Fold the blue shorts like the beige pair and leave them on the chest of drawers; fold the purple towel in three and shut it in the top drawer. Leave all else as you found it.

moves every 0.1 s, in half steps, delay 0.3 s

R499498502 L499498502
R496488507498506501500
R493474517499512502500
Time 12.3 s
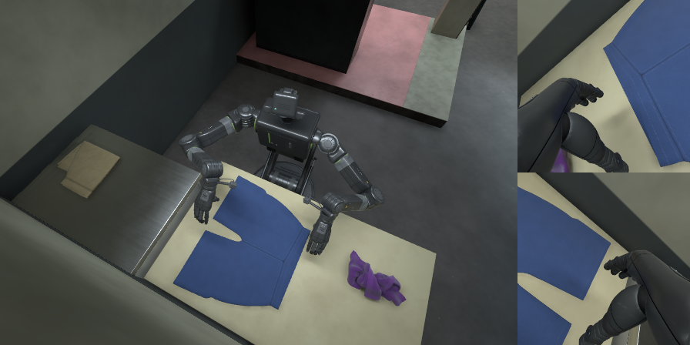C560 R440777362500600500458500409096t515488623i521606624m504606625r487607622l472604602e410765443 L554796334500600500542500591096t515512623i521394624m504394625r487393622l472396602e626790380

R490462524497518505500 L501496502
R488458524497522505500
R488456524497524505500e498460507
R487454527497524505500e498446513
R486452529495526506500e497444518
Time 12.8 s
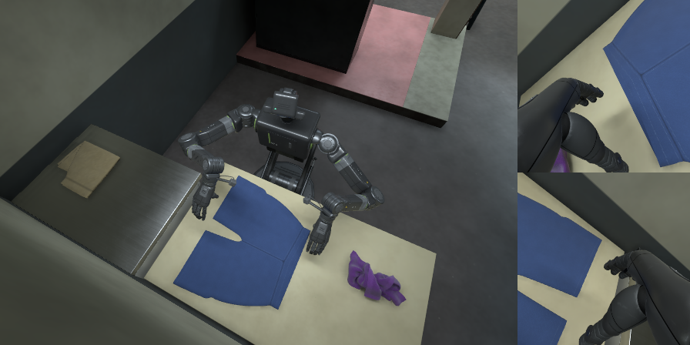C560 R437770366497600498446497416096t515488623i521606624m504606625r487607622l472604602e410761444 L554796334500600500542500591096t515512623i521394624m504394625r487393622l472396602e626790380

R486450531495526506500e502444514
R484450532497526505500e505440515
R484444532497528505500e506430521
R484446532497530505500e511432522
R484442532496530507500e515430523
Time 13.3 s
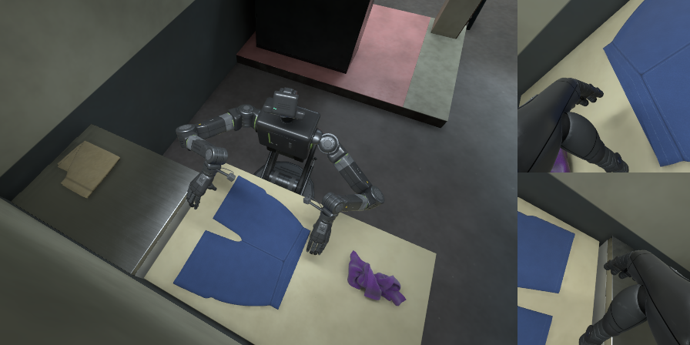C560 R434759373492600496429492430096t515488623i521606624m504606625r487607622l472604602e410746448 L554796334500600500542500591096t515512623i521394624m504394625r487393622l472396602e626790380

R484444532496530507500e518432524
R484444532495530506500e522432525
R484444532495530506500e524434526
R484446532496528507500e527436527
R484444532498528507500e532434530
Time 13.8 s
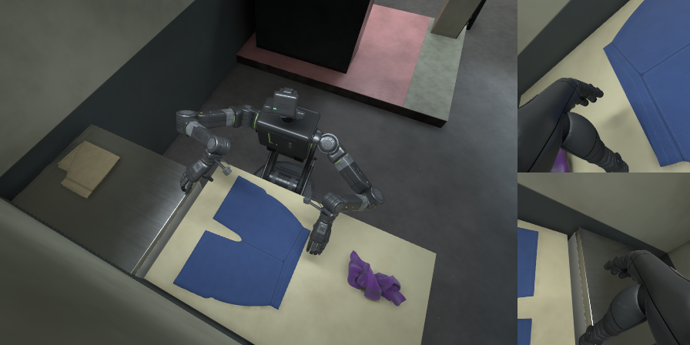C560 R429744380486599496413485452096t515488623i521606624m504606625r487607622l472604602e414728454 L554796334500600500542500591096t515512623i521394624m504394625r487393622l472396602e626790380

R484448532497528505500e536436531
R486450529495526506500e540442528
R486452529495526506500e539448526
R487454527497524505500e540452522
R487456527497524505500e541456519
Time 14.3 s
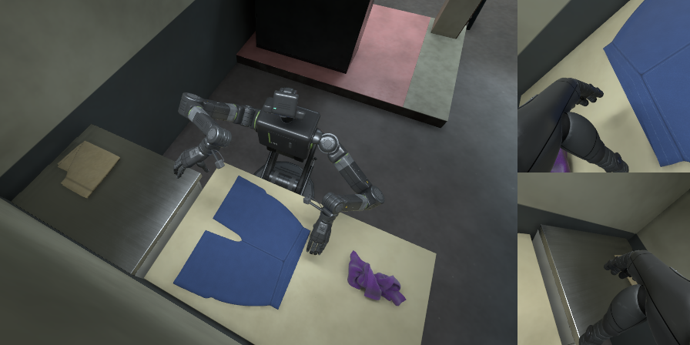C560 R425730389479598497405479478096t515488623i521606624m504606625r487607622l472604602e423711462 L554796334500600500542500591096t515512623i521394624m504394625r487393622l472396602e626790380

R488458524497522505500e540462515
R488460522497520505500e538468514
R491470517497514503500e528476508
hold
R499496504500502500500
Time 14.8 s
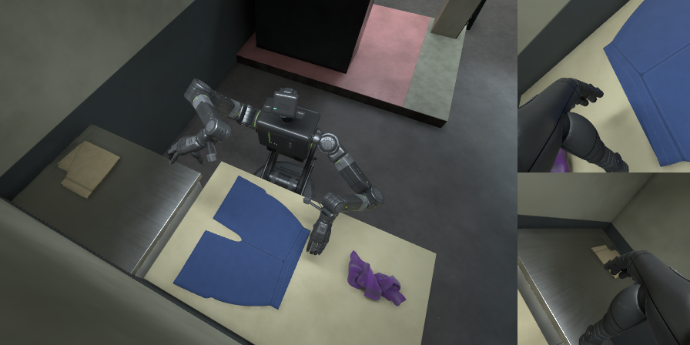C560 R422720394475597499403475497096t515488623i521606624m504606625r487607622l472604602e433700467 L554796334500600500542500591096t515512623i521394624m504394625r487393622l472396602e626790380

hold
hold
hold
hold
R497498505
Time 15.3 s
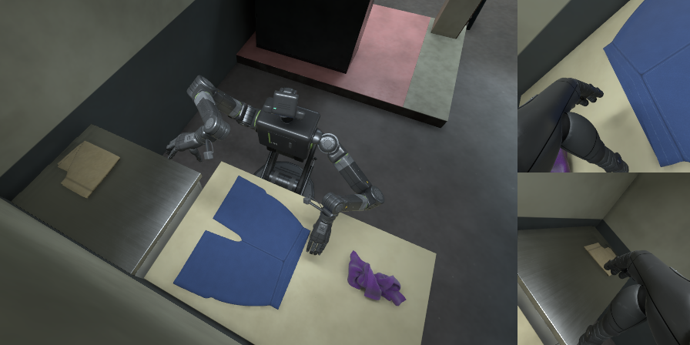C560 R421718395474597500403474500096t515488623i521606624m504606625r487607622l472604602e435699468 L554796334500600500542500591096t515512623i521394624m504394625r487393622l472396602e626790380

hold
R499498504
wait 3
B504501506
B514503520
B527506538
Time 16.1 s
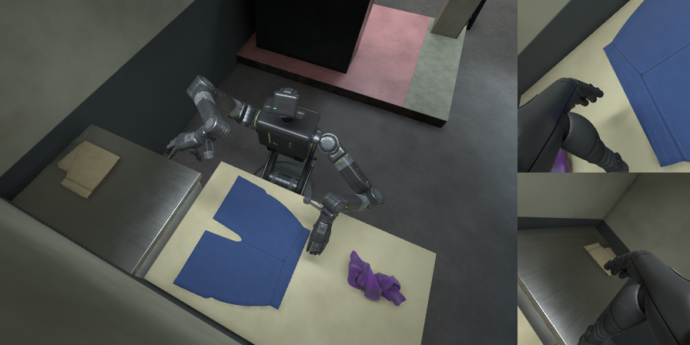C560 R421718395474597500403474500096t515488623i521606624m504606625r487607622l472604602e434699468 L554796334500600500542500591096t515512623i521394624m504394625r487393622l472396602e626790380

B536509551
B540510557
B537509552
B529507541
B516504523
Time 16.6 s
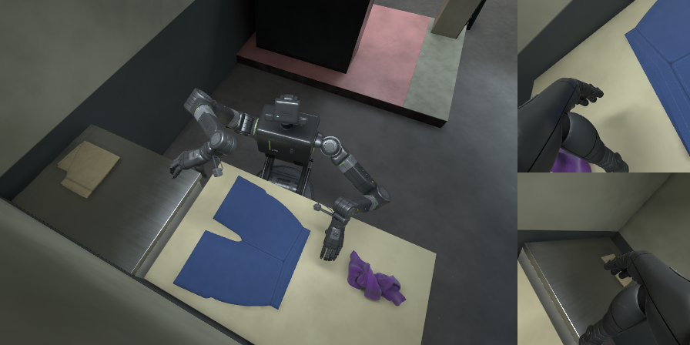C560 R432719364475597496404475486096t515488623i521606624m504606625r487607622l472604602e435699438 L572796323500600501528499596096t515512623i521394624m504394625r487393622l472396602e637790380

hold
hold
hold
hold
hold
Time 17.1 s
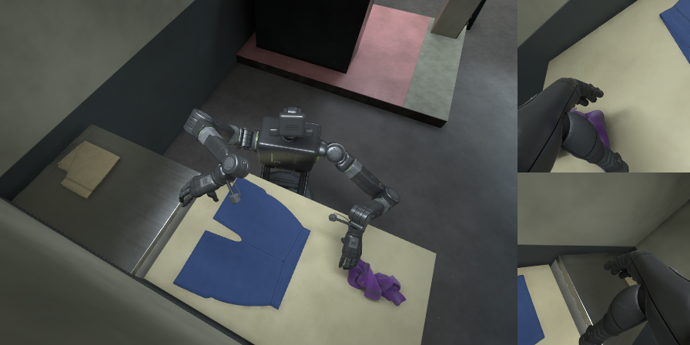C560 R440718350475597494406474479096t515488623i521606624m504606625r487607622l472604602e436699424 L584795319500600500521500598096t515512623i521394624m504394625r487393622l472396602e643789380

hold
hold
hold
hold
hold
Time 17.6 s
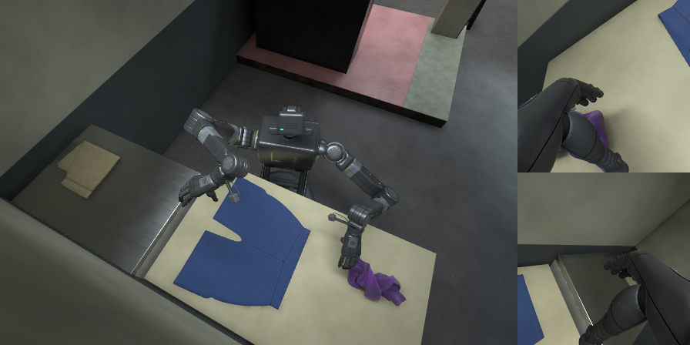C560 R440718348475597494406474478096t515488623i521606624m504606625r487607622l472604602e437699423 L583796318500600500521500598096t515512623i521394624m504394625r487393622l472396602e643790380

hold
R500500500499500498500
R501504498498498494500
R503510491495498491500
R505518482494498485500
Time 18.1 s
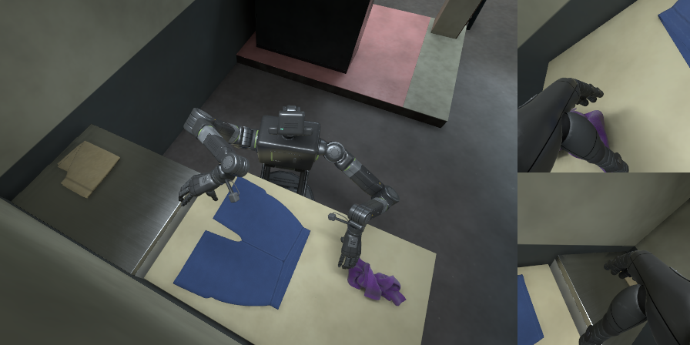C560 R440718349475597494406475479096t515488623i521606624m504606625r487607622l472604602e437699423 L583796319500600500521500598096t515512623i521394624m504394625r487393622l472396602e643790380

R508526472492496479500
R513532467492494473500e488516487
R518534461488496466500e485518486
R523536458486498460500e480522483
R529540452484498453500e477528480
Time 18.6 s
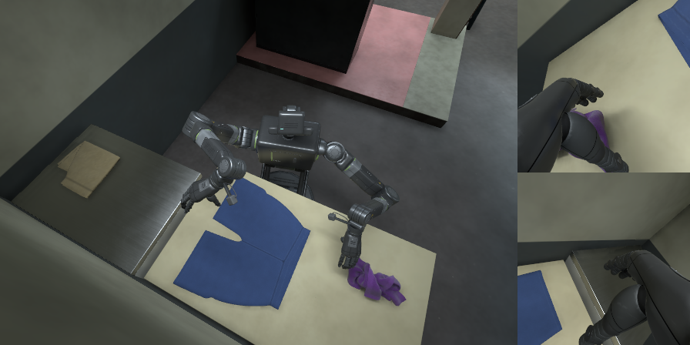C560 R443724342491599488404488476096t515488623i521606624m504606625r487607622l472604602e434702420 L583796319500600500521500598096t515512623i521394624m504394625r487393622l472396602e643790380

R532542447482500447500e474534476
R535538444482506439500e472538477
R537532443482510432500e470540478
R537524441482514426500e468546478
R534516440482520420500e467552479
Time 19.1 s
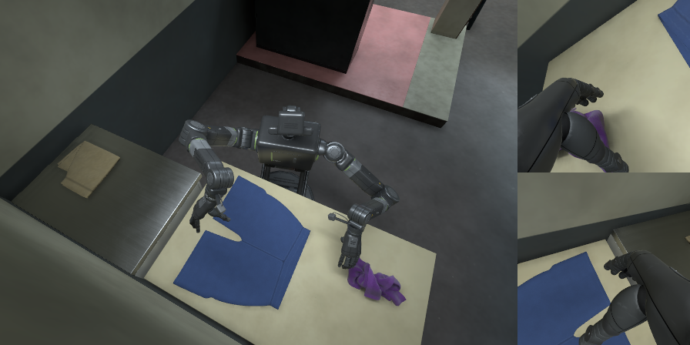C560 R454735328534590474407528476096t515488623i521606624m504606625r487607622l472604602e428710414 L583796319500600500521500598096t515512623i521394624m504394625r487393622l472396602e643790380

R525506436484528413500e465558479
R510494434487534406500e463560482
R494484431491538398500e464568484
R477482432497542390500e463576488
R468486441503542393500e464580492
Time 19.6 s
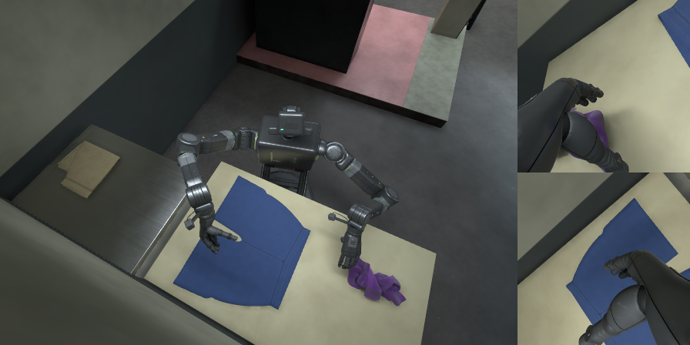C560 R463736310577541451446583484096t515488623i521606624m504606625r487607622l472604602e420723409 L583795319500600500521500598096t515512623i521394624m504394625r487393622l472396602e643789380

R471496459511534397500
R483506478516520406500
R496510493518510413500e476582497
R499512504521506417500e478588496
R491510511524502420500e482586501
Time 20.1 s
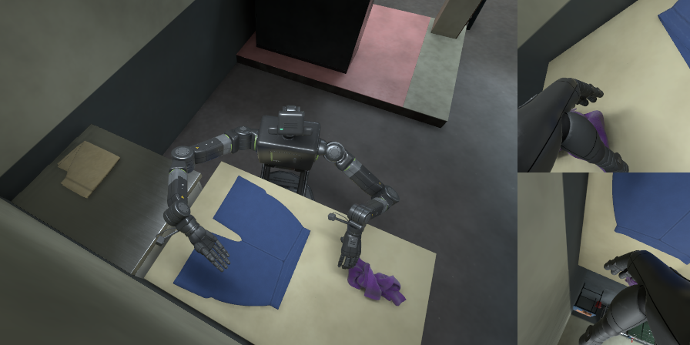C560 R457732295563475427532595495096t515488623i521606624m504606625r487607622l472604602e411742406 L583796319500600500521500598096t515512623i521394624m504394625r487393622l472396602e643789380

R477510515524502420500e482584510
R461508518525502417500e483586520
R447508520526502419500e486582523
R433510522526502419500e486578531
R423512527526502419500e488574537
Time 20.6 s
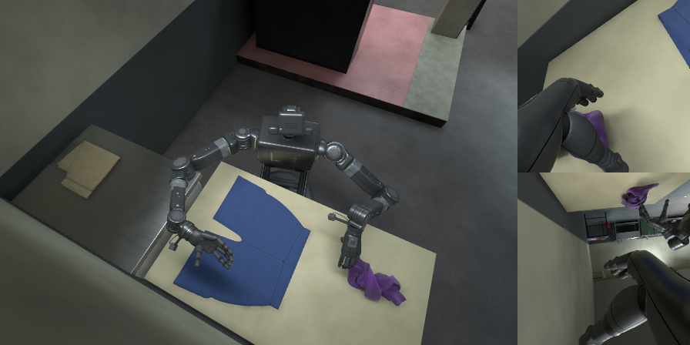C560 R451735296532456416588547510096t515488623i521606624m504606625r487607622l472604602e406765409 L583796319500600500521500598096t515512623i521394624m504394625r487393622l472396602e643790380

R414516532527502421500e488572543
R407518538525502422500e490568549
R404522541523502424500e493562552
R401518546522502427500e494554556
R401520553520500427500e495548560
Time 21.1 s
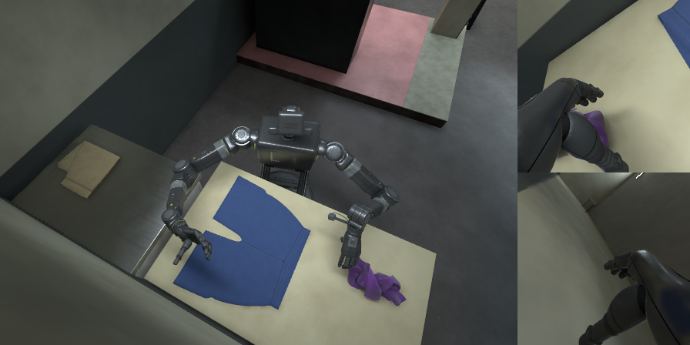C560 R427740304499470405594466510096t515488623i521606624m504606625r487607622l472604602e402783419 L583796319500600500521500598096t515512623i521394624m504394625r487393622l472396602e643790380

R405522558519500430500e494542562
R408518561515498433500e496534564
R409518560515498433500e497530561
R506492498496500507500 L492492507 B500500499
R504494499
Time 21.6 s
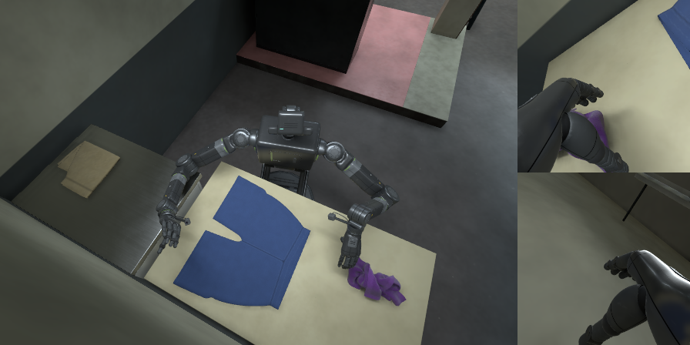C560 R406744314488489401563422501096t515488623i521606624m504606625r487607622l472604602e400793435 L584796318500600501520500598096t515512623i521394624m504394625r487393622l472396602e643789380

hold
hold
hold
R499508498505504496500t500504501i500496501m500496500r500496500l500497502 L488500495500502500500t500496501i500504501m500504500r500505500l500503502
R500518494512508492500t500510501i500490501m500490500r500490500l500493504 L476502488t500490501i500510501m500510500r500510500l500507504
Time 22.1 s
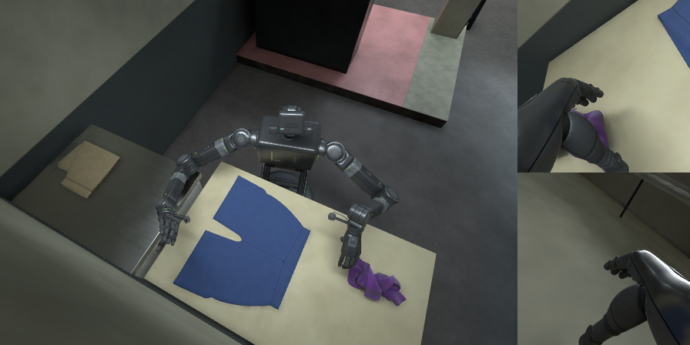C560 R406743315488487402565424502096t515488623i521606624m504606625r487607622l472604602e400793434 L583795319500600500521500598096t515512623i521394624m504394625r487393622l472396602e643790380

R498526492516508489500t500511501i500488501m500488500r500488500l500491504 L468502483500502500500t500489501i500512501m500512500r500512500l500509504
R494528495517508487500t500513500i500488500m500488500r500488500l501491504 L464500486500504500500t500487500i500512500m500512500r500512500l501509504
R495530497516510485500t500512500i500489500m500488500r500488500l501492503 L464500486t500488500i500511500m500512500r500512500l501508503
R493530498518510484500t500512500i500489500m500488500r500488500l500491502 L462500486498504499500t500488500i500511500m500512500r500512500l500509502
R492500507500500500500t500506500i500498500m500498500r500494500l500493501 L497494509500500500500t500494500i500502500m500502500r500506500 B500500500
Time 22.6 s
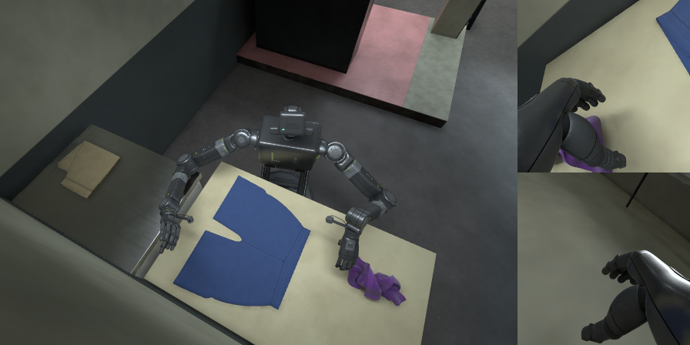C560 R407747312482498402560421491077t515501624i521592626m504593625r488593622l472595607e400794435 L579797315499600501522499597077t515499624i521408626m504407625r488407622l472405607e638791375

Rt500515499i500494500m500497500r500496500l500494500 L511490517500498500500t500485499i500506500m500503500r500504500l500506500
Rt501523497i500489499m500494499r500498500 Lt501477497i500511499m500506499
Rt501523496i500487499m500492499 Lt501477496i500513499m500508499
Rt501516496i500489498m500491499 Lt501484496i500511498m500508499
R498496501t501507498 Lt501493498 B500500500
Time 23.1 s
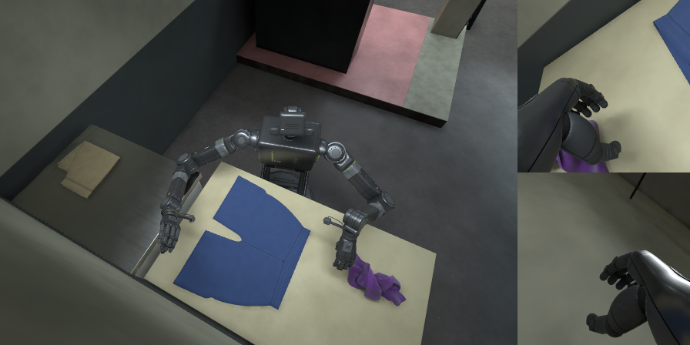C560 R406748313481500402559420489036t516527623i521575625m504580625r488582622l473583609e400793436 L577796315499600501523499597036t516473623i521425625m504420625r488418622l473417609e637791374

R498488501t500502500m500497500 Lt500498500
R499482502
R501480504 Lt500501500
hold
L502498501
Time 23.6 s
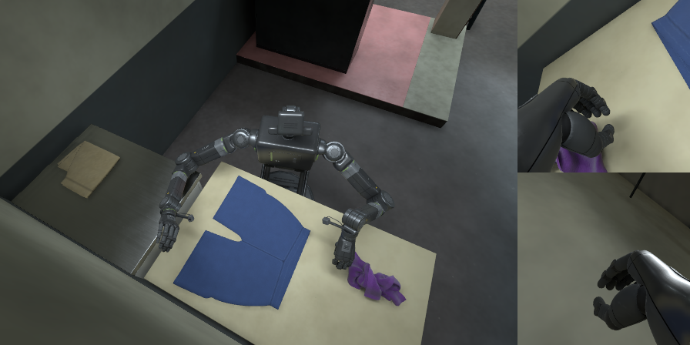C560 R405746313481500402559420489018t516537621i521567623m504574624r488581622l473583609e399792435 L576796315500600501523499597019t516463621i521433623m504426624r488419622l473417609e637791375

R501498502
hold
Rt499483504i500506502m500500501r500493500l500493500 Lt499517504i500493502m500500501r500507500l500506500
Rt499477504i500512502m500505501r500498500l500499500 Lt499523504i500488502m500494501r500501500l500501500
Rt499480502i500511501m500507500r500501500l500502500 Li500489501r500499500l500498500
Rm500505500e495486504
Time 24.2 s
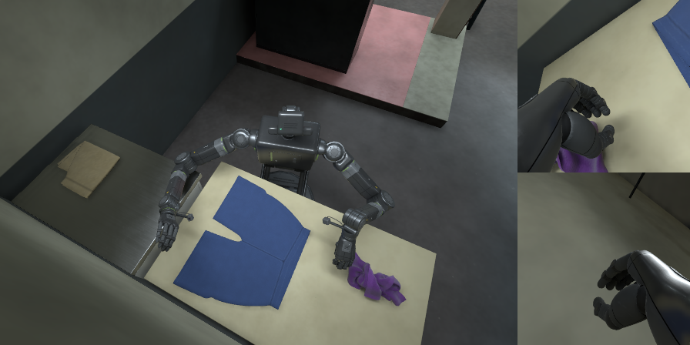C560 R405745313481500402559420489019t516537621i521568624m504574624r488581622l473582609e399791435 L577796315500600501523499597020t516464621i521432624m504426624r488419622l473418609e637791375

Rt500496500r500502500e490476509
Ri500501500e490476507
Re492478507
R502498501e492476507
Re492472507
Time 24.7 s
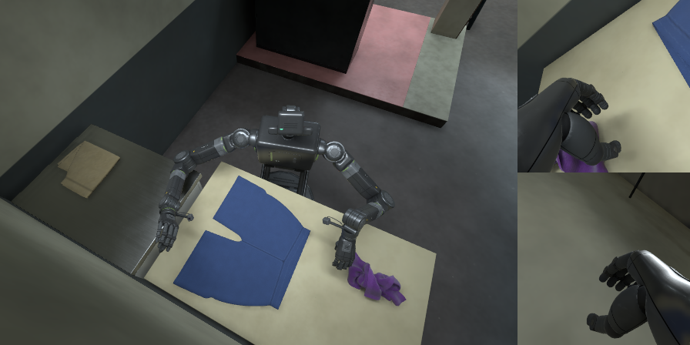C560 R405745313481500402559420489051t515513624i521580625m504580625r488580622l473582609e397788436 L577796315499600501523499597051t515486624i521420625m504420625r488420622l473417609e637791375

Re493472504
Re493468504
Re493466504
Re493466506
Re494466502
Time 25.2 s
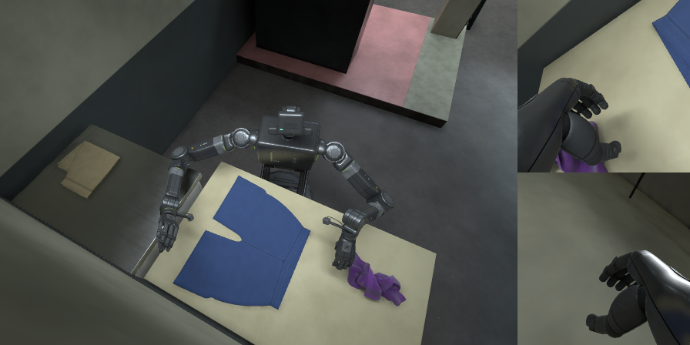C560 R405745313481500402559420489052t515513624i521580625m504580625r488581622l473583609e395780438 L577796315499600501523499597051t515486624i521420625m504420625r488420622l473417609e637791375

Re495466504
Re495466506
Re497466503
Re498468501
Re499470502
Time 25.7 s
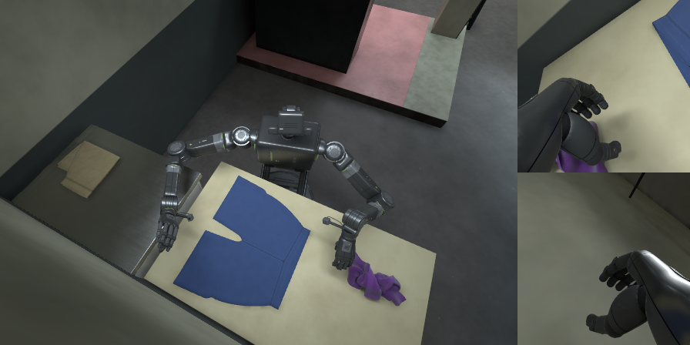C560 R405745313481500402559420489052t515513624i521580625m504580625r488581622l473583609e394771440 L577797315500600501523499597051t515486624i521420625m504420625r488420622l473417609e637791375

Re499474498
hold
hold
R500500500502500499500 L500498500
R501510489508500498500 L488500495
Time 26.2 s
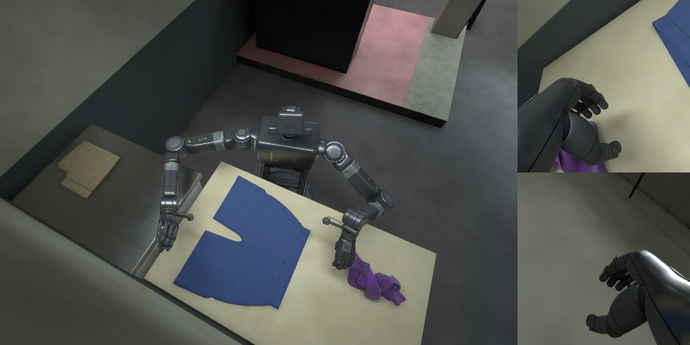C560 R405745313481500402559420489052t515513624i521580625m504580625r488581622l473583609e393765440 L577797315500600501523499597051t515486624i521420625m504420625r488420622l473417609e637791375

R501520477515500494500 L478500488500502500500
R499528467521500492500 L470500482500504500500
R496532466524500491500 L467500481
R497532470524500489500 L465500481498504501500
R499534469526502488500 L465500481498504501500
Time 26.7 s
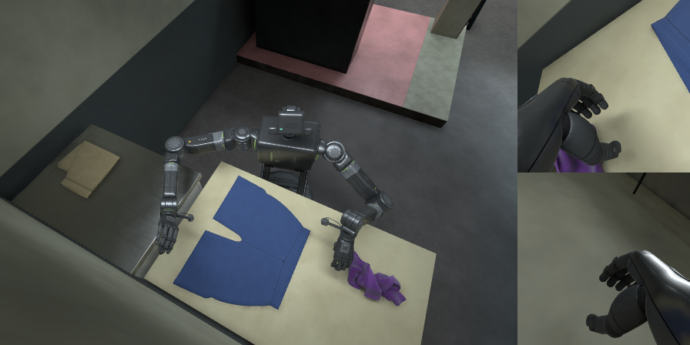C560 R405749309481508402556419483052t515513624i521580625m504580625r488581622l473583609e394765437 L574797313500600501524499597051t515486624i521420625m504420625r488420622l473417609e633792371

R499536469526504488500 L463500480500504500500
R497538470528504488500 L460500478500504500500
R496540472527504486500 L460500477498504501500
R496538472527506486500 L460500477498504501500
R498540473529508485500e511520467 L458500477498504501500
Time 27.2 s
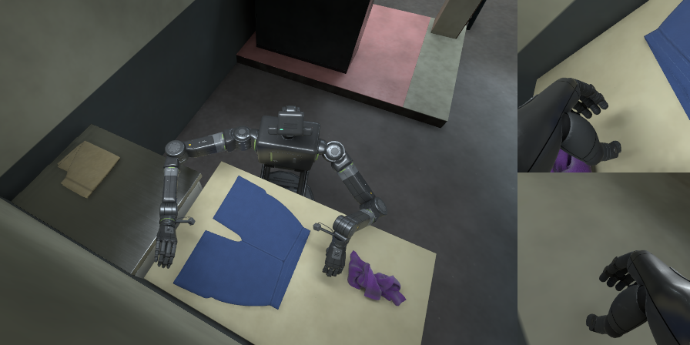C560 R404761300482535408546421461052t515513624i521580625m504580625r488581622l473583609e395764431 L563797306500600501527499596051t515486624i521420625m504420625r488420622l473417609e624792365

R498538478527508486500e513540465 L460500478498504501500
R498526488516506491500e508532479 L475500487
Re503514491
R501494504500500500500
L503496503500500500500
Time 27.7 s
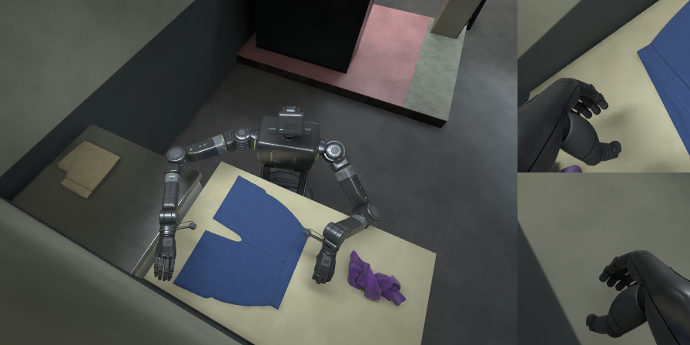C560 R403771294483556419535426442052t515513624i521580625m504580625r488581622l473583609e398769424 L553798300500600500531500595051t515486624i521420625m504420625r488420622l473417609e616792360

R502496501e503506495
Re503508495
hold
hold
hold
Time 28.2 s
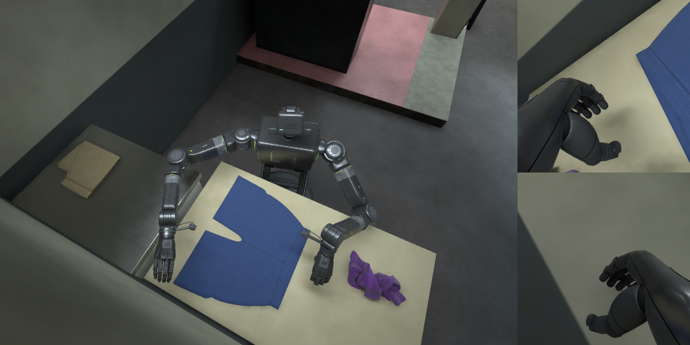C560 R403772293483557420534427441052t515513624i521580625m504580625r488581622l473583609e398769424 L552798300500600500531500595051t515486624i521420625m504420625r488420622l473417609e615792360

R503496503
R505494503 L503496503
R507494502 L505496503
hold
hold
hold
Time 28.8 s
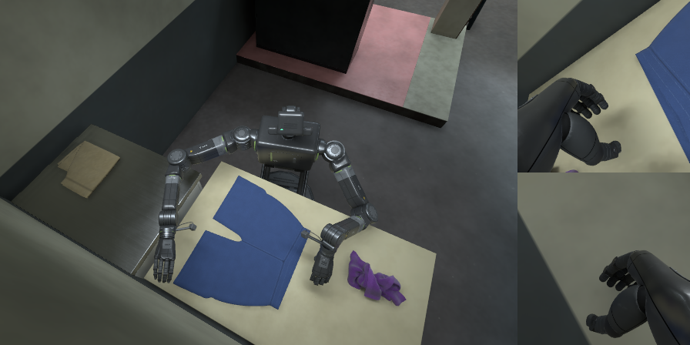C560 R403772293483557420534427441052t515513624i521580625m504580625r488581622l473583609e398769424 L552798300500600500531500595051t515486624i521420625m504420625r488420622l473417609e616792360

R500516494513504494500 L480500489500502500500
R496536487526510488500 L460502478500504500500
R495544483529514485500 L452504473500506500500
R495544485528514483500 L454504472
R499540490528516483500 L457504473498504501500
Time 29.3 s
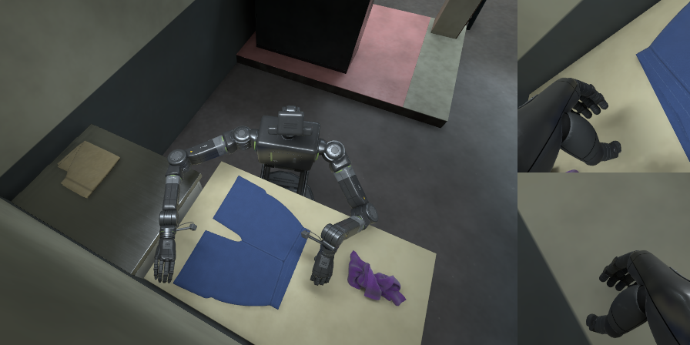C560 R403774293483562423531430436052t515513624i521580625m504580625r488581622l473583609e399770421 L550798299500600500532500595051t515486624i521420625m504420625r488420622l473417609e612791358

R498538494528516483500 L457508473498506501500
R499536496528518483500 L458512473
R501534498526518484500 L458510473498504501500
R502534499527520486500 L458512473498504501500
R501532502525520486500 L459510475498506501500
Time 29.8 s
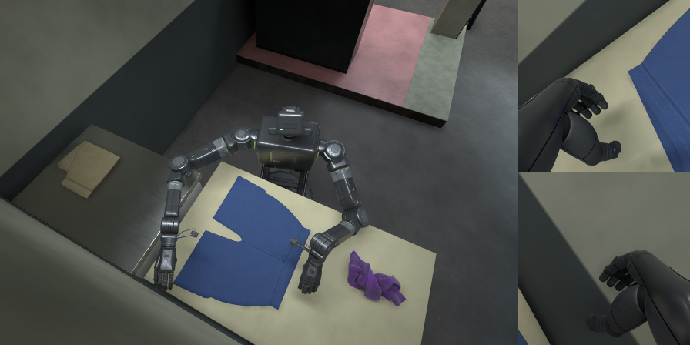C560 R401787290485582445511446417052t515513624i521580625m504580625r488581622l473583609e403770413 L538800291500600500536500593051t515486624i521420625m504420625r488420622l473417609e601790354

R502528506523520487500 L461508474
R502526508523522487500 L462510476500504500500
R505526509523522487500 L462510476500504500500
R505524511522522489500 L463510475498504501500
R505522511520520490500 L466508477498504501500
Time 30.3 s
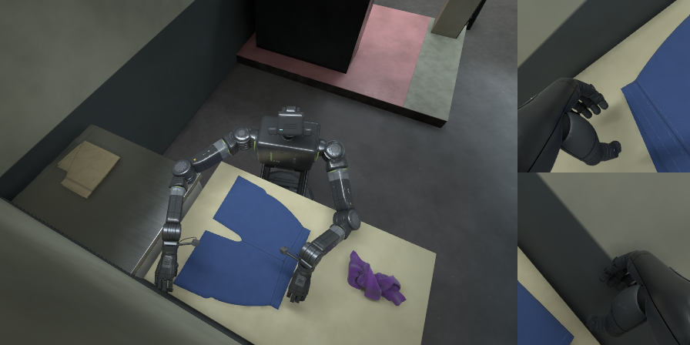C560 R401798291490595470486469406052t515513624i521580625m504580625r488581622l473583609e407768407 L525804283500600500540500592051t515486624i521420625m504420625r488420622l473417609e590788352

R506518513520520490500 L468508478
R506516513519520492500 L469506480498504501500
R508514514517520493500 L470508482
R508512514517520493500 L472508483501504502500
R506510515515516494500 L476504484
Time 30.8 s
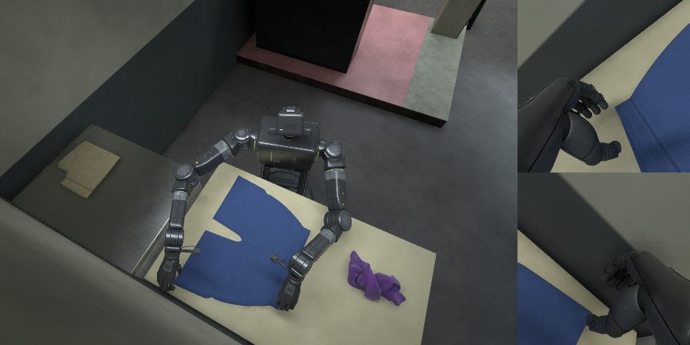C560 R402804294496599488468488406052t515513624i521580625m504580625r488581622l473583609e411767401 L517806277500600500543500590051t515486624i521420625m504420625r488420622l473417609e579784351

R505504509510510497500 L487502491
R504500505
hold
hold
hold
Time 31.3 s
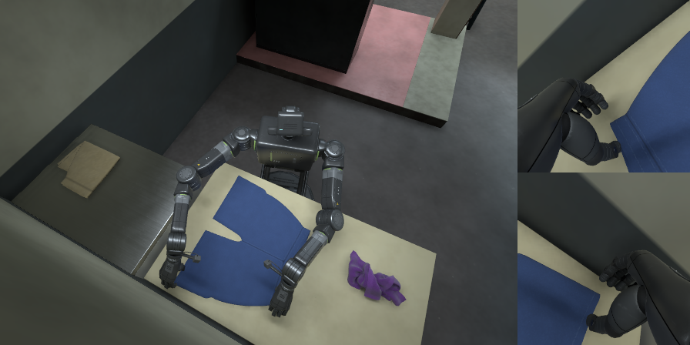C560 R403807297500600501455500411052t515513624i521580625m504580625r488581622l473583609e414766398 L510809273500600500545500589051t515486624i521420625m504420625r488420622l473417609e572781351

R499508498t500501500r500496500l500496500 L500506500t500498500r500504500l500504500
R499520496500498500500t500511499i500495500m500497500 L498516499t500490499i500504500m500502500
R498528492t500503500i500498500m500498500r500498500l500498500 L495524497t500497500i500502500r500502500l500502500
R498530492498496499500t500507499i500496500m500498500r500499500l500499500e508508491 L495526497t500495500i500503500r500501500l500501500
R498530492t500498500i500499500m500498500e510510491 L498526499t501485497i500508499m500505499
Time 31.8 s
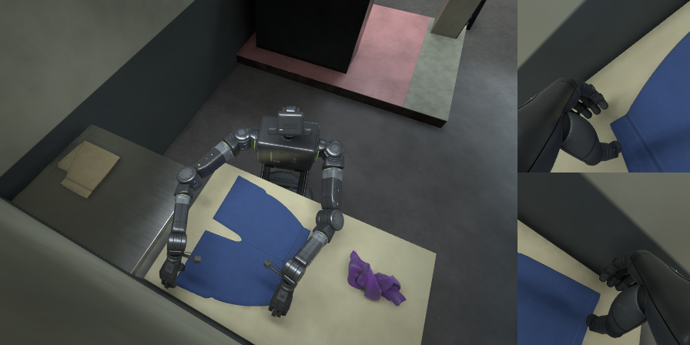C560 R403809297499600501455500411051t515514624i521580625m504580625r488578622l473580609e414767397 L510809272500600500545500589050t515485624i521420625m504420625r488422622l473420609e571782351

R496528493498498501500 L498526501t500499500i500501500m500501500
R498526494500498500500 L498524499t499507501m500501501
R498524494500496500500 L498522499m500499501
R499514498 L500512500
hold
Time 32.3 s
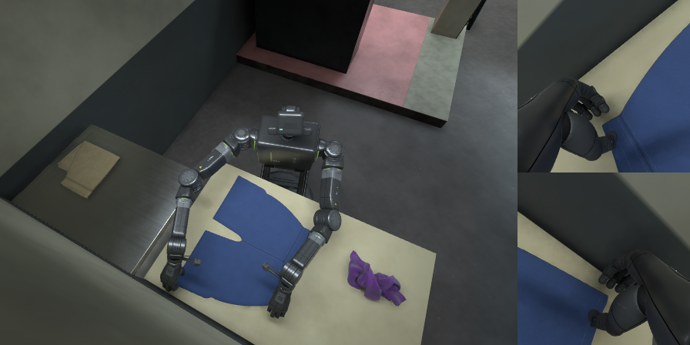C560 R402817294500600500457500410043t515518624i521576625m504576625r488577622l472579609e417770396 L509817271500600500545500589035t516475623i521426625m504424625r488423622l473421609e569784352

hold
hold
hold
R502498501
R502500501 L502500501
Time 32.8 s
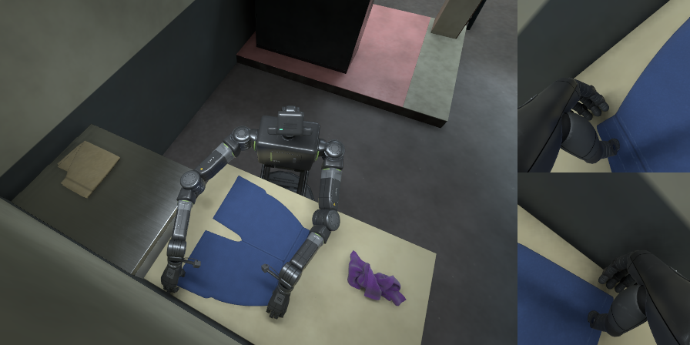C560 R401820293500600500459500409043t515518624i521576625m504576625r488577622l472579609e417771395 L508819271500600500545500589044t515482625i521424625m504424626r488423622l473421609e569784352

R502502501 L501502504
R503502503 L501504504
R503502503 L502504501
R501502504 L502504501
R502502501 L503502503
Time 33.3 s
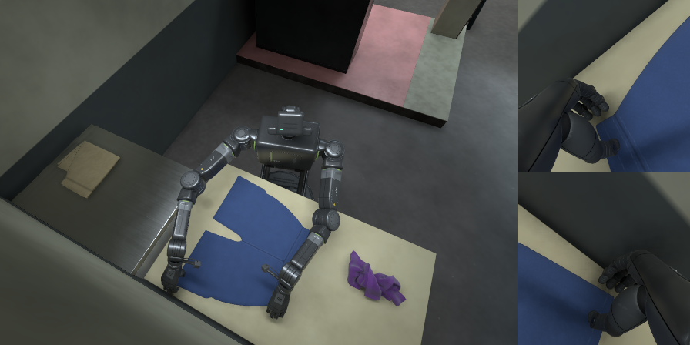C560 R401821293500600500459500409043t515518624i521576625m504576625r488577622l472579609e417772395 L508820271500600500545500589044t515483625i521424625m504424626r488423622l473421609e569785353

R502502501 L503502503
R502502501 L502504501
R503504503 L502504501
R503504503 L503502503
R503504503 L503502503
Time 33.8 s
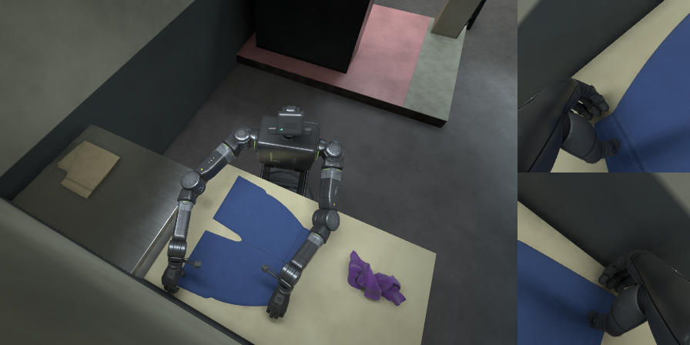C560 R401822293500600500459500409043t515518624i521576625m504576625r488577622l472579609e417773395 L508822271500600500545500589044t515483625i521424625m504424626r488423622l473421609e569786353

R502506501 L502504501t501500500
hold
hold
Rt501499501
hold
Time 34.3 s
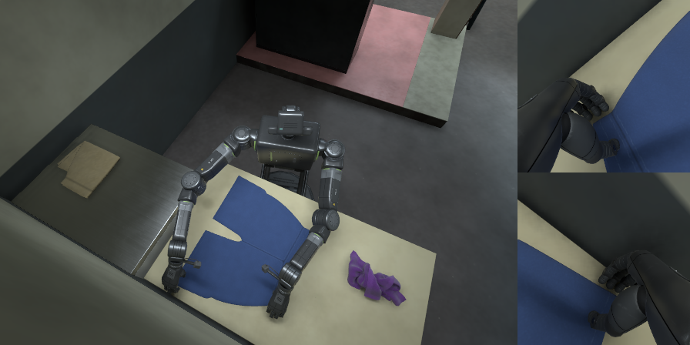C560 R401823293501600500459500409043t514518624i521576625m504576625r488577622l472579609e418773395 L508823271500600500545500589044t515482624i521424625m504424626r488423622l473421609e569786353

Rt501502500i500497500m500498500r500497500l500497500 Lt501497500i500502500m500503500r500503500l500503500
R502506506t501505500i500495500m500495500r500495500l500495500 L503502503t500495500i500505500m500506500r500505500l500505500
Rr500495500l500495500 L504502505r500505500l500505500
R502504506i500495500m500495500r500495500l500495500 L504502505t501495500i500504500m500506500r500505500l500505500
R504504505t500504500i500495500m500495500r500495500l500495500 L504502505t501495500i500504500m500506500r500505500l500505500
R504506505t500505500i500495500m500495500r500495500l500495500 L504504505t501495500i500504500m500506500r500505500l500505500
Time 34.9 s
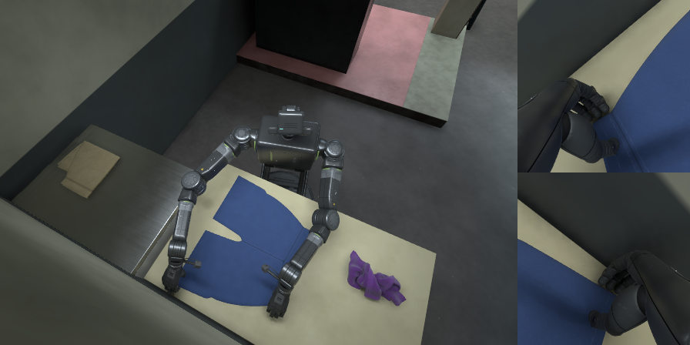C560 R402823294501600500459500409037t515520624i521572625m504572625r488572622l472574609e418773395 L508823271500600500545500589037t514480624i521428625m504429626r488428622l473426609e569786353

R504506507i500495500m500495500r500495500l500495500 Lt501495500i500504500m500506500r500505500l500505500
R502506508t501505500i500495500m500495500r500495500l500495500 L506506505t501494499i500504500m500506499r500505500l500505500
R502506506t501505500i500495500m500495500r500495500l500495500 L506506505t501494499i500504500m500506499r500505500l500505500
R502506506t501505500i500495500m500495500r500495500l500495500 L506506505t501494500i500504500m500506499r500505500l500505500
R502508506t501506500i500495500m500495500r500495500l500495500 L506506505i500504500m500505500r500505500l500505500
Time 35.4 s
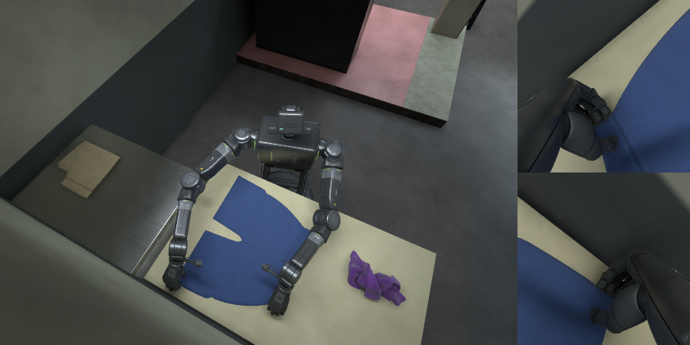C560 R402823295501600500459500409025t514524624i521564625m504564625r488564622l472566609e416773396 L509823272500600500545500589026t514476625i521434625m504437626r488436622l472434609e570787353

R502508506t501506500i500495500m500495500r500494500l500495500 L506506505t500495500i500505500m500505500r500505500l500505500
R502506506t500506500i500495500m500495500r500494500l500495500 L506508505t500494500i500505500m500505500r500505500l500505500
R502508506t500507500i500494500m500495500r500494500l500495500 L506508505t500493500i500505500m500506500r500505500l500505500
R502508508t500507500i500494500m500495500r500494500l501495500 L506508505499500498500t501493500i500506500m500506500r500506500l500505500
R502508508t500508499i500493499m500494499r500494500l501495500 L506508505t501497499i500506499m500506499r500506500l500505500
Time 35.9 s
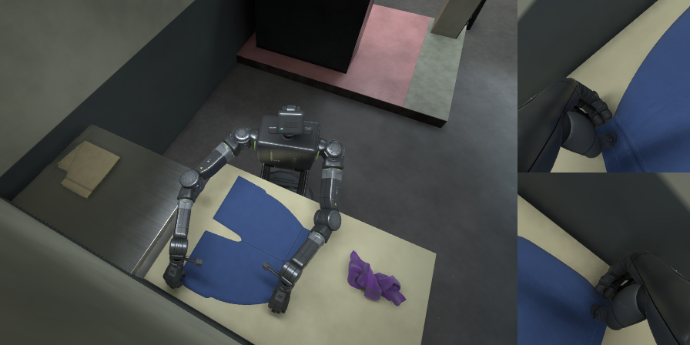C560 R403822296501600500459500409013t515529625i521557626m504557626r488556622l472558609e416773397 L509823273500600500545500589015t514471625i521440626m504444626r488444622l472442609e571788353

R502508506t500502499i500493498m500494499r500495500l500495500 L506508505500500500500i500507499m500507499r500506500l500505500
Rm500494499l500496500 Li500507499m500505499l501504500
R501506504t501511497i499495498m500498498 L505506503i500506499
Rt503527491i498488495m501495497 Li500507499
Rt505539481i498480490m501491494 Lt501490498i499505498m500504498l500501500
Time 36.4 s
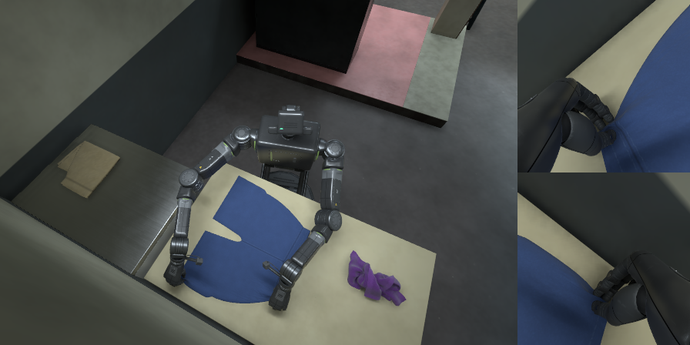C560 R403822296501600499459500409002t515533625i521550625m504550626r488547622l472550609e415773398 L509822274500600499545501589006t515469624i521447626m504451626r488453622l472450609e572789353

Rt505541477i498477488m501490494 Lt503475492i498512495m501508496
Ri499476488m501489494 Lt505462482i498519490m502512493
Lt506459478i498521489m502514492
Rt505540478 Lt506460478i498522488
Ri497476488 Lt506460479
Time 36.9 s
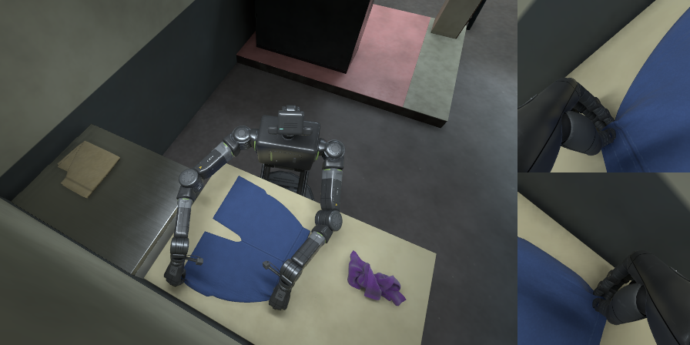C560 R403823296500600499459500409000t516537624i521551626m507551625r488547622l472549609e414773398 L509823274500600500545500589000t515466624i520450625m503451626r488453622l473451609e573789353

Lt506460478i497523488
L504506501
hold
R499492504502502501500 L504496501t505459478
R499474504 L504486501
R501460504 L507476502
R502452508i496475487 L507470504i496524488
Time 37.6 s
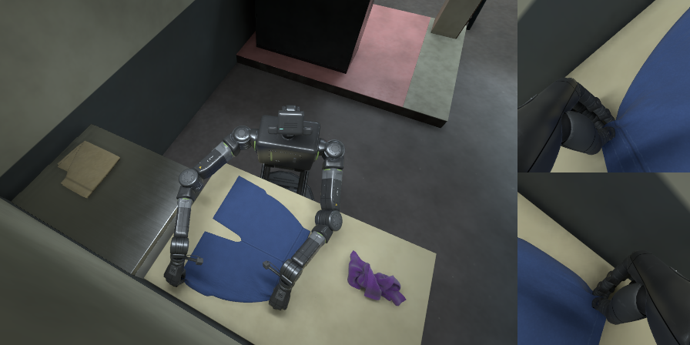C560 R403822297500600500458500409000t517538624i522551626m508551625r488547622l472549609e414773398 L510822274500600500545500589000t515465624i522450625m503452626r488453622l473451609e573789353

R505446509 L506468507
R505448511 L504470507
R508448512t504540477 L504470507i496525487
R508446514 L507470508
R511442517 L507468510
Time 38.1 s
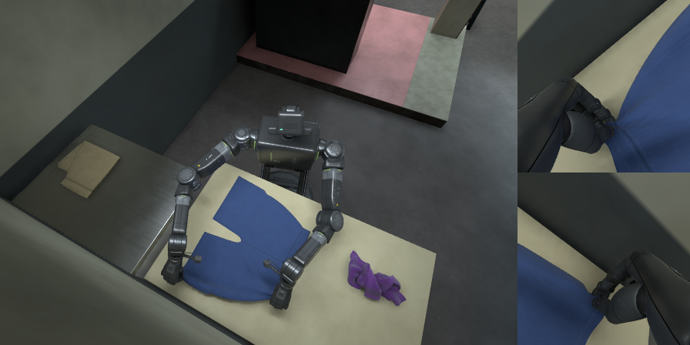C560 R403811298500600500458500409000t517538624i522551626m508551625r488547622l472549609e413768399 L510816275500600500545500589000t515463624i522449626m503452626r488453622l473451609e574787352

R512440519 L508466512
R513440523 L511464516
R514440527e489472514 L511464517
R518440532499500502500 L512464519498500501500
R521440535497500503500 L513466521497500503500
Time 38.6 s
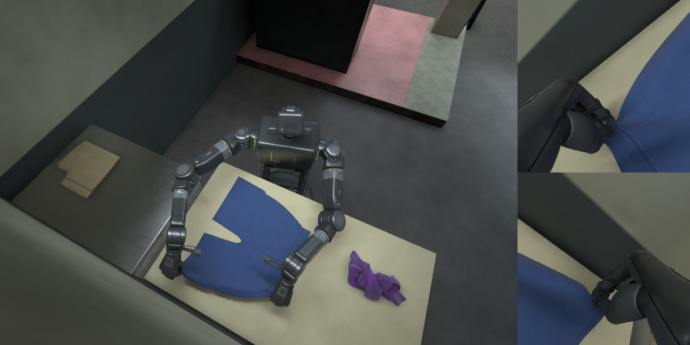C560 R406795303500600500458500409000t517538624i522551626m508551625r488547622l472549609e410763402 L512807278500600500545500589000t515463624i522449626m503452626r488453622l473451609e576785352

R522442539494500502500 L516466525495500504500
R523442543492500502500 L516468526495500504500
R526444546492500502500 L517468528495500504500
R527446548495500504500 L517470528493500504500
R529450550495500504500 L517472530492500502500
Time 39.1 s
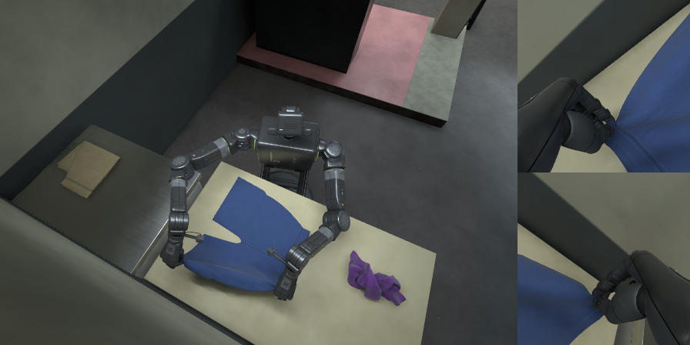C560 R410782311498600496458495409000t517538624i522551626m508551625r488547622l472549609e405758410 L514799283498600496545504589000t515463624i522449626m503452626r488453622l473451609e582786351

R531452553495500504500 L518474532494500502500
R532456557494500502500e485486534 L519474534495500504500
R532460559494500502500e485486534 L519476536495500504500e530504503
R532462559494500502500e488490531 L521478535495500504500
R532466559495500504500e491492526 L521480535495500504500
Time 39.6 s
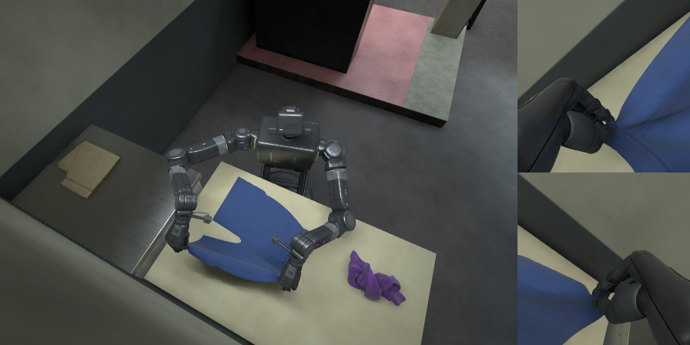C560 R418768326495599489458488410000t517538624i522551626m508551625r488547622l472549609e401755419 L519792291495599489544512589000t515463624i522449626m503452626r488453622l473451609e589788352

R532472559495500504500e490496528 L521484535495500504500
R534474559494498502500e492494528 L521486535494500502500
R532478559496498501500 L521486535494502502500
R532480559497500503500 L519488536495500504500
R532486557495500504500 L519494534497500503500
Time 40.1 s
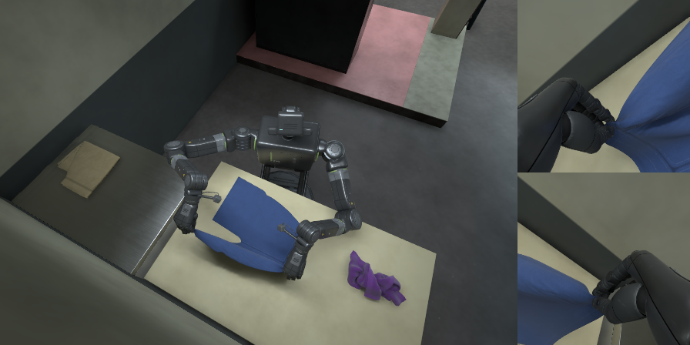C560 R425762340492598484459482411000t517538624i522551626m508551625r488547622l472549609e397753427 L523788299492598484544518588000t515463624i522449626m503452626r488453622l473451609e596790354

R531488553494500502500 L520494532497500503500
R528492552496500501500 L519494530496500501500
R528492550496500501500 L517494530494500502500
R527496548497500503500 L517498528
R526496544497500503500 L517500528497500503500
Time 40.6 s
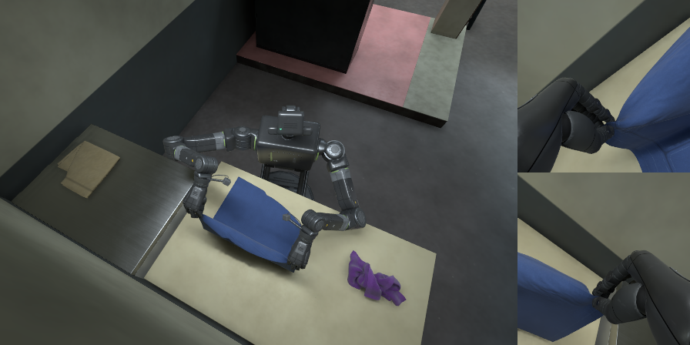C560 R433758354490597479459477412000t517538624i522551626m508551625r488547622l472549609e396752434 L527786308490597480544522587000t515463624i522449626m503452626r488453622l473451609e602793356

R523498541 L514498525497500503500
R520500538498500501500 L513498521496500501500
R514500525 L508500514
hold
L502498501
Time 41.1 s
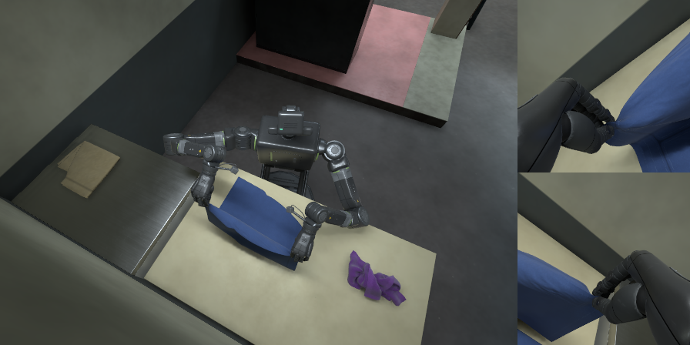C560 R439758366488596476459473413000t517538624i522551626m508551625r488547622l472549609e395752438 L531786315488596476543527586000t515463624i522449626m503452626r488453622l473451609e607796358

hold
R502496501
hold
R502496501
R503496497 L504498501 B499500499
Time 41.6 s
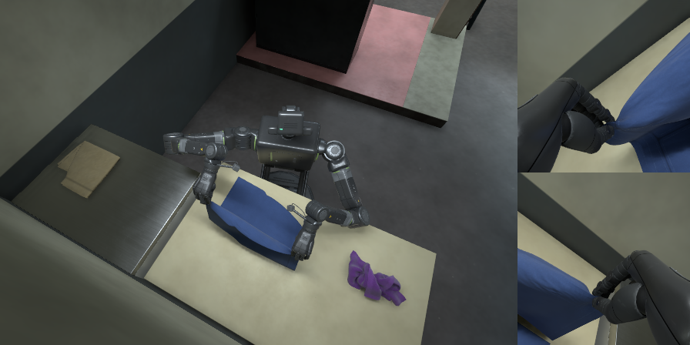C560 R439759366488596476459473413000t517538624i522551626m508551625r488547622l472549609e395752438 L531786315488596476543527586000t515463624i522449626m503452626r488453622l473451609e607796359

R504498493500498500500e501494502 L506498498 B498501497
R503498491e502492499 L509498495500498500500 B497501495
R505496488498498501500e502498493 L511496495 B496501494
R507496481498496501500 L512498492500496500500 B495502492
R508496477500496500500 L513498488500496500500 B493503491
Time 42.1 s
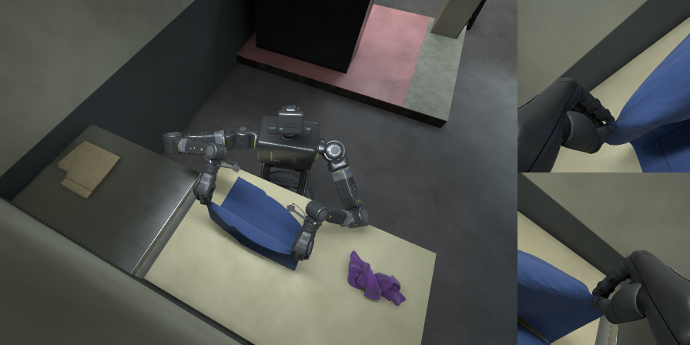C560 R439758366488596476459474413000t517538624i522551626m508551625r488547622l472549609e395751440 L531786315488596476544527586000t515463624i522449626m503452626r488453622l473451609e607796359

R508496472500496500500 L516498485500494500500 B492503489
R510496470500494500500 L521498485498494501500 B492503488
R509498466498494501500 L521496485498494501500 B491504486
R509498462498494501500 L521498481500494500500 B490504484
R513496459500492500500 L523498480500494500500 B489504483
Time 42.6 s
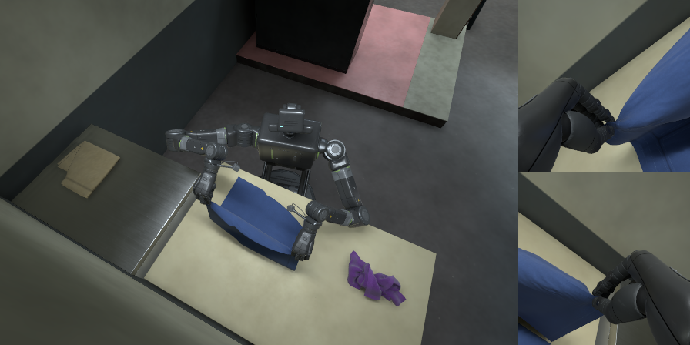C560 R439758366489596476459474412000t517538624i522551626m508551625r488547622l472549609e398751443 L531786315488596476543527586000t515463624i522449626m503452626r488453622l473451609e607796360

R512498455500492500500 L525498478500492500500 B488504483
R511498453498492501500 L525498478500492500500 B487505481
R513496452498492501500 L527496477500492500500 B487505480
R514496448500492500500 L528498475500492500500 B486506479
R513498444500490500500 L529498472498490501500 B486506479
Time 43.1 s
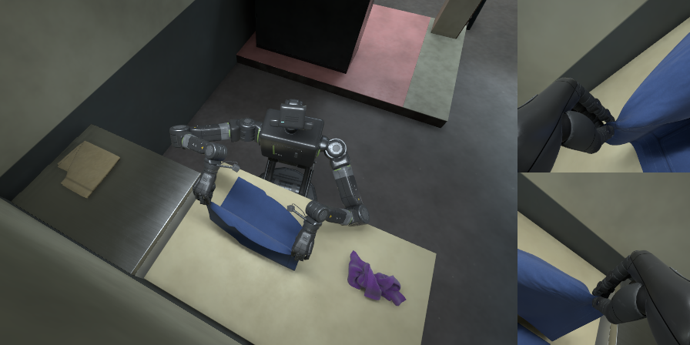C560 R439759366488596476460473412000t517538624i522551626m508551625r488547622l472549609e402751449 L531786315488596476543527586000t515463624i522449626m503452626r488453622l473451609e607795361

R514498444498490501500e512496463 L531498472498490501500 B485506478
R514496444498490501500e514492462 L532498474500490500500 B485505478
R514496442498490501500 L530498474500490500500 B484506477
R512496442500490500500 L529496472500490500500 B484506476
R514498442500492500500 L531498472500490500500 B484506476
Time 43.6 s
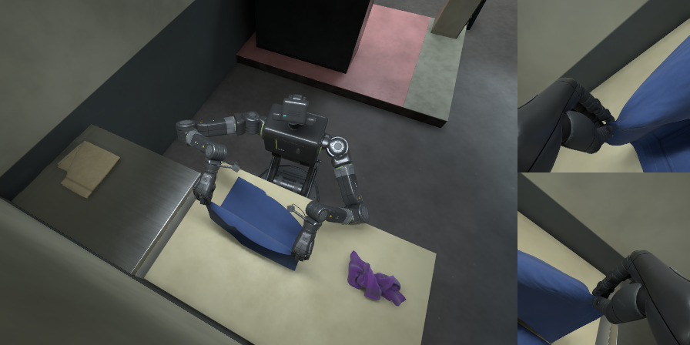C560 R439758365488596476460473412000t517538624i522551626m508551625r488547622l472549609e410750457 L531786315488596476543527586000t515463624i522449626m503452626r488453622l473451609e608794363

R514496442498492501500 L531498472500490500500 B485506477
R514498442498490501500 L531498472500490500500 B485506477
R513498440498490501500 L531498470498490501500 B485506477
R513498444498490501500 L529496472498492501500 B485506478
R513496446500490500500 L530498474500492500500 B485506478
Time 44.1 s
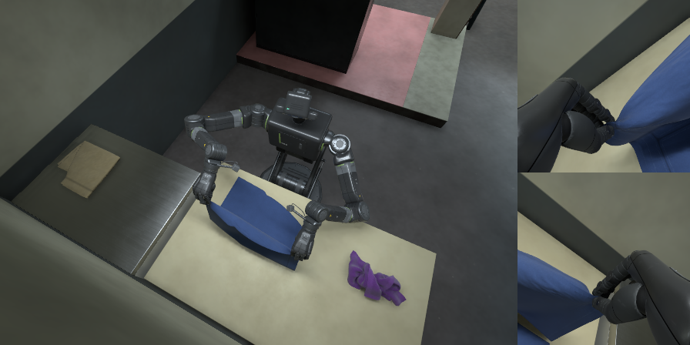C560 R439758366488596476459474412000t517538624i522551626m508551625r488547622l472549609e419750463 L530786315488596476543526586000t515463624i522449626m503452626r488453622l473451609e608793364

R514496448500492500500 L529496477500490500500 B485506478
R512496448498492501500e520494461 L526496476500490500500 B486505479
R510498451498492501500e520494463 L526496476500492500500e514494498 B487505480
R509496453498492501500e520496463 L525498478500492500500e516492499 B488505482
R510496455498492501500 L523498479498492501500 B488505482
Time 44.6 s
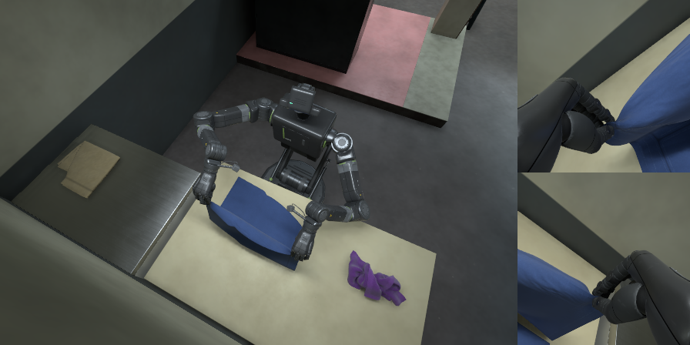C560 R439759366488596476459474412000t517538624i522551626m508551625r488547622l472549609e430749468 L531786315488596476543527586000t515463624i522449626m503452626r488453622l473451609e608793365

R510498457498494501500 L521498481500494500500 B488504483
R508498464500494500500 L520496484500494500500 B489504484
R507496467500494500500 L518494484500494500500 B491504486
R505498469500494500500 L516498485500494500500 B492503487
R507498473498496501500 L515498487 B493502489
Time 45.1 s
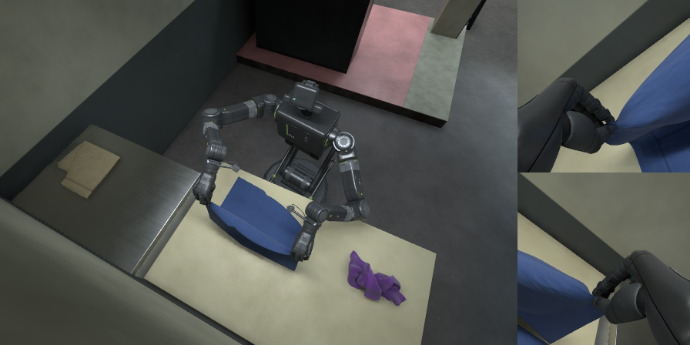C560 R439758366488596476459473413000t517538624i522551626m508551625r488547622l472549609e440748471 L530786315488596476543527586000t515463624i522449626m503452626r488453622l473451609e609791366

R504498480498496501500 L510498493498496499500 B493502491
R504496484 L508496493 B494502492
R502496487500498500500 L509496495500496500500 B496502493
R501496489 L507496496 B497502495
R500498494498498501500 L503498497 B498501497
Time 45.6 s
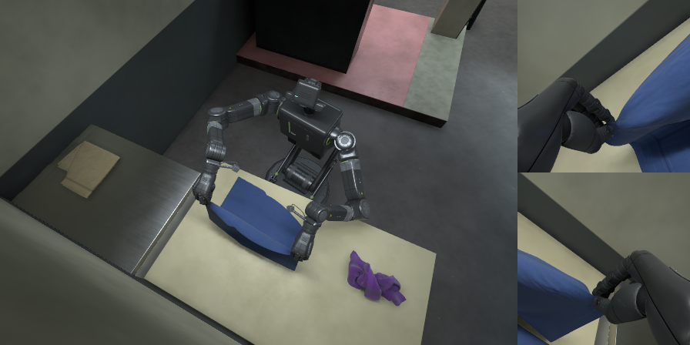C560 R439759366488596476459473413000t517538624i522551626m508551625r488547622l472549609e446748472 L530786315488596476544527586000t515463624i522449626m503452626r488453622l473451609e609791367

hold
hold
R499496504
hold
hold
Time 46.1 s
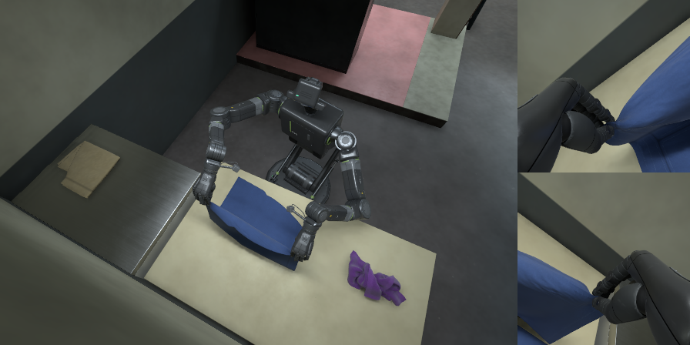C560 R438759365488596476460473413000t517538624i522551626m508551625r488547622l472549609e448748472 L530786314488596476543527586000t515463624i522449626m503452626r488453622l473451609e609791367

hold
hold
hold
hold
hold
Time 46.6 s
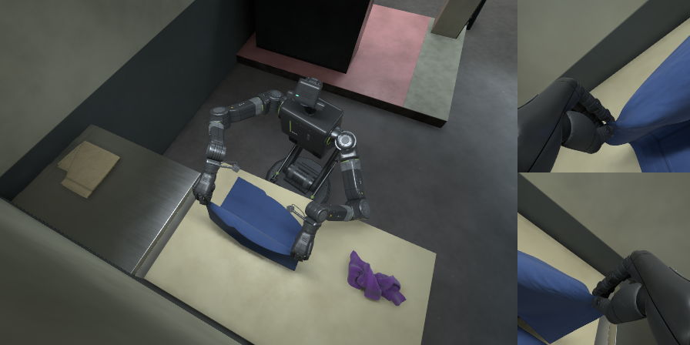C560 R438758365488596476460473413000t517538624i522551626m508551625r488547622l472549609e448748472 L530786314488596476543527586000t515463624i522449626m503452626r488453622l473451609e609791367

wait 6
R509502522498500501500 L506494515498500501500
R516506541496498499500 L512492526494500502500
R522508552 L514494533
R524508553496500501500 L515500535496500501500
R527512555 L516506533497500503500
R529516556498500501500 L516508533497500503500
R530518558496500501500e479510550 L517510535496500501500
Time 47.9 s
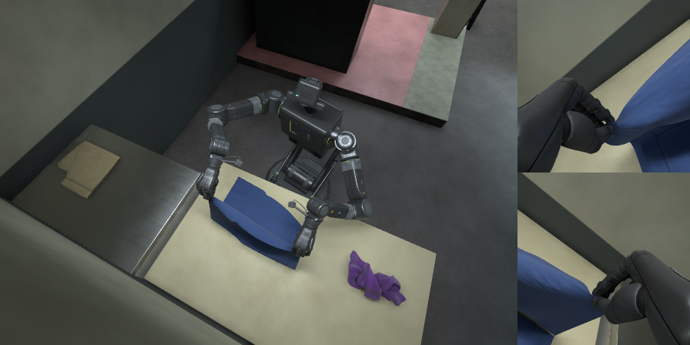C560 R443760374487595473460470413000t517538624i522551626m508551625r488547622l472549609e442751481 L533786320487595473543530585000t515463624i522449626m503452626r488453622l473451609e613792368

R531522562496500501500 L520512538496500501500
R530526564496500501500 L520512538494500502500
R532530564 L520514538494500502500
R531536562496498501500 L517518537497500503500
R530540560496498501500 L517520535497500503500
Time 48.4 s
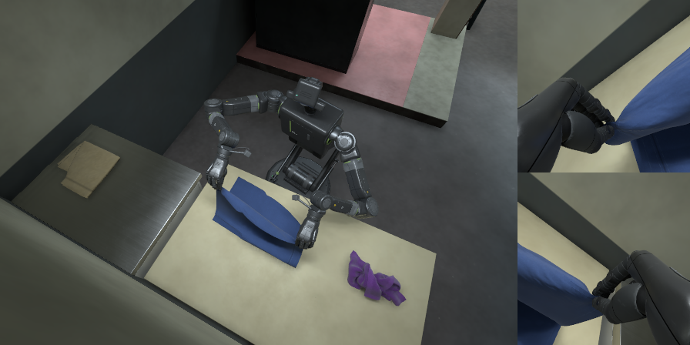C560 R450766389486594470460466415000t517538624i522551626m508551625r488547622l472549609e437755494 L537789329485594469542534584000t515463623i522449626m503452626r488453622l473451609e621796371

R528542558497500503500 L517522535494500502500
R527544555497500503500 L519524534494500502500
R526550553496500501500e495522545 L518528532495500504500
R525552549496500501500 L515528529495500504500
R523554543496500501500 L512528526494500502500
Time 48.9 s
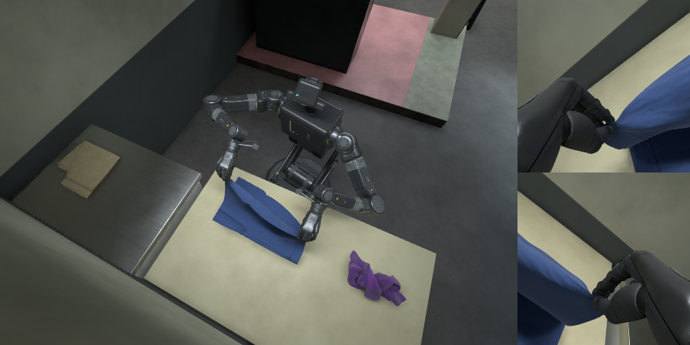C560 R458777404484593466461462416000t517538624i522551626m508551625r488547622l472549609e434762507 L542795337483592465542539582000t515463623i522449626m503452626r488453622l473451609e630799375

R520556540496500501500 L511528522496500501500e527500515
R517554535496500501500 L510528520496500501500
R514556531497500503500 L511528517494500502500
R512554526497500503500 L509528516495500504500
R511554522496500501500 L506528515497500503500
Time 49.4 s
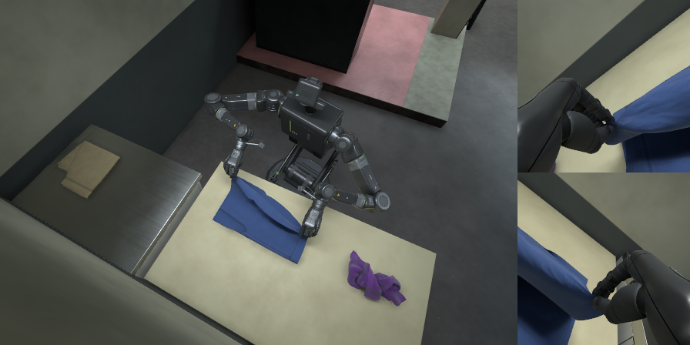C560 R463792415483591462462459417000t517538624i522551626m509551625r488547622l472549609e433769517 L545803343481590461541544580000t515463623i522449626m503452626r488453622l473451609e638800380

R510550518496500501500 L505526511496500501500
R506548515e505522515 L504524507496500501500
R503544511496500501500e504518513 L504522505496500501500
R504542507 L504522505496500501500
R504538505498500501500 L503520503496500501500
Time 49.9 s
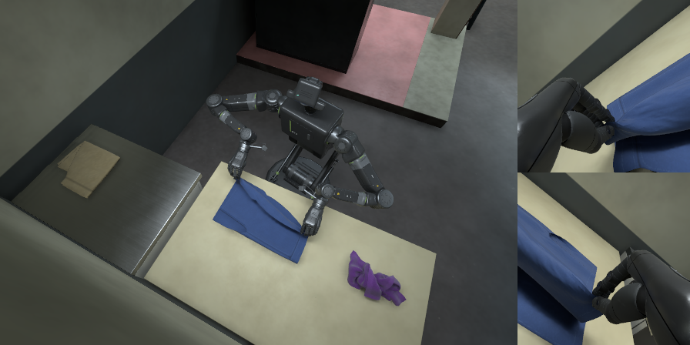C560 R466806420481590460462455419000t517538624i522551626m509551625r488547622l472549609e434777522 L546810346479588458540547579000t514463623i522449626m503452626r488453622l473451609e643802384

R501532502499500502500 L501514502
R501520502 L501508502
hold
R501498502
hold
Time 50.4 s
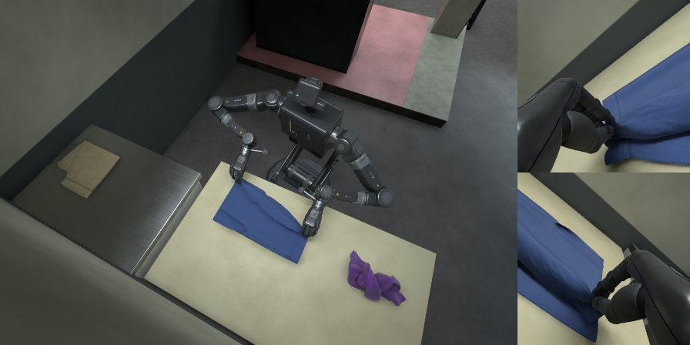C560 R466815421480588458463453420000t517538624i522551626m509551625r488547622l472549609e435783523 L546815347478587456540549577000t514463623i522449626m503452626r488453622l473451609e645804386

hold
hold
hold
L500496500
hold
L500498500
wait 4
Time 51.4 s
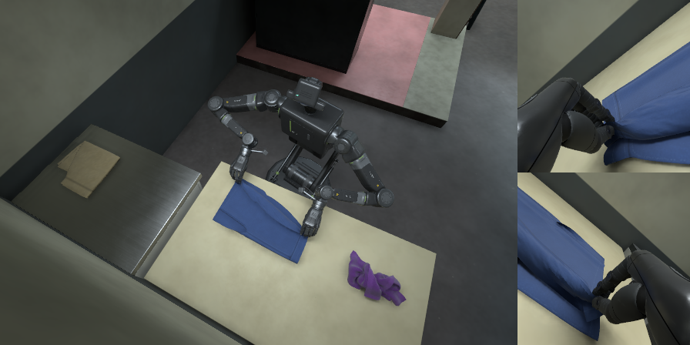C560 R466815421480589458463453420000t517538624i522551626m509551625r488547622l472549609e435783523 L546815347478587456540549577000t514463623i522449626m503452626r488453622l473451609e644804386

R496482493 L499490496
R491466484 L495482491
R487456477 L495476489
R487456477 L495476489
R487452477499500498500 L495474489
R487450477e496468480 L494474487502500501500
R486450475502500499500e496468478 L494472487
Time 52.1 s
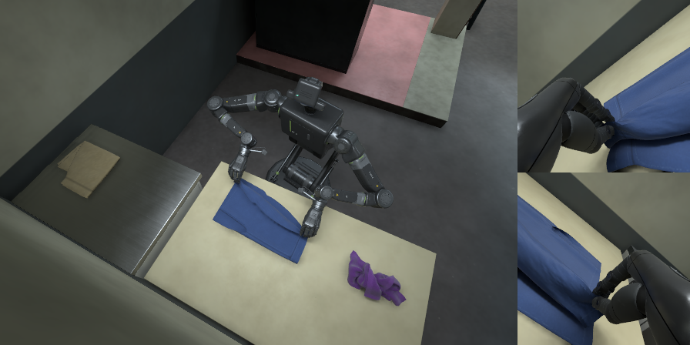C560 R464809417480589458463454419000t517538624i522551626m509551625r488547622l472549609e434779520 L545812345478587456540549577000t514463623i522449626m503452626r488453622l473451609e642803384

R486448473e497472476 L494472487
R486448473e497474476 L494472487
R483444472 L494472485500498500500
R483442472500500500500 L494468485
R485444469 L494470485502500499500
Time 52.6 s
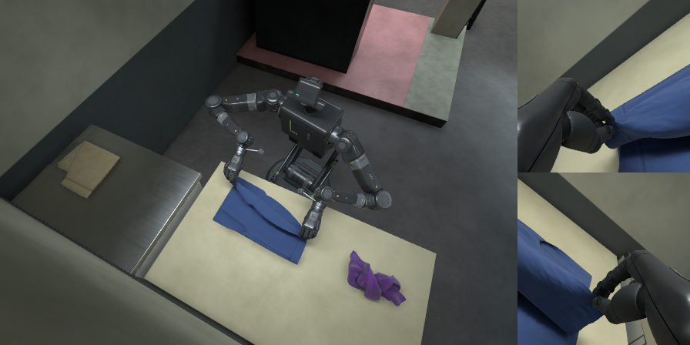C560 R461797410481589459463455419000t517538624i522551626m509551625r488547622l472549609e434772514 L544806341478587457539548578000t514463623i522449626m503452626r488453622l473451609e639802382

R481452464502500499500 L490472482
R476458455 L487476479
R471462450 L486480475501500498500
R470464448499500498500e506476463 L486480473
R470464448501500498500e507476460 L486480473
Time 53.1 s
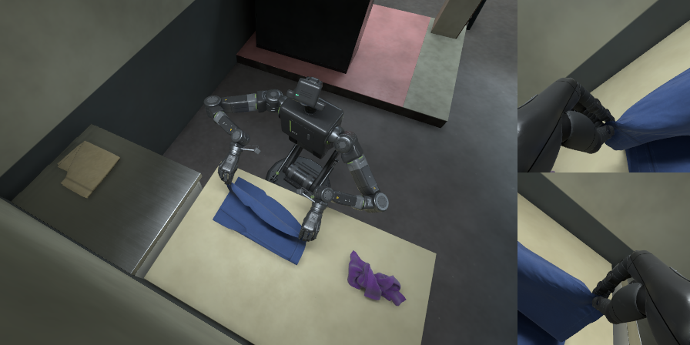C560 R456783400481590460462456418000t517538624i522551626m509551625r488547622l472549609e434766506 L541799336478588458539547579000t514463623i522449626m503452626r488453622l473451609e633801378

R471462446 L486478475500500500500
R471464446 L486478475502500499500
R471464446500500500500 L486478473
R474470456 L486482475
R483480470 L489486483500500500500
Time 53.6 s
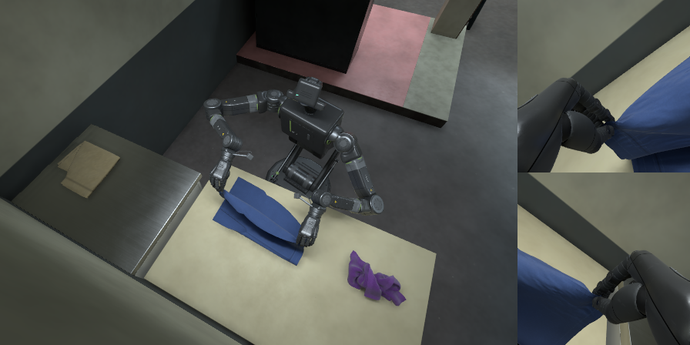C560 R448775386483591461462458418000t517538624i522551626m509551625r488547622l472549609e436760495 L537794329480589459540546580000t514463623i522449626m503452626r488453622l473451609e626800374

R498508501 L498500499
R514534531496500501500 L507514517498500501500
R521548548495500504500e486526544 L512522526496500501500e529506512
R524548551 L512522528497500503500
R523548549496500501500 L512524526497500503500
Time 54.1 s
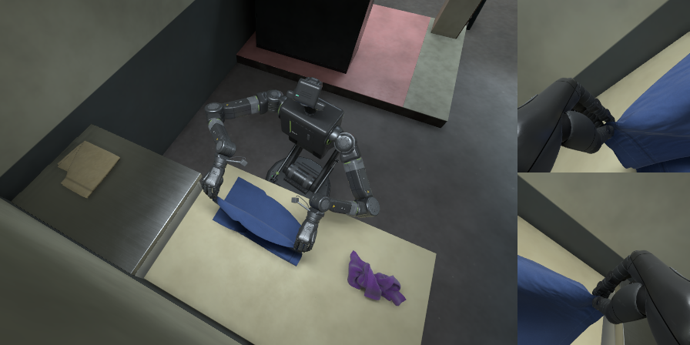C560 R444772378483591462462458417000t517538624i522551626m509551625r488547622l472549609e437761492 L535793324480589460540545580000t514463623i522449626m503452626r488453622l473451609e624800373

R522550546 L513524523
R520550540498500501500 L511524522498500501500
R520550538496500501500 L508524521
R517550537 L510524518
R517550535498500501500 L509524516498500501500
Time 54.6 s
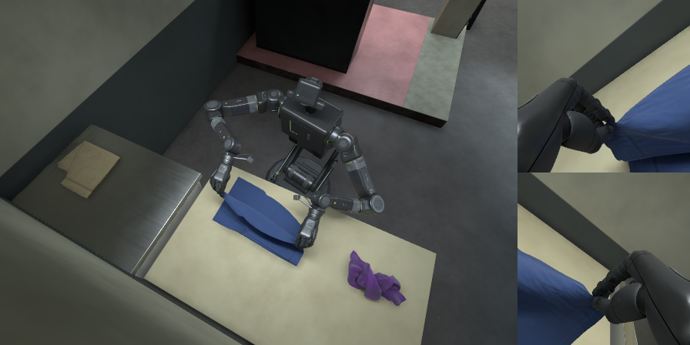C560 R450785391481589458463454419000t517538624i522551626m509551625r488547622l472549609e434768502 L538799331478588458539548579000t514463623i522449626m503452626r488453622l473451609e631802377

R516548533499500502500e500522527 L507524517
R516548533e500520527 L507524517498500501500
R515544531498500501500e501524525 L507522517498500501500
R513546530498500501500e503528524 L506522515
R512542528498500501500e503524524 L506520515498500501500
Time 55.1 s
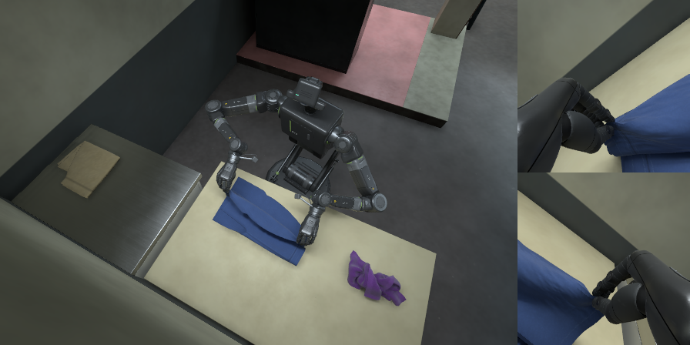C560 R455800400480588456464452420000t517538624i522551626m509551625r488547622l472549609e434776510 L540807335478587456539549578000t514463623i522449626m503452626r488453622l473451609e635804381

R512540528498500501500e504522522 L508520514
R514538527498500501500e504522522 L506520515498500501500
R511534524498500501500e506520519 L505518511
R506522515e503512511 L502510508
R502508508 L501502504
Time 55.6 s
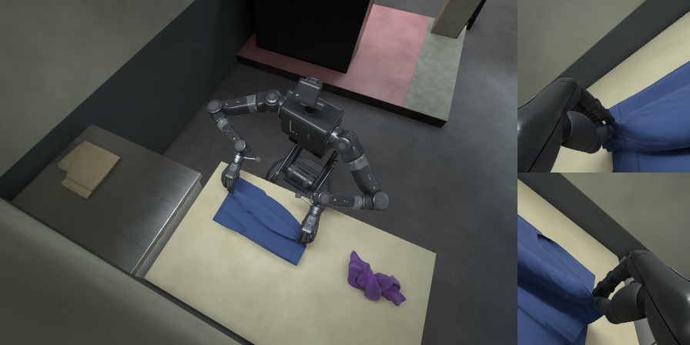C560 R458811406479587455464450421000t517538624i522551626m509551625r488547622l472549609e435782516 L542813338478587455539550578000t514463623i522449626m503452626r488453622l473451609e639805384

hold
hold
hold
hold
hold
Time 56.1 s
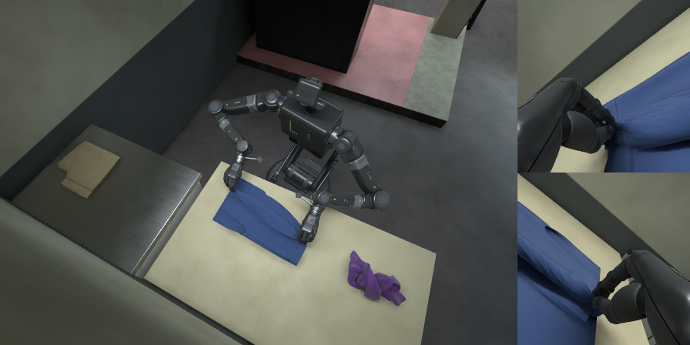C560 R459815409479587454464450421000t517538624i522551626m509551625r488547622l472549609e435784518 L542815339477586455539550577000t514463623i522449626m503452626r488453622l473451609e640806385

R496500501
hold
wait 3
R497480497 L499488498
R495462489502500499500 L498478492502500499500
R491450484504500499500 L495472489
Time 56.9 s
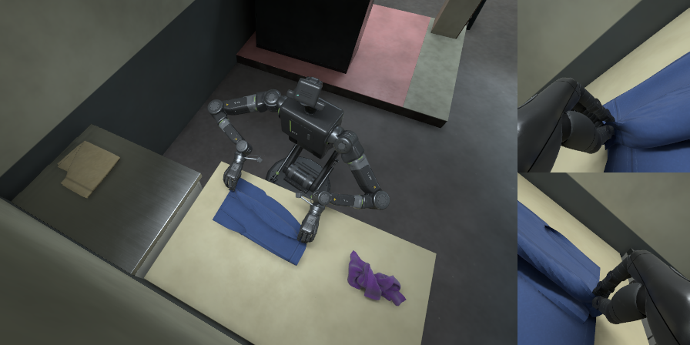C560 R458815409479587454464450421000t517538624i522551626m509551625r488547622l472549609e435784518 L542815339477586455539550577000t514463623i522449626m503452626r488453622l473451609e640806385

R490446482504500499500 L495472489502500499500
R490442482504500499500 L495472489502500499500
R492440481e495464476 L494470487503500497500
R490438480504500499500e495460476 L494468487
R488438481504500499500e498462478 L494466487502500499500
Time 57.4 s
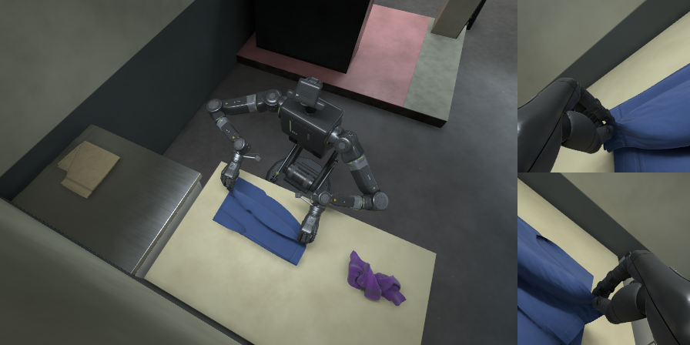C560 R456803404480588457463453420000t517538624i522551626m509551625r488547622l472549609e434778514 L541809337478587457539549578000t514463623i522449626m503452626r488453622l473451609e636804382

R489434478503500497500e499464475 L494464487504500499500
R489432478503500497500e500462473 L494464485
R489430478504500499500 L491464484504500499500
R487430477504500499500 L492466481
R482436468504500499500 L490470480501500498500
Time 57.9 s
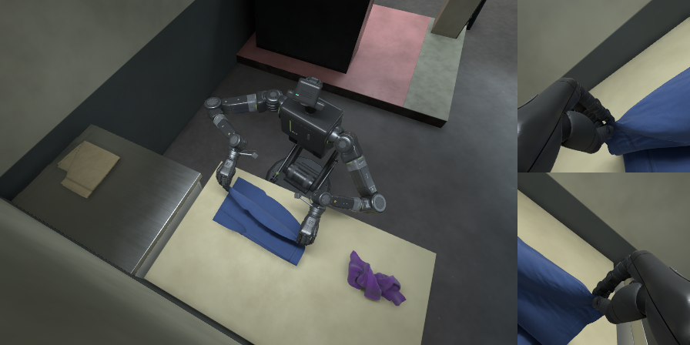C560 R453787399482590460462456418000t517538624i522551626m509551625r488547622l472549609e434768507 L539801333479589459540545580000t514463623i522449626m503452626r488453622l473451609e631802377

R480446460504500499500 L489476476501500498500
R476454453504500499500 L485476471502500499500
R472460448 L485476471502500499500
R471462446502500499500 L486476473502500499500
R472462448502500499500e517474453 L488478474501500498500
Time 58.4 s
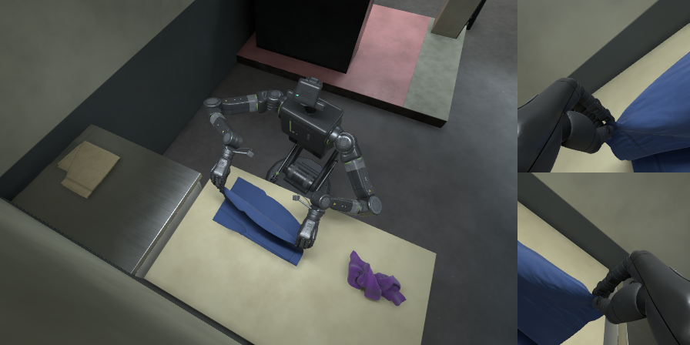C560 R449773389483592464462460416000t517538624i522551626m509551625r488547622l472549609e435760497 L536794326481590462540543581000t514463623i522449626m503452626r488453622l473451609e624800373

R472464450e519472453 L489478476502500499500
R473464452502502499500 L489478476502500499500
R474468454 L487480477502500499500
R474466456499500498500 L487480477502500499500
R477468459501500498500 L489480478
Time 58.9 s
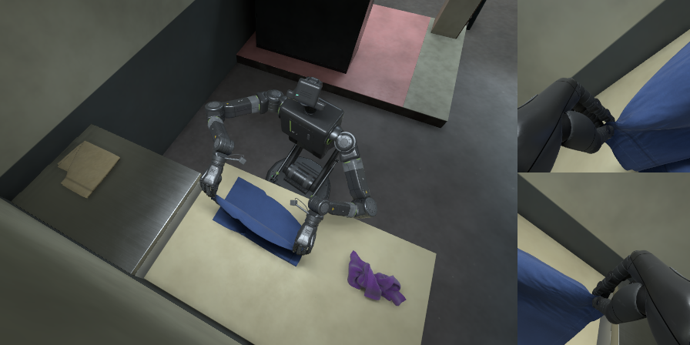C560 R441764374484593467461463415000t517538624i522551626m508551625r488547622l472549609e440753484 L533789319482592464541540582000t514463623i522449626m503452626r488453622l473451609e617797370

R478470461 L490480480501500498500
R480470462 L490482482
R480476468500500500500 L492484486
R489482483 L495490491500500500500
L499494498
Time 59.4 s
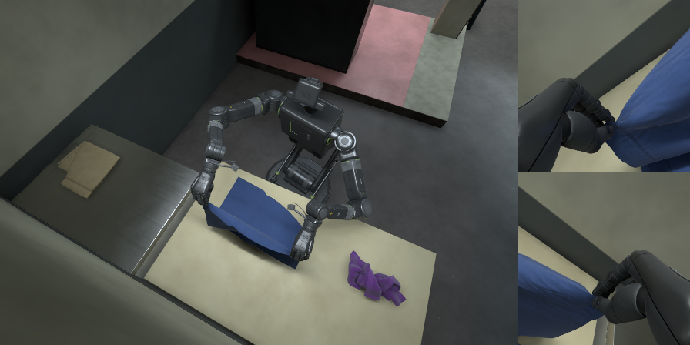C560 R435756362486594468461465415000t517538624i522551626m508551625r488547622l472549609e447749472 L529785313483593466542538583000t514463623i522449626m503452626r488453622l473451609e611793368

R499496504
hold
hold
hold
hold
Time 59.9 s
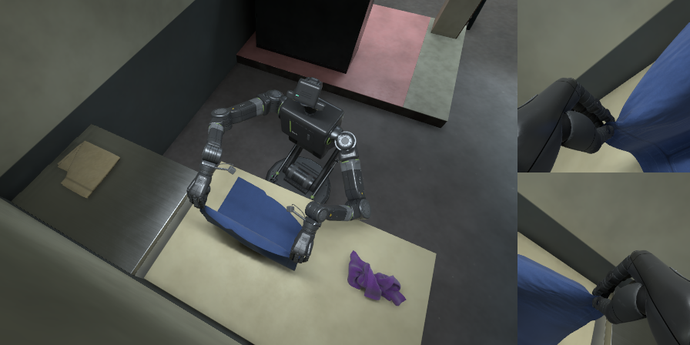C560 R434755360486594468461465415000t517538624i522551626m508551625r488547622l472549609e450747469 L529784311483593466542538583000t514463623i522449626m503452626r488453622l473451609e610793368

hold
hold
hold
hold
hold
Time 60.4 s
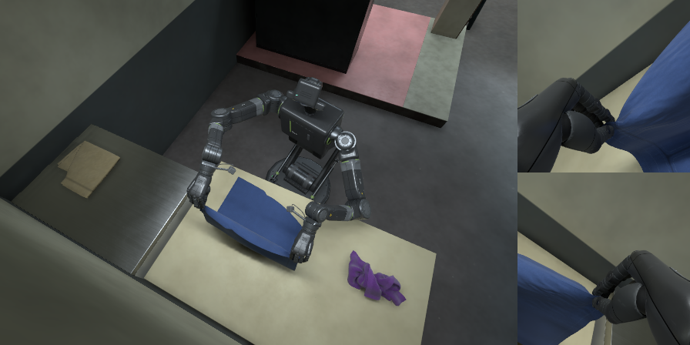C560 R434755360486594468461465415000t517538624i522551626m508551625r488547622l472549609e450747469 L529784311483593466542538583000t514463623i522449626m503452626r488453622l473451609e610793368

hold
hold
hold
hold
hold
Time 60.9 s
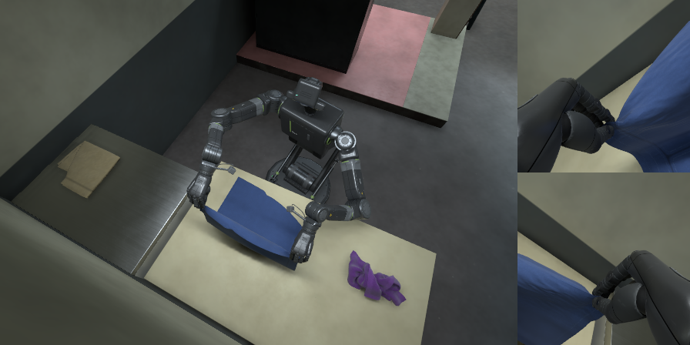C560 R434755360486594468461465415000t517538624i522551626m508551625r488547622l472549609e450747469 L529784311483593466542538583000t514463623i522449626m503452626r488453622l473451609e610793368

hold
hold
hold
hold
hold
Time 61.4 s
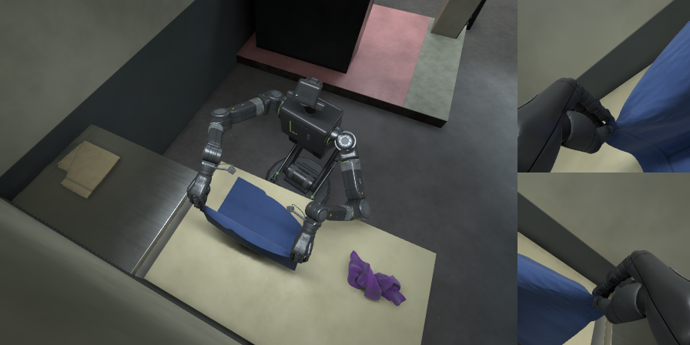C560 R434755360486594468461465415000t517538624i522551626m508551625r488547622l472549609e450747469 L529784311483593466542538583000t514463623i522449626m503452626r488453622l473451609e610793368

hold
hold
hold
hold
hold
hold
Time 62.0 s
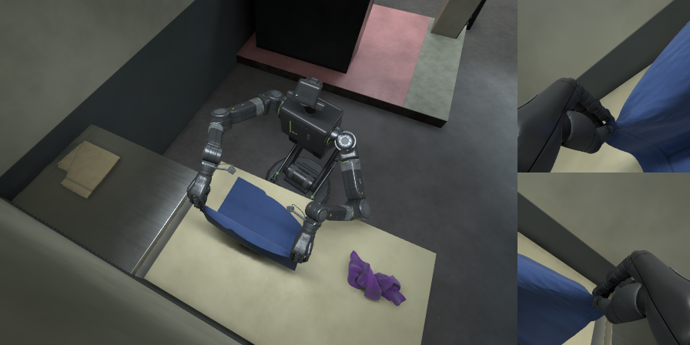C560 R434755360486594468461465415000t517538624i522551626m508551625r488547622l472549609e450747469 L529784311483593466542538583000t514463623i522449626m503452626r488453622l473451609e610793368

hold
R503510511 L502504508
R506522519499500502500 L503510511498500501500
R506532525 L506514513e518506503
R507532525498500501500e480518525 L506514515498500501500
R510536526e481518527 L506518515498500501500
R512534526498500501500e482520530 L507518517
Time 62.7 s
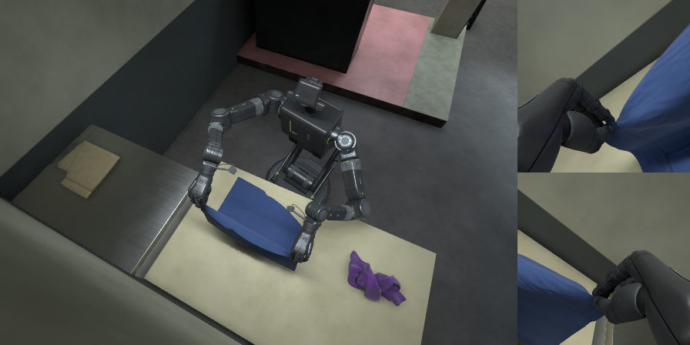C560 R435758362485593468461464415000t517538624i522551626m509551625r488547622l472549609e447750473 L529786312483592466541538583000t514463623i522449626m503452626r488453622l473451609e612794368

R512538528498500501500 L507518517498500501500
R513540530498498501500 L508518519
R514540533498500501500 L508520519498500501500
R517536537498500501500 L508520519
R520534538496500501500 L508518521498500501500
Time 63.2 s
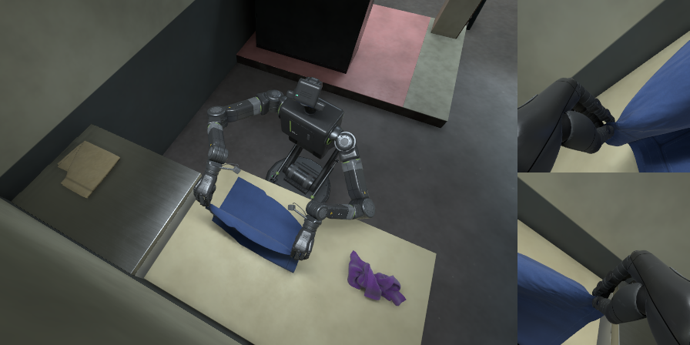C560 R438769369484593466461463416000t517538624i522551626m509551625r488547622l472549609e441756481 L531792316482592464541540582000t514463623i522449626m503452626r488453622l473451609e617797370

R520536540 L511516522
R519538542498500501500 L511516524498500501500
R519536542498500501500 L511516524497500503500
R521536542496500501500e489520539 L512518526
R521536542 L512518526498500501500
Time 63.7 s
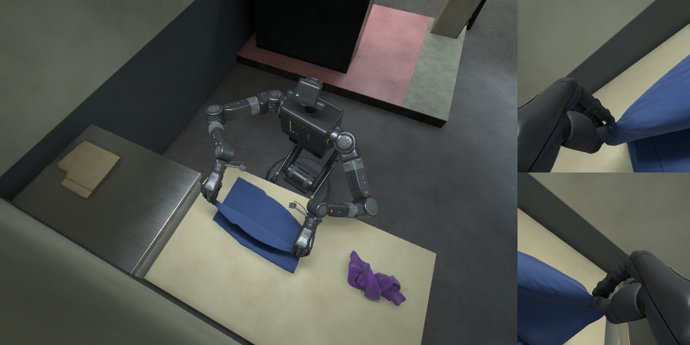C560 R442778377483592464462460417000t517538624i522551626m509551625r488547622l472549609e437763490 L533796321482591463541541581000t514463623i522449626m503452626r488453622l473451609e622799373

R521536542496500501500 L512516526498500501500
R521538544 L512518526496500501500
R521538544496498501500 L511516524
R519538542 L511516524498500501500
R519538542498500501500 L511516524498500501500
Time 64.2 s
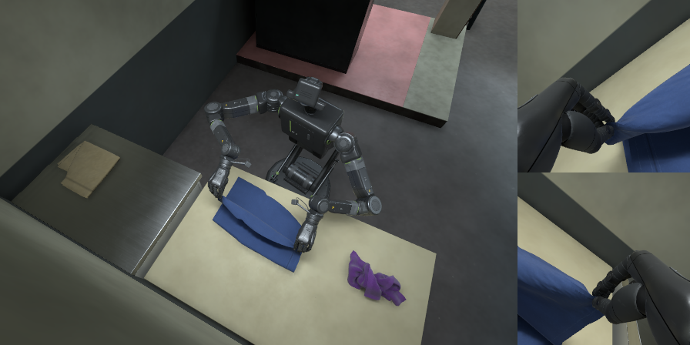C560 R447789388482590461462457418000t517538624i522551626m509551625r488547622l472549609e435769500 L536802327480590461540544580000t514463623i522449626m503452626r488453622l473451609e628802376

R520536540499500502500 L511518524496500501500
R520534538497500503500e498516530 L511516524
R520534538 L513516523499500502500
R518532539498500501500 L511514522499500502500
R517530537496500501500 L510514520498500501500
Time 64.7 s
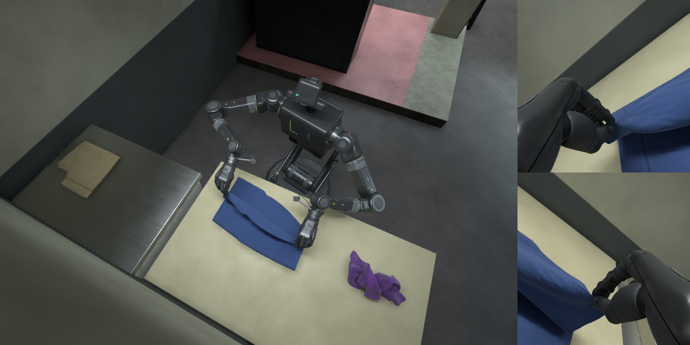C560 R453800399480589458463454419000t517538624i522551626m509551625r488547622l472549609e434775509 L539807333479588458540547579000t514463623i522449626m503452626r488453622l473451609e633804380

R517530535 L510514520498500501500
R517530535498500501500 L510514520498500501500
R516528533498500501500 L510512518498500501500
R515528531498500501500 L510512518498500501500
R515526529498500501500 L510510518498500501500
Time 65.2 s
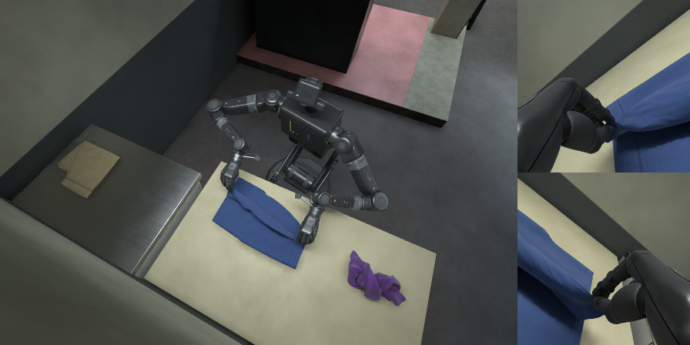C560 R457808407480588456464452420000t517538624i522551626m509551625r488547622l472549609e435780517 L542811338478588457539548578000t514463623i522449626m503452626r488453622l473451609e638805383

R512522526498500501500 L508510514498500501500
R507512517 L505504509498500501500
hold
hold
hold
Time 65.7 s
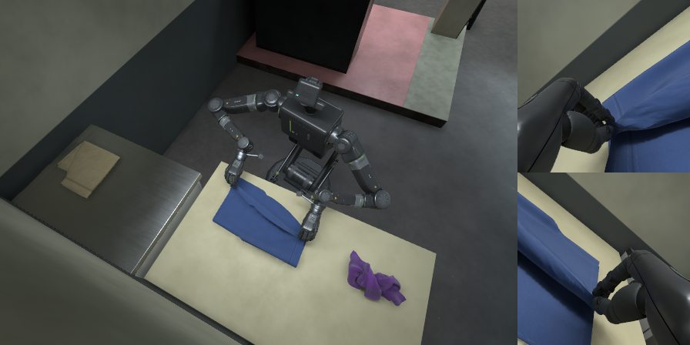C560 R461815414479587455464450421000t517538624i522551626m509551625r488547622l472549609e436784522 L543815342477587456539550578000t514463623i522449626m503452626r488453622l473451609e641806385

hold
R502502508 L504502507
R505506511 L507506510
R507506510 L510508512e512492505
R505504509 L509506510
R504502507 L504502507
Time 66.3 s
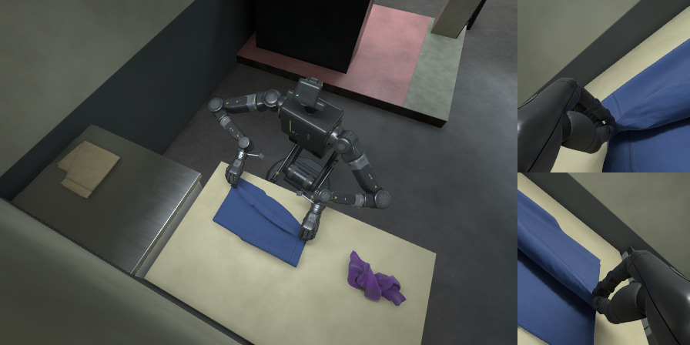C560 R461816415479587455464450421000t517538624i522551626m509551625r488547622l472549609e436785523 L544815343477587455539550577000t514463623i522449626m503452626r488453622l473451609e642806386

hold
hold
hold
R501498502499500502500 L502498501
Rt504539478 Lt506462479
R501498502500500500500t503533483i497480491m496491495r500503500l499503501 Lt505467484i497520491m502508495r499497500l499497501
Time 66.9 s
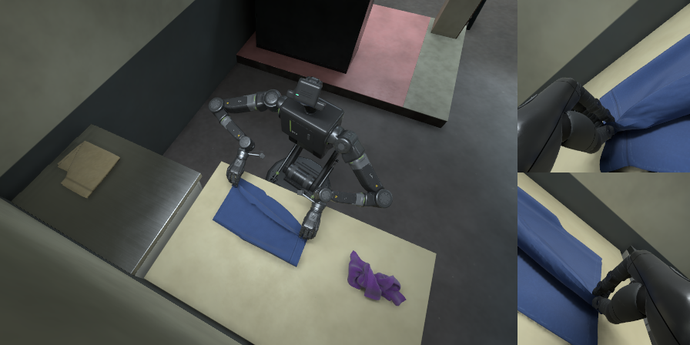C560 R462817416479587455464450421000t517538624i522551626m509551625r488547622l472549609e436785524 L545817344477587455539550577000t514463623i522449626m503452626r488453622l473451609e643805386

Rt500511495i498499498m496505499r499515502l498511501 Lt502488495i499501498m501492499r499485502l498487502
Rt499486500i499516500m499519500r499523501l499522501 Lt501512501i499482500m500479500r499477501l499476501
Rt499478501i500521500m499524501r500522499l501523500 Lt500520502i499477500m499477501r500478499l501480500
Rt499476501i500520498m499518500 Lt500524501i499478498m500485499r501487499l501489499
Rt500489501i500511499m499507500r501507499l502507499 Lt500511500i500490499m500491499r501493499l502494498
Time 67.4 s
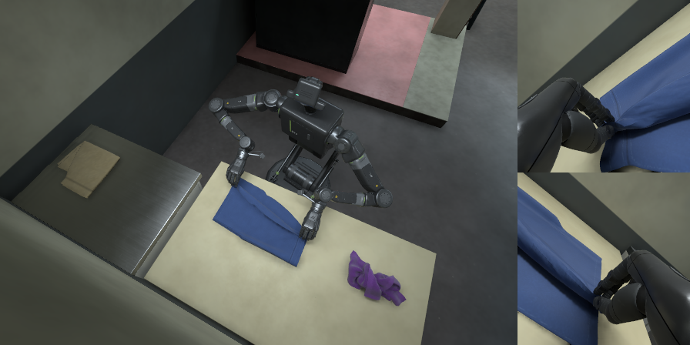C560 R462817416479587455464450421004t516539623i521557626m505558625r487561623l471561611e436785523 L545817344477587455539550577004t515462623i521444626m504442626r486439623l471438611e643805386

Ri500503499l501503499 Ll501495499
Rt500501500l500502499 Lt500499500i500501501m500498500
hold
hold
hold
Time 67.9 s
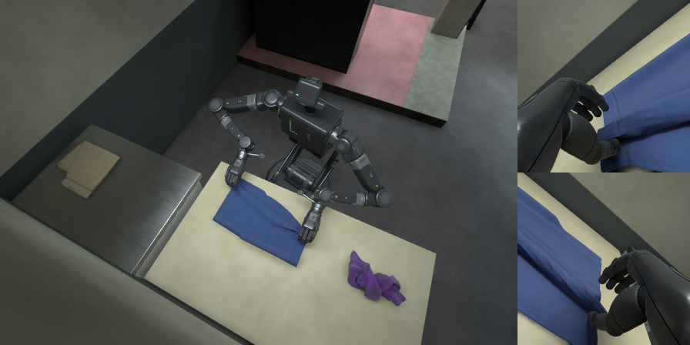C560 R462817416479587455464450421042t515518624i521575625m504575626r488575622l473578609e436785524 L545817344478587455539550577043t515482624i521425626m504425625r487425622l473423610e643805386

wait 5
R502498506502500499500 L502498506502500499500
R503498511507500496500 L506496513505500496500
R507496517511500495500e496480499 L509494516509500495500
R510496518513500494500 L510494518513500494500
R510496520515500494500 L512494519513500494500
R508498521515500494500 L512494519512500492500
R510494520517500493500 L513494521514500492500
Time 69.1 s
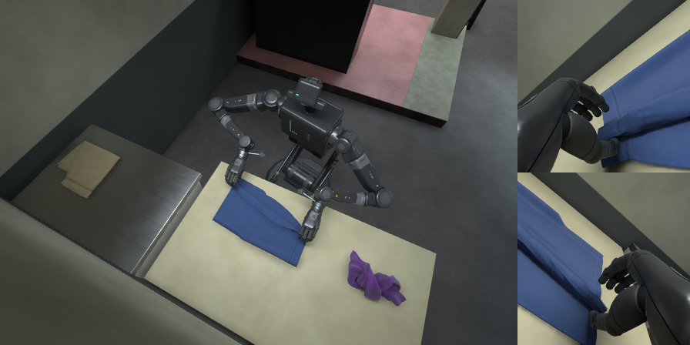C560 R463816419481589460463455419042t515518624i521575625m504575626r488575622l472578609e436782524 L546817346480589460540545580042t515482624i521425626m504425625r487425622l473423610e643803385

R511492522517500493500 L514492525516500491500
R511490522517500493500 L516488526516500491500
R509490524516500491500 L516486526514500492500
R511484522516500491500 L515482523515500494500
R508478519517498493500 L514476519515502494500
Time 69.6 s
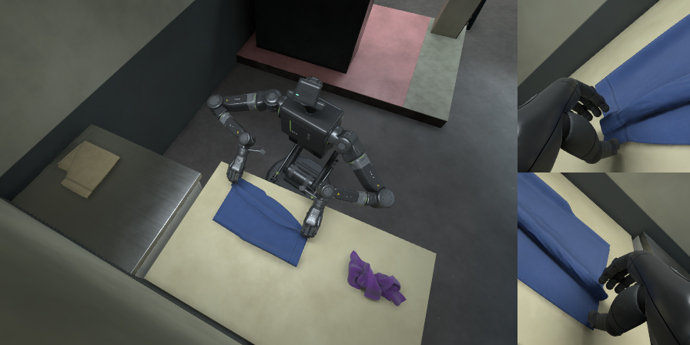C560 R466816425488596474460472413042t515518624i521575625m504575626r488575622l472578609e435778523 L550815353487595473543530585042t515482624i521425626m504425625r487425622l473423610e643800383

R505468511515492495500 L510466514512506492500
R501456504511490497500 L508458506510508493500
R499452502509488495500 L505454503509508495500
R499450502509488495500 L504454501509508495500
R499454502510490497500e497468497 L504458501509508495500
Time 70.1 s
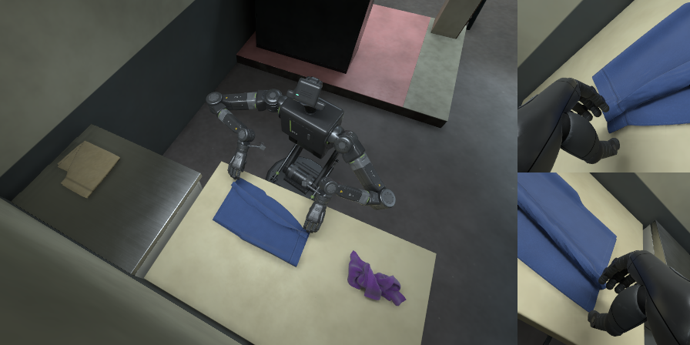C560 R468809429494599487463486408042t515518624i521575625m504575626r488575622l472578609e434772522 L553809357493599485547517586042t515482624i521425626m504425625r487425622l473423610e642796380

R501458502508490498500 L502462501507508496500
R501470502506492498500 L503472503
L503486503502502499500
L501494502
hold
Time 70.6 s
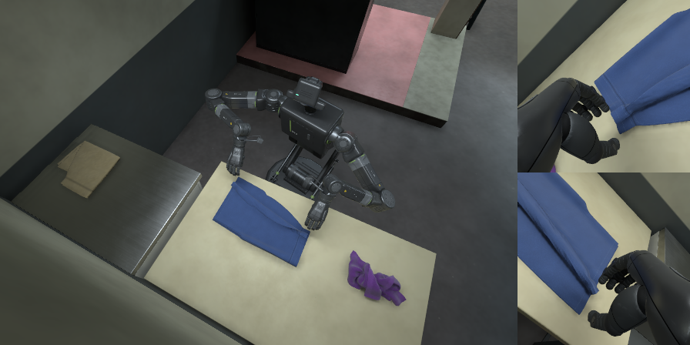C560 R468799429498600494471493405042t515518624i521575625m504575626r488575622l472578609e433765522 L554799358495600492553509584042t515482624i521425626m504425625r487425622l473423610e638792376

hold
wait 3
L501500504
hold
hold
R502498499t500499500i500501501m500501500r500501500l500501500 Li500499500r500499500
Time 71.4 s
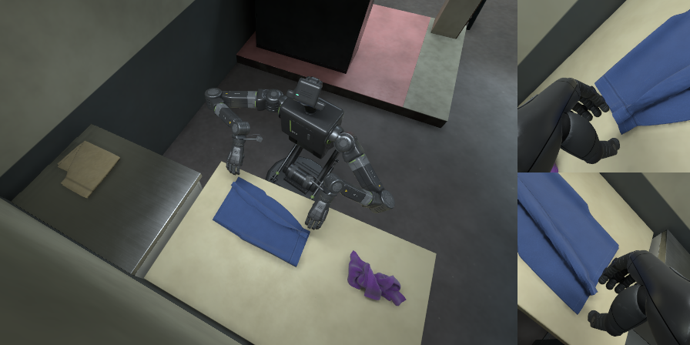C560 R467799429498600495471494404042t515518624i521575625m504575626r488575622l472578609e433765522 L554799358495600493554509584042t515482624i521425626m504425625r487425622l473423610e638792376

R505500490504502499500t500494500i500506501m500507500r500507500l500506500 L489498503503502497500t500506500i500494500m500494500r500494500l500494500
R508502477508504498500t500488500i500511500m500512500r500512500l500512500 L475500506505502494500t500511500i500488500m500488500r500488500l500488500
R509504468507504496500t500484500i500515500m500515500r500516500l500514498 L467504508507504494500t500516500i500485500m500484500r500484500l500488499
R510504464507504496500t500483500i500517500m500517500r500516500l500513496 L465506508508504493500t500517500i500483500m500483500r500484500l500489497e456498480
R514504462510504497500t500483499i500517499m500517499r500517500l501509496 L463504509508504493500t500517500i500485500m500483500r500487499l500490496e460484478
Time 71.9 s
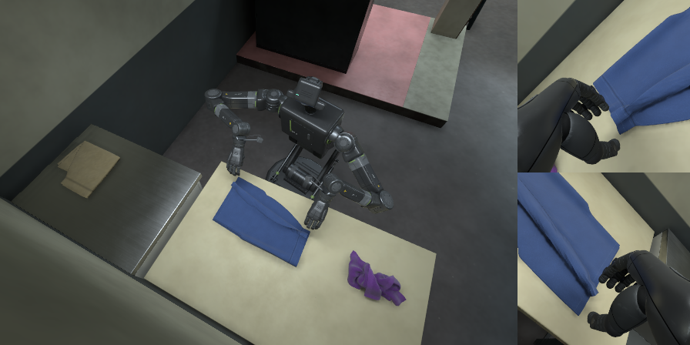C560 R468799427499600497470497405054t515512624i521582626m504582626r488582622l472585609e433765517 L552799358497600494555506584054t515487624i521419626m504419625r487418622l473415610e634793375

R516504462510504497500t500487498i500512498m500514499r500510500 L461502510508504493500t500514498i500490499m500486500r500489500l500488494e460480478
R515504460509504495500i500507499r500508499l499508496 L459504508511504495500i500493498r500492500e459482481
R515506458509506495500 L457506509511504495500r500494500l499494497e457482482
R514506456510506497500 L455506509510504493500e456482484
R515508454511506497500r500501500 L455506509510504493500e454480485
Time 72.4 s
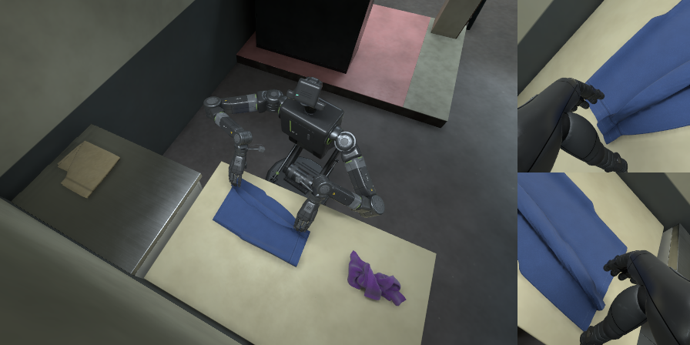C560 R472801417503600506467506406096t515489623i521605624m504606625r488604622l473601604e434765502 L542801360503600503558496582096t515511623i521400626m504394626r487396622l473400604e622791369

R515506454511504495500 L455504509510504493500e454478487
R516508456511504495500 L453506512510506493500e454478487
R514504456510506497500 L453504510510506493500e453478489
R514506456510506497500 L455506509510504493500e450486492
R514506456509506495500 L459508510508504493500e453494497
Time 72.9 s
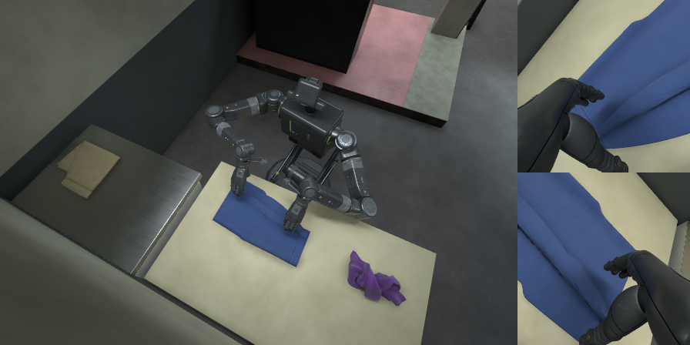C560 R476803405507598516463517409096t515488623i521604625m504606625r488607621l472605602e439764486 L530803363511599513560484578096t515512623i521398625m504394625r487394622l472395602e610785365

R513510461509504495500 L464512511508504493500e462492499
R508520479 L478522509e485492498
R505532496 L494532508e506502500
R504538507 L502536508
R502536508 L504534505
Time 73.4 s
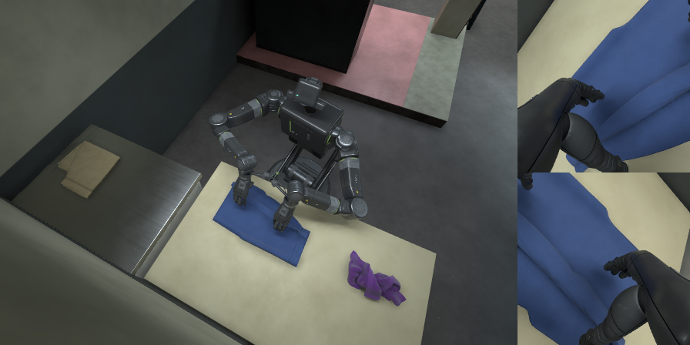C560 R479806394511596524460526412096t515488623i521604625m504606625r488607621l472605602e445764473 L520807365517596520562474574096t515512623i521398625m504394625r487394622l472395602e600782364

R500534508 L504532505
R502530506 L502528506
R501518504 L501516504
hold
hold
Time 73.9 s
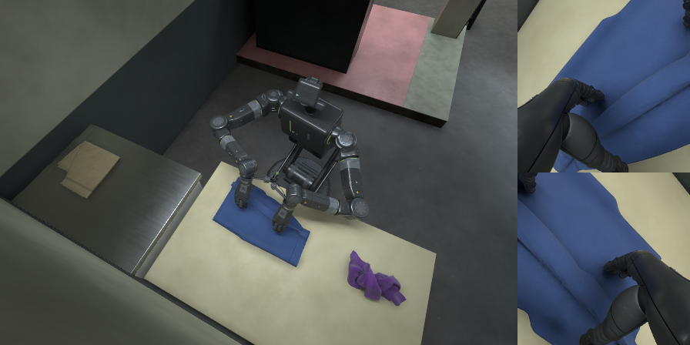C560 R480816395511597523460526412096t515488623i521604625m504606625r488607621l472605602e444769475 L521816366517597520562474574096t515512623i521398625m504394625r487394622l472395602e603786365

hold
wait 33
R505500511 L505500509
R510500518 L510502518
R511500524 L515502521
R514498525 L515498521
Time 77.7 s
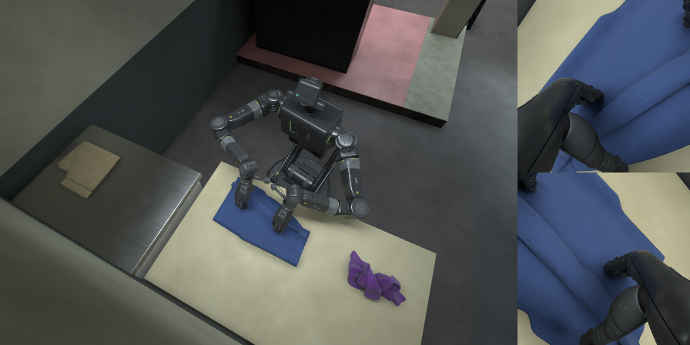C560 R480817396511597523460526412096t515488623i521604625m504606625r488607621l472605602e444770475 L521817366517597520562474574096t515512623i521397625m504394625r487394622l472395602e604786365

R514498525e494494508 L517498522
R514498525 L518498524
R516498526 L520498523
R517498528 L518496526
R517498530 L519498528
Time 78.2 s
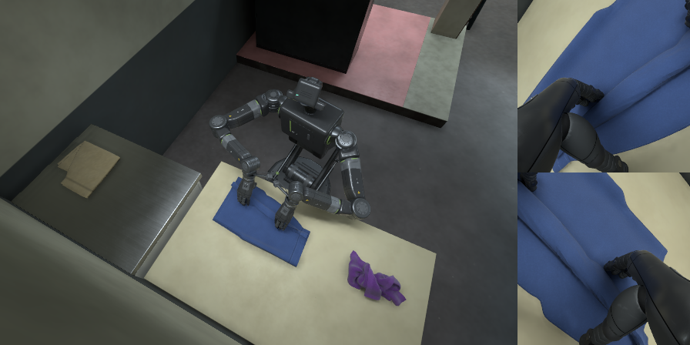C560 R483818401511597523460526412096t515488623i521604625m504607625r488607621l472605602e442770478 L525818371517597520562474574096t515512623i521397625m504394625r487394622l472395602e607787365

R517498530 L521498527
R518498532 L520498525
R520498532 L521498527
R520498532 L521498529
R518498532 L521498529e515492500
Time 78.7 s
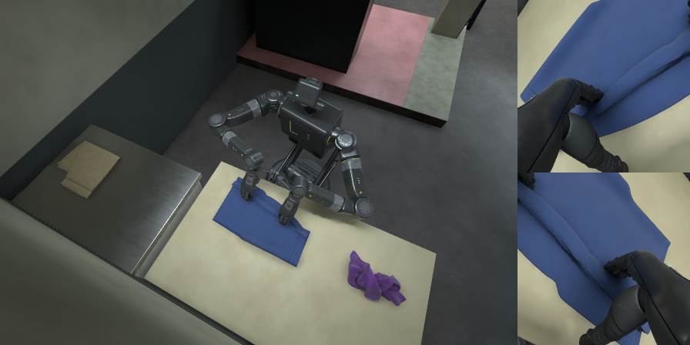C560 R487817409511597523460526412096t515488623i521604625m504607625r488607621l472605602e441770481 L530818378517597520562474574096t515512623i521397625m504393625r487394622l472395602e610788366

R519498534 L523498529e515494502
R520498534 L521498529
R520498532 L521498529
R518498532 L521498527
R518498532 L521498527
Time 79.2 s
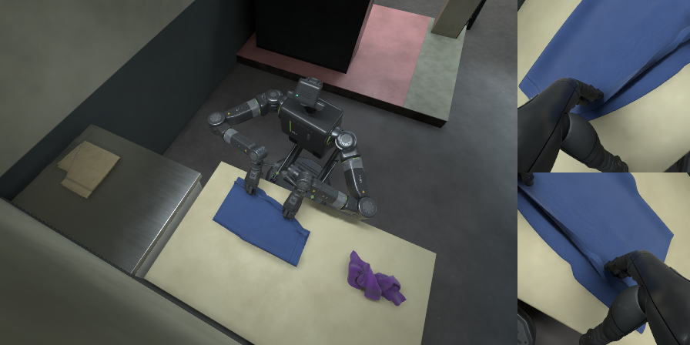C560 R492817417511597523460525412096t515488623i521605624m504607625r488607621l472605602e440770483 L535817385517597520562474574096t515512623i521396625m504393625r487394622l472395602e614787366

R519498530m500499501 L520496525
R516494526i500502500 L517490522e508490498
R511488524 L514484519e507480494
R508480519i500501500 L511478516e502476493
R506476515 L510476512500500500500e502476493
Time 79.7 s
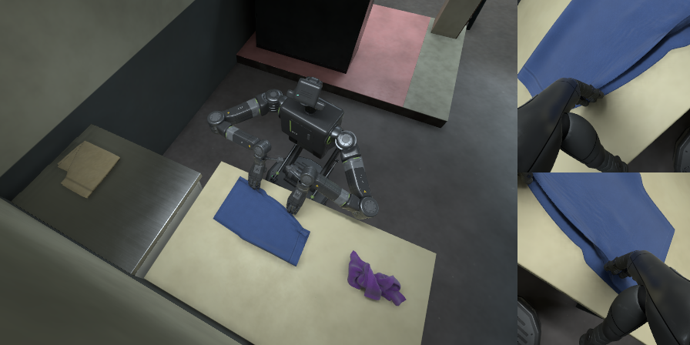C560 R497817424511597523460526412096t515488623i521605625m504607625r488607621l472605602e440771484 L541817391517597520562474574096t515512623i521396625m504393625r487394622l472395602e616787367

R505474511e499478498 L507474510e500474494
R505474511 L507474510e500474494
R505474511 L507476510e501474496
R503476510 L507480510e501478498
R502484506 L504486507e501486498
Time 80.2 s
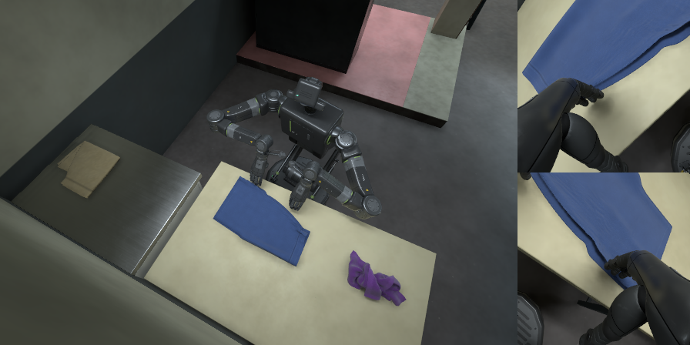C560 R499812428511597523460526412096t515488623i521606624m504606626r488607621l472605602e439766485 L543812394516597520562474574096t515512623i521396625m504393625r487394622l472395602e616780365

hold
hold
hold
hold
hold
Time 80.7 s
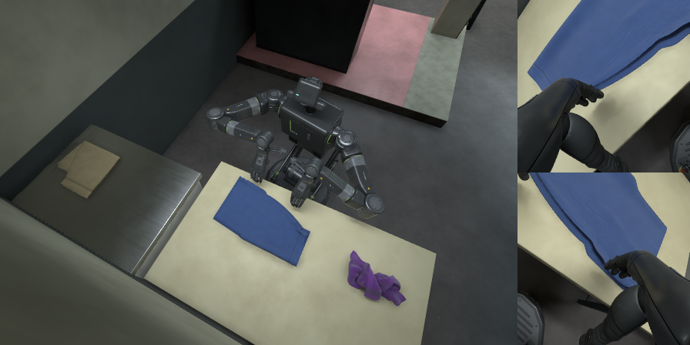C560 R500809430511597523460526412096t515488623i521606624m504606626r488607621l472605602e439765485 L544809396517597520562474574096t515512623i521396625m504393625r487394622l472395602e616777364

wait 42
R499496498498496501500t500509502i500493502m500497500r500497500l500498501 L502494487500498500500
R498494494498490501500t500515502i500488502m500492500r500491500l501494503 L506490471500494500500
R499492490496486501500t500517502i500486501m500489500r500488500l501492504 L508488464500492500500
R499492490496484501500t500511500i500490499m500489499r500488500 L509490462500492500500
R497492490496484499500t500503500i500493500m500489500r500489500l500495502 L510490457500494500500
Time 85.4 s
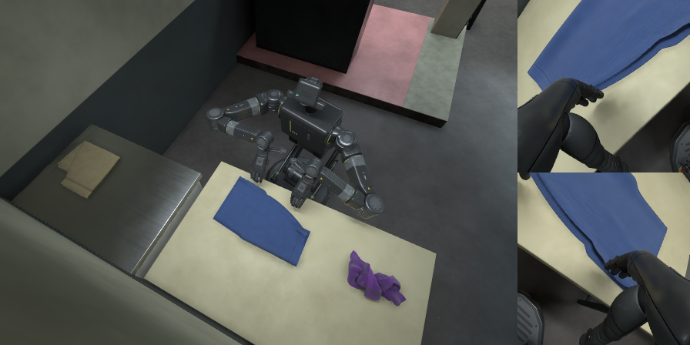C560 R500808429510597523461525411095t515493624i521602625m504604626r488605622l472603603e439764485 L545808394516597520561474575096t515512623i521396625m504393625r487394622l472395602e619776365

R497492490496482499500t500501500i500496500m500495500r500495500l500494503 L510488455500492500500
R499492490494482502500i500498500m500495500r500496500l500494503 L509486453500492500500
R499492490494482502500t500507500i500499500m500501500 L510486451498492501500
R498490488496482499500t500500499m500498500 L510486449498490501500
R497490489496482499500t500505500i500496500m500498500 L510486449500490500500
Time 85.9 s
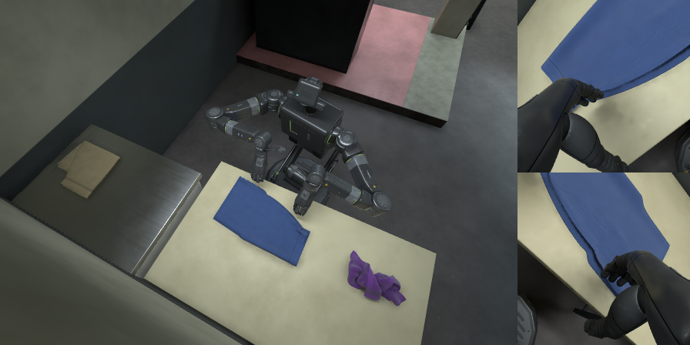C560 R499806425506598521477522405066t515506625i521586626m504589625r488588621l472592608e439765486 L547805381515596522555474579096t515512623i521396625m504393625r487394622l472395602e626775367

R497490489494480500500t500497500i500500499m500498500 L510488449500492500500
R497490489494480500500t500498500i500501500 L509494447498492501500
R497490489494480502500 L504504449
R498490486494478502500 L500512450
R498490486494478500500 L498516451
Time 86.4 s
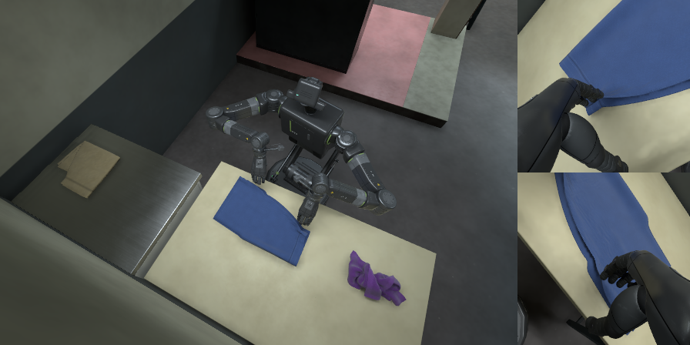C560 R498805422503598517492518402062t515509625i521585625m504587625r488587621l473588610e438765488 L550803368513597523549474583096t515512623i521396625m504393625r487394622l472395602e631773368

R496490487494478500500 L500516452
R496490487494478500500 L499514454
R497490489494478500500 L498516459
R497490489494478500500 L499526477500500500500
R498492486494478500500 L501536496
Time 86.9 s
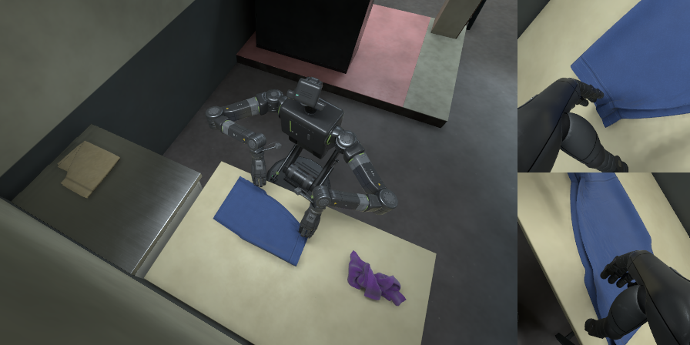C560 R497803418499599513512513401064t515507624i521586626m504587625r488587621l473588610e438766489 L550807354513597523548474584096t515512623i521396625m504393625r487394622l472395602e632775369

R502496485496478499500 L502538506
R504500484498478499500 L502534508
R504504484498476499500 L506518513
R506504484498476499500 L508504521
R506504486498476499500 L512496526
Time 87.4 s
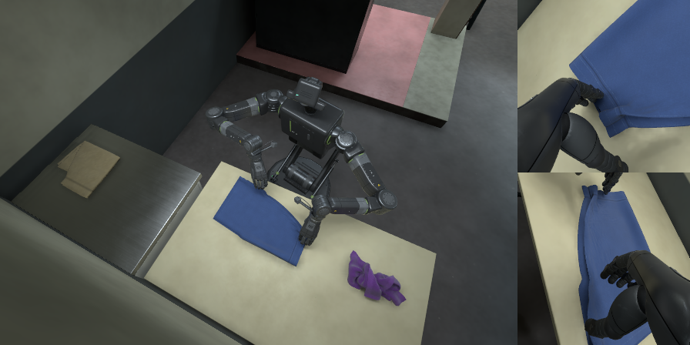C560 R497801413497600508531508405064t515507624i521586626m504587625r488587621l473588610e438768488 L550815350513597523548474584096t515512623i521396625m504393625r487394622l472395602e633777370

R506502484498478499500 L512496528e516490506
R506502484498478499500 L513498530
R504502486498478499500 L514496531
R504504486499478498500 L516496533
R504502486499478498500 L516494533
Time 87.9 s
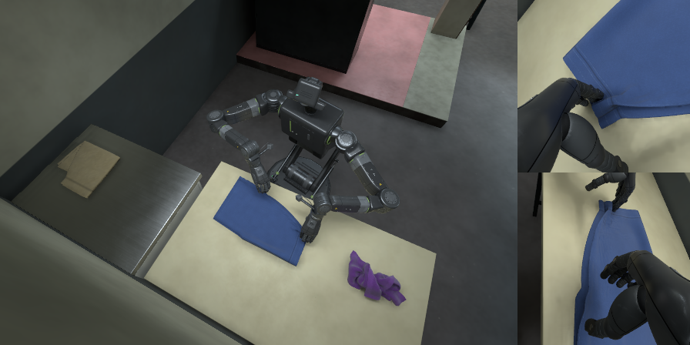C560 R498803408497600506551506414064t515507624i521586626m504587625r488587621l473588610e439771485 L552817355512597522548474584096t515512623i521396625m504393625r487394622l472395602e637776371

R504502486498478499500e506502486 L516494533
R504502486498480499500 L516492533
R504502486498480499500 L517492535
R504502486498480499500 L516490533
R505502488497482497500 L512482526
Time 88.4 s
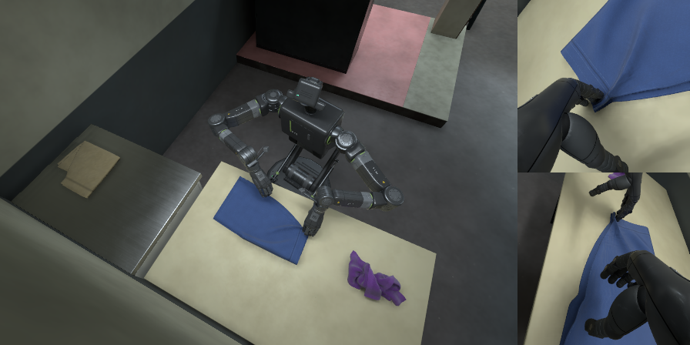C560 R500804404498600504567505426064t515507624i521586626m504587625r488587621l473588610e441772481 L557816363513597522548474584096t515512623i521396625m504393625r487394622l472395602e641775373

R505502488497482497500 L507472517
R503502489498482499500 L503468511
R503502489498482501500 L501468510
R503502489499482498500 L503468510
R503502491499484498500 L503468510
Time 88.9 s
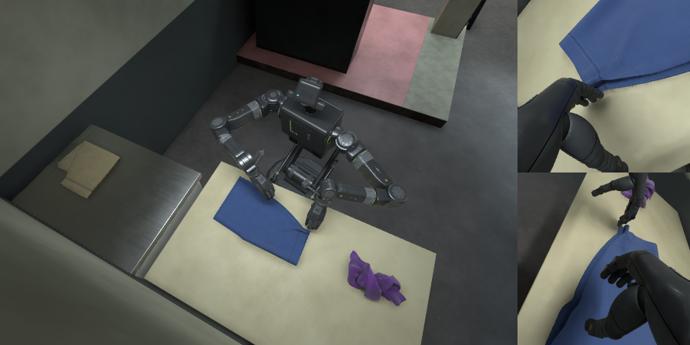C560 R501805399499600502579502439064t515507624i521586626m504587625r488587621l473588610e444775476 L560812369513597523548474584096t515512623i521396625m504393625r487394622l472395602e643773374

R503502491498486499500 L503470510
R502500491498486501500 L501474510
hold
R502498499
L501498502
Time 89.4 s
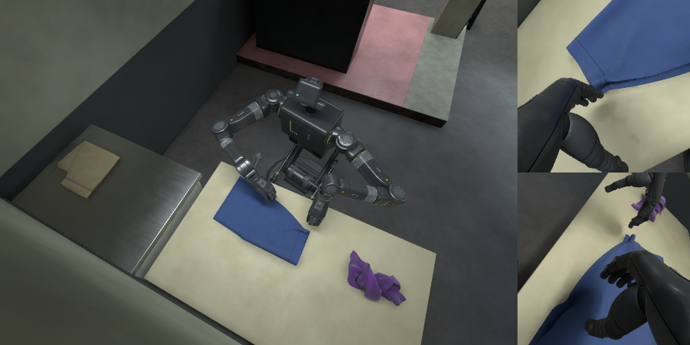C560 R502806396500600500588501453064t515507624i521586626m504587625r488587621l473588610e447776472 L560804372513597523548474584096t515512623i521396625m504393625r487394622l472395602e642771374

hold
hold
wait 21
L484496496498508501500t500496502i500501501m500501500r500501500l500501500
L470494490497516503500t500487502i500507501m500507500r500507500l500505503
L462494486497520505500t500484502i500512501m500512500r500512500l501508504
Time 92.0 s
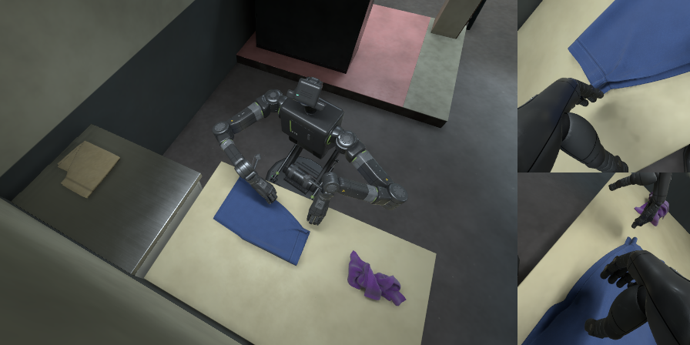C560 R502806395499600501589501454064t515507624i521586626m504587625r488587621l473588610e447776471 L560804371513597523548474584096t515512623i521396625m504393625r487394622l472396602e642771374

L462494486495520506500t500488500i500512500m500512500r500512500l500510505
L460494485495522504500t500498500i500504500m500511500r500510500
L458494485495524504500t500498500i500503500m500505500r500505500l500502501
L456494484495524506500t500497500i501500500m500499500r500503500l500501501e471502488
L453494483495524506500t500487500i500505500m500499500r500501500
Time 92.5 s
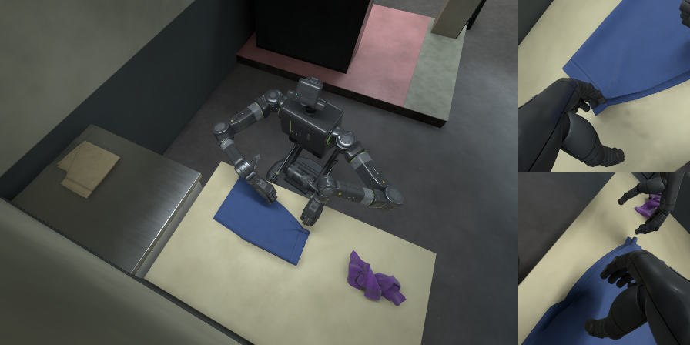C560 R502806395499600501589501454064t515507624i521586626m504587625r488587621l473588610e447776471 L550803367513598517564479574073t515497625i521409626m504409625r487409622l472408608e636773370

L453492483495526506500t500501500i500499500
L451494483495528506500t500492500i500505500m500506500
L451494481495528506500t500505500i500500499m500503500
L448494480493528506500
L448492480494528508500i500498500
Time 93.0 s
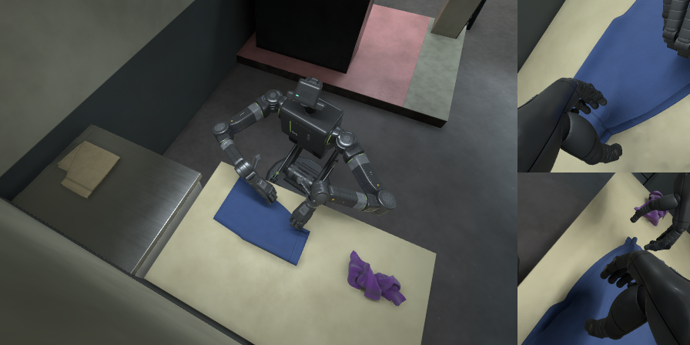C560 R502806395499600501589501454064t515507624i521586626m504587625r488587621l473588610e447776471 L539802362512599511579484559065t515491625i521412626m504410625r487411622l472409608e628775367

L448494480496528507500
L447496482495530506500
L445498485495530506500
L445500489497530505500
L443504492499530504500
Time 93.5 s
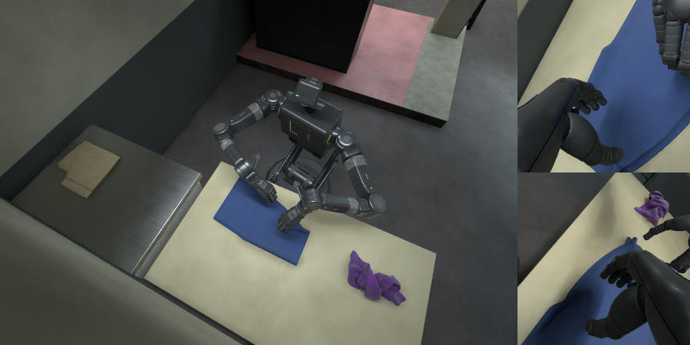C560 R502806395499600501589501454064t515507624i521586626m504587625r488587621l473588610e447776471 L524801355509600504594491534068t515494625i521412625m504412625r487411622l472409608e617777364

L442506494499530504500
L442506494499530504500
L446504495499530504500
L446504495499528504500
L446504493499528504500e442496503
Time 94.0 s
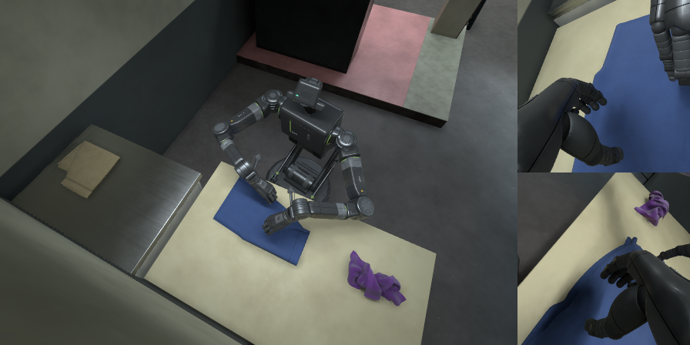C560 R502806395499600501589501454064t515507624i521586626m504587625r488587621l473588610e447776471 L509803352506600501600494507068t515494625i521412625m504412625r487411622l472409608e603779363

L448504495499528502500
L450504494499528502500
L453504495501526502500
L455504495501524504500
L455504495499524504500
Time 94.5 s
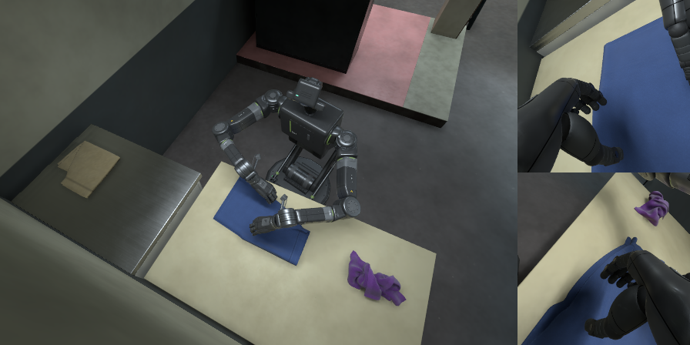C560 R502806395499600500589501454064t515507624i521586626m504587625r488587621l473588610e447776471 L496805350504600500599496483068t515494625i521412625m504412625r487411622l472409608e588778364

L457504496499524502500
L459502496499522502500
L461502495499520502500
L467502495499518502500
L481500499499512502500
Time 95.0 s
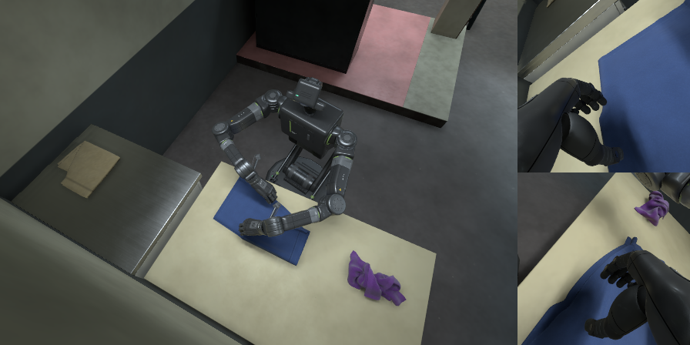C560 R502806395499600501589501454064t515507624i521586626m504587625r488587621l473588610e447776471 L484806348501600500593499462068t515494625i521412625m504412625r487411622l472409608e572776368

L494498502
hold
hold
hold
R502510499 L503508503
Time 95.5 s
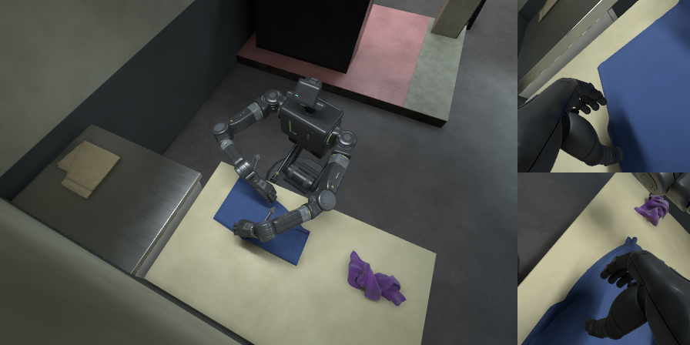C560 R502806395499600500589501454064t515507624i521586626m504587625r488587621l473588610e447776471 L479807347500600500589500454068t515494625i521412625m504412625r487411622l472409608e565774371

R503520497 L503520503
R505528496 L505528503
R505532494499498498500 L505530503
R507534494 L505530503
R507534494e505514496 L505530503
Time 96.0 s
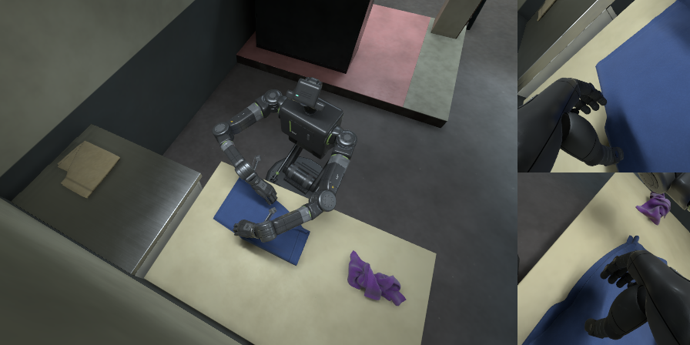C560 R502810395500600501589501454064t515507624i521586626m504587625r488587621l473588610e448778471 L480811347500600500589500454068t515494625i521412625m504412625r487411622l472409608e565776371

R505530494498500501500 L504528501502498499500
R503524497 L504522501
R504514499 L503512503500500500500
hold
hold
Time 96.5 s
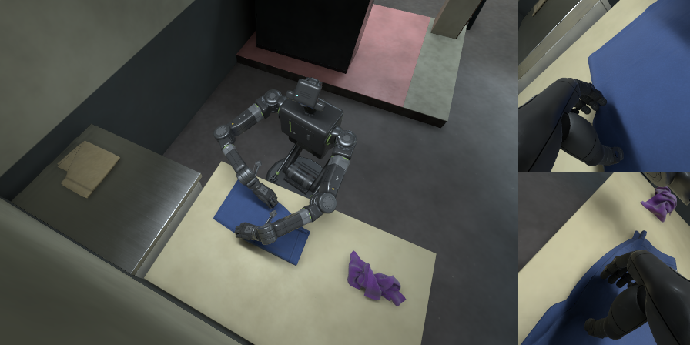C560 R504819393500600500589500454064t515507624i521586626m504587625r488587621l473588610e449782470 L480819347500600501589500455068t515494625i521412625m504412625r487411622l472409608e567781371

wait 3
R499502502 L501500502
R501504502 L501504502
R501508502 L501506502
R501506502 L501506504
R501508502 L501506504
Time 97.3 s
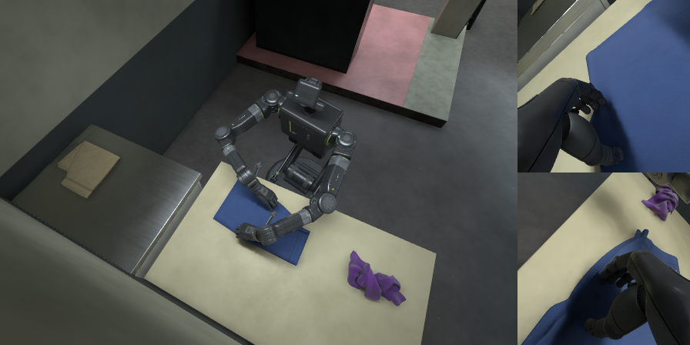C560 R504820393500600500589500454064t515507624i521586626m504587625r488587621l473588610e449783470 L481820347500600500589500455068t515494625i521412625m504412625r487411622l472409608e567782371

R501506502 L501506502
R501508502 L501506502
R501508502 L501508502
R501508502 L502510501t500501499
Lm500499500
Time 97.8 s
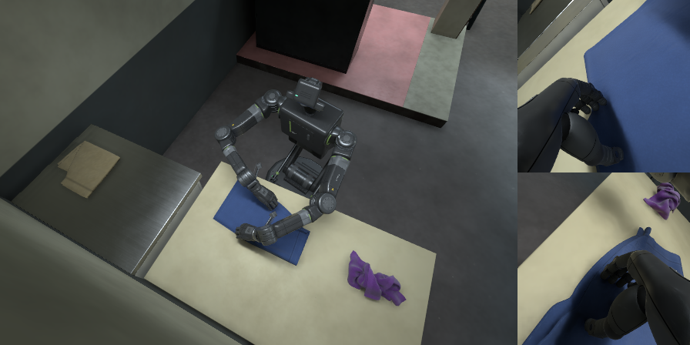C560 R504822392500600500589500454064t515507624i521586626m504587625r488587621l473588610e449784471 L480822347500600500589500455068t515494625i521412625m504412625r487411622l472409608e567782372

hold
Rt501501500
Ri500501499
Li500499500
Lm500498501
Rt501506500i500494500m500495500r500495500l500498500 Lt501493501i500504500m500505501r500505500l500507501
Rt500506500l500498500
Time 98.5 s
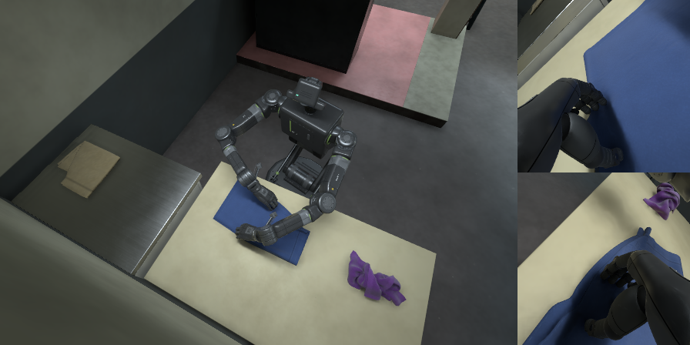C560 R504822392500600499589499455065t515507624i521587625m504586625r488587621l473588610e449785471 L480822347499600500589501455069t515495624i521412625m504412625r487411622l472409608e567783372

Ri500494500r500495500l499499499 Lt500494500i500505500m500505500r500505500l500506500
Rt500506500i500494500m500495500r500495500l499502499 Li500505500m500505500r500505500l500504500
Rr500495500l499503498 L502508501t500496500i500505500m500505500r500505500l500504500
Rt500506500i500495500m500496500r500495500l499505498 Lt500495500i500505500m500505500r500505500l500505500
Ri500496500m500496500r500495500l499508498 Lt500495500i500505500m500505500r500505500l500504500
Rt501506500i500496500m500496500r500495500 Lt500495500i500505500m500505500r500505500l500504500
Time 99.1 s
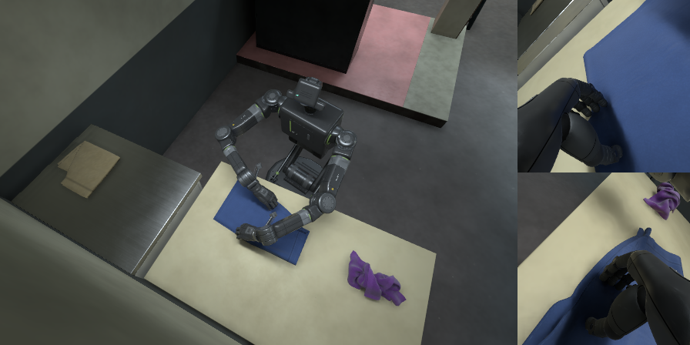C560 R504822392500600499589499454056t515510624i521580625m504581625r488579622l473582611e449785470 L480822348499600500589501455060t515491624i521416625m504416625r487418622l472418609e567783372

Ri500496500m500496500r500495500 Lt500495500i500505500m500505500r500505500l500505500
Rt501506500i500496500m500496500r500495500 Lt500495500i500505500m500505500r500505500l500505500
Ri500496500r500495500 Lt500495500i500505500m500505500r500505500l500505500
Rt500505500i500496500m500496500r500495500 Lt500494500i500505500m500505500r500505500l500505500
Rt500505500i500496500r500495500 Li500505500m500505500r500505500l500505500
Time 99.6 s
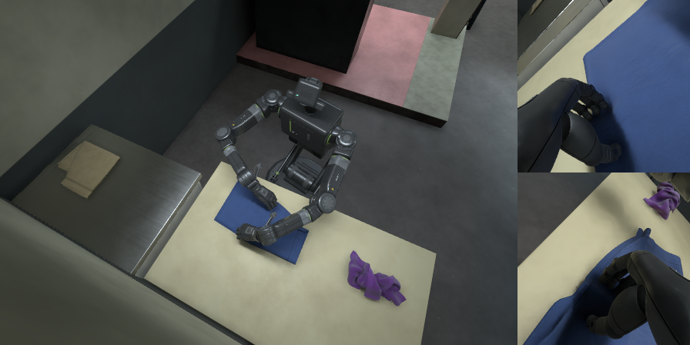C560 R504822392500600499589500454048t515513624i521576625m504576625r488571622l472590609e449785470 L480822348499600500589501455052t515488624i521421625m504422625r487426622l472426609e567783372

Rt500505500i500496500m500496500r500495500 Lt500494500i500505500m500505500r500505500l500505500
Rt501505500i500496500r500495500 Lt500494500i500505500m500505500r500506500l501506500
Rt501505500i500496500m500496500r500495500 L502510501t501494500i500505500m500505500r500506500l501506500
Rt501505500i500496500r500495500 Lt501493500i500506500m500505500r500506500l500506500
Rt501506500i500496500m500496501r500495500 L502508501t500493500i500506500m500505500r500506500l500505500
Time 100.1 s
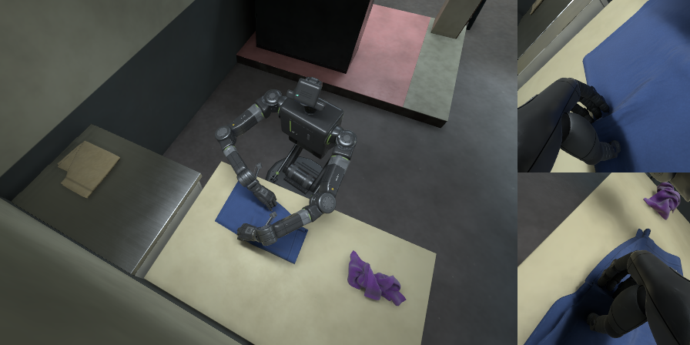C560 R504822392500600499589500454041t514515624i521570625m504572625r488563622l472590609e449784470 L480822348499600500589501455041t514484625i521427626m504429625r487435622l472435609e567783372

Ri500496500m500496501r500495500 Lt500493500i500506500m500505500r500506500l500506500
Rt501506500i500496500m500496500r500495500 Lt500492499i500506499m500505500r500506499l500506500
Rt500506500i500495500m500495500r500495500 Lt500491499i500507499m500505500r500507499l500506500
Rt500506500i500495500m500495500r500494500 Li500506500m500505500r500506499l500506500
Rt501507500i500495500m500495500r500494499 Lt500492500m500505500r500506500l500505500
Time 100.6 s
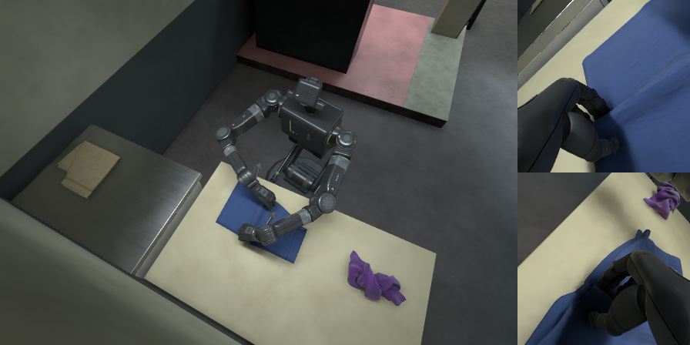C560 R504822392500600499589500454033t515518624i521566625m504567625r488556622l472590609e449784470 L480822348499600500589501455030t515480625i521434626m504436625r487443622l472443609e566783372

Rt501507500i500495500m500495500r500494499 Lt500492500i500506500m500505500r500506500
Rt501503500i500495500m500495500 Lt500491500i500507500m500505500
Ri500494500m500495500 Lt500496499i500507499m500506500
Ri500494500m500494500 Li500509499m500506500
Ri500494500m500494500 Li500503499m500506499r501502499
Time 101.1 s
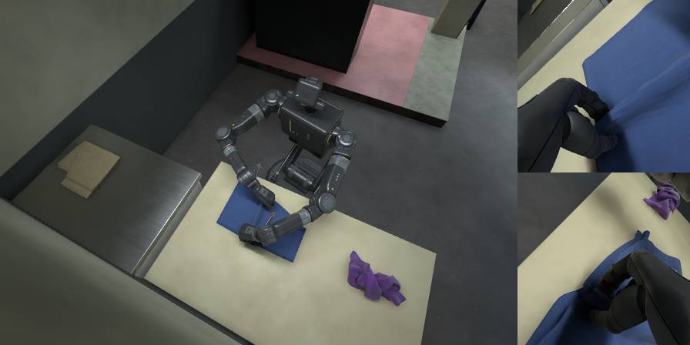C560 R504822392500600499589500454024t514521625i521559626m504560626r487549622l472590609e449784470 L480822348499600500589501455018t515474625i521440626m504442626r487450623l472451610e566783372

R499508504i500493499m500494499 Lm500506499
Ri500493498m500493499 Lm500506499
Rm500494499 Lt500495499i500502499m500501499
Rm500495500 Lt502479495i499510497m500503498
Rt502520495i499493497m501497498 Lt504465487i499517493m501507496
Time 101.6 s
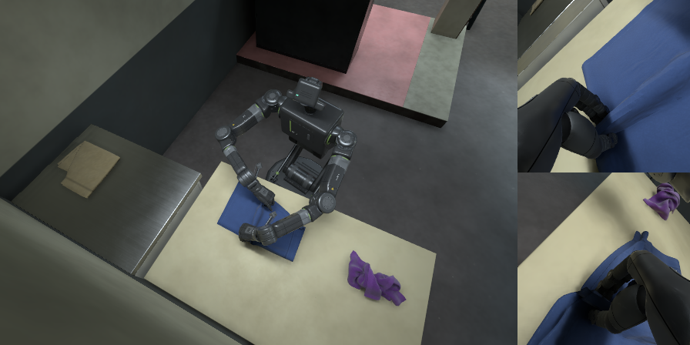C560 R504822392500600499589500455016t514521625i521550626m504553625r488547622l472590609e449784470 L480822348499600500589501455013t515474625i521444626m504449626r487452622l472451610e566783372

Rt504536488i498485493m501493495l500499500 Lt506457479i498522489m501511494
Rt506545480i498479489m501491494l500498501 Lt505460479i498521489m501512494
hold
Rt505542481i497478488m502490495l500498501 Lt505461480i497521490m502513494
R501508502i497477488m503489495l501499500 Li498522489
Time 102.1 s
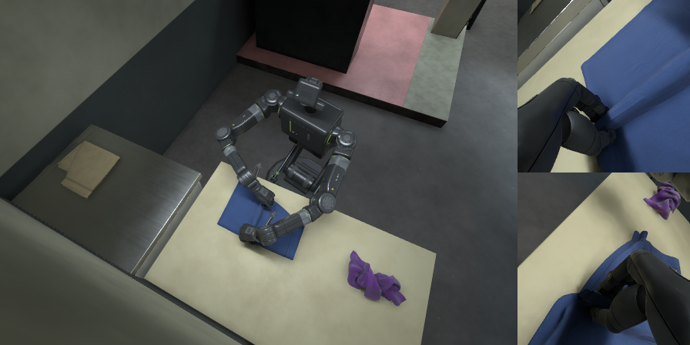C560 R504822392500600499589500454006t515527624i521548625m503549624r488547622l472589609e449784470 L480822348500600500589500455003t516466624i522448625m503449625r487452622l472451610e567783372

Rt506542480 Lt505460479i498523489m503513493
Rt506543480m502487494l500501500 Lt505459479i497524489m504514494
Rl500503499
Rt505544479 Lt505458478i498525488m504514493
Rm500487493 Li497525487m503514492
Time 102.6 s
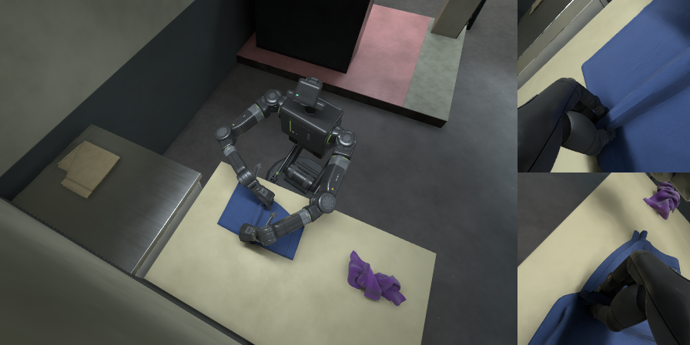C560 R504822392500600499589500454005t515528624i521547625m505548625r488547622l472585610e449784470 L480822348499600500589501454002t516466624i521448626m502450626r487452622l472451610e567783372

Lt505457477
R501508504
R501508504 L502508501
hold
hold
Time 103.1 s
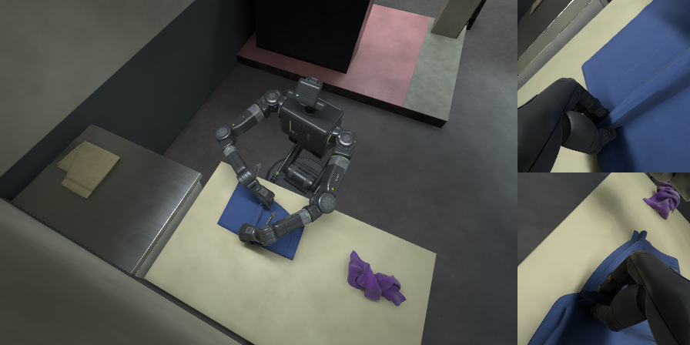C560 R504822392500600499589500454005t515528624i521547625m504548626r488547622l472586610e449784470 L480822348499600500589500455002t517466624i521449626m504451626r487452622l472451610e566783372

L502510501
Li497526487
hold
hold
L502508501
hold
R501506504
L502510501
R501508504
hold
hold
L502508501
hold
L502510501
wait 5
R501496504 L502496501
R501482504 L502484501
R501470504 L501470502
R503462503 L501460502
R503458503t506543479 L502456501
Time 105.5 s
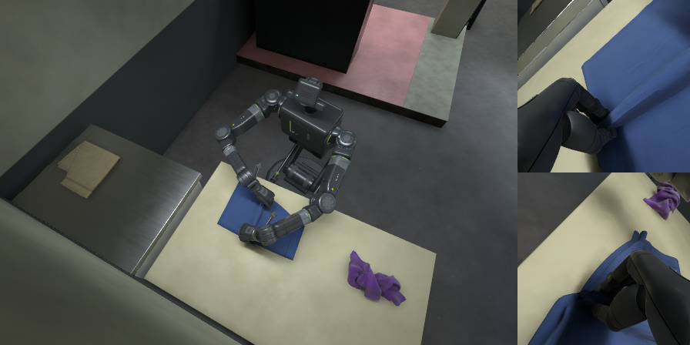C560 R504821392500600500589500454004t515529624i521548625m504548626r488547622l472587610e449784470 L480821348500600500589500455002t517466624i521448626m505451626r487452622l472451610e567782371

R502456501 L501456502
R501456502 L501456502
R501454502 L501452502
R501454502 L501452504
R501452502e502468491 L501452504
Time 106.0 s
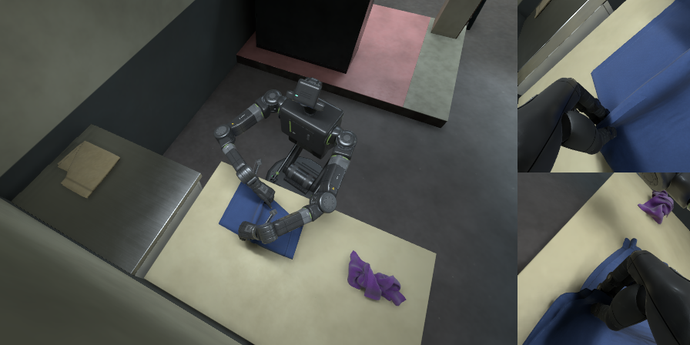C560 R504811392500600500589500454004t515529624i521548625m504548626r488547622l472587610e449779469 L480812347500600500589500455002t517466624i521448626m505451626r487452622l472451610e566777371

R501452504502500499500 L501452502
R501452502 L501450502499500498500
R502454501 L499452502
R501452502 L501452502
R501454502 L501456502
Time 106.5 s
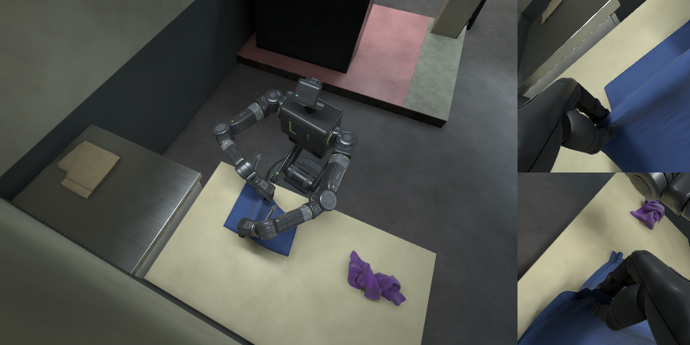C560 R504799393501600500589500454004t515529624i521548625m504548626r488547622l472587610e449772467 L480800347500600500589500455002t517466624i521448626m505451626r487452622l472451610e564770371

R501458504 L501458504
R501460504 L501458504
R501460502 L501460502
R501464502 L501464502
R501468502 L501468502
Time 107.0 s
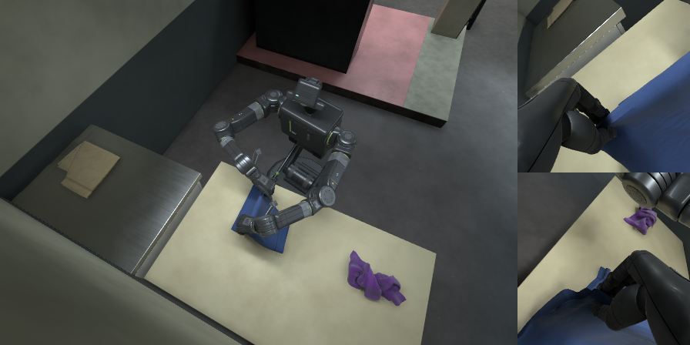C560 R504788393501600500589500454004t515529624i521548625m504548626r488547622l472587610e450766466 L480788347501600500589500455002t517466624i521448626m505451626r487452622l472451610e561763372

R501480504 L501478504
hold
hold
R501498502
L502498501
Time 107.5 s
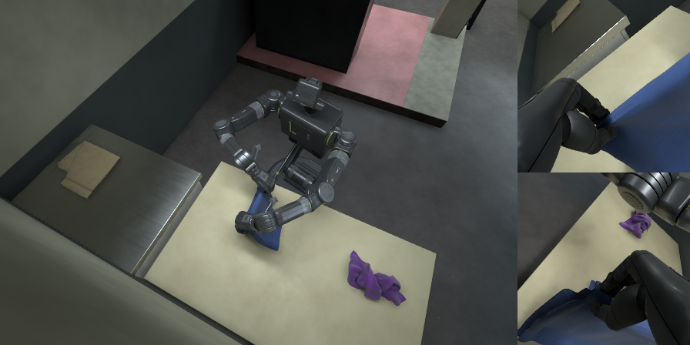C560 R504781393501600500589500455004t515529624i521548625m504548626r488547622l472587610e451763465 L480781347501600500589499455002t517466624i521448626m505451626r487452622l472451610e560759373

hold
R501492504e501490502 L503492503e497486503
R503478503e506474505 L504476505e497468511
R504460505499500502500e511458507 L504456505498500501500e490446524
R504452505e515452508 L502450506e483434532
R501458504500500500500e514456506 L501458504e477434536
R498476501e512470505 L501478502e473448535
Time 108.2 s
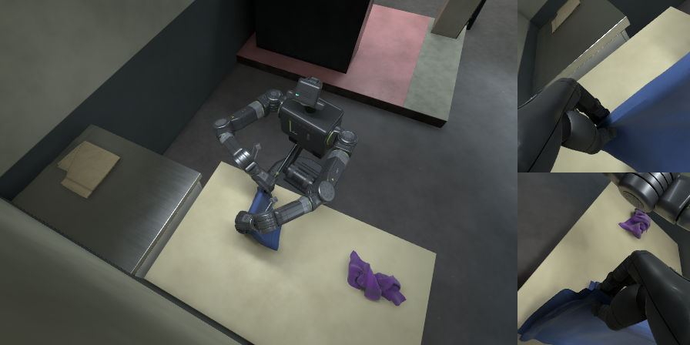C560 R504778392501600500589500454004t515530624i521548625m504548626r488547622l472587610e452757466 L480778347501600500589500455002t517466624i521448626m505451626r487452622l472451610e560753375

R498492499502500499500 L500496500502500499500e476472524
R498500501 Le486492510
hold
L502492501
hold
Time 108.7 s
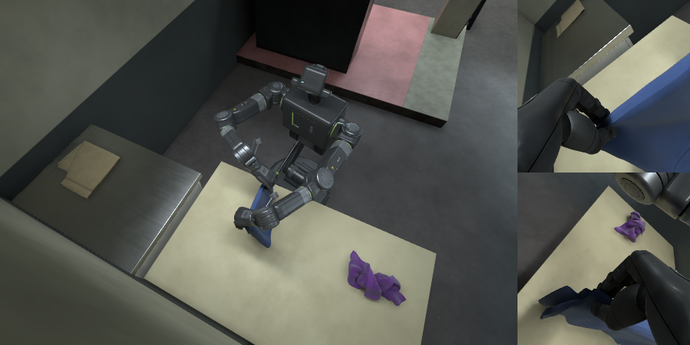C560 R504771393500600501589500455004t515530624i521548625m504548626r488547622l472587610e454751467 L480772347501600501589500454002t517466624i521448626m505451626r487452622l472451610e556743381

R503496503
hold
hold
hold
hold
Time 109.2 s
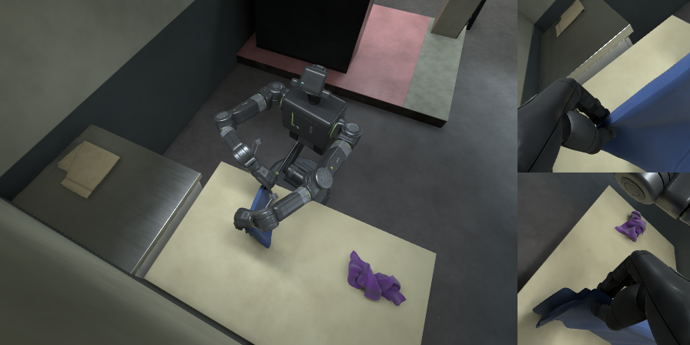C560 R504771392500600501589500455004t515530624i521548625m504548626r488548622l472587610e454751467 L480771347501600500589500454002t517466624i521448626m505451626r487452622l472451610e556743381

hold
hold
hold
hold
hold
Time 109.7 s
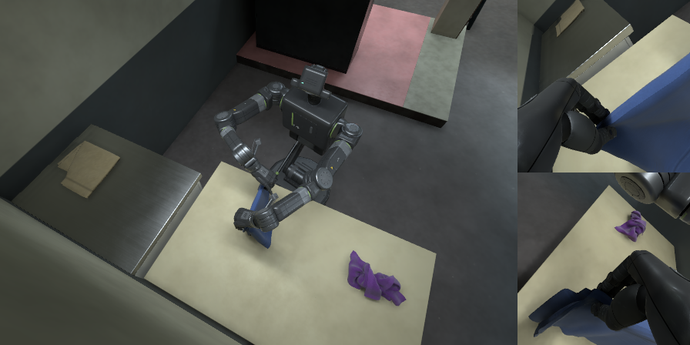C560 R504771392500600501589500455004t515530624i521548625m504548626r488548622l472587610e454751467 L480771347501600500589500454002t517466624i521448626m505451626r487452622l472451610e556743381

hold
hold
hold
hold
hold
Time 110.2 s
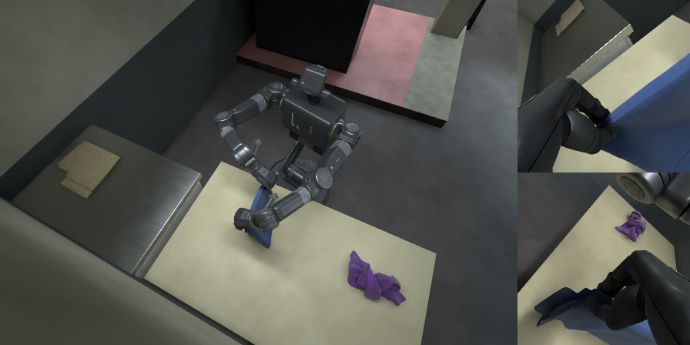C560 R504771392500600501589500455004t515530624i521549625m504548626r488548622l472587610e454751467 L480771347501600500589500454002t517466624i521448626m505451626r487452622l472451610e556743381

hold
hold
hold
hold
hold
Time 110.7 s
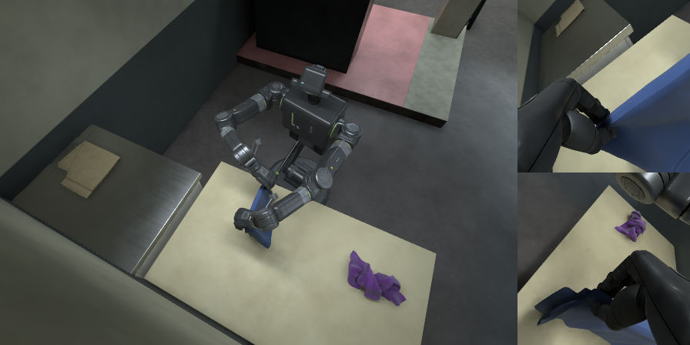C560 R504771392500600501589500455004t515530624i521549625m504548626r488548622l472587610e454751467 L480771347501600500589500454002t517466624i521448626m505451626r487452622l472451610e556743381

hold
hold
hold
hold
hold
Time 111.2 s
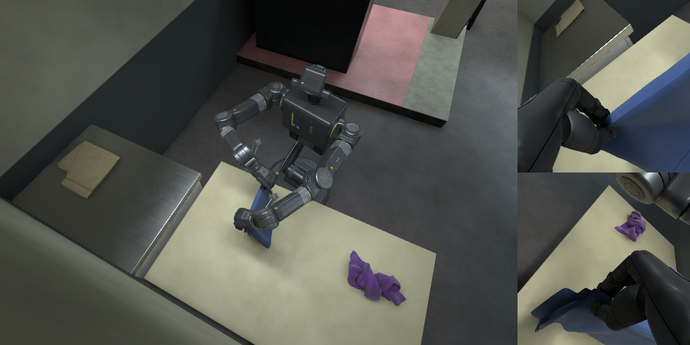C560 R504771392500600501589500455004t515530624i521549625m504548626r488548622l472587610e454751467 L480771347501600500589500454002t517466624i521448626m505451626r487452622l472451610e556743381

hold
hold
hold
hold
hold
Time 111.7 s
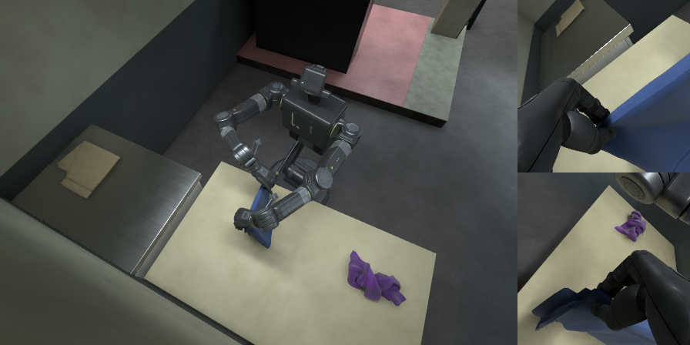C560 R504771392500600501589500455004t515530624i521549625m504548626r488548622l472587610e454751467 L480771347501600500589500454002t517466624i521448626m505451626r487452622l472451610e556743381

hold
hold
hold
hold
hold
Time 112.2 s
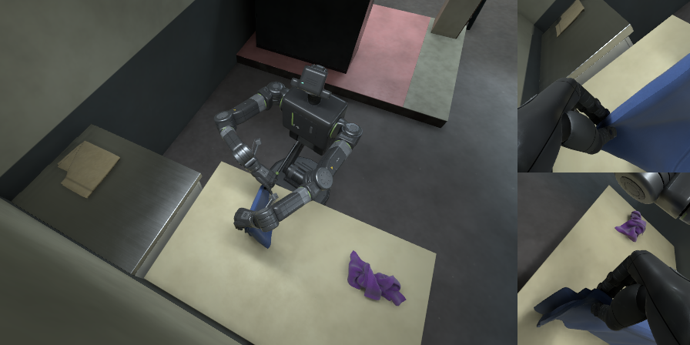C560 R504771392500600501589500455004t515530624i521549625m504548626r488548622l472587610e454751467 L480771347501600500589500454002t517466624i521448626m505451626r487452622l472451610e556743381

hold
hold
hold
hold
hold
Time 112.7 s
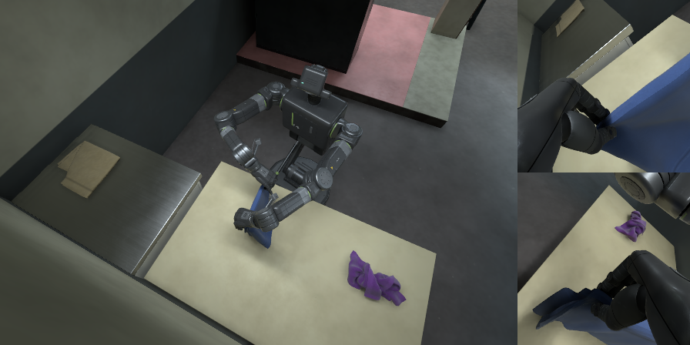C560 R504771392500600501589500455004t515530624i521549625m504548626r488548622l472587610e454751467 L480771347501600500589500454002t517466624i521448626m505451626r487452622l472451610e556743381

hold
hold
hold
hold
hold
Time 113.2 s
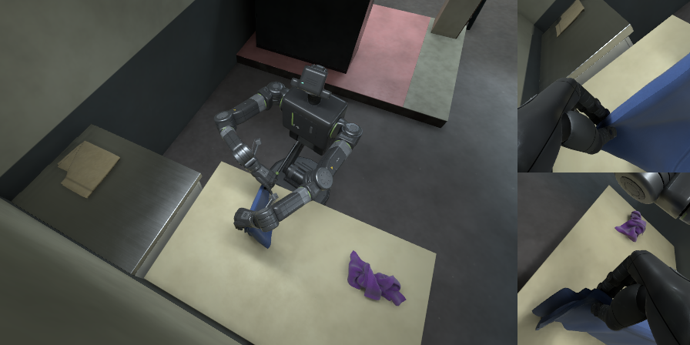C560 R504771392500600501589500455004t515530624i521549625m504548626r488548622l472587610e454751467 L480771347501600500589500454002t517466624i521448626m505451626r487452622l472451610e556743381

hold
hold
hold
hold
hold
hold
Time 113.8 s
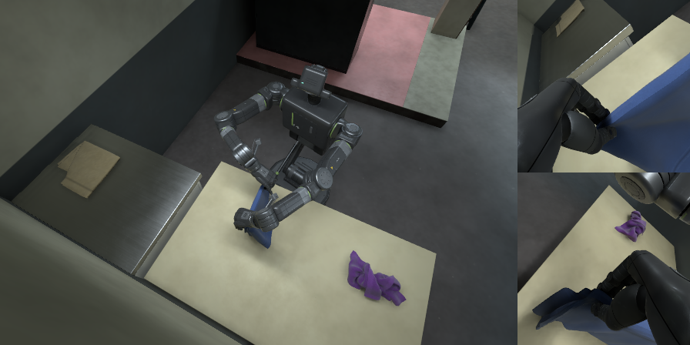C560 R504771392500600501589500455004t515530624i521549625m504548626r488548622l472587610e454751467 L480771347501600500589500454002t517466624i521448626m505451626r487452622l472451610e556743381

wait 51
R510482505 L512482507
R519468507 L521466508
R525456507 L528454510
R525456507 L530450510
R525452507 L530448510
R526450509 L530448510
R528448508 L531444512
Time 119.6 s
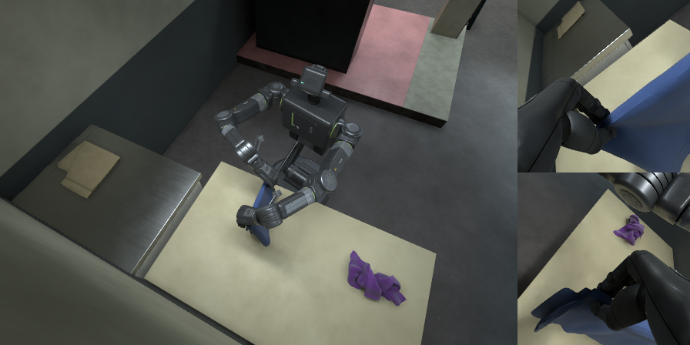C560 R508764393500600501589500455004t515530624i521549625m504548626r488547622l472587610e456747465 L485764348501600500589500454002t517466624i521448626m505451626r487452622l472451610e561742378

R529448508e516464491 L534444511
R535452504 L543450504500498500500
R542456500500498500500 L551460495
R548462494 L557466489500496500500e542486481
R553466490500496500500 L561468488500496500500e542490481
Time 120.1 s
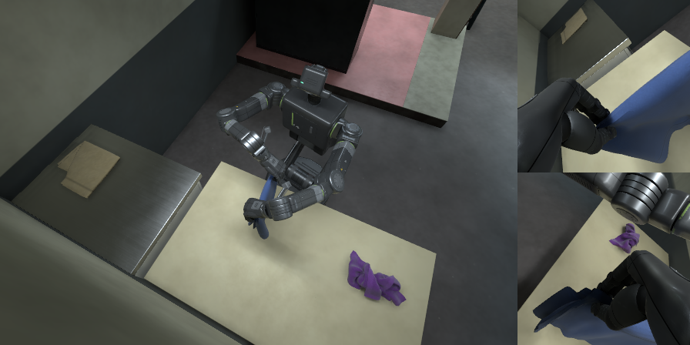C560 R515751395500600501589500455004t515530624i521549625m504548626r488547622l472587610e460738462 L493751349500600500589500455002t517466624i521448626m505451626r487452622l472451610e568738375

R555468490500496500500 L563468487500494500500e543494483
R555468490500496500500 L559468489
R553468490498496499500e541470477 L559468487499496498500
R552468491498494499500e540458488 L557468487499494498500
R549470490e543450491 L557470489
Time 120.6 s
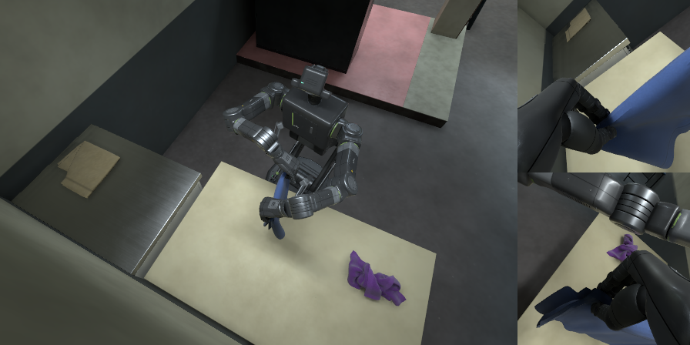C560 R529743391500600501591501458004t515530624i521549625m504548626r488547622l472587610e470732456 L509743345500600500591500458002t517466624i521448626m505451626r487452622l472451610e580737370

R552468491500496500500e548452492 L555468490500496500500
R550474491500496500500e549462490 L555474488500496500500
R545472491498496501500e550462491 L551470489500496500500
R541474492498496501500e548466494 L548476492500496500500
R540474494e550466493 L546474493500496500500
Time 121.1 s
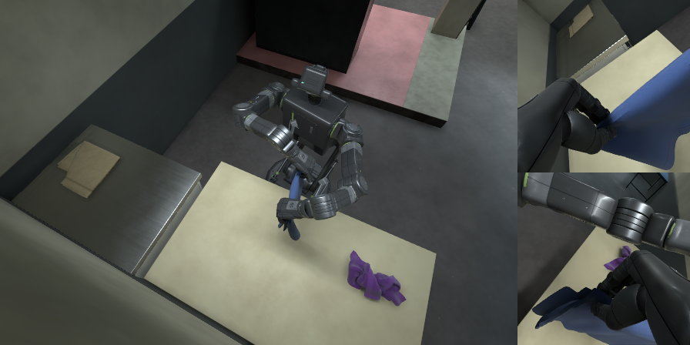C560 R544735388500600501592500462004t515530624i521549625m504548626r488547622l472587610e481720453 L525735341500600500593500462002t517466624i521448626m505451626r487452622l472451610e589734369

R538476495500496500500e551470497 L544476493
R534480496e548474498 L538478493500498500500
R520486498 L522486498
L507492502498498499500
hold
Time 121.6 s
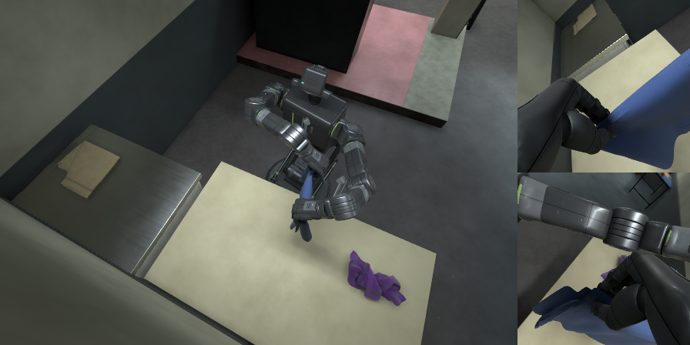C560 R554730385500600500594500465004t515530624i521549625m504548626r488547622l472587610e494711452 L536729338500600500594501465002t517466624i521448626m505451626r487452622l472451610e596732368

hold
hold
hold
hold
R502496506 L501496504
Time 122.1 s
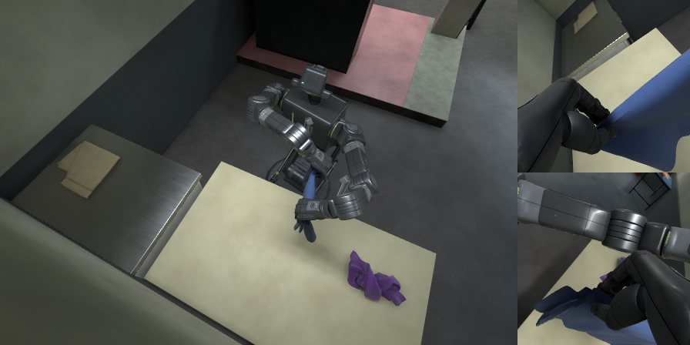C560 R554730385500600500594500465004t515530624i521549625m504548626r488547622l472587610e495711452 L536729338500600499594500465002t517466624i521448626m505451626r487452622l472451610e596731368

hold
hold
hold
hold
hold
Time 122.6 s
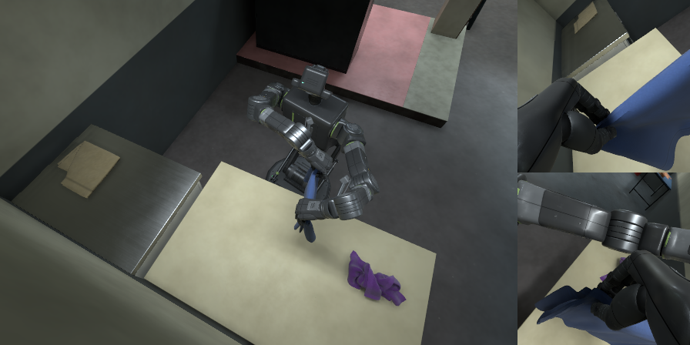C560 R554729385500600500594500465004t515530624i521549625m504548626r488547622l472587610e495711452 L537729338500600499594500465002t517466624i521448626m505451626r487452622l472451610e596731368

hold
hold
hold
hold
hold
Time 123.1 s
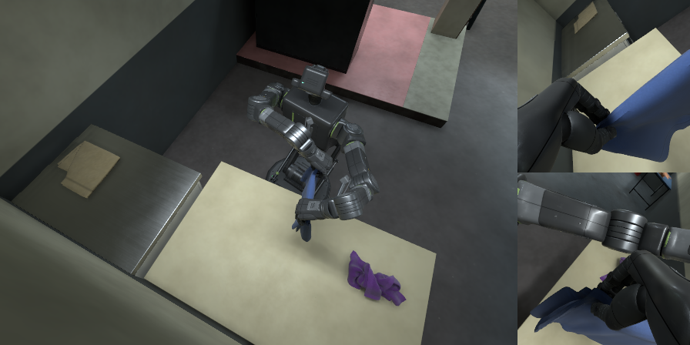C560 R554729385500600500594500465004t515530624i521549625m504548626r488547622l472587610e495711452 L537729338500600499594500465002t517466624i521448626m505451626r487452622l472451610e596731368

hold
hold
hold
hold
hold
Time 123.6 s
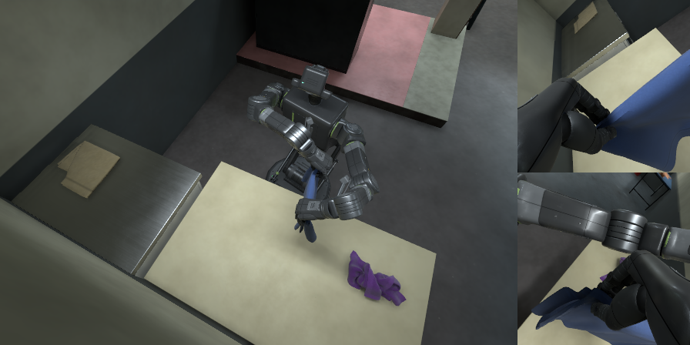C560 R554729385500600500594500465004t515530624i521549625m504548626r488547622l472587610e495711452 L537729338500600499594500465002t517466624i521448626m505451626r487452622l472451610e596731368

hold
hold
hold
hold
hold
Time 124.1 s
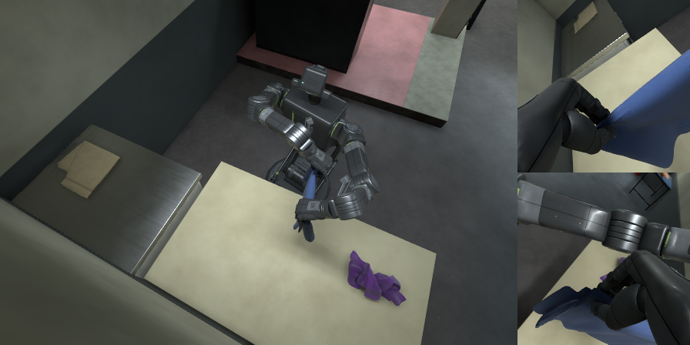C560 R554729385500600500594500465004t515530624i521549625m504548626r488547622l472587610e495711452 L537729338500600499594500465002t517466624i521448626m505451626r487452622l472451610e596731368

hold
hold
hold
hold
hold
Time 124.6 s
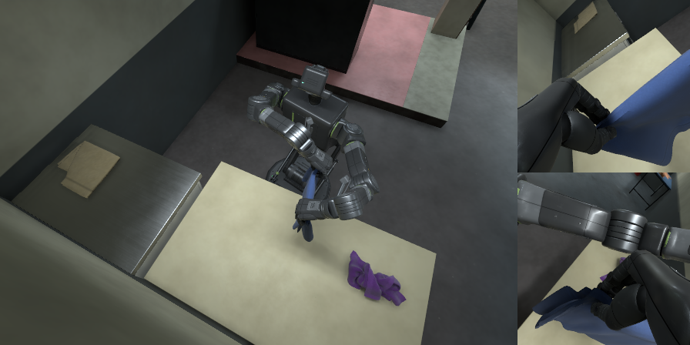C560 R554729385500600500594500465004t515530624i521549625m504548626r488547622l472587610e495711452 L537729338500600499594500465002t517466624i521448626m505451626r487452622l472451610e596731368

hold
hold
hold
hold
hold
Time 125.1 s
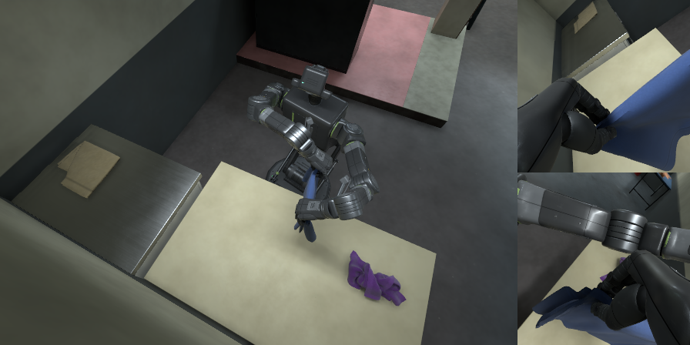C560 R554729385500600500594500465004t515530624i521549625m504548626r488547622l472587610e495711452 L537729338500600499594500465002t517466624i521448626m505451626r487452622l472451610e596731368

hold
hold
hold
hold
hold
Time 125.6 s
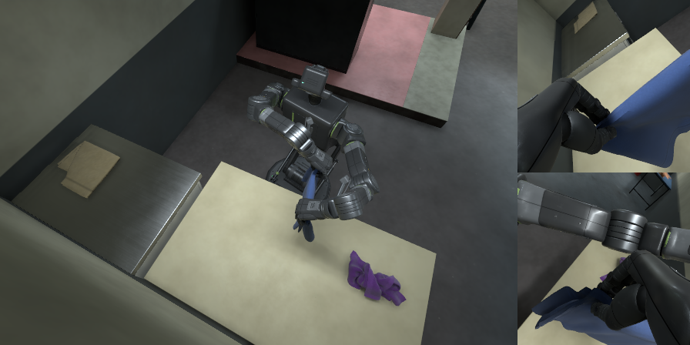C560 R554729385500600500594500465004t515530624i521549625m504548626r488547622l472587610e495711452 L537729338500600499594500465002t517466624i521448626m505451626r487452622l472451610e596731368

hold
hold
hold
hold
B501498500
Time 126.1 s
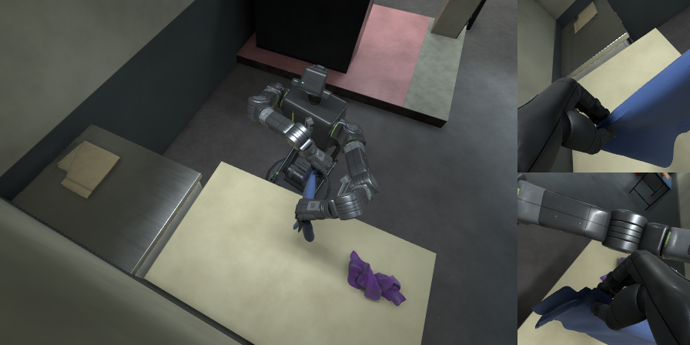C560 R554729385500600500594500465004t515530624i521549625m504548626r488547622l472587610e495711452 L537729338500600499594500465002t517466624i521448626m505451626r487452622l472451610e596731368

B503491499
L497496505500500500500 B507482498
R492496509 B511473497
B514464497
L493496506 B516457496
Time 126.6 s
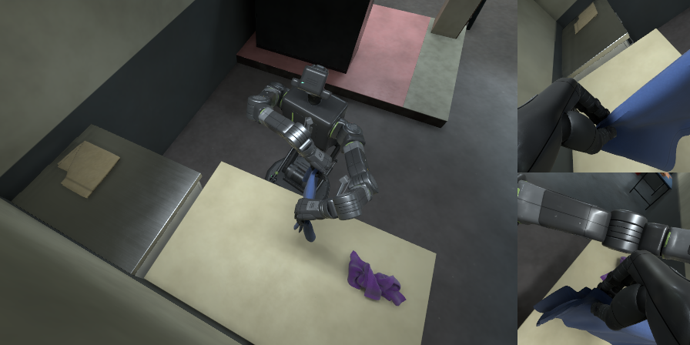C560 R550729387500600500593501464004t515530624i521549625m504548626r488547622l472587610e490711454 L532729340500600500594500465002t517466624i521448626m505451626r487452622l472451610e592731370

B518450495
B520445495
B522442495
B523440494
B524437493
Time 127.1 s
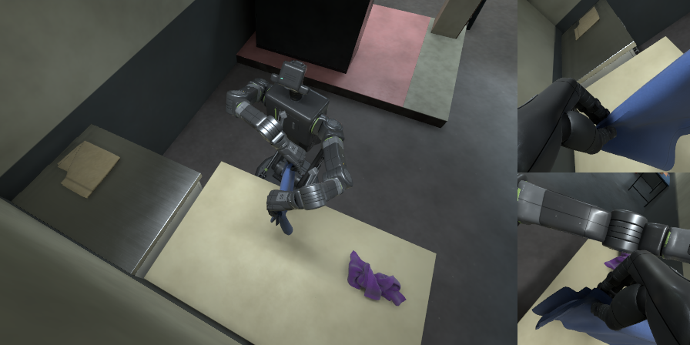C560 R520729397500600500593500463004t515530624i521549625m504548626r488547622l472587610e465711464 L502729350500600500593500463002t517466624i521448626m505451626r487452622l472451610e565731378

B524436494
B524437494
B523440494
B522443494
B520448495
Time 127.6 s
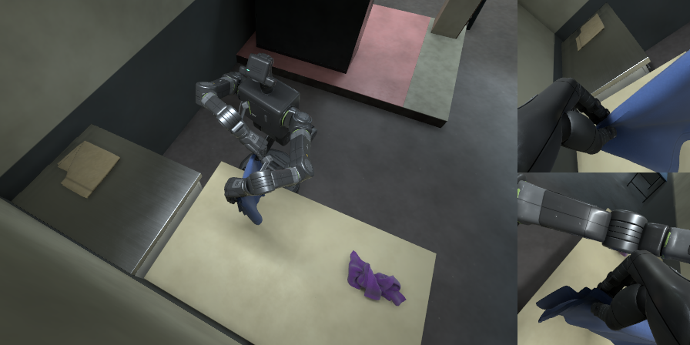C560 R483729410500600500592500460004t515530624i521549625m504548626r488547622l472587610e430711479 L463729364500600499592500461002t517466624i521448626m505451626r487452622l472451610e528731390

B517454496
B515459497
B512468497
B509477497
B506485498
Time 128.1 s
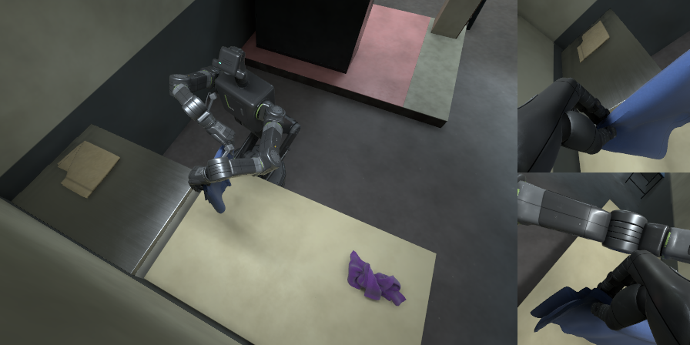C560 R457729420500600500591500459004t515530624i521549625m504548626r488547622l472587610e402711491 L437729374500600500592500460002t517466624i521448626m505451626r487452622l472451610e499732401

B503493500
B505495500
B514491498
B527483496
B537476494
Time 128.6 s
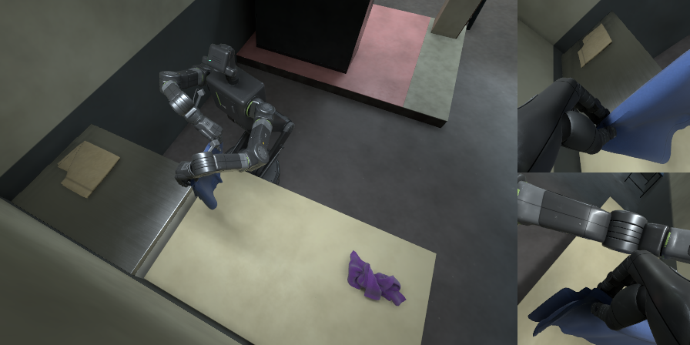C560 R449729423500600500591500458004t515530624i521549625m504548626r488547622l472587610e394711494 L429729377500600499591500459002t517466624i521448626m505451626r487452622l472451610e490732403

B544470493
R490498501 B549467493
B551466493
B550467493
B546469493
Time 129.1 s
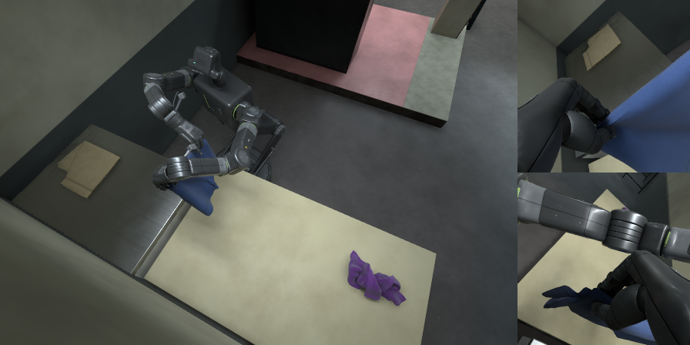C560 R422729418500600500590500456004t515530624i521549625m504548626r488547622l472587610e368711490 L400729373500600499590499457002t517466624i521448626m505451626r487452622l472451610e462731398

B540474494
B531480495
B521486497
hold
hold
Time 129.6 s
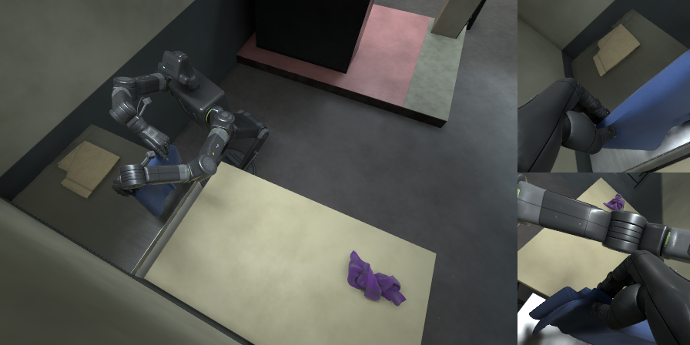C560 R391729413501600500589500454004t515530624i521549625m504548626r488547622l472587610e341711486 L369729368500600500589499455002t517466624i521448626m505451626r487452622l472451610e433732391

hold
hold
hold
hold
hold
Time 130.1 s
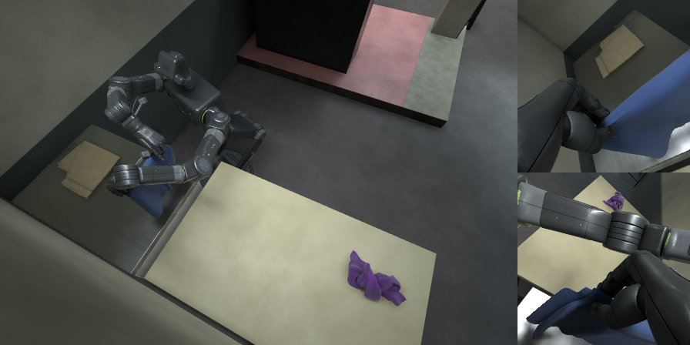C560 R391729413500600500589500454004t515530624i521549625m504548626r488547622l472587610e339711486 L368729368500600500589500455002t517466624i521448626m505451626r487452622l472451610e430732391

hold
hold
hold
hold
hold
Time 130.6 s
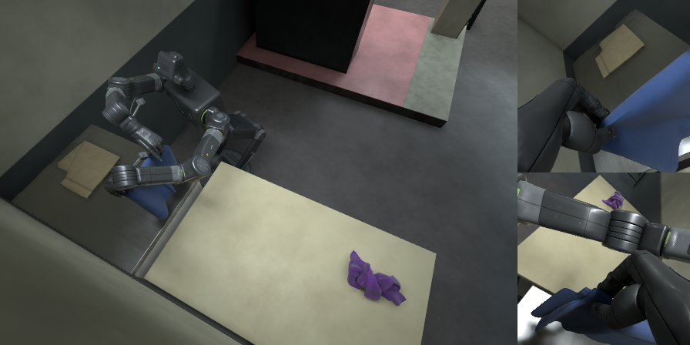C560 R390729413500600500589500454004t515530624i521549625m504548626r488547622l472587610e338711486 L367729368500600499589500455002t517466624i521448626m505451626r487452622l472451610e430731391

hold
hold
hold
hold
hold
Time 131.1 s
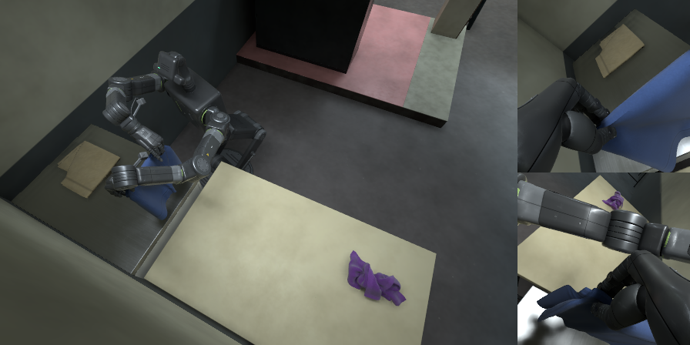C560 R390729413500600500589500454004t515530624i521549625m504548626r488547622l472587610e338711486 L367729368500600500589500455002t517466624i521448626m505451626r487452622l472451610e429732391

hold
hold
hold
hold
hold
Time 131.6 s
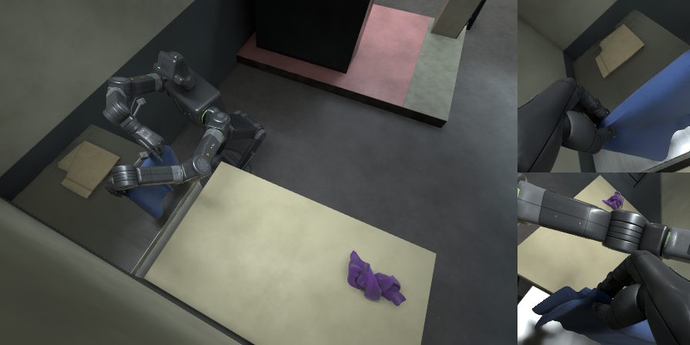C560 R390729413500600500589500454004t515530624i521549625m504548626r488547622l472587610e338711486 L367729368500600500589500455002t517466624i521448626m505451626r487452622l472451610e430732391

hold
hold
hold
hold
hold
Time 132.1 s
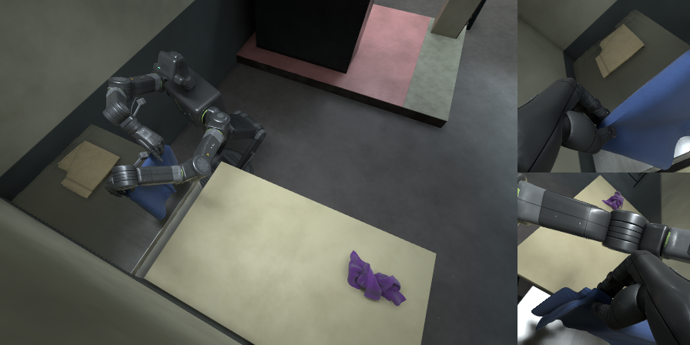C560 R390729413500600500589500454004t515530624i521549625m504548626r488547622l472587610e338711486 L367729368500600500589500455002t517466624i521448626m505451626r487452622l472451610e430732391

hold
hold
hold
hold
hold
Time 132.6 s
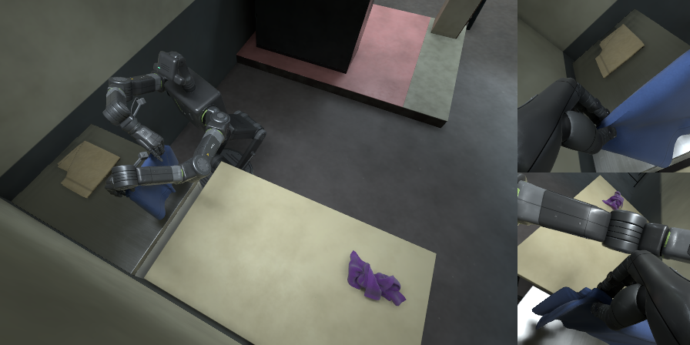C560 R390729413500600500589500454004t515530624i521549625m504548626r488547622l472587610e338711486 L367729368500600500589500455002t517466624i521448626m505451626r487452622l472451610e430731391

hold
hold
hold
hold
hold
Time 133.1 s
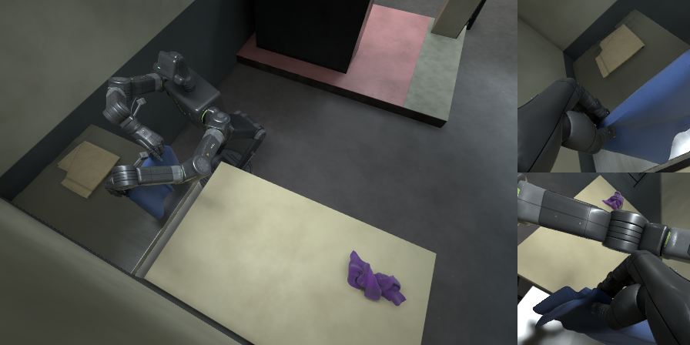C560 R390729413500600500589500454004t515530624i521549625m504548626r488547622l472587610e338711486 L367729368500600500589500455002t517466624i521448626m505451626r487452622l472451610e430731391

hold
hold
hold
hold
hold
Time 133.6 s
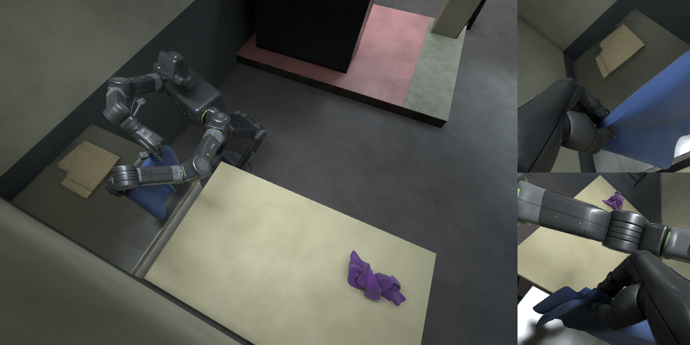C560 R390729413500600500589500454004t515530624i521549625m504548626r488547622l472587610e338711486 L367729368500600500589500455002t517466624i521448626m505451626r487452622l472451610e430732391

hold
hold
hold
hold
hold
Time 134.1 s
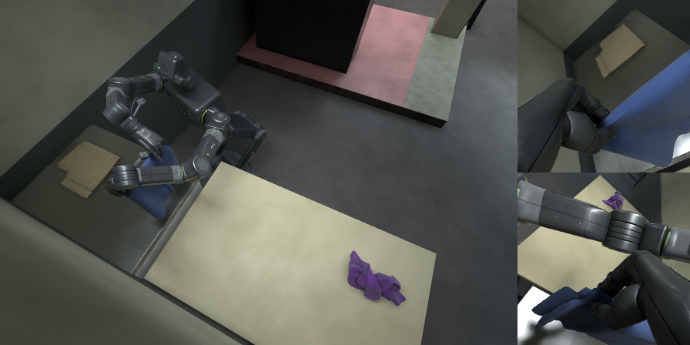C560 R390729413500600500589500454004t515530624i521549625m504548626r488547622l472587610e338711486 L367729368500600500589500455002t517466624i521448626m505451626r487452622l472451610e430731391

hold
hold
hold
hold
R493508511e490498507 L494506508
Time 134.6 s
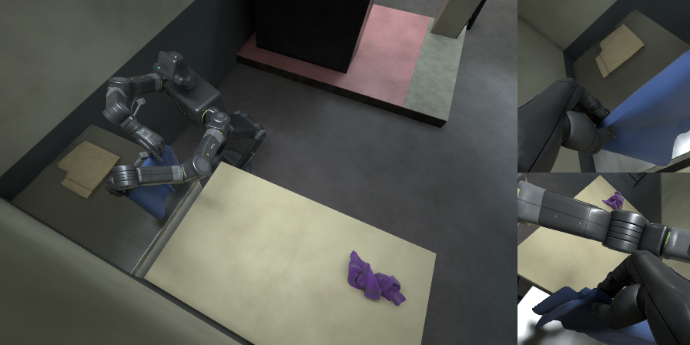C560 R390729413500600500589500454004t515530624i521549625m504548626r488547622l472587610e338711486 L367729368500600500589500455002t517466624i521448626m505451626r487452622l472451610e430732391

R486518515e477496515 L485516513e509508495
R480522516e472500517 L480524516e509512495
R480524518 L480524516e505514494
R480528518 L480528516502502499500
R479528519 L478528517
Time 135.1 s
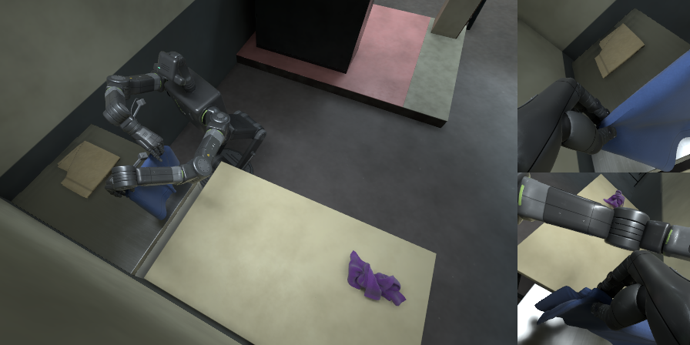C560 R387733414500600500589500454004t515530624i521549625m504548626r488547622l472587610e334710489 L364732369500600499589500455002t517466624i521448626m505451626r487452622l472451610e431733391

R475528520499500498500 L474528518
R472528519499500496500 L472526517498500499500
R470528519497500497500 L470528519497500497500
R470530519497500497500 L470530519
R470532519499500496500 L470532519499500496500
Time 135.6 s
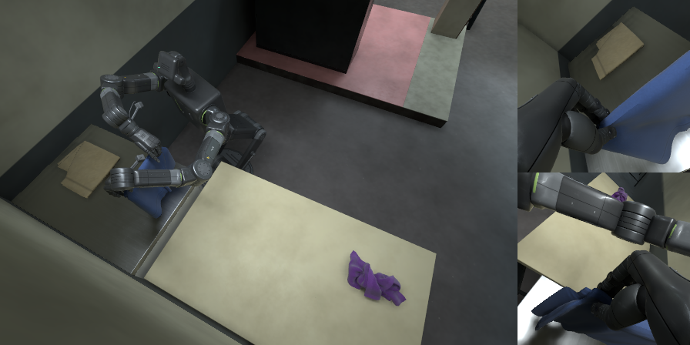C560 R381741418501600500589499454004t515530624i521549625m504548626r488547622l472587610e323714493 L358741373501600500589499454002t517466624i521448626m505451626r487452622l472451610e430738390

R468532520498500494500 L468530520
R466532520496500495500 L468532520497500497500
R466532520496500495500 L468532520497500497500
R468532520 L468532520497500497500
R468532520499500496500 L468532520499500496500
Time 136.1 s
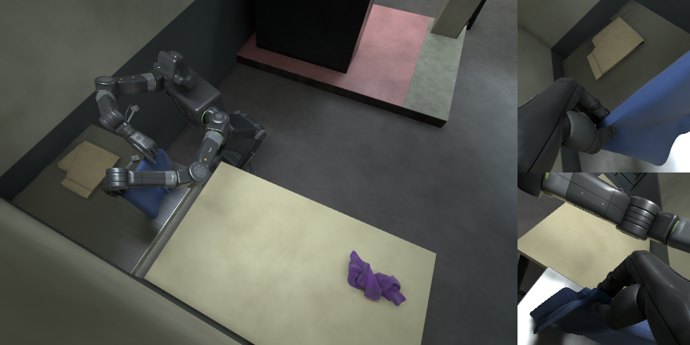C560 R373750422506600497589494454004t515530624i521549625m504548626r488547622l472587610e312721499 L350750377504600498589496454002t517466624i521448626m505451626r487452622l472451610e426743390

R468532520498500494500 L468530520499500496500
R468532520496500495500 L468532520499500496500
R468530520497500497500 L468530520497500497500
R470530519499500496500 L470530517
R470530519499500496500 L472530519498500499500
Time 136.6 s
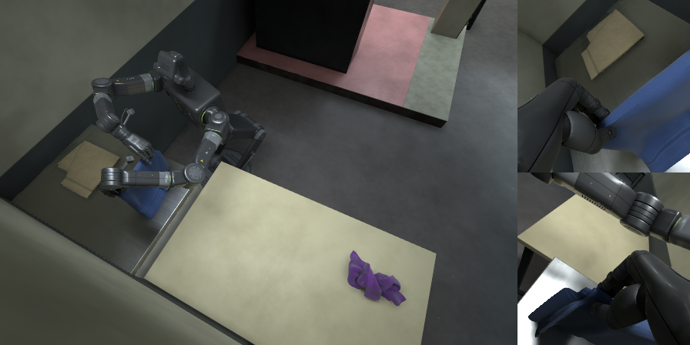C560 R364760427510599495588488455004t515530624i521549625m503548626r488547622l472587610e303730505 L341760382508600497588492454002t517466624i521448626m505451626r487452622l472451610e420747391

R470530519499500496500e478526525 L472528517497498497500e479504506
R472528519499500496500e480522525 L472526517e477502507
R474526516497500497500e482524524 L474524516499500498500e479508508
R475524516497500497500e483526522 L475524516499500498500e479508508
R477524515499500496500e485526521 L475524516497500497500
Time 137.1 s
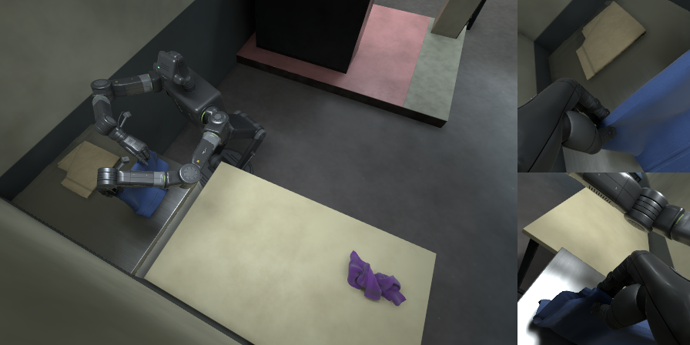C560 R356768431514599493588485455004t515530624i521549625m503548626r488547622l472587610e297737512 L333768386510599495589489455002t517466624i521448626m505451626r487452622l472451610e416749392

R479520515499500496500e487522520 L479522515
R481518514499500496500 L481520514499500498500
R488512510
L497502503
hold
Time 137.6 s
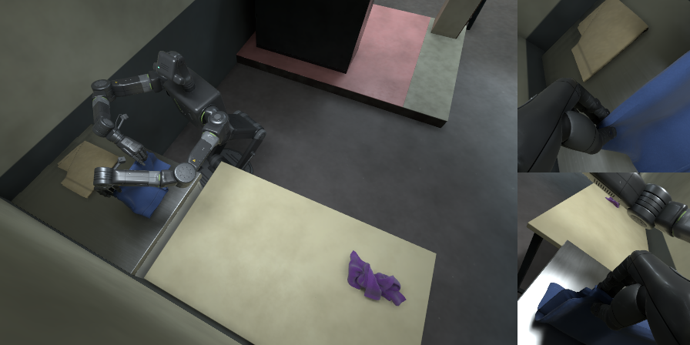C560 R350775434517598492587481455004t515530624i521549625m503548626r488547622l472587610e293743517 L327775389512599494588486455002t517466624i521448626m505451626r487452622l472451610e411751394

hold
hold
hold
hold
R500498500 L500496500
hold
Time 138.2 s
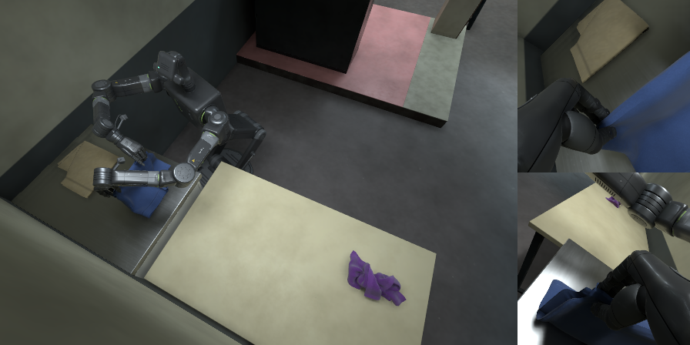C560 R350775434517598492587481455004t515530624i521549625m503548626r488547622l472587610e293744518 L327775389512599494588486455002t517466624i521448626m505451626r487452622l472451610e410752394

hold
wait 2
R492506507498500499500 L493506506498500499500
R483514511496500495500 L484514511497500497500
R477520515496500493500 L479520515498500494500
R477522515496500493500 L477522515498500494500
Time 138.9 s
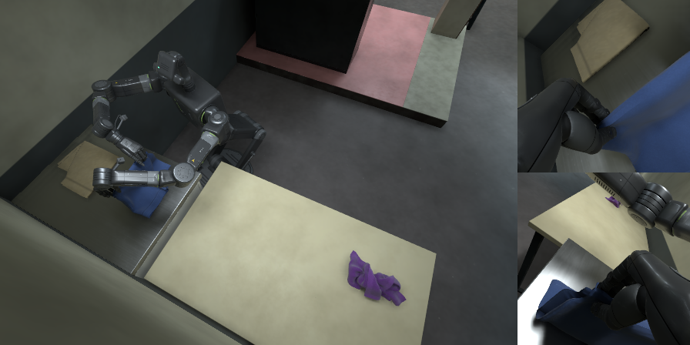C560 R349775434517598491587481455003t515530624i521549625m503548626r488547622l472587610e293744518 L326775389512599493588486455002t517466624i521448626m505451626r487452622l472451610e410752395

R475526516496500493500 L477524515496500495500
R474526516496500493500 L477524515497500497500
R474526518495500491500 L475524516497500497500
R472528519495500491500e492528529 L474526516496500495500
R472530517495500491500 L472528519496500495500
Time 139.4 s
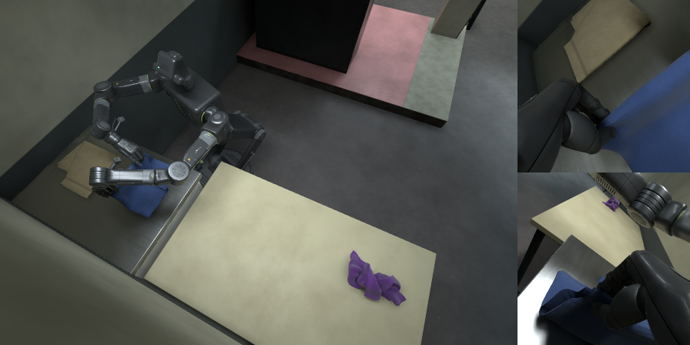C560 R342783438524596487586472456003t515530624i521550625m503548626r488547622l472587610e290752525 L320782392517598491587481455002t517466624i521448626m505451626r487452622l472451610e403753398

R472530517496500493500 L474528516496500495500
R472530517495500491500 L475528516496500495500
R472528517495500491500 L475526516496500495500
R472524517495500491500 L474522516496500495500
R475520516495500489500 L474520516496500495500
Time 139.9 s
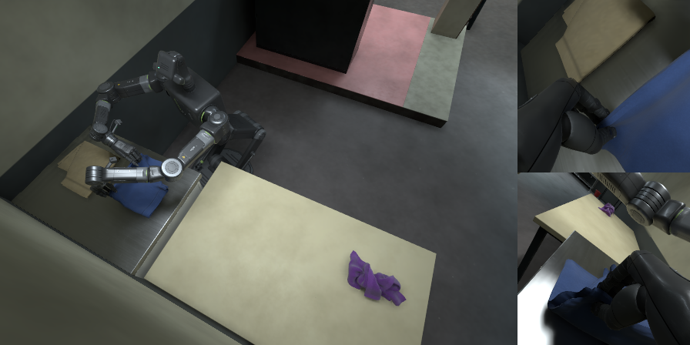C560 R335790441532593483583464458003t515531624i521550625m503548626r488548622l472587610e288761532 L313790396522597489586475456002t517466624i521448626m505451626r487453622l472451610e395754404

R475518514494500487500 L475518516496500495500
R477518513495500489500 L477518515496500495500
R481516512495500489500 L477518513496500495500
R483512511495500491500 L481514512496500495500
R490506507 L490506507
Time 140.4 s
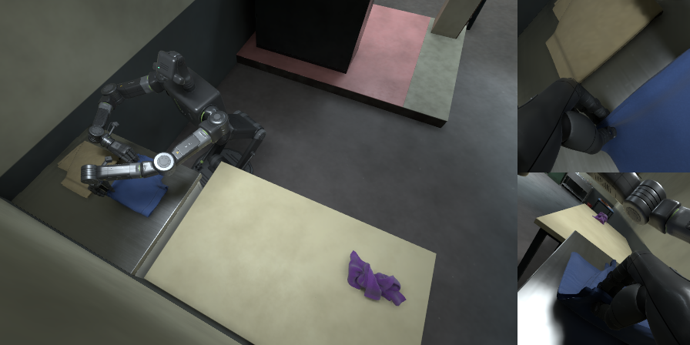C560 R328796445541589479579454460003t515531624i521550625m503549626r488548622l472587610e288769538 L306796399527595486585470457002t517466624i521448626m505451626r487453622l472451610e386754413

hold
hold
hold
hold
hold
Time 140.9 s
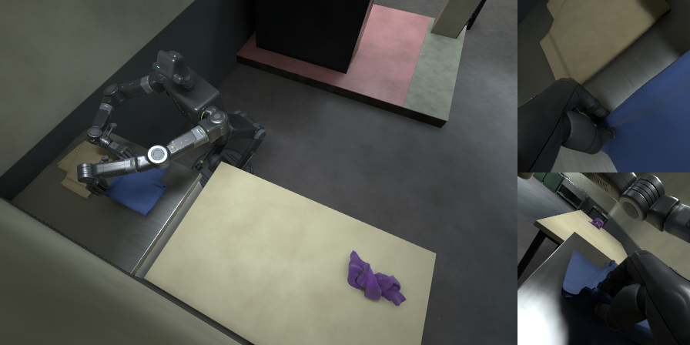C560 R325798446544587477577450461003t515531624i521550626m503549626r488548622l472587610e289771540 L302798401529594485584467457002t517466624i521448626m505451626r487453622l472451610e380752419

hold
R506498498 L507498502
hold
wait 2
L504498501
hold
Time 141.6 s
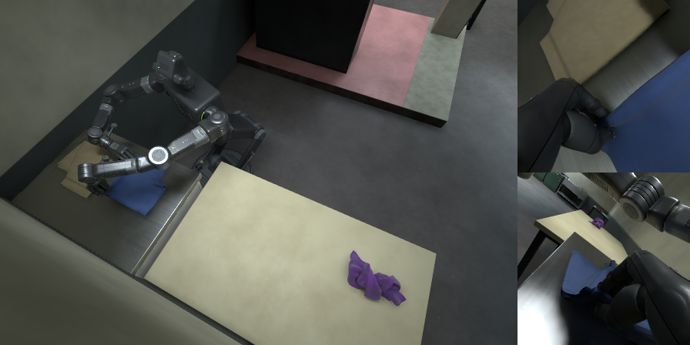C560 R326798446544587477577450461003t515531624i521550626m503549626r488548622l472587610e289771540 L303798401529594484584467457002t517466624i521448626m505451626r487453622l472451610e381753418

Rt505538482i497479489m502490493r500502500l501500500 Lt503462481i497522489m500511493r500498500l500498500
Rt502520493i499499499m501504498r499510501l500496501 Lt500481492i499503498m499498497r499489501l498491501
Rt500498499i500514501m500514499r499521501l501489500 Lt498504499i499487500m498483499r499479501l499479501
Rt500489501i499519501m500517500l502487499 Lt497515501i499482500m498483500r500478500l500479500
Rt500485501i500519498m500516498r500510499l501493499 Lt498518501i500480499m499484499r501486499l501487499
Ri500511498m500511499r501505499l500500499 Lt499512501i500489499m499491500l502493499
Rt500497500i500504499m500505500r501505499l499501499 Lt500503500i500498499l501496499
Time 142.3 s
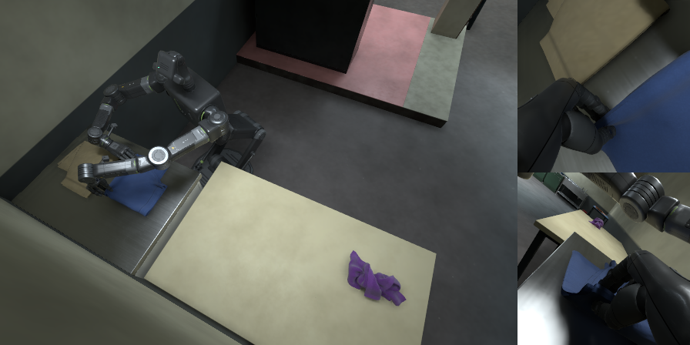C560 R326798446544587477577450461012t515533623i521559627m504559626r487563623l472578611e289771540 L303798401529594485584467457011t516465623i521440626m504439625r487437623l471436611e381753418

Lm500499500
Ri500499500
Ri500499500
hold
hold
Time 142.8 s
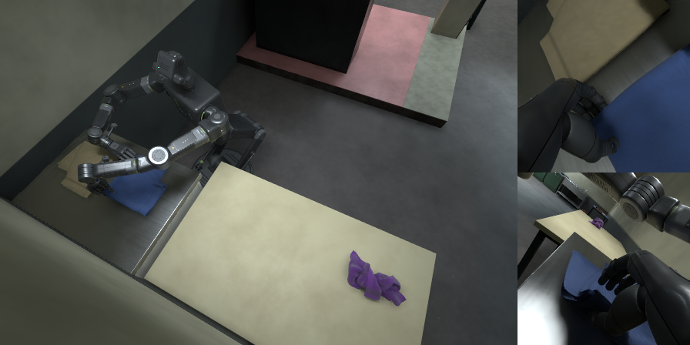C560 R326798446544587477577450461037t515520624i521573625m504573625r488573622l472575609e289771540 L303798401529594485584467457038t515479624i521427625m504427625r488427622l472425609e381753418

R502498499501500502500e498490499 L502498501502500501500
R501498502504500507500 L501498502504500507500
R499498502505500511500 L501498502505500511500e517506478
R499498502506500513500 L501500502506500513500
R501498502506502513500 L501500502506500513500
R499498502508502514500 L499500504508500512500
R498498501509500516500 L497498503508500514500
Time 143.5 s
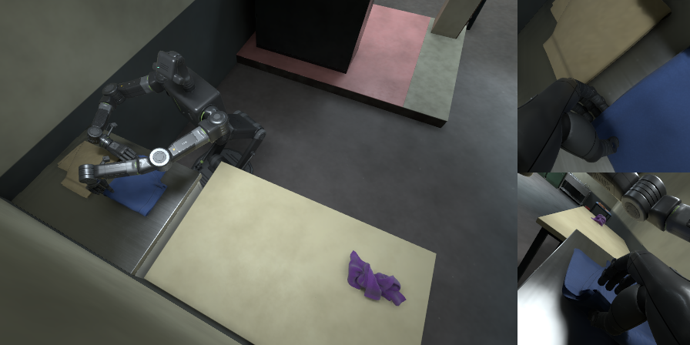C560 R325798446539590480580456460037t515520624i521573625m504573625r488573622l472575609e288768540 L302798401523597488586474456038t515479624i521427625m504427625r488427622l472425609e384754414

R499498502508500514500 L497498503508500514500
R499498502508500514500 L497500503508500514500
R499498502509500516500 L497498503509500516500
R499498502510500518500 L495500506509500516500
R499498502510500518500 L490498507509500516500
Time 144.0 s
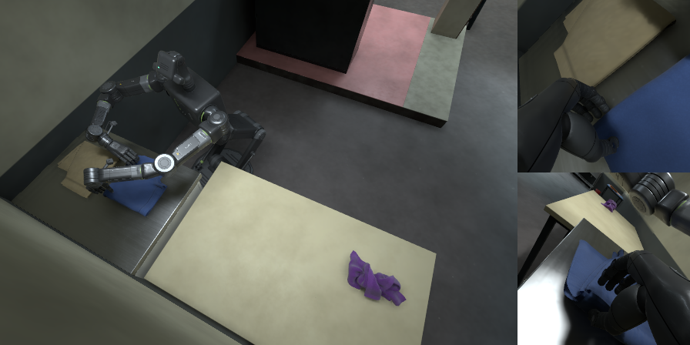C560 R324799447528595486584469456037t515520624i521572625m504573625r488573622l472575609e288763538 L300799402512599494588486455037t515479624i521427625m504427625r488427622l472425609e389758410

R497498505510500518500 L484500511509500516500
R495498506510500518500 L477498515507500517500
R492498507508500519500 L475498516507500517500
R486498508510500518500e501472489 L474498516510500518500
R480498510510500518500 L477492513509500516500
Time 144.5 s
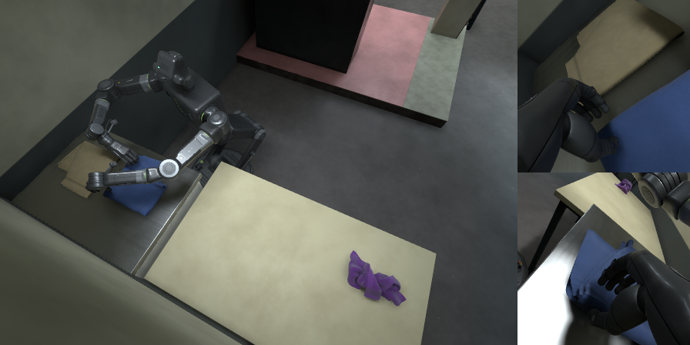C560 R322799448512599494588486454037t515520624i521572625m504573625r488573622l472575609e288757535 L296799404498600502589503454037t515479624i521427625m504427625r488427622l472425609e391763408

R478498511510500518500 L483476511506500515500
R481498512510500518500 L493462506505498511500
R481498514510500520500 L505452503
R483490511507500517500 L519452501501494502500e521482479
R486476508505500509500 L534456500499490498500
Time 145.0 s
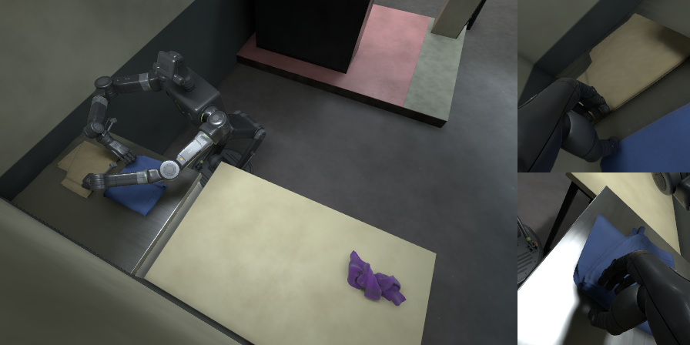C560 R315799451494600503589506454037t515520624i521573625m504573625r488573622l472575609e288751534 L289795408483598509588519455037t515479624i521427625m504427625r488427622l472425609e391766409

R491460505 L546462499499486496500
R499448502499502498500 L548466500499484496500
R506444498496506495500e502476506 L548466500499484496500
R512444492496512493500 L546466501499486496500
R514446490496514495500 L544466501499488496500
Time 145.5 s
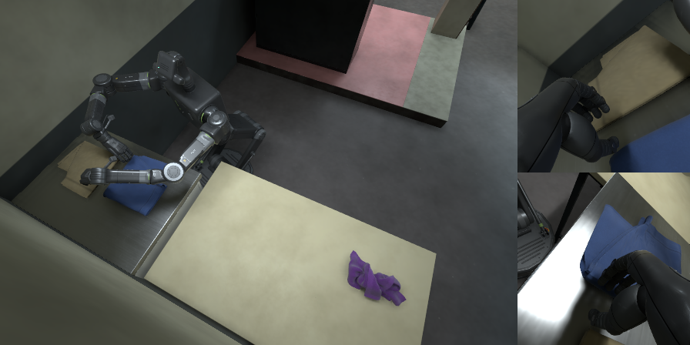C560 R312792453488599507588514454037t515520624i521573625m504573625r488573622l472575609e288746534 L297785408484598507592518464037t515479624i521427625m504427625r488427622l472425609e400762401

R516446489496514495500 L542468500501488496500
R516448491496514495500 L542468500500486494500
R516450491496514495500 L540468501498486494500
R516452491496514495500 L538468501499488496500
R516454491496514495500e504478501 L538470501499488496500
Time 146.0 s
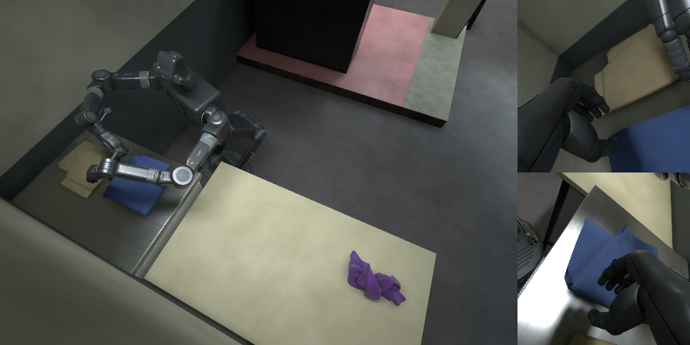C560 R315780451493600505583508445037t515520624i521573625m504573625r488573622l472575609e289741535 L307777408486599505596514475037t515479624i521427625m504427625r488427622l472425609e410759395

R514454492494512495500 L535472500499488496500
R514456492497512497500 L535472500499490496500
R512460492497512497500 L534476500499490496500
R512462492497510497500 L532476501499490496500
R509470495497508497500 L523480501499492498500
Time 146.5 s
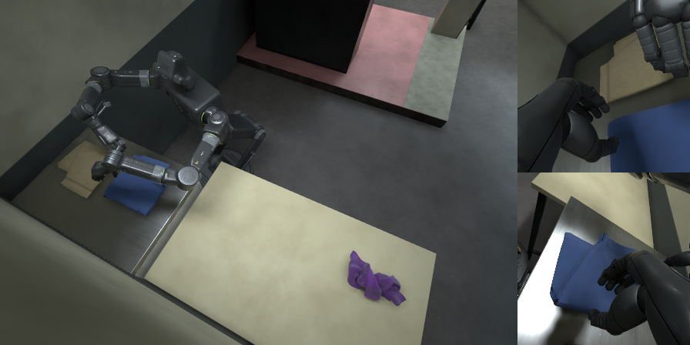C560 R319767448498600502575502434037t515520624i521573625m504573625r488573622l472575609e290735535 L318769407490599502599510487037t515479624i521427625m504427625r488427622l472425609e417755392

R506482498
hold
hold
hold
L502498501
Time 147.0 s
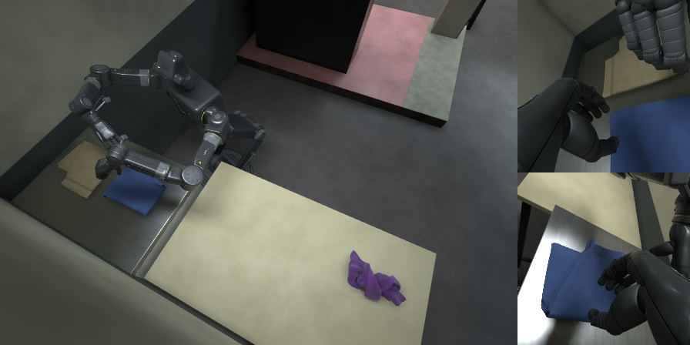C560 R320761447500600500571500429037t515520624i521573625m504573625r488573622l472575609e290733535 L322766407491600501599509492037t515479624i521427625m504427625r488427622l472425609e420752391

hold
hold
R501500504
hold
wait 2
B498499501
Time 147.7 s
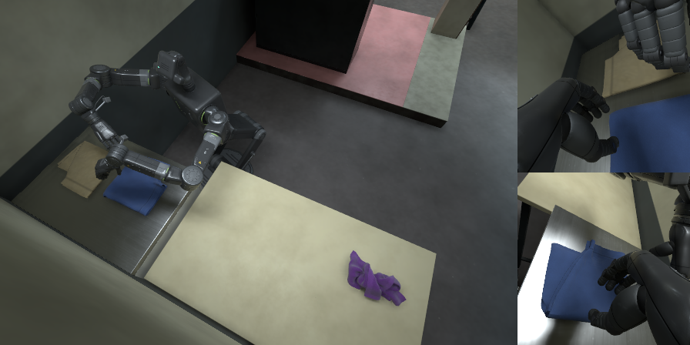C560 R320761447500600500571500430037t515520624i521573625m504573625r488573622l472575609e290733535 L322766407491600501599509492037t515479624i521427625m504427625r488427622l472425609e420752391

B491497506
R503496503 B481494512
B471491518
B462487523
B454484528
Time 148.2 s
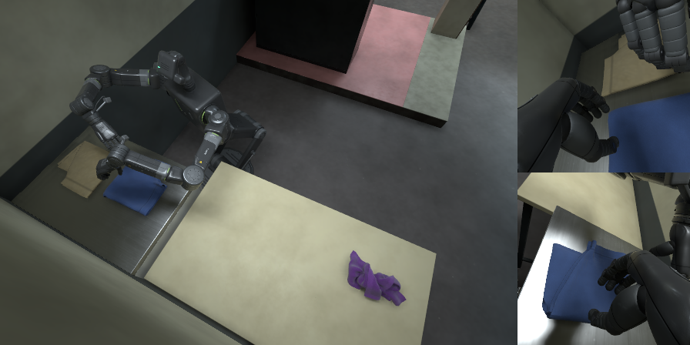C560 R323762448501600500572500431037t515520624i521573625m504573625r488573622l472575609e292733537 L325767408492600501599508494037t515479624i521427625m504427625r488427622l472425609e424752394

B448482532
B443480536
B440479538
B438478539
B438478539
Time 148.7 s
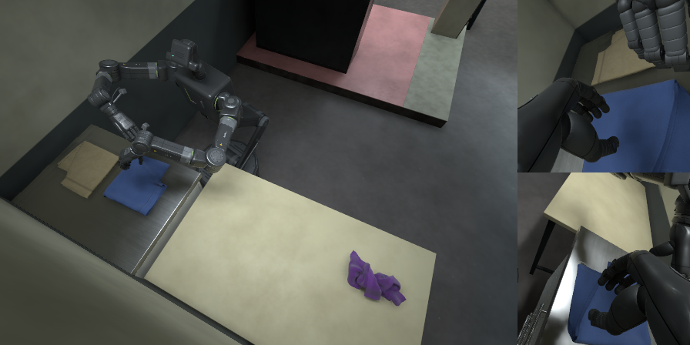C560 R344761464500600500580500439037t515520624i521573625m504573625r488573622l472575609e302733548 L351766425491600500599509505037t515479624i521427625m504427625r488427622l472425609e449752421

B439478539
B441480537
B445481535
B452483530
B458486526
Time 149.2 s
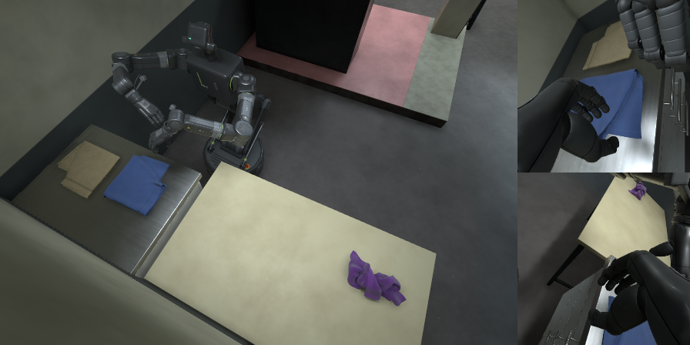C560 R367761486500600500588500452037t515520624i521573625m504573625r488573622l472575609e314733563 L380766449491600499598509520037t515479624i521427625m504427625r488427622l472425609e478753460

B466489521
B475492516
B485495510
hold
hold
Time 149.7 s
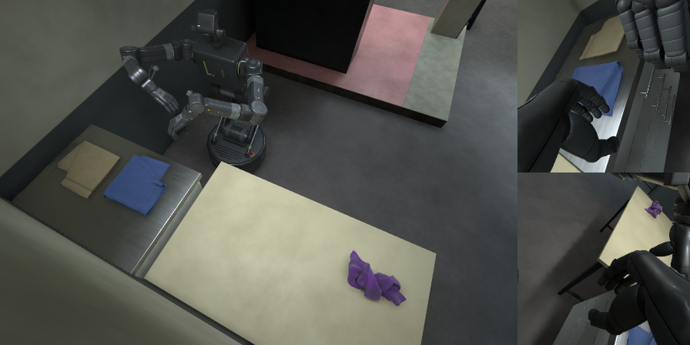C560 R380761503500600500592500460037t515520624i521573625m504573625r488573622l472575609e320733573 L396766467491600497595509528037t515479624i521427625m504427625r488427622l472425609e493753486

B500500500
Re499514496
Re500534485
Re502550479
Re505562474
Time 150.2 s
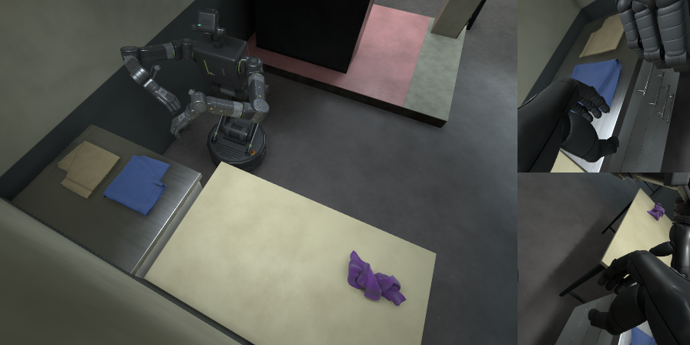C560 R381761502500600500592500461037t515520624i521573625m504573625r488573622l472575609e320734574 L397766466492600498595509529037t515479624i521427625m504427625r488427622l472425609e494752488

Re508562472
Re514560471
Re519556471
Re522556470
Re528558467
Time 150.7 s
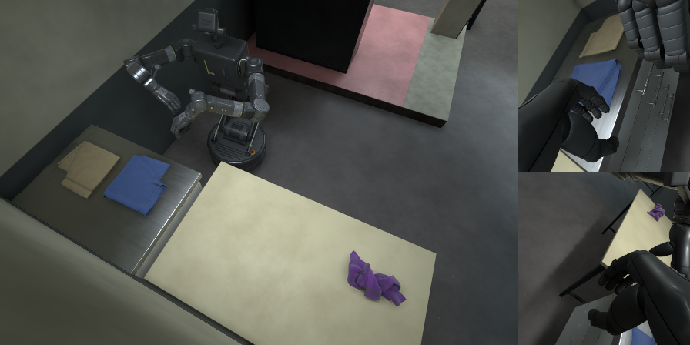C560 R381761503501600500592499461037t515520624i521573625m504573625r488573622l472575609e322749568 L397766467492600498595509529037t515479624i521427625m504427625r488427622l472425609e494753488

Re533556465
Re536552466
Re540548467
Rt500499500i500502500m500502500r500502500l500502500e545546468
R498504501498504499500t500497500i500504500m500503500r500504500l500504500
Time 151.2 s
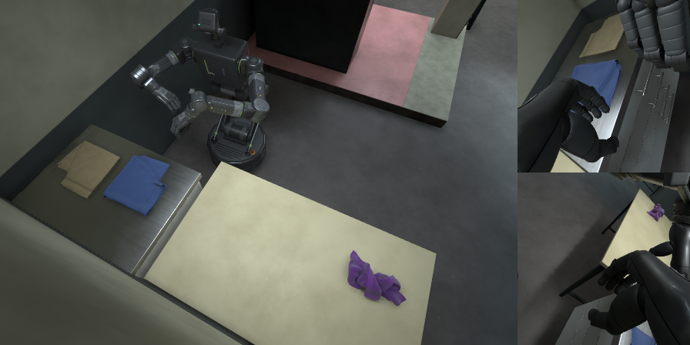C560 R381761503501600500592499461037t515520624i521573625m504573625r488573622l472575609e329764560 L397766467492600498595509529037t515479624i521427625m504427625r488427622l472425609e494753488

R492514500493510496500i500503500m500503500
R485520498490514495500e476522530
R483522499489516493500e466518539
R484524496489516493500e468520541
R484526496488516493500
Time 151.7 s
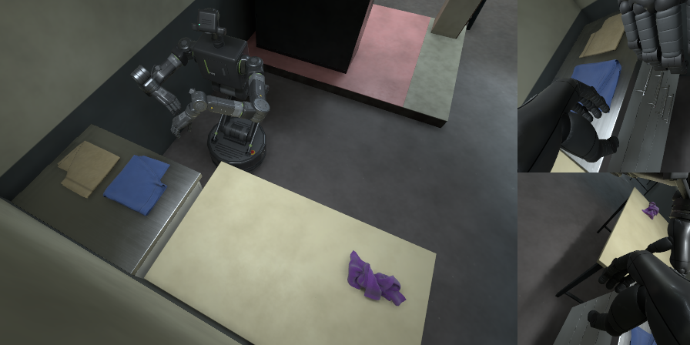C560 R379764503503600496589495455043t515518624i521576625m504576625r488577622l472578609e332773559 L397766467492600498595509529037t515479624i521427625m504427625r488427622l472425609e494752488

R484526496488518493500
R484526496487518491500
R482526497487520491500
R482528495487520491500
R482530495487520491500
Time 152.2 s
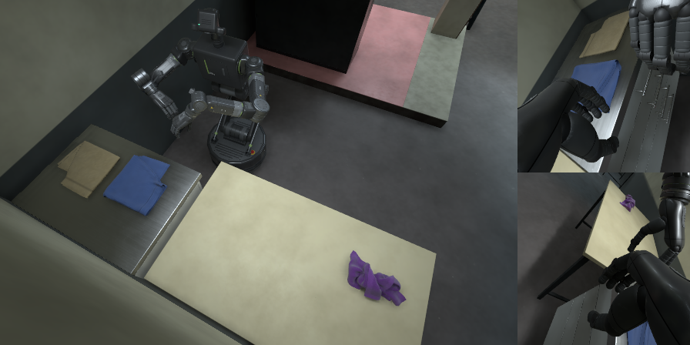C560 R375771501508598484581484443043t515518624i521576625m504576625r488577622l472579609e326780569 L397766467492600498595509529037t515479624i521427625m504427625r488427622l472425609e494752488

R482530497485520492500
R482530497484520490500
R482532495484522490500
R480532496484522490500
R482532495484522490500
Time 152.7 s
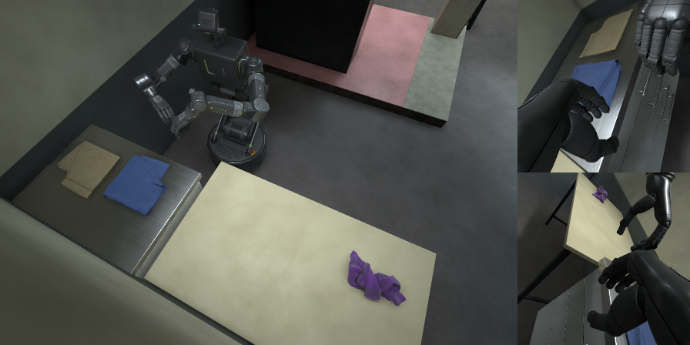C560 R370779499512595470567470432043t515518624i521576625m504576625r488577622l472579609e324791581 L397766467492600498595509529037t515479624i521427625m504427625r488427622l472425609e494752488

R481534493484522490500
R481536493484522490500
R481536493484524490500
R482536495484524490500
R481536493484524490500
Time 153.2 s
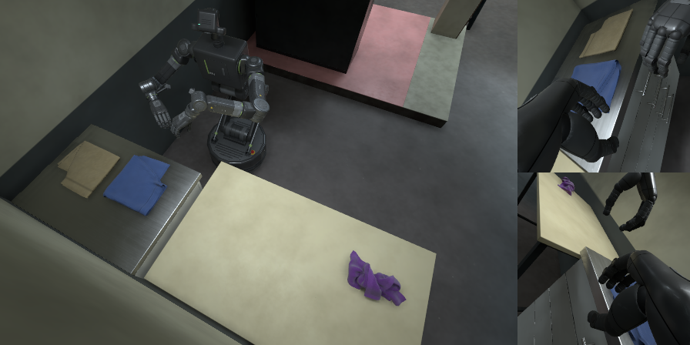C560 R364789496513587453547453425043t515518624i521576625m504576625r488577622l472579609e326803593 L397766467492600498595509529037t515479624i521427625m504427625r488427622l472425609e494752488

R481536493484524490500
R481534493484524490500
R481536493484524490500
R482536495483522491500
R482536495483524491500
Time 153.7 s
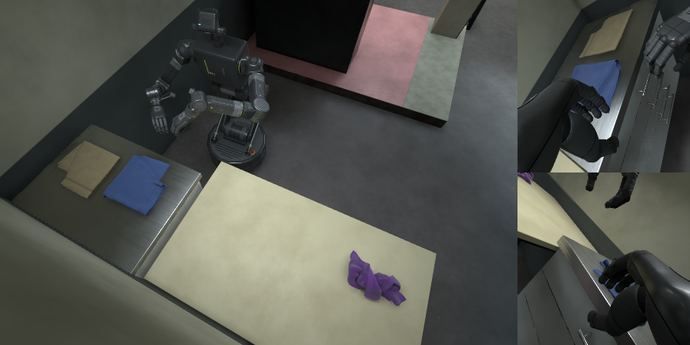C560 R359798493510580440527440425043t515518624i521576625m504576625r488577622l472579609e333814605 L397766467492600498595509529037t515479624i521427625m504427625r488427622l472425609e494753488

R481534493484524490500
R481536493484524490500
R481538493484522494500
R480538497481520499500
R479540498480520504500
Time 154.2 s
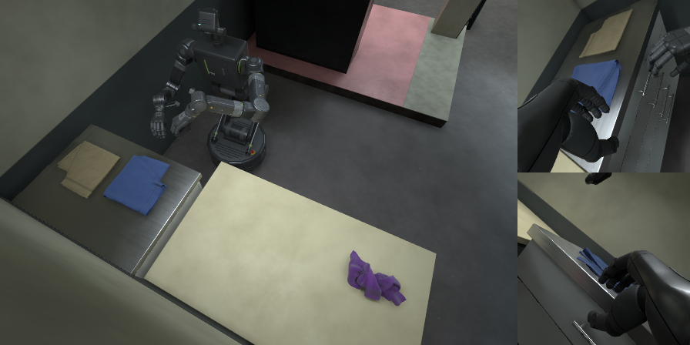C560 R354807491503569428505428431043t515518624i521576625m504576625r488577622l472579609e348826612 L397766467492600498595509529037t515479624i521427625m504427625r488427622l472425609e494752488

R477540501480520504500
R479538500479518506500
R481538499479518506500
R479538498481518506500
R480538497482518503500
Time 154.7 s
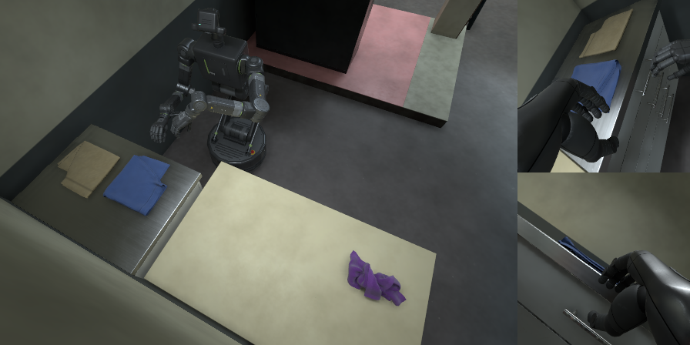C560 R348817490489555417495417445043t515518624i521576625m504576625r488577622l472579609e363832617 L397766467492600498595509529037t515479624i521427625m504427625r488427622l472425609e494753488

R481536499482516503500
R481536499480516504500
R481532499483516505500
R483532499483516505500e515502481
R483530499485514505500e510502478
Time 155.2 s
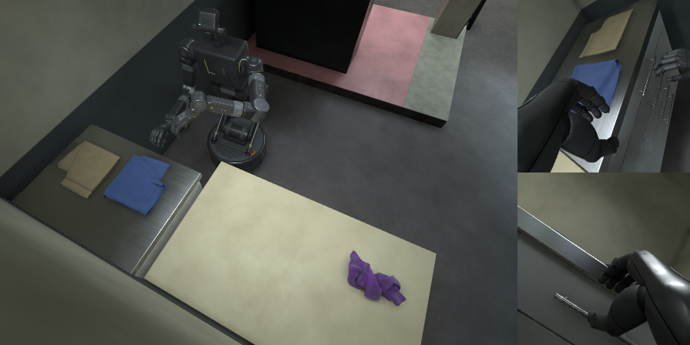C560 R341828489472538412491407463043t515518624i521576625m504576625r488577622l472579609e373834616 L397766467492600498595509529037t515479624i521427625m504427625r488427622l472425609e494753488

R482530497484514503500e509500474
R485528498484514503500
R485526498487514504500
R489518499490510503500
hold
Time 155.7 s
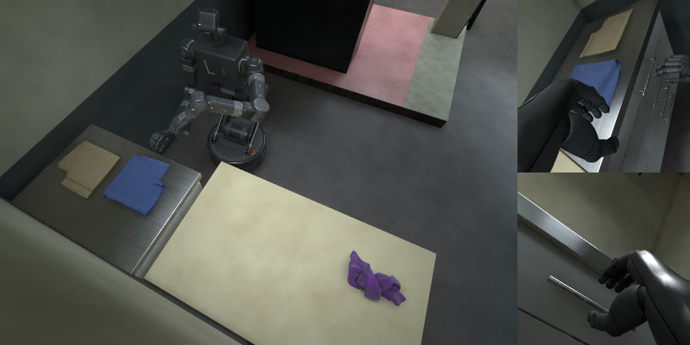C560 R336836488459524412490403478043t515518624i521576625m504576625r488577622l472579609e376835610 L397766467492600498595509529037t515479624i521427625m504427625r488427622l472425609e494752488

hold
hold
hold
R496498493
R490498482
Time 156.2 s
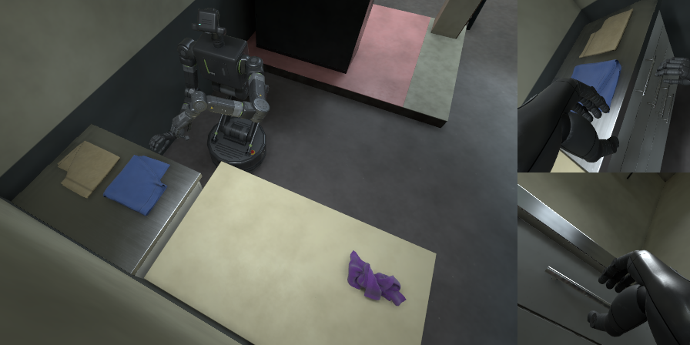C560 R335837488456521412491402481043t515518624i521576625m504576625r488577622l472579609e377835607 L397766467492600498595509529037t515479624i521427625m504427625r488427622l472425609e494752488

R486496473
R485496471
R483496472
R483496472
R483496470
R485496471
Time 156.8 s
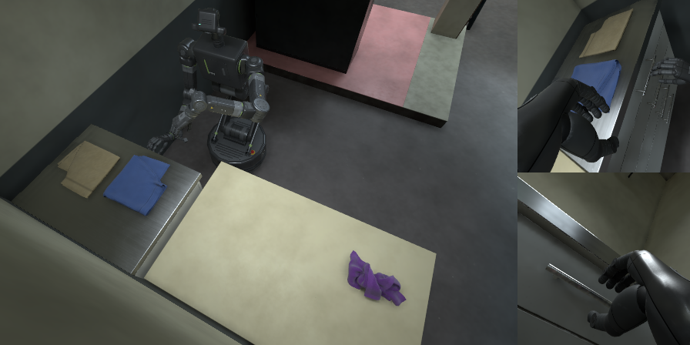C560 R332837482456521412491402481043t515518624i521576625m504576625r488577622l472579609e374833600 L397766467492600498595509529037t515479624i521427625m504427625r488427622l472425609e494752488

R486498475
R489498478
R494496487500498500500
hold
hold
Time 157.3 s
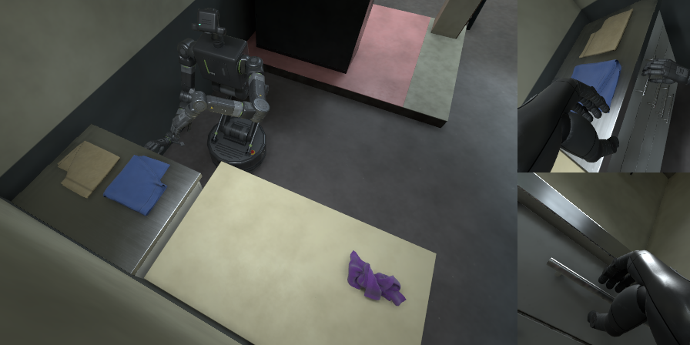C560 R328837474456521412491402481043t515518624i521576625m504576625r488577622l472579609e371830592 L397766467492600498595509529037t515479624i521427625m504427625r488427622l472425609e494752488

hold
Rt500503500i500497500m500497500r500497500l500496500
Rt500505500i500495500m500495500r500495500l500493500
Rt500505500m500495500r500495500
Rt500504500i500495500m500495500r500495500l501494500
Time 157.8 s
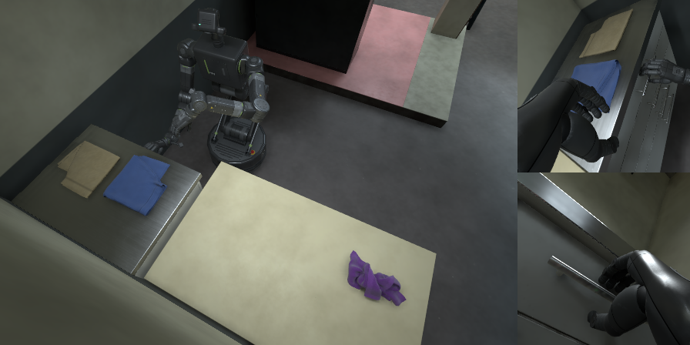C560 R327837473457521412491402481042t515518624i521575625m504575625r488576622l472578609e370830591 L397766467492600498595509529037t515479624i521427625m504427625r488427622l472425609e494752488

Rt500504500i500495500m500495500r500495500l501494500
Ri500495500m500495500r500495500l500495500
Rt500504500i500495500m500495500r500495500l500495500
Rt500504500i500495500m500495500r500495500l500496500
Rt500504500i500495500m500495500r500495500l500496500
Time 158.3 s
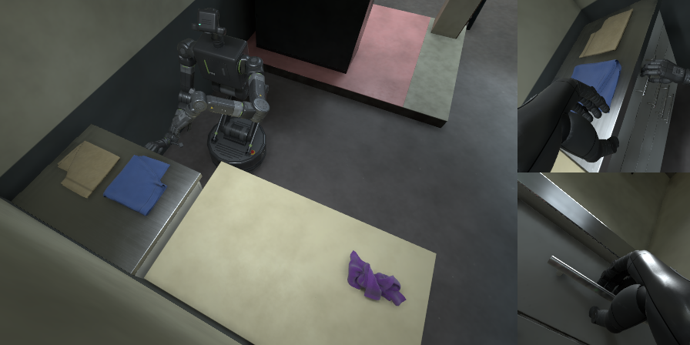C560 R327837473457521412491402481027t515525624i521567625m504567625r488568622l473567609e370830591 L397766467492600498595509529037t515479624i521427625m504427625r488427622l472425609e494752488

Rt499504500i500495500m500495500r500495500l500496500
Rt499504500i500495500m500495500r500495500l500496500
Rt500504500i500495500m500495500r500495500l500496500
Rt500505500i500495500m500495500r500495500l500496500
Rt500505500i500495500m500494500r500495500l500496500
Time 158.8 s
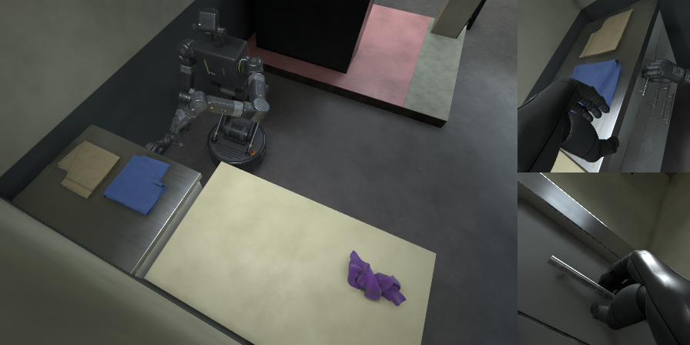C560 R327837473457521412491402481013t515531624i521559625m504559626r488560622l472560609e370830591 L397766467492600498595509529037t515479624i521427625m504427625r488427622l472425609e494752488

Rt500505500i500494500m500495500r500495500l500496500
Rt500505500r500496500l501501500
Rt500505500
Rt500505500
Rt501507497i499492497m500497498r500496500
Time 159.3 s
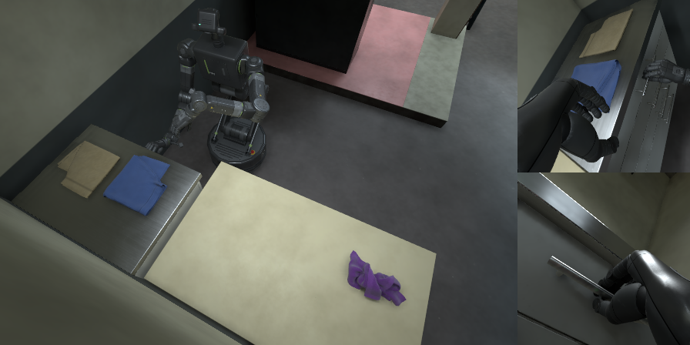C560 R327837473457521412491402481000t515538624i521553626m504551626r488552622l472556609e370830591 L397766467492600498595509529037t515479624i521427625m504427625r488427622l472425609e494752488

Rt503522490i498483493m500493496
Rt505534480i497476488m501490494l500499500
Rt506536478i499475488m501491495
hold
R501496504i497475487l500498500
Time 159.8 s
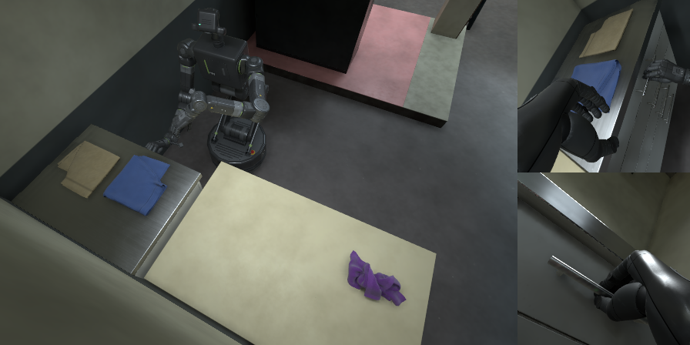C560 R327837472457521412491402481000t515543623i519552626m505548624r488548622l473558609e370830591 L397766467492600498595509529037t515479624i521427625m504427625r488427622l472425609e494752488

Ri497474487
hold
Rl501498499
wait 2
R504496507
R505496511
R509496516
R511496522
R514496527l500498500
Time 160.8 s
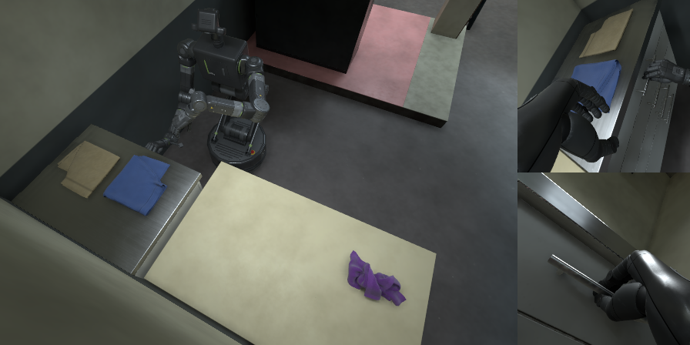C560 R327837473457521412491402481000t516544623i522552626m506547623r488547622l473557609e370830591 L397766467492600498595509529037t515479624i521427625m504427625r488427622l472425609e494752488

R519496534
R522496539r501494497
R523496543
R521496542
R517496537l501497499
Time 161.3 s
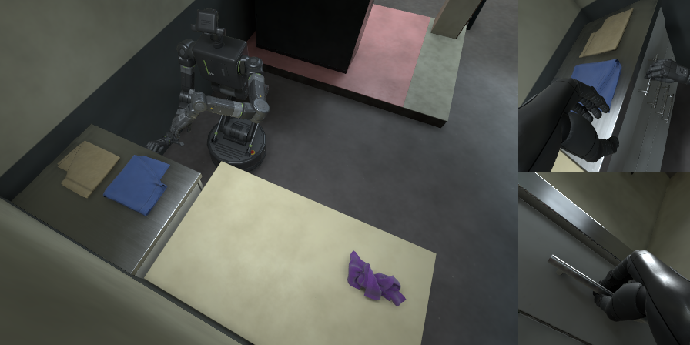C560 R329837477457521412491402481000t516544623i522552626m506547623r488546621l472557610e372832596 L397766467492600498595509529037t515479624i521427625m504427625r488427622l472425609e494752488

R517496535
R518496539
R521496544
R522496546
R523496548
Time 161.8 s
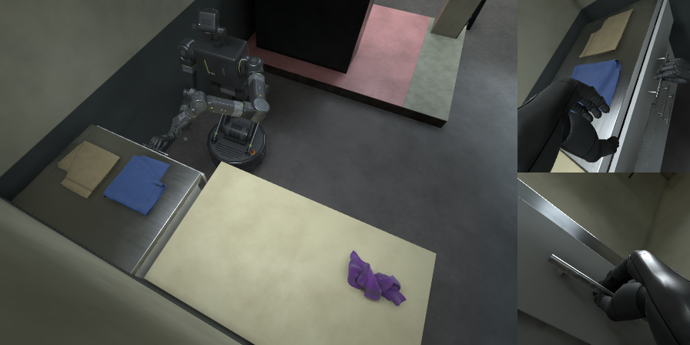C560 R334837486457521412491402481000t516544623i522552626m506547623r488545620l472556609e376834606 L397766467492600498595509529037t515479624i521427625m504427625r488427622l472425609e494752488

R523496548
R523496549
R523496549
R524496551
R524496551
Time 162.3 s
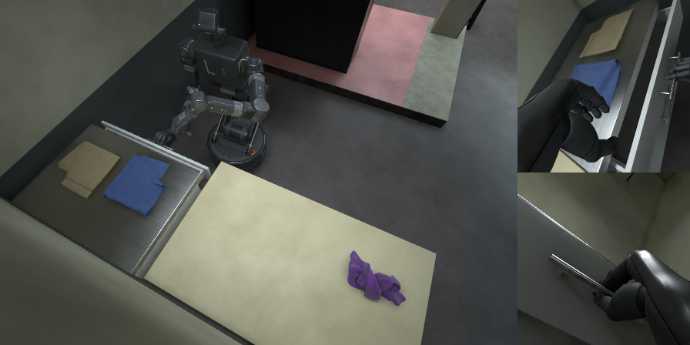C560 R339837496457521412491402481000t516544623i522552626m506547623r488545620l472556609e381835617 L397766467492600498595509529037t515479624i521427625m504427625r488427622l472425609e494752488

R524496551
R524496553
R524496553
R524496551
R523496549
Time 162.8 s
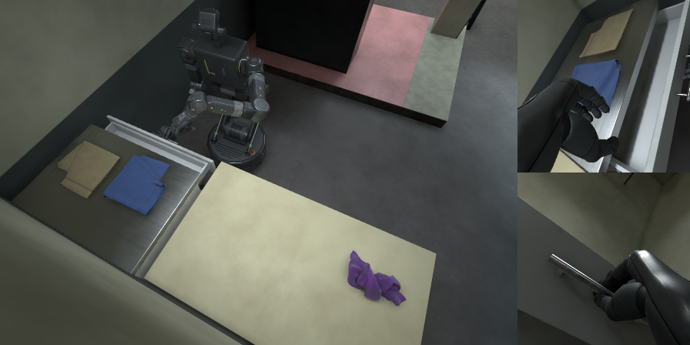C560 R345837508457521412491402481000t516544623i522552626m506547623r488544620l472556609e386835629 L397766467492600498595509529037t515479624i521427625m504427625r488427622l472425609e494752488

R523496549
R523496549
R521496548
R520496546
R519496544
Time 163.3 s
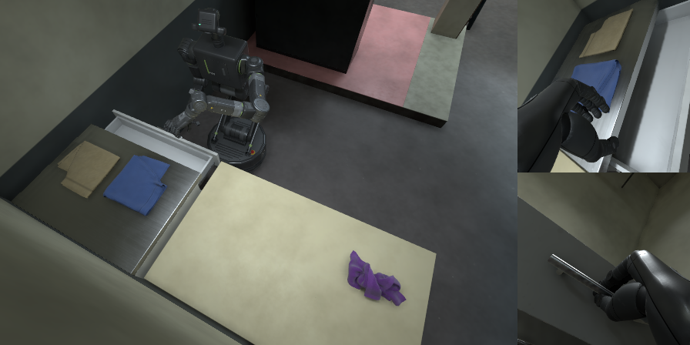C560 R351837520457521412491402481000t516544623i522552626m506546623r488544620l472556609e390832640 L397766467492600498595509529037t515479624i521427625m504427625r488427622l472425609e494752488

R519496542
R516496541
R516496539
R515496537
R514496533
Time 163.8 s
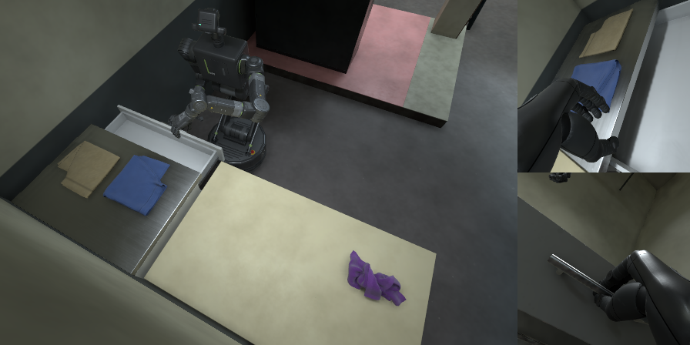C560 R356837530457521412491402481000t516544623i522552626m506546623r488544620l472556609e394829649 L397766467492600498595509529037t515479624i521427625m504427625r488427622l472425609e494753488

R512496532
R510496528
R510496526
R507498523
R506498519
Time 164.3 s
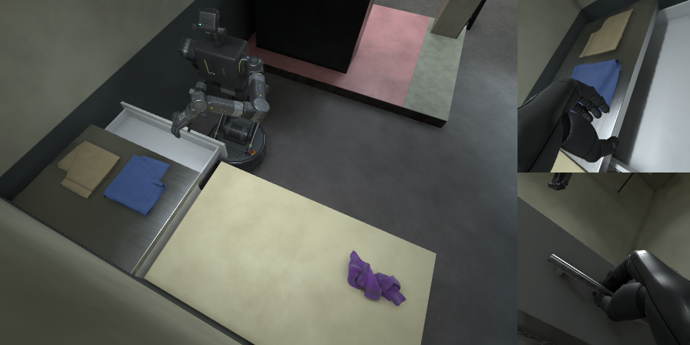C560 R359837536457521412491402481000t516544623i522552626m506546623r488544620l473556609e396826655 L397766467492600498595509529037t515479624i521427625m504427625r488427622l472425609e494753488

R503496516
hold
hold
hold
hold
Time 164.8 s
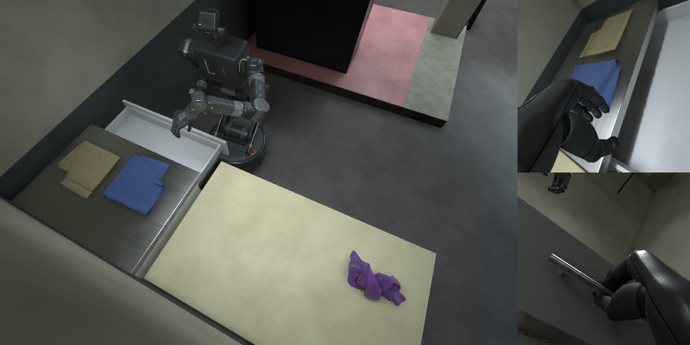C560 R361837539457521412491402481000t516544623i522552626m506546623r488544620l473556609e397824657 L397766467492600498595509529037t515479624i521427625m504427625r488427622l472425609e494753488

R501496510
R502496514
R505496517
R506496519
R506498519
R505498517
R505498517
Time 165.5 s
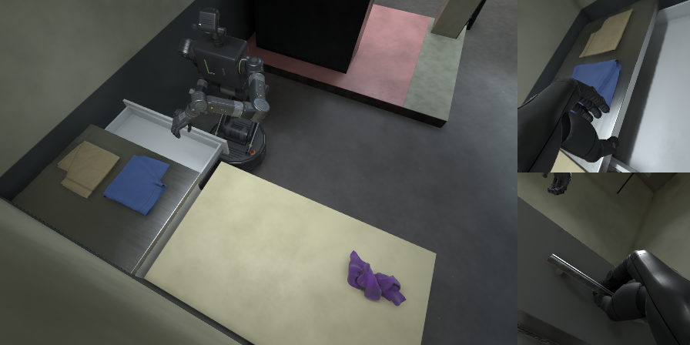C560 R362837541457521412491402481000t516544623i522552626m506546623r488544620l473556609e398823659 L397766467492600498595509529037t515479624i521427625m504427625r488427622l472425609e494753488

R505498517
R505498517
R505498517
R505498517
R505498517
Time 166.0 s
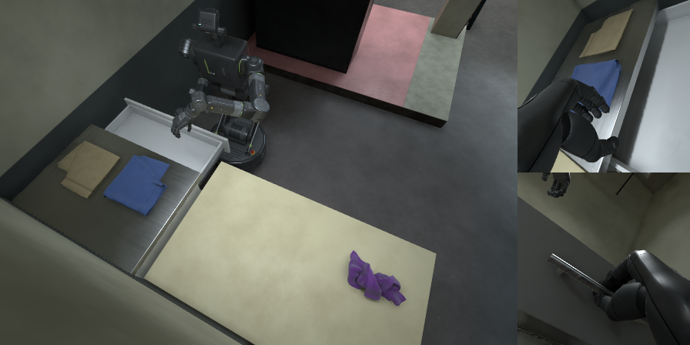C560 R363837544457521412491402481000t516544623i522552626m506546623r488544620l473556609e398821661 L397766467492600498595509529037t515479624i521427625m504427625r488427622l472425609e494753488

R505498517
R505498517
R505498517
R505496517
R505496515
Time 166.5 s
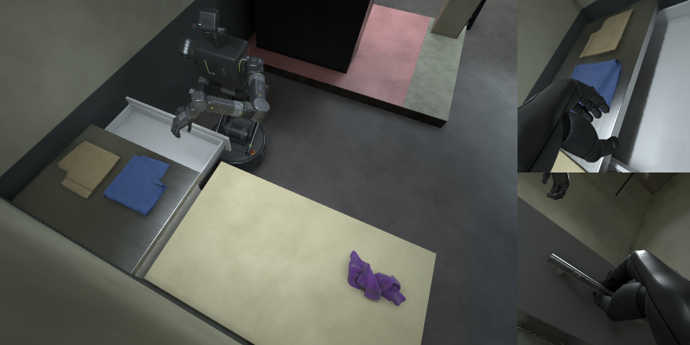C560 R365837547457521412491402481000t516544623i522552626m506546623r488544620l473556609e399820663 L397766467492600498595509529037t515479624i521427625m504427625r488427622l472425609e494753488

R503498516
R505498517
R505498517
hold
hold
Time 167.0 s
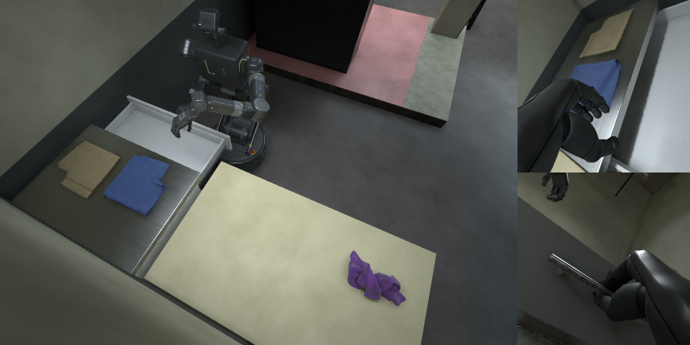C560 R366837549457521412491402481000t516544623i522552626m506546623r488544620l473556609e400818665 L397766467492600498595509529037t515479624i521427625m504427625r488427622l472425609e494753488

hold
R498498501500500500500
hold
R499498502r501498499
hold
R500498500500500500500
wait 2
Rt504532479i497476487
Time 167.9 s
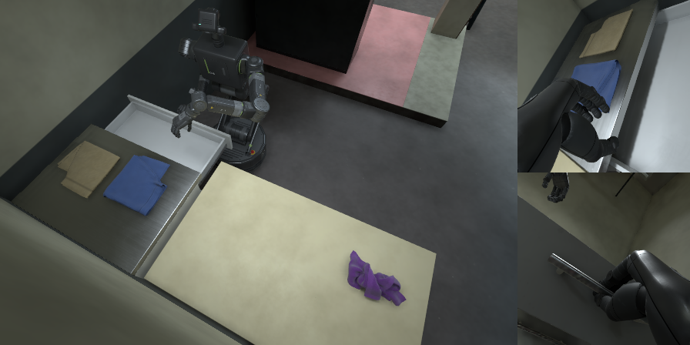C560 R367837550457521412492402480000t516545622i522552626m506546623r488544620l473556609e400818666 L397766467492600498595509529037t515479624i521427625m504427625r488427622l472425609e494753488

Rt504530481i497477489
Rt501515492i499490496m499498499r500499499l500499500
Rt499498500i501503501m499501501r500501500l500501500
Rt499496500i501504501m500502501
Rt499496499i500504501m500503500r500502500l500502500
Ri500503500m500503500r500503500l500503500
Rt499493501i500510501m500509501r500508500l500506500
Rt499487502i499514500m500514501r499518501l499510500
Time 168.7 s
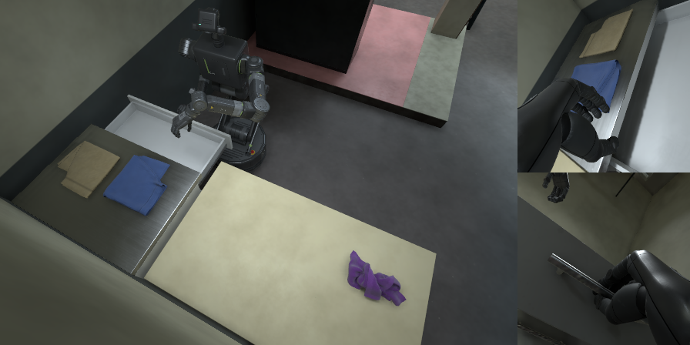C560 R367837550457521412492402480000t516541622i523555627m505548623r488545620l473557609e400818666 L397766467492600498595509529037t515479624i521427625m504427625r488427622l472425609e494753488

Rt499482502i499514499m500514501r499522502l500511500
Rt499482501i499512498m499515501r500515501l499514500
Rt500489501m499514501r500511500l500510500
Rr500507500
Rt500499501i500501500
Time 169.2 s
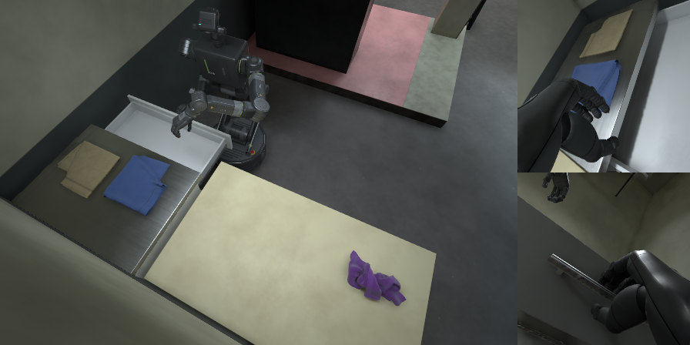C560 R367837550457521412492402480032t515522623i522572626m505566625r488568622l472572609e400818666 L397766467492600498595509529037t515479624i521427625m504427625r488427622l472425609e494753488

Rt500501501i500499500m500501500
Rr500501500
hold
hold
hold
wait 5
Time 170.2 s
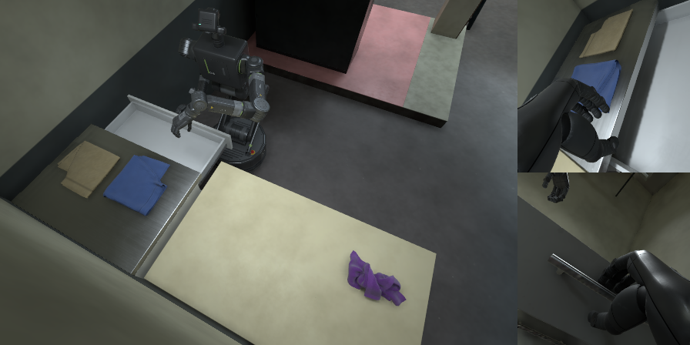C560 R367837550457521412492402480042t515518625i521575626m504575625r488575622l472577609e400818666 L397766467492600498595509529037t515479624i521427625m504427625r488427622l472425609e494753488

R503498511
R510496528498502499500e488484522
R516496539e476478532
R518496539500500500500e474476531
R517496535e483476528
R517496535e495478525
R514498525e501484516
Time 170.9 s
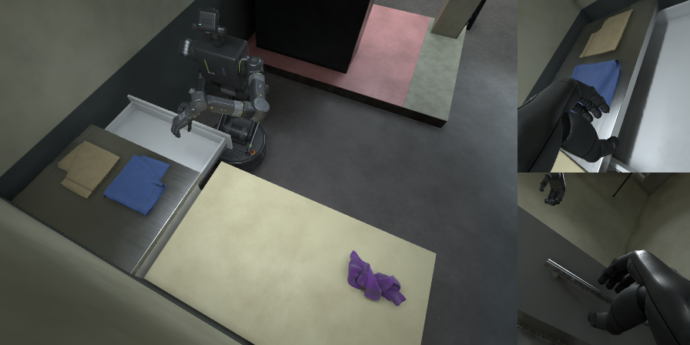C560 R369837557457521412491402481042t515518625i521575626m504575625r488575622l472577609e396814671 L397766467492600498595509529037t515479624i521427625m504427625r488427622l472425609e494753488

R507498510
hold
hold
hold
hold
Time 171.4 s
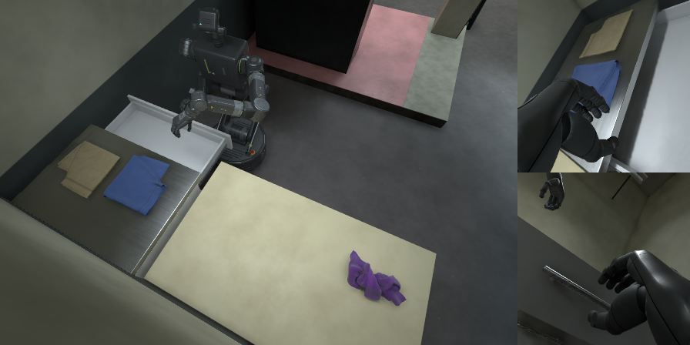C560 R372836562457521412491402481042t515518625i521575626m504575625r488575622l472577609e396810675 L397766468492600498595509529037t515479624i521427625m504427625r488427622l472425609e494752488

hold
R498500499
hold
R499500498
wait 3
B500501500
B500504500
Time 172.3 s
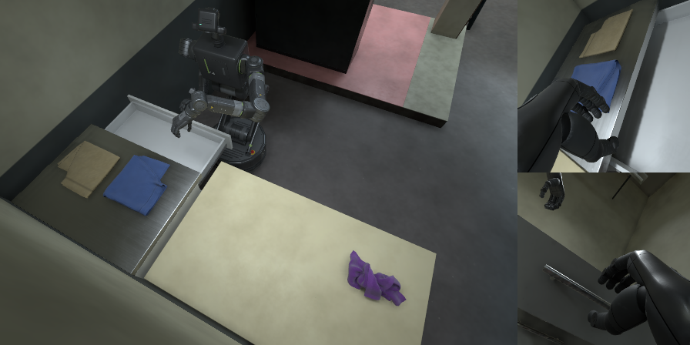C560 R372836562457521412491402481042t515518625i521575626m504575625r488575622l472577609e396811675 L397766467492600498595509529037t515479624i521427625m504427625r488427622l472425609e494752488

B500509500
B499514500
B499518500
B499522500
B500526500
B500530500
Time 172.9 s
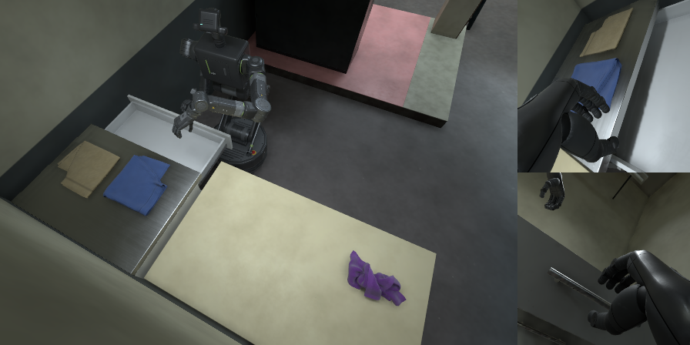C560 R376837560457521412491402481042t515518625i521575626m504575625r488575622l472577609e401810673 L401766466492600498595509529037t515479624i521427625m504427625r488427622l472425609e499752486

B499534500
B499538499
B499542499
B499545500
B498548500
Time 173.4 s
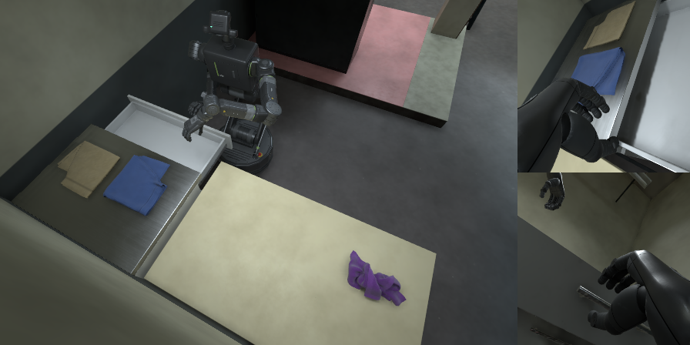C560 R391837554457521412491402481042t515518625i521575626m504575625r488575622l472577609e417810666 L416766459492600498595509529037t515479624i521427625m504427625r488427622l472425609e515752479

B498552500
B498555500
B499557500
B499560500
B498562500
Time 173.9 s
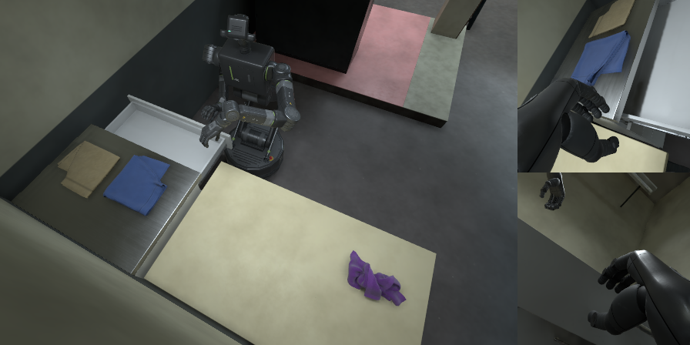C560 R415836544457521412491402481042t515518625i521575626m504575625r488575622l472577609e442810655 L440766449492600497595509529037t515479624i521427625m504427625r488427622l472425609e540752468

B498565499
B498566499
B498568500
B498570500
B498570500
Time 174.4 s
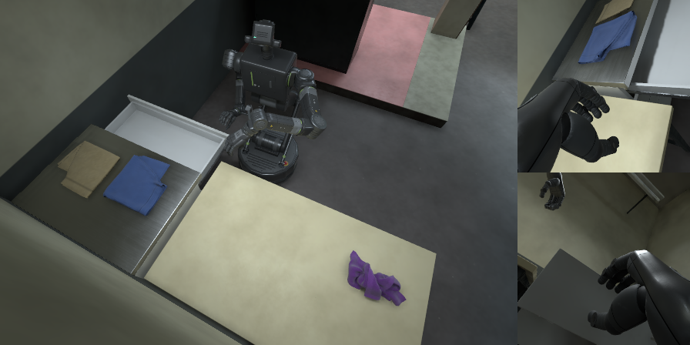C560 R447836530457521412491402481042t515518625i521575626m504575625r488575622l472577609e474810642 L472766436492600498595509529037t515479624i521427625m504427625r488427622l472425609e572752455

B498572500
B498572499
B498572499
B498573500
B498572500
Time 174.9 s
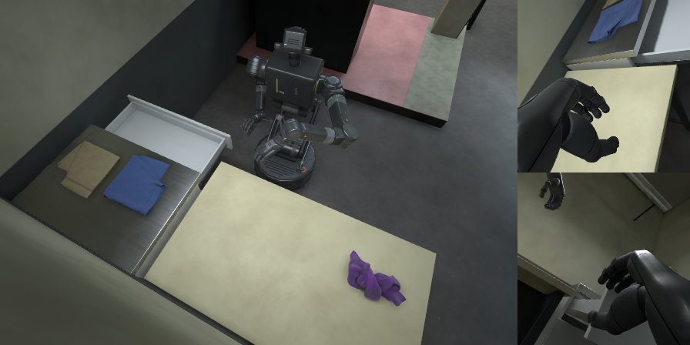C560 R483836515457521412491402481042t515518625i521575626m504575625r488575622l472577609e510810626 L508766421491600498595509529037t515479624i521427625m504427625r488427622l472425609e608752439

B498572500
B498571500
B498570500
B498569499
B498568499
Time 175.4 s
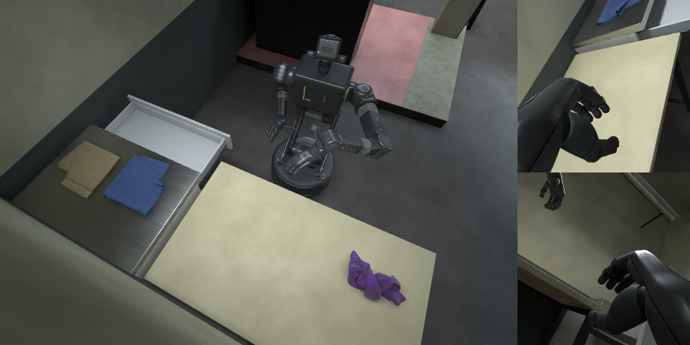C560 R523836498457521412491402481042t515518625i521575626m504575625r488575622l472577609e547810611 L548766403491600498595509529037t515479624i521427625m504427625r488427622l472425609e644752424

B498565500
B498564500
B499562500
B499558500
B498555500
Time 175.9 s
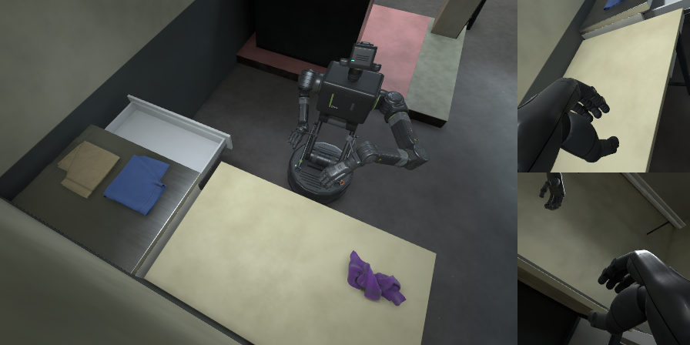C560 R557836484456521412491402481042t515518625i521575626m504575625r488575622l472577609e581810596 L582766389492600498595509529037t515479624i521427625m504427625r488427622l472425609e678752409

B498553499
B499550499
B499548500
B499544500
B499540500
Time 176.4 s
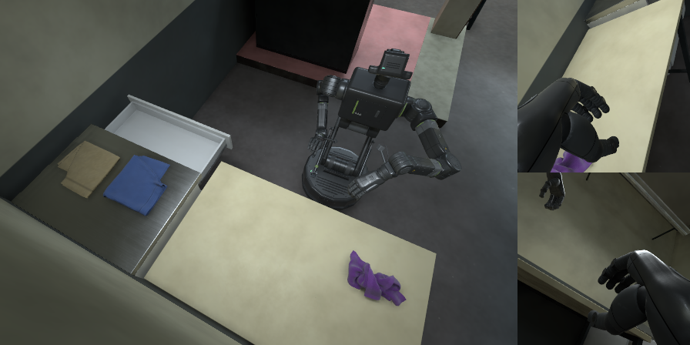C560 R582836473456521413491402481042t515518625i521575626m504575625r488575622l472577609e609810584 L607766378491600498595509528037t515479624i521427625m504427625r488427622l472425609e706752397

B499536500
B499532500
B499529500
B499524500
B499520500
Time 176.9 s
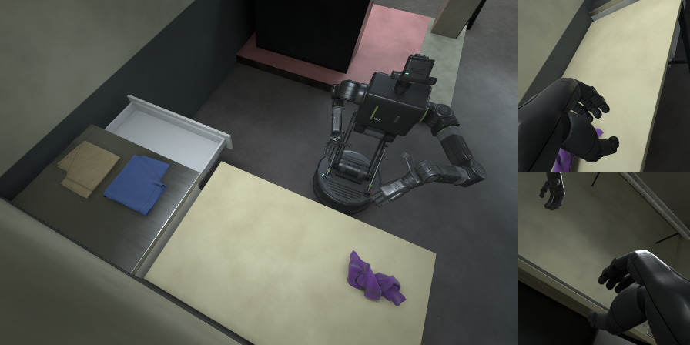C560 R603836464456521413491402481042t515518625i521575626m504575625r488575622l472577609e629810576 L628766369491600498595509529037t515479624i521427625m504427625r488427622l472425609e726752388

B500515500
B500511500
B500507500
hold
hold
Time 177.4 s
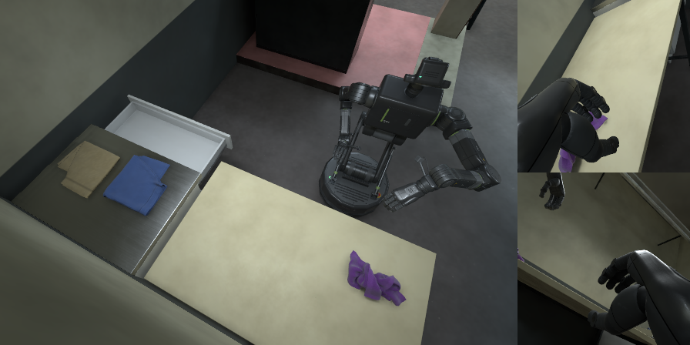C560 R614836459456521413491402481042t515518625i521575626m504575625r488575622l472577609e638810572 L638766365491600498595509528037t515479624i521427625m504427625r488427622l472425609e735752384

hold
hold
hold
hold
R488496487501492498500 L508500498500502500500t500506500i500494500m500494500r500494500l500494500
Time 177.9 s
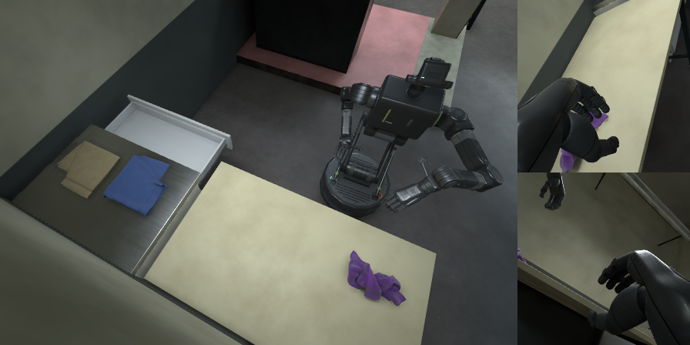C560 R614836459456521413491402481042t515518625i521575626m504575625r488575622l472577609e639810571 L639766364492600498595509528037t515479624i521427625m504427625r488427622l472425609e736752384

R474494474503484495500 L514502498500504500500t500511500i500489500m500488500r500488500l500490500
R466492469504480493500 L518502497500504500500t500516500i500485500m500484500r500485500l501488500
R466494469504480493500 L519502494501504502500i500488500m500488500r500488500l501491500
R465492467504478493500 L521502494501504502500t500507500
R463492465506478492500 L522504496500504500500l500497499
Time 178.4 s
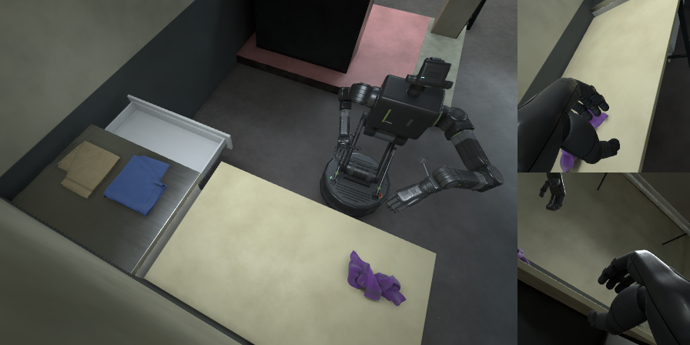C560 R611836455463523410490403479042t515518625i521575626m504575625r488575622l472577609e631812571 L641766364491600498596509527054t515487624i521419625m504418625r488418622l472417609e738753384

R462492463506478492500 L524502495500506500500l499497499
R459492462506476492500 L524502495501506502500r500499500
R459492460504474493500 L524504495501504502500
R459492460504474493500 L524504495500504500500
R456492459506476492500 L525502494500506500500
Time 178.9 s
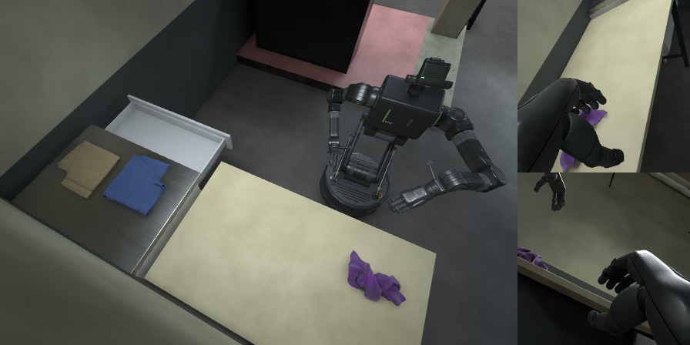C560 R601834445487530405488405472042t515518625i521575626m504575625r488575622l472577609e612812567 L647767362490599498597510522073t515497624i521409625m504409625r488409622l472407608e743755385

R456490457506474492500 L527502494501506502500
R457490454506472492500 L527504494501506502500
R457490454507472489500 L527504494498506501500
R455490453507474489500 L528504496500506500500
R457486454510476491500 L530504495501506502500
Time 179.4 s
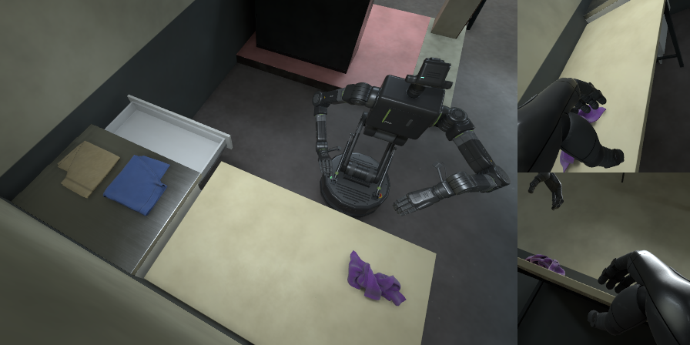C560 R592833435509534406489407466042t515518625i521575626m504575625r488575622l472577609e587808556 L653768361489599499598511518073t515497624i521409625m504409625r487409622l472407608e749758386

R475470457517484495500 L530504495501506502500
R494454460527494498500 L530502495501506502500
R508446462531500499500 L532502495500506500500
R509444462533502499500 L532504495500508500500
R509444462533502499500 L532504495501508502500
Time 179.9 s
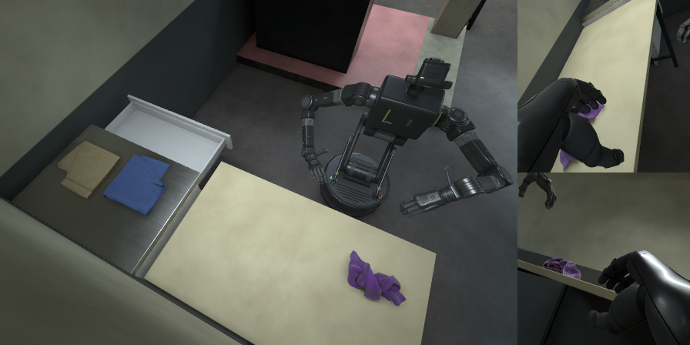C560 R583829423530542415489412453042t515518625i521575626m504575625r488575622l472577609e570799545 L660770360488599499598512513073t515497624i521409625m504409625r487409622l472407608e754760387

R507444460533502499500 L530502495501506502500
R505446461533500499500 L532502495498506501500e523498508
R505446461533500499500 L530504495498506501500
R505446461533502499500 L530504495501506502500
R507446460531502499500 L530504495501506502500
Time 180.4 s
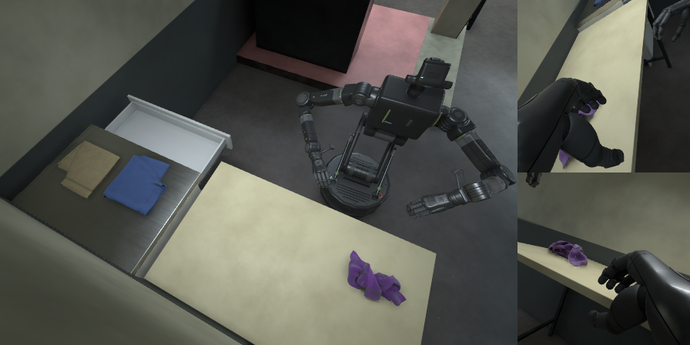C560 R585815412530565431488430429042t515518625i521575626m504575625r488575622l472577609e561790537 L668771358487599500599513506073t515497624i521409625m504409625r487409622l472407608e760761389

R508450462531502499500e484492432 L532502495501506502500
R513454465529504500500e493508427 L530502495500506500500
R529466471526510503500e500520425 L530502497500506500500
R541478475523518506500 L530502497501506502500
R546484480521522508500 L530502495501506502500
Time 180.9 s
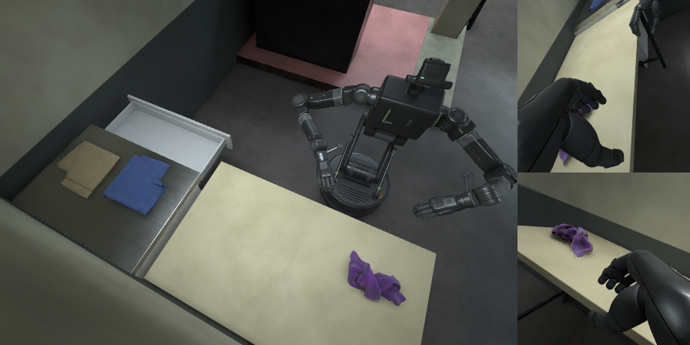C560 R587803403530582452486454412042t515518625i521575626m504575625r488575622l472577609e555784520 L675772356485599500599515501073t515497624i521409625m504409625r487409622l472407608e765762391

R544486481521522508500 L528504496498506501500
R542488481521522508500 L526504496500506500500
R542488481521520506500 L526502496501506502500
R542488481521520506500 L526500496501506502500
R540488482519518507500 L525502499500506500500
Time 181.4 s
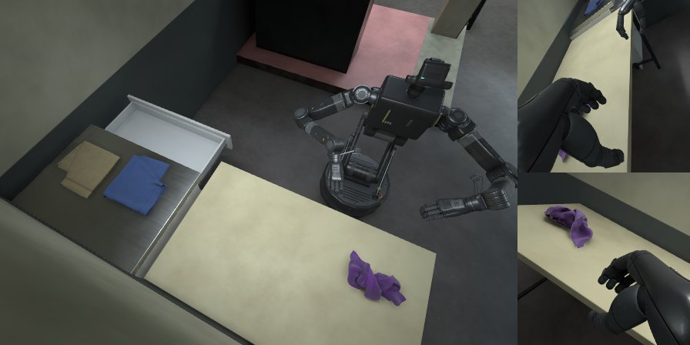C560 R598799396518593468471474408042t515518625i521575626m504575625r488575622l472577609e558790498 L684774355485599501599515495073t515497624i521409625m504409625r487409622l472407608e769763393

R539488484519518507500 L524502497500506500500
R537488485519518507500 L522502498
R537488485519518507500 L522502498499504502500
R535490483517516507500 L522502498498506501500
R533490486516516506500 L520500498500506500500
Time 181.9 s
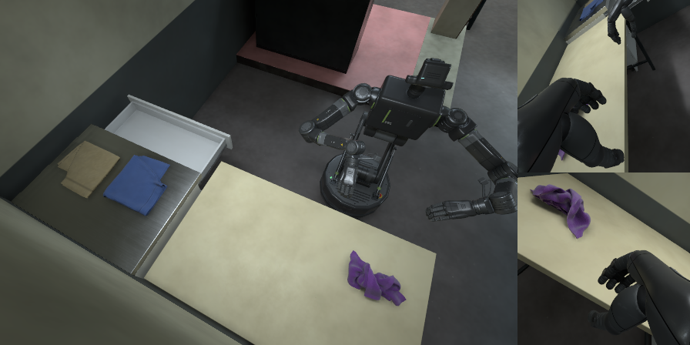C560 R607796392509598481458486410042t515518625i521575626m504575625r488575622l472577609e567788474 L689775354484599502598516490073t515497624i521409625m504409625r487409622l472407608e772764395

R531490486516516506500 L518500499500504500500
R530490487514514506500e532462447 L516500499500504500500
R528492490512512505500e522454456 L516500499500504500500
R517494495507508502500e513468473
Re507490489 L503498503
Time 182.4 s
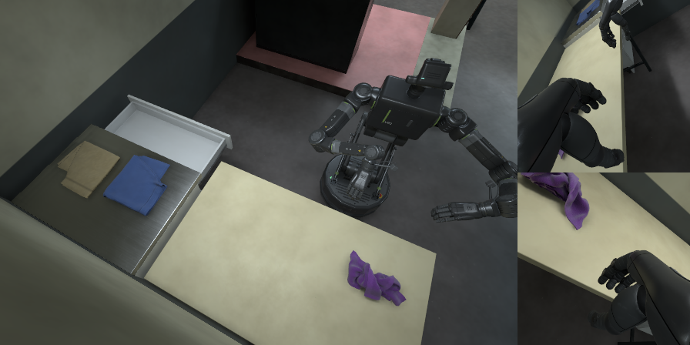C560 R617794388501600497444498417042t515518625i521575626m504575625r488575622l472577609e577782457 L696776352483599503597517486073t515497624i521409625m504409625r487409622l472407608e774764396

hold
R497496503500500500500
hold
hold
hold
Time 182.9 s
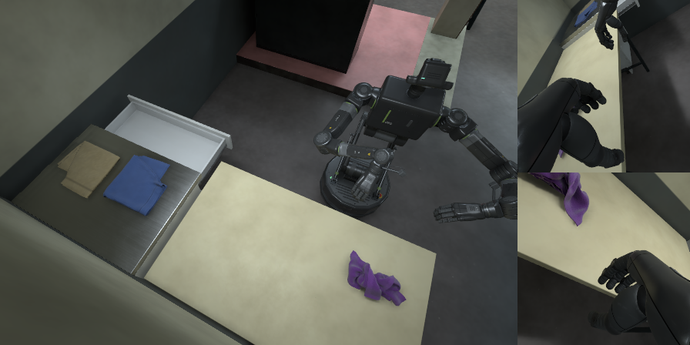C560 R619794387500600500441500419042t515518625i521575626m504575625r488575622l472577609e579778454 L697776352483598503597517484073t515497624i521409625m504409625r487409622l472407608e774764396

L499498502
L497498503
R499498504
L497496503
hold
hold
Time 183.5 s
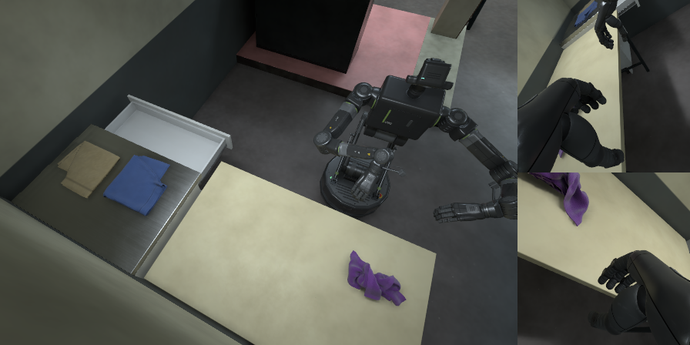C560 R619793387500600500441500419042t515518625i521575626m504575625r488575622l472577609e579778454 L697776352483599503597517485073t515497624i521409625m504409625r487409622l472407608e774764396

L499498502
B503500500
B511501501
B522502502
B534502502
B544503502
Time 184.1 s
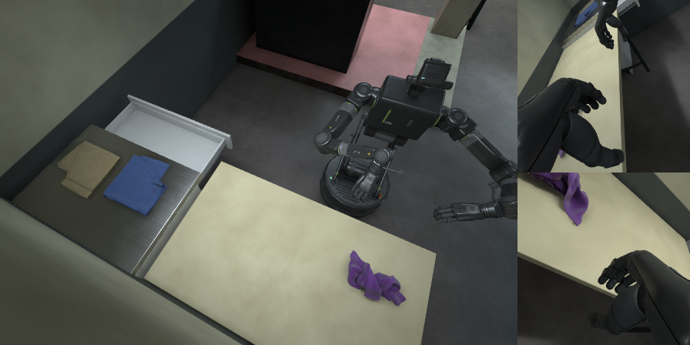C560 R619793386500600500441500419042t515518625i521575626m504575625r488575622l472577609e578778452 L696776351483598502597517485073t515497624i521409625m504409625r487409622l472407608e773764395

B550503503
B554504503
B555504503
R499496504 B554504503
B550503504
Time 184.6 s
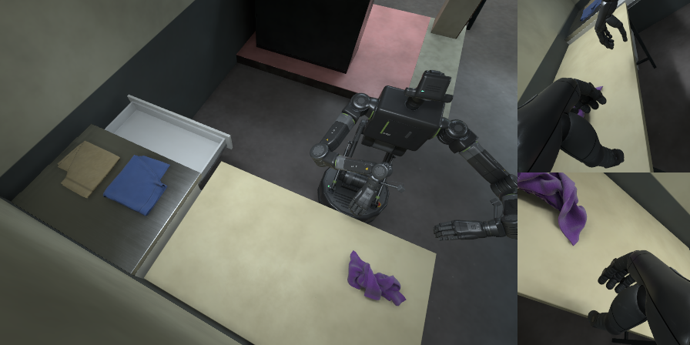C560 R611794362500600500442500419042t515518625i521575626m504575625r488575622l472577609e570778429 L689776328483599503597517486073t515497624i521409625m504409625r487409622l472407608e766764373

B544503503
B534502502
B525502501
B513501501
hold
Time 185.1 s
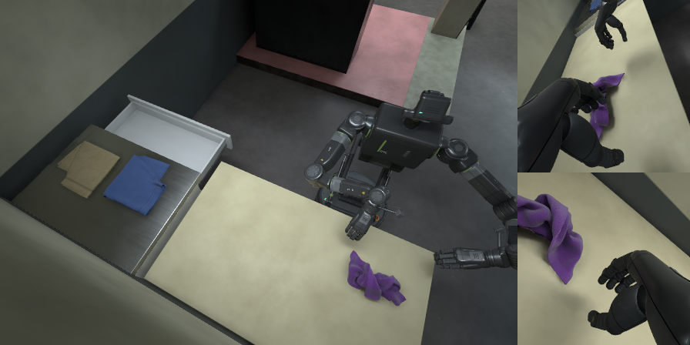C560 R603794337500600500443500418042t515518625i521575626m504575625r488575622l472577609e562778403 L681777303483599503598517487073t515497624i521409625m504409625r487409622l472407608e758764350

hold
hold
hold
hold
hold
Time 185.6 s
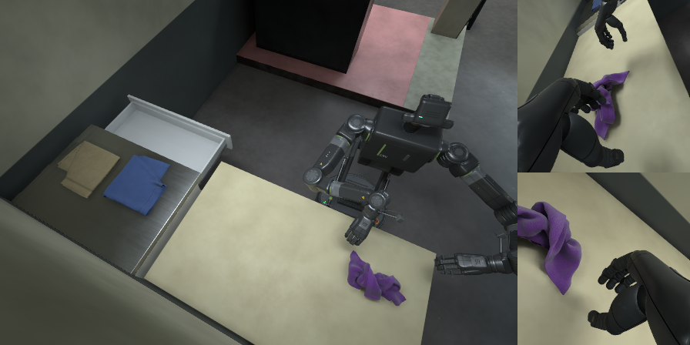C560 R603793335500600500443500418042t515518625i521575626m504575625r488575622l472577609e561778400 L681776302483598502598517487073t515497624i521409625m504409625r487409622l472407608e757764347

hold
hold
hold
hold
R502508491500502500500e499492496
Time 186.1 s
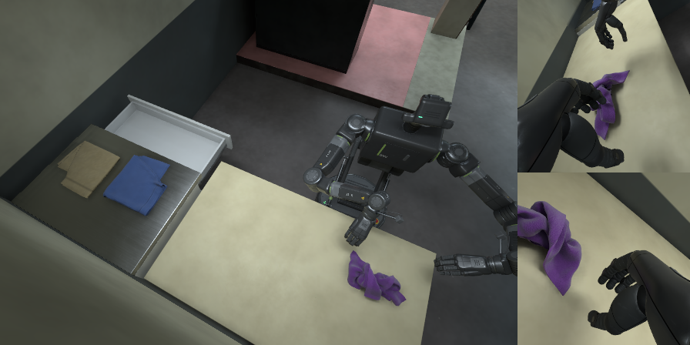C560 R603793334500600500443500418042t515518625i521575626m504575625r488575622l472577609e561778400 L681776301483599502598517487073t515497624i521409625m504409625r487409622l472407608e757764347

R505520482e500484494
R505526475500504500500e506492492
R507526475
R508530472500504500500
R508532471498506501500
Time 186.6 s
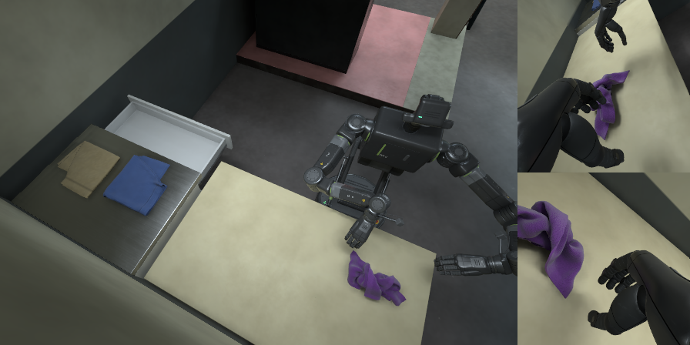C560 R603797331500600500442500419042t515518625i521575626m504575625r488575622l472577609e561776399 L681776301483599502598517487073t515497624i521409625m504409625r487409622l472407608e757764347

R507534469498506499500
R507534469499506498500
R507536473
R506538479498502501500
R504540486
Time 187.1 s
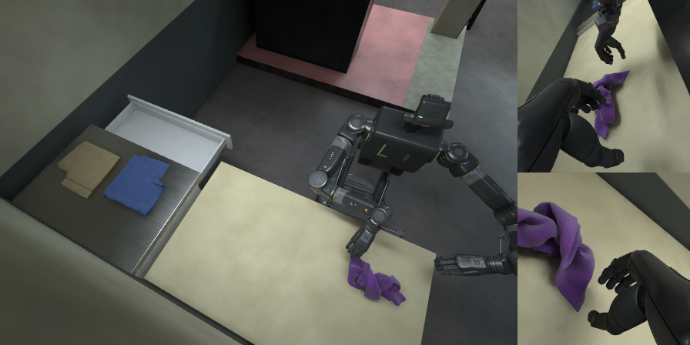C560 R606806322500600500438501422042t515518625i521575626m504575625r488575622l472577609e567779396 L681776301483599502598517487073t515497624i521409625m504409625r487409622l472407608e757764347

R502540493
R501538496
R501532496
R501518498
hold
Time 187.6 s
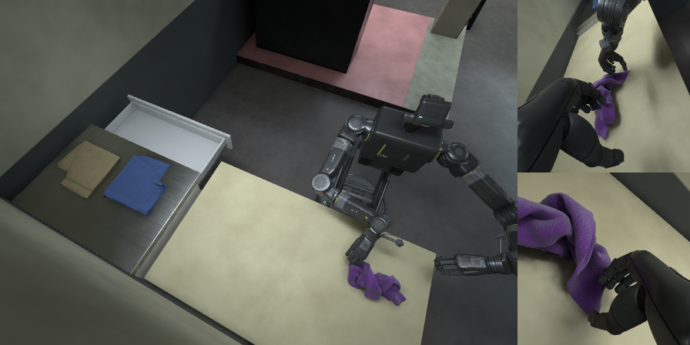C560 R607818318500600500437500422042t515518625i521575626m504575625r488575622l472577609e570784396 L681776301483599502598517487073t515497624i521409625m504409625r487409622l472407608e757764347

hold
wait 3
R499500502
R499502502
R499504502
R499504502
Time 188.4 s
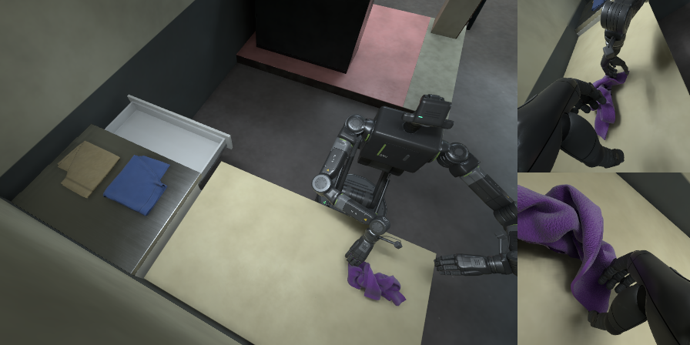C560 R607820317500600500437500422042t515518625i521575626m504575625r488575622l472577609e571785396 L681776301483599502598517487073t515497624i521409625m504409625r487409622l472407608e757764347

R499504502
R499504502
R499504502
R499504504
hold
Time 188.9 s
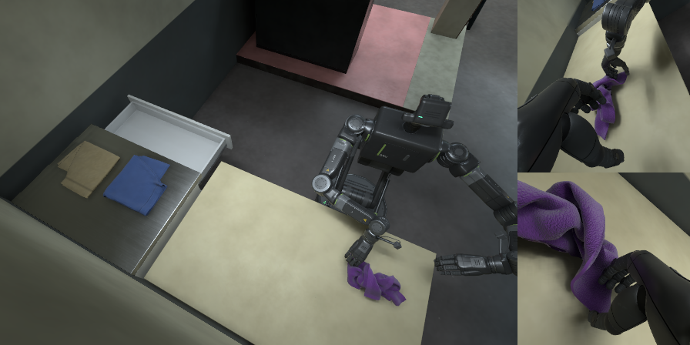C560 R607821317500600500437500422042t515518625i521575626m504575625r488575622l472577609e571786396 L681776301483599502598517487073t515497624i521409625m504409625r487409622l472407608e757764347

R501502502
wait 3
Rt500506500i500494500m500495501r500495500l500495500
hold
Rt500506500i500494500m500495500r500495500l500495500
R499502504t500506500i500494500m500494500r500495500l500495500
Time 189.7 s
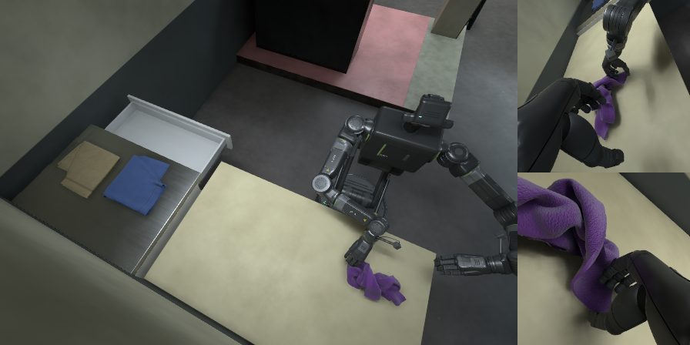C560 R607822317500600499437499422041t515519625i521574626m504575625r488575622l472577609e571786396 L681776301483599502598517487073t515497624i521409625m504409625r487409622l472407608e757764347

Rt500505500i500494500r500495500l500495500
Rt500506500i500494500m500495500r500495500l500495500
R501504502t500506499i500494499m500495500r500495500l500495500
Rt500506499i500494499m500495500r500495500l500495500
R501502504t500505500i500495500m500496501r500495500l500495500
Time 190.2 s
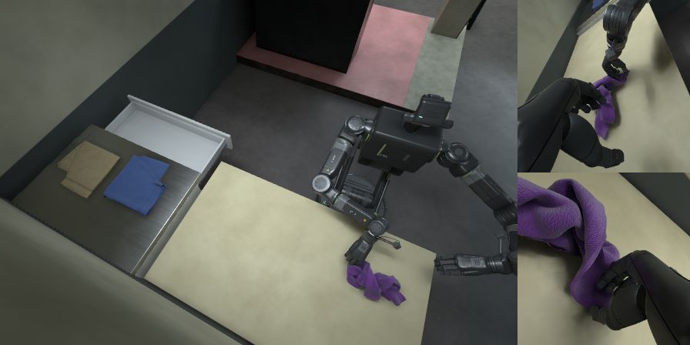C560 R607822317500600499437499422022t515528625i521564626m504566625r488566622l472568609e571786397 L681776301483599502598517487073t515497624i521409625m504409625r487409622l472407608e757764347

Ri500496500m500496501r500495500l500495500
Rt500504500i500496500m500496500r500495500l500495500
R499504502t500505500i500495500m500495500r500495500l500494500
Rt500506500i500495500r500495500l500494500
Rt500507499i500493499m500496500r500495500l500494500
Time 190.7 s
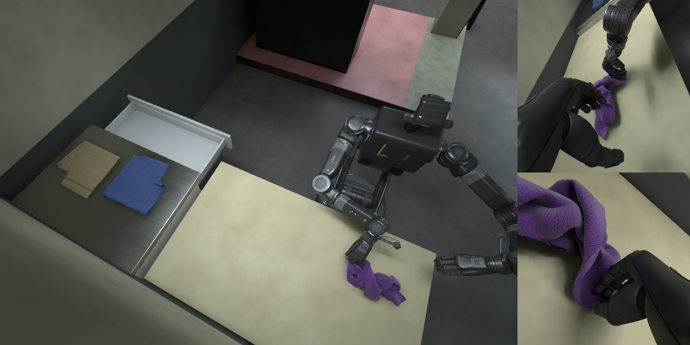C560 R607822317500600499437499422008t515535625i521557625m504559625r488558622l472560609e571786396 L681776301483599502598517487073t515497624i521409625m504409625r487409622l472407608e757764347

Rt500503499i499492498m500501500r500495500l500494500
Rt500505499i499494499m500499500r500495500
Rt501522493i498489496m500495498l501498500
R499502504t504537483i498482491m501491496
Rt506546474i498475487m501488495
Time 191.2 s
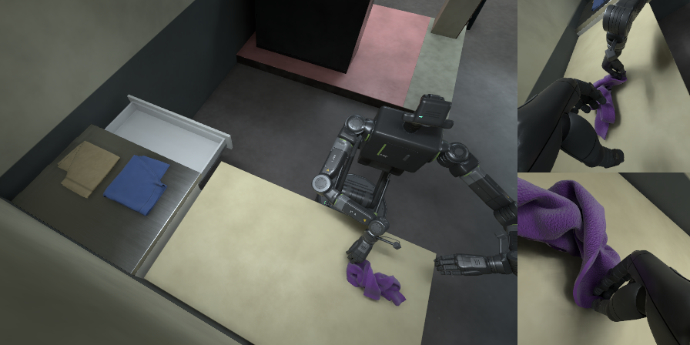C560 R607822317500600499437499422005t515535626i521553626m504557625r487550622l472550610e571786396 L681776301483599502598517487073t515497624i521409625m504409625r487409622l472407608e757764347

R499504504m501489495
hold
hold
R499502502
Rt506544475i498474487
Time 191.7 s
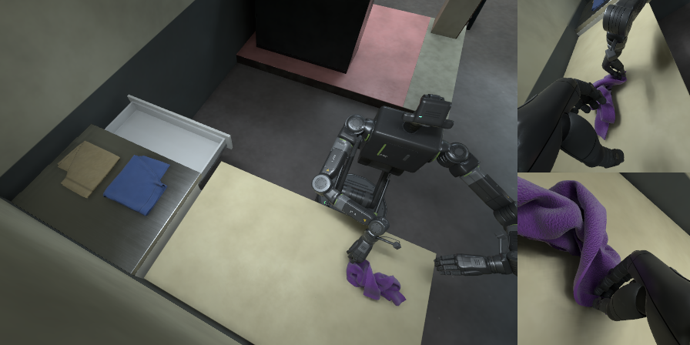C560 R607822317500600499437500422001t515538625i521554626m504554625r488548622l473550610e571786396 L681776301483599502598517487073t515497624i521409625m504409625r487409622l472407608e757764347

hold
Rr500499500
R499504502
hold
hold
hold
R499502502
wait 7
R497488503498498501500 L493496504503498503500
R493470504495498504500 L490494507504496507500
R490458503493496504500 L486494508505496509500
R490454503493496504500 L488492508507496508500
R490452501493496506500 L486494510507496508500
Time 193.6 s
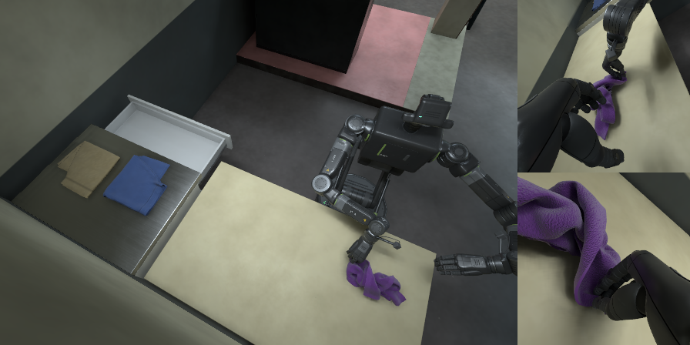C560 R607820317499600499438499422000t515539625i522554626m504554624r487547622l473550610e570786397 L680776301481598504597519488073t515497624i521409625m504409625r487409622l472407608e757765347

R492448500493496506500 L486494508507496508500
R492448500493496504500 L486494508507496508500
R490448503491496505500 L484492509507496510500
R489448503492496507500e485472500 L483494511507496510500
R488448502492494507500t506544475 L484494511507494510500
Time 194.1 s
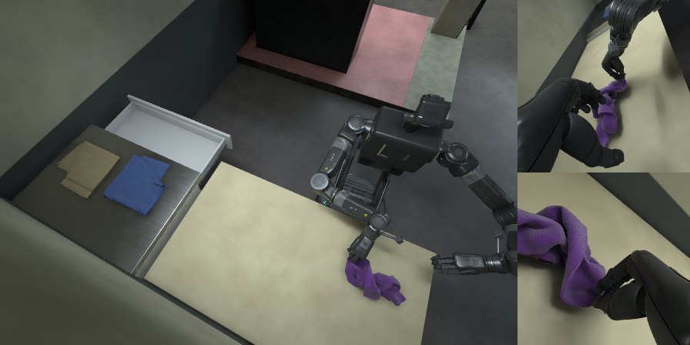C560 R604807317494600492441490420000t515539625i522555626m504554624r488547622l473550610e567781396 L676775303473596509596528493073t515497624i521409625m504409625r487409622l472407608e757766348

R490444501492494507500 L484494509507494510500
R490444503492496507500i497473487 L484494509507494510500
R488442502491496505500 L483494511507496510500
R488440502491494505500l500499500 L483492511510496512500
R487440504490494507500m501490495 L480494510510494512500
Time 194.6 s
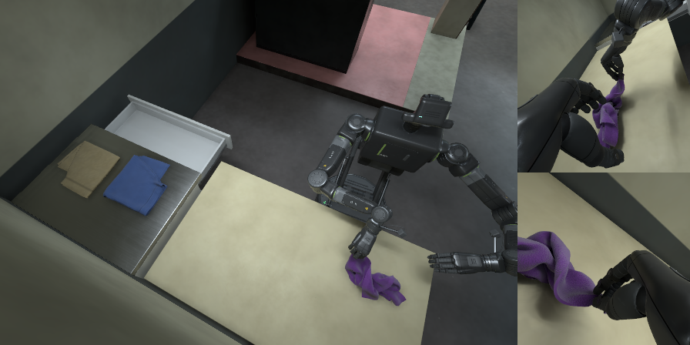C560 R602795317489598484445481418000t516539625i522555627m504554624r488547622l473550610e564774396 L672774305464592513593536500073t515497624i521409625m504409625r487409622l472407608e758768349

R483442505490496507500e483470505 L480494510508494512500
R481440506489496505500m500490495 L483492511508494512500
R479438506487496506500 L483492511510494512500
R479438508487496506500 L481492512510494512500
R479438508488496508500 L479494513510494512500
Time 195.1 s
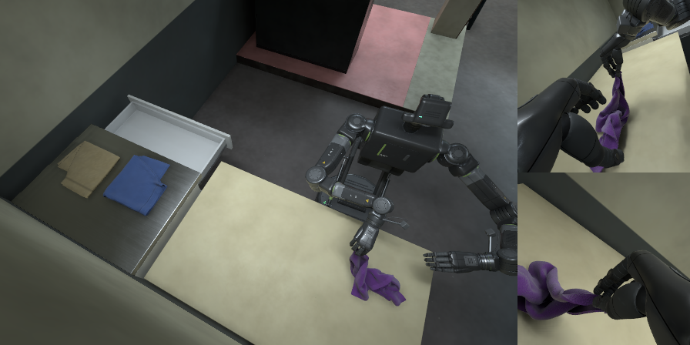C560 R598780316485596475450471418000t516540625i521555627m505554624r488547622l473549610e560767397 L667772307454587519589546507073t515497624i521409625m504409625r487409622l472407608e759771350

R479438508488494508500 L481494512508494512500
R479438508485494506500 L481494512508494512500
R477438507485496506500e481474514 L481494512510494512500
R477438507487496506500e483472513 L481494512510494514500e504508505
R478438509488496508500e484474515 L481494512510494514500
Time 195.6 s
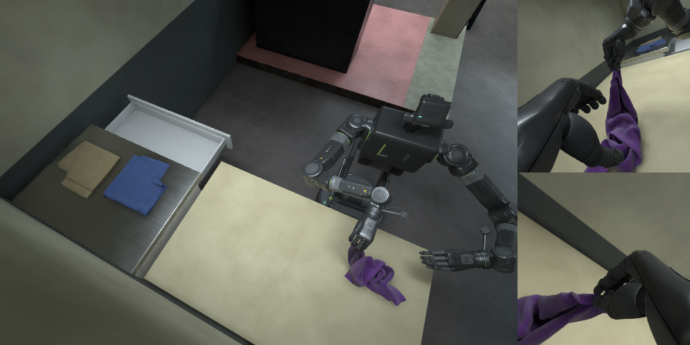C560 R593763317480591464456459420000t515540625i521556627m504554624r488547622l473549610e555762400 L662771310443579523582554516073t515497624i521409625m504409625r487409622l472407608e760774351

R479438508485496506500 L481494512510494512500
R479438508485496506500 L479494513508494512500
R477438507487494506500 L479494513508494512500
R477436507488494508500i497471486 L478494511510494514500
R479438508488496508500 L479494513510494514500
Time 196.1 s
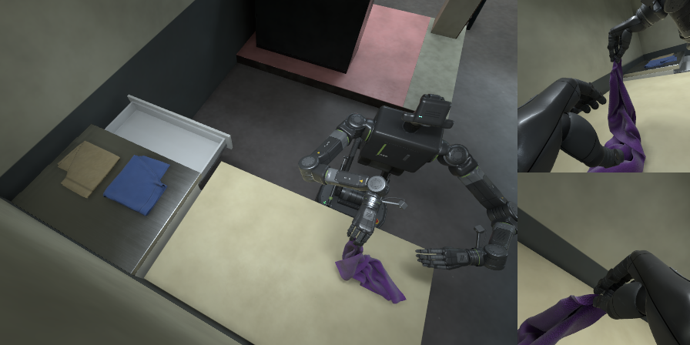C560 R587748318477584452462447425000t515540625i521556627m504554624r488547622l473549610e551755404 L656769313433570526575561526073t515497624i521409625m504409625r487409622l472407608e760777353

R480438510485496506500 L481494512508494512500
R480440510485496506500e486478517 L481492512508494512500
R480440510487496506500 L481494512510494512500
R481440512487498504500 L481494512510494512500
R481442514487498504500 L481494512508494512500
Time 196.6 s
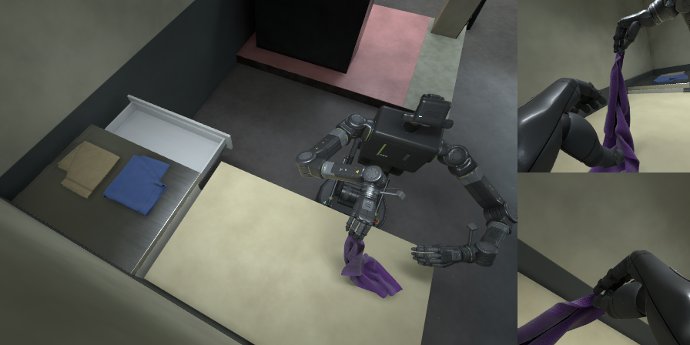C560 R582731319474577441469436430000t516540625i522556627m504554625r488547622l473549610e548750408 L651768315424559527565567535073t515497624i521409625m504409625r487409622l472407608e760781354

R483444511489496505500 L483494511507496510500
R483444511489496505500 L483494511507496510500
R483446511489498503500 L483494511507494510500
R483448511489498503500 L483496511508494512500
R484448511489496503500e492484515 L483494511507496510500
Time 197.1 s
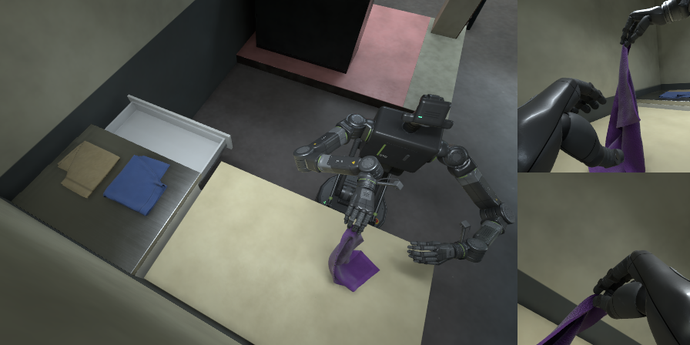C560 R577716321473569433474427436000t516541625i522557627m504554625r488547622l473549610e546746411 L646766317417549528556570543073t515497624i521409625m504409625r487409622l472407608e759785355

R484450511489496503500 L483496511509496510500
R484450511489498505500 L484494511509496510500
R486454510489498505500 L484496509507496510500
R486452510489498503500 L486494508505494509500
R486454510490498503500 L486496510507494508500
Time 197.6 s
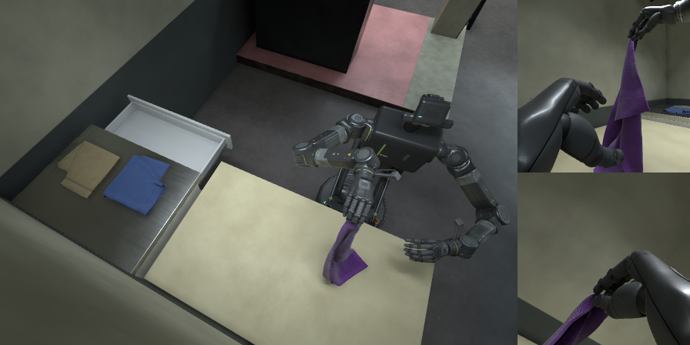C560 R572703323472561426478421443000t516541625i522557627m504554625r488547622l473549610e544742414 L641765320412538527547572551073t515497624i521409625m504409625r487409622l472407608e757789356

R486456510491498505500 L486496510507496508500
R488458510490498503500 L486496510507498508500
R488462508490498503500 L488496508504496507500
R493476506 L492496507504498505500
hold
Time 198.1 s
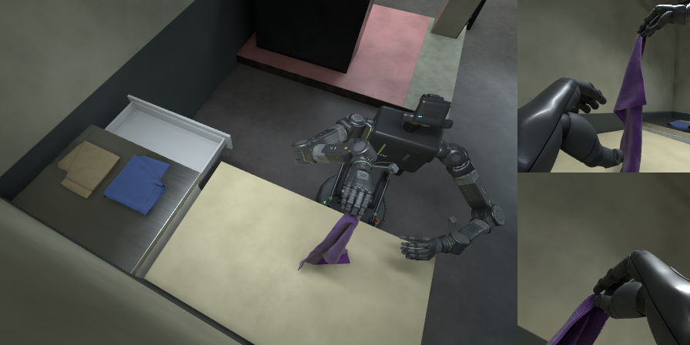C560 R569691324472553420482415450000t516541625i522557627m504554625r488547622l473549610e544739415 L637764321408529526539572557073t515497624i521409625m504409625r487409622l472407608e755793357

L501498502500500500500
R501498502
hold
hold
hold
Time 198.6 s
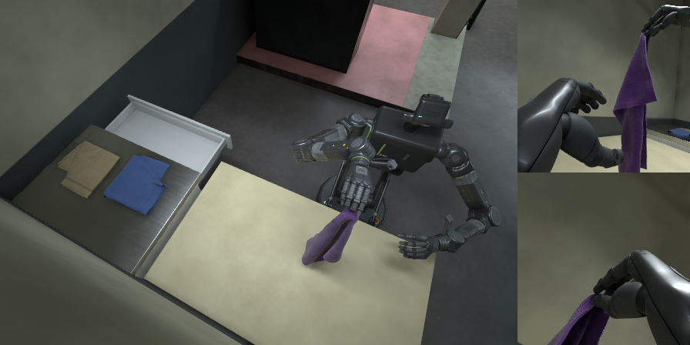C560 R568687325472550418483414453000t516541625i522557627m504554625r488547622l473549610e544739416 L635764322407526525536572559073t515497624i521409625m504409625r487409622l472407608e754794357

hold
hold
hold
hold
hold
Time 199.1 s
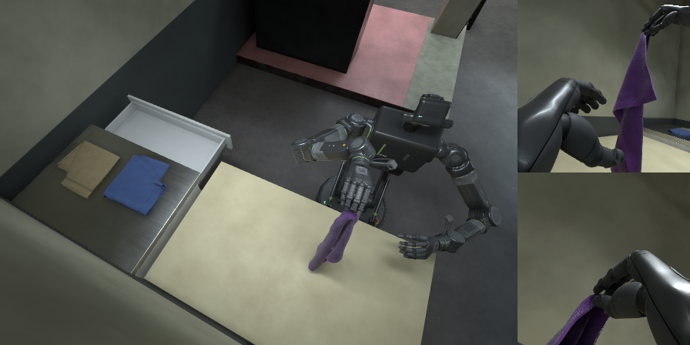C560 R568687325472550418483414453000t516541625i522557627m504554625r488547622l473549610e544739416 L635764322407526525536572559073t515497624i521409625m504409625r487409622l472407608e754794357

hold
hold
hold
hold
hold
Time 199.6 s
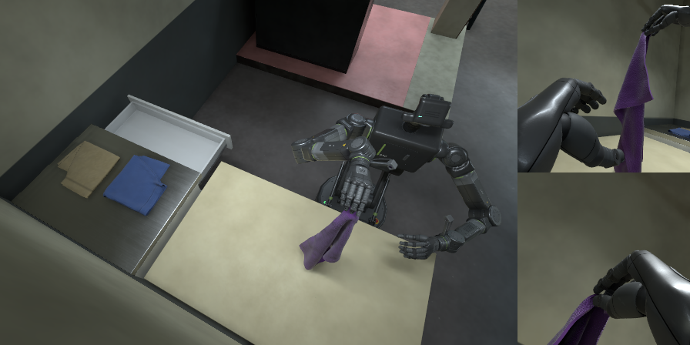C560 R568687325472550418483414453000t516541625i522557627m504554625r488547622l473549610e544739416 L635764322407526525536572559073t515497624i521409625m504409625r487409622l472407608e754794357

hold
hold
hold
hold
hold
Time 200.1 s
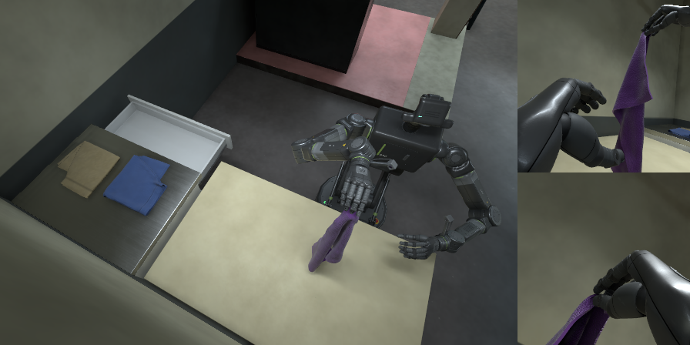C560 R568687325472550418483414453000t516541625i522557627m504554625r488547622l473549610e544739416 L635764322407526525536572559073t515497624i521409625m504409625r487409622l472407608e754794357

hold
hold
hold
hold
hold
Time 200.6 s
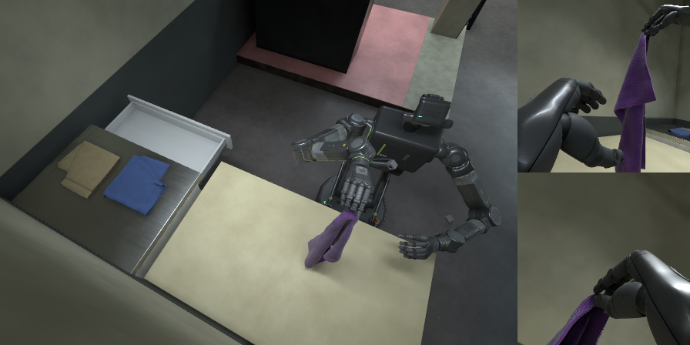C560 R568687325472550418483414453000t516541625i522557627m504554625r488547622l473549610e544739416 L635764322407526525536572559073t515497624i521409625m504409625r487409622l472407608e754794357

hold
hold
hold
hold
hold
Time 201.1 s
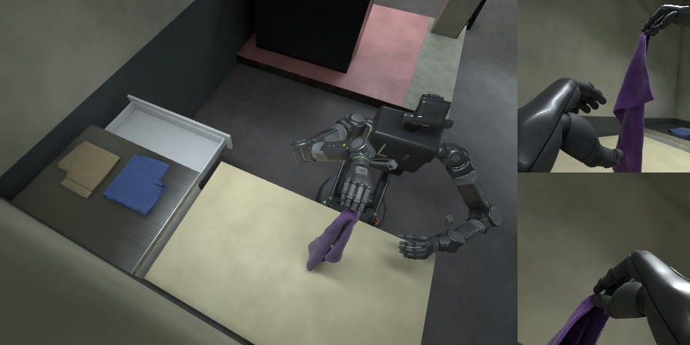C560 R568687325472550418483414453000t516541625i522557627m504554625r488547622l473549610e544739416 L635764322407526525536572559073t515497624i521409625m504409625r487409622l472407608e754794357

hold
hold
hold
hold
hold
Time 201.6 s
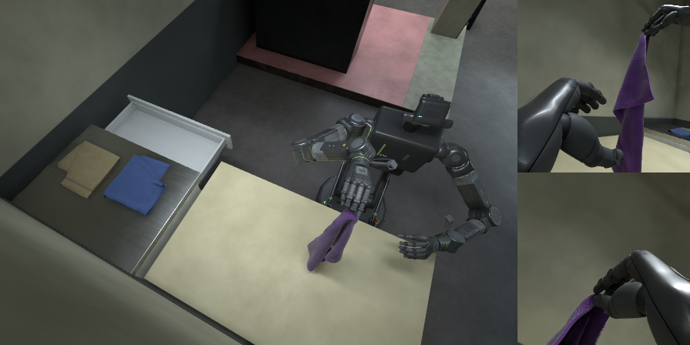C560 R568687325472550418483414453000t516541625i522557627m504554625r488547622l473549610e544739416 L635764322407526525536572559073t515497624i521409625m504409625r487409622l472407608e754794357

hold
hold
hold
hold
hold
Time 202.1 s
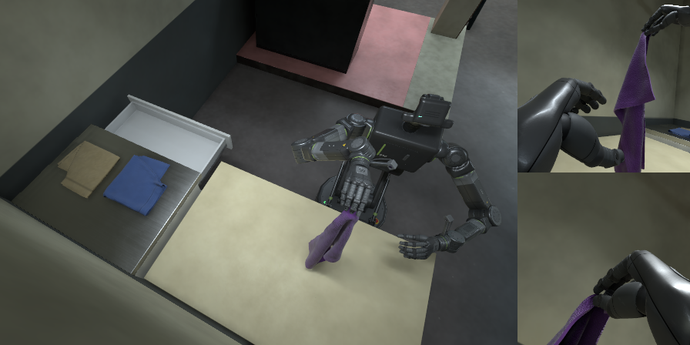C560 R568687325472550418483414453000t516541625i522557627m504554625r488547622l473549610e544739416 L635764322407526525536572559073t515497624i521409625m504409625r487409622l472407608e754794357

hold
hold
hold
hold
hold
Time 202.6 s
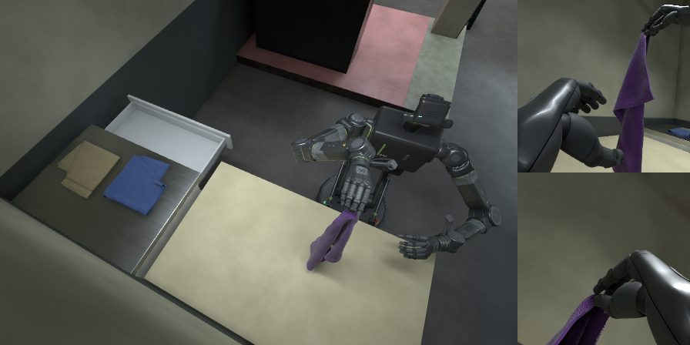C560 R568687325472550418483414453000t516541625i522557627m504554625r488547622l473549610e544739416 L635764322407526525536572559073t515497624i521409625m504409625r487409622l472407608e754794357

hold
hold
hold
hold
hold
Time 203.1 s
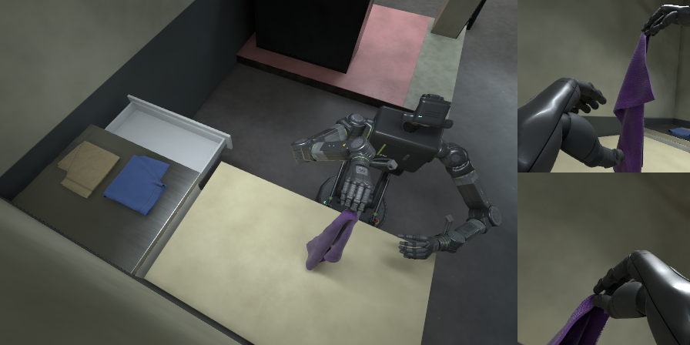C560 R568687325472550418483414453000t516541625i522557627m504554625r488547622l473549610e544739416 L635764322407526525536572559073t515497624i521409625m504409625r487409622l472407608e754794357

hold
hold
hold
L491492511505492503500t500498500i500503500m500503500r500502500l500506501
L481486520512486505500t500492500i500508500m500508500r500508500l500508501
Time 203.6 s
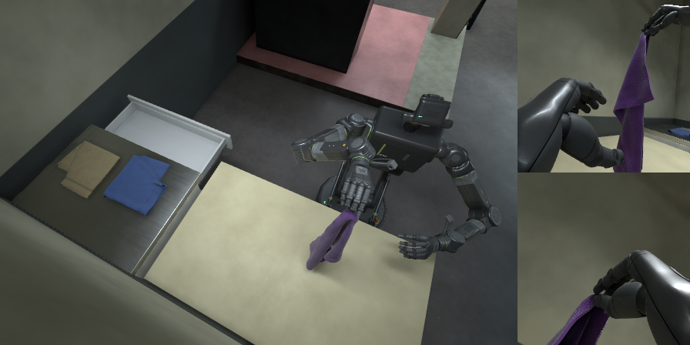C560 R568687325472550418483414453000t516541625i522557627m504554625r488547622l473549610e544739416 L635764322407526525536572559073t515497624i521409625m504409625r487409622l472407608e754794357

L476482526514482506500t500496500i500502500m500501500r500506500l500504501
L477482528517480507500t501482499i500508500m500504500r500506500l500503500
L475482528519478509500t500498500i500504500m500504500l500503500e499438469
L475482528519478509500t500498500i500504500r500504500e483458472
L471482529521478506500t500496500i500503500m500502500r500502500e468476470
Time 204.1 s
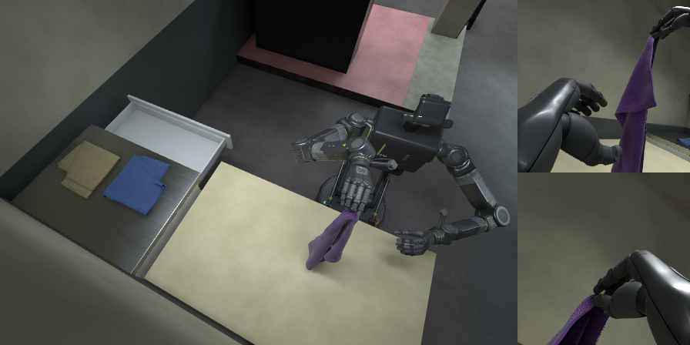C560 R568687325472550418483414453000t516541625i522557627m504554625r488547622l473549610e544739416 L631761326403520516525567570059t515488625i521415625m504414625r488416622l472414609e757784353

L470480532521476506500t500501500i500501500m500502500e453490470
L468482533521474508500t500502500e438504468
L468478533521474508500e424512468
L468478533521474508500
L466478533521474508500
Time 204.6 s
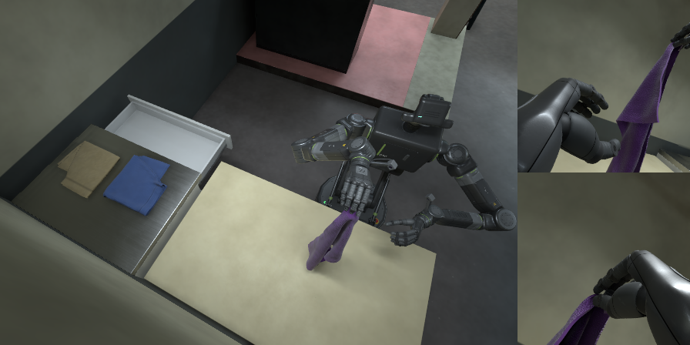C560 R568687325472550418483414453000t516541625i522557627m504554625r488547622l473549610e544739415 L622756334401510496502551586052t515486625i521420625m504419625r488419622l472417609e747778345

L465478529523472508500
L463478522523472506500
L461478516522472504500
L460478512522470504500e367514510
L462478511520470504500e370522524
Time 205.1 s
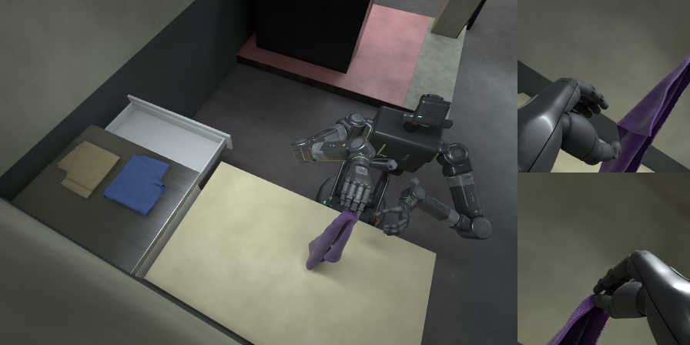C560 R567687325472550418483414453000t516541625i522557627m504554625r488547622l473549610e544739415 L614751339403507476480534592052t515487624i521420625m504419625r488419622l472417609e719783339

L462480511520472504500e377522537
L464480511520474504500e389506535
L466480510520476503500e403484531
L469482509518478503500e419466522
L469480509518478503500e424468527
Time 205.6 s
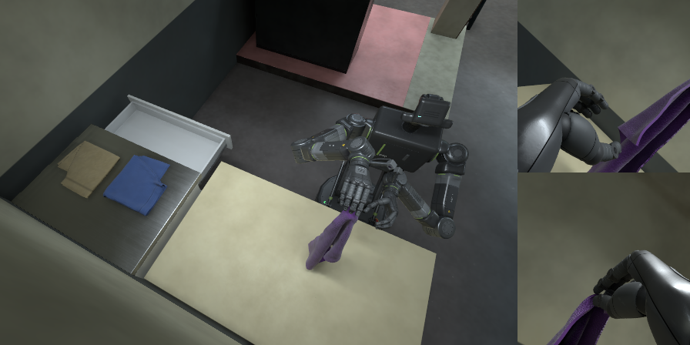C560 R567687325472550418483414453000t516541625i522557627m504554625r488547622l473549610e544739416 L603746341412510454456516588052t515487624i521420625m504419625r488419622l472417609e686786345

L471482509516480504500e422506553
L475484507513482502500e425530570
L487492504509488502500e452526550
Le483510520
hold
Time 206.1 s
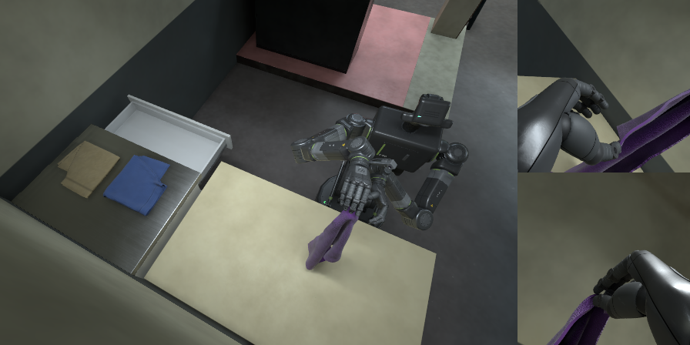C560 R567687325472550418483414453000t516541625i522557627m504554625r488547622l473549610e544739415 L595742343421517441440502580052t515487624i521420625m504419625r488419622l472417609e666785356

hold
hold
hold
hold
L504498501
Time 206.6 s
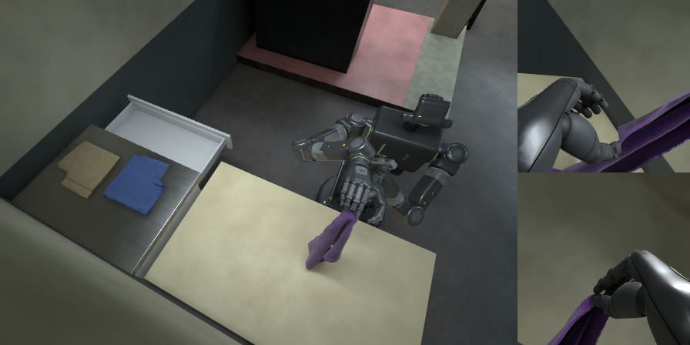C560 R567687325472550418483414453000t516541625i522557627m504554625r488547622l473549610e544739415 L594742342423517439438500579052t515487624i521420625m504419625r488419622l472417609e663786359

hold
hold
hold
hold
hold
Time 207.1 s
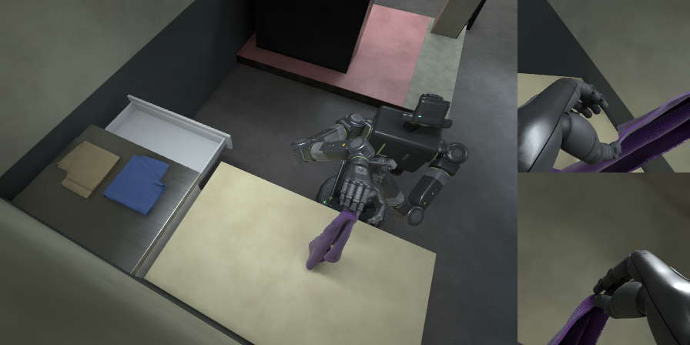C560 R567687325472550418483414453000t516541625i522557627m504554625r488547622l473549610e544739415 L595742342423517439438500579052t515487624i521420625m504419625r488419622l472417609e663786359

hold
hold
hold
L494500495
L486502488e502488491
L478502483e504478484
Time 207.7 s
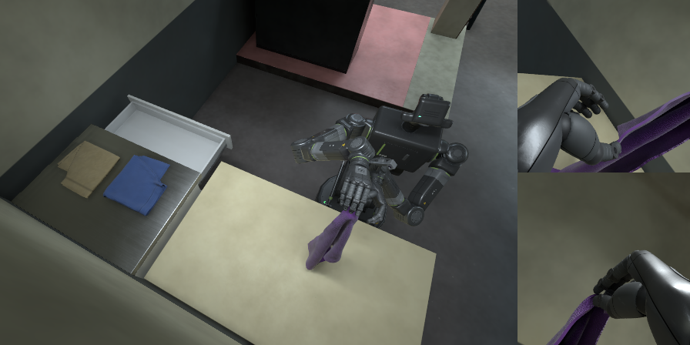C560 R567687325472550418483414453000t516541625i522557627m504554625r488547622l473549610e544739415 L594742342423517439438500579052t515487624i521420625m504419625r488419622l472417609e664786359

L476502482e505472482
L473504481e504470484
L475504478e504470484
L473504479e502470485
L473504479e500468487
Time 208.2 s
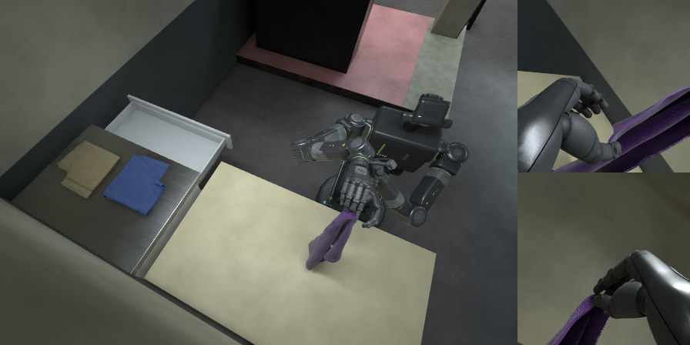C560 R567687325472550418483414453000t516541625i522557627m504554625r488547622l473549610e544739415 L588743338423517439438500578052t515487624i521420625m504419625r488419622l472417609e664781356

L473502481e499472490
L476502482e495480497
L478504483
L481502487
L491500492
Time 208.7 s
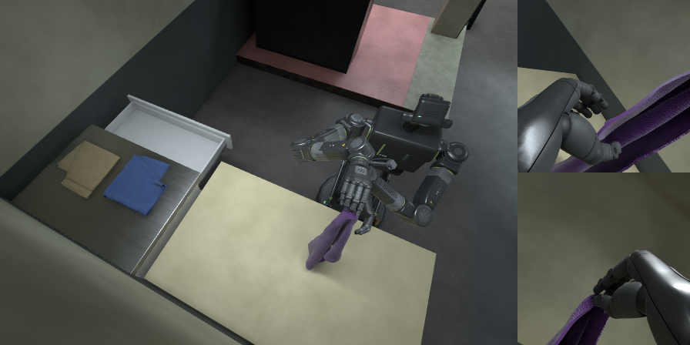C560 R567687325472550418483414453000t516541625i522557627m504554625r488547622l473549610e544739415 L581745332423517439438500579052t515487624i521420625m504419625r488419622l472417609e664774353

hold
hold
hold
hold
Lt500497500i500503500m500503500r500503500l500503500
Lt500495500i500505500m500505500r500505500l500505500
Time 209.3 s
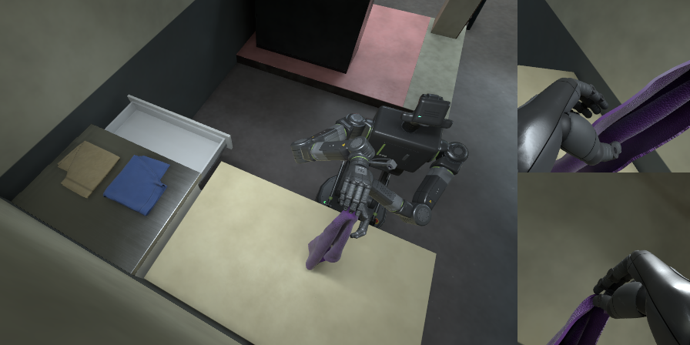C560 R567687325472550418483414453000t516541625i522557627m504554625r488547622l473549610e544739415 L578745330423517439438500579052t515487624i521420625m504419625r488419622l472417609e663773354

Li500505500m500505500r500505500l500505500
Lt500496500i500505500m500505500r500505500l500506500
Lt500496500i500505500m500505500r500506500l500506500
Lt500496500i500505500m500505500r500506500l500506500
Lt500496500i500505500m500505500r500506500l500505500
Lt500495500i500505500m500505500r500506500l501505500
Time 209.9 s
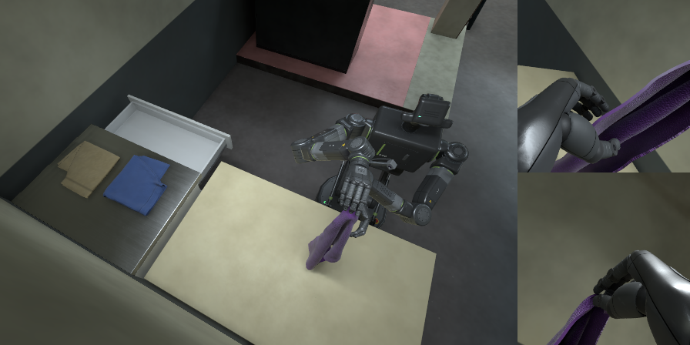C560 R567687325472550418483414453000t516541625i522557627m504554625r488547622l473549610e544739415 L578746330423517439438500579039t515481625i521427625m504427625r488427622l472426609e663773354

Lt500495500i500505500m500505500r500506500l501505500
Lt500495500i500506500m500505500r500506500l500505500
Lt500495500i500506500m500505500r500506500l500505500
Lt500495500i500506500m500505500r500506500l500505500
Lt500495500i500506500m500505500r500506500l500505500
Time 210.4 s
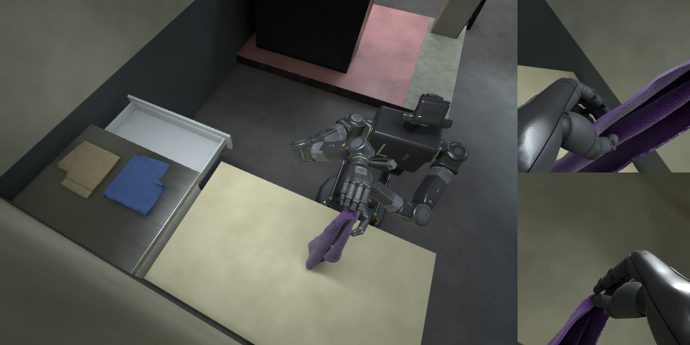C560 R567687325472550418483414453000t516541625i522557627m504554625r488547622l473549610e544739415 L578746330423517439438500579025t515474625i521435626m504434625r488435622l473433609e663773354

Lt500495500i500506500m500505500r500506500l500505500
Lt500494500i500506500m500505500r500506500l500505500
Lt500494500i500506500m500505500r500506499l500505500
Lt500494500i500507499m500505500r500506499l500505500
Lt499494500i500507498m500506500r500505500l500505500
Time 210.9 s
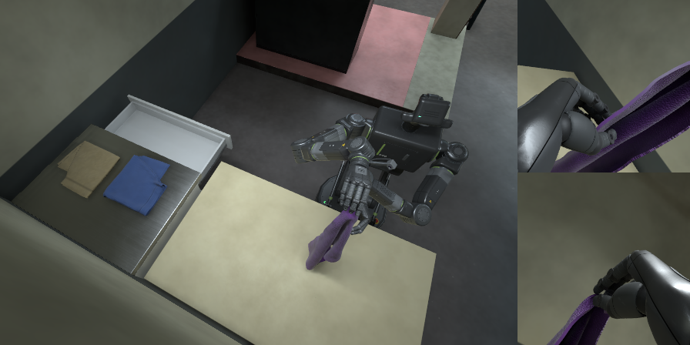C560 R567687325472550418483414453000t516541625i522557627m504554625r488547622l473549610e544739415 L578746330423517439438500579007t515466625i521445626m504443626r488446622l472442609e663773354

Lt499493499m500506500l500505500
Lt500493499i500504499m500506500l500504500
Lt502480493i498512496m500504497
Lt504464483i497520491m501508494
Lt506454473i497527486m501512492
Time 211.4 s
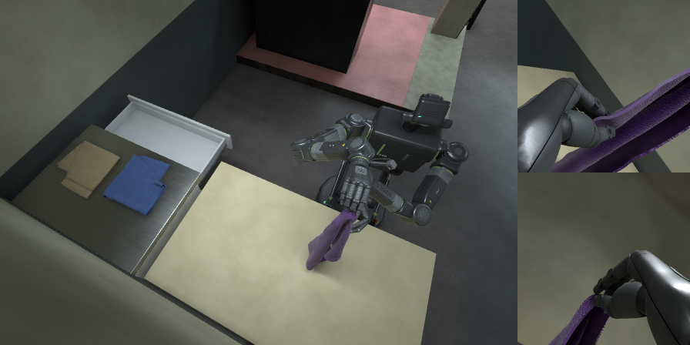C560 R567687325472550418483414453000t516541625i522557627m504554625r488547622l473549610e544739415 L578746330423517439438500579000t515463626i522448626m504449626r487453622l472449609e663773354

Lt506455474
hold
hold
hold
hold
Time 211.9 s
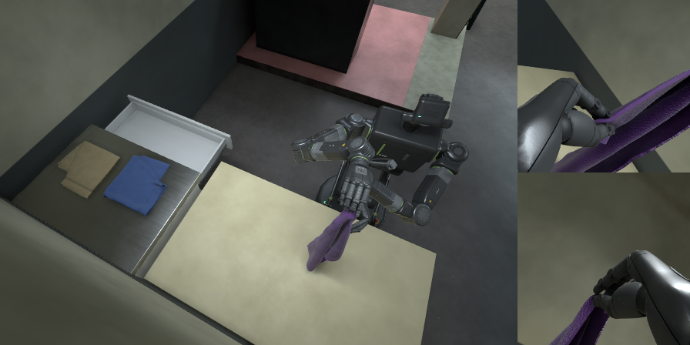C560 R567687325472550418483414453000t516541625i522557627m504554625r488547622l473549610e544739415 L578745330423517439438500579000t516460625i522448626m509448626r488453622l472451609e663773354

hold
hold
hold
hold
hold
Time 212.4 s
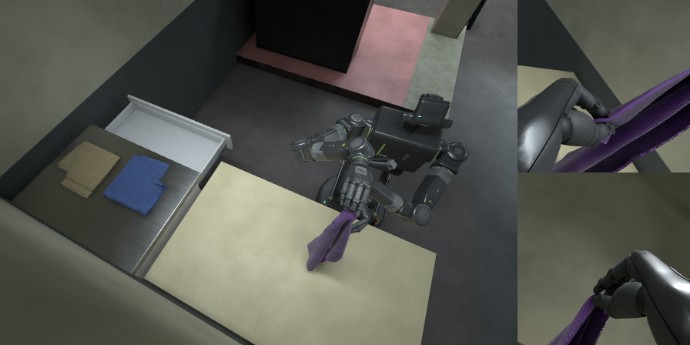C560 R567687325472550418483414453000t516541625i522557627m504554625r488547622l473549610e544739415 L578745330423517439438500579000t516460625i522448626m508448626r488453622l472451609e663773354

hold
hold
hold
hold
hold
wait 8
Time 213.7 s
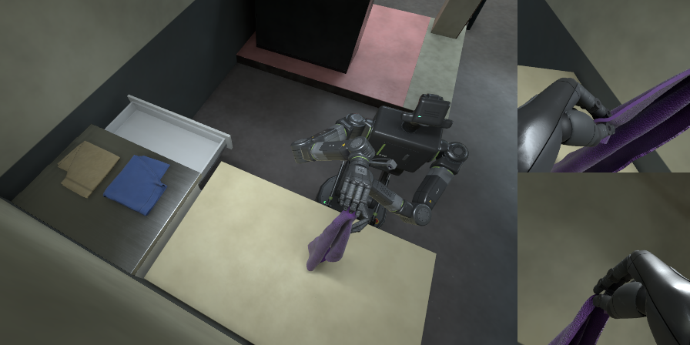C560 R567687325472550418483414453000t516541625i522557627m504554625r488547622l473549610e544739415 L578745330423517439438500579000t516460625i522448626m508448626r488453622l472451609e663773354

hold
L511494497492510509500e526506482
R505496503 L521490492482520516500e552518466
L526488490476522518500
R507498502 L525488493476522518500e559532474
R504498505 L523488493475520516500e558530478
L523488493474518512500
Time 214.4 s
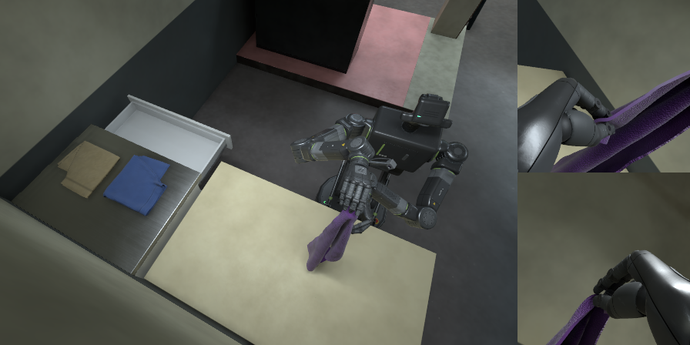C560 R567687325472550418483414453000t516541625i522557627m504554625r488547622l473549610e544739415 L580744329416504447447504585000t516460625i522448626m508448626r488453622l472451609e672776348

R504498505 L522486491472518510500
L522486491471516509500
R505496503 L524486491473514506500
R505496503 L522486491472514504500
R506496505 L522486491471514500500
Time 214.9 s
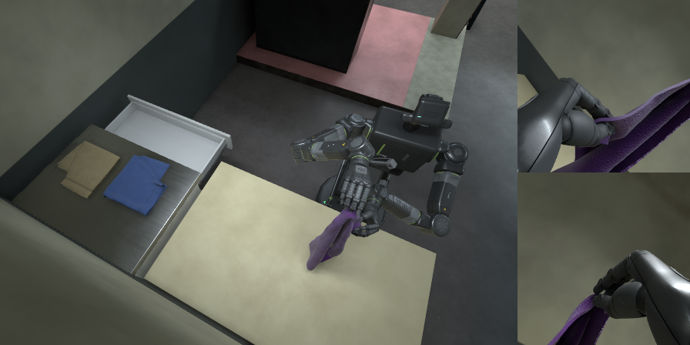C560 R568687326472550418483414453000t516541625i522557627m504554625r488547622l473549610e544739416 L586740327408483464461522589000t516460625i522448626m508448626r488453622l472451609e687781343

L522486491470512498500
L524484491470512497500e554480484
R503498503 L522484491470512497500i496527486e552478485
R504498505 L522482491469510495500
L522484491469510493500
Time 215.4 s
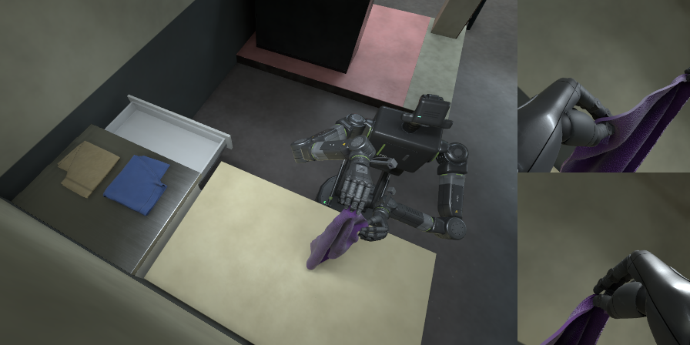C560 R568687326472550418483414453000t516541625i522557627m504554625r488547622l473549610e544739416 L590737325405477479471543585000t516460625i522448626m508448626r488453622l472451609e701779338

R505496503 L523482493468510491500
R506498505 L523482493469508488500
L522480491469508486500
L522480491468508484500
R503496503 L523482493470506484500
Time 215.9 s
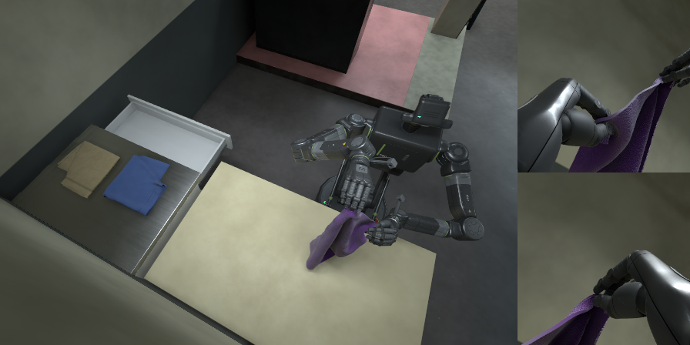C560 R568687327472550418483414453000t516541625i522557627m504554625r488547622l473549610e543739416 L595733323402481494482568572000t516460625i522447626m508448626r488453622l472451609e713773336

L521480494470506482500
R504496505 L521480494469504480500
R504498505 L521480494471504479500e535462500
R504498505500498500500 L522480496473504479500
L522480496473502479500
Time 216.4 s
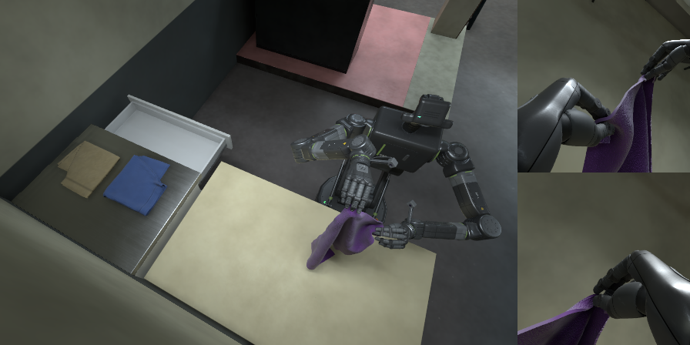C560 R569687327472550418483414453000t516541625i522557627m504554625r488547622l473549610e543739416 L601729321400497503498586550000t516460625i522447626m508448626r488453622l472451609e724765335

L522480496472502477500
R503498503 L520480496474502476500
R504498505 L520478496474500476500
L518478497476498476500
R502496506 L518480499476496476500
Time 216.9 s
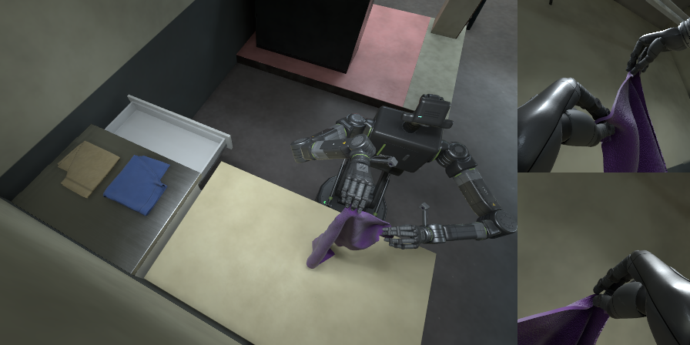C560 R569687327473550418484414452000t516541625i522557627m504554625r488547622l473549610e543739416 L606725319402518503518594528000t516460625i522447626m508448626r488453622l472451609e732757336

L518480499478496475500
R502498506 L518480499480496475500
L518478499480494475500
R501498504 L518480499482492474500
L518482499484492474500
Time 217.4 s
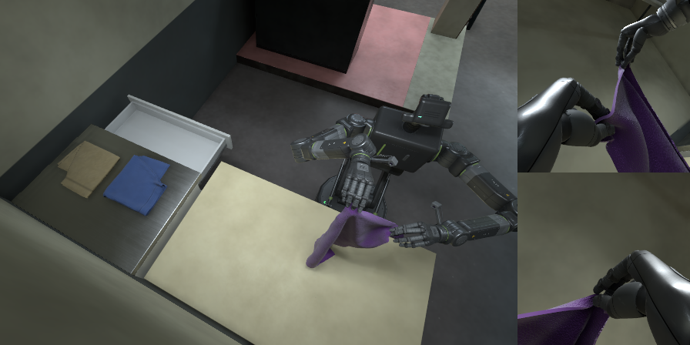C560 R569687328473550418484414452000t516541625i522557627m504554625r488547622l473549610e543739417 L611722317408539495539592509000t516460625i522448626m508448626r488453622l472451609e738734340

R504498505 L518480499484492474500
R502498508 L516480499484490475500
R502496512e495496510 L514474504490486480500
R503496516 L511470509493484483500
R504496522 L508468512494484485500
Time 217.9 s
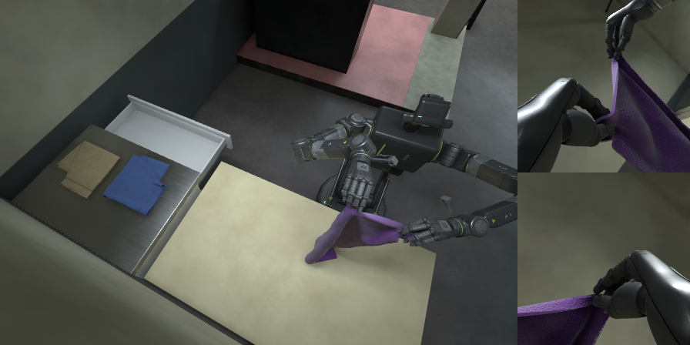C560 R570687329473550418484414452000t516541625i522557627m504554625r488547622l473549610e543739417 L616718316420557481558581500000t516460625i522448626m508448626r488453622l472451609e740709352

R502498522501500502500 L508468512494482487500
R502498520 L508468512495478489500
R504498520 L506470513495478491500
L505482509
L504492505499496498500
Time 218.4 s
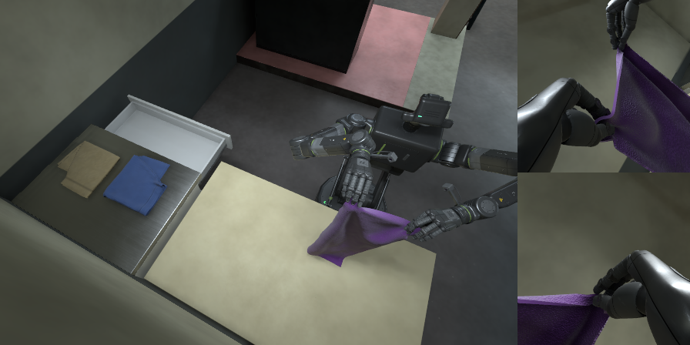C560 R570687333472550418484414452000t516541625i522557627m504554625r488547622l473549610e541738420 L619710317434566464568573508000t516460625i522448626m508448626r488453622l472451609e738694365

hold
hold
hold
hold
hold
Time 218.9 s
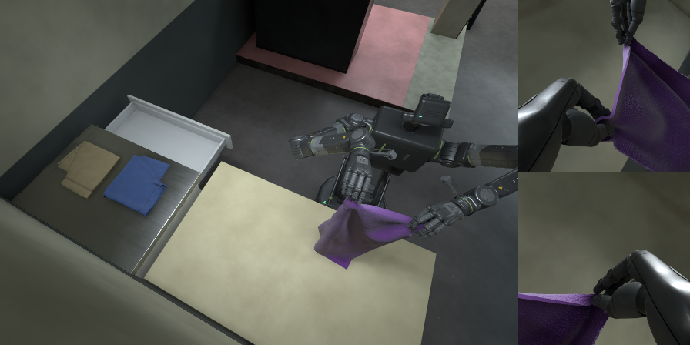C560 R570688334472550418484414452000t516541625i522557627m504554625r488547622l473549610e541738420 L619708318436566461569572510000t516460625i522448626m508448626r488453622l472451609e737690370

R504496505 L501496504
R504496505
hold
R503496503
hold
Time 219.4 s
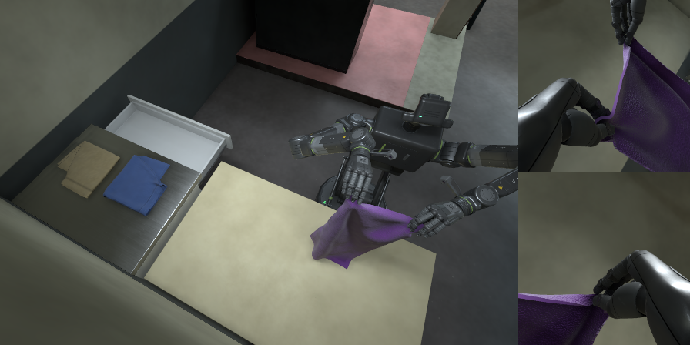C560 R571687335472550418484414452000t516541625i522557627m504554625r488547622l473549610e541738420 L619708318436566461569572509000t516460625i522448626m508448626r488453622l472451609e737690370

hold
hold
hold
hold
hold
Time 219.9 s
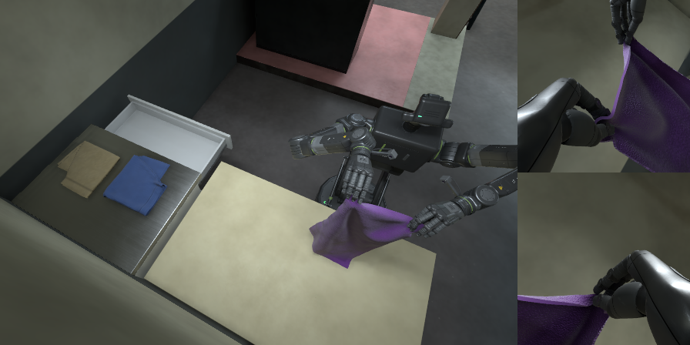C560 R571687335472550418484414452000t516541625i522557627m504554625r488547622l473549610e541738420 L619708318436566461569572509000t516460625i522448626m508448626r488453622l472451609e737690370

hold
hold
hold
hold
hold
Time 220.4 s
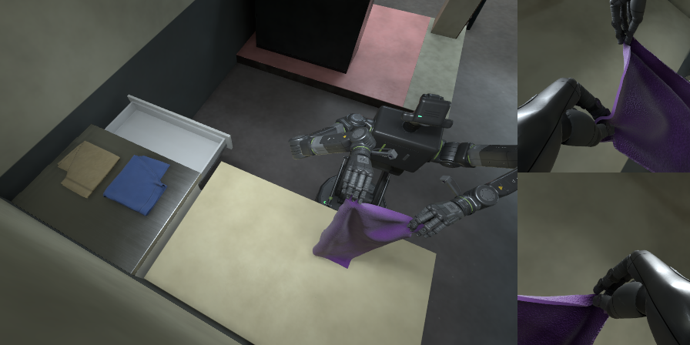C560 R571687335472550418484414452000t516541625i522557627m504554625r488547622l473549610e541738420 L619708318436566461569572509000t516460625i522448626m508448626r488453622l472451609e737690370

hold
hold
hold
hold
hold
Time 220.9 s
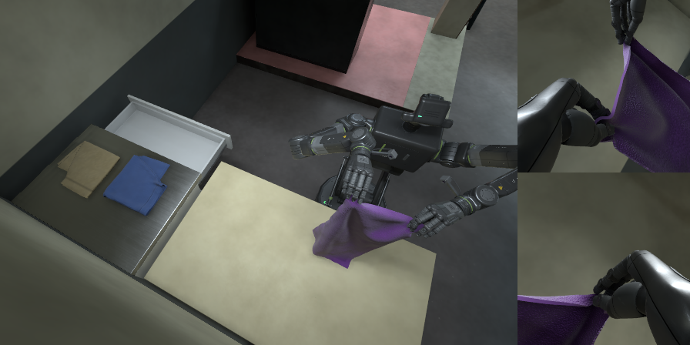C560 R571687335472550418484414452000t516541625i522557627m504554625r488547622l473549610e541738420 L619708318436566461569572509000t516460625i522448626m508448626r488453622l472451609e737690370

hold
hold
hold
hold
hold
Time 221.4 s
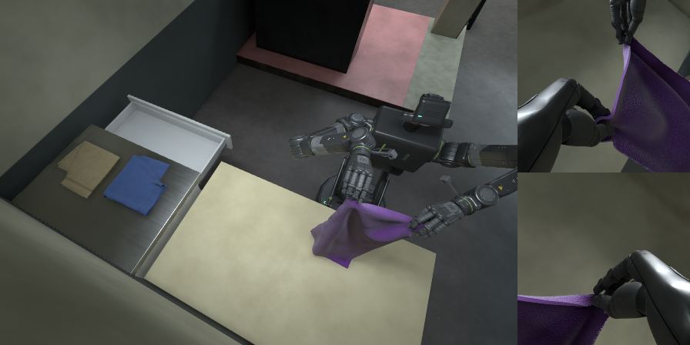C560 R571687335472550418484414452000t516541625i522557627m504554625r488547622l473549610e541738420 L619708318436566461569572509000t516460625i522448626m508448626r488453622l472451609e737690370

hold
hold
hold
hold
hold
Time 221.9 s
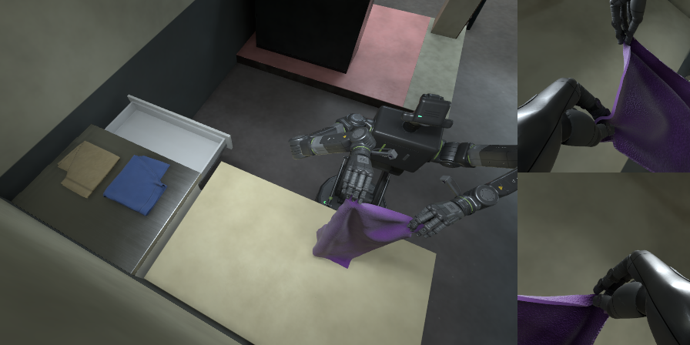C560 R571687335472550418484414452000t516541625i522557627m504554625r488547622l473549610e541738420 L619708318436566461569572509000t516460625i522448626m508448626r488453622l472451609e737690370

hold
hold
hold
hold
hold
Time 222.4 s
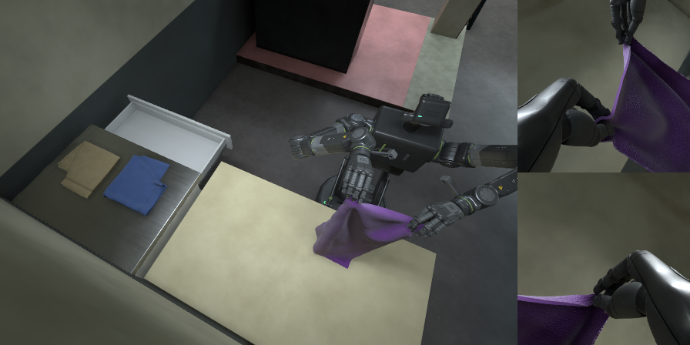C560 R571687335472550418484414452000t516541625i522557627m504554625r488547622l473549610e541738420 L619708318436566461569572509000t516460625i522448626m508448626r488453622l472451609e737690370

hold
hold
hold
R502498508 L504490507499492504500
R502498514 L505482511500482508500
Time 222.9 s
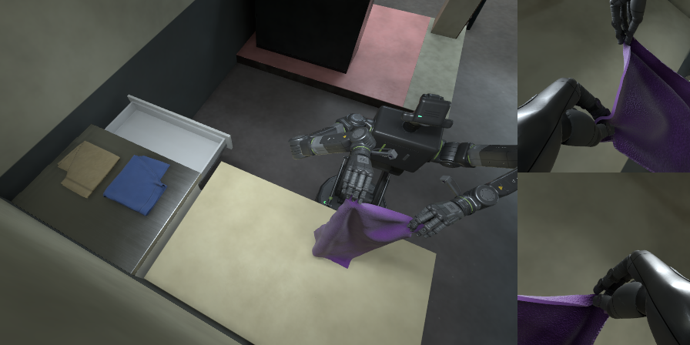C560 R571687335472550418484414452000t516541625i522557627m504554625r488547622l473549610e541738420 L619708318436566461569572509000t516460625i522448626m508448626r488453622l472451609e737690370

R503498516 L507478510501478510500e523542464
R503498516 L509476510500480508500e516540464
R503498516 L509478510500480508500e507532469
R503496518 L507476510499480511500
R503498518 L507476510499478511500
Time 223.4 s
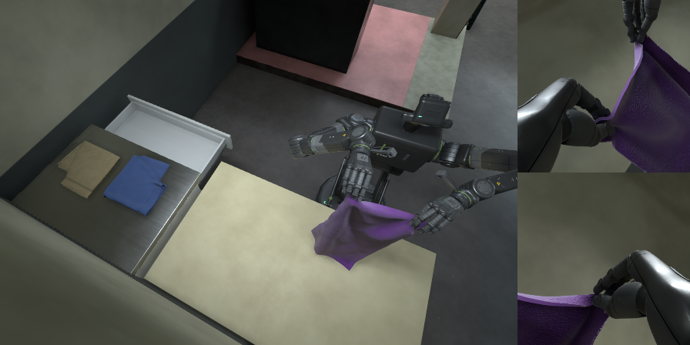C560 R571687337472550418484414452000t516541625i522557627m504554625r488547622l473549610e540738421 L620704320438562452562576520000t516460625i522448626m508448626r488453622l472451609e742697363

R503498516 L507476510501478510500
R503498516 L506474513501480510500e489496499
R503498516 L508476512498480509500e486500494
R503498516 L507478510498478509500e484496496
R503498516 L507478508500478508500
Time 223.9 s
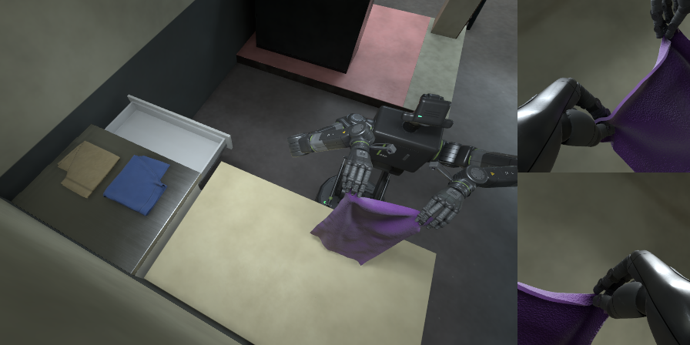C560 R571687341472550418484414452000t516541625i522557627m504554625r488547622l473549610e539738423 L622698321442557442551581530000t516460625i522448626m508448626r488453622l472451609e741699361

R505498517 L505478511500480508500e480490502
R505496517498500499500 L505476511501480510500e478496496
R503496516 L507478510501480510500e475492499
R502498514500502500500 L507476508500478508500
R503498516 L507476510498478509500
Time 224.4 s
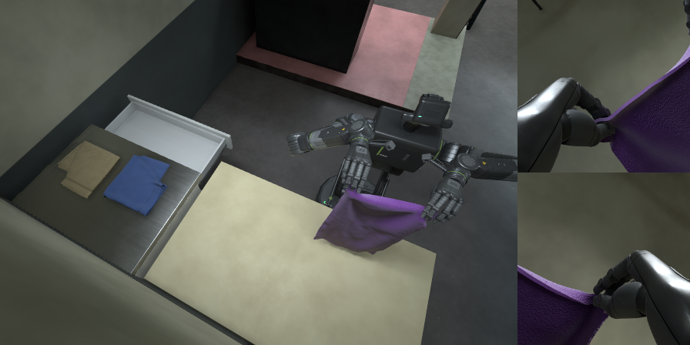C560 R572687345472550418484413453000t516541625i522557627m504554625r488547622l473549610e539738425 L624693323450553432537585538000t516460625i522448626m508448626r488453622l472451609e736697360

R503498516 L507478510498480509500e475486506
R502498512 L504484507500488506500e483496499
L503494503
hold
hold
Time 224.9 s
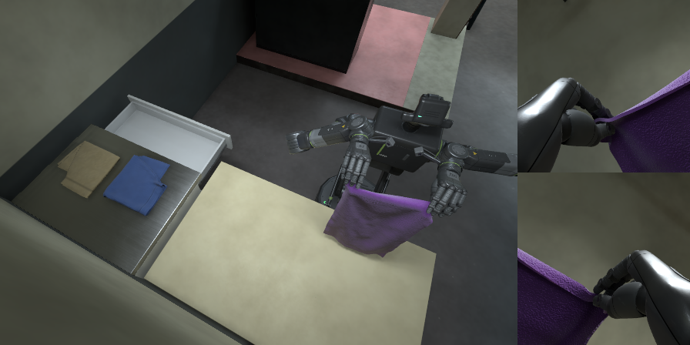C560 R572687348472550418483413453000t516541625i522557627m504554625r488547622l473549610e538738426 L625687325458550424524587543000t516460625i522448626m508448626r488453622l472451609e730694362

hold
hold
R502498501
L504498499
R504498499
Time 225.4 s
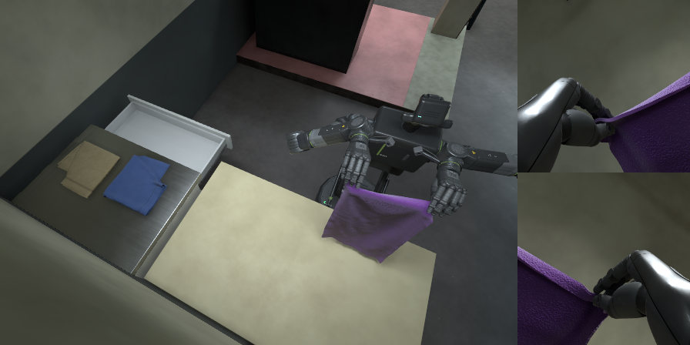C560 R572687348472550418484413453000t516541625i522557627m504554625r488547622l473549610e538738426 L625688325458550424524587544000t516460625i522448626m508448626r488453622l472451609e730694362

R504498501
hold
hold
hold
hold
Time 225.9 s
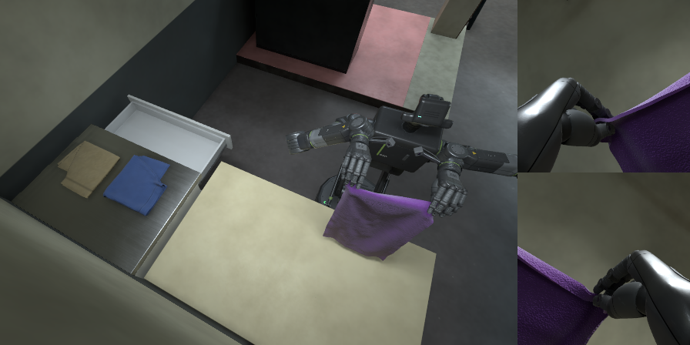C560 R572688348472550418484413453000t516541625i522557627m504554625r488547622l473549610e538738426 L625688324458550424524587544000t516460625i522448626m508448626r488453622l472451609e730694362

hold
hold
hold
hold
hold
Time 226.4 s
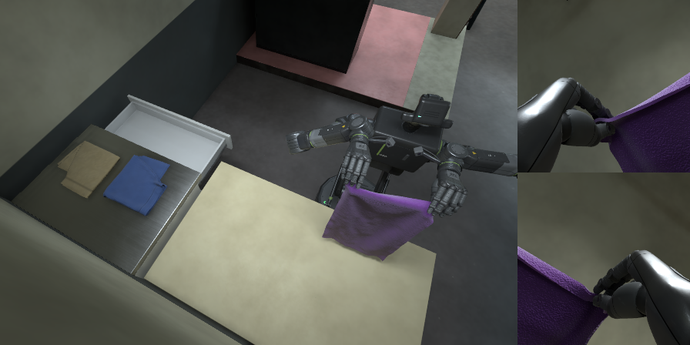C560 R572688348472550418484413453000t516541625i522557627m504554625r488547622l473549610e538738426 L625688324458550424524587544000t516460625i522448626m508448626r488453622l472451609e730694362

hold
hold
hold
hold
hold
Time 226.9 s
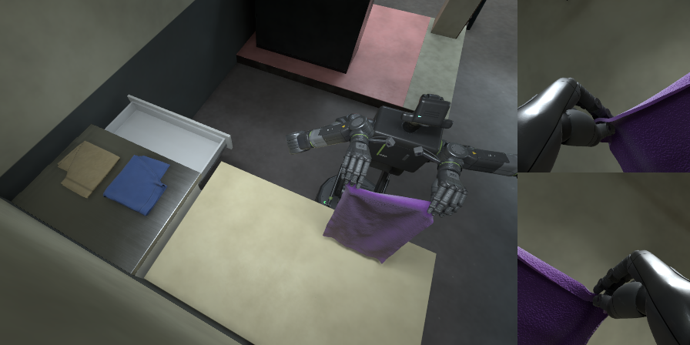C560 R572688348472550418484413453000t516541625i522557627m504554625r488547622l473549610e538738426 L625688324458550424524587544000t516460625i522448626m508448626r488453622l472451609e730694362

hold
hold
hold
hold
hold
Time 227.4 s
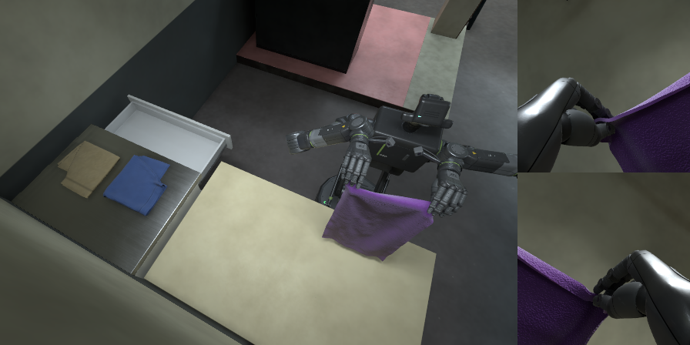C560 R572688348472550418484413453000t516541625i522557627m504554625r488547622l473549610e538738426 L625688324458550424524587544000t516460625i522448626m508448626r488453622l472451609e730694362

hold
hold
hold
hold
hold
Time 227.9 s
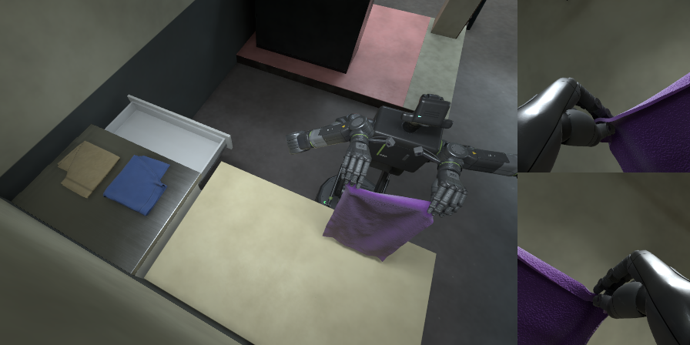C560 R572688348472550418484413453000t516541625i522557627m504554625r488547622l473549610e538738426 L625688324458550424524587544000t516460625i522448626m508448626r488453622l472451609e730694362

hold
hold
hold
hold
hold
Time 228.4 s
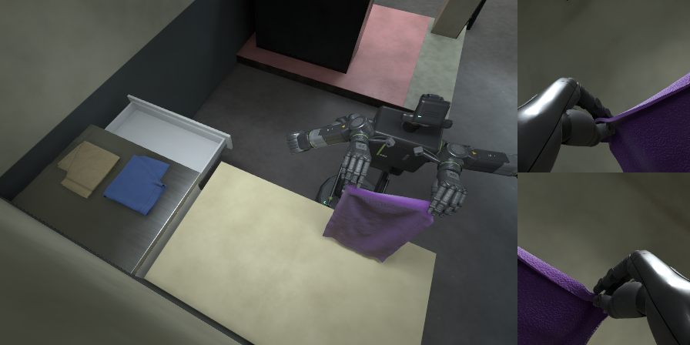C560 R572688348472550418484413453000t516541625i522557627m504554625r488547622l473549610e538738426 L625688324458550424524587544000t516460625i522448626m508448626r488453622l472451609e730694362

hold
R505504509502500499500 L507504508502500499500
R509510516504500499500 L509510516504500499500
R512514519506500498500 L513512521506500498500
R513514521506500498500 L513514521507500496500e507506496
R513516523506500498500e496496514 L515516521507500496500e504512486
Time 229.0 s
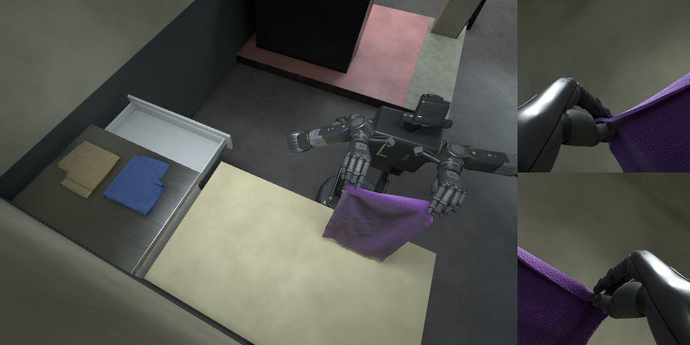C560 R573689350472552419483414451000t516541625i522557627m504554625r488547622l473549610e538738427 L626689326459551425525586545000t516460625i522448626m508448626r488453622l472451609e731694362

R513518523508500498500 L515520523507500496500e505510490
R514518525508500498500 L516520525505500496500
R514520525508500498500 L516520525507500496500
R514518527508500498500 L516518525507500496500
R514518525508500498500 L516518525507500496500
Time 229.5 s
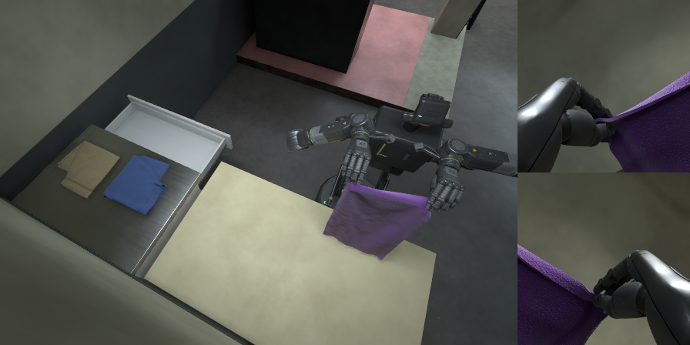C560 R576694355473557422482418447000t516541625i522557627m504554625r488547622l473549610e537738429 L629694331460557428527582549000t516460625i522448626m508448626r488453622l472451609e732696360

R513516523508500498500 L515516523507500496500
R513516521508500498500 L515516521
R512514519506500498500 L512514519506500498500
R509514516506500498500 L511516516506500498500
R502522499 L501520498
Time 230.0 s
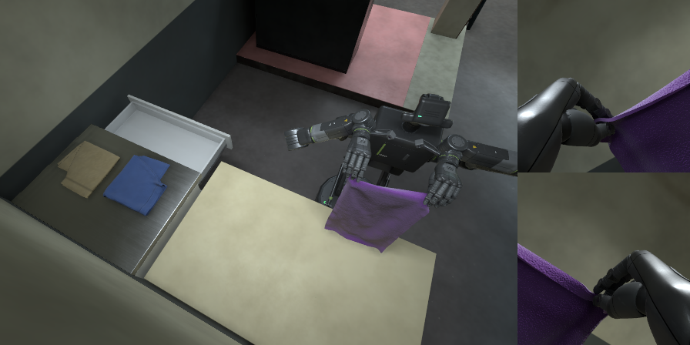C560 R579700361475563426480422441000t516541625i522557627m504554625r488547622l473549610e536737430 L633700338462562432530578554000t516460625i522448626m508448626r488453622l472451609e735696361

R492530479 L492530479e495508489
R486536467 L486536469
R485538465 L486538467
R485540465 L485540465
R485540465 L485542465
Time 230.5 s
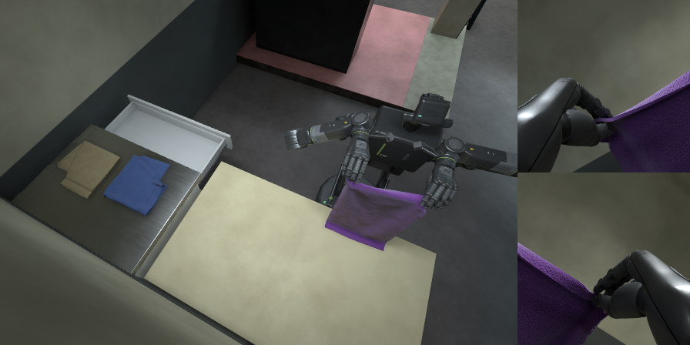C560 R578708358475564428479423439000t516541625i522557627m504554625r488547622l473549610e535741431 L631708334462564433531577556000t516460625i522448626m508448626r488453622l472451609e734698359

R485542463 L485542463
R484544461e494532508 L486544460e485520479
R484546459e496530507 L484544459502500499500e486520481
R484546459500500500500 L483546457e483524478
R481548456502500499500 L482548455e482528476
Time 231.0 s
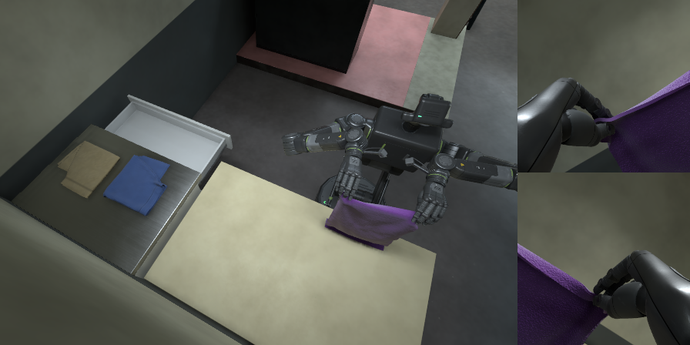C560 R574718348475564428479423439000t516541625i522557627m504554625r488547622l473549610e534750432 L627718325463564433531577556000t516460625i522448626m508448626r488453622l472451609e730703353

R480546454 L482548455500500500500
R480550454502500499500 L480550454502500499500
R480548454 L480548454
R479550452502500499500 L482550453502500499500e477530480
R481550451 L481550451e478528482
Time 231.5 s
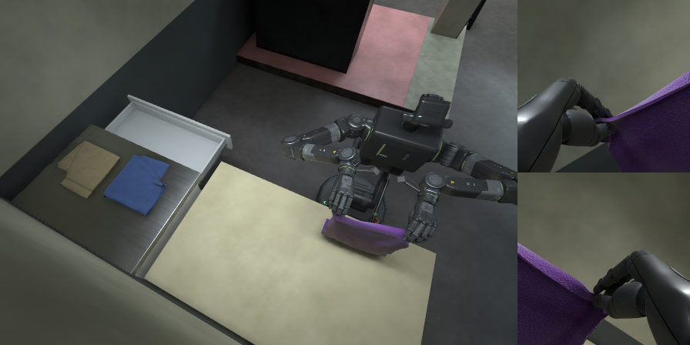C560 R568732336476565428479424438000t516541625i522557627m504554625r488547622l473549610e534759432 L622732313463565434532576557000t516460625i522448626m508448626r488453622l472451609e726711347

R481548451 L479550452502500499500e476528482
R479552452502500499500 L479552452
R479550452 L479550452502500499500
R479550452502500499500 L481552451
R479550452 L481550451502500499500
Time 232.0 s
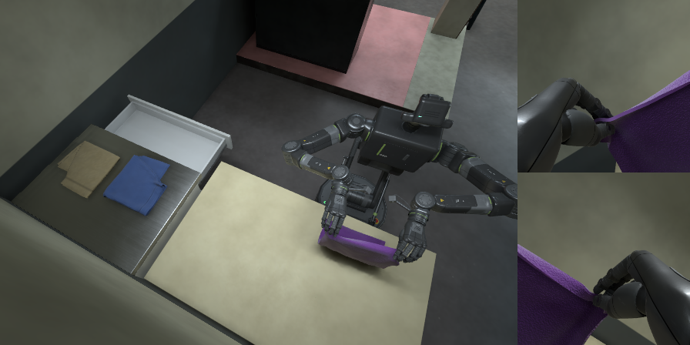C560 R562746323476567429478426437000t516541625i522557627m504554625r488547622l473549610e536766430 L616746300464567435532574559000t516460625i522448626m508448626r488453622l472451609e720719342

R480550454502500499500e512518484 L481550451e471530488
R480548454e511516482 L480548454
R481546456e515518479 L481546456502500499500
R482548455502500499500e516520476 L482548455
R482544455e518516476 L482544455
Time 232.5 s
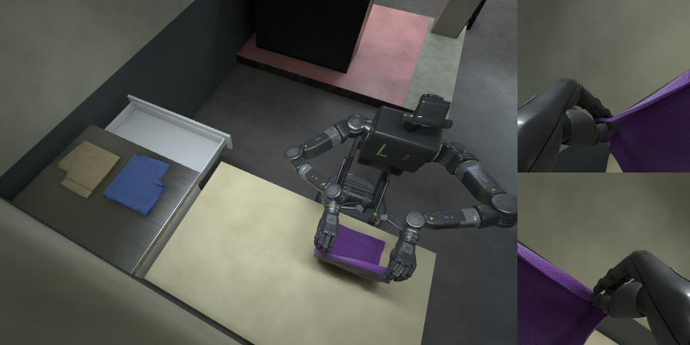C560 R556759310477568431478427435000t516541625i522557627m504554625r488547622l473549610e539772426 L610760286464568436533573560000t516460625i522448626m508448626r488453622l472451609e713728338

R483544457 L484544459
R484540459 L484540459499500498500
R482540461502502499500 L484542461501500498500
R483538463 L485540463
R485538465 L485536465
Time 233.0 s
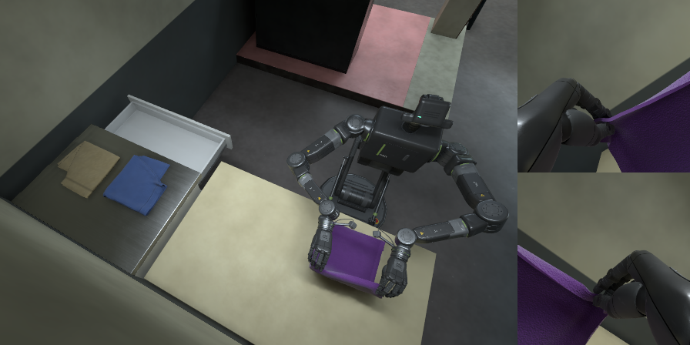C560 R551772298477569431478428434000t516541625i522557627m504554625r488547622l473549610e543777420 L605772274465569437534572561000t516460625i522448626m508448626r488453622l472451609e706737336

R486536467500500500500 L486534467e465528502
R486532469502500499500 L486534469502498501500
R488528472 L490528472
R493516483 L495518483502500499500
R500504494
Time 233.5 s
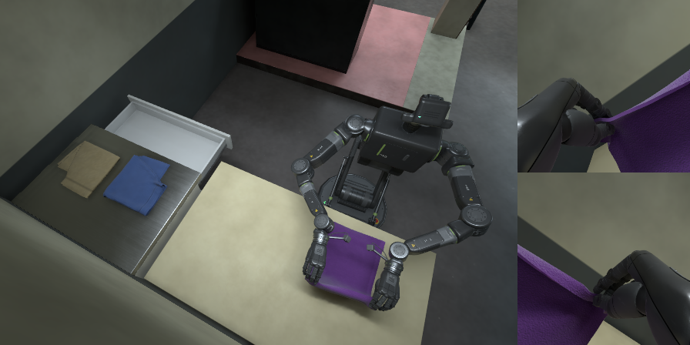C560 R547783288477571433477429433000t516541625i522557627m504554625r488547622l473549610e549780413 L600783264466570438534571562000t516460625i522448626m508448626r488453622l472451609e697745336

hold
hold
hold
hold
L501498502
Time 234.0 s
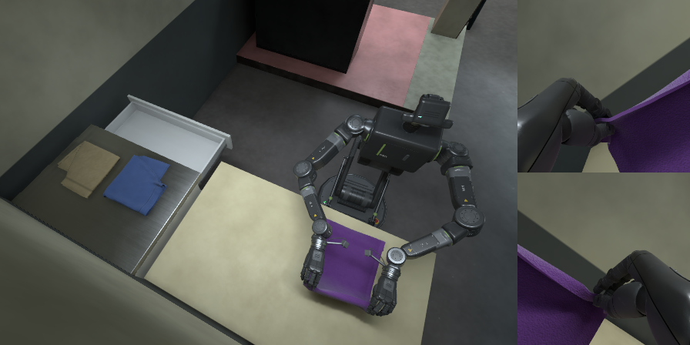C560 R546785285477571433477429433000t516541625i522557627m504554625r488547622l473549610e551780412 L599785262466571438534570562000t516460625i522448626m508448626r488453622l472451609e695747336

R500496500 L500498500
hold
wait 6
R508484514 L508484514498500501500
R515472529498500501500 L515470529
R515462537 L519460536
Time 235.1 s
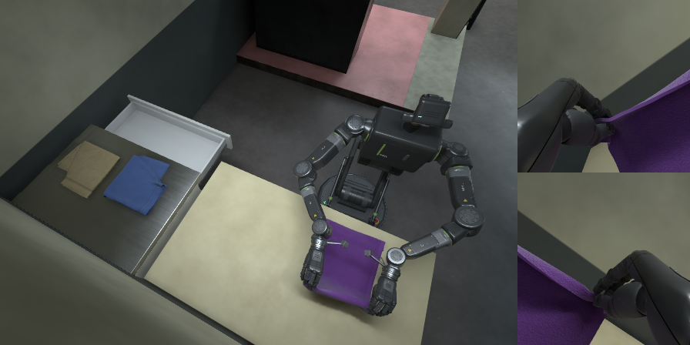C560 R546785285477571433477429433000t516541625i522557627m504554625r488547622l473549610e551780411 L599786262466571438534570562000t516460625i522448626m508448626r488453622l472451609e695747336

R516462539e477486521 L520462538e525470499
R518460539499500502500 L518462539498500501500e525468501
R520460538 L518460539e525472501
R520458540 L520458540e526468503
R519456542 L521456542499500502500
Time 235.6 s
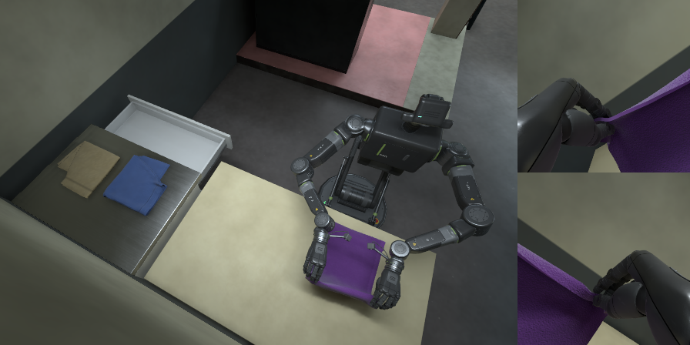C560 R549777294477570432477428434000t516541625i522557627m504554625r488547622l473549610e545778417 L603777270465570437534572561000t516460625i522448626m508448626r488453622l472451609e702740335

R519454544498500501500 L521454544
R521452544 L521452544
R522452546498500501500 L524452545498500501500e525466507
R523450548 L523452548e524466512
R523450549498500501500 L523450548498500501500e522468510
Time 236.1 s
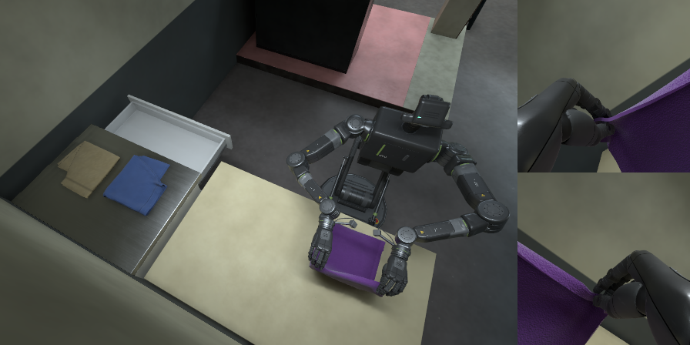C560 R554767303476569431478427435000t516541625i522557627m504554625r488547622l473549610e541775423 L607767280465569437533573560000t516460625i522448626m508448626r488453622l472451609e710733336

R523452549 L523452549e522472510
R523448549498500501500 L525448549498500501500e525466513
R524448551 L526450551
R524446551499500502500 L524446551498500501500
R524446551e489470514 L524446551
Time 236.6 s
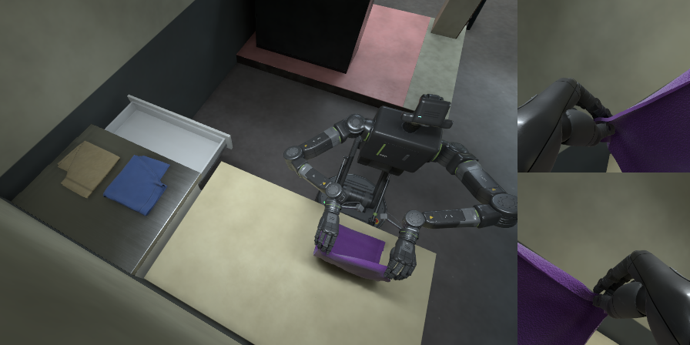C560 R559755316476567430478426436000t516541625i522557627m504554625r488547622l473549610e537770428 L613755292464567435533574559000t516460625i522448626m508448626r488453622l472451609e717724339

R526448551498500501500e489470514 L526446551498500501500
R526446551 L526446551
R524446553498500501500 L526448553499500502500e519466521
R524446553 L524448553
R524448551499500502500 L524446551498500501500
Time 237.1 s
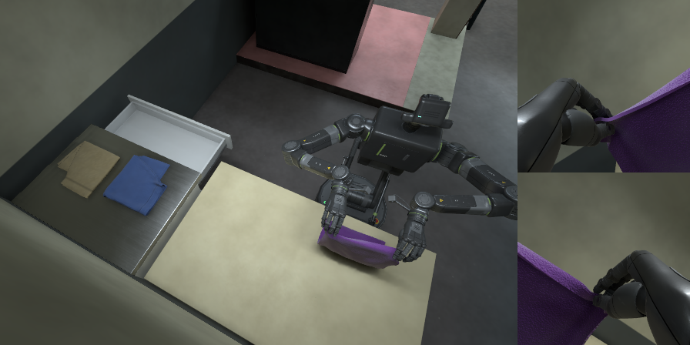C560 R565741329476566429479425438000t516541625i522557627m504554625r488547622l473549610e535763432 L619741305464566434532575558000t516460625i522448626m508448626r488453622l472451609e723716343

R524446551 L525448549498498501500
R525448549 L525448549
R525448549498500501500 L525448549498500501500e518470526
R523450548 L523448548e519468528
R523448548 L523448548e517470528
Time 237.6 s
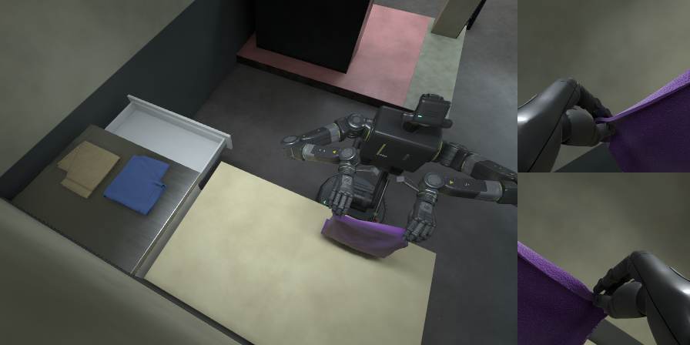C560 R571728342475565428479424439000t516541625i522557627m504554625r488547622l473549610e534756433 L624728319463565433531576557000t516460625i522448626m508448626r488453622l472451609e728708349

R521448544 L522450546e516474526
R521450542 L521450542e514476525
R520450540 L520450540e514478525
R520452540 L520452538e514478525
R517454537 L518454539
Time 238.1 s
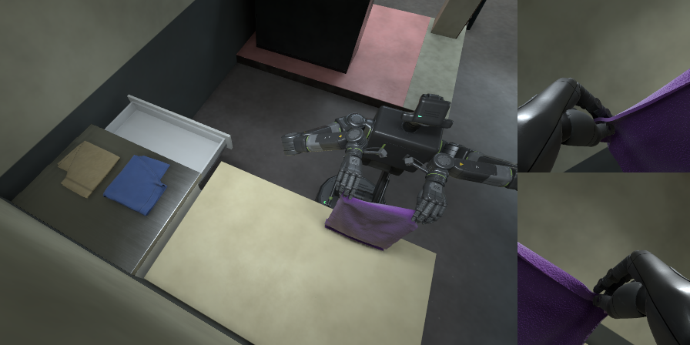C560 R576715354475564427479423439000t516541625i522557627m504554625r488547622l473549610e534747432 L630715331463564433531577556000t516460625i522448626m508448626r488453622l472451609e733700356

R516452533 L517452535
R511450524 L511450524
R506448513e510462497 L507448510e500494506
R504448505 L504448505e493502496
R503454503 L504454505
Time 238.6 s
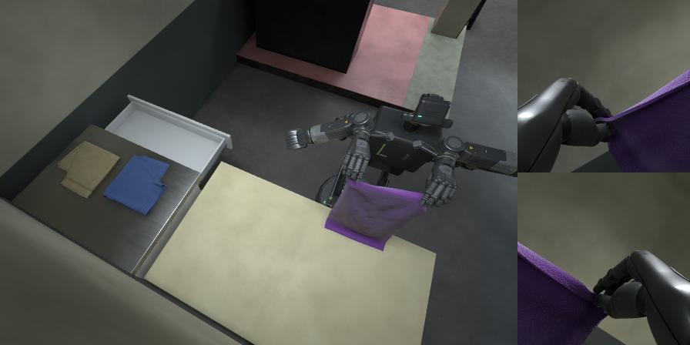C560 R580703363475564427480423439000t516541625i522557627m504554625r488547622l473549610e537737430 L634703340463564433531577556000t516460625i522448626m508448626r488453622l472451609e735696362

R503470503 L503472503
hold
L502496501
hold
hold
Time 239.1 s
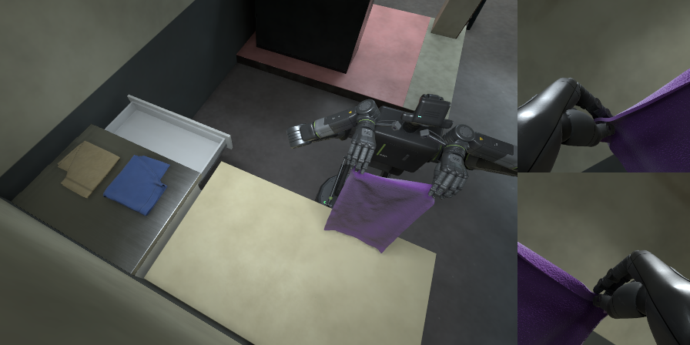C560 R581692365475564428480423439000t516541625i522557627m504554625r488547622l473549610e539730429 L635693341463564433531577556000t516460625i522448626m508448626r488453622l472451609e734695362

hold
hold
hold
hold
hold
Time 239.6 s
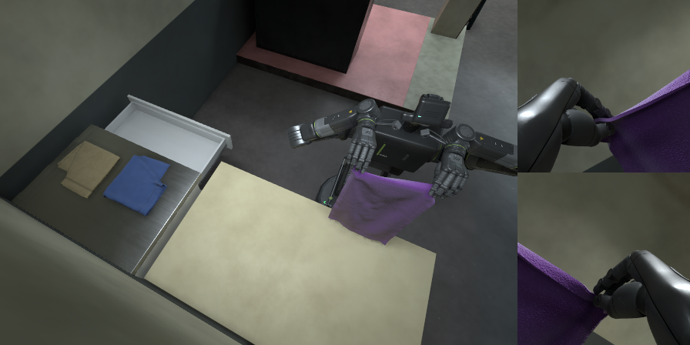C560 R581693365475564427479423439000t516541625i522557627m504554625r488547622l473549610e539730429 L635693341463564433531577556000t516460625i522448626m508448626r488453622l472451609e734695362

hold
hold
hold
hold
hold
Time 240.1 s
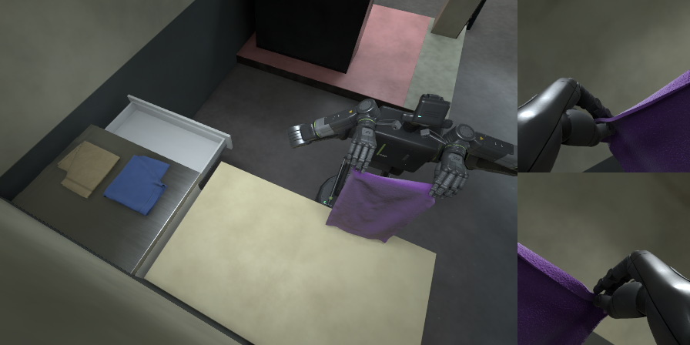C560 R581693365475564427479423439000t516541625i522557627m504554625r488547622l473549610e539731429 L635693341463564433531577556000t516460625i522448626m508448626r488453622l472451609e734695362

hold
hold
hold
hold
hold
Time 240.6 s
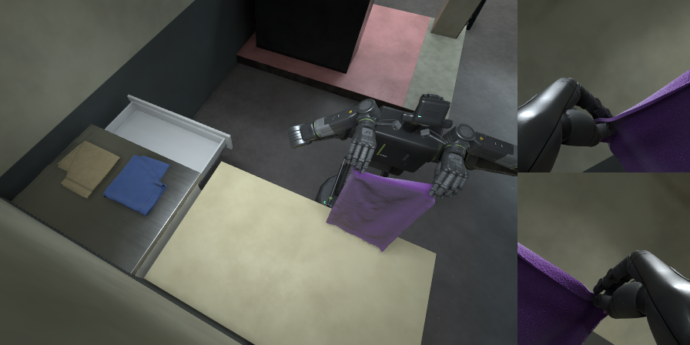C560 R581693365475564427479423439000t516541625i522557627m504554625r488547622l473549610e539731429 L635693341463564433531577556000t516460625i522448626m508448626r488453622l472451609e734695362

hold
hold
hold
hold
hold
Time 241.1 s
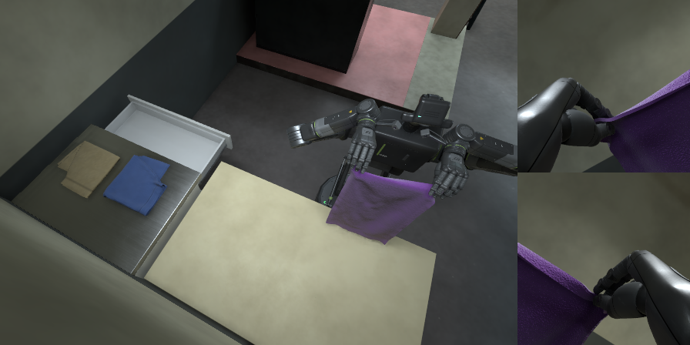C560 R581693365475564427479423439000t516541625i522557627m504554625r488547622l473549610e539731429 L635693341463564433531577556000t516460625i522448626m508448626r488453622l472451609e734695362

hold
hold
hold
hold
hold
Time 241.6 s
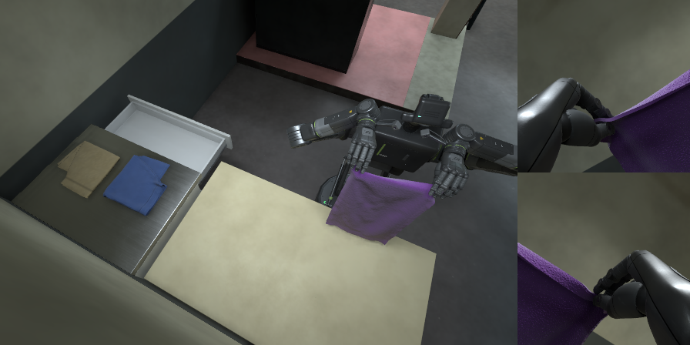C560 R581693365475564427479423439000t516541625i522557627m504554625r488547622l473549610e539731429 L635693341463564433531577556000t516460625i522448626m508448626r488453622l472451609e734695362

hold
hold
hold
hold
hold
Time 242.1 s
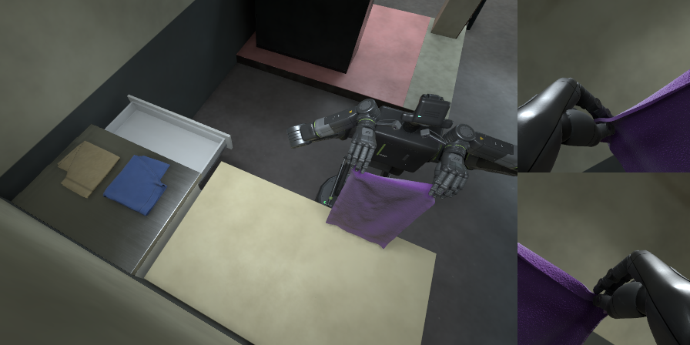C560 R581693365475564427479423439000t516541625i522557627m504554625r488547622l473549610e539731429 L635693341463564433531577556000t516460625i522448626m508448626r488453622l472451609e734695362

hold
R497508489 L497508489
R491518476 L490518474
R486524467 L485524465
R483524463 L485522463
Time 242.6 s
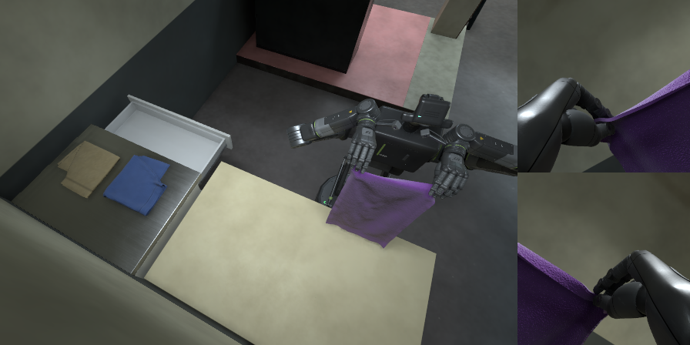C560 R581693365475564427479423439000t516541625i522557627m504554625r488547622l473549610e539731429 L634693341463564433531577556000t516460625i522448626m508448626r488453622l472451609e734696362

R482520461 L484520461
R482518461 L484518461
R482518460 L484518459e492512486
R481518458 L483518457e490512486
R481518456500500500500 L482518455e487514483
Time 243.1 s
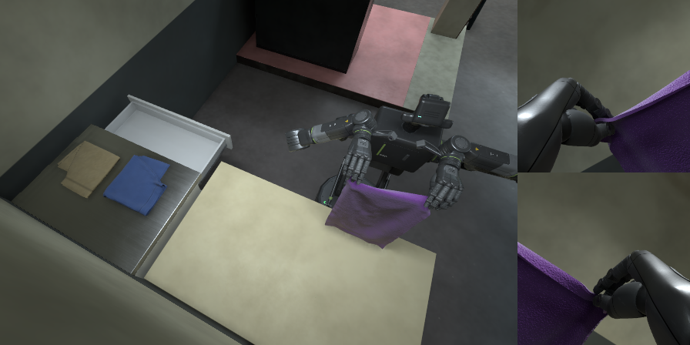C560 R576699355475564428479423439000t516541625i522557627m504554625r488547622l473549610e537738427 L630699331463564433531577556000t516460625i522448626m508448626r488453622l472451609e731700356

R482520455 L482522453e486518481
R482524453 L480524454e486518481
R481528456 L482528455
R482534461 L484534461
R485544465 L485542465
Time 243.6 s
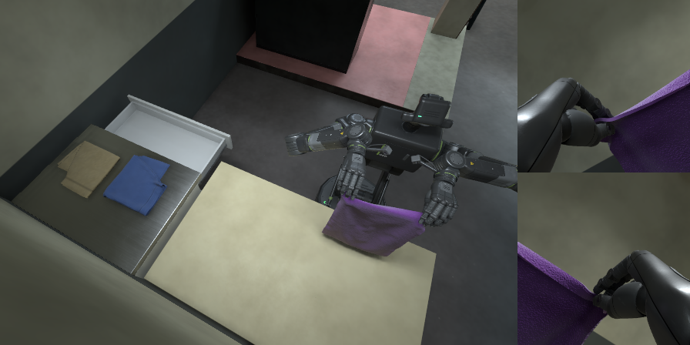C560 R571705343475564428479424439000t516541625i522557627m504554625r488547622l473549610e537744425 L625705319463564433531577556000t516460625i522448626m508448626r488453622l472451609e728704352

R485546465 L485546465
R485546465 L487546464e489524483
R485548465 L487548464e487524483
R485550465 L485550465e484528482
R485550463e500528500 L485550463e484530482
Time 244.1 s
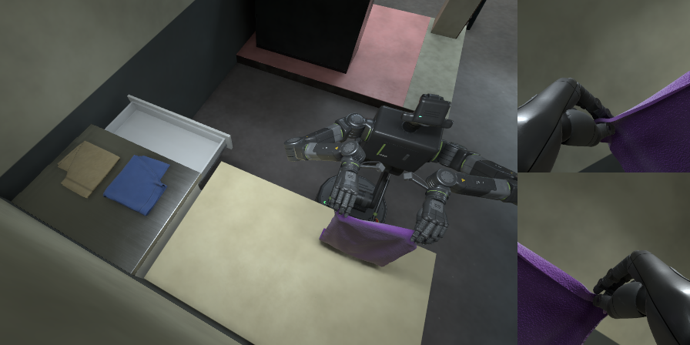C560 R566716332475564428479424439000t516541625i522557627m504554625r488547622l473549610e537752425 L620716308463564433531577556000t516460625i522448626m508448626r488453622l472451609e724710347

R484550461e502526499 L484550461e482530482
R482548461 L484548461e482530482
R484548461500500500500 L484548461e480532483
R484548459 L484548459502500499500e476532484
R484546459 L484546459e477530486
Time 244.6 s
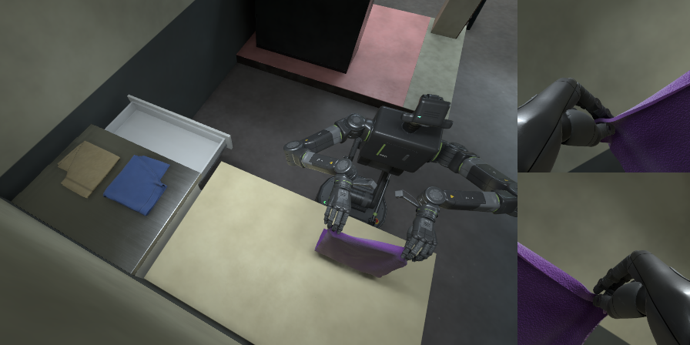C560 R562729321475564428479424439000t516541625i522557627m504554625r488547622l473549610e537759425 L615729298463564433531577556000t516460625i522448626m508448626r488453622l472451609e720718342

R484546461500500500500 L484546461e478528488
R484548461 L484548461
R484548461502500499500 L484548461
R482546461 L484546461
R484544461 L484546461
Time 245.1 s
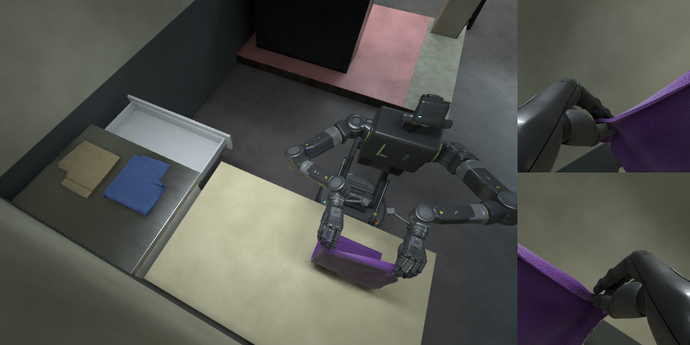C560 R557743310475565428479424439000t516541625i522557627m504554625r488547622l473549610e539766422 L610743287463565433531576557000t516460625i522448626m508448626r488453622l472451609e715726338

R484544461 L484544461502500499500
R485544463 L485544463e469526495
R485544463500500500500 L485542463
R485544465 L485542465
R485542465 L487544464
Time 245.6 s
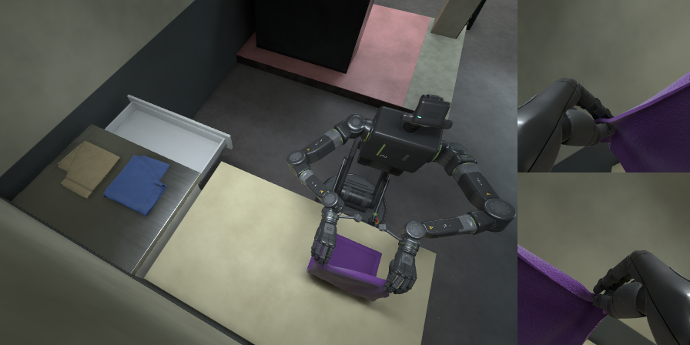C560 R552756299476566429479425438000t516541625i522557627m504554625r488547622l473549610e543772418 L605756276464566434532575558000t516460625i522448626m508448626r488453622l472451609e708735336

R485542465e517510480 L485542465
R486538467500500500500 L486540467
R486536469 L486538469500500500500
R486538469 L488536468e468526503
R487536470 L489536470
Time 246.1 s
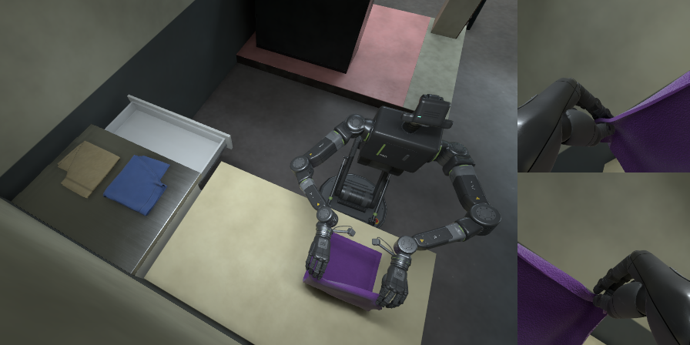C560 R547769289476566429479425437000t516541625i522557627m504554625r488547622l473549610e547776413 L600769265464566434532575558000t516460625i522448626m508448626r488453622l472451609e701743335

R487534470502500499500 L487534470500500500500
R490532472 L490532472
R490530474 L490530474
R491530476 L491530476
R491526478 L491526478502500499500
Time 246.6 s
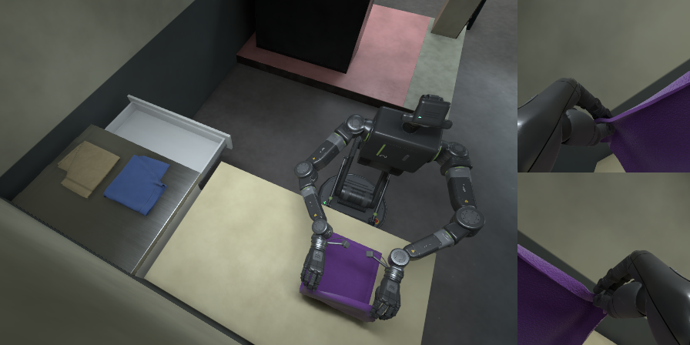C560 R543779280476567430479426437000t516541625i522557627m504554625r488547622l473549610e553778407 L597779256464566435532575558000t516460625i522448626m508448626r488453622l472451609e693751336

R494516487 L496516487
R499504496
hold
hold
hold
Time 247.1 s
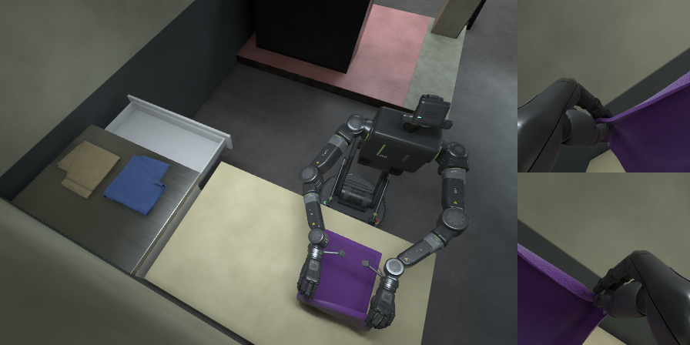C560 R541785275476567430478426437000t516541625i522557627m504554625r488547622l473549610e558779403 L594785251464567435533574559000t516460625i522448626m508448626r488453622l472451609e687756338

L502498501
hold
hold
hold
hold
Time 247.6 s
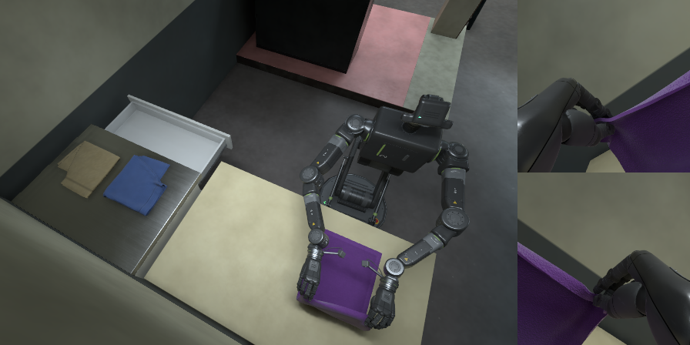C560 R541785275476567430478426437000t516541625i522557627m504554625r488547622l473549610e558779403 L595785251464567435532574559000t516460625i522448626m508448626r488453622l472451609e687756338

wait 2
R505504511 L507504508
R510512518502502499500 L511512517502498499500
R513518523504502499500 L513518523
R513518523504500499500 L513518523504500499500e515500495
R512520526504500499500 L516522525e517498495
R514520525504500499500 L514520527503500497500e517500495
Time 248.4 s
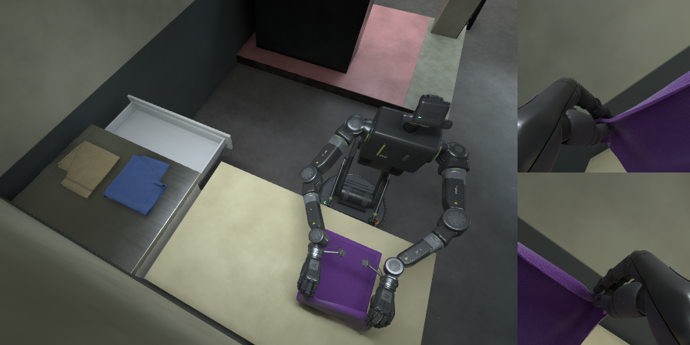C560 R542787277476568430478426436000t516541625i522557627m504554625r488547622l473549610e557782406 L596787253465568435532574560000t516460625i522448626m508448626r488453622l472451609e689757337

R514522527506500498500 L516524526503500497500e517506495
R517524528506500498500 L516524526503500497500
R517524530e490512522 L517526528505500496500
R515526531504500499500 L517528530
R515526529506500498500 L517528528504500499500
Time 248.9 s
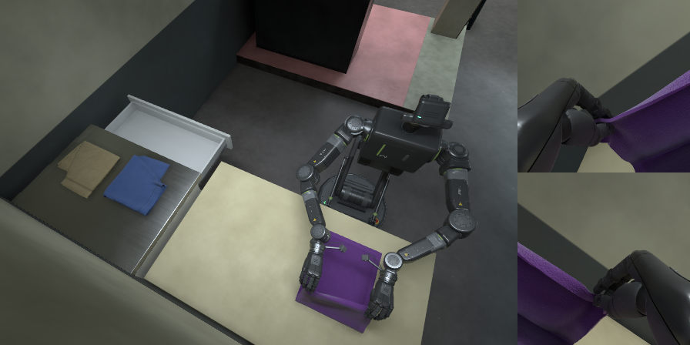C560 R546793284477571433477429433000t516541625i522557627m504554625r488547622l473549610e554786411 L599793260466570437534571561000t516460625i522448626m508448626r488453622l472451609e695757335

R514530527506500498500 L516530526506500498500
R516530525506500498500 L514528527505500496500
R514528525506500498500 L514530527505500496500
R514528527506500498500 L516528525
R514528527 L514528525504500499500e510506499
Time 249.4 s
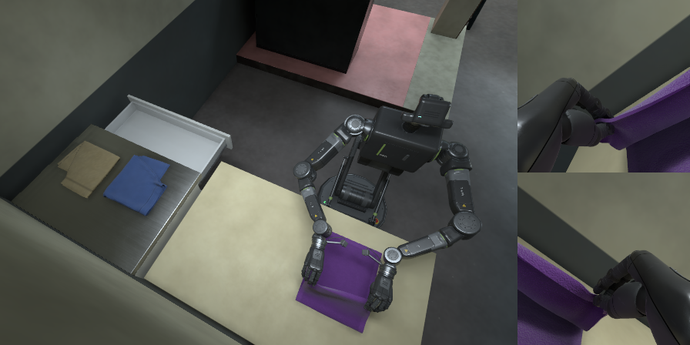C560 R550801291478574436476432431000t516541625i522557627m504554625r488547622l473549610e552790417 L603801267467573440535568564000t516460625i522448626m508448626r488453622l472451609e700759335

R514526525504500499500 L514526525506500498500
R513526523506500498500 L513526523505500496500
R513522521 L513524521503500497500
R513522521504500499500 L513522521504500499500
R512520519504500499500 L512520519504500499500
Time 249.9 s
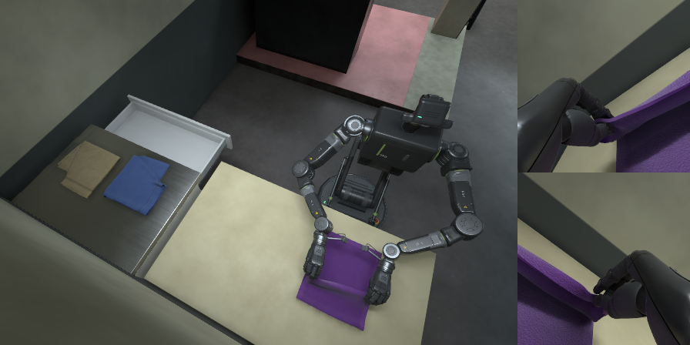C560 R553809298479577439475436428000t516541625i522557627m504554625r488547622l473549610e551794422 L606809274469576443537565567000t516460625i522448626m508448626r488453622l472451609e703761334

R510518518504500499500 L510516518504500499500
R505512511 L507510510
hold
hold
R502496501 L501498502
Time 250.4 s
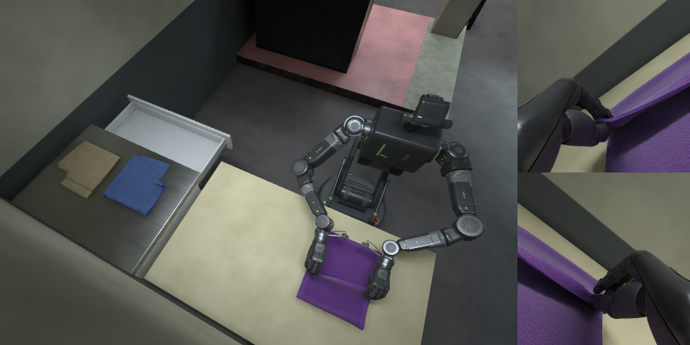C560 R556816303480579442474438426000t516541625i522557627m504554625r488547622l473549610e551797425 L609816279470579446538562569000t516460625i522448626m508448626r488453622l472451609e705764334

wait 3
R501498502t504538478i497473488m501491496r500502500l499502500 Lt505461477i496524488m497512493r500498500l500499500
Rt502519490i498489495m501500498r499508500l497510501 Lt502480490i498507497m496501497r499492500l498492501
Rt499492499i499506498m500512500r499518501l498522501 Lt500507498i499489499m497487499r499482501l499482501
Rt499481500i500515499m500516500r500520500l500521500 Lt500518500i499482500m498480501r500480500l500481500
Rt499479501i500516499m500515501 Lt500521501i499481499m499482500
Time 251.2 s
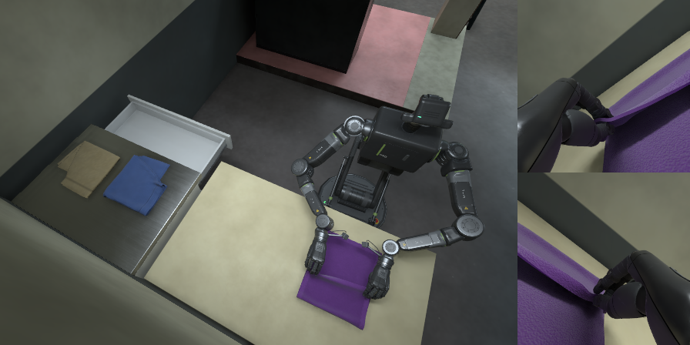C560 R556816303480579442474438426000t516541625i521557627m504554625r487548622l473550610e551797425 L609816279470579446538562569000t516460625i522448626m507448626r487452622l472450609e705764334

Rt500486500i500510499m500507500r501509499l502506499 Lt500514500i500489499m499491499r501492499l501492499
Rt500496499i500502499m500502500l501502499 Lt500504500i500497499m500498499l501495499
Rt501500500i500499500m500499500r500502500 Lr500498500
Rt500501500 Lm500501500r500499500
hold
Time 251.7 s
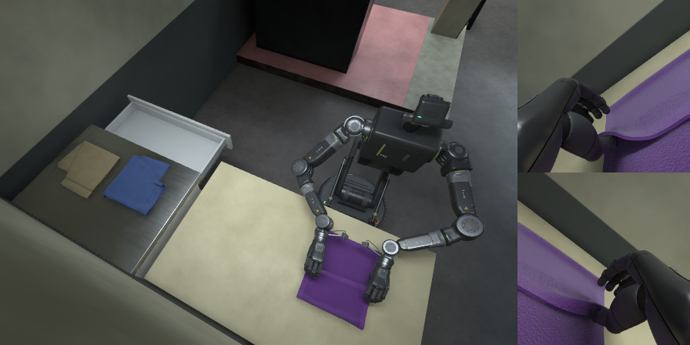C560 R555816303480579442474439425036t515521624i521572625m504572625r487571621l472574610e551797425 L609816279470579446538562569036t515479624i521428625m504428625r488430622l472428609e705764334

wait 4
R504496505502500499500 L504496507501500498500
R509494516506500498500 L509494516503500497500
R512490526508500498500e484484511 L514490525507500496500e510480497
R514490531510500497500 L515490531509500495500e511476497
R514486531510500497500 L515486531509500495500
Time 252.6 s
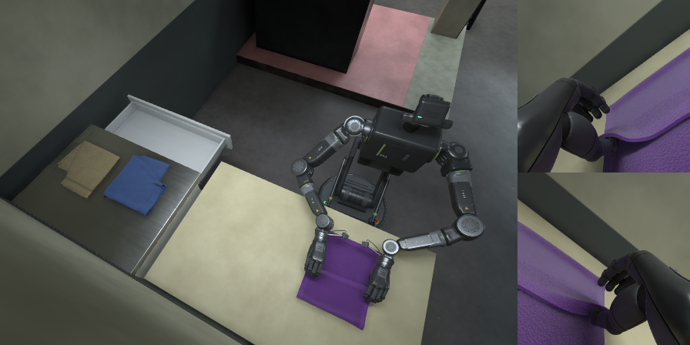C560 R556815305480581444474441424034t515522624i521571625m504571625r487572622l473574609e550797426 L610816281471580448539560570035t515478624i521428625m504428625r488428621l472426609e706763334

R515486531511500497500 L515484531510500493500
R515478529513500496500 L515478529512500492500
R515474531515500494500 L515476531512500492500
R515472531515498494500 L515472531513500494500
R515472531515498495500 L514470533515500494500e511462501
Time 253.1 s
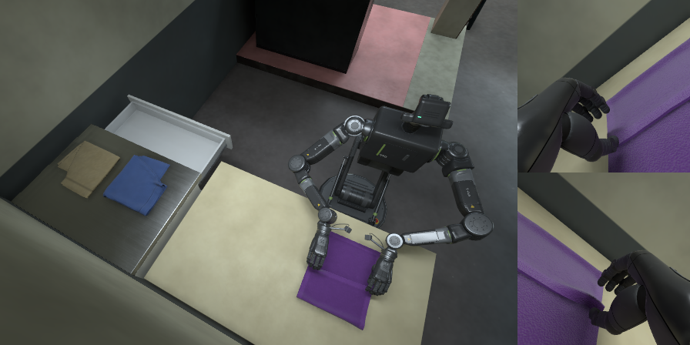C560 R559812312483586451472448419034t515522624i521571625m504571625r487572622l473574609e546792429 L613812288475586454541552575035t515478624i521428625m504428625r488428621l472426609e710757333

R515470531515500495500 L514472533514500492500e507458502
R516470533515500495500 L516470533514500492500
R517474535515500495500 L516474533514500492500
R517480535515500495500 L517478535514500492500
R517486537515500494500 L520488538514500492500
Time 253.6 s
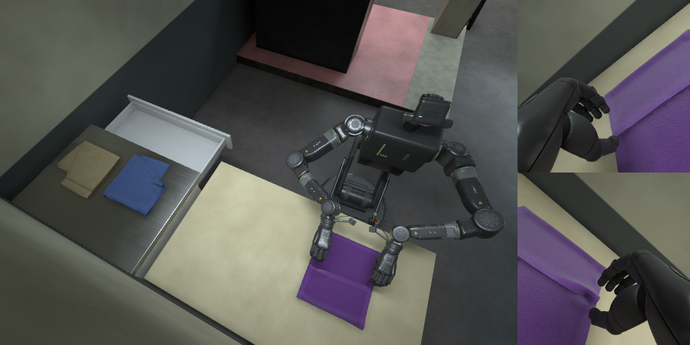C560 R563806321487592463470461413034t515522624i521571625m504571625r487572622l473574609e542786430 L617806297481592465544539581035t515478624i521428625m504428625r488428621l472426609e713747334

R518492539515500494500 L522492537514500492500
R520492540515500495500 L522494537514500492500e511476503
R520494538515500495500e492484500 L520494538514500492500
R518494539515500495500 L520496538514500492500
R517496537515500495500 L519496536514500492500
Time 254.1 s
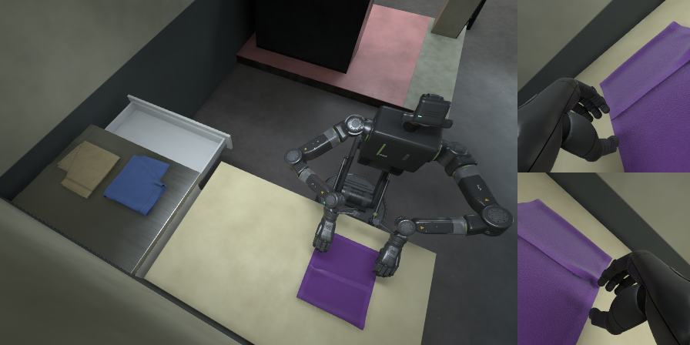C560 R568803332492597478469476408034t515522624i521571625m504571625r487572622l473574609e540783431 L623803308489597479547524585035t515478624i521428625m504428625r488428621l472426609e716742334

R517496535515500495500 L519496536515500494500
R516496533515500495500 L519494534513500494500
R516494533513500494500 L518494532512500492500
R515494531511500495500 L515496531510500493500
R515496529511500497500 L515498529511500495500
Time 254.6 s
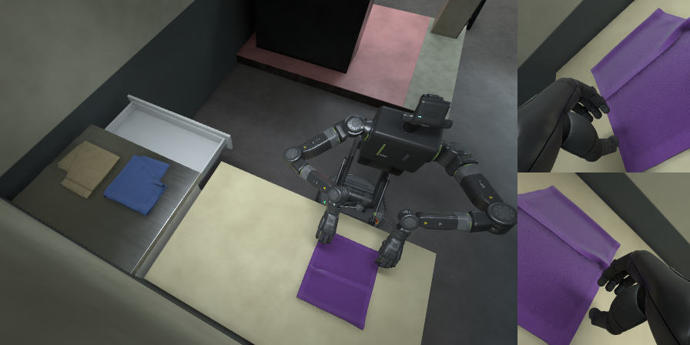C560 R572803341496599490468489406034t515522624i521571625m504571625r487572622l473574609e539780431 L627803317495599490548511587035t515478624i521428625m504428625r488428621l472426609e719738335

R514496527511500497500 L514496527511500495500
R511496522510500497500 L512496519507500496500
L507496510e499490502
L504498505502500499500
R502498501
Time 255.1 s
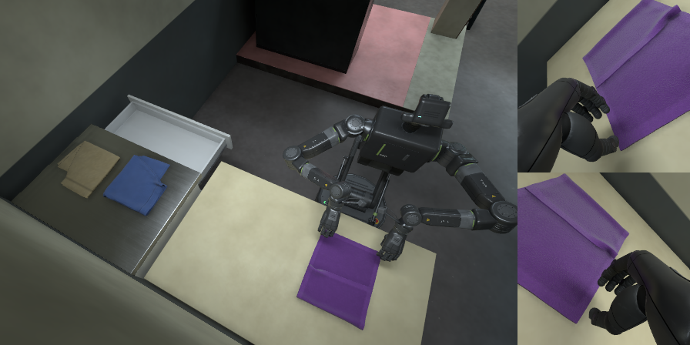C560 R576802348500600499467499405034t515522624i521571625m504571625r487572622l473574609e538779432 L631802324500600499548501588035t515478624i521428625m504428625r488428621l472426609e720737335

hold
hold
hold
R493500483502500499500t500494500i500506500m500506500r500506500l500506500
R485504465t500489500i500511500m500511500r500511500l500511500
R481506451504500499500t500488500i500512500m500512500r500512500
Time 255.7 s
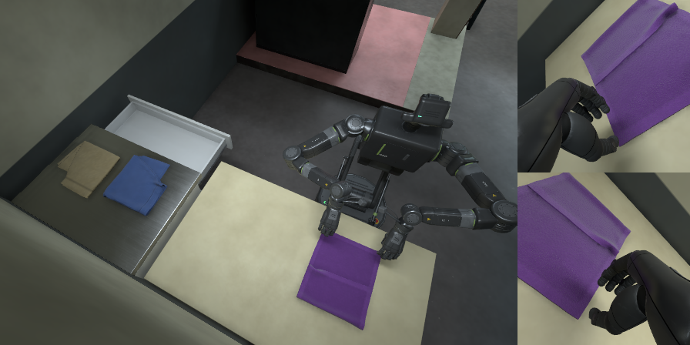C560 R576802348500600500468500405034t515522624i521571625m504571625r487572622l473574609e538778432 L631802324500600500548500588035t515478624i521428625m504428625r488428621l472426609e720736336

R480506447504500499500r500507500
R479504444506500498500i500503500l500503500
R477504442506500498500
R475506438504500499500
R475508437504500499500
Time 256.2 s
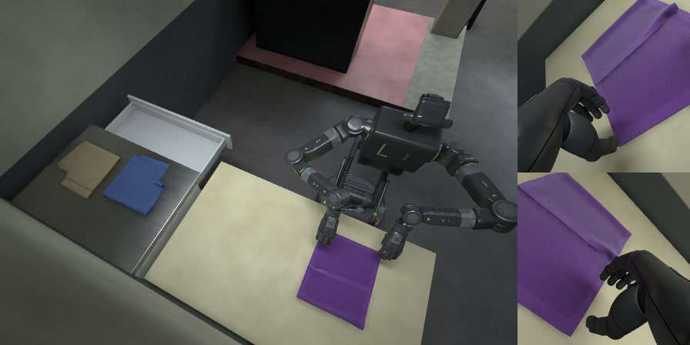C560 R571804336501600505468505406060t515509624i521584625m504584625r487585622l473585609e542778424 L631802324500600500548500588035t515478624i521428625m504428625r488428621l472426609e720736336

R475508437504500499500e526484453
R474506435506500498500
R472506435506500498500
R475508437504500499500
R477514442502502499500
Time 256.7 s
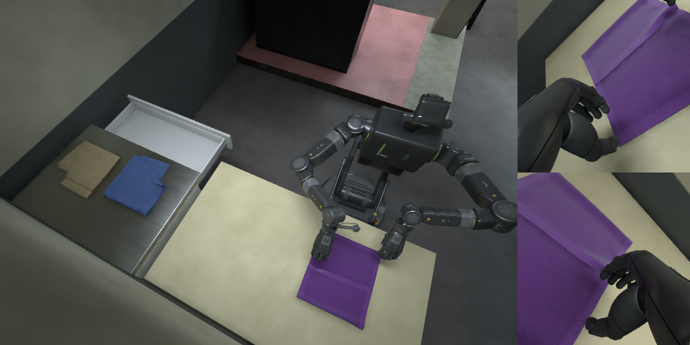C560 R565806321503600509468510406060t515509624i521584625m504585625r487585622l473587609e549775411 L631802324500600500548500588035t515478624i521428625m504428625r488428621l472426609e720736336

R478520446
R479526452500500500500
R482532461
R493536483
R501538504
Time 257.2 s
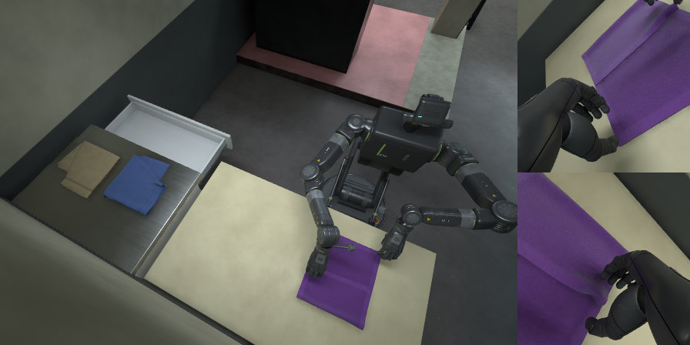C560 R558812304505599514468515406060t515509624i521584625m504585625r487585622l473587609e560771398 L631802324500600500548500588035t515478624i521428625m504428625r488428621l472426609e720736336

R503524511
hold
hold
hold
R506500515t500504500i500497500m500497500r500497500l500497500 L500502500
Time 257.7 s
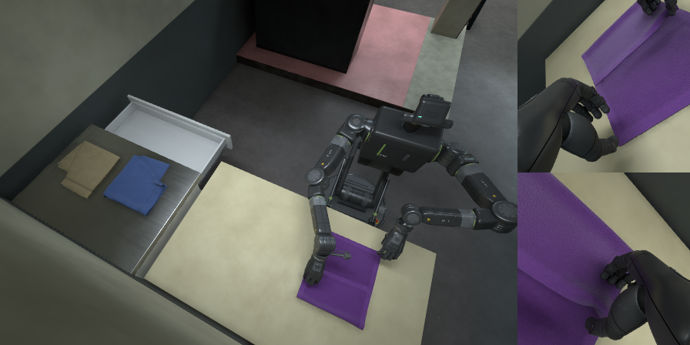C560 R557819302505599513468514406060t515509624i521584625m504585625r487585622l473587609e562774398 L631802324500600500548500588035t515478624i521428625m504428625r488428621l472426609e720736336

R512500528t500510500i500492500m500492500r500492500l500492500 L500506500
R514500533t500512500i500488500m500488500r500488500l500489500 L501508502
R514498533t501510500i500496500m500498500r500495500l500496500 L502506501
R514498533t500499500i500499500m500499500r500499500 L502508501
R514498533t500501500i500497500m500497500r500498500l500498500e478506523 L502510499
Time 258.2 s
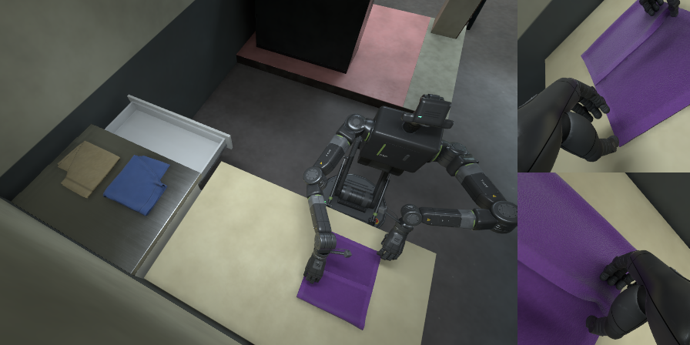C560 R558819306505599513468514406049t515515624i521579625m504579625r487579622l473580609e558776402 L631803324500600500548500588035t515478624i521428625m504428625r488428621l472426609e720737336

R514498531t501512498i500490499m500494499r500494500l500494500 L502510499
R515498531t500501500i500498500m500499500r500498500l500499500 L502510499
R516498533t500505500i500497500m500498500r500497500l500497500 L502510501
R514498531t499495501i500503500m500500501r500501500l500501500 L502510501
R514492533m500499500 L502510501
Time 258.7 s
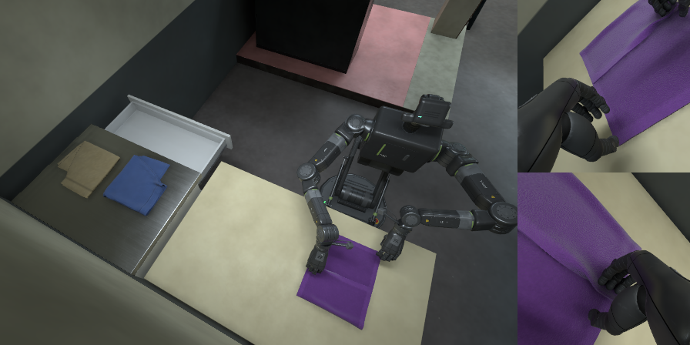C560 R562819314504599513468514406030t516526623i521570625m504572625r487571622l473574609e553779408 L631806323500600500548500588035t515478624i521428625m504428625r488428621l472426609e720738335

R515486535 L502510499
R517482537 L502510499
R520482540500500500500i500499500 L502512499
R522484546497500503500 L502512499
R525488549493500504500 L502510499
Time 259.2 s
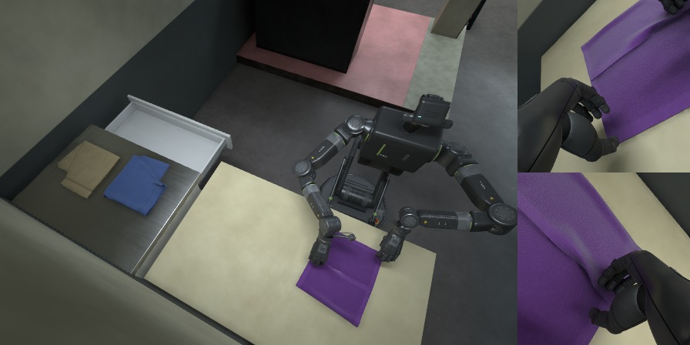C560 R566817323505599513468514406035t515522624i521573625m504572625r487572622l473575609e548781415 L631810323500600500548500588035t515478624i521428625m504428625r488428621l472426609e720740335

R526490551490500503500 L502510501
R526490553489500503500e479504542 L502510501
R526492553489500503500e479502542 L502510499
R526494551490500503500 L502510499
R524500547494500502500 L502510499
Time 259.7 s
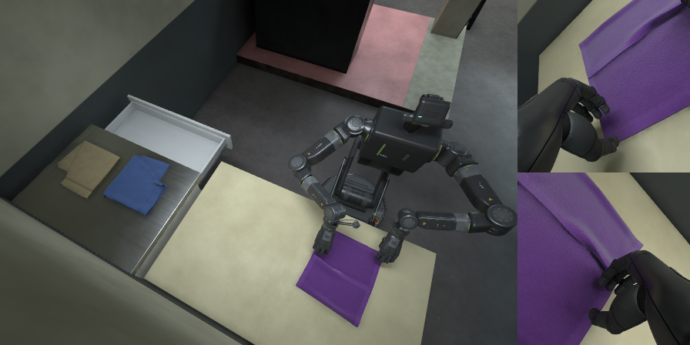C560 R571815334502600507467507406035t515522624i521572625m504572625r487572622l473575609e543782424 L632813323500600500548500588035t515478624i521428625m504428625r488428621l472426609e720743334

R523504541496500501500 L502508499
R518510539 L502506499
R516512533 L502506501e500496500
R510508520
hold
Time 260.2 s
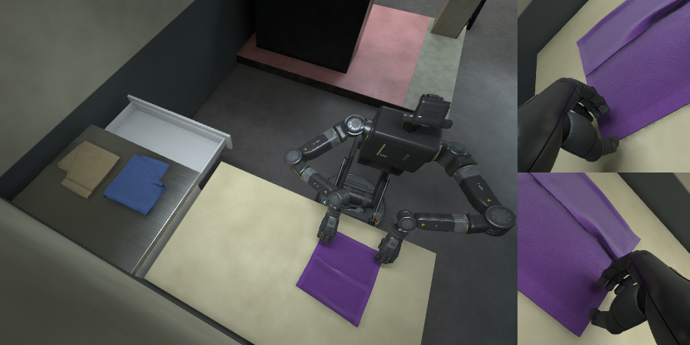C560 R577815346500600500467500406035t515522624i521572625m504572625r487572622l473575609e540784433 L632816323500600500548500588035t515478624i521428625m504428625r488428621l472426609e720744334

hold
R501498502
hold
R500496494500502500500
R497496476502506499500
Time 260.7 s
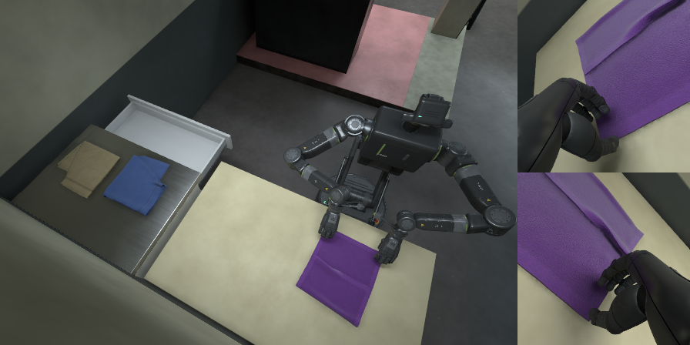C560 R579817349500600500467500406035t515522624i521572625m504572625r487572622l473575609e540785435 L632817322500600500548500588035t515478624i521428625m504428625r488428621l472426609e719744334

R495496462504512499500
R493496454505514496500
R491494450505514496500
R491494448506516498500
R487496450504514499500
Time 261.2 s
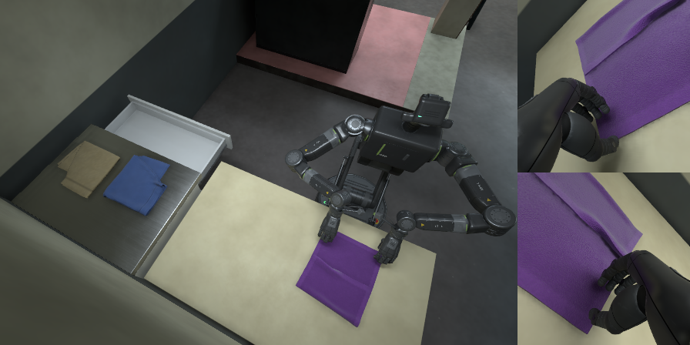C560 R577816343501600503461503408035t515522624i521572625m504572625r487572622l473575609e542785428 L632817322500600500548500588035t515478624i521428625m504428625r488428621l472426609e719744334

R484502455502508499500
R479506458500504500500
R481508464
R483506472e506492484
R489500478
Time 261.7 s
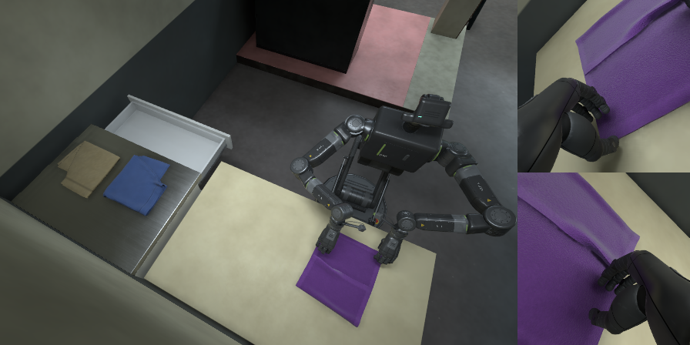C560 R573817330504600506452507413035t515522624i521572625m504572625r487572622l473575609e548784417 L632817322500600500548500588035t515478624i521428625m504428625r488428621l472426609e719744334

R489498483
R491498484
R492498486
R494496485
R492496486
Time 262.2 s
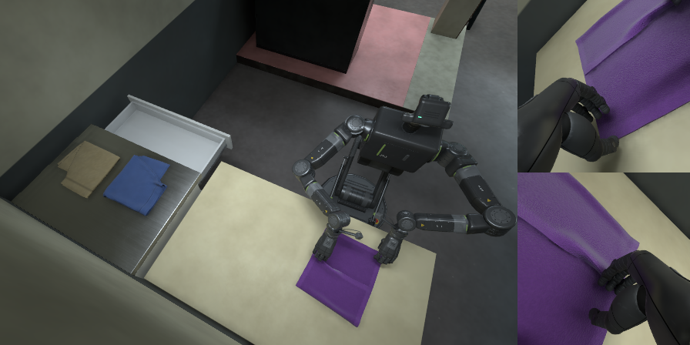C560 R570818323504600506452507413035t515522624i521572625m504572625r487572622l473575609e550783414 L632816323500600500548500588035t515478624i521428625m504428625r488428621l472426609e719744334

R492498486
R492500488
R492500488
R494500487
R494500487
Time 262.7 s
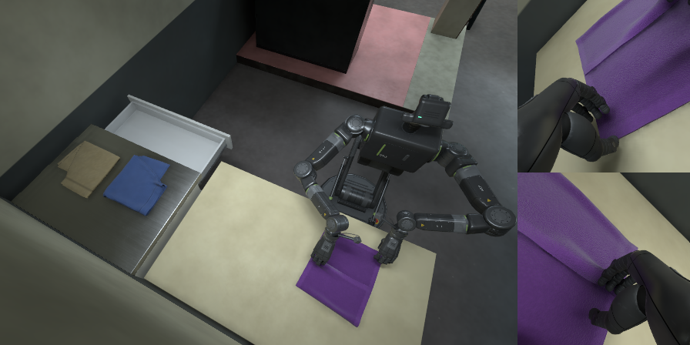C560 R567818319503600506452507413035t515522624i521572625m504572625r487572622l473575609e551782412 L632816322500600500548500588035t515478624i521428625m504428625r488428621l472426609e719744334

R492502488
R492504488
R495504489
R495502491
R496502493
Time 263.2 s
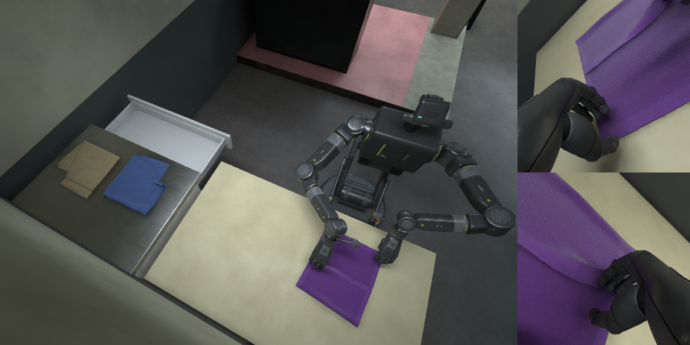C560 R565819315504600506452507413035t515522624i521572625m504572625r487572622l473575609e553782409 L632816323500600500548500588035t515478624i521428625m504428625r488428621l472426609e719744334

R496502495
R497502497
Ri500501500
R500494500
R501484502
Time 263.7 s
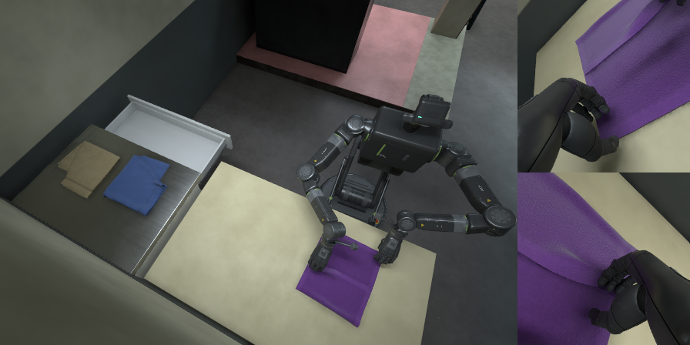C560 R564820313503600506452507413035t515522624i521571625m504572625r487572622l473575609e554782408 L632816323500600500548500588035t515478624i521428625m504428625r488428621l472426609e719744334

R503470503m500501501
R504458507
R508452514
R513450521
R511460522
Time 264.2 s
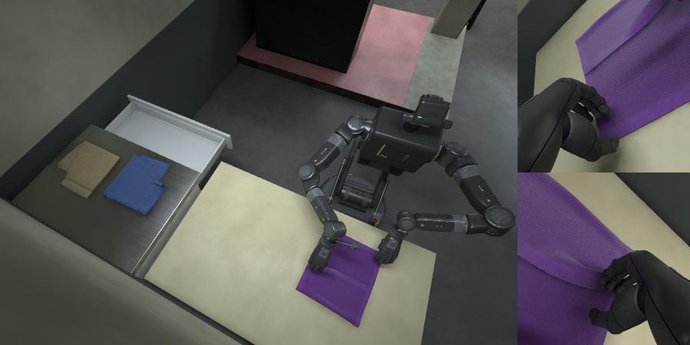C560 R564816313503600506452507413036t515522624i521572625m504573626r487572622l473575609e553780408 L632817322500600500548500588035t515478624i521428625m504428625r488428621l472426609e719744334

hold
Rm500499499
hold
hold
R509498516500498500500e491498511 L502498501500502500500
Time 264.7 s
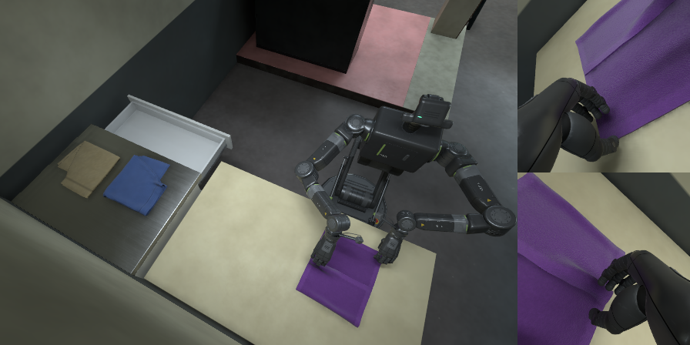C560 R566808317503600506452507413035t515522624i521572625m504572625r487572622l473575609e552778409 L632816322500600500548500588035t515478624i521428625m504428625r488428621l472426609e719744334

R516500533498498501500
R519502544496496501500 L504500501500504500500
R523504548 L505500503
R521504550499496502500 L507500502500504500500
R524506551499494502500 L506500500500504500500
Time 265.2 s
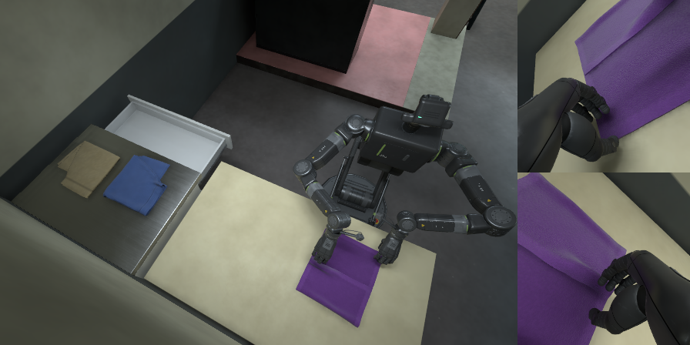C560 R569809322503600504453505412035t515522624i521572625m504572625r487572622l473575609e549779413 L632817322500600500550500587035t515478624i521428625m504428625r488428621l472426609e720744334

R524504553496494501500 L506500500500504500500
R525504555496494501500 L504500501501506502500
R525504557 L505500503
R525506557499496502500e485504534 L505502503500504500500
R524510553498496501500 L504504501
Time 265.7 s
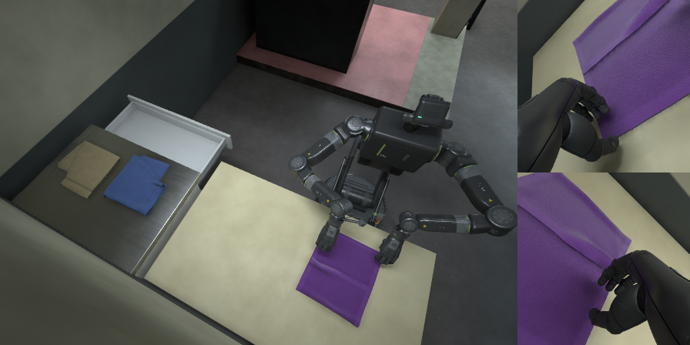C560 R575811337501600501458501409035t515522624i521572625m504572625r487572622l473575609e544782422 L634817322500600500554500584035t515478624i521428625m504428625r488428621l472426609e722744334

R523516549498496501500 L504506499498502501500
R521522544 L502508501
R518526539 L501508502
R512530526 L501508502
R506532513 L501506502
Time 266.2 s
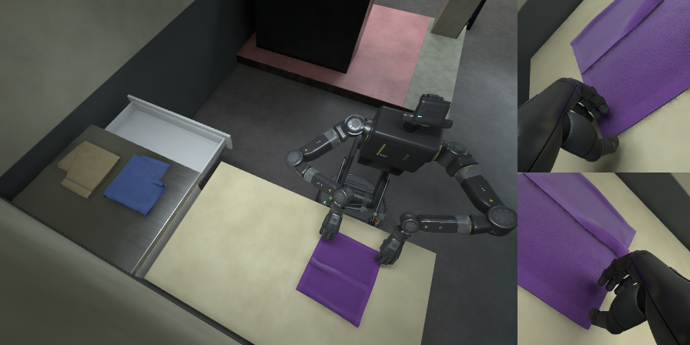C560 R580814349500600499460499408035t515522624i521572625m504572625r487572622l473575609e541785431 L634819322500600500555500583035t515478624i521428625m504428625r488428621l472426609e723745334

R501520504
R501506502
hold
R502498501
hold
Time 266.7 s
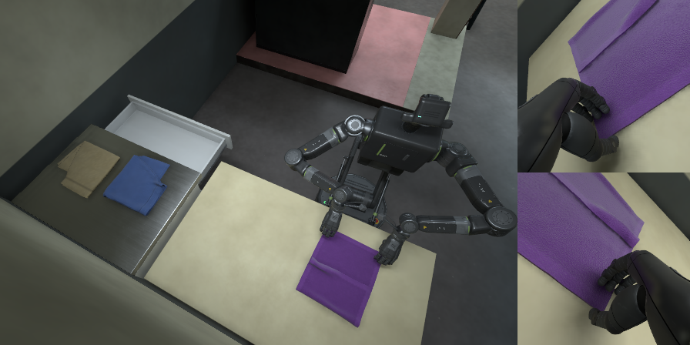C560 R582820352500600500460500408035t515522624i521572625m504572625r487572622l473575609e541788434 L634821322500600500555500583035t515478624i521428625m504428625r488428621l472426609e723746334

L502500499
R500502500 L502502499
R500504500 L501504502
R501504502 L501504502
R501502502 L501504502
R501504502 L502504501
R502504501 L502504501
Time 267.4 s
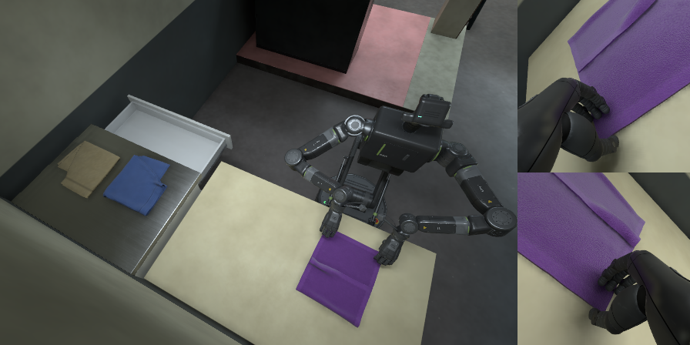C560 R582822352500600500460500408035t515522624i521572625m504572625r487572622l473575609e541788434 L634822322500600500555500583035t515478624i521428625m504428625r488428621l472426609e723747334

R502504501 L502504501
L501504502
R501502502m500501501 Li500500501m500500501
hold
Li500500501
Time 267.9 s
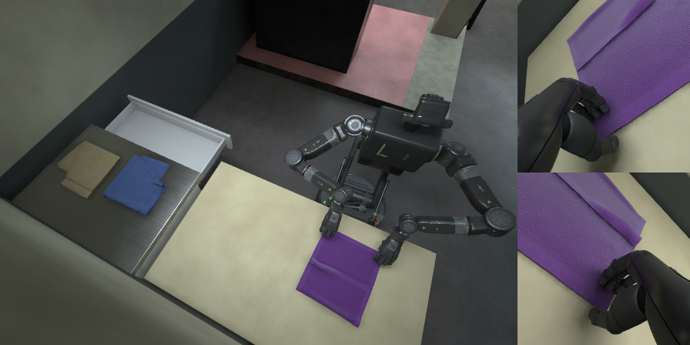C560 R582822352500600500460500408035t515522624i521572625m504572625r487572622l473575609e541789435 L634823322499600499555501583035t515478624i521428625m504429625r488428621l472426609e723748334

L502504501
Rt500503500i500498501m500498501r500497500l500498500 Lt500497500i500504500m500503500r500503500l500504500
Rt500505500i500496500m500496500r500495500l500496500 Lt500495500i500507500m500505500r500505500l500506500
Rt500505500i500495500m500495500r500495500l500496500 Lt500495500m500505500r500505500
Rt500505500i500494500m500495500r500495500l500496500 Lt500495500i500507499m500505500r500505500l500505500
Rt500504500i500495500m500495500r500495500l500495500 Lt500495500i500507499m500505500r500505500l500505500
Rt500504500i500494500m500496500r500494500l500495500 Lt500495500i500507500m500505500r500505500l500505500
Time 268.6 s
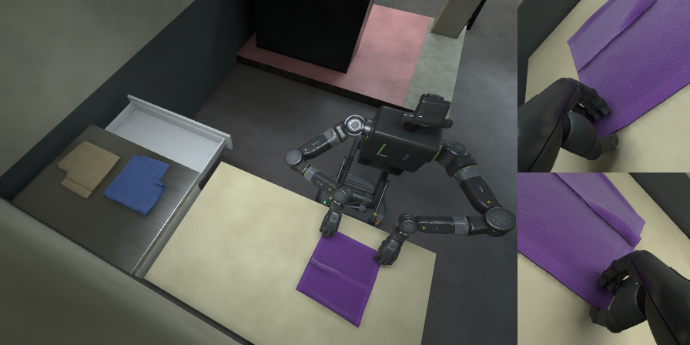C560 R582822352500600499460499408028t515526624i521569625m504568625r487568622l473571609e541789435 L634822322499600499555501583026t515474624i521434626m504433625r488433621l472431609e723748334

Rt500504500i500494500m500496500r500494500l500495500 Lt500495500m500504500r500505500l500505500
R503504503t500504500i500494500m500496501r500494500l500495500 Lt500495500i500506500m500504501r500505500l500504500
Rt500504500i500494500m500496501r500494500l500495500 Lt500495500i500508499m500504500r500505500l500505500
Rt500505500i500493499m500495500r500494500l500495500 L503504503t500495500i500508499m500505500r500505500l500505500
Rt500505500i500493500m500495500r500494500l500495500 Lt500494500i500508499m500505500r500505500l501505500
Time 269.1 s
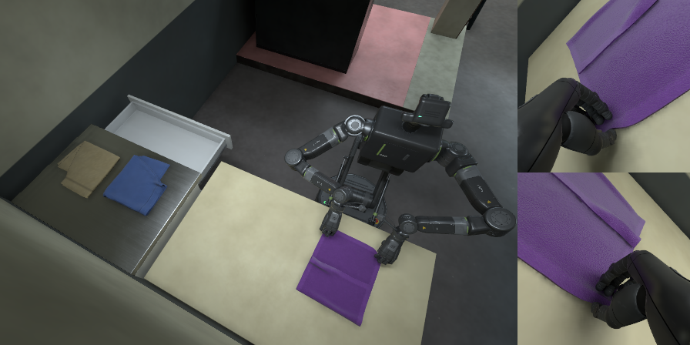C560 R582822352500600499460499408014t515532624i521561626m504561625r487559622l473564609e541789435 L634822322499600499555501583012t515467625i521441626m504440625r488440622l472439609e723748334

Rt500505500i500494500m500495500r500494500l500495500 Lt500493499i500507499m500505500r500505500l501505500
Rt500506499i500494499m500495500r500494500l500495500 Lt500493499i500507498m500505500r500505500l500505500
Rt500508499i500493498m500495500l500494500 Lt500492499i500502499m500505500r500505500l500505500
R501504502t500504499i500497499m500494500l500494500 Lt500496499m500506500r500505500l500504500
Rt500505498m500499499l500495500 Lt501489496i499506498m500503498
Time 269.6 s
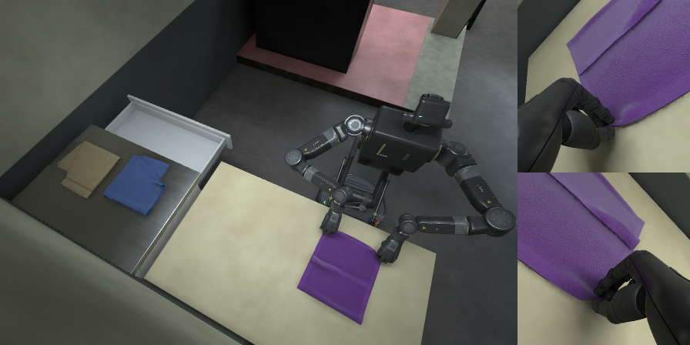C560 R582822352500600499460499408004t515535625i521553626m504554626r487549622l473556609e541789435 L634822322499600499555501583001t515463625i521448626m504447626r487448622l472447609e723748334

Rt501522493i499489496m501495497 Lt503473489i498515494m501507496
R501504504t504537484i498481492m501491495 Lt506460479i497522490m501510494
Rt506545475i497475488m501488494 Lt507457476i498524488m501512494
Lt507465478
Rt506544474i498474487m501487493 Lt507468480
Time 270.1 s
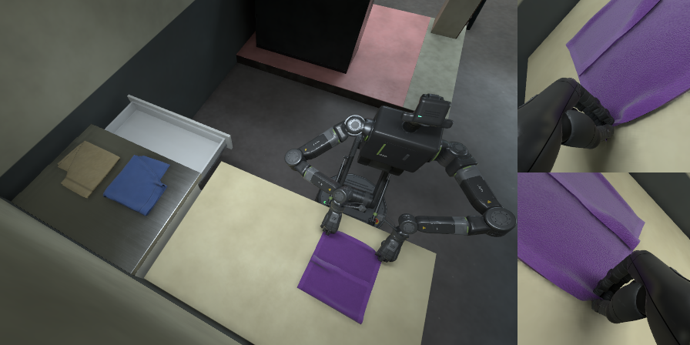C560 R582822352500600499460499408001t516536625i521553626m504553626r487547622l473549610e541789435 L634822322499600499555501583000t513454623i521451625m504450625r487453622l472451609e723748334

Lm501511494
Rt505544475
hold
hold
R501504502
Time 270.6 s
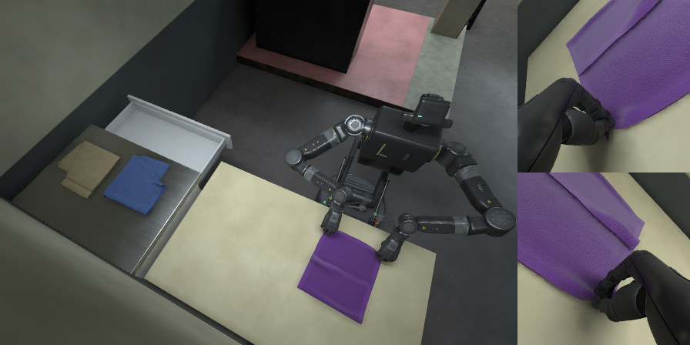C560 R582822352500600499460499408000t516537625i521553626m509552625r487547622l473549610e541789435 L634822322499600499555501583000t514451622i521452625m507449625r487453622l472451609e723748334

hold
hold
hold
R501502502
hold
R501504502
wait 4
R497492497 L497492497502500499500
R495482489 L495480489
R490472482 L490472482
R490468480 L488470481
R489468478 L487468479
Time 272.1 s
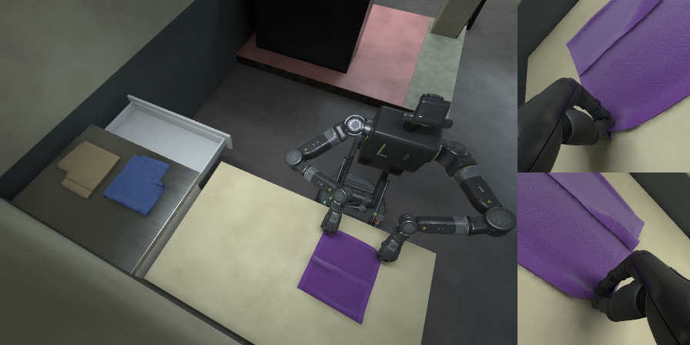C560 R581821351500600500460500408000t516537625i521553626m509552625r487547622l473549610e541788434 L634821321500600500555500584000t514451622i522452625m508448626r487453622l472451609e723747334

R486468475 L487468477
R486468473 L486466475t504480490i498512494m497509495r500496500l500496500
R485466471 L486466473
R485464471 L485466471t504481491i498511495m498508496e486478502
R485464471 L485466471t504486493i499509496m500506497
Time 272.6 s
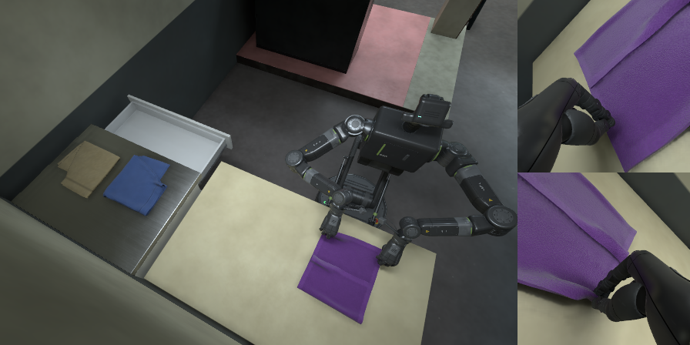C560 R577813344500600500460500408000t516537625i521553626m509552625r487547622l473549610e542785429 L630813315500600500555500584000t513451622i522452625m506448626r488453622l472450609e721743334

R485464471 L485464471t503492496i500505498m500504498
R485466471 L485464471t502498498i500503499m500502499
R485464469 L485464471500500500500t501502499i499500500m500501499
R485464471 L485464471t500504500i499499500m499500500
R485464471 L486464473i500499500
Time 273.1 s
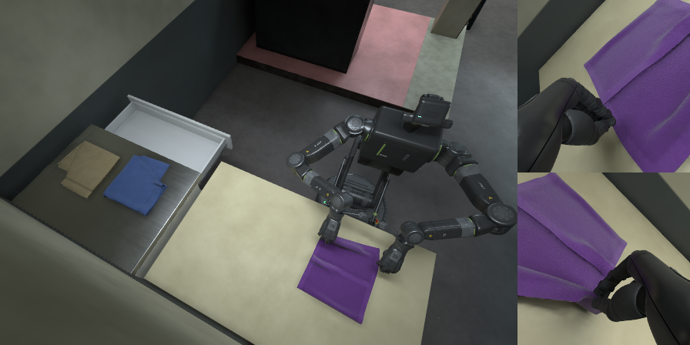C560 R573804336500600500460500408000t516537625i521553626m509552625r487547622l473549610e543780423 L626804307500600500555500583000t513451622i523451625m503449626r487449622l472447609e717739335

R484466474 L486466473
R486468473 L486468473m501500500
R486468473 L486468475
R489470476 L487470477
R489470476 L487470479
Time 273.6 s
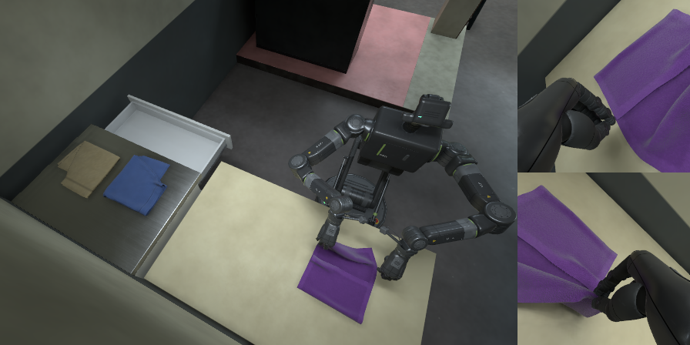C560 R569796328500600500460500408000t516537625i521553626m509552625r487547622l473549610e545775417 L622796299500600501555499583000t513454621i523450625m502449626r487449622l472447609e713737335

R487476477 L489476478
R487482479e507480483 L489482478e478494502
R494490487 L492492486
Lt500502500
hold
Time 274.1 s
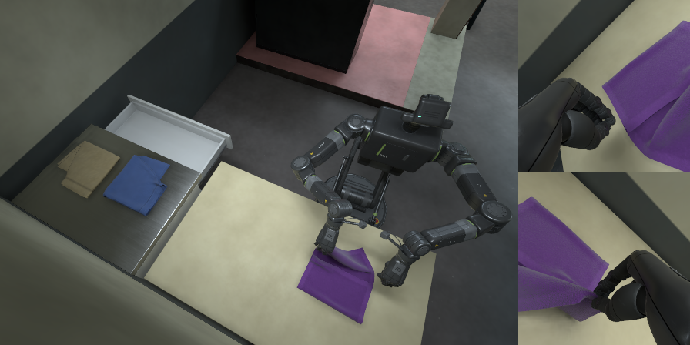C560 R565790321500600500460500408000t516537625i521553626m509552625r487547622l473549610e547771412 L618790292500600501555499583000t513454621i523450625m503449626r487449622l472447609e708735336

hold
Li500499501
hold
hold
Li500501500
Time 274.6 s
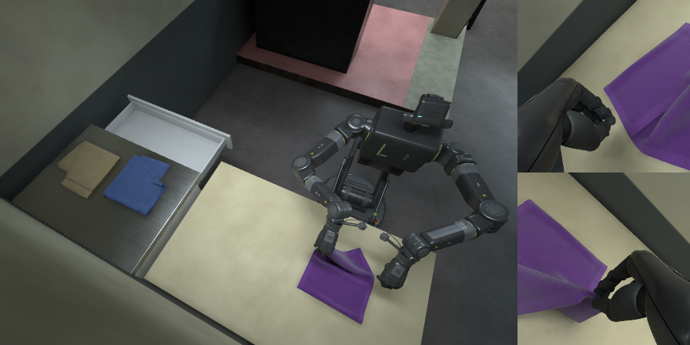C560 R565789320500600500460500408000t516537625i521553626m509552625r487547622l473549610e547770412 L618789291500600501555500583000t513455621i523449626m503449626r487449622l472447609e707735336

R501498504
hold
R501498502502500499500
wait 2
R510502514 L508504512t500500501
R516508526498500501500 L513510523t500506502i500496501m499495501r500495500l499496501
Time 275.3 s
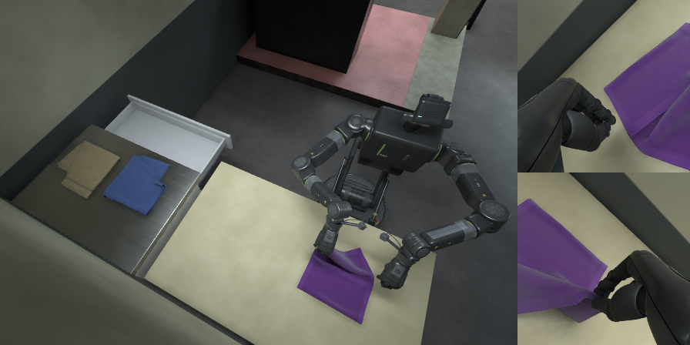C560 R565789321500600501460501408000t516537625i521553626m509552625r487547622l473549610e547770411 L618789292500600500555500583000t513455621i523450626m503449626r487449622l472447609e707735336

R520512534 L519512528t499517502i501486502m499486501r500485501l499487501
R520514534 L519512530t500525501i500477501m499477502r500482500l500479500
R520522534 L520516532t500520500i501478500m501485499
R518526532 L519518534t501511501i499485499m501490499r500490499l501490499
R518530532 L519518536t501504501i498494499r500493500l501496500
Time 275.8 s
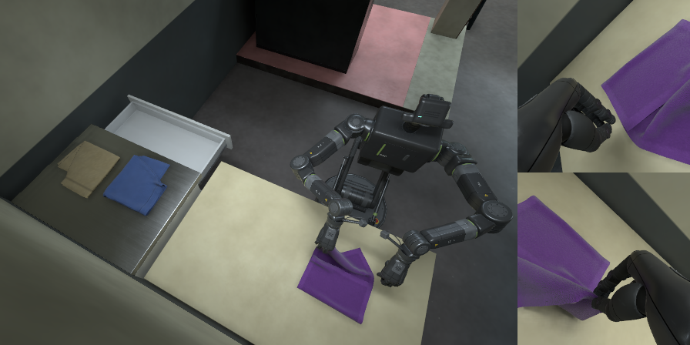C560 R568791326500600500460500408000t516537625i521553626m509552625r487547622l473549610e545773415 L620792296500600500555500583010t512466623i524443627m502439627r487439622l471438610e711735336

R519532534 L522518537i498499499e519498501
R520534534 L522518537t501500500m501500499l500499500
R521534535 L524518537
R519534536 L522520539t501499500
R519534536 L522520539i499501499
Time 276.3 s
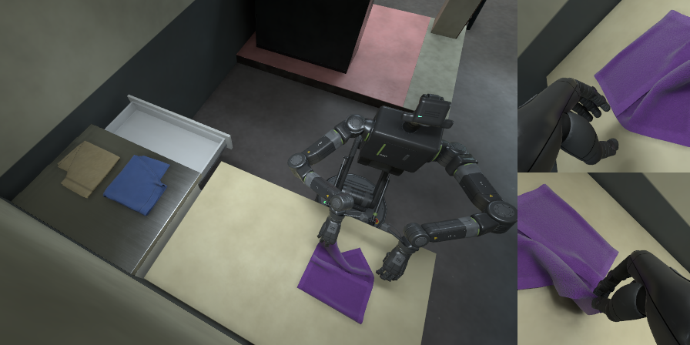C560 R572800334500600500460500408000t516537625i521553626m509552625r487547622l473549610e543778421 L625797305500600500555500583042t513482624i522425626m503425626r487425622l473423610e717735336

R519534534 L522520539
R520532534e494512523 L521520535
R519532534 L518522532
R518532532 L516526526
R517530530 L513530521e506510498
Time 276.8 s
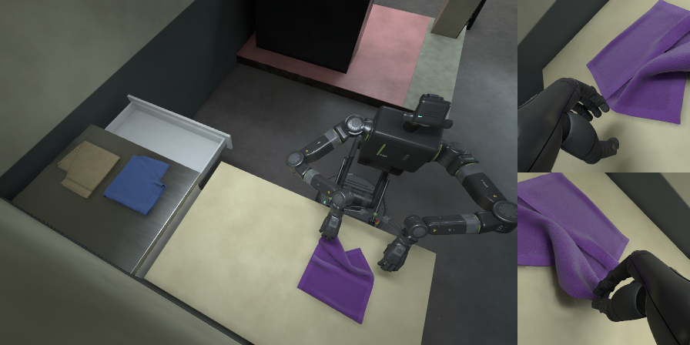C560 R577809343500600500460500408000t516537625i521553626m509552625r487547622l473549610e542783428 L630802314500600500555500583040t514481624i521426625m504426625r487425622l472423609e723738336

R514528527 L509532516e499510498
R511528522 L506530513
R511526516 L504526513
R507516510 L503514510
hold
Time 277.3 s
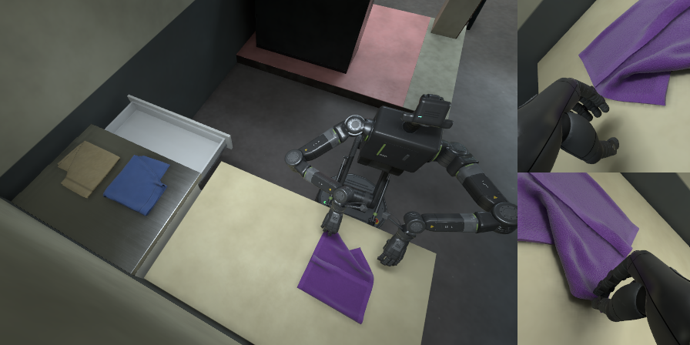C560 R581818351500600500460500408000t516537625i521553626m509552625r487547622l473549610e541787433 L634811320500600500555500583040t514481624i521426625m504426625r487425622l472423609e724741335

L502498501
hold
hold
L491498505506502505500
L479498508512504507500
L472498510517506509500
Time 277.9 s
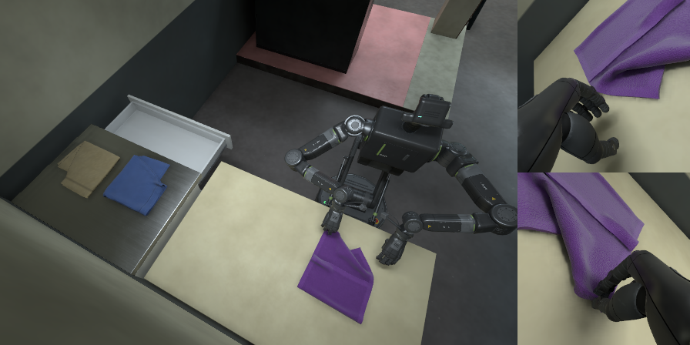C560 R582821352500600500460500408000t516537625i521553626m509552625r487547622l473549610e541788434 L634813321500600501555500583040t514481624i521426625m504426625r487425622l472423609e724742335

L468498512520506511500
L466498512520506513500
L464498513523506514500
L464498513523506514500e487512498
L464498513523508514500
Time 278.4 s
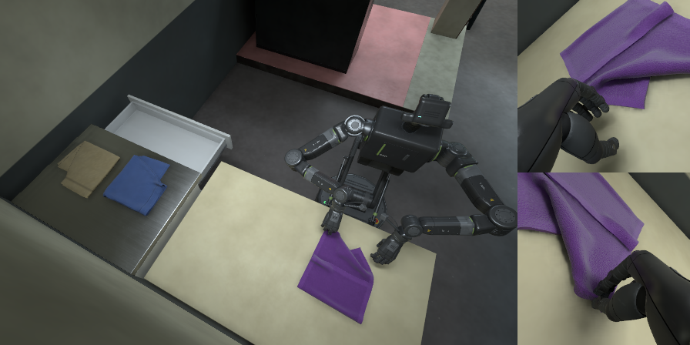C560 R582821352500600500460500408000t516537625i521553626m509552625r487547622l473549610e541788434 L626813324492598516559492580040t514481624i521426625m504426625r487425622l472423609e722745334

L467498514520508513500
L469504514520506511500
L472520512512502507500
L480536510
L489526505
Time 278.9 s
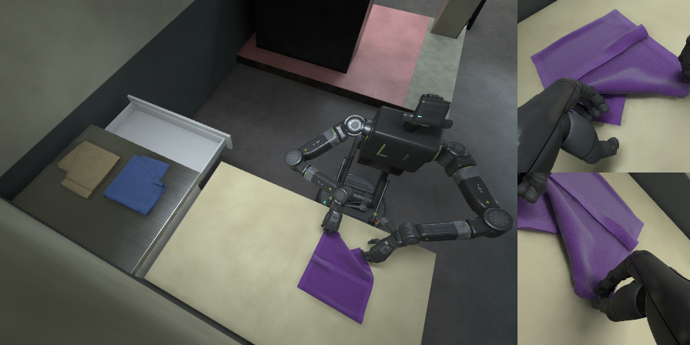C560 R582821352500600500460500408000t516537625i521553626m509552625r487547622l473549610e541788434 L616814328482591537566483573040t514481624i521426625m504426625r487425622l472423609e719749334

L497508503
hold
hold
hold
hold
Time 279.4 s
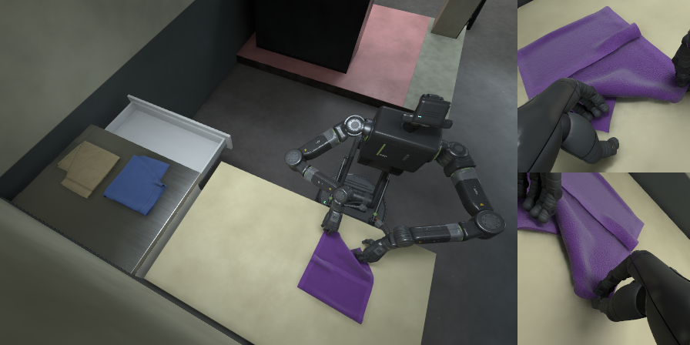C560 R582821352500600500460500408000t516537625i521553626m509552625r487547622l473549610e541788434 L613819329482591538566483573040t514481624i521426625m504426625r487425622l472423609e716753333

L502500501
hold
L502502501
L505502503
L511502503
L518500505
L523500506
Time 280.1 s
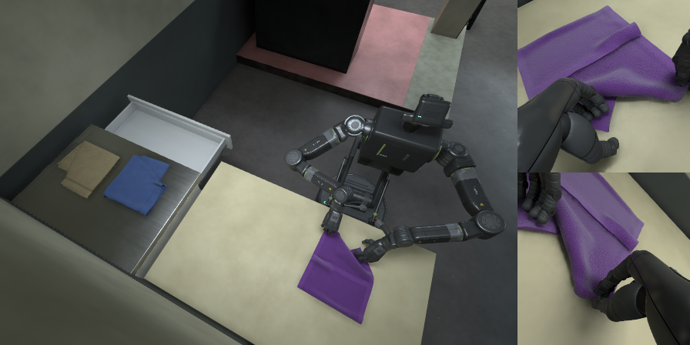C560 R582821352500600500460500408000t516537625i521553626m509552625r487547622l473549610e541788434 L614819329482591538566483573040t514481624i521426625m504426625r488425622l472423609e716753333

L524500503
L525500505
L526500505
L527500507501502502500
L528500504
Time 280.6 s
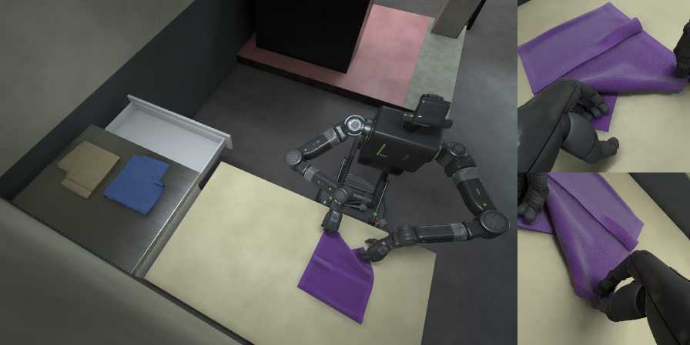C560 R582821352500600500460500408000t516537625i521553626m509552625r487547622l473549610e541788434 L619819330482591537566483573040t514481624i521426625m504426625r488425622l472423609e721753334

L528500502
L527500500
L527500500r499499500
L527502500
L527500498
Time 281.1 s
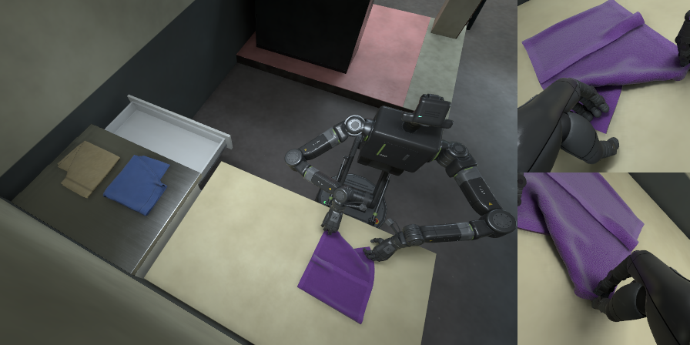C560 R582821352500600500460500408000t516537625i521553626m509552625r487547622l473549610e541788434 L625819331481591537567484573040t514481624i521426625m504426625r488425622l472423609e728754335

L527500498
L525500499
L522500498
L520500498
L515500500
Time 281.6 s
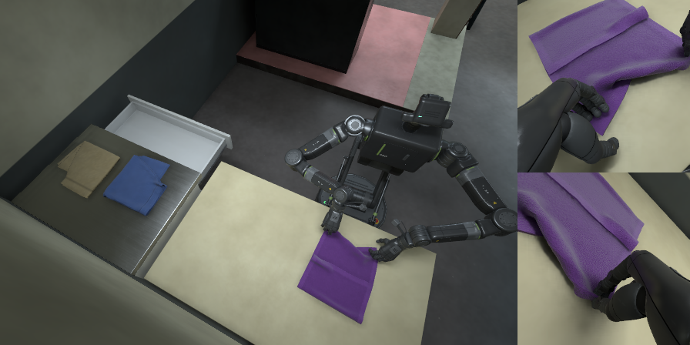C560 R582821352500600500460500408000t516537625i521553626m509552625r487547622l473549610e541788434 L632820330481591537567484573040t514481624i521426625m504426625r487425621l472423609e734754336

hold
L502500501
hold
hold
L500486500497496497500
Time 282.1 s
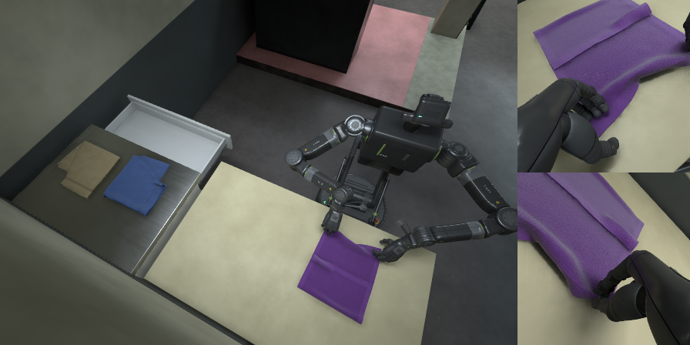C560 R582821352500600500460500408000t516537625i521553626m509552625r487547622l473549610e541788434 L635820330481591538567484573040t514481624i521426625m504426625r487425621l472423609e737754337

L499472498494494493500
L496474493486494489500
L495486491480494487500r501500500
L493494490475494487500
L494492487473492485500
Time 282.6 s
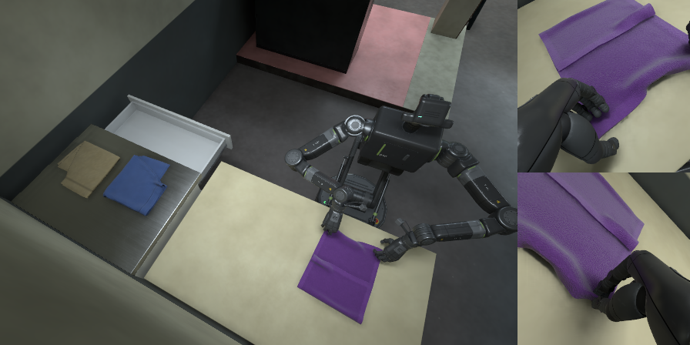C560 R582821352500600500460500408000t516537625i521553626m509552625r487547622l473549610e541788434 L635816328484593532563484576040t514481624i521426625m504426625r487425622l472423609e736751337

L495494489475492485500r500501500
L495494489475494487500e463480494
L495494489476494488500
L495494491480494489500
L499496496488496493500
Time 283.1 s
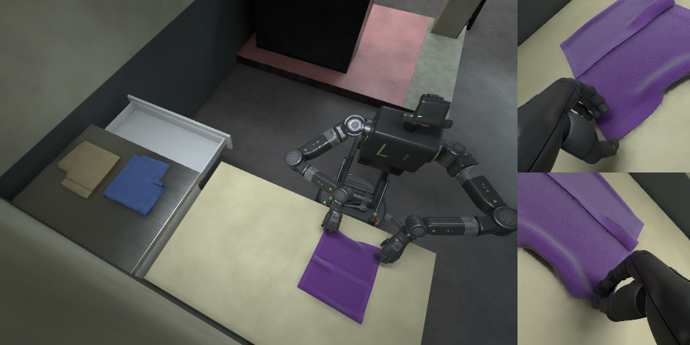C560 R582821352500600500460500408000t516537625i521553626m509552625r487547622l473549610e541788434 L634815324496599510557494582040t514481624i521426625m504426625r488425622l472423609e727747335

hold
hold
hold
hold
L501500502
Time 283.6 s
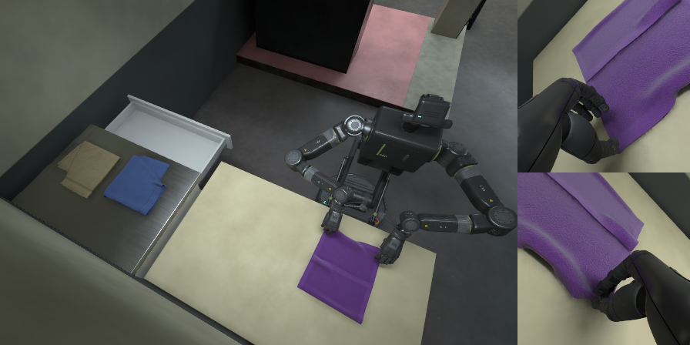C560 R582821352500600500460500408000t516537625i521553626m509552625r487547622l473549610e541788434 L633815322500600500554500584040t514481624i521426625m504426625r488425622l472423609e723745334

hold
L501500504
hold
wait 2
L498506501
L496512501
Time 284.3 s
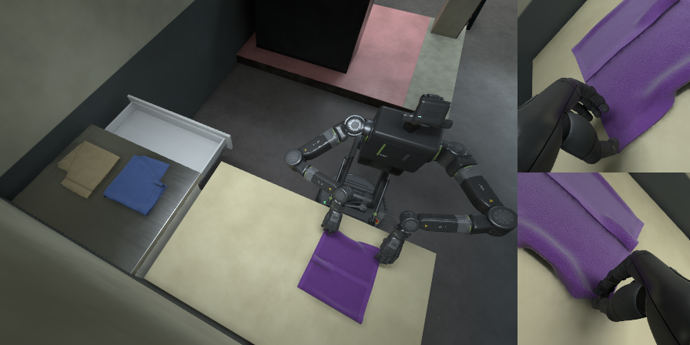C560 R582821352500600500460500408000t516537625i521553626m509552625r487547622l473549610e541788434 L633815323500600500555500584040t514481624i521426625m504426625r488425622l472423609e723745334

L497516503
L496516501500502500500
L496516501
L497516503
L499510502501500502500
hold
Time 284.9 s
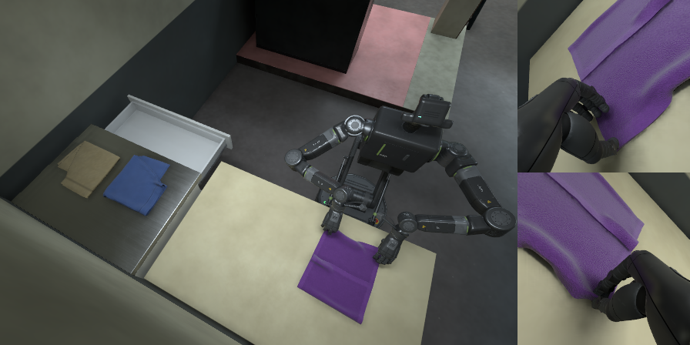C560 R582821352500600500460500408000t516537625i521553626m509552625r487547622l473549610e541788434 L632819323501600500555499583040t514481624i521426625m504426625r488425622l472423609e721748334

hold
hold
hold
L501502502
L501504502
L501506502
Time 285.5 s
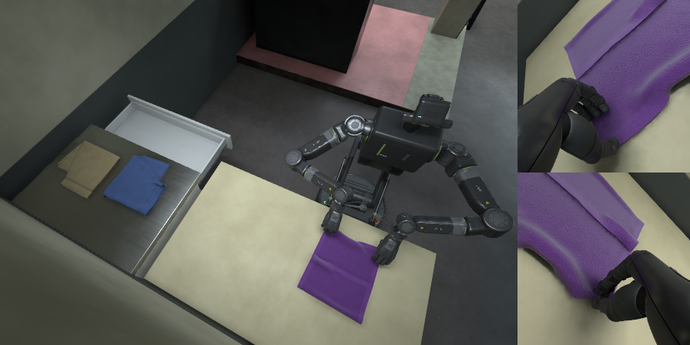C560 R582821352500600500460500408000t516537625i521553626m509552625r487547622l473549610e541788434 L631821323500600501555500583040t514481624i521426625m504426625r488425622l472423609e721749334

L502504501
L502506501
hold
Lt501500501
Li500499501
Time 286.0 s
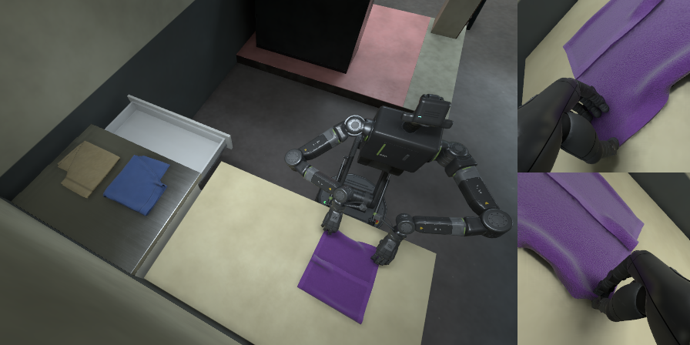C560 R582821352500600500460500408000t516537625i521553626m509552625r487547622l473549610e541788434 L631822323500600500555500583040t514481624i521426625m504426625r488425622l472423609e721750334

hold
Lm500499501
Lt501496500i500503500m500502501r500503500l500502500
Lt500494500i500506500m500504501r500505500l500504500
Lt500494500i500506500m500505500r500505500l500504500
L503506503t500494500i500506500m500506500r500505500l500505500
Lt500494500i500507500m500505500r500505500l500505500
L503504503t500494500i500507500m500505500r500505500l500505500
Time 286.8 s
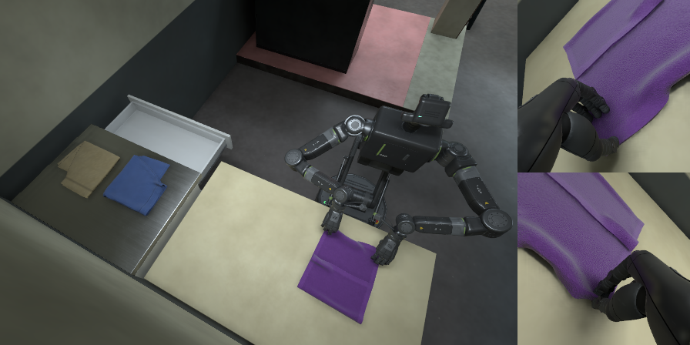C560 R582821352500600500460500408000t516537625i521553626m509552625r487547622l473549610e541788434 L631822323499600500555500583031t515476625i521431626m504429625r488430622l472427609e721750334

Lt500494500i500507500m500505500r500505500l500505500
Lt500494499i500508499m500505500r500505500l500506500
L503506503t500494499i500508499m500505500r500505500l500506500
Lt500495499i500507499m500505500r500505500l500506500
Lt500496500i500506500m500504500r500505500l500506500
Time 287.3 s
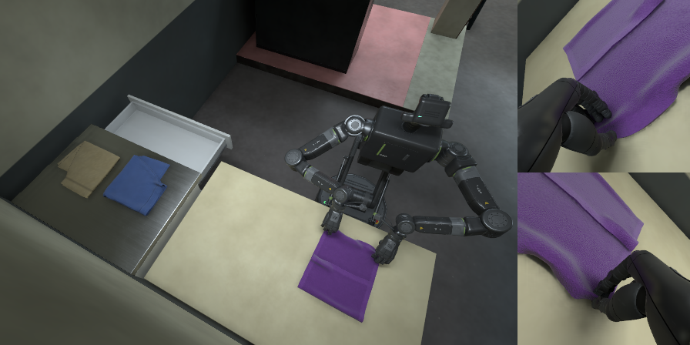C560 R582821352500600500460500408000t516537625i521553626m509552625r487547622l473549610e541788434 L631822323499600500555500583016t515469625i521439626m504437625r488437622l472434609e721750334

Lt500496500i500506500m500504500r500505500l500506500
Lt500495500i500506499m500505500r500505500l501506500
Lt500494500i500507498m500505500r500505500l501506500
Lt500496499i500504499m500505500r500505500l500506500
L503504503t501489497i499507498m500503499r500506500
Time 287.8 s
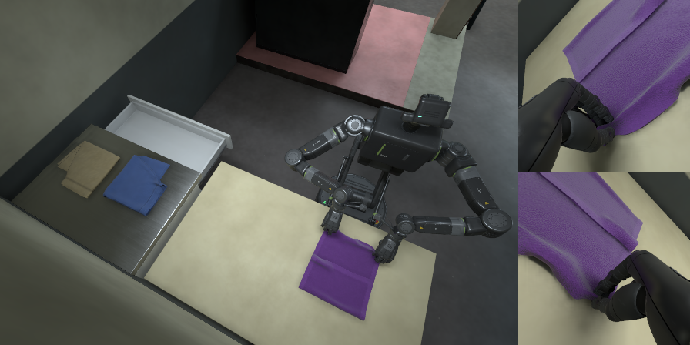C560 R582821352500600500460500408000t516537625i521553626m509552625r487547622l473549610e541788434 L631822323499600500555500583005t515465625i521447626m504443625r488445622l472444610e721750334

Lt503473489i498516493m500507496
Lt505459479i497523489m501511494
Lt507456475i499526487m501511494
L504504501
hold
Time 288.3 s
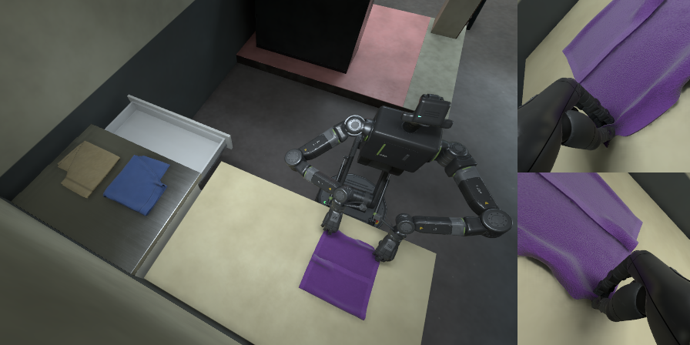C560 R582821352500600500460500408000t516537625i521553626m509552625r487547622l473549610e541788434 L631822323500600500555500583001t514463625i519448626m504447625r488453622l472450610e721750334

L502506501
hold
Lm501510495
Lt506458476
L502504501
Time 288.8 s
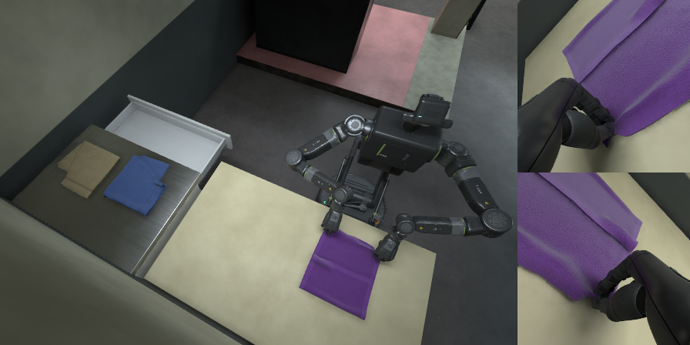C560 R582821352500600500460500408000t516537625i521553626m509552625r487547622l473549610e541788434 L631822323499600500555500583000t515461625i521447626m504447624r488453622l472451610e721751334

hold
Li497527486
hold
Lm500511495
hold
hold
Lt506457475
Li496527486
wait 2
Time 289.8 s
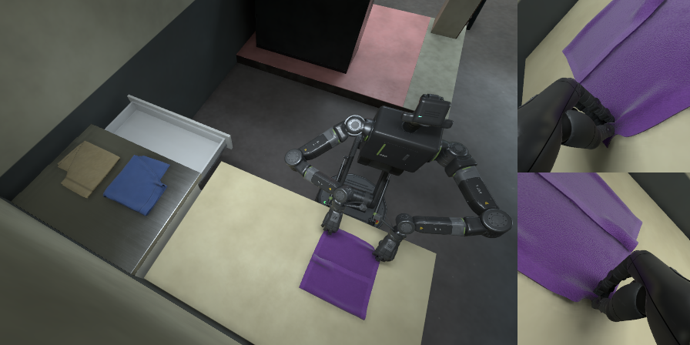C560 R582821352500600500460500408000t516537625i521553626m509552625r487547622l473549610e541788434 L631822323500600500555500583000t515461625i522448626m504449625r488453622l472451610e721751334

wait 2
R496486495 L499494498
R493476490 L498484492499500498500
R490472482 L494478487
R490472480 L493474483
R489470476 L492474479
R488470474 L491472478
R488470472 L489472478
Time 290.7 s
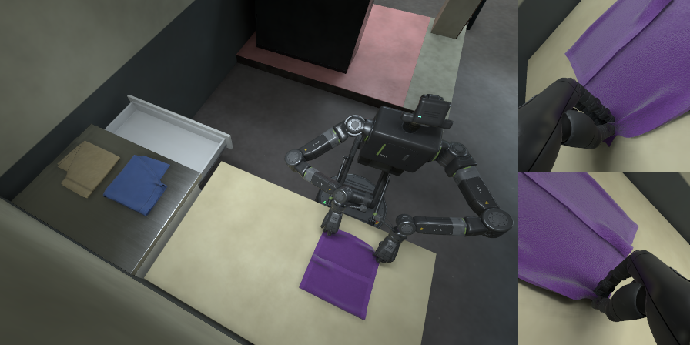C560 R580816349500600500460500408000t516537625i521553626m509552625r487547622l473549610e541786431 L630819320501600500555500583000t515461625i522448626m504449625r488453622l472451610e720749334

R486468473 L489470476
R486468473 L489472476
R485466471 L488470474e488482502
R485464469 L488468474
R485464469 L490468474
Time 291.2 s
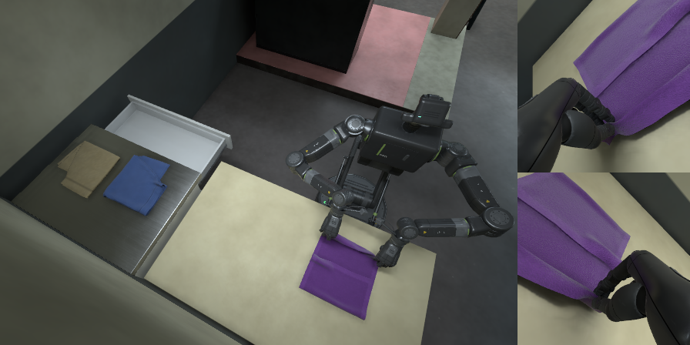C560 R576808341500600500460500408000t516537625i521553626m509552625r487547622l473549610e542783426 L627812314501600500555500583000t515461625i522448626m504449625r488453622l472451610e718746334

R485466471 L490472474
R487466470 L488470474
R487468470e504476478 L489470476
R486468473 L491470476
R486468475 L491472476
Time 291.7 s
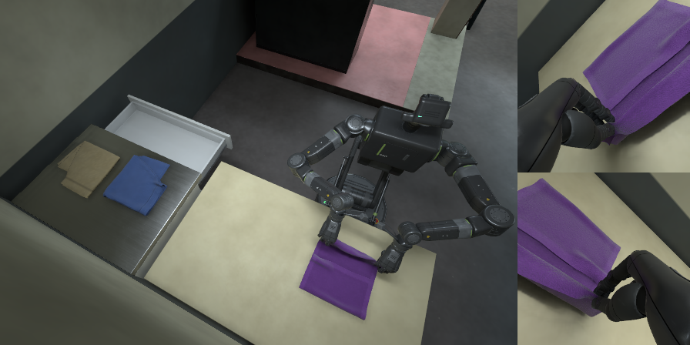C560 R572799332500600500460500408000t516537625i521553626m509552625r487547622l473549610e544778420 L623804306500600500555500583000t515461625i522448626m504449625r488453622l472451610e715742334

R488468474 L489472478
R488470474 L490474480
R489474476 L492476479
R487478477 L492480479
R489486478 L492486481
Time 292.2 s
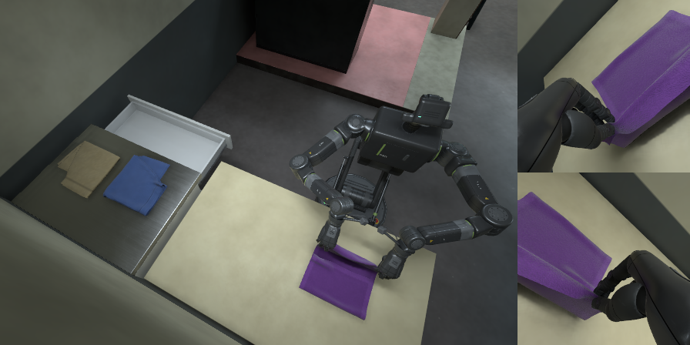C560 R568792325500600500460500408000t516537625i521553626m509552625r487547622l473549610e546772414 L621798300501600500555499583000t515461625i522448626m504449625r488453622l472451610e712740335

R494492487 L495492489e488494502
hold
R501498502
hold
hold
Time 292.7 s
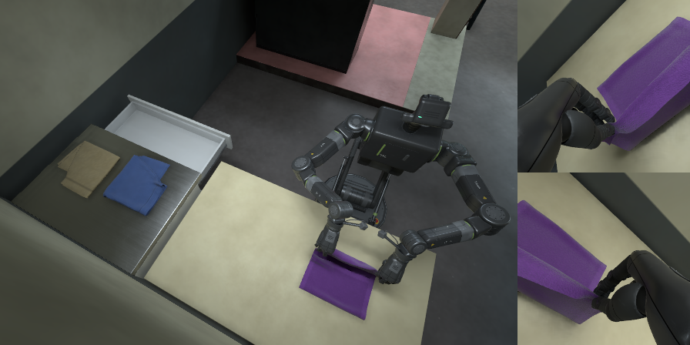C560 R566789321500600500460500408000t516537625i521553626m509552625r487547622l473549610e547770411 L619795296501600500555500583000t515461625i522448626m504449625r488453622l472451610e710739335

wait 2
R503498503 L503498503
R506498505 L506498505 B502499500
R509496508 L511498507 B504499499
R511498509 L511498509 B506498499
R514500511500498500500 L514500511 B508498499
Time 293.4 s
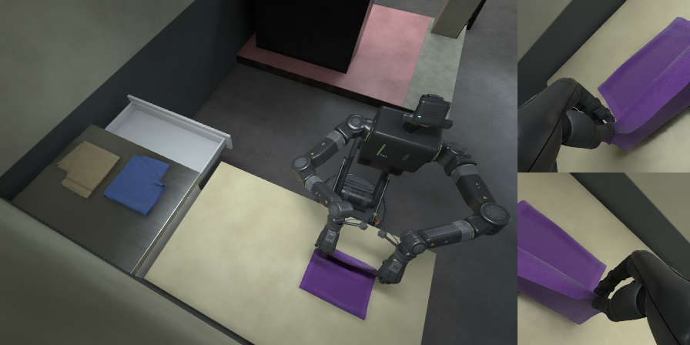C560 R566789321500600500460500408000t516537625i521553626m509552625r487547622l473549610e547770411 L619795296500600500555500583000t515461625i522448626m504449625r488453622l472451610e710739335

R517498514 L517498514500498500500 B510497498
R517496516 L520498517 B511497498
R520496517 L523496520 B512496498
R525496520 L525496522 B513496498
R525498522 L525496522 B514496497
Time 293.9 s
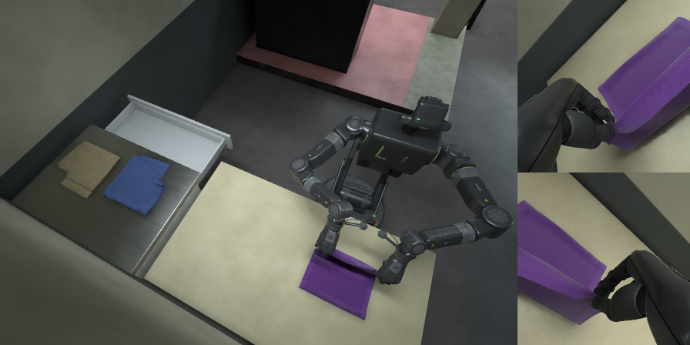C560 R566789320500600500460500408000t516537625i521553626m509552625r487547622l473549610e543771409 L619795295500600500555500584000t515461625i522448626m504449625r488453622l472451610e710738331

R525498522500498500500 L526498524 B514496497
R527498521 L528498523502498499500 B515495497
R528498523 L528498525 B515495498
R527498521 L526498526e522492504 B515495498
R527498521500498500500 L528498525 B515496497
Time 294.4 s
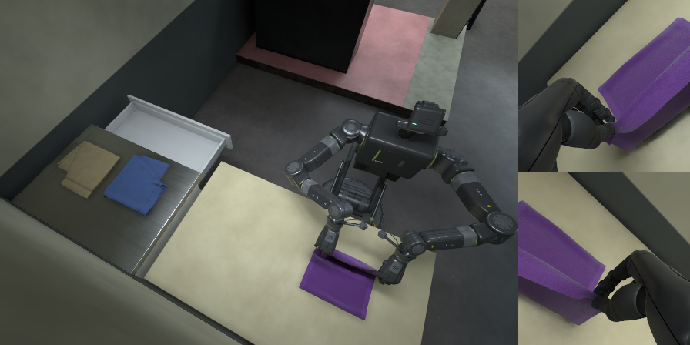C560 R566789320500600500460500408000t516537625i521553626m509552625r487547622l473549610e537772405 L619795295500600500555500583000t515461625i522448626m504449625r488453622l472451610e711738325

R527496521 L528498523500498500500 B515496497
R525498520 L527498521 B514496498
R523498520 L523498522 B513496498
R522498518e500496500 L521498521 B512496498
R520498517502498499500 L520498519 B511497498
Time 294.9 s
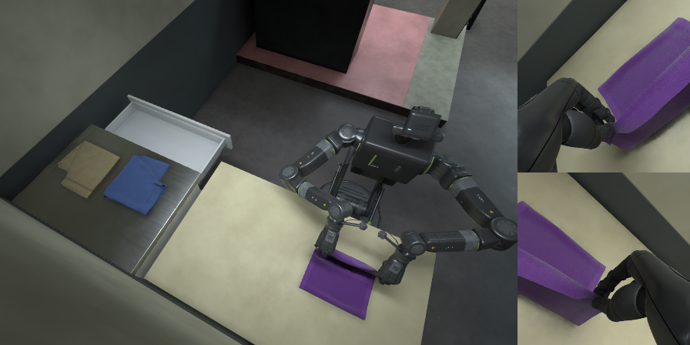C560 R566789320500600499460499408000t516537625i521553626m509552625r487547622l473549610e531774400 L619795295500600500555499584000t515461625i522448626m504449625r488453622l472451610e712737319

R517498516 L519498515 B509497498
R514498512 L516498512500498500500 B508498498
R511496509 L512498511 B506498499
R509496508 L507496508 B505498499
L506498507
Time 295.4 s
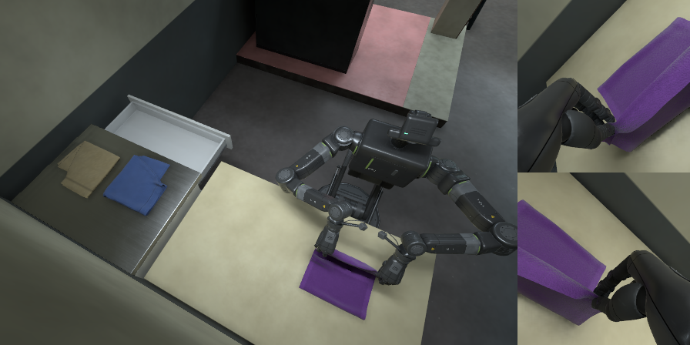C560 R565789320500600500460500408000t516537625i521553626m509552625r487547622l473549610e527773397 L619795295500600501555499583000t515461625i522448626m504449625r488453622l472451610e711737315

hold
hold
hold
hold
hold
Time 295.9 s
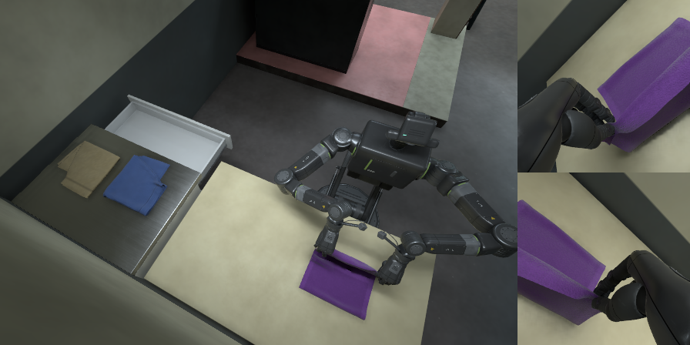C560 R565789320500600500460500408000t516537625i521553626m509552625r487547622l473549610e526773396 L619795295500600501555499584000t515461625i522448626m504449625r488453622l472451610e711737314

hold
R496504493 L496500493
R493512483 L493504483
R489520478 L490510480
R487522477 L490516480498500501500
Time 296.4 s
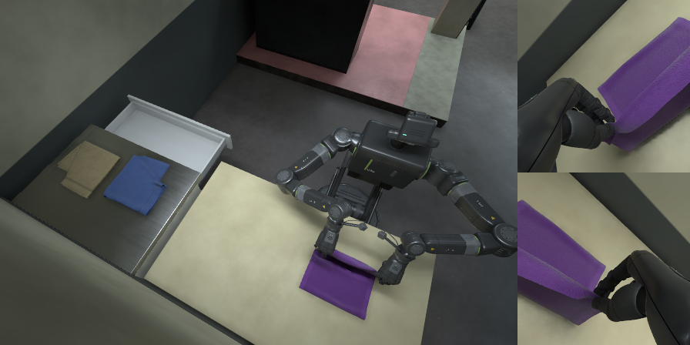C560 R565790319500600500460500408000t516537625i521553626m509552625r487547622l473549610e527774396 L618795294500600501555499583000t515461625i522448626m504449625r488453622l472451610e711737314

R486524475 L490520482
R486526475 L490520482
R486528475 L489522478
R486528473 L489522476
R485528471 L489524476
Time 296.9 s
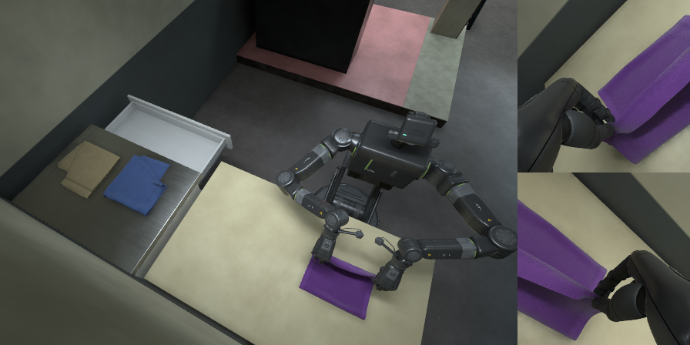C560 R562796313500600501460501408000t516537625i521553626m509552625r487547622l473549610e528776395 L615800289500600500555500583000t515461625i522448626m504449625r488453622l472451610e708740313

R485530471 L489524476
R485530471 L489524476
R483528472 L489522478e482508497
R486528473 L489522478
R486530473 L489522478
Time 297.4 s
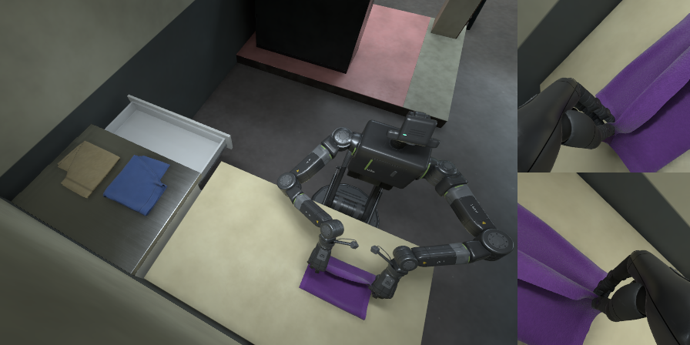C560 R557805304500600501460501408000t516537625i521553626m509552625r487547622l473549610e530779393 L612808281500600500555500583000t515461625i522448626m504449625r488453622l472451610e704744312

R486530473 L491524478
R486526473 L489522478
R487524477 L490520480
R487522479 L491518484
R490522482 L492518488
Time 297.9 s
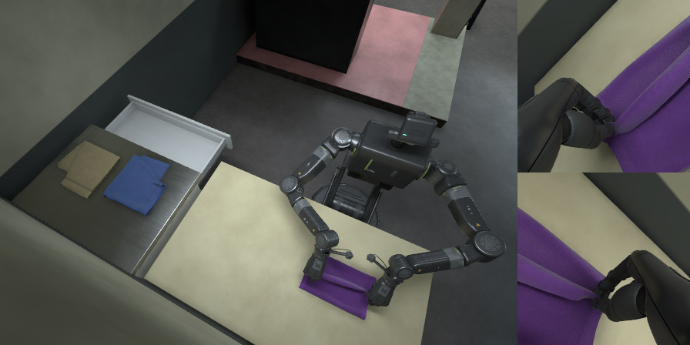C560 R554813297500600501460501408000t516537625i521553626m509552625r487547622l473549610e533781391 L609814276500600500555500583000t515461625i522448626m504449625r488453622l472451610e699747311

R492522486 L495518489
R494514493 L498510494
L499502498
hold
hold
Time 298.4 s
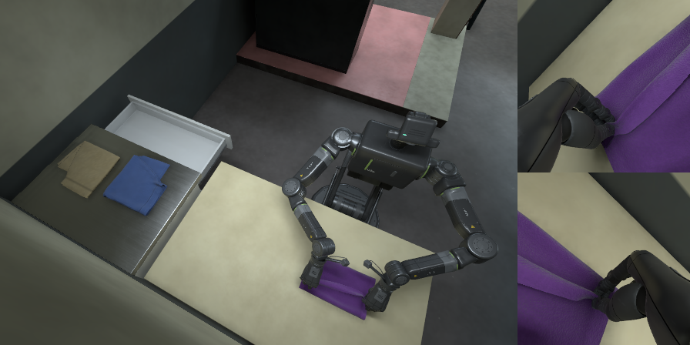C560 R551818292500600501460501408000t516537625i521553626m509552625r487547622l473549610e536783389 L607819272500600500555500583000t515461625i522447626m504449625r488453622l472451610e696751310

hold
R499498498t504539480i498479490m496490495r500503500l499503500 L499498498t505463480i496523489m501506496r499496501l499498501
R497498497t500513494i500501499m496504499r499515502l496514502 L499496496t501488494i499502498m500490500r499485502l497488502
R497496497t499484500i500524501m498524501r498531501l497528502 L499496496t499520500i500476501m500478501r498469501l498471501
R499496496t499471499i499529499m499526500r500529500l502527500 L497496497t499530500i500471499m500475501r500472500l500470500
R498494494498500501500t499467500i499525498m499520499r502517498l502520498 L497496497t500533500i498475498m501482500r502483498
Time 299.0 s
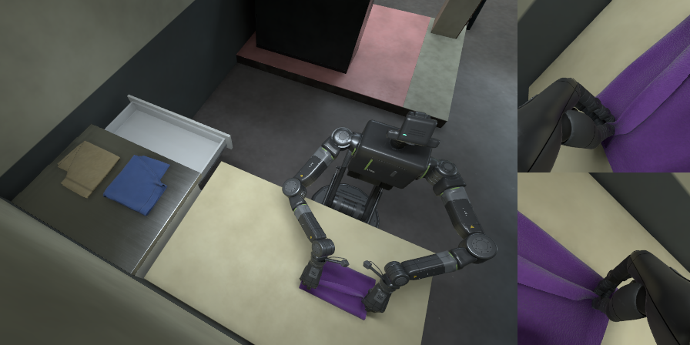C560 R550819291500600500460500408003t516539624i521556627m505557626r486557623l470558611e536783389 L607818271500600500555500583002t515460624i522444627m504443624r487443623l470442611e696751310

R498496494t500483499i500512498m499512499r502510498l501511498 L497496497t500517500i498487498m500487500r502490498l502490498
R499496496t500495500l501507499 L498496494t500505500r501494499l502495498
R499496496t500501500 L496496495
R496496495 L497496497t500499500
R496494495 L497496497
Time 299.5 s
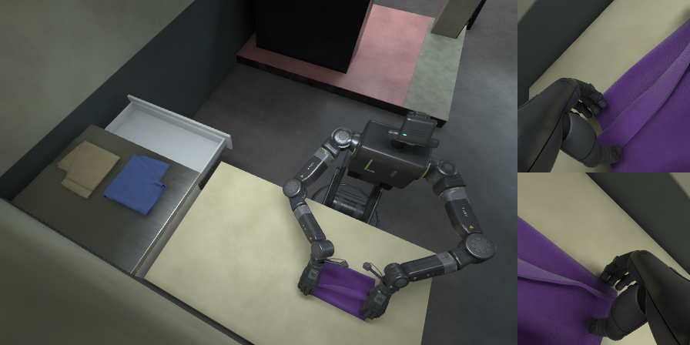C560 R550818290500600500460500408061t515508624i521584625m504584625r488584621l472587610e537782388 L606818269500600500555500583061t515492625i520415625m504416625r488416622l472414610e695751310

R499484496 L499488496
R499474498e498482492 L499478498
R500466500 L500470500
R501464502 L501470502e498482501
R506472515 L504474505
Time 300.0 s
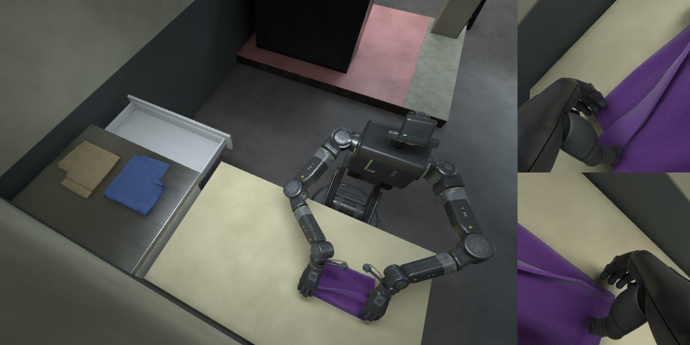C560 R549816288500600500460500408060t515509624i521585625m504584625r488585621l473587610e537780386 L606816268500600500555500583061t515491624i520415625m504416625r488416622l472413609e694750310

R512484528 L506478513
R515490537 L511482522
R516490539 L512486528
R515490537 L513488530
R516490533 L512488528
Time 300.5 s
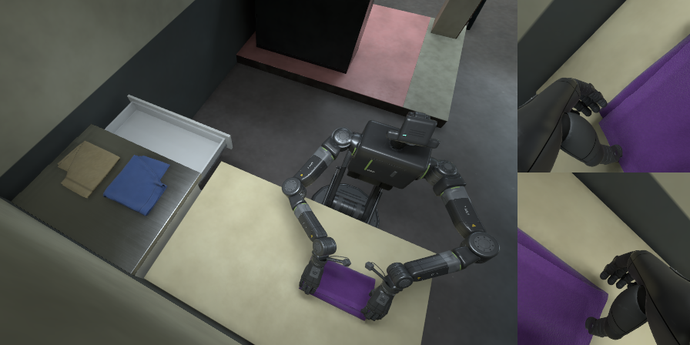C560 R552810294500600500460499408060t515509624i521585625m504584625r488585621l473587610e534779388 L607810271500600500555500583061t515491624i520415625m504416625r488416622l472413609e696746311

R513492530 L509490524
R512494528 L508492521
R507494517 L506494513
R502496508
hold
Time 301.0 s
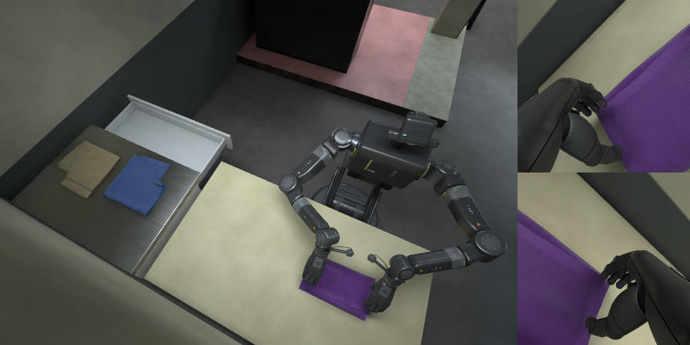C560 R555808301500600499460499408060t515509624i521585625m504584625r488585621l473587610e531780393 L610808277500600500555500583061t515491624i520415625m504416625r488416622l472413609e700745311

hold
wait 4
R497500490502498499500 L493500492502500499500
R494502479504498499500 L488502481506498498500
R490506472505498496500 L484504474505498496500e466502498
R489506470507498496500 L483506472505498496500e462498499
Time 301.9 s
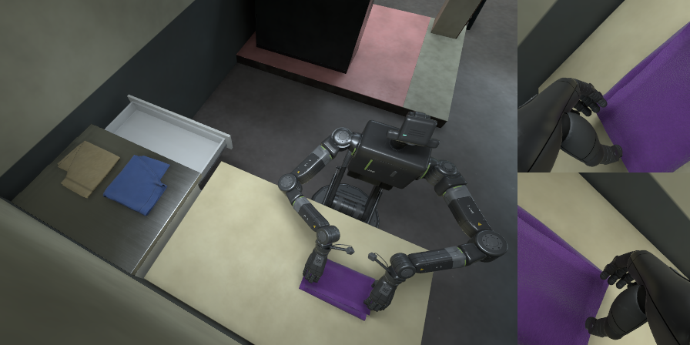C560 R555808302500600500460500408060t515509624i521585625m504584625r488585621l473587610e531780393 L610808277500600500555500583061t515491624i520415625m504416625r488416622l472413609e700745311

R488506468508498498500 L482506468505498496500e460504499
R490504466508498498500 L481504466505496496500
R488508466508496498500 L481506466505496496500
R487506464505496496500 L480508466507498496500
R490512472503498497500 L483514472505498496500
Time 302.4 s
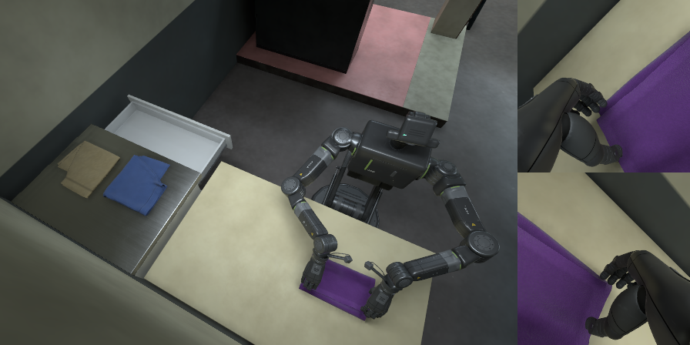C560 R552810294502600506462507408060t515509624i521585625m504584625r488585621l473587610e536778386 L605810269503600506553493584061t515491624i520415625m504416625r488416622l472413609e691746311

R494520481504500499500 L487516477504498499500
R498526492 L495524489
R500528500 L498530499
R499528504 L501532502
R501526502 L501526502
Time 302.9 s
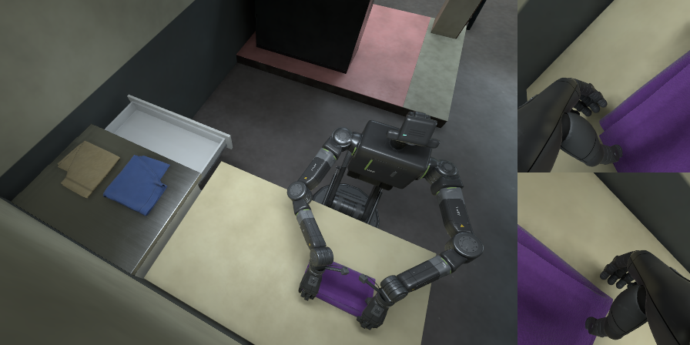C560 R550814286505599512464513407060t515509624i521585625m504584625r488585621l473587610e542776380 L601814261506599511551487585061t515491624i520415625m504416625r488416622l472413609e681751311

R501516502 L501514502
hold
hold
hold
L502498501
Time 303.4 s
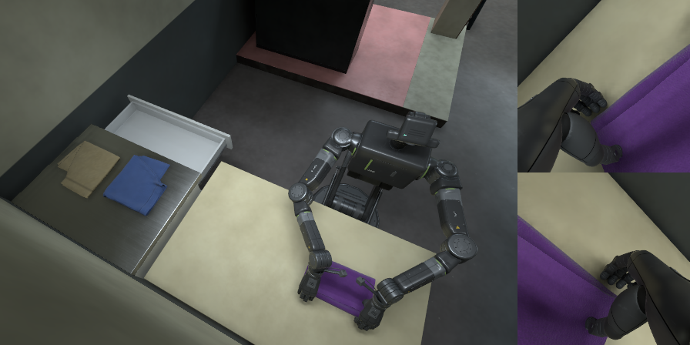C560 R550821286505599512464513407060t515509624i521585625m504584625r488585621l473587610e542779381 L601821261506599511551488585061t515491624i520415625m504416625r488416622l472413609e681754311

hold
hold
L502498501
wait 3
R501498502
R501502502 L501502502
R501504502 L502504501
R501506504 L501506504
R501506504 L501506504
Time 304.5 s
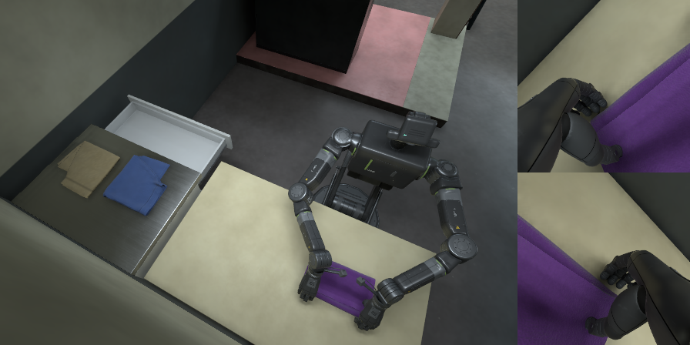C560 R550821286505599512464513407060t515509624i521585625m504584625r488585621l473587610e542779381 L601821261506599511551488585061t515491624i520415625m504416625r488416622l472413609e681754311

R501506504 L501506504
R501508504 L501508504
hold
Rt500499500 Li501500500m501499500
hold
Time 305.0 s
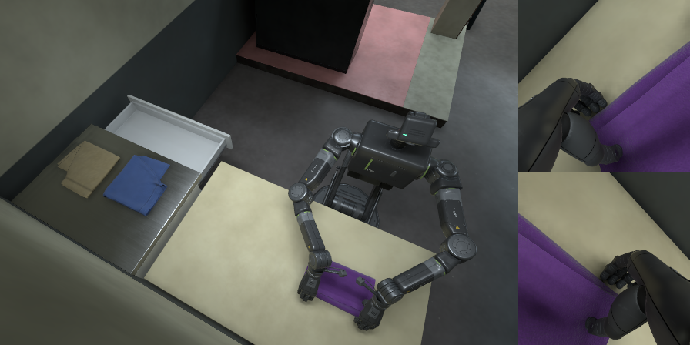C560 R550822286504599511464512407060t515510624i521585625m504585625r488585621l473587610e542780381 L601822261505599510551488585061t515491624i520415625m504416625r488416622l472413609e681755311

hold
Rt500506500i500494500m500495500r500495500l500497500 L501506504501500498500t500495500i500506501m500505501r500505500l501506500
R501506502504498499500 L501506502503500497500
R501506502506498498500m500495500r500495500l500497499 Li500505500m500505500r500505500l500505500
R501506504506500498500t500505500i500495500m500495500r500495500l500497499 L501508504505500496500t500495500i500504500m500506500r500505500l500505500
R501508504506500498500i500495500m500495500r500495500l499496500 L504508505505500496500i500505500m500506500r500505500l500505500
R501508504506500498500t500504500m500495500r500495500l499494500 L504508505505500496500t500496500m500505500r500505500l500505500
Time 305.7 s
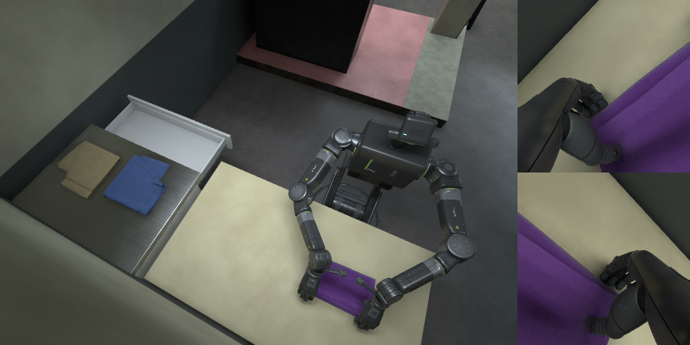C560 R550822286505599512465512407054t515512624i521581625m504580625r488580621l473584610e543779380 L601822261506599511551488585055t515489624i521418626m504420626r488420622l473419609e680755311

R501508504506500498500t500504500i500496500m500495500r500495500l500494500 L503508503505500496500t500495500i500505500m500506500r500505500l500505500
R501506504506500498500t500505500i500496500m500495500r500495500l500495500 L501508504505500496500i500505500m500506500r500505500l500505500
R499506504506500498500i500496500m500495500r500495500l500494500 L501510504505500496500t500495500i500505500m500506500r500505500l500505500
R499508504506500498500t500505500i500496500m500495500r500495500l500495500 L504510505505502494500t500495500i500505500m500506500r500505500l500505500
R501506504508500498500t500505500i500496501m500495500r500495500l500495500 L504510505505502494500t500494500i500505500m500506500r500505500l500505500
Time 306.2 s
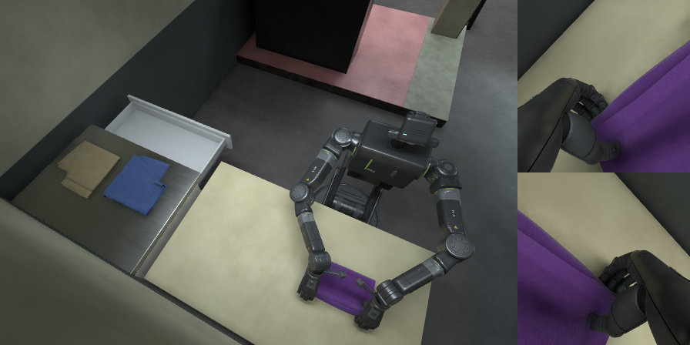C560 R550822286506599515465516408044t515516624i521578625m504572625r488572621l473575609e544779379 L601822261507599514550484585044t515484625i521422626m504430626r488429622l473428609e679755312

R501506504t500505500m500495500r500495500l500495500 L504508505507500496500t500494500i500506500m500506500r500505500l500505500
R501508504506500500500t500505500i500496500m500495500r500495500l500495500 L502508506507500496500t499494500i500505500m500506500r500505500l500505500
R499508504506500500500t500506500i500495500m500495500r500495500l500495500 Lt500493500i500505500m500506500r500505500l500505500
R499508504506500498500t500506500i500495500m500495500r500495500l500495500 L502508506503500497500t500493499i500505500m500507499r500505500l500505500
Rt500506500i500496500m500495500r500495500l500495500 L503508503t500492499i500505500m500507499r500505500l500505500
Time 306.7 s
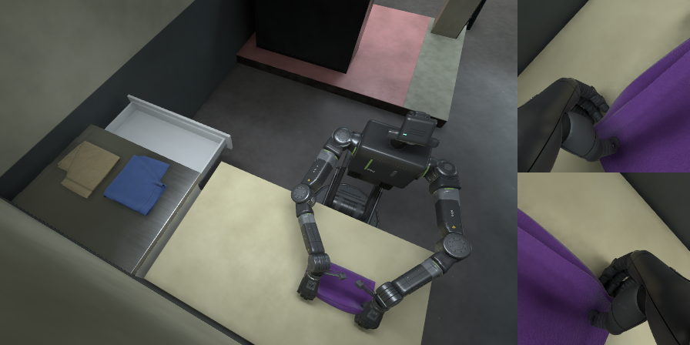C560 R550822286508598518465519408034t515521625i521574626m504565625r488565622l472568609e545777378 L601822261509598517550480584031t515479625i521428625m504438626r488436622l472435609e677756312

Rt500507500i500495500m500494500r500495500l500495500 Lt500492499i500505500m500507499r500505500l500505500
Rt500508499m500494499r500495500l500495500 Lt500497499i500504500m500507499r500506500l500505500
Rt500504499i500496500m500493499r500495500l500495500 Li500504500m500507499r500506500l500505500
Ri500496500m500493499r500495500l500495500 L503506503i500504500m500508498r500506500l500505500
R501506504i500496500m500493499r500495500l500495500 Li500504500m500507499r500506499l500505500
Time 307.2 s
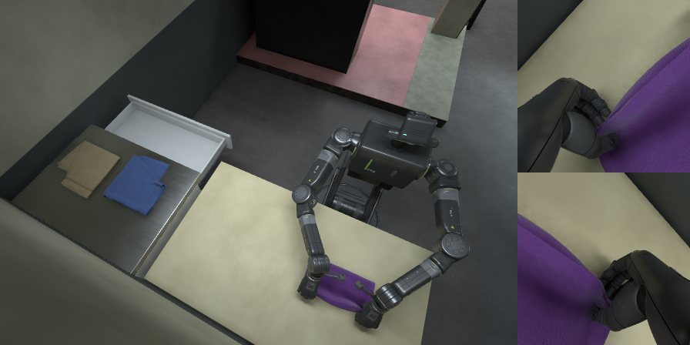C560 R550822286508598520465521409022t515525625i521566625m504558626r488556622l472559609e546777377 L601822261510598519550479584019t516475625i521437625m504445627r488445622l472444609e676756312

Ri500496500m500493499r500495500l500495500 L503506503i500504500l500504500
R502506506i500496500m500492498r500495500l500495500 Lt498497500i500504500
Ri500495500 L503506503i500505500
Ri500495500m501497498 Li500505500
R499506504i500495500 L503508503i500506500
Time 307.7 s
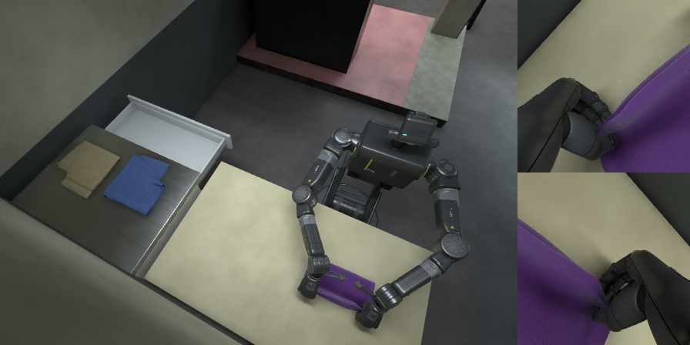C560 R550822286508598520465522409017t516525625i521560625m503553627r488549622l472551609e546777377 L601822261510598519550478584015t517476625i521443625m504450627r488452621l472451609e676756312

Ri500494500 Li500506499
Ri500493500 Li500507498
Ri500492499m500498499 Lt499486497m501505497
Rt499506499i500493498 Lt501470491i499513494m501509495
Rt500522494i499489495m501494497 Lt503457482i498520490m501513492
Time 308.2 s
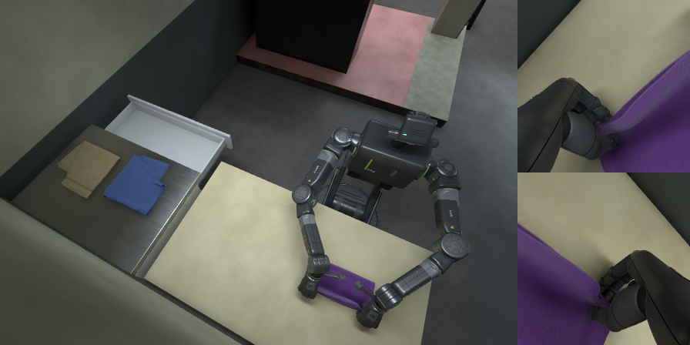C560 R550822286508598520465522409014t516525625i521556627m504552626r488547622l472549609e546777377 L601823261510598519550478584012t517476625i521448626m504451627r488452621l472451609e676756312

Rt503537487i498483492m501489495 Lt504455479i497521489m502514492
Rt505547478i498478488m501487493 Lt504456479i497522489m501514492
R499506502t505547478i497478489m501488494 Lt504456479
Rt504546478i497477488m501487494 Li498524488
Ri497475487m501487493 L502508501499500498500t504455479
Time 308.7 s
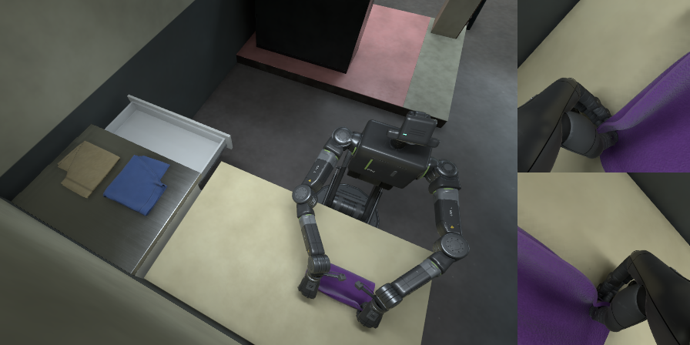C560 R550822286508598520465522409008t516527625i522549625m504549625r488547622l472549609e546777377 L601823262510598519550478584006t517471624i521450625m504451626r488452621l472451609e676756312

Rt505546477i497473486m503486493 Lt504455478i498525487
Li497525487
R499502502 L502504501
R499492504501500502500t505547477 L503494503
R500482506499500502500 L506482505498500499500
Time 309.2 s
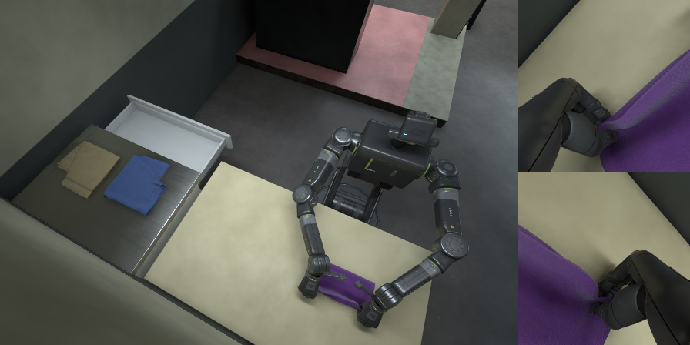C560 R550822286508598520466522409006t516529625i521551626m503549626r488547622l472549609e546777377 L601822262511598519550478584006t517471625i521450626m504451627r488452621l472451609e675756312

R500474508 L506472507
R502468512497502503500 L507468510496500501500
R505466517497502503500 L508466514496500501500
R508466519m503486492 L511466517496500501500
R506466521496500501500 L511468517496500501500
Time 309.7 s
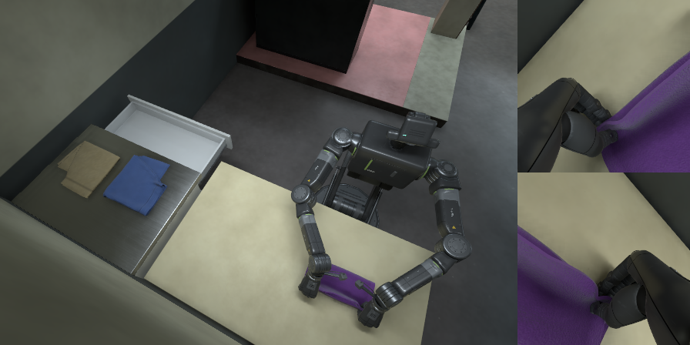C560 R550819287507598520465521409005t516530625i521552626m502549626r488548622l472549609e544776378 L602819262511598518550479584006t517471625i521450626m504451627r488452621l472451609e678753312

R508466521496500501500r500499499 L510466520
R508466521496500501500 L510466520499500502500
R508464521496500501500 L510464520497500503500
R508462521496500501500 L512462519497500503500e521474500
R509462522496500501500 L511462522496500501500
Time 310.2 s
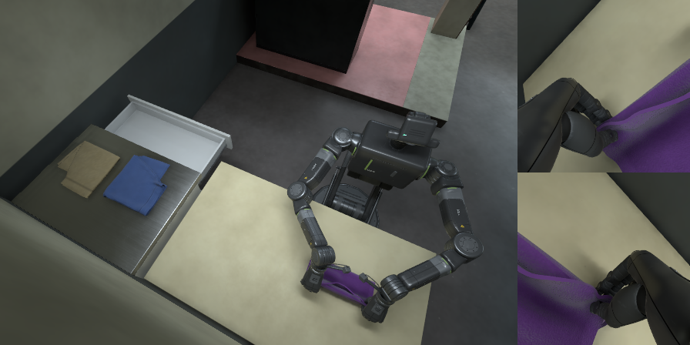C560 R552811291506598517465518408005t516530625i521552626m504550627r487548622l472549609e540775382 L604811267510598515550482584006t517471625i521450626m504451627r488452621l472451609e685748311

R511462522496500501500 L511462522496500501500
R509462522497500503500 L511462522496500501500
R510462520497500503500 L513460521497500503500
R510462520496500501500 L511462522497500503500
R511462522496500501500 L511464522496500501500
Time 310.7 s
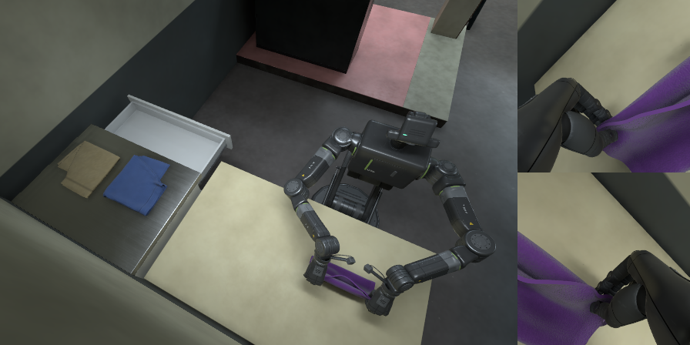C560 R555801296504599513464513408005t517531625i521552626m504550627r487548622l472549609e536774384 L606801271507599511551487585006t517471625i521450626m504450627r488452621l472451609e691742311

R509462522496500501500 L510462520496500501500
R508464521494500502500e488486508 L510462520497500503500t504455478
R510464520494500502500 L510464520497500503500
R510466520496500501500 L510464520495500504500
R510466520496500501500 L510466518494500502500e514478506
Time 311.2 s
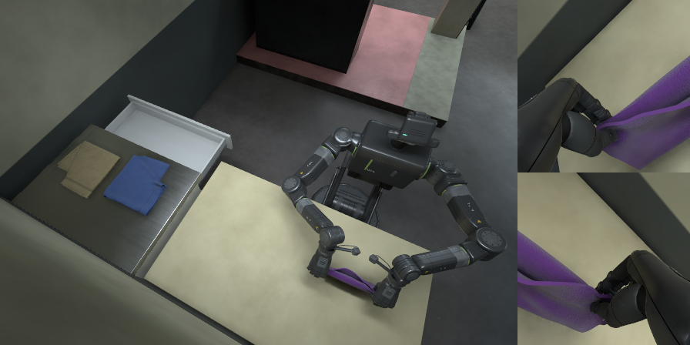C560 R557791302502600508464508407005t517531625i521552626m504550627r487548622l472549609e533771387 L609791277505600507551491586006t517470625i522450626m504450627r488452621l472451609e697738312

R508468519494500502500 L510468518496500501500
R507468517494500502500 L508468519497500503500
R507470517497500503500 L508470519497502503500
R507470517497500503500 L508470514496500501500
R506474515496500501500 L508474514496500501500
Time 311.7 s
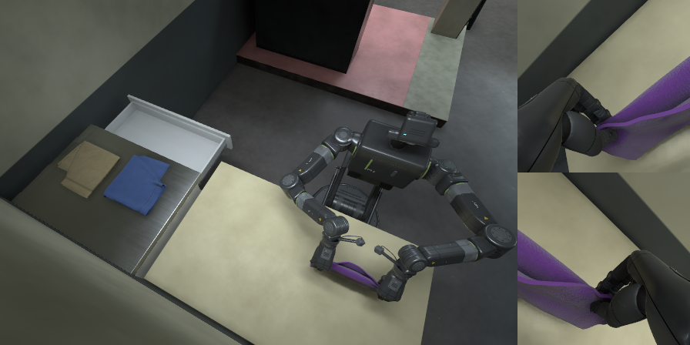C560 R559783306501600504464504407005t517531625i521552626m504550627r487548622l472549609e531768388 L611783281503600503551496586005t517470625i522449626m504450627r488452621l472451609e701733313

R504478513496500501500 L506478513
L505486509498500501500
R501494504 L501494504
hold
hold
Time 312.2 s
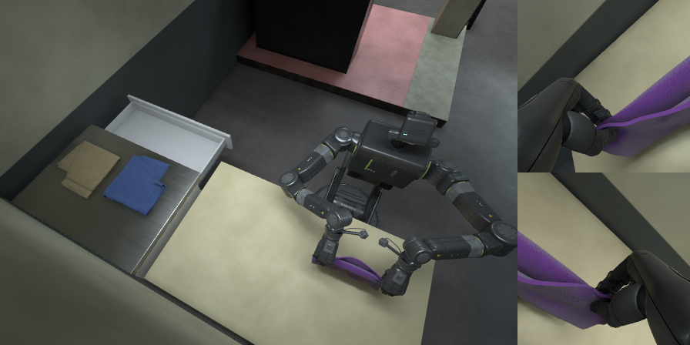C560 R561777309499600501464500407005t517531625i521553626m504551627r487548622l472549609e530767389 L612777284501600500552499586005t517469625i522449626m504450627r488452621l472451609e704731314

hold
hold
hold
B498496500
B494490500
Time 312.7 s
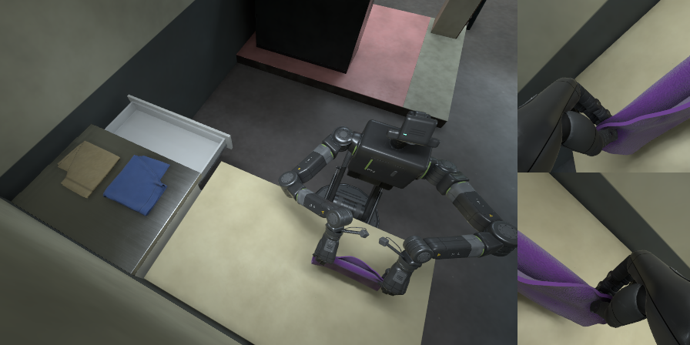C560 R561777309499600501464500407005t517531625i521553626m504551627r487548622l472549609e530766389 L612777284501600500552500586005t517469625i522449626m504450627r488452621l472451609e704731314

B491484500
B487478500
B484472500
B480466500
B477461500
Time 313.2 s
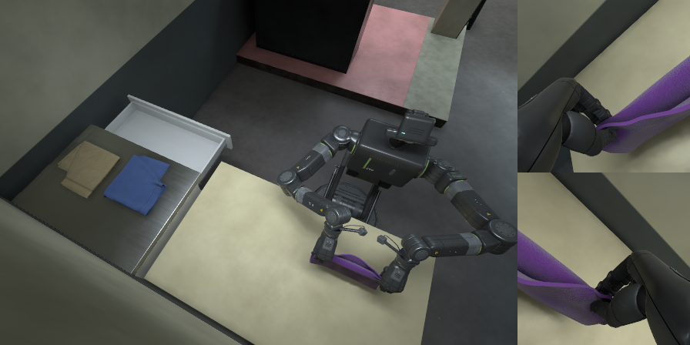C560 R558777313499600501464500407005t517531625i521553626m504551627r487548622l472549609e526766395 L609777289501600500552500586005t517469625i522449626m504450627r488452621l472451609e699731320

B475457500
B473453499
B470449499
B468445500
B467443500
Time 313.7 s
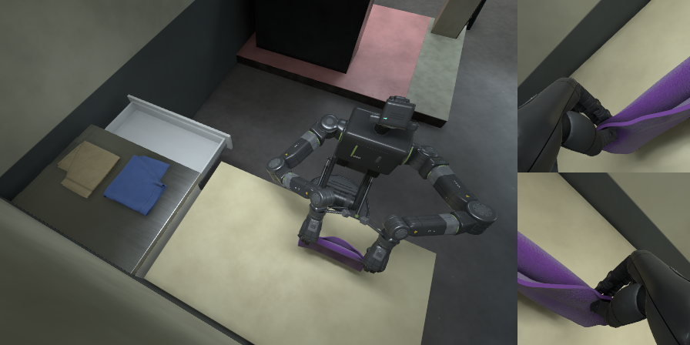C560 R544777333499600501464500407005t517531625i521553626m504551627r487548622l472549609e512766416 L595777309501600500552500586005t517469625i522449626m504450627r488452621l472451609e685731341

B465440499
B464439500
B465439500
B465439500
B465440499
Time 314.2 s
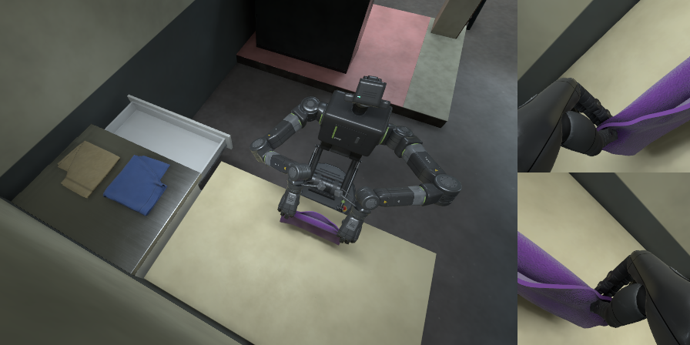C560 R524777363499600501464500407005t517531625i521553626m504551627r487548622l472549609e491766447 L575777339501600500552500586005t517469625i522449626m504450627r488452621l472451609e664731372

B465440500
B466442500
B468445500
B470448499
B473453500
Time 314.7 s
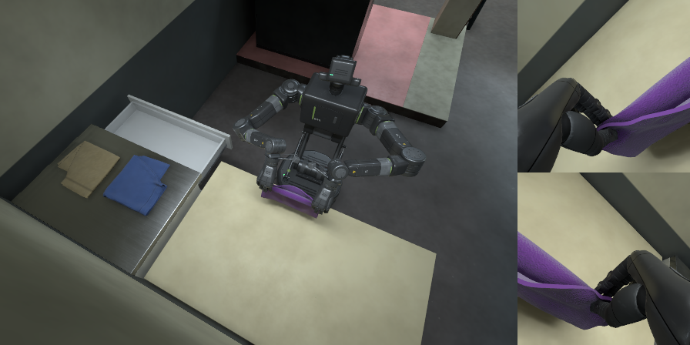C560 R502777395499600501464500407005t517531625i521553626m504551627r487548622l472549609e470767478 L553777371501600500552500586005t517469625i522449626m504450627r488452621l472451609e643731403

B475457500
B477461500
B481467499
B484472500
B487478500
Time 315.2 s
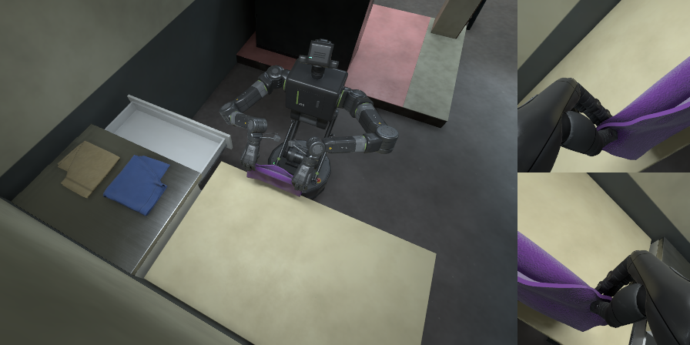C560 R484777421500600501464500407005t517531625i521553626m504551627r487548622l472549609e453767503 L535777397501600500552500586005t517469625i522449626m504450627r488452621l472451609e626731428

B490483500
B494490500
B498496500
B500496500
B500491500
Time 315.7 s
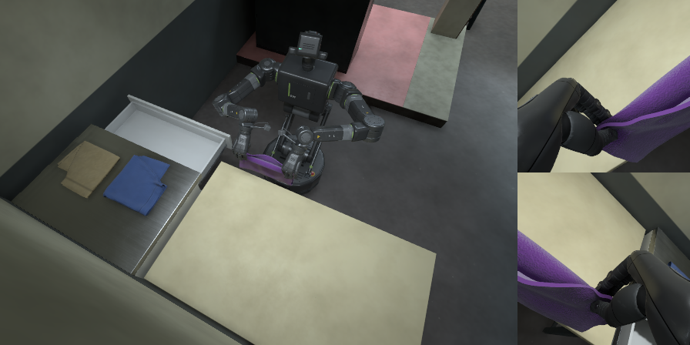C560 R476777434500600501464500407005t517531625i521553626m504551627r487548622l472549609e446767514 L527777409501600500552500585005t517469625i522449626m504450627r488452621l472451609e619731439

B501484500
B501477499
B501470499
B501463499
B502458500
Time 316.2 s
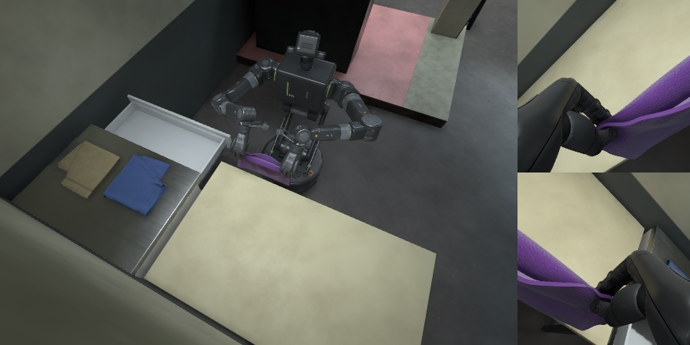C560 R472777436499600501464500407005t517531625i521553626m504551627r487548622l472549609e440767517 L523777411501600500552500585005t517469625i522449626m504450627r488452621l472451609e612731441

B502453500
B502448499
B502444499
B502441499
B502438499
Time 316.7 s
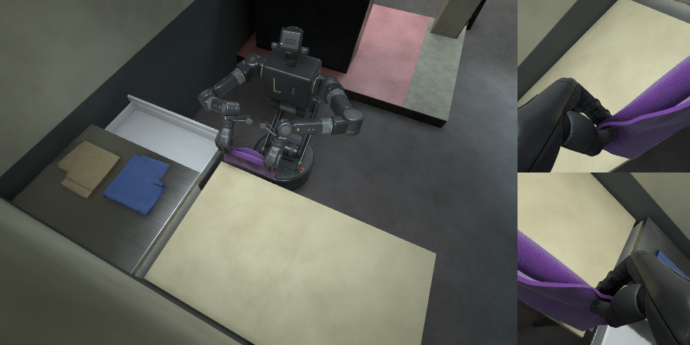C560 R451777445499600501464500407005t517531625i521553626m504551627r487548622l472549609e418767527 L502777420501600500552500585005t517469625i522449626m504450627r488452621l472451609e590731451

B502434499
B503432499
B503432498
B503432498
B502431499
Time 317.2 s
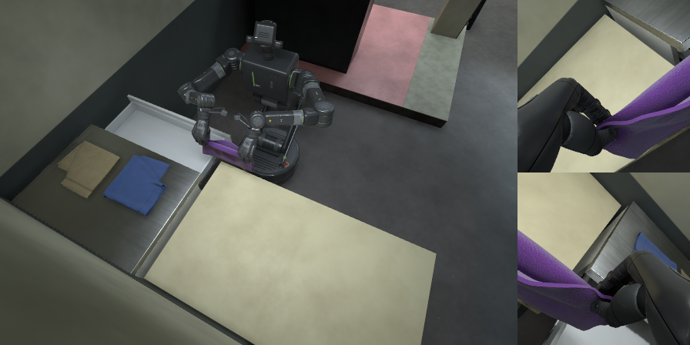C560 R419777459499600501463500407005t517531625i521553626m504551627r487548622l472549609e385767541 L470777434501600500552500585005t517469625i522449626m504450627r488452621l472451609e558731465

B502432499
B503434499
B503436499
B502438499
B502441499
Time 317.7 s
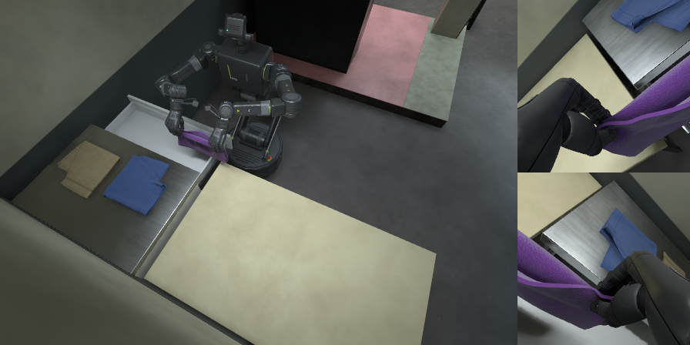C560 R380777477499600501463500407005t517531625i521553626m504551627r487548622l472549609e351767557 L431777452501600500553500585005t517469625i522449626m504450627r488452621l472451609e523731480

B502446499
B502450499
B502455499
B502461500
B501466500
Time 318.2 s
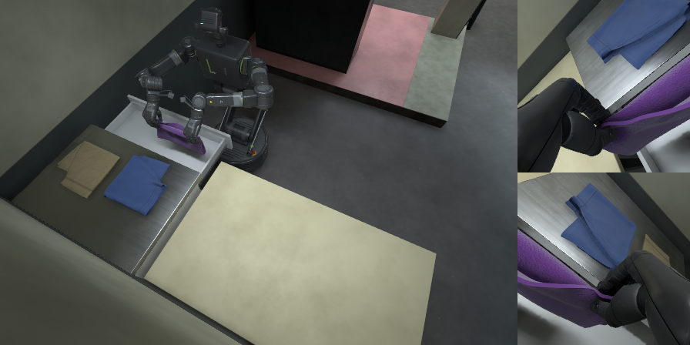C560 R353777489500600501462500407005t516531625i521553626m504551627r487548622l472549609e322767571 L404777464501600500553500585005t517469625i522449626m504450627r488452621l472451609e494731493

B501472499
B501479499
B500486500
B500493500
hold
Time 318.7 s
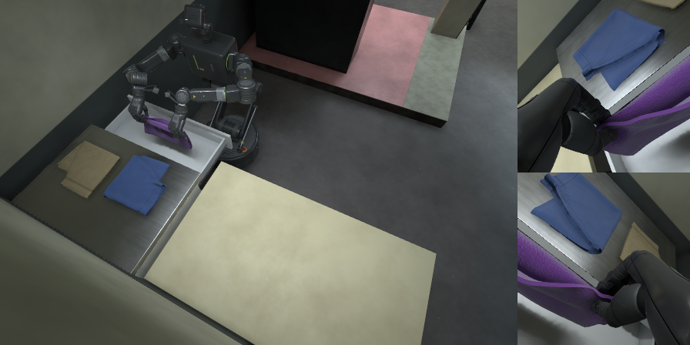C560 R334777498500600501462500407005t516531625i521553626m504551627r487548622l472549609e306766578 L385777472501600500554500584005t517469625i522449626m504450627r488452621l472451609e478731500

hold
hold
hold
hold
hold
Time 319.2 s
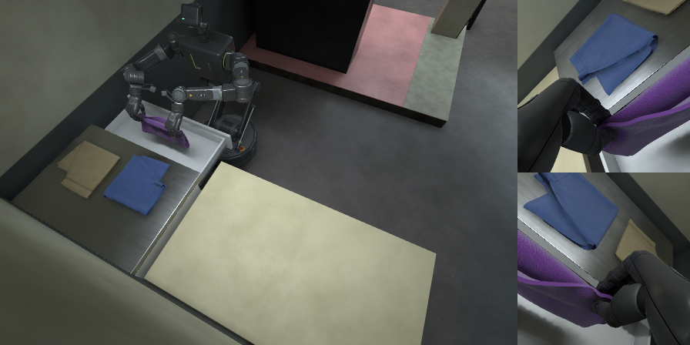C560 R333777498499600501462500407005t516531625i521553626m504551627r487548622l472549609e305767579 L384777473501600500553500584005t517469625i522449626m504450627r488452621l472451609e476731501

hold
hold
hold
R505500511500500500500 L505500511
R511504522502500499500 L511504522502500499500
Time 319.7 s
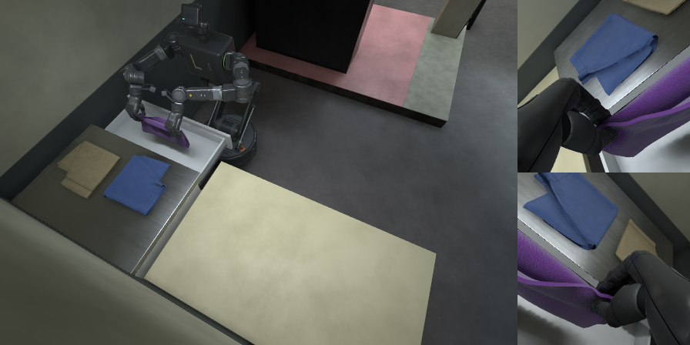C560 R333777499499600501462500407005t516531625i521553626m504551627r487548622l472549609e305767579 L384777473501600500554500584005t517469625i522449626m504450627r488452621l472451609e476731501

R515506529504500499500 L515504529504500499500
R515506531 L515504531
R515506531503500497500 L515506531503500497500
R516506533 L516508533
R519506534504500499500e489496514 L517508535504500499500
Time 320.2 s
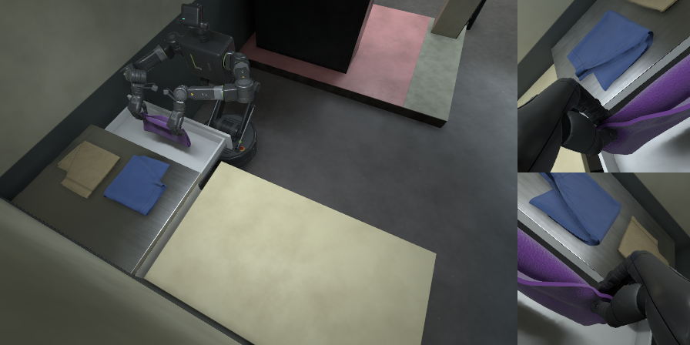C560 R336778503500600502462502407005t516531625i521553626m504551627r487548622l472549609e304768581 L386778478501600502554498584005t517469625i522449626m504450627r488452621l472451609e479731501

R519508536504500499500e484482517 L519506536504500499500
R519508536504500499500e481478520 L519506536505500496500
R519508536503500497500e484480517 L519508536
R519508536505500496500e488488514 L517508537504500499500
R519510536e489488514 L518510539504498499500
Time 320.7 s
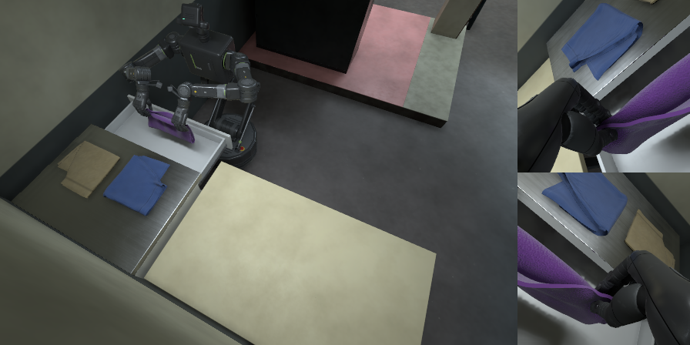C560 R340781512501600505462505407005t516531625i521553626m504551627r487548622l472549609e301766585 L391781487503600505553494584005t517470625i522449626m504450627r488452621l472451609e482731501

R516516533506500498500e488488516 L516516533505498496500
R515524529506500498500e490496516 L515524529505500496500
R512528526505500496500 L512528526505502496500
R514530525505500496500 L511530524505500496500
R513528523506500498500 L511528524505500496500
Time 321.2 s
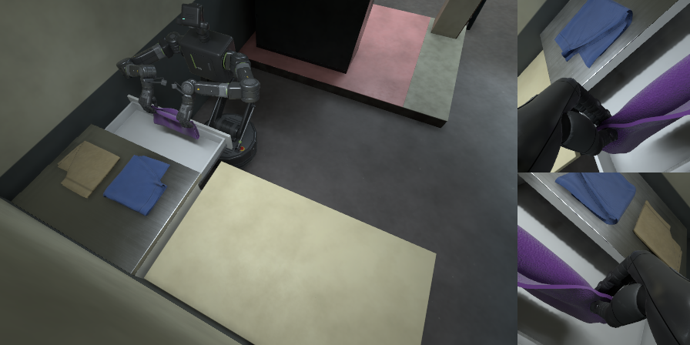C560 R345785521503600509463510408005t516531625i521552626m504550627r487548622l472549609e298763589 L395785495505600508553490584005t517470625i522449626m504450627r488452621l472451609e485732502

R511526524506500498500 L513526523505500496500
R511524522506500498500 L513524521505500496500e504504499
R511522522 L510524520
R510520520504500499500 L508520521504500499500
R507518517504500499500 L510518518504500499500
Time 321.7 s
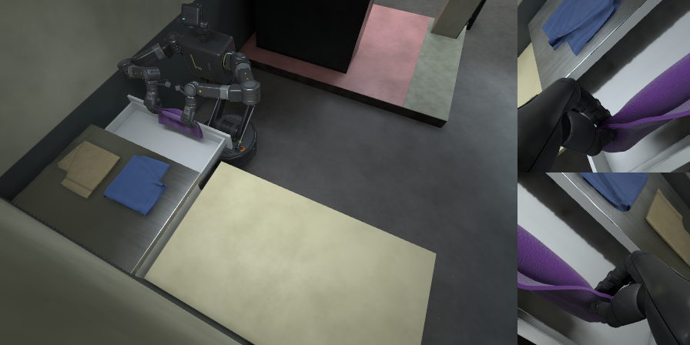C560 R348793527506599514463515408005t516531625i521552626m504550627r487548622l472549609e297768591 L398793501508599513553485584005t517470625i522449626m504450627r488452621l472451609e485735501

R505510511 L507510510
hold
R501498502
hold
hold
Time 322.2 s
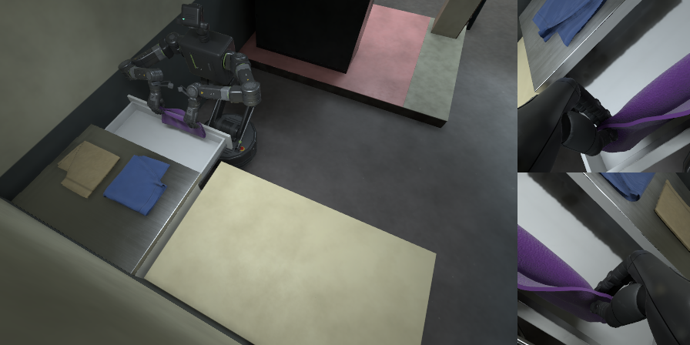C560 R350797530506599516463517409005t517531625i521552626m504550627r487548622l472549609e297770592 L400797504509599515552483583005t517470625i522449626m504450627r488452621l472451609e486736501

hold
R500508500501502498500 L500508500501500498500
R499520498503502497500 L500520500503500497500
R499528496 L499528498
R499528496504500499500 L499528496504500499500
R498528494504500499500 L498528494
R495524489504500499500 L497526490503500497500
R490522482 L493524483
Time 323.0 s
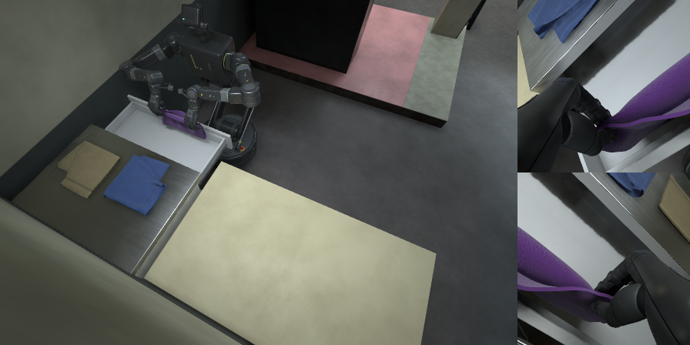C560 R349802529508598518463519409005t516531625i521552626m504550627r487548622l472549609e297773592 L399802504510598516552481583005t517470625i522449626m504450627r488452621l472451609e485739500

R489520476501500498500 L487520477
R486520475 L486518473502500499500e489504497
R486518473502500499500 L485518471
R483518472 L485518471
R485520471 L485522471
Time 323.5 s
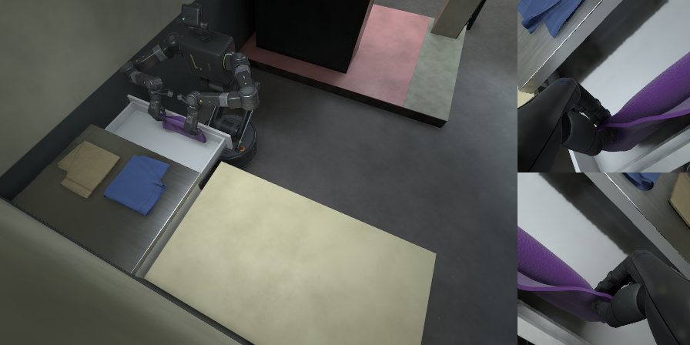C560 R347808524509598520463522410005t516531625i521552626m504550627r487548622l472549609e298775592 L397809499512598518552478583005t517470625i522449626m504450627r488452621l472451609e482742499

R485520469 L485520469
R485520471 L485518469
R483520472 L485520471
R486522473 L486522473500500500500
R486524475 L488524474
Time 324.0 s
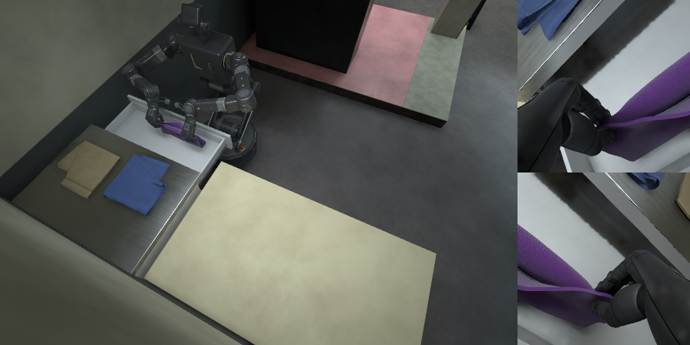C560 R343814516509597521463523410005t516531625i521552626m504550627r487548622l472549609e300777590 L393814491512597519552477582005t517470625i522449626m504450627r488452621l472451609e478746498

R486526475 L488526474
R487526477 L487526477
R487526479e507504489 L487526477
R489526478e505504490 L489526478e479510500
R490526480 L490528482
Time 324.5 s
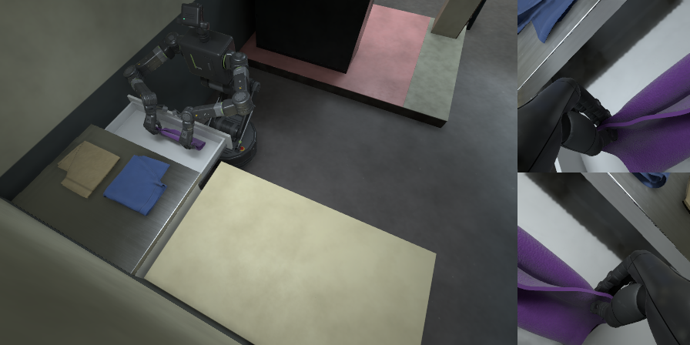C560 R339821509509597521463523410005t516531625i521552626m504550627r487548622l472549609e303779588 L389821483512597519552477582005t517470625i522449626m504450627r488452621l472451609e473750497

R491526484 L493524483
R492526486 L494526485
R492526486 L492524486
R494524487 L492524488
R495524489 L495522489
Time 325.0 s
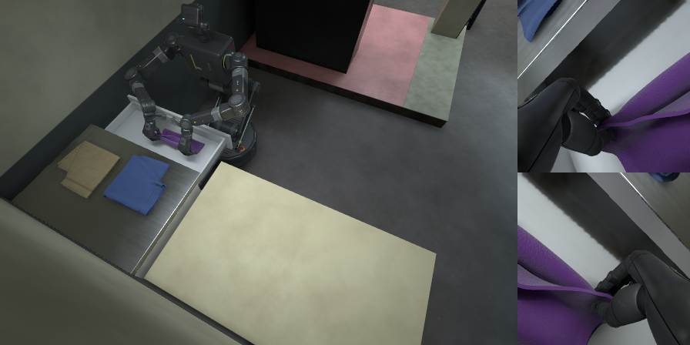C560 R336829503509597521463523410005t516531625i521552626m504550627r487548622l472549609e305781586 L387829478512597519552477582005t517470625i522449626m504450627r488452621l472451609e469754497

R496522493 L497522490
R497512497 L499512496
L500502500
hold
hold
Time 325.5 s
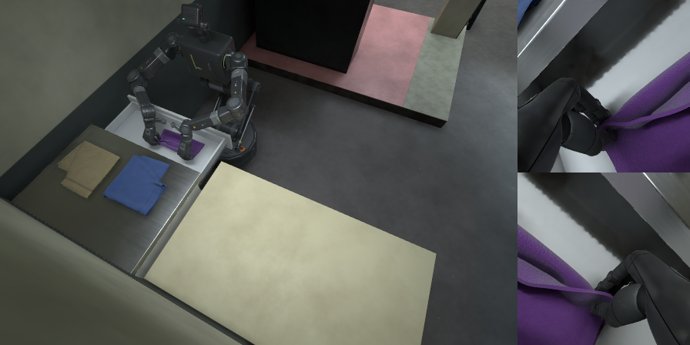C560 R335835500509597521463523410005t516531625i521552626m504550627r487548622l472549609e306784585 L385835474512597519552477582005t517470625i522449626m504450627r488452621l472451609e467758497

hold
R499498498498500501500t504545477i497473486 L499500498499500502500t503456478m501514491
R496500495497500503500t502533486i498485493m500496495r499508501l498507502 L498500494497500503500t502468487i498513494m500504495r499492502l498493501
R496500495495500504500t499506497i500509500m499518501r499521502l498522502 L496500495495500504500t499494497i500490500m499482501r499483502l497481502
R496500495494500502500t499484500i501524500m500524500r499529500l500529500 L496500495495500504500t498515500i500475500m500477499r499473501l501469500
R496500495494500502500t500478500i502523499m501525498r501519499 L498500494495500504500t498521500i500477499m501475499r501479500l502476499
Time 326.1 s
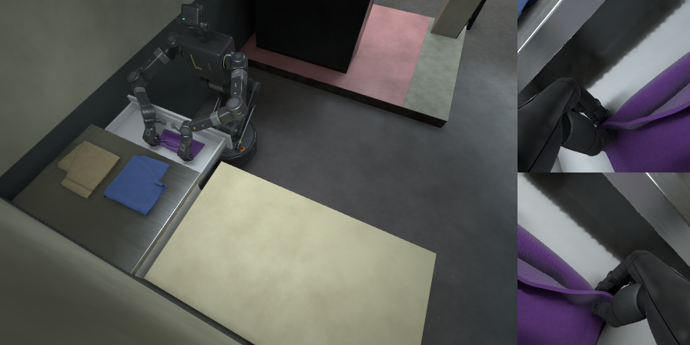C560 R334836499508598520463521409006t516531625i520552626m504551627r487550622l472551610e307784585 L384836474511598518552479583006t517469625i521449626m504449627r488451622l471449610e467758497

R498500494494500502500t500479499i501521497r502509498 L498500494495500504500t499521500i500478498m501484498r501490499
R499500496494500502500t500492500i500509499m500507499r501506499l501506499 L496500495495500504500t500508500i500491499m500493499r501492499l501495499
R496500495494500502500t500499500i500502500 L496500495495500504500t500501500i500498500
R496500495493500504500t500502500 L496498495495500504500t500498500r500496499
R498500494493500504500t500502500 L498500494495500504500
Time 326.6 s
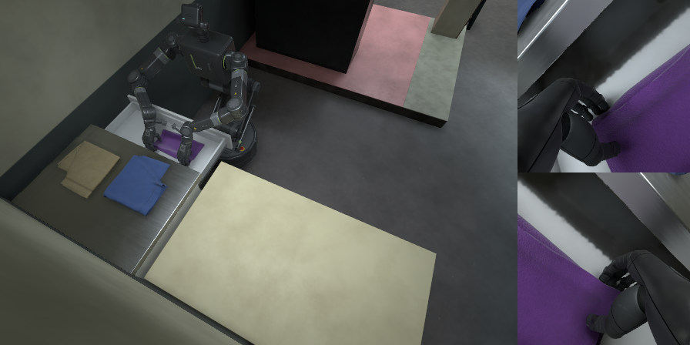C560 R333836497506599514463515408056t515511624i521582625m504581625r488579622l472582610e306785585 L383837471508599513553485584055t515489624i521418625m504419625r488422622l472418610e467759497

R498500494494500502500 L498500494495500504500
R496496495494500502500 L499498496494500502500
R498484499 L498484499496498501500
R501470502 L499470502e502480499
R503460503 L501460504e504474499
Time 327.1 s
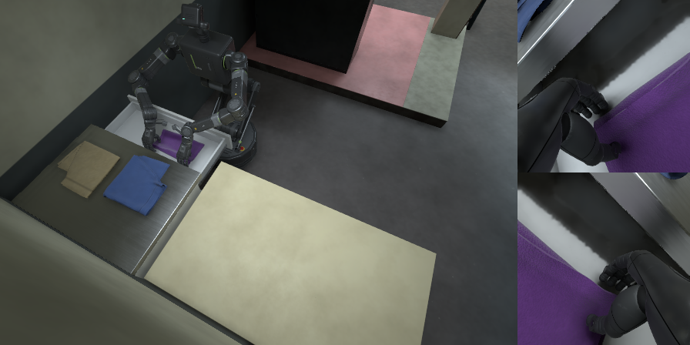C560 R332837495504599509463510408053t515513624i521581625m504581625r487580622l472583609e306786586 L382837469505599509553490584053t515487624i521419625m504419625r488419621l472417609e468760497

R504458505 L504458505
R506460513 L508460512
R511462522e487482506 L511464522
R515468531 L515468531
R520470538 L519470536
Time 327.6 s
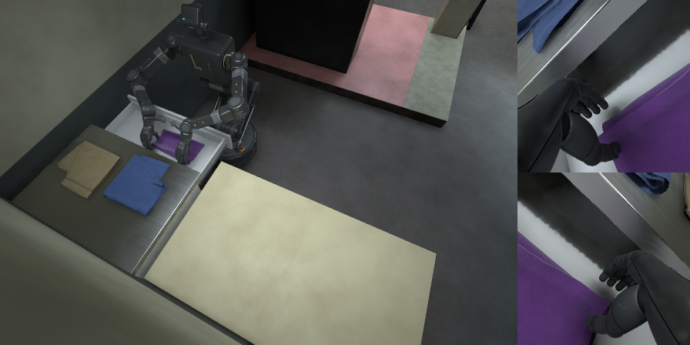C560 R333828496503600509462509408052t515513624i521581625m504581625r487580622l472583609e305782586 L383828470505600508553491585053t515487624i521420625m504419625r488419621l472417609e469754497

R520472540 L520472538
R520472538 L520472538
R519474534500500500500 L519474536500502500500e520482503
R516476533 L519476534e518482503
R515478531 L515478531500500500500e513486502
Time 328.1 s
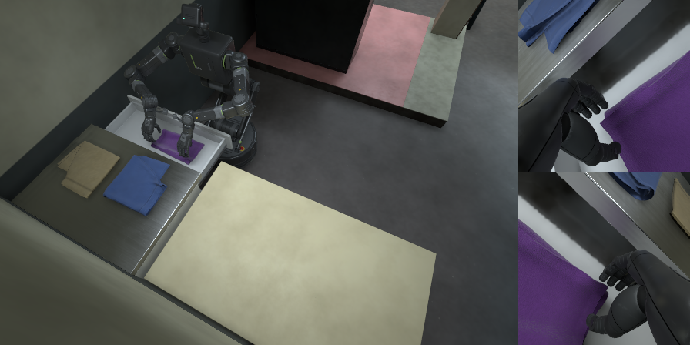C560 R337821505503600508462509408052t515513624i521581625m504581625r487580622l472583609e301780590 L387821479505600508552491585053t515487624i521420625m504419625r488419621l472417609e475751497

R514480527 L512482528
R509488516 L507488517
hold
L502498501
hold
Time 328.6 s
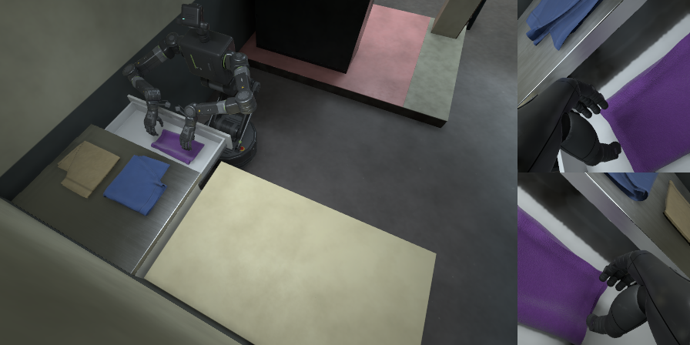C560 R341816512503600508462509408052t515513624i521581625m504581625r487580622l472583609e299779592 L391816486504600507553491584053t515487624i521420625m504419625r488419621l472417609e479747498

hold
R504488505498502501500 L503482503498500501500
R505478509496502501500 L507466504496500501500
R507472510494502502500 L510454505497500503500
R507470510495502504500 L512450505497500503500
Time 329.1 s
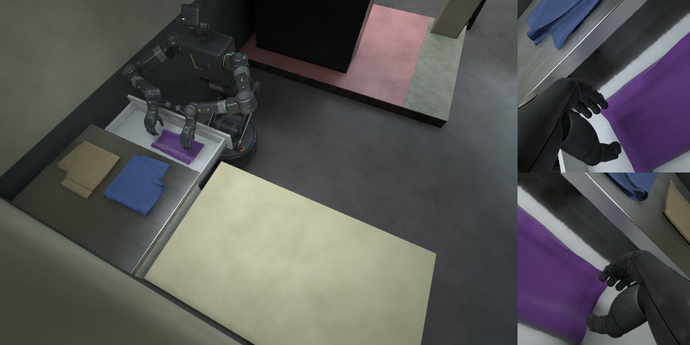C560 R341815512503600508462509408052t515513624i521581625m504581625r487580622l472583609e299778592 L391815486505600507553491584053t515487624i521420625m504419625r488419621l472417609e480747498

R510470512495502504500 L516450504496500501500
R511472516495504504500 L521450502496500501500e526474509
R515478523492504502500 L525450501497502503500e531474512
R517484528492506502500 L527450500497500503500
R517490528495506504500 L525454501496500501500
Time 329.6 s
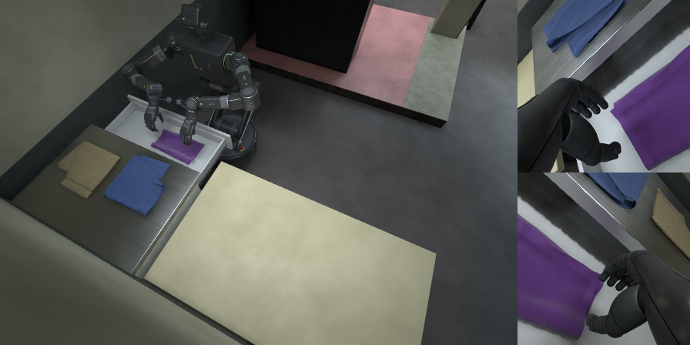C560 R343808514501600503460503409052t515513624i521581625m504581625r487580622l472583609e299776592 L395803487503600504553495585053t515487624i521420625m504419625r488419621l472417609e485742500

R516490526495506504500e498494501 L523454499496500501500
R516490525495504504500 L521458500497500503500
R513490521494504502500 L519464501
R508494514496502501500 L513478502
hold
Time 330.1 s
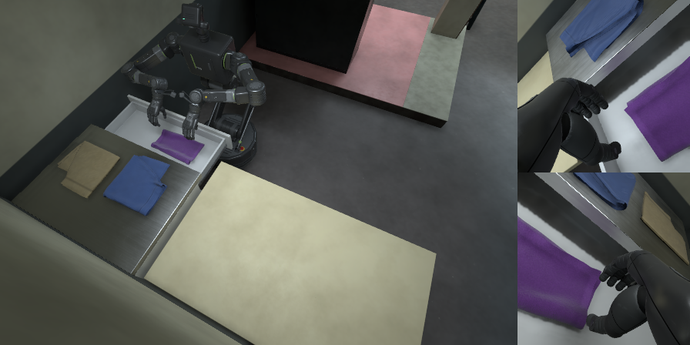C560 R347805521498600497455496411052t515513624i521581625m504581625r487580622l472583609e298776593 L401791486500600501553499585053t515487624i521420625m504419625r488419621l472417609e494737503

hold
hold
hold
hold
L499496502
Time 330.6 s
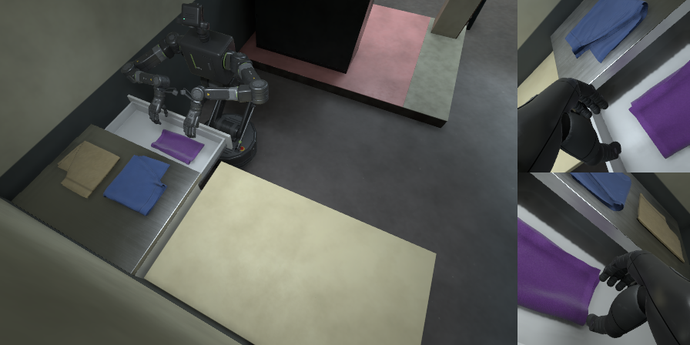C560 R348805522498600495455495411052t515513624i521581625m504581625r487580622l472583609e298776593 L402789486500600500553500585053t515487624i521420625m504419625r488419621l472417609e495736504

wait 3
B496500500
B485500500
B470500500
B457500500
B448500501
B445500501
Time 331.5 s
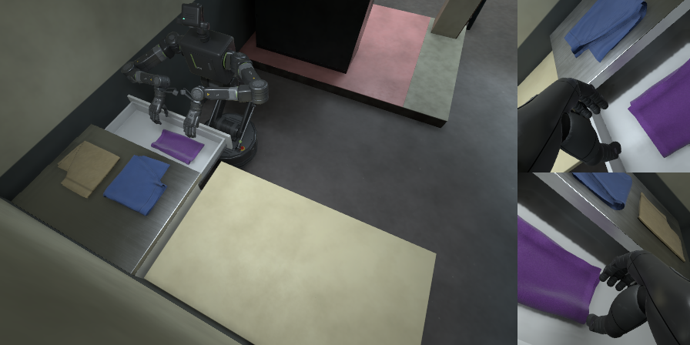C560 R349805525498600496455495411052t515513624i521581625m504581625r487580622l472583609e301776599 L404789489500600501553499585053t515487624i521420625m504419625r488419621l472417609e498736510

B447500500
B456500500
B468500500
B485500500
hold
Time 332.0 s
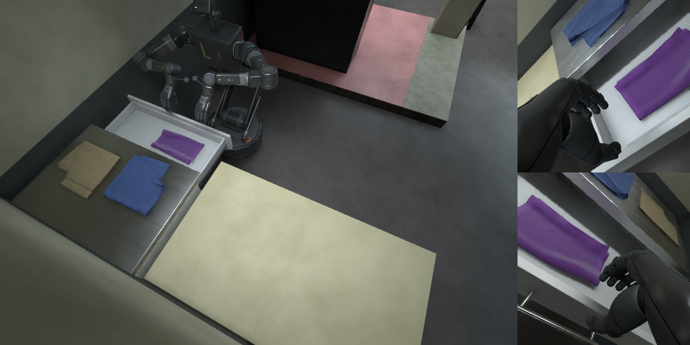C560 R363804552497600495455494411052t515513624i521581625m504581625r487580622l472583609e314776623 L417788516500600500553500585053t515487624i521420625m504419625r488419621l472417609e511736535

hold
hold
hold
L502494508498500501500
L502496506
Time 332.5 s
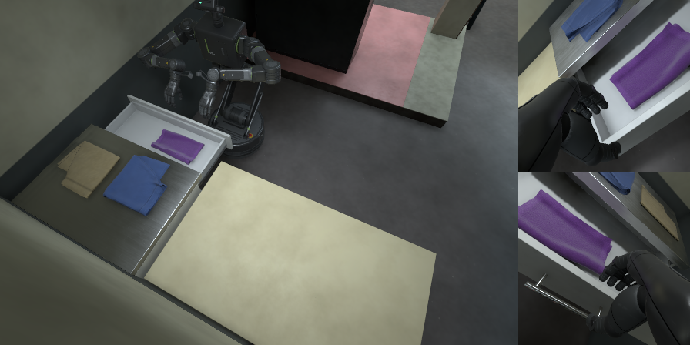C560 R365805556498600496455495411052t515513624i521581625m504581625r487580622l472583609e315776627 L419789520500600501553499585053t515487624i521420625m504419625r488419621l472417609e512736538

hold
hold
hold
hold
R509506516496500501500
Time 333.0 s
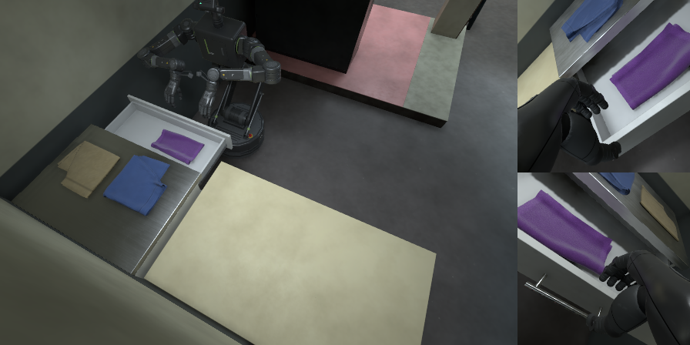C560 R365805556498600495455495411052t515513624i521581625m504581625r487580622l472583609e315776627 L420789520500600500553500585053t515487624i521420625m504419625r488419621l472417609e512736538

R515516529495500504500
R520524538493500504500
R522526539491500505500
R523528543491500505500
R524530545493500504500
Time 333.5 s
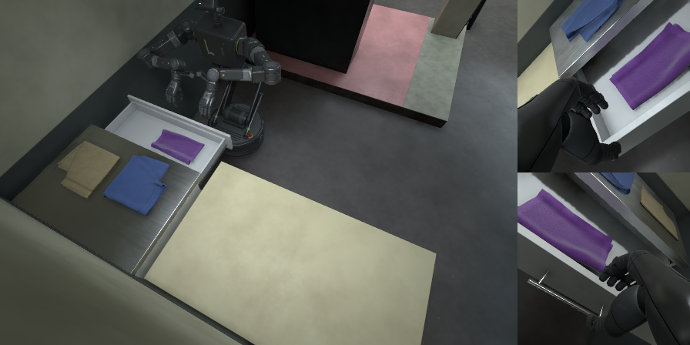C560 R368808561496600492455491411052t515513624i521581625m504581625r487580622l472583609e316779628 L420789520500600500553500585053t515487624i521420625m504419625r488419621l472417609e512736538

R523534541493500504500
R519542534491500505500e505526515
R513550523490500503500
R506556513492500502500
R502560508495500504500
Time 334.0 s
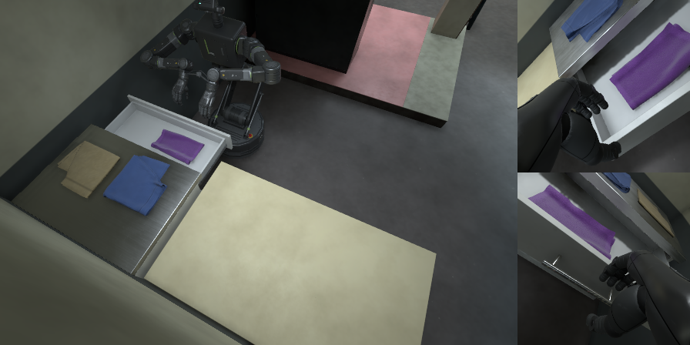C560 R373816570492599485455483412052t515513624i521581625m504581625r487580622l472583609e317786632 L420788520500600500553500585053t515487624i521420625m504419625r488419621l472417609e512736538

R502558506495500504500
R502556508495500504500e505522517
R502550506494500502500e505518515
R500546500496500501500e504516513
R497538497e505512509
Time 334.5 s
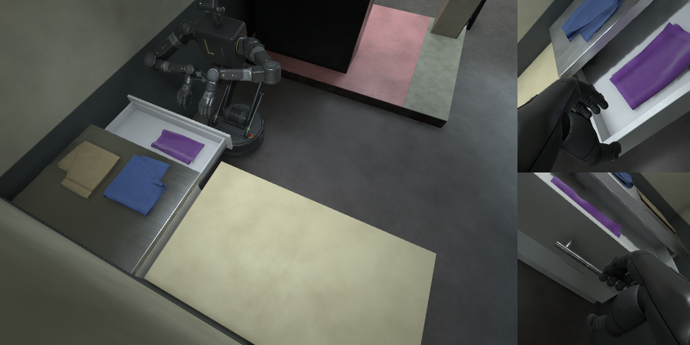C560 R374831572489597479456476413052t515513624i521581625m504581625r487580622l472583609e319793638 L420789520500600500553500585053t515487624i521420625m504419625r488419621l472417609e512736538

R499524496
R500508500
hold
hold
hold
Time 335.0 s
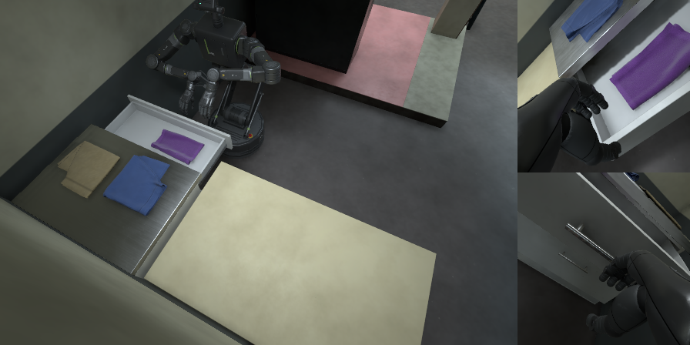C560 R374841572488597477456474414052t515513624i521581625m504581625r487580622l472583609e320796640 L420789520500600500553500585053t515487624i521420625m504419625r488419621l472417609e512736538

R496498495
R495498489498500501500
R492496486
R494496485
R492498486498500501500
R494498487
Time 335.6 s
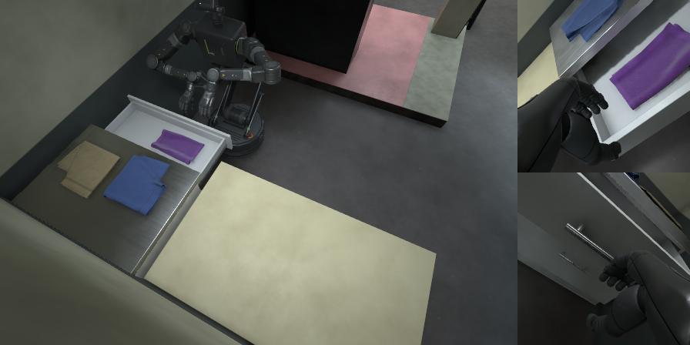C560 R373841570488596476456474414052t515513624i521581625m504581625r487580622l472583609e319796640 L420789520500600500553500585053t515487624i521420625m504419625r488419621l472417609e512736538

R492498488
R492498486498500501500
R487500479
R485502471497500503500m500506501e497490490
R482502468m500509501
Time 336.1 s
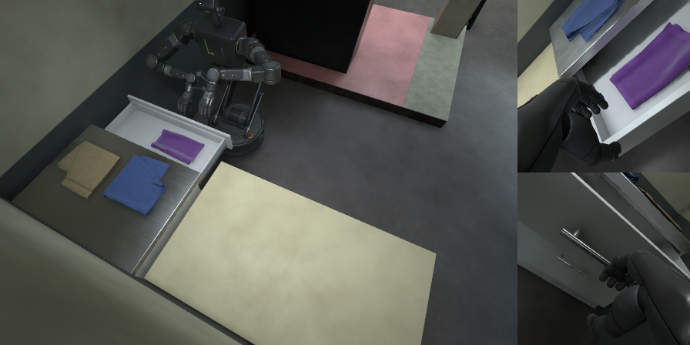C560 R371840567488596475456473414050t515513624i521581625m504576625r487580622l472583609e319795639 L420788520500600500553500585053t515487624i521420625m504419625r488419621l472417609e512736538

R481502466496500501500m501510501
R481500464496500501500m501510501
R480500462496500501500m501510501
R480500460497498503500m500510501
R480500460495498504500
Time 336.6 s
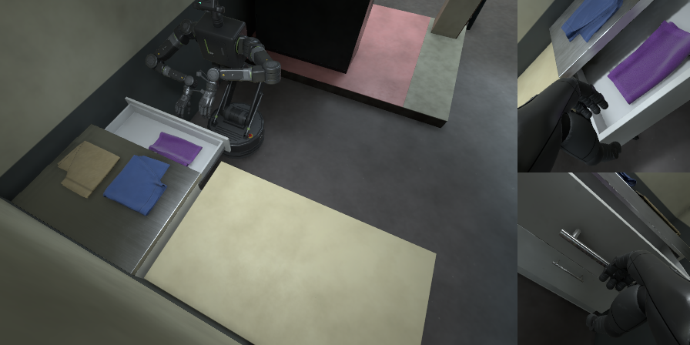C560 R368841560486595472456469416050t515513624i521581625m504576625r487580622l472583609e319794637 L420788520500600500553500585053t515487624i521420625m504419625r488419621l472417609e512736538

R479498458494500502500m500510501e500492485
R479498456494500502500e499490484
R476498455495500504500m501510501
R476496455495498504500
R476496455493498504500m501509500
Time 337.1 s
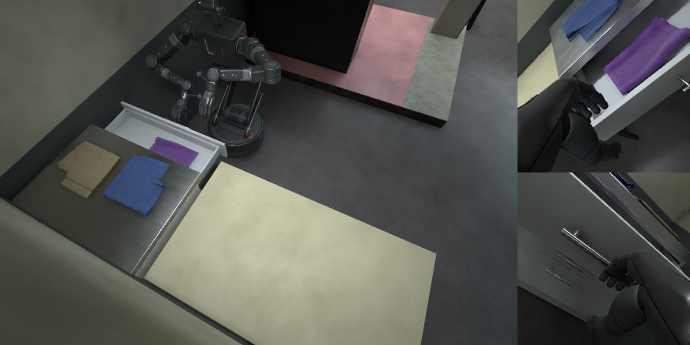C560 R363842550484594469457465417052t515513624i521581625m504579625r487580622l472583609e319792634 L420789520500600500553500585053t515487624i521420625m504419625r488419621l472417609e512736538

R476496455492500502500
R477496452492500502500e505494482
R477496452493500504500e506492479
R476496453493498504500m500509500
R476494453493498504500
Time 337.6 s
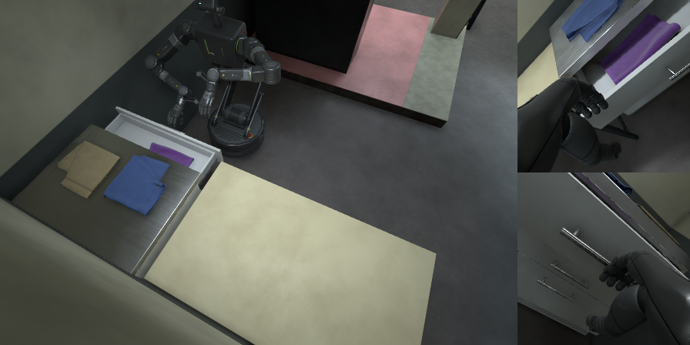C560 R357842538482592465458460418052t515513624i521581625m504580625r487580622l472583609e321792631 L420788520500600500553500585053t515487624i521420625m504419625r488419621l472417609e512736538

R475494451493500504500
R475494451493500504500
R476494453493500504500e510494476
R476494453
R476494455494500502500
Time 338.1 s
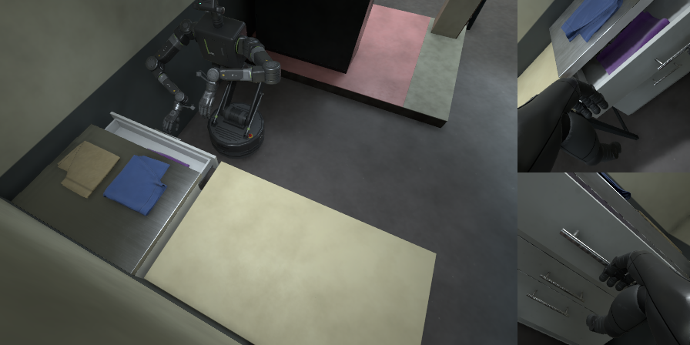C560 R351843526479589460459455421052t515513624i521581625m504580625r487580622l472583609e324792626 L420789520500600500553500585053t515487624i521420625m504419625r488419621l472417609e512736538

R476496455492498502500m500509501
R477496457493498504500
R477496457495500504500
R479496458495500504500
R480498460494500502500m500506500e517494474
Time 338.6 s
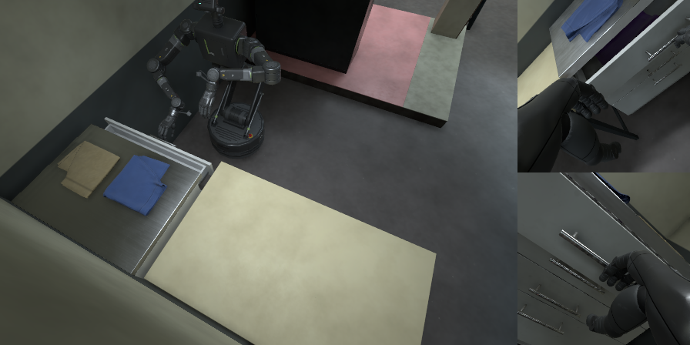C560 R345843515478587455461450423053t515513624i521581625m504581625r487580622l472583609e327792621 L420788520500600500553500585053t515487624i521420625m504419625r488419621l472417609e512736538

R480498462494500502500
R478496463495500504500m500505500
R481498464
R481498466496500501500
R482498468496500501500
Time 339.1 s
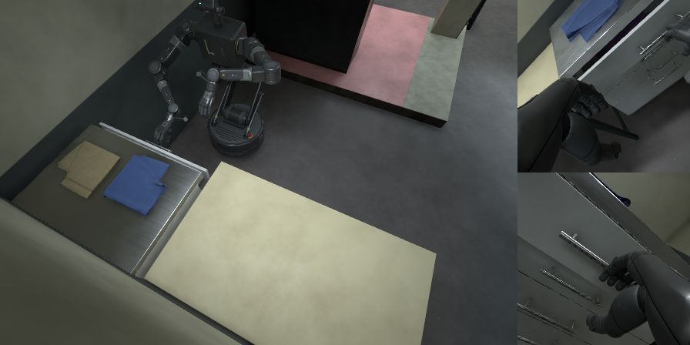C560 R340843505475584452462446425053t515513624i521581625m504582625r487580622l472583609e331792615 L420788520500600500553500585053t515487624i521420625m504419625r488419621l472417609e512736538

R483498472496500501500m500505501
R489496483
hold
hold
Rm500503500
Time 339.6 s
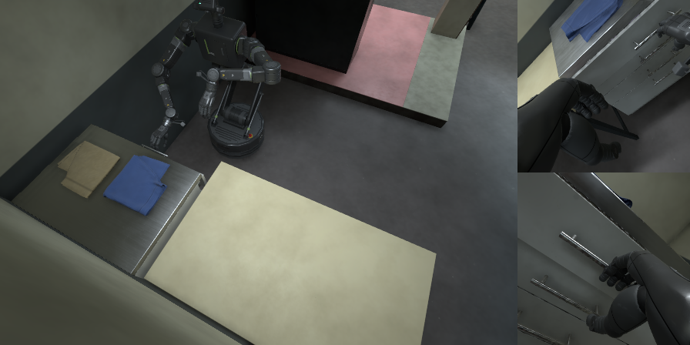C560 R336843496474582449462443427053t515513624i521581625m504582626r487580622l472583609e336792611 L420789520500600500553500585053t515487624i521420625m504419625r488419621l472417609e512736538

hold
R498498499
R496498493m500502500
R493498492
R493500490
R492500488
R492500488
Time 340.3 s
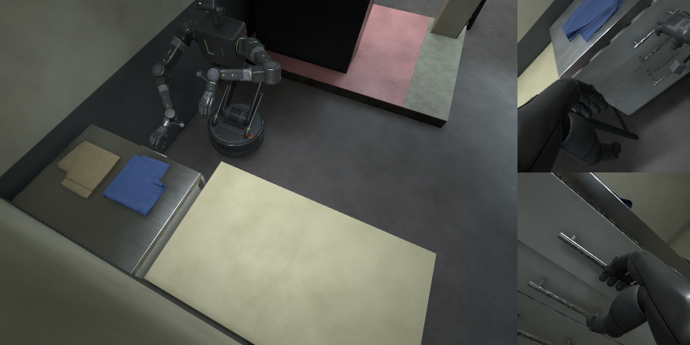C560 R335843495474582449462442427052t515513624i521581625m504580625r487580622l472583609e337792610 L420788520500600500553500585053t515487624i521420625m504419625r488419621l472417609e512736538

R492500488
R493500490
R493500490
R493500490
R492500488
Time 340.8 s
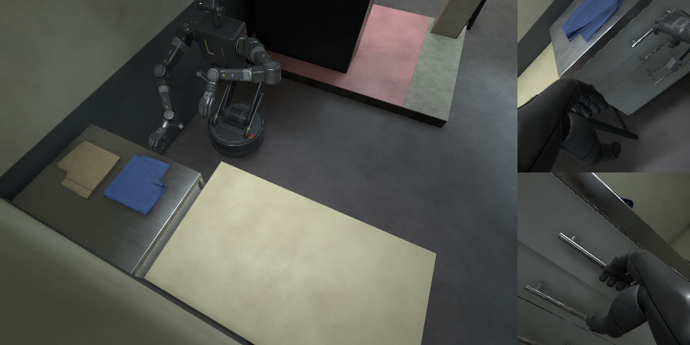C560 R334843492474582449462442428052t515513624i521581625m504580625r487580622l472583609e339792608 L420789520500600500553500585053t515487624i521420625m504419625r488419621l472417609e512736538

R493498490
R495496491m500501500
R496496493m500498500
R496498493m500497500
R493498492
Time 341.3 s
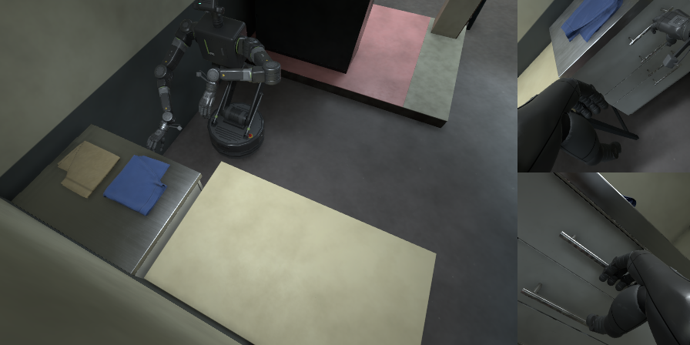C560 R332843489474582449462443427054t515513624i521581625m504584626r487580622l472583609e342791605 L420789520500600500553500585053t515487624i521420625m504419625r488419621l472417609e512736538

R495498491
R495498491m500501500
R493500492
R498500501500500500500m500506501
Rm500509501
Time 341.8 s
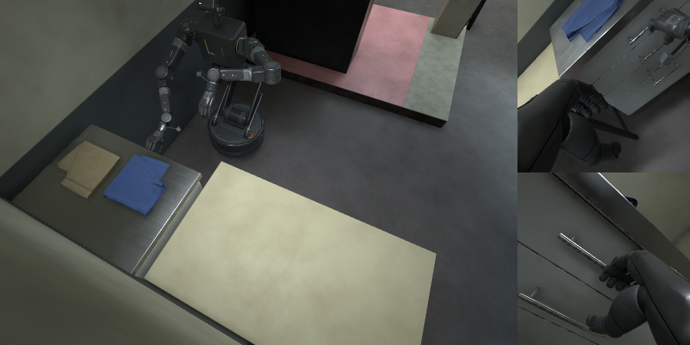C560 R331843487474582449462442427050t515513624i521581625m504577625r487580622l472583609e345791603 L420788520500600500553500585053t515487624i521420625m504419625r488419621l472417609e512736538

R499502502m500509501
Rm501509501
Rm501509501
Rm501510501
R500498500502498499500t500499500i500501500m501511501r500502500l500501500 Lt500502500i500498500m500499500r500498500l500498500
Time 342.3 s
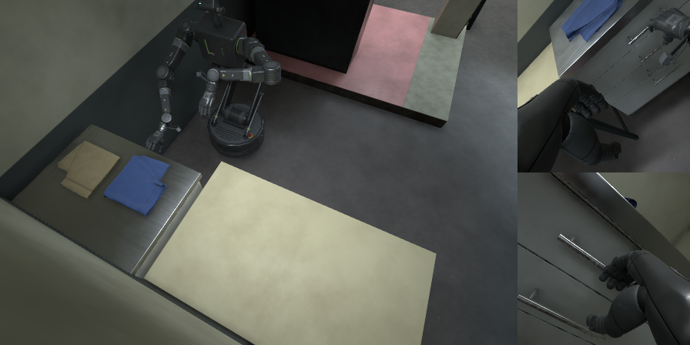C560 R331843487473581448462442428050t515513624i521581625m504577625r487580622l472583609e344791603 L420789520500600500553500585053t515487624i521420625m504419625r488419621l472417609e512736538

R506498515t500493500i500506500m501518501r500507500l500507500 Lt500507500i500493500m500493500r500492500l500493499
R516494533t500488500i500512500m501526500r500512500l500511498 Lt500513500i500488500m500488500r500487500l501491499
R523492549t500484500i500516500m500522498r500515500l500513496 Lt500516500i500485500m500484500r500486500l501489497
R525488557t500483499i500517499m499511499r500517500l500512495 Lt500517499i500486500m500483500r500485500l500489495
R528488560t500486498i500512499m499505500r500510500l500509496e458502542 Lt500513499i500490500m500487500r500487500l499489495
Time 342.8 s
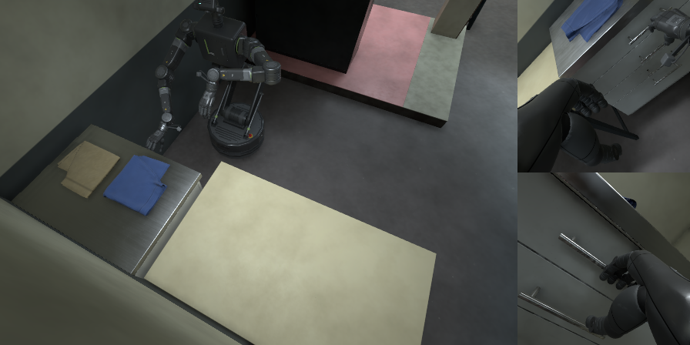C560 R333843490474582448463442427069t515507625i521587625m505595626r487588622l472591609e341792606 L420789520500600500553500585067t515494624i521412626m504412625r488411622l472410609e512736538

R529488562m499501501r500508500l500506497e461500539 Li500493499
R525474557504500499500i500502499
R515458552507500496500t500499500
R510442549511498495500m500499500
R509436550511498495500i500503499
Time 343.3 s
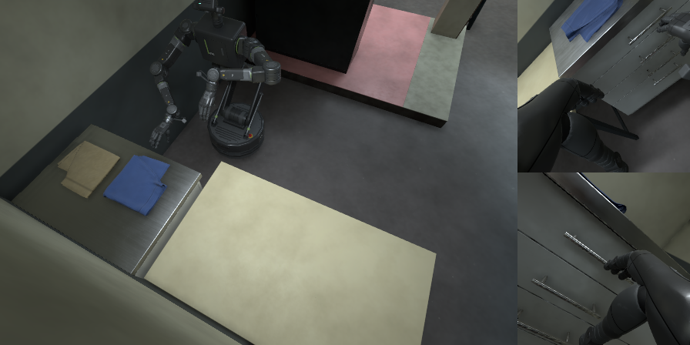C560 R340839505474582449463443427096t515488623i521605625m504607625r487606622l472604602e330792617 L420789520500600500553500585096t515512623i521395624m504394626r488394622l472397603e513736538

R510434549511500495500e463458524
R510434549511500495500e466454520
R511432551513498494500
R509434552513498494500
R507430544511500495500
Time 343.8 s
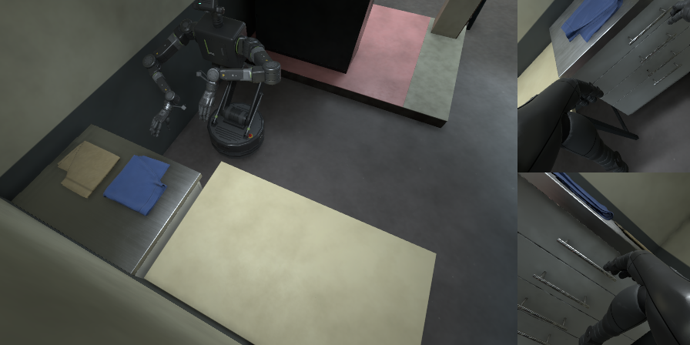C560 R343824518478587457461452422096t515488623i521604625m504606625r487607622l472604603e320783625 L420788520500600500553500585096t515512623i521394624m504394626r488394622l472397603e513736538

R503426532507500496500
R499424525508500498500e483456505
R496424522506500498500e485454505
R497426518506500498500e489458503
R499430517505500496500e492462502
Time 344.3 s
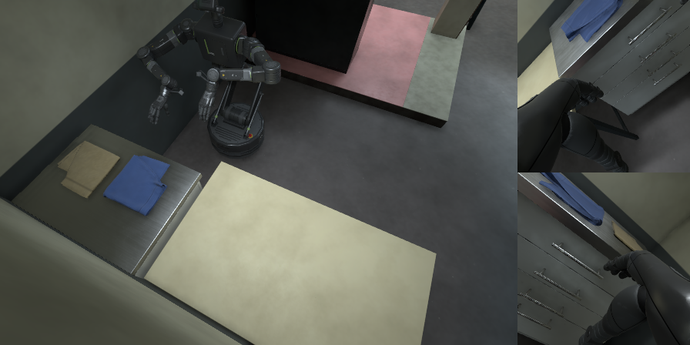C560 R344806529482592465459460418096t515488623i521604625m504606625r487607622l472604603e313773629 L420789520500600500553500585096t515512623i521394624m504394626r488394622l472397603e512736538

R499432517505500496500e492464502
R499436517e494466502
R497440518504500499500
R498446515504500499500
R499462511
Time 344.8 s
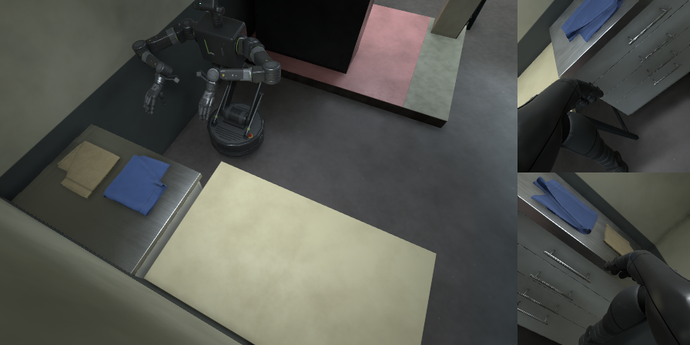C560 R343788533484594468459465416096t515488623i521604625m504606625r487607622l472604603e311763630 L420789520500600500553500585096t515512623i521394624m504394626r488394622l472397603e512736538

hold
hold
hold
hold
hold
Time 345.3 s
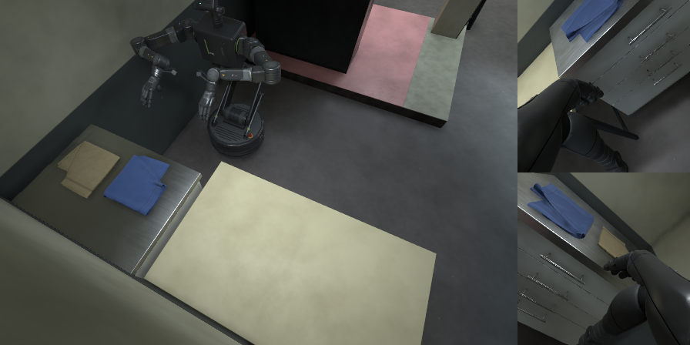C560 R343781535485594470458466415096t515488623i521604625m504606625r487607622l472604603e310759630 L420789520500600500553500585096t515512623i521394624m504394626r488394622l472397603e512736538

hold
hold
hold
hold
hold
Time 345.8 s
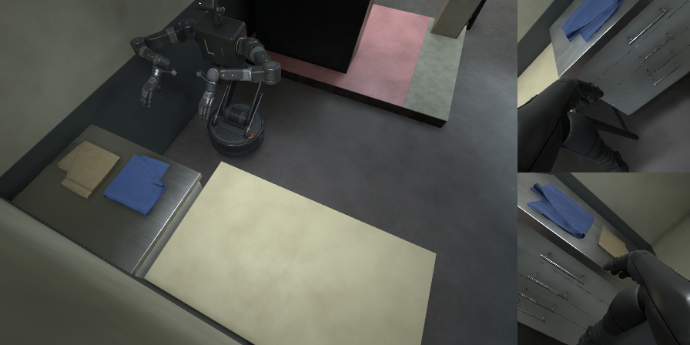C560 R343781535485594470458466415096t515488623i521604625m504606625r487607622l472604603e310759630 L420789520500600500553500585096t515512623i521394624m504394626r488394622l472397603e512736538

hold
hold
hold
hold
hold
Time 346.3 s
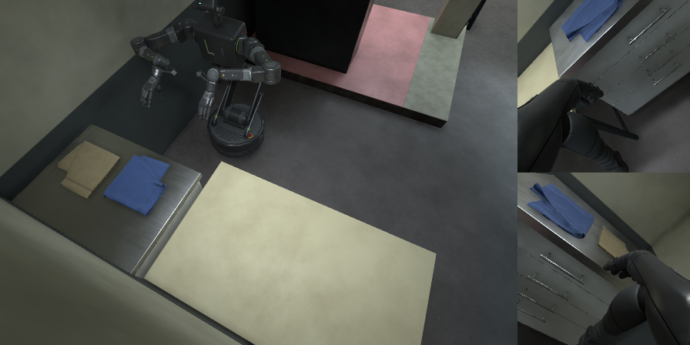C560 R343781535485594470458466415096t515488623i521604625m504606625r487607622l472604603e310759630 L420789520500600500553500585096t515512623i521394624m504394626r488394622l472397603e512736538

done
